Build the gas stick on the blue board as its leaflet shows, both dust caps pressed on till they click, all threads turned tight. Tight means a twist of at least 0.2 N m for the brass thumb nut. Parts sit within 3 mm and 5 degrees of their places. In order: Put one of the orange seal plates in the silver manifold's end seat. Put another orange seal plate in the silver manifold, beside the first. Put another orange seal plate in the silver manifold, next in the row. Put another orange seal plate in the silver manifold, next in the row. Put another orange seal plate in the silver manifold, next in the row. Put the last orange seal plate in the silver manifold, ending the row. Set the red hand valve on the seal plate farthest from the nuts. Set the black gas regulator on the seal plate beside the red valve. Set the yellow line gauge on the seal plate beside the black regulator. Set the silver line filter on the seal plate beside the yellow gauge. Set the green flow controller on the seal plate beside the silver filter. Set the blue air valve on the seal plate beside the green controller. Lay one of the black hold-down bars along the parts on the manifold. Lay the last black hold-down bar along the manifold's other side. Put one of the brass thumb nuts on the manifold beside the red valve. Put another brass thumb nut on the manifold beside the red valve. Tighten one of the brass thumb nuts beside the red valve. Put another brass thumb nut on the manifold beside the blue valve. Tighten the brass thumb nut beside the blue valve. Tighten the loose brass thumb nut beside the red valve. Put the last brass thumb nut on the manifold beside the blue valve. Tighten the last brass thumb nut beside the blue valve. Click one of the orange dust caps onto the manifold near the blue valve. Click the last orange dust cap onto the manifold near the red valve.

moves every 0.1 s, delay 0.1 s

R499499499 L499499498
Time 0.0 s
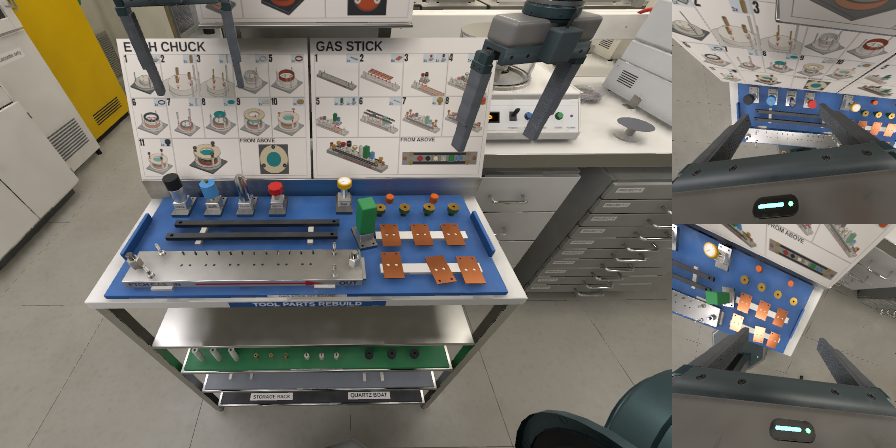C546 R567565360500600500597500524128e633513309 L438554390500600500597500524128e414503310

L499499498 B501505495
B504516482
R498498498 B509532465
B514545452
B516554444
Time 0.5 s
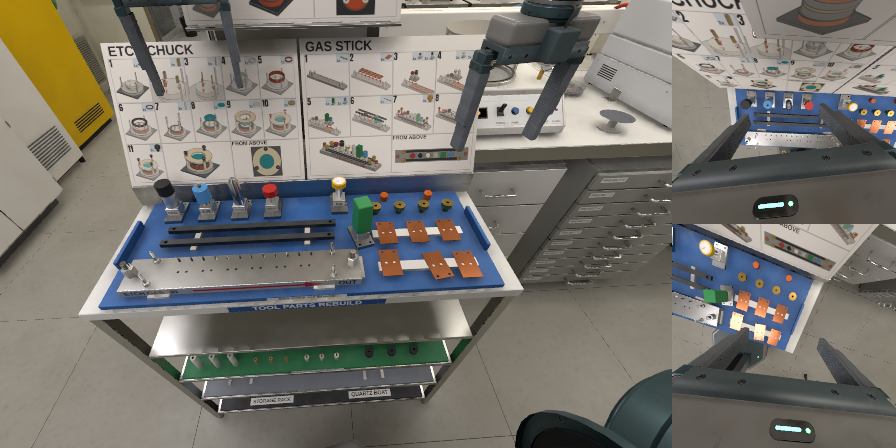C546 R566565360499600499597501524128e631512309 L438554390500600500597500524128e412503310

B516555442
B515550446
B512539457
B507524473
hold
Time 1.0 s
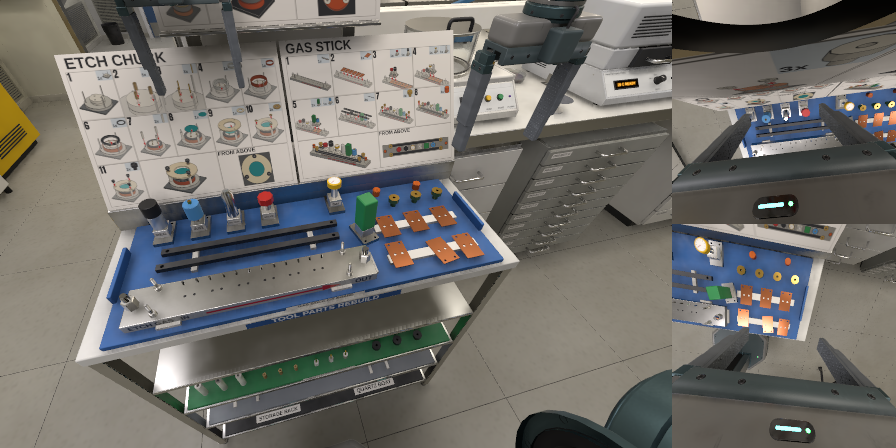C546 R567565360500600500597500524128e635513310 L439555391500600500597500524128e417503309

hold
hold
hold
hold
hold
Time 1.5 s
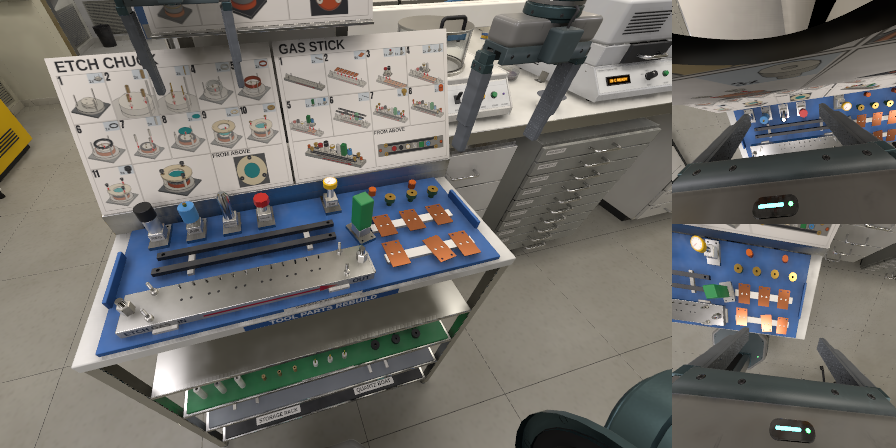C546 R567565360500600500597500524128e633513309 L439554390500600500597500524128e414503310

hold
hold
hold
hold
hold
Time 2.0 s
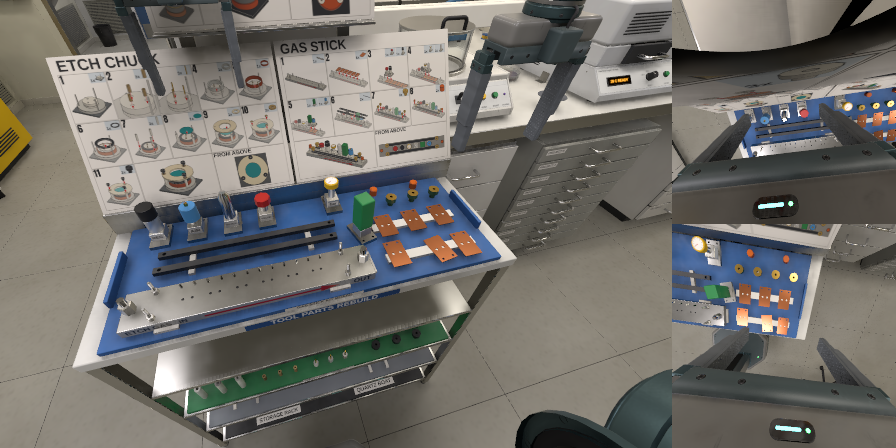C546 R567565360500600500597500524128e633513309 L439554390500600500597500524128e414503310

L499498497
L500496495
L502493493501501501500
L502492491e503491496
L503491490501502502500e504488494
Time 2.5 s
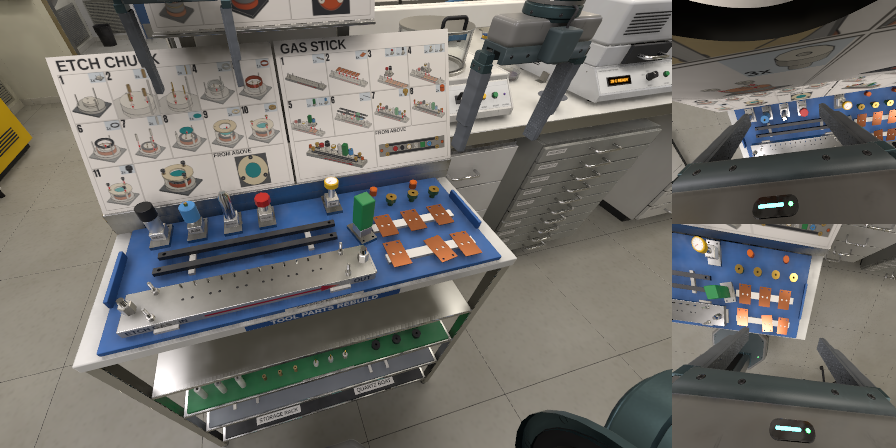C546 R567565360500600500597500524128e633513309 L439553389499600500597501524128e414502309

L503490489501502502500e504486492
L503489489502503502500e503485491
L501490491503504503500e501484489
L498491495506507505500e501483488
L496493502509511507500e500483488
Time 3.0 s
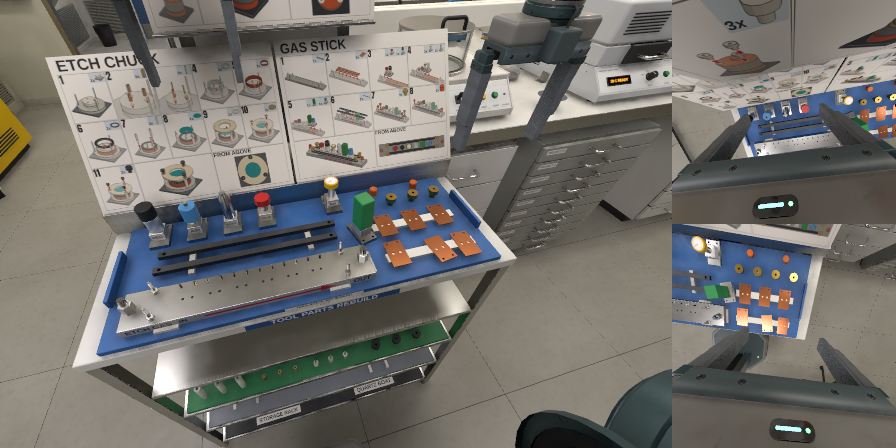C546 R567565360500600500597500524128e633513309 L440550386496600502598503521128e414494304

L493495511512516510500e500485488
L491495520515520512500e500487490
L490494527517524515500e499489491
L493492532518528516500e498491491
L497489535519532518500e498491492
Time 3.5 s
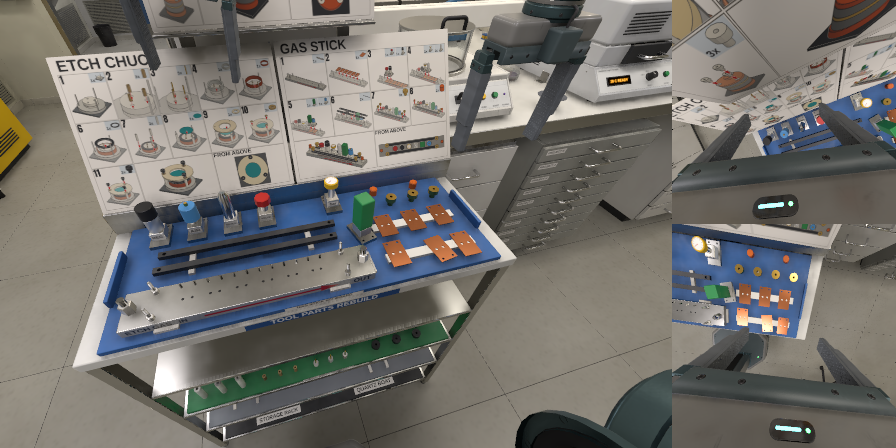C546 R567565360500600500597500524128e633513309 L438548392485596522599516499128e413487299

L502486536519535520500e497492492
L510481539520540522500e497492492
L520470550521547526500e500492493
L500503505498500501500 B501500500
hold
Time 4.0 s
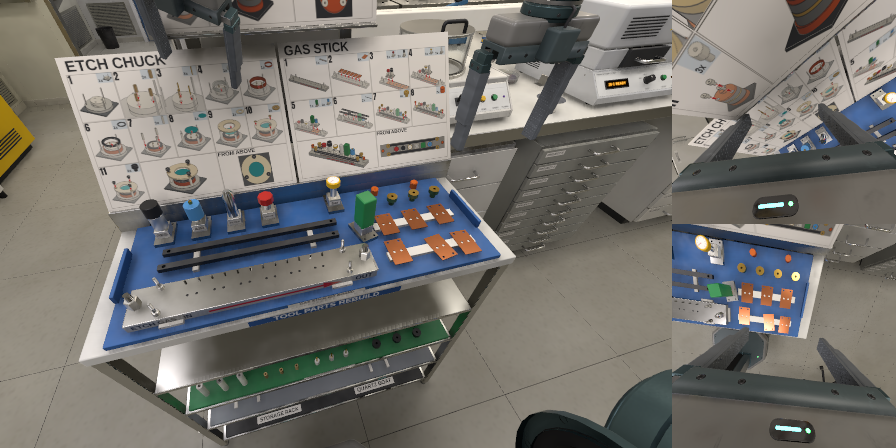C546 R567564361500600500597500524128e634513312 L437548400479588542593532480125e413485299

hold
L498504503499507503497
hold
L501503502499506500504
L500502495e488505499
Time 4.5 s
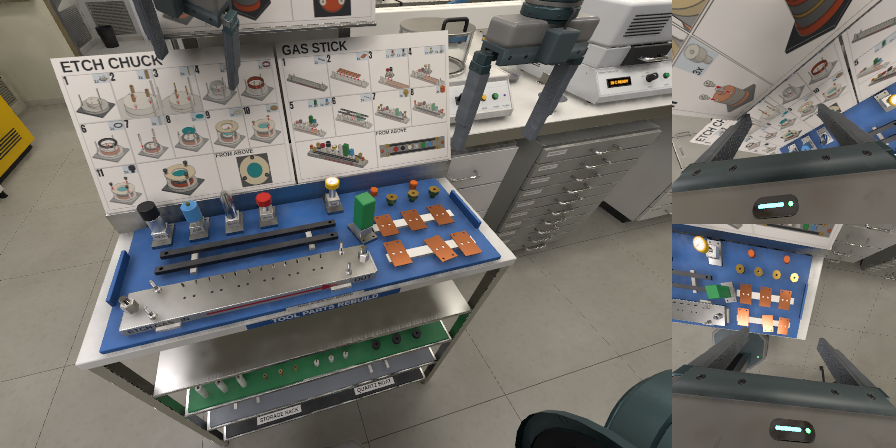C546 R566565361500600500597500524128e633513311 L436548398476588541592534482124e412484296

L499501486e480504495
R499499499 L497500476498504499500
L496497465
L495495458499501499500
L493496454499499498491
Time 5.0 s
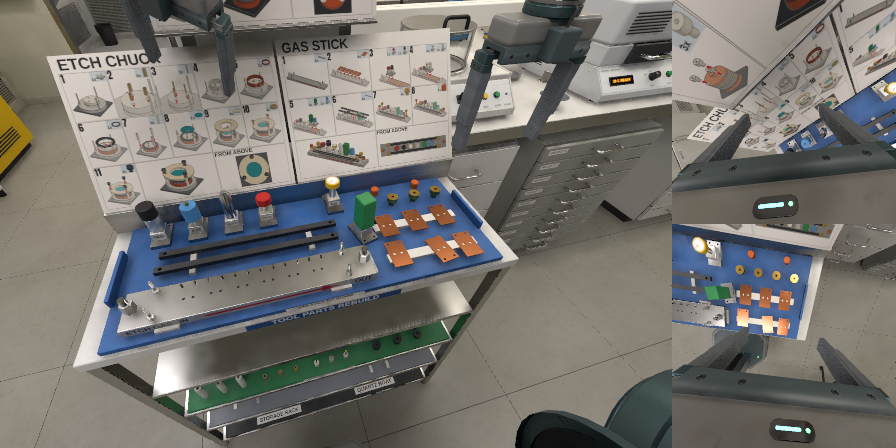C546 R567565360500600500597500524128e633513309 L436548390478588541591534478128e405482291

L485501451497497496500e473490472
L476505447495494494481e467492468
L469508442493492493500
L465508439492491492490
L464509437491490492500
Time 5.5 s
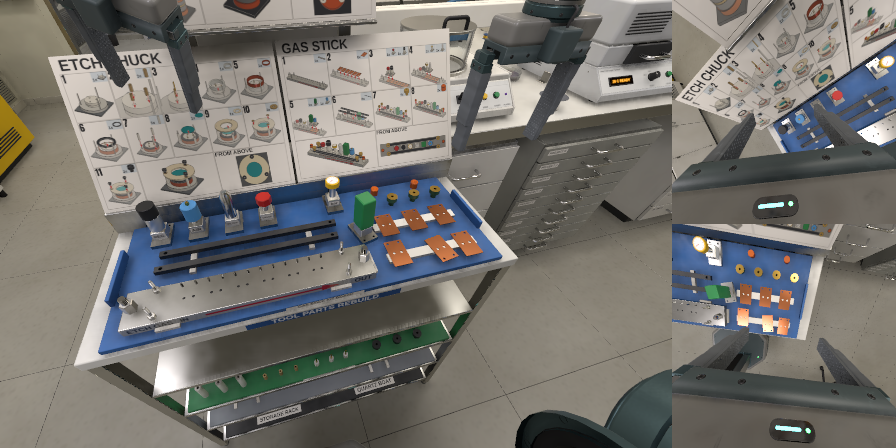C546 R567565360500600500597500524128e633513309 L428550369481591536595527482099e392478277

L463509437491489491490
L463509437491489492500e454516464
L463509438491489492490e450525465
L463509438491489493500e452527465
L462509438491489493490e457526462
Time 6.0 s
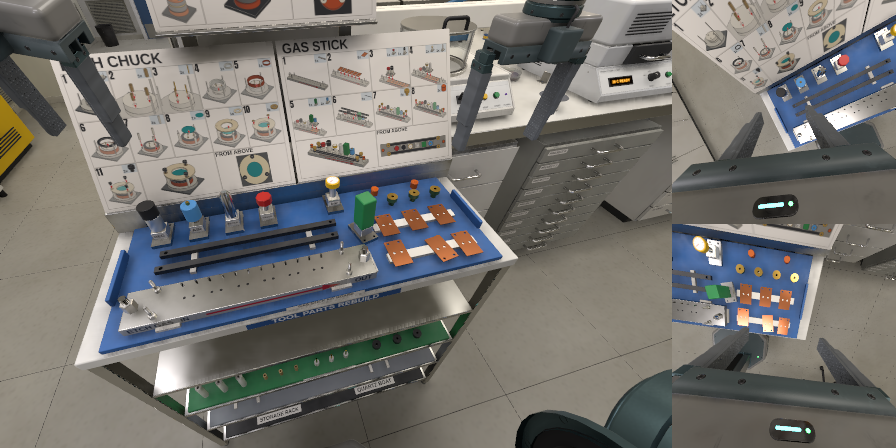C546 R567565360500600500597500524128e633513309 L414553346487596524599515493079e372482261

L463509438490489493500e458530462
L463508437490489493490e460534462
L463508438490489494500
L464508439490489495493
L468507445491490495500
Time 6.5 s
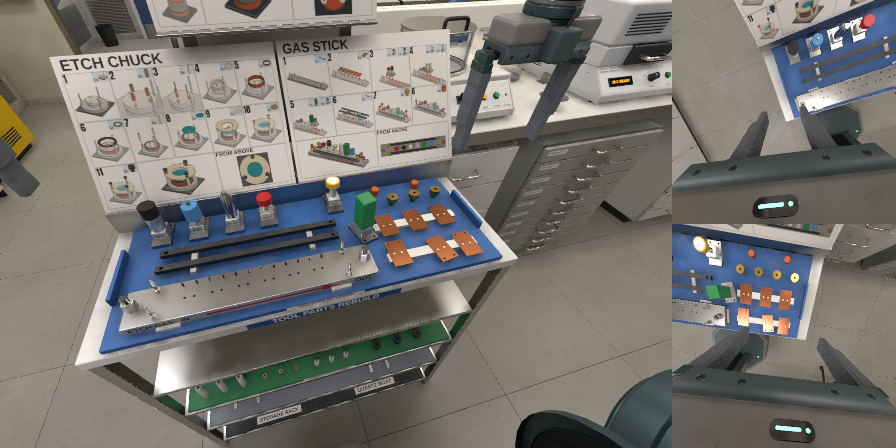C546 R567565360500600500597500524128e634513309 L397557318495599509600504509052e353496244

L473506453492491496500
L480504466494494497500
L487503477495496499500
L493501488
L498499494498499500497
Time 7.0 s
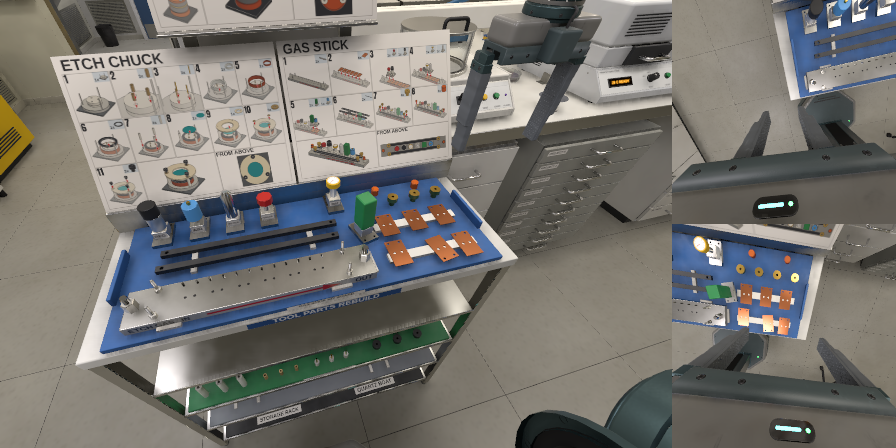C546 R567565360500600500597500524128e634513310 L387560302499600500598500518052e344506231

L500499497499499500497
hold
hold
L500499499
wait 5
L500499497
hold
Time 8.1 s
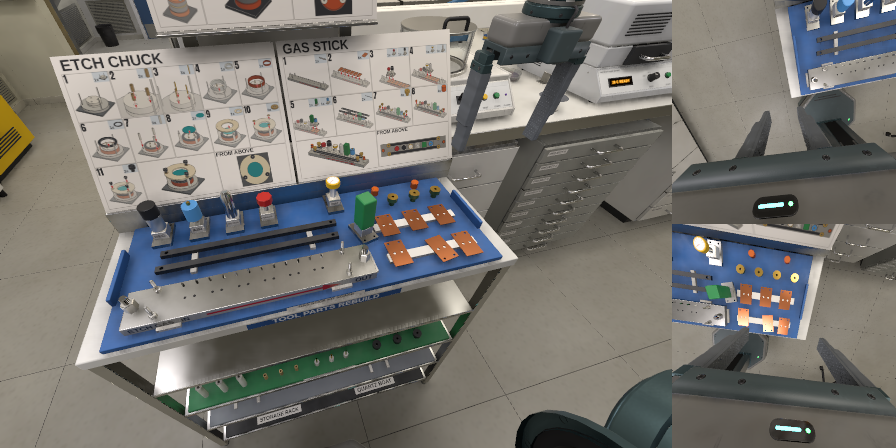C546 R567565360500600500597500524128e634513310 L387560301499600499598501519049e344506230

hold
hold
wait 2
L500499500
L500500503502501500500
L500501507503502499500
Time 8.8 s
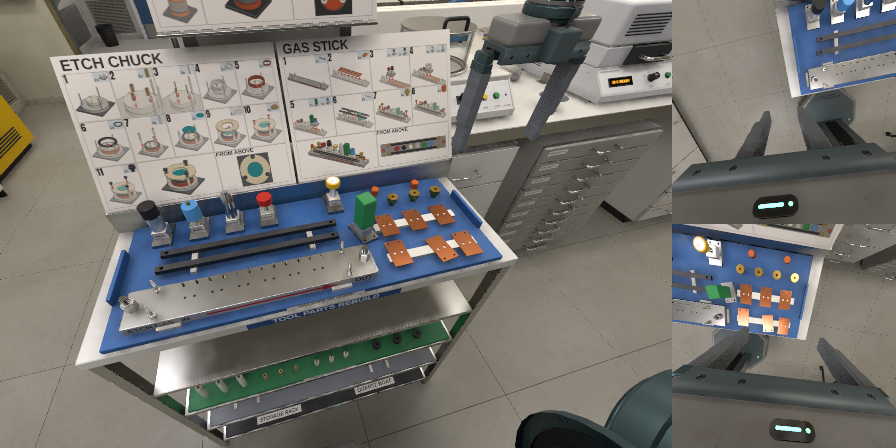C546 R567565360500600500597500524128e634513310 L387560301499600499598501519049e344506230

L500503511506503499500e499502500
L500504516507503499500e499502500
L499505520510504499500
L499505525511505499500
L499505530514507499500
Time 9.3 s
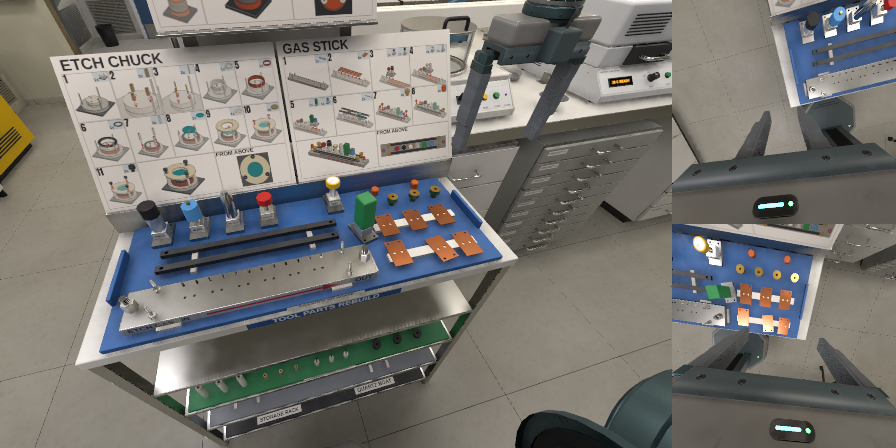C546 R567565360500600500597500524128e634513310 L386561307501600508599498515049e343507230

L498505534516508499500
L498504537518509499500
L497502540520509499500
L497499543521510500500e494514498
L497496545523512501500
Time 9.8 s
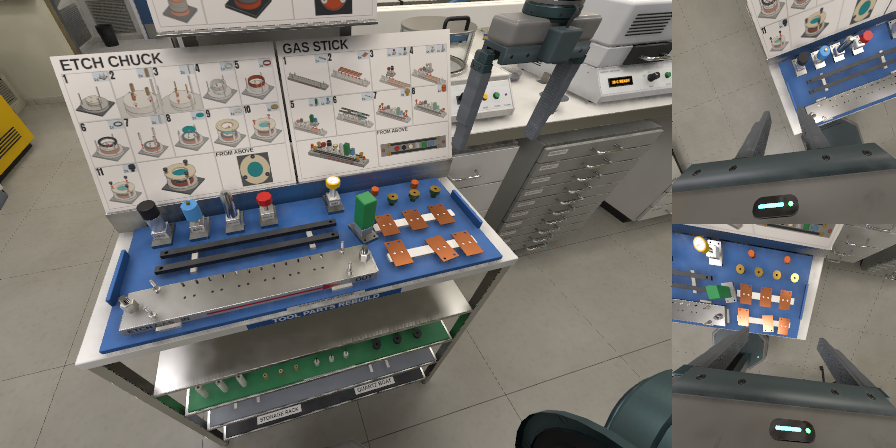C546 R567565360500600500597500524128e634513310 L386563323505595531600494501049e341513230

L497492547525513503500
L497488547527514504500
L496484546529514506500
L496479544531515508500
L497473541532516509500
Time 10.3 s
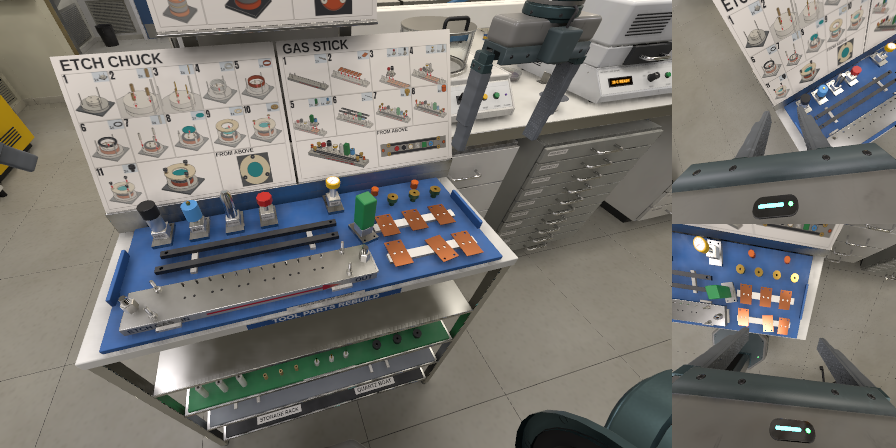C546 R567565360500600500597500524128e634513310 L384560343510578562598502481049e338521228

L498468537533517511500
L499464532535517513500
L501461525536517515500
L504459517537517518500
L507458509537517521500
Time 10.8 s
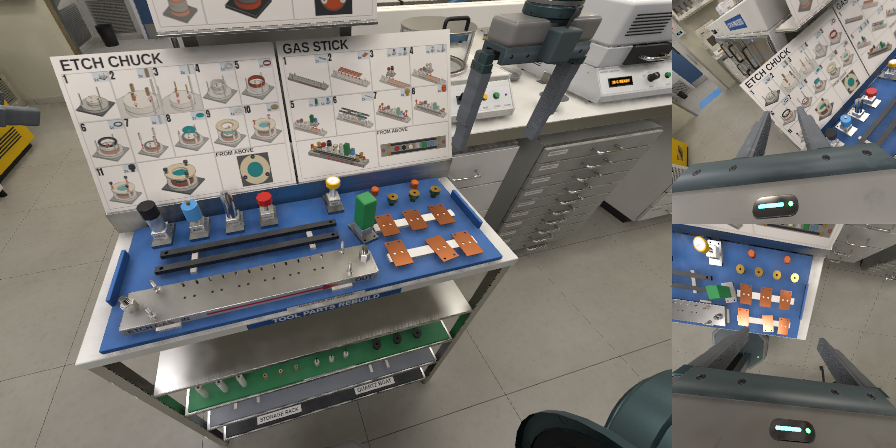C546 R567565360500600500597500524128e634513310 L384547358518543588588533466049e335531224

L510460500538518526500
L515466492537518530500
L521473485536517534500
L528479481535517536500
L536480478534517536500
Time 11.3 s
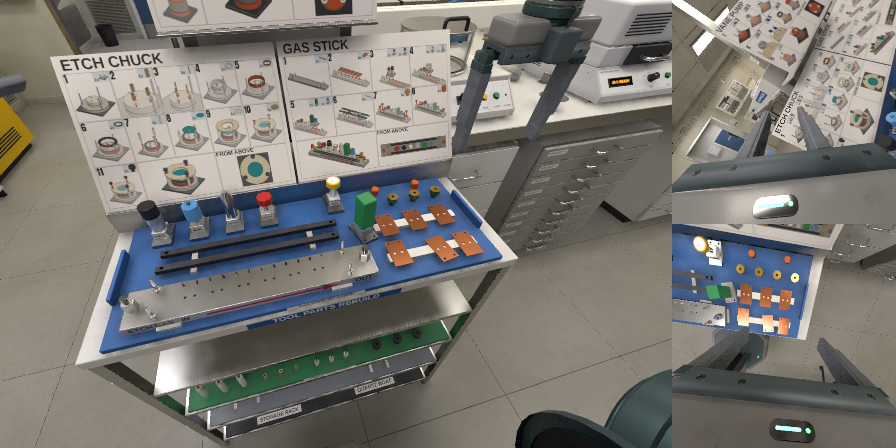C546 R567565360500600500597500524128e634513310 L390532357534504594556579477049e333541217

L543479476533519536500
L551478473533521536500
L556481469533523536500e500495511
L558488466532525537500e500496516
L557498462530526537500e500497518
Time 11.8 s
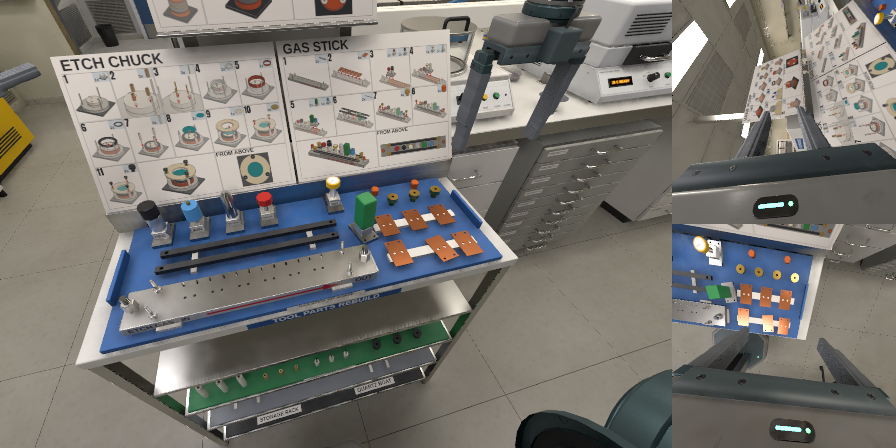C546 R567565360500600500597500524128e634513310 L407524348559486579510599510049e333543217

L552510460528527538500e501494520
L546522459526528538500e501494521
L537533460524528538500e501493521
L527542462522527538500e502494523
L515549466519526538500e502494522
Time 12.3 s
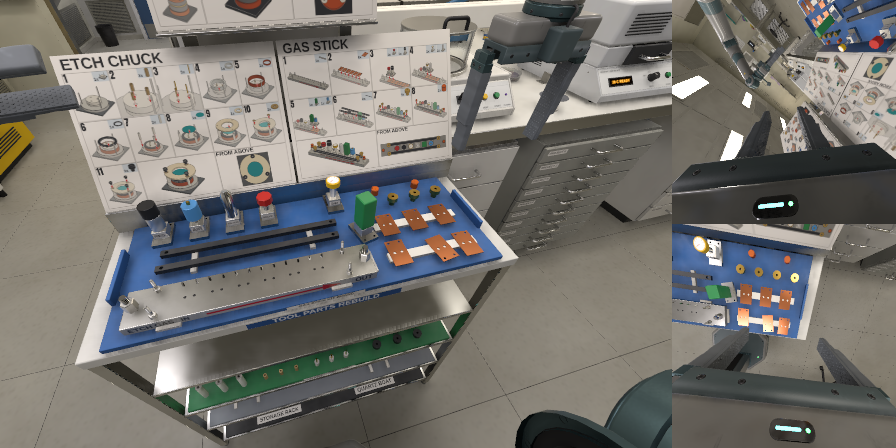C546 R567565360500600500597500524128e634513310 L429531330591505542469576558049e333541224

L503554470517525539500e503493523
L492556475514524538500e503494523
L481556480512522538500e503495522
L472554485509520537500e503496522
L464550490507518536500e503496521
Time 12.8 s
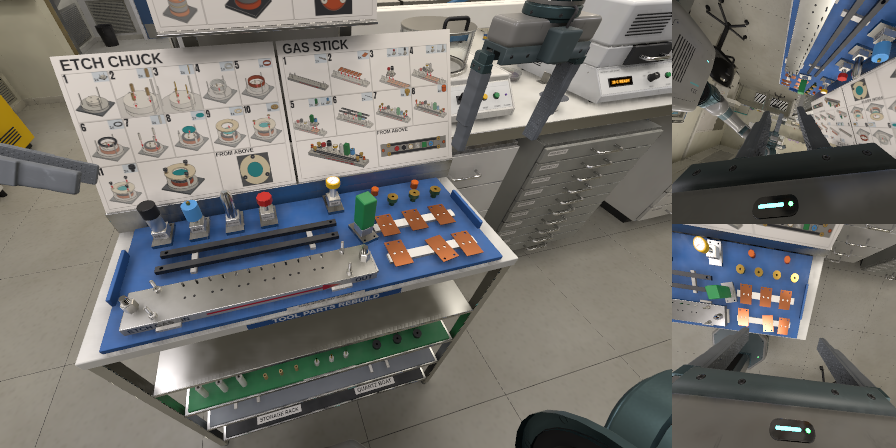C546 R567565360500600500597500524128e634513310 L428554318586548516463538585049e334539231

L458544494505515535500e503496519
L453539497504513534500e504496520
L451532499503511532500e504497519
L450526501502510530500e504496518
L450520502501508528500e504497517
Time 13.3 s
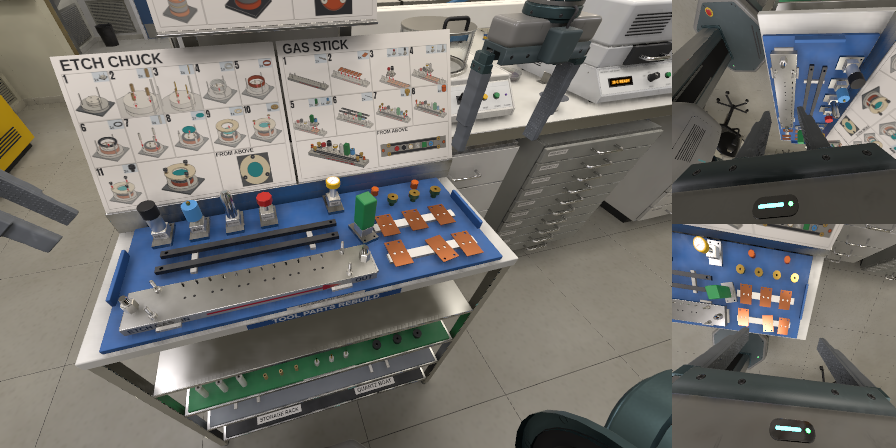C546 R567565360500600500597500524128e634513310 L409572317556583506469514594049e335538238

L451515502500506526500e504497516
L454510502499505524500e503499514
L457506502499504522500e503500514
L461503501499503520500e503500513
L466500501499502517500e503500512
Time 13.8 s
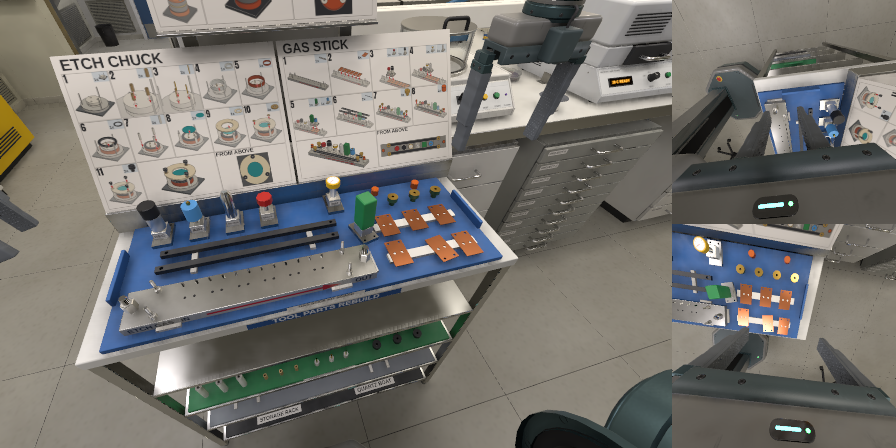C546 R567565360500600500597500524128e634513310 L389578318523597502474504597049e336537244

L471499500499501515500e503498510
L475498500499500512500e503499510
L479497499499500510500
L484497499499500508500
L489498499499500506500
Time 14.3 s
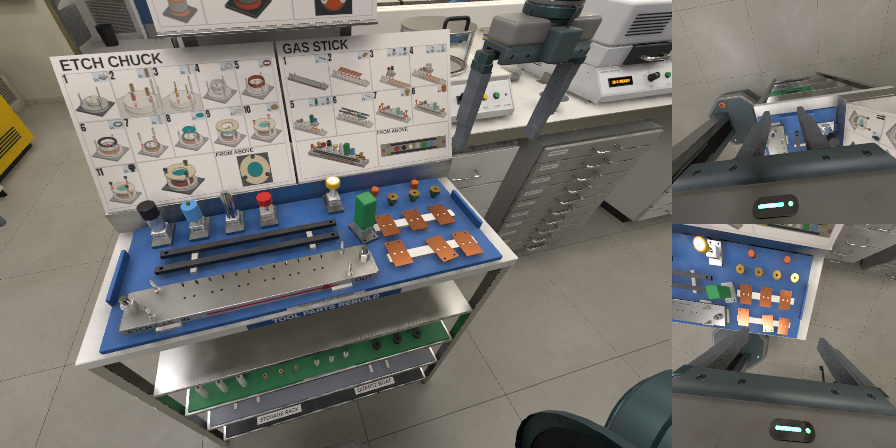C546 R567565360500600500597500524128e634513309 L377578319504600501475501597049e337537247

L494498499
hold
hold
hold
R499505501500500500495
R498513503500500500483
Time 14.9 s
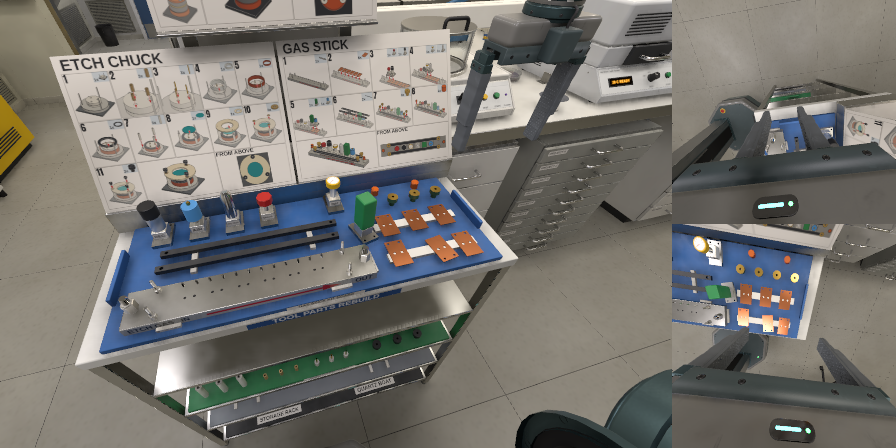C546 R567565360500600500597500524128e634513309 L375578319500600500475500597049e337537247

R497525507
R496536511500500500484
R495546514e496514513
R494553516501500500484e494515515
R493556516e493516516
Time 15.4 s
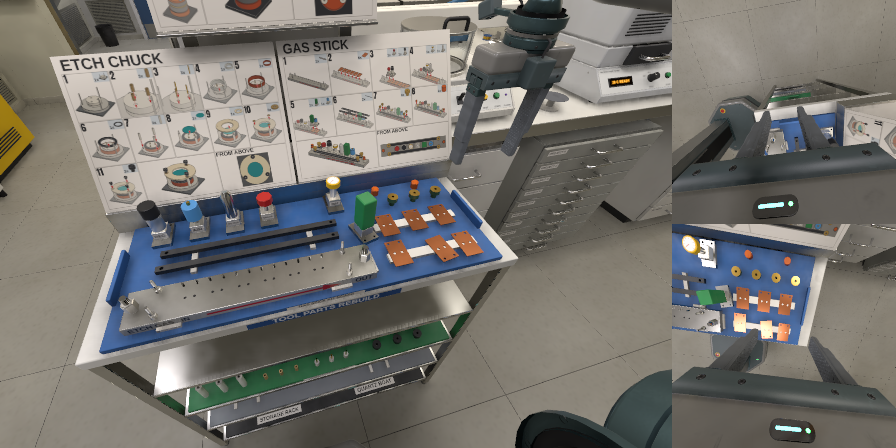C546 R565576364500600499597500524095e633517313 L375578319500600500475500597049e337537248

R493557517501499501484e492517517
R493557517
R494555517501499501490
R494549515501500500500
R495541512501500500497
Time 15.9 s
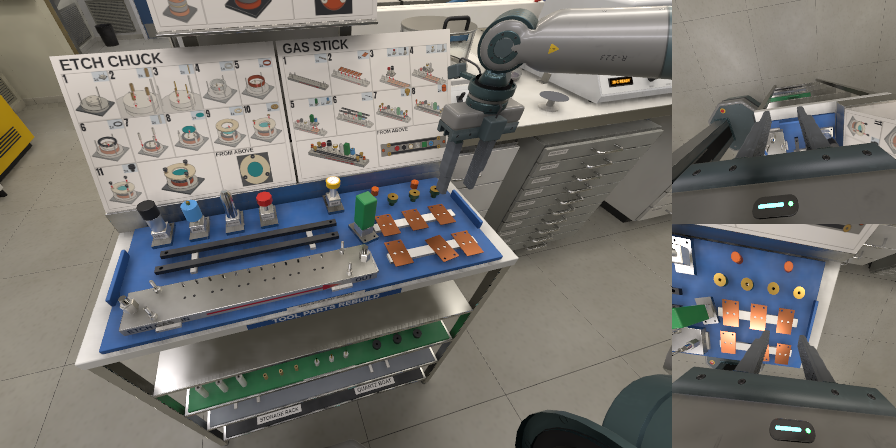C546 R562600371500600499597500525053e630524320 L375577319500600500475500597049e337537247

R496529508
R498519505
R499509502
R500503501
hold
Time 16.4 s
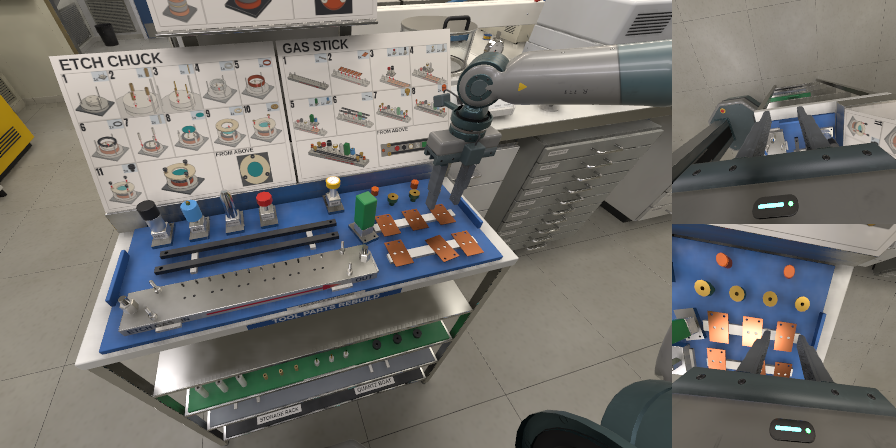C546 R561613375500600500597500525050e627528324 L375578319500600500475500597049e338537247

hold
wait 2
Re498497501
R501498498
hold
hold
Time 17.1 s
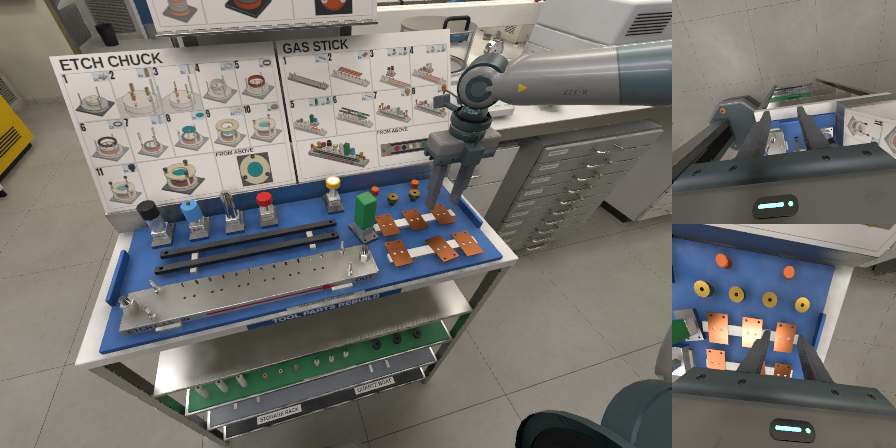C546 R561613375500600500597500525050e627528324 L375578319500600500475500597049e337537247

hold
hold
R501507500e500509503
R502514501e500516505
R502519501
R501516500
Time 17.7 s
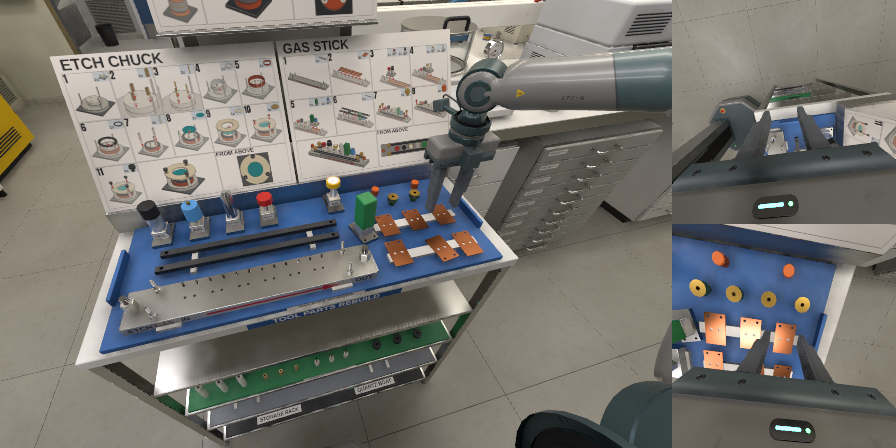C546 R561616376500600500597500525050e628530324 L375578319500600500475500597049e338537247

R500510499
hold
hold
hold
R500500500500500500460
R500500500500500500460
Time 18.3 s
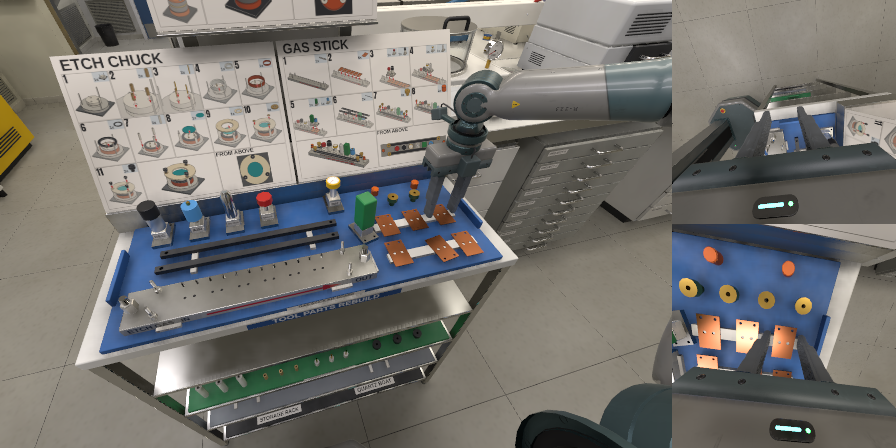C546 R562620376500600500597500525050e628533325 L375578319500600500475500597049e337537247

R500500499500500500460
R501500499500500500490
R501500499500500500490
R501500499500500500490
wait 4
R500492496
R500485491
R499478478
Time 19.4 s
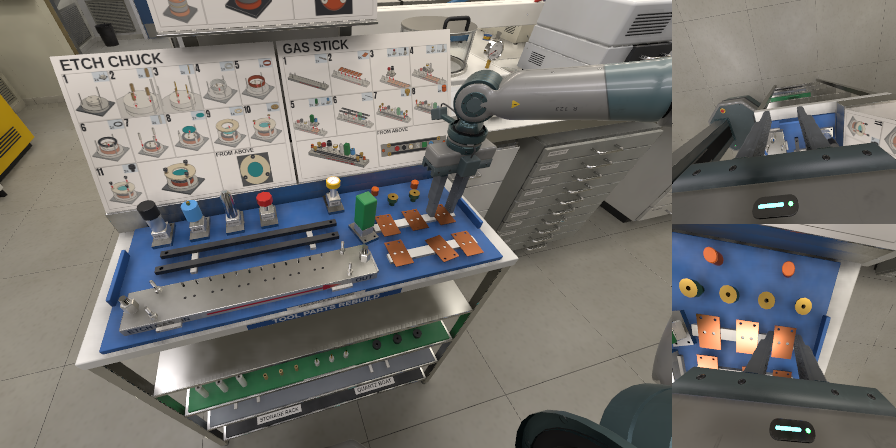C546 R562620376500600500597500525038e628533325 L375578319500600500475500597049e338537247

R497478462
R490480449
R481483443e505490492
R466485448e490484505
R454487456e474479518
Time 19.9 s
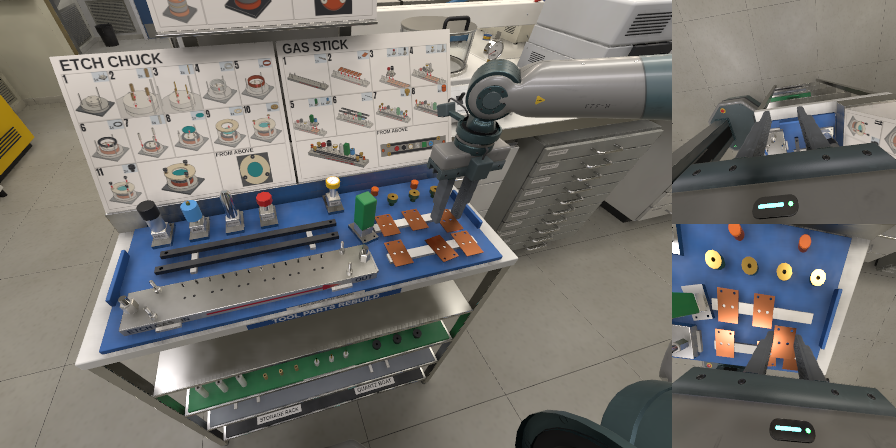C546 R559612363500600501597500525038e632531320 L375577319500600500475500597049e337537247

R443488467e459477529
R438488474e450476533
R435489478e443476534 L500500499
R434489480e440477532
R434491480e437479530
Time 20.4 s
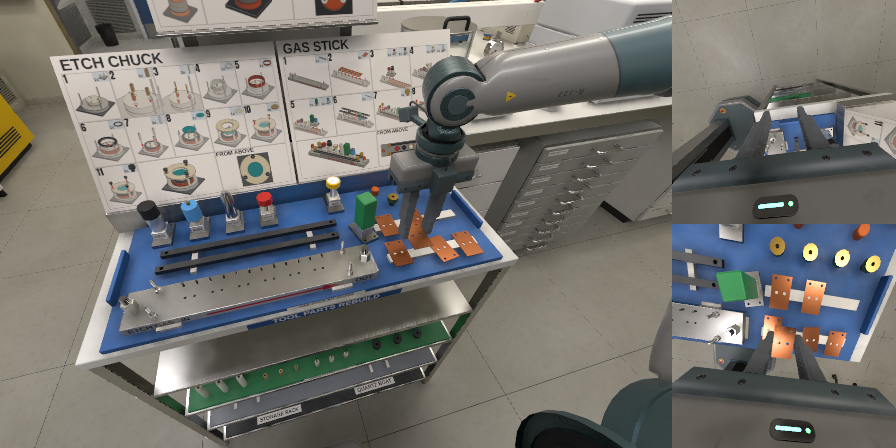C546 R539607348501600500597499525038e617521330 L375578319500600500475500597049e338537248

R434493481500501501500e435482527
R435497481e432486524
R434499482e431489521
R435502481e430492518
R435503481e429495515
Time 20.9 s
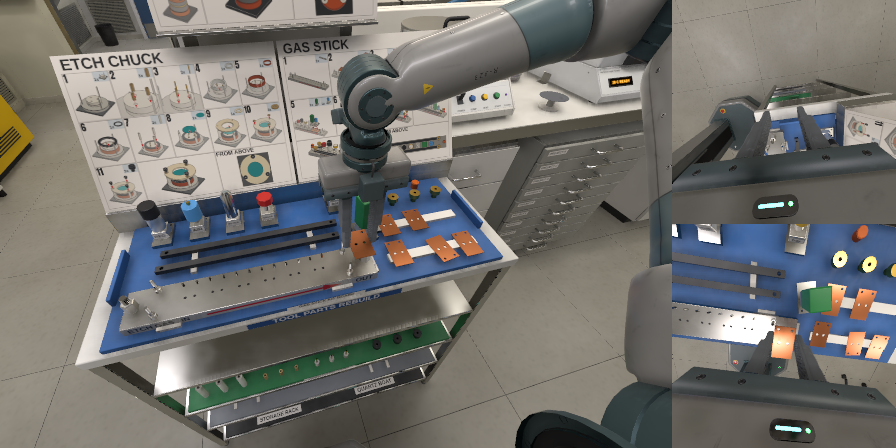C546 R511604340501600500597499524038e589512342 L375578319500600500475500597049e338537247

R435505481e429498512
R435506482e430501508
R435506481e430503504
R436506481e432505501
R436506481e433506498
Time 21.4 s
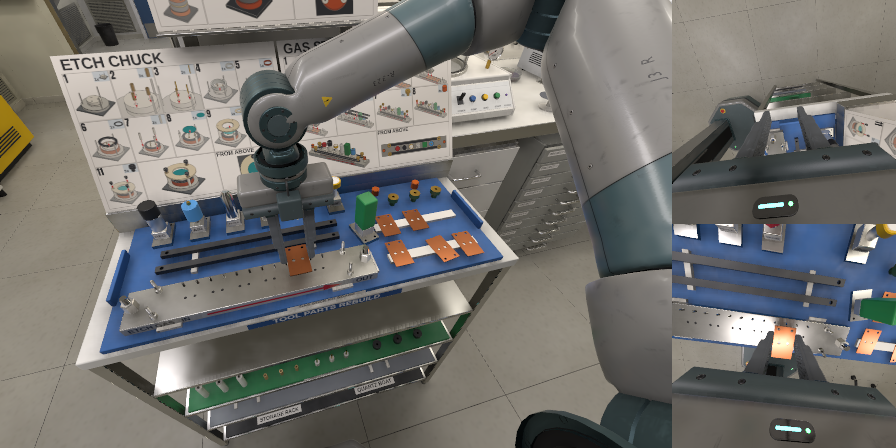C546 R480606332501600500597499524038e558511346 L375578319500600500475500597049e338537247

R436506481e434509495
R436507482e435510492
R437507482e437512489
R441507483e442512487
R447507484
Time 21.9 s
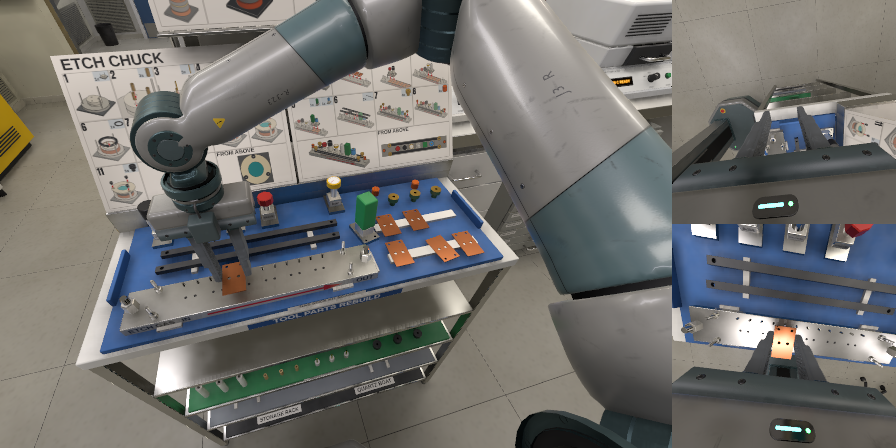C546 R452610325501600500597499524038e530514344 L375578319500600500475500597049e338537247

R459507488
R472506492
R486504496
hold
hold
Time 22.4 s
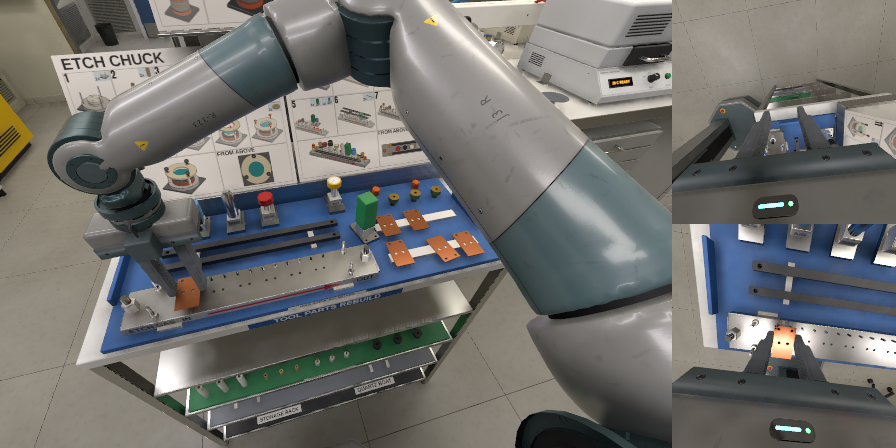C546 R435613320501600500597499524038e514518340 L375578319500600500475500597049e338537248

R501499499
hold
hold
R501500500
R502501501
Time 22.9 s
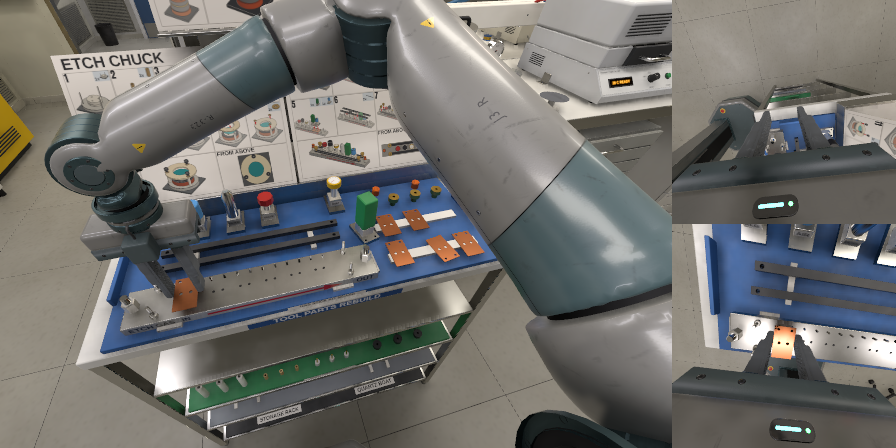C546 R435613320500600500597500524038e513518340 L375578319500600500475500597049e338537248

R502502501
R502503501
R501503500
R501503500
R501504499
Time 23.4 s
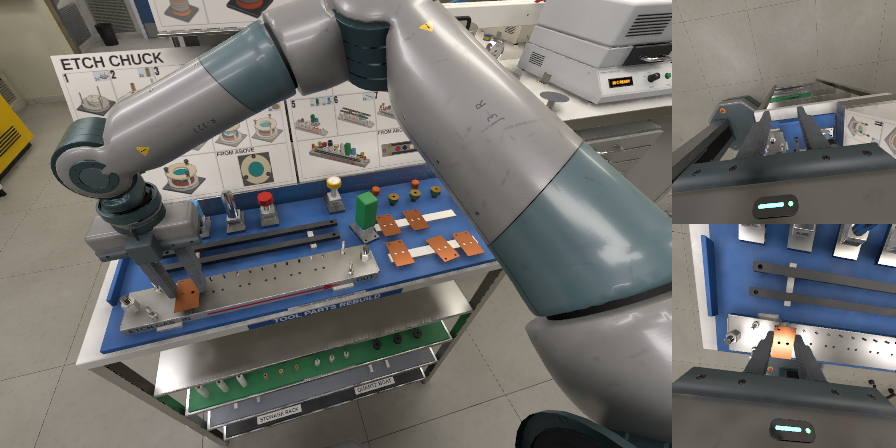C546 R435614321500600500597500524038e513519340 L375578319500600500475500597049e338537248

R501505499
R501504499
hold
hold
hold
R501499499500500500510
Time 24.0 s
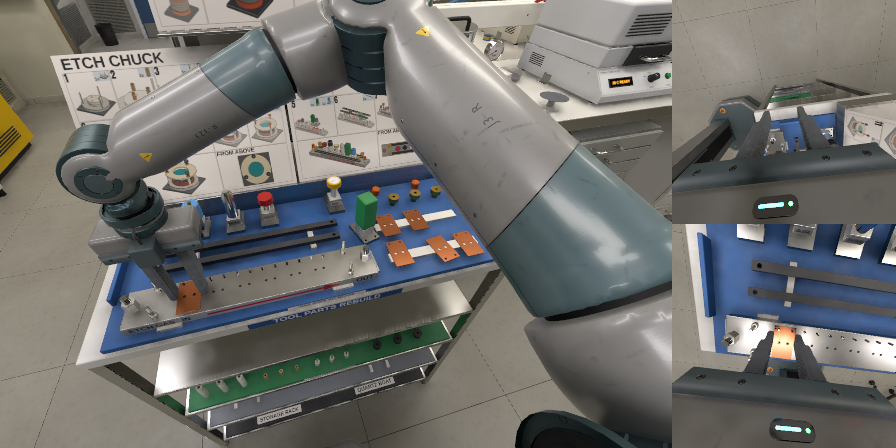C546 R435616321500600500597500524038e513520340 L375578319500600500475500597049e338537248

R501499499500500500505
hold
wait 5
R502499500
hold
hold
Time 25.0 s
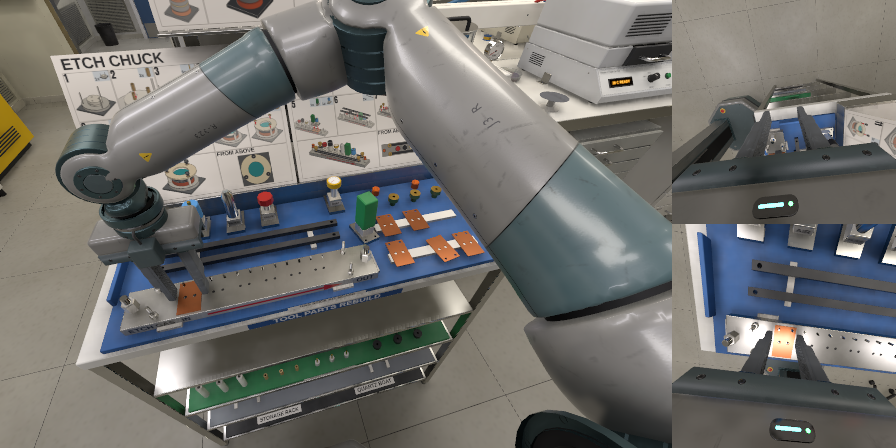C546 R435616321500600500597500524043e513520340 L375578319500600500475500597049e338537248

hold
R503492499
R506484500
R517477504
R531476508500500500503e531483507
R547480512e545483511
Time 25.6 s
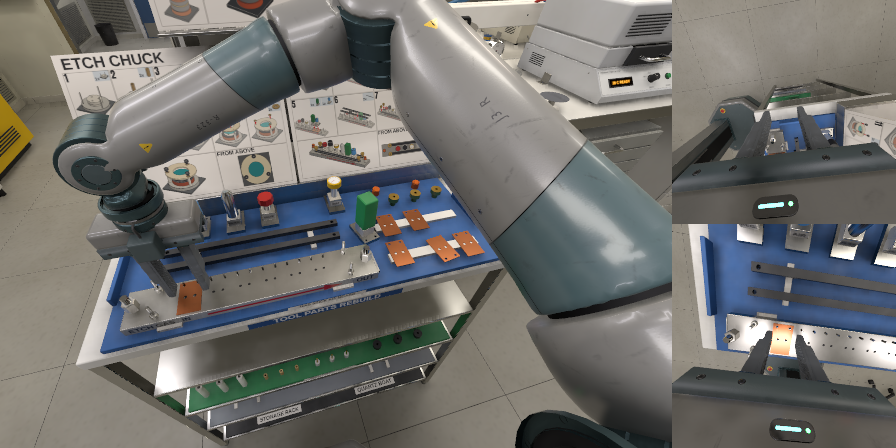C546 R437612321500600500597500524043e515518341 L375578319500600500475500597049e338537248

R557485515e554486513
R562490516e559490513
R564493517e562494512
R564494517e562496509
R564494517500500500503e563498506
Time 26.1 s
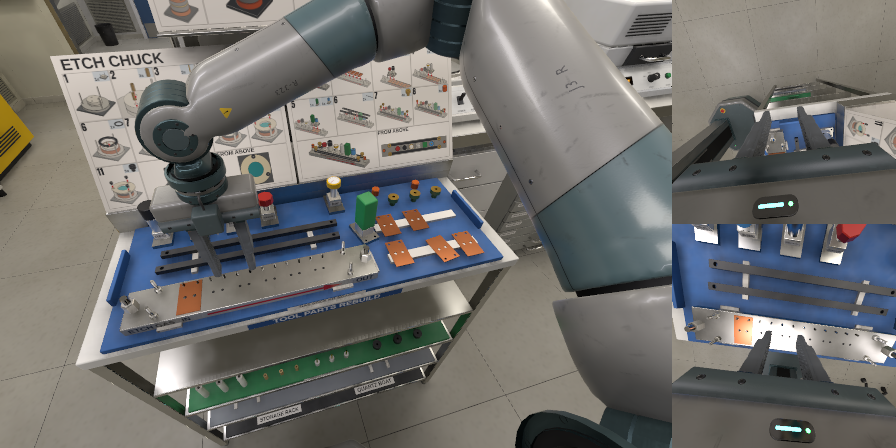C546 R459606327500600500597500524046e538512345 L375578319500600500475500597049e338537247

R564494516e564499503
R564495516e565499500
R564494517
R564493517500499499500
R564493517
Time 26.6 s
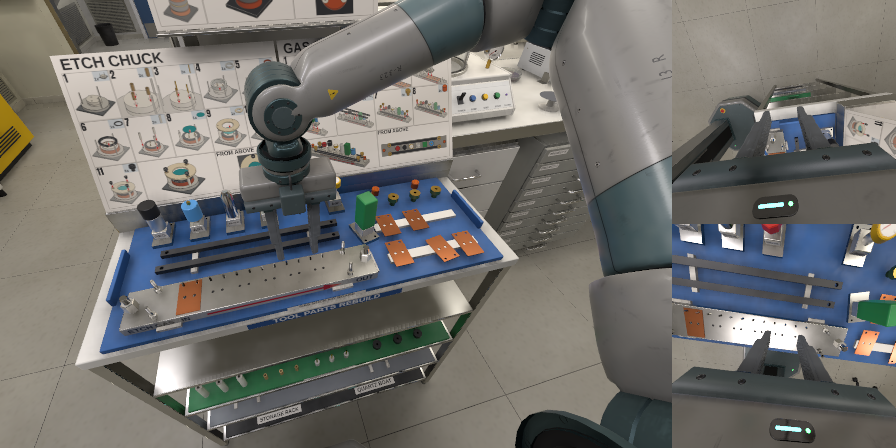C546 R483604334499600500597501524049e566510346 L375578319500600500475500597049e338537247

R564494517e565507487
R564495517e564508484
R563496517e562509481
R563501516e560515480
R561508516e556519480
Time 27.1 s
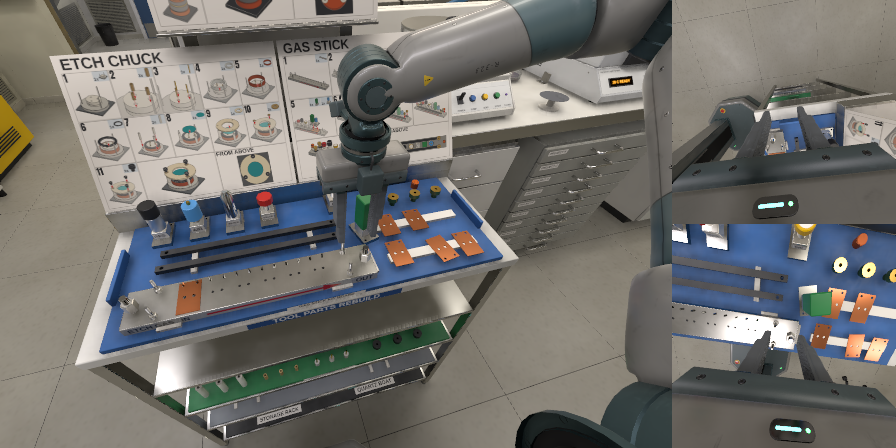C546 R512602342499600500597501525049e595513340 L375578319501600500475500597049e338537247

R550519513
R538528509
R521530505
R511525502
R503514500
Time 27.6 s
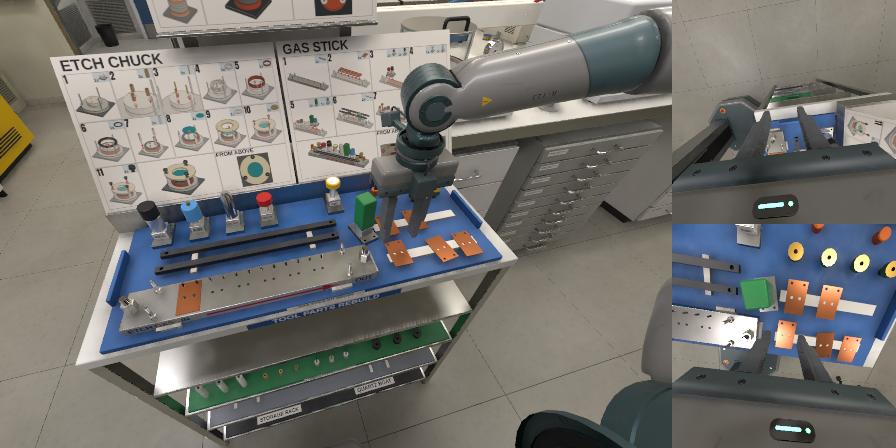C546 R531610347499600500597501525049e613523333 L375578319500600500475500597049e337537247

R501506499
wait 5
R500500499
hold
hold
R500506500
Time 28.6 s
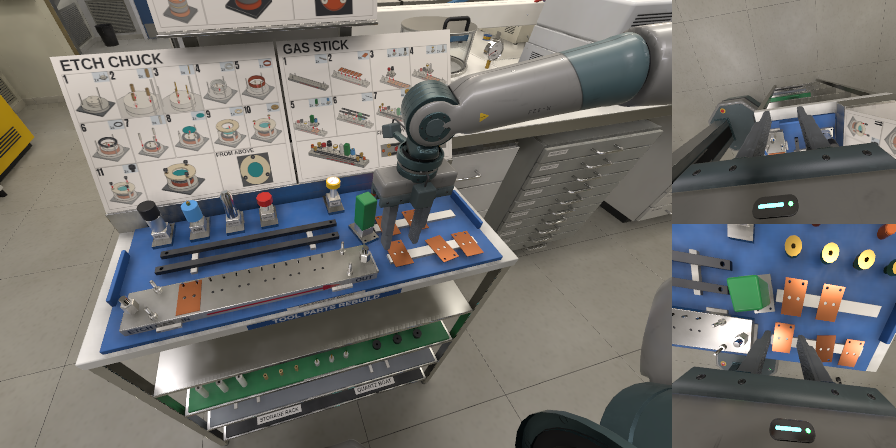C546 R532614347500600500597500525049e614525334 L375578319500600500475500597049e338537247

R500513500
R500517500e495507505
R500516500
R500510499
hold
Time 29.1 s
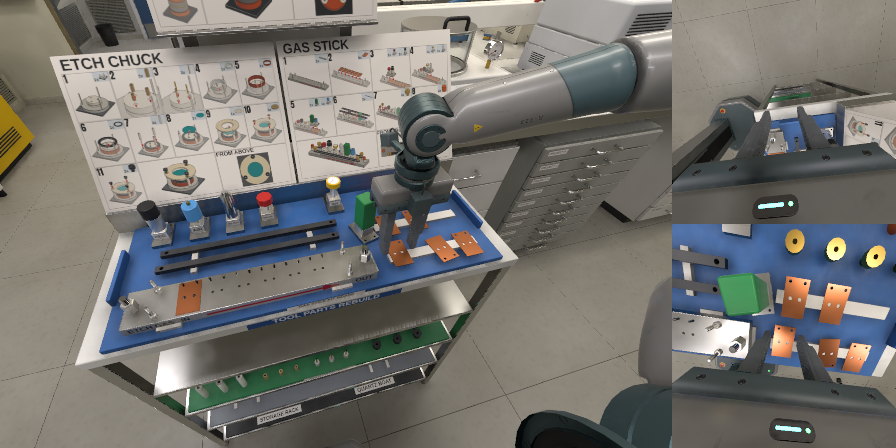C546 R532619347500600500597500525049e613527335 L375578319500600500475500597049e338537247

hold
hold
R501500499500500500460
R501500499500500500460
R502501499500500500460
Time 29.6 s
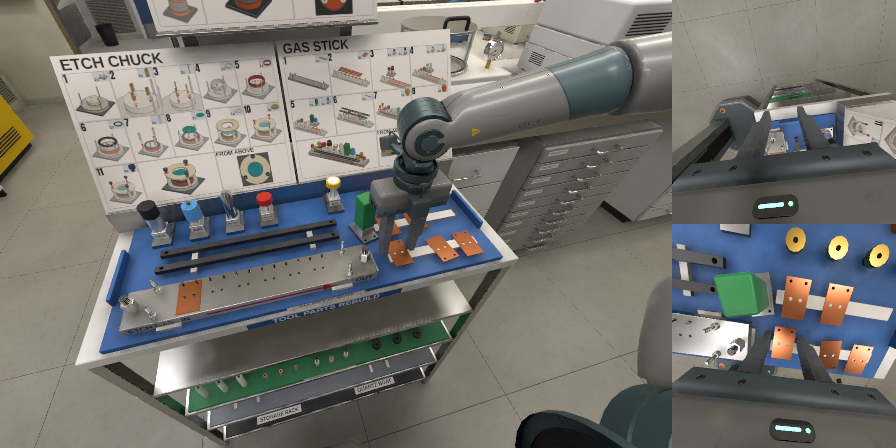C546 R532620348500600500597500525041e612527336 L375578319500600500475500597049e338537247

hold
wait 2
R501492499
R500483499
R494469497
R487459495e489476498
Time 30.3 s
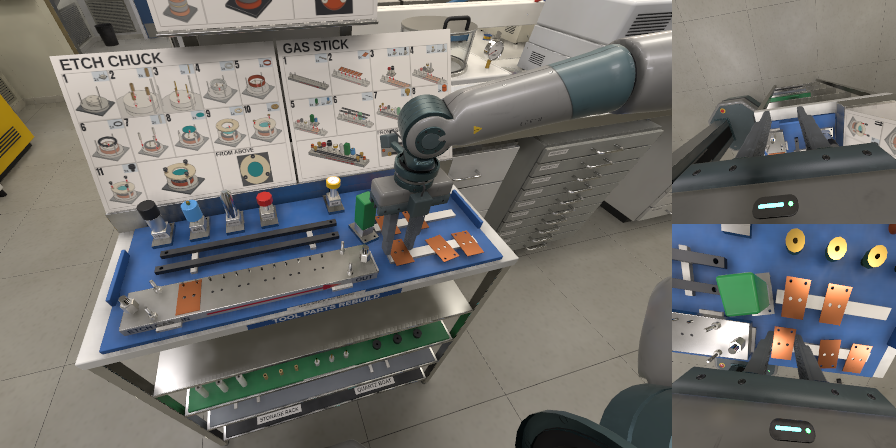C546 R532619347500600500597500525038e613526335 L375578319500600500475500597049e338537247

R474457491e476472504
R460461488e462470510
R449474485e449474516
R442487483
R439498482
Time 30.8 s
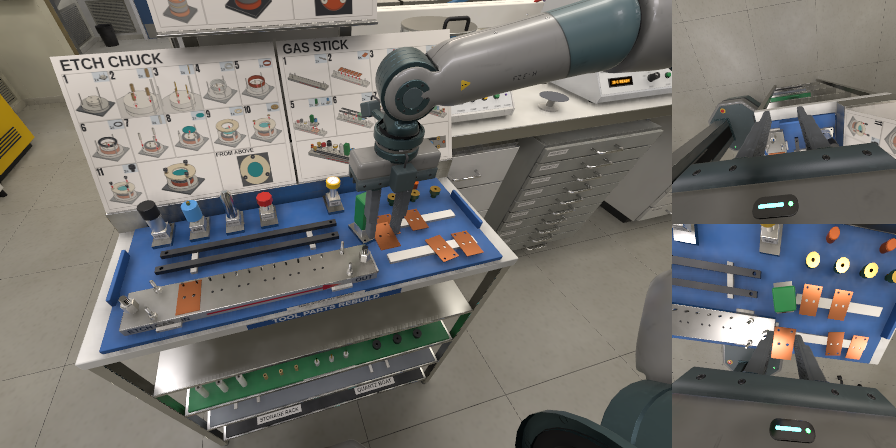C546 R520602344500600501597500525038e602515337 L375578319500600500475500597049e338537248

R438504481e434493519
R438507481500501501500e433496517
R439509481e433498513
R439509482e433502511
R439510482e433504507
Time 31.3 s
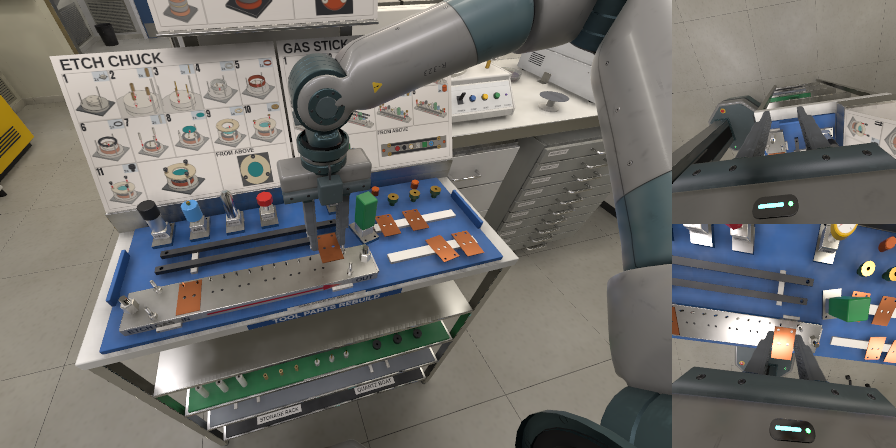C546 R493604337501600500597499524038e574511345 L375578319500600500475500597049e338537247

R439510482e434505504
R439509482e435507501
R440509481e436508498
R441509481e438510495
R445509483500500501500e442511493
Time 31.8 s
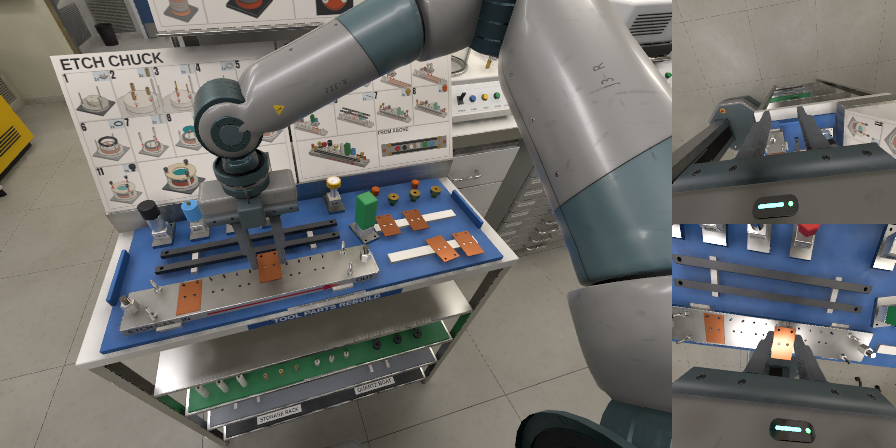C546 R470608331501600500597499524038e545512347 L375578319500600500475500597049e338537247

R451509485e450511492
R463508489
R475508492
R487504496
R495502498
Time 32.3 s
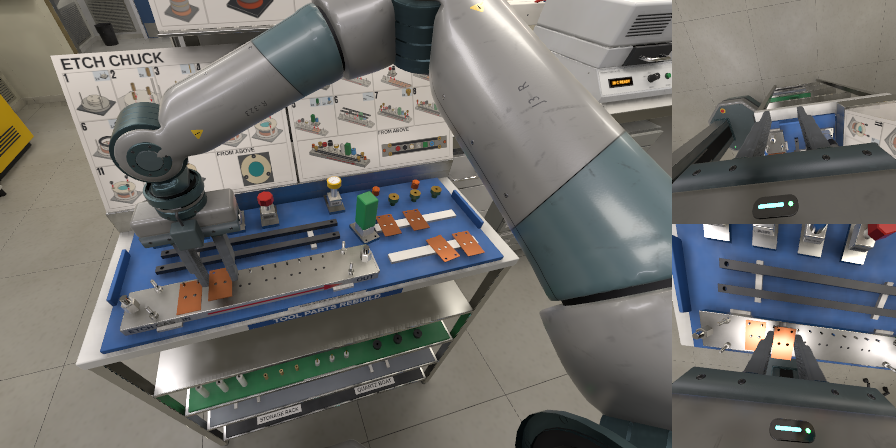C546 R448612325501600500597499524038e526516344 L375578319500600500475500597049e338537248

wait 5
R502499499
hold
hold
hold
R502501499
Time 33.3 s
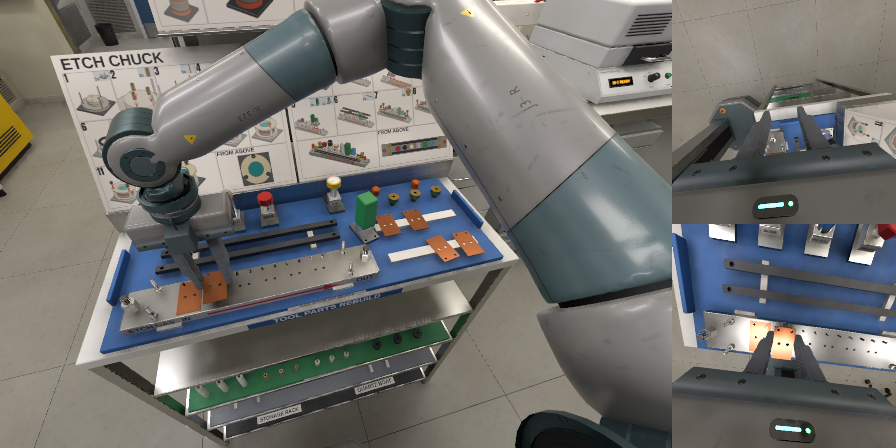C546 R446613324500600500597500524038e524517344 L375578319500600500475500597049e338537248

R502502499
R502504499
R501503499
R501504499
R501504499
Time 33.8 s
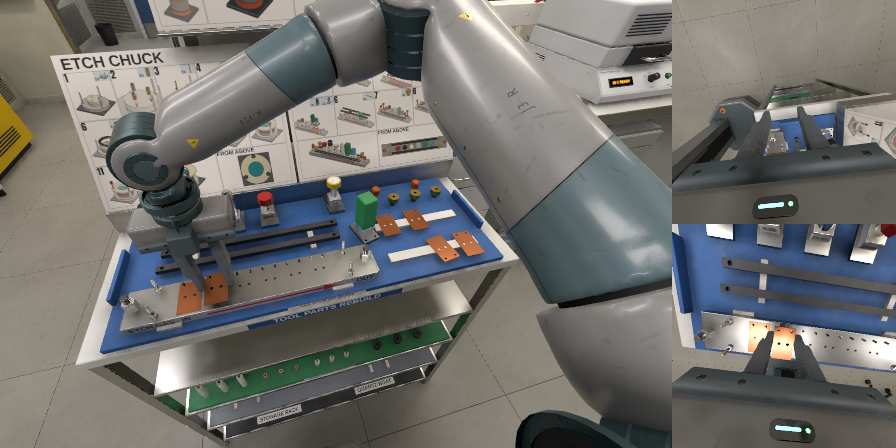C546 R446614324500600500597500524038e524518344 L375578319500600500475500597049e338537247

R501505499
hold
R502501499
hold
hold
R501499499500500500510
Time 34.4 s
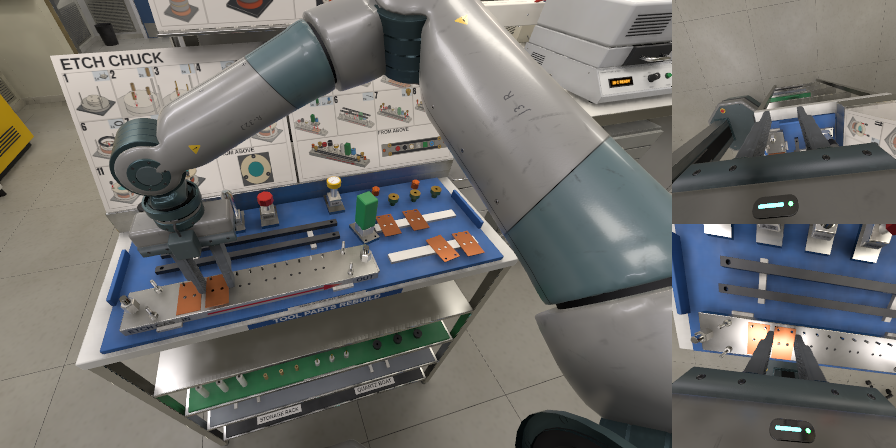C546 R446616324500600500597500524038e524519344 L375578319500600500475500597049e338537247

R501499499500500500505
hold
hold
hold
hold
R506493501
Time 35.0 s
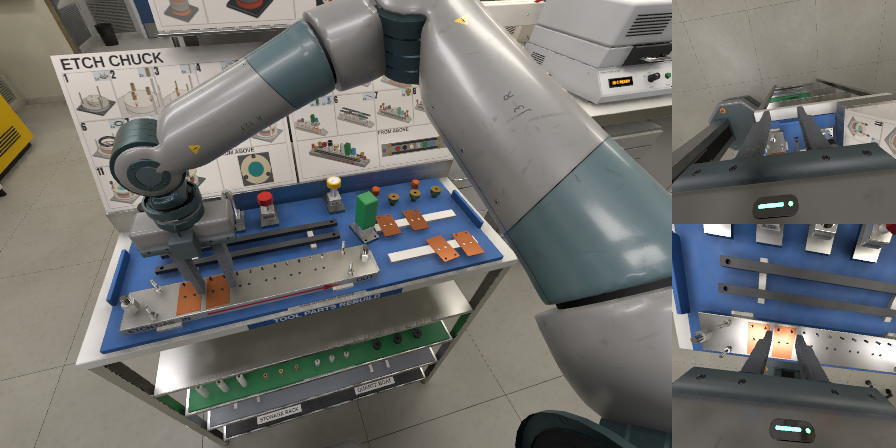C546 R446616324500600500597500524043e524519344 L375578319500600500475500597049e338537248

R512487502
R525483506
R538483509
R551486512e550489508
R558487515500500500503e557489507
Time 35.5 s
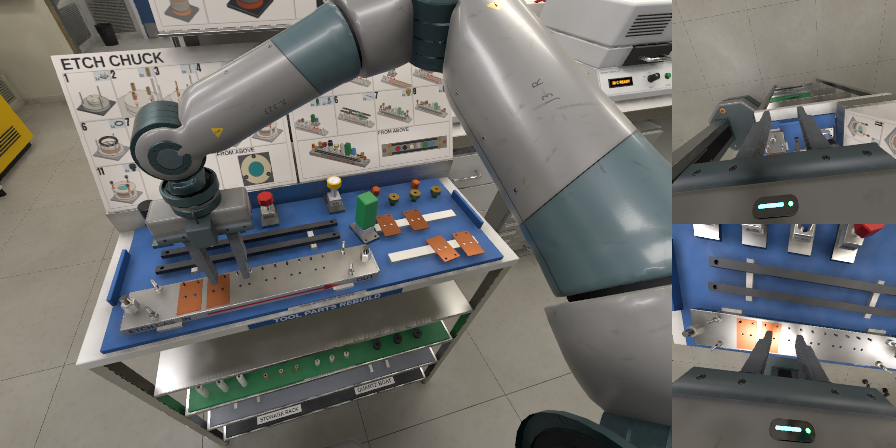C546 R455611326500600500597500524043e531516345 L375578319501600500475500597049e338537248

R562489516e561490505
R563490516
R564490516
R564491515
R564491515e566501495
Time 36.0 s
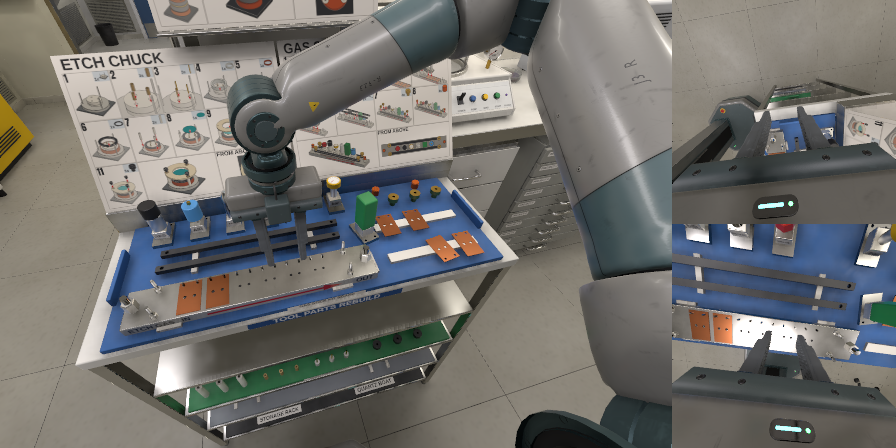C546 R481607333499600501597500524046e557512347 L375578319501600500475500597049e338537247

R564492515499500499503e566502491
R564494516e565503488
R564496516e565508486
R564498516e565511483
R564499516e564513480
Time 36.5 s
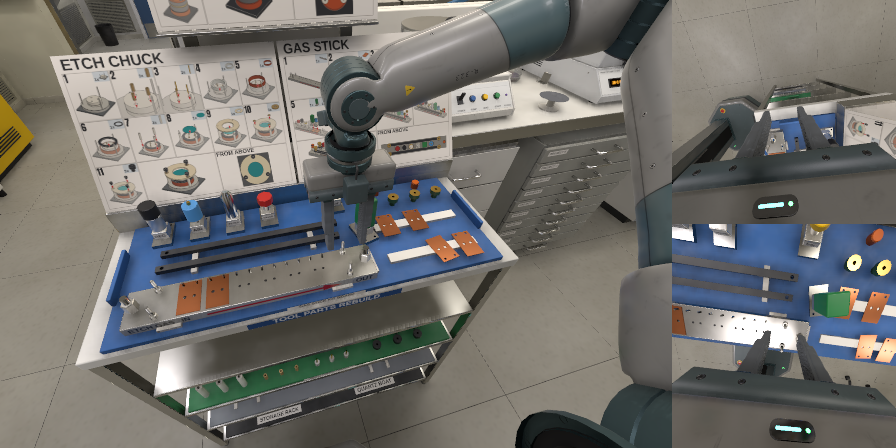C546 R507604340499600500597501524049e587513343 L375578319501600500475500597049e338537247

R564501516e562516477
R563504517e559519476
R561508520e555521475
R557511525e547522477
R546514536e531520485
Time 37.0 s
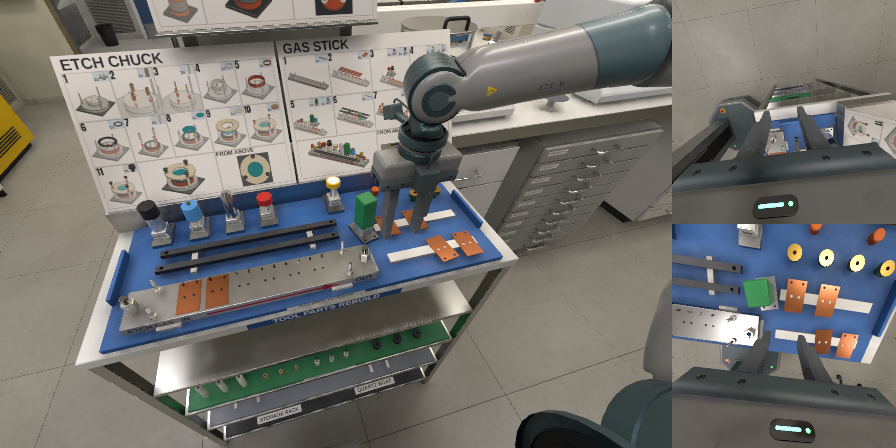C546 R533606347499600499597501524049e613520332 L375578319500600500475500597049e338537247

R533515546e514518496
R520514550e499512505
R510512548e492509510
R505510539e489506511
R502508527
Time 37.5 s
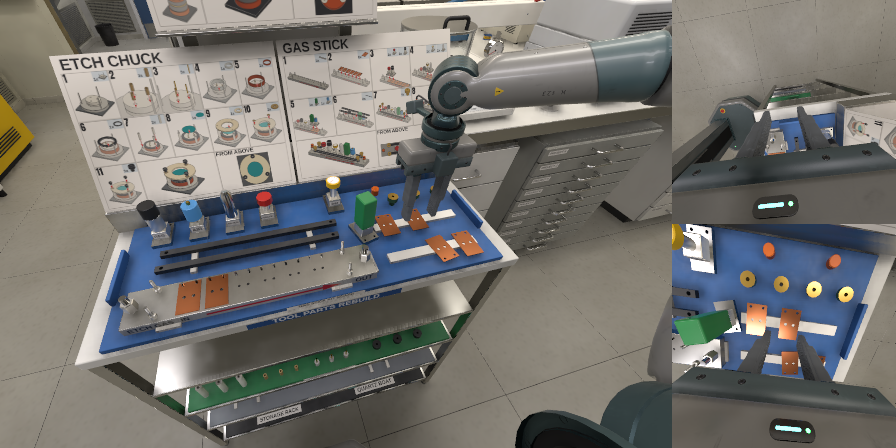C546 R545612366500600499597501524049e621527329 L375578319500600500475500597049e338537247

R501504515
hold
hold
hold
hold
hold
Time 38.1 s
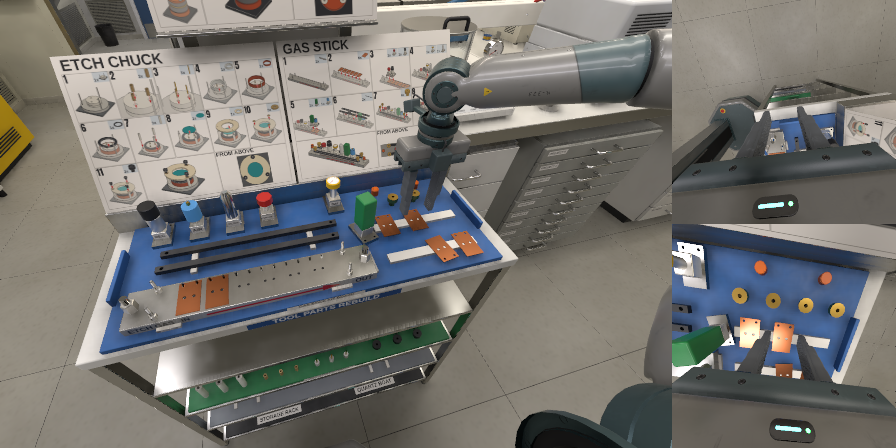C546 R546614372500600500597500524049e619528331 L375578319500600500475500597049e337537247

hold
R499499499
hold
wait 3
R500507499
R500513499500499500500
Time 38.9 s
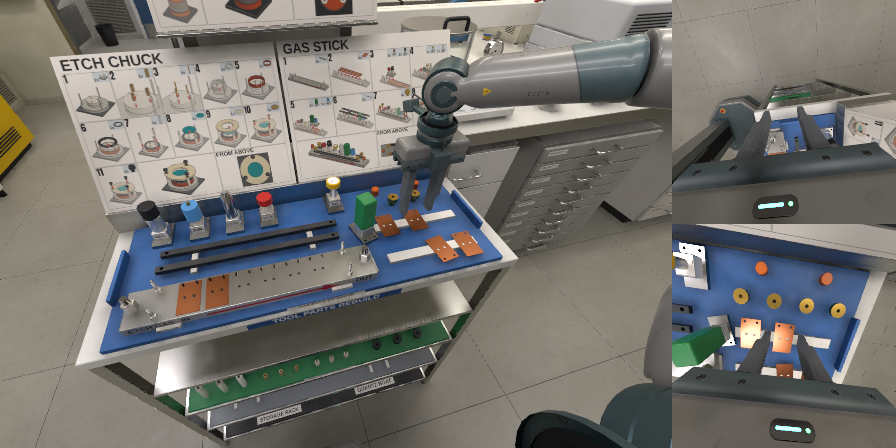C546 R545614372500600500597500524049e618528332 L375578319500600500475500597049e338537247

R500518499
R501516500
R501510499
R501504499
hold
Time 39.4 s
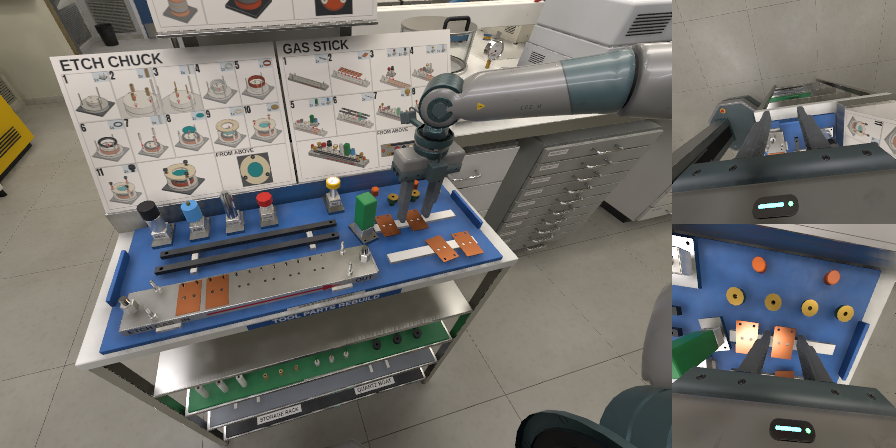C546 R545620372500600500597500525049e618531333 L375578319500600500475500597049e337537247

hold
R500500499500500500460
R500500499500500500460
R501500499500500500462
R501500499
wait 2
R501493497
R500485493
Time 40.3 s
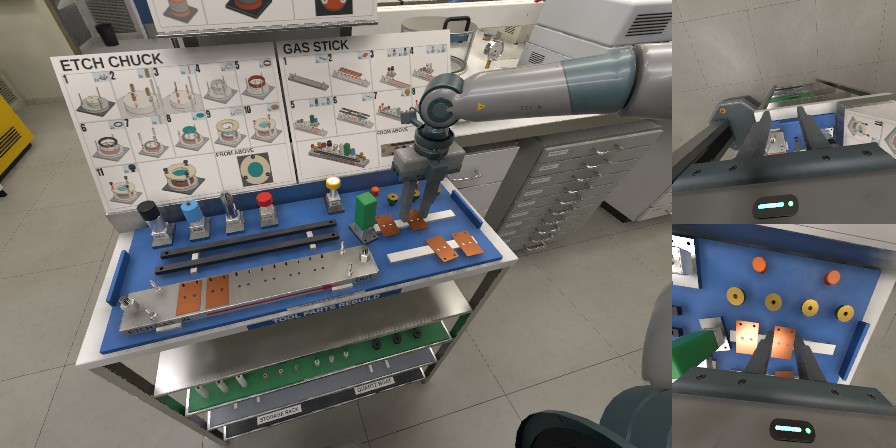C546 R545620372500600500597500525038e618531333 L375578319500600500475500597049e338537247

R499477481e505488493
R497474466e507485490
R493476452e506485490
R486479445e501486494
R473483448e488484504
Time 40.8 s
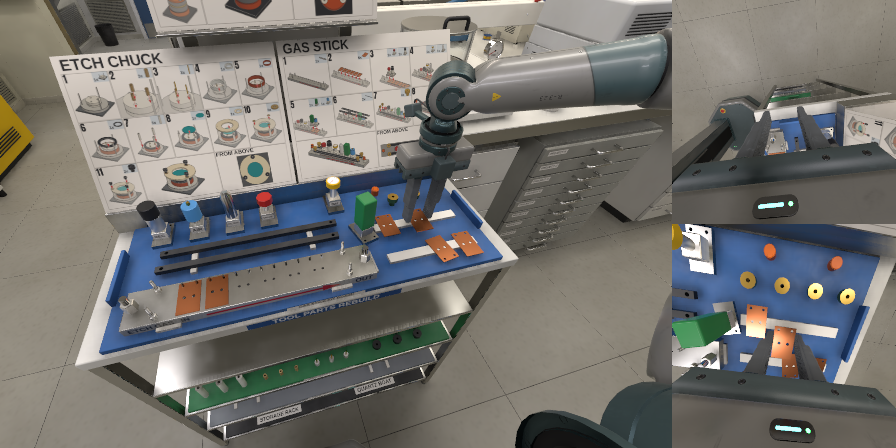C546 R544612363500600501597500525038e621527329 L375578319500600500475500597049e337537247

R460485455e472481514
R448486466e457478522
R441488474e446479526
R438489479e439480526
R437492481e436483524
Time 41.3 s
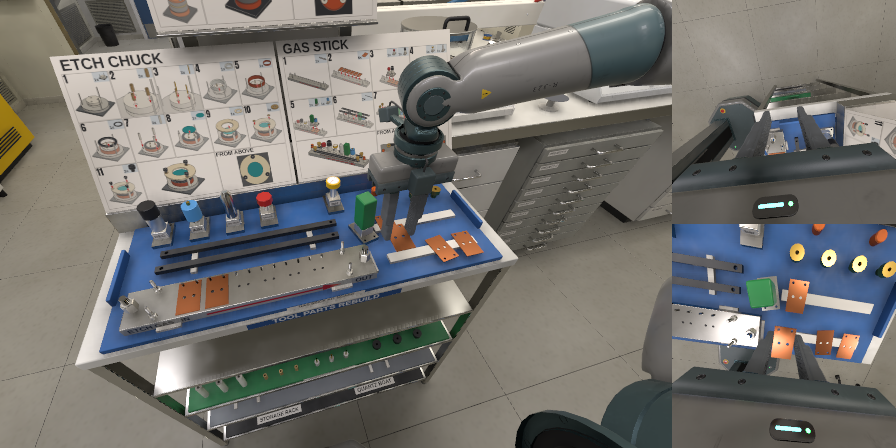C546 R527606345501600500597499525038e609518334 L375578319500600500475500597049e338537247

R437495481e435486521
R437499481e433490519
R437503481e432494517
R437506482e432499515
R438508483e432501511
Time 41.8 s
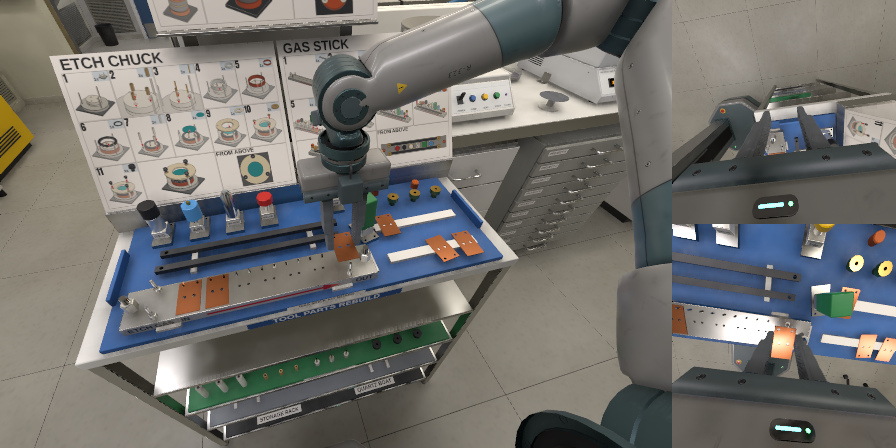C546 R503604339501600500597499525038e581511344 L375578319500600500475500597049e338537247

R438509483e432503508
R438510482e433505505
R440511482e434508502
R444511483e440509499
R450510486
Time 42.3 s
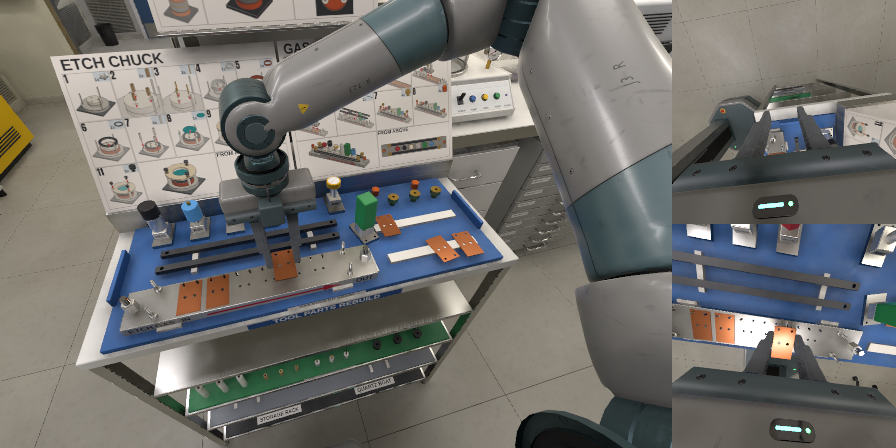C546 R474609331501600499597499525038e552512347 L375578319500600500475500597049e338537247

R462509489
R474508492
R487505495
hold
hold
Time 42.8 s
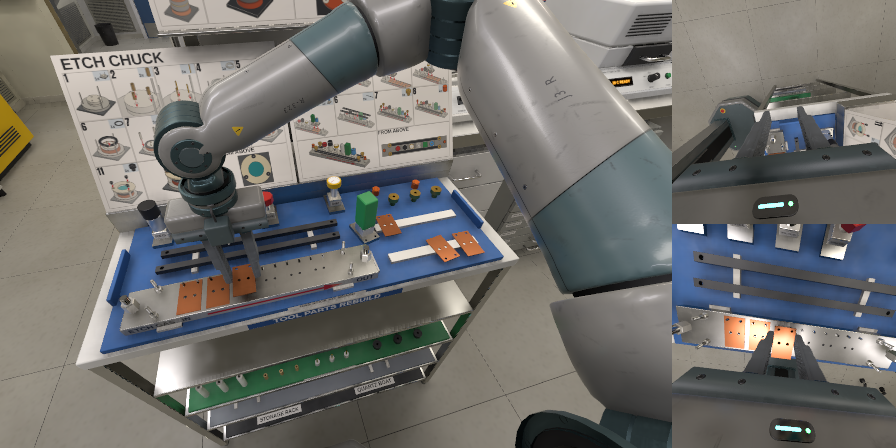C546 R458613327501600500597500525038e535516346 L375578319500600500475500597049e338537248

hold
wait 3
R502499500
hold
hold
R502500499
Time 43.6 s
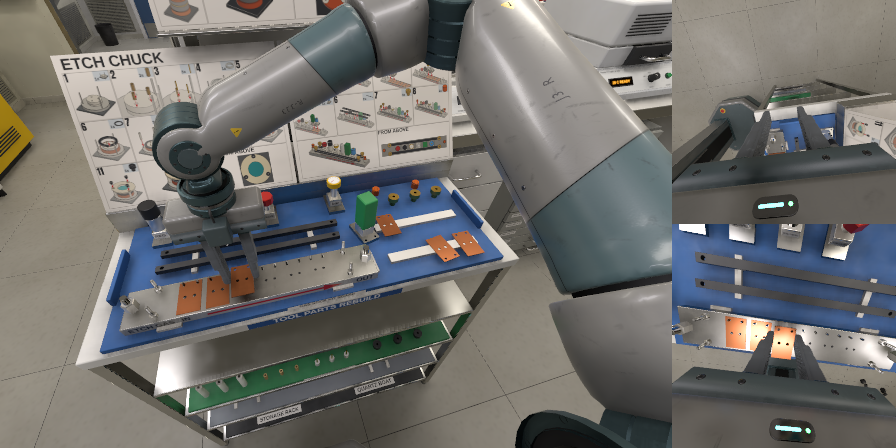C546 R457613327500600500597500525038e535516346 L375578319500600500475500597049e338537247

R502502499
R502503500
R501504500
R501503500
R501504499
R501504499
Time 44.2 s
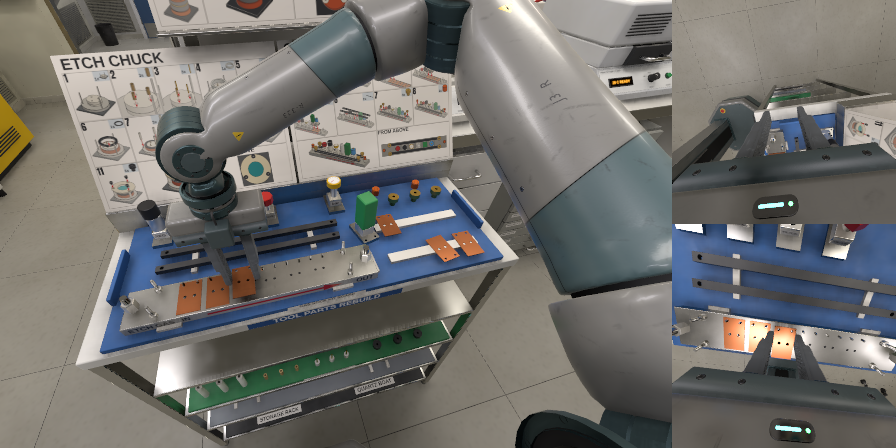C546 R458614327500600500597500525038e535517347 L375578319500600500475500597049e338537247

R501505499
R501503499
hold
R501500499
hold
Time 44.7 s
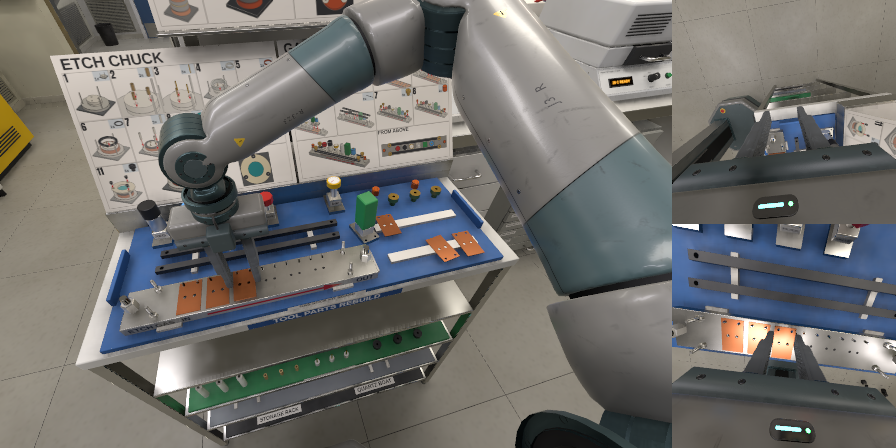C546 R458616327500600500597500525038e535518347 L375578319500600500475500597049e338537247

hold
R501499499501500500510
R501499499501500500505
hold
hold
hold
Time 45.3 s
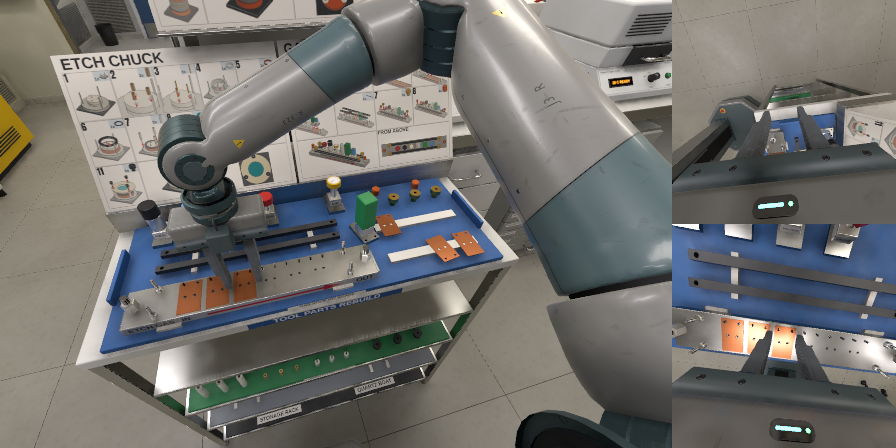C546 R458616327500600500597500525043e534518347 L375578319500600500475500597049e338537247

hold
R506492501
R513486502
R528481506
R543482509e545488503
R556483513e558489503
R563485515e565491501
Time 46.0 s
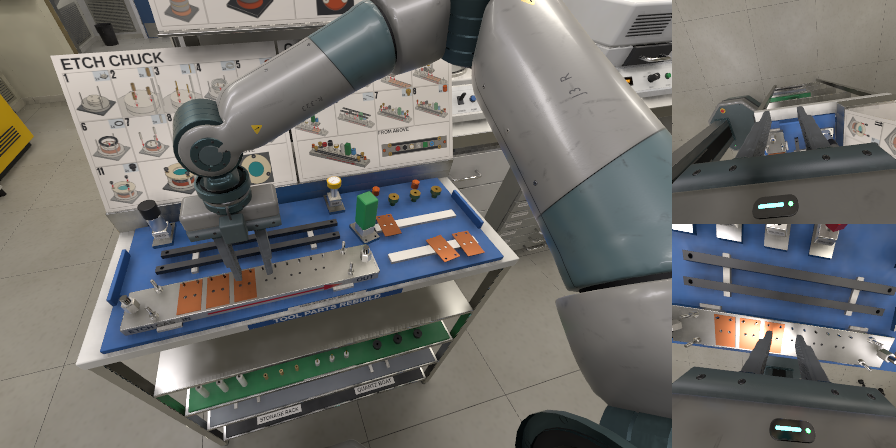C546 R465611329500600501597500525043e543514347 L375578319501600500475500597049e338537248

R566487515e569495499
R567489516e570497495
R567490515e571501492
R568491516e572505489
R568493516e571506485
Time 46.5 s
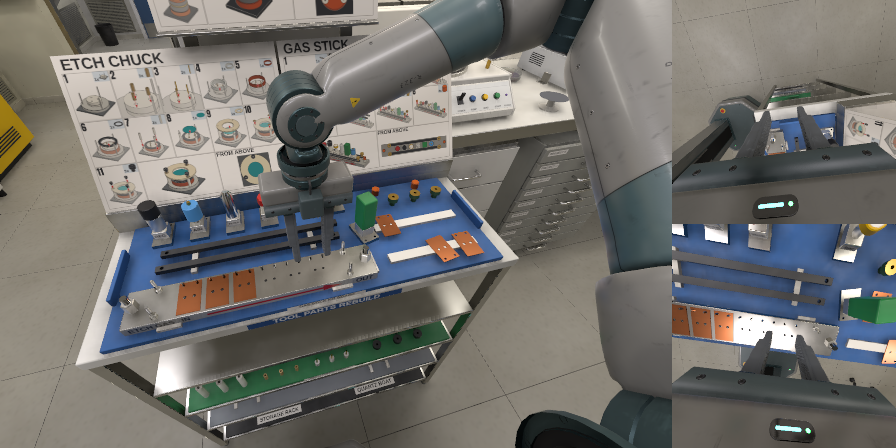C546 R492606335499600501597500525043e572511345 L375578319500600500475500597049e338537247

R568495516499500499503e570509482
R568499516e569513479
R568502515e568516476
R568506516
R568508516
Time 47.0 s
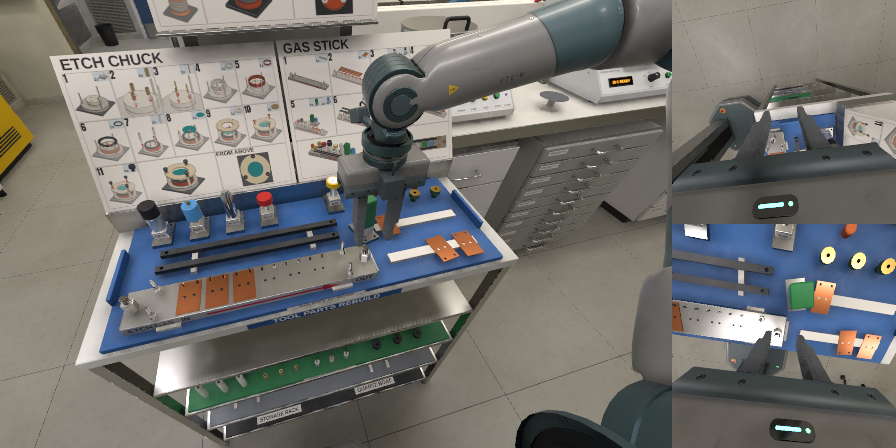C546 R520605342499600500597501525046e603516337 L375578319500600500475500597049e338537247

R567510515
R567512515e556526466
R566513515e550525465
R564513516e545525465
R558512514e538524468
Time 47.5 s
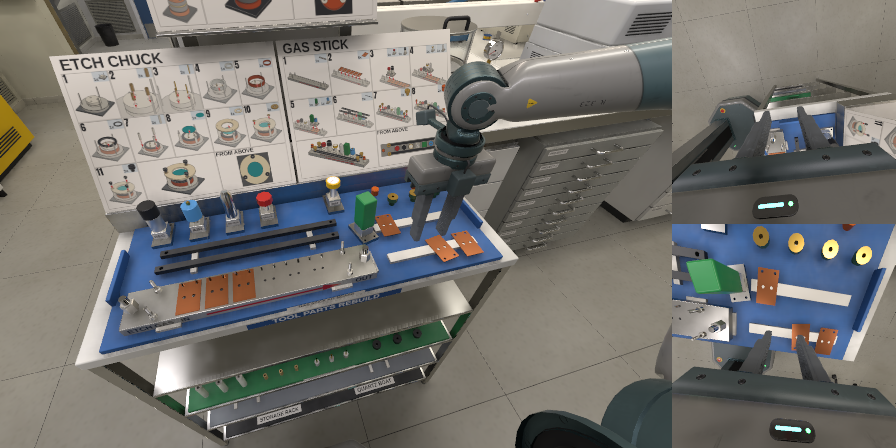C546 R548609349499600500597501525046e628527322 L375578319500600500475500597049e337537247

R550510512e529521473
R538508508e520515480
R526505505e512509487
R513502503
hold
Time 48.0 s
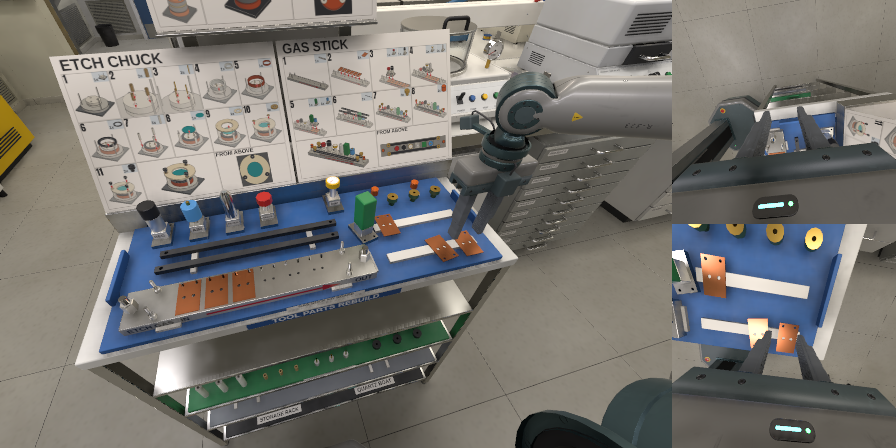C546 R567613353499600499597501525046e641535310 L375578319500600500475500597049e337537247

R501499500
hold
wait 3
R499499499
hold
hold
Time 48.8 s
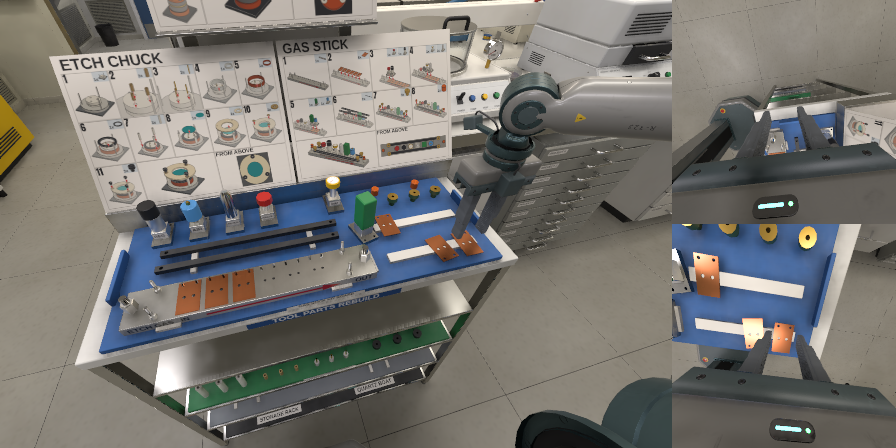C546 R570614354500600500597500525046e642536310 L375578319500600500475500597049e337537248

hold
R500506498
R500513498
R500517499
R500516499
R500510499
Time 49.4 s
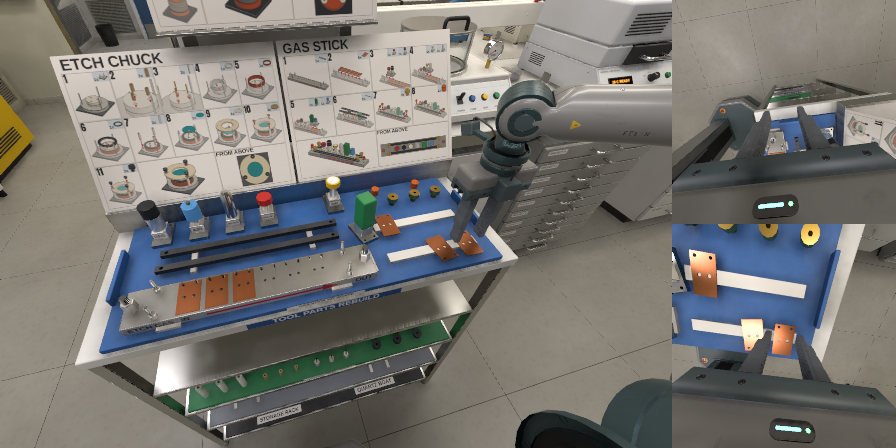C546 R569616354500600500597500525046e641537311 L375578319500600500475500597049e337537248

hold
hold
hold
R500500499500500500460
R500500499500500500460
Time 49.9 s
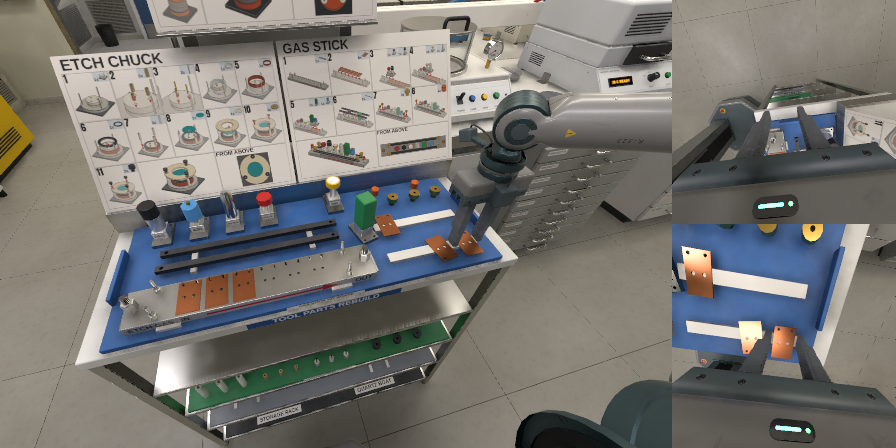C546 R569620354500600500597500525046e641538311 L375578319500600500475500597049e337537248

R501500499500500500460
hold
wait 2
R497493499
R491486497
R476480494
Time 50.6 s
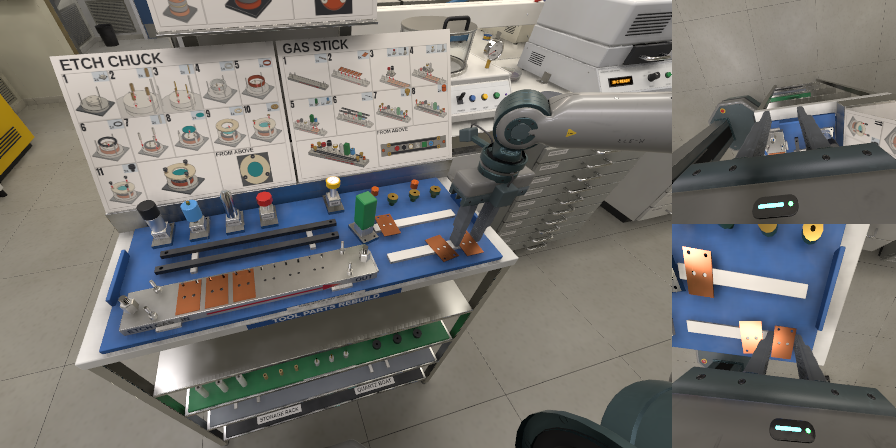C546 R569619354500600500597500525038e641538311 L375578319500600500475500597049e337537248

R462479489e476478523
R448479486e465473532
R440481484e457470536
R436483483e452471537
R435484483e448472536
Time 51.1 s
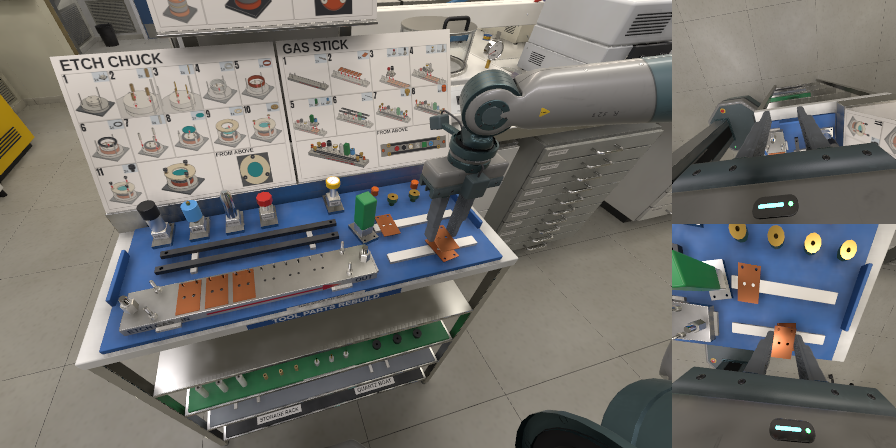C546 R550611349501600500597499525038e631529320 L375578319500600500475500597049e337537248

R435485483500500501500e442475535
R434486482e440477533
R434487482e437478530
R434489482e435479526
R434493482e432483524
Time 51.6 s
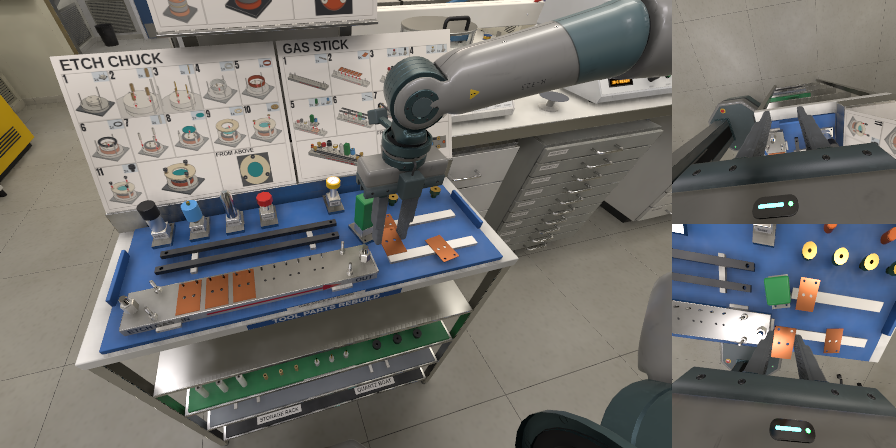C546 R525606343501600500597499525038e607517335 L375578319500600500475500597049e338537247

R434497482e430488521
R434502483e429493519
R434506483e428497516
R435510483e427501513
R436513483
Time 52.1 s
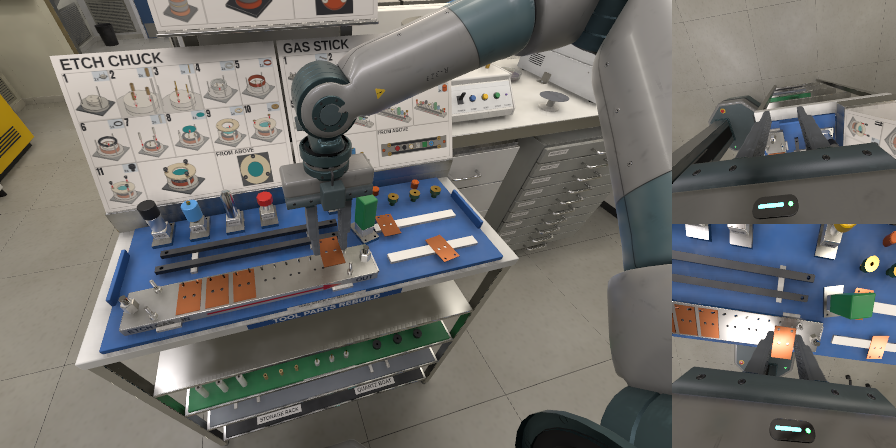C546 R494605336501600500597499525038e577511344 L375578319500600500475500597049e338537247

R441514484
R448514486
R460513489
R473511492e469507501
R486506495
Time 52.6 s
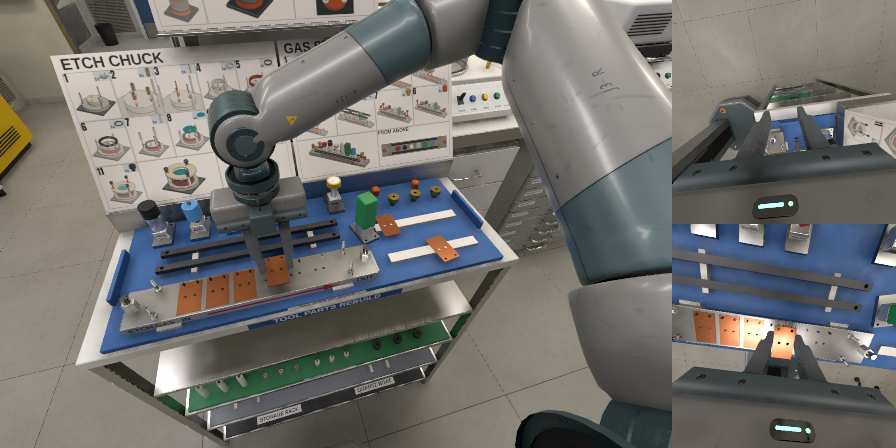C546 R471611330501600500597499525038e551514348 L375578319500600500475500597049e338537247

hold
R500500499
hold
hold
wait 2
R502499500
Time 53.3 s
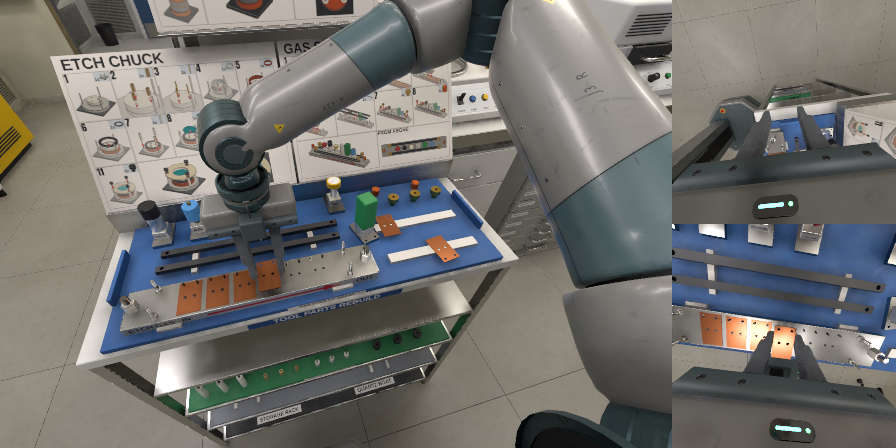C546 R469613330500600500597500525038e546515348 L375578319500600500475500597049e338537247

hold
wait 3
R501500499
R501502499
R501503499
R501504499
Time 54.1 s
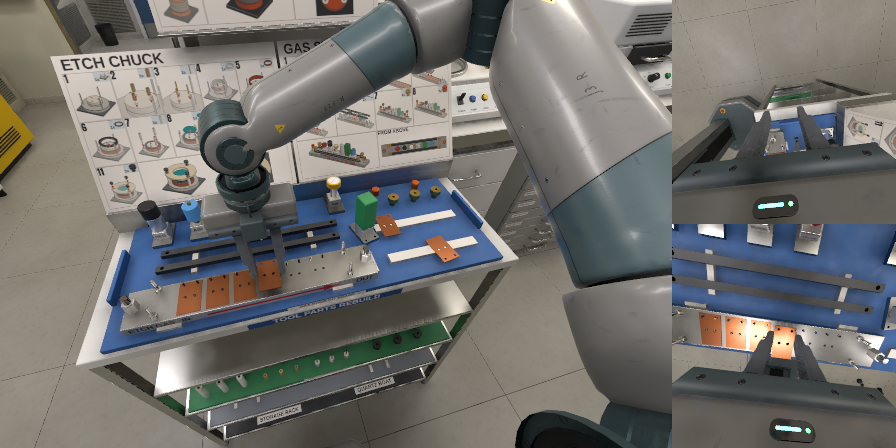C546 R469613330500600500597500525038e546515348 L375578319500600500475500597049e338537247

R501503500
R501503499
R501503499
R502504499
R502504499
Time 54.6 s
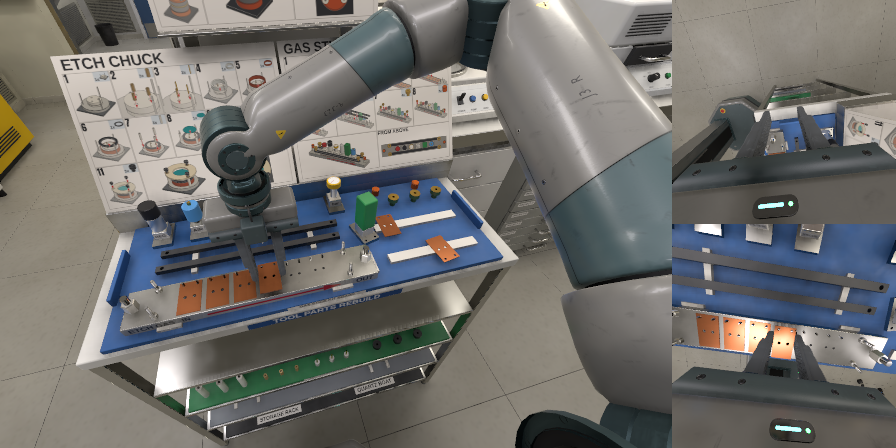C546 R469615330500600500597500525038e546516348 L375578319500600500475500597049e338537247

hold
hold
hold
R501499499500500500510
R501499499500500500505
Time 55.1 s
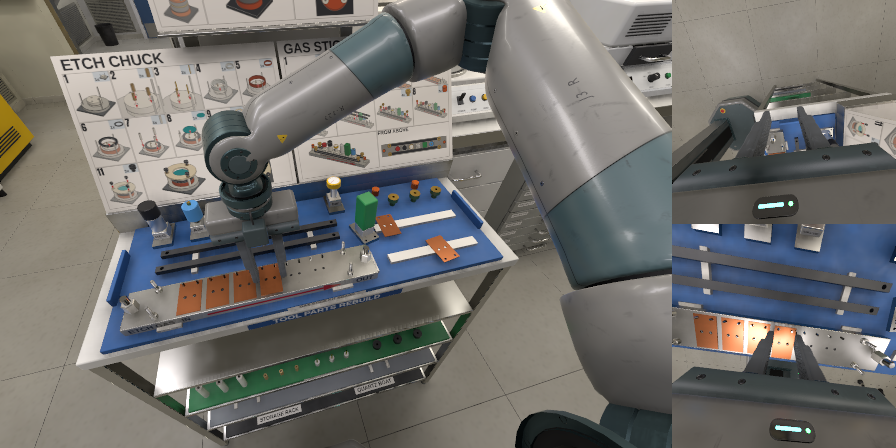C546 R469616330500600500597500525038e546517349 L375578319500600500475500597049e338537247

hold
hold
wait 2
R504492502
R510484505
R521475512
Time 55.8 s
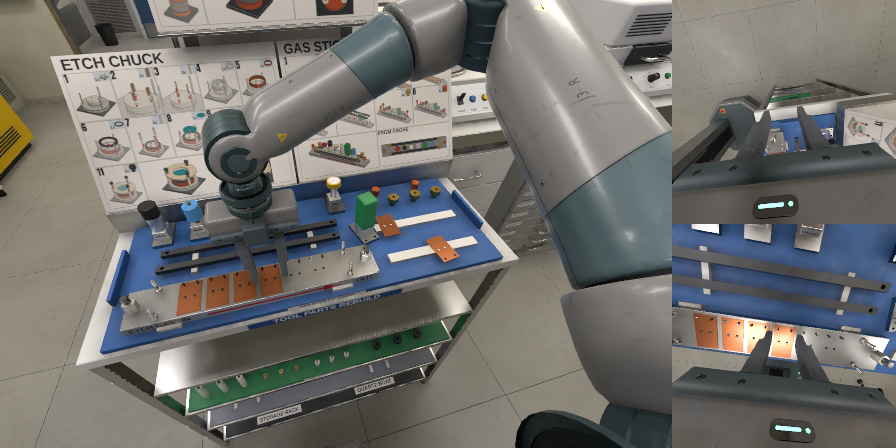C546 R469616330500600500597500525043e546517348 L375578319500600500475500597049e338537247

R533472519
R544470526e552488495
R550471530500500500503e557489493
R553471532
R554471533
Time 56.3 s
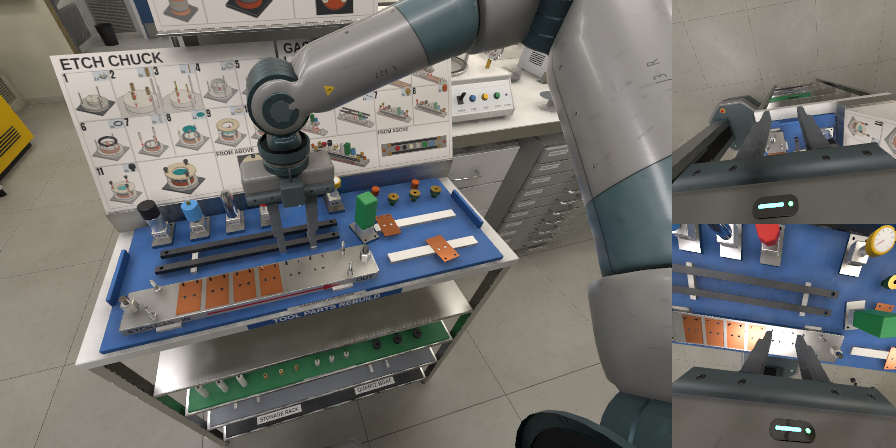C546 R485603339500600500597500525046e564511347 L375578319500600500475500597049e338537247

R555472533
R555472533e554499486
R555472533e551499484
R555472533e547500483
R555473533e544503483
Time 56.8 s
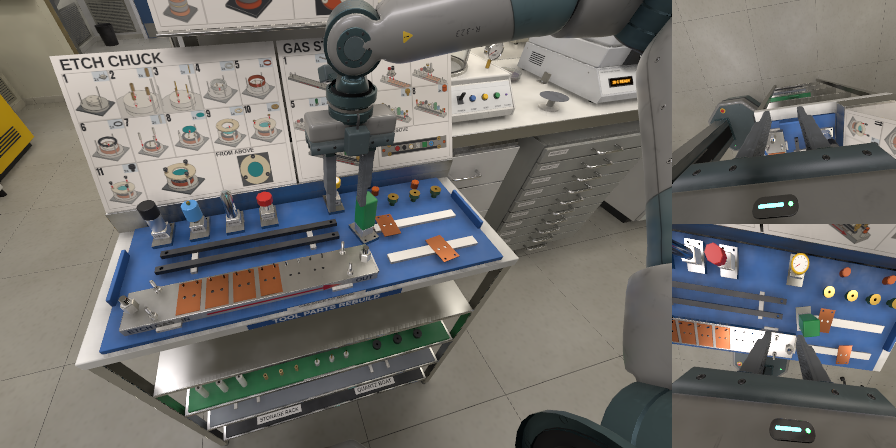C546 R507592354499600500597501525046e589510341 L375578319500600500475500597049e338537247

R554475532e539504484
R549483530e533506487
R542493525
R528512517
R516530509
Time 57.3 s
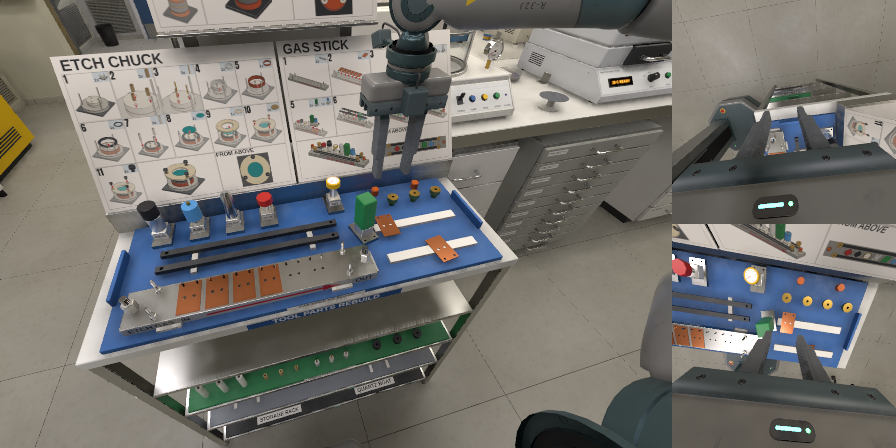C546 R528585366499600500597501525046e606513334 L375578319500600500475500597049e337537247

R506547503
R502557500e500525510
R501557499e498524510
R500551498e495521510
R500537499
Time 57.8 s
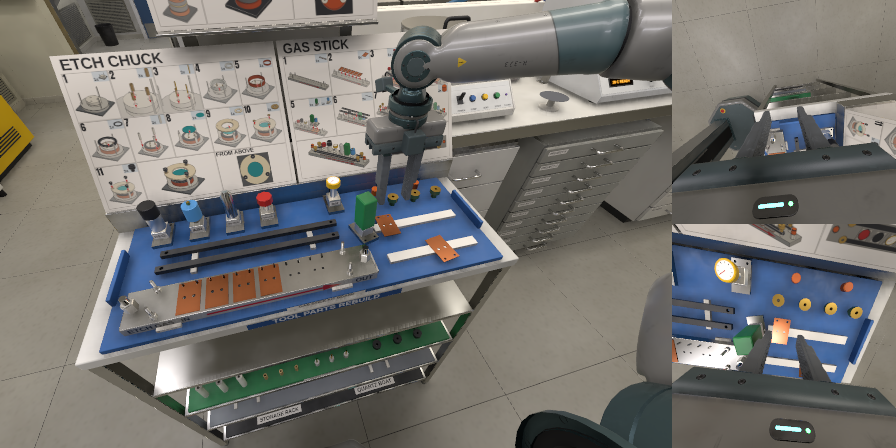C546 R530605368500600500597500525046e608522336 L375578319500600500475500597049e338537247

R500525499
R501513499
hold
hold
hold
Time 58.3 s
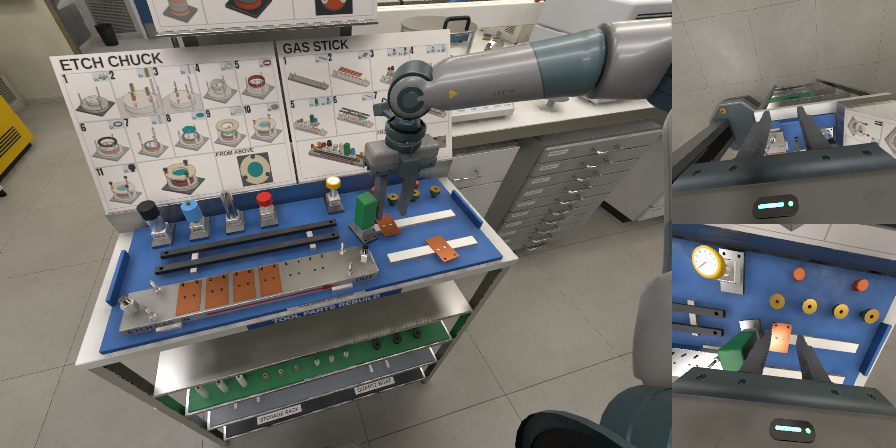C546 R530614368500600500597500525046e608527338 L375578319500600500475500597049e338537247

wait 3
R500499499
hold
hold
R498506499
R496513498
R496517498
R498516498
R500510499
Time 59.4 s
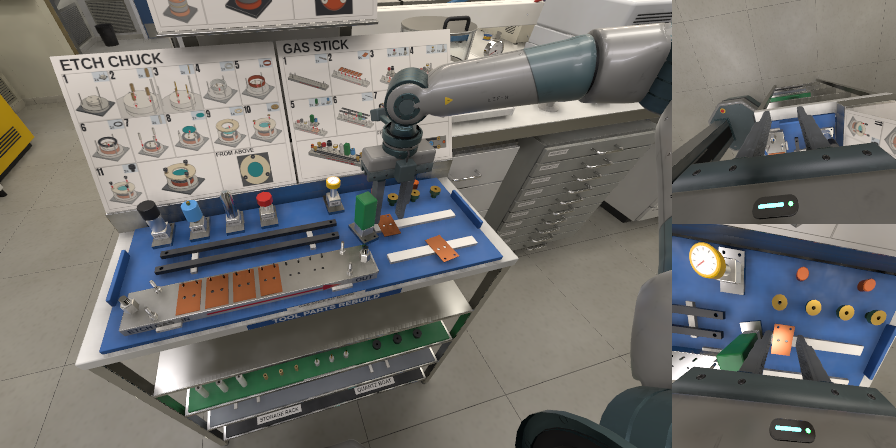C546 R529617368500600500597500525046e607528339 L375578319500600500475500597049e338537247

hold
hold
R501500499500500500460
R501500499500500500460
R501500499500500500460
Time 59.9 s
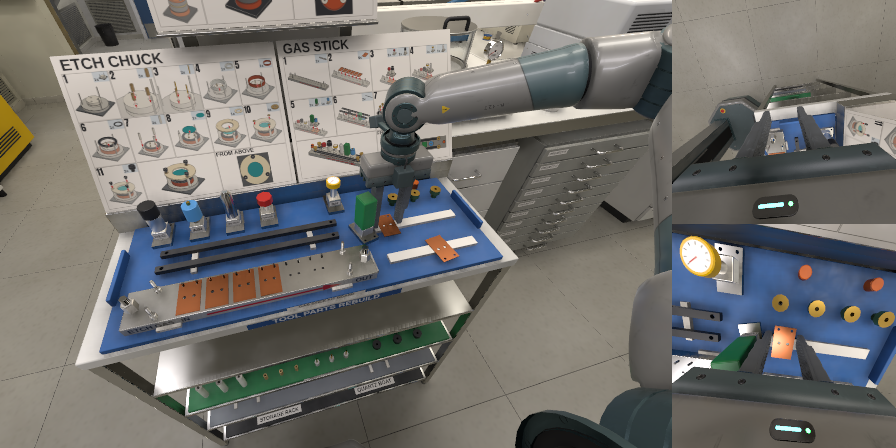C546 R529620367500600500597500525041e607530340 L375578319500600500475500597049e338537247

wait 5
R501492499
R501483499
R500468499e501484495
R500457499e500478493
R501446499e500473491
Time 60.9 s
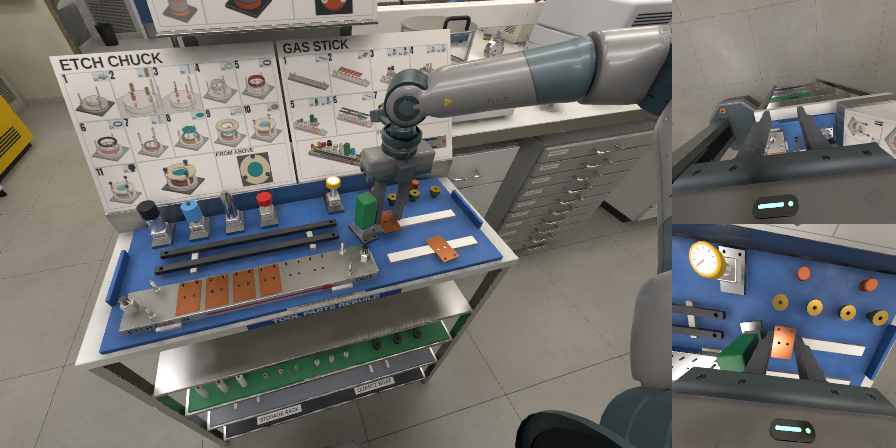C546 R529615367500600500597500525038e607528339 L375578319500600500475500597049e338537247

R500441499
R499443498
R495451495
R484466487
R471480478e476482505
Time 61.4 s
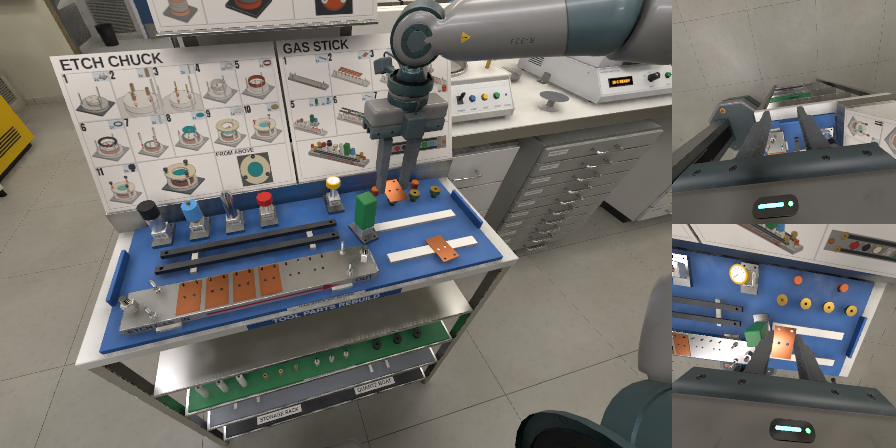C546 R529595367500600500597500525038e607517335 L375578319500600500475500597049e338537247

R459494469e467484510
R452504464e460487513
R449513462e456492515
R450519462e453496516
R452524463e452500516
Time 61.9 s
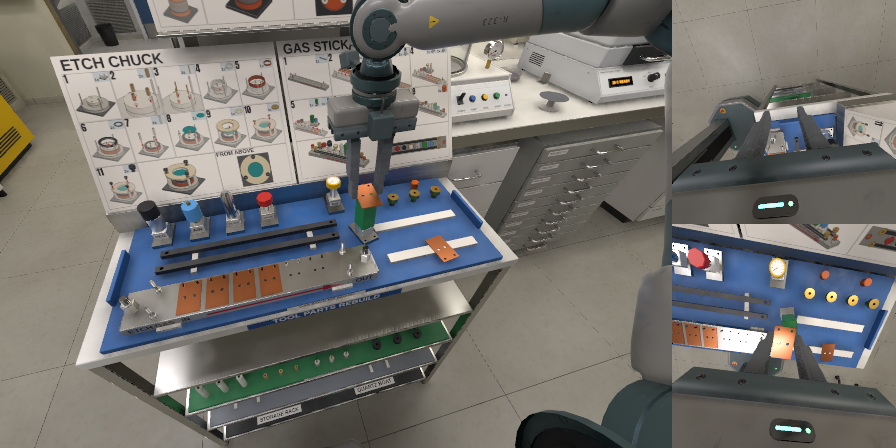C546 R514589357501600500597499525038e594510339 L375578319500600500475500597049e338537247

R453528464e450503516
R455531465
R456533466
R460533469
R465531473
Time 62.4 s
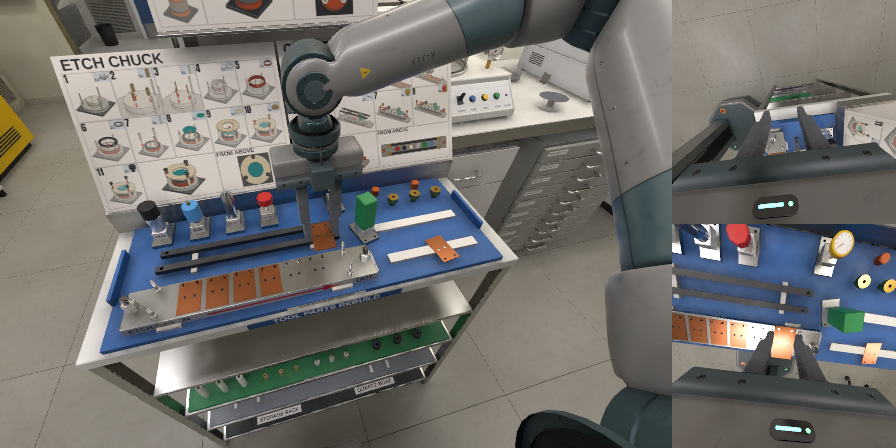C546 R491602341501600500597499525038e573511345 L375578319500600500475500597049e338537247

R475525480e465510506
R483519486
R492510493
R497504496
hold
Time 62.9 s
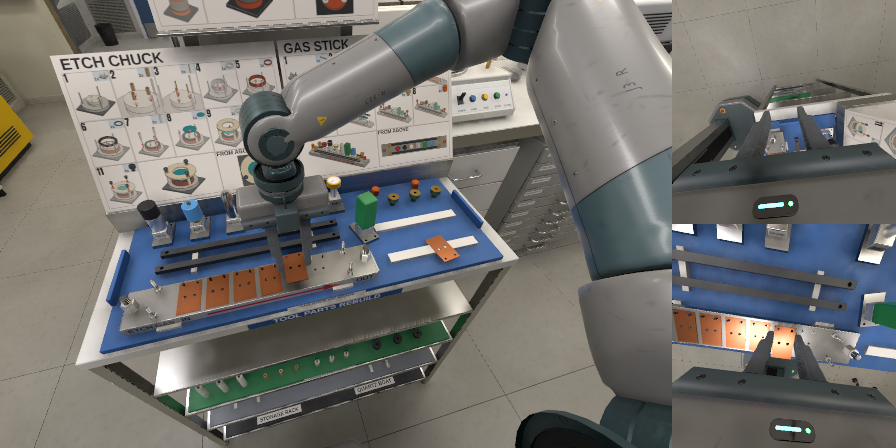C546 R481612333500600500597500525038e558515348 L375578319500600500475500597049e338537247

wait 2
R501500499
R501501499
R502503499
R502503499
R501504500
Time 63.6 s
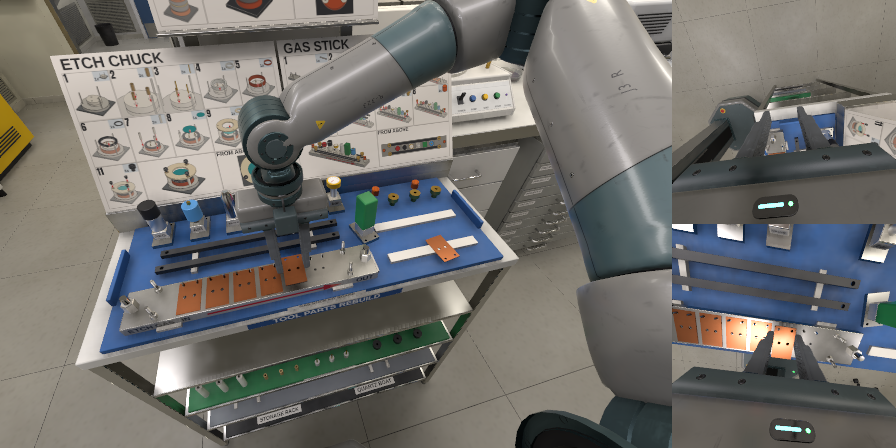C546 R480613333500600500597500525038e558515348 L375578319500600500475500597049e338537247

R501504500
R501504500
R501504499
R501503499
hold
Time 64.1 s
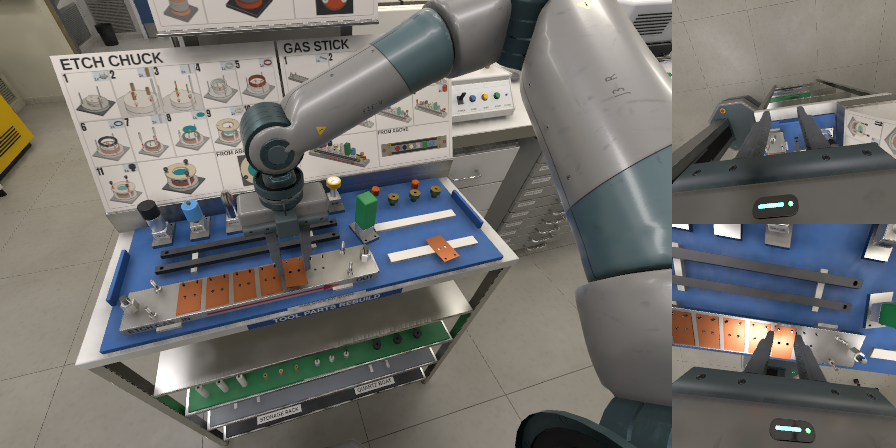C546 R480615333500600500597500525038e558516349 L375578319500600500475500597049e338537247

hold
hold
R501499499500500500510
R501499499500500500505
hold
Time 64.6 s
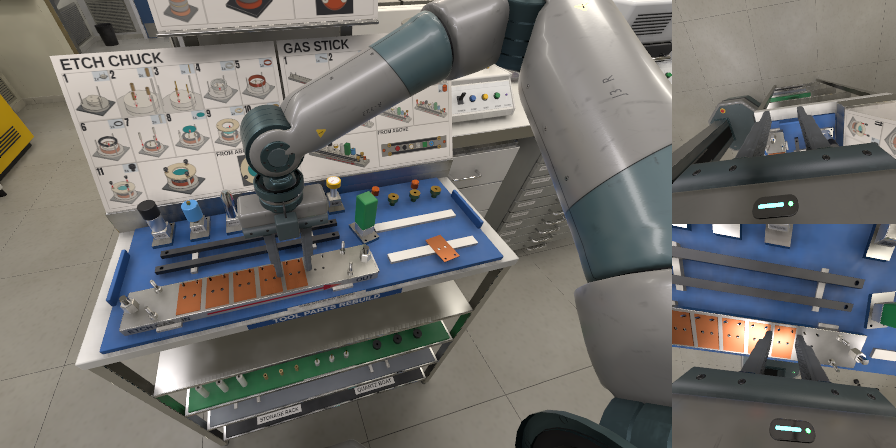C546 R480616333500600500597500525046e557517349 L375578319500600500475500597049e338537247

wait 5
R502500499
hold
hold
R504491500
R508482500
R520472503500499500500
R535470505500498500503
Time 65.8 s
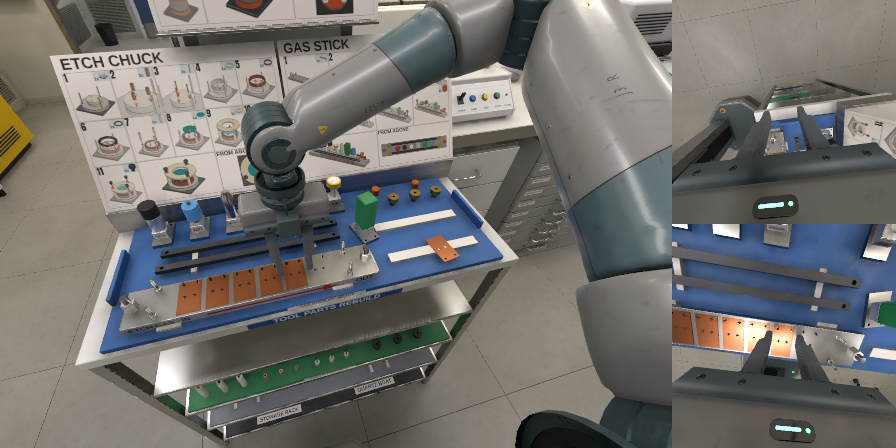C546 R481615333500600500597500525043e559516348 L375578319500600500475500597049e338537247

R550472509500497500500e557488489
R561478510500497500503e566494487
R567487511500497500500e570500484
R568494511500497500500e571508483
R569500512500496499500e570514481
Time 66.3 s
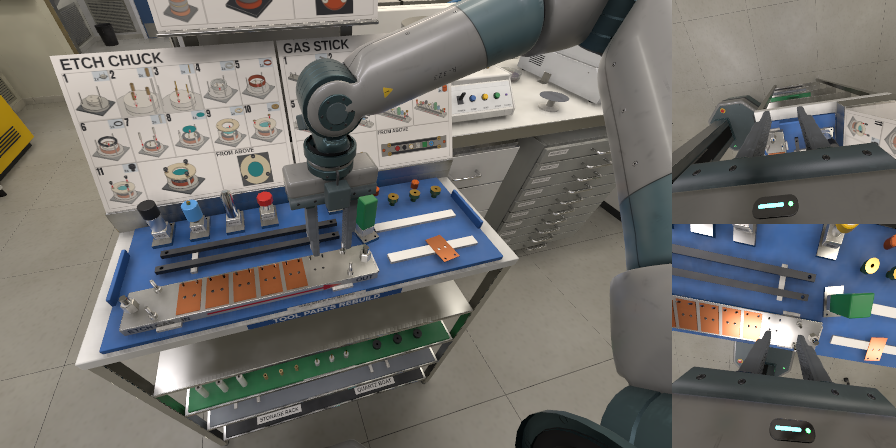C546 R501604336500600500596500529047e582512343 L375578319500600500475500597049e338537247

R569504512500496499500e569518478
R569509512500496499500e567522475
R569512512500497499503e566524471
R568515511500497499500e561527469
R566517511500497499500e557529467
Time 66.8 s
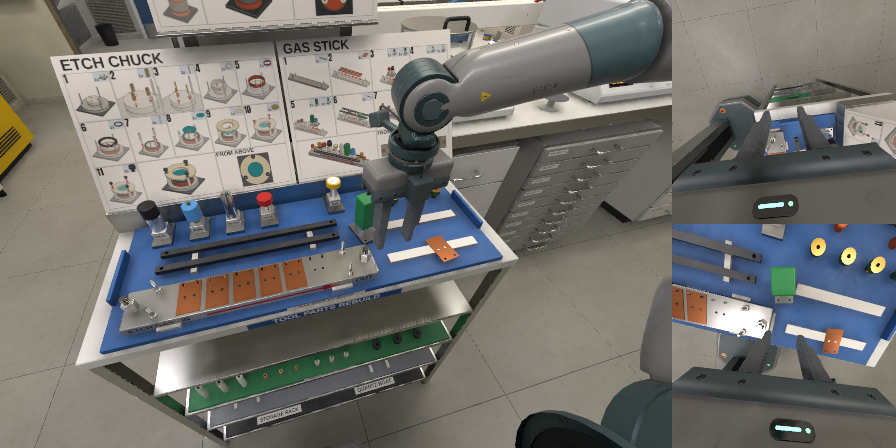C546 R529606341499600500594501534050e612519333 L375578319500600500475500597049e338537247

R559517510500497499500e549529469
R551516509500497499500e540525472
R538511506e528517478
R526507504
R514503502501499499500
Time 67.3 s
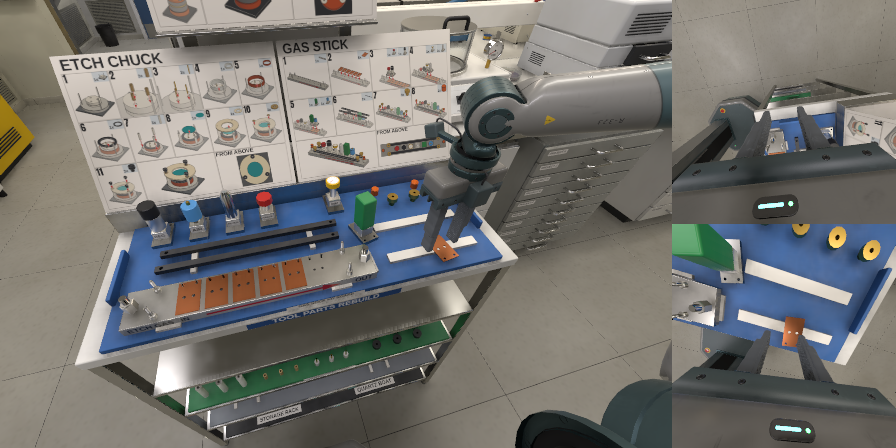C546 R552612345499600500593501538050e633531319 L375578319500600500475500597049e337537247

hold
hold
hold
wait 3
R499499499
hold
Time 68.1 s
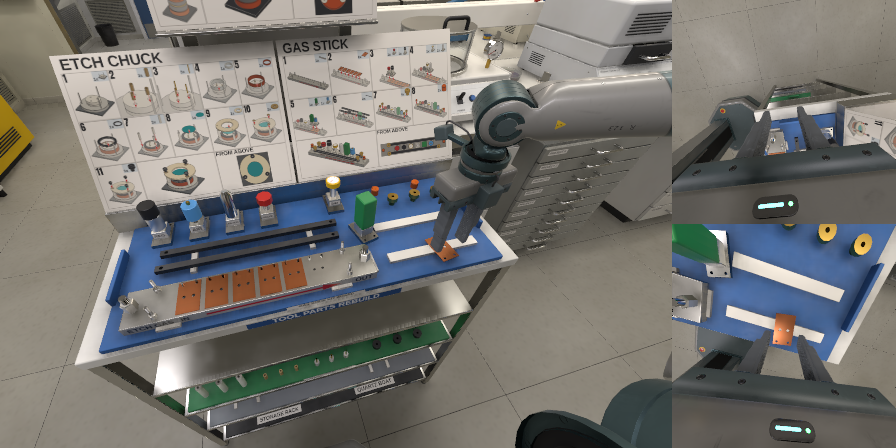C546 R557614346500600500592500539050e635532317 L375577319500600500475500597049e337537248

hold
hold
hold
R500507499
R500514499
R501518499
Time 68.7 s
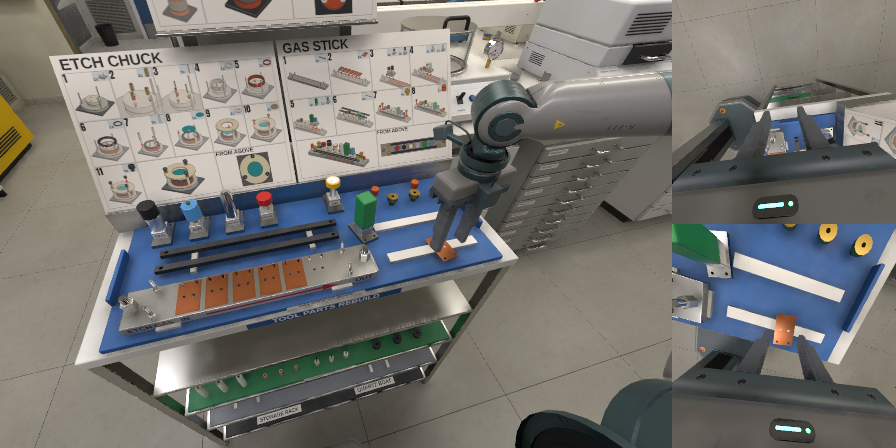C546 R556614346500600500592500539050e635532317 L375577319500600500475500597049e337537248

R501516499
R501510499
hold
hold
hold
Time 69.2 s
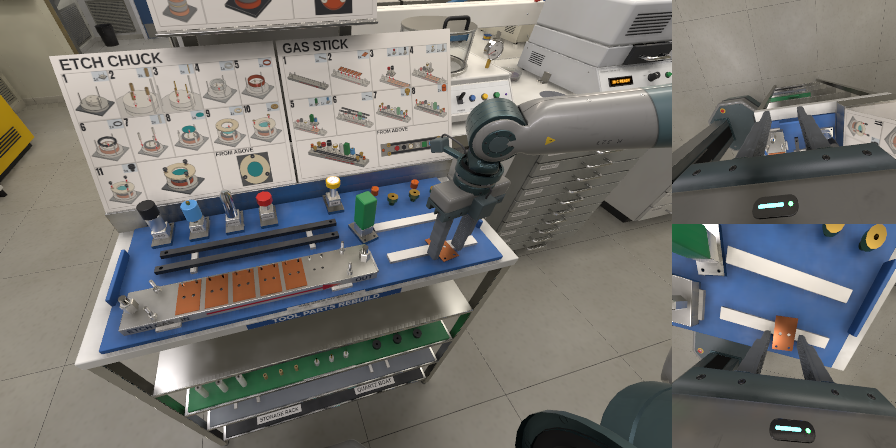C546 R556620346500600500592500539050e635534318 L375577319500600500475500597049e337537248

R500501499500500500460
R500501499500500500460
R501500499500500500460
R501500499500500500490
R501500499500500500490
R501500499500500500490
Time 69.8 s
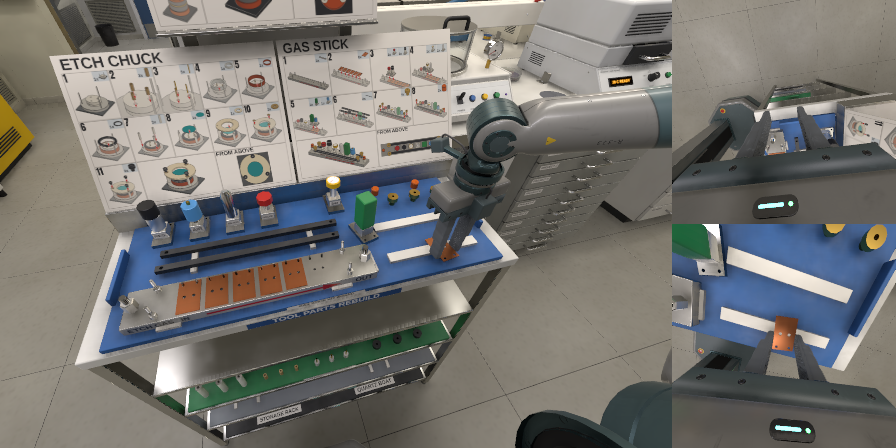C546 R556620346500600500592500539038e635535318 L375578319500600500475500597049e338537248

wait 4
R498494499500503500500
R494488498500509500500
R487482497500519500500e487486509
R479482496500529500500e481482514
R473483495500538500500e478480517
R469485494500544500500e474480519
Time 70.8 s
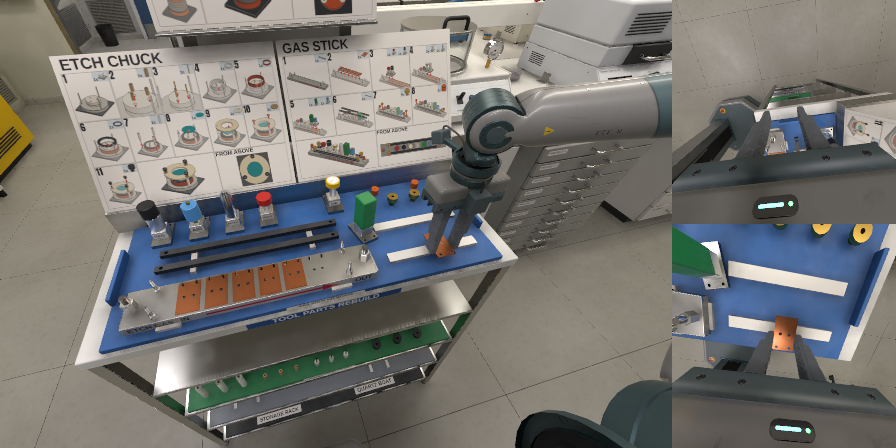C546 R554616346500600500596500526038e632531320 L375577319500600500475500597049e337537247

R468486493500547501500e471481519
R468487493500547501500e470480518
R468488493500547501500e470481517
R468489493500547501500e467482517
R468489493500548501500e468481515
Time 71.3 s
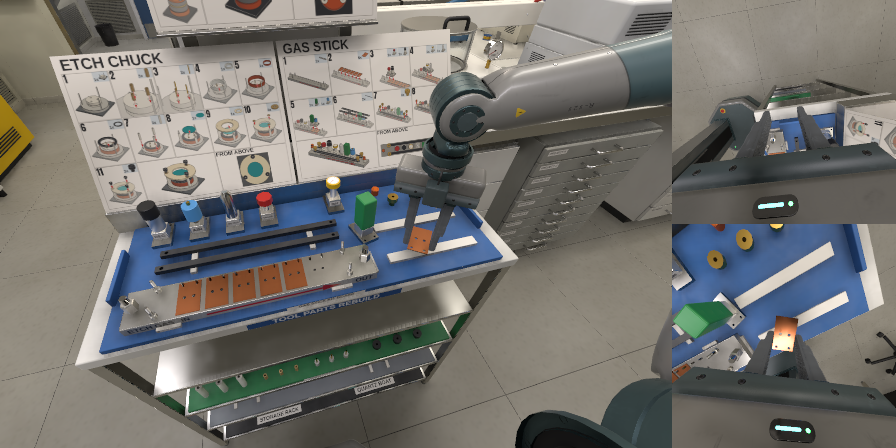C546 R541610344500600500593500463038e621522328 L375578319500600500475500597049e338537247

R468489494500548501500e467480514
R468490494500548501500e465481513
R468491493500548501500e465481512
R468492493500547501500e464481510
R468493493500547501500
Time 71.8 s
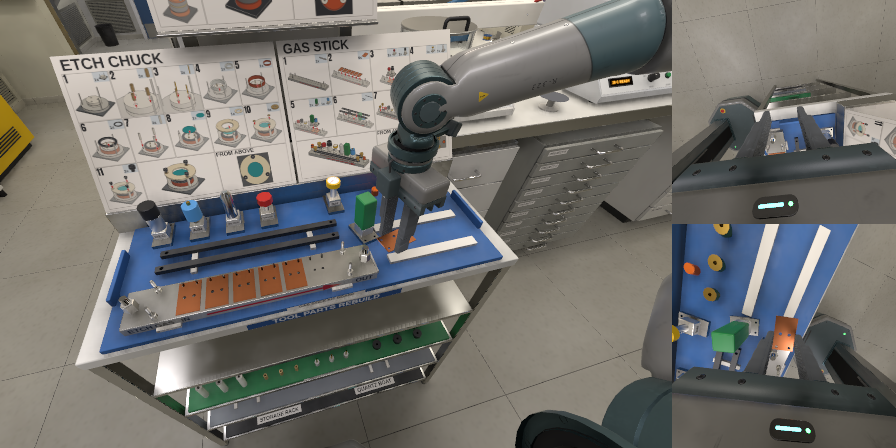C546 R526606341500600500540500408038e607514334 L375578319500600500475500597049e338537247

R468494494500547500500
R468496494500548500500
R468498493500548500500e460483507
R468500493500548501500e460482504
R468500493501547501500
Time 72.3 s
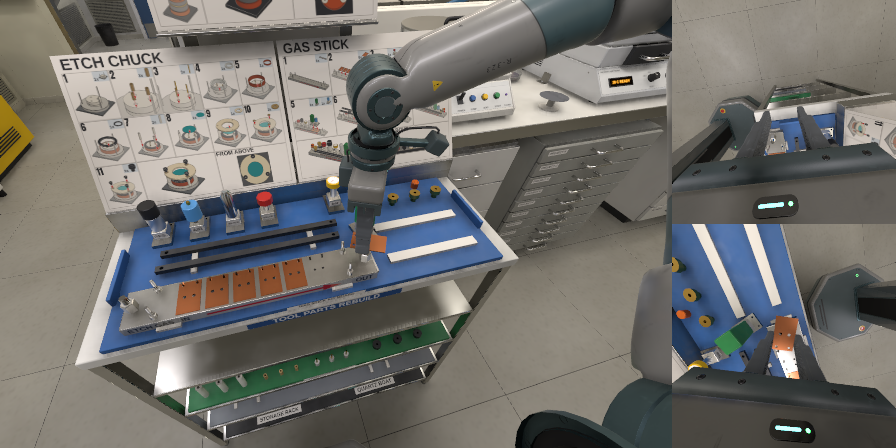C546 R512604339501600500472500404038e591506338 L375578319500600500475500597049e338537247

R469501494501547501500
R469502493500547501500
R469504494500547501500e458487501
R472511495500542500500e458490501
R477517495500535500500
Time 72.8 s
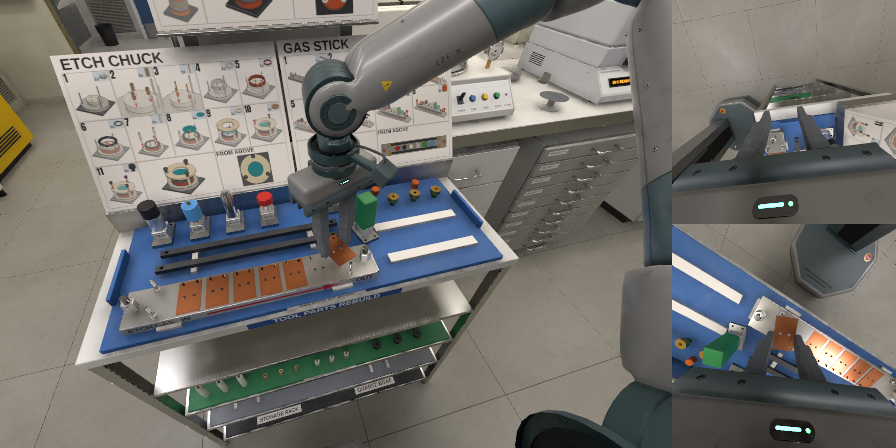C546 R498605336500600500417500445038e574499338 L375578319500600500475500597049e338537247

R485521496500523500500
R493519498500512501500
R499513499
hold
hold
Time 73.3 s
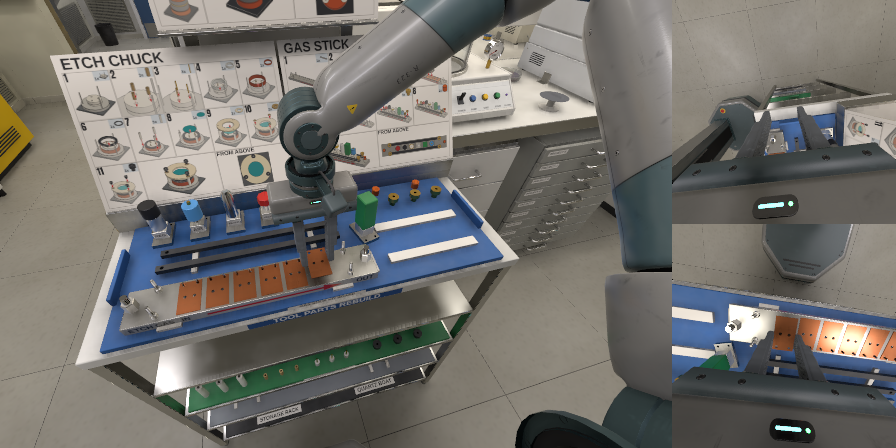C546 R491612335500600500403500475038e563498340 L375578319500600500475500597049e338537247

hold
hold
R501500499501501500500
R502501499
R502502499
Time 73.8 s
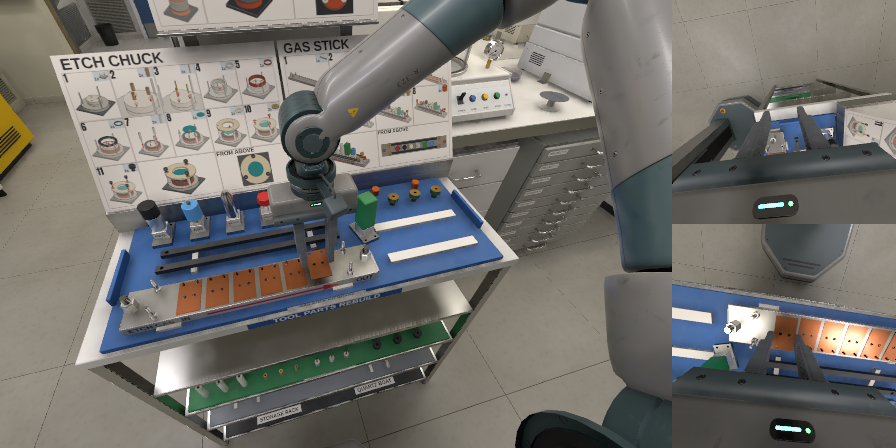C546 R491613335500600500403500475038e563499340 L375578319500600500475500597049e338537247

R501503499500500500500
R501503500
R501504500
R501504500
R501504499
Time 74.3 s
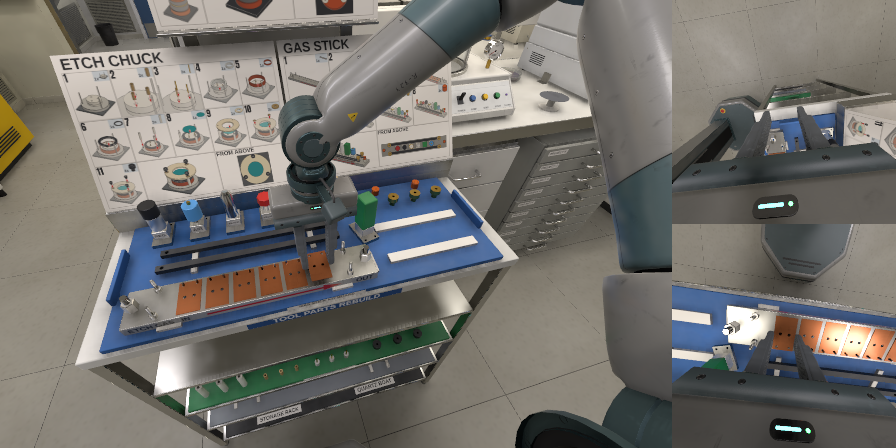C546 R491614336500600500403500476038e562499340 L375578319500600500475500597049e338537247

R501503499
R501502499
hold
hold
hold
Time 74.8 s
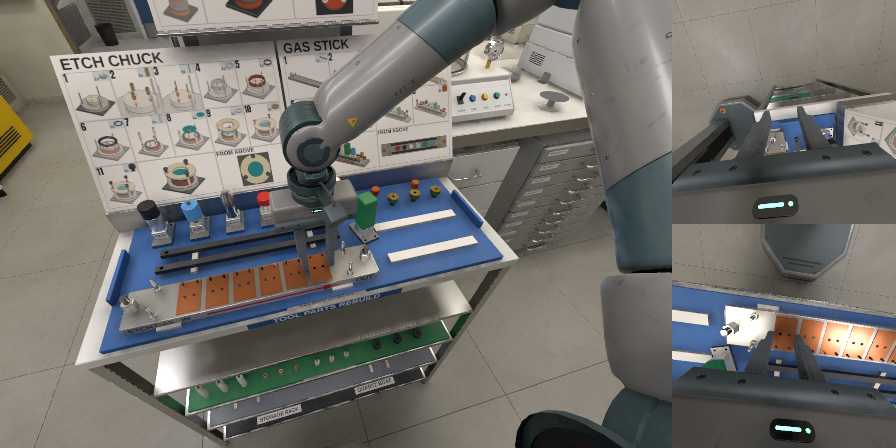C546 R491616336500600500403500476038e561500341 L375578319500600500475500597049e338537247

hold
hold
R502499499
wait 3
R501500499500500500510
R501500499500500500505
hold
hold
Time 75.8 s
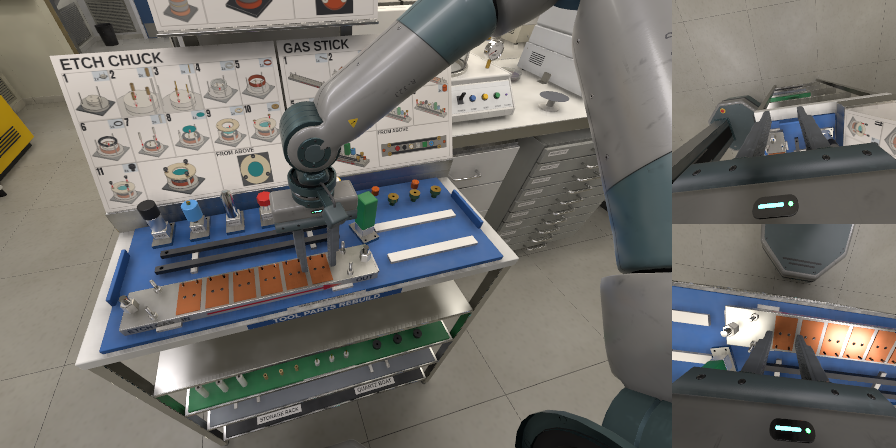C546 R491616335500600500403500476043e562500341 L375578319500600500475500597049e338537247

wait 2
R501491499 L508500503
R502482499 L516501508
R503470500500499500500 L528504516
R508465502500497500500 L538506523
R521465508500489500500 L547508529
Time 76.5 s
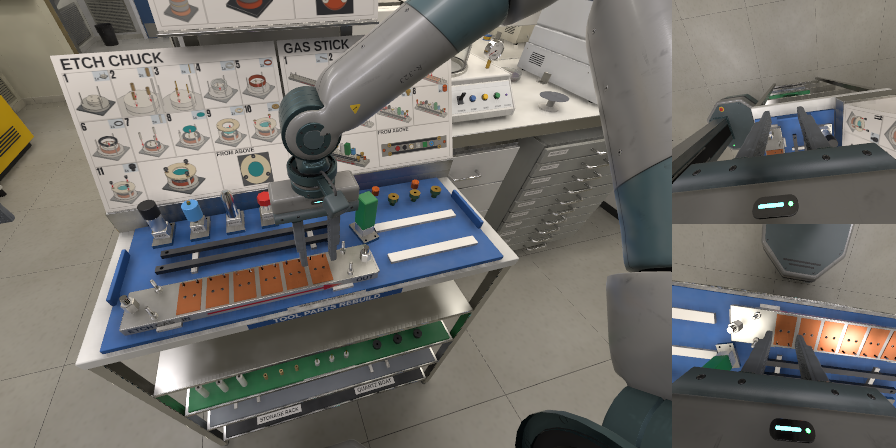C546 R492610336500600500403500475043e564498340 L380579322500600500475500597049e339536251

R536469514500480500500e549498491 L553510533
R551476521500473500500e562507492 L556510535
R559483523500469500503e568515491 L558510536501500500503
R562487525500467500500e569521490 L557510536
R562490525500466500500e566524487 L557511535
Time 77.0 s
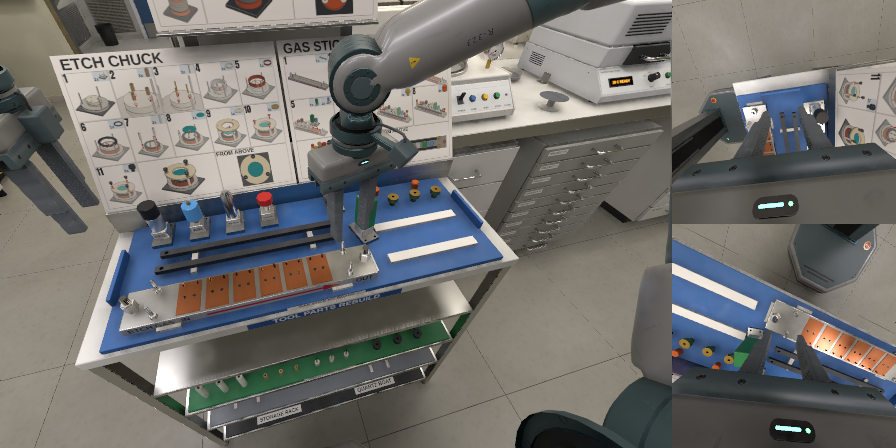C546 R509599343499600500416500446046e584497335 L402583337500600500475500597052e348535271

R562490525500466499500e562525485 L557510535
R563490525500466499500e559525482 L557510535
R563490525500465499500e555526480 L557510535
R563490525500465499503e550525478 L556511535
R562491525501465499500e545526478 L556512535
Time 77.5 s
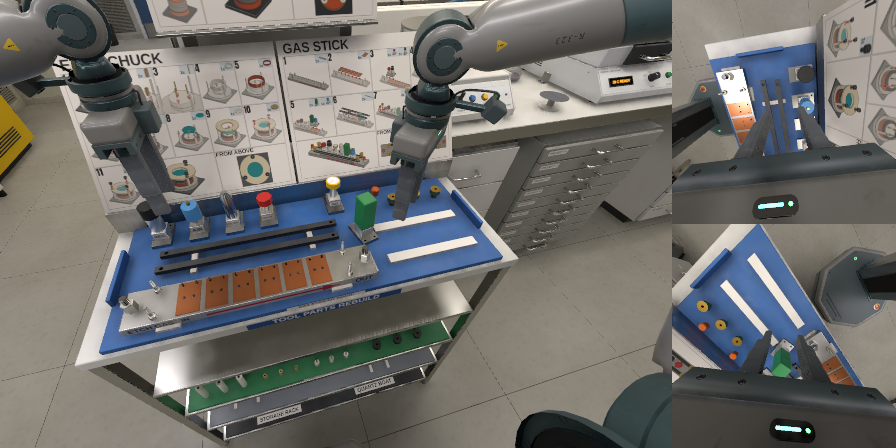C546 R533595352499600500449499414046e612508327 L424588350500600500475500597052e364534292

R562490525501466499500e541525478 L555512535
R561490525501466499500e536524479 L555514535
R560490525500467499500e531521480 L553517534
R554491522500470499500 L548520530
R546492519500474499500 L541522526
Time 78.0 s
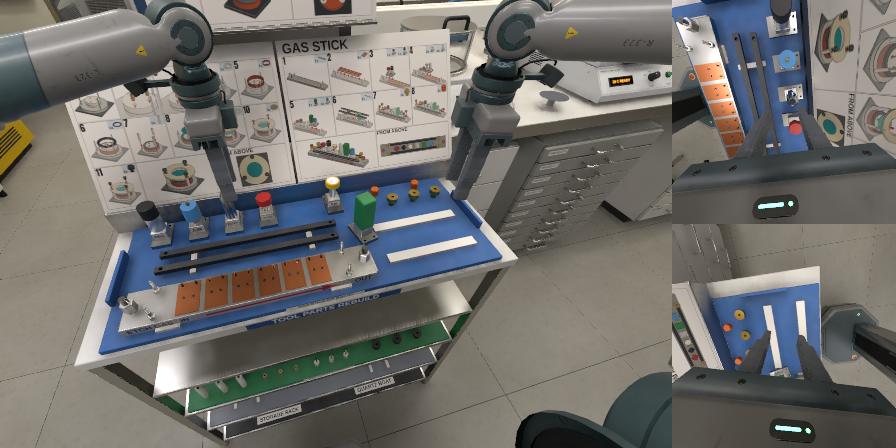C546 R559592363499600500497500400049e631519316 L447594365500600499475501597052e384536309

R533493513501481499500 L529521518
R521495509501487499500 L518518512
R510496504501493499500 L509510505
L503504501
hold
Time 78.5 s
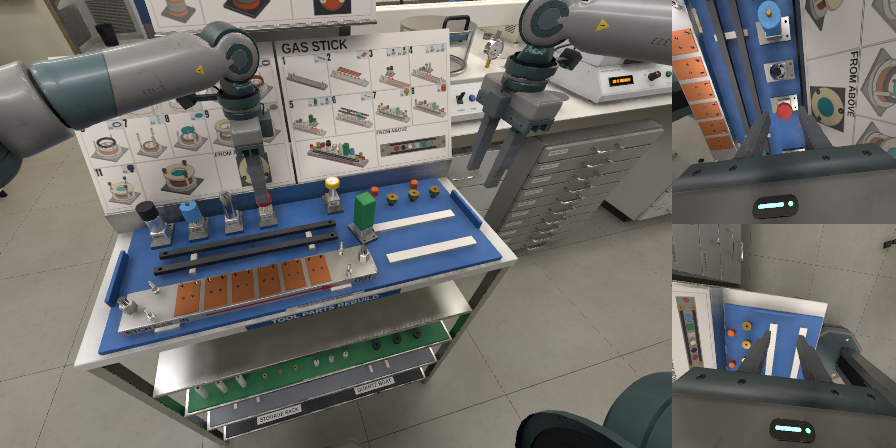C546 R573590369499600500525500403049e636524311 L460602373500600500475500597052e397540316

R500499499
L499499499500500500500
hold
hold
hold
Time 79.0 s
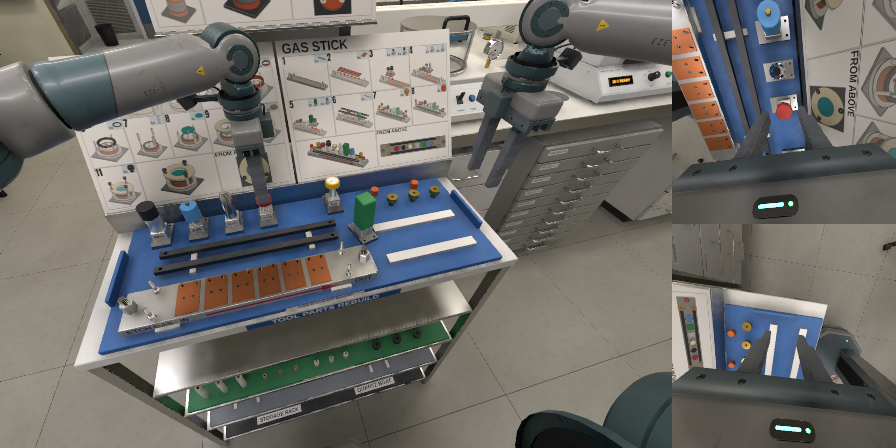C546 R573590369500600500525500403049e637524311 L460602373500600500475500597052e397540316

hold
R497498498
hold
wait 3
L499504499
L499510499
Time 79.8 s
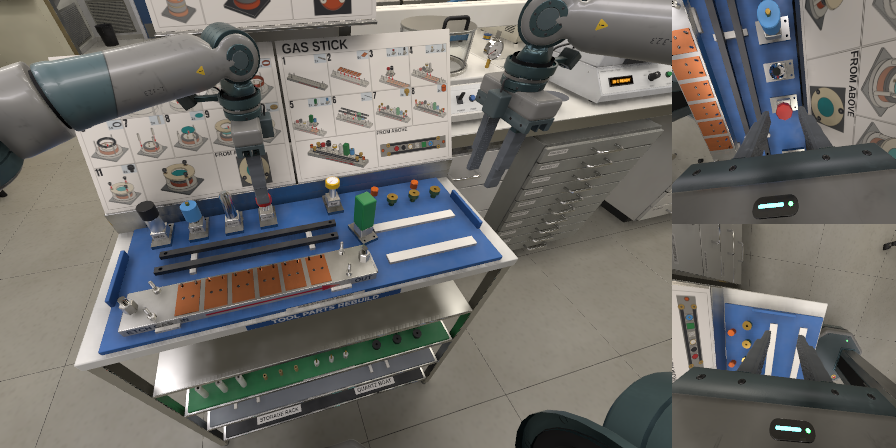C546 R573589369500600500525500403049e636524311 L460602373500600500475500597052e397540317

L498517499
L499519499
L499517499
L499512498
L499507498
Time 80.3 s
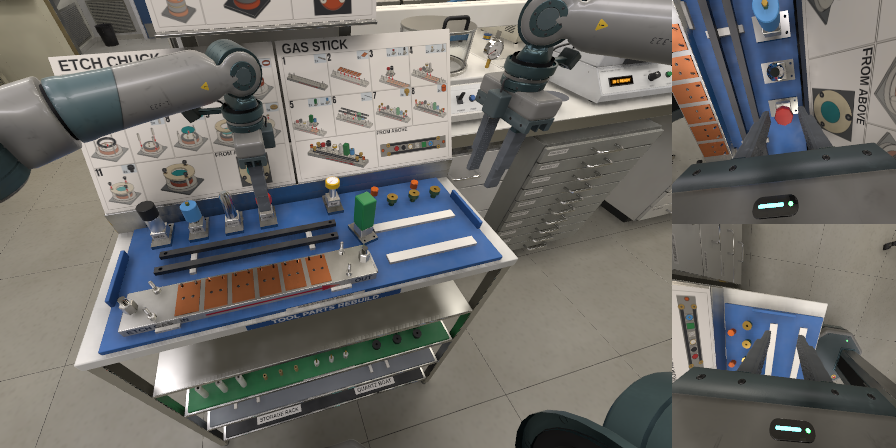C546 R573589369500600500525500403049e636524311 L460608373500600500475500597052e396544317

hold
hold
hold
L499499499500500500460
L499499499500500500460
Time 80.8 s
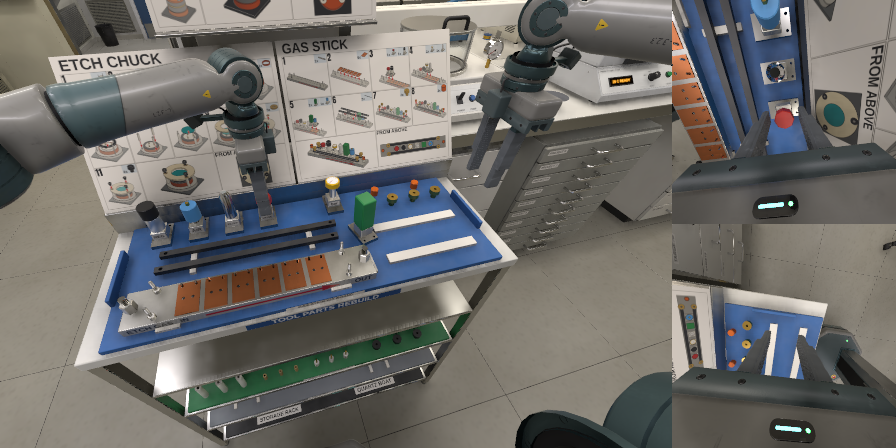C546 R573589369500600500525500403049e636524311 L460611373500600500475500597052e396545317

L500499499500500500466
hold
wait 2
L499491498
L499483495
L496475483
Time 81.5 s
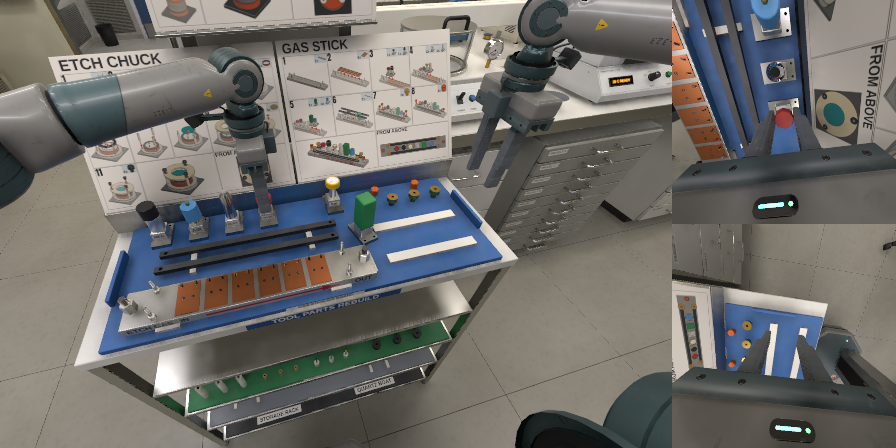C546 R573590369500600500525500403049e636524311 L460610373500600500475500597033e397545317

L494474469
L491478453
L488484444
L483490439
L478494439e461495474
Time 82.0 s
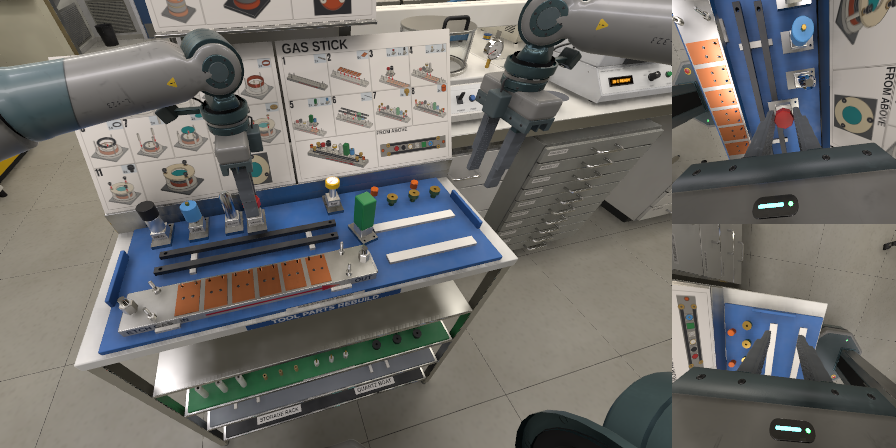C546 R573589369500600500525500403049e636524311 L457601358500600501475499597033e388540312

L472496441e460496471
L468496443
L465497444
L465498445
L467499450
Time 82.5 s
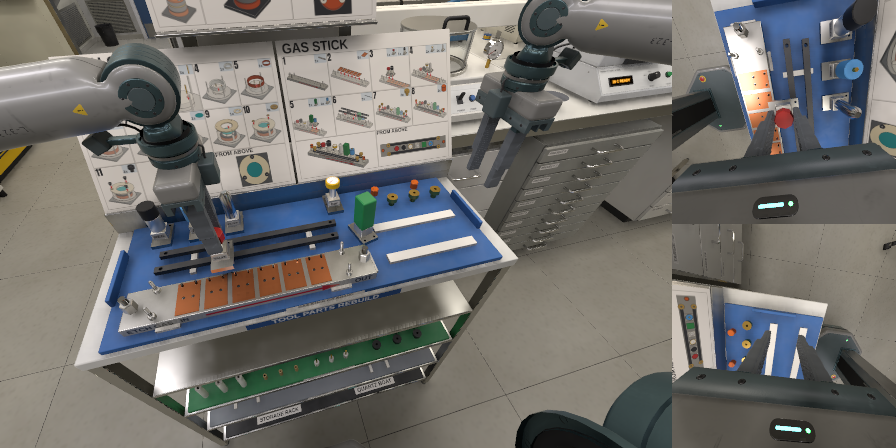C546 R573589369500600500525500403049e637524311 L445600334500600501475499597033e370538299

L471500456
L478502466
L485504476
L492503486
hold
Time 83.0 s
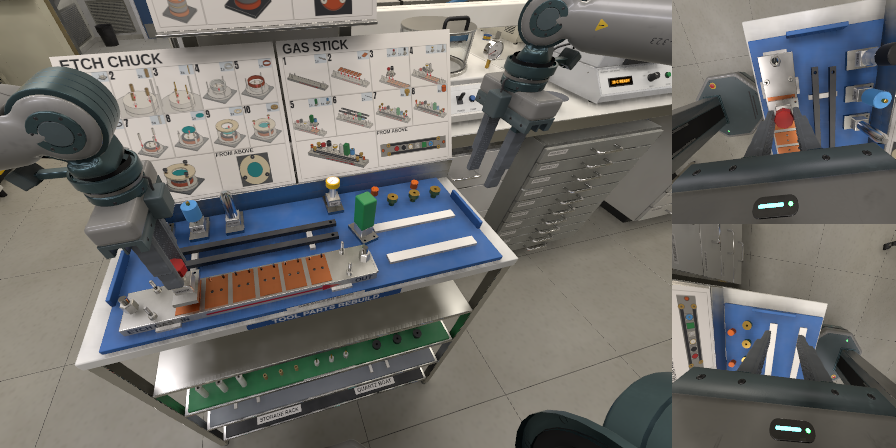C546 R573589369500600500525500403049e637524312 L435601319500600500475500597033e357540287

hold
L499499499
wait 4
L500500499
L500501499
L500503499
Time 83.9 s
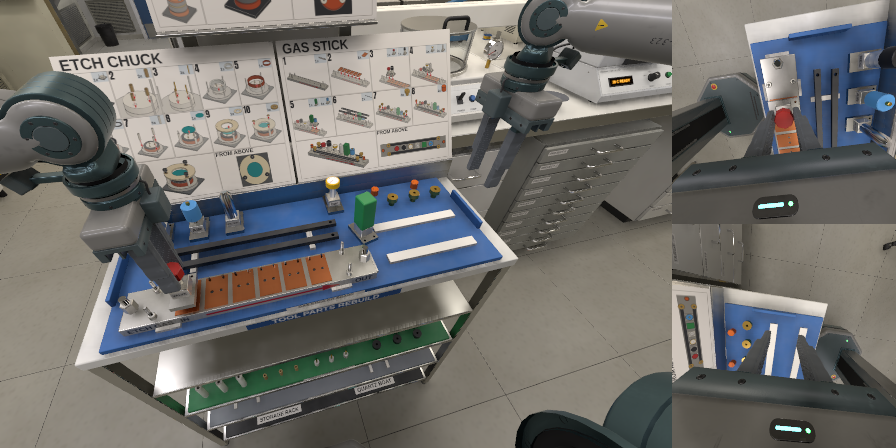C546 R573589369500600500525500403049e637524312 L434602319500600500475500597033e356540285

L500504499
L500504499
L500504499
L500504499
L499504499
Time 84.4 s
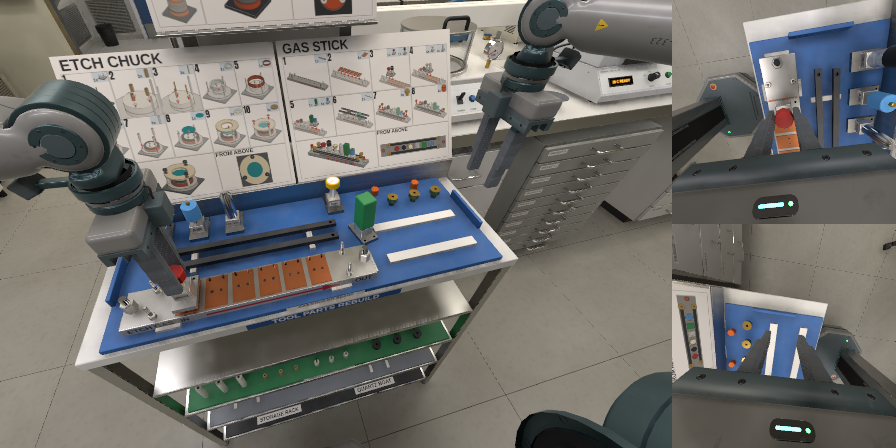C546 R573589369500600500525500403049e637524312 L434604319500600500475500597033e356541286

hold
hold
hold
L500499499
hold
hold
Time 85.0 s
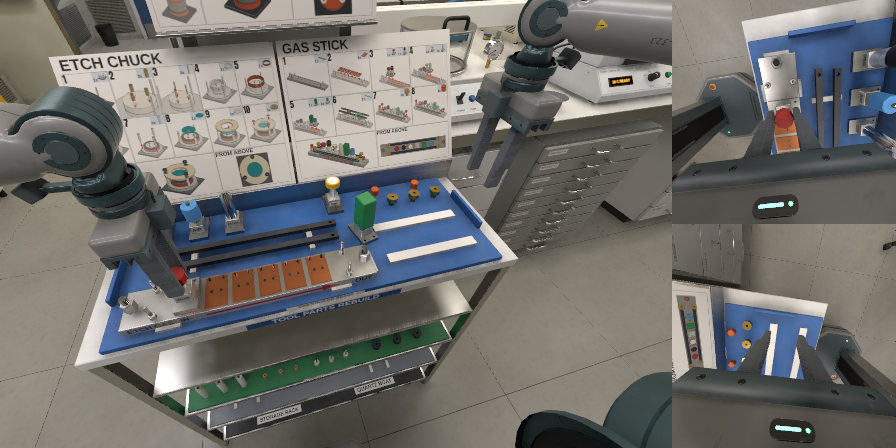C546 R573589369500600500525500403049e637524312 L434605319500600500475500597033e356542286

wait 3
L500500499
hold
hold
L500500499500500500513
Le500498500
hold
hold
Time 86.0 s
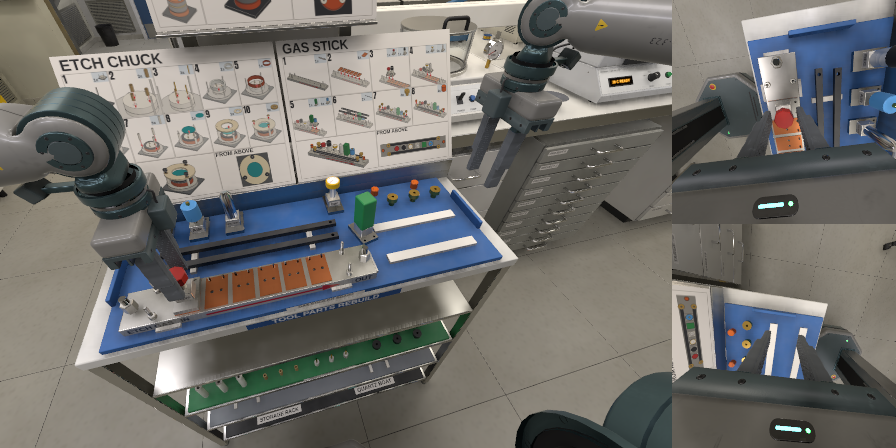C546 R573589369500600500525500403049e637524312 L434605319500600500475500597046e356542286

hold
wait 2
L500493499
L500484499
L499473499
L497467501
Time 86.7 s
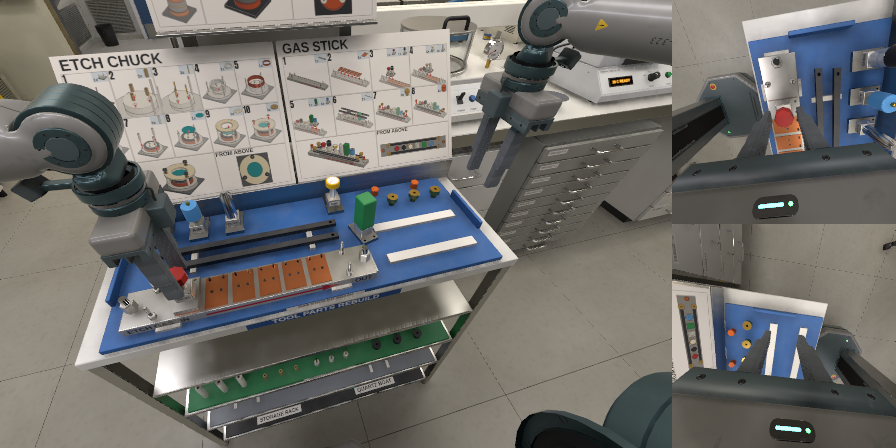C546 R573589369500600500525500403049e637524312 L434604319500600500475500597046e357541286

L491470510
L483477521500500500503
L474488534
L468496542e498503498
L464503547e499505500
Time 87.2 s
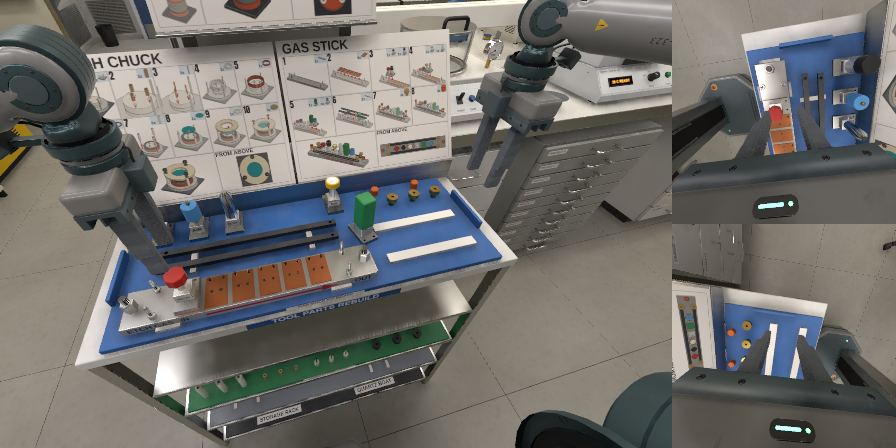C546 R573589369500600500525500403049e636524312 L430593325500600500475500597049e356536285

L463506549
L462507549
L463507548501500501503
L466505545
L470503540
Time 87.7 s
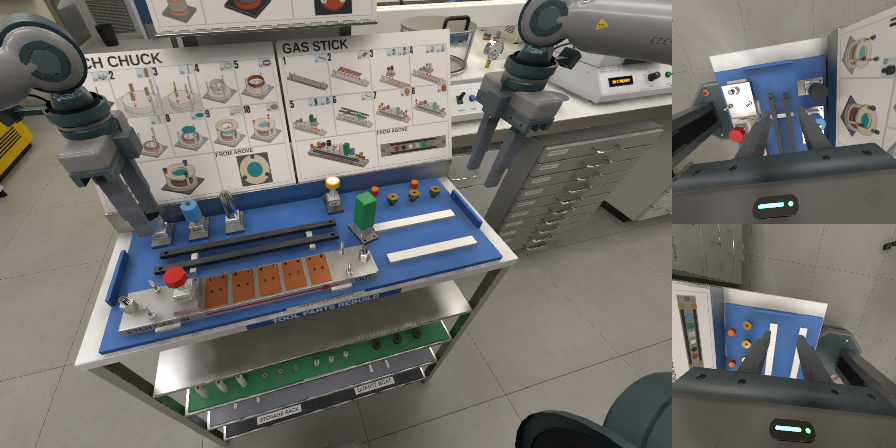C546 R573589369500600500525500403049e637524312 L415595346501600499475501597052e357539286

L477502530
L483501521
L490500512
hold
hold
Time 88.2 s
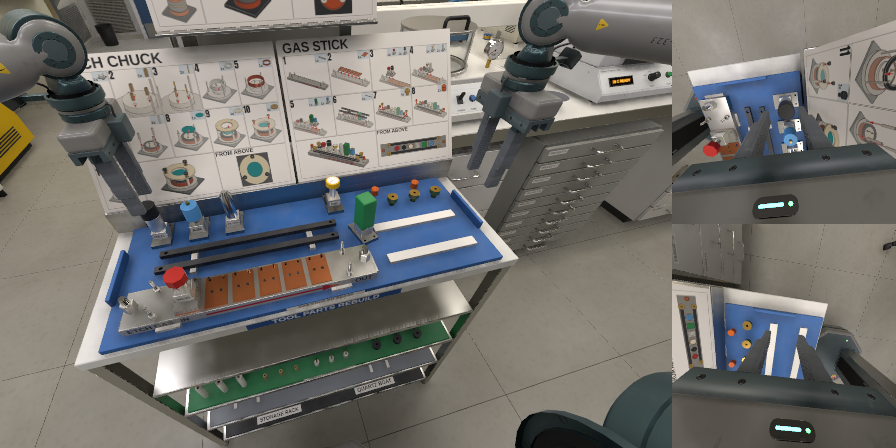C546 R573589369500600500525500403049e637524311 L406596358500600499475501597052e359540289

hold
hold
L500506499
L500513499
L500521499
L499524499
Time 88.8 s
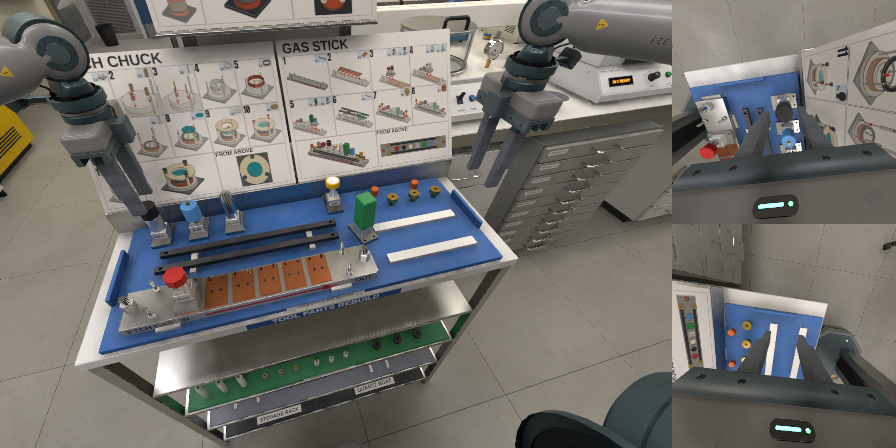C546 R573589369500600500525500403049e637524312 L405598359500600500475500597052e359541289

L499521499
L500516499
L500508499
L500504498
hold
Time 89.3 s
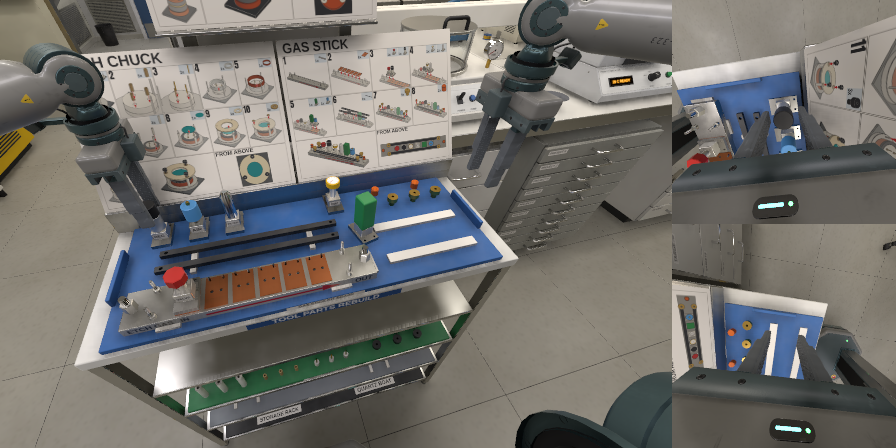C546 R573589369500600500525500403049e637524311 L405606360500600500475500597052e359545289

hold
hold
L500499499500500499460
L500499499500500499460
L499499499500500500460
L499499499500500500490
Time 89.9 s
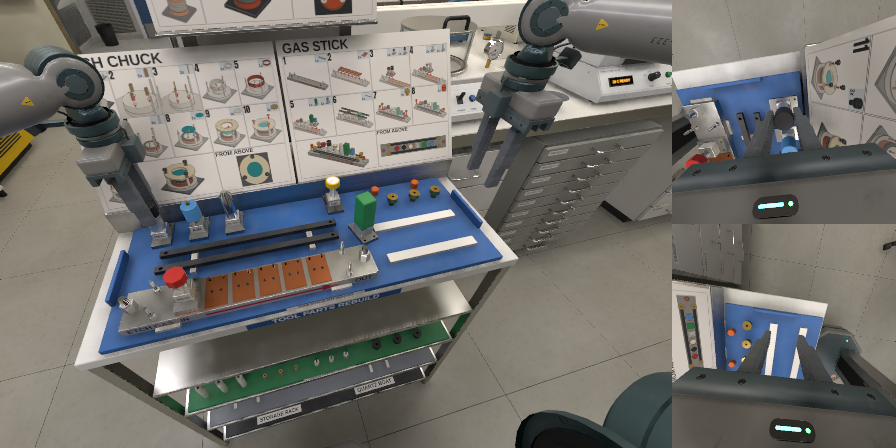C546 R573589369500600500525500403049e637524311 L405606359500600500475500597034e358546289

L499499499500500500490
L499499499500500500490
hold
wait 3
L500491498
L502483495
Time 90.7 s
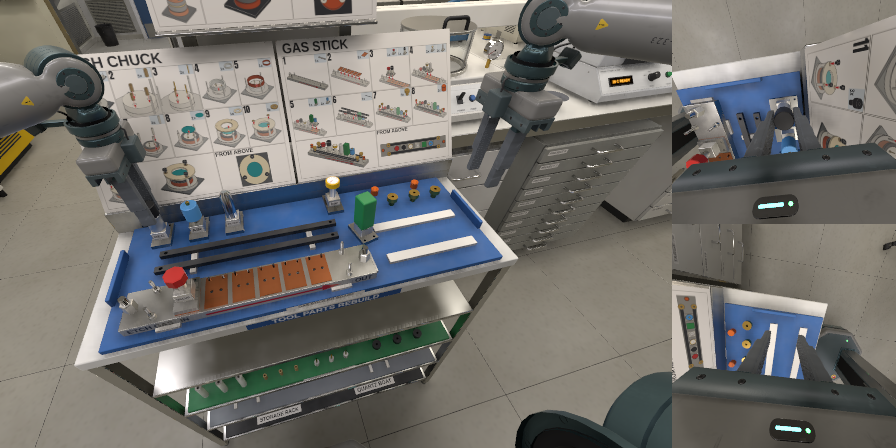C546 R573589369500600500525500403049e637524312 L405606359500600500475500597034e358546289

L509475485e498485495
L518474473
L530478462
L539485457
L548491462
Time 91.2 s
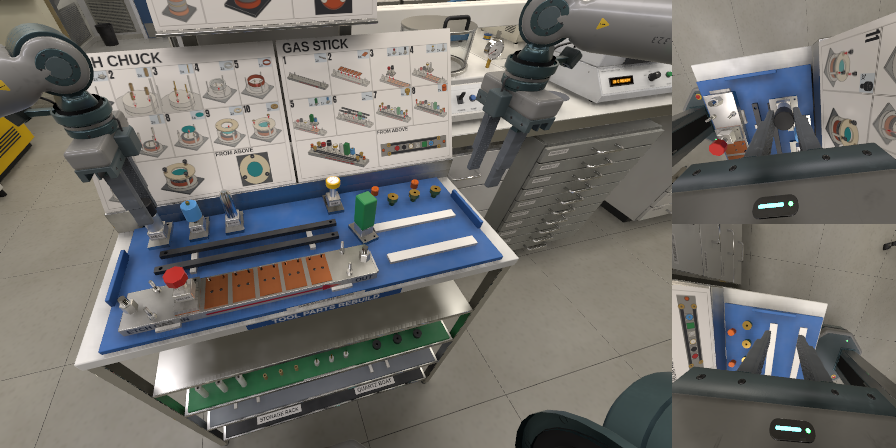C546 R573589369500600500525500403049e637524311 L412598351500600500475500597034e357541287

L555494471
L562495482
L564496487
R500499499 L557496480e527491526
L546496468e518491516
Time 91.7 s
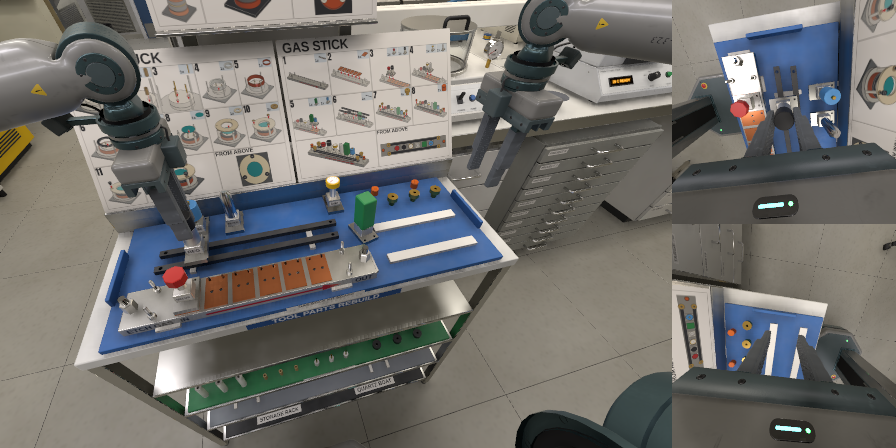C546 R573589369500600500525500403049e637524311 L436596340499600500475500597034e364538293

L528497457e505492503
L514498453
L505501460
L501503471
L500502484
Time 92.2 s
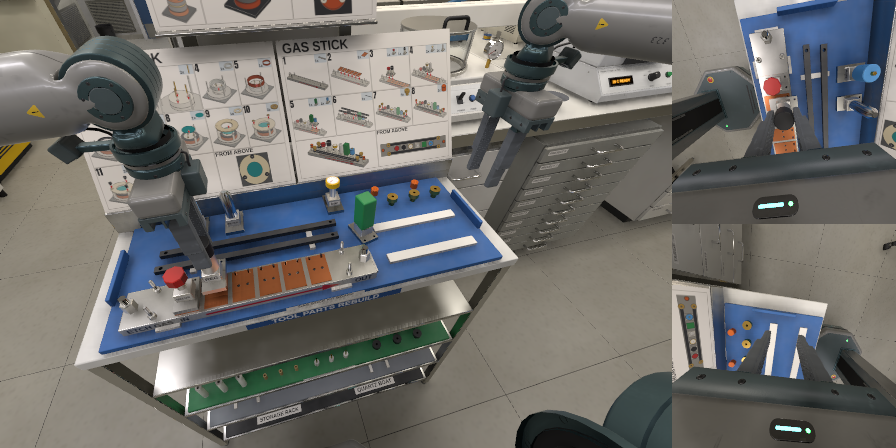C546 R573589369500600500525500403049e637524312 L446596324500600500475500597034e367535296

hold
L500499497
hold
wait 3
L499499498
L499501498
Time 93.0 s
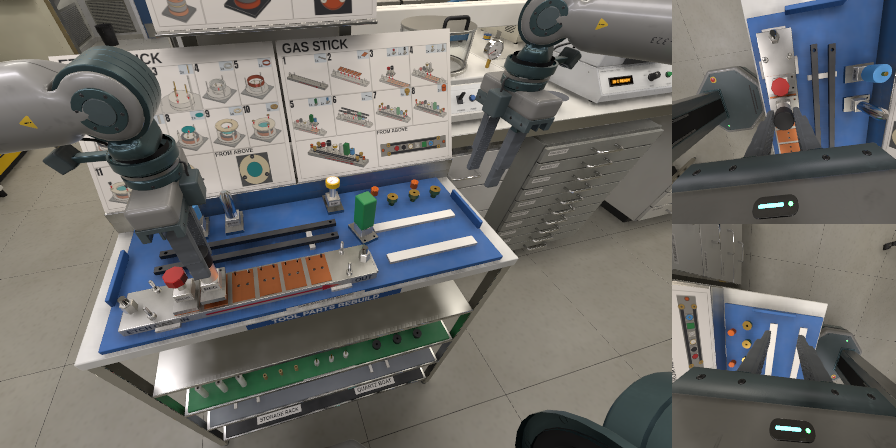C546 R573589369500600500525500403049e637524312 L446597322500600500475500597034e366536295

L499503498
L499504499
L499504499
L499504499
L499503499
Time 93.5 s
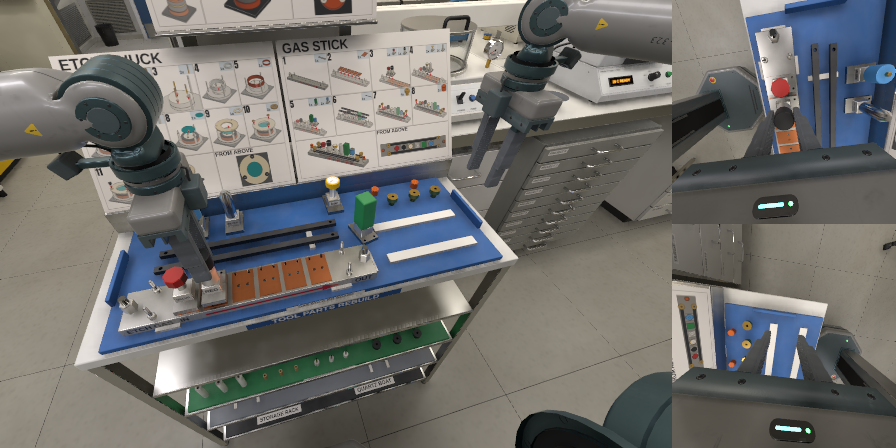C546 R573589369500600500525500403049e637524312 L446599322500600500475500597034e366537295

L500503499
hold
L500500498
hold
hold
L499501499500500500513
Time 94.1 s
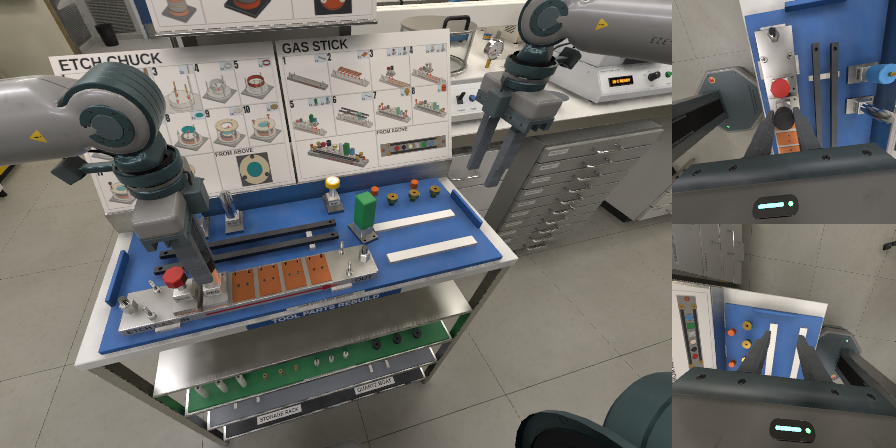C546 R573589369500600500525500403049e637524312 L446601322500600500475500597034e366538295

hold
hold
hold
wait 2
L500491498
L500482498
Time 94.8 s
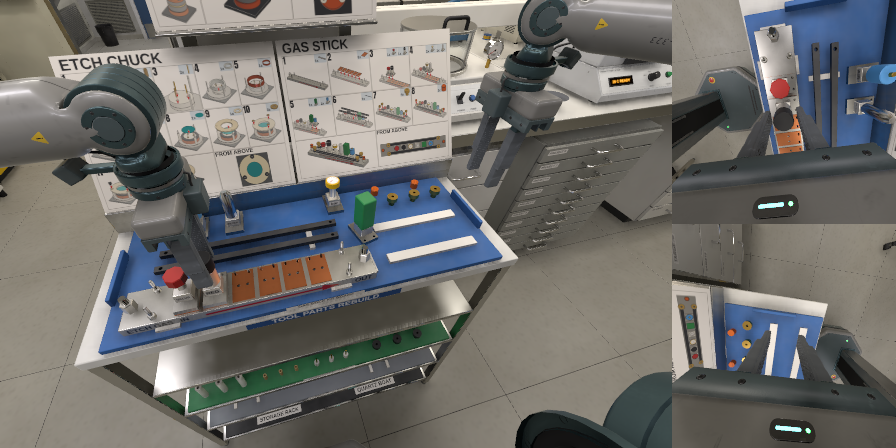C546 R573589369500600500525500403049e636524312 L446601322500600500475500597047e366538296

L500469499
L501463501
L506468508
L513480516e516485511
L523495527
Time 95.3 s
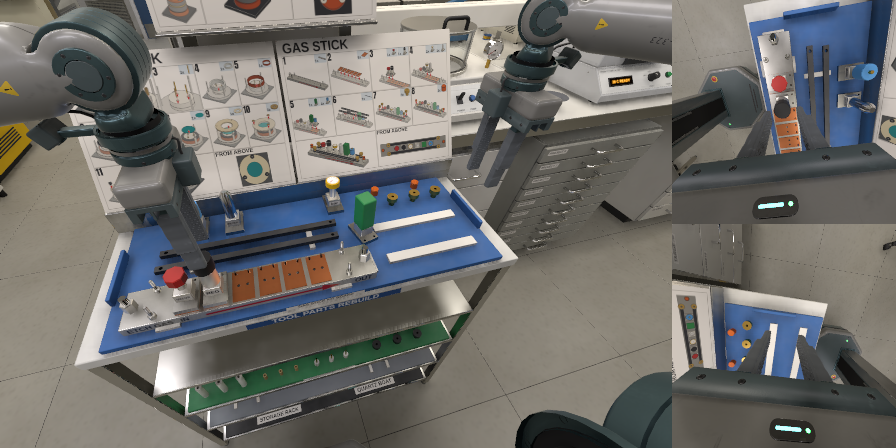C546 R573589369500600500525500403049e637524312 L447589323500600500475500597047e367532295

L531506537
L537511544501500500500
L540512548
L541511550
L542510550
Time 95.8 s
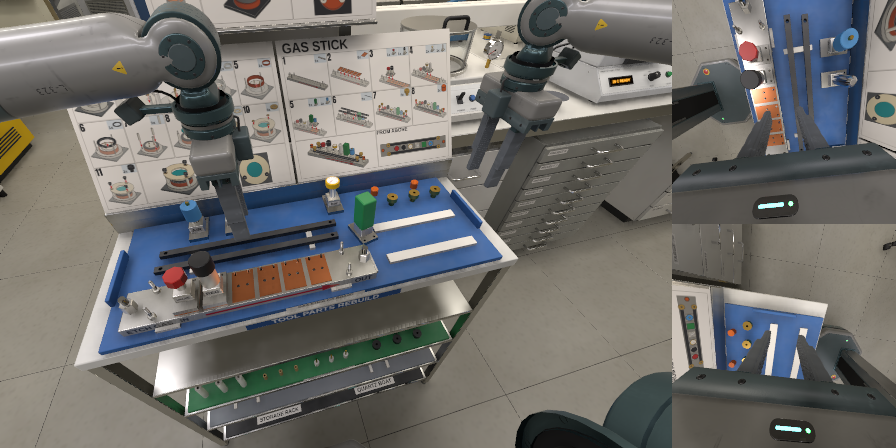C546 R573589369500600500525500403049e636524312 L461592340500600499475501597047e381532306

L541509550
L541509550
L541509551
L542509551
L542509551
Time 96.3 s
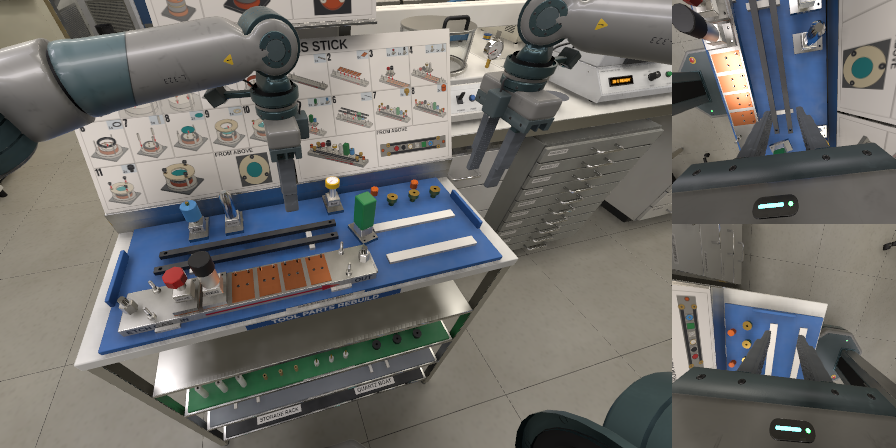C546 R573589369500600500525500403049e636524312 L477596359500600499475501597047e404535318

L541509549
L536508544
L531507537
L522504527
L514502518
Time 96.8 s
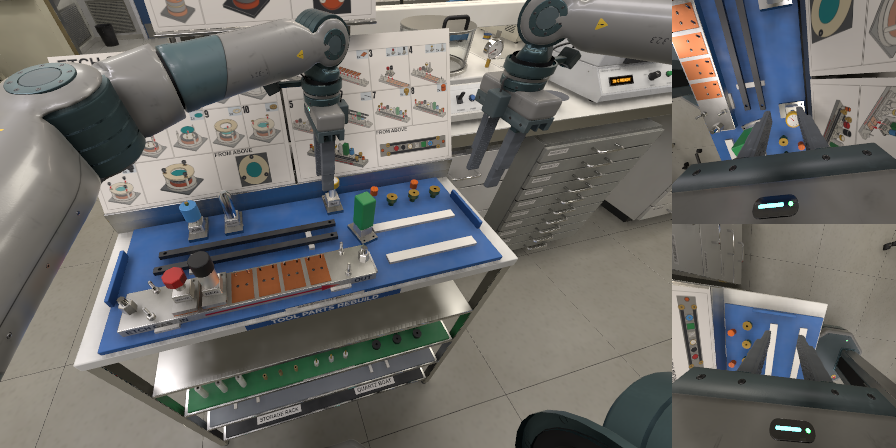C546 R573589369500600500525500403049e636524311 L495600381500600499475501597047e429538324

L507500509
hold
hold
hold
L499499499
hold
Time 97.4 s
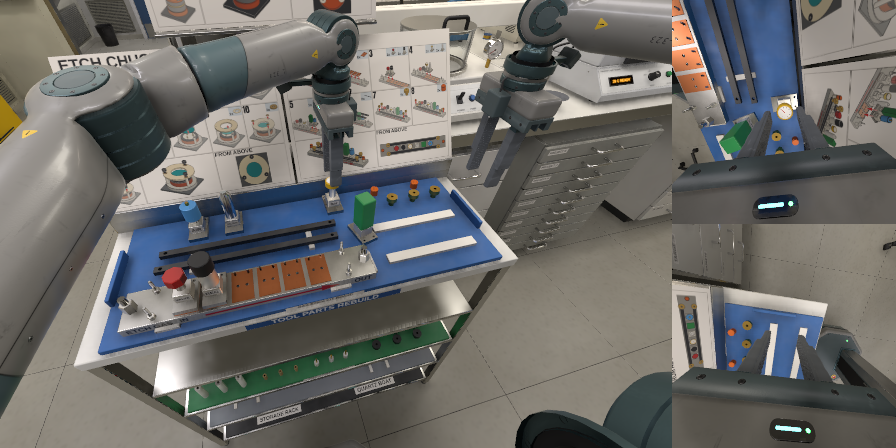C546 R573589369500600500525500403049e636524311 L498600384500600500475500597047e437539325

hold
L499498499
hold
L499498499
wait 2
L499508499
L499516499
L498521499
L499519499
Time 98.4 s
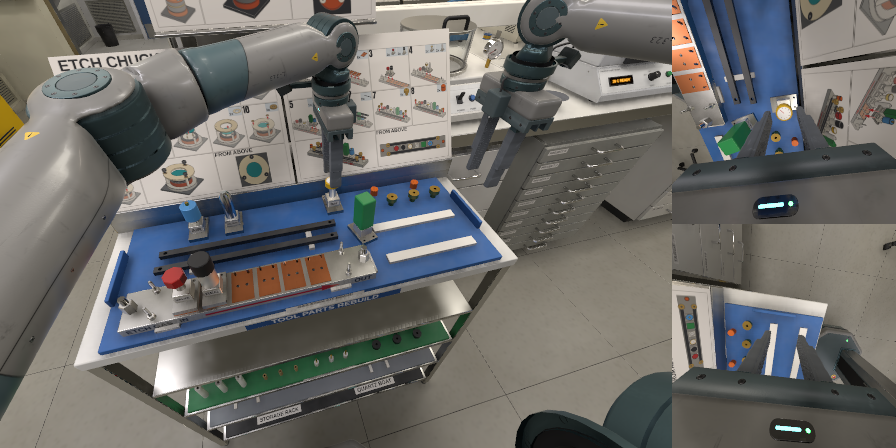C546 R573589369500600500525500403049e636524312 L498602385500600500475500597047e437540325

L499512499
hold
hold
hold
L499499498500500500460
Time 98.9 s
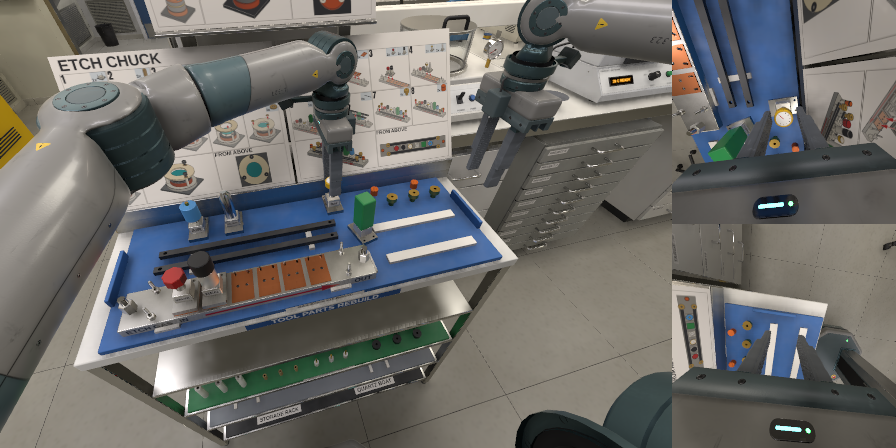C546 R573589369500600500525500403049e636524311 L498608385500600500475500597047e436543325

L499499498500500500460
L499499499500500500468
hold
hold
hold
L499492498
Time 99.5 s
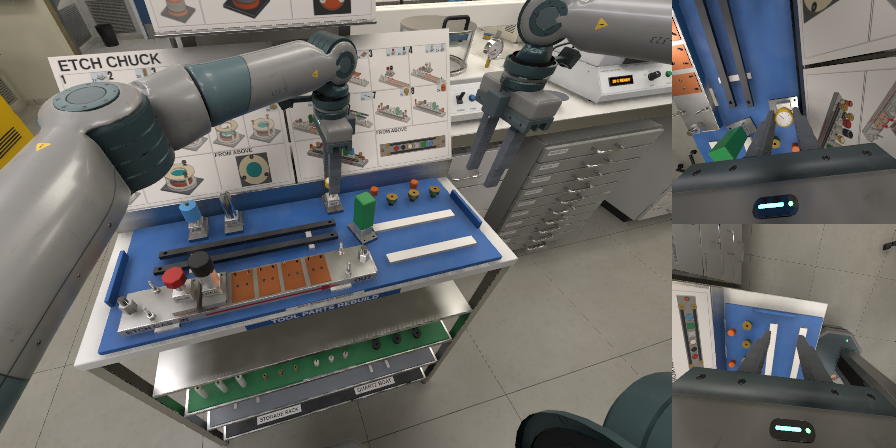C546 R573589369500600500525500403049e636524312 L498608385500600500475500597032e436543326

L497484495
L491477486
L483475474
L474479462
L468485452
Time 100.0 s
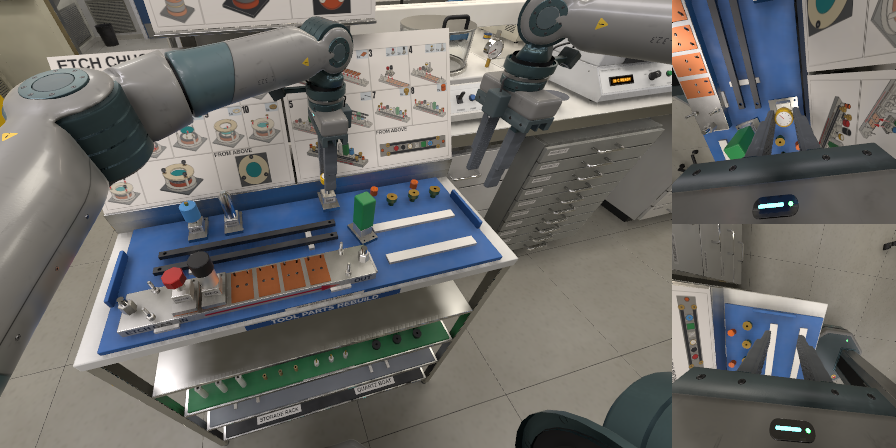C546 R572589369500600500525500403049e636524311 L496602381500600501475499597032e431540325

L464490447
L463493445
L463494444
L464495444e449495481
L464495444e451495479
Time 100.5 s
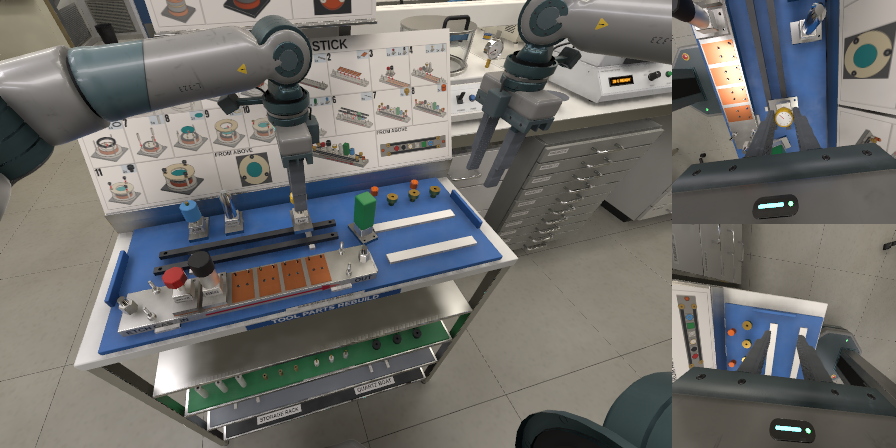C546 R573589369500600500525500403049e636524311 L481598361500600501475499597032e407536320

L463496445e454496478
L463497445e454498476
L464498446e456499475
L467498449e461500476
L471499455e467500478
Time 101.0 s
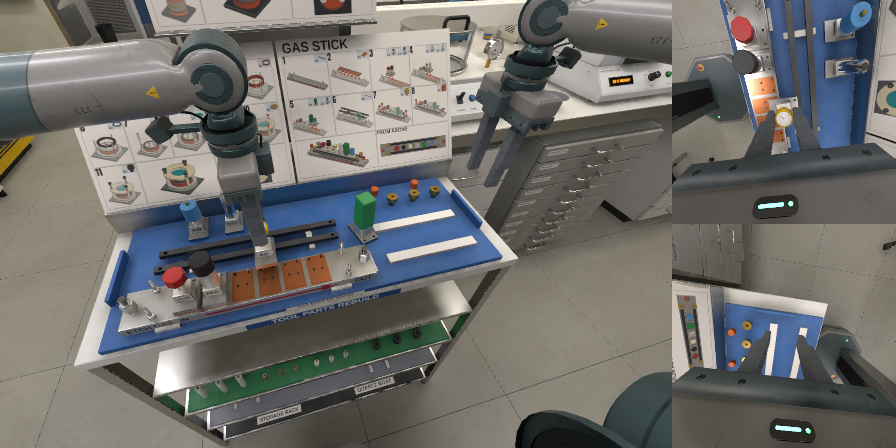C546 R573589369500600500525500403049e636524311 L465597336500600501475499597032e386534310

L478501466
L485504477
L492503487
hold
hold
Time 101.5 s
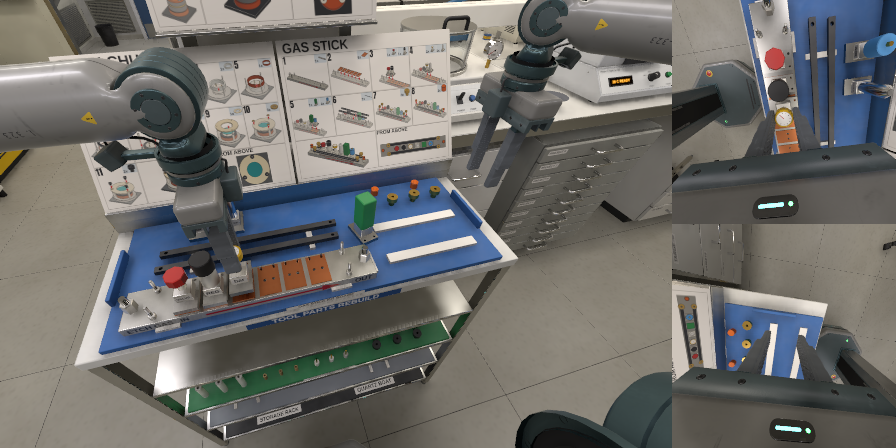C546 R573589369500600500525500403049e637524312 L457598325500600500475500597032e375535303

L499499498
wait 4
L500500499
L500502499
L500503499
L499504499
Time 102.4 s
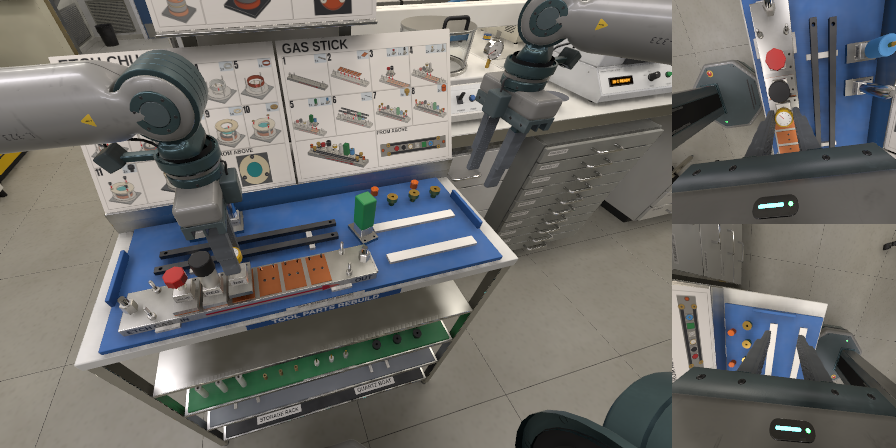C546 R573589369500600500525500403049e636524312 L457599325500600500475500597032e375535303

L499504499
L499504499
L500504498
L500503498
L500502498
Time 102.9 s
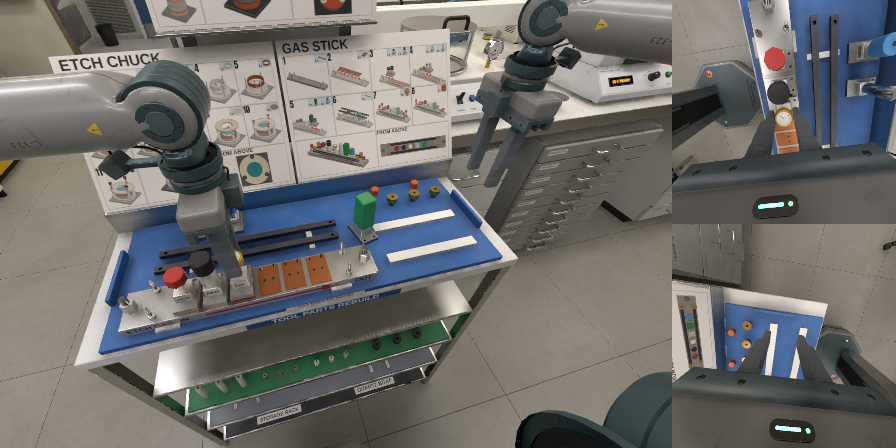C546 R573589369500600500525500403049e636524312 L457601325500600500475500597032e375537303

hold
hold
hold
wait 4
L500500498500500500513
hold
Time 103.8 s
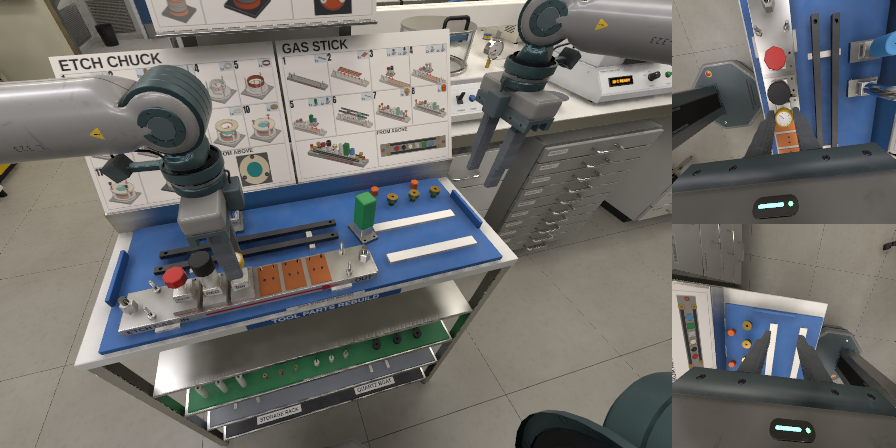C546 R573589369500600500525500403049e636524312 L457602325500600500475500597032e375537303

hold
L499500499
hold
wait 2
L499492499
L499485499
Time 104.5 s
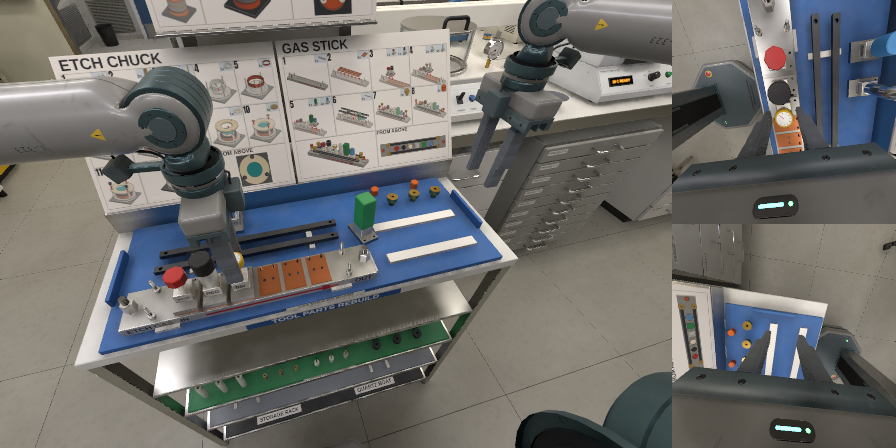C546 R573589369500600500525500403049e636524312 L457602325500600500475500597045e375537304

L499474500
L498469502
L495471513
L490478525
L485489539
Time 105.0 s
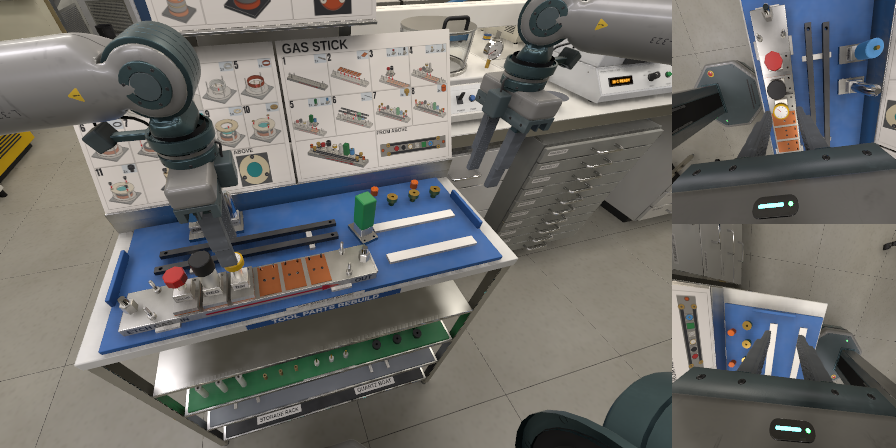C546 R573589369500600500525500403049e636524312 L456593326500600500475500597045e375532303

L481497549e503503503
L479503555
L478506556501500500497
L479507556501500500500
L479508554
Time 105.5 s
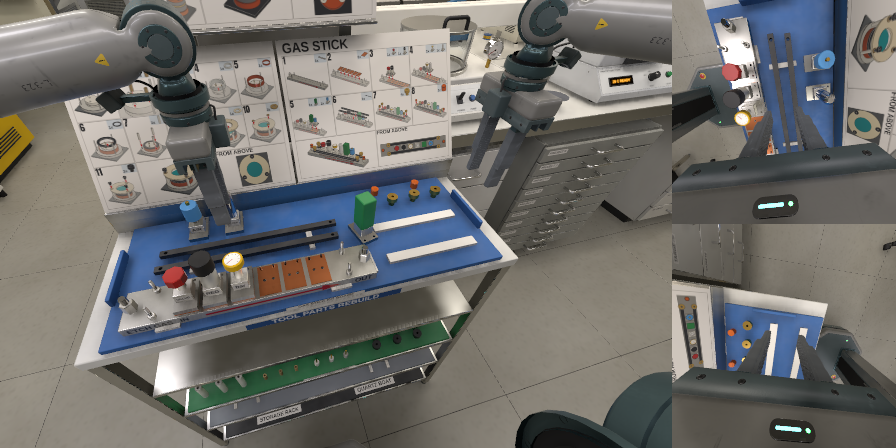C546 R573589369500600500525500403049e636524312 L449592349500600499475501597042e377533304

L482507548
L484506540
L488504529
L492503519
L496501509
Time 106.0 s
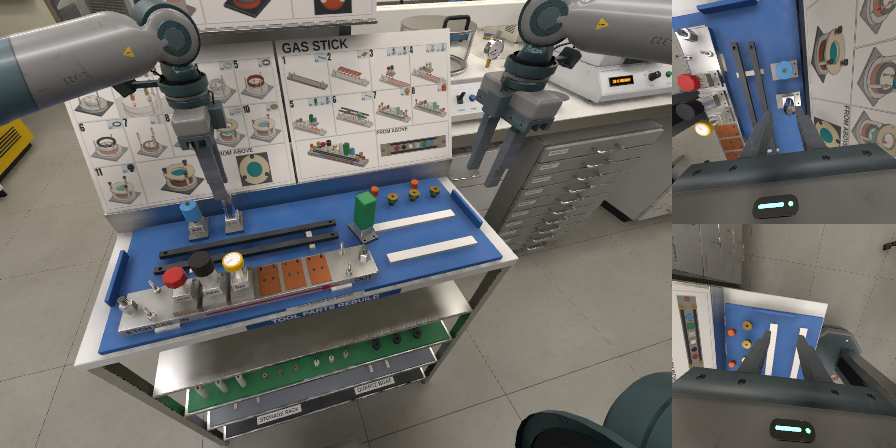C546 R573589369500600500525500403049e636524311 L443594366500600499475501597042e382537308

hold
hold
hold
L499508499
L499517499
L499527499
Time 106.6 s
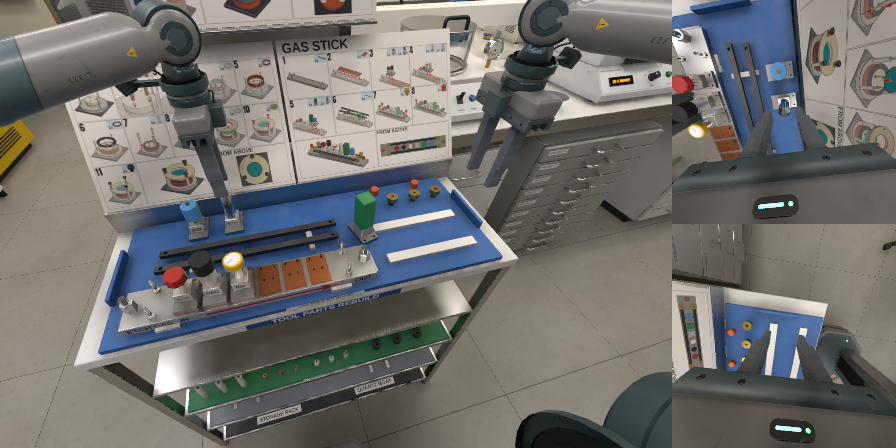C546 R573589369500600500525500403049e636524311 L442595369500600500475500597042e382537308

L500530499
L500527499
L500521499
L499511499
L499505498
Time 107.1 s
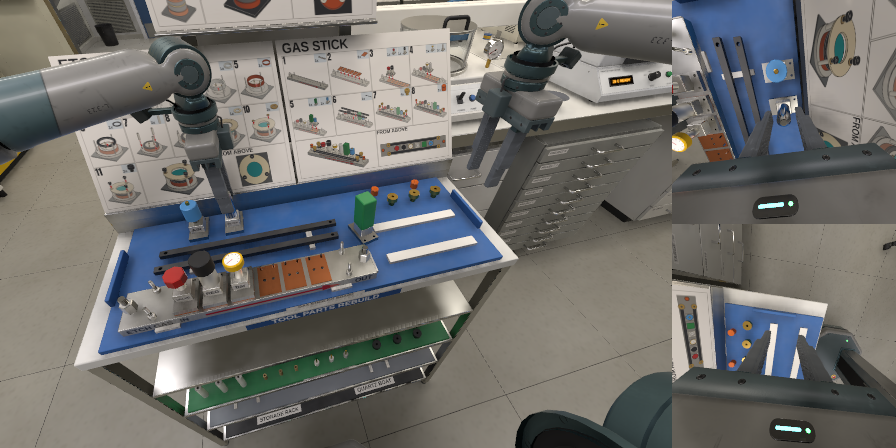C546 R573589369500600500525500403049e636524311 L442607369500600500475500597042e382544309

hold
hold
hold
L499499499500500500460
L499499499500500500460
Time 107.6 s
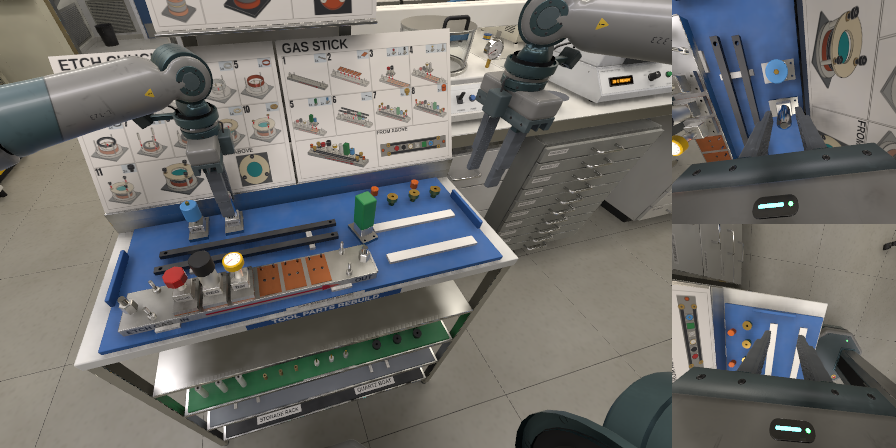C546 R573589369500600500525500403049e636524311 L442608369500600500475500597042e381545309

L499499499500500500460
hold
L500499499
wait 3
L501491498
L504484496
L512476488
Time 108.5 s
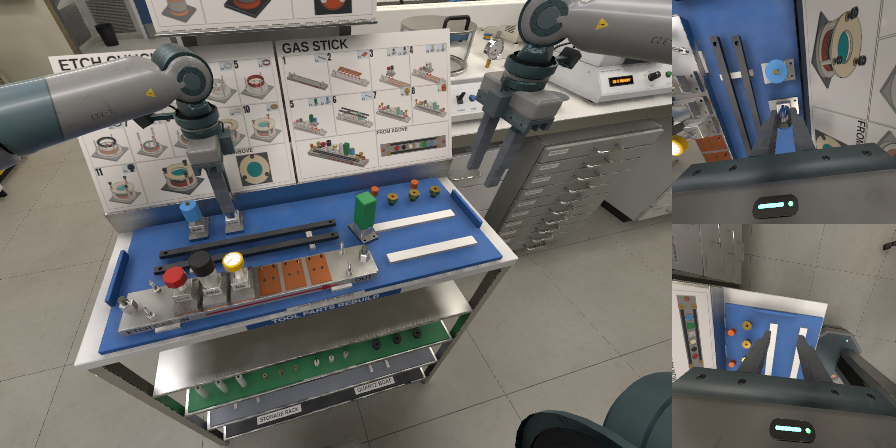C546 R573589369500600500525500403049e637524311 L442608369500600500475500597023e382545309

L523475478
L535478468e508486503
L542484462e513486506
L545490457
L543493453
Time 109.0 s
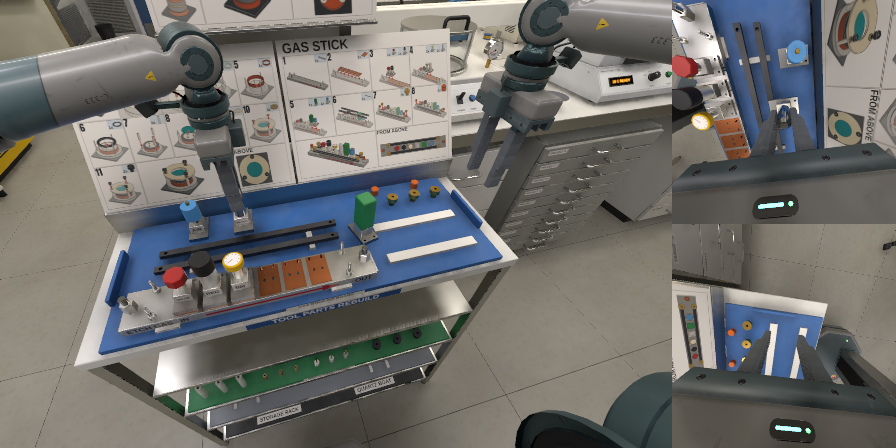C546 R573589369500600500525500403049e637524311 L452600360500600500475500597023e384539310

L537495448
L529496444
L519497444
L510499449
L504502460
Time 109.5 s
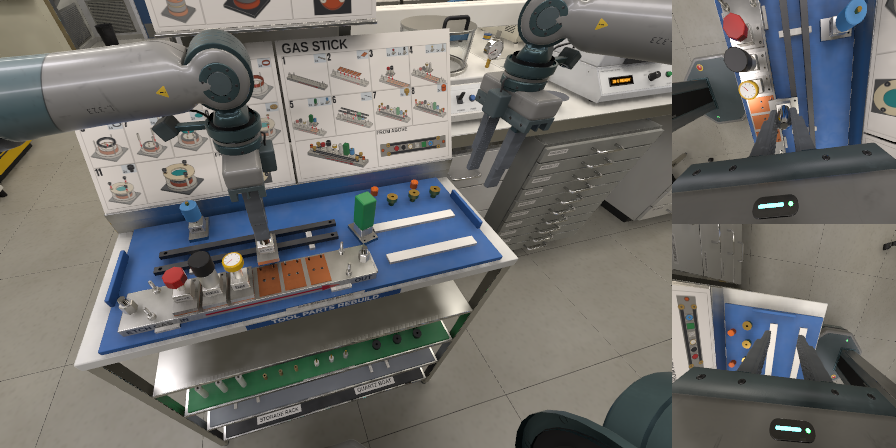C546 R573589369500600500525500403049e636524311 L466598341500600501475499597023e387536311

L501504472
L500503484
hold
hold
hold
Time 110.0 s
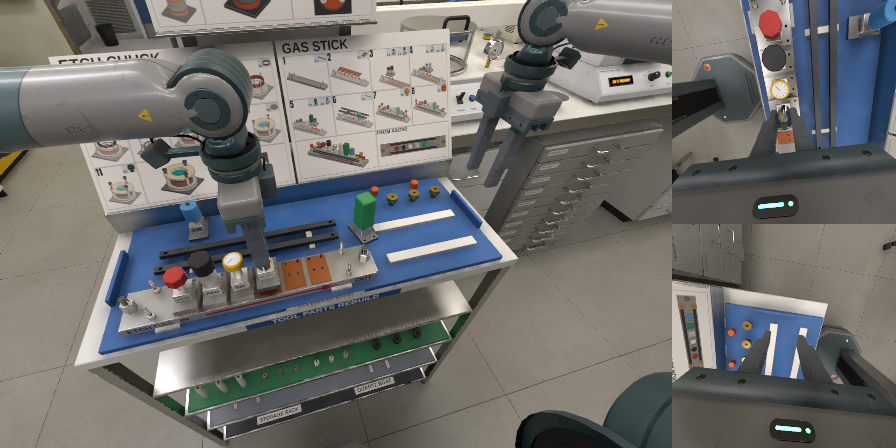C546 R573589369500600500525500403049e636524312 L468599327500600500475500597023e386536310

hold
L499500499
L499502499
L499503499
L499504499
L500504499
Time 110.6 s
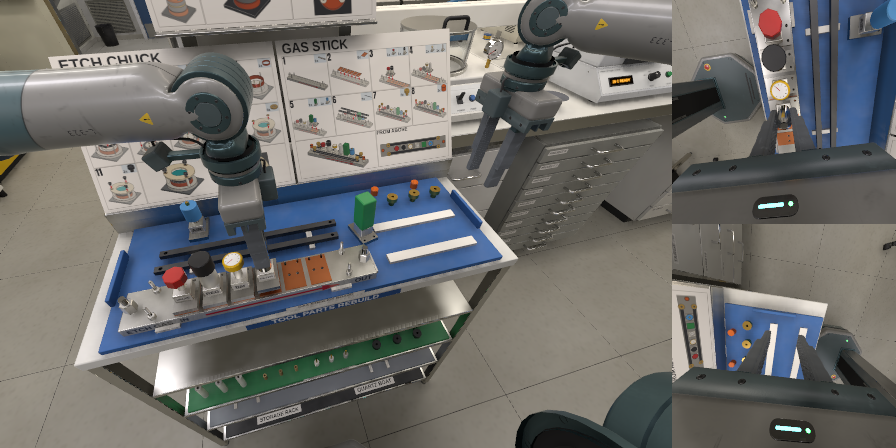C546 R573589369500600500525500403049e636524312 L468600327500600500475500597023e385536310

L500504498
L500504498
L499504499e500501500
hold
hold
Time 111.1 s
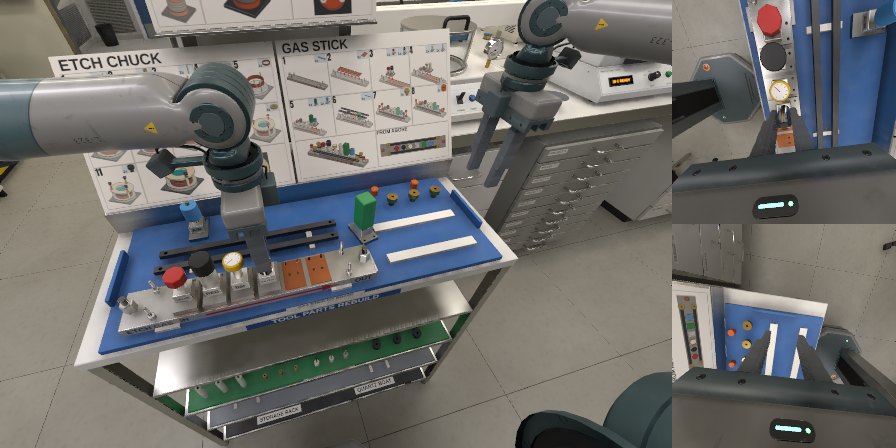C546 R573589369500600500525500403049e636524311 L468603327500600500475500597023e385538310

hold
hold
L499499499
hold
hold
hold
L499499499500500500513
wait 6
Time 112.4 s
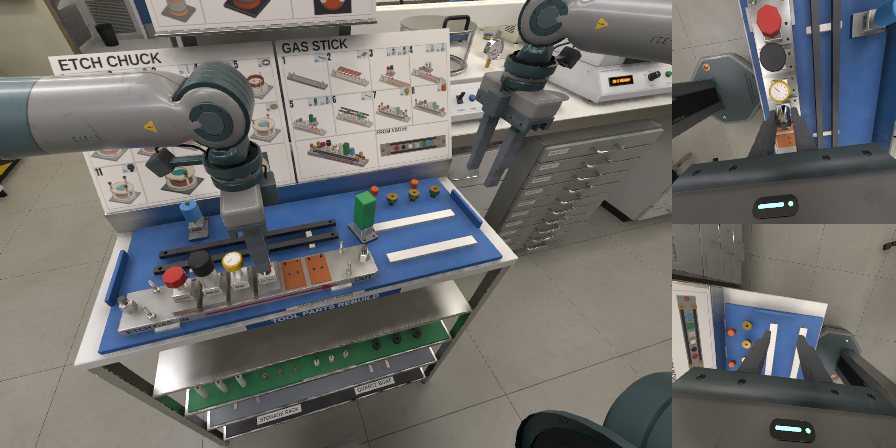C546 R573589369500600500525500403049e636524312 L468602328500600500475500597036e385537310

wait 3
L500493498
L500485498
L500472498
L501464499
L507463504500499500500
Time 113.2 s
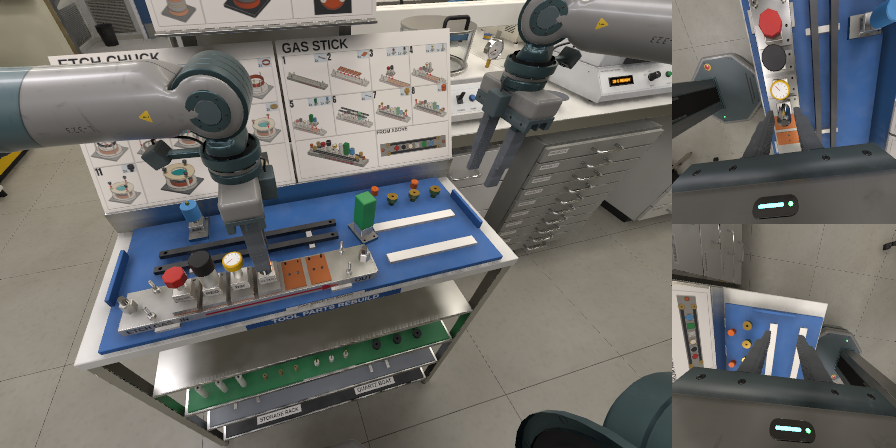C546 R573589369500600500525500403049e636524312 L468599327500600500475500597036e386535310

L515469510500498500504
L528481520500495500500
L539491528500494500503
L548500534500492500500
L551504536501492500503
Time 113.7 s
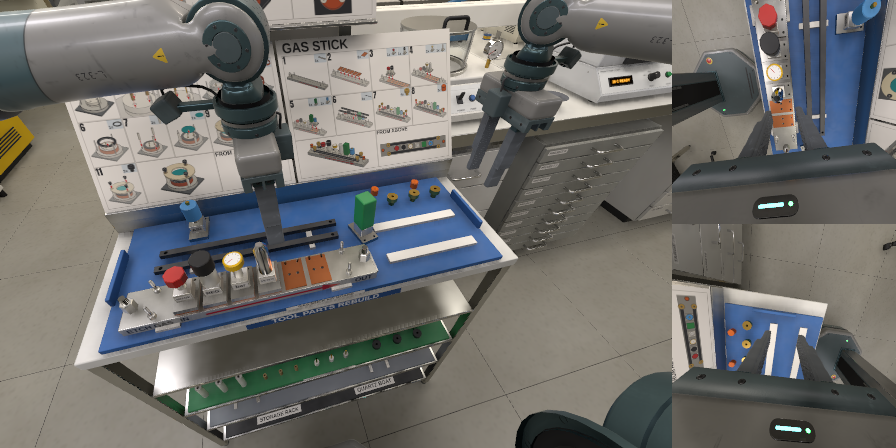C546 R573589369500600500525500403049e636524312 L476587333500600499471501596043e395528313

L552507537501492500500
L551508537502492500503
L551509537501492499500
L550509536501492499500
L544508532501493499500
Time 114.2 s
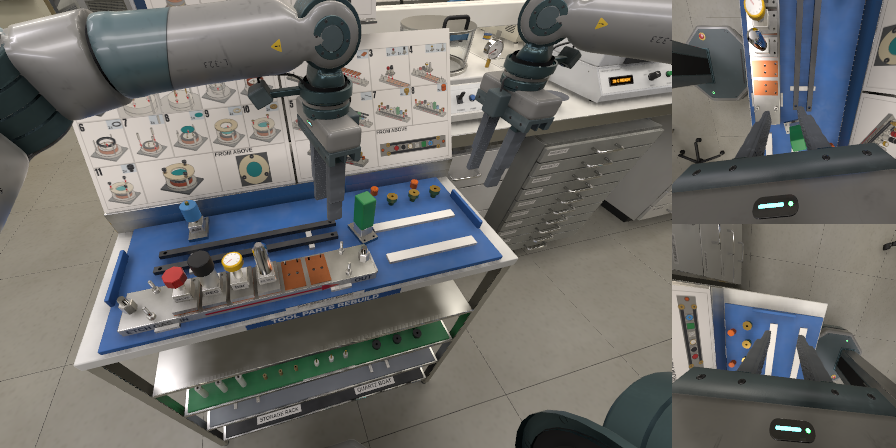C546 R573589369500600500525500403049e636524312 L498590349499600499460501592049e419529321

L537507527502494500503
L527504519502495500500
L518502513
L509501506
hold
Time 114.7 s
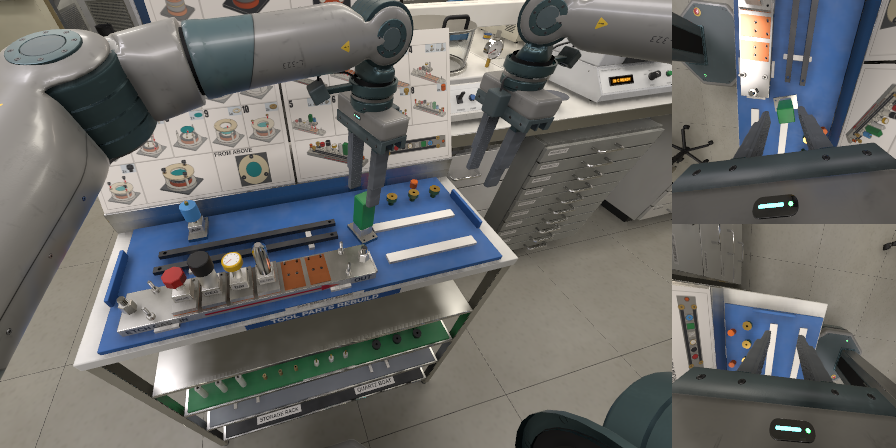C546 R572589369500600500525500403049e636524311 L514593360499600499452500588052e437531324

L500500500
hold
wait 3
L499498499
hold
hold
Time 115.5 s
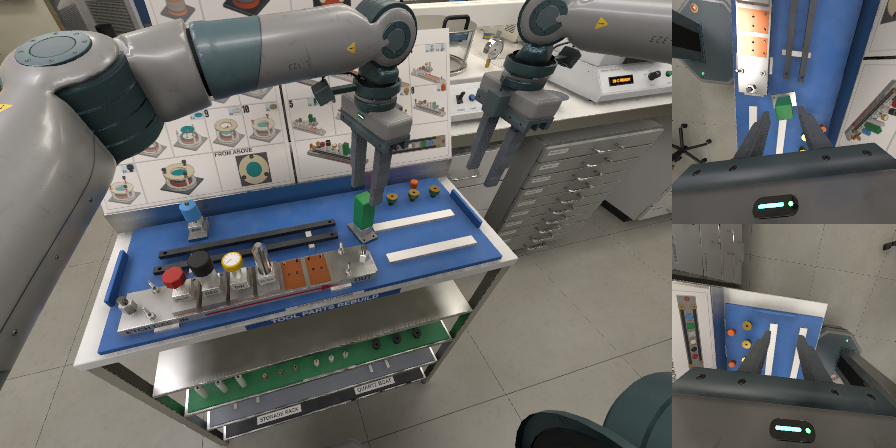C546 R572589369500600500525500403049e636524312 L515593361500600500452500588052e438531324

L499506499
L499513499
L498522499
L499526499
L499524498
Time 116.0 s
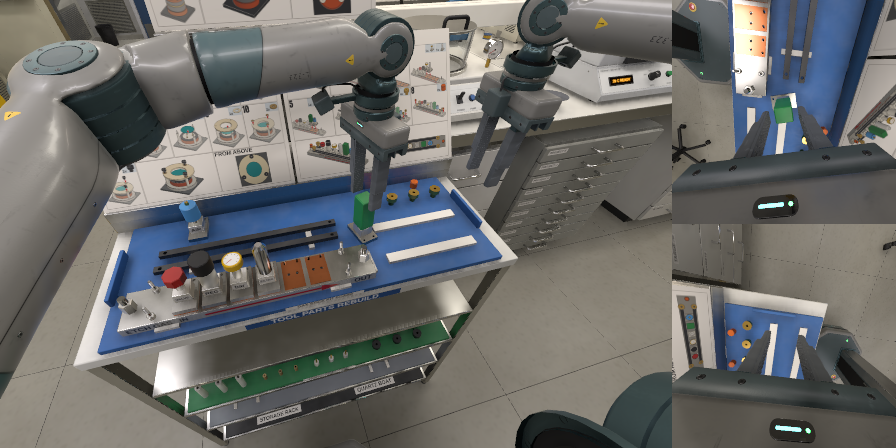C546 R572589369500600500525500403049e636524312 L514598361500600500452500588052e438533324

L499518498
L499509498
hold
hold
hold
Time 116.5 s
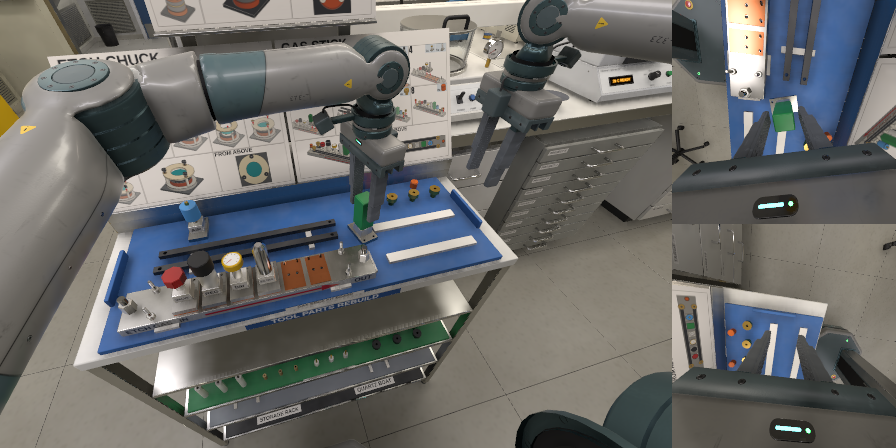C546 R573589369500600500525500403049e636524312 L514604361500600500452500588052e437538325

L500499499500500500460
L500499499500500500460
L500499499500500500460
L499499499500500499490
L499499499500500499490
L499499499500500500490
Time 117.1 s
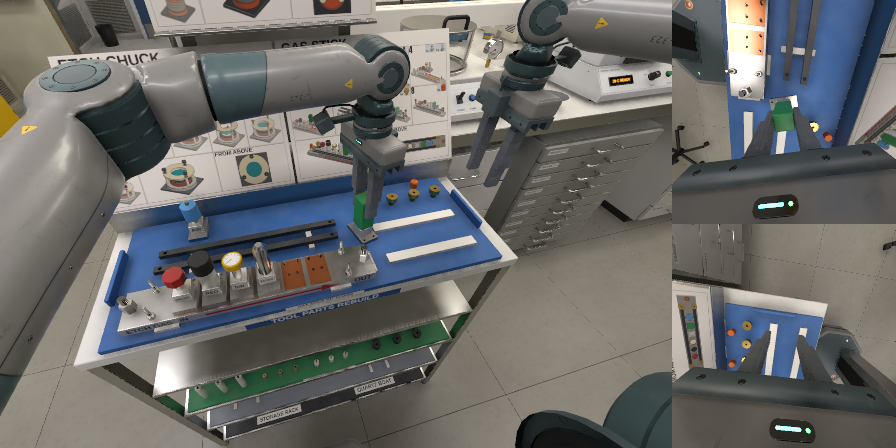C546 R573589369500600500525500403049e636524312 L514604361500600500452500588034e437538325

hold
hold
hold
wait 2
L499490498
L498481497500497500500
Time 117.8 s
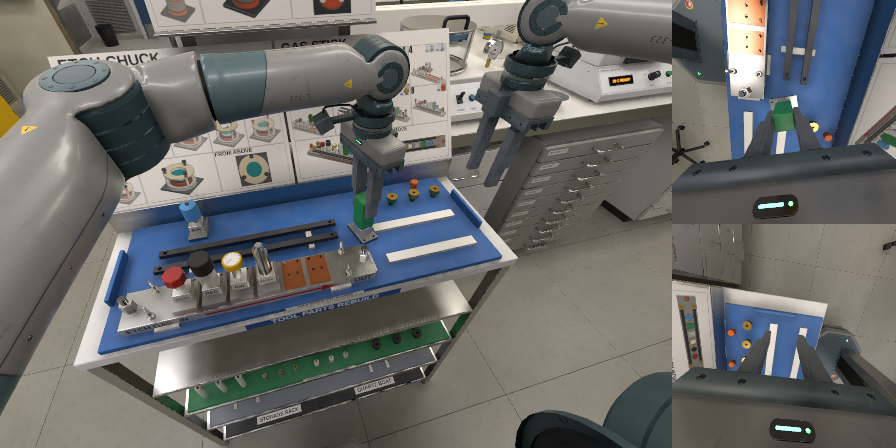C546 R572589369500600500525500403049e636524312 L514604361500600500452500588034e437538325

L494471493500486499500
L488467488501473499500
L483467484501462500500e481474493
L480472482500456500500e480475493
L479479481500452500500e479476492
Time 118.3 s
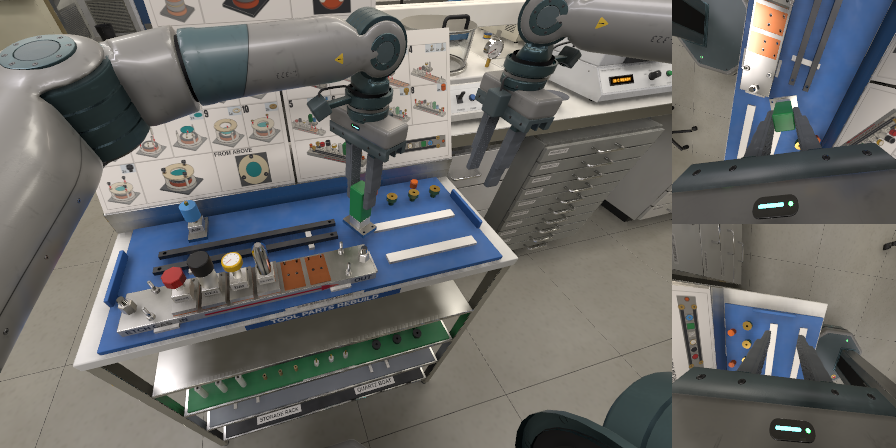C546 R572589369500600500525500403049e636524311 L511594358500600500431500573034e433531323

L479483481499451500500
L479486480500451500500
L479486480500451500500
L478489480500451500500
L478490480500450500500
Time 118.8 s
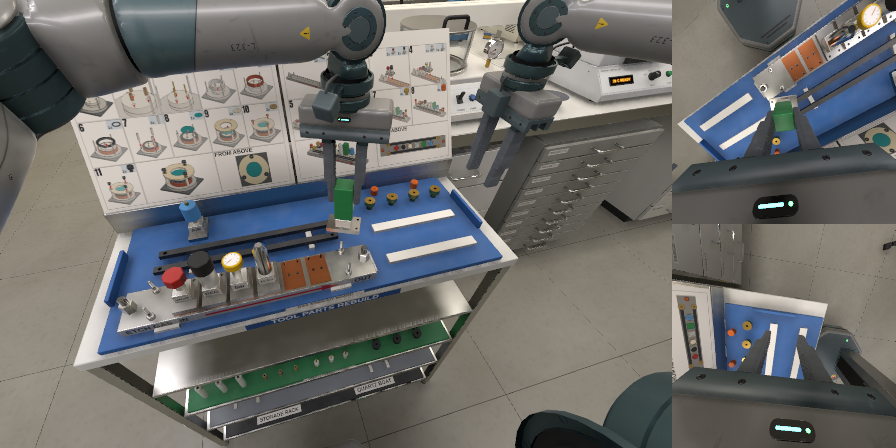C546 R573589369500600500525500403049e636524311 L503588350500600500401500510034e423521320

L479494480499450500500
L479496480499451500500
L479499480499451500500
L479501480500451500500
L478504480500451500500
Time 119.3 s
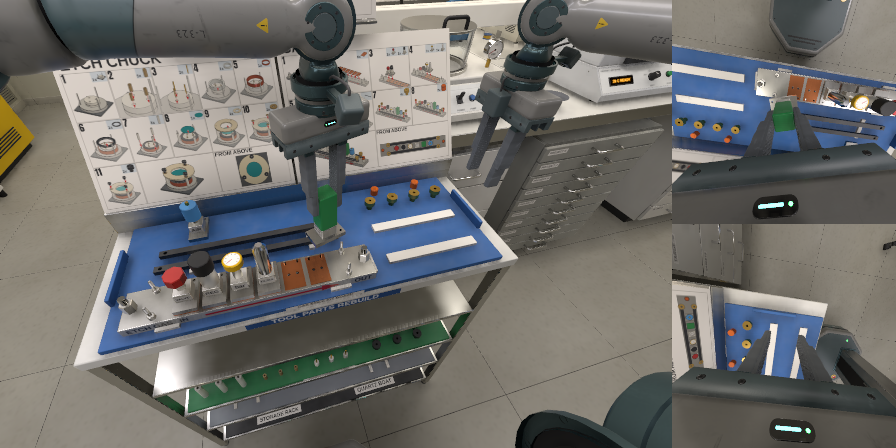C546 R573589369500600500525500403049e636524311 L494586343500600500419500441034e413514315

L479506480500451500500
L478508480500451500500
L479509481499452500500
L483509483499459500500
L487507487499468500500e496485490
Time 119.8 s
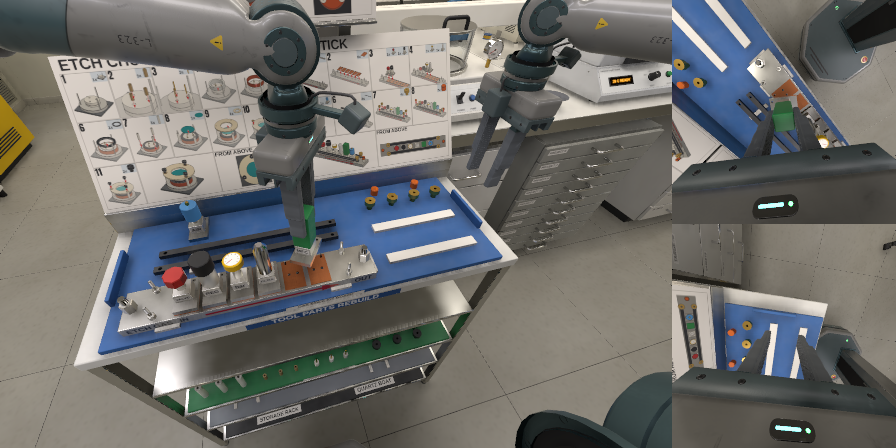C546 R573589369500600500525500403049e636524311 L485590335500600501478501402034e405508309

L490506489500476501500e509464482
L491505490500479501500e525443472
L492506491500482500500e536437468
L493504494501485500500e534449473
L494502497e522472484
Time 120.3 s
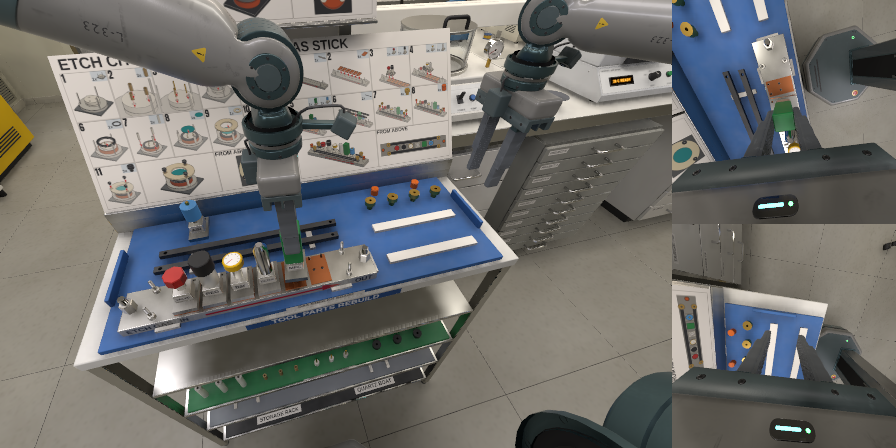C546 R573589369500600500525500403049e636524311 L481594330500600499517499402034e409491300

Le511489494
L498499499500499500500
L499498499
hold
hold
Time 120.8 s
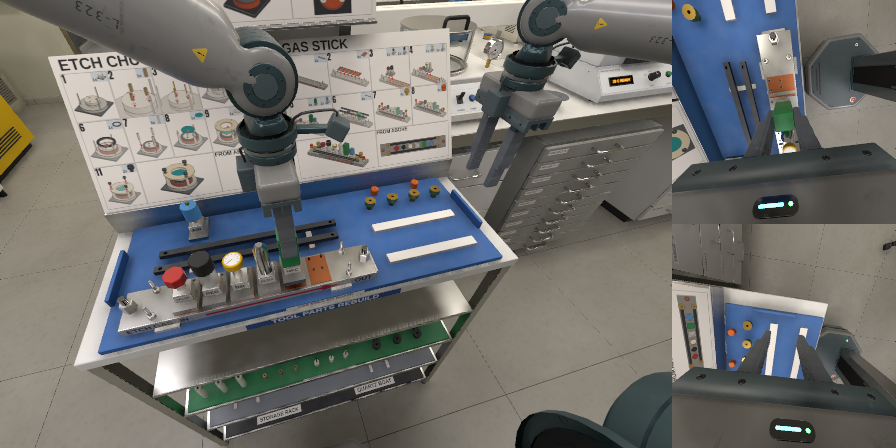C546 R573589369500600500525500403049e636524312 L480595330500600500525500403034e415484296

L500499499
L499501499
L499503500
L499503499
L500503499e505501502
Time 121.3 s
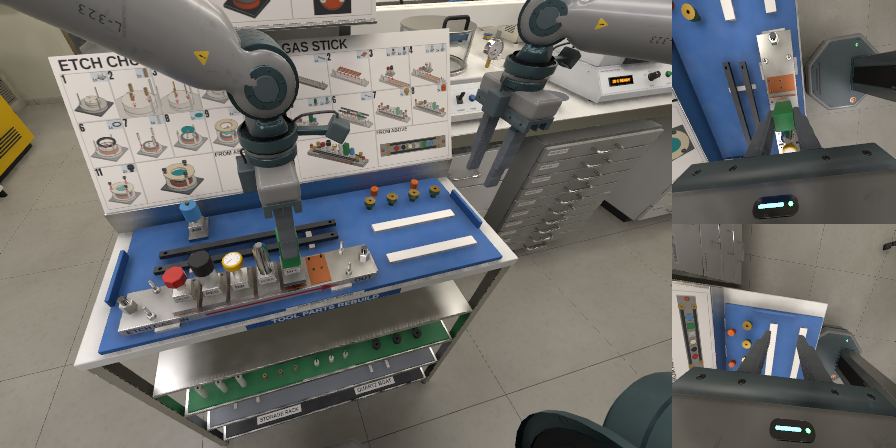C546 R573589369500600500525500403049e636524312 L480596330500600500525500403034e415484297

L500503498e506500502
L500504498e506500502
L499504498e504502503
Le503502502
hold
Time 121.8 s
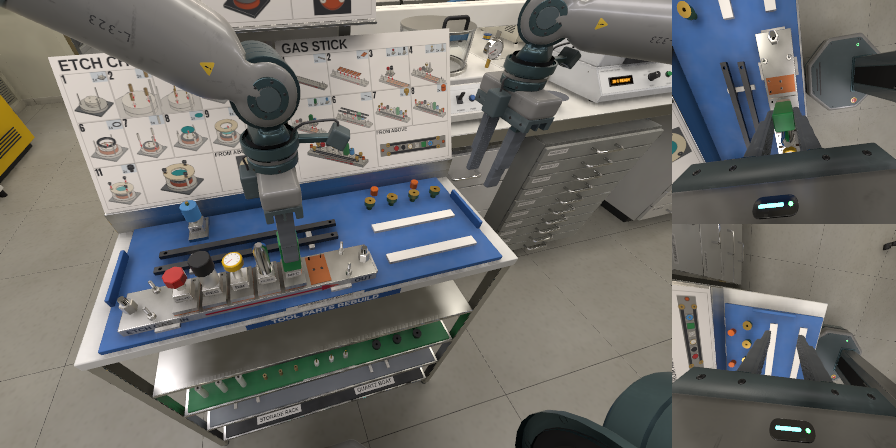C546 R573589369500600500525500403049e636524312 L480598330500600500525500403034e417484297

hold
L499500499500500500513
hold
hold
hold
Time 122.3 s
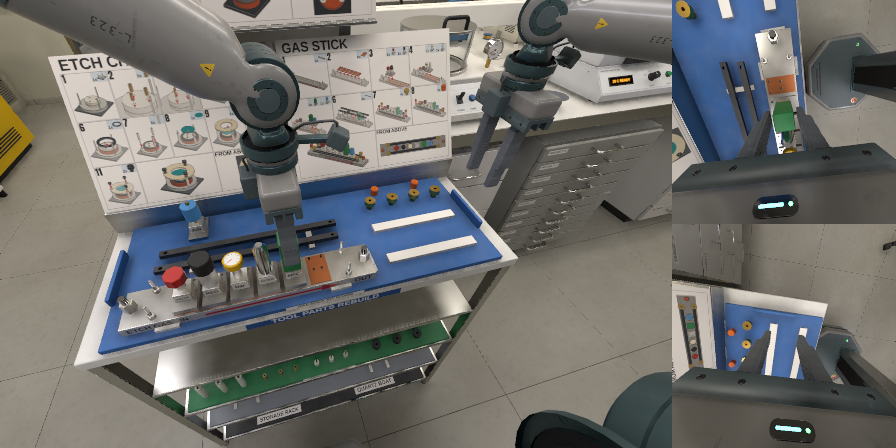C546 R573589369500600500525500403049e636524312 L480599331500600500525500403047e417484297

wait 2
L499491498
L499481498
L499467500500501500500
L497461501500505500500
L492467507500515500500
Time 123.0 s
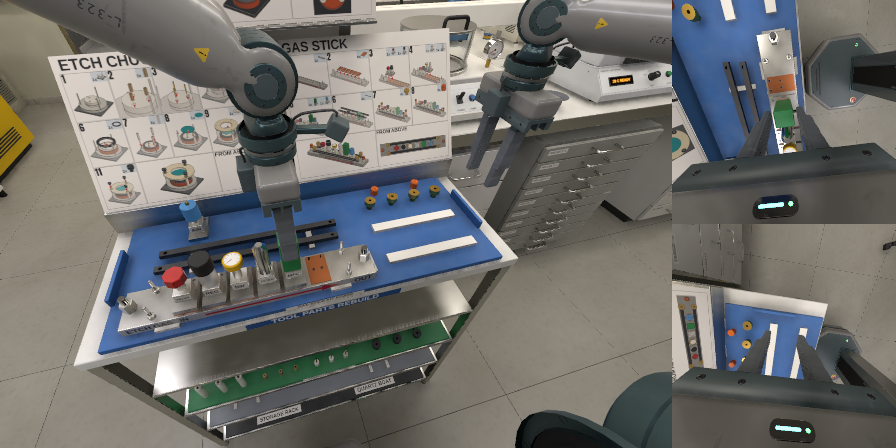C546 R573589369500600500525500403049e636524312 L480594330500600500525500403047e415482295

L485480513500527500500
L479495520500538500500
L475504524500545500500
L474509525500549500500
L473509524501550500500
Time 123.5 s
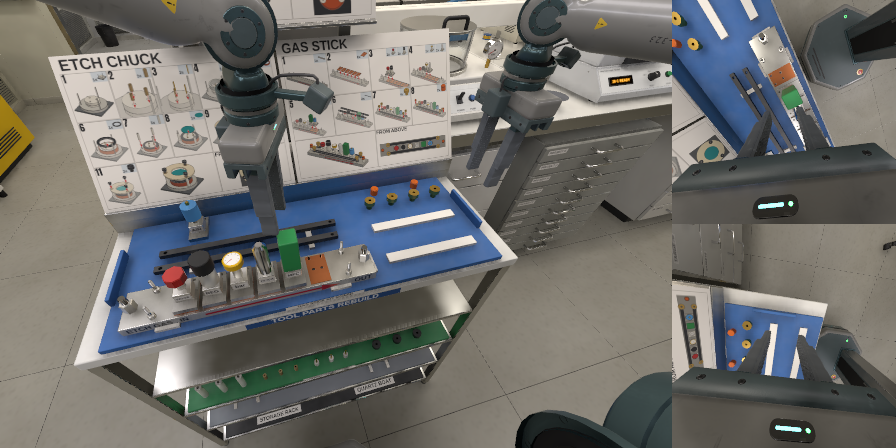C546 R573589369500600500525500403049e636524312 L474586337500600500485500401047e406487296

L472507521501550500500
L469506519501550500503
L468506517501550500500
L466507516501550500500
L466507515500550500500e477526502
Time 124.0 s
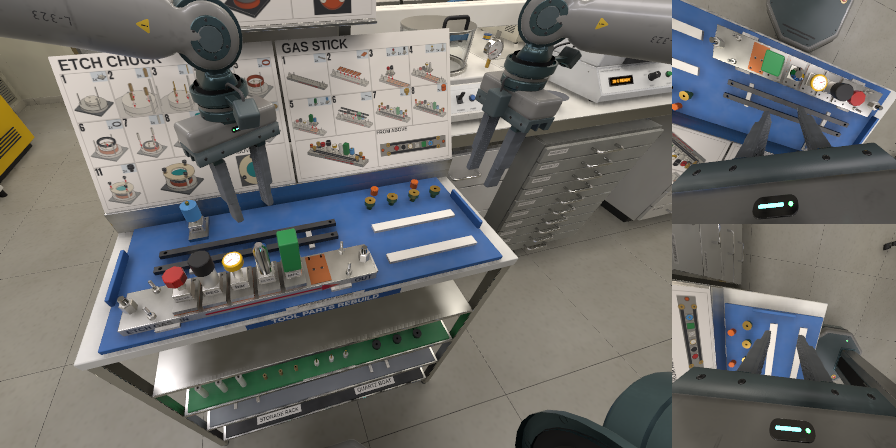C546 R573589369500600500525500403049e636524312 L462589347500600500423500437050e393501300

L466506514500550501500
L466506514501550501500
L466506513501551500500
L466506513500551500500
L465506513500550500500
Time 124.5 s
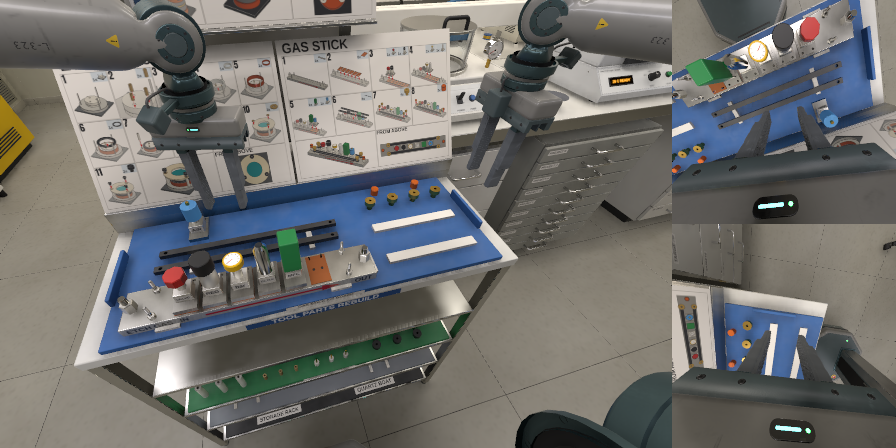C546 R573589369500600500525500403049e636524311 L449592353500600500400500498050e383512300

L466506513500550500500
L465506513501550500500e485520497
L465506513501550500500e486518496
L466506513501548500503e488516497
L470505511500543500500
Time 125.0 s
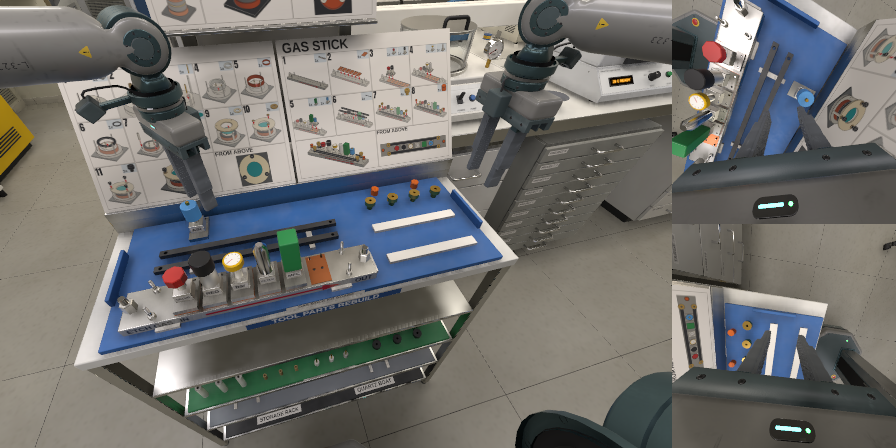C546 R573589369500600500525500403049e637524311 L434595360500600500430500572050e375521298

L475504509500536501500
L483503506500526501500
L489501504501516500500
L494500501501508500500
hold
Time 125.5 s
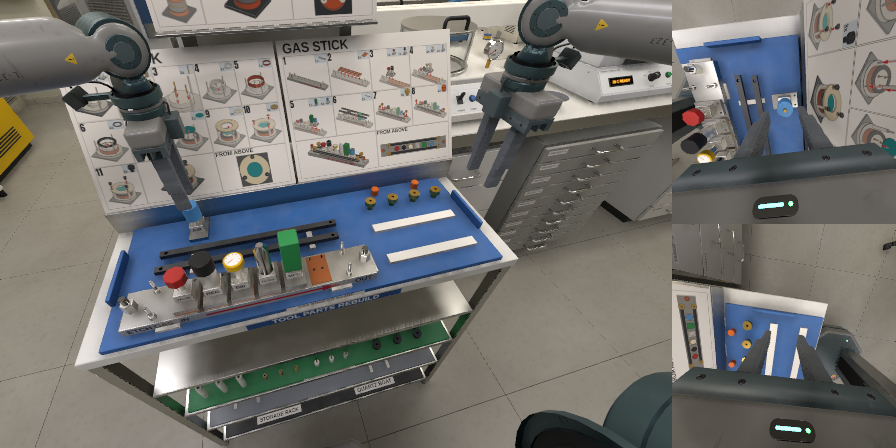C546 R573589369500600500525500403049e637524311 L424598364500600500473500596053e371526297

L499500499500501500500
hold
hold
hold
L500506498
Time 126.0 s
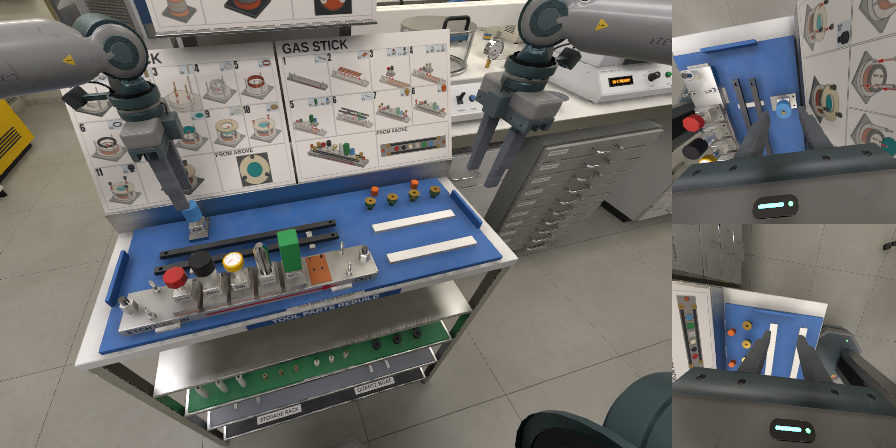C546 R573589369500600500525500403049e637524311 L423598364500600500475500597053e371527297

L500514498
L500524498
L499528499
L499526499
L499519499
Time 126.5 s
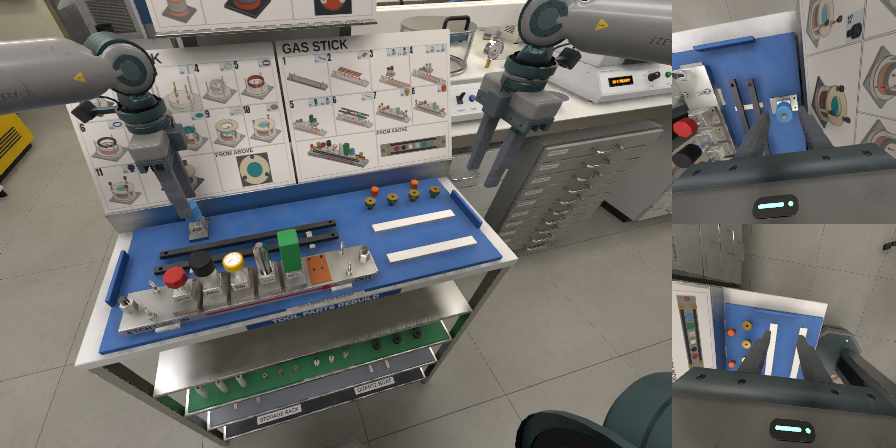C546 R573589369500600500525500403049e637524312 L424603364500600500475500597053e370530298

L500510499
hold
hold
hold
L499499498500500500460
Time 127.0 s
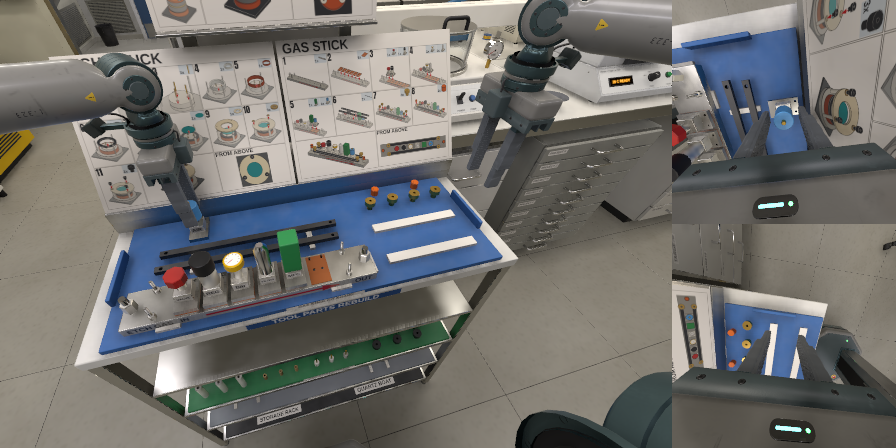C546 R573589369500600500525500403049e637524311 L424610364500600500475500597053e370533298

L499499498500500500460
L499499498500500500460
L500499499500500500490
L500499499500500500490
L500499499500500500490
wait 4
L501491499
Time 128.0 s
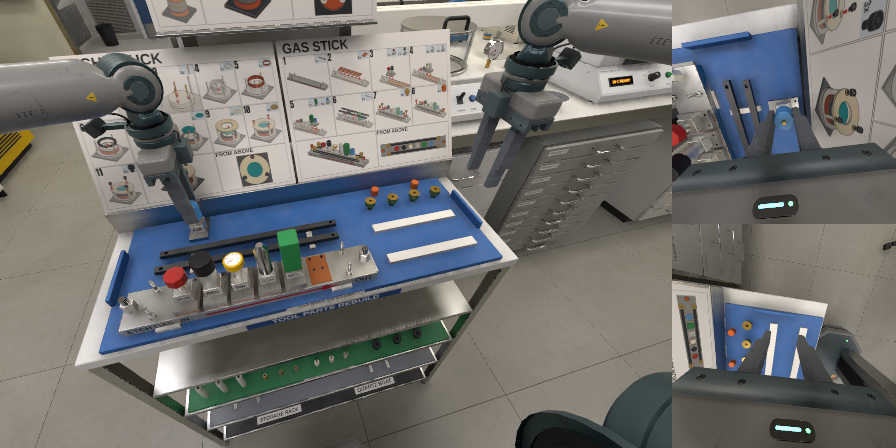C546 R573589369500600500525500403049e637524312 L424610364500600500475500597032e370533298

L506483498
L520475496
L536473493e519482510
L550471490e527479515
L557469489e532478517
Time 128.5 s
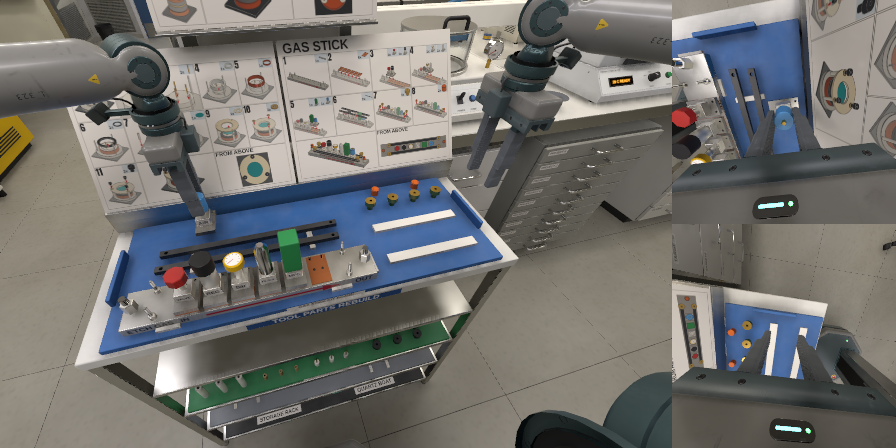C546 R573589369500600500525500403049e637524311 L431602363500600500475500597032e373529299

L560468489e536478518
L561467489
L561467489
L560466489
L560467489
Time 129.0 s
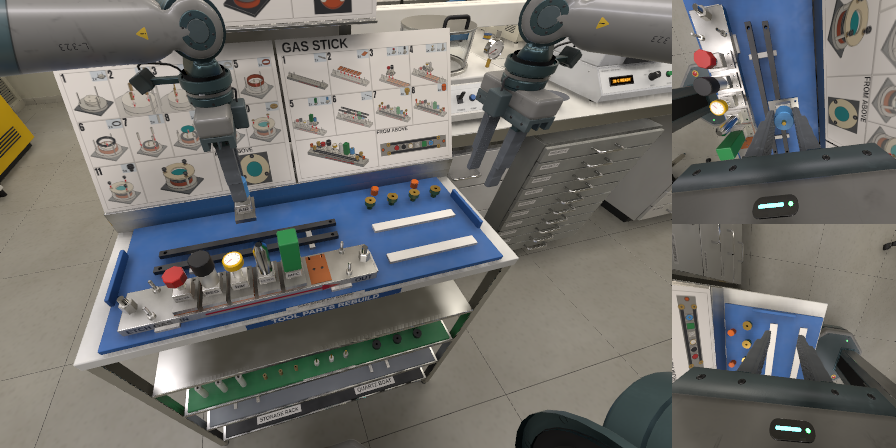C546 R573589369500600500525500403049e636524311 L457589358500600500475500597032e388519306

L560466488
L559467485
L557468480
L550473469e534478502
L540480459e524478497
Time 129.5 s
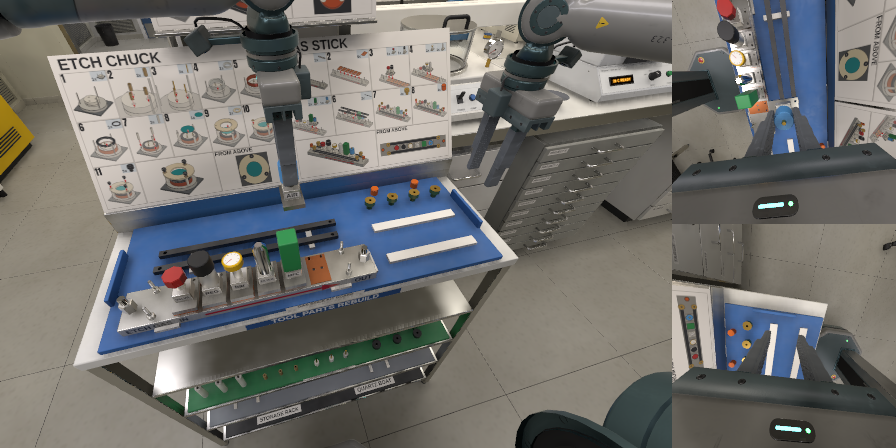C546 R573589369500600500525500403049e636524311 L482576352500600500475500597032e406510311

L525498452
L513517453
L504539463
L500553476
L499557487
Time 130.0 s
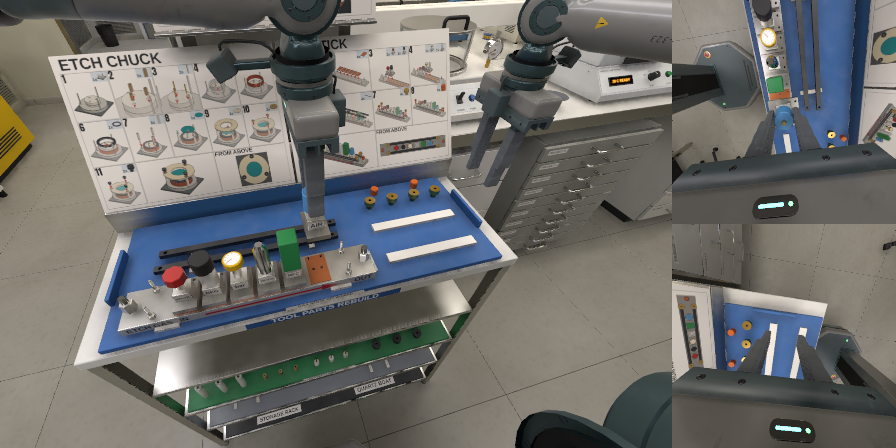C546 R573589369500600500525500403049e636524312 L491581335500600500475499597032e410505310

L500552494
L500538496e502520510
L499526497e502513506
L499512498
hold
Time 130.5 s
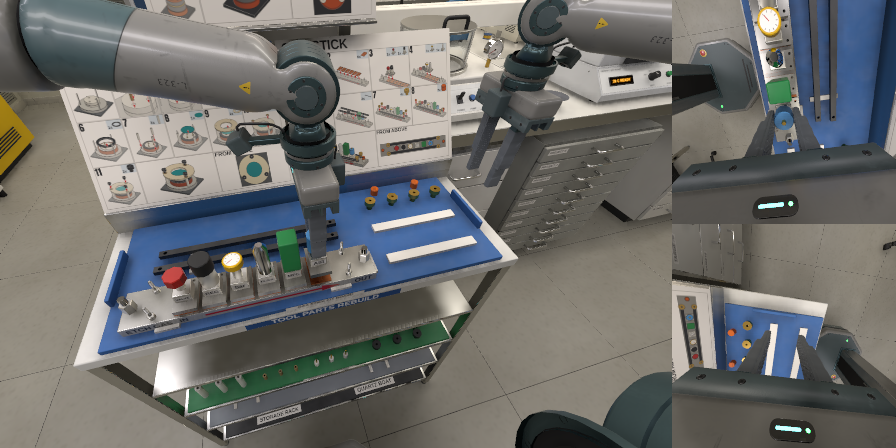C546 R573589369500600500525500403049e636524311 L491600333500600500475500597032e410515314

hold
hold
L499499499
L499501499
L499503499
L500504499
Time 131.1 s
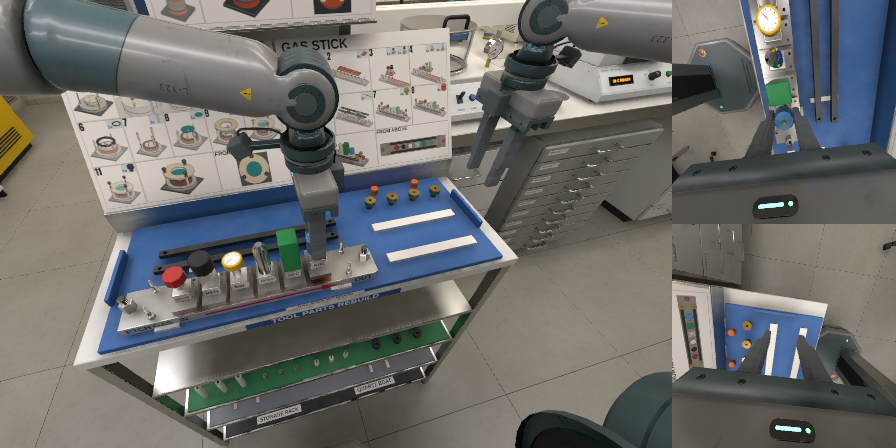C546 R573589369500600500525500403049e636524312 L491601333500600500475500597032e410515315

L500504499
L500504498
L499504498
L499504498
hold
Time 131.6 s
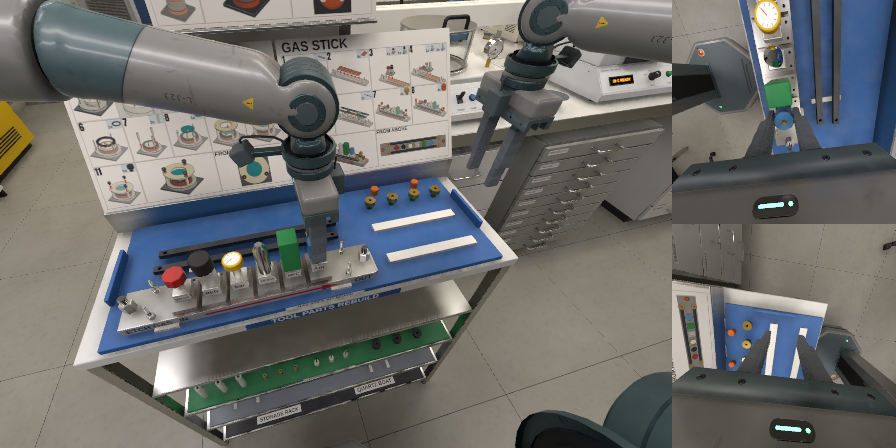C546 R573589369500600500525500403049e636524311 L491603333500600500475500597032e410517315

L499501499
hold
hold
L499500499500500500513
hold
hold
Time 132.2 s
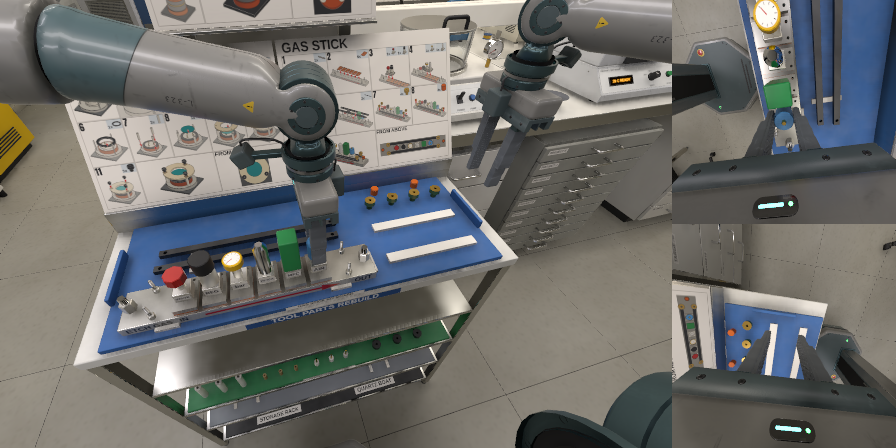C546 R573589369500600500525500403049e636524312 L491604333500600500475500597045e410517315

hold
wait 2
R492501497 L500491498
R483504495500500500497 L499482498
R468508493 L499467499
R456511491500500500497 L498458499
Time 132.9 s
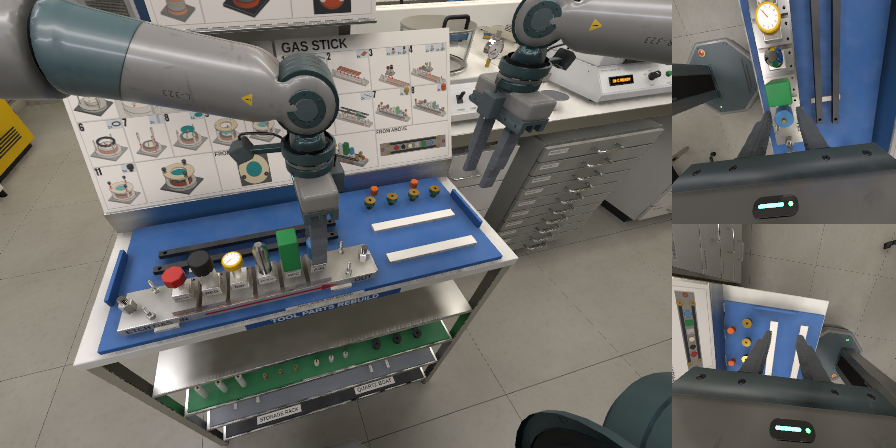C546 R570590368500600500525500403046e635523313 L491601333500600500475500597045e410516315

R445515489e468487528 L493455499
R439517487500500500496e462485531 L485459499500500500497
R436518486e456486533 L468472499
R434518486500500500497e454489533 L452485500500500500496
R434519486e450492533 L440497499
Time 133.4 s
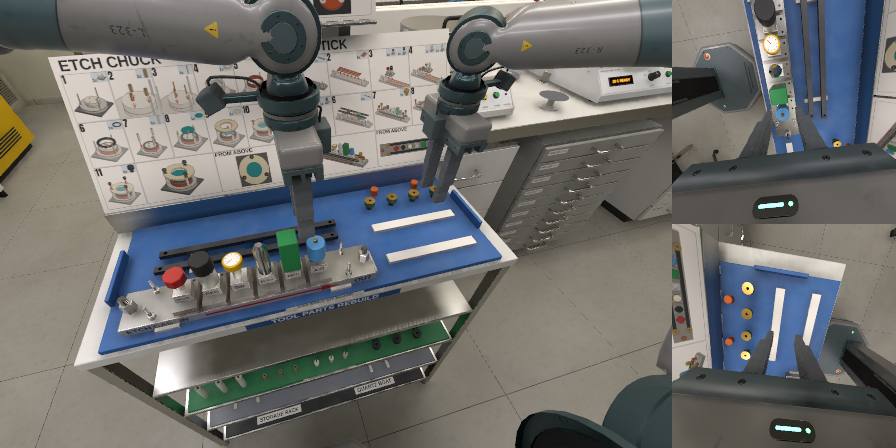C546 R546597364501600500525500403036e622518324 L485585334500600500476500597040e405509310

R433518486500500501497e448494532 L434502500500500500496
R434519486e445496531 L433503499
R435518486500499501496e443498529 L433503499
R435518487e440500527 L433506500
R436518487e440502524 L434511500500499501496
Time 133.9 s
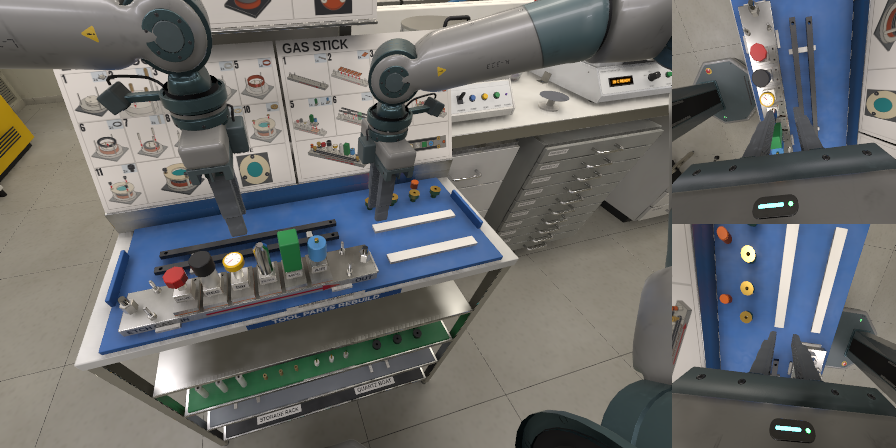C546 R519606359501600500525500403029e600515337 L458586334501600500476500597036e383512300

R442517488 L437520500
R450514490501500501497 L441528500
R464510492 L446537499e465527476
R476506494 L451542500
R488503496 L457543500
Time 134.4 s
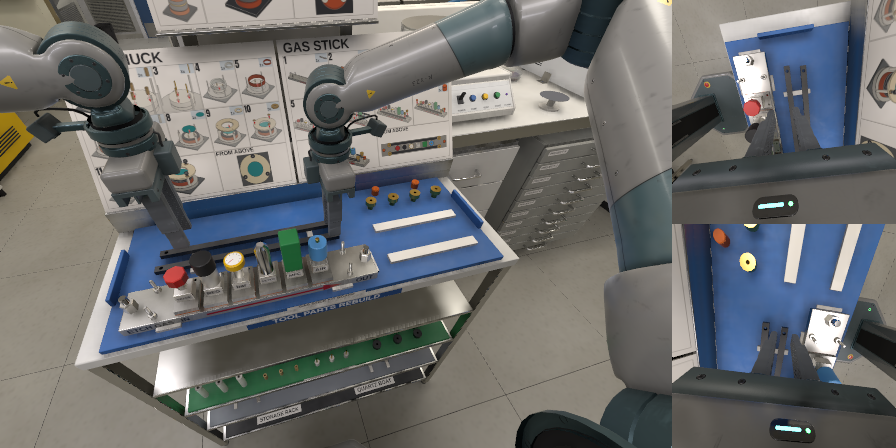C546 R497612356501600500525500403026e578515346 L432597335500600500475500597032e364521288

L464540500
L474532500
L482524499
L492514499
hold
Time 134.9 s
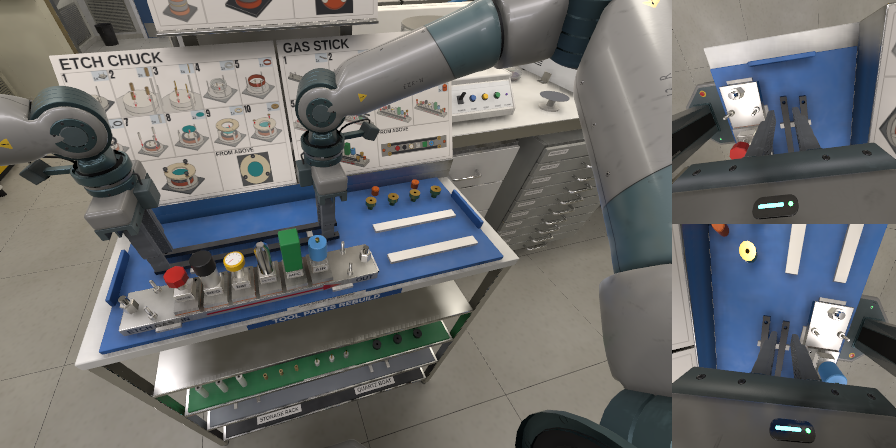C546 R495613355500600500525500403026e575516347 L420611335500600500475500597032e355532281

hold
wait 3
R501499500
R502500500 L502499500
hold
R502500500
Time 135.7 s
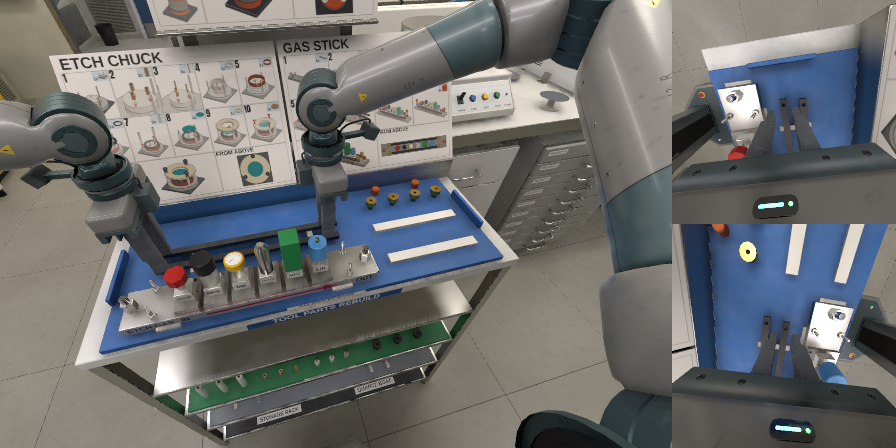C546 R495613355500600500525500403026e575516347 L419613335500600500475500597032e355533281

hold
hold
hold
R501499499500500500506 L500506499
L500513499500501500500
L500518499
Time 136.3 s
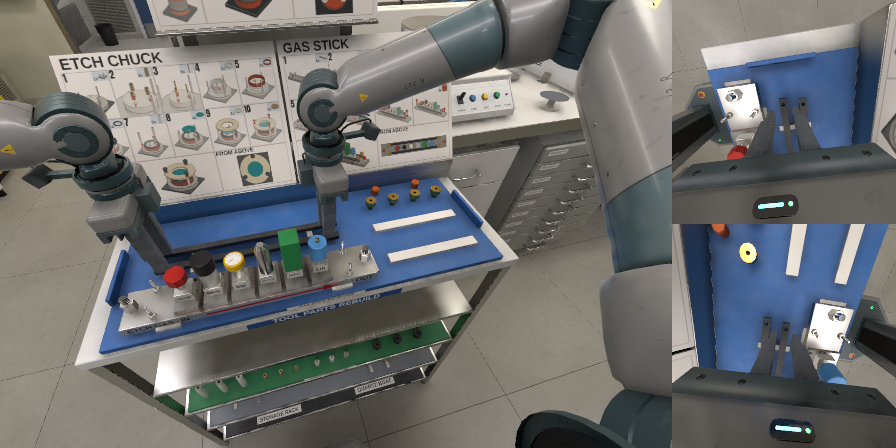C546 R495613355500600500525500403032e575516347 L419613336500600500475500597032e355533281

R500500499 L501516500
R500506499 L501510499
R501513498500501500500
R501518498
R501516498
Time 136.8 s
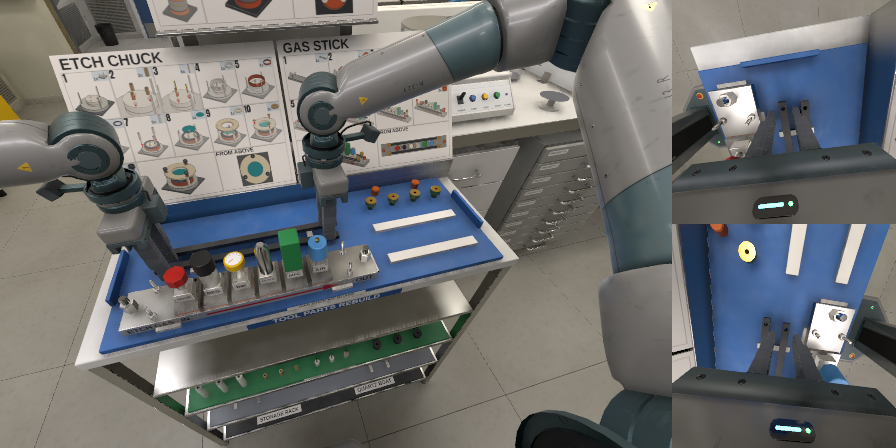C546 R495614355500600500525500403032e575517347 L419619336500600500476500597032e355536282

R501511499
hold
L501499499
R500499499
R500499499500500500468 L501499499500500500468
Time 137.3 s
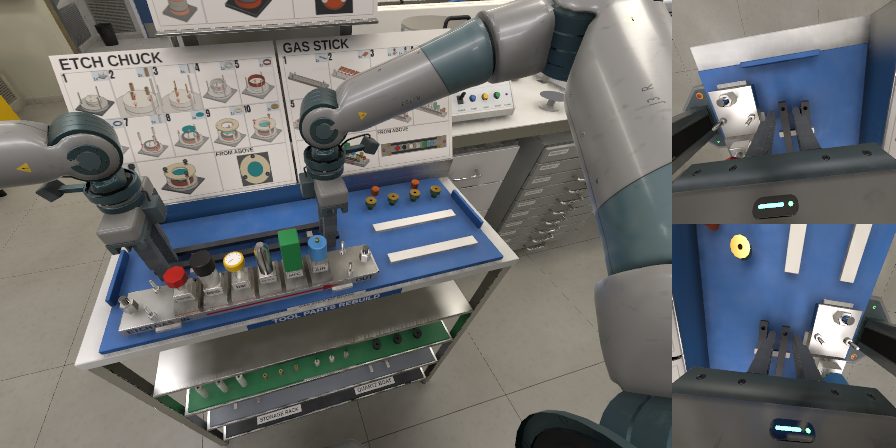C546 R496619355500600500525500403032e574520348 L419619336500600500476500597032e355536282

hold
hold
hold
hold
hold
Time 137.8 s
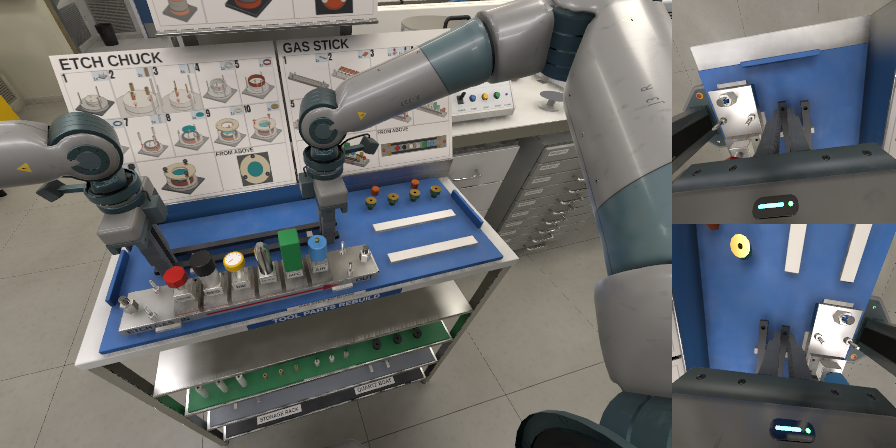C546 R495619355500600500525500403014e574520348 L419619336500600500475500597014e355536282

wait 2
R501490498 L501491498e501494500
R502480496 L501480497e501488498
R503464491e506479491 L503465492e500480494
R505454485e510474487 L505454486e500475492
R506445481e512469484 L506446481
R507442478e514469483 L507442478
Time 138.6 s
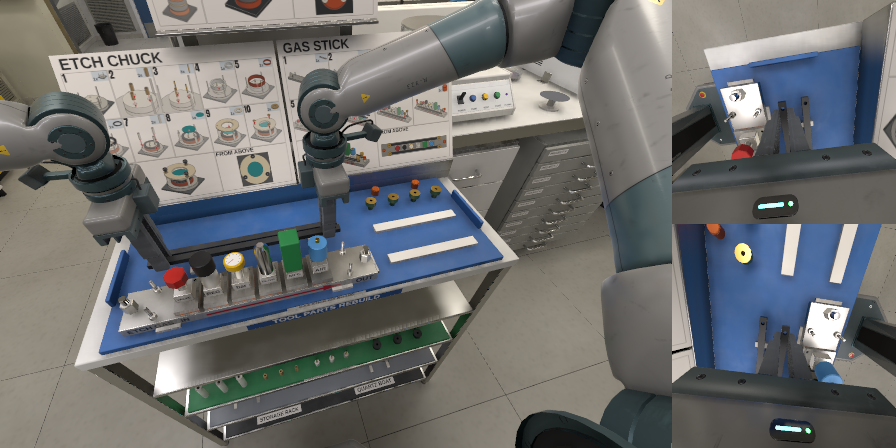C546 R496610353500600501524500403014e576514345 L420610333500600500476500597014e355531280

R508441476e514470482 L508441475
R509443473e515471481 L508443473
R510449467e515473480 L510449467
R512460462e514476481 L512460462
R514483457 L513483457
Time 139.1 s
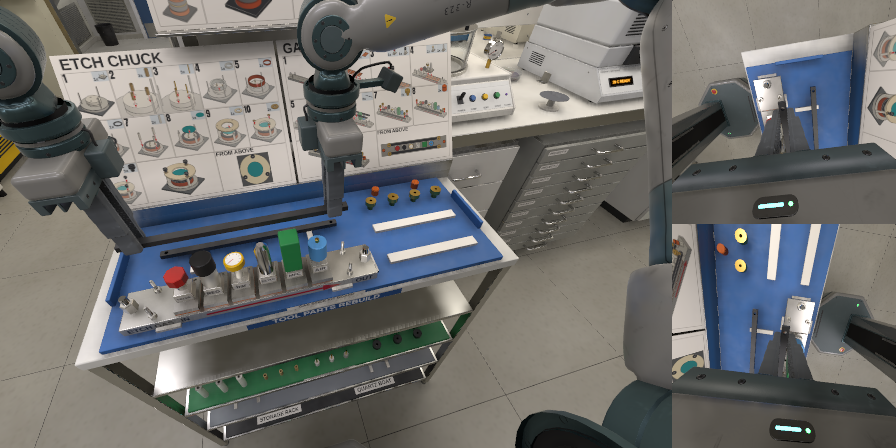C546 R499586343500600501524501403014e582500337 L422586323500600501475499597014e354518273

R514507456 L514507456
R512532462 L512532462
R509546472e495515512 L509547472
R504553488e490522517 L504553487
R500551500e489524519 L501551499
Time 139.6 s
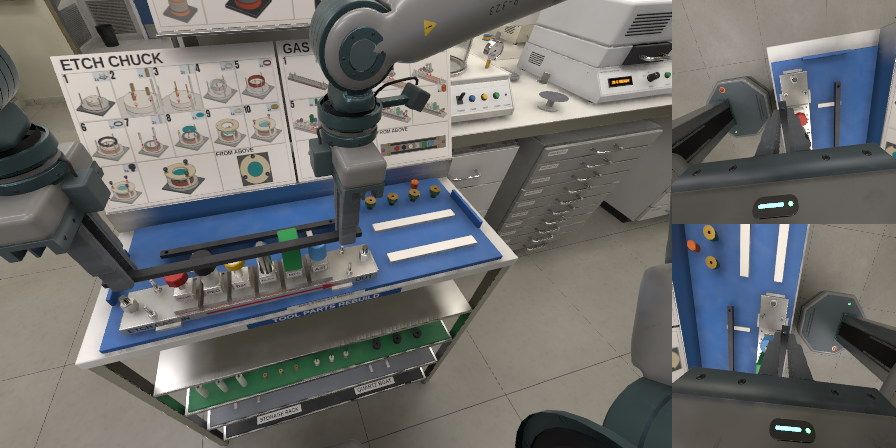C546 R504590327500600501524501403014e585498335 L427590308500600501475499597014e352518269

R498540508e490523516 L498540507
R498528510e492517512 L498528510
R499515507 L499515507
hold
hold
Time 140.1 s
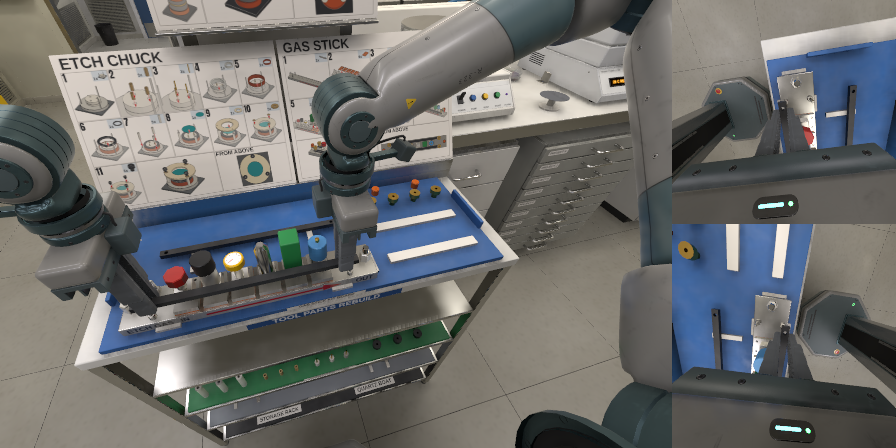C546 R503606328500600500525500403014e581506341 L427606309500600500475501597014e351527273

hold
hold
R500500501 L500500501
R500501502 L500500502
R501503501 L500502502
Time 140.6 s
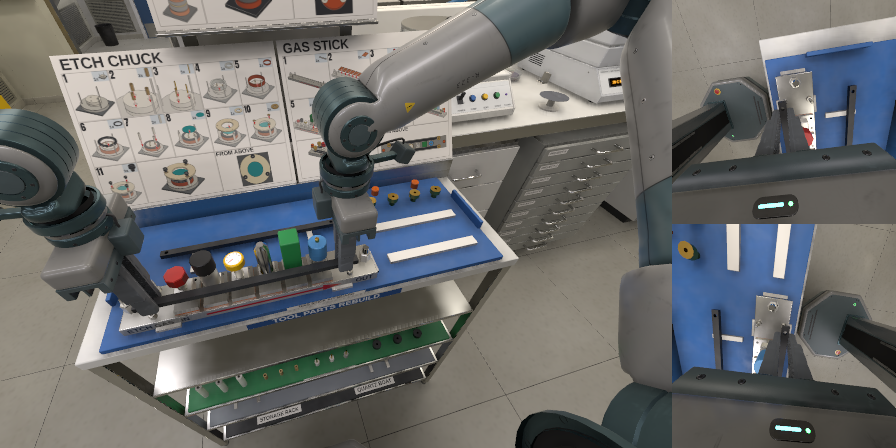C546 R503607329500600500525500403014e581506341 L427607310500600500475500597014e351527273

R501504500 L501503501
R501505499 L501505500
R501506499 L501505499
R500506499 L500506499
R500506499 L500506499
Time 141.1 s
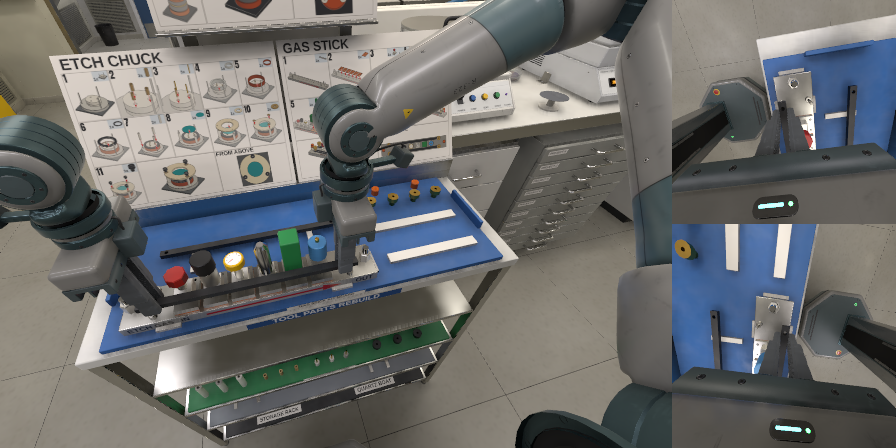C546 R503609330500600500524500403014e580508342 L427609310500600500476500597014e351528274

R501506499 L501506499
R501506499 L501505499
R501506499 L501505499
R501506499 L501505499
R501505499 L501505499
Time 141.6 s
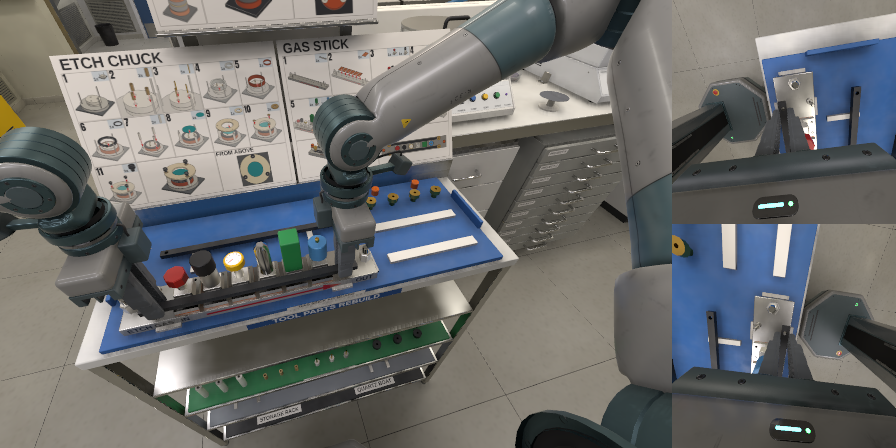C546 R503612329500600500524500403014e580510343 L427611310500600500476500597014e351530275

R501505499 L501505499e501501502
hold
hold
hold
R500500499500500500510 L500499499500500500510
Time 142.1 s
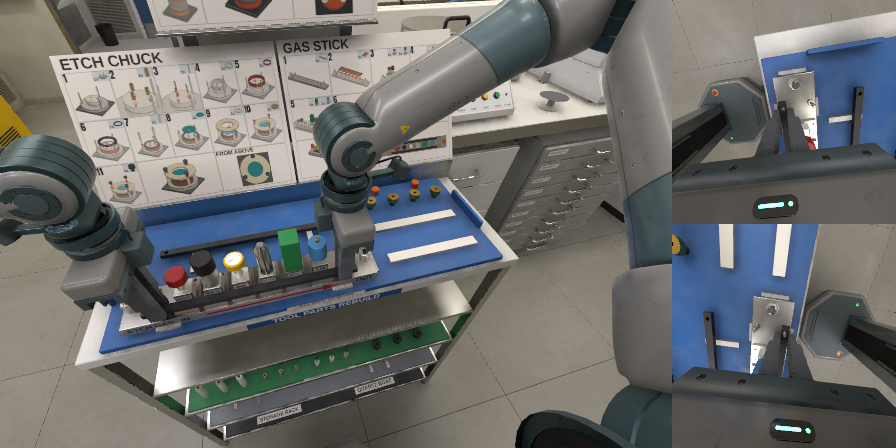C546 R503614329500600500524500403014e579511344 L427614310500600500476500597014e351531275

R500500499500500500508 L500499499500500500508
hold
hold
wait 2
R501492499 L501492499
R501483500 L501484500
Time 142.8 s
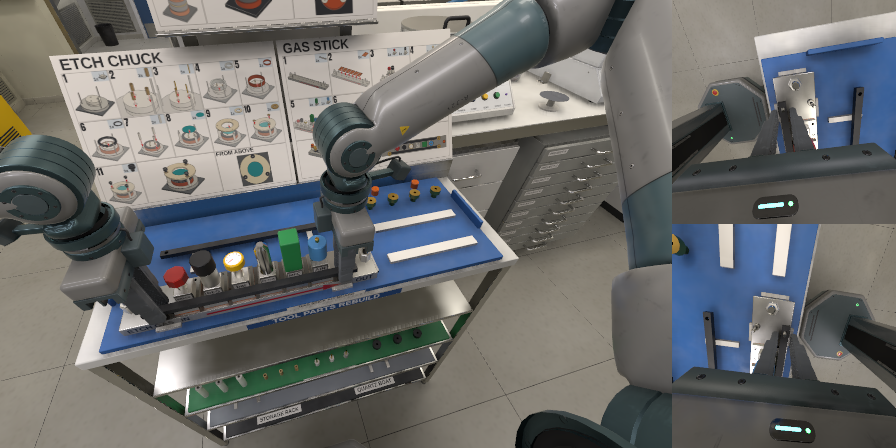C546 R503614329500600500524500403022e579511344 L427613310500600500476500597022e351531275

R500469503e507484490 L500471503
R498461508500500500504e509481489 L498464508500500500504
R495460521e506484490 L495464520
R491467533e502493496 L491472533500500500503
R488485546e495505504 L489489546
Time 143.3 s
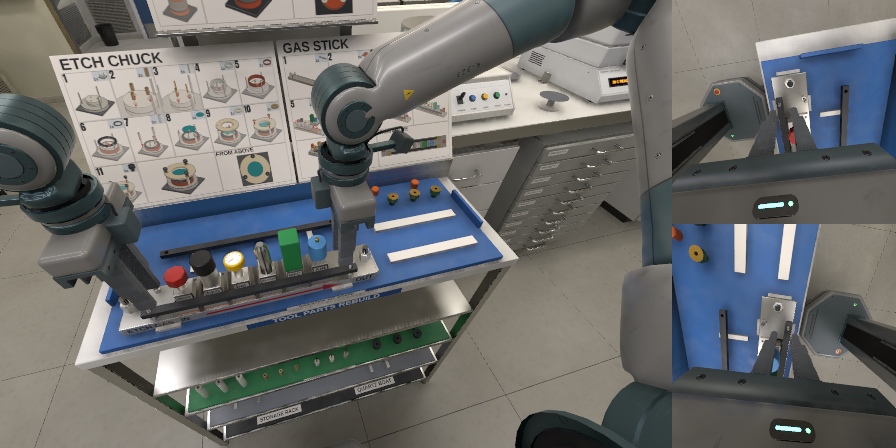C546 R503602332500600500525500403026e582505340 L426603313500600500475500597026e352525273

R486503552500500500505e488515511 L487505553
R486521554e484523516 L486519554
R487530551e482527517 L486527551501500500503
R489532544 L488528543
R491529535 L490526535
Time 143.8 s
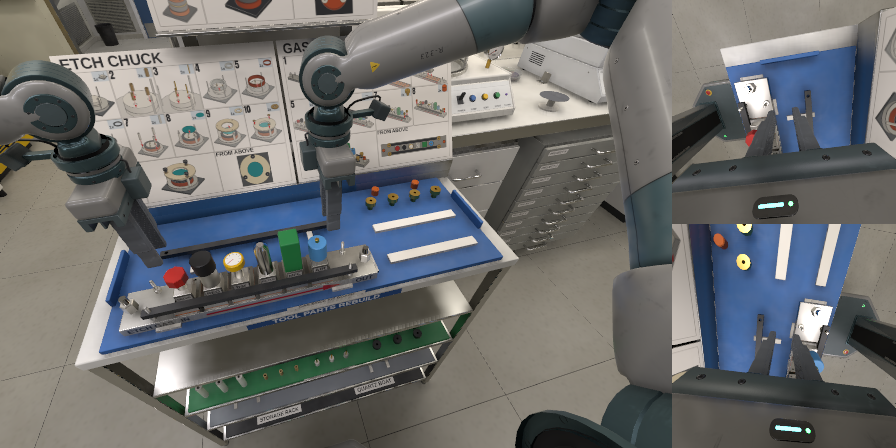C546 R498602351500600499524499403031e578510344 L421603332501600499475501597032e356528280

R493521525 L493519525501500501500
R496515517 L496513517
hold
R500503503 L500502503
hold
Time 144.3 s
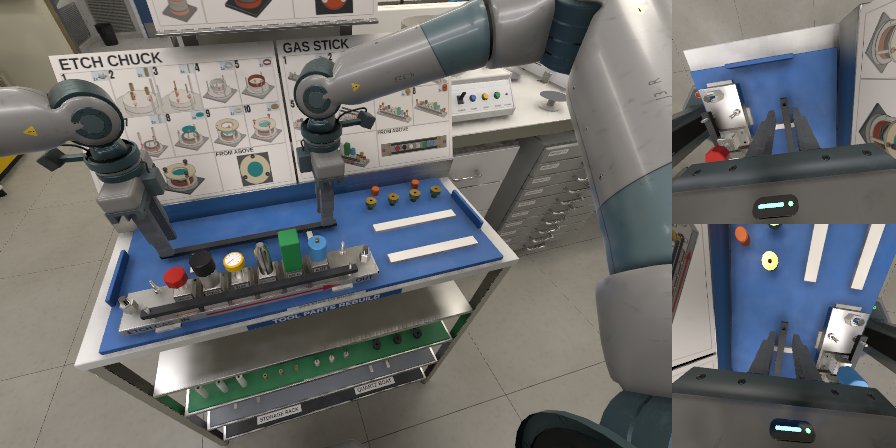C546 R494613364500600499525499403031e573518347 L418613345500600499475501597032e358533285

hold
R500507499 L501507500
R500514500 L501514500
R501518499 L501518499
R501516500 L500516499
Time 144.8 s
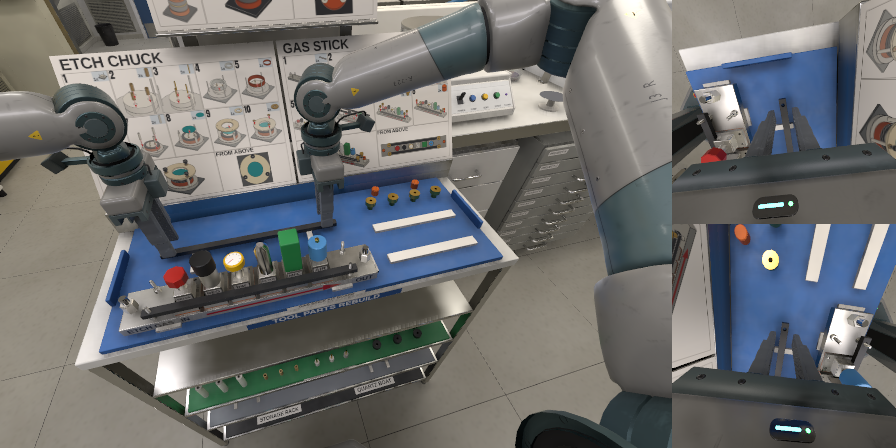C546 R494615365500600500525500403031e573519348 L418615345500600500475500597032e358534286

R501510499 L500510499
hold
hold
hold
R500499499500500500469 L501499499500500500469
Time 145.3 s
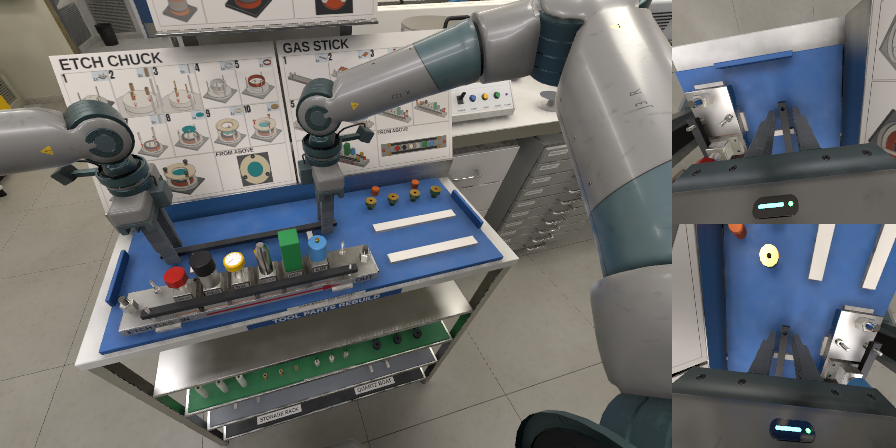C546 R494619365500600500525500403031e573522349 L418619345500600500475500597032e358537286

hold
hold
hold
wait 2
R501492497 L501492498e501495500
R502485494 L502485495e501489498
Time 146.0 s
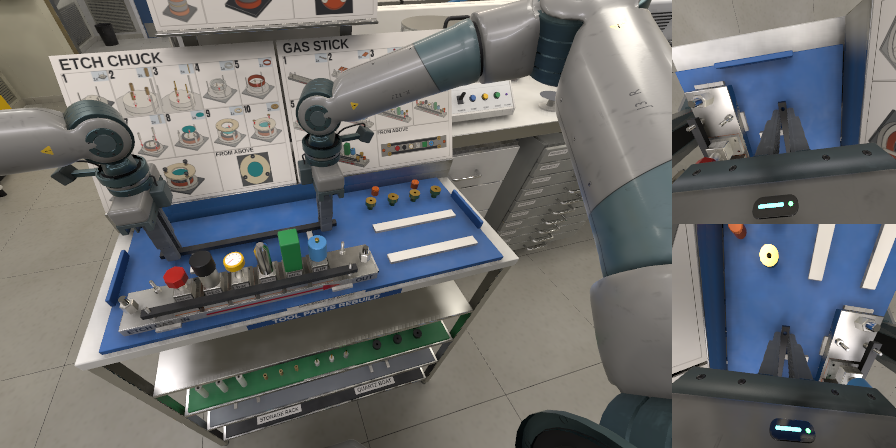C546 R494619365500600500525500403014e573522349 L418619345500600500475500597014e358537286

R504477485 L505477485
R507473475e509480491 L507473474
R510471464 L510471463
R511472457 L512472457
R511477457 L512477456
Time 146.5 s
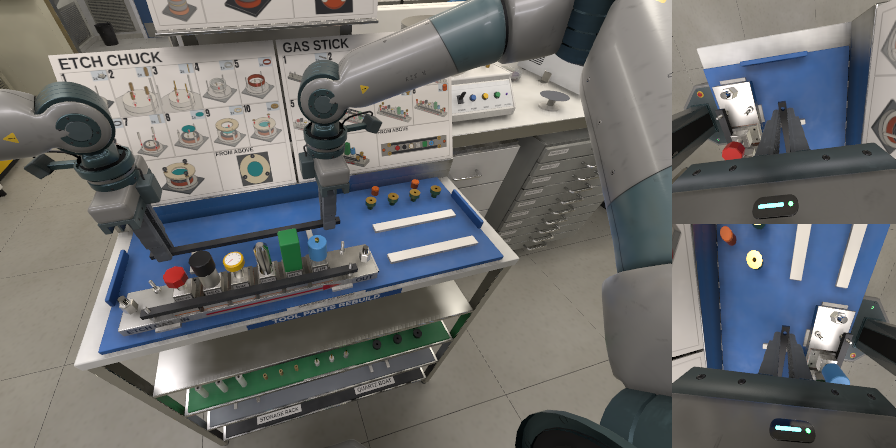C546 R496610356500600501525501403014e576515346 L420610337500600500475500597014e356531282

R511484461 L511484461
R508495471 L509494471
R505503481 L506503481
R502505490
R501503496 L502503496
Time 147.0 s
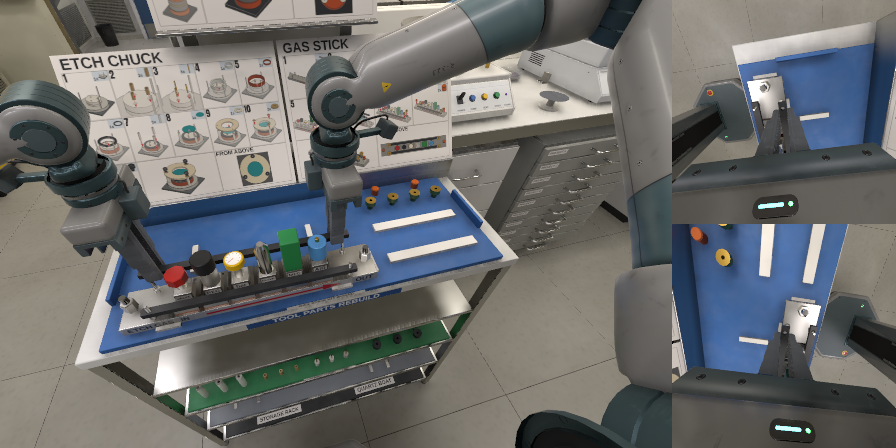C546 R500605344500600500524500403014e580510343 L423605324500600500475500597014e353528277

hold
hold
L501499499
hold
R500500499 L501500499
R501501498 L501502498
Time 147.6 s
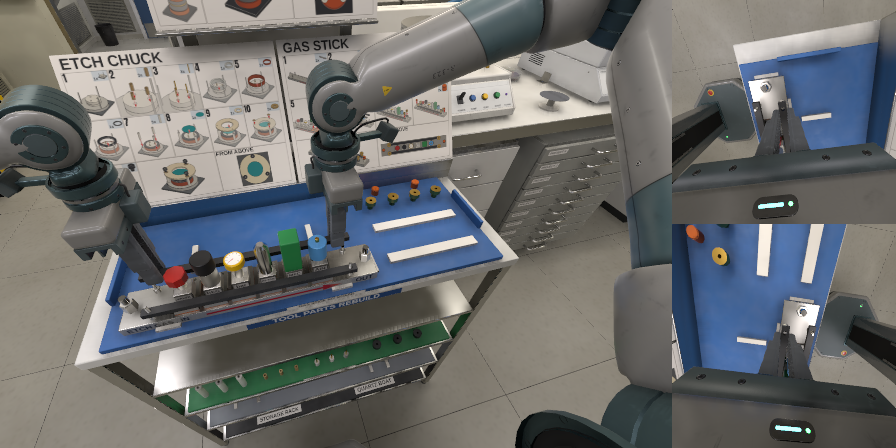C546 R500606343500600500524500403014e580510343 L423606323500600500475500597014e353528277

R502503497 L502504498
R502504497e499500501 L501505498
R501505498 L501506498
R500505499 L501506499
R500505499 L500506499
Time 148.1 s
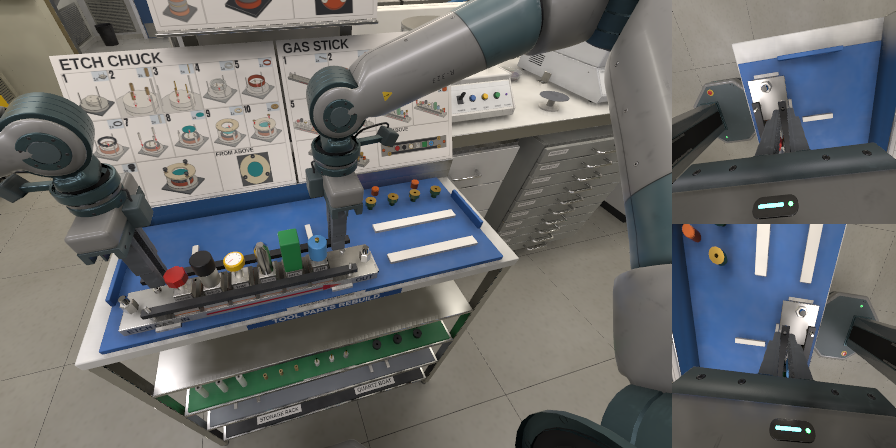C546 R500608342500600500524500403014e579510343 L423608323500600500475500597014e353529277

R500505499 L500506499
R501505499 L501506499
R501505499 L501507499
R501505499 L501507499
R500505499 L500506499e502501503
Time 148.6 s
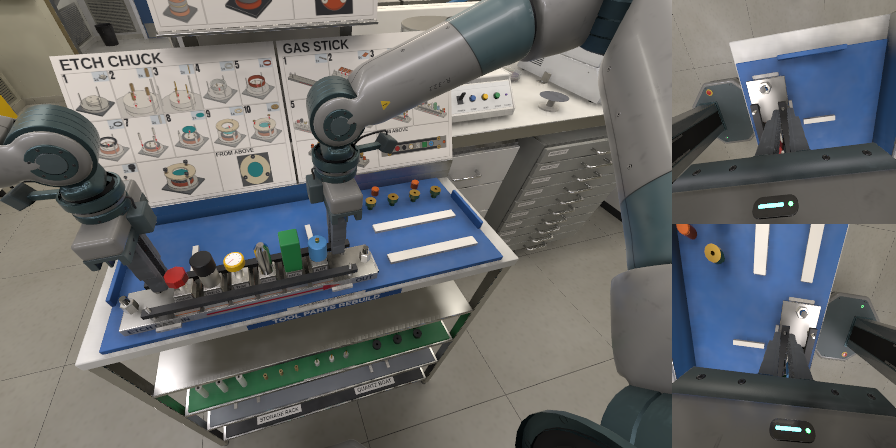C546 R500611342501600500524500403014e579511344 L424612323501600500475500597014e353532277

R500505499 L500505499
R500505499
R501504499
hold
hold
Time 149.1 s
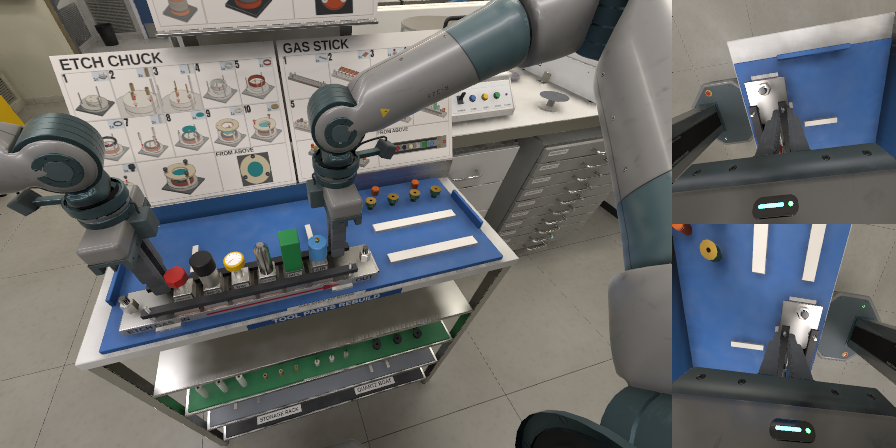C546 R500614342500600500525500403014e579513345 L423614323500600500475500597014e353532278

hold
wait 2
R501500499500500500510 L501499499500500500510
R501500499500500500508 L501499499500500500508
hold
hold
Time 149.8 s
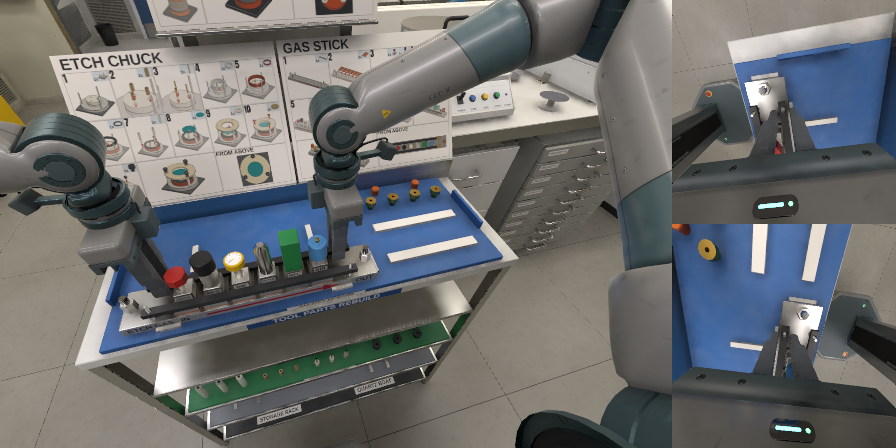C546 R500614342500600500525500403023e579513345 L423614323500600500475500597022e353531278

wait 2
R500490500 L500492500
R501481500 L499484500501499500503
R502471503501498500500 L494473501501492500500
R506469508500495500505 L487467501500484500506
R512479520500488500500e515498495 L476465503500470500500
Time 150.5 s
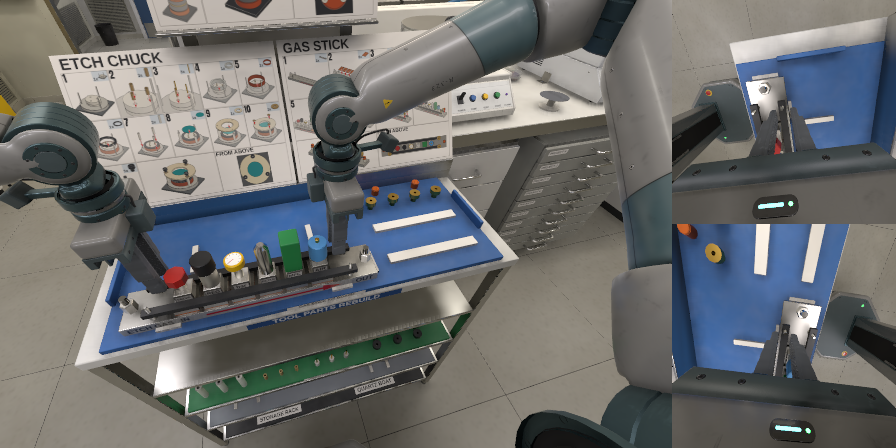C546 R500610342500600500525500403022e580511343 L423611323500600500475500597025e353530277

R518494533500481500510 L466469505500459500504
R525507546500473499500 L458474507500451500500e488489472
R529513555500469500505 L456478508500448500505e489491473
R531515559500467500500 L456479507500447500500e491492476
R532514559501467500503 L456480507500447500504e492495479
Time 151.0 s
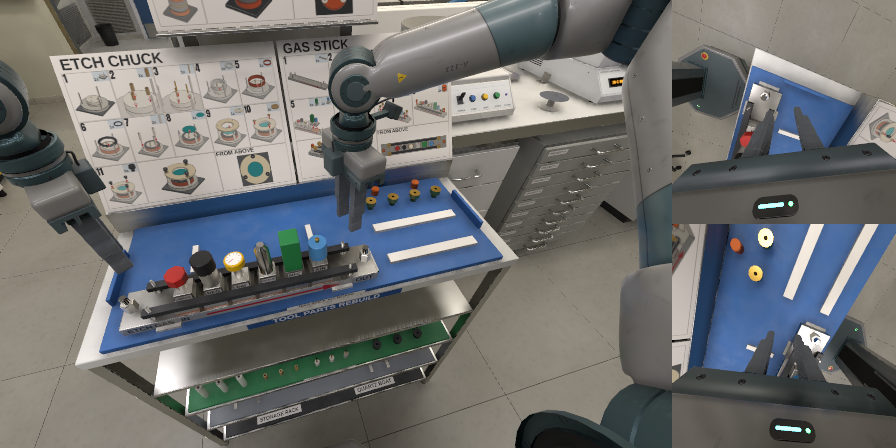C546 R508606357500600500552500414037e589515343 L409597326500600500425500566038e348524266

R530512553501469500500 L456480507500448500500e493495481
R526510546501473499500 L456482507500448501505e495495484
R519508534501479499500 L456482507500449501500e496495486
R513505523501486499500 L458483506500450501500e497497489
R507502512501493500500 L463484505500456501500e498496491
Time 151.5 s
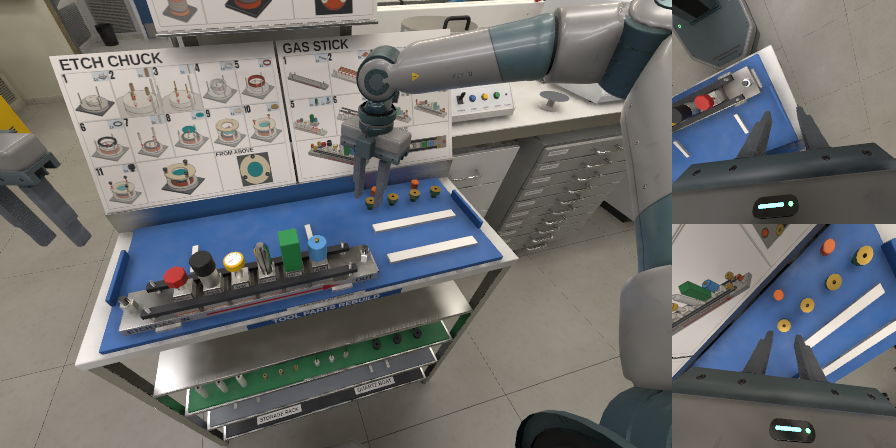C546 R520612379500600499583500443040e595525344 L390589329501600500400501495047e344522257

R503500505501497500500 L470487504500463501503e499496494
L479490503500474501500
L486493502500483500500
hold
hold
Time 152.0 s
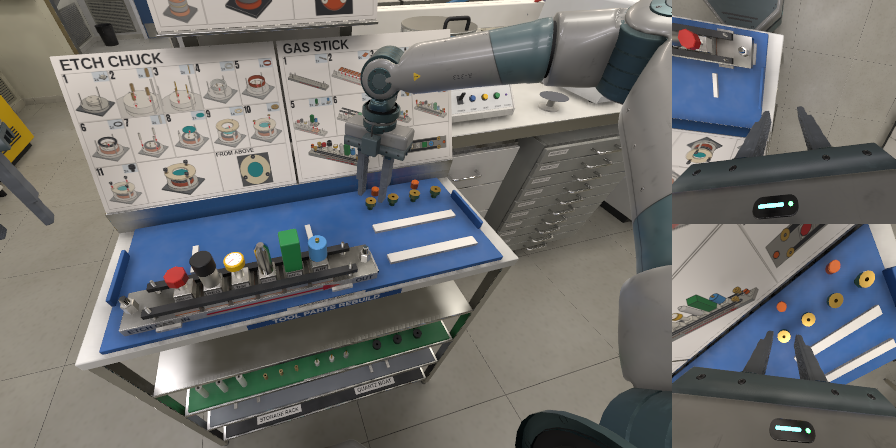C546 R521612382500600500586500449040e596526344 L378585331500600500415500448050e344521253

L500499499500499501500
hold
hold
hold
R501506499
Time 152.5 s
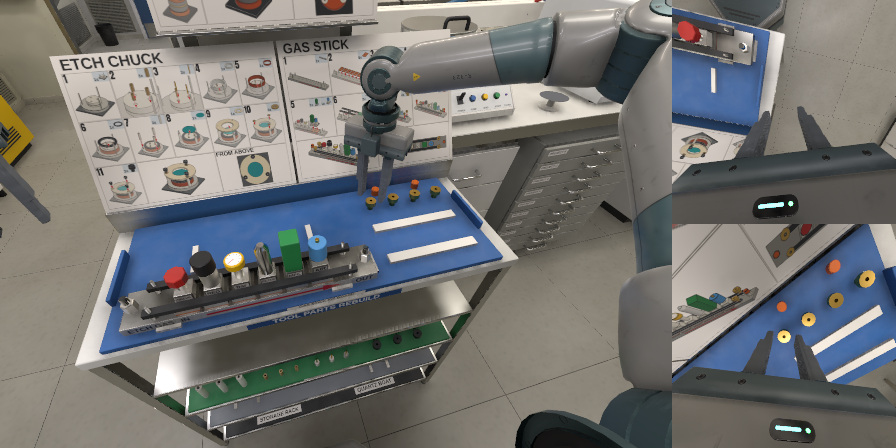C546 R521613382500600500586500449040e595526344 L377584332500600500417500444050e344521253

R501513498
R501518498
R501516499
R501510499
hold
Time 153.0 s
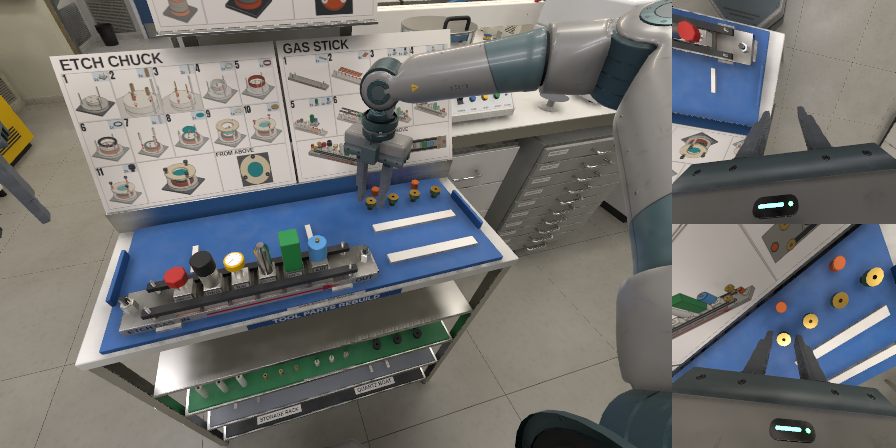C546 R521617382500600500586500449040e595529345 L377584332500600500417500444050e344521253

hold
hold
R500499499500500500460
hold
hold
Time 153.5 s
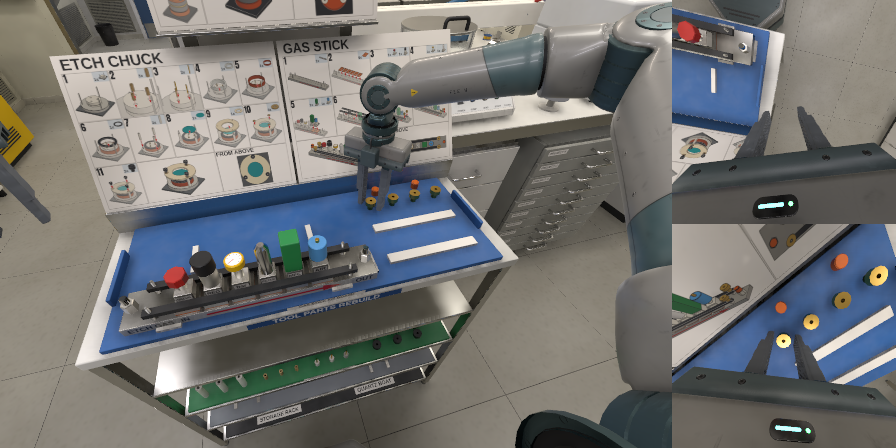C546 R521619382500600500586500449025e595529345 L377584332500600500417500444050e344521253

hold
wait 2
R501492499
R500483499
R495473496500499501500
R487468492500498500500
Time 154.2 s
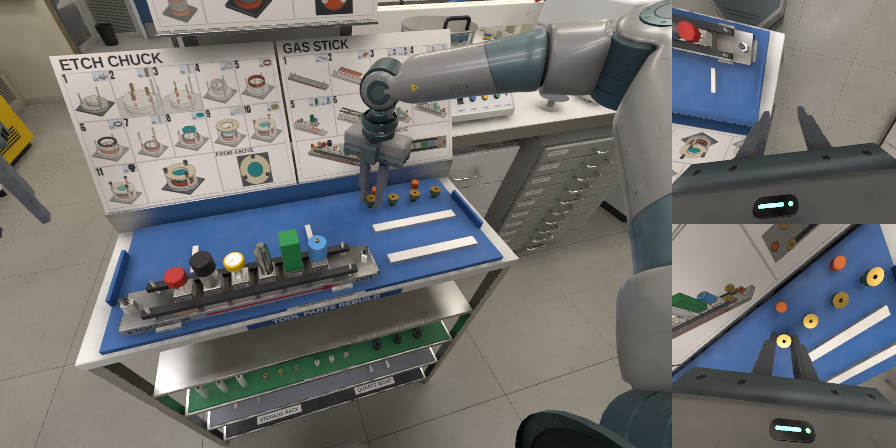C546 R521616381500600500586500449025e595528344 L377584332500600500417500444050e344521253

R472471484500495500500e479482502
R458475477500492500500e467483506
R448482472500490500500e459485508
R444487470500489500500e454489509
R442490469500489500500e451492509
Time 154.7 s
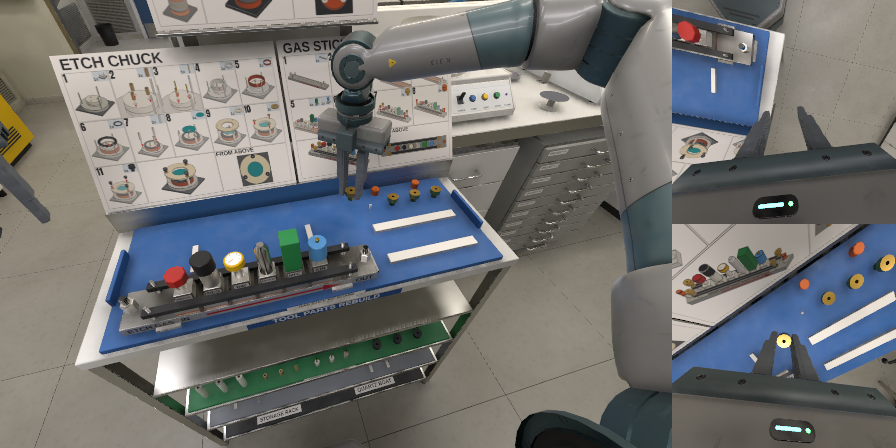C546 R509606375500600500590500456025e587521345 L377584332500600500417500444050e344521253

R442492468500489500500e449494508
R442492468500489501500e448494506
R442492468500489501500e447495504
R442491468500489501500e446494501
R442492468500489501500
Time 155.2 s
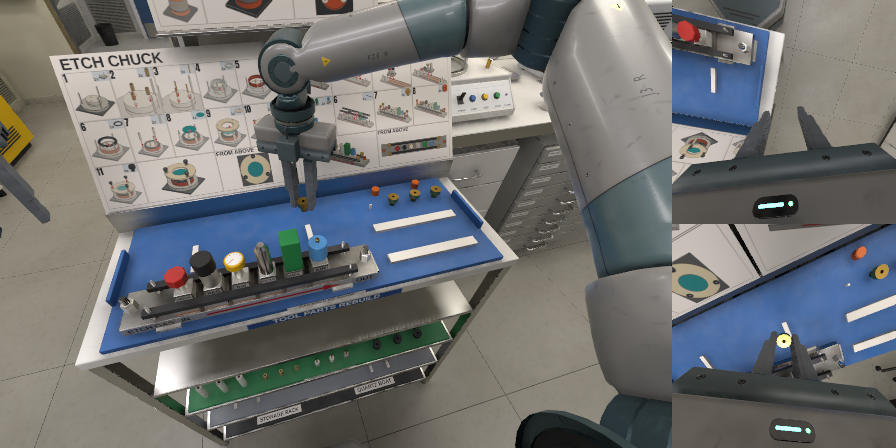C546 R481602361501600500596500473025e566517348 L377584332500600500417500444050e344521253

R443492469500489501500
R443492469500489501500
R443491469500489501500
R443491468500489500500e441499489
R442492468500489500500e441500486
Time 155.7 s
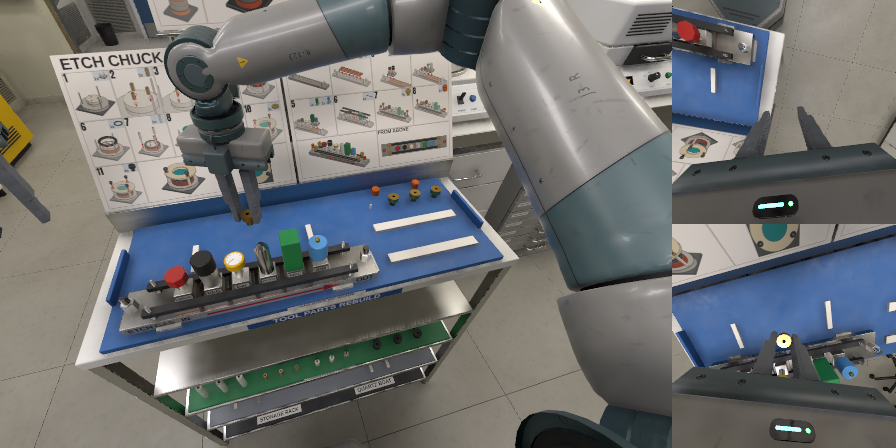C546 R456599349500600500599500489025e543516347 L377584332500600500417500444050e344521253

R442492468500489500500e441502484
R443492468500489501500e443504482
R445492466500489501500
R449492461500488501500
R456493454500488501500
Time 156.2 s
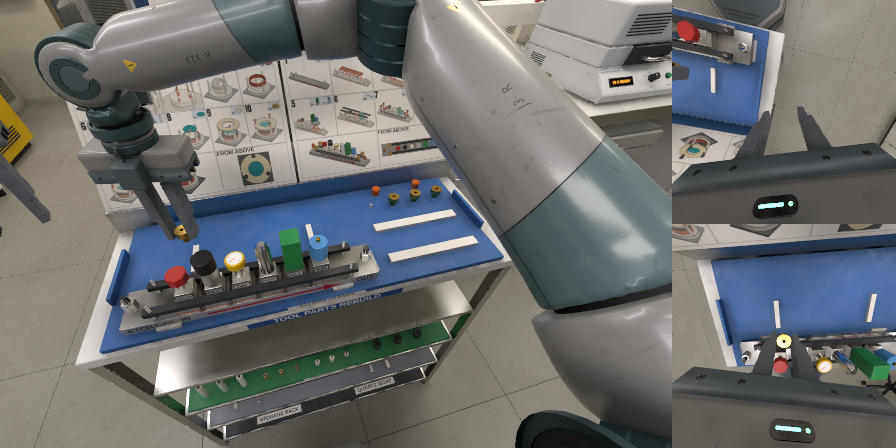C546 R432596335501600500600499505025e518515341 L377584332500600500417500444050e344521253

R473495446501488501500
R490500442501488501500
R503510448500490501500
R508520458499492500500e492504497
R507525474
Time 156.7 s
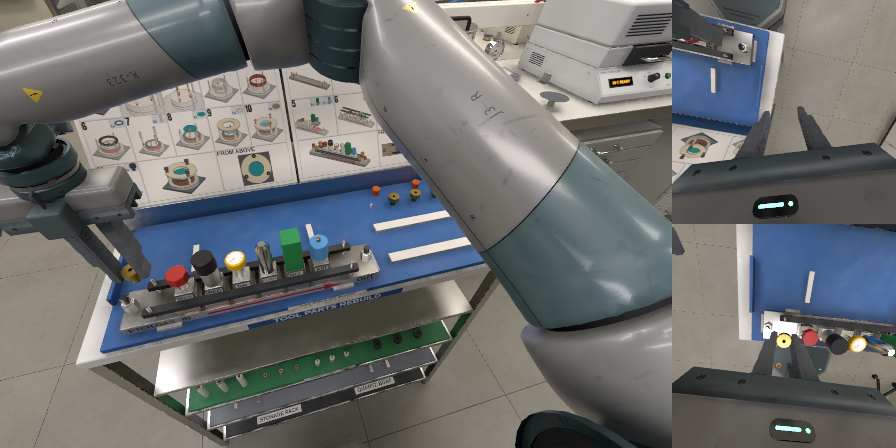C546 R423596314500600501598500522025e505514334 L377584332500600500417500444050e344521254

R504523486
R502515495
R502506498
hold
hold
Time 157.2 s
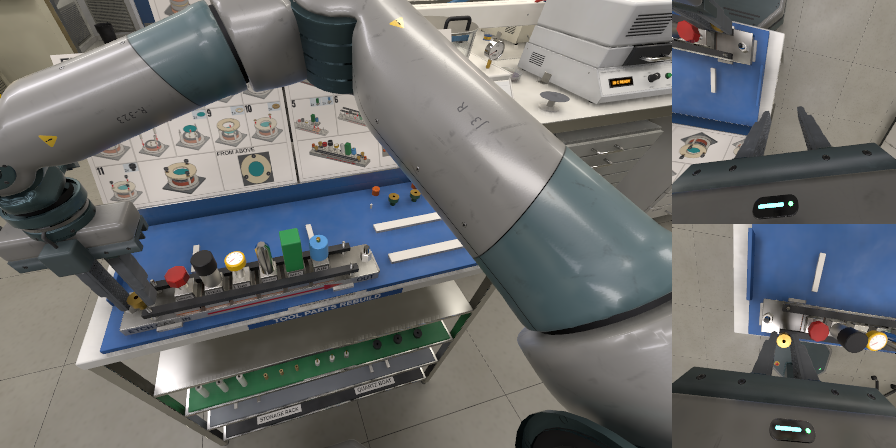C546 R424604309500600500597500524025e503517334 L377584332500600500417500444050e345521254

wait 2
R501500499
R501503499
R501505499
R502506499
R502506499
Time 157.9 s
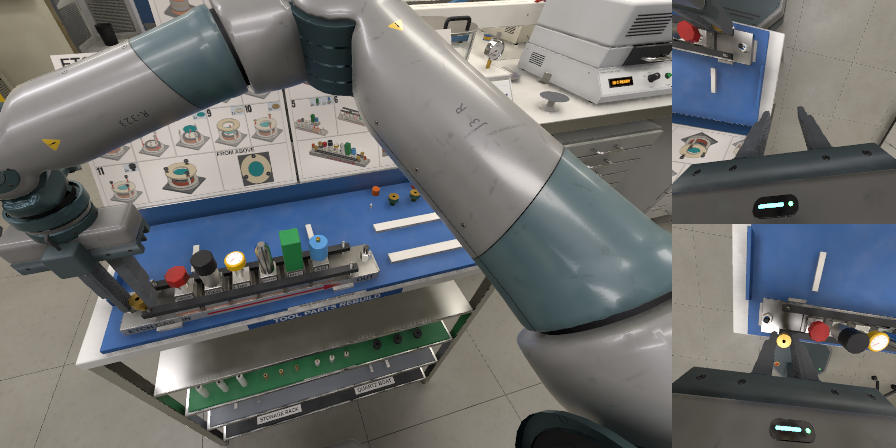C546 R424605309500600500597500524025e503518334 L377584332500600500417500444050e344521254

R501506499
R501505499
hold
hold
hold
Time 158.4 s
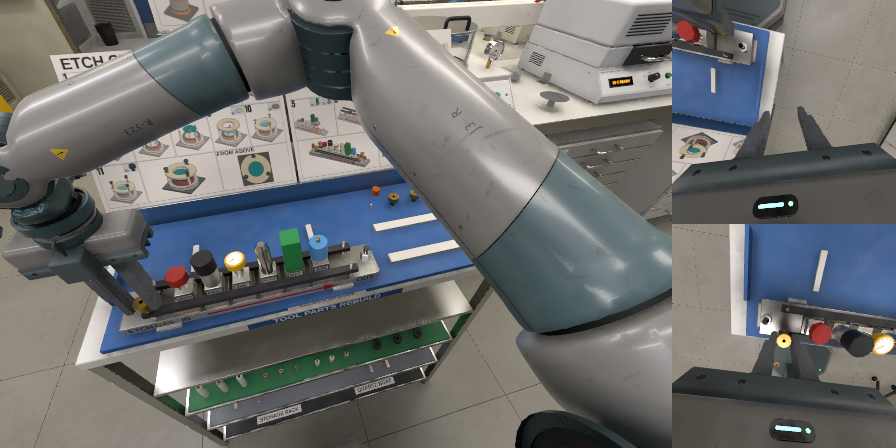C546 R424607309501600500597499524025e502519334 L377584332500600500417500444050e344521254

R501500499500500501511
hold
hold
hold
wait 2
R501491499
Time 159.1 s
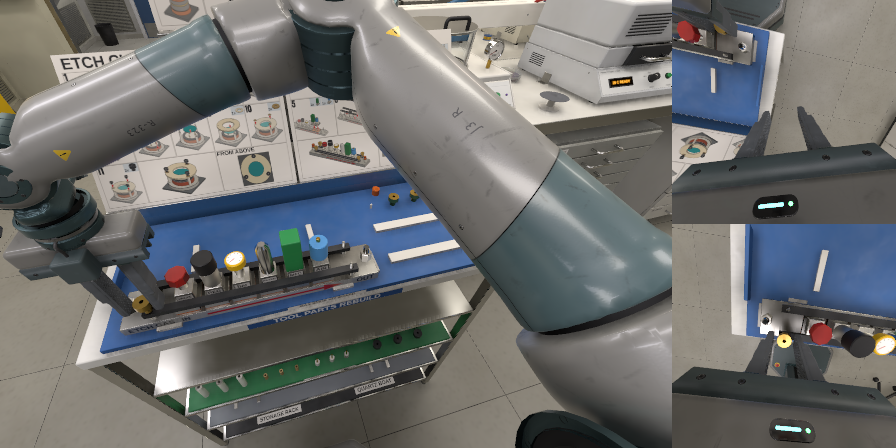C546 R424608309500600500597500524036e503519335 L377584332500600500417500444050e344521254

R502481499
R503466501
R508457504
R520456513
R534462522e536480511
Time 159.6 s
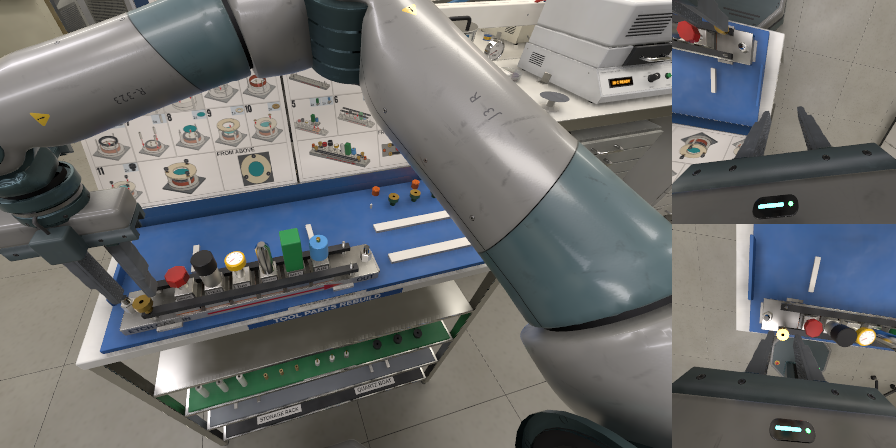C546 R425597310500600500597500524036e505515334 L377584332500600500417500444050e345521254

R547474531e548485517
R554483536
R557492538
R557497538500500499503
R557502538
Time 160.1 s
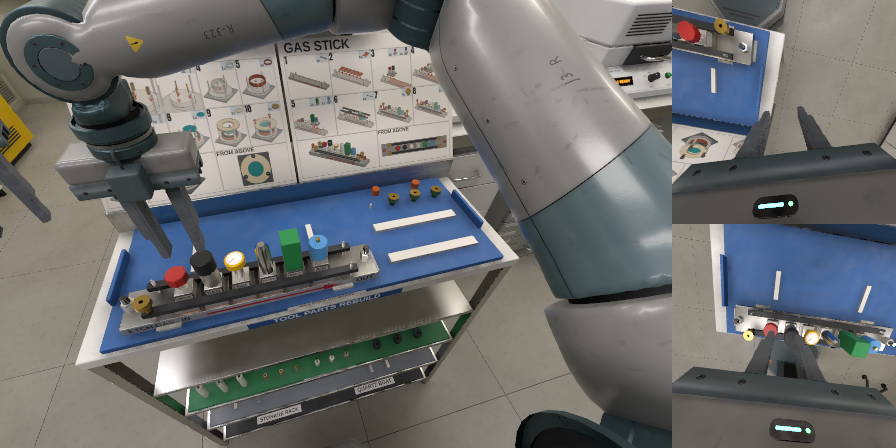C546 R445588324499600500597501524037e525509340 L377584332500600500417500444050e344521254

R557505538e557508516
R558508538e557510513
R557510538e557511511
R557513538e555515509
R556515538e554517507
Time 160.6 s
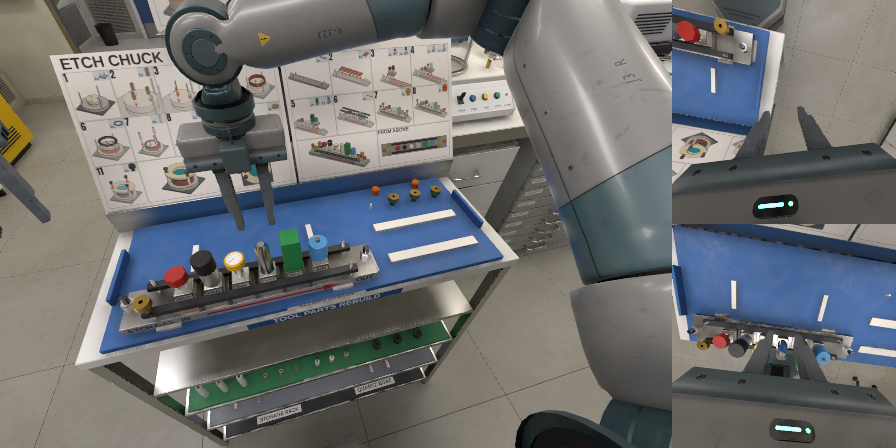C546 R469591340499600500597500524039e551512347 L377584332500600500417500444050e344521253

R556517537e553519505
R556517537e552519502
R556517537e551520500
R555517537e549518497
R555518537
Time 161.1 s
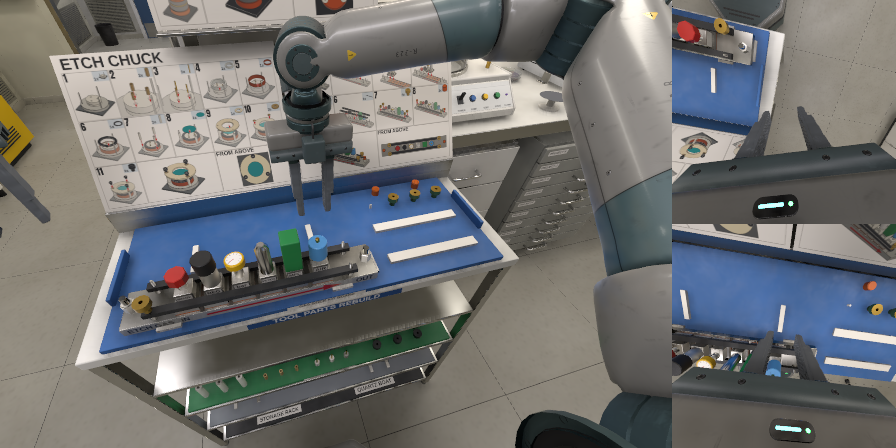C546 R492598356500600500597500524039e574519348 L377584332500600500417500444050e344521253

R555517537
R556517537
R556517537
R555517537e535517491
R554517536501500500503e532515490
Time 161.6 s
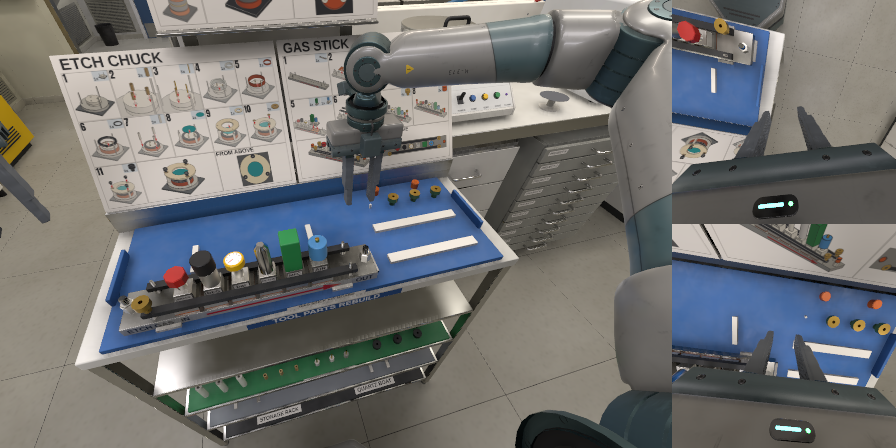C546 R515606372500600500597500525039e594528345 L377584332500600500417500444050e344521253

R549515533
R542513528
R531509520
R521506513500500499500
R511502507
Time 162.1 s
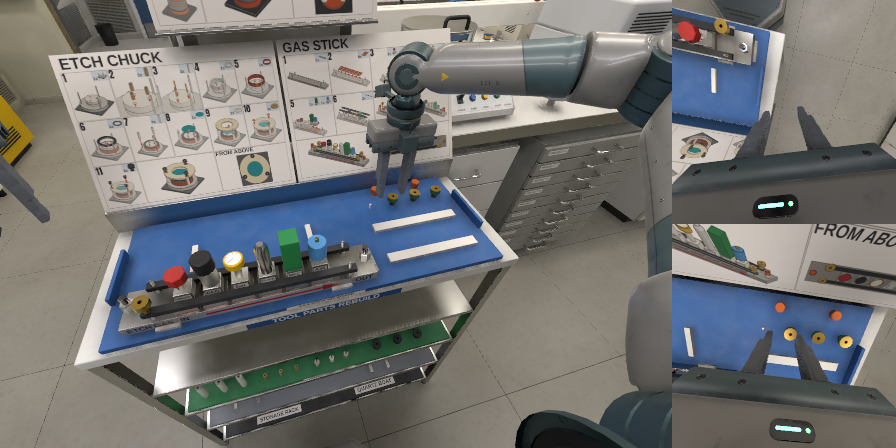C546 R533612384499600500597501525042e606533341 L377584332500600500417500444050e343521253

L500499499
hold
hold
R501507499
R501513499
R501518498
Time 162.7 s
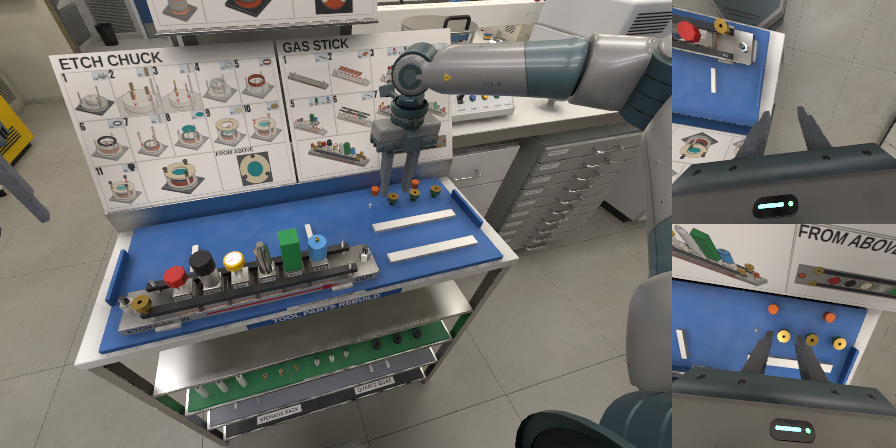C546 R535612385500600500597500525042e607534340 L377584332500600500417500444050e344521253

R500515499
R500510499
hold
hold
hold
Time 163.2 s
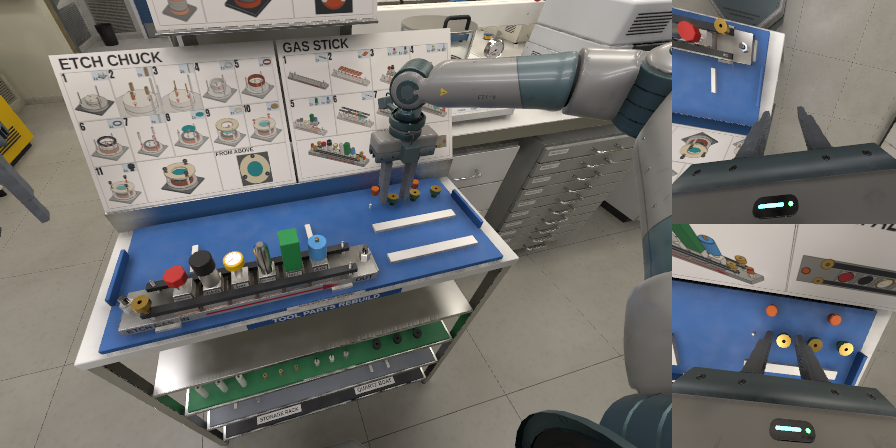C546 R535618385500600500597500524042e607537341 L377584332500600500417500444050e344521253

R500499499500500500460
R500499499500500500460
R500499499500500500463
R501499499
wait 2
R501491499
R499482499
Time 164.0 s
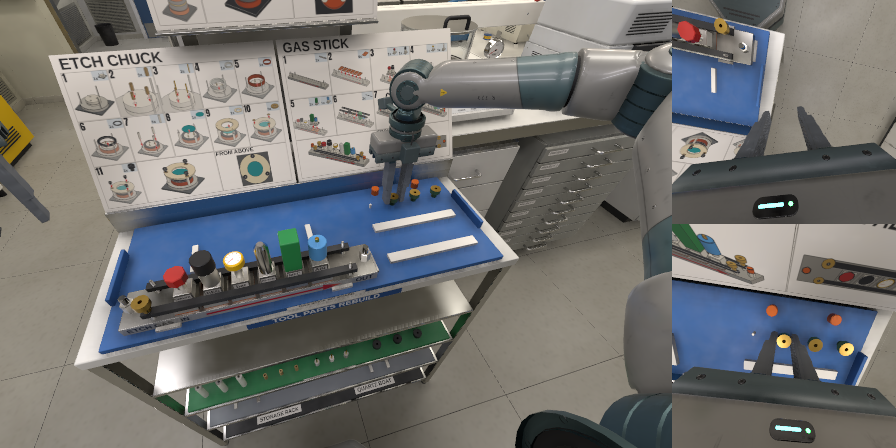C546 R535618385500600500597500524025e607537341 L377584332500600500417500444050e344521253

R493472496e495486500
R484469491e489482502
R468472483e478482507
R454480477e469485511
R443488472e460488515
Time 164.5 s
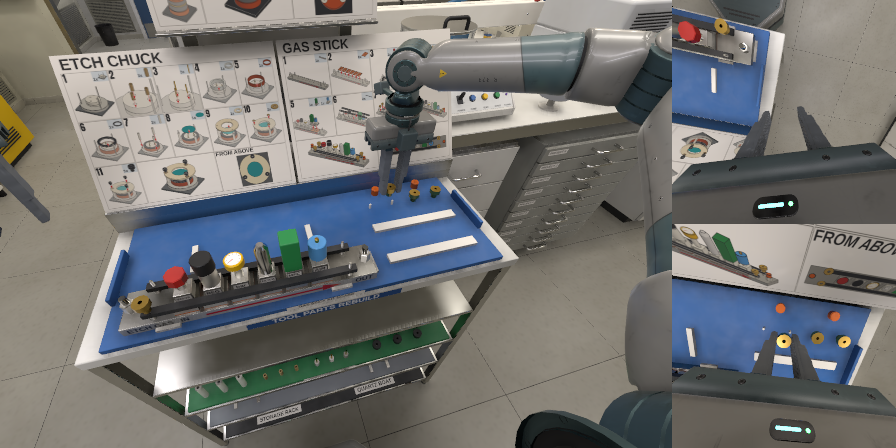C546 R530609383500600500597500524025e604532341 L377584332500600500417500444050e343521253

R439493471e455490516
R438495469e452492515
R438497469e450494514
R438497469e448494512
R438497470e446493510
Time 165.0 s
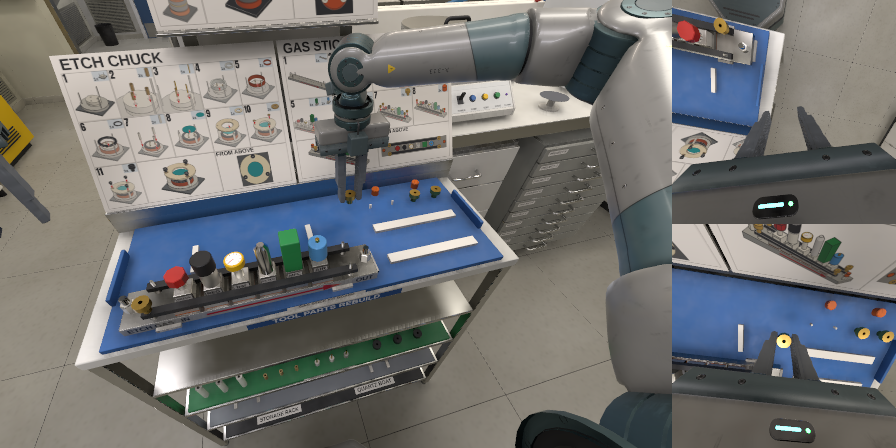C546 R505606371501600500597499524025e586527348 L377584332500600500417500444050e344521253

R438497469
R439497469
R439497469
R439497470
R439497470e439497497
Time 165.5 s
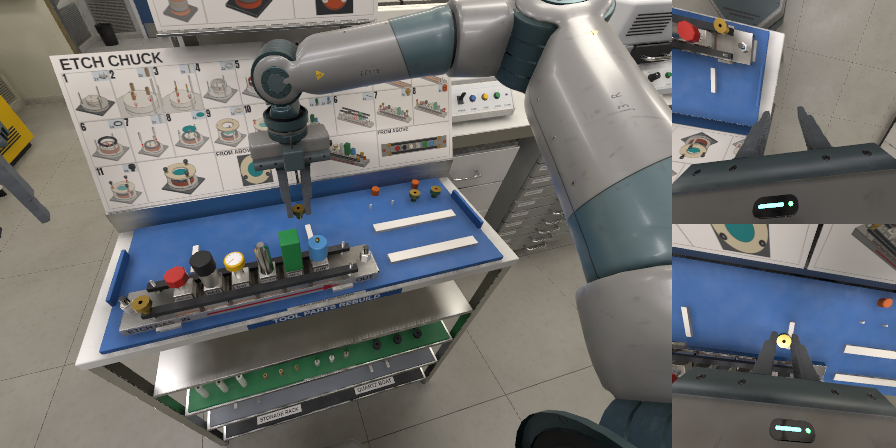C546 R481605360501600500597499524025e562524351 L377584332500600500417500444050e344521253

R439496470e439497494
R439496470e438497491
R438496469e438499488
R439497469
R440497467
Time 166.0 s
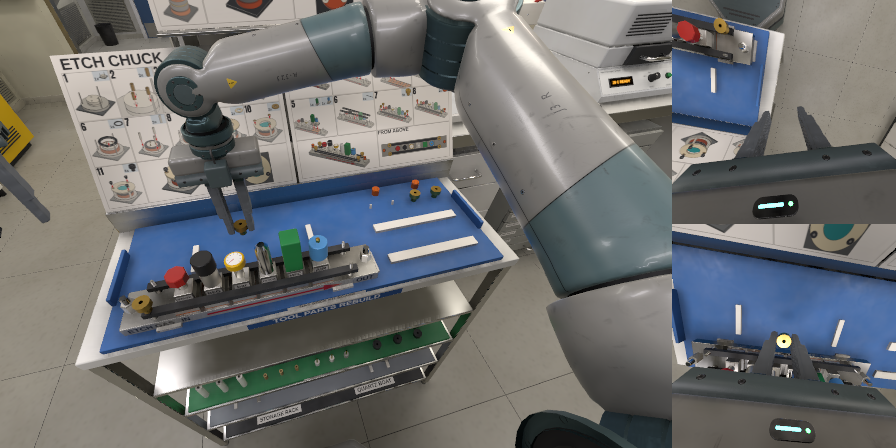C546 R455604348501600500597499524025e536523349 L377584332500600500417500444050e344521253

R442497464
R445497461
R455497458
R465498457
R478500464
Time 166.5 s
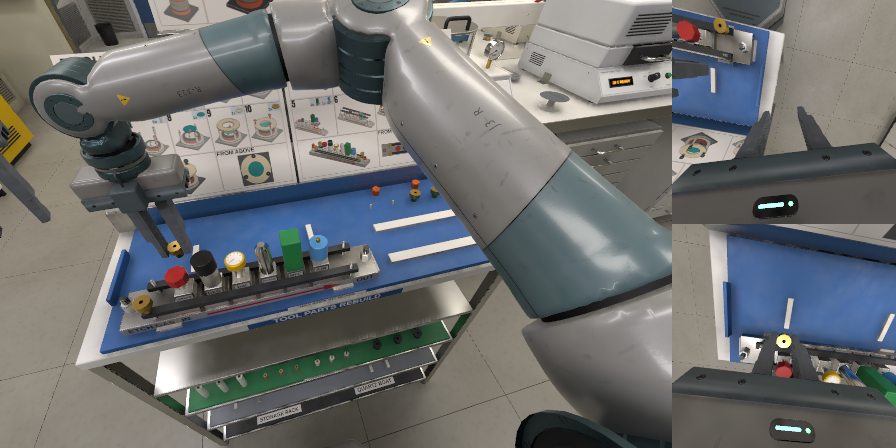C546 R427603332501600500597499524025e511524341 L377584332500600500417500444050e344521253

R487502473
R495502485
hold
R500500498
hold
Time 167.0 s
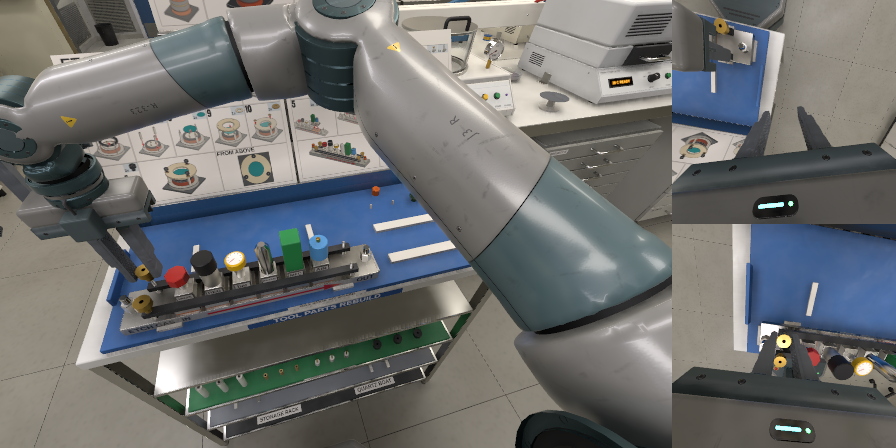C546 R421604322501600500597499524025e504524337 L377584332500600500417500444050e344521254

R501499499
hold
hold
hold
hold
R502499499
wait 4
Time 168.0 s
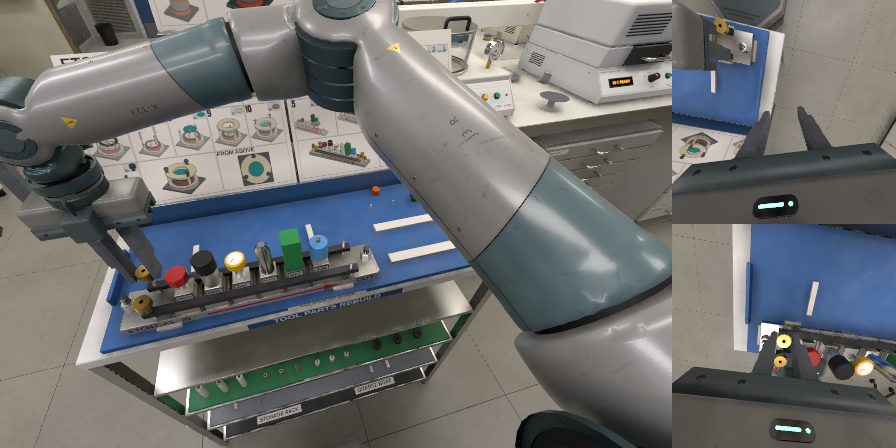C546 R421604322500600500597500524025e504524337 L377584332500600500417500444050e344521254

R501501499
R501503499
R501505499
R502506499
R502506500
R502506499
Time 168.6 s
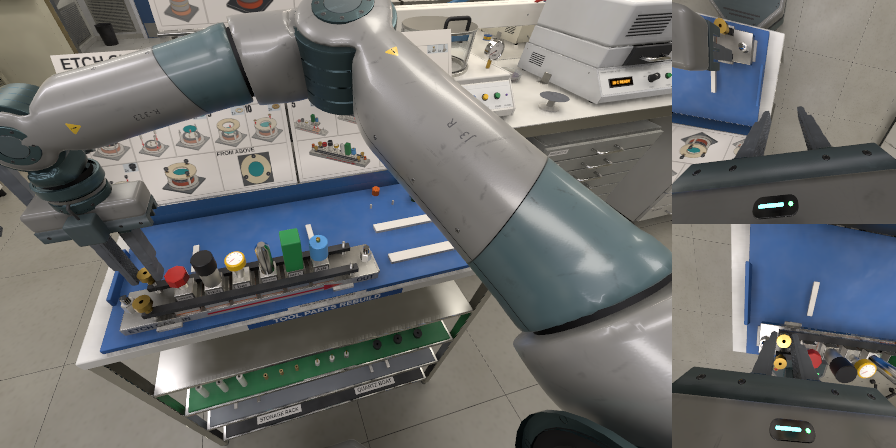C546 R421606322500600500597500524025e503525337 L377584332500600500417500444050e344521254

hold
hold
hold
R502500499500500500511
hold
hold
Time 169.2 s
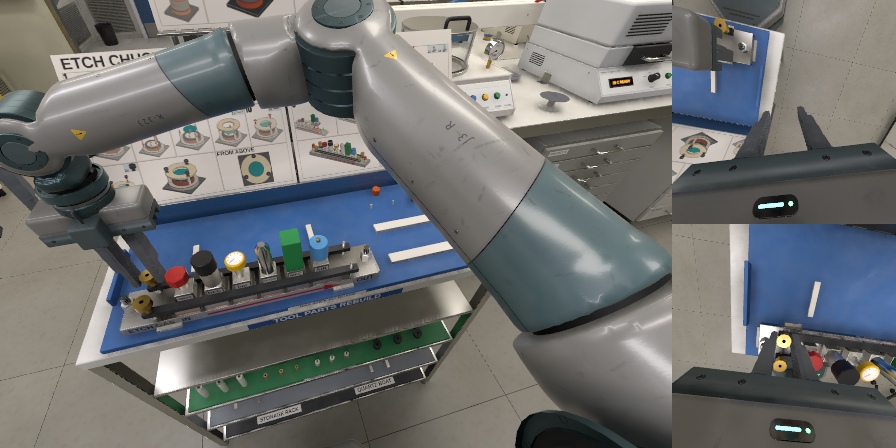C546 R421608322500600500597500524035e504526337 L377584332500600500417500444050e344521254

R501499499
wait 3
R501490499
R501481499e501488496
R502467500
R504460501
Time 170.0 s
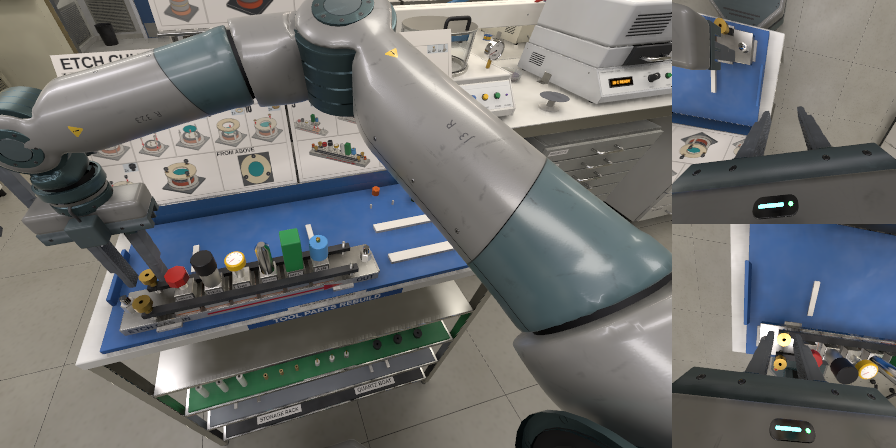C546 R421606321500600500597500524036e504524337 L377584332500600500417500444050e344521254

R514465506500499500500
R526476512500498500500
R540493520500497500500
R551505526500497500500
R558511530500497500500
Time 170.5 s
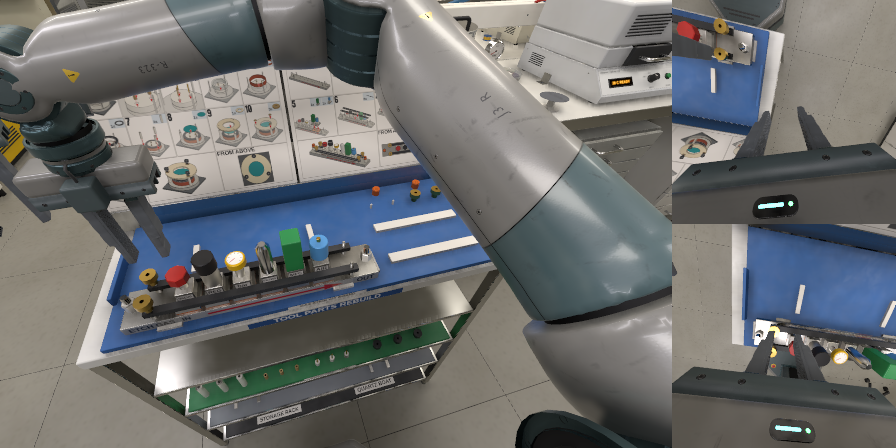C546 R428594325500600500596500526036e512517339 L377584332500600500417500444050e345521254

R561512531500497500500e557506523
R561510531500497500500e558506520
R561509531500496499500e558507517
R561508531500496499500e558508514
R562508531500496499503e559509511
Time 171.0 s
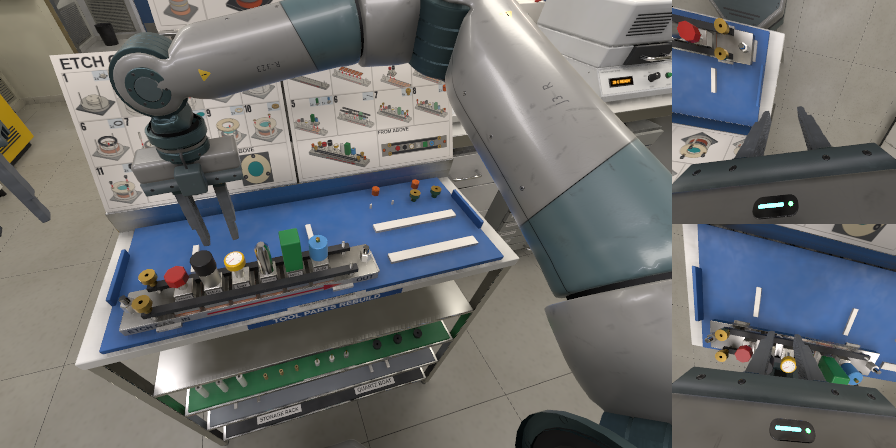C546 R450598337499600500595501530036e537519348 L377584332500600500417500444050e344521253

R562508531500497500500e560510508
R562508532500497500500e560510505
R562508532500497499500
R562508531500496499500
R561507531500496499500
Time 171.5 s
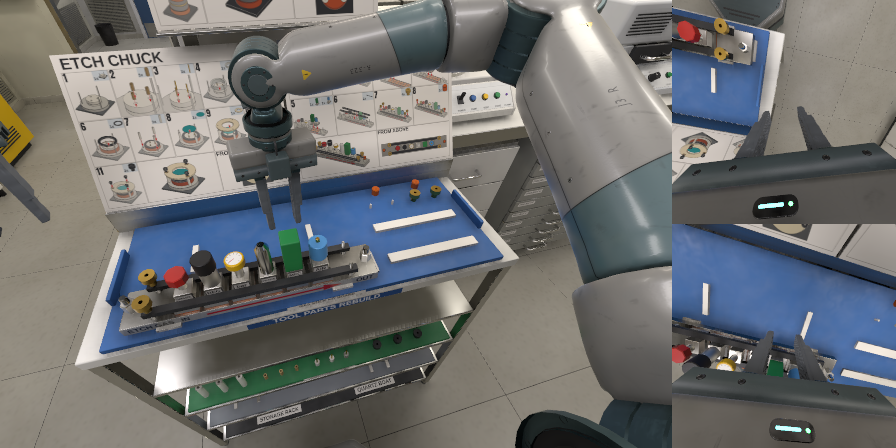C546 R475602350499600500594501535039e563522351 L377584332500600500417500444050e344521253

R562508531 L502499499500499500500
R562508532500497500500e553513492 L509502498500494500500
R562508532500497500500e552511489 L518505496500487500497
R562507532500496500500 L531511493500476500500
R561507531 L542515490500467500496
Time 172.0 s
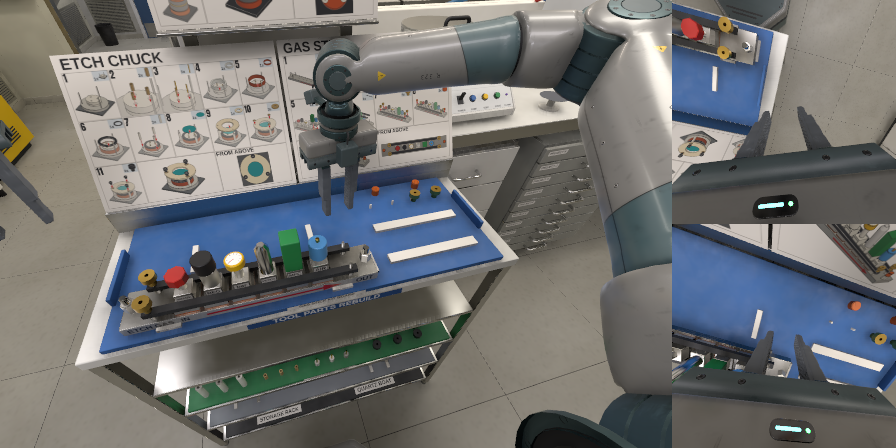C546 R501606364500600500592501540039e587528348 L378585332500600500419500441050e344521254

R561508531501497499500 L552519487500458500500e509491515
R560508530501497499500 L557521486500453500497e512488519
R559508530501496499500 L560522486500451500500e515486524
R557507529500496500500 L560522486500451499500e518487528
R553507527 L556521487500454499500
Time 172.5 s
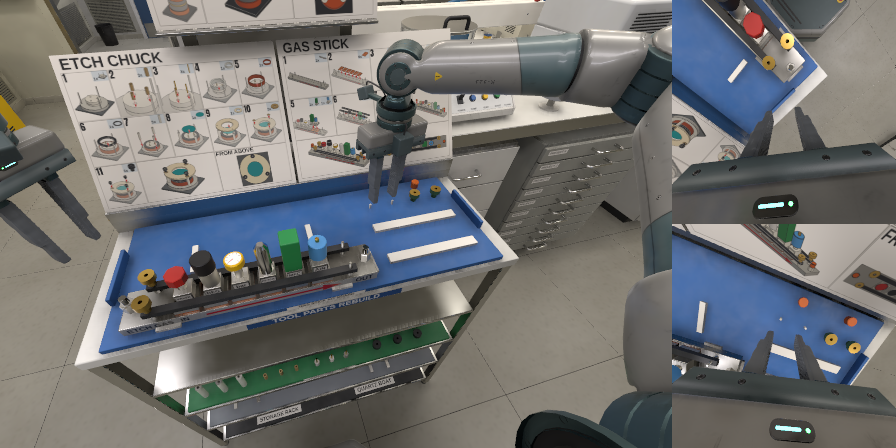C546 R529609378500600500589500545039e606534341 L399593327499600500468500405041e348517260

R547506524500497499500 L549519488500459499500
R536504518501498499500 L538514490500468499500
R525502512 L526510493500478499497
R514500506 L514505495500488499500
hold
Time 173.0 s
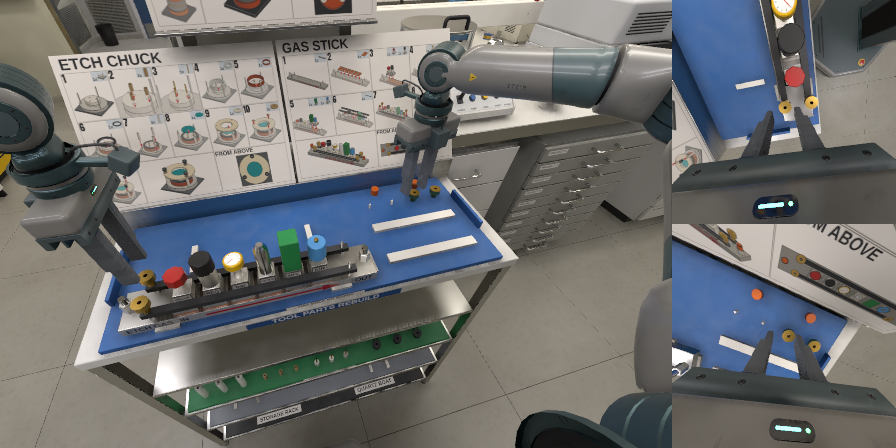C546 R547612388500600500587501549039e615538336 L418601322500600500523500403038e355512270

R501499500 L501500498500498500500
hold
L500499499500500500500
hold
hold
hold
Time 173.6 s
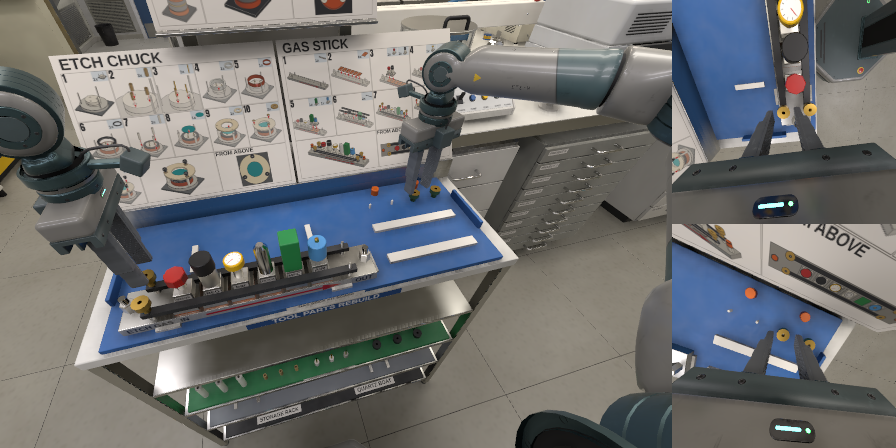C546 R549612388500600500587500549039e616538335 L420601322500600500528500404038e355512271

hold
hold
R498499499 L499500499
hold
R498499499
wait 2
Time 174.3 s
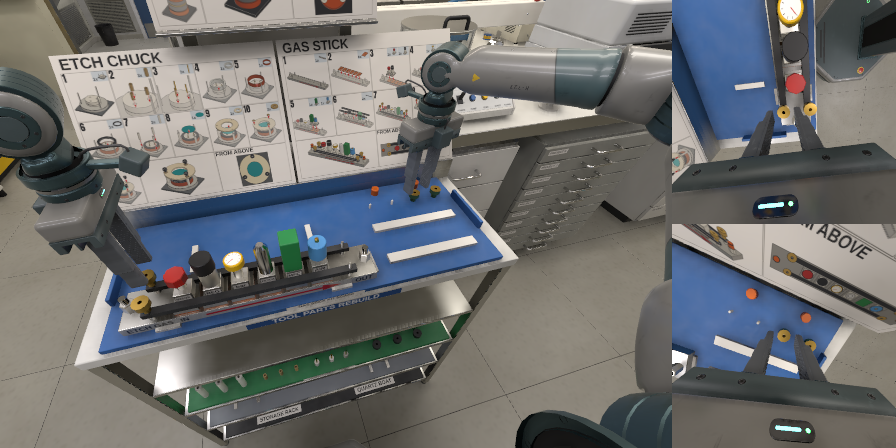C546 R549612389500600500587500549039e616538336 L420601322500600500528500404038e355512271

R500506499 L500506499
R499513499 L500512499
R499517499e497506503 L500517499
R499516499e495504504 L500515499
R500509499 L500510499
hold
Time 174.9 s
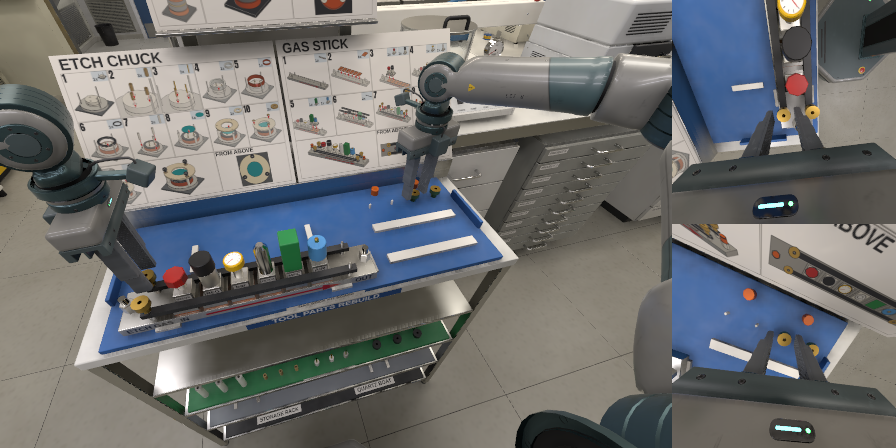C546 R548617389500600500587500549039e615539336 L420606322500600500528500404038e355514272

hold
R500499499
R500499499500500500461 L500499499500500500463
hold
hold
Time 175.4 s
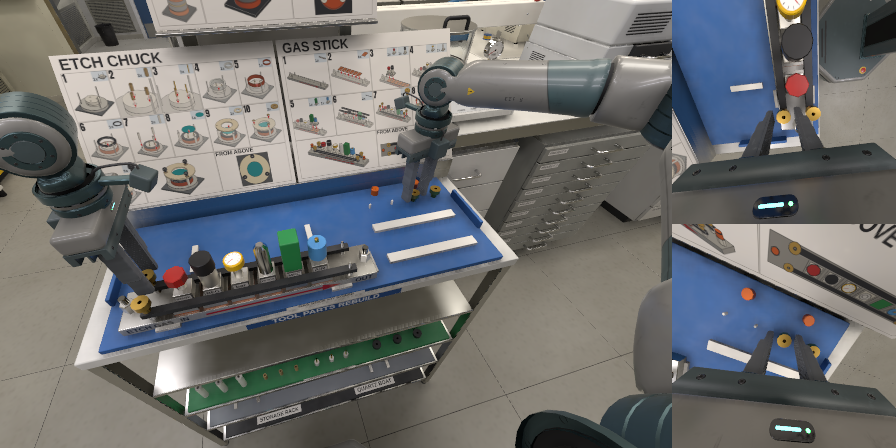C546 R548618389500600500587500549037e615540336 L420607322500600500528500404038e355515272

hold
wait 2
R500491499
R499482498500499500500
R494472493500496500500
R487468486500492500500
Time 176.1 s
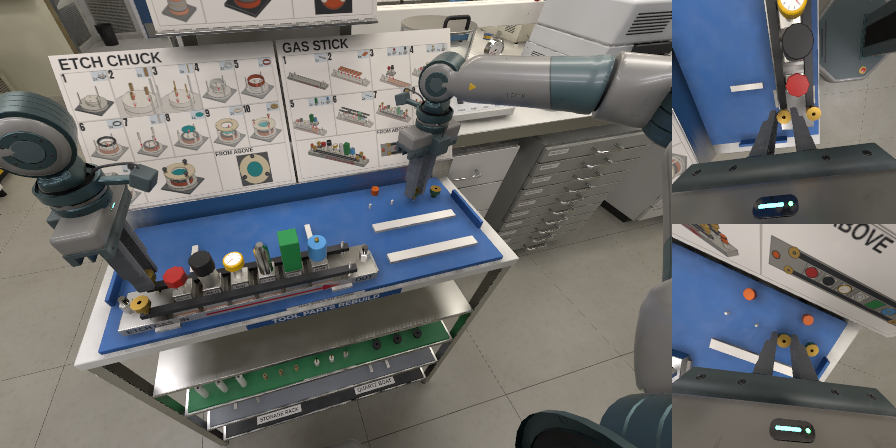C546 R548615388500600500587500549023e615539336 L420607322500600500528500404025e355515272

R477472476500487500500
R468478467500482500500
R462486460500478500500e485489507
R460490457500476500500
R460493457499476500500
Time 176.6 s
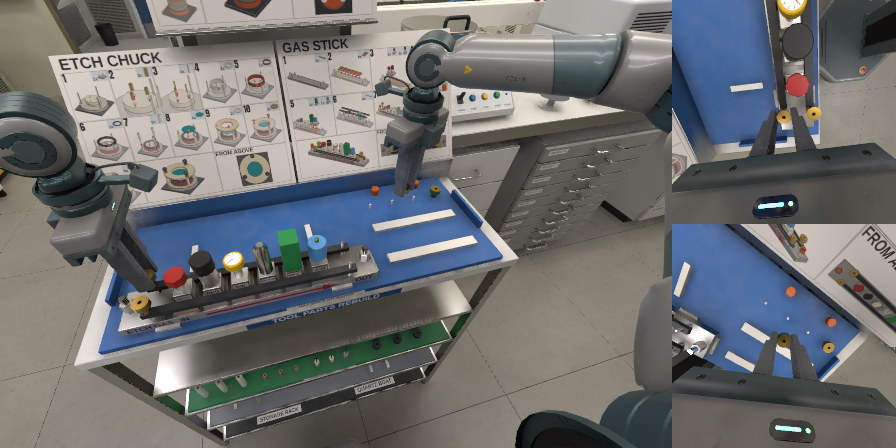C546 R537606377500600501573499568023e613534337 L420607322500600500528500404025e355515272

R460495457499476500500
R460495457499477500500
R460495457499476500500e472493513
R460495456499476500500e469492513
R460496457500476501500e466490512
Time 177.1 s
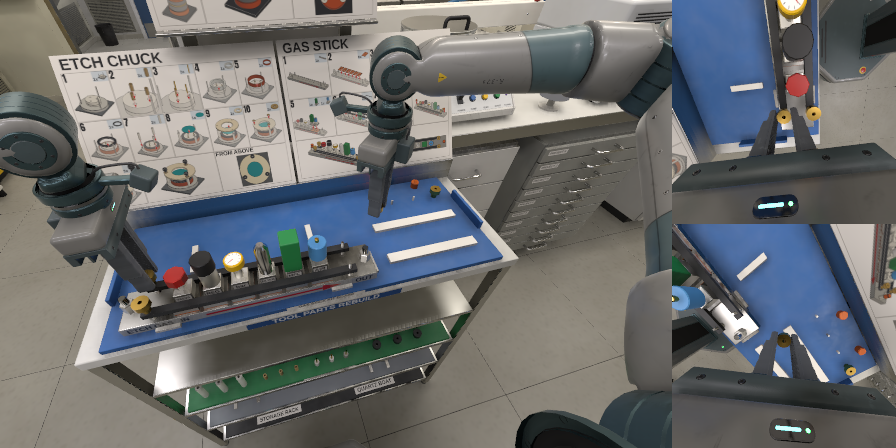C546 R520604359501600500545499589023e604531341 L420608322500600500528500404025e355515272

R462497460500478501500e466494512
R466498464500480500500e467497512
R473499471499485500500e472499510
R481501479499489500500e479499507
R490501488e489501504
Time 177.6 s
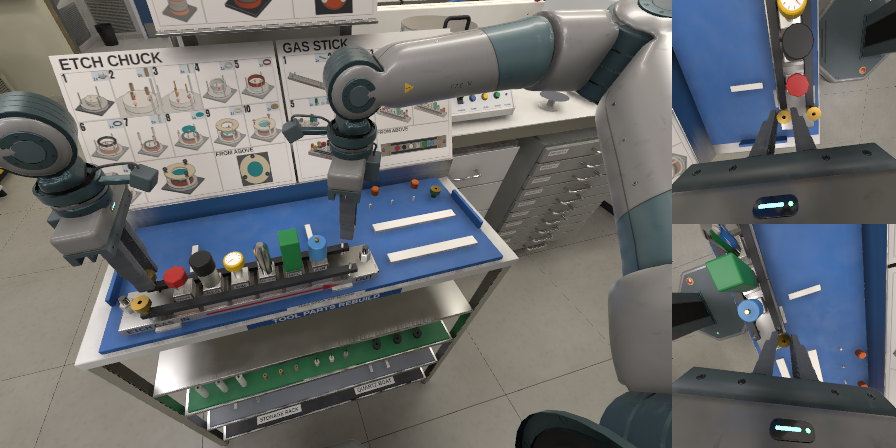C546 R505603345501600500518499598023e590527346 L420607322500600500528500404025e355515272

R496501494500497501500
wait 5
R501499499
hold
R501499499
hold
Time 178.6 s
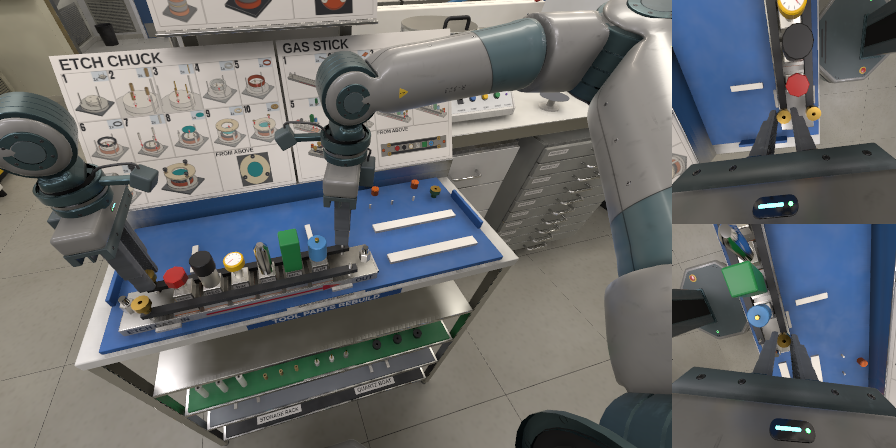C546 R503604343500600500514500599023e588527347 L420608322500600500528500404025e355515272

hold
R501500499
R500501499
R500503499
R500504499
R500505499
R500504499
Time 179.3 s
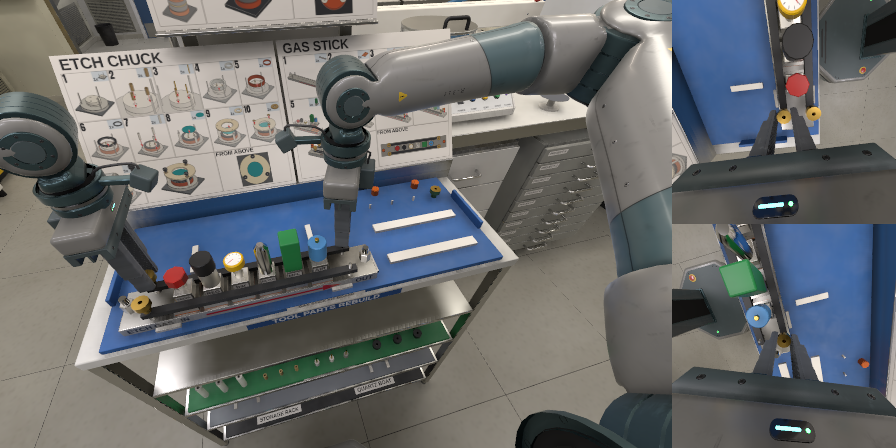C546 R503605343500600500514500599023e588528347 L420608322500600500528500404025e355515272

R500504499
R501504499
R501504499
hold
hold
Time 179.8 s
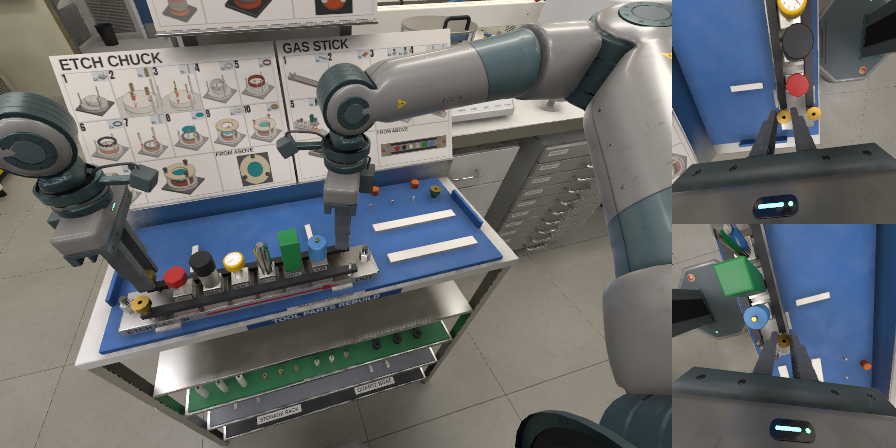C546 R503607343500600500514500599023e588530348 L420608322500600500528500404025e355515272

R500500498500523500500 L500499499500523500500e499503501
R500500498500546500500e497493499 L500499499500546500500
R500500498500564500500 L500499499500564500500
R500500499500568500500e497489498 L500500499500569500500
R500500499500569500500 L500500499500570500500e496512502
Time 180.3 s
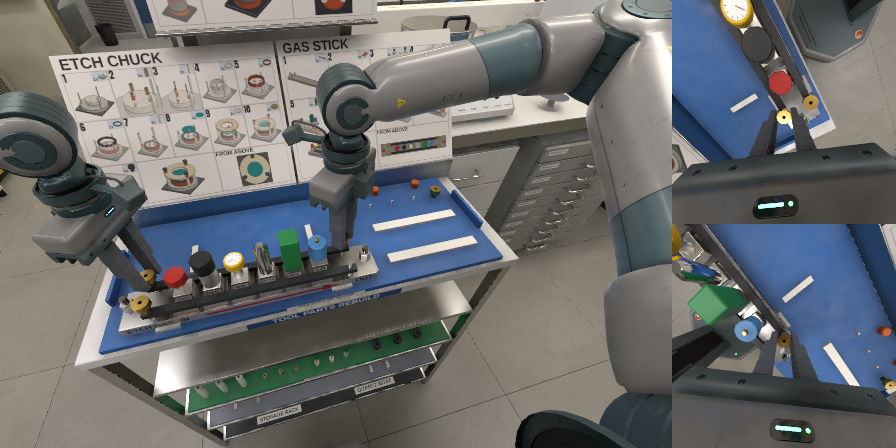C546 R503607343500600500552500585023e587528347 L420608322500600500487500401025e355516272

R500500499500570500500 L500500499500571500500
R500500499500570500500 L500500499500571500500
R500500499500570501500e498491498 L500500499500571500500e497510502
R500500499500570501500 L500500499500570500500
R500500499500570501500e497488497 L500500499500570500500
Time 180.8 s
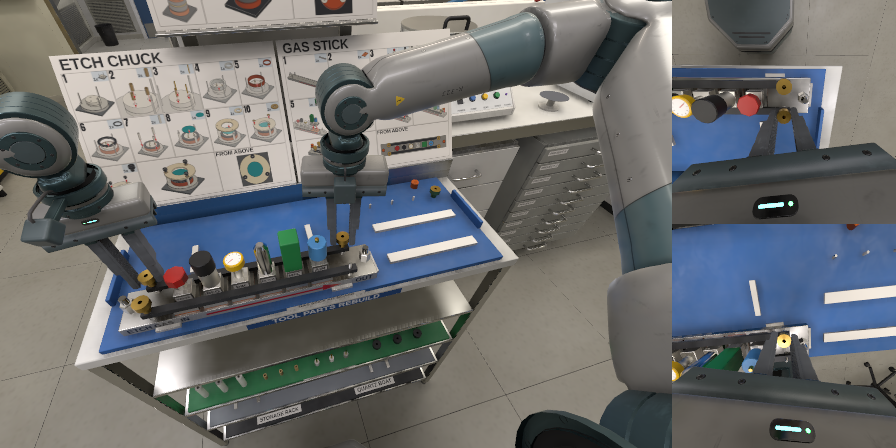C546 R503608343500600500599500490023e586523346 L420608322500600500404500471025e353522273

R500500499500570501500 L500500499500570500500
R500500499500570501500e497488496 L500500498500571500500e498509501
R501500499500570501500 L500500498500571500500
R501500499500570501500e496486495 L500500499500571500500
R501500499500570500500 L500500499500570500500
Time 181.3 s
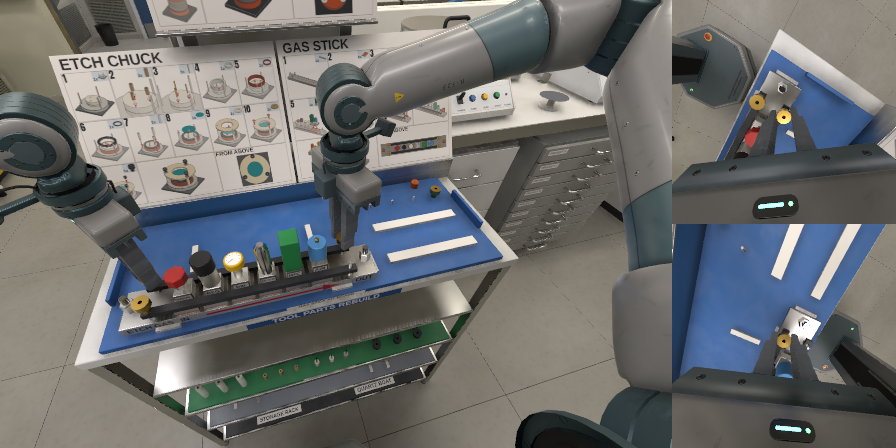C546 R503607343500600500542500409023e585518345 L420607322500600500426500567025e352525273

R501500499500570500500 L500500499500570500500e498509502
R501500498500570500500 L499500499500570500500
R501500498500570500500 L499500499500571500500
R501500498500570500500e493485495 L499500499500571500500e499508501
R501500498500570500500 L499500499500571501500
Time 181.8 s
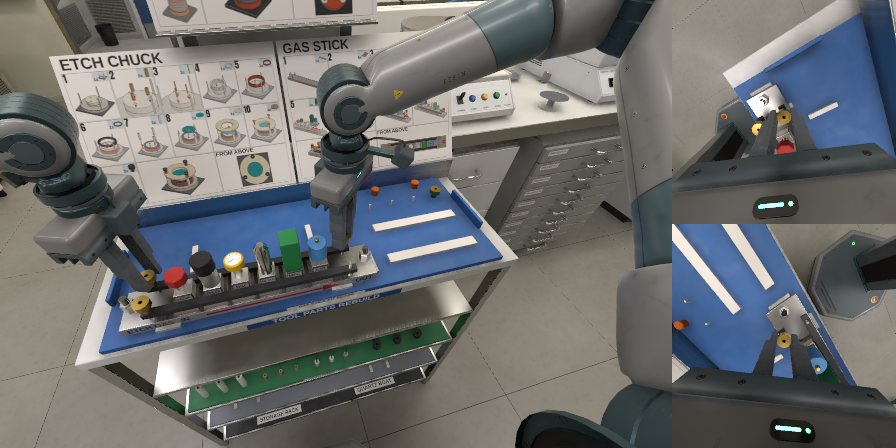C546 R503608343500600500444500417023e583512343 L420608322501600500520500598025e351529274

R501500498500570500500 L499500499501570501500
R501500498500570500500e491483494 L500500499501570501500e499508502
R500500498500570500500 L500500499500570500500
R500500498500570500500 L500500499500571500500e500506502
R500500498500570500500 L500500499500571500500
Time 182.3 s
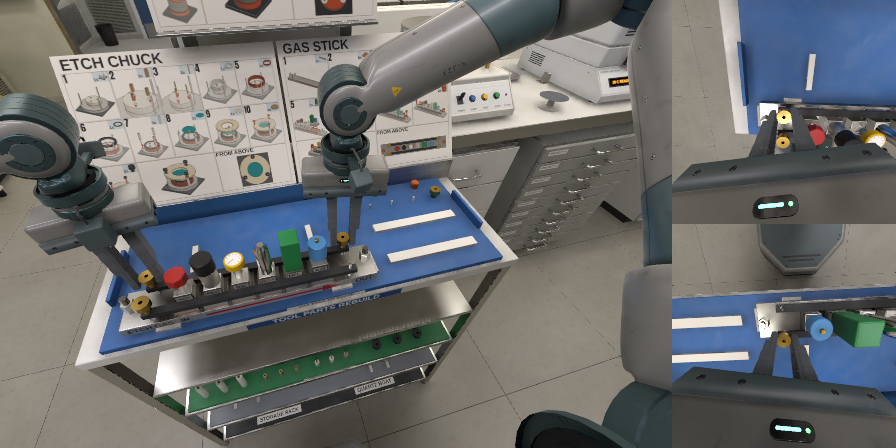C546 R503608343500600500400500505023e580504340 L420608322500600500595500533025e350532274

R500500498500570500500e487480491 L500500499500571500500
R500499498500570500500 L500500499500570500500
R500499498500566500500 L500500499500567500500e500506502
R500499498500547500500 L500500499500547500500
R500499498500525500500 L500500499500525500500
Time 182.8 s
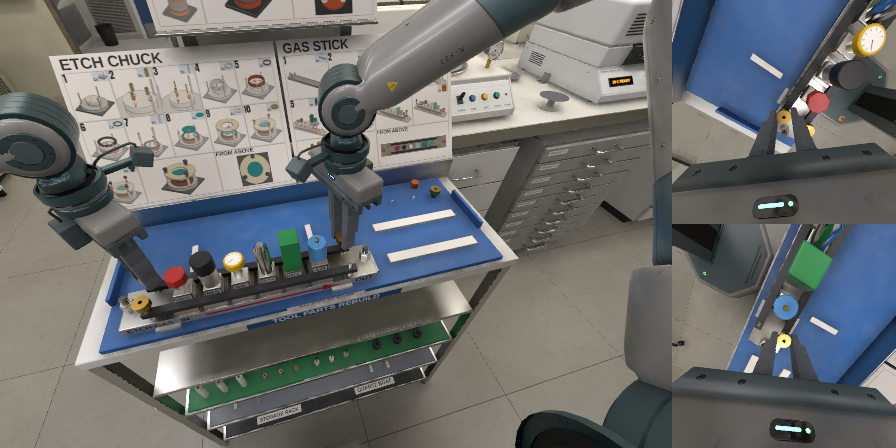C546 R503608343500600500444500583023e576496336 L420608322500600500583500444025e350535274

hold
hold
hold
R500499498500499500510 L500500499500500500510
L500500499500500500508
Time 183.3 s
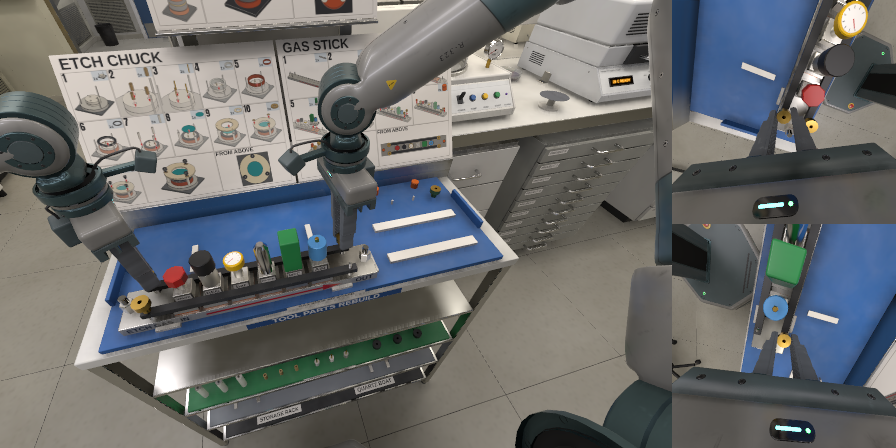C546 R503607343500600500464500593023e574493335 L420607322500600500568500427025e350535274

hold
hold
R501500500500496500500 L501499499501497500500
R501500500500478500500 L501499499501480500500
R501500499500457500500 L501499499500461500500
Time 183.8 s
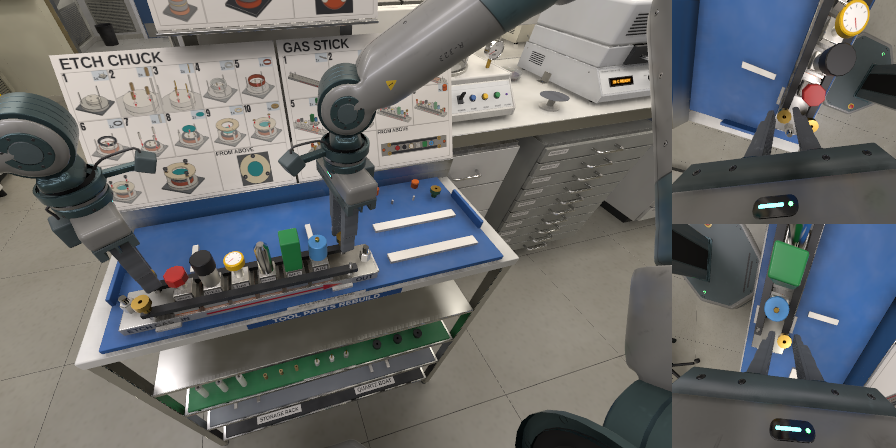C546 R503607343500600500461500592033e574493335 L420608322500600500570500428033e350535274

R501499499500441500500e511519511 L501499499500446500500e502495502
R501499499500435500500 L501499500500440500500
R501499500500434500500 L501498500500439500500
R501500499500433500500e509521510 L501498499500439500500e502494501
R500500499500433500500 L501499499500439500500
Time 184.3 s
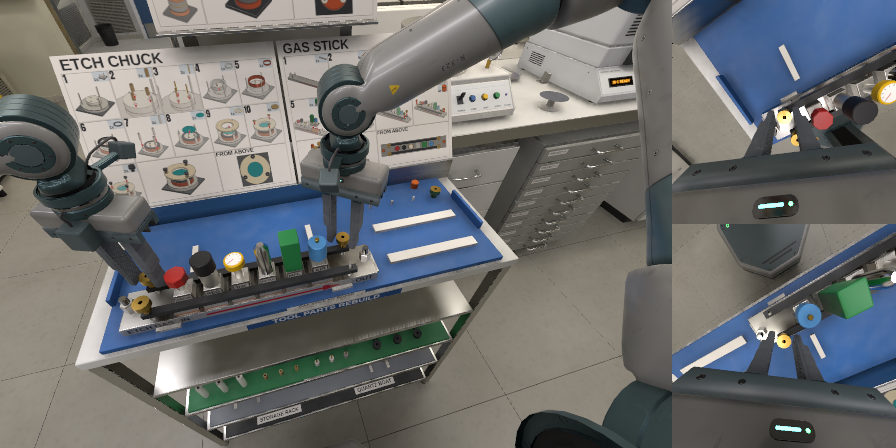C546 R503608343500600500405500530033e579501339 L420608322500600500600500499033e350534274

R500499499500433500500 L501499499500439500500e502491500
R500499499500433500500 L501499499500439500500
R501499499500433500500e507518507 L500499499500439500500
R501500499500433500500 L501499499500438500500
R501500499500433500500e505516506 L501499499500438500500e501494500
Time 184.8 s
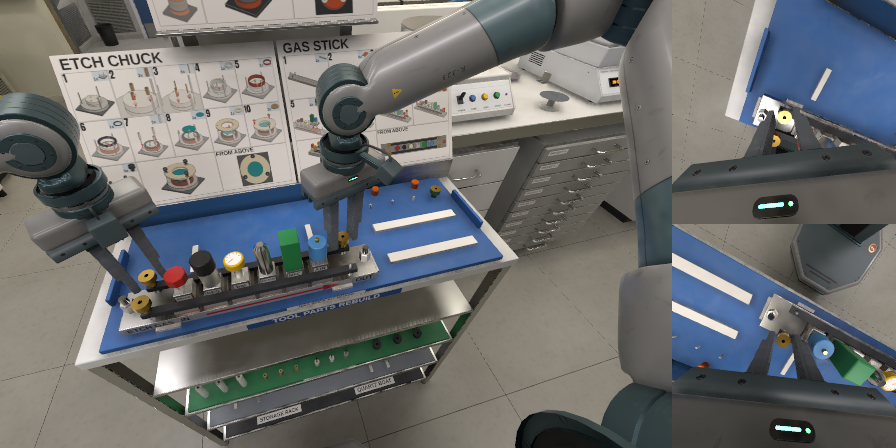C546 R503607343500600500422500437033e582509342 L420608322500600500563500578033e351531274

R501500499500433500500 L501499499500438500500
R501499499500433500500e505515505 L500499499500439500500
R501499499500433500500 L501499499501439500500
R500499499500433500500e503514505 L501499499501439500500e502493500
R500500499500433500500 L501499499501439500500
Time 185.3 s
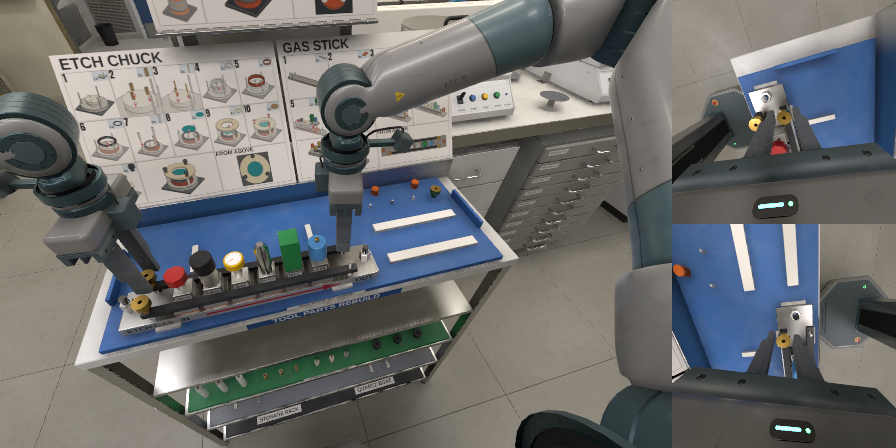C546 R503607343500600500510500400033e585515344 L420608322500600500477500597033e351528274

R500499499500433500500e502513505 L500499499500439500500e502492500
R501500499500433500500 L500500499500439499500
R501499500500433500500e501512504 L500499500500439500500e503492500
R501500499500433499500 L501499499500439500500
R501499499500433499500 L501499499500439500500
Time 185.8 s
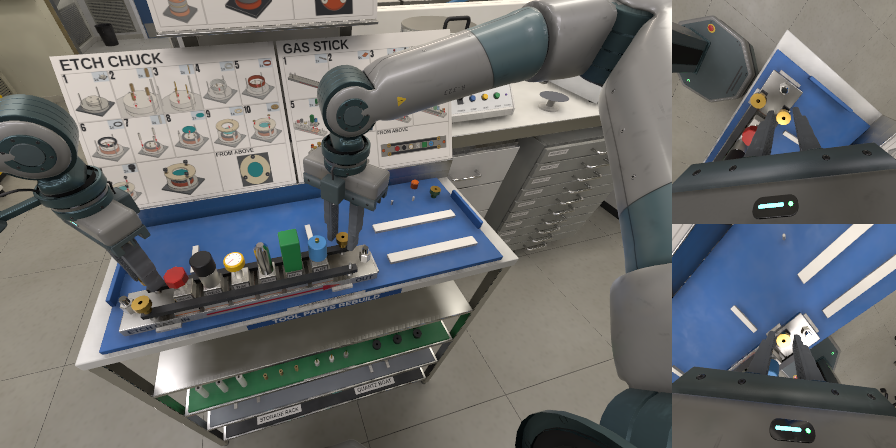C546 R503608343500600500588500453033e586521346 L420608322500600500410500543033e352525273

R500499499500433500500e500512504 L501499499500438500500e503492500
R500499499500433500500 L500499499500438500500
R500499499500433500500 L500499499500438500500
R501500499500433500500e500511503 L501499499500439500500e504492501
R501500500500433500500 L501499499500439500500
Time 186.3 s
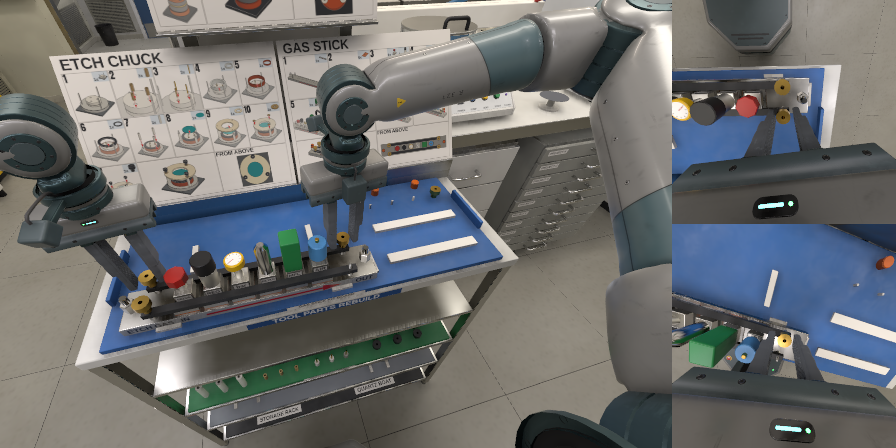C546 R503608343500600500588500548033e587526347 L420608322500600500411500455033e353522273

R501499500500437500500 L501499500500442501500
R501499499501455500500 L501499499500459500500
R501499499501476500500 L501499499500478500500
hold
R500500499500499500467 L500499499500499500467
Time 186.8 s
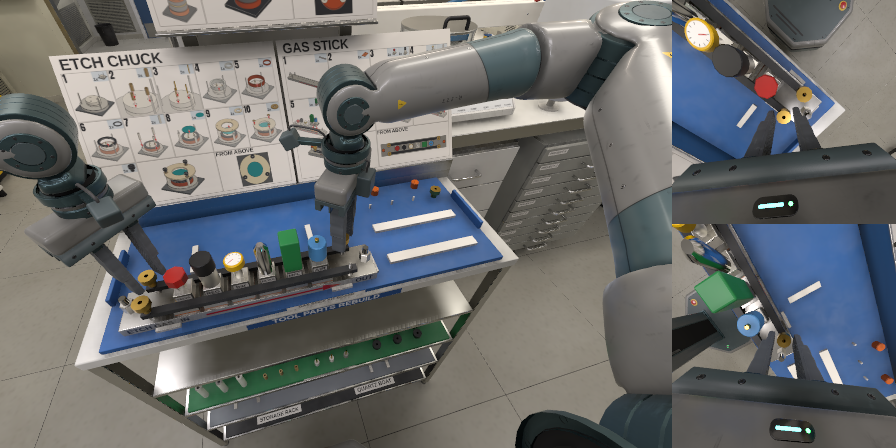C546 R503608343500600500537500593033e588529348 L420608322500600500454500411033e353519273

R500499499500500500500
hold
hold
R500499499500504500500 L500499499500503501500
R500499499500523500500e498495499 L500499499500520501500e500501502
R500499499500544500500 L500499499500540501500
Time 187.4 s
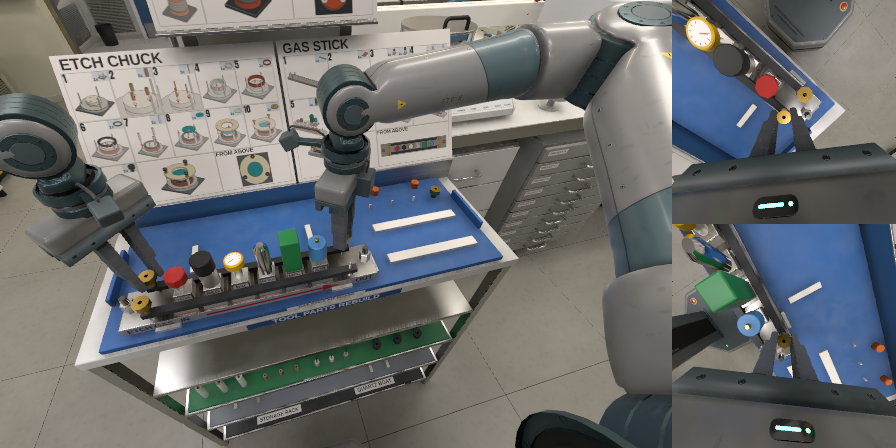C546 R503608343500600500537500593023e588529348 L420608322500600500454500411023e354519273

R500499499500561500500e497489498 L500499499500555500500e499507502
R500499499500567500500 L500499499500561500500
R500499499500569500500 L500499499500562500500
R500499499500569500500e497490498 L500499499500562500500e498508502
R500499499500569500500 L500499498500562500500
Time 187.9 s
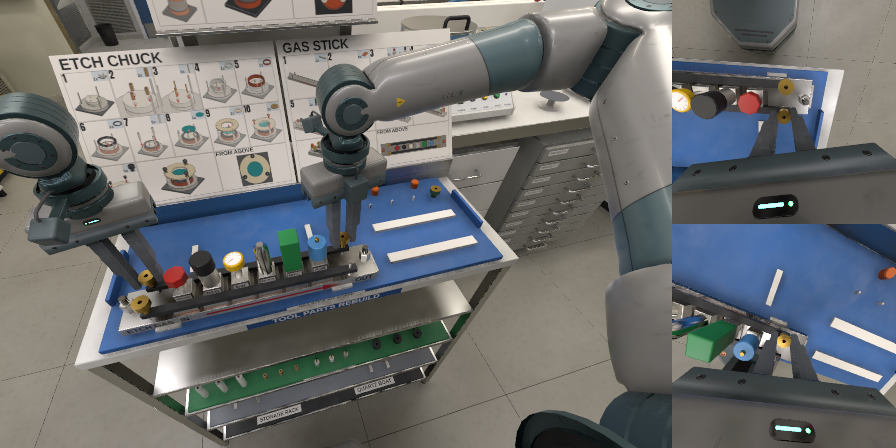C546 R503608343500600500592500538023e587525347 L420608322500600500407500464023e353522273

R500499499500569500500e497487497 L500499498501562500500
R500499499500569501500 L500499498500562500500
R501499499500569501500 L500499499500562500500e498508502
R501499499500569500500 L500499499500562500500
R501499499500569500500e496487497 L500499499500562500500
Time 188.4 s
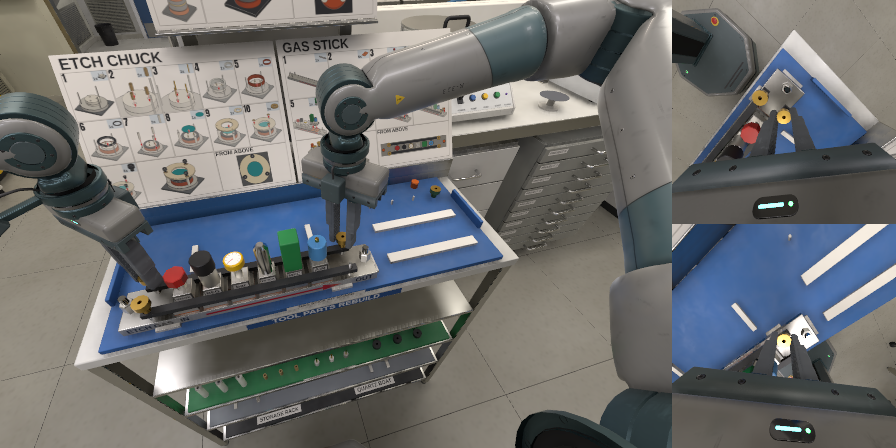C546 R503608343500600500581500442023e586520345 L420608322500600500414500552023e352525273

R501499499500569500500 L500499499500562500500
R500499499500569500500 L499499499500562500500e499507501
R501499499500569500500e495488496 L499499499500562500500
R501499498501569500500 L499499499500562500500
R501499498501569500500e494484495 L499499499501562500500
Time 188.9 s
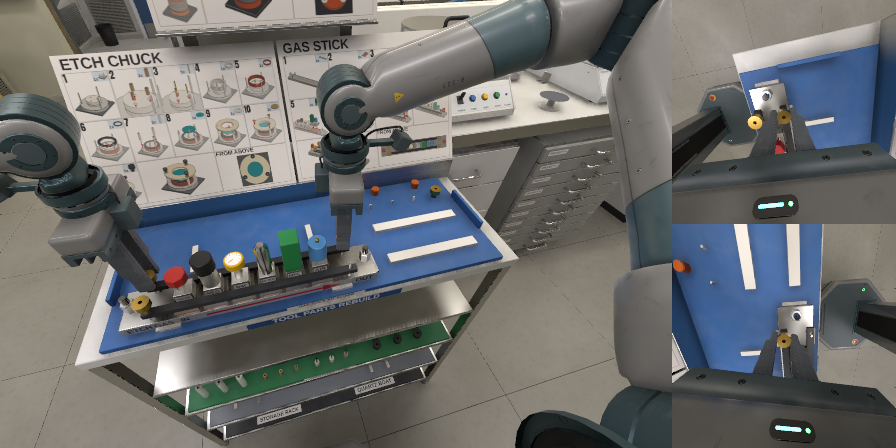C546 R503608343500600500493500400023e584515344 L420608322500600500489500599023e351528274

R501499498500569500500 L499499499500562500500
R501499498500569500500e493484494 L499499499500562500500e499506501
R501499498500569500500 L500499499500562500500
R501499498500569500500 L500499499501562500500
R501499498500569500500e490483494 L500499499500562500500e499507501
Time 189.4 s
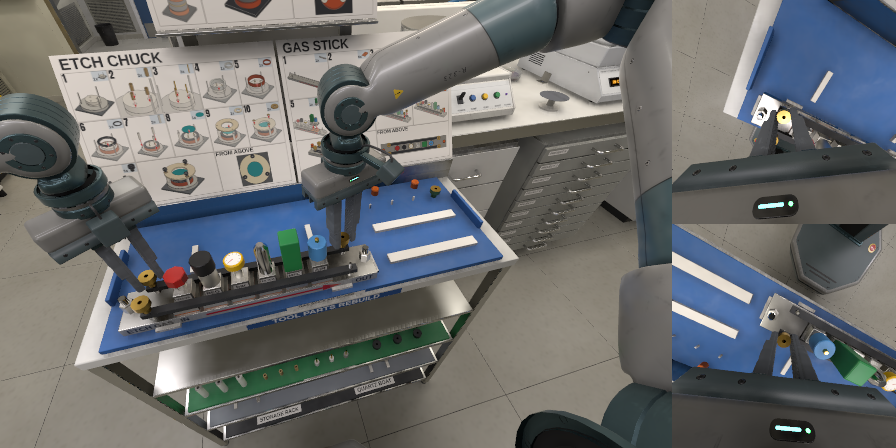C546 R503608343500600500411500453023e582508341 L420608322500600500572500570023e350531274

R500499498500569500500 L500499499500562500500
R500499498500569500500 L500499499500562500500
R500499498500569500500e487481492 L500499499500562500500e499506501
R500499498500569500500 L500499499500562500500
R500499498500569500500 L500499499500562500500
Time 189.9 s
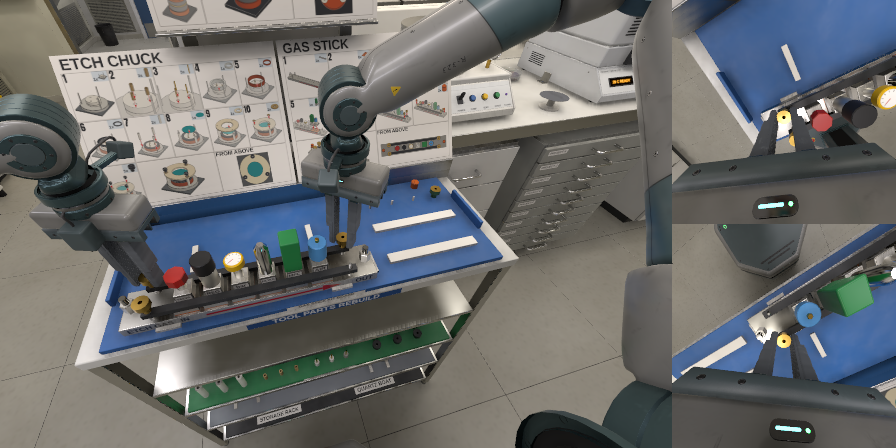C546 R503608343500600500409500542023e579501338 L420608322500600500600500495023e350534274

R500499498500565500500e485480490 L500499499500558500500e500506501
R500499498500546500500 L500499499500541500500
R500499498500525500500 L500499499500522500500
hold
hold
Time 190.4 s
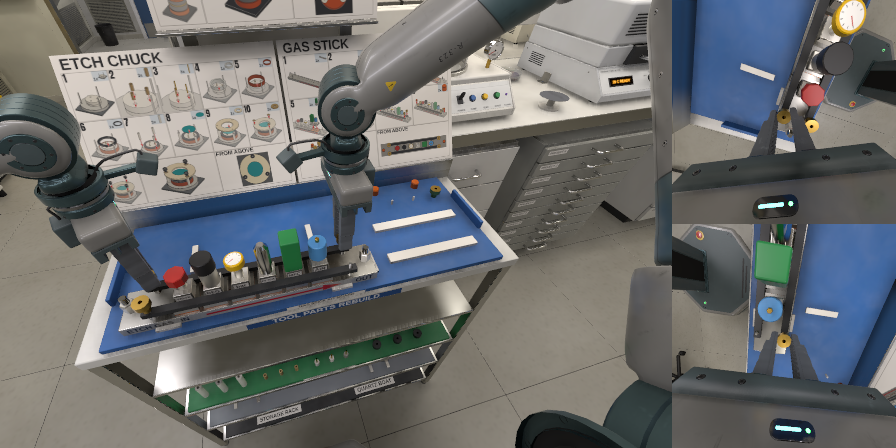C546 R503608343500600500477500597023e574493334 L420608322500600500565500424023e350536275

hold
R500499498500499500510 L500499499500500500510
hold
hold
hold
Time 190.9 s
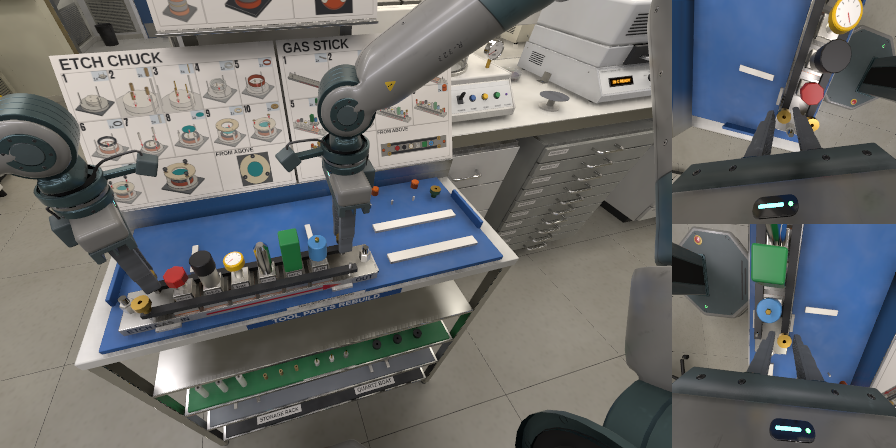C546 R503608343500600500479500598033e573492334 L420608322500600500564500423033e350536274

R501500500500496500500 L501499499500496500500
R501499500500478500500 L501499499500478500500
R501499499500457500500 L501499499500457500500e500497500
R501499499500441500500 L501499499500441500500
R501500499500435500500 L501499499500435500500e502492500
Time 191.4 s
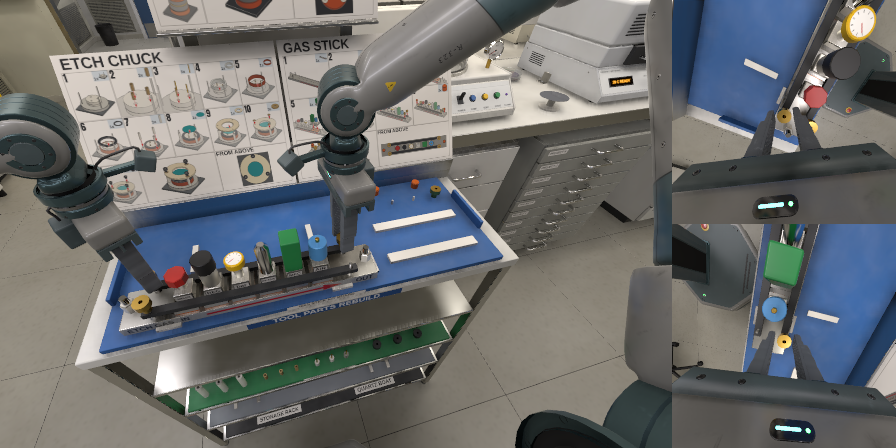C546 R503608343500600500459500591033e575495336 L420608322500600500579500438033e350535274

R501500499500433500500 L501499499500433500500
R501500499500433500500e510521510 L501499500500433500500
R501499499500433500500 L501499499500433500500
R500499500500433500500 L501499500500433500500e502494501
R500499499500433500500e507518508 L501499499501433500500
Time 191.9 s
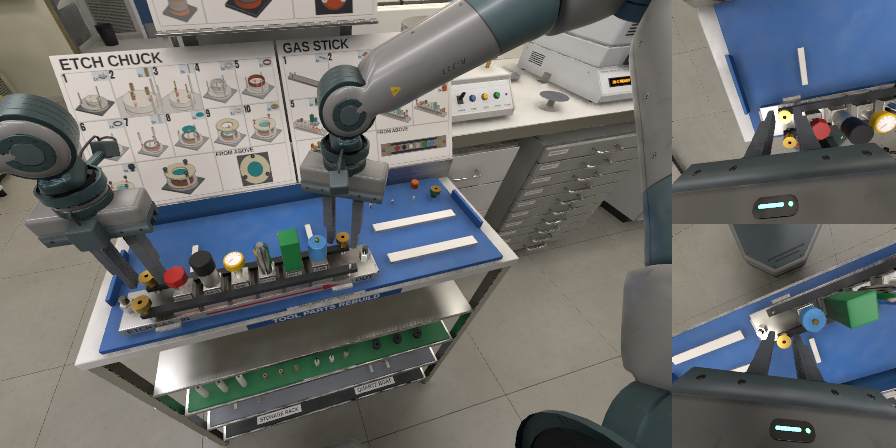C546 R503608343500600500404500527033e580503340 L420608322500600500598500520033e350532274

R500499499500433500500 L501499499500433500500
R501499499500433500500 L501499499500433500500
R501500499500433500500e506517506 L500499499500433500500e502494501
R501500499500433500500 L500499500500433500500
R501500499500433500500 L501499499500433500500e502492500
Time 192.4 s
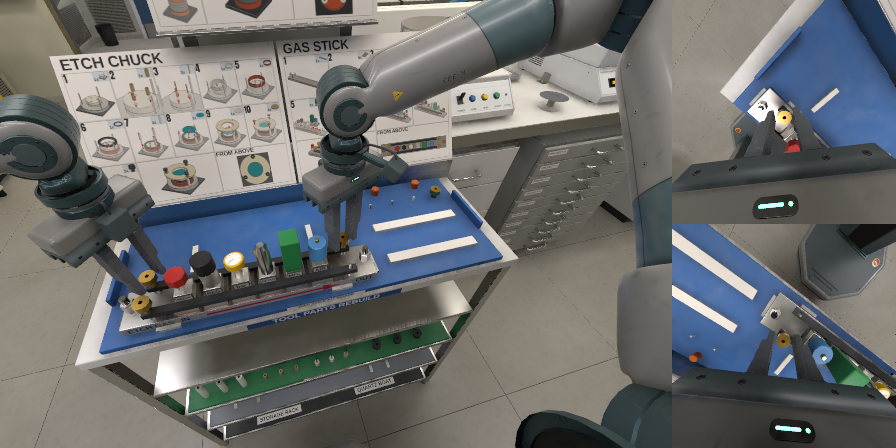C546 R503608343500600500432500427033e583511343 L420608322500600500528500596033e351530274

R500499499500433500500 L501499499500433500500
R501499500500433500500e503514505 L501499499500433500500e503492500
R500500499500433500500 L501499499501433500500
R501499499500433500500 L501499499501433500500
R501500499500433500500e502514505 L501499499500433500500e503492500
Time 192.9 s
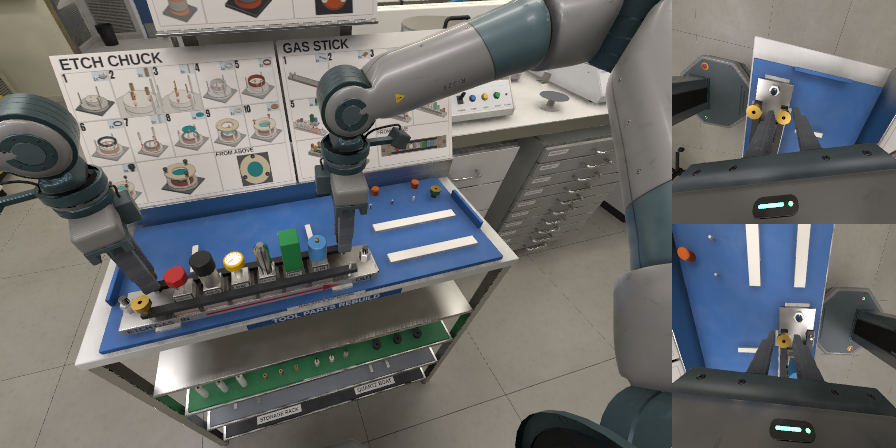C546 R503608343500600500523500403033e585517344 L420608322500600500435500576033e352526273

R501499500500433500500 L500499499500433500500
R500499499500433500500 L500499499500433500500
R500499499500433500500e500512504 L500499499500433500500e503491500
R500499499500433499500 L500499499500433500500
R501500499500433499500 L500499499500433500500
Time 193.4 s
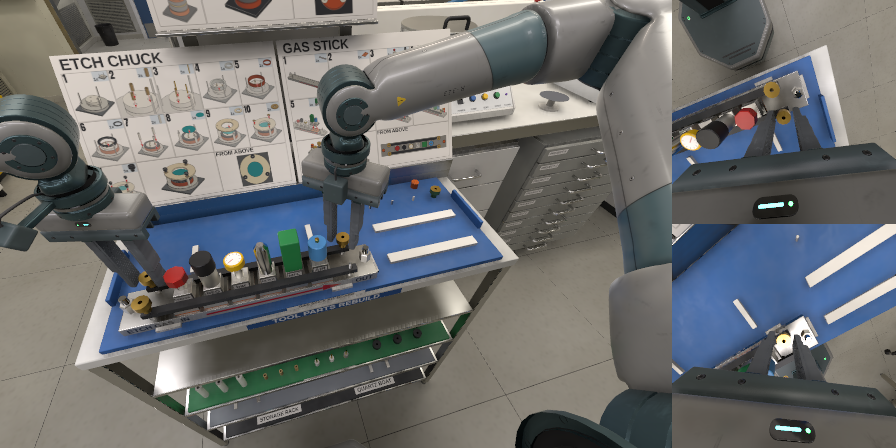C546 R503608343500600500590500457033e587523346 L420608322500600500400500497033e352523273

R501500499500433500500e500512503 L501499499500433500500e504491501
R500500499500433500500 L501499499500433500500
R501499499500433500500 L501498499500433500500
R501499499501437500500e500510502 L501499499500436500500e505490501
R501499499500455500500 L501499499500455500500
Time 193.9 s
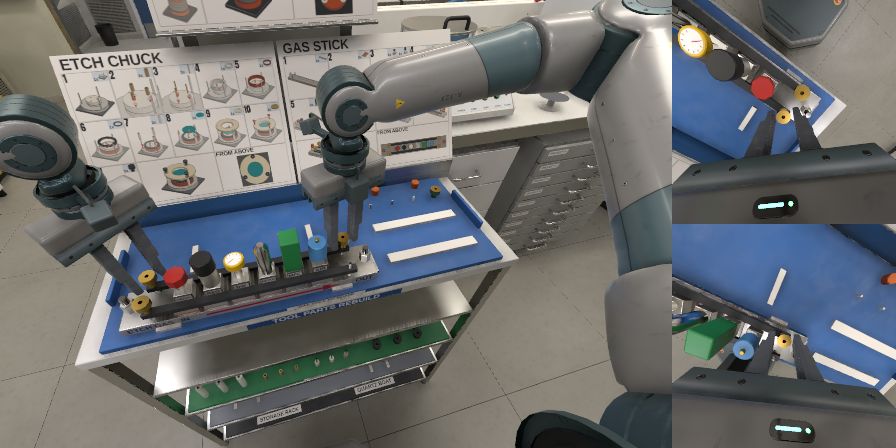C546 R503608343500600500580500560033e587527347 L420608322500600500456500410033e353519273

R501499499500476500500 L500499499500476501500
R501499499500492500500
R500499499500499500467 L500499499500498500467
L501499500500500500500
R500499499500500500500 L501499499
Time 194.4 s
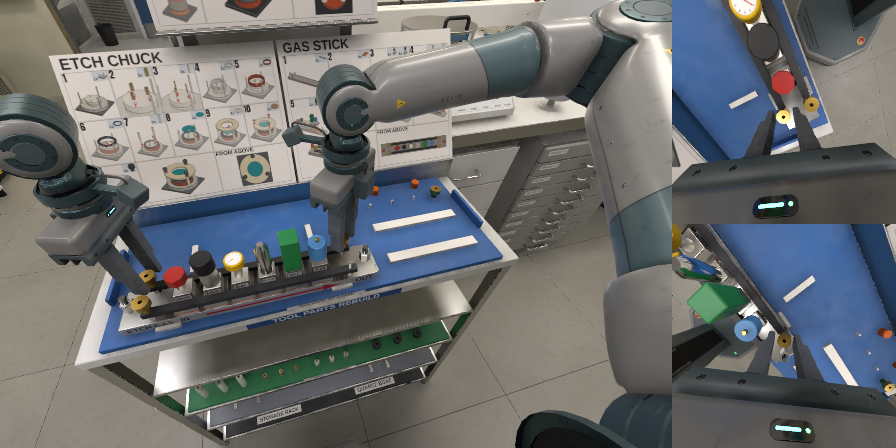C546 R503608343500600500550500586024e587528348 L420608322500600500495500400024e355516273

hold
R500499499500503500500 L501499499500504500500
R500499499500522500500 L501499499500522500500
R500499499500543500500e498494499 L501500499500543500500
R500499499500560500500 L501499499500559500500
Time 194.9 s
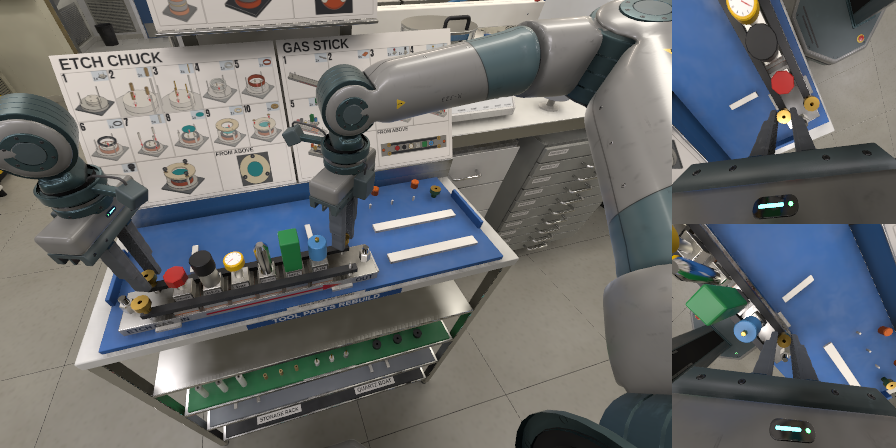C546 R503608343500600500556500583024e587528348 L420608322500600500488500401023e355517273

R500499499500565500500 L501499499500566500500e497510502
R500499499501567500500 L501499498500567500500
R500499499501567500500e497489498 L501500498500567500500
R500499499501567500500 L500499498500567500500
R500499499500567500500e497488497 L500499498500567500500e498509502
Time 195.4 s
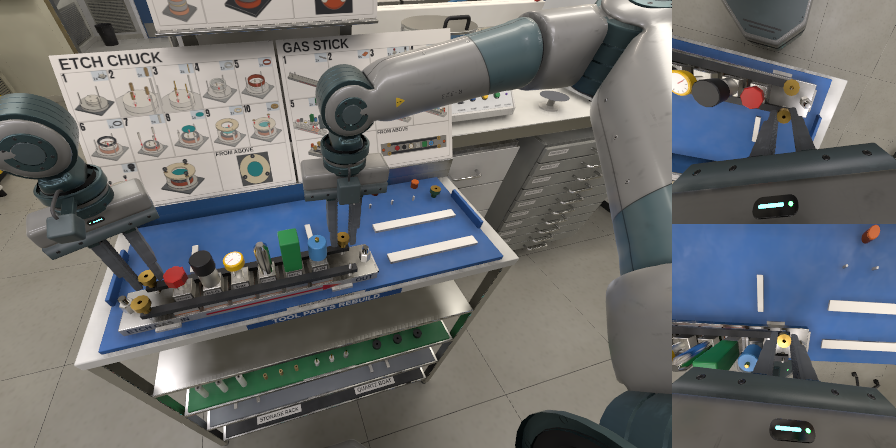C546 R503608343500600500600500506024e587524347 L420608322500600500414500449023e353521273

R501499499500567500500 L500499498500567500500
R501499499500567500500e497488497 L500499498500567500500
R501499499501567500500 L500499498500567500500
R501499499501567500500e496488497 L500500498500567500500e498508502
R501499499500567500500 L499499498500567501500
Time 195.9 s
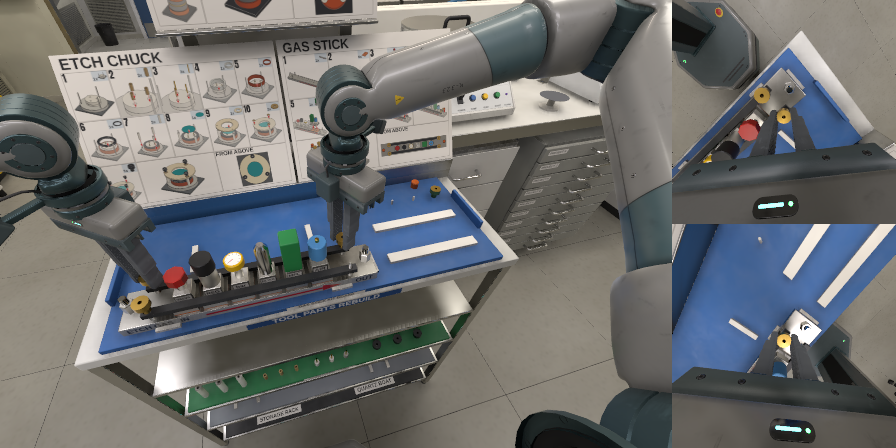C546 R503608343500600500560500420023e585519345 L420608322500600500410500544023e352525273

R501499499500567500500e496487496 L499499498500567501500
R501499499500567500500 L499499498500567501500
R501499499500567500500 L499499498500567501500e499508502
R501499498500567500500 L499499499500567501500
R501499498500567500500e494485495 L499500499500567501500e499507502
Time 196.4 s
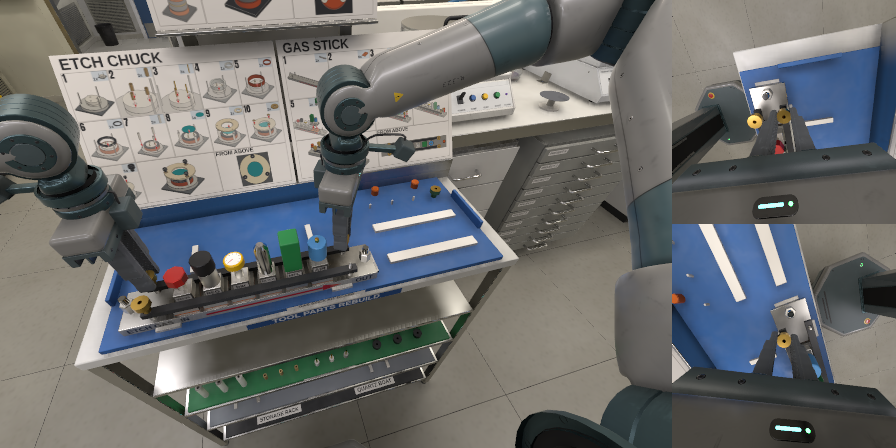C546 R503608343500600500466500406023e584514343 L420608322500600500487500599023e351529274

R501499498500567500500 L499499499500567501500
R501499498500567500500 L499499499500567501500e499507502
R501499498500567500500 L499499499500567500500
R501499498500567500500e490483494 L499499499501567500500e499506501
R500499498500567500500 L499499499501567500500
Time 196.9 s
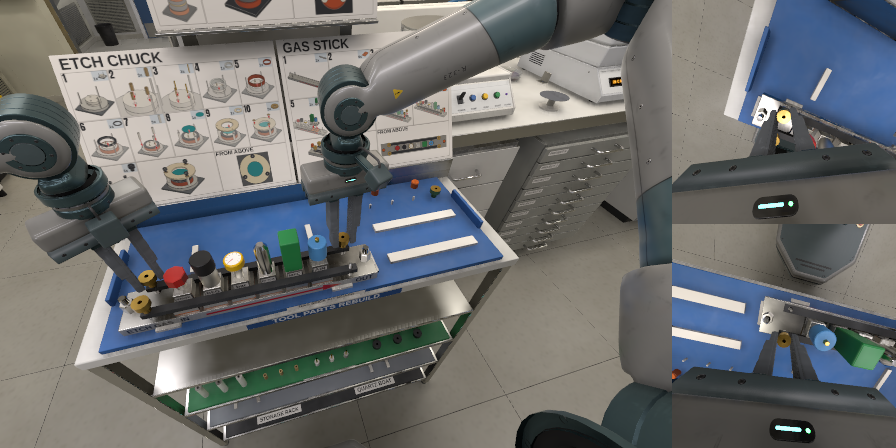C546 R503608343500600500406500467023e582507341 L420608322500600500569500573023e350532274

R500499498500567500500 L499499500501567500500
R500499498500567500500e488482492 L500499500501567500500e500507502
R500499498500567500500 L500499500501567500500
R500499498500567500500 L500499500501567500500
R500499498500564500500 L500499500501564500500e501505502
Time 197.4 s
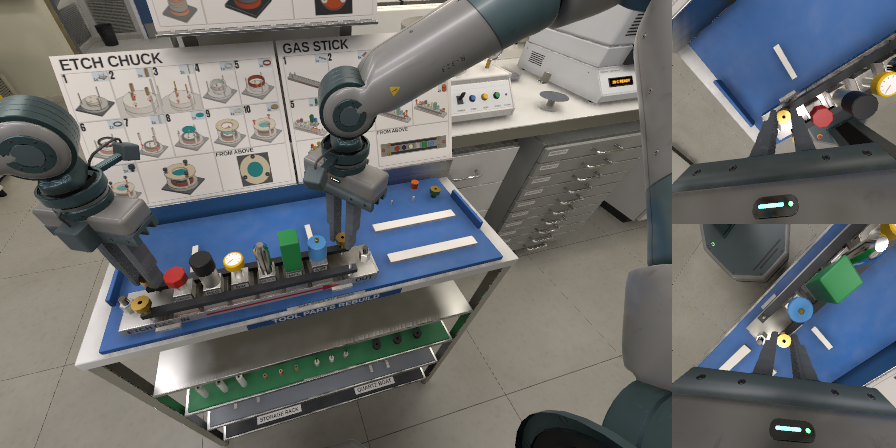C546 R503608343500600500427500568023e578499338 L420608322500600500596500473023e350534274

R500499498500546500500 L500499500501546500500
hold
hold
hold
hold
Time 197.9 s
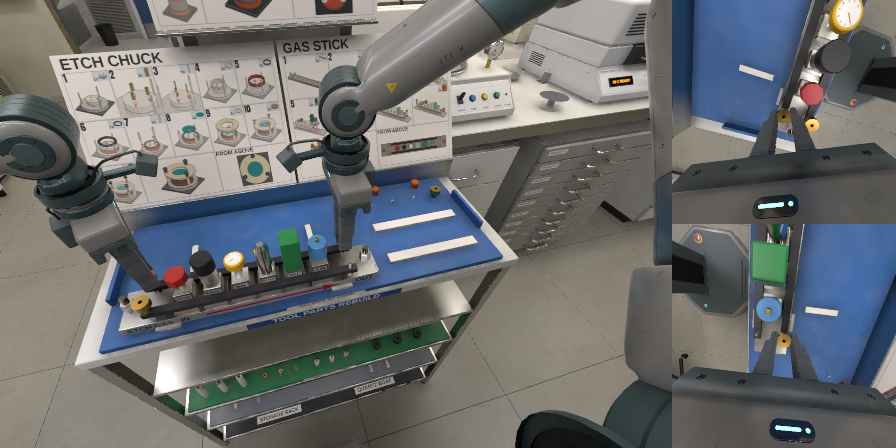C546 R503608343500600500478500598023e574494335 L420608322500600500564500423023e350536274

R500499498500500500510 L500499499500500500510
hold
hold
L501500499
R501499499500496500500 L501500499500496500500
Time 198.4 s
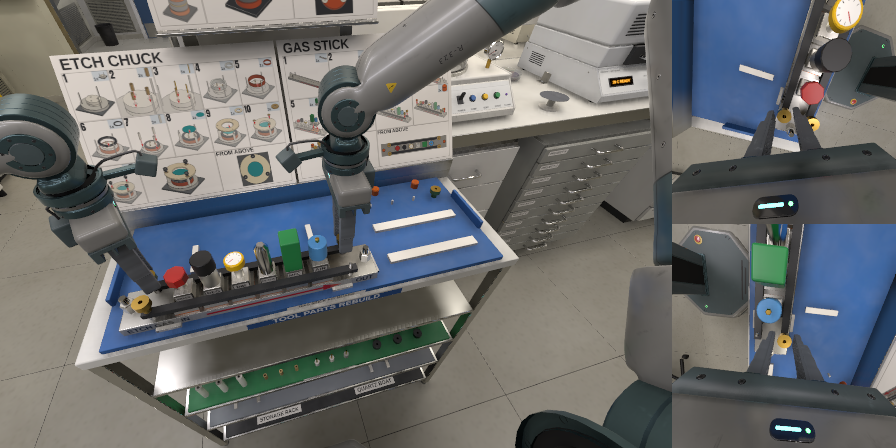C546 R503608343500600500478500598033e574494335 L420608322500600500564500423033e350536274

R501499499500478500500 L501500499500478500500
R501500499500457500500e508515508 L501499499500457500500
R501500500500440500500 L501499499500441500500
R500500500500434500500 L501499499500434500500e503492501
R501499500500433500500 L501499499500433500500
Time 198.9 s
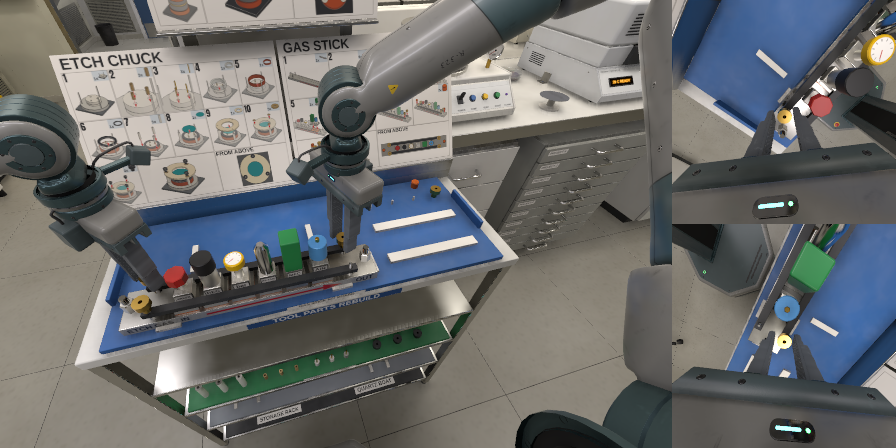C546 R503608343500600500442500582033e577497337 L420608322500600500588500453033e350535274

R501499499500433500500e509518509 L501498500500433500500
R501499499500433500500 L501499499500433500500
R500499499500433500500 L501499499500433500500
R500500499500433500500 L501499499500433500500e502494501
R501500499500433500500 L501499499500433500500
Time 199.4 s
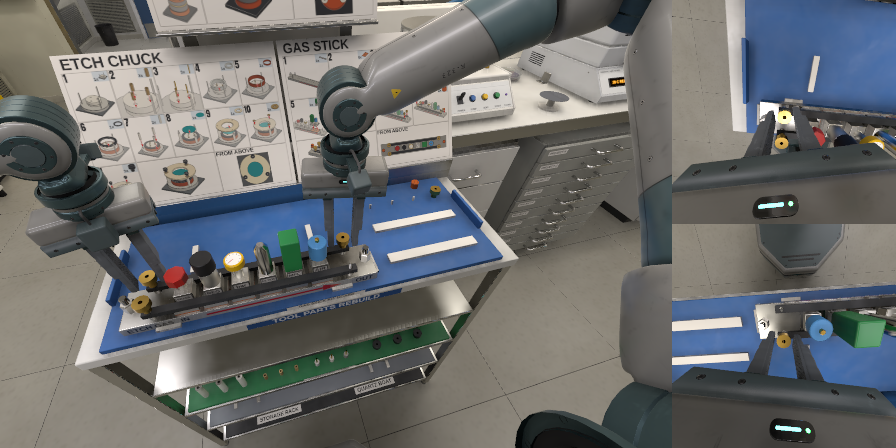C546 R503608343500600500401500487033e581506341 L420608322500600500583500556033e350532274

R501500499500433500500e506518507 L501499500500433500500
R501499499500433500500 L501499499500433500500e502493500
R500499499500433500500 L500499499500433500500
R500499499500433500500e504515505 L500499499500433500500
R501499499500433500500 L501499499500433500500
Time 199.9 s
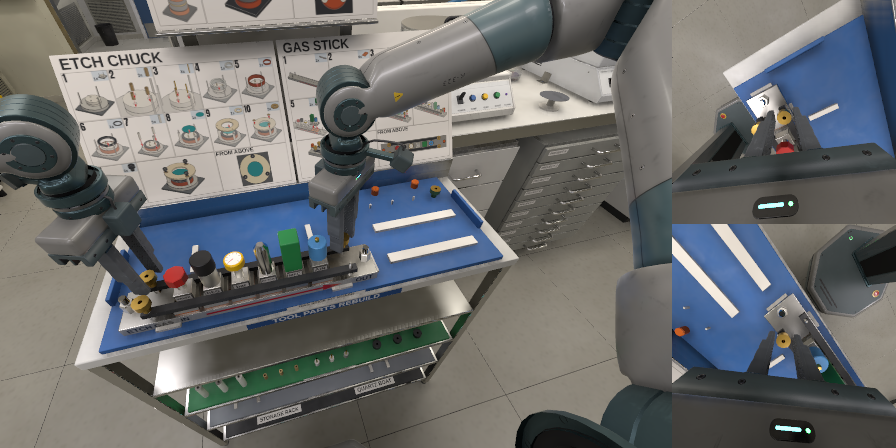C546 R503608343500600500456500410033e584513343 L420608322500600500498500600033e351529274

R501499499500433500500e503513505 L501499499500433500500e503492501
R501500499500433500500 L501499499500433500500
R500499499500433500500e502514505 L501499499501433500500
R501500499500433500500 L500499499500433500500e503492500
R501499500500433500500 L500499499500433500500
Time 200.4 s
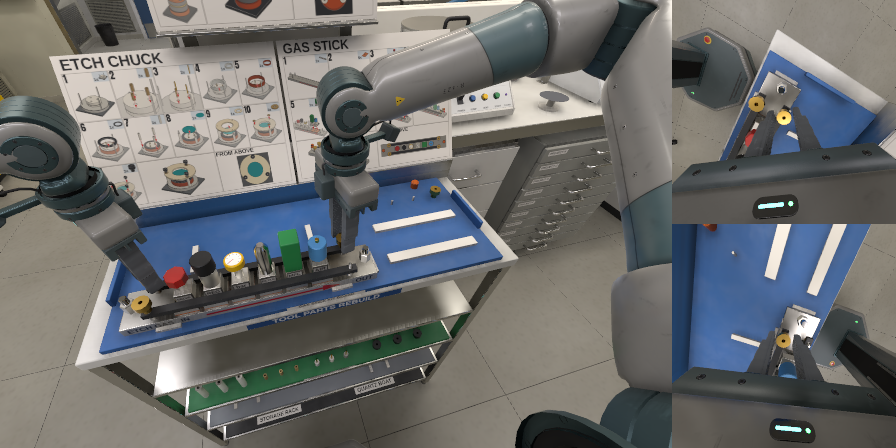C546 R503608343500600500542500409033e585519345 L420609322500600500421500562033e351526274

R501500499500433500500e501511503 L500498499500433500500
R501499499500433500500 L501499499500433500500
R500499499500433500500 L501499499500433500500e504490501
R500499499500433500500 L500499499500433500500
R500500499500433499500 L501499500500433500500
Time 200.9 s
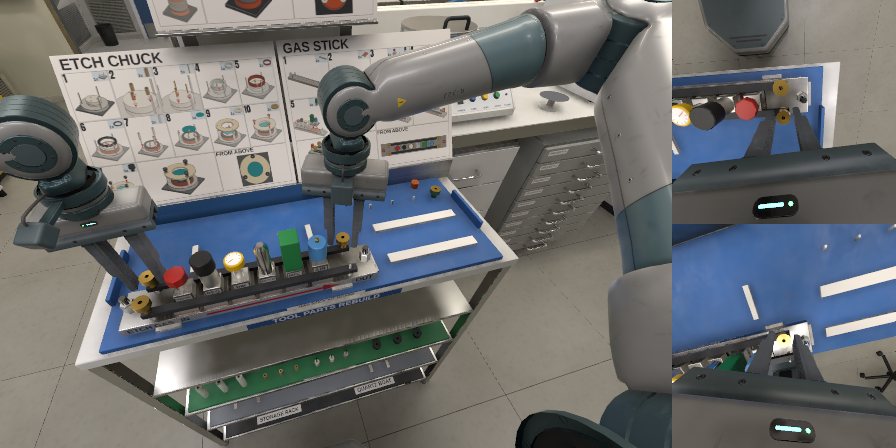C546 R503608343499600500599500486033e587524346 L420608322500600500405500468033e352523273

R500500499501433500500e499511503 L501499499500433500500e505491501
R501500499501433500500 L501499499500433500500
R501499499500437500500 L500499499500436500500
R501499499500455499500 L500499499500455501500
L500499499500476501500
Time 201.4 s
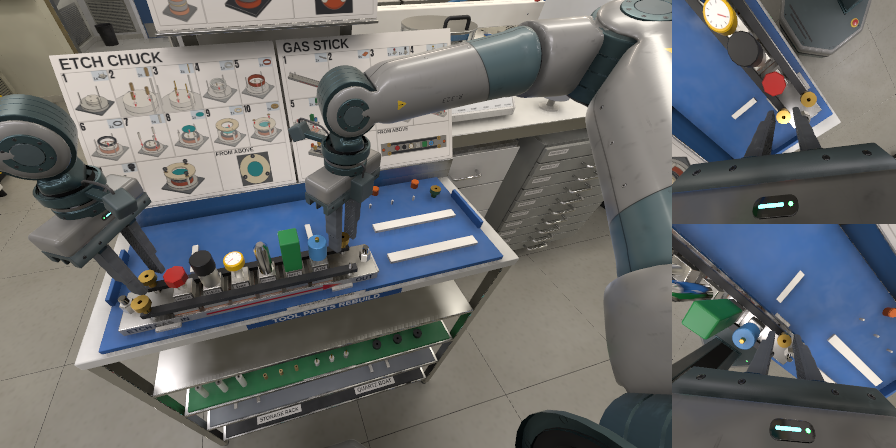C546 R503608343500600500561500579033e587528348 L420608322501600500482500402033e354518273

hold
R500499499500499500467 L501499499500498500467
hold
hold
hold
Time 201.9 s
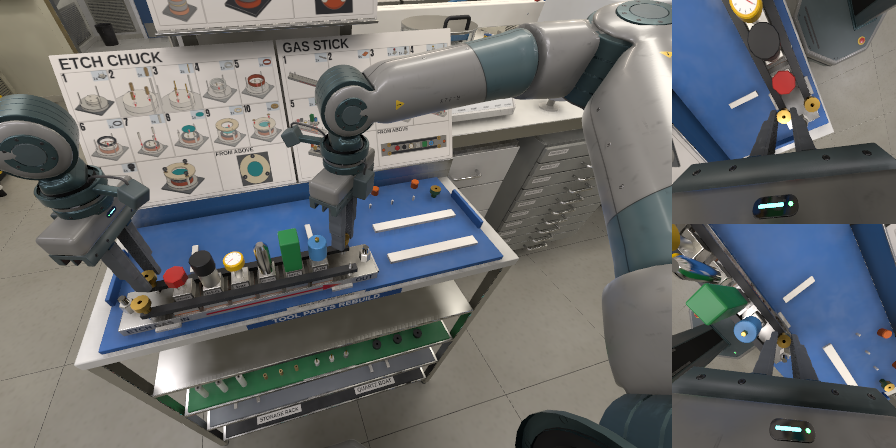C546 R503608343500600500550500586024e587529348 L420608322500600500495500400024e354517273

R501499498500503501500 L501499499500504500500
R501499498500522501500e500495499 L501499499500522500500e500502502
R501499498500543501500 L501499499500543500500
R501499498500560500500 L501499499500559500500
R501499498500565500500e497490498 L501499499500566500500e497511502
R501499498500567500500 L501499498500567500500
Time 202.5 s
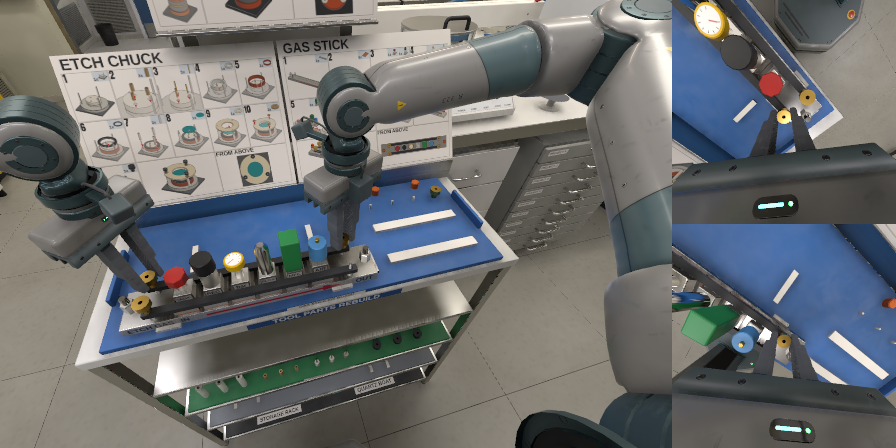C546 R503608343500600500579500561024e587528347 L420608322500600500457500410023e354519273

R501499498500567500500 L501499498500567500500
R500499498500567500500e497490498 L500499498500567500500e498509502
R500499498500567500500 L500499498500567500500
R500499498500567500500e496489498 L500499498500567500500
R500499498500567501500 L500499498500567501500
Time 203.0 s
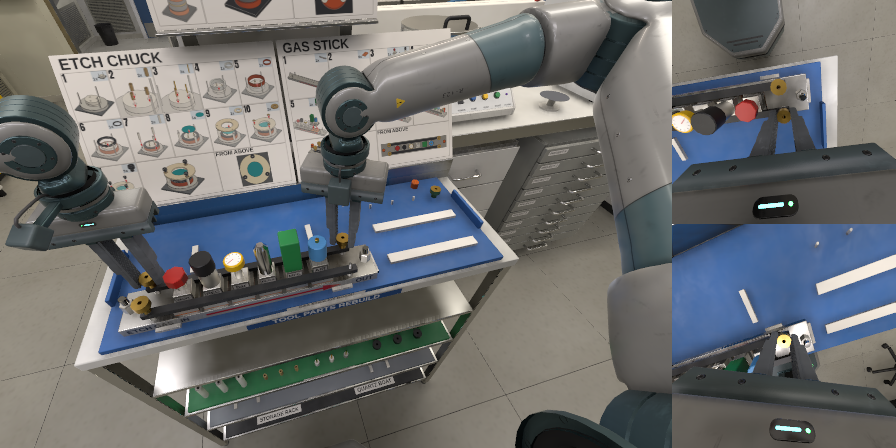C546 R503608343500600500595500467024e586523346 L420608322500600500401500486023e352523273

R500499498500567501500e497488497 L500499498500567501500e499509503
R500499498500567501500 L500499498500567501500
R500499498500567501500e496487496 L500499498500567501500e499507502
R500499498500567501500 L499499498500567501500
R500499498500567500500 L499499498500567501500
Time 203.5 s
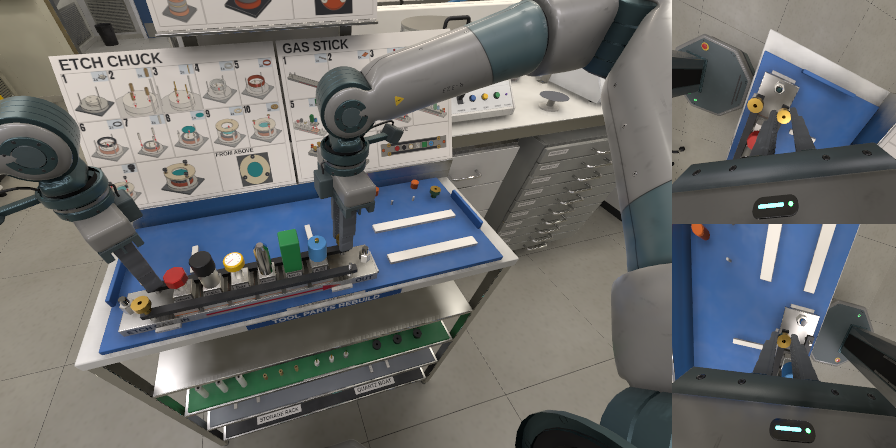C546 R503608343500600500534500406024e585518345 L420609322500600500427500568023e351527273

R500499498500567500500e495487496 L499499498500567501500e499507502
R500499499500567500500 L499499499500567501500
R500499499500567500500 L499499499500567501500
R500499499500567500500e494486495 L499499499500567501500e498507503
R500499499500567500500 L499499499500567501500
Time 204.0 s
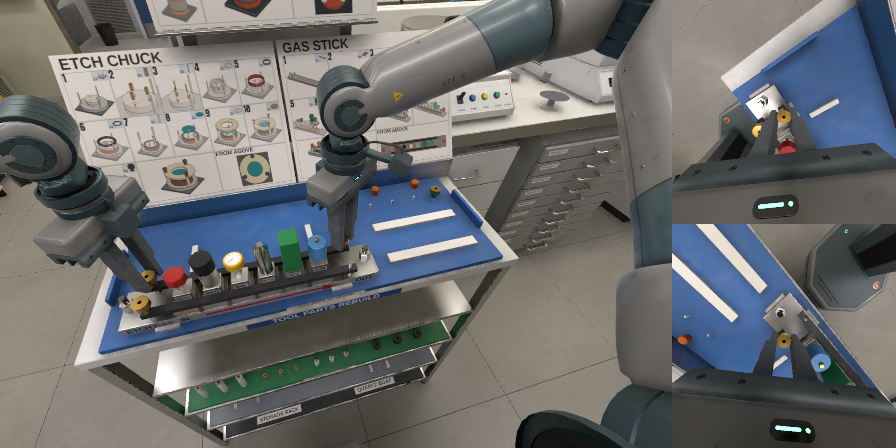C546 R503608343500600500433500426023e583512343 L420608322500600500526500597023e350530274

R500499499500567500500 L499499499500567501500e499506502
R500499499500567500500 L499499499500567501500
R500499499500567500500e491483493 L499499500501567500500e500505501
R500499499500567500500 L499499500501567500500
R500499499500567500500 L499499500501567500500
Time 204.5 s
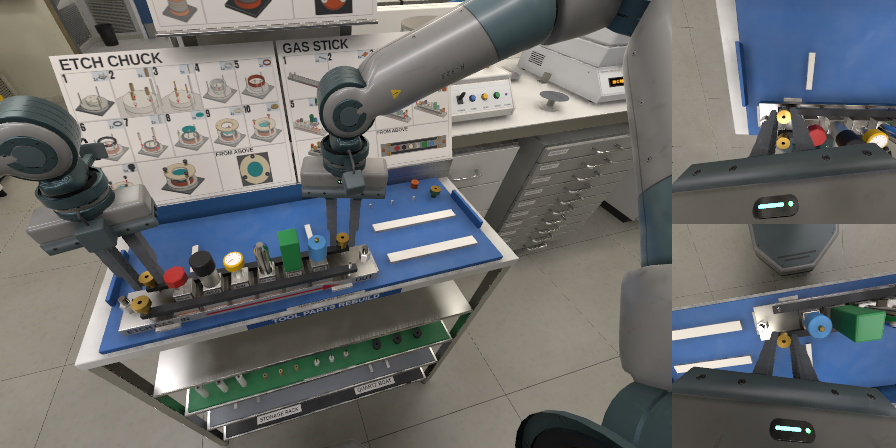C546 R503608343500600500400500505023e580505340 L420608322500600500591500541023e350533274

R500499499500567500500 L500499500501567500500e500507502
R500499498500567500500 L500499500501567500500
R500499498500564500500e486480491 L500499500501564500500
R500499499500545500500 L500499500501545500500
R500499499500524500500 L500499500501524500500
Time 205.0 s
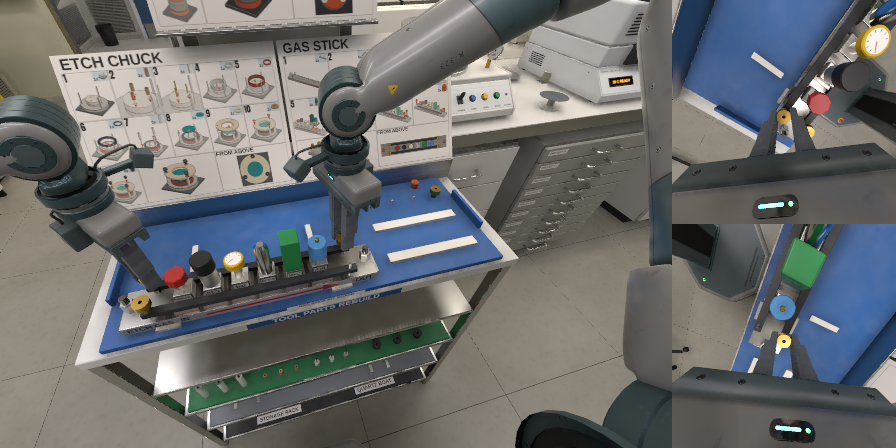C546 R503608343500600500457500590023e576497337 L420608322500600500579500439023e349536274

hold
hold
hold
R501499499500500500510 L501499499500500500510
hold
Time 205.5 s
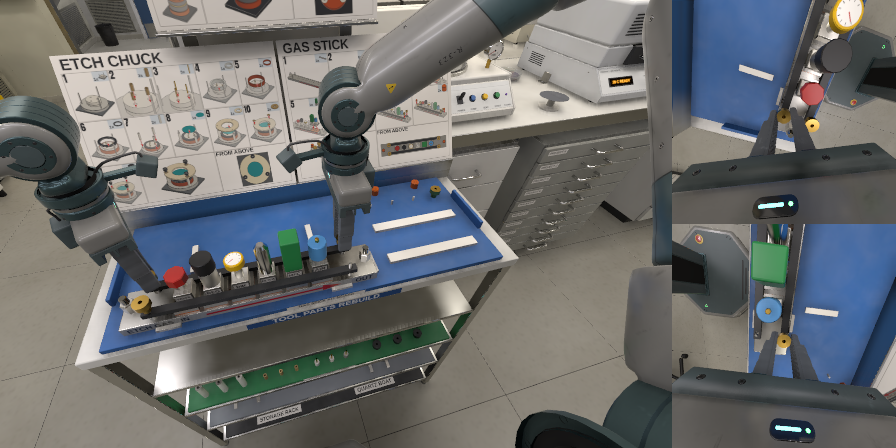C546 R503608343500600500477500597023e575495336 L420609322500600500564500423023e349536274

L501499499
hold
R501499498501496500500 L501499499500496500500
R501499498501478500500 L501499499500478500500
R500499499500457500500 L500499499500457500500e502496501
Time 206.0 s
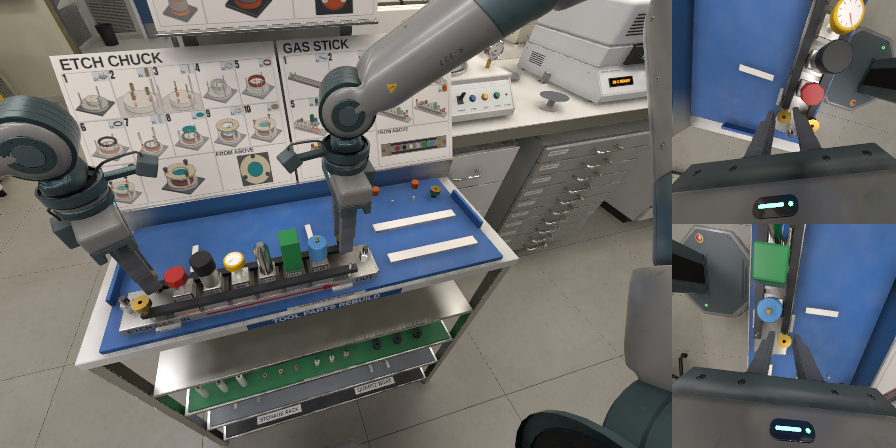C546 R503608343500600500475500597033e575495336 L420609322500600500566500425033e350536274

R501500500500441500500 L500499499500441500500
R501500500500435500500 L501499500500435500500e502491500
R501500499500433500500 L501499499500433500500
R500499499500433500500e508519509 L501499499500433500500
R500499499500433500500 L501499499500433500500
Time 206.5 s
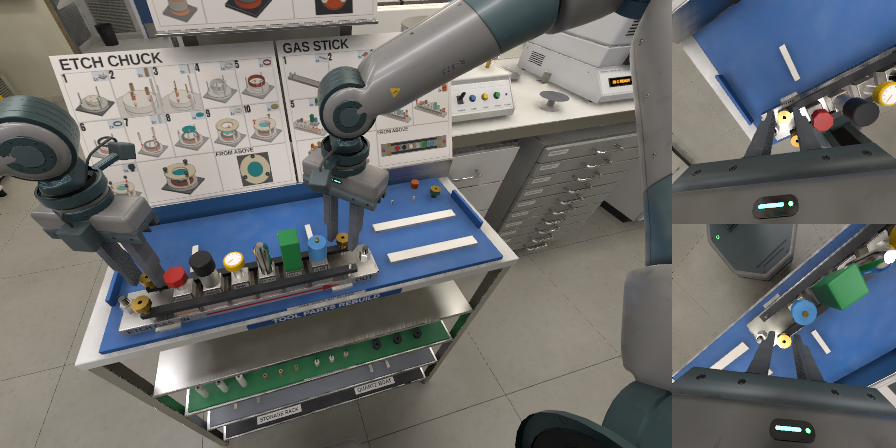C546 R503608343500600500410500544033e579502339 L420608322500600500600500501033e350534274

R500499499500433500500 L501499499500433500500e502494501
R501500499500433500500 L501499499500433500500
R501500499500433500500e506517507 L501499499500433500500e502492501
R501499499500433500500 L501499499500433500500
R501499499500433500500 L501499499500433500500
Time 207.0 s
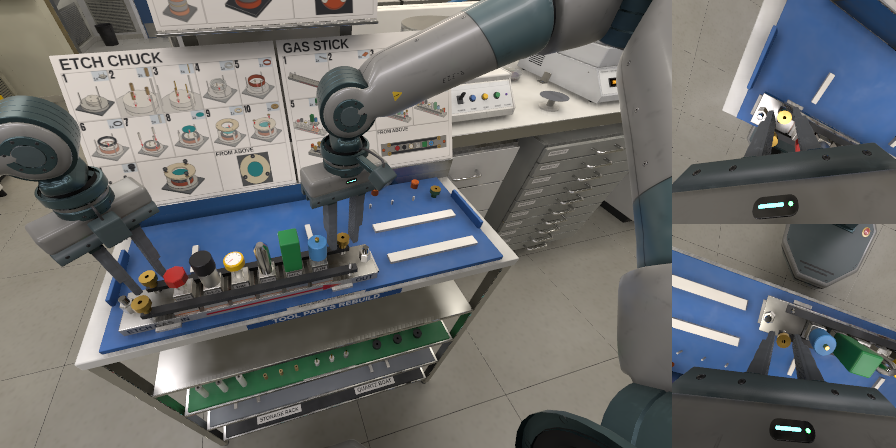C546 R503608343500600500414500449033e582510342 L420609322500600500554500584033e350531274

R501499499500433500500e505516505 L500499499500433500500e502493500
R500500500500433500500 L500499500500433500500
R501499499500433500500e503513504 L501499500501433500500
R500499499500433500500 L501499499500433500500
R501499499500433500500 L501499499500433500500e502492500
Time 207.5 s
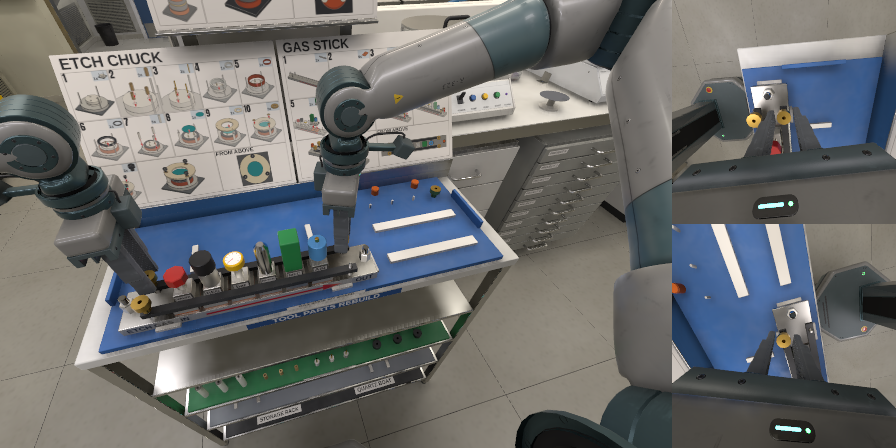C546 R503608343500600500485500401033e584516344 L420608322500600500469500595033e351528274

R500500499500433500500 L500499499500433500500
R501500499500433500500e502513504 L500499499500433500500
R501500499500433500500 L501499499501433500500
R501499499500433500500 L501499499501433500500e503491500
R501499499500433500500 L501499499500433500500
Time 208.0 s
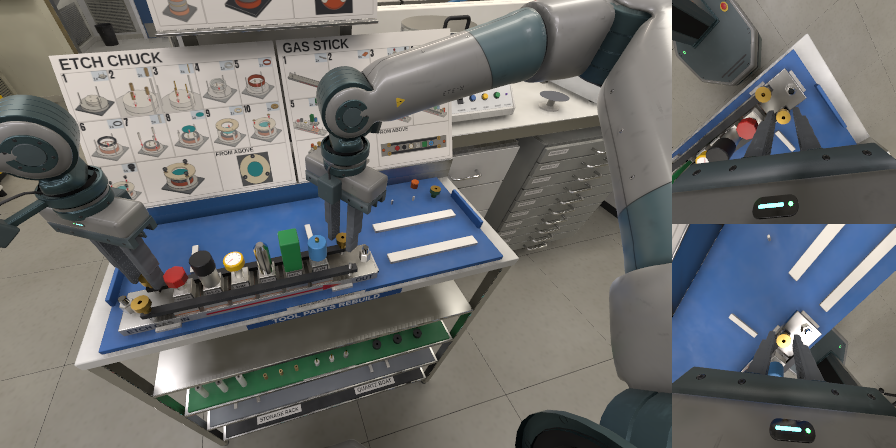C546 R503608343500600500580500441033e586521346 L420608322500600500401500517033e352525273

R500499499500433500500e500511503 L500499499500433500500
R500499499500433499500 L500499499500433500500
R500499499500433500500 L501499499500433500500e504490501
R500500499500433500500 L501499499500433500500
R501500500500433500500e501511503 L501499499500433500500
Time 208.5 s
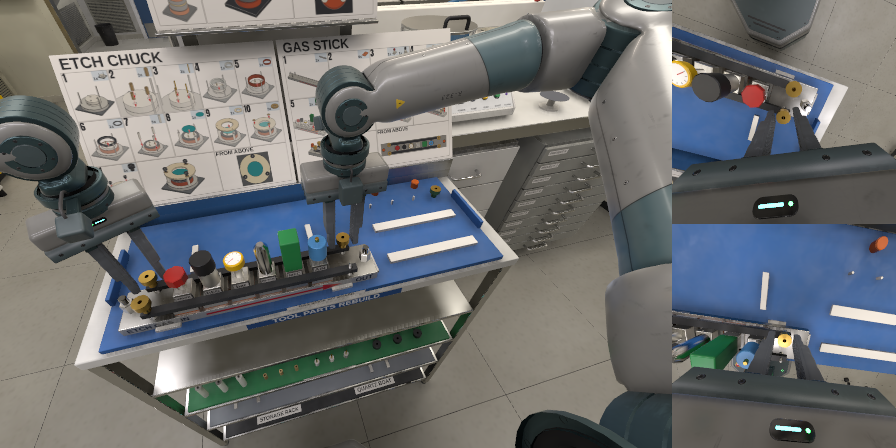C546 R503608343500600500594500535033e587526347 L420608322500600500432500427033e353521273

R501500499500437500500 L501499499500436500500
R501499499501455500500 L500499499500454500500
R501499499501476500500
hold
R500499499500499500467 L501499499500499500467
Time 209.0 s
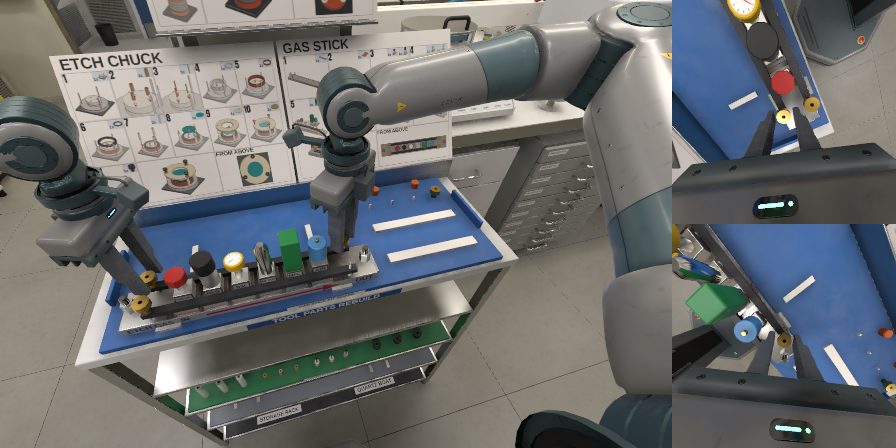C546 R503608343500600500550500587033e588530348 L420609322500600500495500400033e354518273

R500499499
hold
R500499499500500500500
R500499499500503500500 L501499499500504500500
R500499499500519500500e498496500 L501499499500522500500e501501502
R500499499500538500500 L501499499500542500500
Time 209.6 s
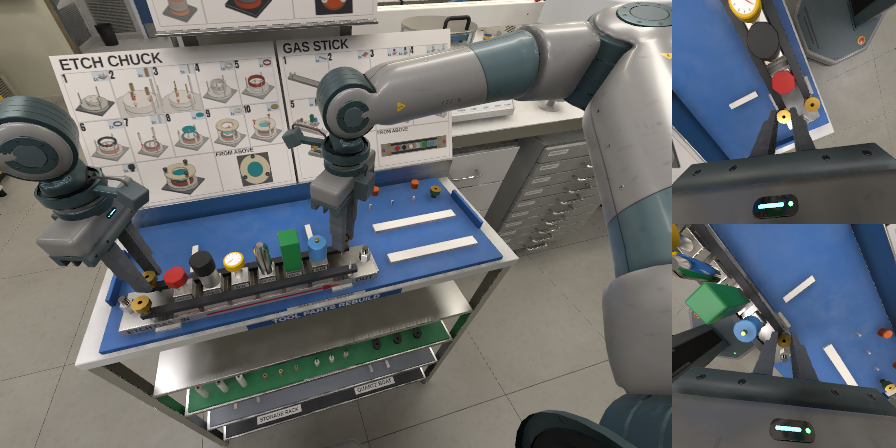C546 R503608343500600500551500586024e588530348 L420609322500600500493500400023e354518273

R500499499500552500500 L501499499500558500500
R500499499500557500500e498493499 L501499499500564500500
R500499499500558500500 L501499498500566500500
R500499499500559501500e498490498 L501499498500566500500e498508501
R500499499500559501500 L501499498500566500500
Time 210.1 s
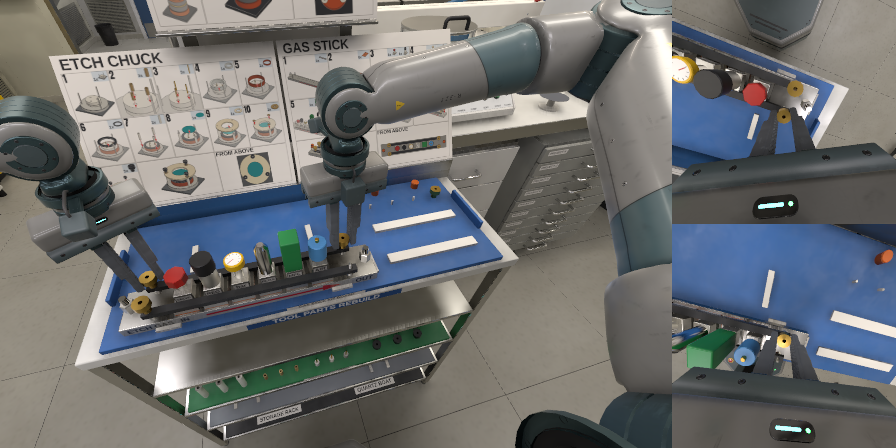C546 R503609343500600500596500527024e587527347 L420609322500600500421500439023e353522273

R500499499500559501500 L501499498500566500500
R501499499500559500500e498491498 L500499498500566500500e498509502
R501499499500559500500 L500499498500566500500
R501499499500558500500 L500499498500566500500
R501499499500558500500e498491497 L500499498500565500500e498508501
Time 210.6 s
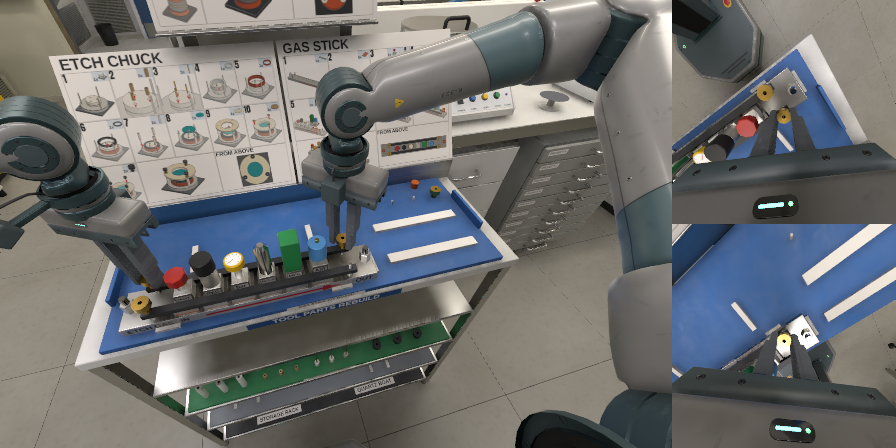C546 R503609343500600500583500444023e586522346 L420609322500600500405500531023e352525273

R501499499500559500500 L499499498500565500500
R501499499501559500500 L499499498500566500500
R501499499501559500500e497489497 L499499498500566500500e498508501
R501499499501559500500 L499499498500566500500
R501499499500559500500 L499499498501566500500
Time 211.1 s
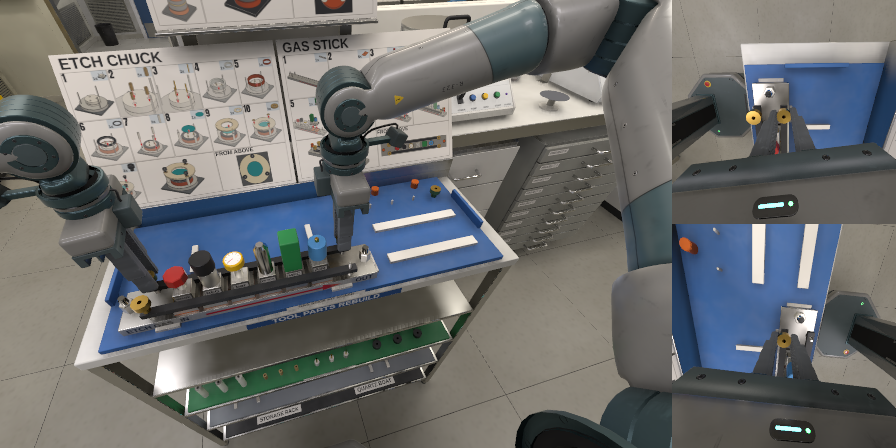C546 R503608343500600500512500401024e585518345 L420608322500600500471500596023e351528274

R501499499500559500500e496488497 L499499499501566500500e499507500
R501499498500559500500 L499499499500566501500
R501499498500559500500 L499499499500566501500
R501499498500559500500e494488496 L499499499500566501500e499507502
R501499498500559500500 L499499499501565501500
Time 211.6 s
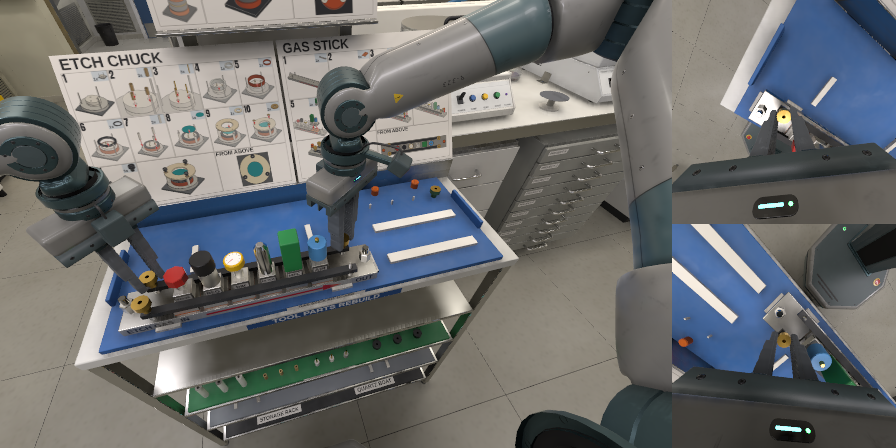C546 R503608343500600500432500427023e584513343 L420609322500600500563500578023e350531274

R501499498500556500500 L499499500501563500500
R501499498500553500500 L499499500501559500500e499507501
R500499498500547500500 L499499500500553500500
R500499498500541500500e493489496 L500499500500545501500
R500499498500529500500 L500499500500533501500
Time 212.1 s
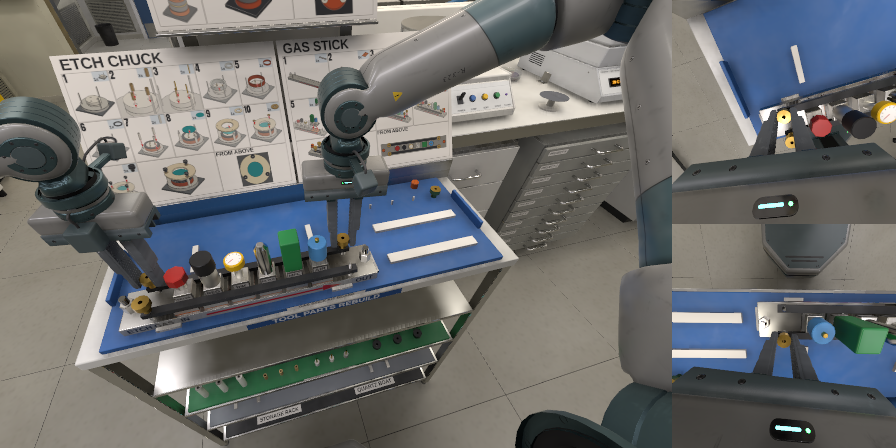C546 R503609343500600500400500495024e582508342 L420609322501600500600499504024e350534274

R500499498500519500500 L500499500501521501500
R500499498500511500500 L500499500501513500500
R500499498500509500500 L500499499501509500500
R500499498500508500500 L500499499500509500500
R500499498500507500500 L500499499500508500500
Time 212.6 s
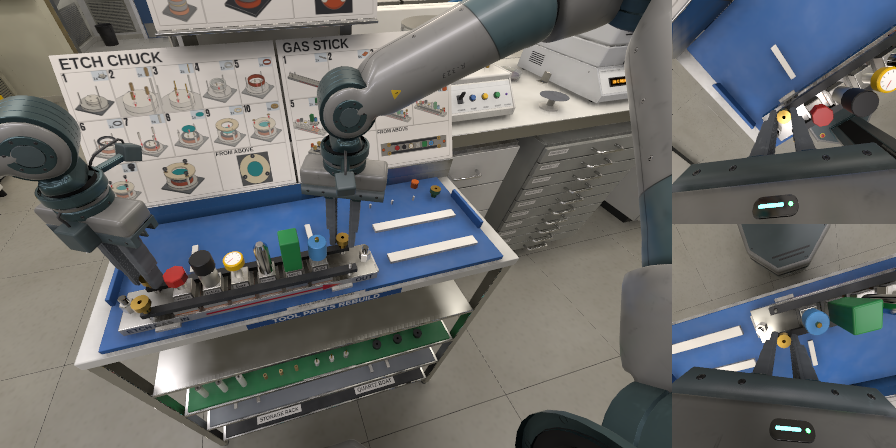C546 R503608343500600500402500517024e580505340 L420608322500600500598500478024e350535274

hold
L500499499500504500500
hold
hold
hold
R500499499500502500512 L500499499500501500511
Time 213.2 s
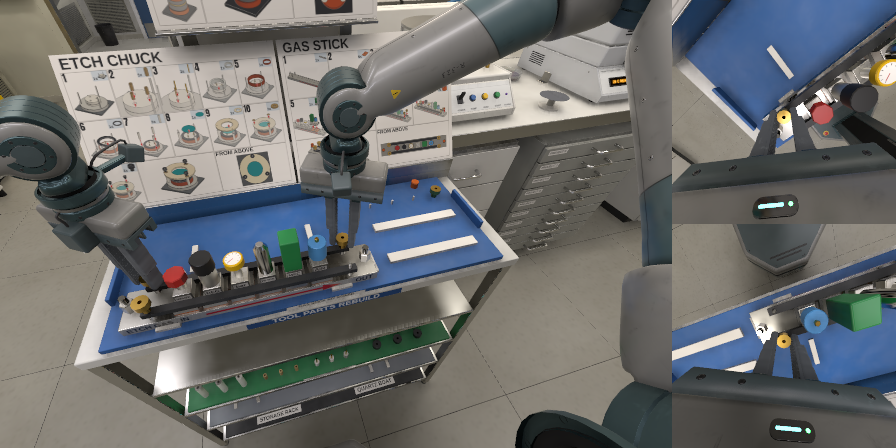C546 R503608343500600501403500523024e580505340 L420608322500600500596500472024e350535274

Le501497501
hold
R501499499
hold
hold
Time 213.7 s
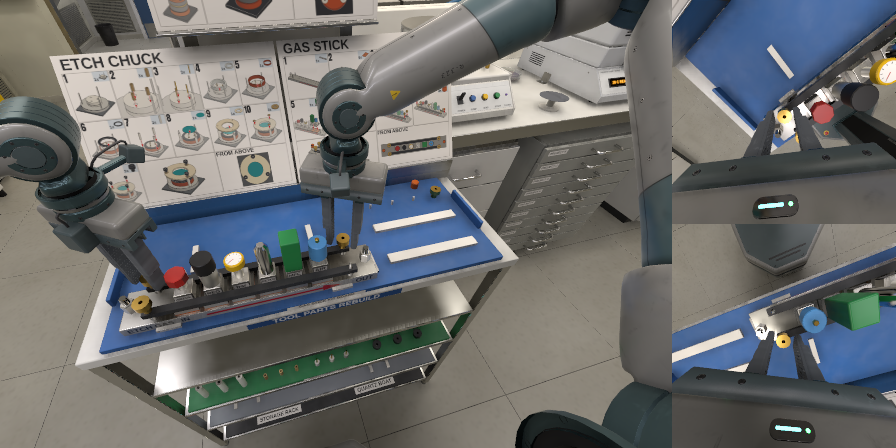C546 R503609343500600500403500524036e580505340 L420609322500600500596500471035e350535274

hold
hold
L502499499
hold
hold
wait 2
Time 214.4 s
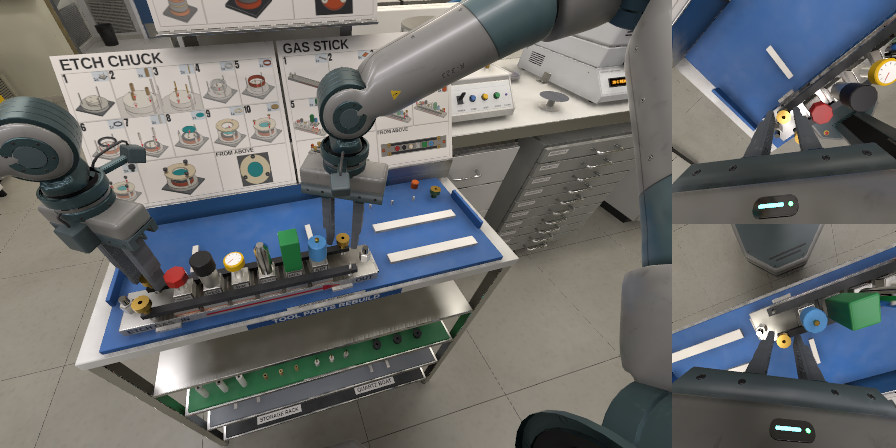C546 R503609343500600500403500524036e580505340 L420609322500600500596500471035e350534274

R501491499 L500490499500496500500
R502483500500499500500 L501482499500489500500
R507476505500496501500 L501476497501474500500
R515478511500492500500 L502477496500460500500e503483497
R527488521500487500500 L502481494500448500500
R537500530500483500500 L502485495500441500500
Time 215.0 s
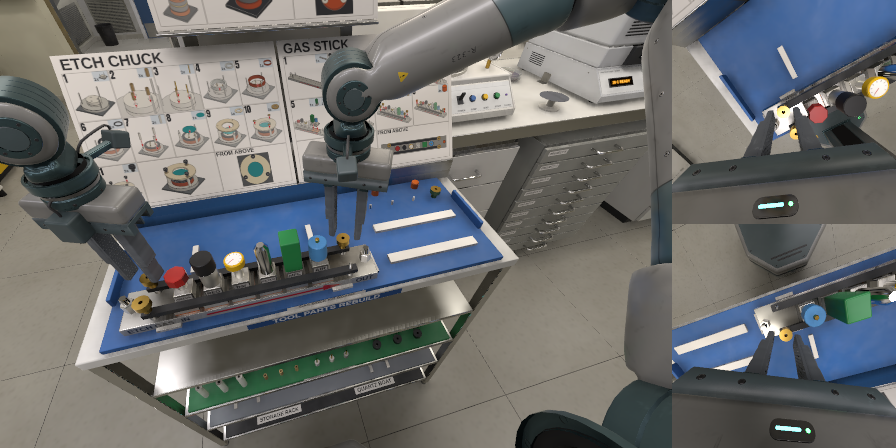C546 R505602344500600500402500521036e584503338 L420603321500600500600500495035e350531273

R544508536500479500500 L502489494500438500500e502486496
R548511539500477500503 L502492494500437500500e502486496
R548510539500476500500 L503493494500437500500e502487497
R549509540500477500500 L502494493500436500500e503489498
R548509539500477499500 L502495493500436500500e503489498
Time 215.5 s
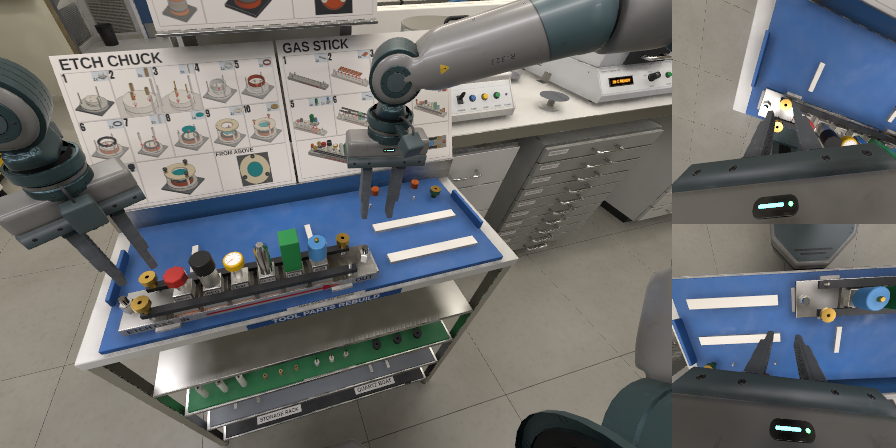C546 R522604359499600500400499491039e601512336 L421598319500600500566500575035e351524271

R548509540501477499500 L501496494500437500500e502489497
R548509540501476499500 L502498494500437499500e502488496
R548509540501476500500 L502498494500437499503
R548509539501476500500e517517495 L502498493500437500500
R547509538501477500503 L501498494500437500500
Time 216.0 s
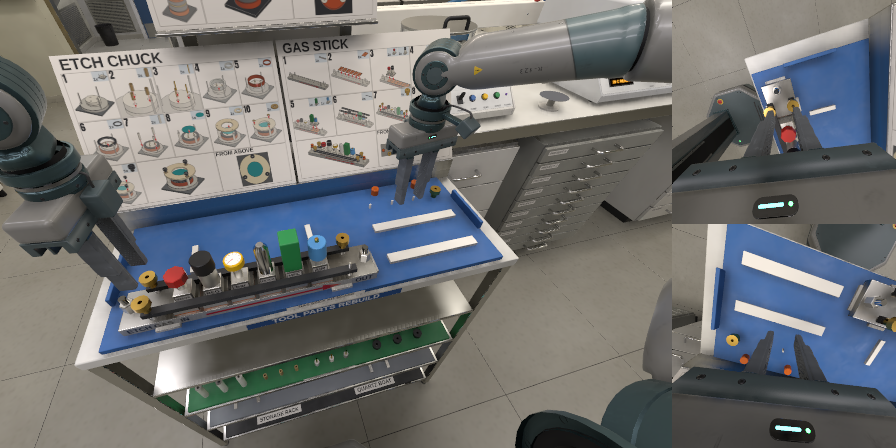C546 R543608376500600499409499458039e614522332 L421597317500600500479500598035e351519269

R542508534501479499500 L501499494500437500500e503489497
R536506530501482499500 L501499494500436500503e502488496
R526504522501486499500 L501500493500436500503e504487497
R518502514501491500500 L501500493500437500500e504488497
R509500507 L501500493500437500500e504488497
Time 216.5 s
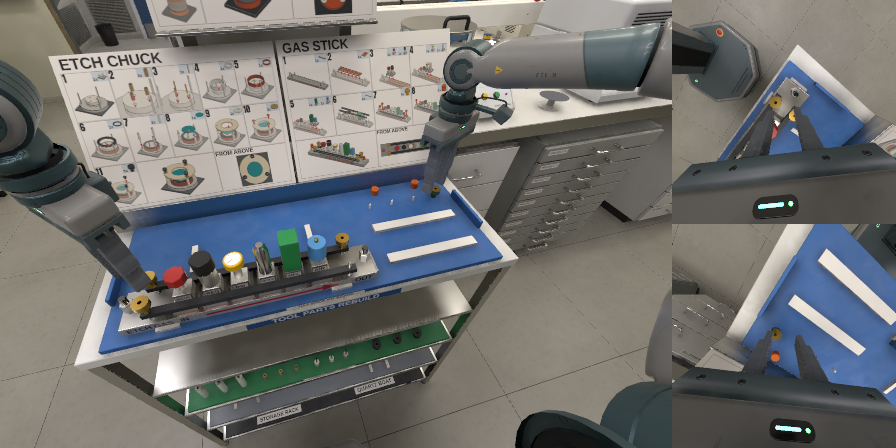C546 R560612390500600500426499433042e619527331 L422596314500600500409500541038e353514267

L501500494501437500500e504488497
L501500494501437500500e505487497
R499499499500500499500 L501501494500437500500e505487497
L501501493500437500500e506487498
L501501494500436500500e506487498
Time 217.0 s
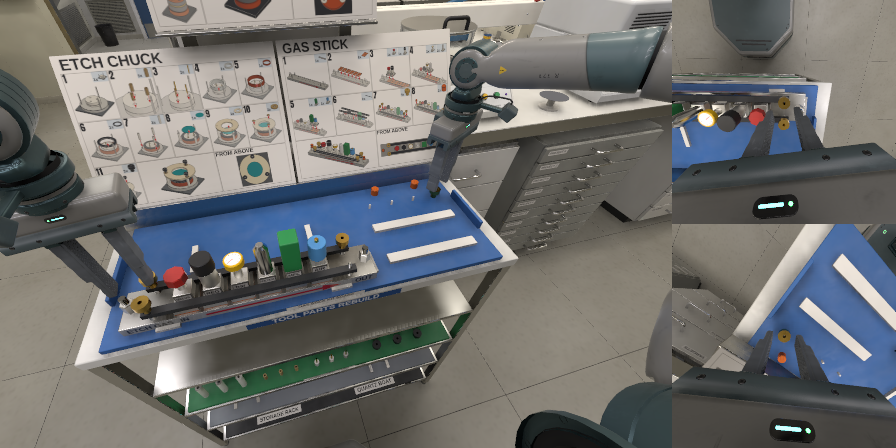C546 R562612392500600500428500430042e620528330 L422597312500600500412500452038e354508266

L502502494500436500500e506486498
L502503493500437500500e507487499
R500499498 L502505493500441500500e507488500
L501506494500447500500e507490501
L500508496500459500500e506493503
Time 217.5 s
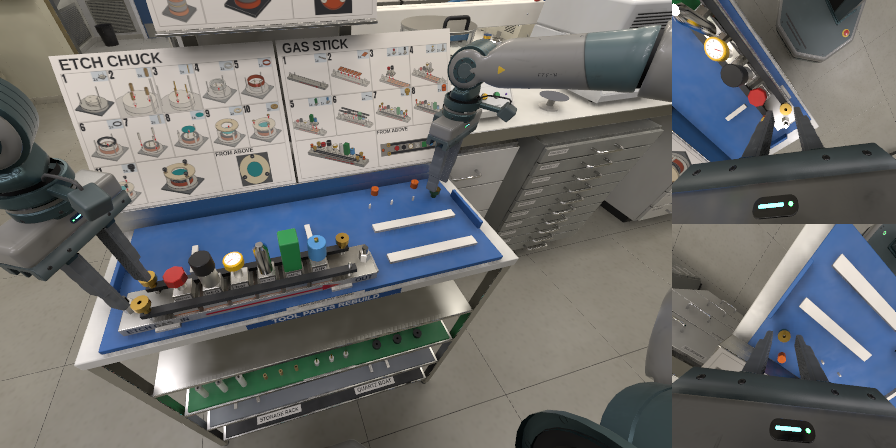C546 R562612392500600500428500430042e619528331 L423598310500600500486500401038e357502264

L500508497500471500500
L500507498500484500500
R500499499
hold
hold
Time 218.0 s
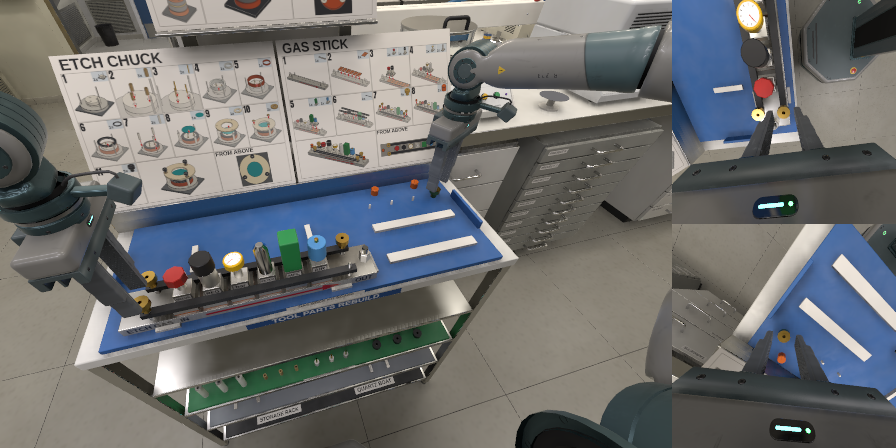C546 R562613392500600500428500430042e619528331 L423601309500600500527500404038e359500265

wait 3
L499499498
hold
hold
L499500499
hold
hold
R500506499 L500506499
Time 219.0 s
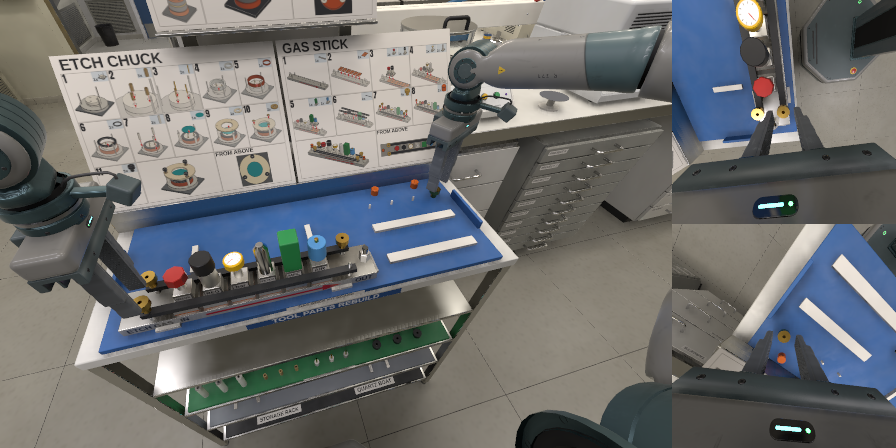C546 R562613392500600500428500430042e619528331 L423602309500600500528500404038e358501265

R500513499 L500512499
R500517499 L500516499
R499515499 L500515500
R499509499 L500510499
hold
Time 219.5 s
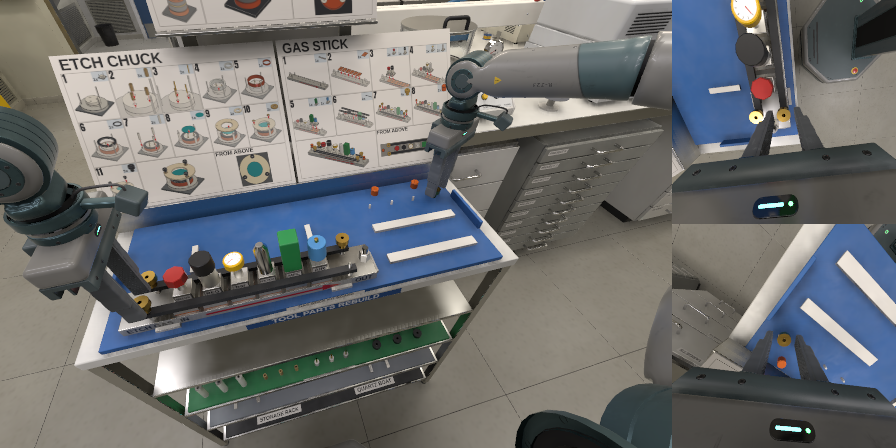C546 R562617392500600500428500430042e619530331 L423606309500600500528500404038e358503267

hold
hold
R500499499500500500460 L500499500500500500463
hold
hold
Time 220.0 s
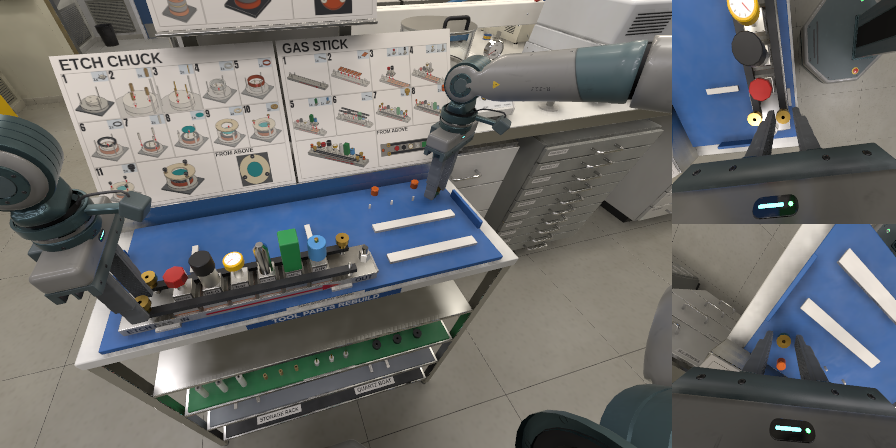C546 R562619392500600500428500430033e619531331 L423608309500600500528500404025e358503268

hold
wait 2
R500491499
R499482498500498500500
R496473495500493500500
R492470490500485500500
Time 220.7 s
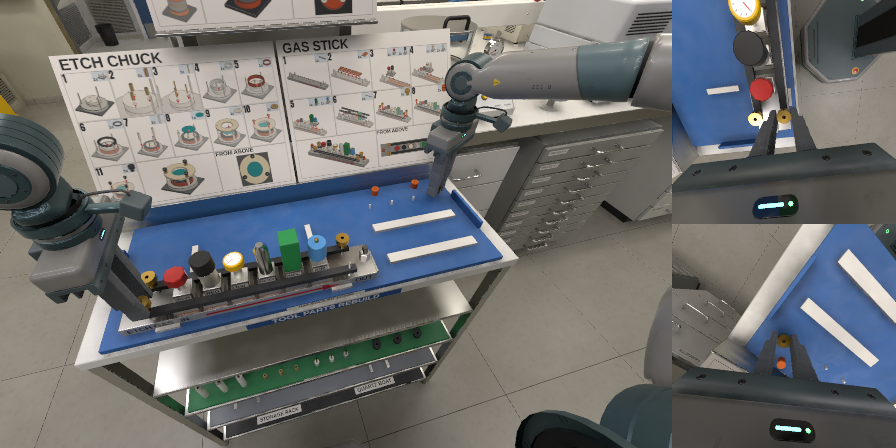C546 R562617392500600500429500430023e619530331 L423608309500600500528500404025e358503268

R487474484500473500500e499489497
R481480478500463500500e499492498
R477486474500456500500e497493500
R476490472500453500500e496496502
R476493471499453500500e496497502
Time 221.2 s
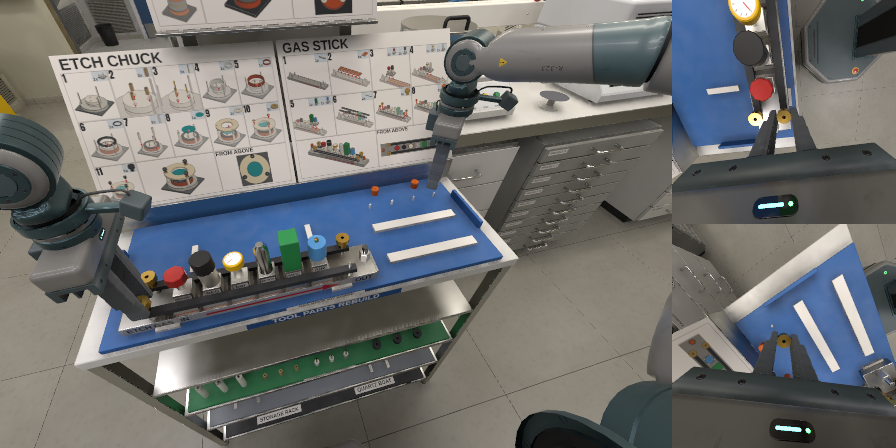C546 R558607387500600500455500411023e620526330 L423607309500600500528500404025e358503268

R476495471499453500500e495498503
R476496471499453500500
R476496472500452500500
R476496472500452500500
R476496472500452500500e491499506
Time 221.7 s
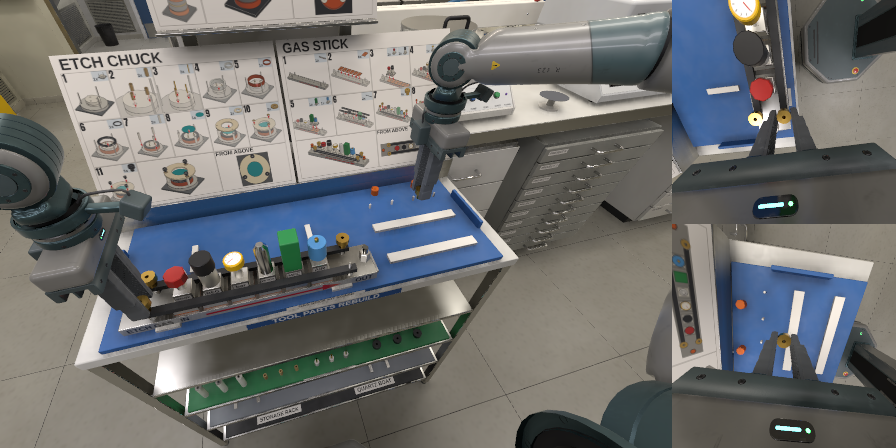C546 R547605375500600500523500403023e618525330 L423607309500600500528500404025e359503268

R476496471499453500500e489498507
R476496471499453500500e489497507
R476496471499453500500e488498508
R476497472500452500500e486498509
R476497472500452500500e484500510
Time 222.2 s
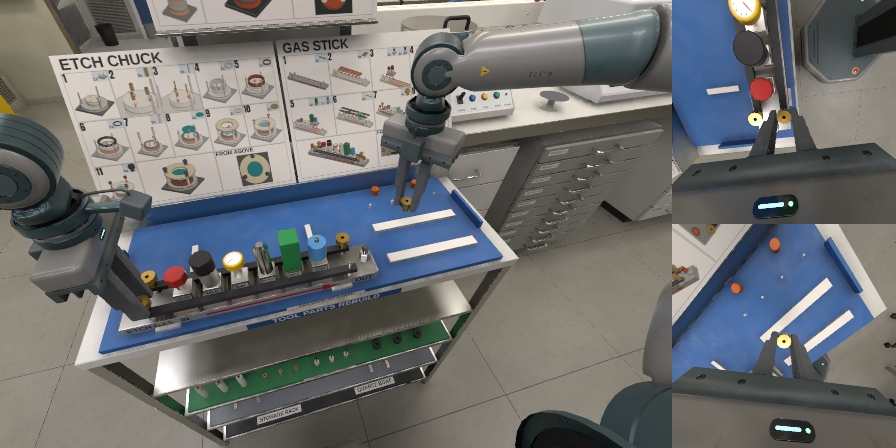C546 R536604363500600500585500447023e615524333 L423607309500600500528500404025e359503268

R475496472500452500500e483499510
R476496471499453500500e483499510
R476496471499453500500e481497510
R476497471499453500500
R476497472500452500500
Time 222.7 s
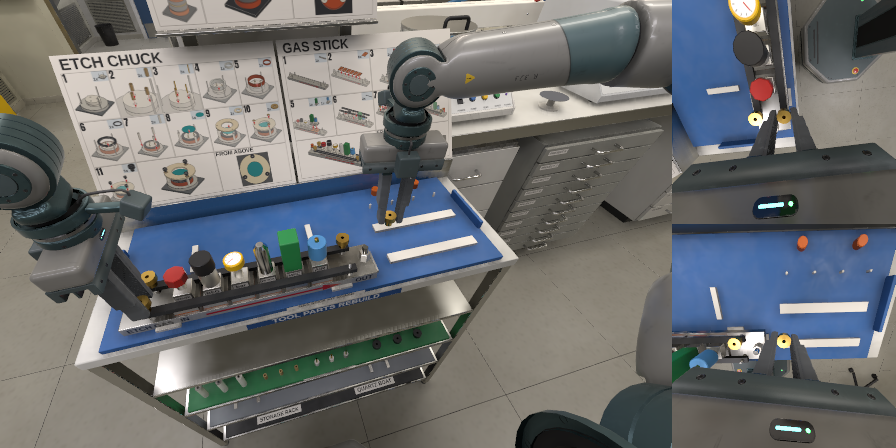C546 R525603351500600500599500515023e608523337 L423607309500600500528500404025e359503268

R476498472500452500500
R476498472500452500500e477498511
R476498472500453500500
R476499472500454500500
R478500473499456500500
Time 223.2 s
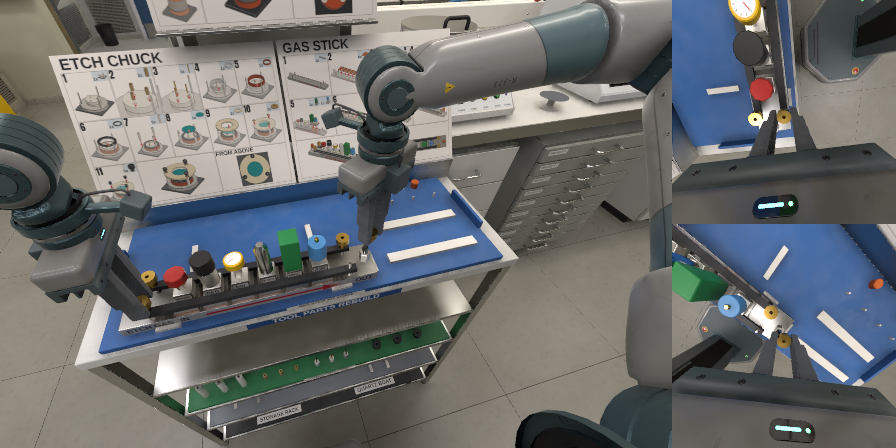C546 R515602340500600501565499576023e599522341 L423607309500600500528500404025e359503268

R481502476499461500500e476503510
R485504482499470500500
R490506487500479500500
R495505492
R498502496500495501500
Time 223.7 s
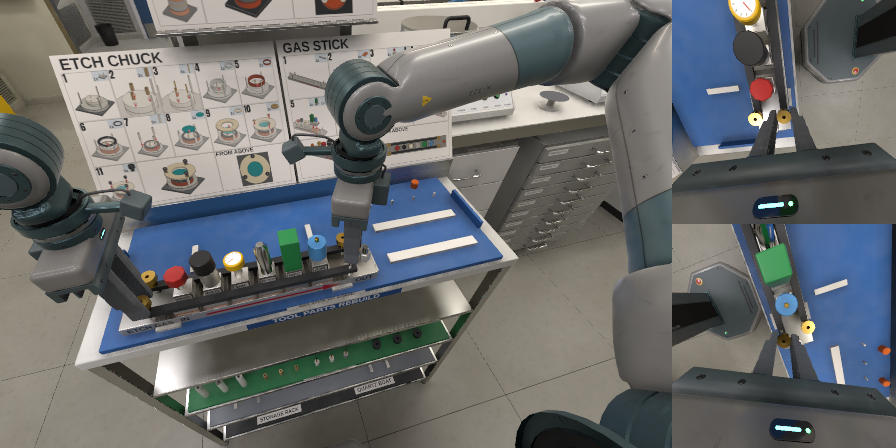C546 R507603331501600500518500598023e589523345 L423607309500600500528500404025e359503268

hold
hold
hold
hold
R500501500
R501504500
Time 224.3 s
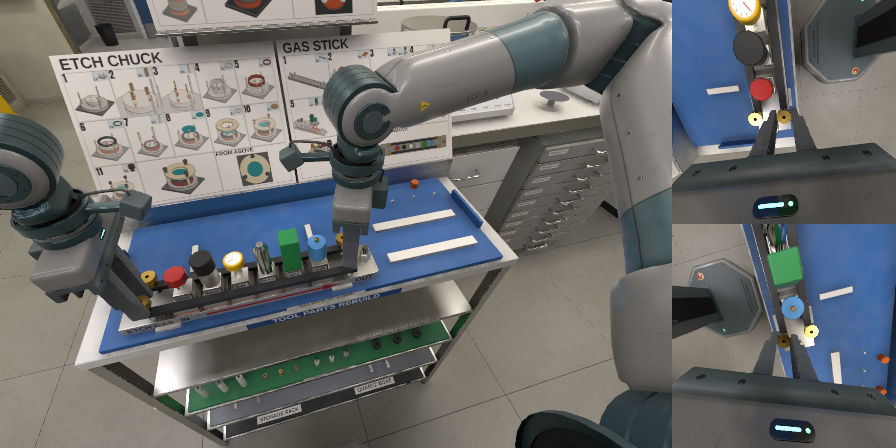C546 R506604330500600500514500599023e589524346 L423607309500600500528500404025e359503268

R501506499
R501506499
R500506499
R500506499
hold
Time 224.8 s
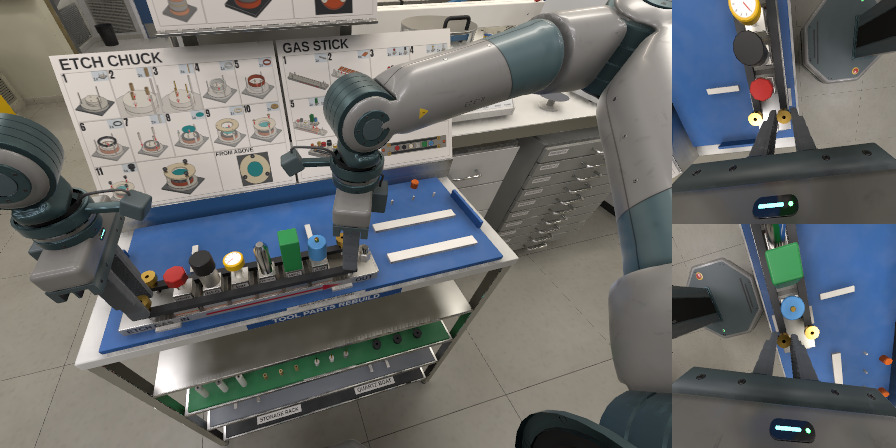C546 R506606330500600500514500599023e589525346 L423607309500600500528500404025e359503268

hold
hold
hold
R500500499500522500500e497495499 L500500499500523500500
R500500499500545500500 L500500499500546500500
R500500499500562500500 L500500499500564500500e486525502
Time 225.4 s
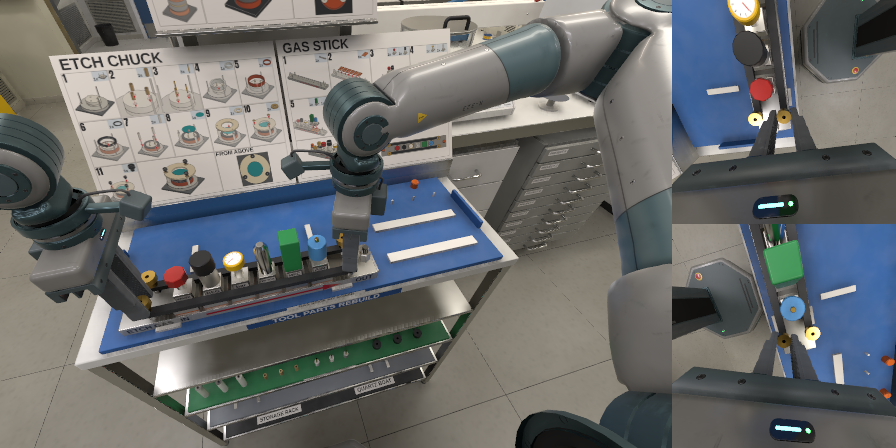C546 R506607330500600500518500598023e588526346 L423607309500600500523500403025e358504268

R500500499500567500500 L500500499500569500500
R500500499500568500500e497489497 L500500499500571500500
R500500499500568500500 L500500498500571500500
R500500499500568500500 L500500498500571500500
R500500499500568500500e497489497 L500500498500571500500e495513502
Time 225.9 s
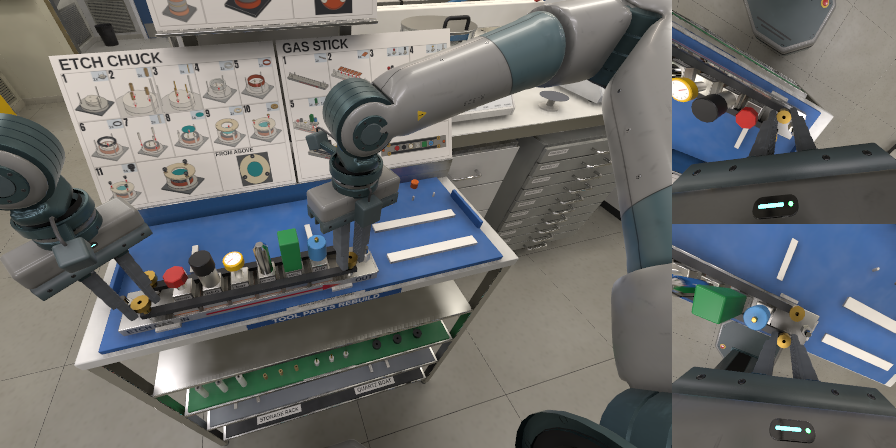C546 R506607330500600500586500551023e588521345 L423607309500600500439500421025e354512268

R500500499500569500500 L500500498500571500500
R500500499500569500500e495486496 L500500498500571500500
R500500499500568500500 L500500498500570500500
R500500499500568500500 L500500498500571500500e497510502
R500500499500568500500 L500500498500571500500
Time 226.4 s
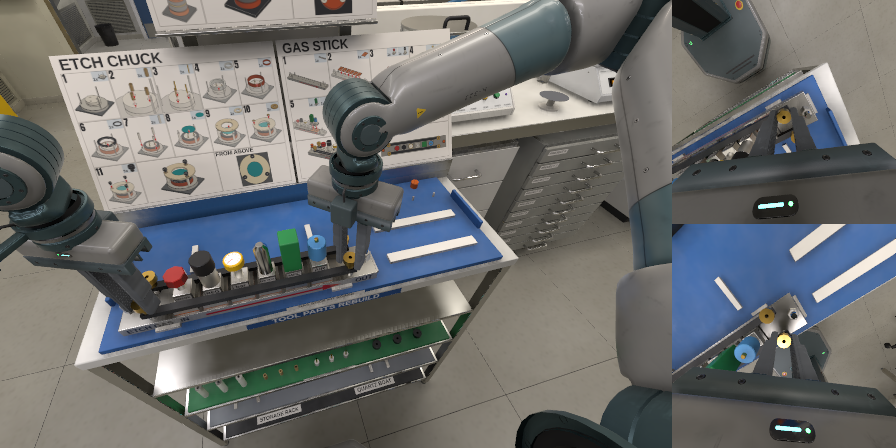C546 R506608330500600500584500446023e586515344 L423608309500600500403500523025e352518269

R500500499500569500500e496487496 L500500498500571501500
R500500499500568500500 L499500498500571501500
R500500499500568500500 L499500498500571501500e498509502
R500500499500568500500 L499500498500571501500
R500500499500569500500e494485494 L499500498500570501500e499507502
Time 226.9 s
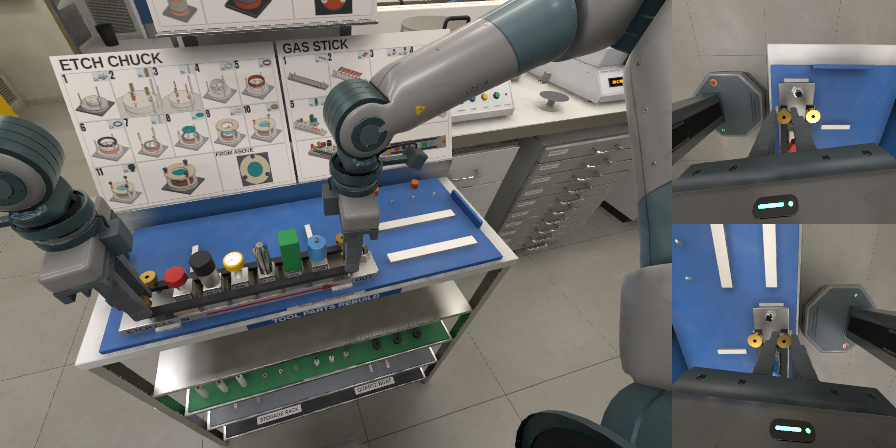C546 R506608330500600500500500400023e585510342 L423608309500600500471500596025e350522269

R500500499501569500500 L499500499500570501500
R500500499501568500500 L499500499500571501500e498508502
R500500499500568500500 L499500499500571501500
R500500499500568500500e491483493 L499500499500571501500e499507502
R500500499500568500500 L499500499500571501500
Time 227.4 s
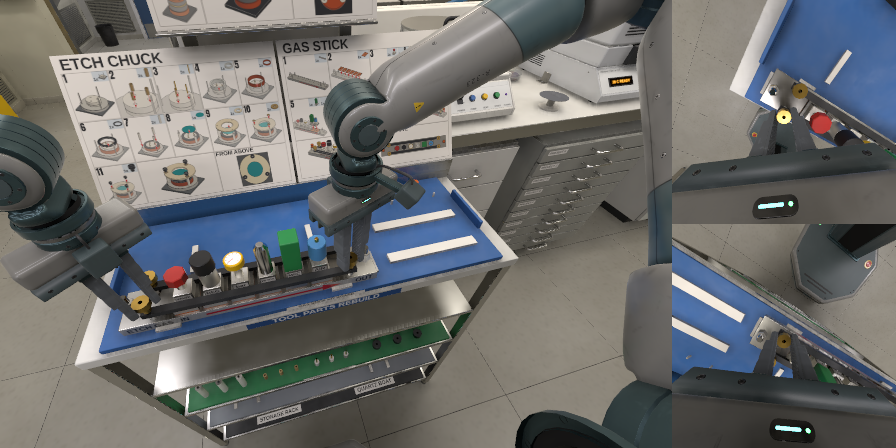C546 R506608330500600500415500447023e582503339 L423608309500600500568499574025e349526270

R500500499501568500500 L499500499500571501500e499507502
R500499499500568500500 L500500499500571501500
R500499499500569500500e487480490 L500500499500570501500e499507502
R500499499500569500500 L500500499500571501500
R500499499501565500500 L500500499500567501500e498507502
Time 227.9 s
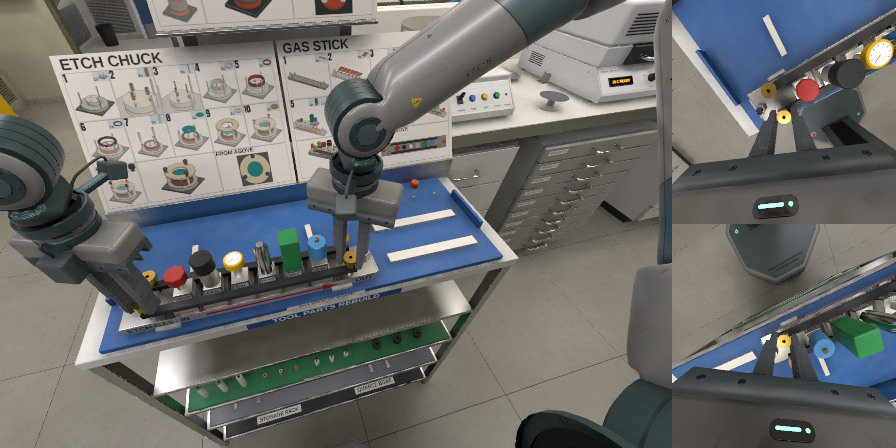C546 R506608330500600500406500534023e579496335 L423608309500600500599500489025e349529270

R500499499501546500500 L500500499500548501500
hold
R500499499500508500500 L500500499500508500500
hold
hold
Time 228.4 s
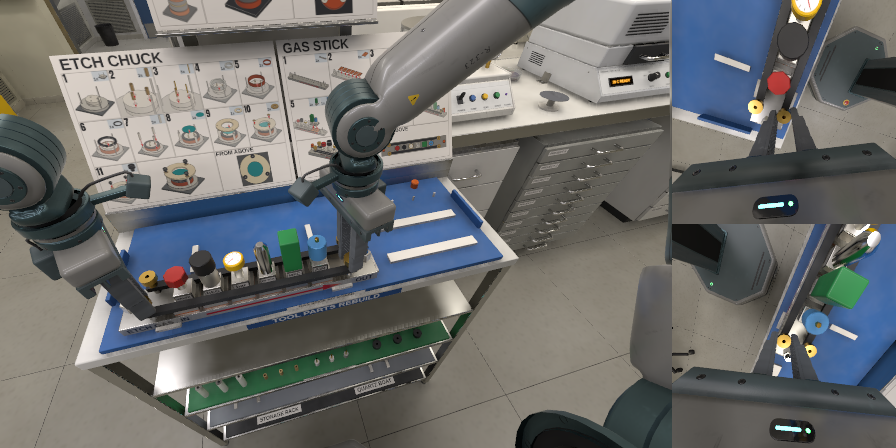C546 R506608330500600500451500587023e575490332 L423608309500600500567500425025e348531270

hold
R500500499500500500510 L500500499500500500510
L500500499500500500508
hold
hold
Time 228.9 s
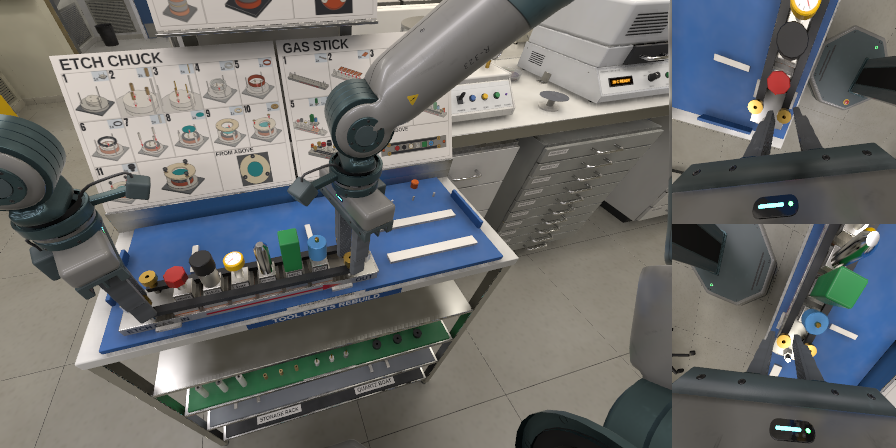C546 R506608330500600500451500587033e575490332 L423608309500600500566500425034e348531270

R501499499500488500500 L501499499501489500500
R501499499500467500500 L501499499500470500500e501496500
R501499499500447500500 L501499499500452500500
R501499500500437500500e512520512 L501499500500442500500
R501500500500434500500 L501499500500439500500
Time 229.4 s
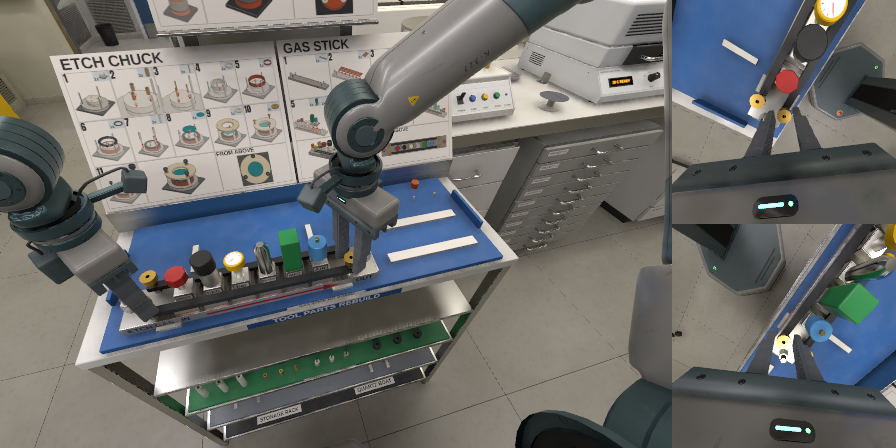C546 R506608330500600500427500569033e577493334 L423608309500600500584500446033e348530270

R501500500500433500500 L501499499500439500500e503493501
R500500499500433500500 L501499499500439500500
R501499499500433500500e509518509 L501499499500439500500e503491500
R501499499500433501500 L501499499500439500500
R501499499500433500500e508518508 L501499499500439500500
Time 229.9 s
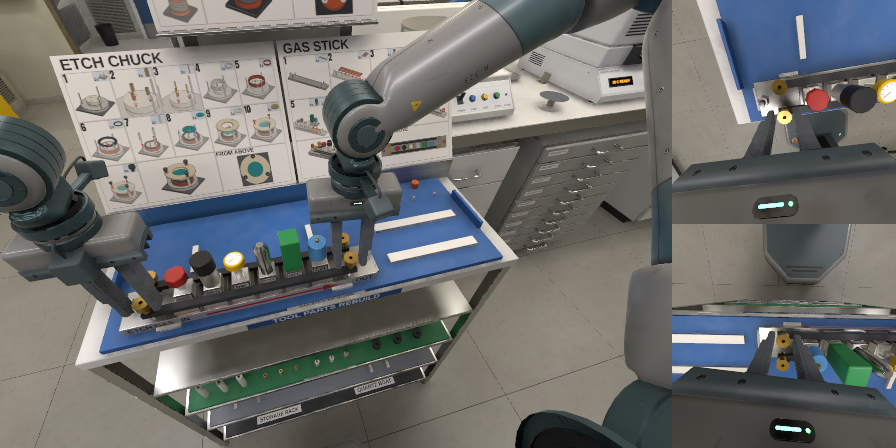C546 R506608330501600500401501488033e581501338 L423608309500600500597500523033e349527270

R500499499500433500500e508517508 L501499499500439500500
R500500499500433500500 L501499499500439500500
R501500499500433500500e505515506 L500499499500438500500e502493499
R501500499500433500500 L500499499500438500500
R501499499500433500500 L501499499500439500500e502491499
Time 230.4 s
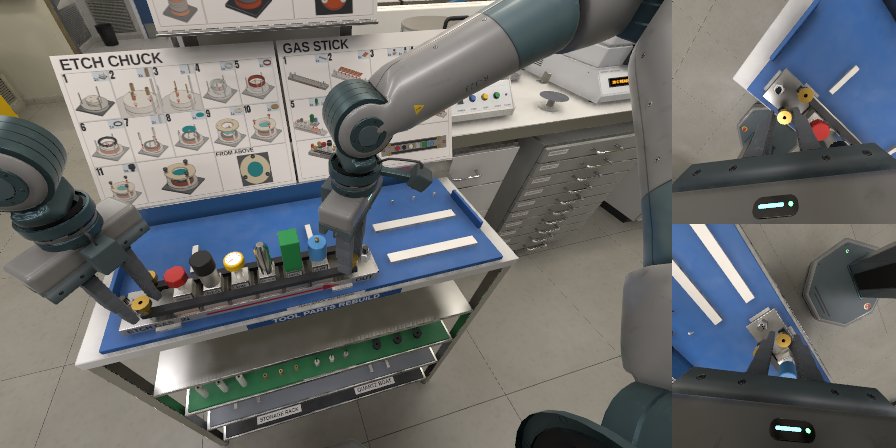C546 R506608330500600500456500410033e584508341 L423608309500600500542500591033e350524270

R500499499500433500500 L501499499500439500500
R501499499500433500500e503513505 L501499499501439500500
R501500499500433500500 L500499499501439500500
R501499499500433500500 L501499499501439500500e503491500
R500500499500433500500 L500499499500439500500
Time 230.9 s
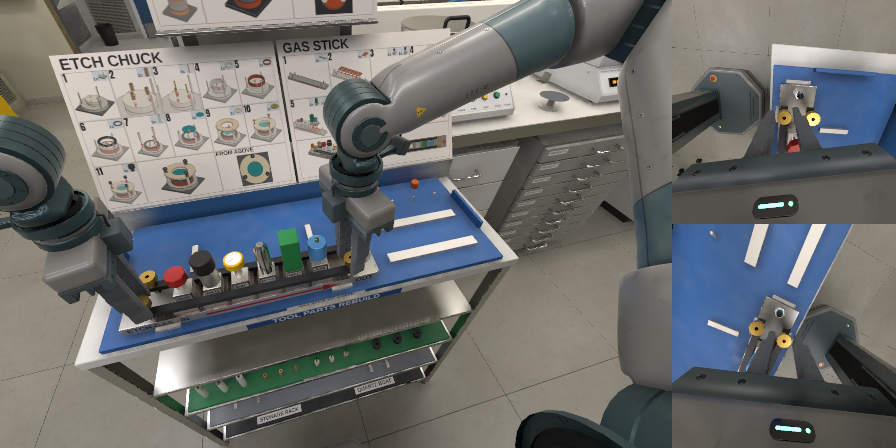C546 R506608330500600500550500414033e586514343 L423608309500600500454500589033e351521269

R500500499500433500500e501512504 L501499499500438500500
R501500499500433500500 L501499500500438500500e503492500
R501499499500433500500 L501499499500439500500
R501499499500433499500 L500499499500439500500e504491500
R500499499500433500500 L500499499500439500500
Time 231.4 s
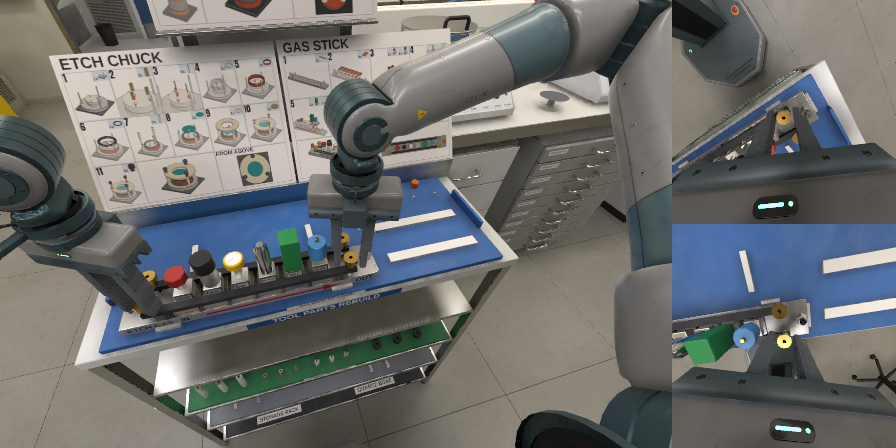C546 R506608330500600500600500495033e588519345 L423608309500600500402500519033e352517269

R500500499501433500500e500512504 L501500499500439500500
R500499499501433500500 L501499499500439500500
R501500499501433500500e500510503 L501499499500439500500e505490500
R501499499500445500500 L500499499501449500500
R501500499500466500500 L500499499500468500500
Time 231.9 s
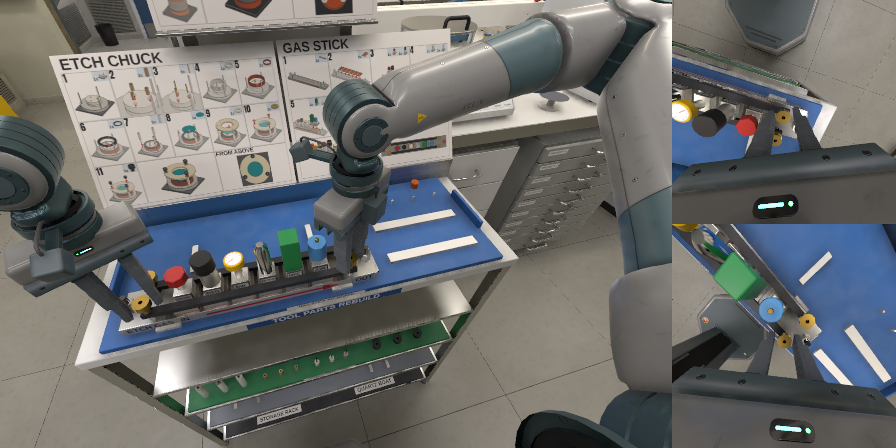C546 R506608330500600500551500586033e588524346 L423608309500600500430500428033e353514268

hold
hold
R500499499500499500467 L501499499500500500467
hold
R500499499500500500500
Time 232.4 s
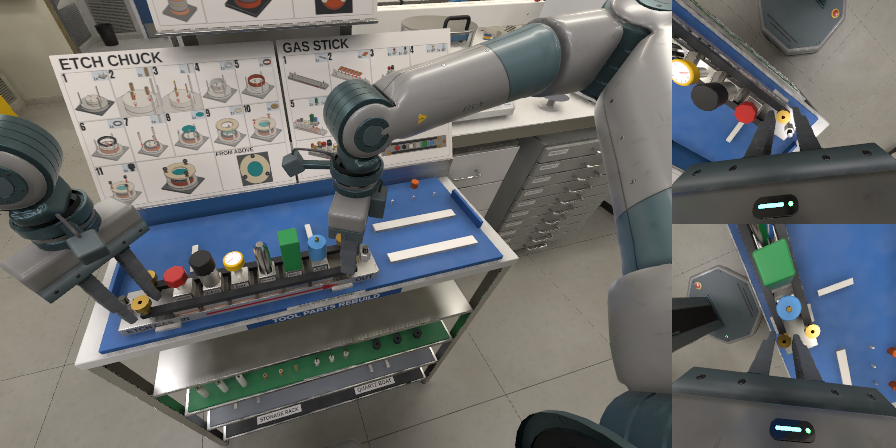C546 R506608330500600500523500597024e589526346 L423608309501600500453500412025e354512268

L500499498
R500499499500512500500 L500499498500511501500
R500499499500534500500e497494499 L500499498500531501500
R500499499500554500500 L500500498500550500500
R500499499500565500500 L500500498500560500500e497509502
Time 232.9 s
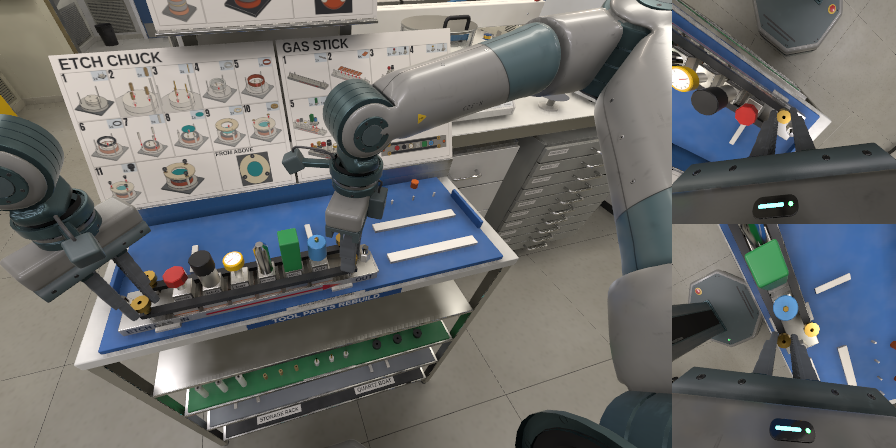C546 R506608330500600500530500596023e588525346 L423608309500600500448500415023e354513268

R500499499500568500500e498491498 L500499498500563500500
R500499499500569500500 L500500498500564500500
R500499499500569500500e498488497 L500500498500564500500
R500499499500569500500 L500499498500564500500
R500499499500569500500e497487496 L500499498500564500500e497509502
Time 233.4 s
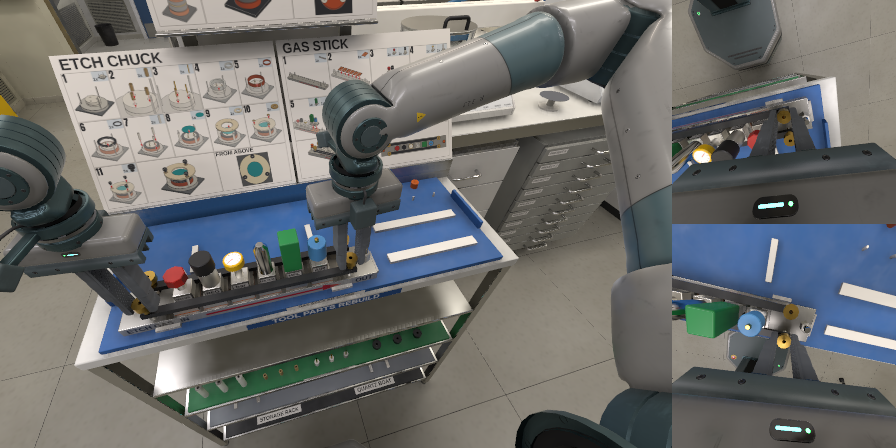C546 R506608330500600500598500522023e587521345 L423608309500600500400500494023e352517269

R500499499500569500500 L500499498500564500500
R500499499500569501500e498488496 L500500498500564500500
R500499499500569501500 L499500498500564500500
R500499499500569501500e496486495 L499500498500564500500e497508501
R500499499500569500500 L499499498500564500500
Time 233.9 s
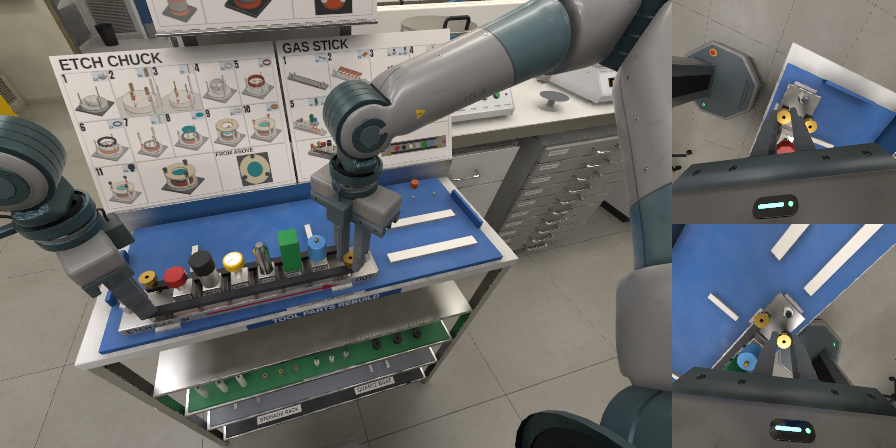C546 R506608330500600500570500429023e586515344 L423608309500600500435500576023e351521269

R500499499500569500500 L499499498500564500500
R500499499501569500500e495487495 L499500498500564500500e498509501
R500499499501569500500 L499500499500564500500
R500499499501569500500e494484494 L499499499500564500500
R499499499500569500500 L499499499500563500500
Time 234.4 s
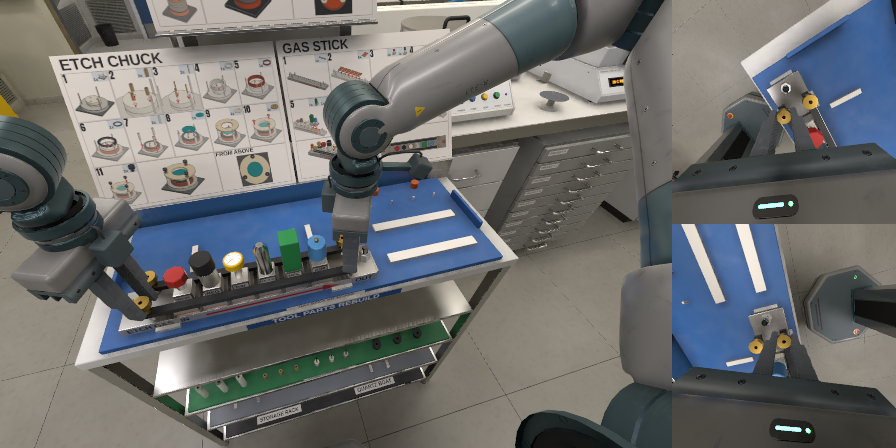C546 R506608330500600500477500403023e584509341 L423608309500600500522500597023e350524270

R499499499500569500500e492483493 L499499499500563500500e498507501
R500499499501569500500 L499500499500564500500
R500499499501569500500 L499500499500564500500e499506501
R500499499501569500500 L499500499500564500500
R500499499500569500500e490481492 L499500499500563500500
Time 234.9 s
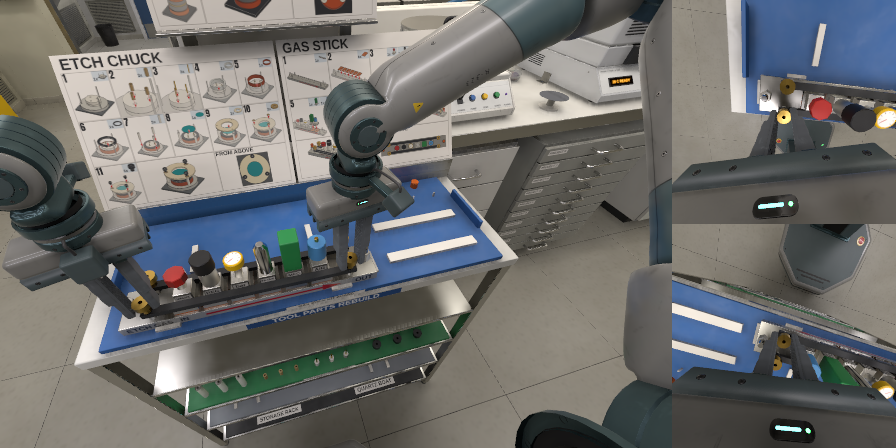C546 R506608330500600500405500469023e582502339 L423608309500600500591500540023e349527270

R500499499500569500500 L500499499500563500500
R500499499500569500500 L500500499500563500500e498506501
R500499499500569500500 L500500499500564500500
R500499499500569500500e485479488 L500499499500563500500
R500499499500556500500 L500499499500552500500
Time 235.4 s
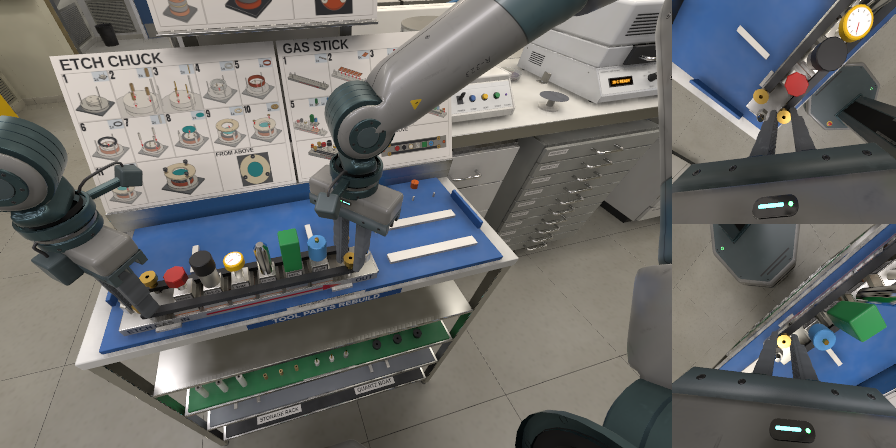C546 R506608330500600500423500564023e578494335 L423608309500600500587500451023e349530270

R500499499500535500500 L500499499500532500500
hold
hold
hold
hold
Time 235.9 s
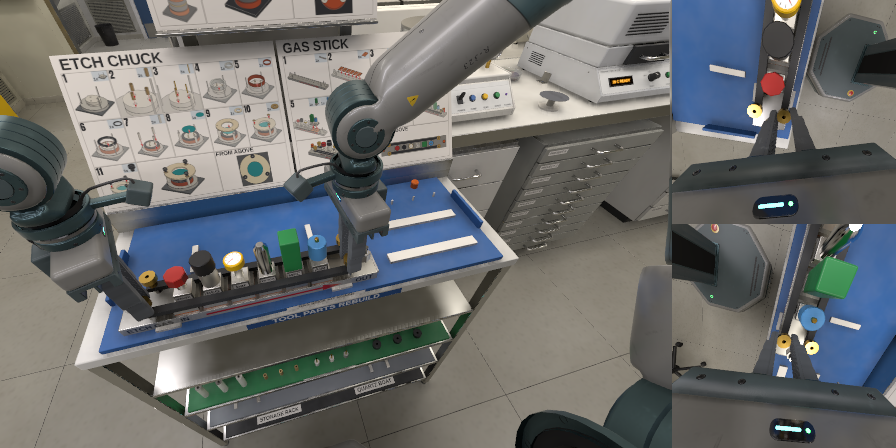C546 R506608330500600500465500593023e574489332 L423608309500600500555500417023e348531270

R500499499500500500510 L500499499500500500510
hold
hold
R501499499
R501499499500488500500 L501499499500488500500
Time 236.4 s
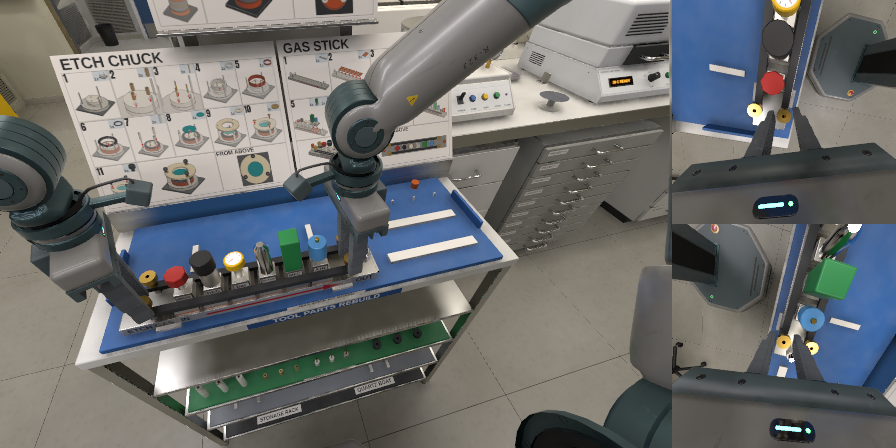C546 R506608330500600500465500594033e574489332 L423608309500600500555500417033e348531271

R501499499500467500500 L501499499500467500500e501495500
R501500499500448500500 L501499499500448500500
R501500500501437500500 L501499500500437500500e502492500
R501500500501434500500 L501500500500434500500
R501499499500433500500e511520510 L501499499500433500500e502493500
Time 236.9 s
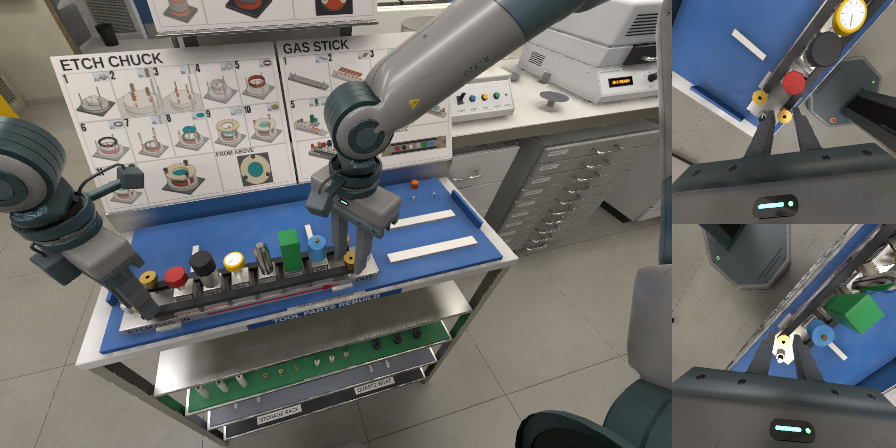C546 R506608330500600500425500566033e577494335 L423608309500600500588500452033e348530270

R501499499500433500500 L501499499500433500500
R501499499500433500500 L501499499500433500500e502493500
R501499499500433500500 L501499499500433500500
R500500499500433500500e506517508 L501499499500433500500e503491500
R500500499500433500500 L501499499500433500500
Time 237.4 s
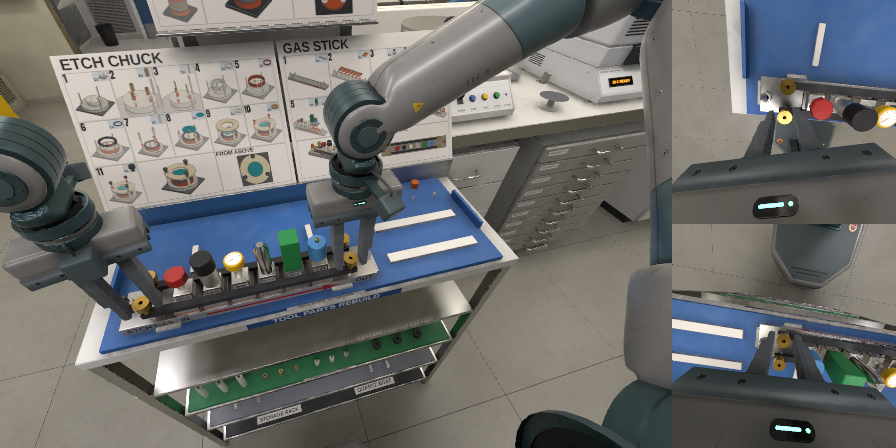C546 R506608330500600500404500473033e582502339 L423608309500600500588500547033e349527270

R501500499500433500500 L501499499500433500500
R501499499500433500500e506517507 L501499499500433500500e502493500
R501499499500433500500 L501499499500433500500
R501499500500433500500e504514506 L501499499500433500500e503490500
R500500499500433500500 L500499499500433500500
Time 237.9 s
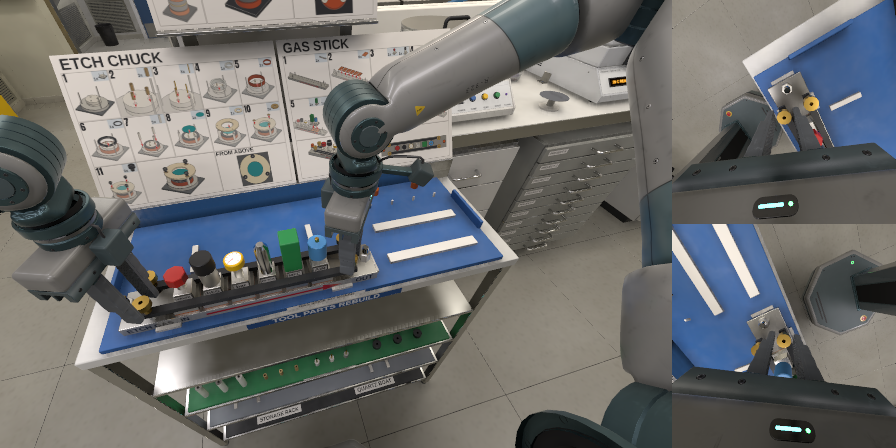C546 R506608330500600500479500402033e584509341 L423608309500600500499500600033e350523270

R501500499500433500500 L500499499501433500500
R500500499500433500500e503515505 L500499499501433500500e503492500
R501499499500433500500 L501499499500433500500
R501499499500433500500e502512504 L501499499500433500500e505489500
R501499499500433500500 L501499500500433500500
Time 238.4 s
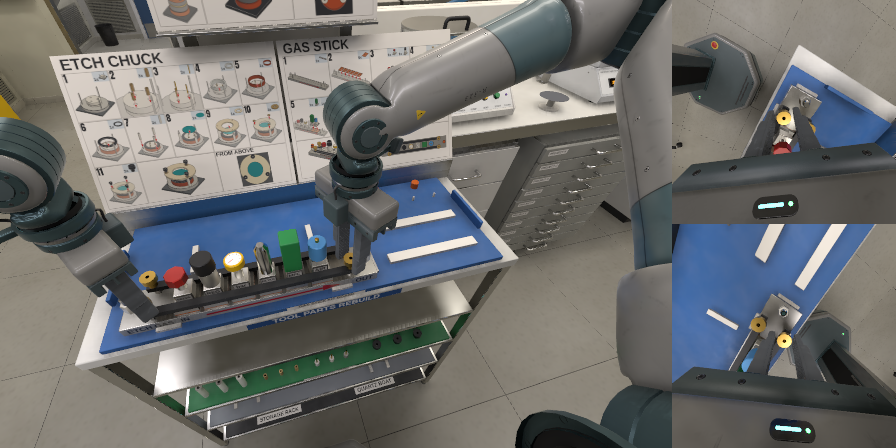C546 R506608330500600500562500422033e586515343 L423608309500600500422500562033e351520269

R501499499500433500500e502513504 L501499499500433500500
R500500499500433500500 L500499499500433500500
R500499499500433500500e500511504 L500499499500433500500e505490500
R500500499500433500500 L500500499500433500500
R501499500501433500500e501511503 L501499499500433500500
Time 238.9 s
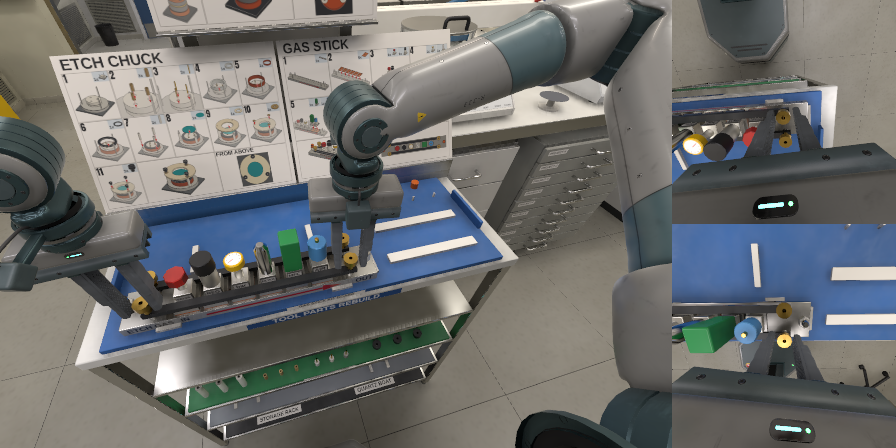C546 R506608330500600500598500519033e588521345 L423608309500600500408500460033e352516269

R501500500501433500500 L501499499500433500500
R501499499501433500500e500510503 L501499499500433500500e506488500
R501500499500445499500 L500499499500445500500
R500499499500466500500 L501499499500466500500
L501499499
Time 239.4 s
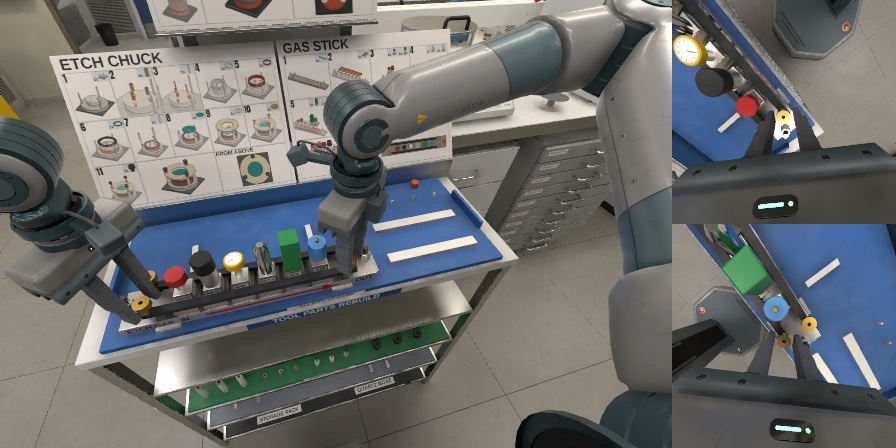C546 R506608330500600500544500590033e588525346 L423608309501600500477500403033e354511268

L500499499500496501500
R501499499500499500467 L500499500500499501467
hold
hold
hold
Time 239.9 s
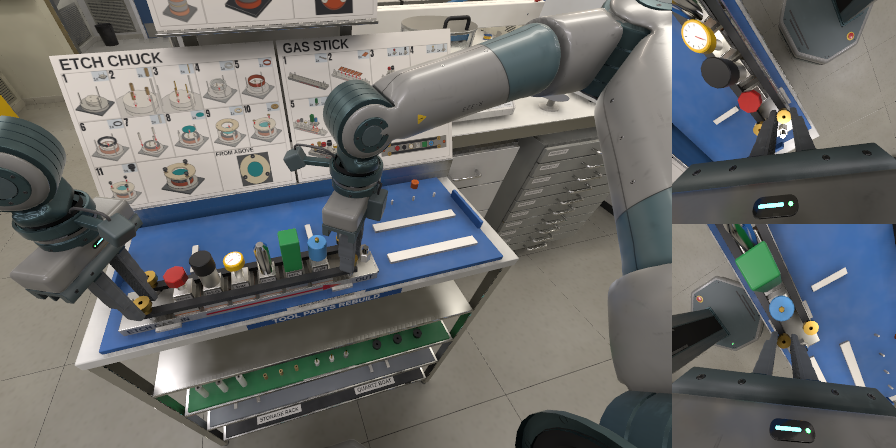C546 R506608330500600500537500593024e589525346 L423608309500600500484500401024e355511268

R501499499500512500500 L501499498500512500500
R501499499500533500500e499495499 L501499498500533500500
R501499499500553500500 L501499498500553500500
R501499498500564500500e497489498 L501499498500564500500e496511501
R501499498500567500500 L501499498500567500500
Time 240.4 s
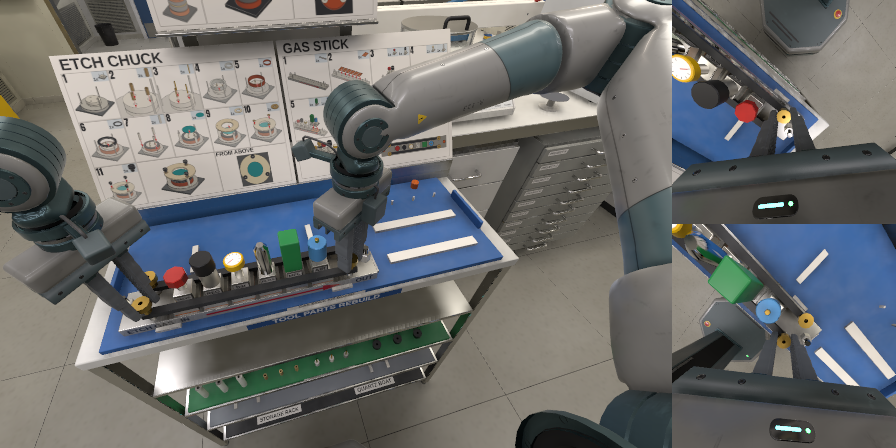C546 R506608330500600500563500577024e588524346 L423608309500600500456500410023e354512268

R501499498500567500500e496488497 L501499498500568500500
R501499498500567500500 L500499498500568500500
R500499498500567500500e496488497 L500499498500568500500e497510502
R500499498500567500500 L500499498500567500500
R500499498500567500500e496488497 L500499498500567500500
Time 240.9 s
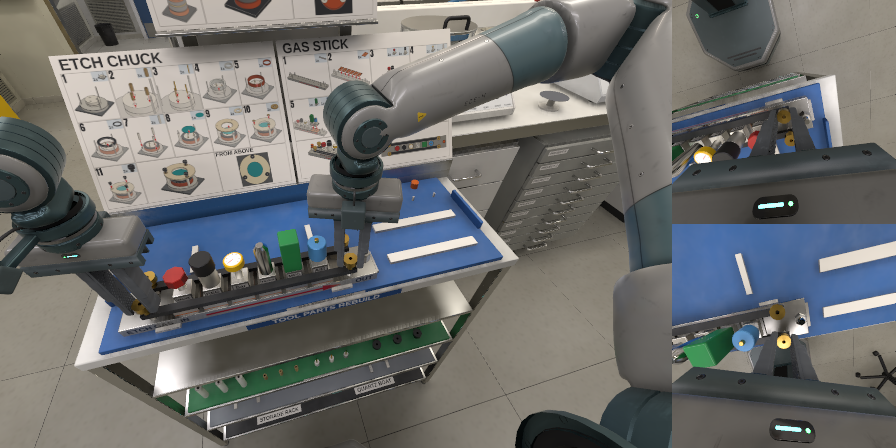C546 R506608330500600500598500480024e587519344 L423608309500600500400500497023e352517269

R500499498500567500500 L500499498500568500500
R500499498500567500500e496488496 L500499498500568500500e498509502
R499499498500567501500 L499499498500568500500
R499499498500567501500e496487495 L499499498500568500500e498507501
R499499498500567501500 L499499498500568501500
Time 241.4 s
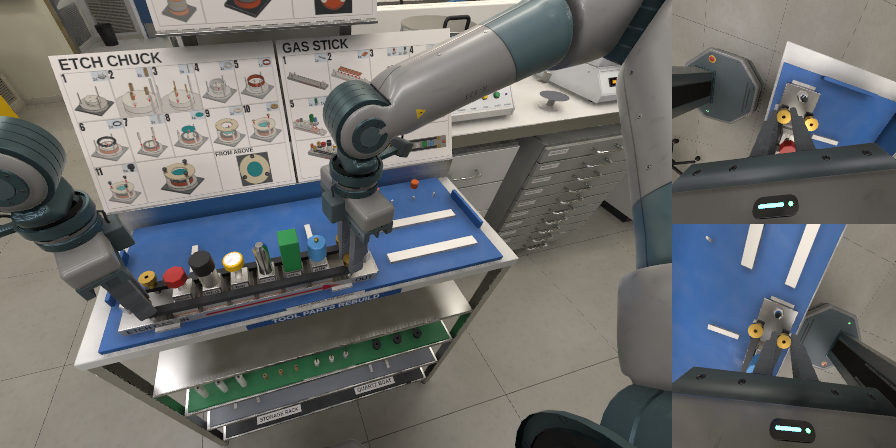C546 R506608330500600500538500407024e586514343 L423608309500600500442500582023e351521269

R499499499500567500500e495487496 L499499498500568501500
R499499499500567500500 L499499498500567501500
R499499499500567500500e494485495 L499499498500567500500e498508501
R499499499500567500500 L499499499500568500500
R499499499500567500500 L499499499500568500500e498507501
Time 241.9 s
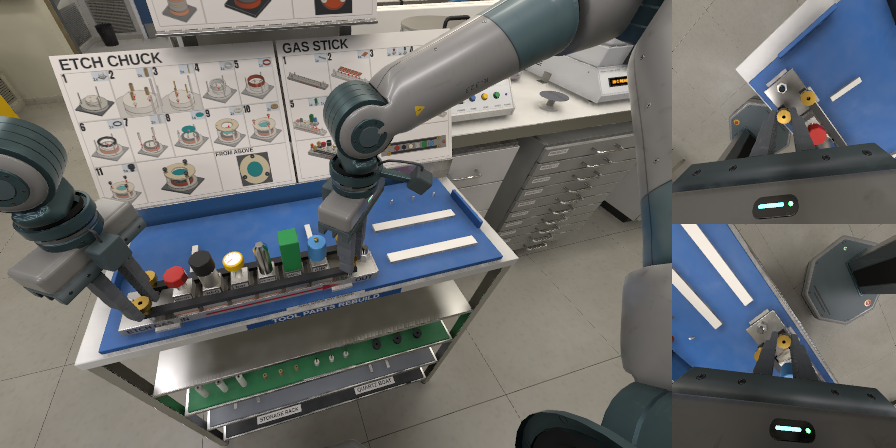C546 R506608330500600500443500418023e584508341 L423608309500600500536500593023e350524270

R499499499501568500500 L499499499500568500500
R499499500501568500500e492483493 L499499499500568500500e498507501
R499499500501567500500 L499499499500568500500
R500499500501567500500e490481491 L499499500501568500500e499507501
R500499500501567500500 L499499500501567500500
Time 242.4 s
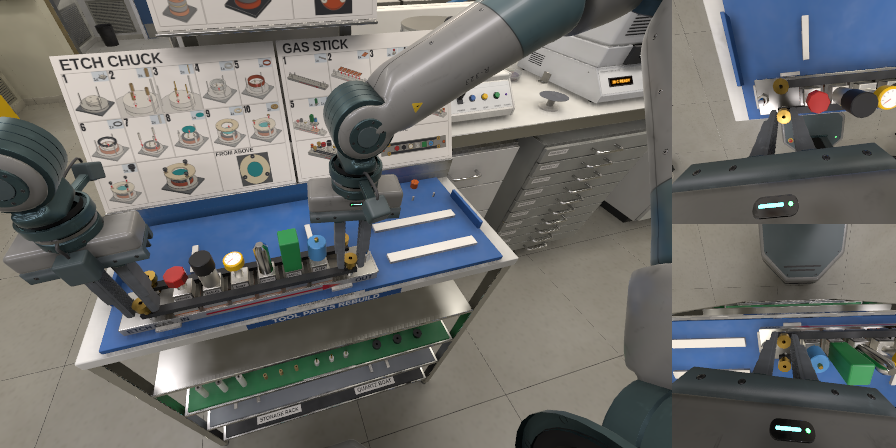C546 R506608330500600500400500502023e581501338 L423608309500600500598500520023e349527270

R500499500501567500500e488480490 L500499500501567500500e499507501
R500499500500567500500 L500499500500567500500
R500499500500567500500e486479489 L500499500500568500500e499506501
R500499500500555500500 L500499500500556500500
R500499499500535500500 L500499499500535500500
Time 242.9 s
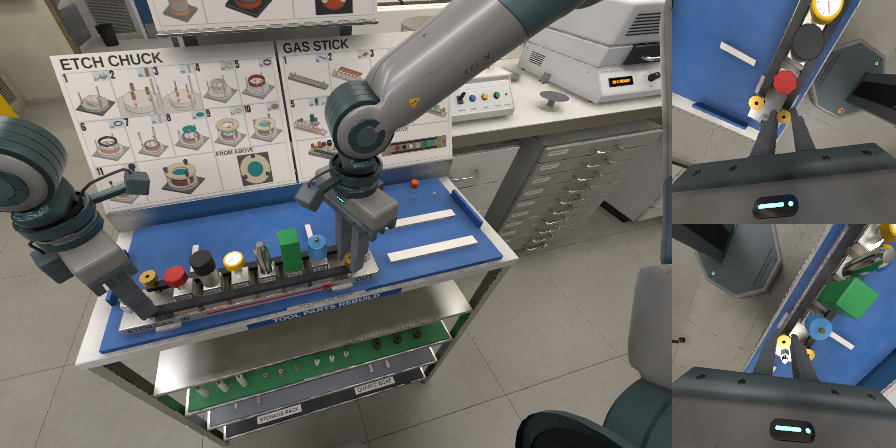C546 R506608330500600500447500584023e577493334 L423608309500600500571500429023e348531271

hold
R501499499
hold
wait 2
R501499499500500500510 L501499499500500500510
hold
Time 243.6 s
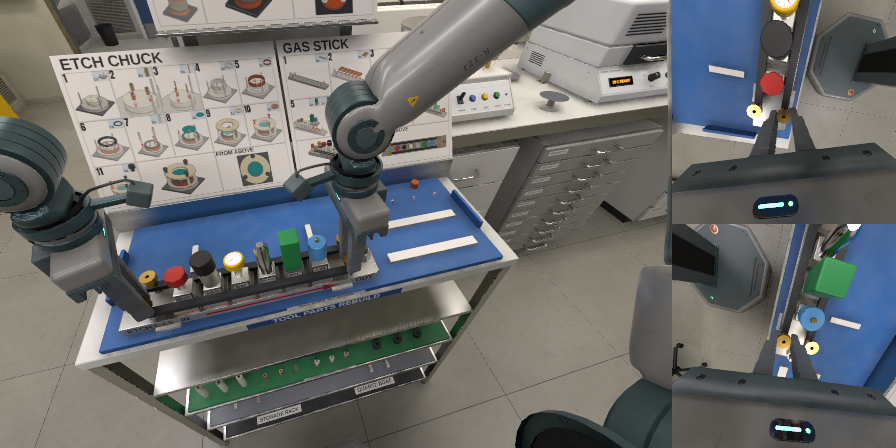C546 R506608330500600500465500594023e575490332 L423608309500600500554500416023e348531270

hold
hold
R500499499501496500500 L501499500500496500500
R500500499501478500500 L501499500500478500500
R501500499500457500500 L500499499500457500500e501497500
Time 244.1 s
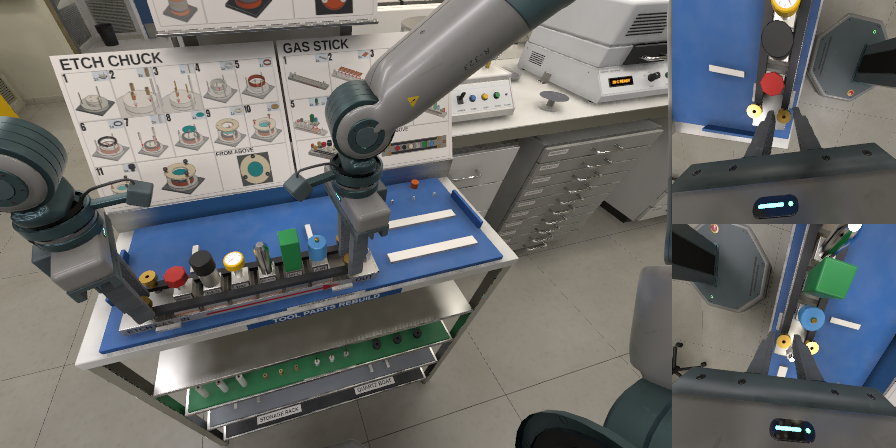C546 R506608330500600500463500593033e575490332 L423608309500600500557500417033e348531271

R501500499500441500500 L500499499500441500500
R501499500500435500500 L501499499500435500500e502492499
R501499500500433500500e510521511 L501499499500433500500
R501499499500433500500 L501499499500433500500
R501499499500433500500 L501499499500433500500
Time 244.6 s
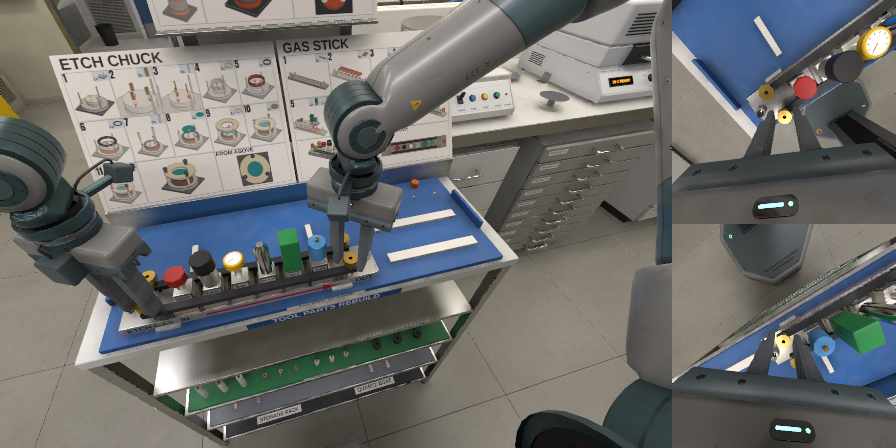C546 R506608330500600500405500533033e579497336 L423608309500600500599500489033e349529270

R501500499500433500500e508519509 L501499499500433500500e502494501
R501500499500433500500 L501500499500433500500
R501500499500433500500 L501499499500433500500e503491500
R500499499500433500500 L501499499500433500500
R500499499500433500500e505515507 L501499499500433500500e503491500
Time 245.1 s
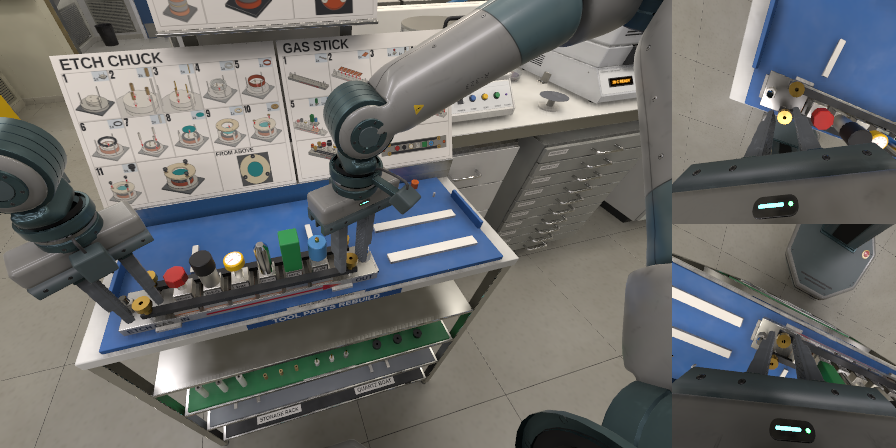C546 R506608330500600500421500439033e583505340 L423608309500600500564500577033e349526270

R501499500500433500500 L501499499500433500500
R501500500500433500500e506514506 L500499499500433500500
R501500499500433500500 L500499499500433500500
R500500499500433500500e503514505 L500499499500433500500e503492500
R500499499500433500500 L501499499500433500500
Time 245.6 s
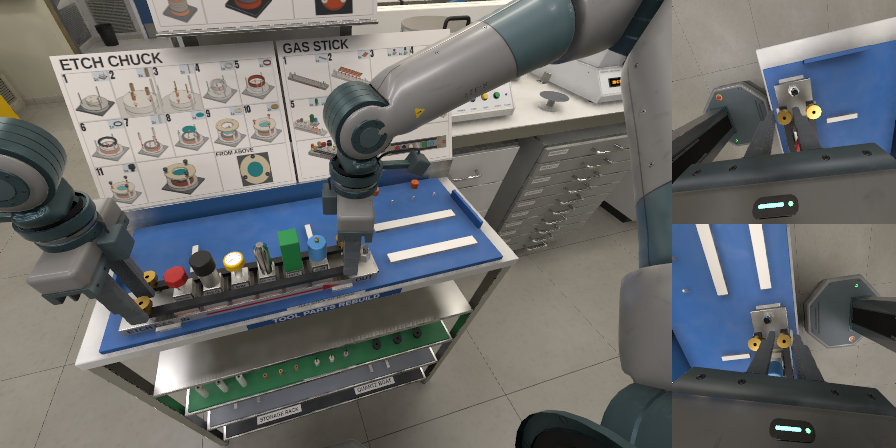C546 R506608330500600500497500400033e585511342 L423608309500600500481500598033e350523269

R501499499500433500500e503513505 L501499499501433500500e504490499
R501499499500433500500 L501499499501433500500
R501500499500433500500e503513504 L501499500500433500500e504490501
R500500499500433500500 L501499500500433500500
R500500499500433500500 L500499500500433500500
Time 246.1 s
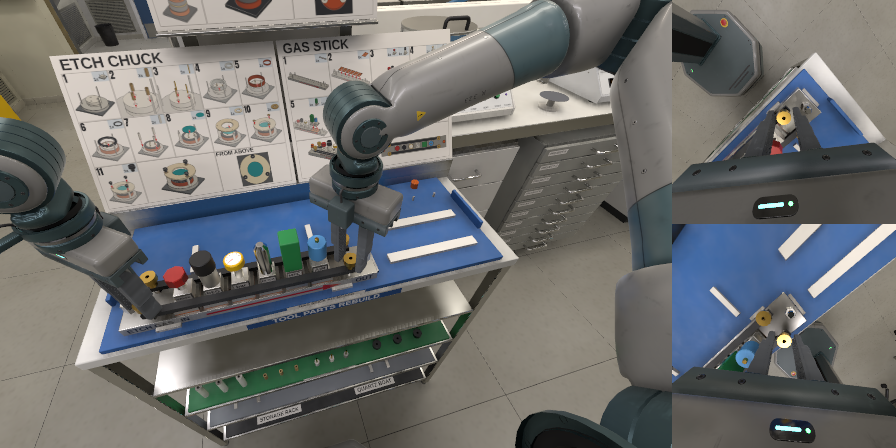C546 R506608330500600500587500451033e587517344 L423608309500600500404500529033e351519269

R500499499500433500500e501512504 L500499499500433500500e504491500
R501499499500433500500 L500499499500433500500
R501499499501433500500 L501499499500433500500
R501499499501433500500e501511503 L501499499500433500500e505490501
R500500499500433500500 L501499499500433500500
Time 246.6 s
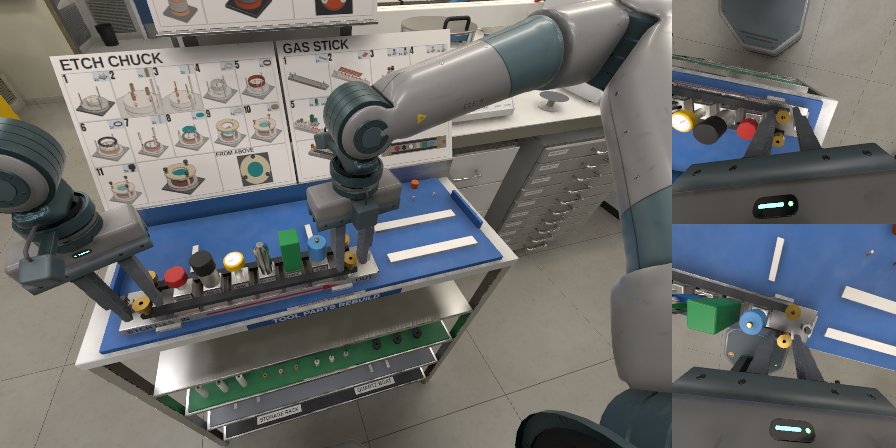C546 R506608330500600500589500546033e588522346 L423608309500600500423500436033e353515269

R501499499500437499500 L501499499500436500500
R501500499500455499500e499506502 L500499499500454500500
R501499499500476500500
hold
R500499499500499500467 L501499498500499500467
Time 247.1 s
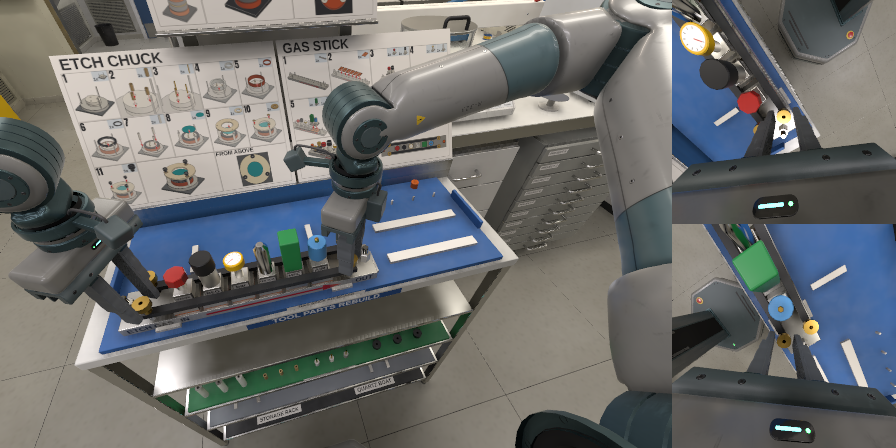C546 R506608330500600500539500592033e588525346 L423608309500600500483500402033e354512268

L501499499
hold
hold
R500500499500503500500 L501499498500504500500e503497502
R500500499500522500500 L501499498500522501500
R500500499500543500500 L501499498500543501500
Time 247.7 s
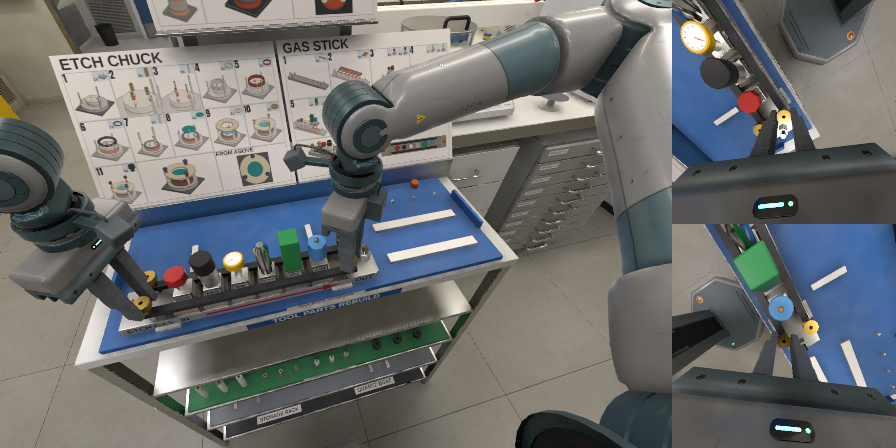C546 R506608330500600500539500592023e588525346 L423608309500600500482500402023e354512268

R500500499500559500500e499494499 L501499498500559501500
R500500499500565500500 L501499498500566500500
R500500499500567500500e498489497 L501499498500567500500e496511502
R500500499500567500500 L501499498500568500500
R500500499501567500500e497488497 L501499498500568500500e497509502
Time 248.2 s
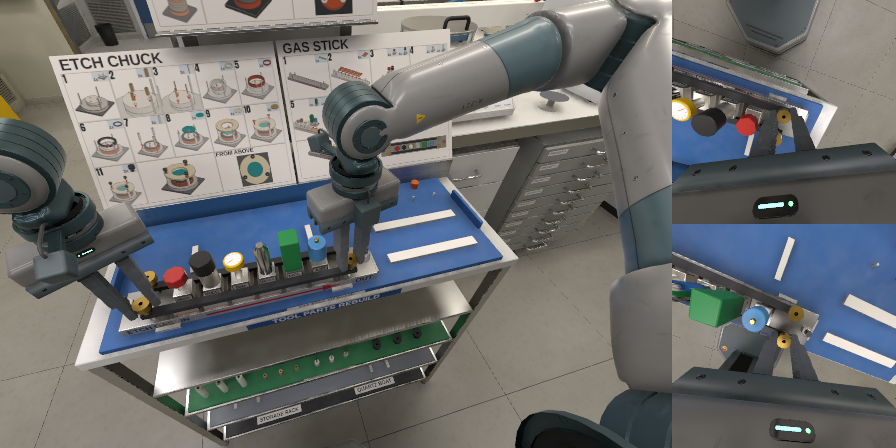C546 R506608330500600500592500539023e588522346 L423608309500600501419500442023e353515269

R500500499501567500500 L500499498499568500500
R500500499501567500500e497488497 L500499498500568500500e497510501
R500500499500567500500 L500499498500568501500
R500500499500567500500e497488496 L500499498500568501500e498509502
R500500499500567501500 L499499498500568501500
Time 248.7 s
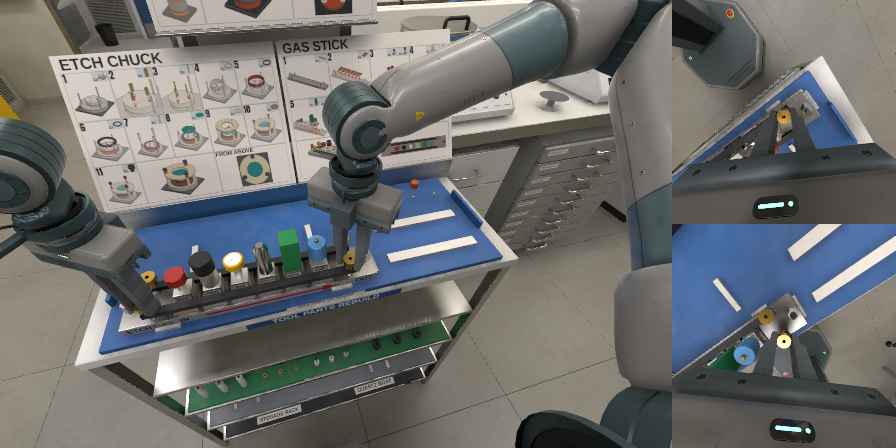C546 R506608330500600500583500444023e586517344 L423608309500600500407500536023e351519269

R500500499500567500500e496487496 L499499498500567501500e498508502
R500500499500567500500 L499499498500567501500
R500500499501567500500 L499499498500568501500e498507502
R500500499501567500500 L499499498500568501500
R500500499501567500500e494486495 L499499498500568501500e499507502
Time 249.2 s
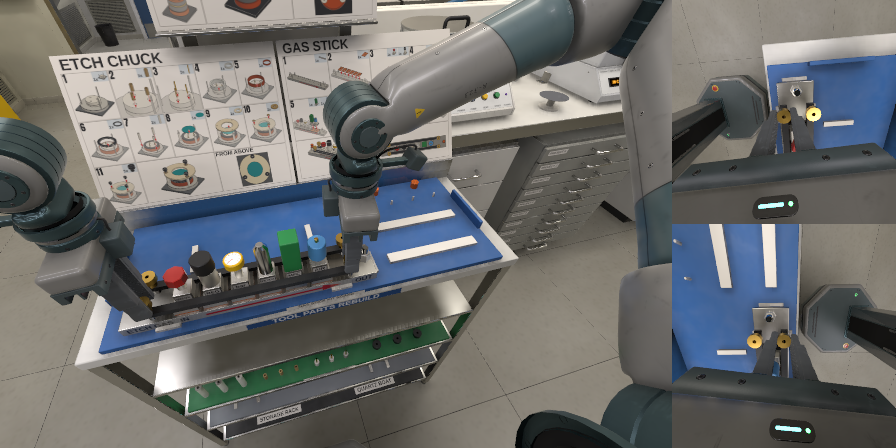C546 R506608330500600500499500400023e585512342 L423608309501600500478500598023e350523269

R500500499501567500500 L499499499500567501500
R500500499501567500500e493484494 L499499499500568501500e499507502
R500500499500567500500 L499499499500568501500
R500500499500567500500e492483494 L499499499501568501500e498507501
R500500499501567500500 L499499499501567500500
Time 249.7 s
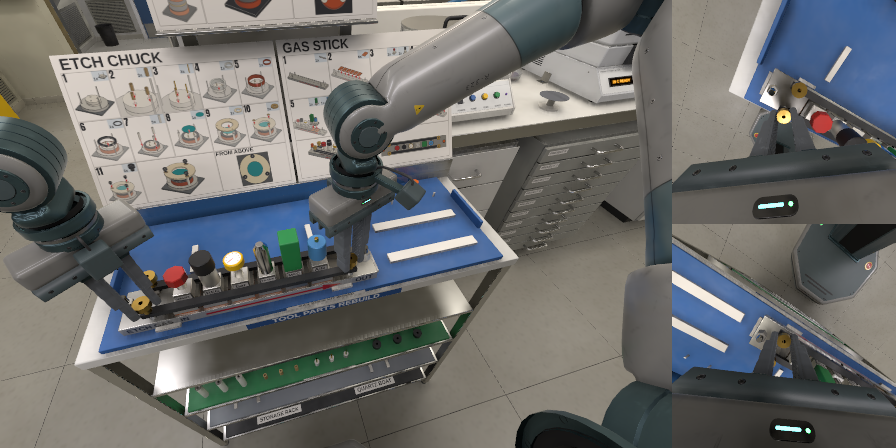C546 R506608330500600500422500437023e583505340 L423608309500600500562500578023e349526270

R500500499501567500500 L499499500501567500500e500505501
R500500499500567500500 L499499500500567500500
R500500499500567500500e489482491 L499499500500567500500
R500500499500567500500 L500499500500567500500
R500500499500567500500 L500499500501567500500e499507501
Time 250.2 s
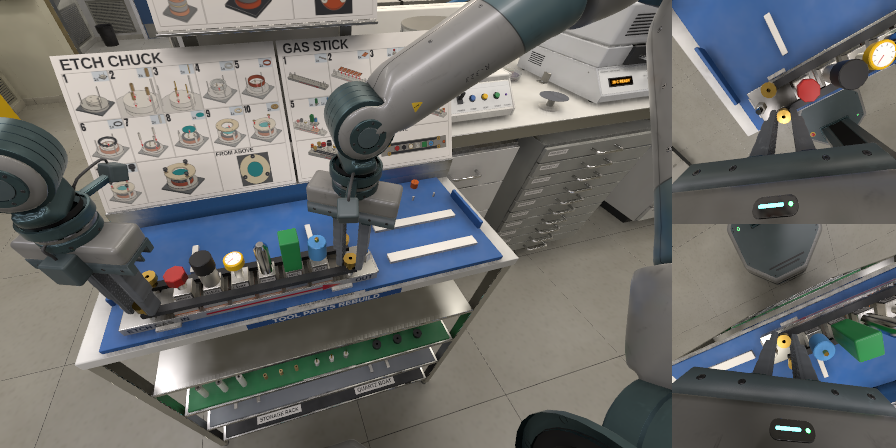C546 R506608330500600500408500540023e580498337 L423608309500600500598500481023e349529270

R500500499500564500500 L500499500501563500500
R500500499500545500500 L500499500501545500500
R500500499500524500500 L501499499501524500500
hold
L501499499
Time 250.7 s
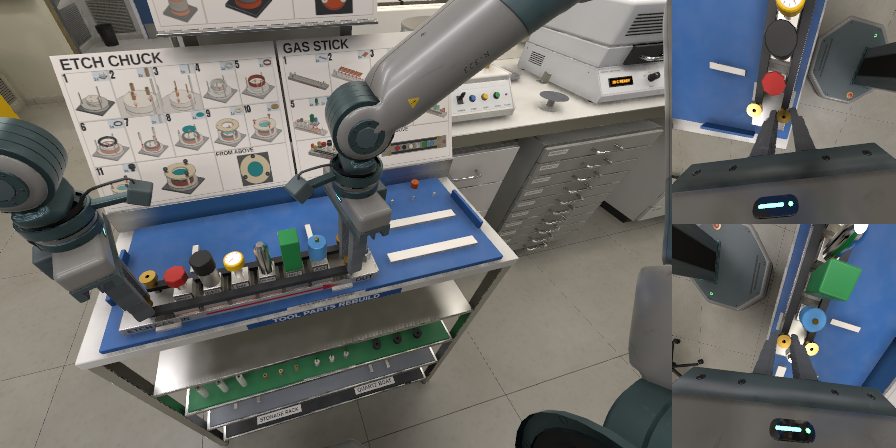C546 R506608331500600500463500593023e576491333 L423608309500600500556500417023e348532271

hold
hold
R501499499500500500500
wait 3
R501499499500500500510 L501499499500500500510
hold
hold
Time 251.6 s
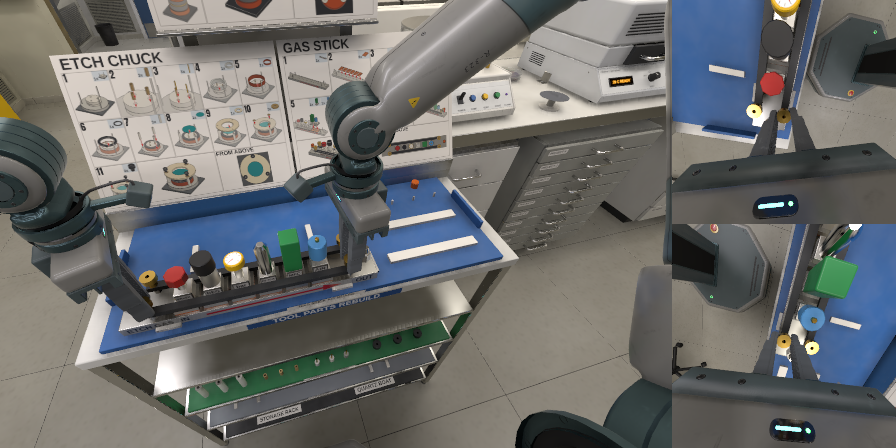C546 R507608330500600500465500594025e576491333 L423608309500600500555500417029e348532270

hold
R500500499500491500500 L500500500500492500500
R500500499500471500500 L500500500500472500500
R500500499500451500500 L500499499500451500500e502495500
R500500499500438500500 L501499499500438500500
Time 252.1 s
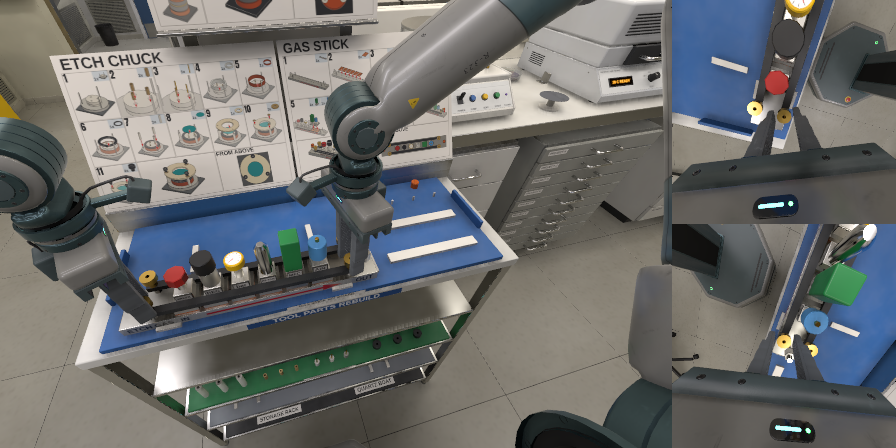C546 R506608330500600500449500586033e576492334 L423609309500600500569500427033e348532271

R501499500500434500500e511520511 L501499499500434500500
R501499500500433500500 L502499499500433500500
R501499500500433500500 L501499499500433500500e503493501
R501500499500433500500e508519509 L501499499500433500500
R501500499500433500500 L501499500500433500500
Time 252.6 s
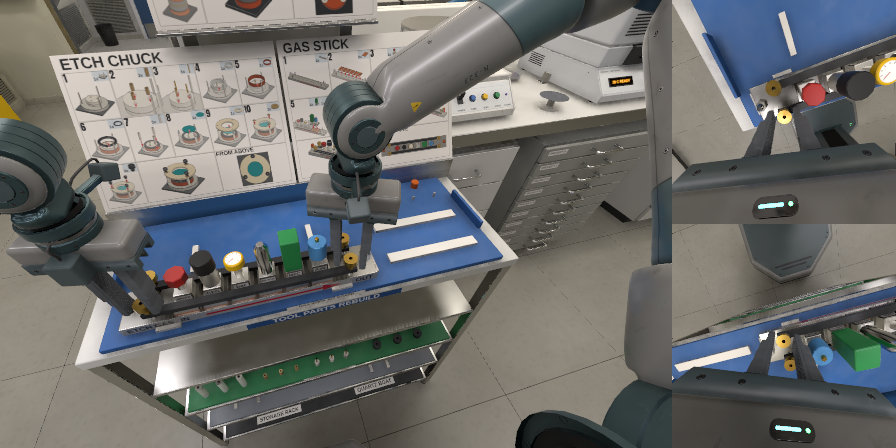C546 R506608330500600500400500507033e581500338 L423609309500600500599500515033e349529270

R501500499500433500500e507516507 L501499499500433500500e502493501
R500499499500433501500 L501499499500433500500
R500499499500433501500 L500499499500433500500e503491500
R501499499500433500500 L500499499500433500500
R501500499500433500500e504515506 L501499499500433500500
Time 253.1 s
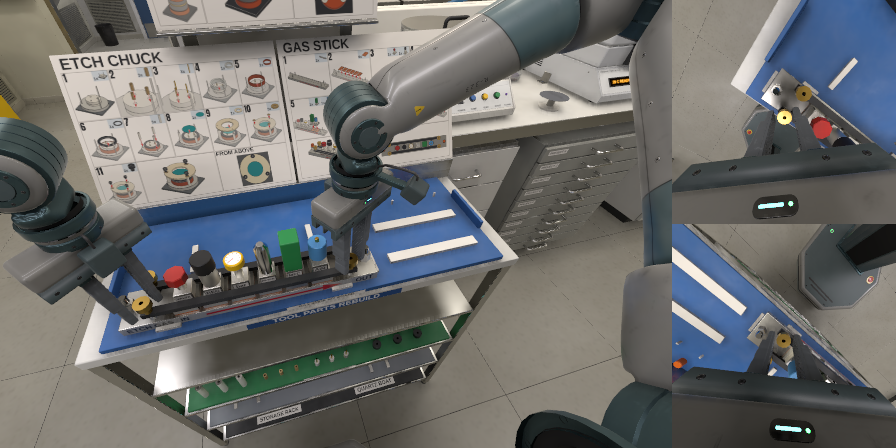C546 R506608330500600500440500420033e584507341 L423609309500600500542500591033e350526270

R501500499500433500500 L501499499500433500500
R500500499500433500500 L501499499500433500500e502493500
R501499499500433500500 L500499499500433500500
R501499499500433500500e502513505 L501499499501433500500e503491499
R501499499500433500500 L501499499501433500500
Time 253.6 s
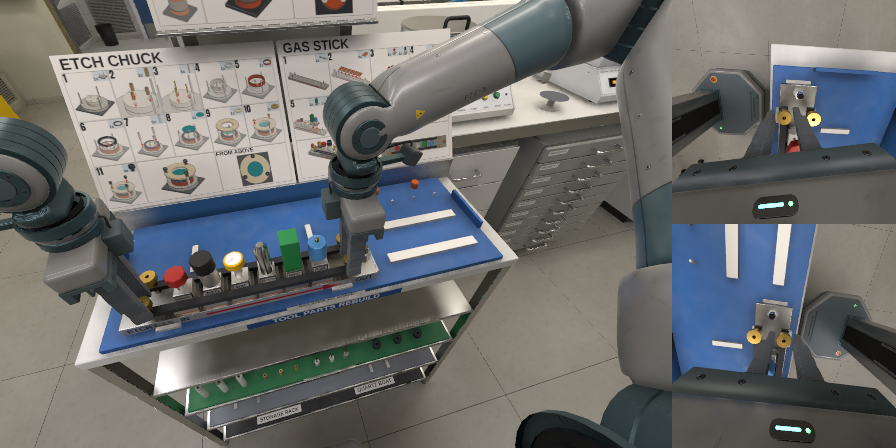C546 R506608330500600500524500403033e586514343 L423609309500600500456500590033e350522270

R500500499500433500500e502512504 L501499499501433500500e504490500
R500500499500433500500 L500499499500433500500
R500500499500433500500e501512504 L500499500500433500500
R501499499500433500500 L501499500500433500500
R501499499501433500500 L501499499500433500500e504490501
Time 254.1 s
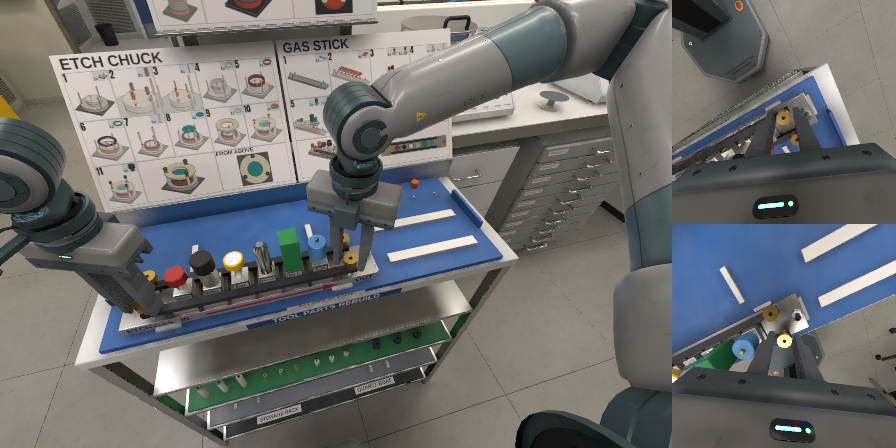C546 R506608330500600500597500476033e587519345 L423608309500600500400500503033e352519269

R501499499500433500500 L501499499500433500500
R501499500501433500500e500511503 L500499499500433500500e505489500
R500500499500433500500 L500499499500433500500
R500500499501433500500e500508502 L500499499500433500500
R501499499500441499500 L501499499500441500500
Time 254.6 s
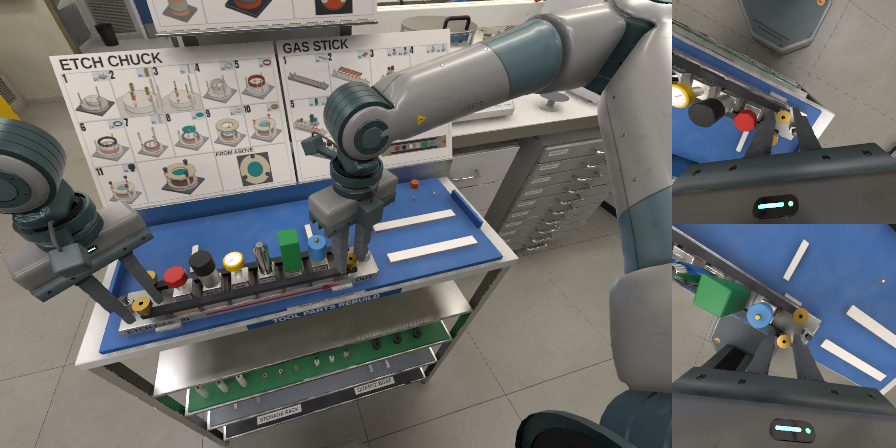C546 R506608330500600500580500560033e588524346 L423609309500600500435500424033e353515269

R501499499500461499500 L501499499500461500500
L501499499
hold
R500499499501500500467 L500500499500499500467
hold
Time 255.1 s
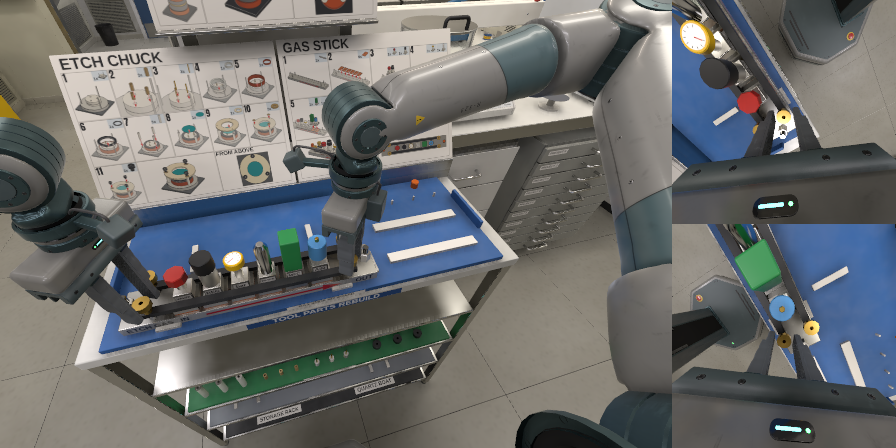C546 R506608330500600500537500593033e588526347 L423608309500600500484500401028e354513268

hold
R500499499500500501500
R500499499500508501500 L501499499500509500500e502498502
R500499499500527501500 L501499499500529500500
R501499499500546500500 L501499499500549500500
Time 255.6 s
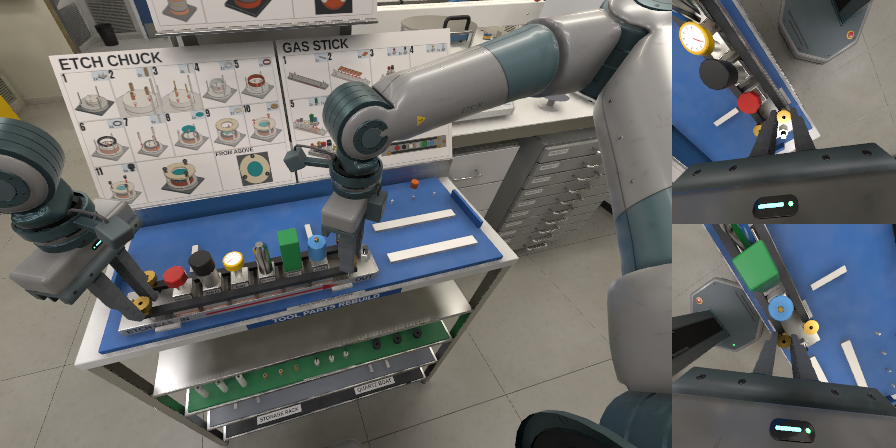C546 R506608330500600500542500591024e588526347 L423608309500600500479500402023e354513268

R500499499500558500500e498492498 L501499498500562500500e497510503
R500499499500562500500 L500499498500566500500
R500499499500563500500e497490498 L500499498500567500500
R500499499500564500500e498491498 L500499498500567500500
R500499499500564500500 L500499498500567500500
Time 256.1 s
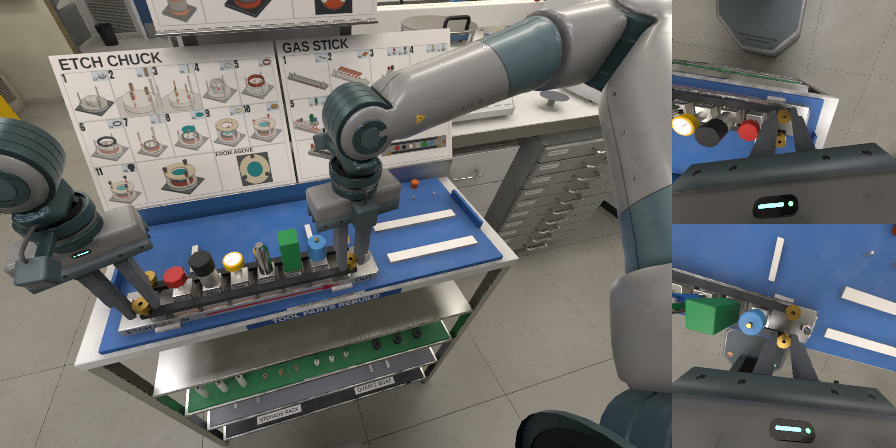C546 R506608330500600500596500529024e587523346 L423609309500600500410500456023e352516269

R500499499500564501500e498489497 L500499498500567500500e498509502
R500499499500563501500 L500499498500567500500
R500499499500563501500 L500499498500567500500e498507502
R500499499500563500500e497489497 L500499498500567500500
R500499499500564500500 L500499498500568500500
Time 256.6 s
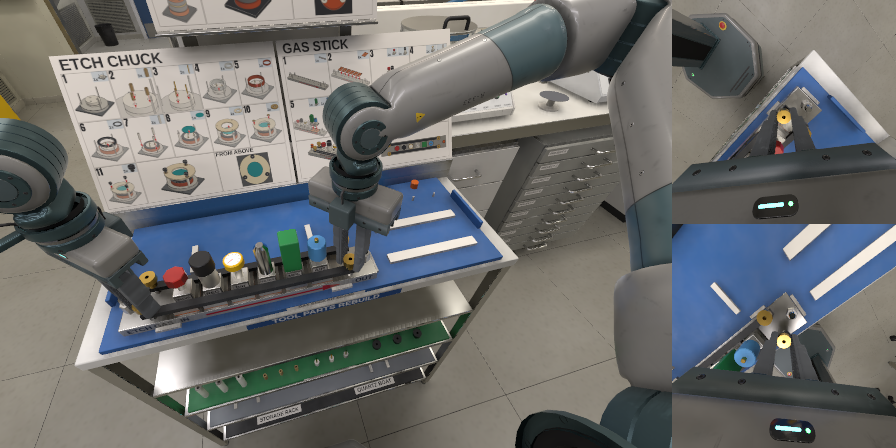C546 R506609330500600500580500440024e587518344 L423609309500600500414500550023e351520269

R500499499500564500500 L499499498500568500500
R500499499500564500500e496488496 L499499498500567500500e498509501
R500499499501564500500 L499499498500567500500
R500499499501564500500 L499499498500567500500e499506501
R500499499501564500500 L499499499500567500500
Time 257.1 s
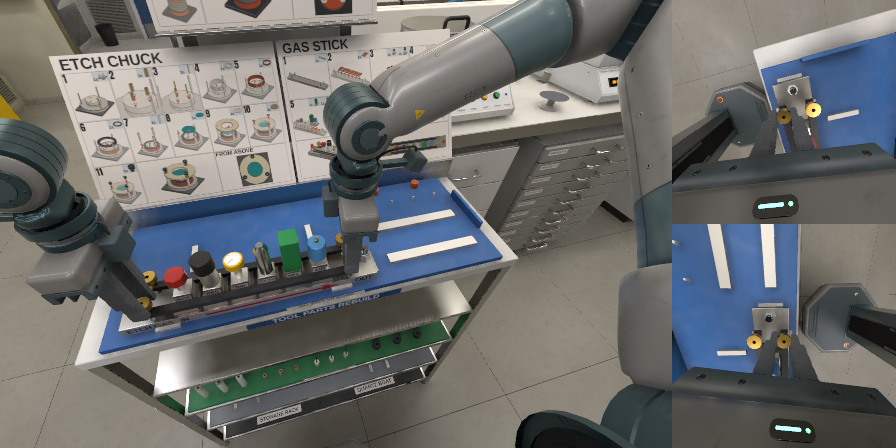C546 R506609330500600500499500400024e585513343 L423609309500600500495500600023e350524270

R500499499500563500500e495487495 L499499499500567501500
R500499499500563500500 L499499499501567501500
R500499499500564500500 L499499499501568500500e499507501
R500499499501564500500 L499499499500568500500
R500499499501563500500e493485494 L499499499500567500500
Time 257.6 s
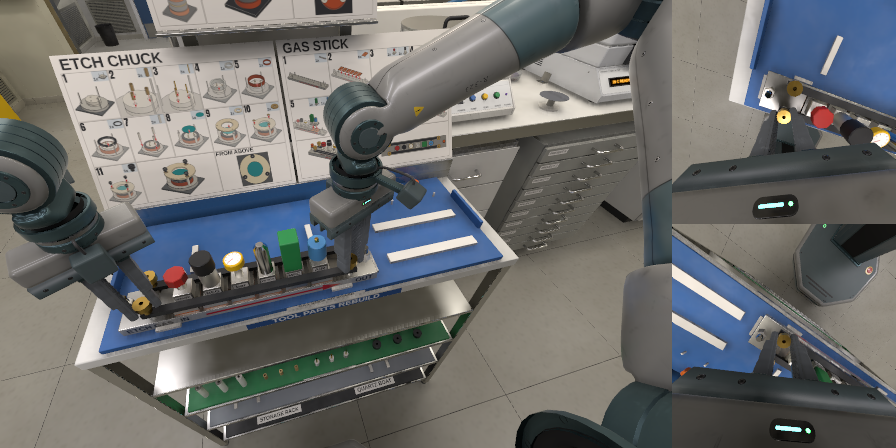C546 R506609330500600500419500441023e583507341 L423609309500600500580500559023e349527270

R500499499501559500500 L499499499500563500500
R500499499500555500500 L500499499500558500500e499505501
R500499499500549500500 L500499499501551500500
R500499499500542500500e493489495 L500499499501544501500
R500499499500534500500 L500499499501536501500
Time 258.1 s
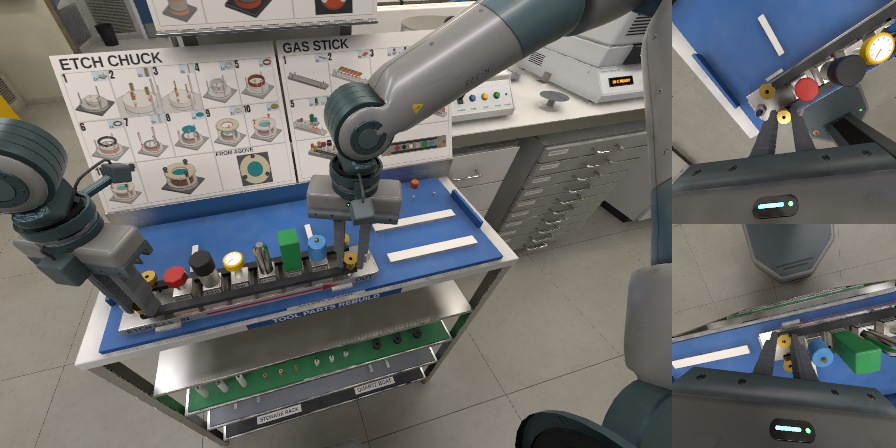C546 R506609330500600500402500519023e581501338 L423609309500600500598499478023e348530270

R500499499500525500500 L500499499500527501500
R500499499500515500500 L500499499500516500500
hold
hold
hold
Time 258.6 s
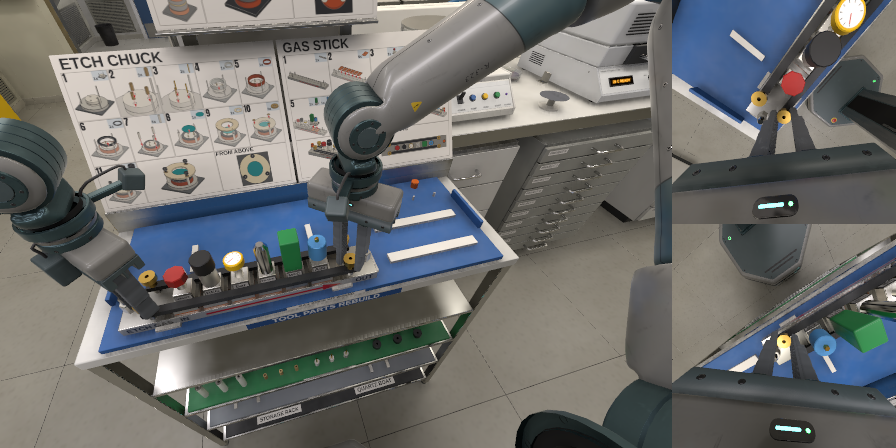C546 R506608330500600500410500544023e580498337 L423608309500600500587500451023e348531270

R500499499500501500512 L500499499500501500512
hold
hold
hold
hold
hold
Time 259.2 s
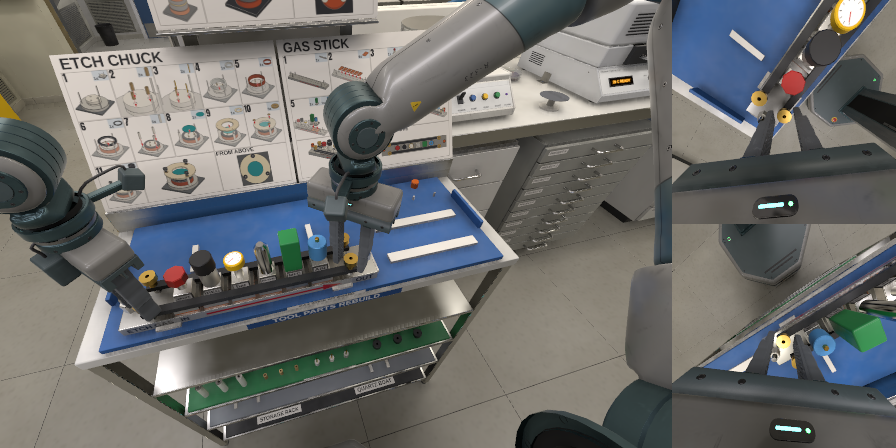C546 R506608330500600500411500545035e580498337 L423608309500600500587500450035e348531270

hold
hold
L502499500
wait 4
R501491500501499500500 L501491499
R503483502501496500500 L499483499500499500500
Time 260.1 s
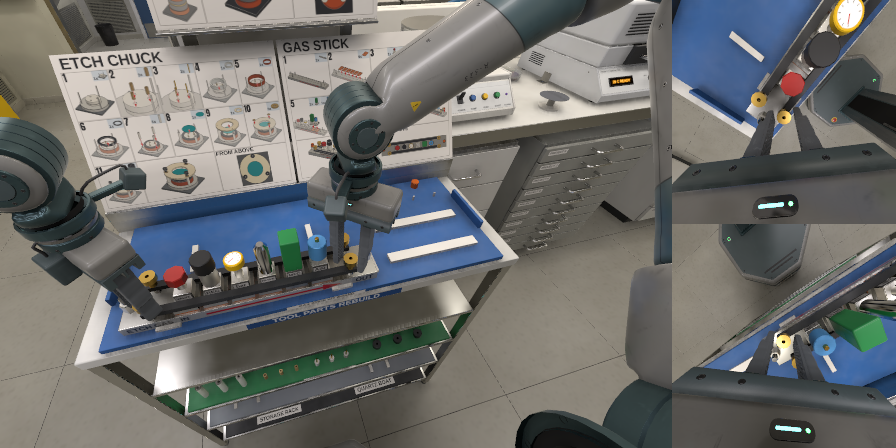C546 R506608330500600500411500545035e580498337 L423608309500600500587500450035e348531271

R508478510500485500500 L493473502500491500500e499486491
R514480519500471500500 L485469504500480500503e496484484
R519488529500458500500 L474470509500466500500e493486478
R523497535500449500500 L465475513500455500500e492491476
R525503539500444500500 L459481515500449500500e491496476
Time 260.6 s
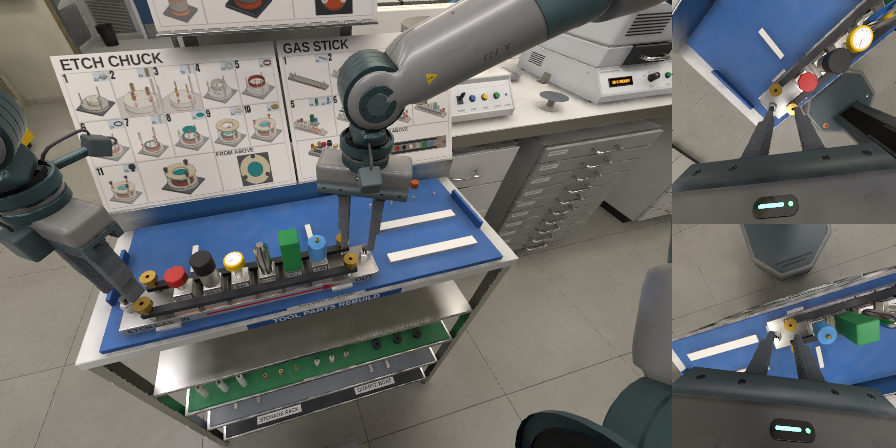C546 R511602338500600500401500512035e588500335 L417598312500600500597500474038e347526266

R525506540500442500500 L457484515500446500504e492498478
R526506539500442500500 L457486515500446501500e493499481
R526507539501442500500 L457487515500446501500e494499484
R526507539501442500500 L457488515500446501500e495499486
R526507539501442500500 L457488515500446500504e496498487
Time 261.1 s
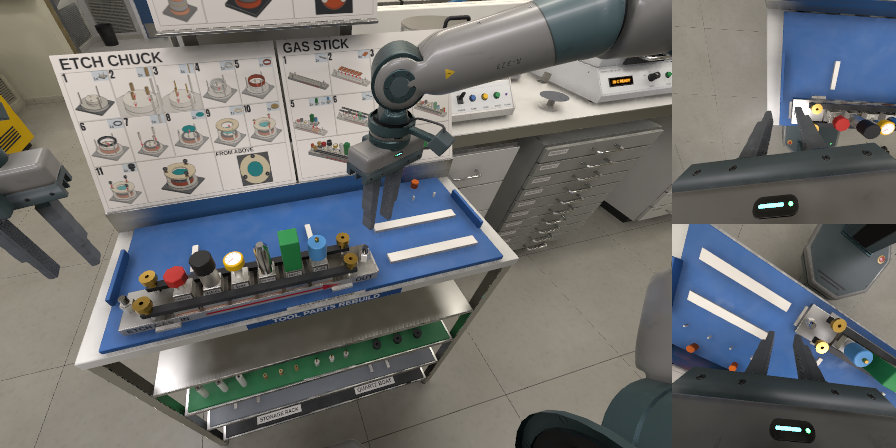C546 R522604354500600499425499433035e601512336 L399592319500600500586500551042e343525255

R526508539501443500500 L457489515500446500500e497498489
R526508539501443500500 L457488516500446501500e499496493
R526508539501442499500 L457488515500446501500
R525507539501442499500 L459488515500448501503
R525507539501442499500e505518503 L463490513501454501500
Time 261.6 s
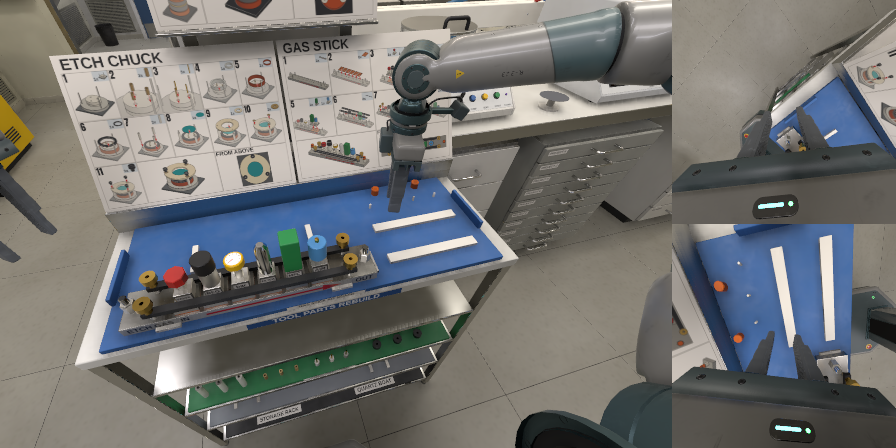C546 R532608371500600500500500400035e608523336 L381587326501600499524500597049e342524250

R525507539500442500500e505516502 L469491510501462501500
R526508539500442500500e502515503 L478494507501473501500
R526508539500442500500e501517504 L487495504500482501500
R525507539501443500500e498515505 L494497502500491501500
R525507538501444500500e496514506
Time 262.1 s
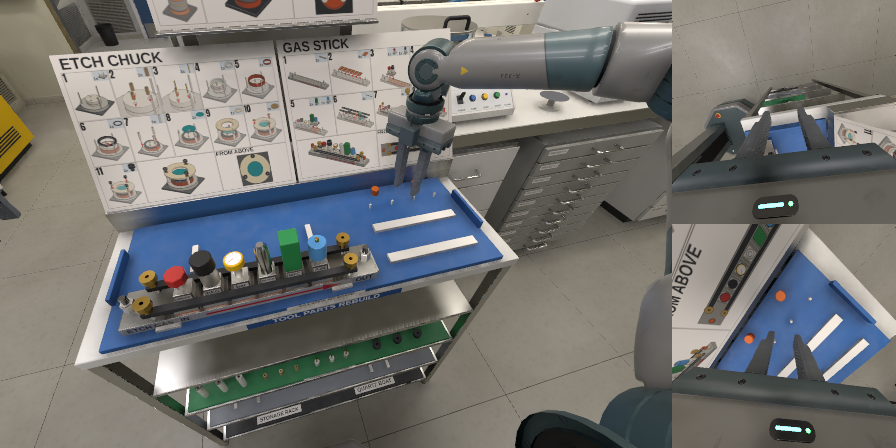C546 R543611388500600499575500434035e611530337 L370584330500600500477500597049e342523249

R522506533501450500500
R519505528501457500500
R513503520501469500500
R509502513501480499500
R505501506501490499500
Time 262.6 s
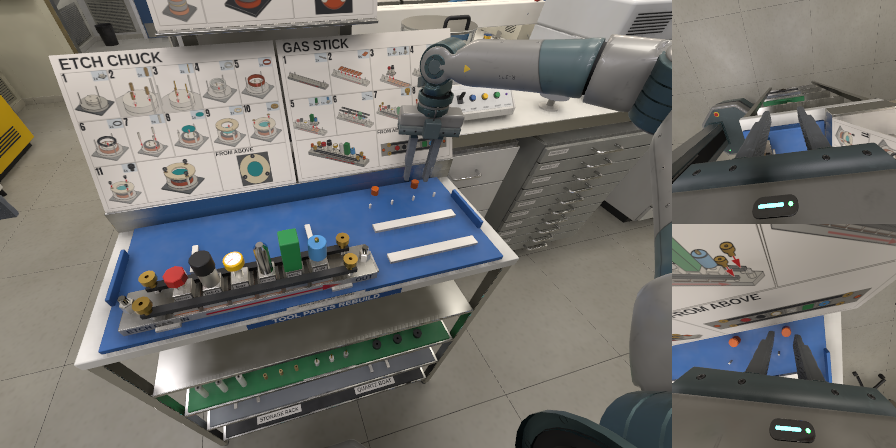C546 R551614400499600499599501490035e610535339 L369584330500600500475500597049e342523249

hold
hold
hold
R500506499
R500513499
R500517499
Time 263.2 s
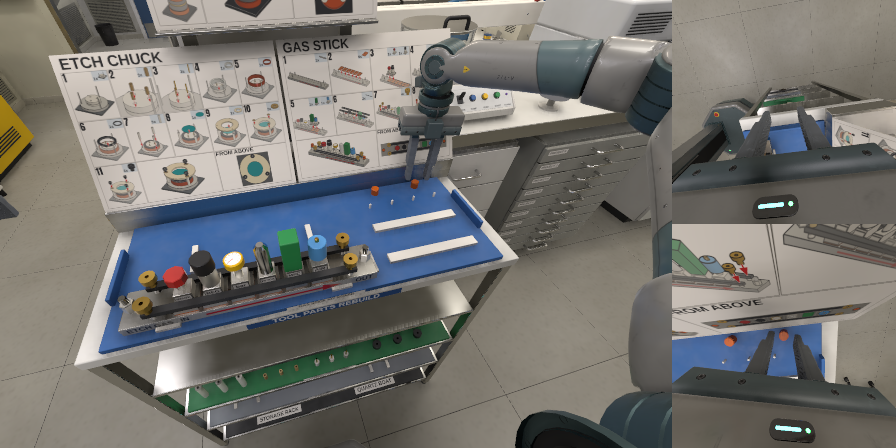C546 R552614402500600500600500499035e610536339 L369584330500600500476500597049e342523249

R500515499
R500509499
hold
hold
hold
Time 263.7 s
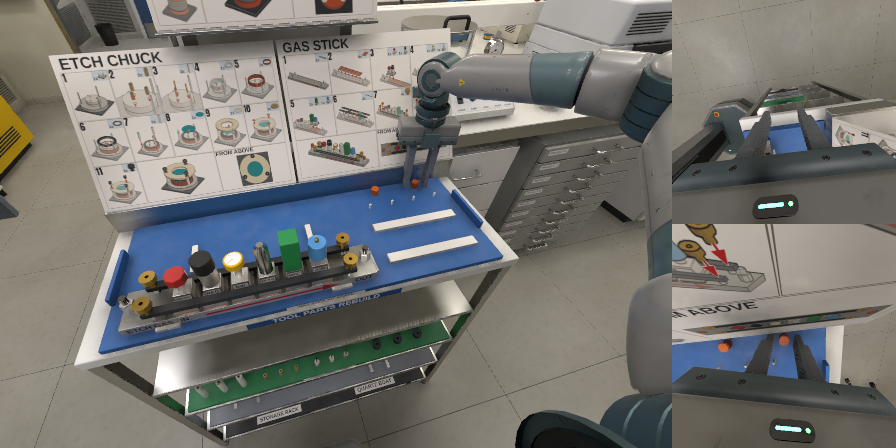C546 R552620402500600500600500498035e609538340 L369584330500600500476500597049e342523249

R501499499500500500465
hold
hold
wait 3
R500491499
R499482498
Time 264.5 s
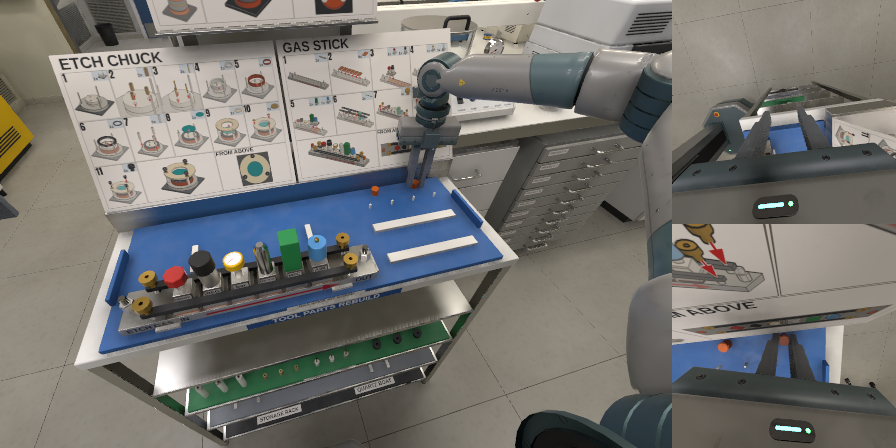C546 R552620402500600500600500498018e609538340 L369584330500600500476500597049e342523249

R496472492500503500500e500486497
R491469482500506500500e501483496
R482471468500513500500e503481494
R474478455500518500500e504485494
R469486446500522500500e502486495
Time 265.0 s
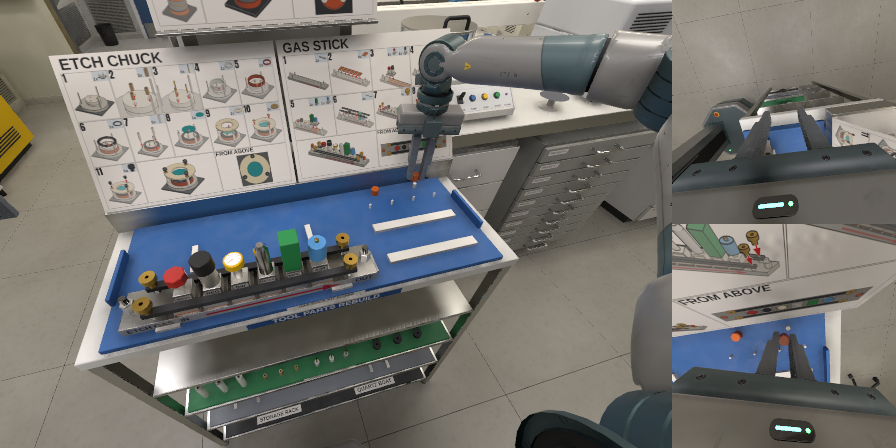C546 R550612399500600500600500494018e611533338 L369584330500600500476500597049e342523249

R467491442499523501500e499487497
R467494441499524501500
R466494441499524501500
R466495441499524501500
R466495441499524501500
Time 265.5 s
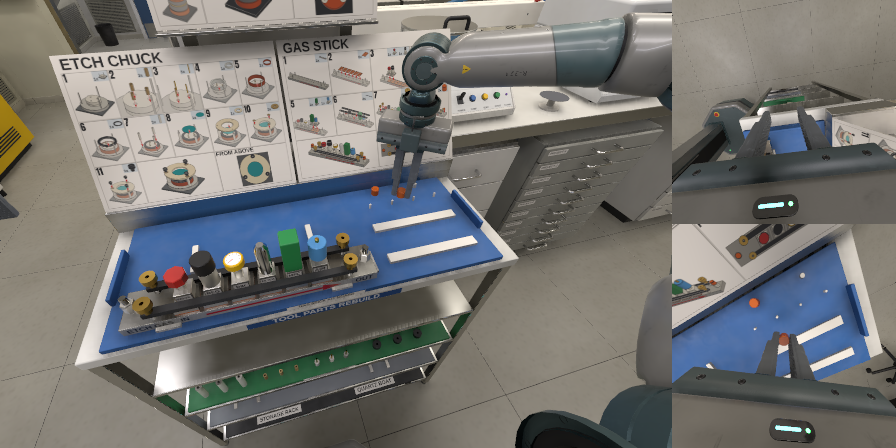C546 R535606374500600501591500459018e611527336 L369584330500600500476500597049e342523250

R466495440499524501500e479485506
R467495441499524500500e476481507
R469496444499522500500e473481507
R472498450499520501500e473484507
R477500461499516501500
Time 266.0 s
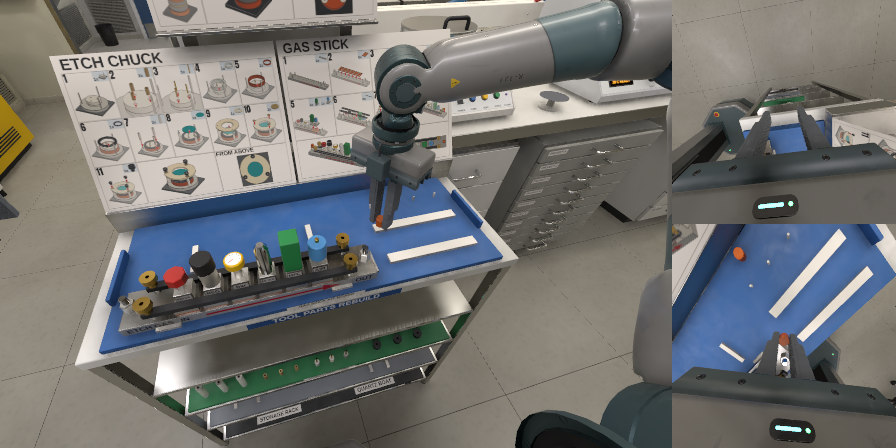C546 R521605350501600501572500431018e603520338 L369584330500600500476500597049e342523250

R484502472499511501500
R492502484499506501500
R497501492
hold
hold
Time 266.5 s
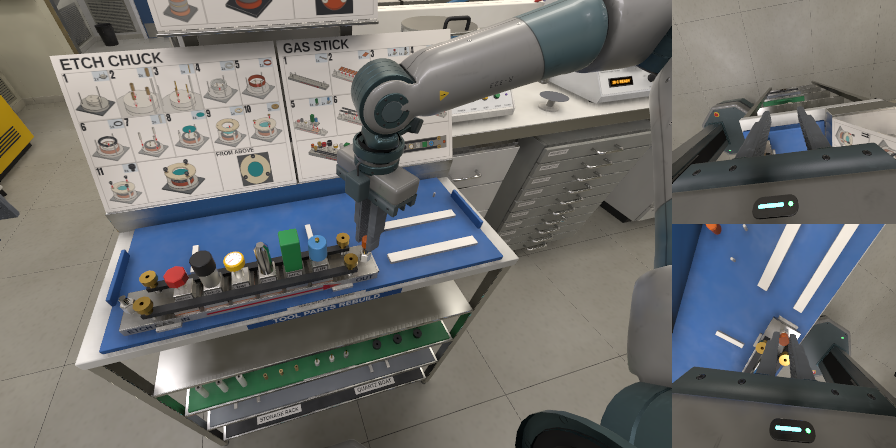C546 R514605339500600500560500420018e597516340 L369584330500600500476500597049e342523250

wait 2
R501501499
R500503499
R500505499
R500505500
R501506500
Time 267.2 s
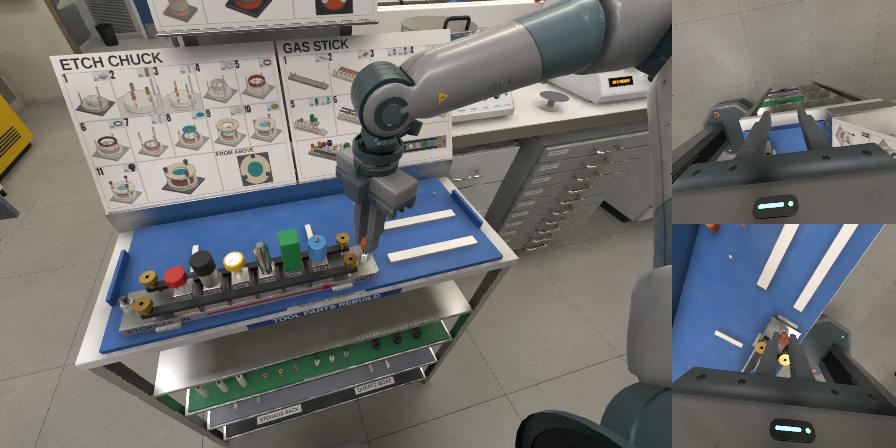C546 R514606339500600500560500420018e597517340 L369584330500600500476500597049e342523250

R501506500
R501506499
R501505499
hold
hold
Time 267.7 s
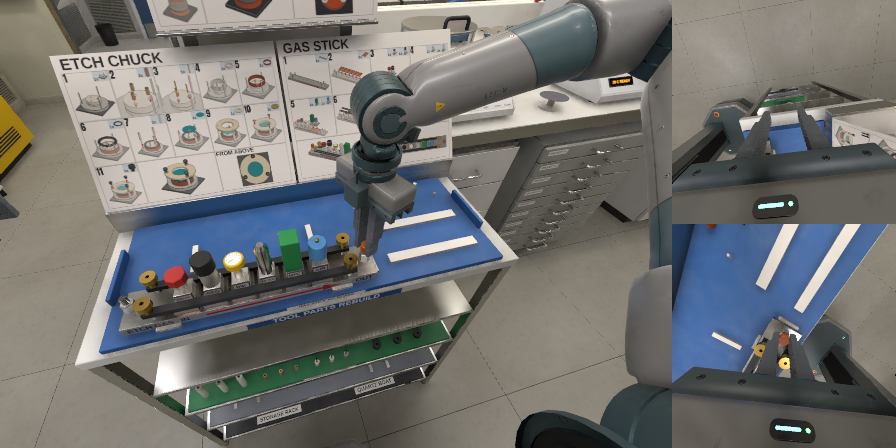C546 R514609339500600500560500420018e596518341 L369584330500600500476500597049e342523250

hold
R501502499
R501504499
R501505499
R501506499
hold
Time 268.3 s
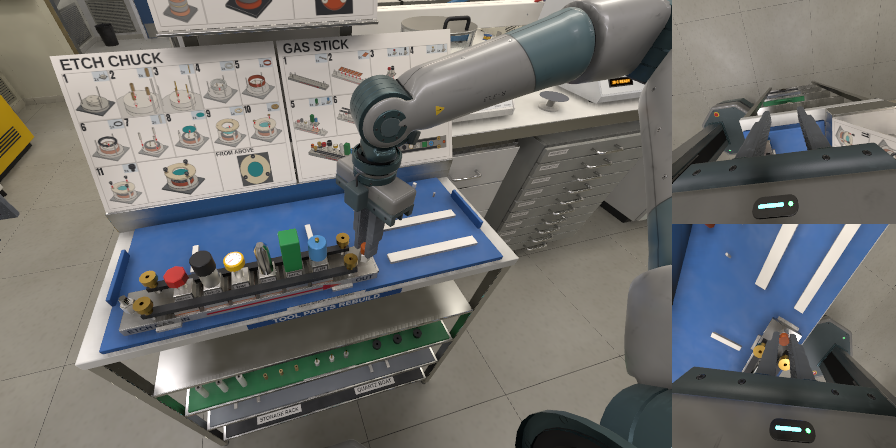C546 R514610339500600500560500420018e596519342 L369584330500600500476500597049e342523250

hold
R500503499
R501501499
R501498499
R501496499
hold
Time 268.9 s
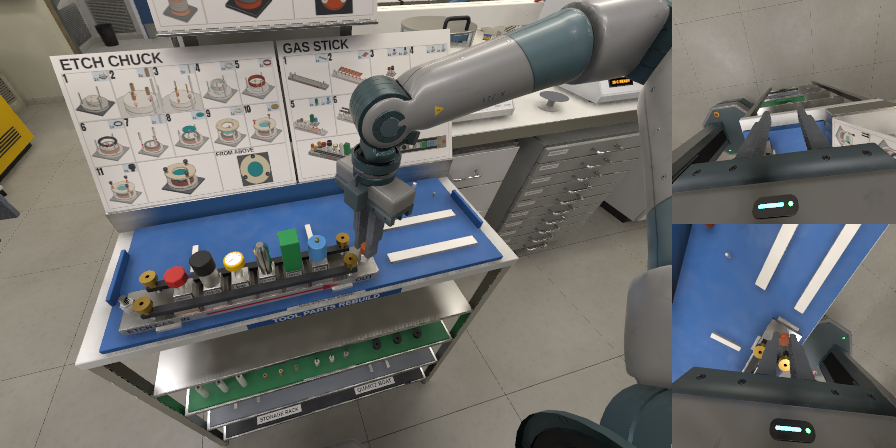C546 R514610339500600500560500420018e596519342 L369584330500600500476500597049e342523250

hold
hold
hold
hold
R501499499
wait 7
R501499499500500500512
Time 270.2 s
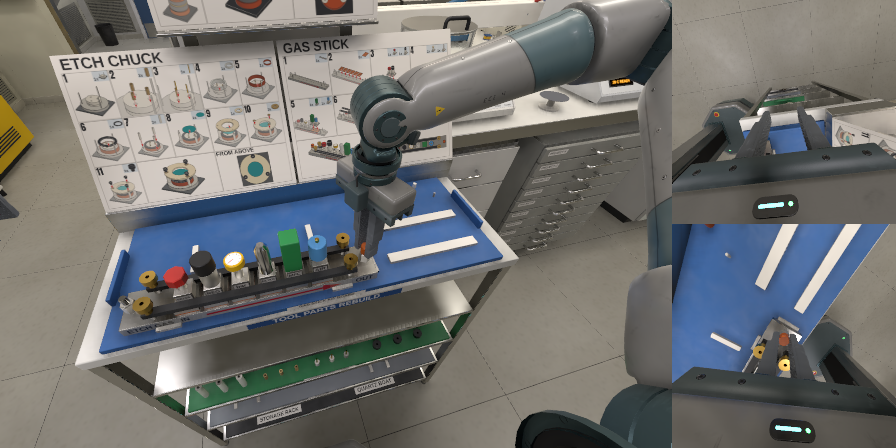C546 R514610339500600500560500420018e596519341 L369584330500600500476500597049e342523250

hold
hold
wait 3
R501490500
R501482503500498500500
R503478512500492500500
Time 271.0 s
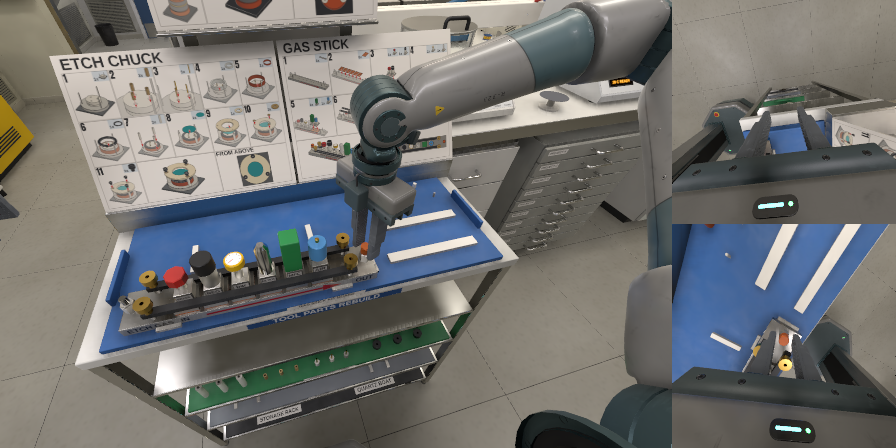C546 R514609339500600500560500420030e596519341 L369584330500600500476500597049e342523250

R505483523500485500500
R508493538500477500500
R511502549500471500503e506516503
R513509557500466500500e504520505
R513512560501464500500e501520506
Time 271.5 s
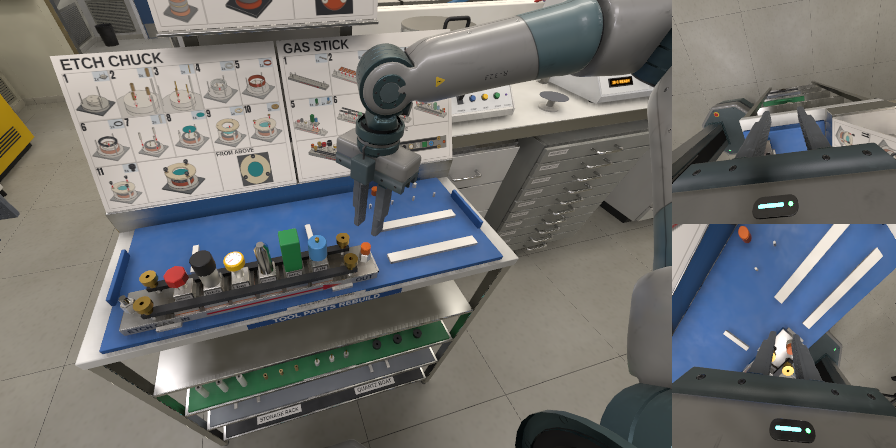C546 R516604350500600500577500436032e600520341 L369584330500600500476500597049e342523250

R513514560501463500500e499520507
R513514560501463500500
R513514560501463500500
R512514559502464500503
R511513553502468500500
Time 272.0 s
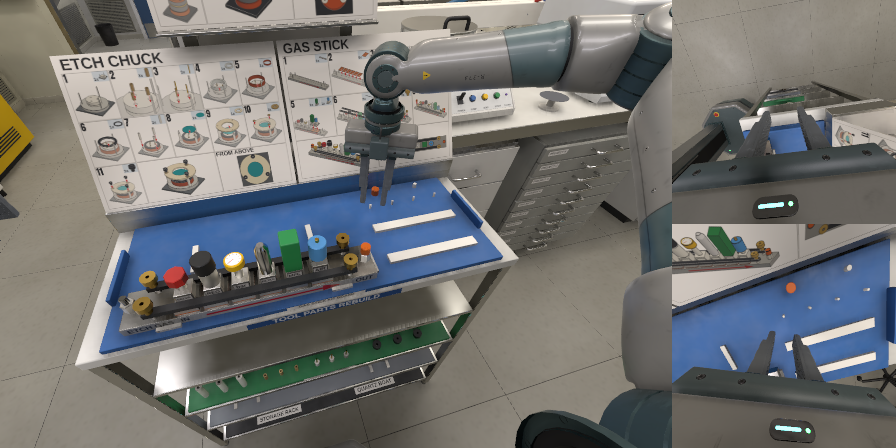C546 R522609376500600499599500485033e599529343 L369584330500600500476500597049e342523250

R509510544502473500500
R507507532501480499500
R505504521501486499500
R503502511
hold
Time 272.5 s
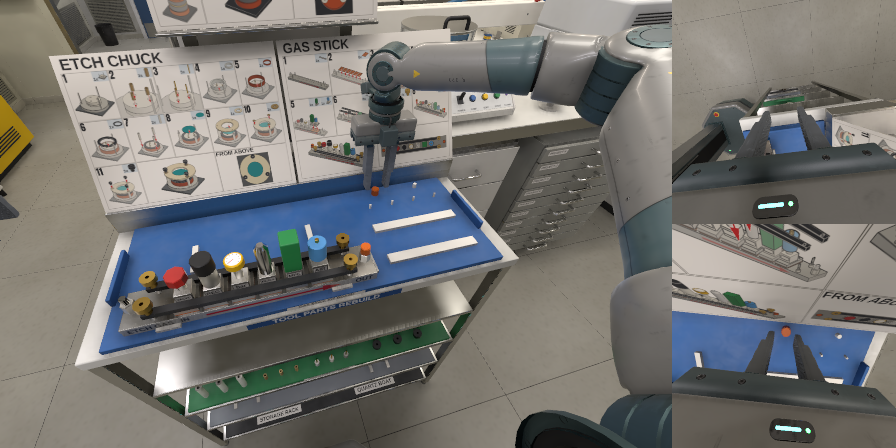C546 R525614394500600499598500522036e595535346 L369584330500600500476500597049e342523249

hold
hold
hold
hold
R500506499
R500513499
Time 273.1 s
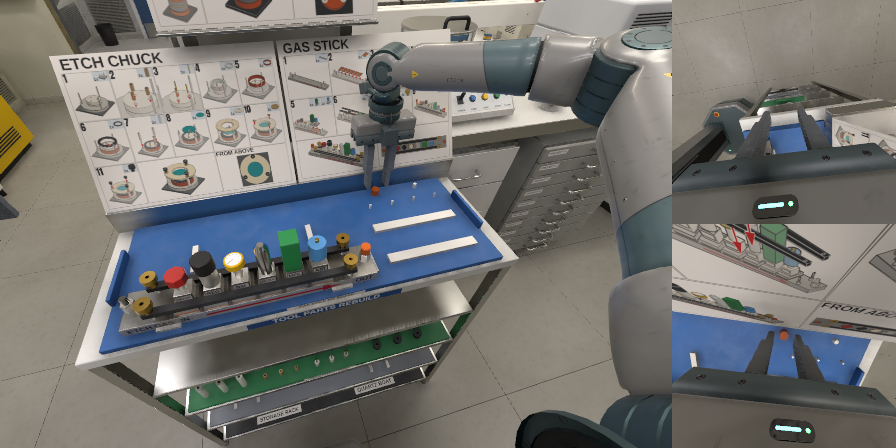C546 R526614395500600500597500525036e595535346 L369584330500600500476500597049e342523249

R500518499e497507502
R500516499
R501510499
hold
hold
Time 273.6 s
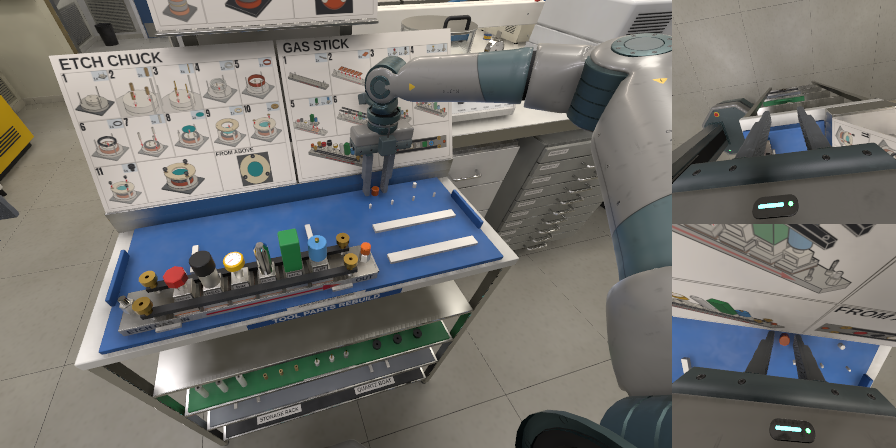C546 R525620395500600500597500525036e594537347 L369584330500600500476500597049e342523249

hold
R501499499500500501464
hold
hold
hold
hold
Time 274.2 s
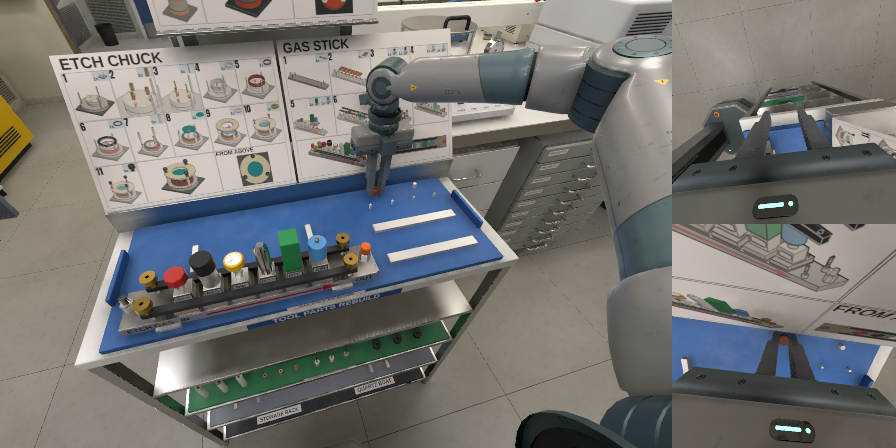C546 R525620395500600500597500525018e595537347 L369584330500600500476500597049e342523249

hold
R501491499
R500482499
R494472495500499500500
R486468488500497500500
R472470478500494499500
R461475469500492499500
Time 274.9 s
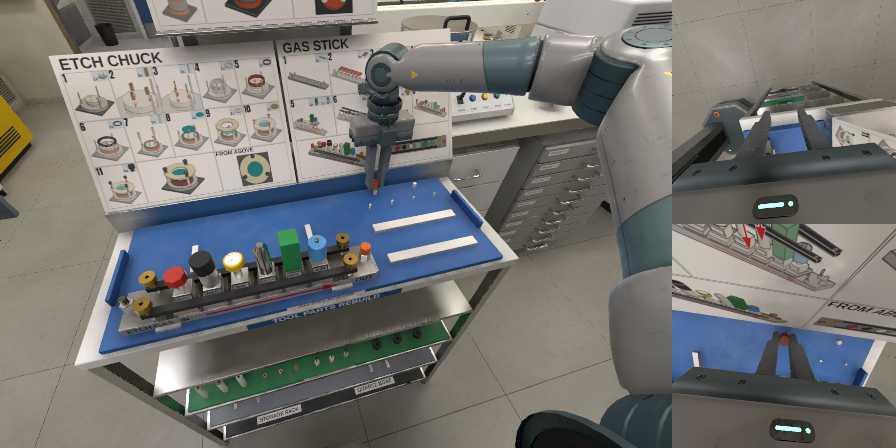C546 R524613394499600500597501526018e594534346 L369584330500600500476500597049e342523249

R451481463500490500500e471485506
R447486459500489500500e466486507
R446489458500489500500e463488507
R447490458500489500500e460491507
R447490459499489501500e458492506
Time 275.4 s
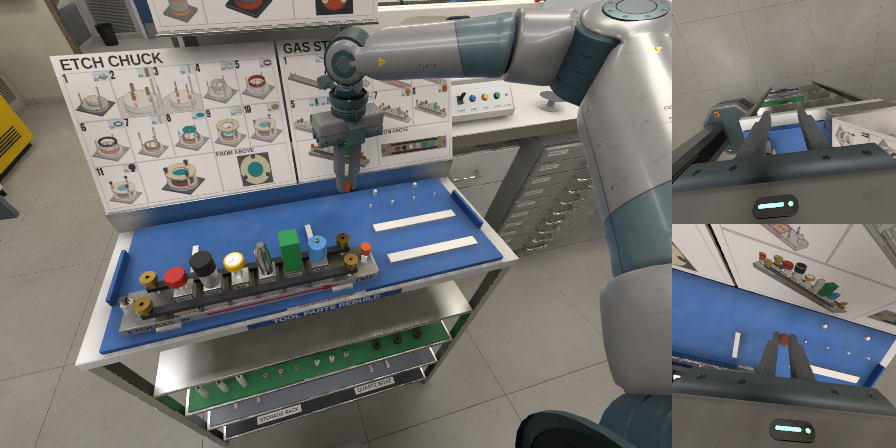C546 R504605379501600501592499539018e583528349 L369585330500600500476500597049e342523249

R447490459499489501500e456492505
R446491458499489501500e453493504
R446491458500489500500e451493502
R446491458500489500500e449493500
R447490458500489501500e448493498
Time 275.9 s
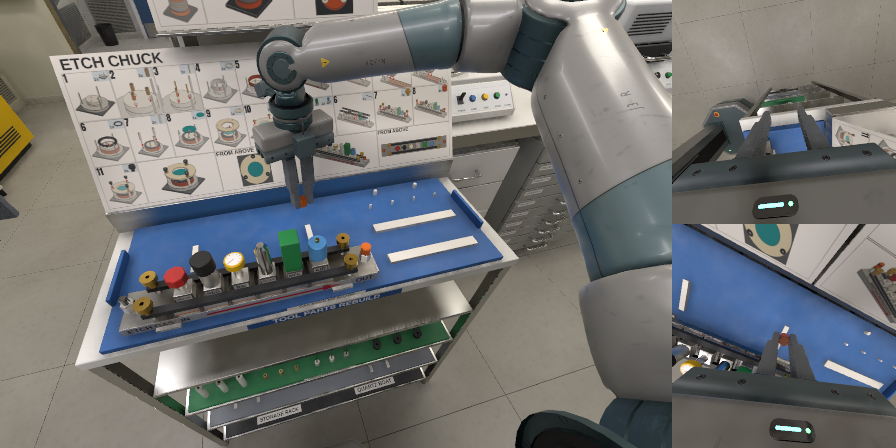C546 R481601362501600500585499553018e564523351 L369584330500600500476500597049e342523249

R447490459500489501500e448494496
R447490459500489501500e446495494
R447490459500489501500e444495491
R447490459500489501500
R447490458500489501500
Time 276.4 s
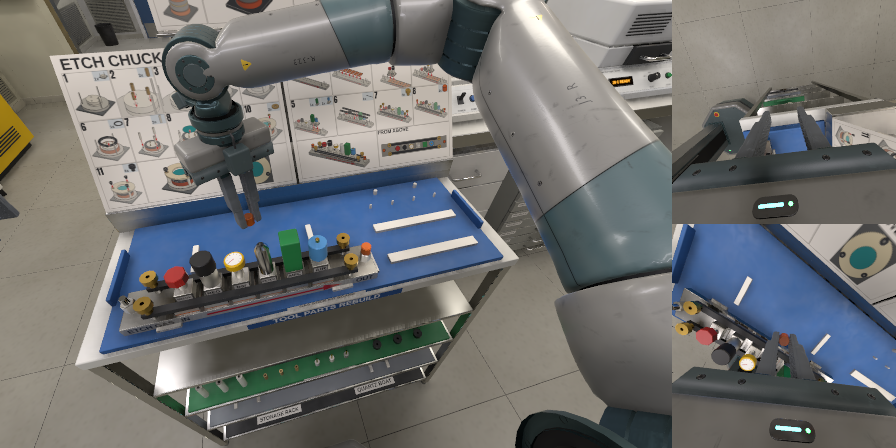C546 R457598346501600500575499566018e542520349 L370584330500600500476500597049e342523250

R447491458500489500500
R447492458500489500500
R447495459500489500500
R447503459500489501500e444505476
R449511460500490501500
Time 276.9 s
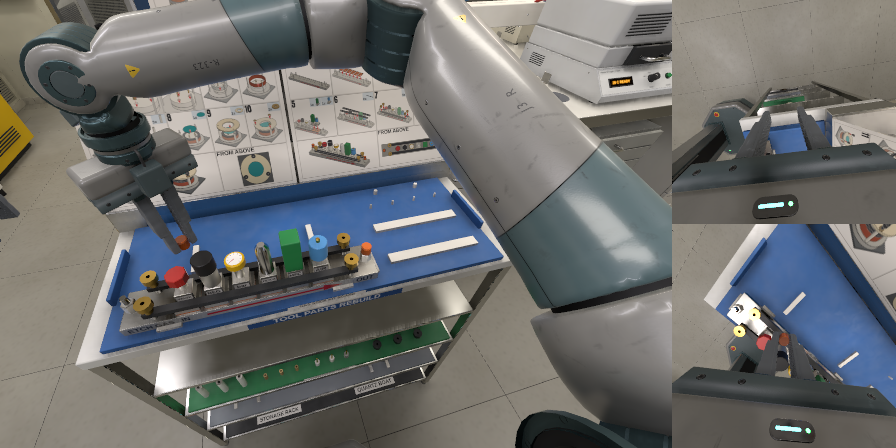C546 R434594328501600500563499578018e517519342 L370584330500600500476500597049e342523250

R454519464500491501500
R461523469500492501500
R473523478500494501500
R484520486500496501500
R494512494
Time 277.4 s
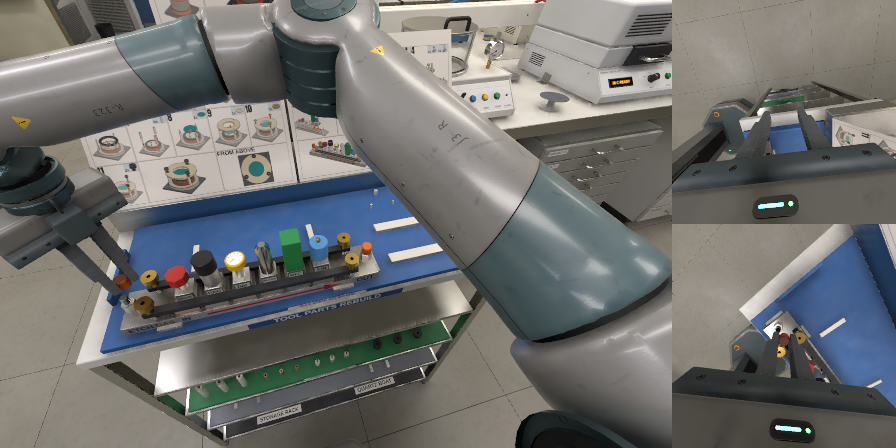C546 R415602314501600500552500585018e498524333 L370584330500600500476500597049e343523250

hold
hold
R501499499
hold
hold
R501500499
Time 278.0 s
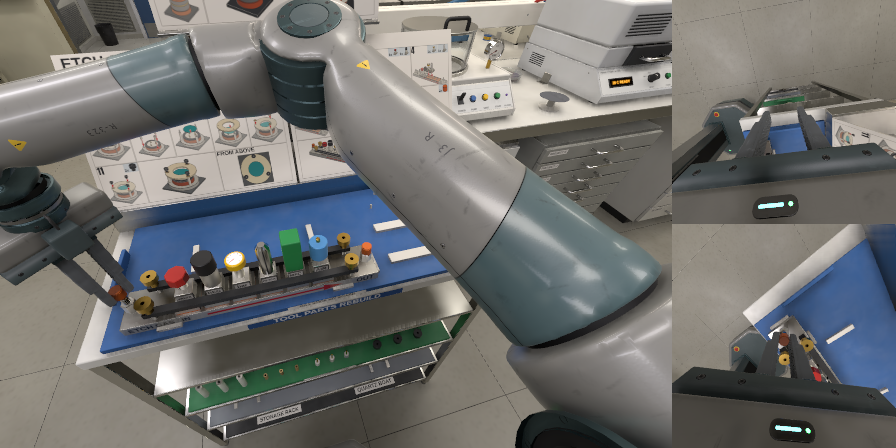C546 R413605313500600500551500586018e495527332 L370584330500600500476500597049e343523250

R501502499
R501504499
R501505499
R502505499
R502506499
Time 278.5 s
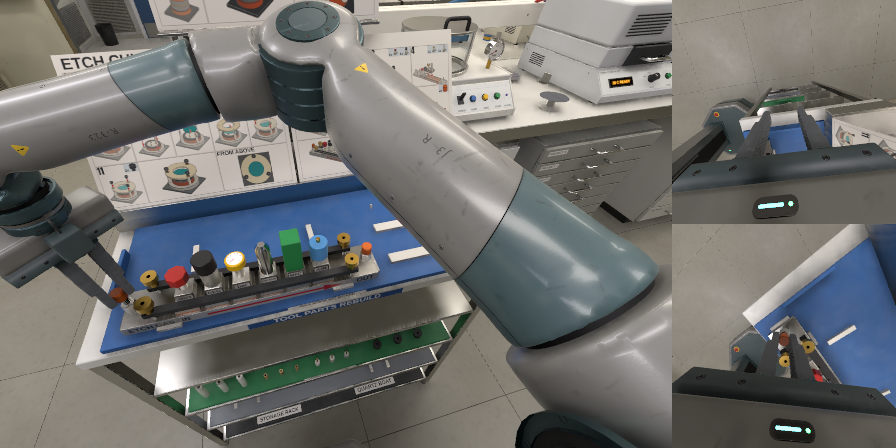C546 R413607313500600500551500586018e495527332 L370584330500600500476500597049e343523250

R502507499
R501499499
hold
hold
hold
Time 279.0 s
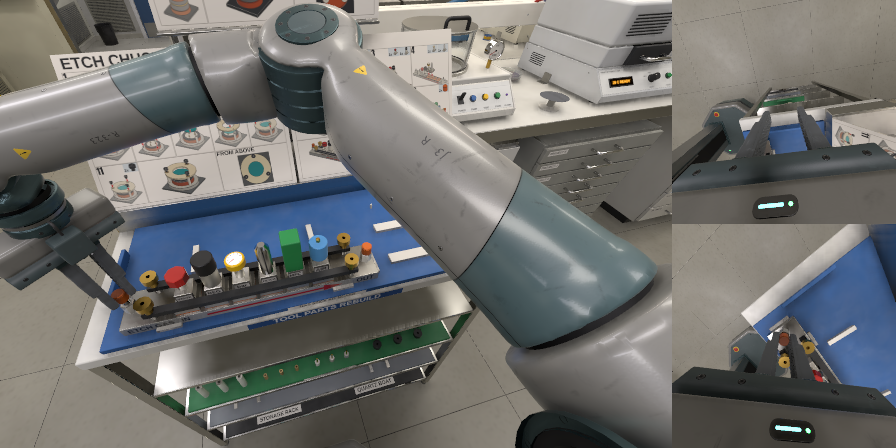C546 R413607313501600500551500586018e495528332 L370584330500600500476500597049e343523250

hold
R501498499
hold
R501499500
R501500501
R501501500
hold
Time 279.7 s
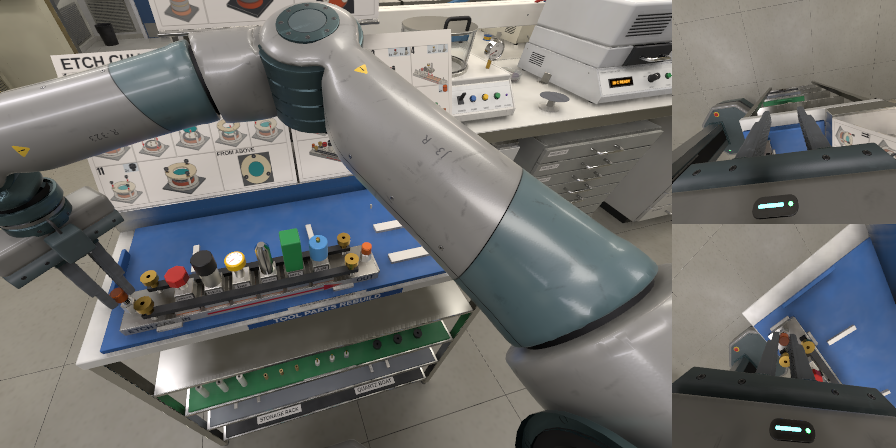C546 R413607313500600500551500586018e495528332 L370584330500600500476500597049e342523250

hold
R502501499
hold
R502500498
hold
hold
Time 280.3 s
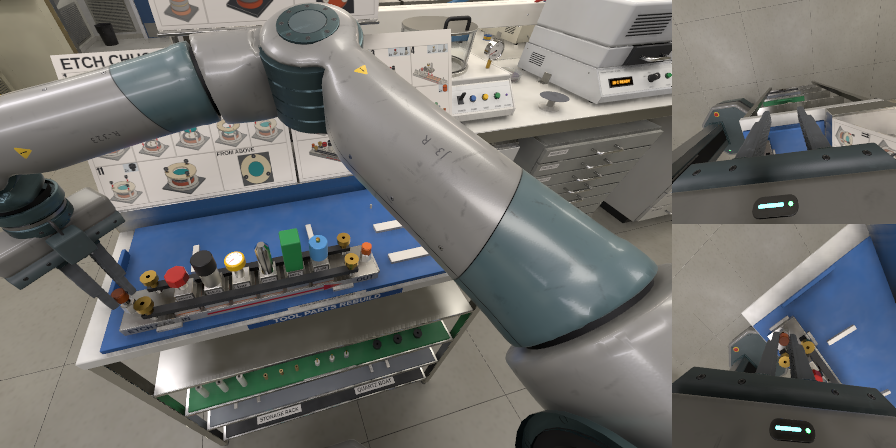C546 R413607313500600500551500586018e495528332 L370584330500600500476500597049e342523250

R502499499
hold
hold
R502499500
hold
R501499500
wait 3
R501499499
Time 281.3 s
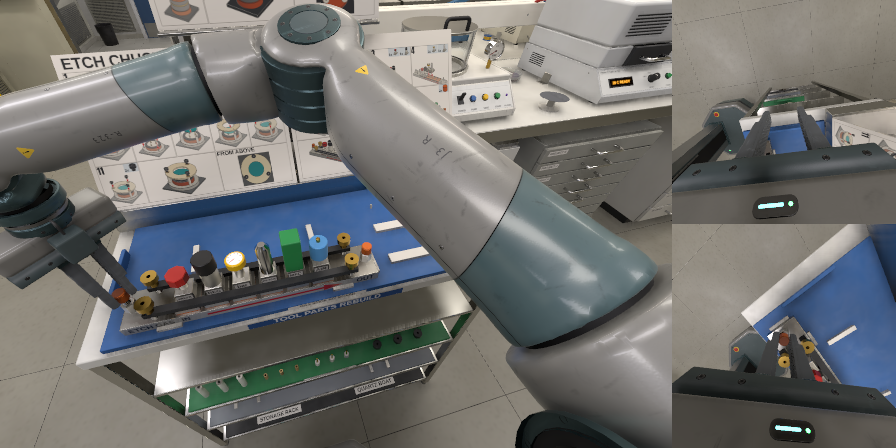C546 R413607313500600500551500586018e495528333 L370584330500600500476500597049e343523250

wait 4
R502499499
hold
hold
hold
R502500499
R502502499
R502503499
R502505499
hold
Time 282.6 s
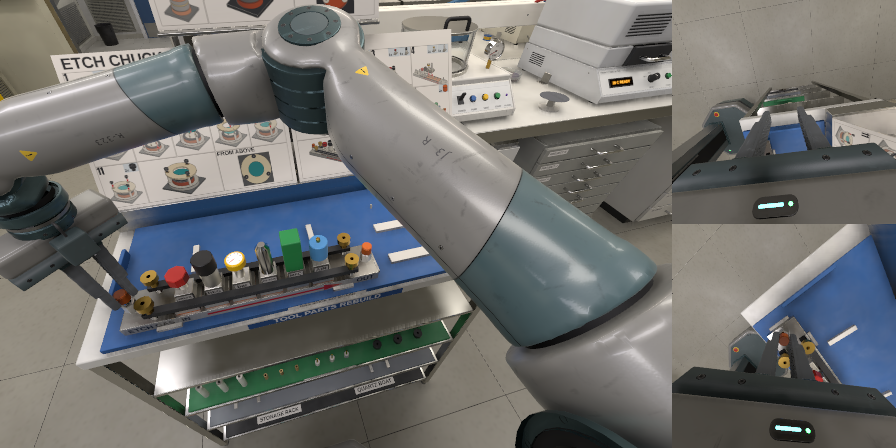C546 R413608313500600500551500586018e496528333 L370584330500600500476500597049e343523250

hold
hold
R501500499
R501502499
R501504499
R502505499
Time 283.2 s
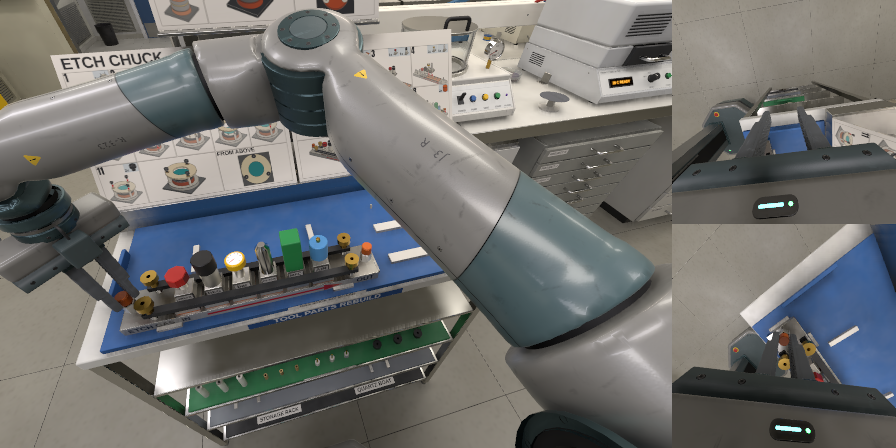C546 R413609313500600500551500586018e495529333 L370584330500600500476500597049e343523250

R502505499
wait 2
R502502499
R502499499
R502497499
R502495499
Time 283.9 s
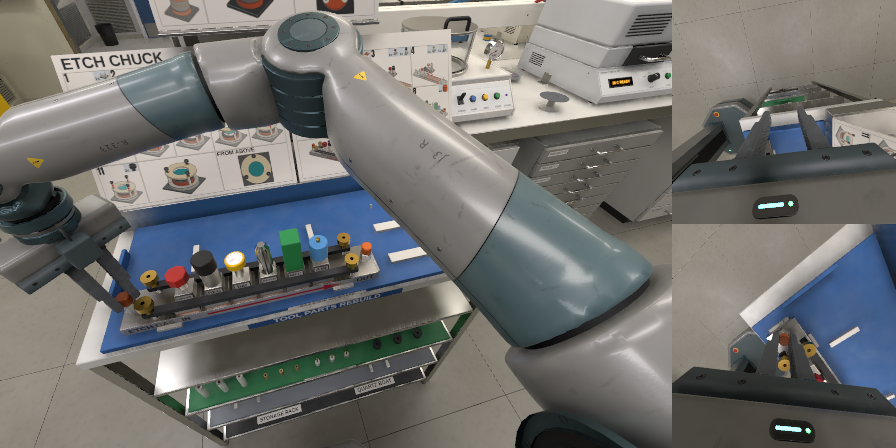C546 R413610313500600500551500586018e495530333 L370584330500600500476500597049e343523250

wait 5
R502499499
hold
hold
hold
R501499499500500500500
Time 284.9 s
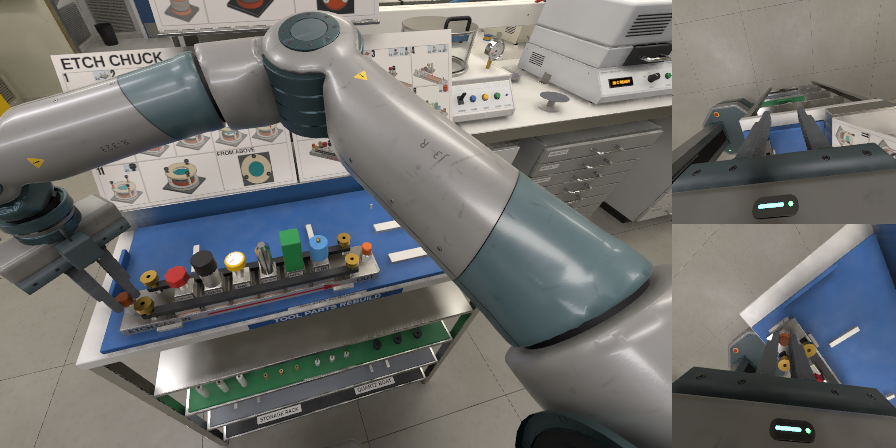C546 R413610313500600500551500586018e496530333 L370584330500600500476500597049e343523250

hold
hold
hold
R501499499500500500512
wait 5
R502490499
R502481499500500500503
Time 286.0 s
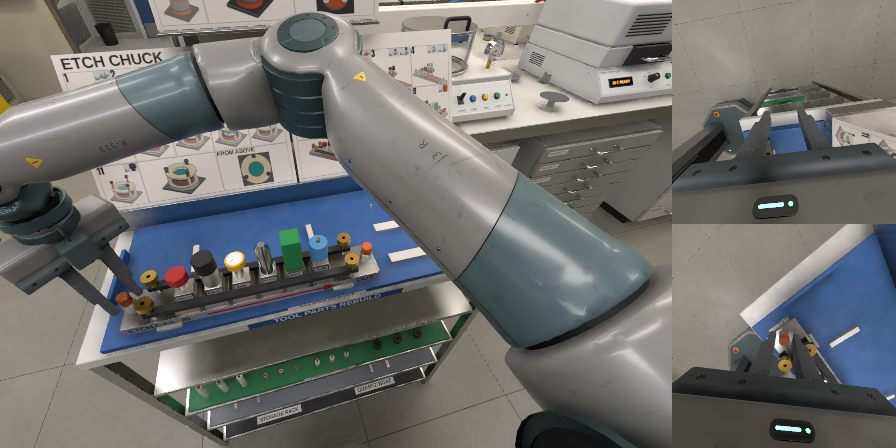C546 R413610313500600500551500586030e495530333 L370584330500600500476500597049e343523250

R503470498
R503464497500500500513
R504457491
R505453485500500500518
R506449478
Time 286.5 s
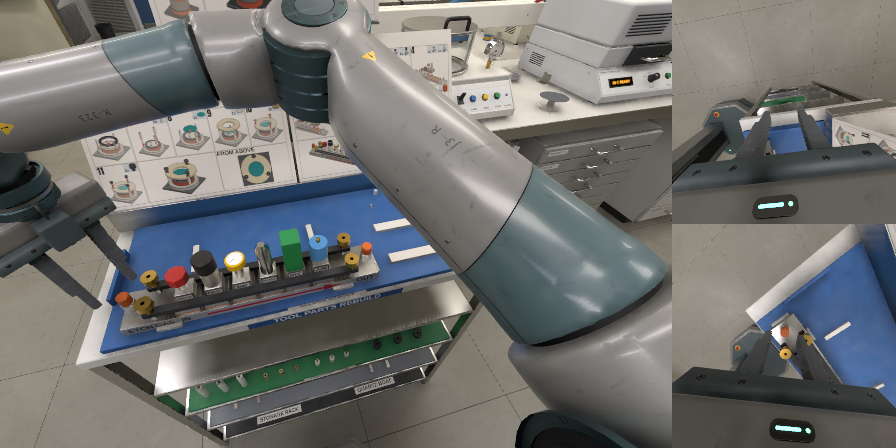C546 R414600313500600500551500586046e497524332 L370584330500600500476500597049e343523250

R507449475500500500512
R507454476
R507462479500500500504e500476488
R506472485
R504481490
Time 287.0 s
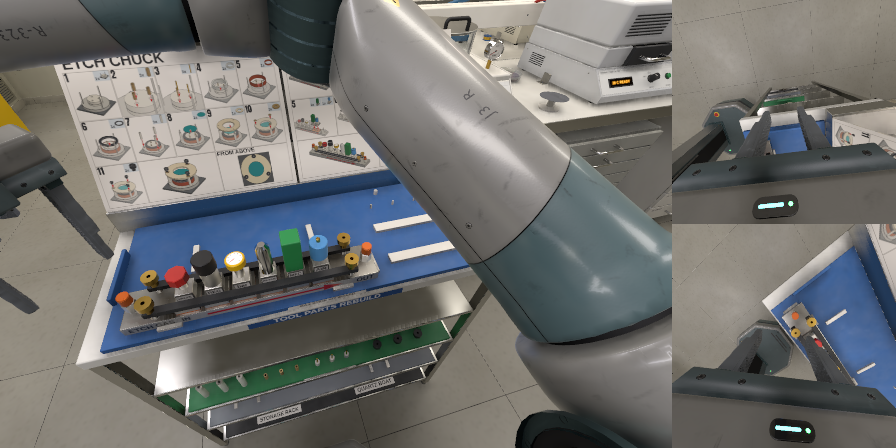C546 R416579303500600500551500586080e498512328 L370584330500600500476500597049e342523250

R503489494
hold
hold
hold
hold
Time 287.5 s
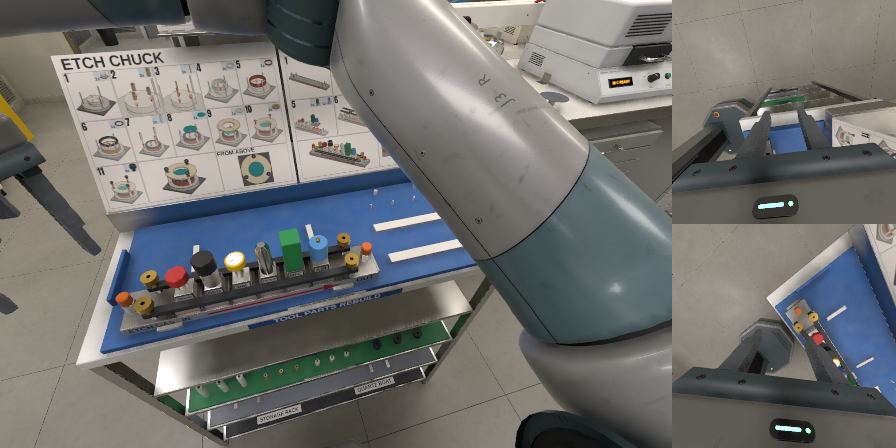C546 R416574301500600500551500586080e498508326 L370585330500600500476500597049e343523250

hold
hold
hold
hold
hold
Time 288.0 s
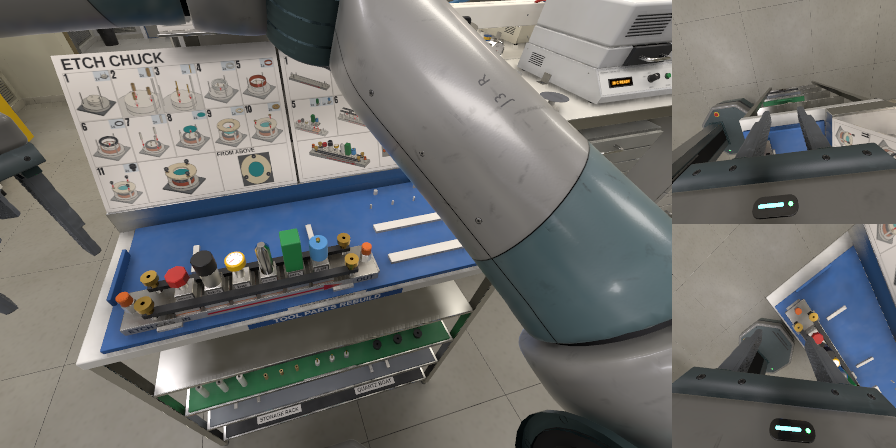C546 R416574301500600500551500586080e498508326 L370585330500600500476500597049e343523250

hold
hold
hold
hold
hold
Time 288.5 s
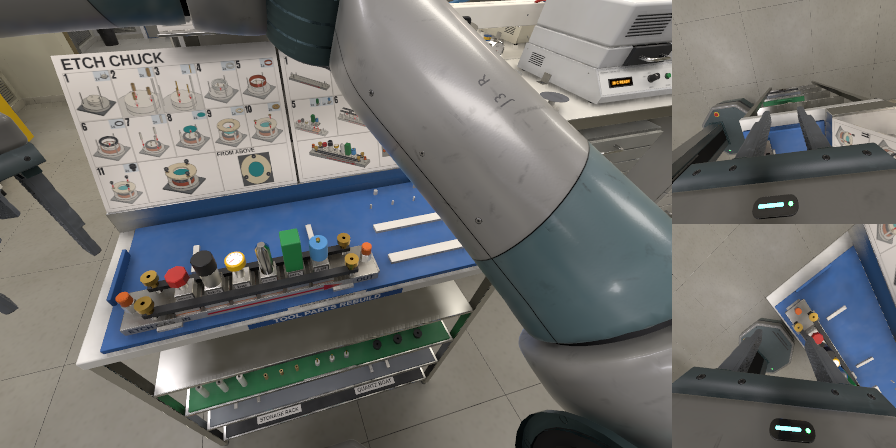C546 R416574301500600500551500586080e498508326 L370585330500600500476500597049e343523250

done
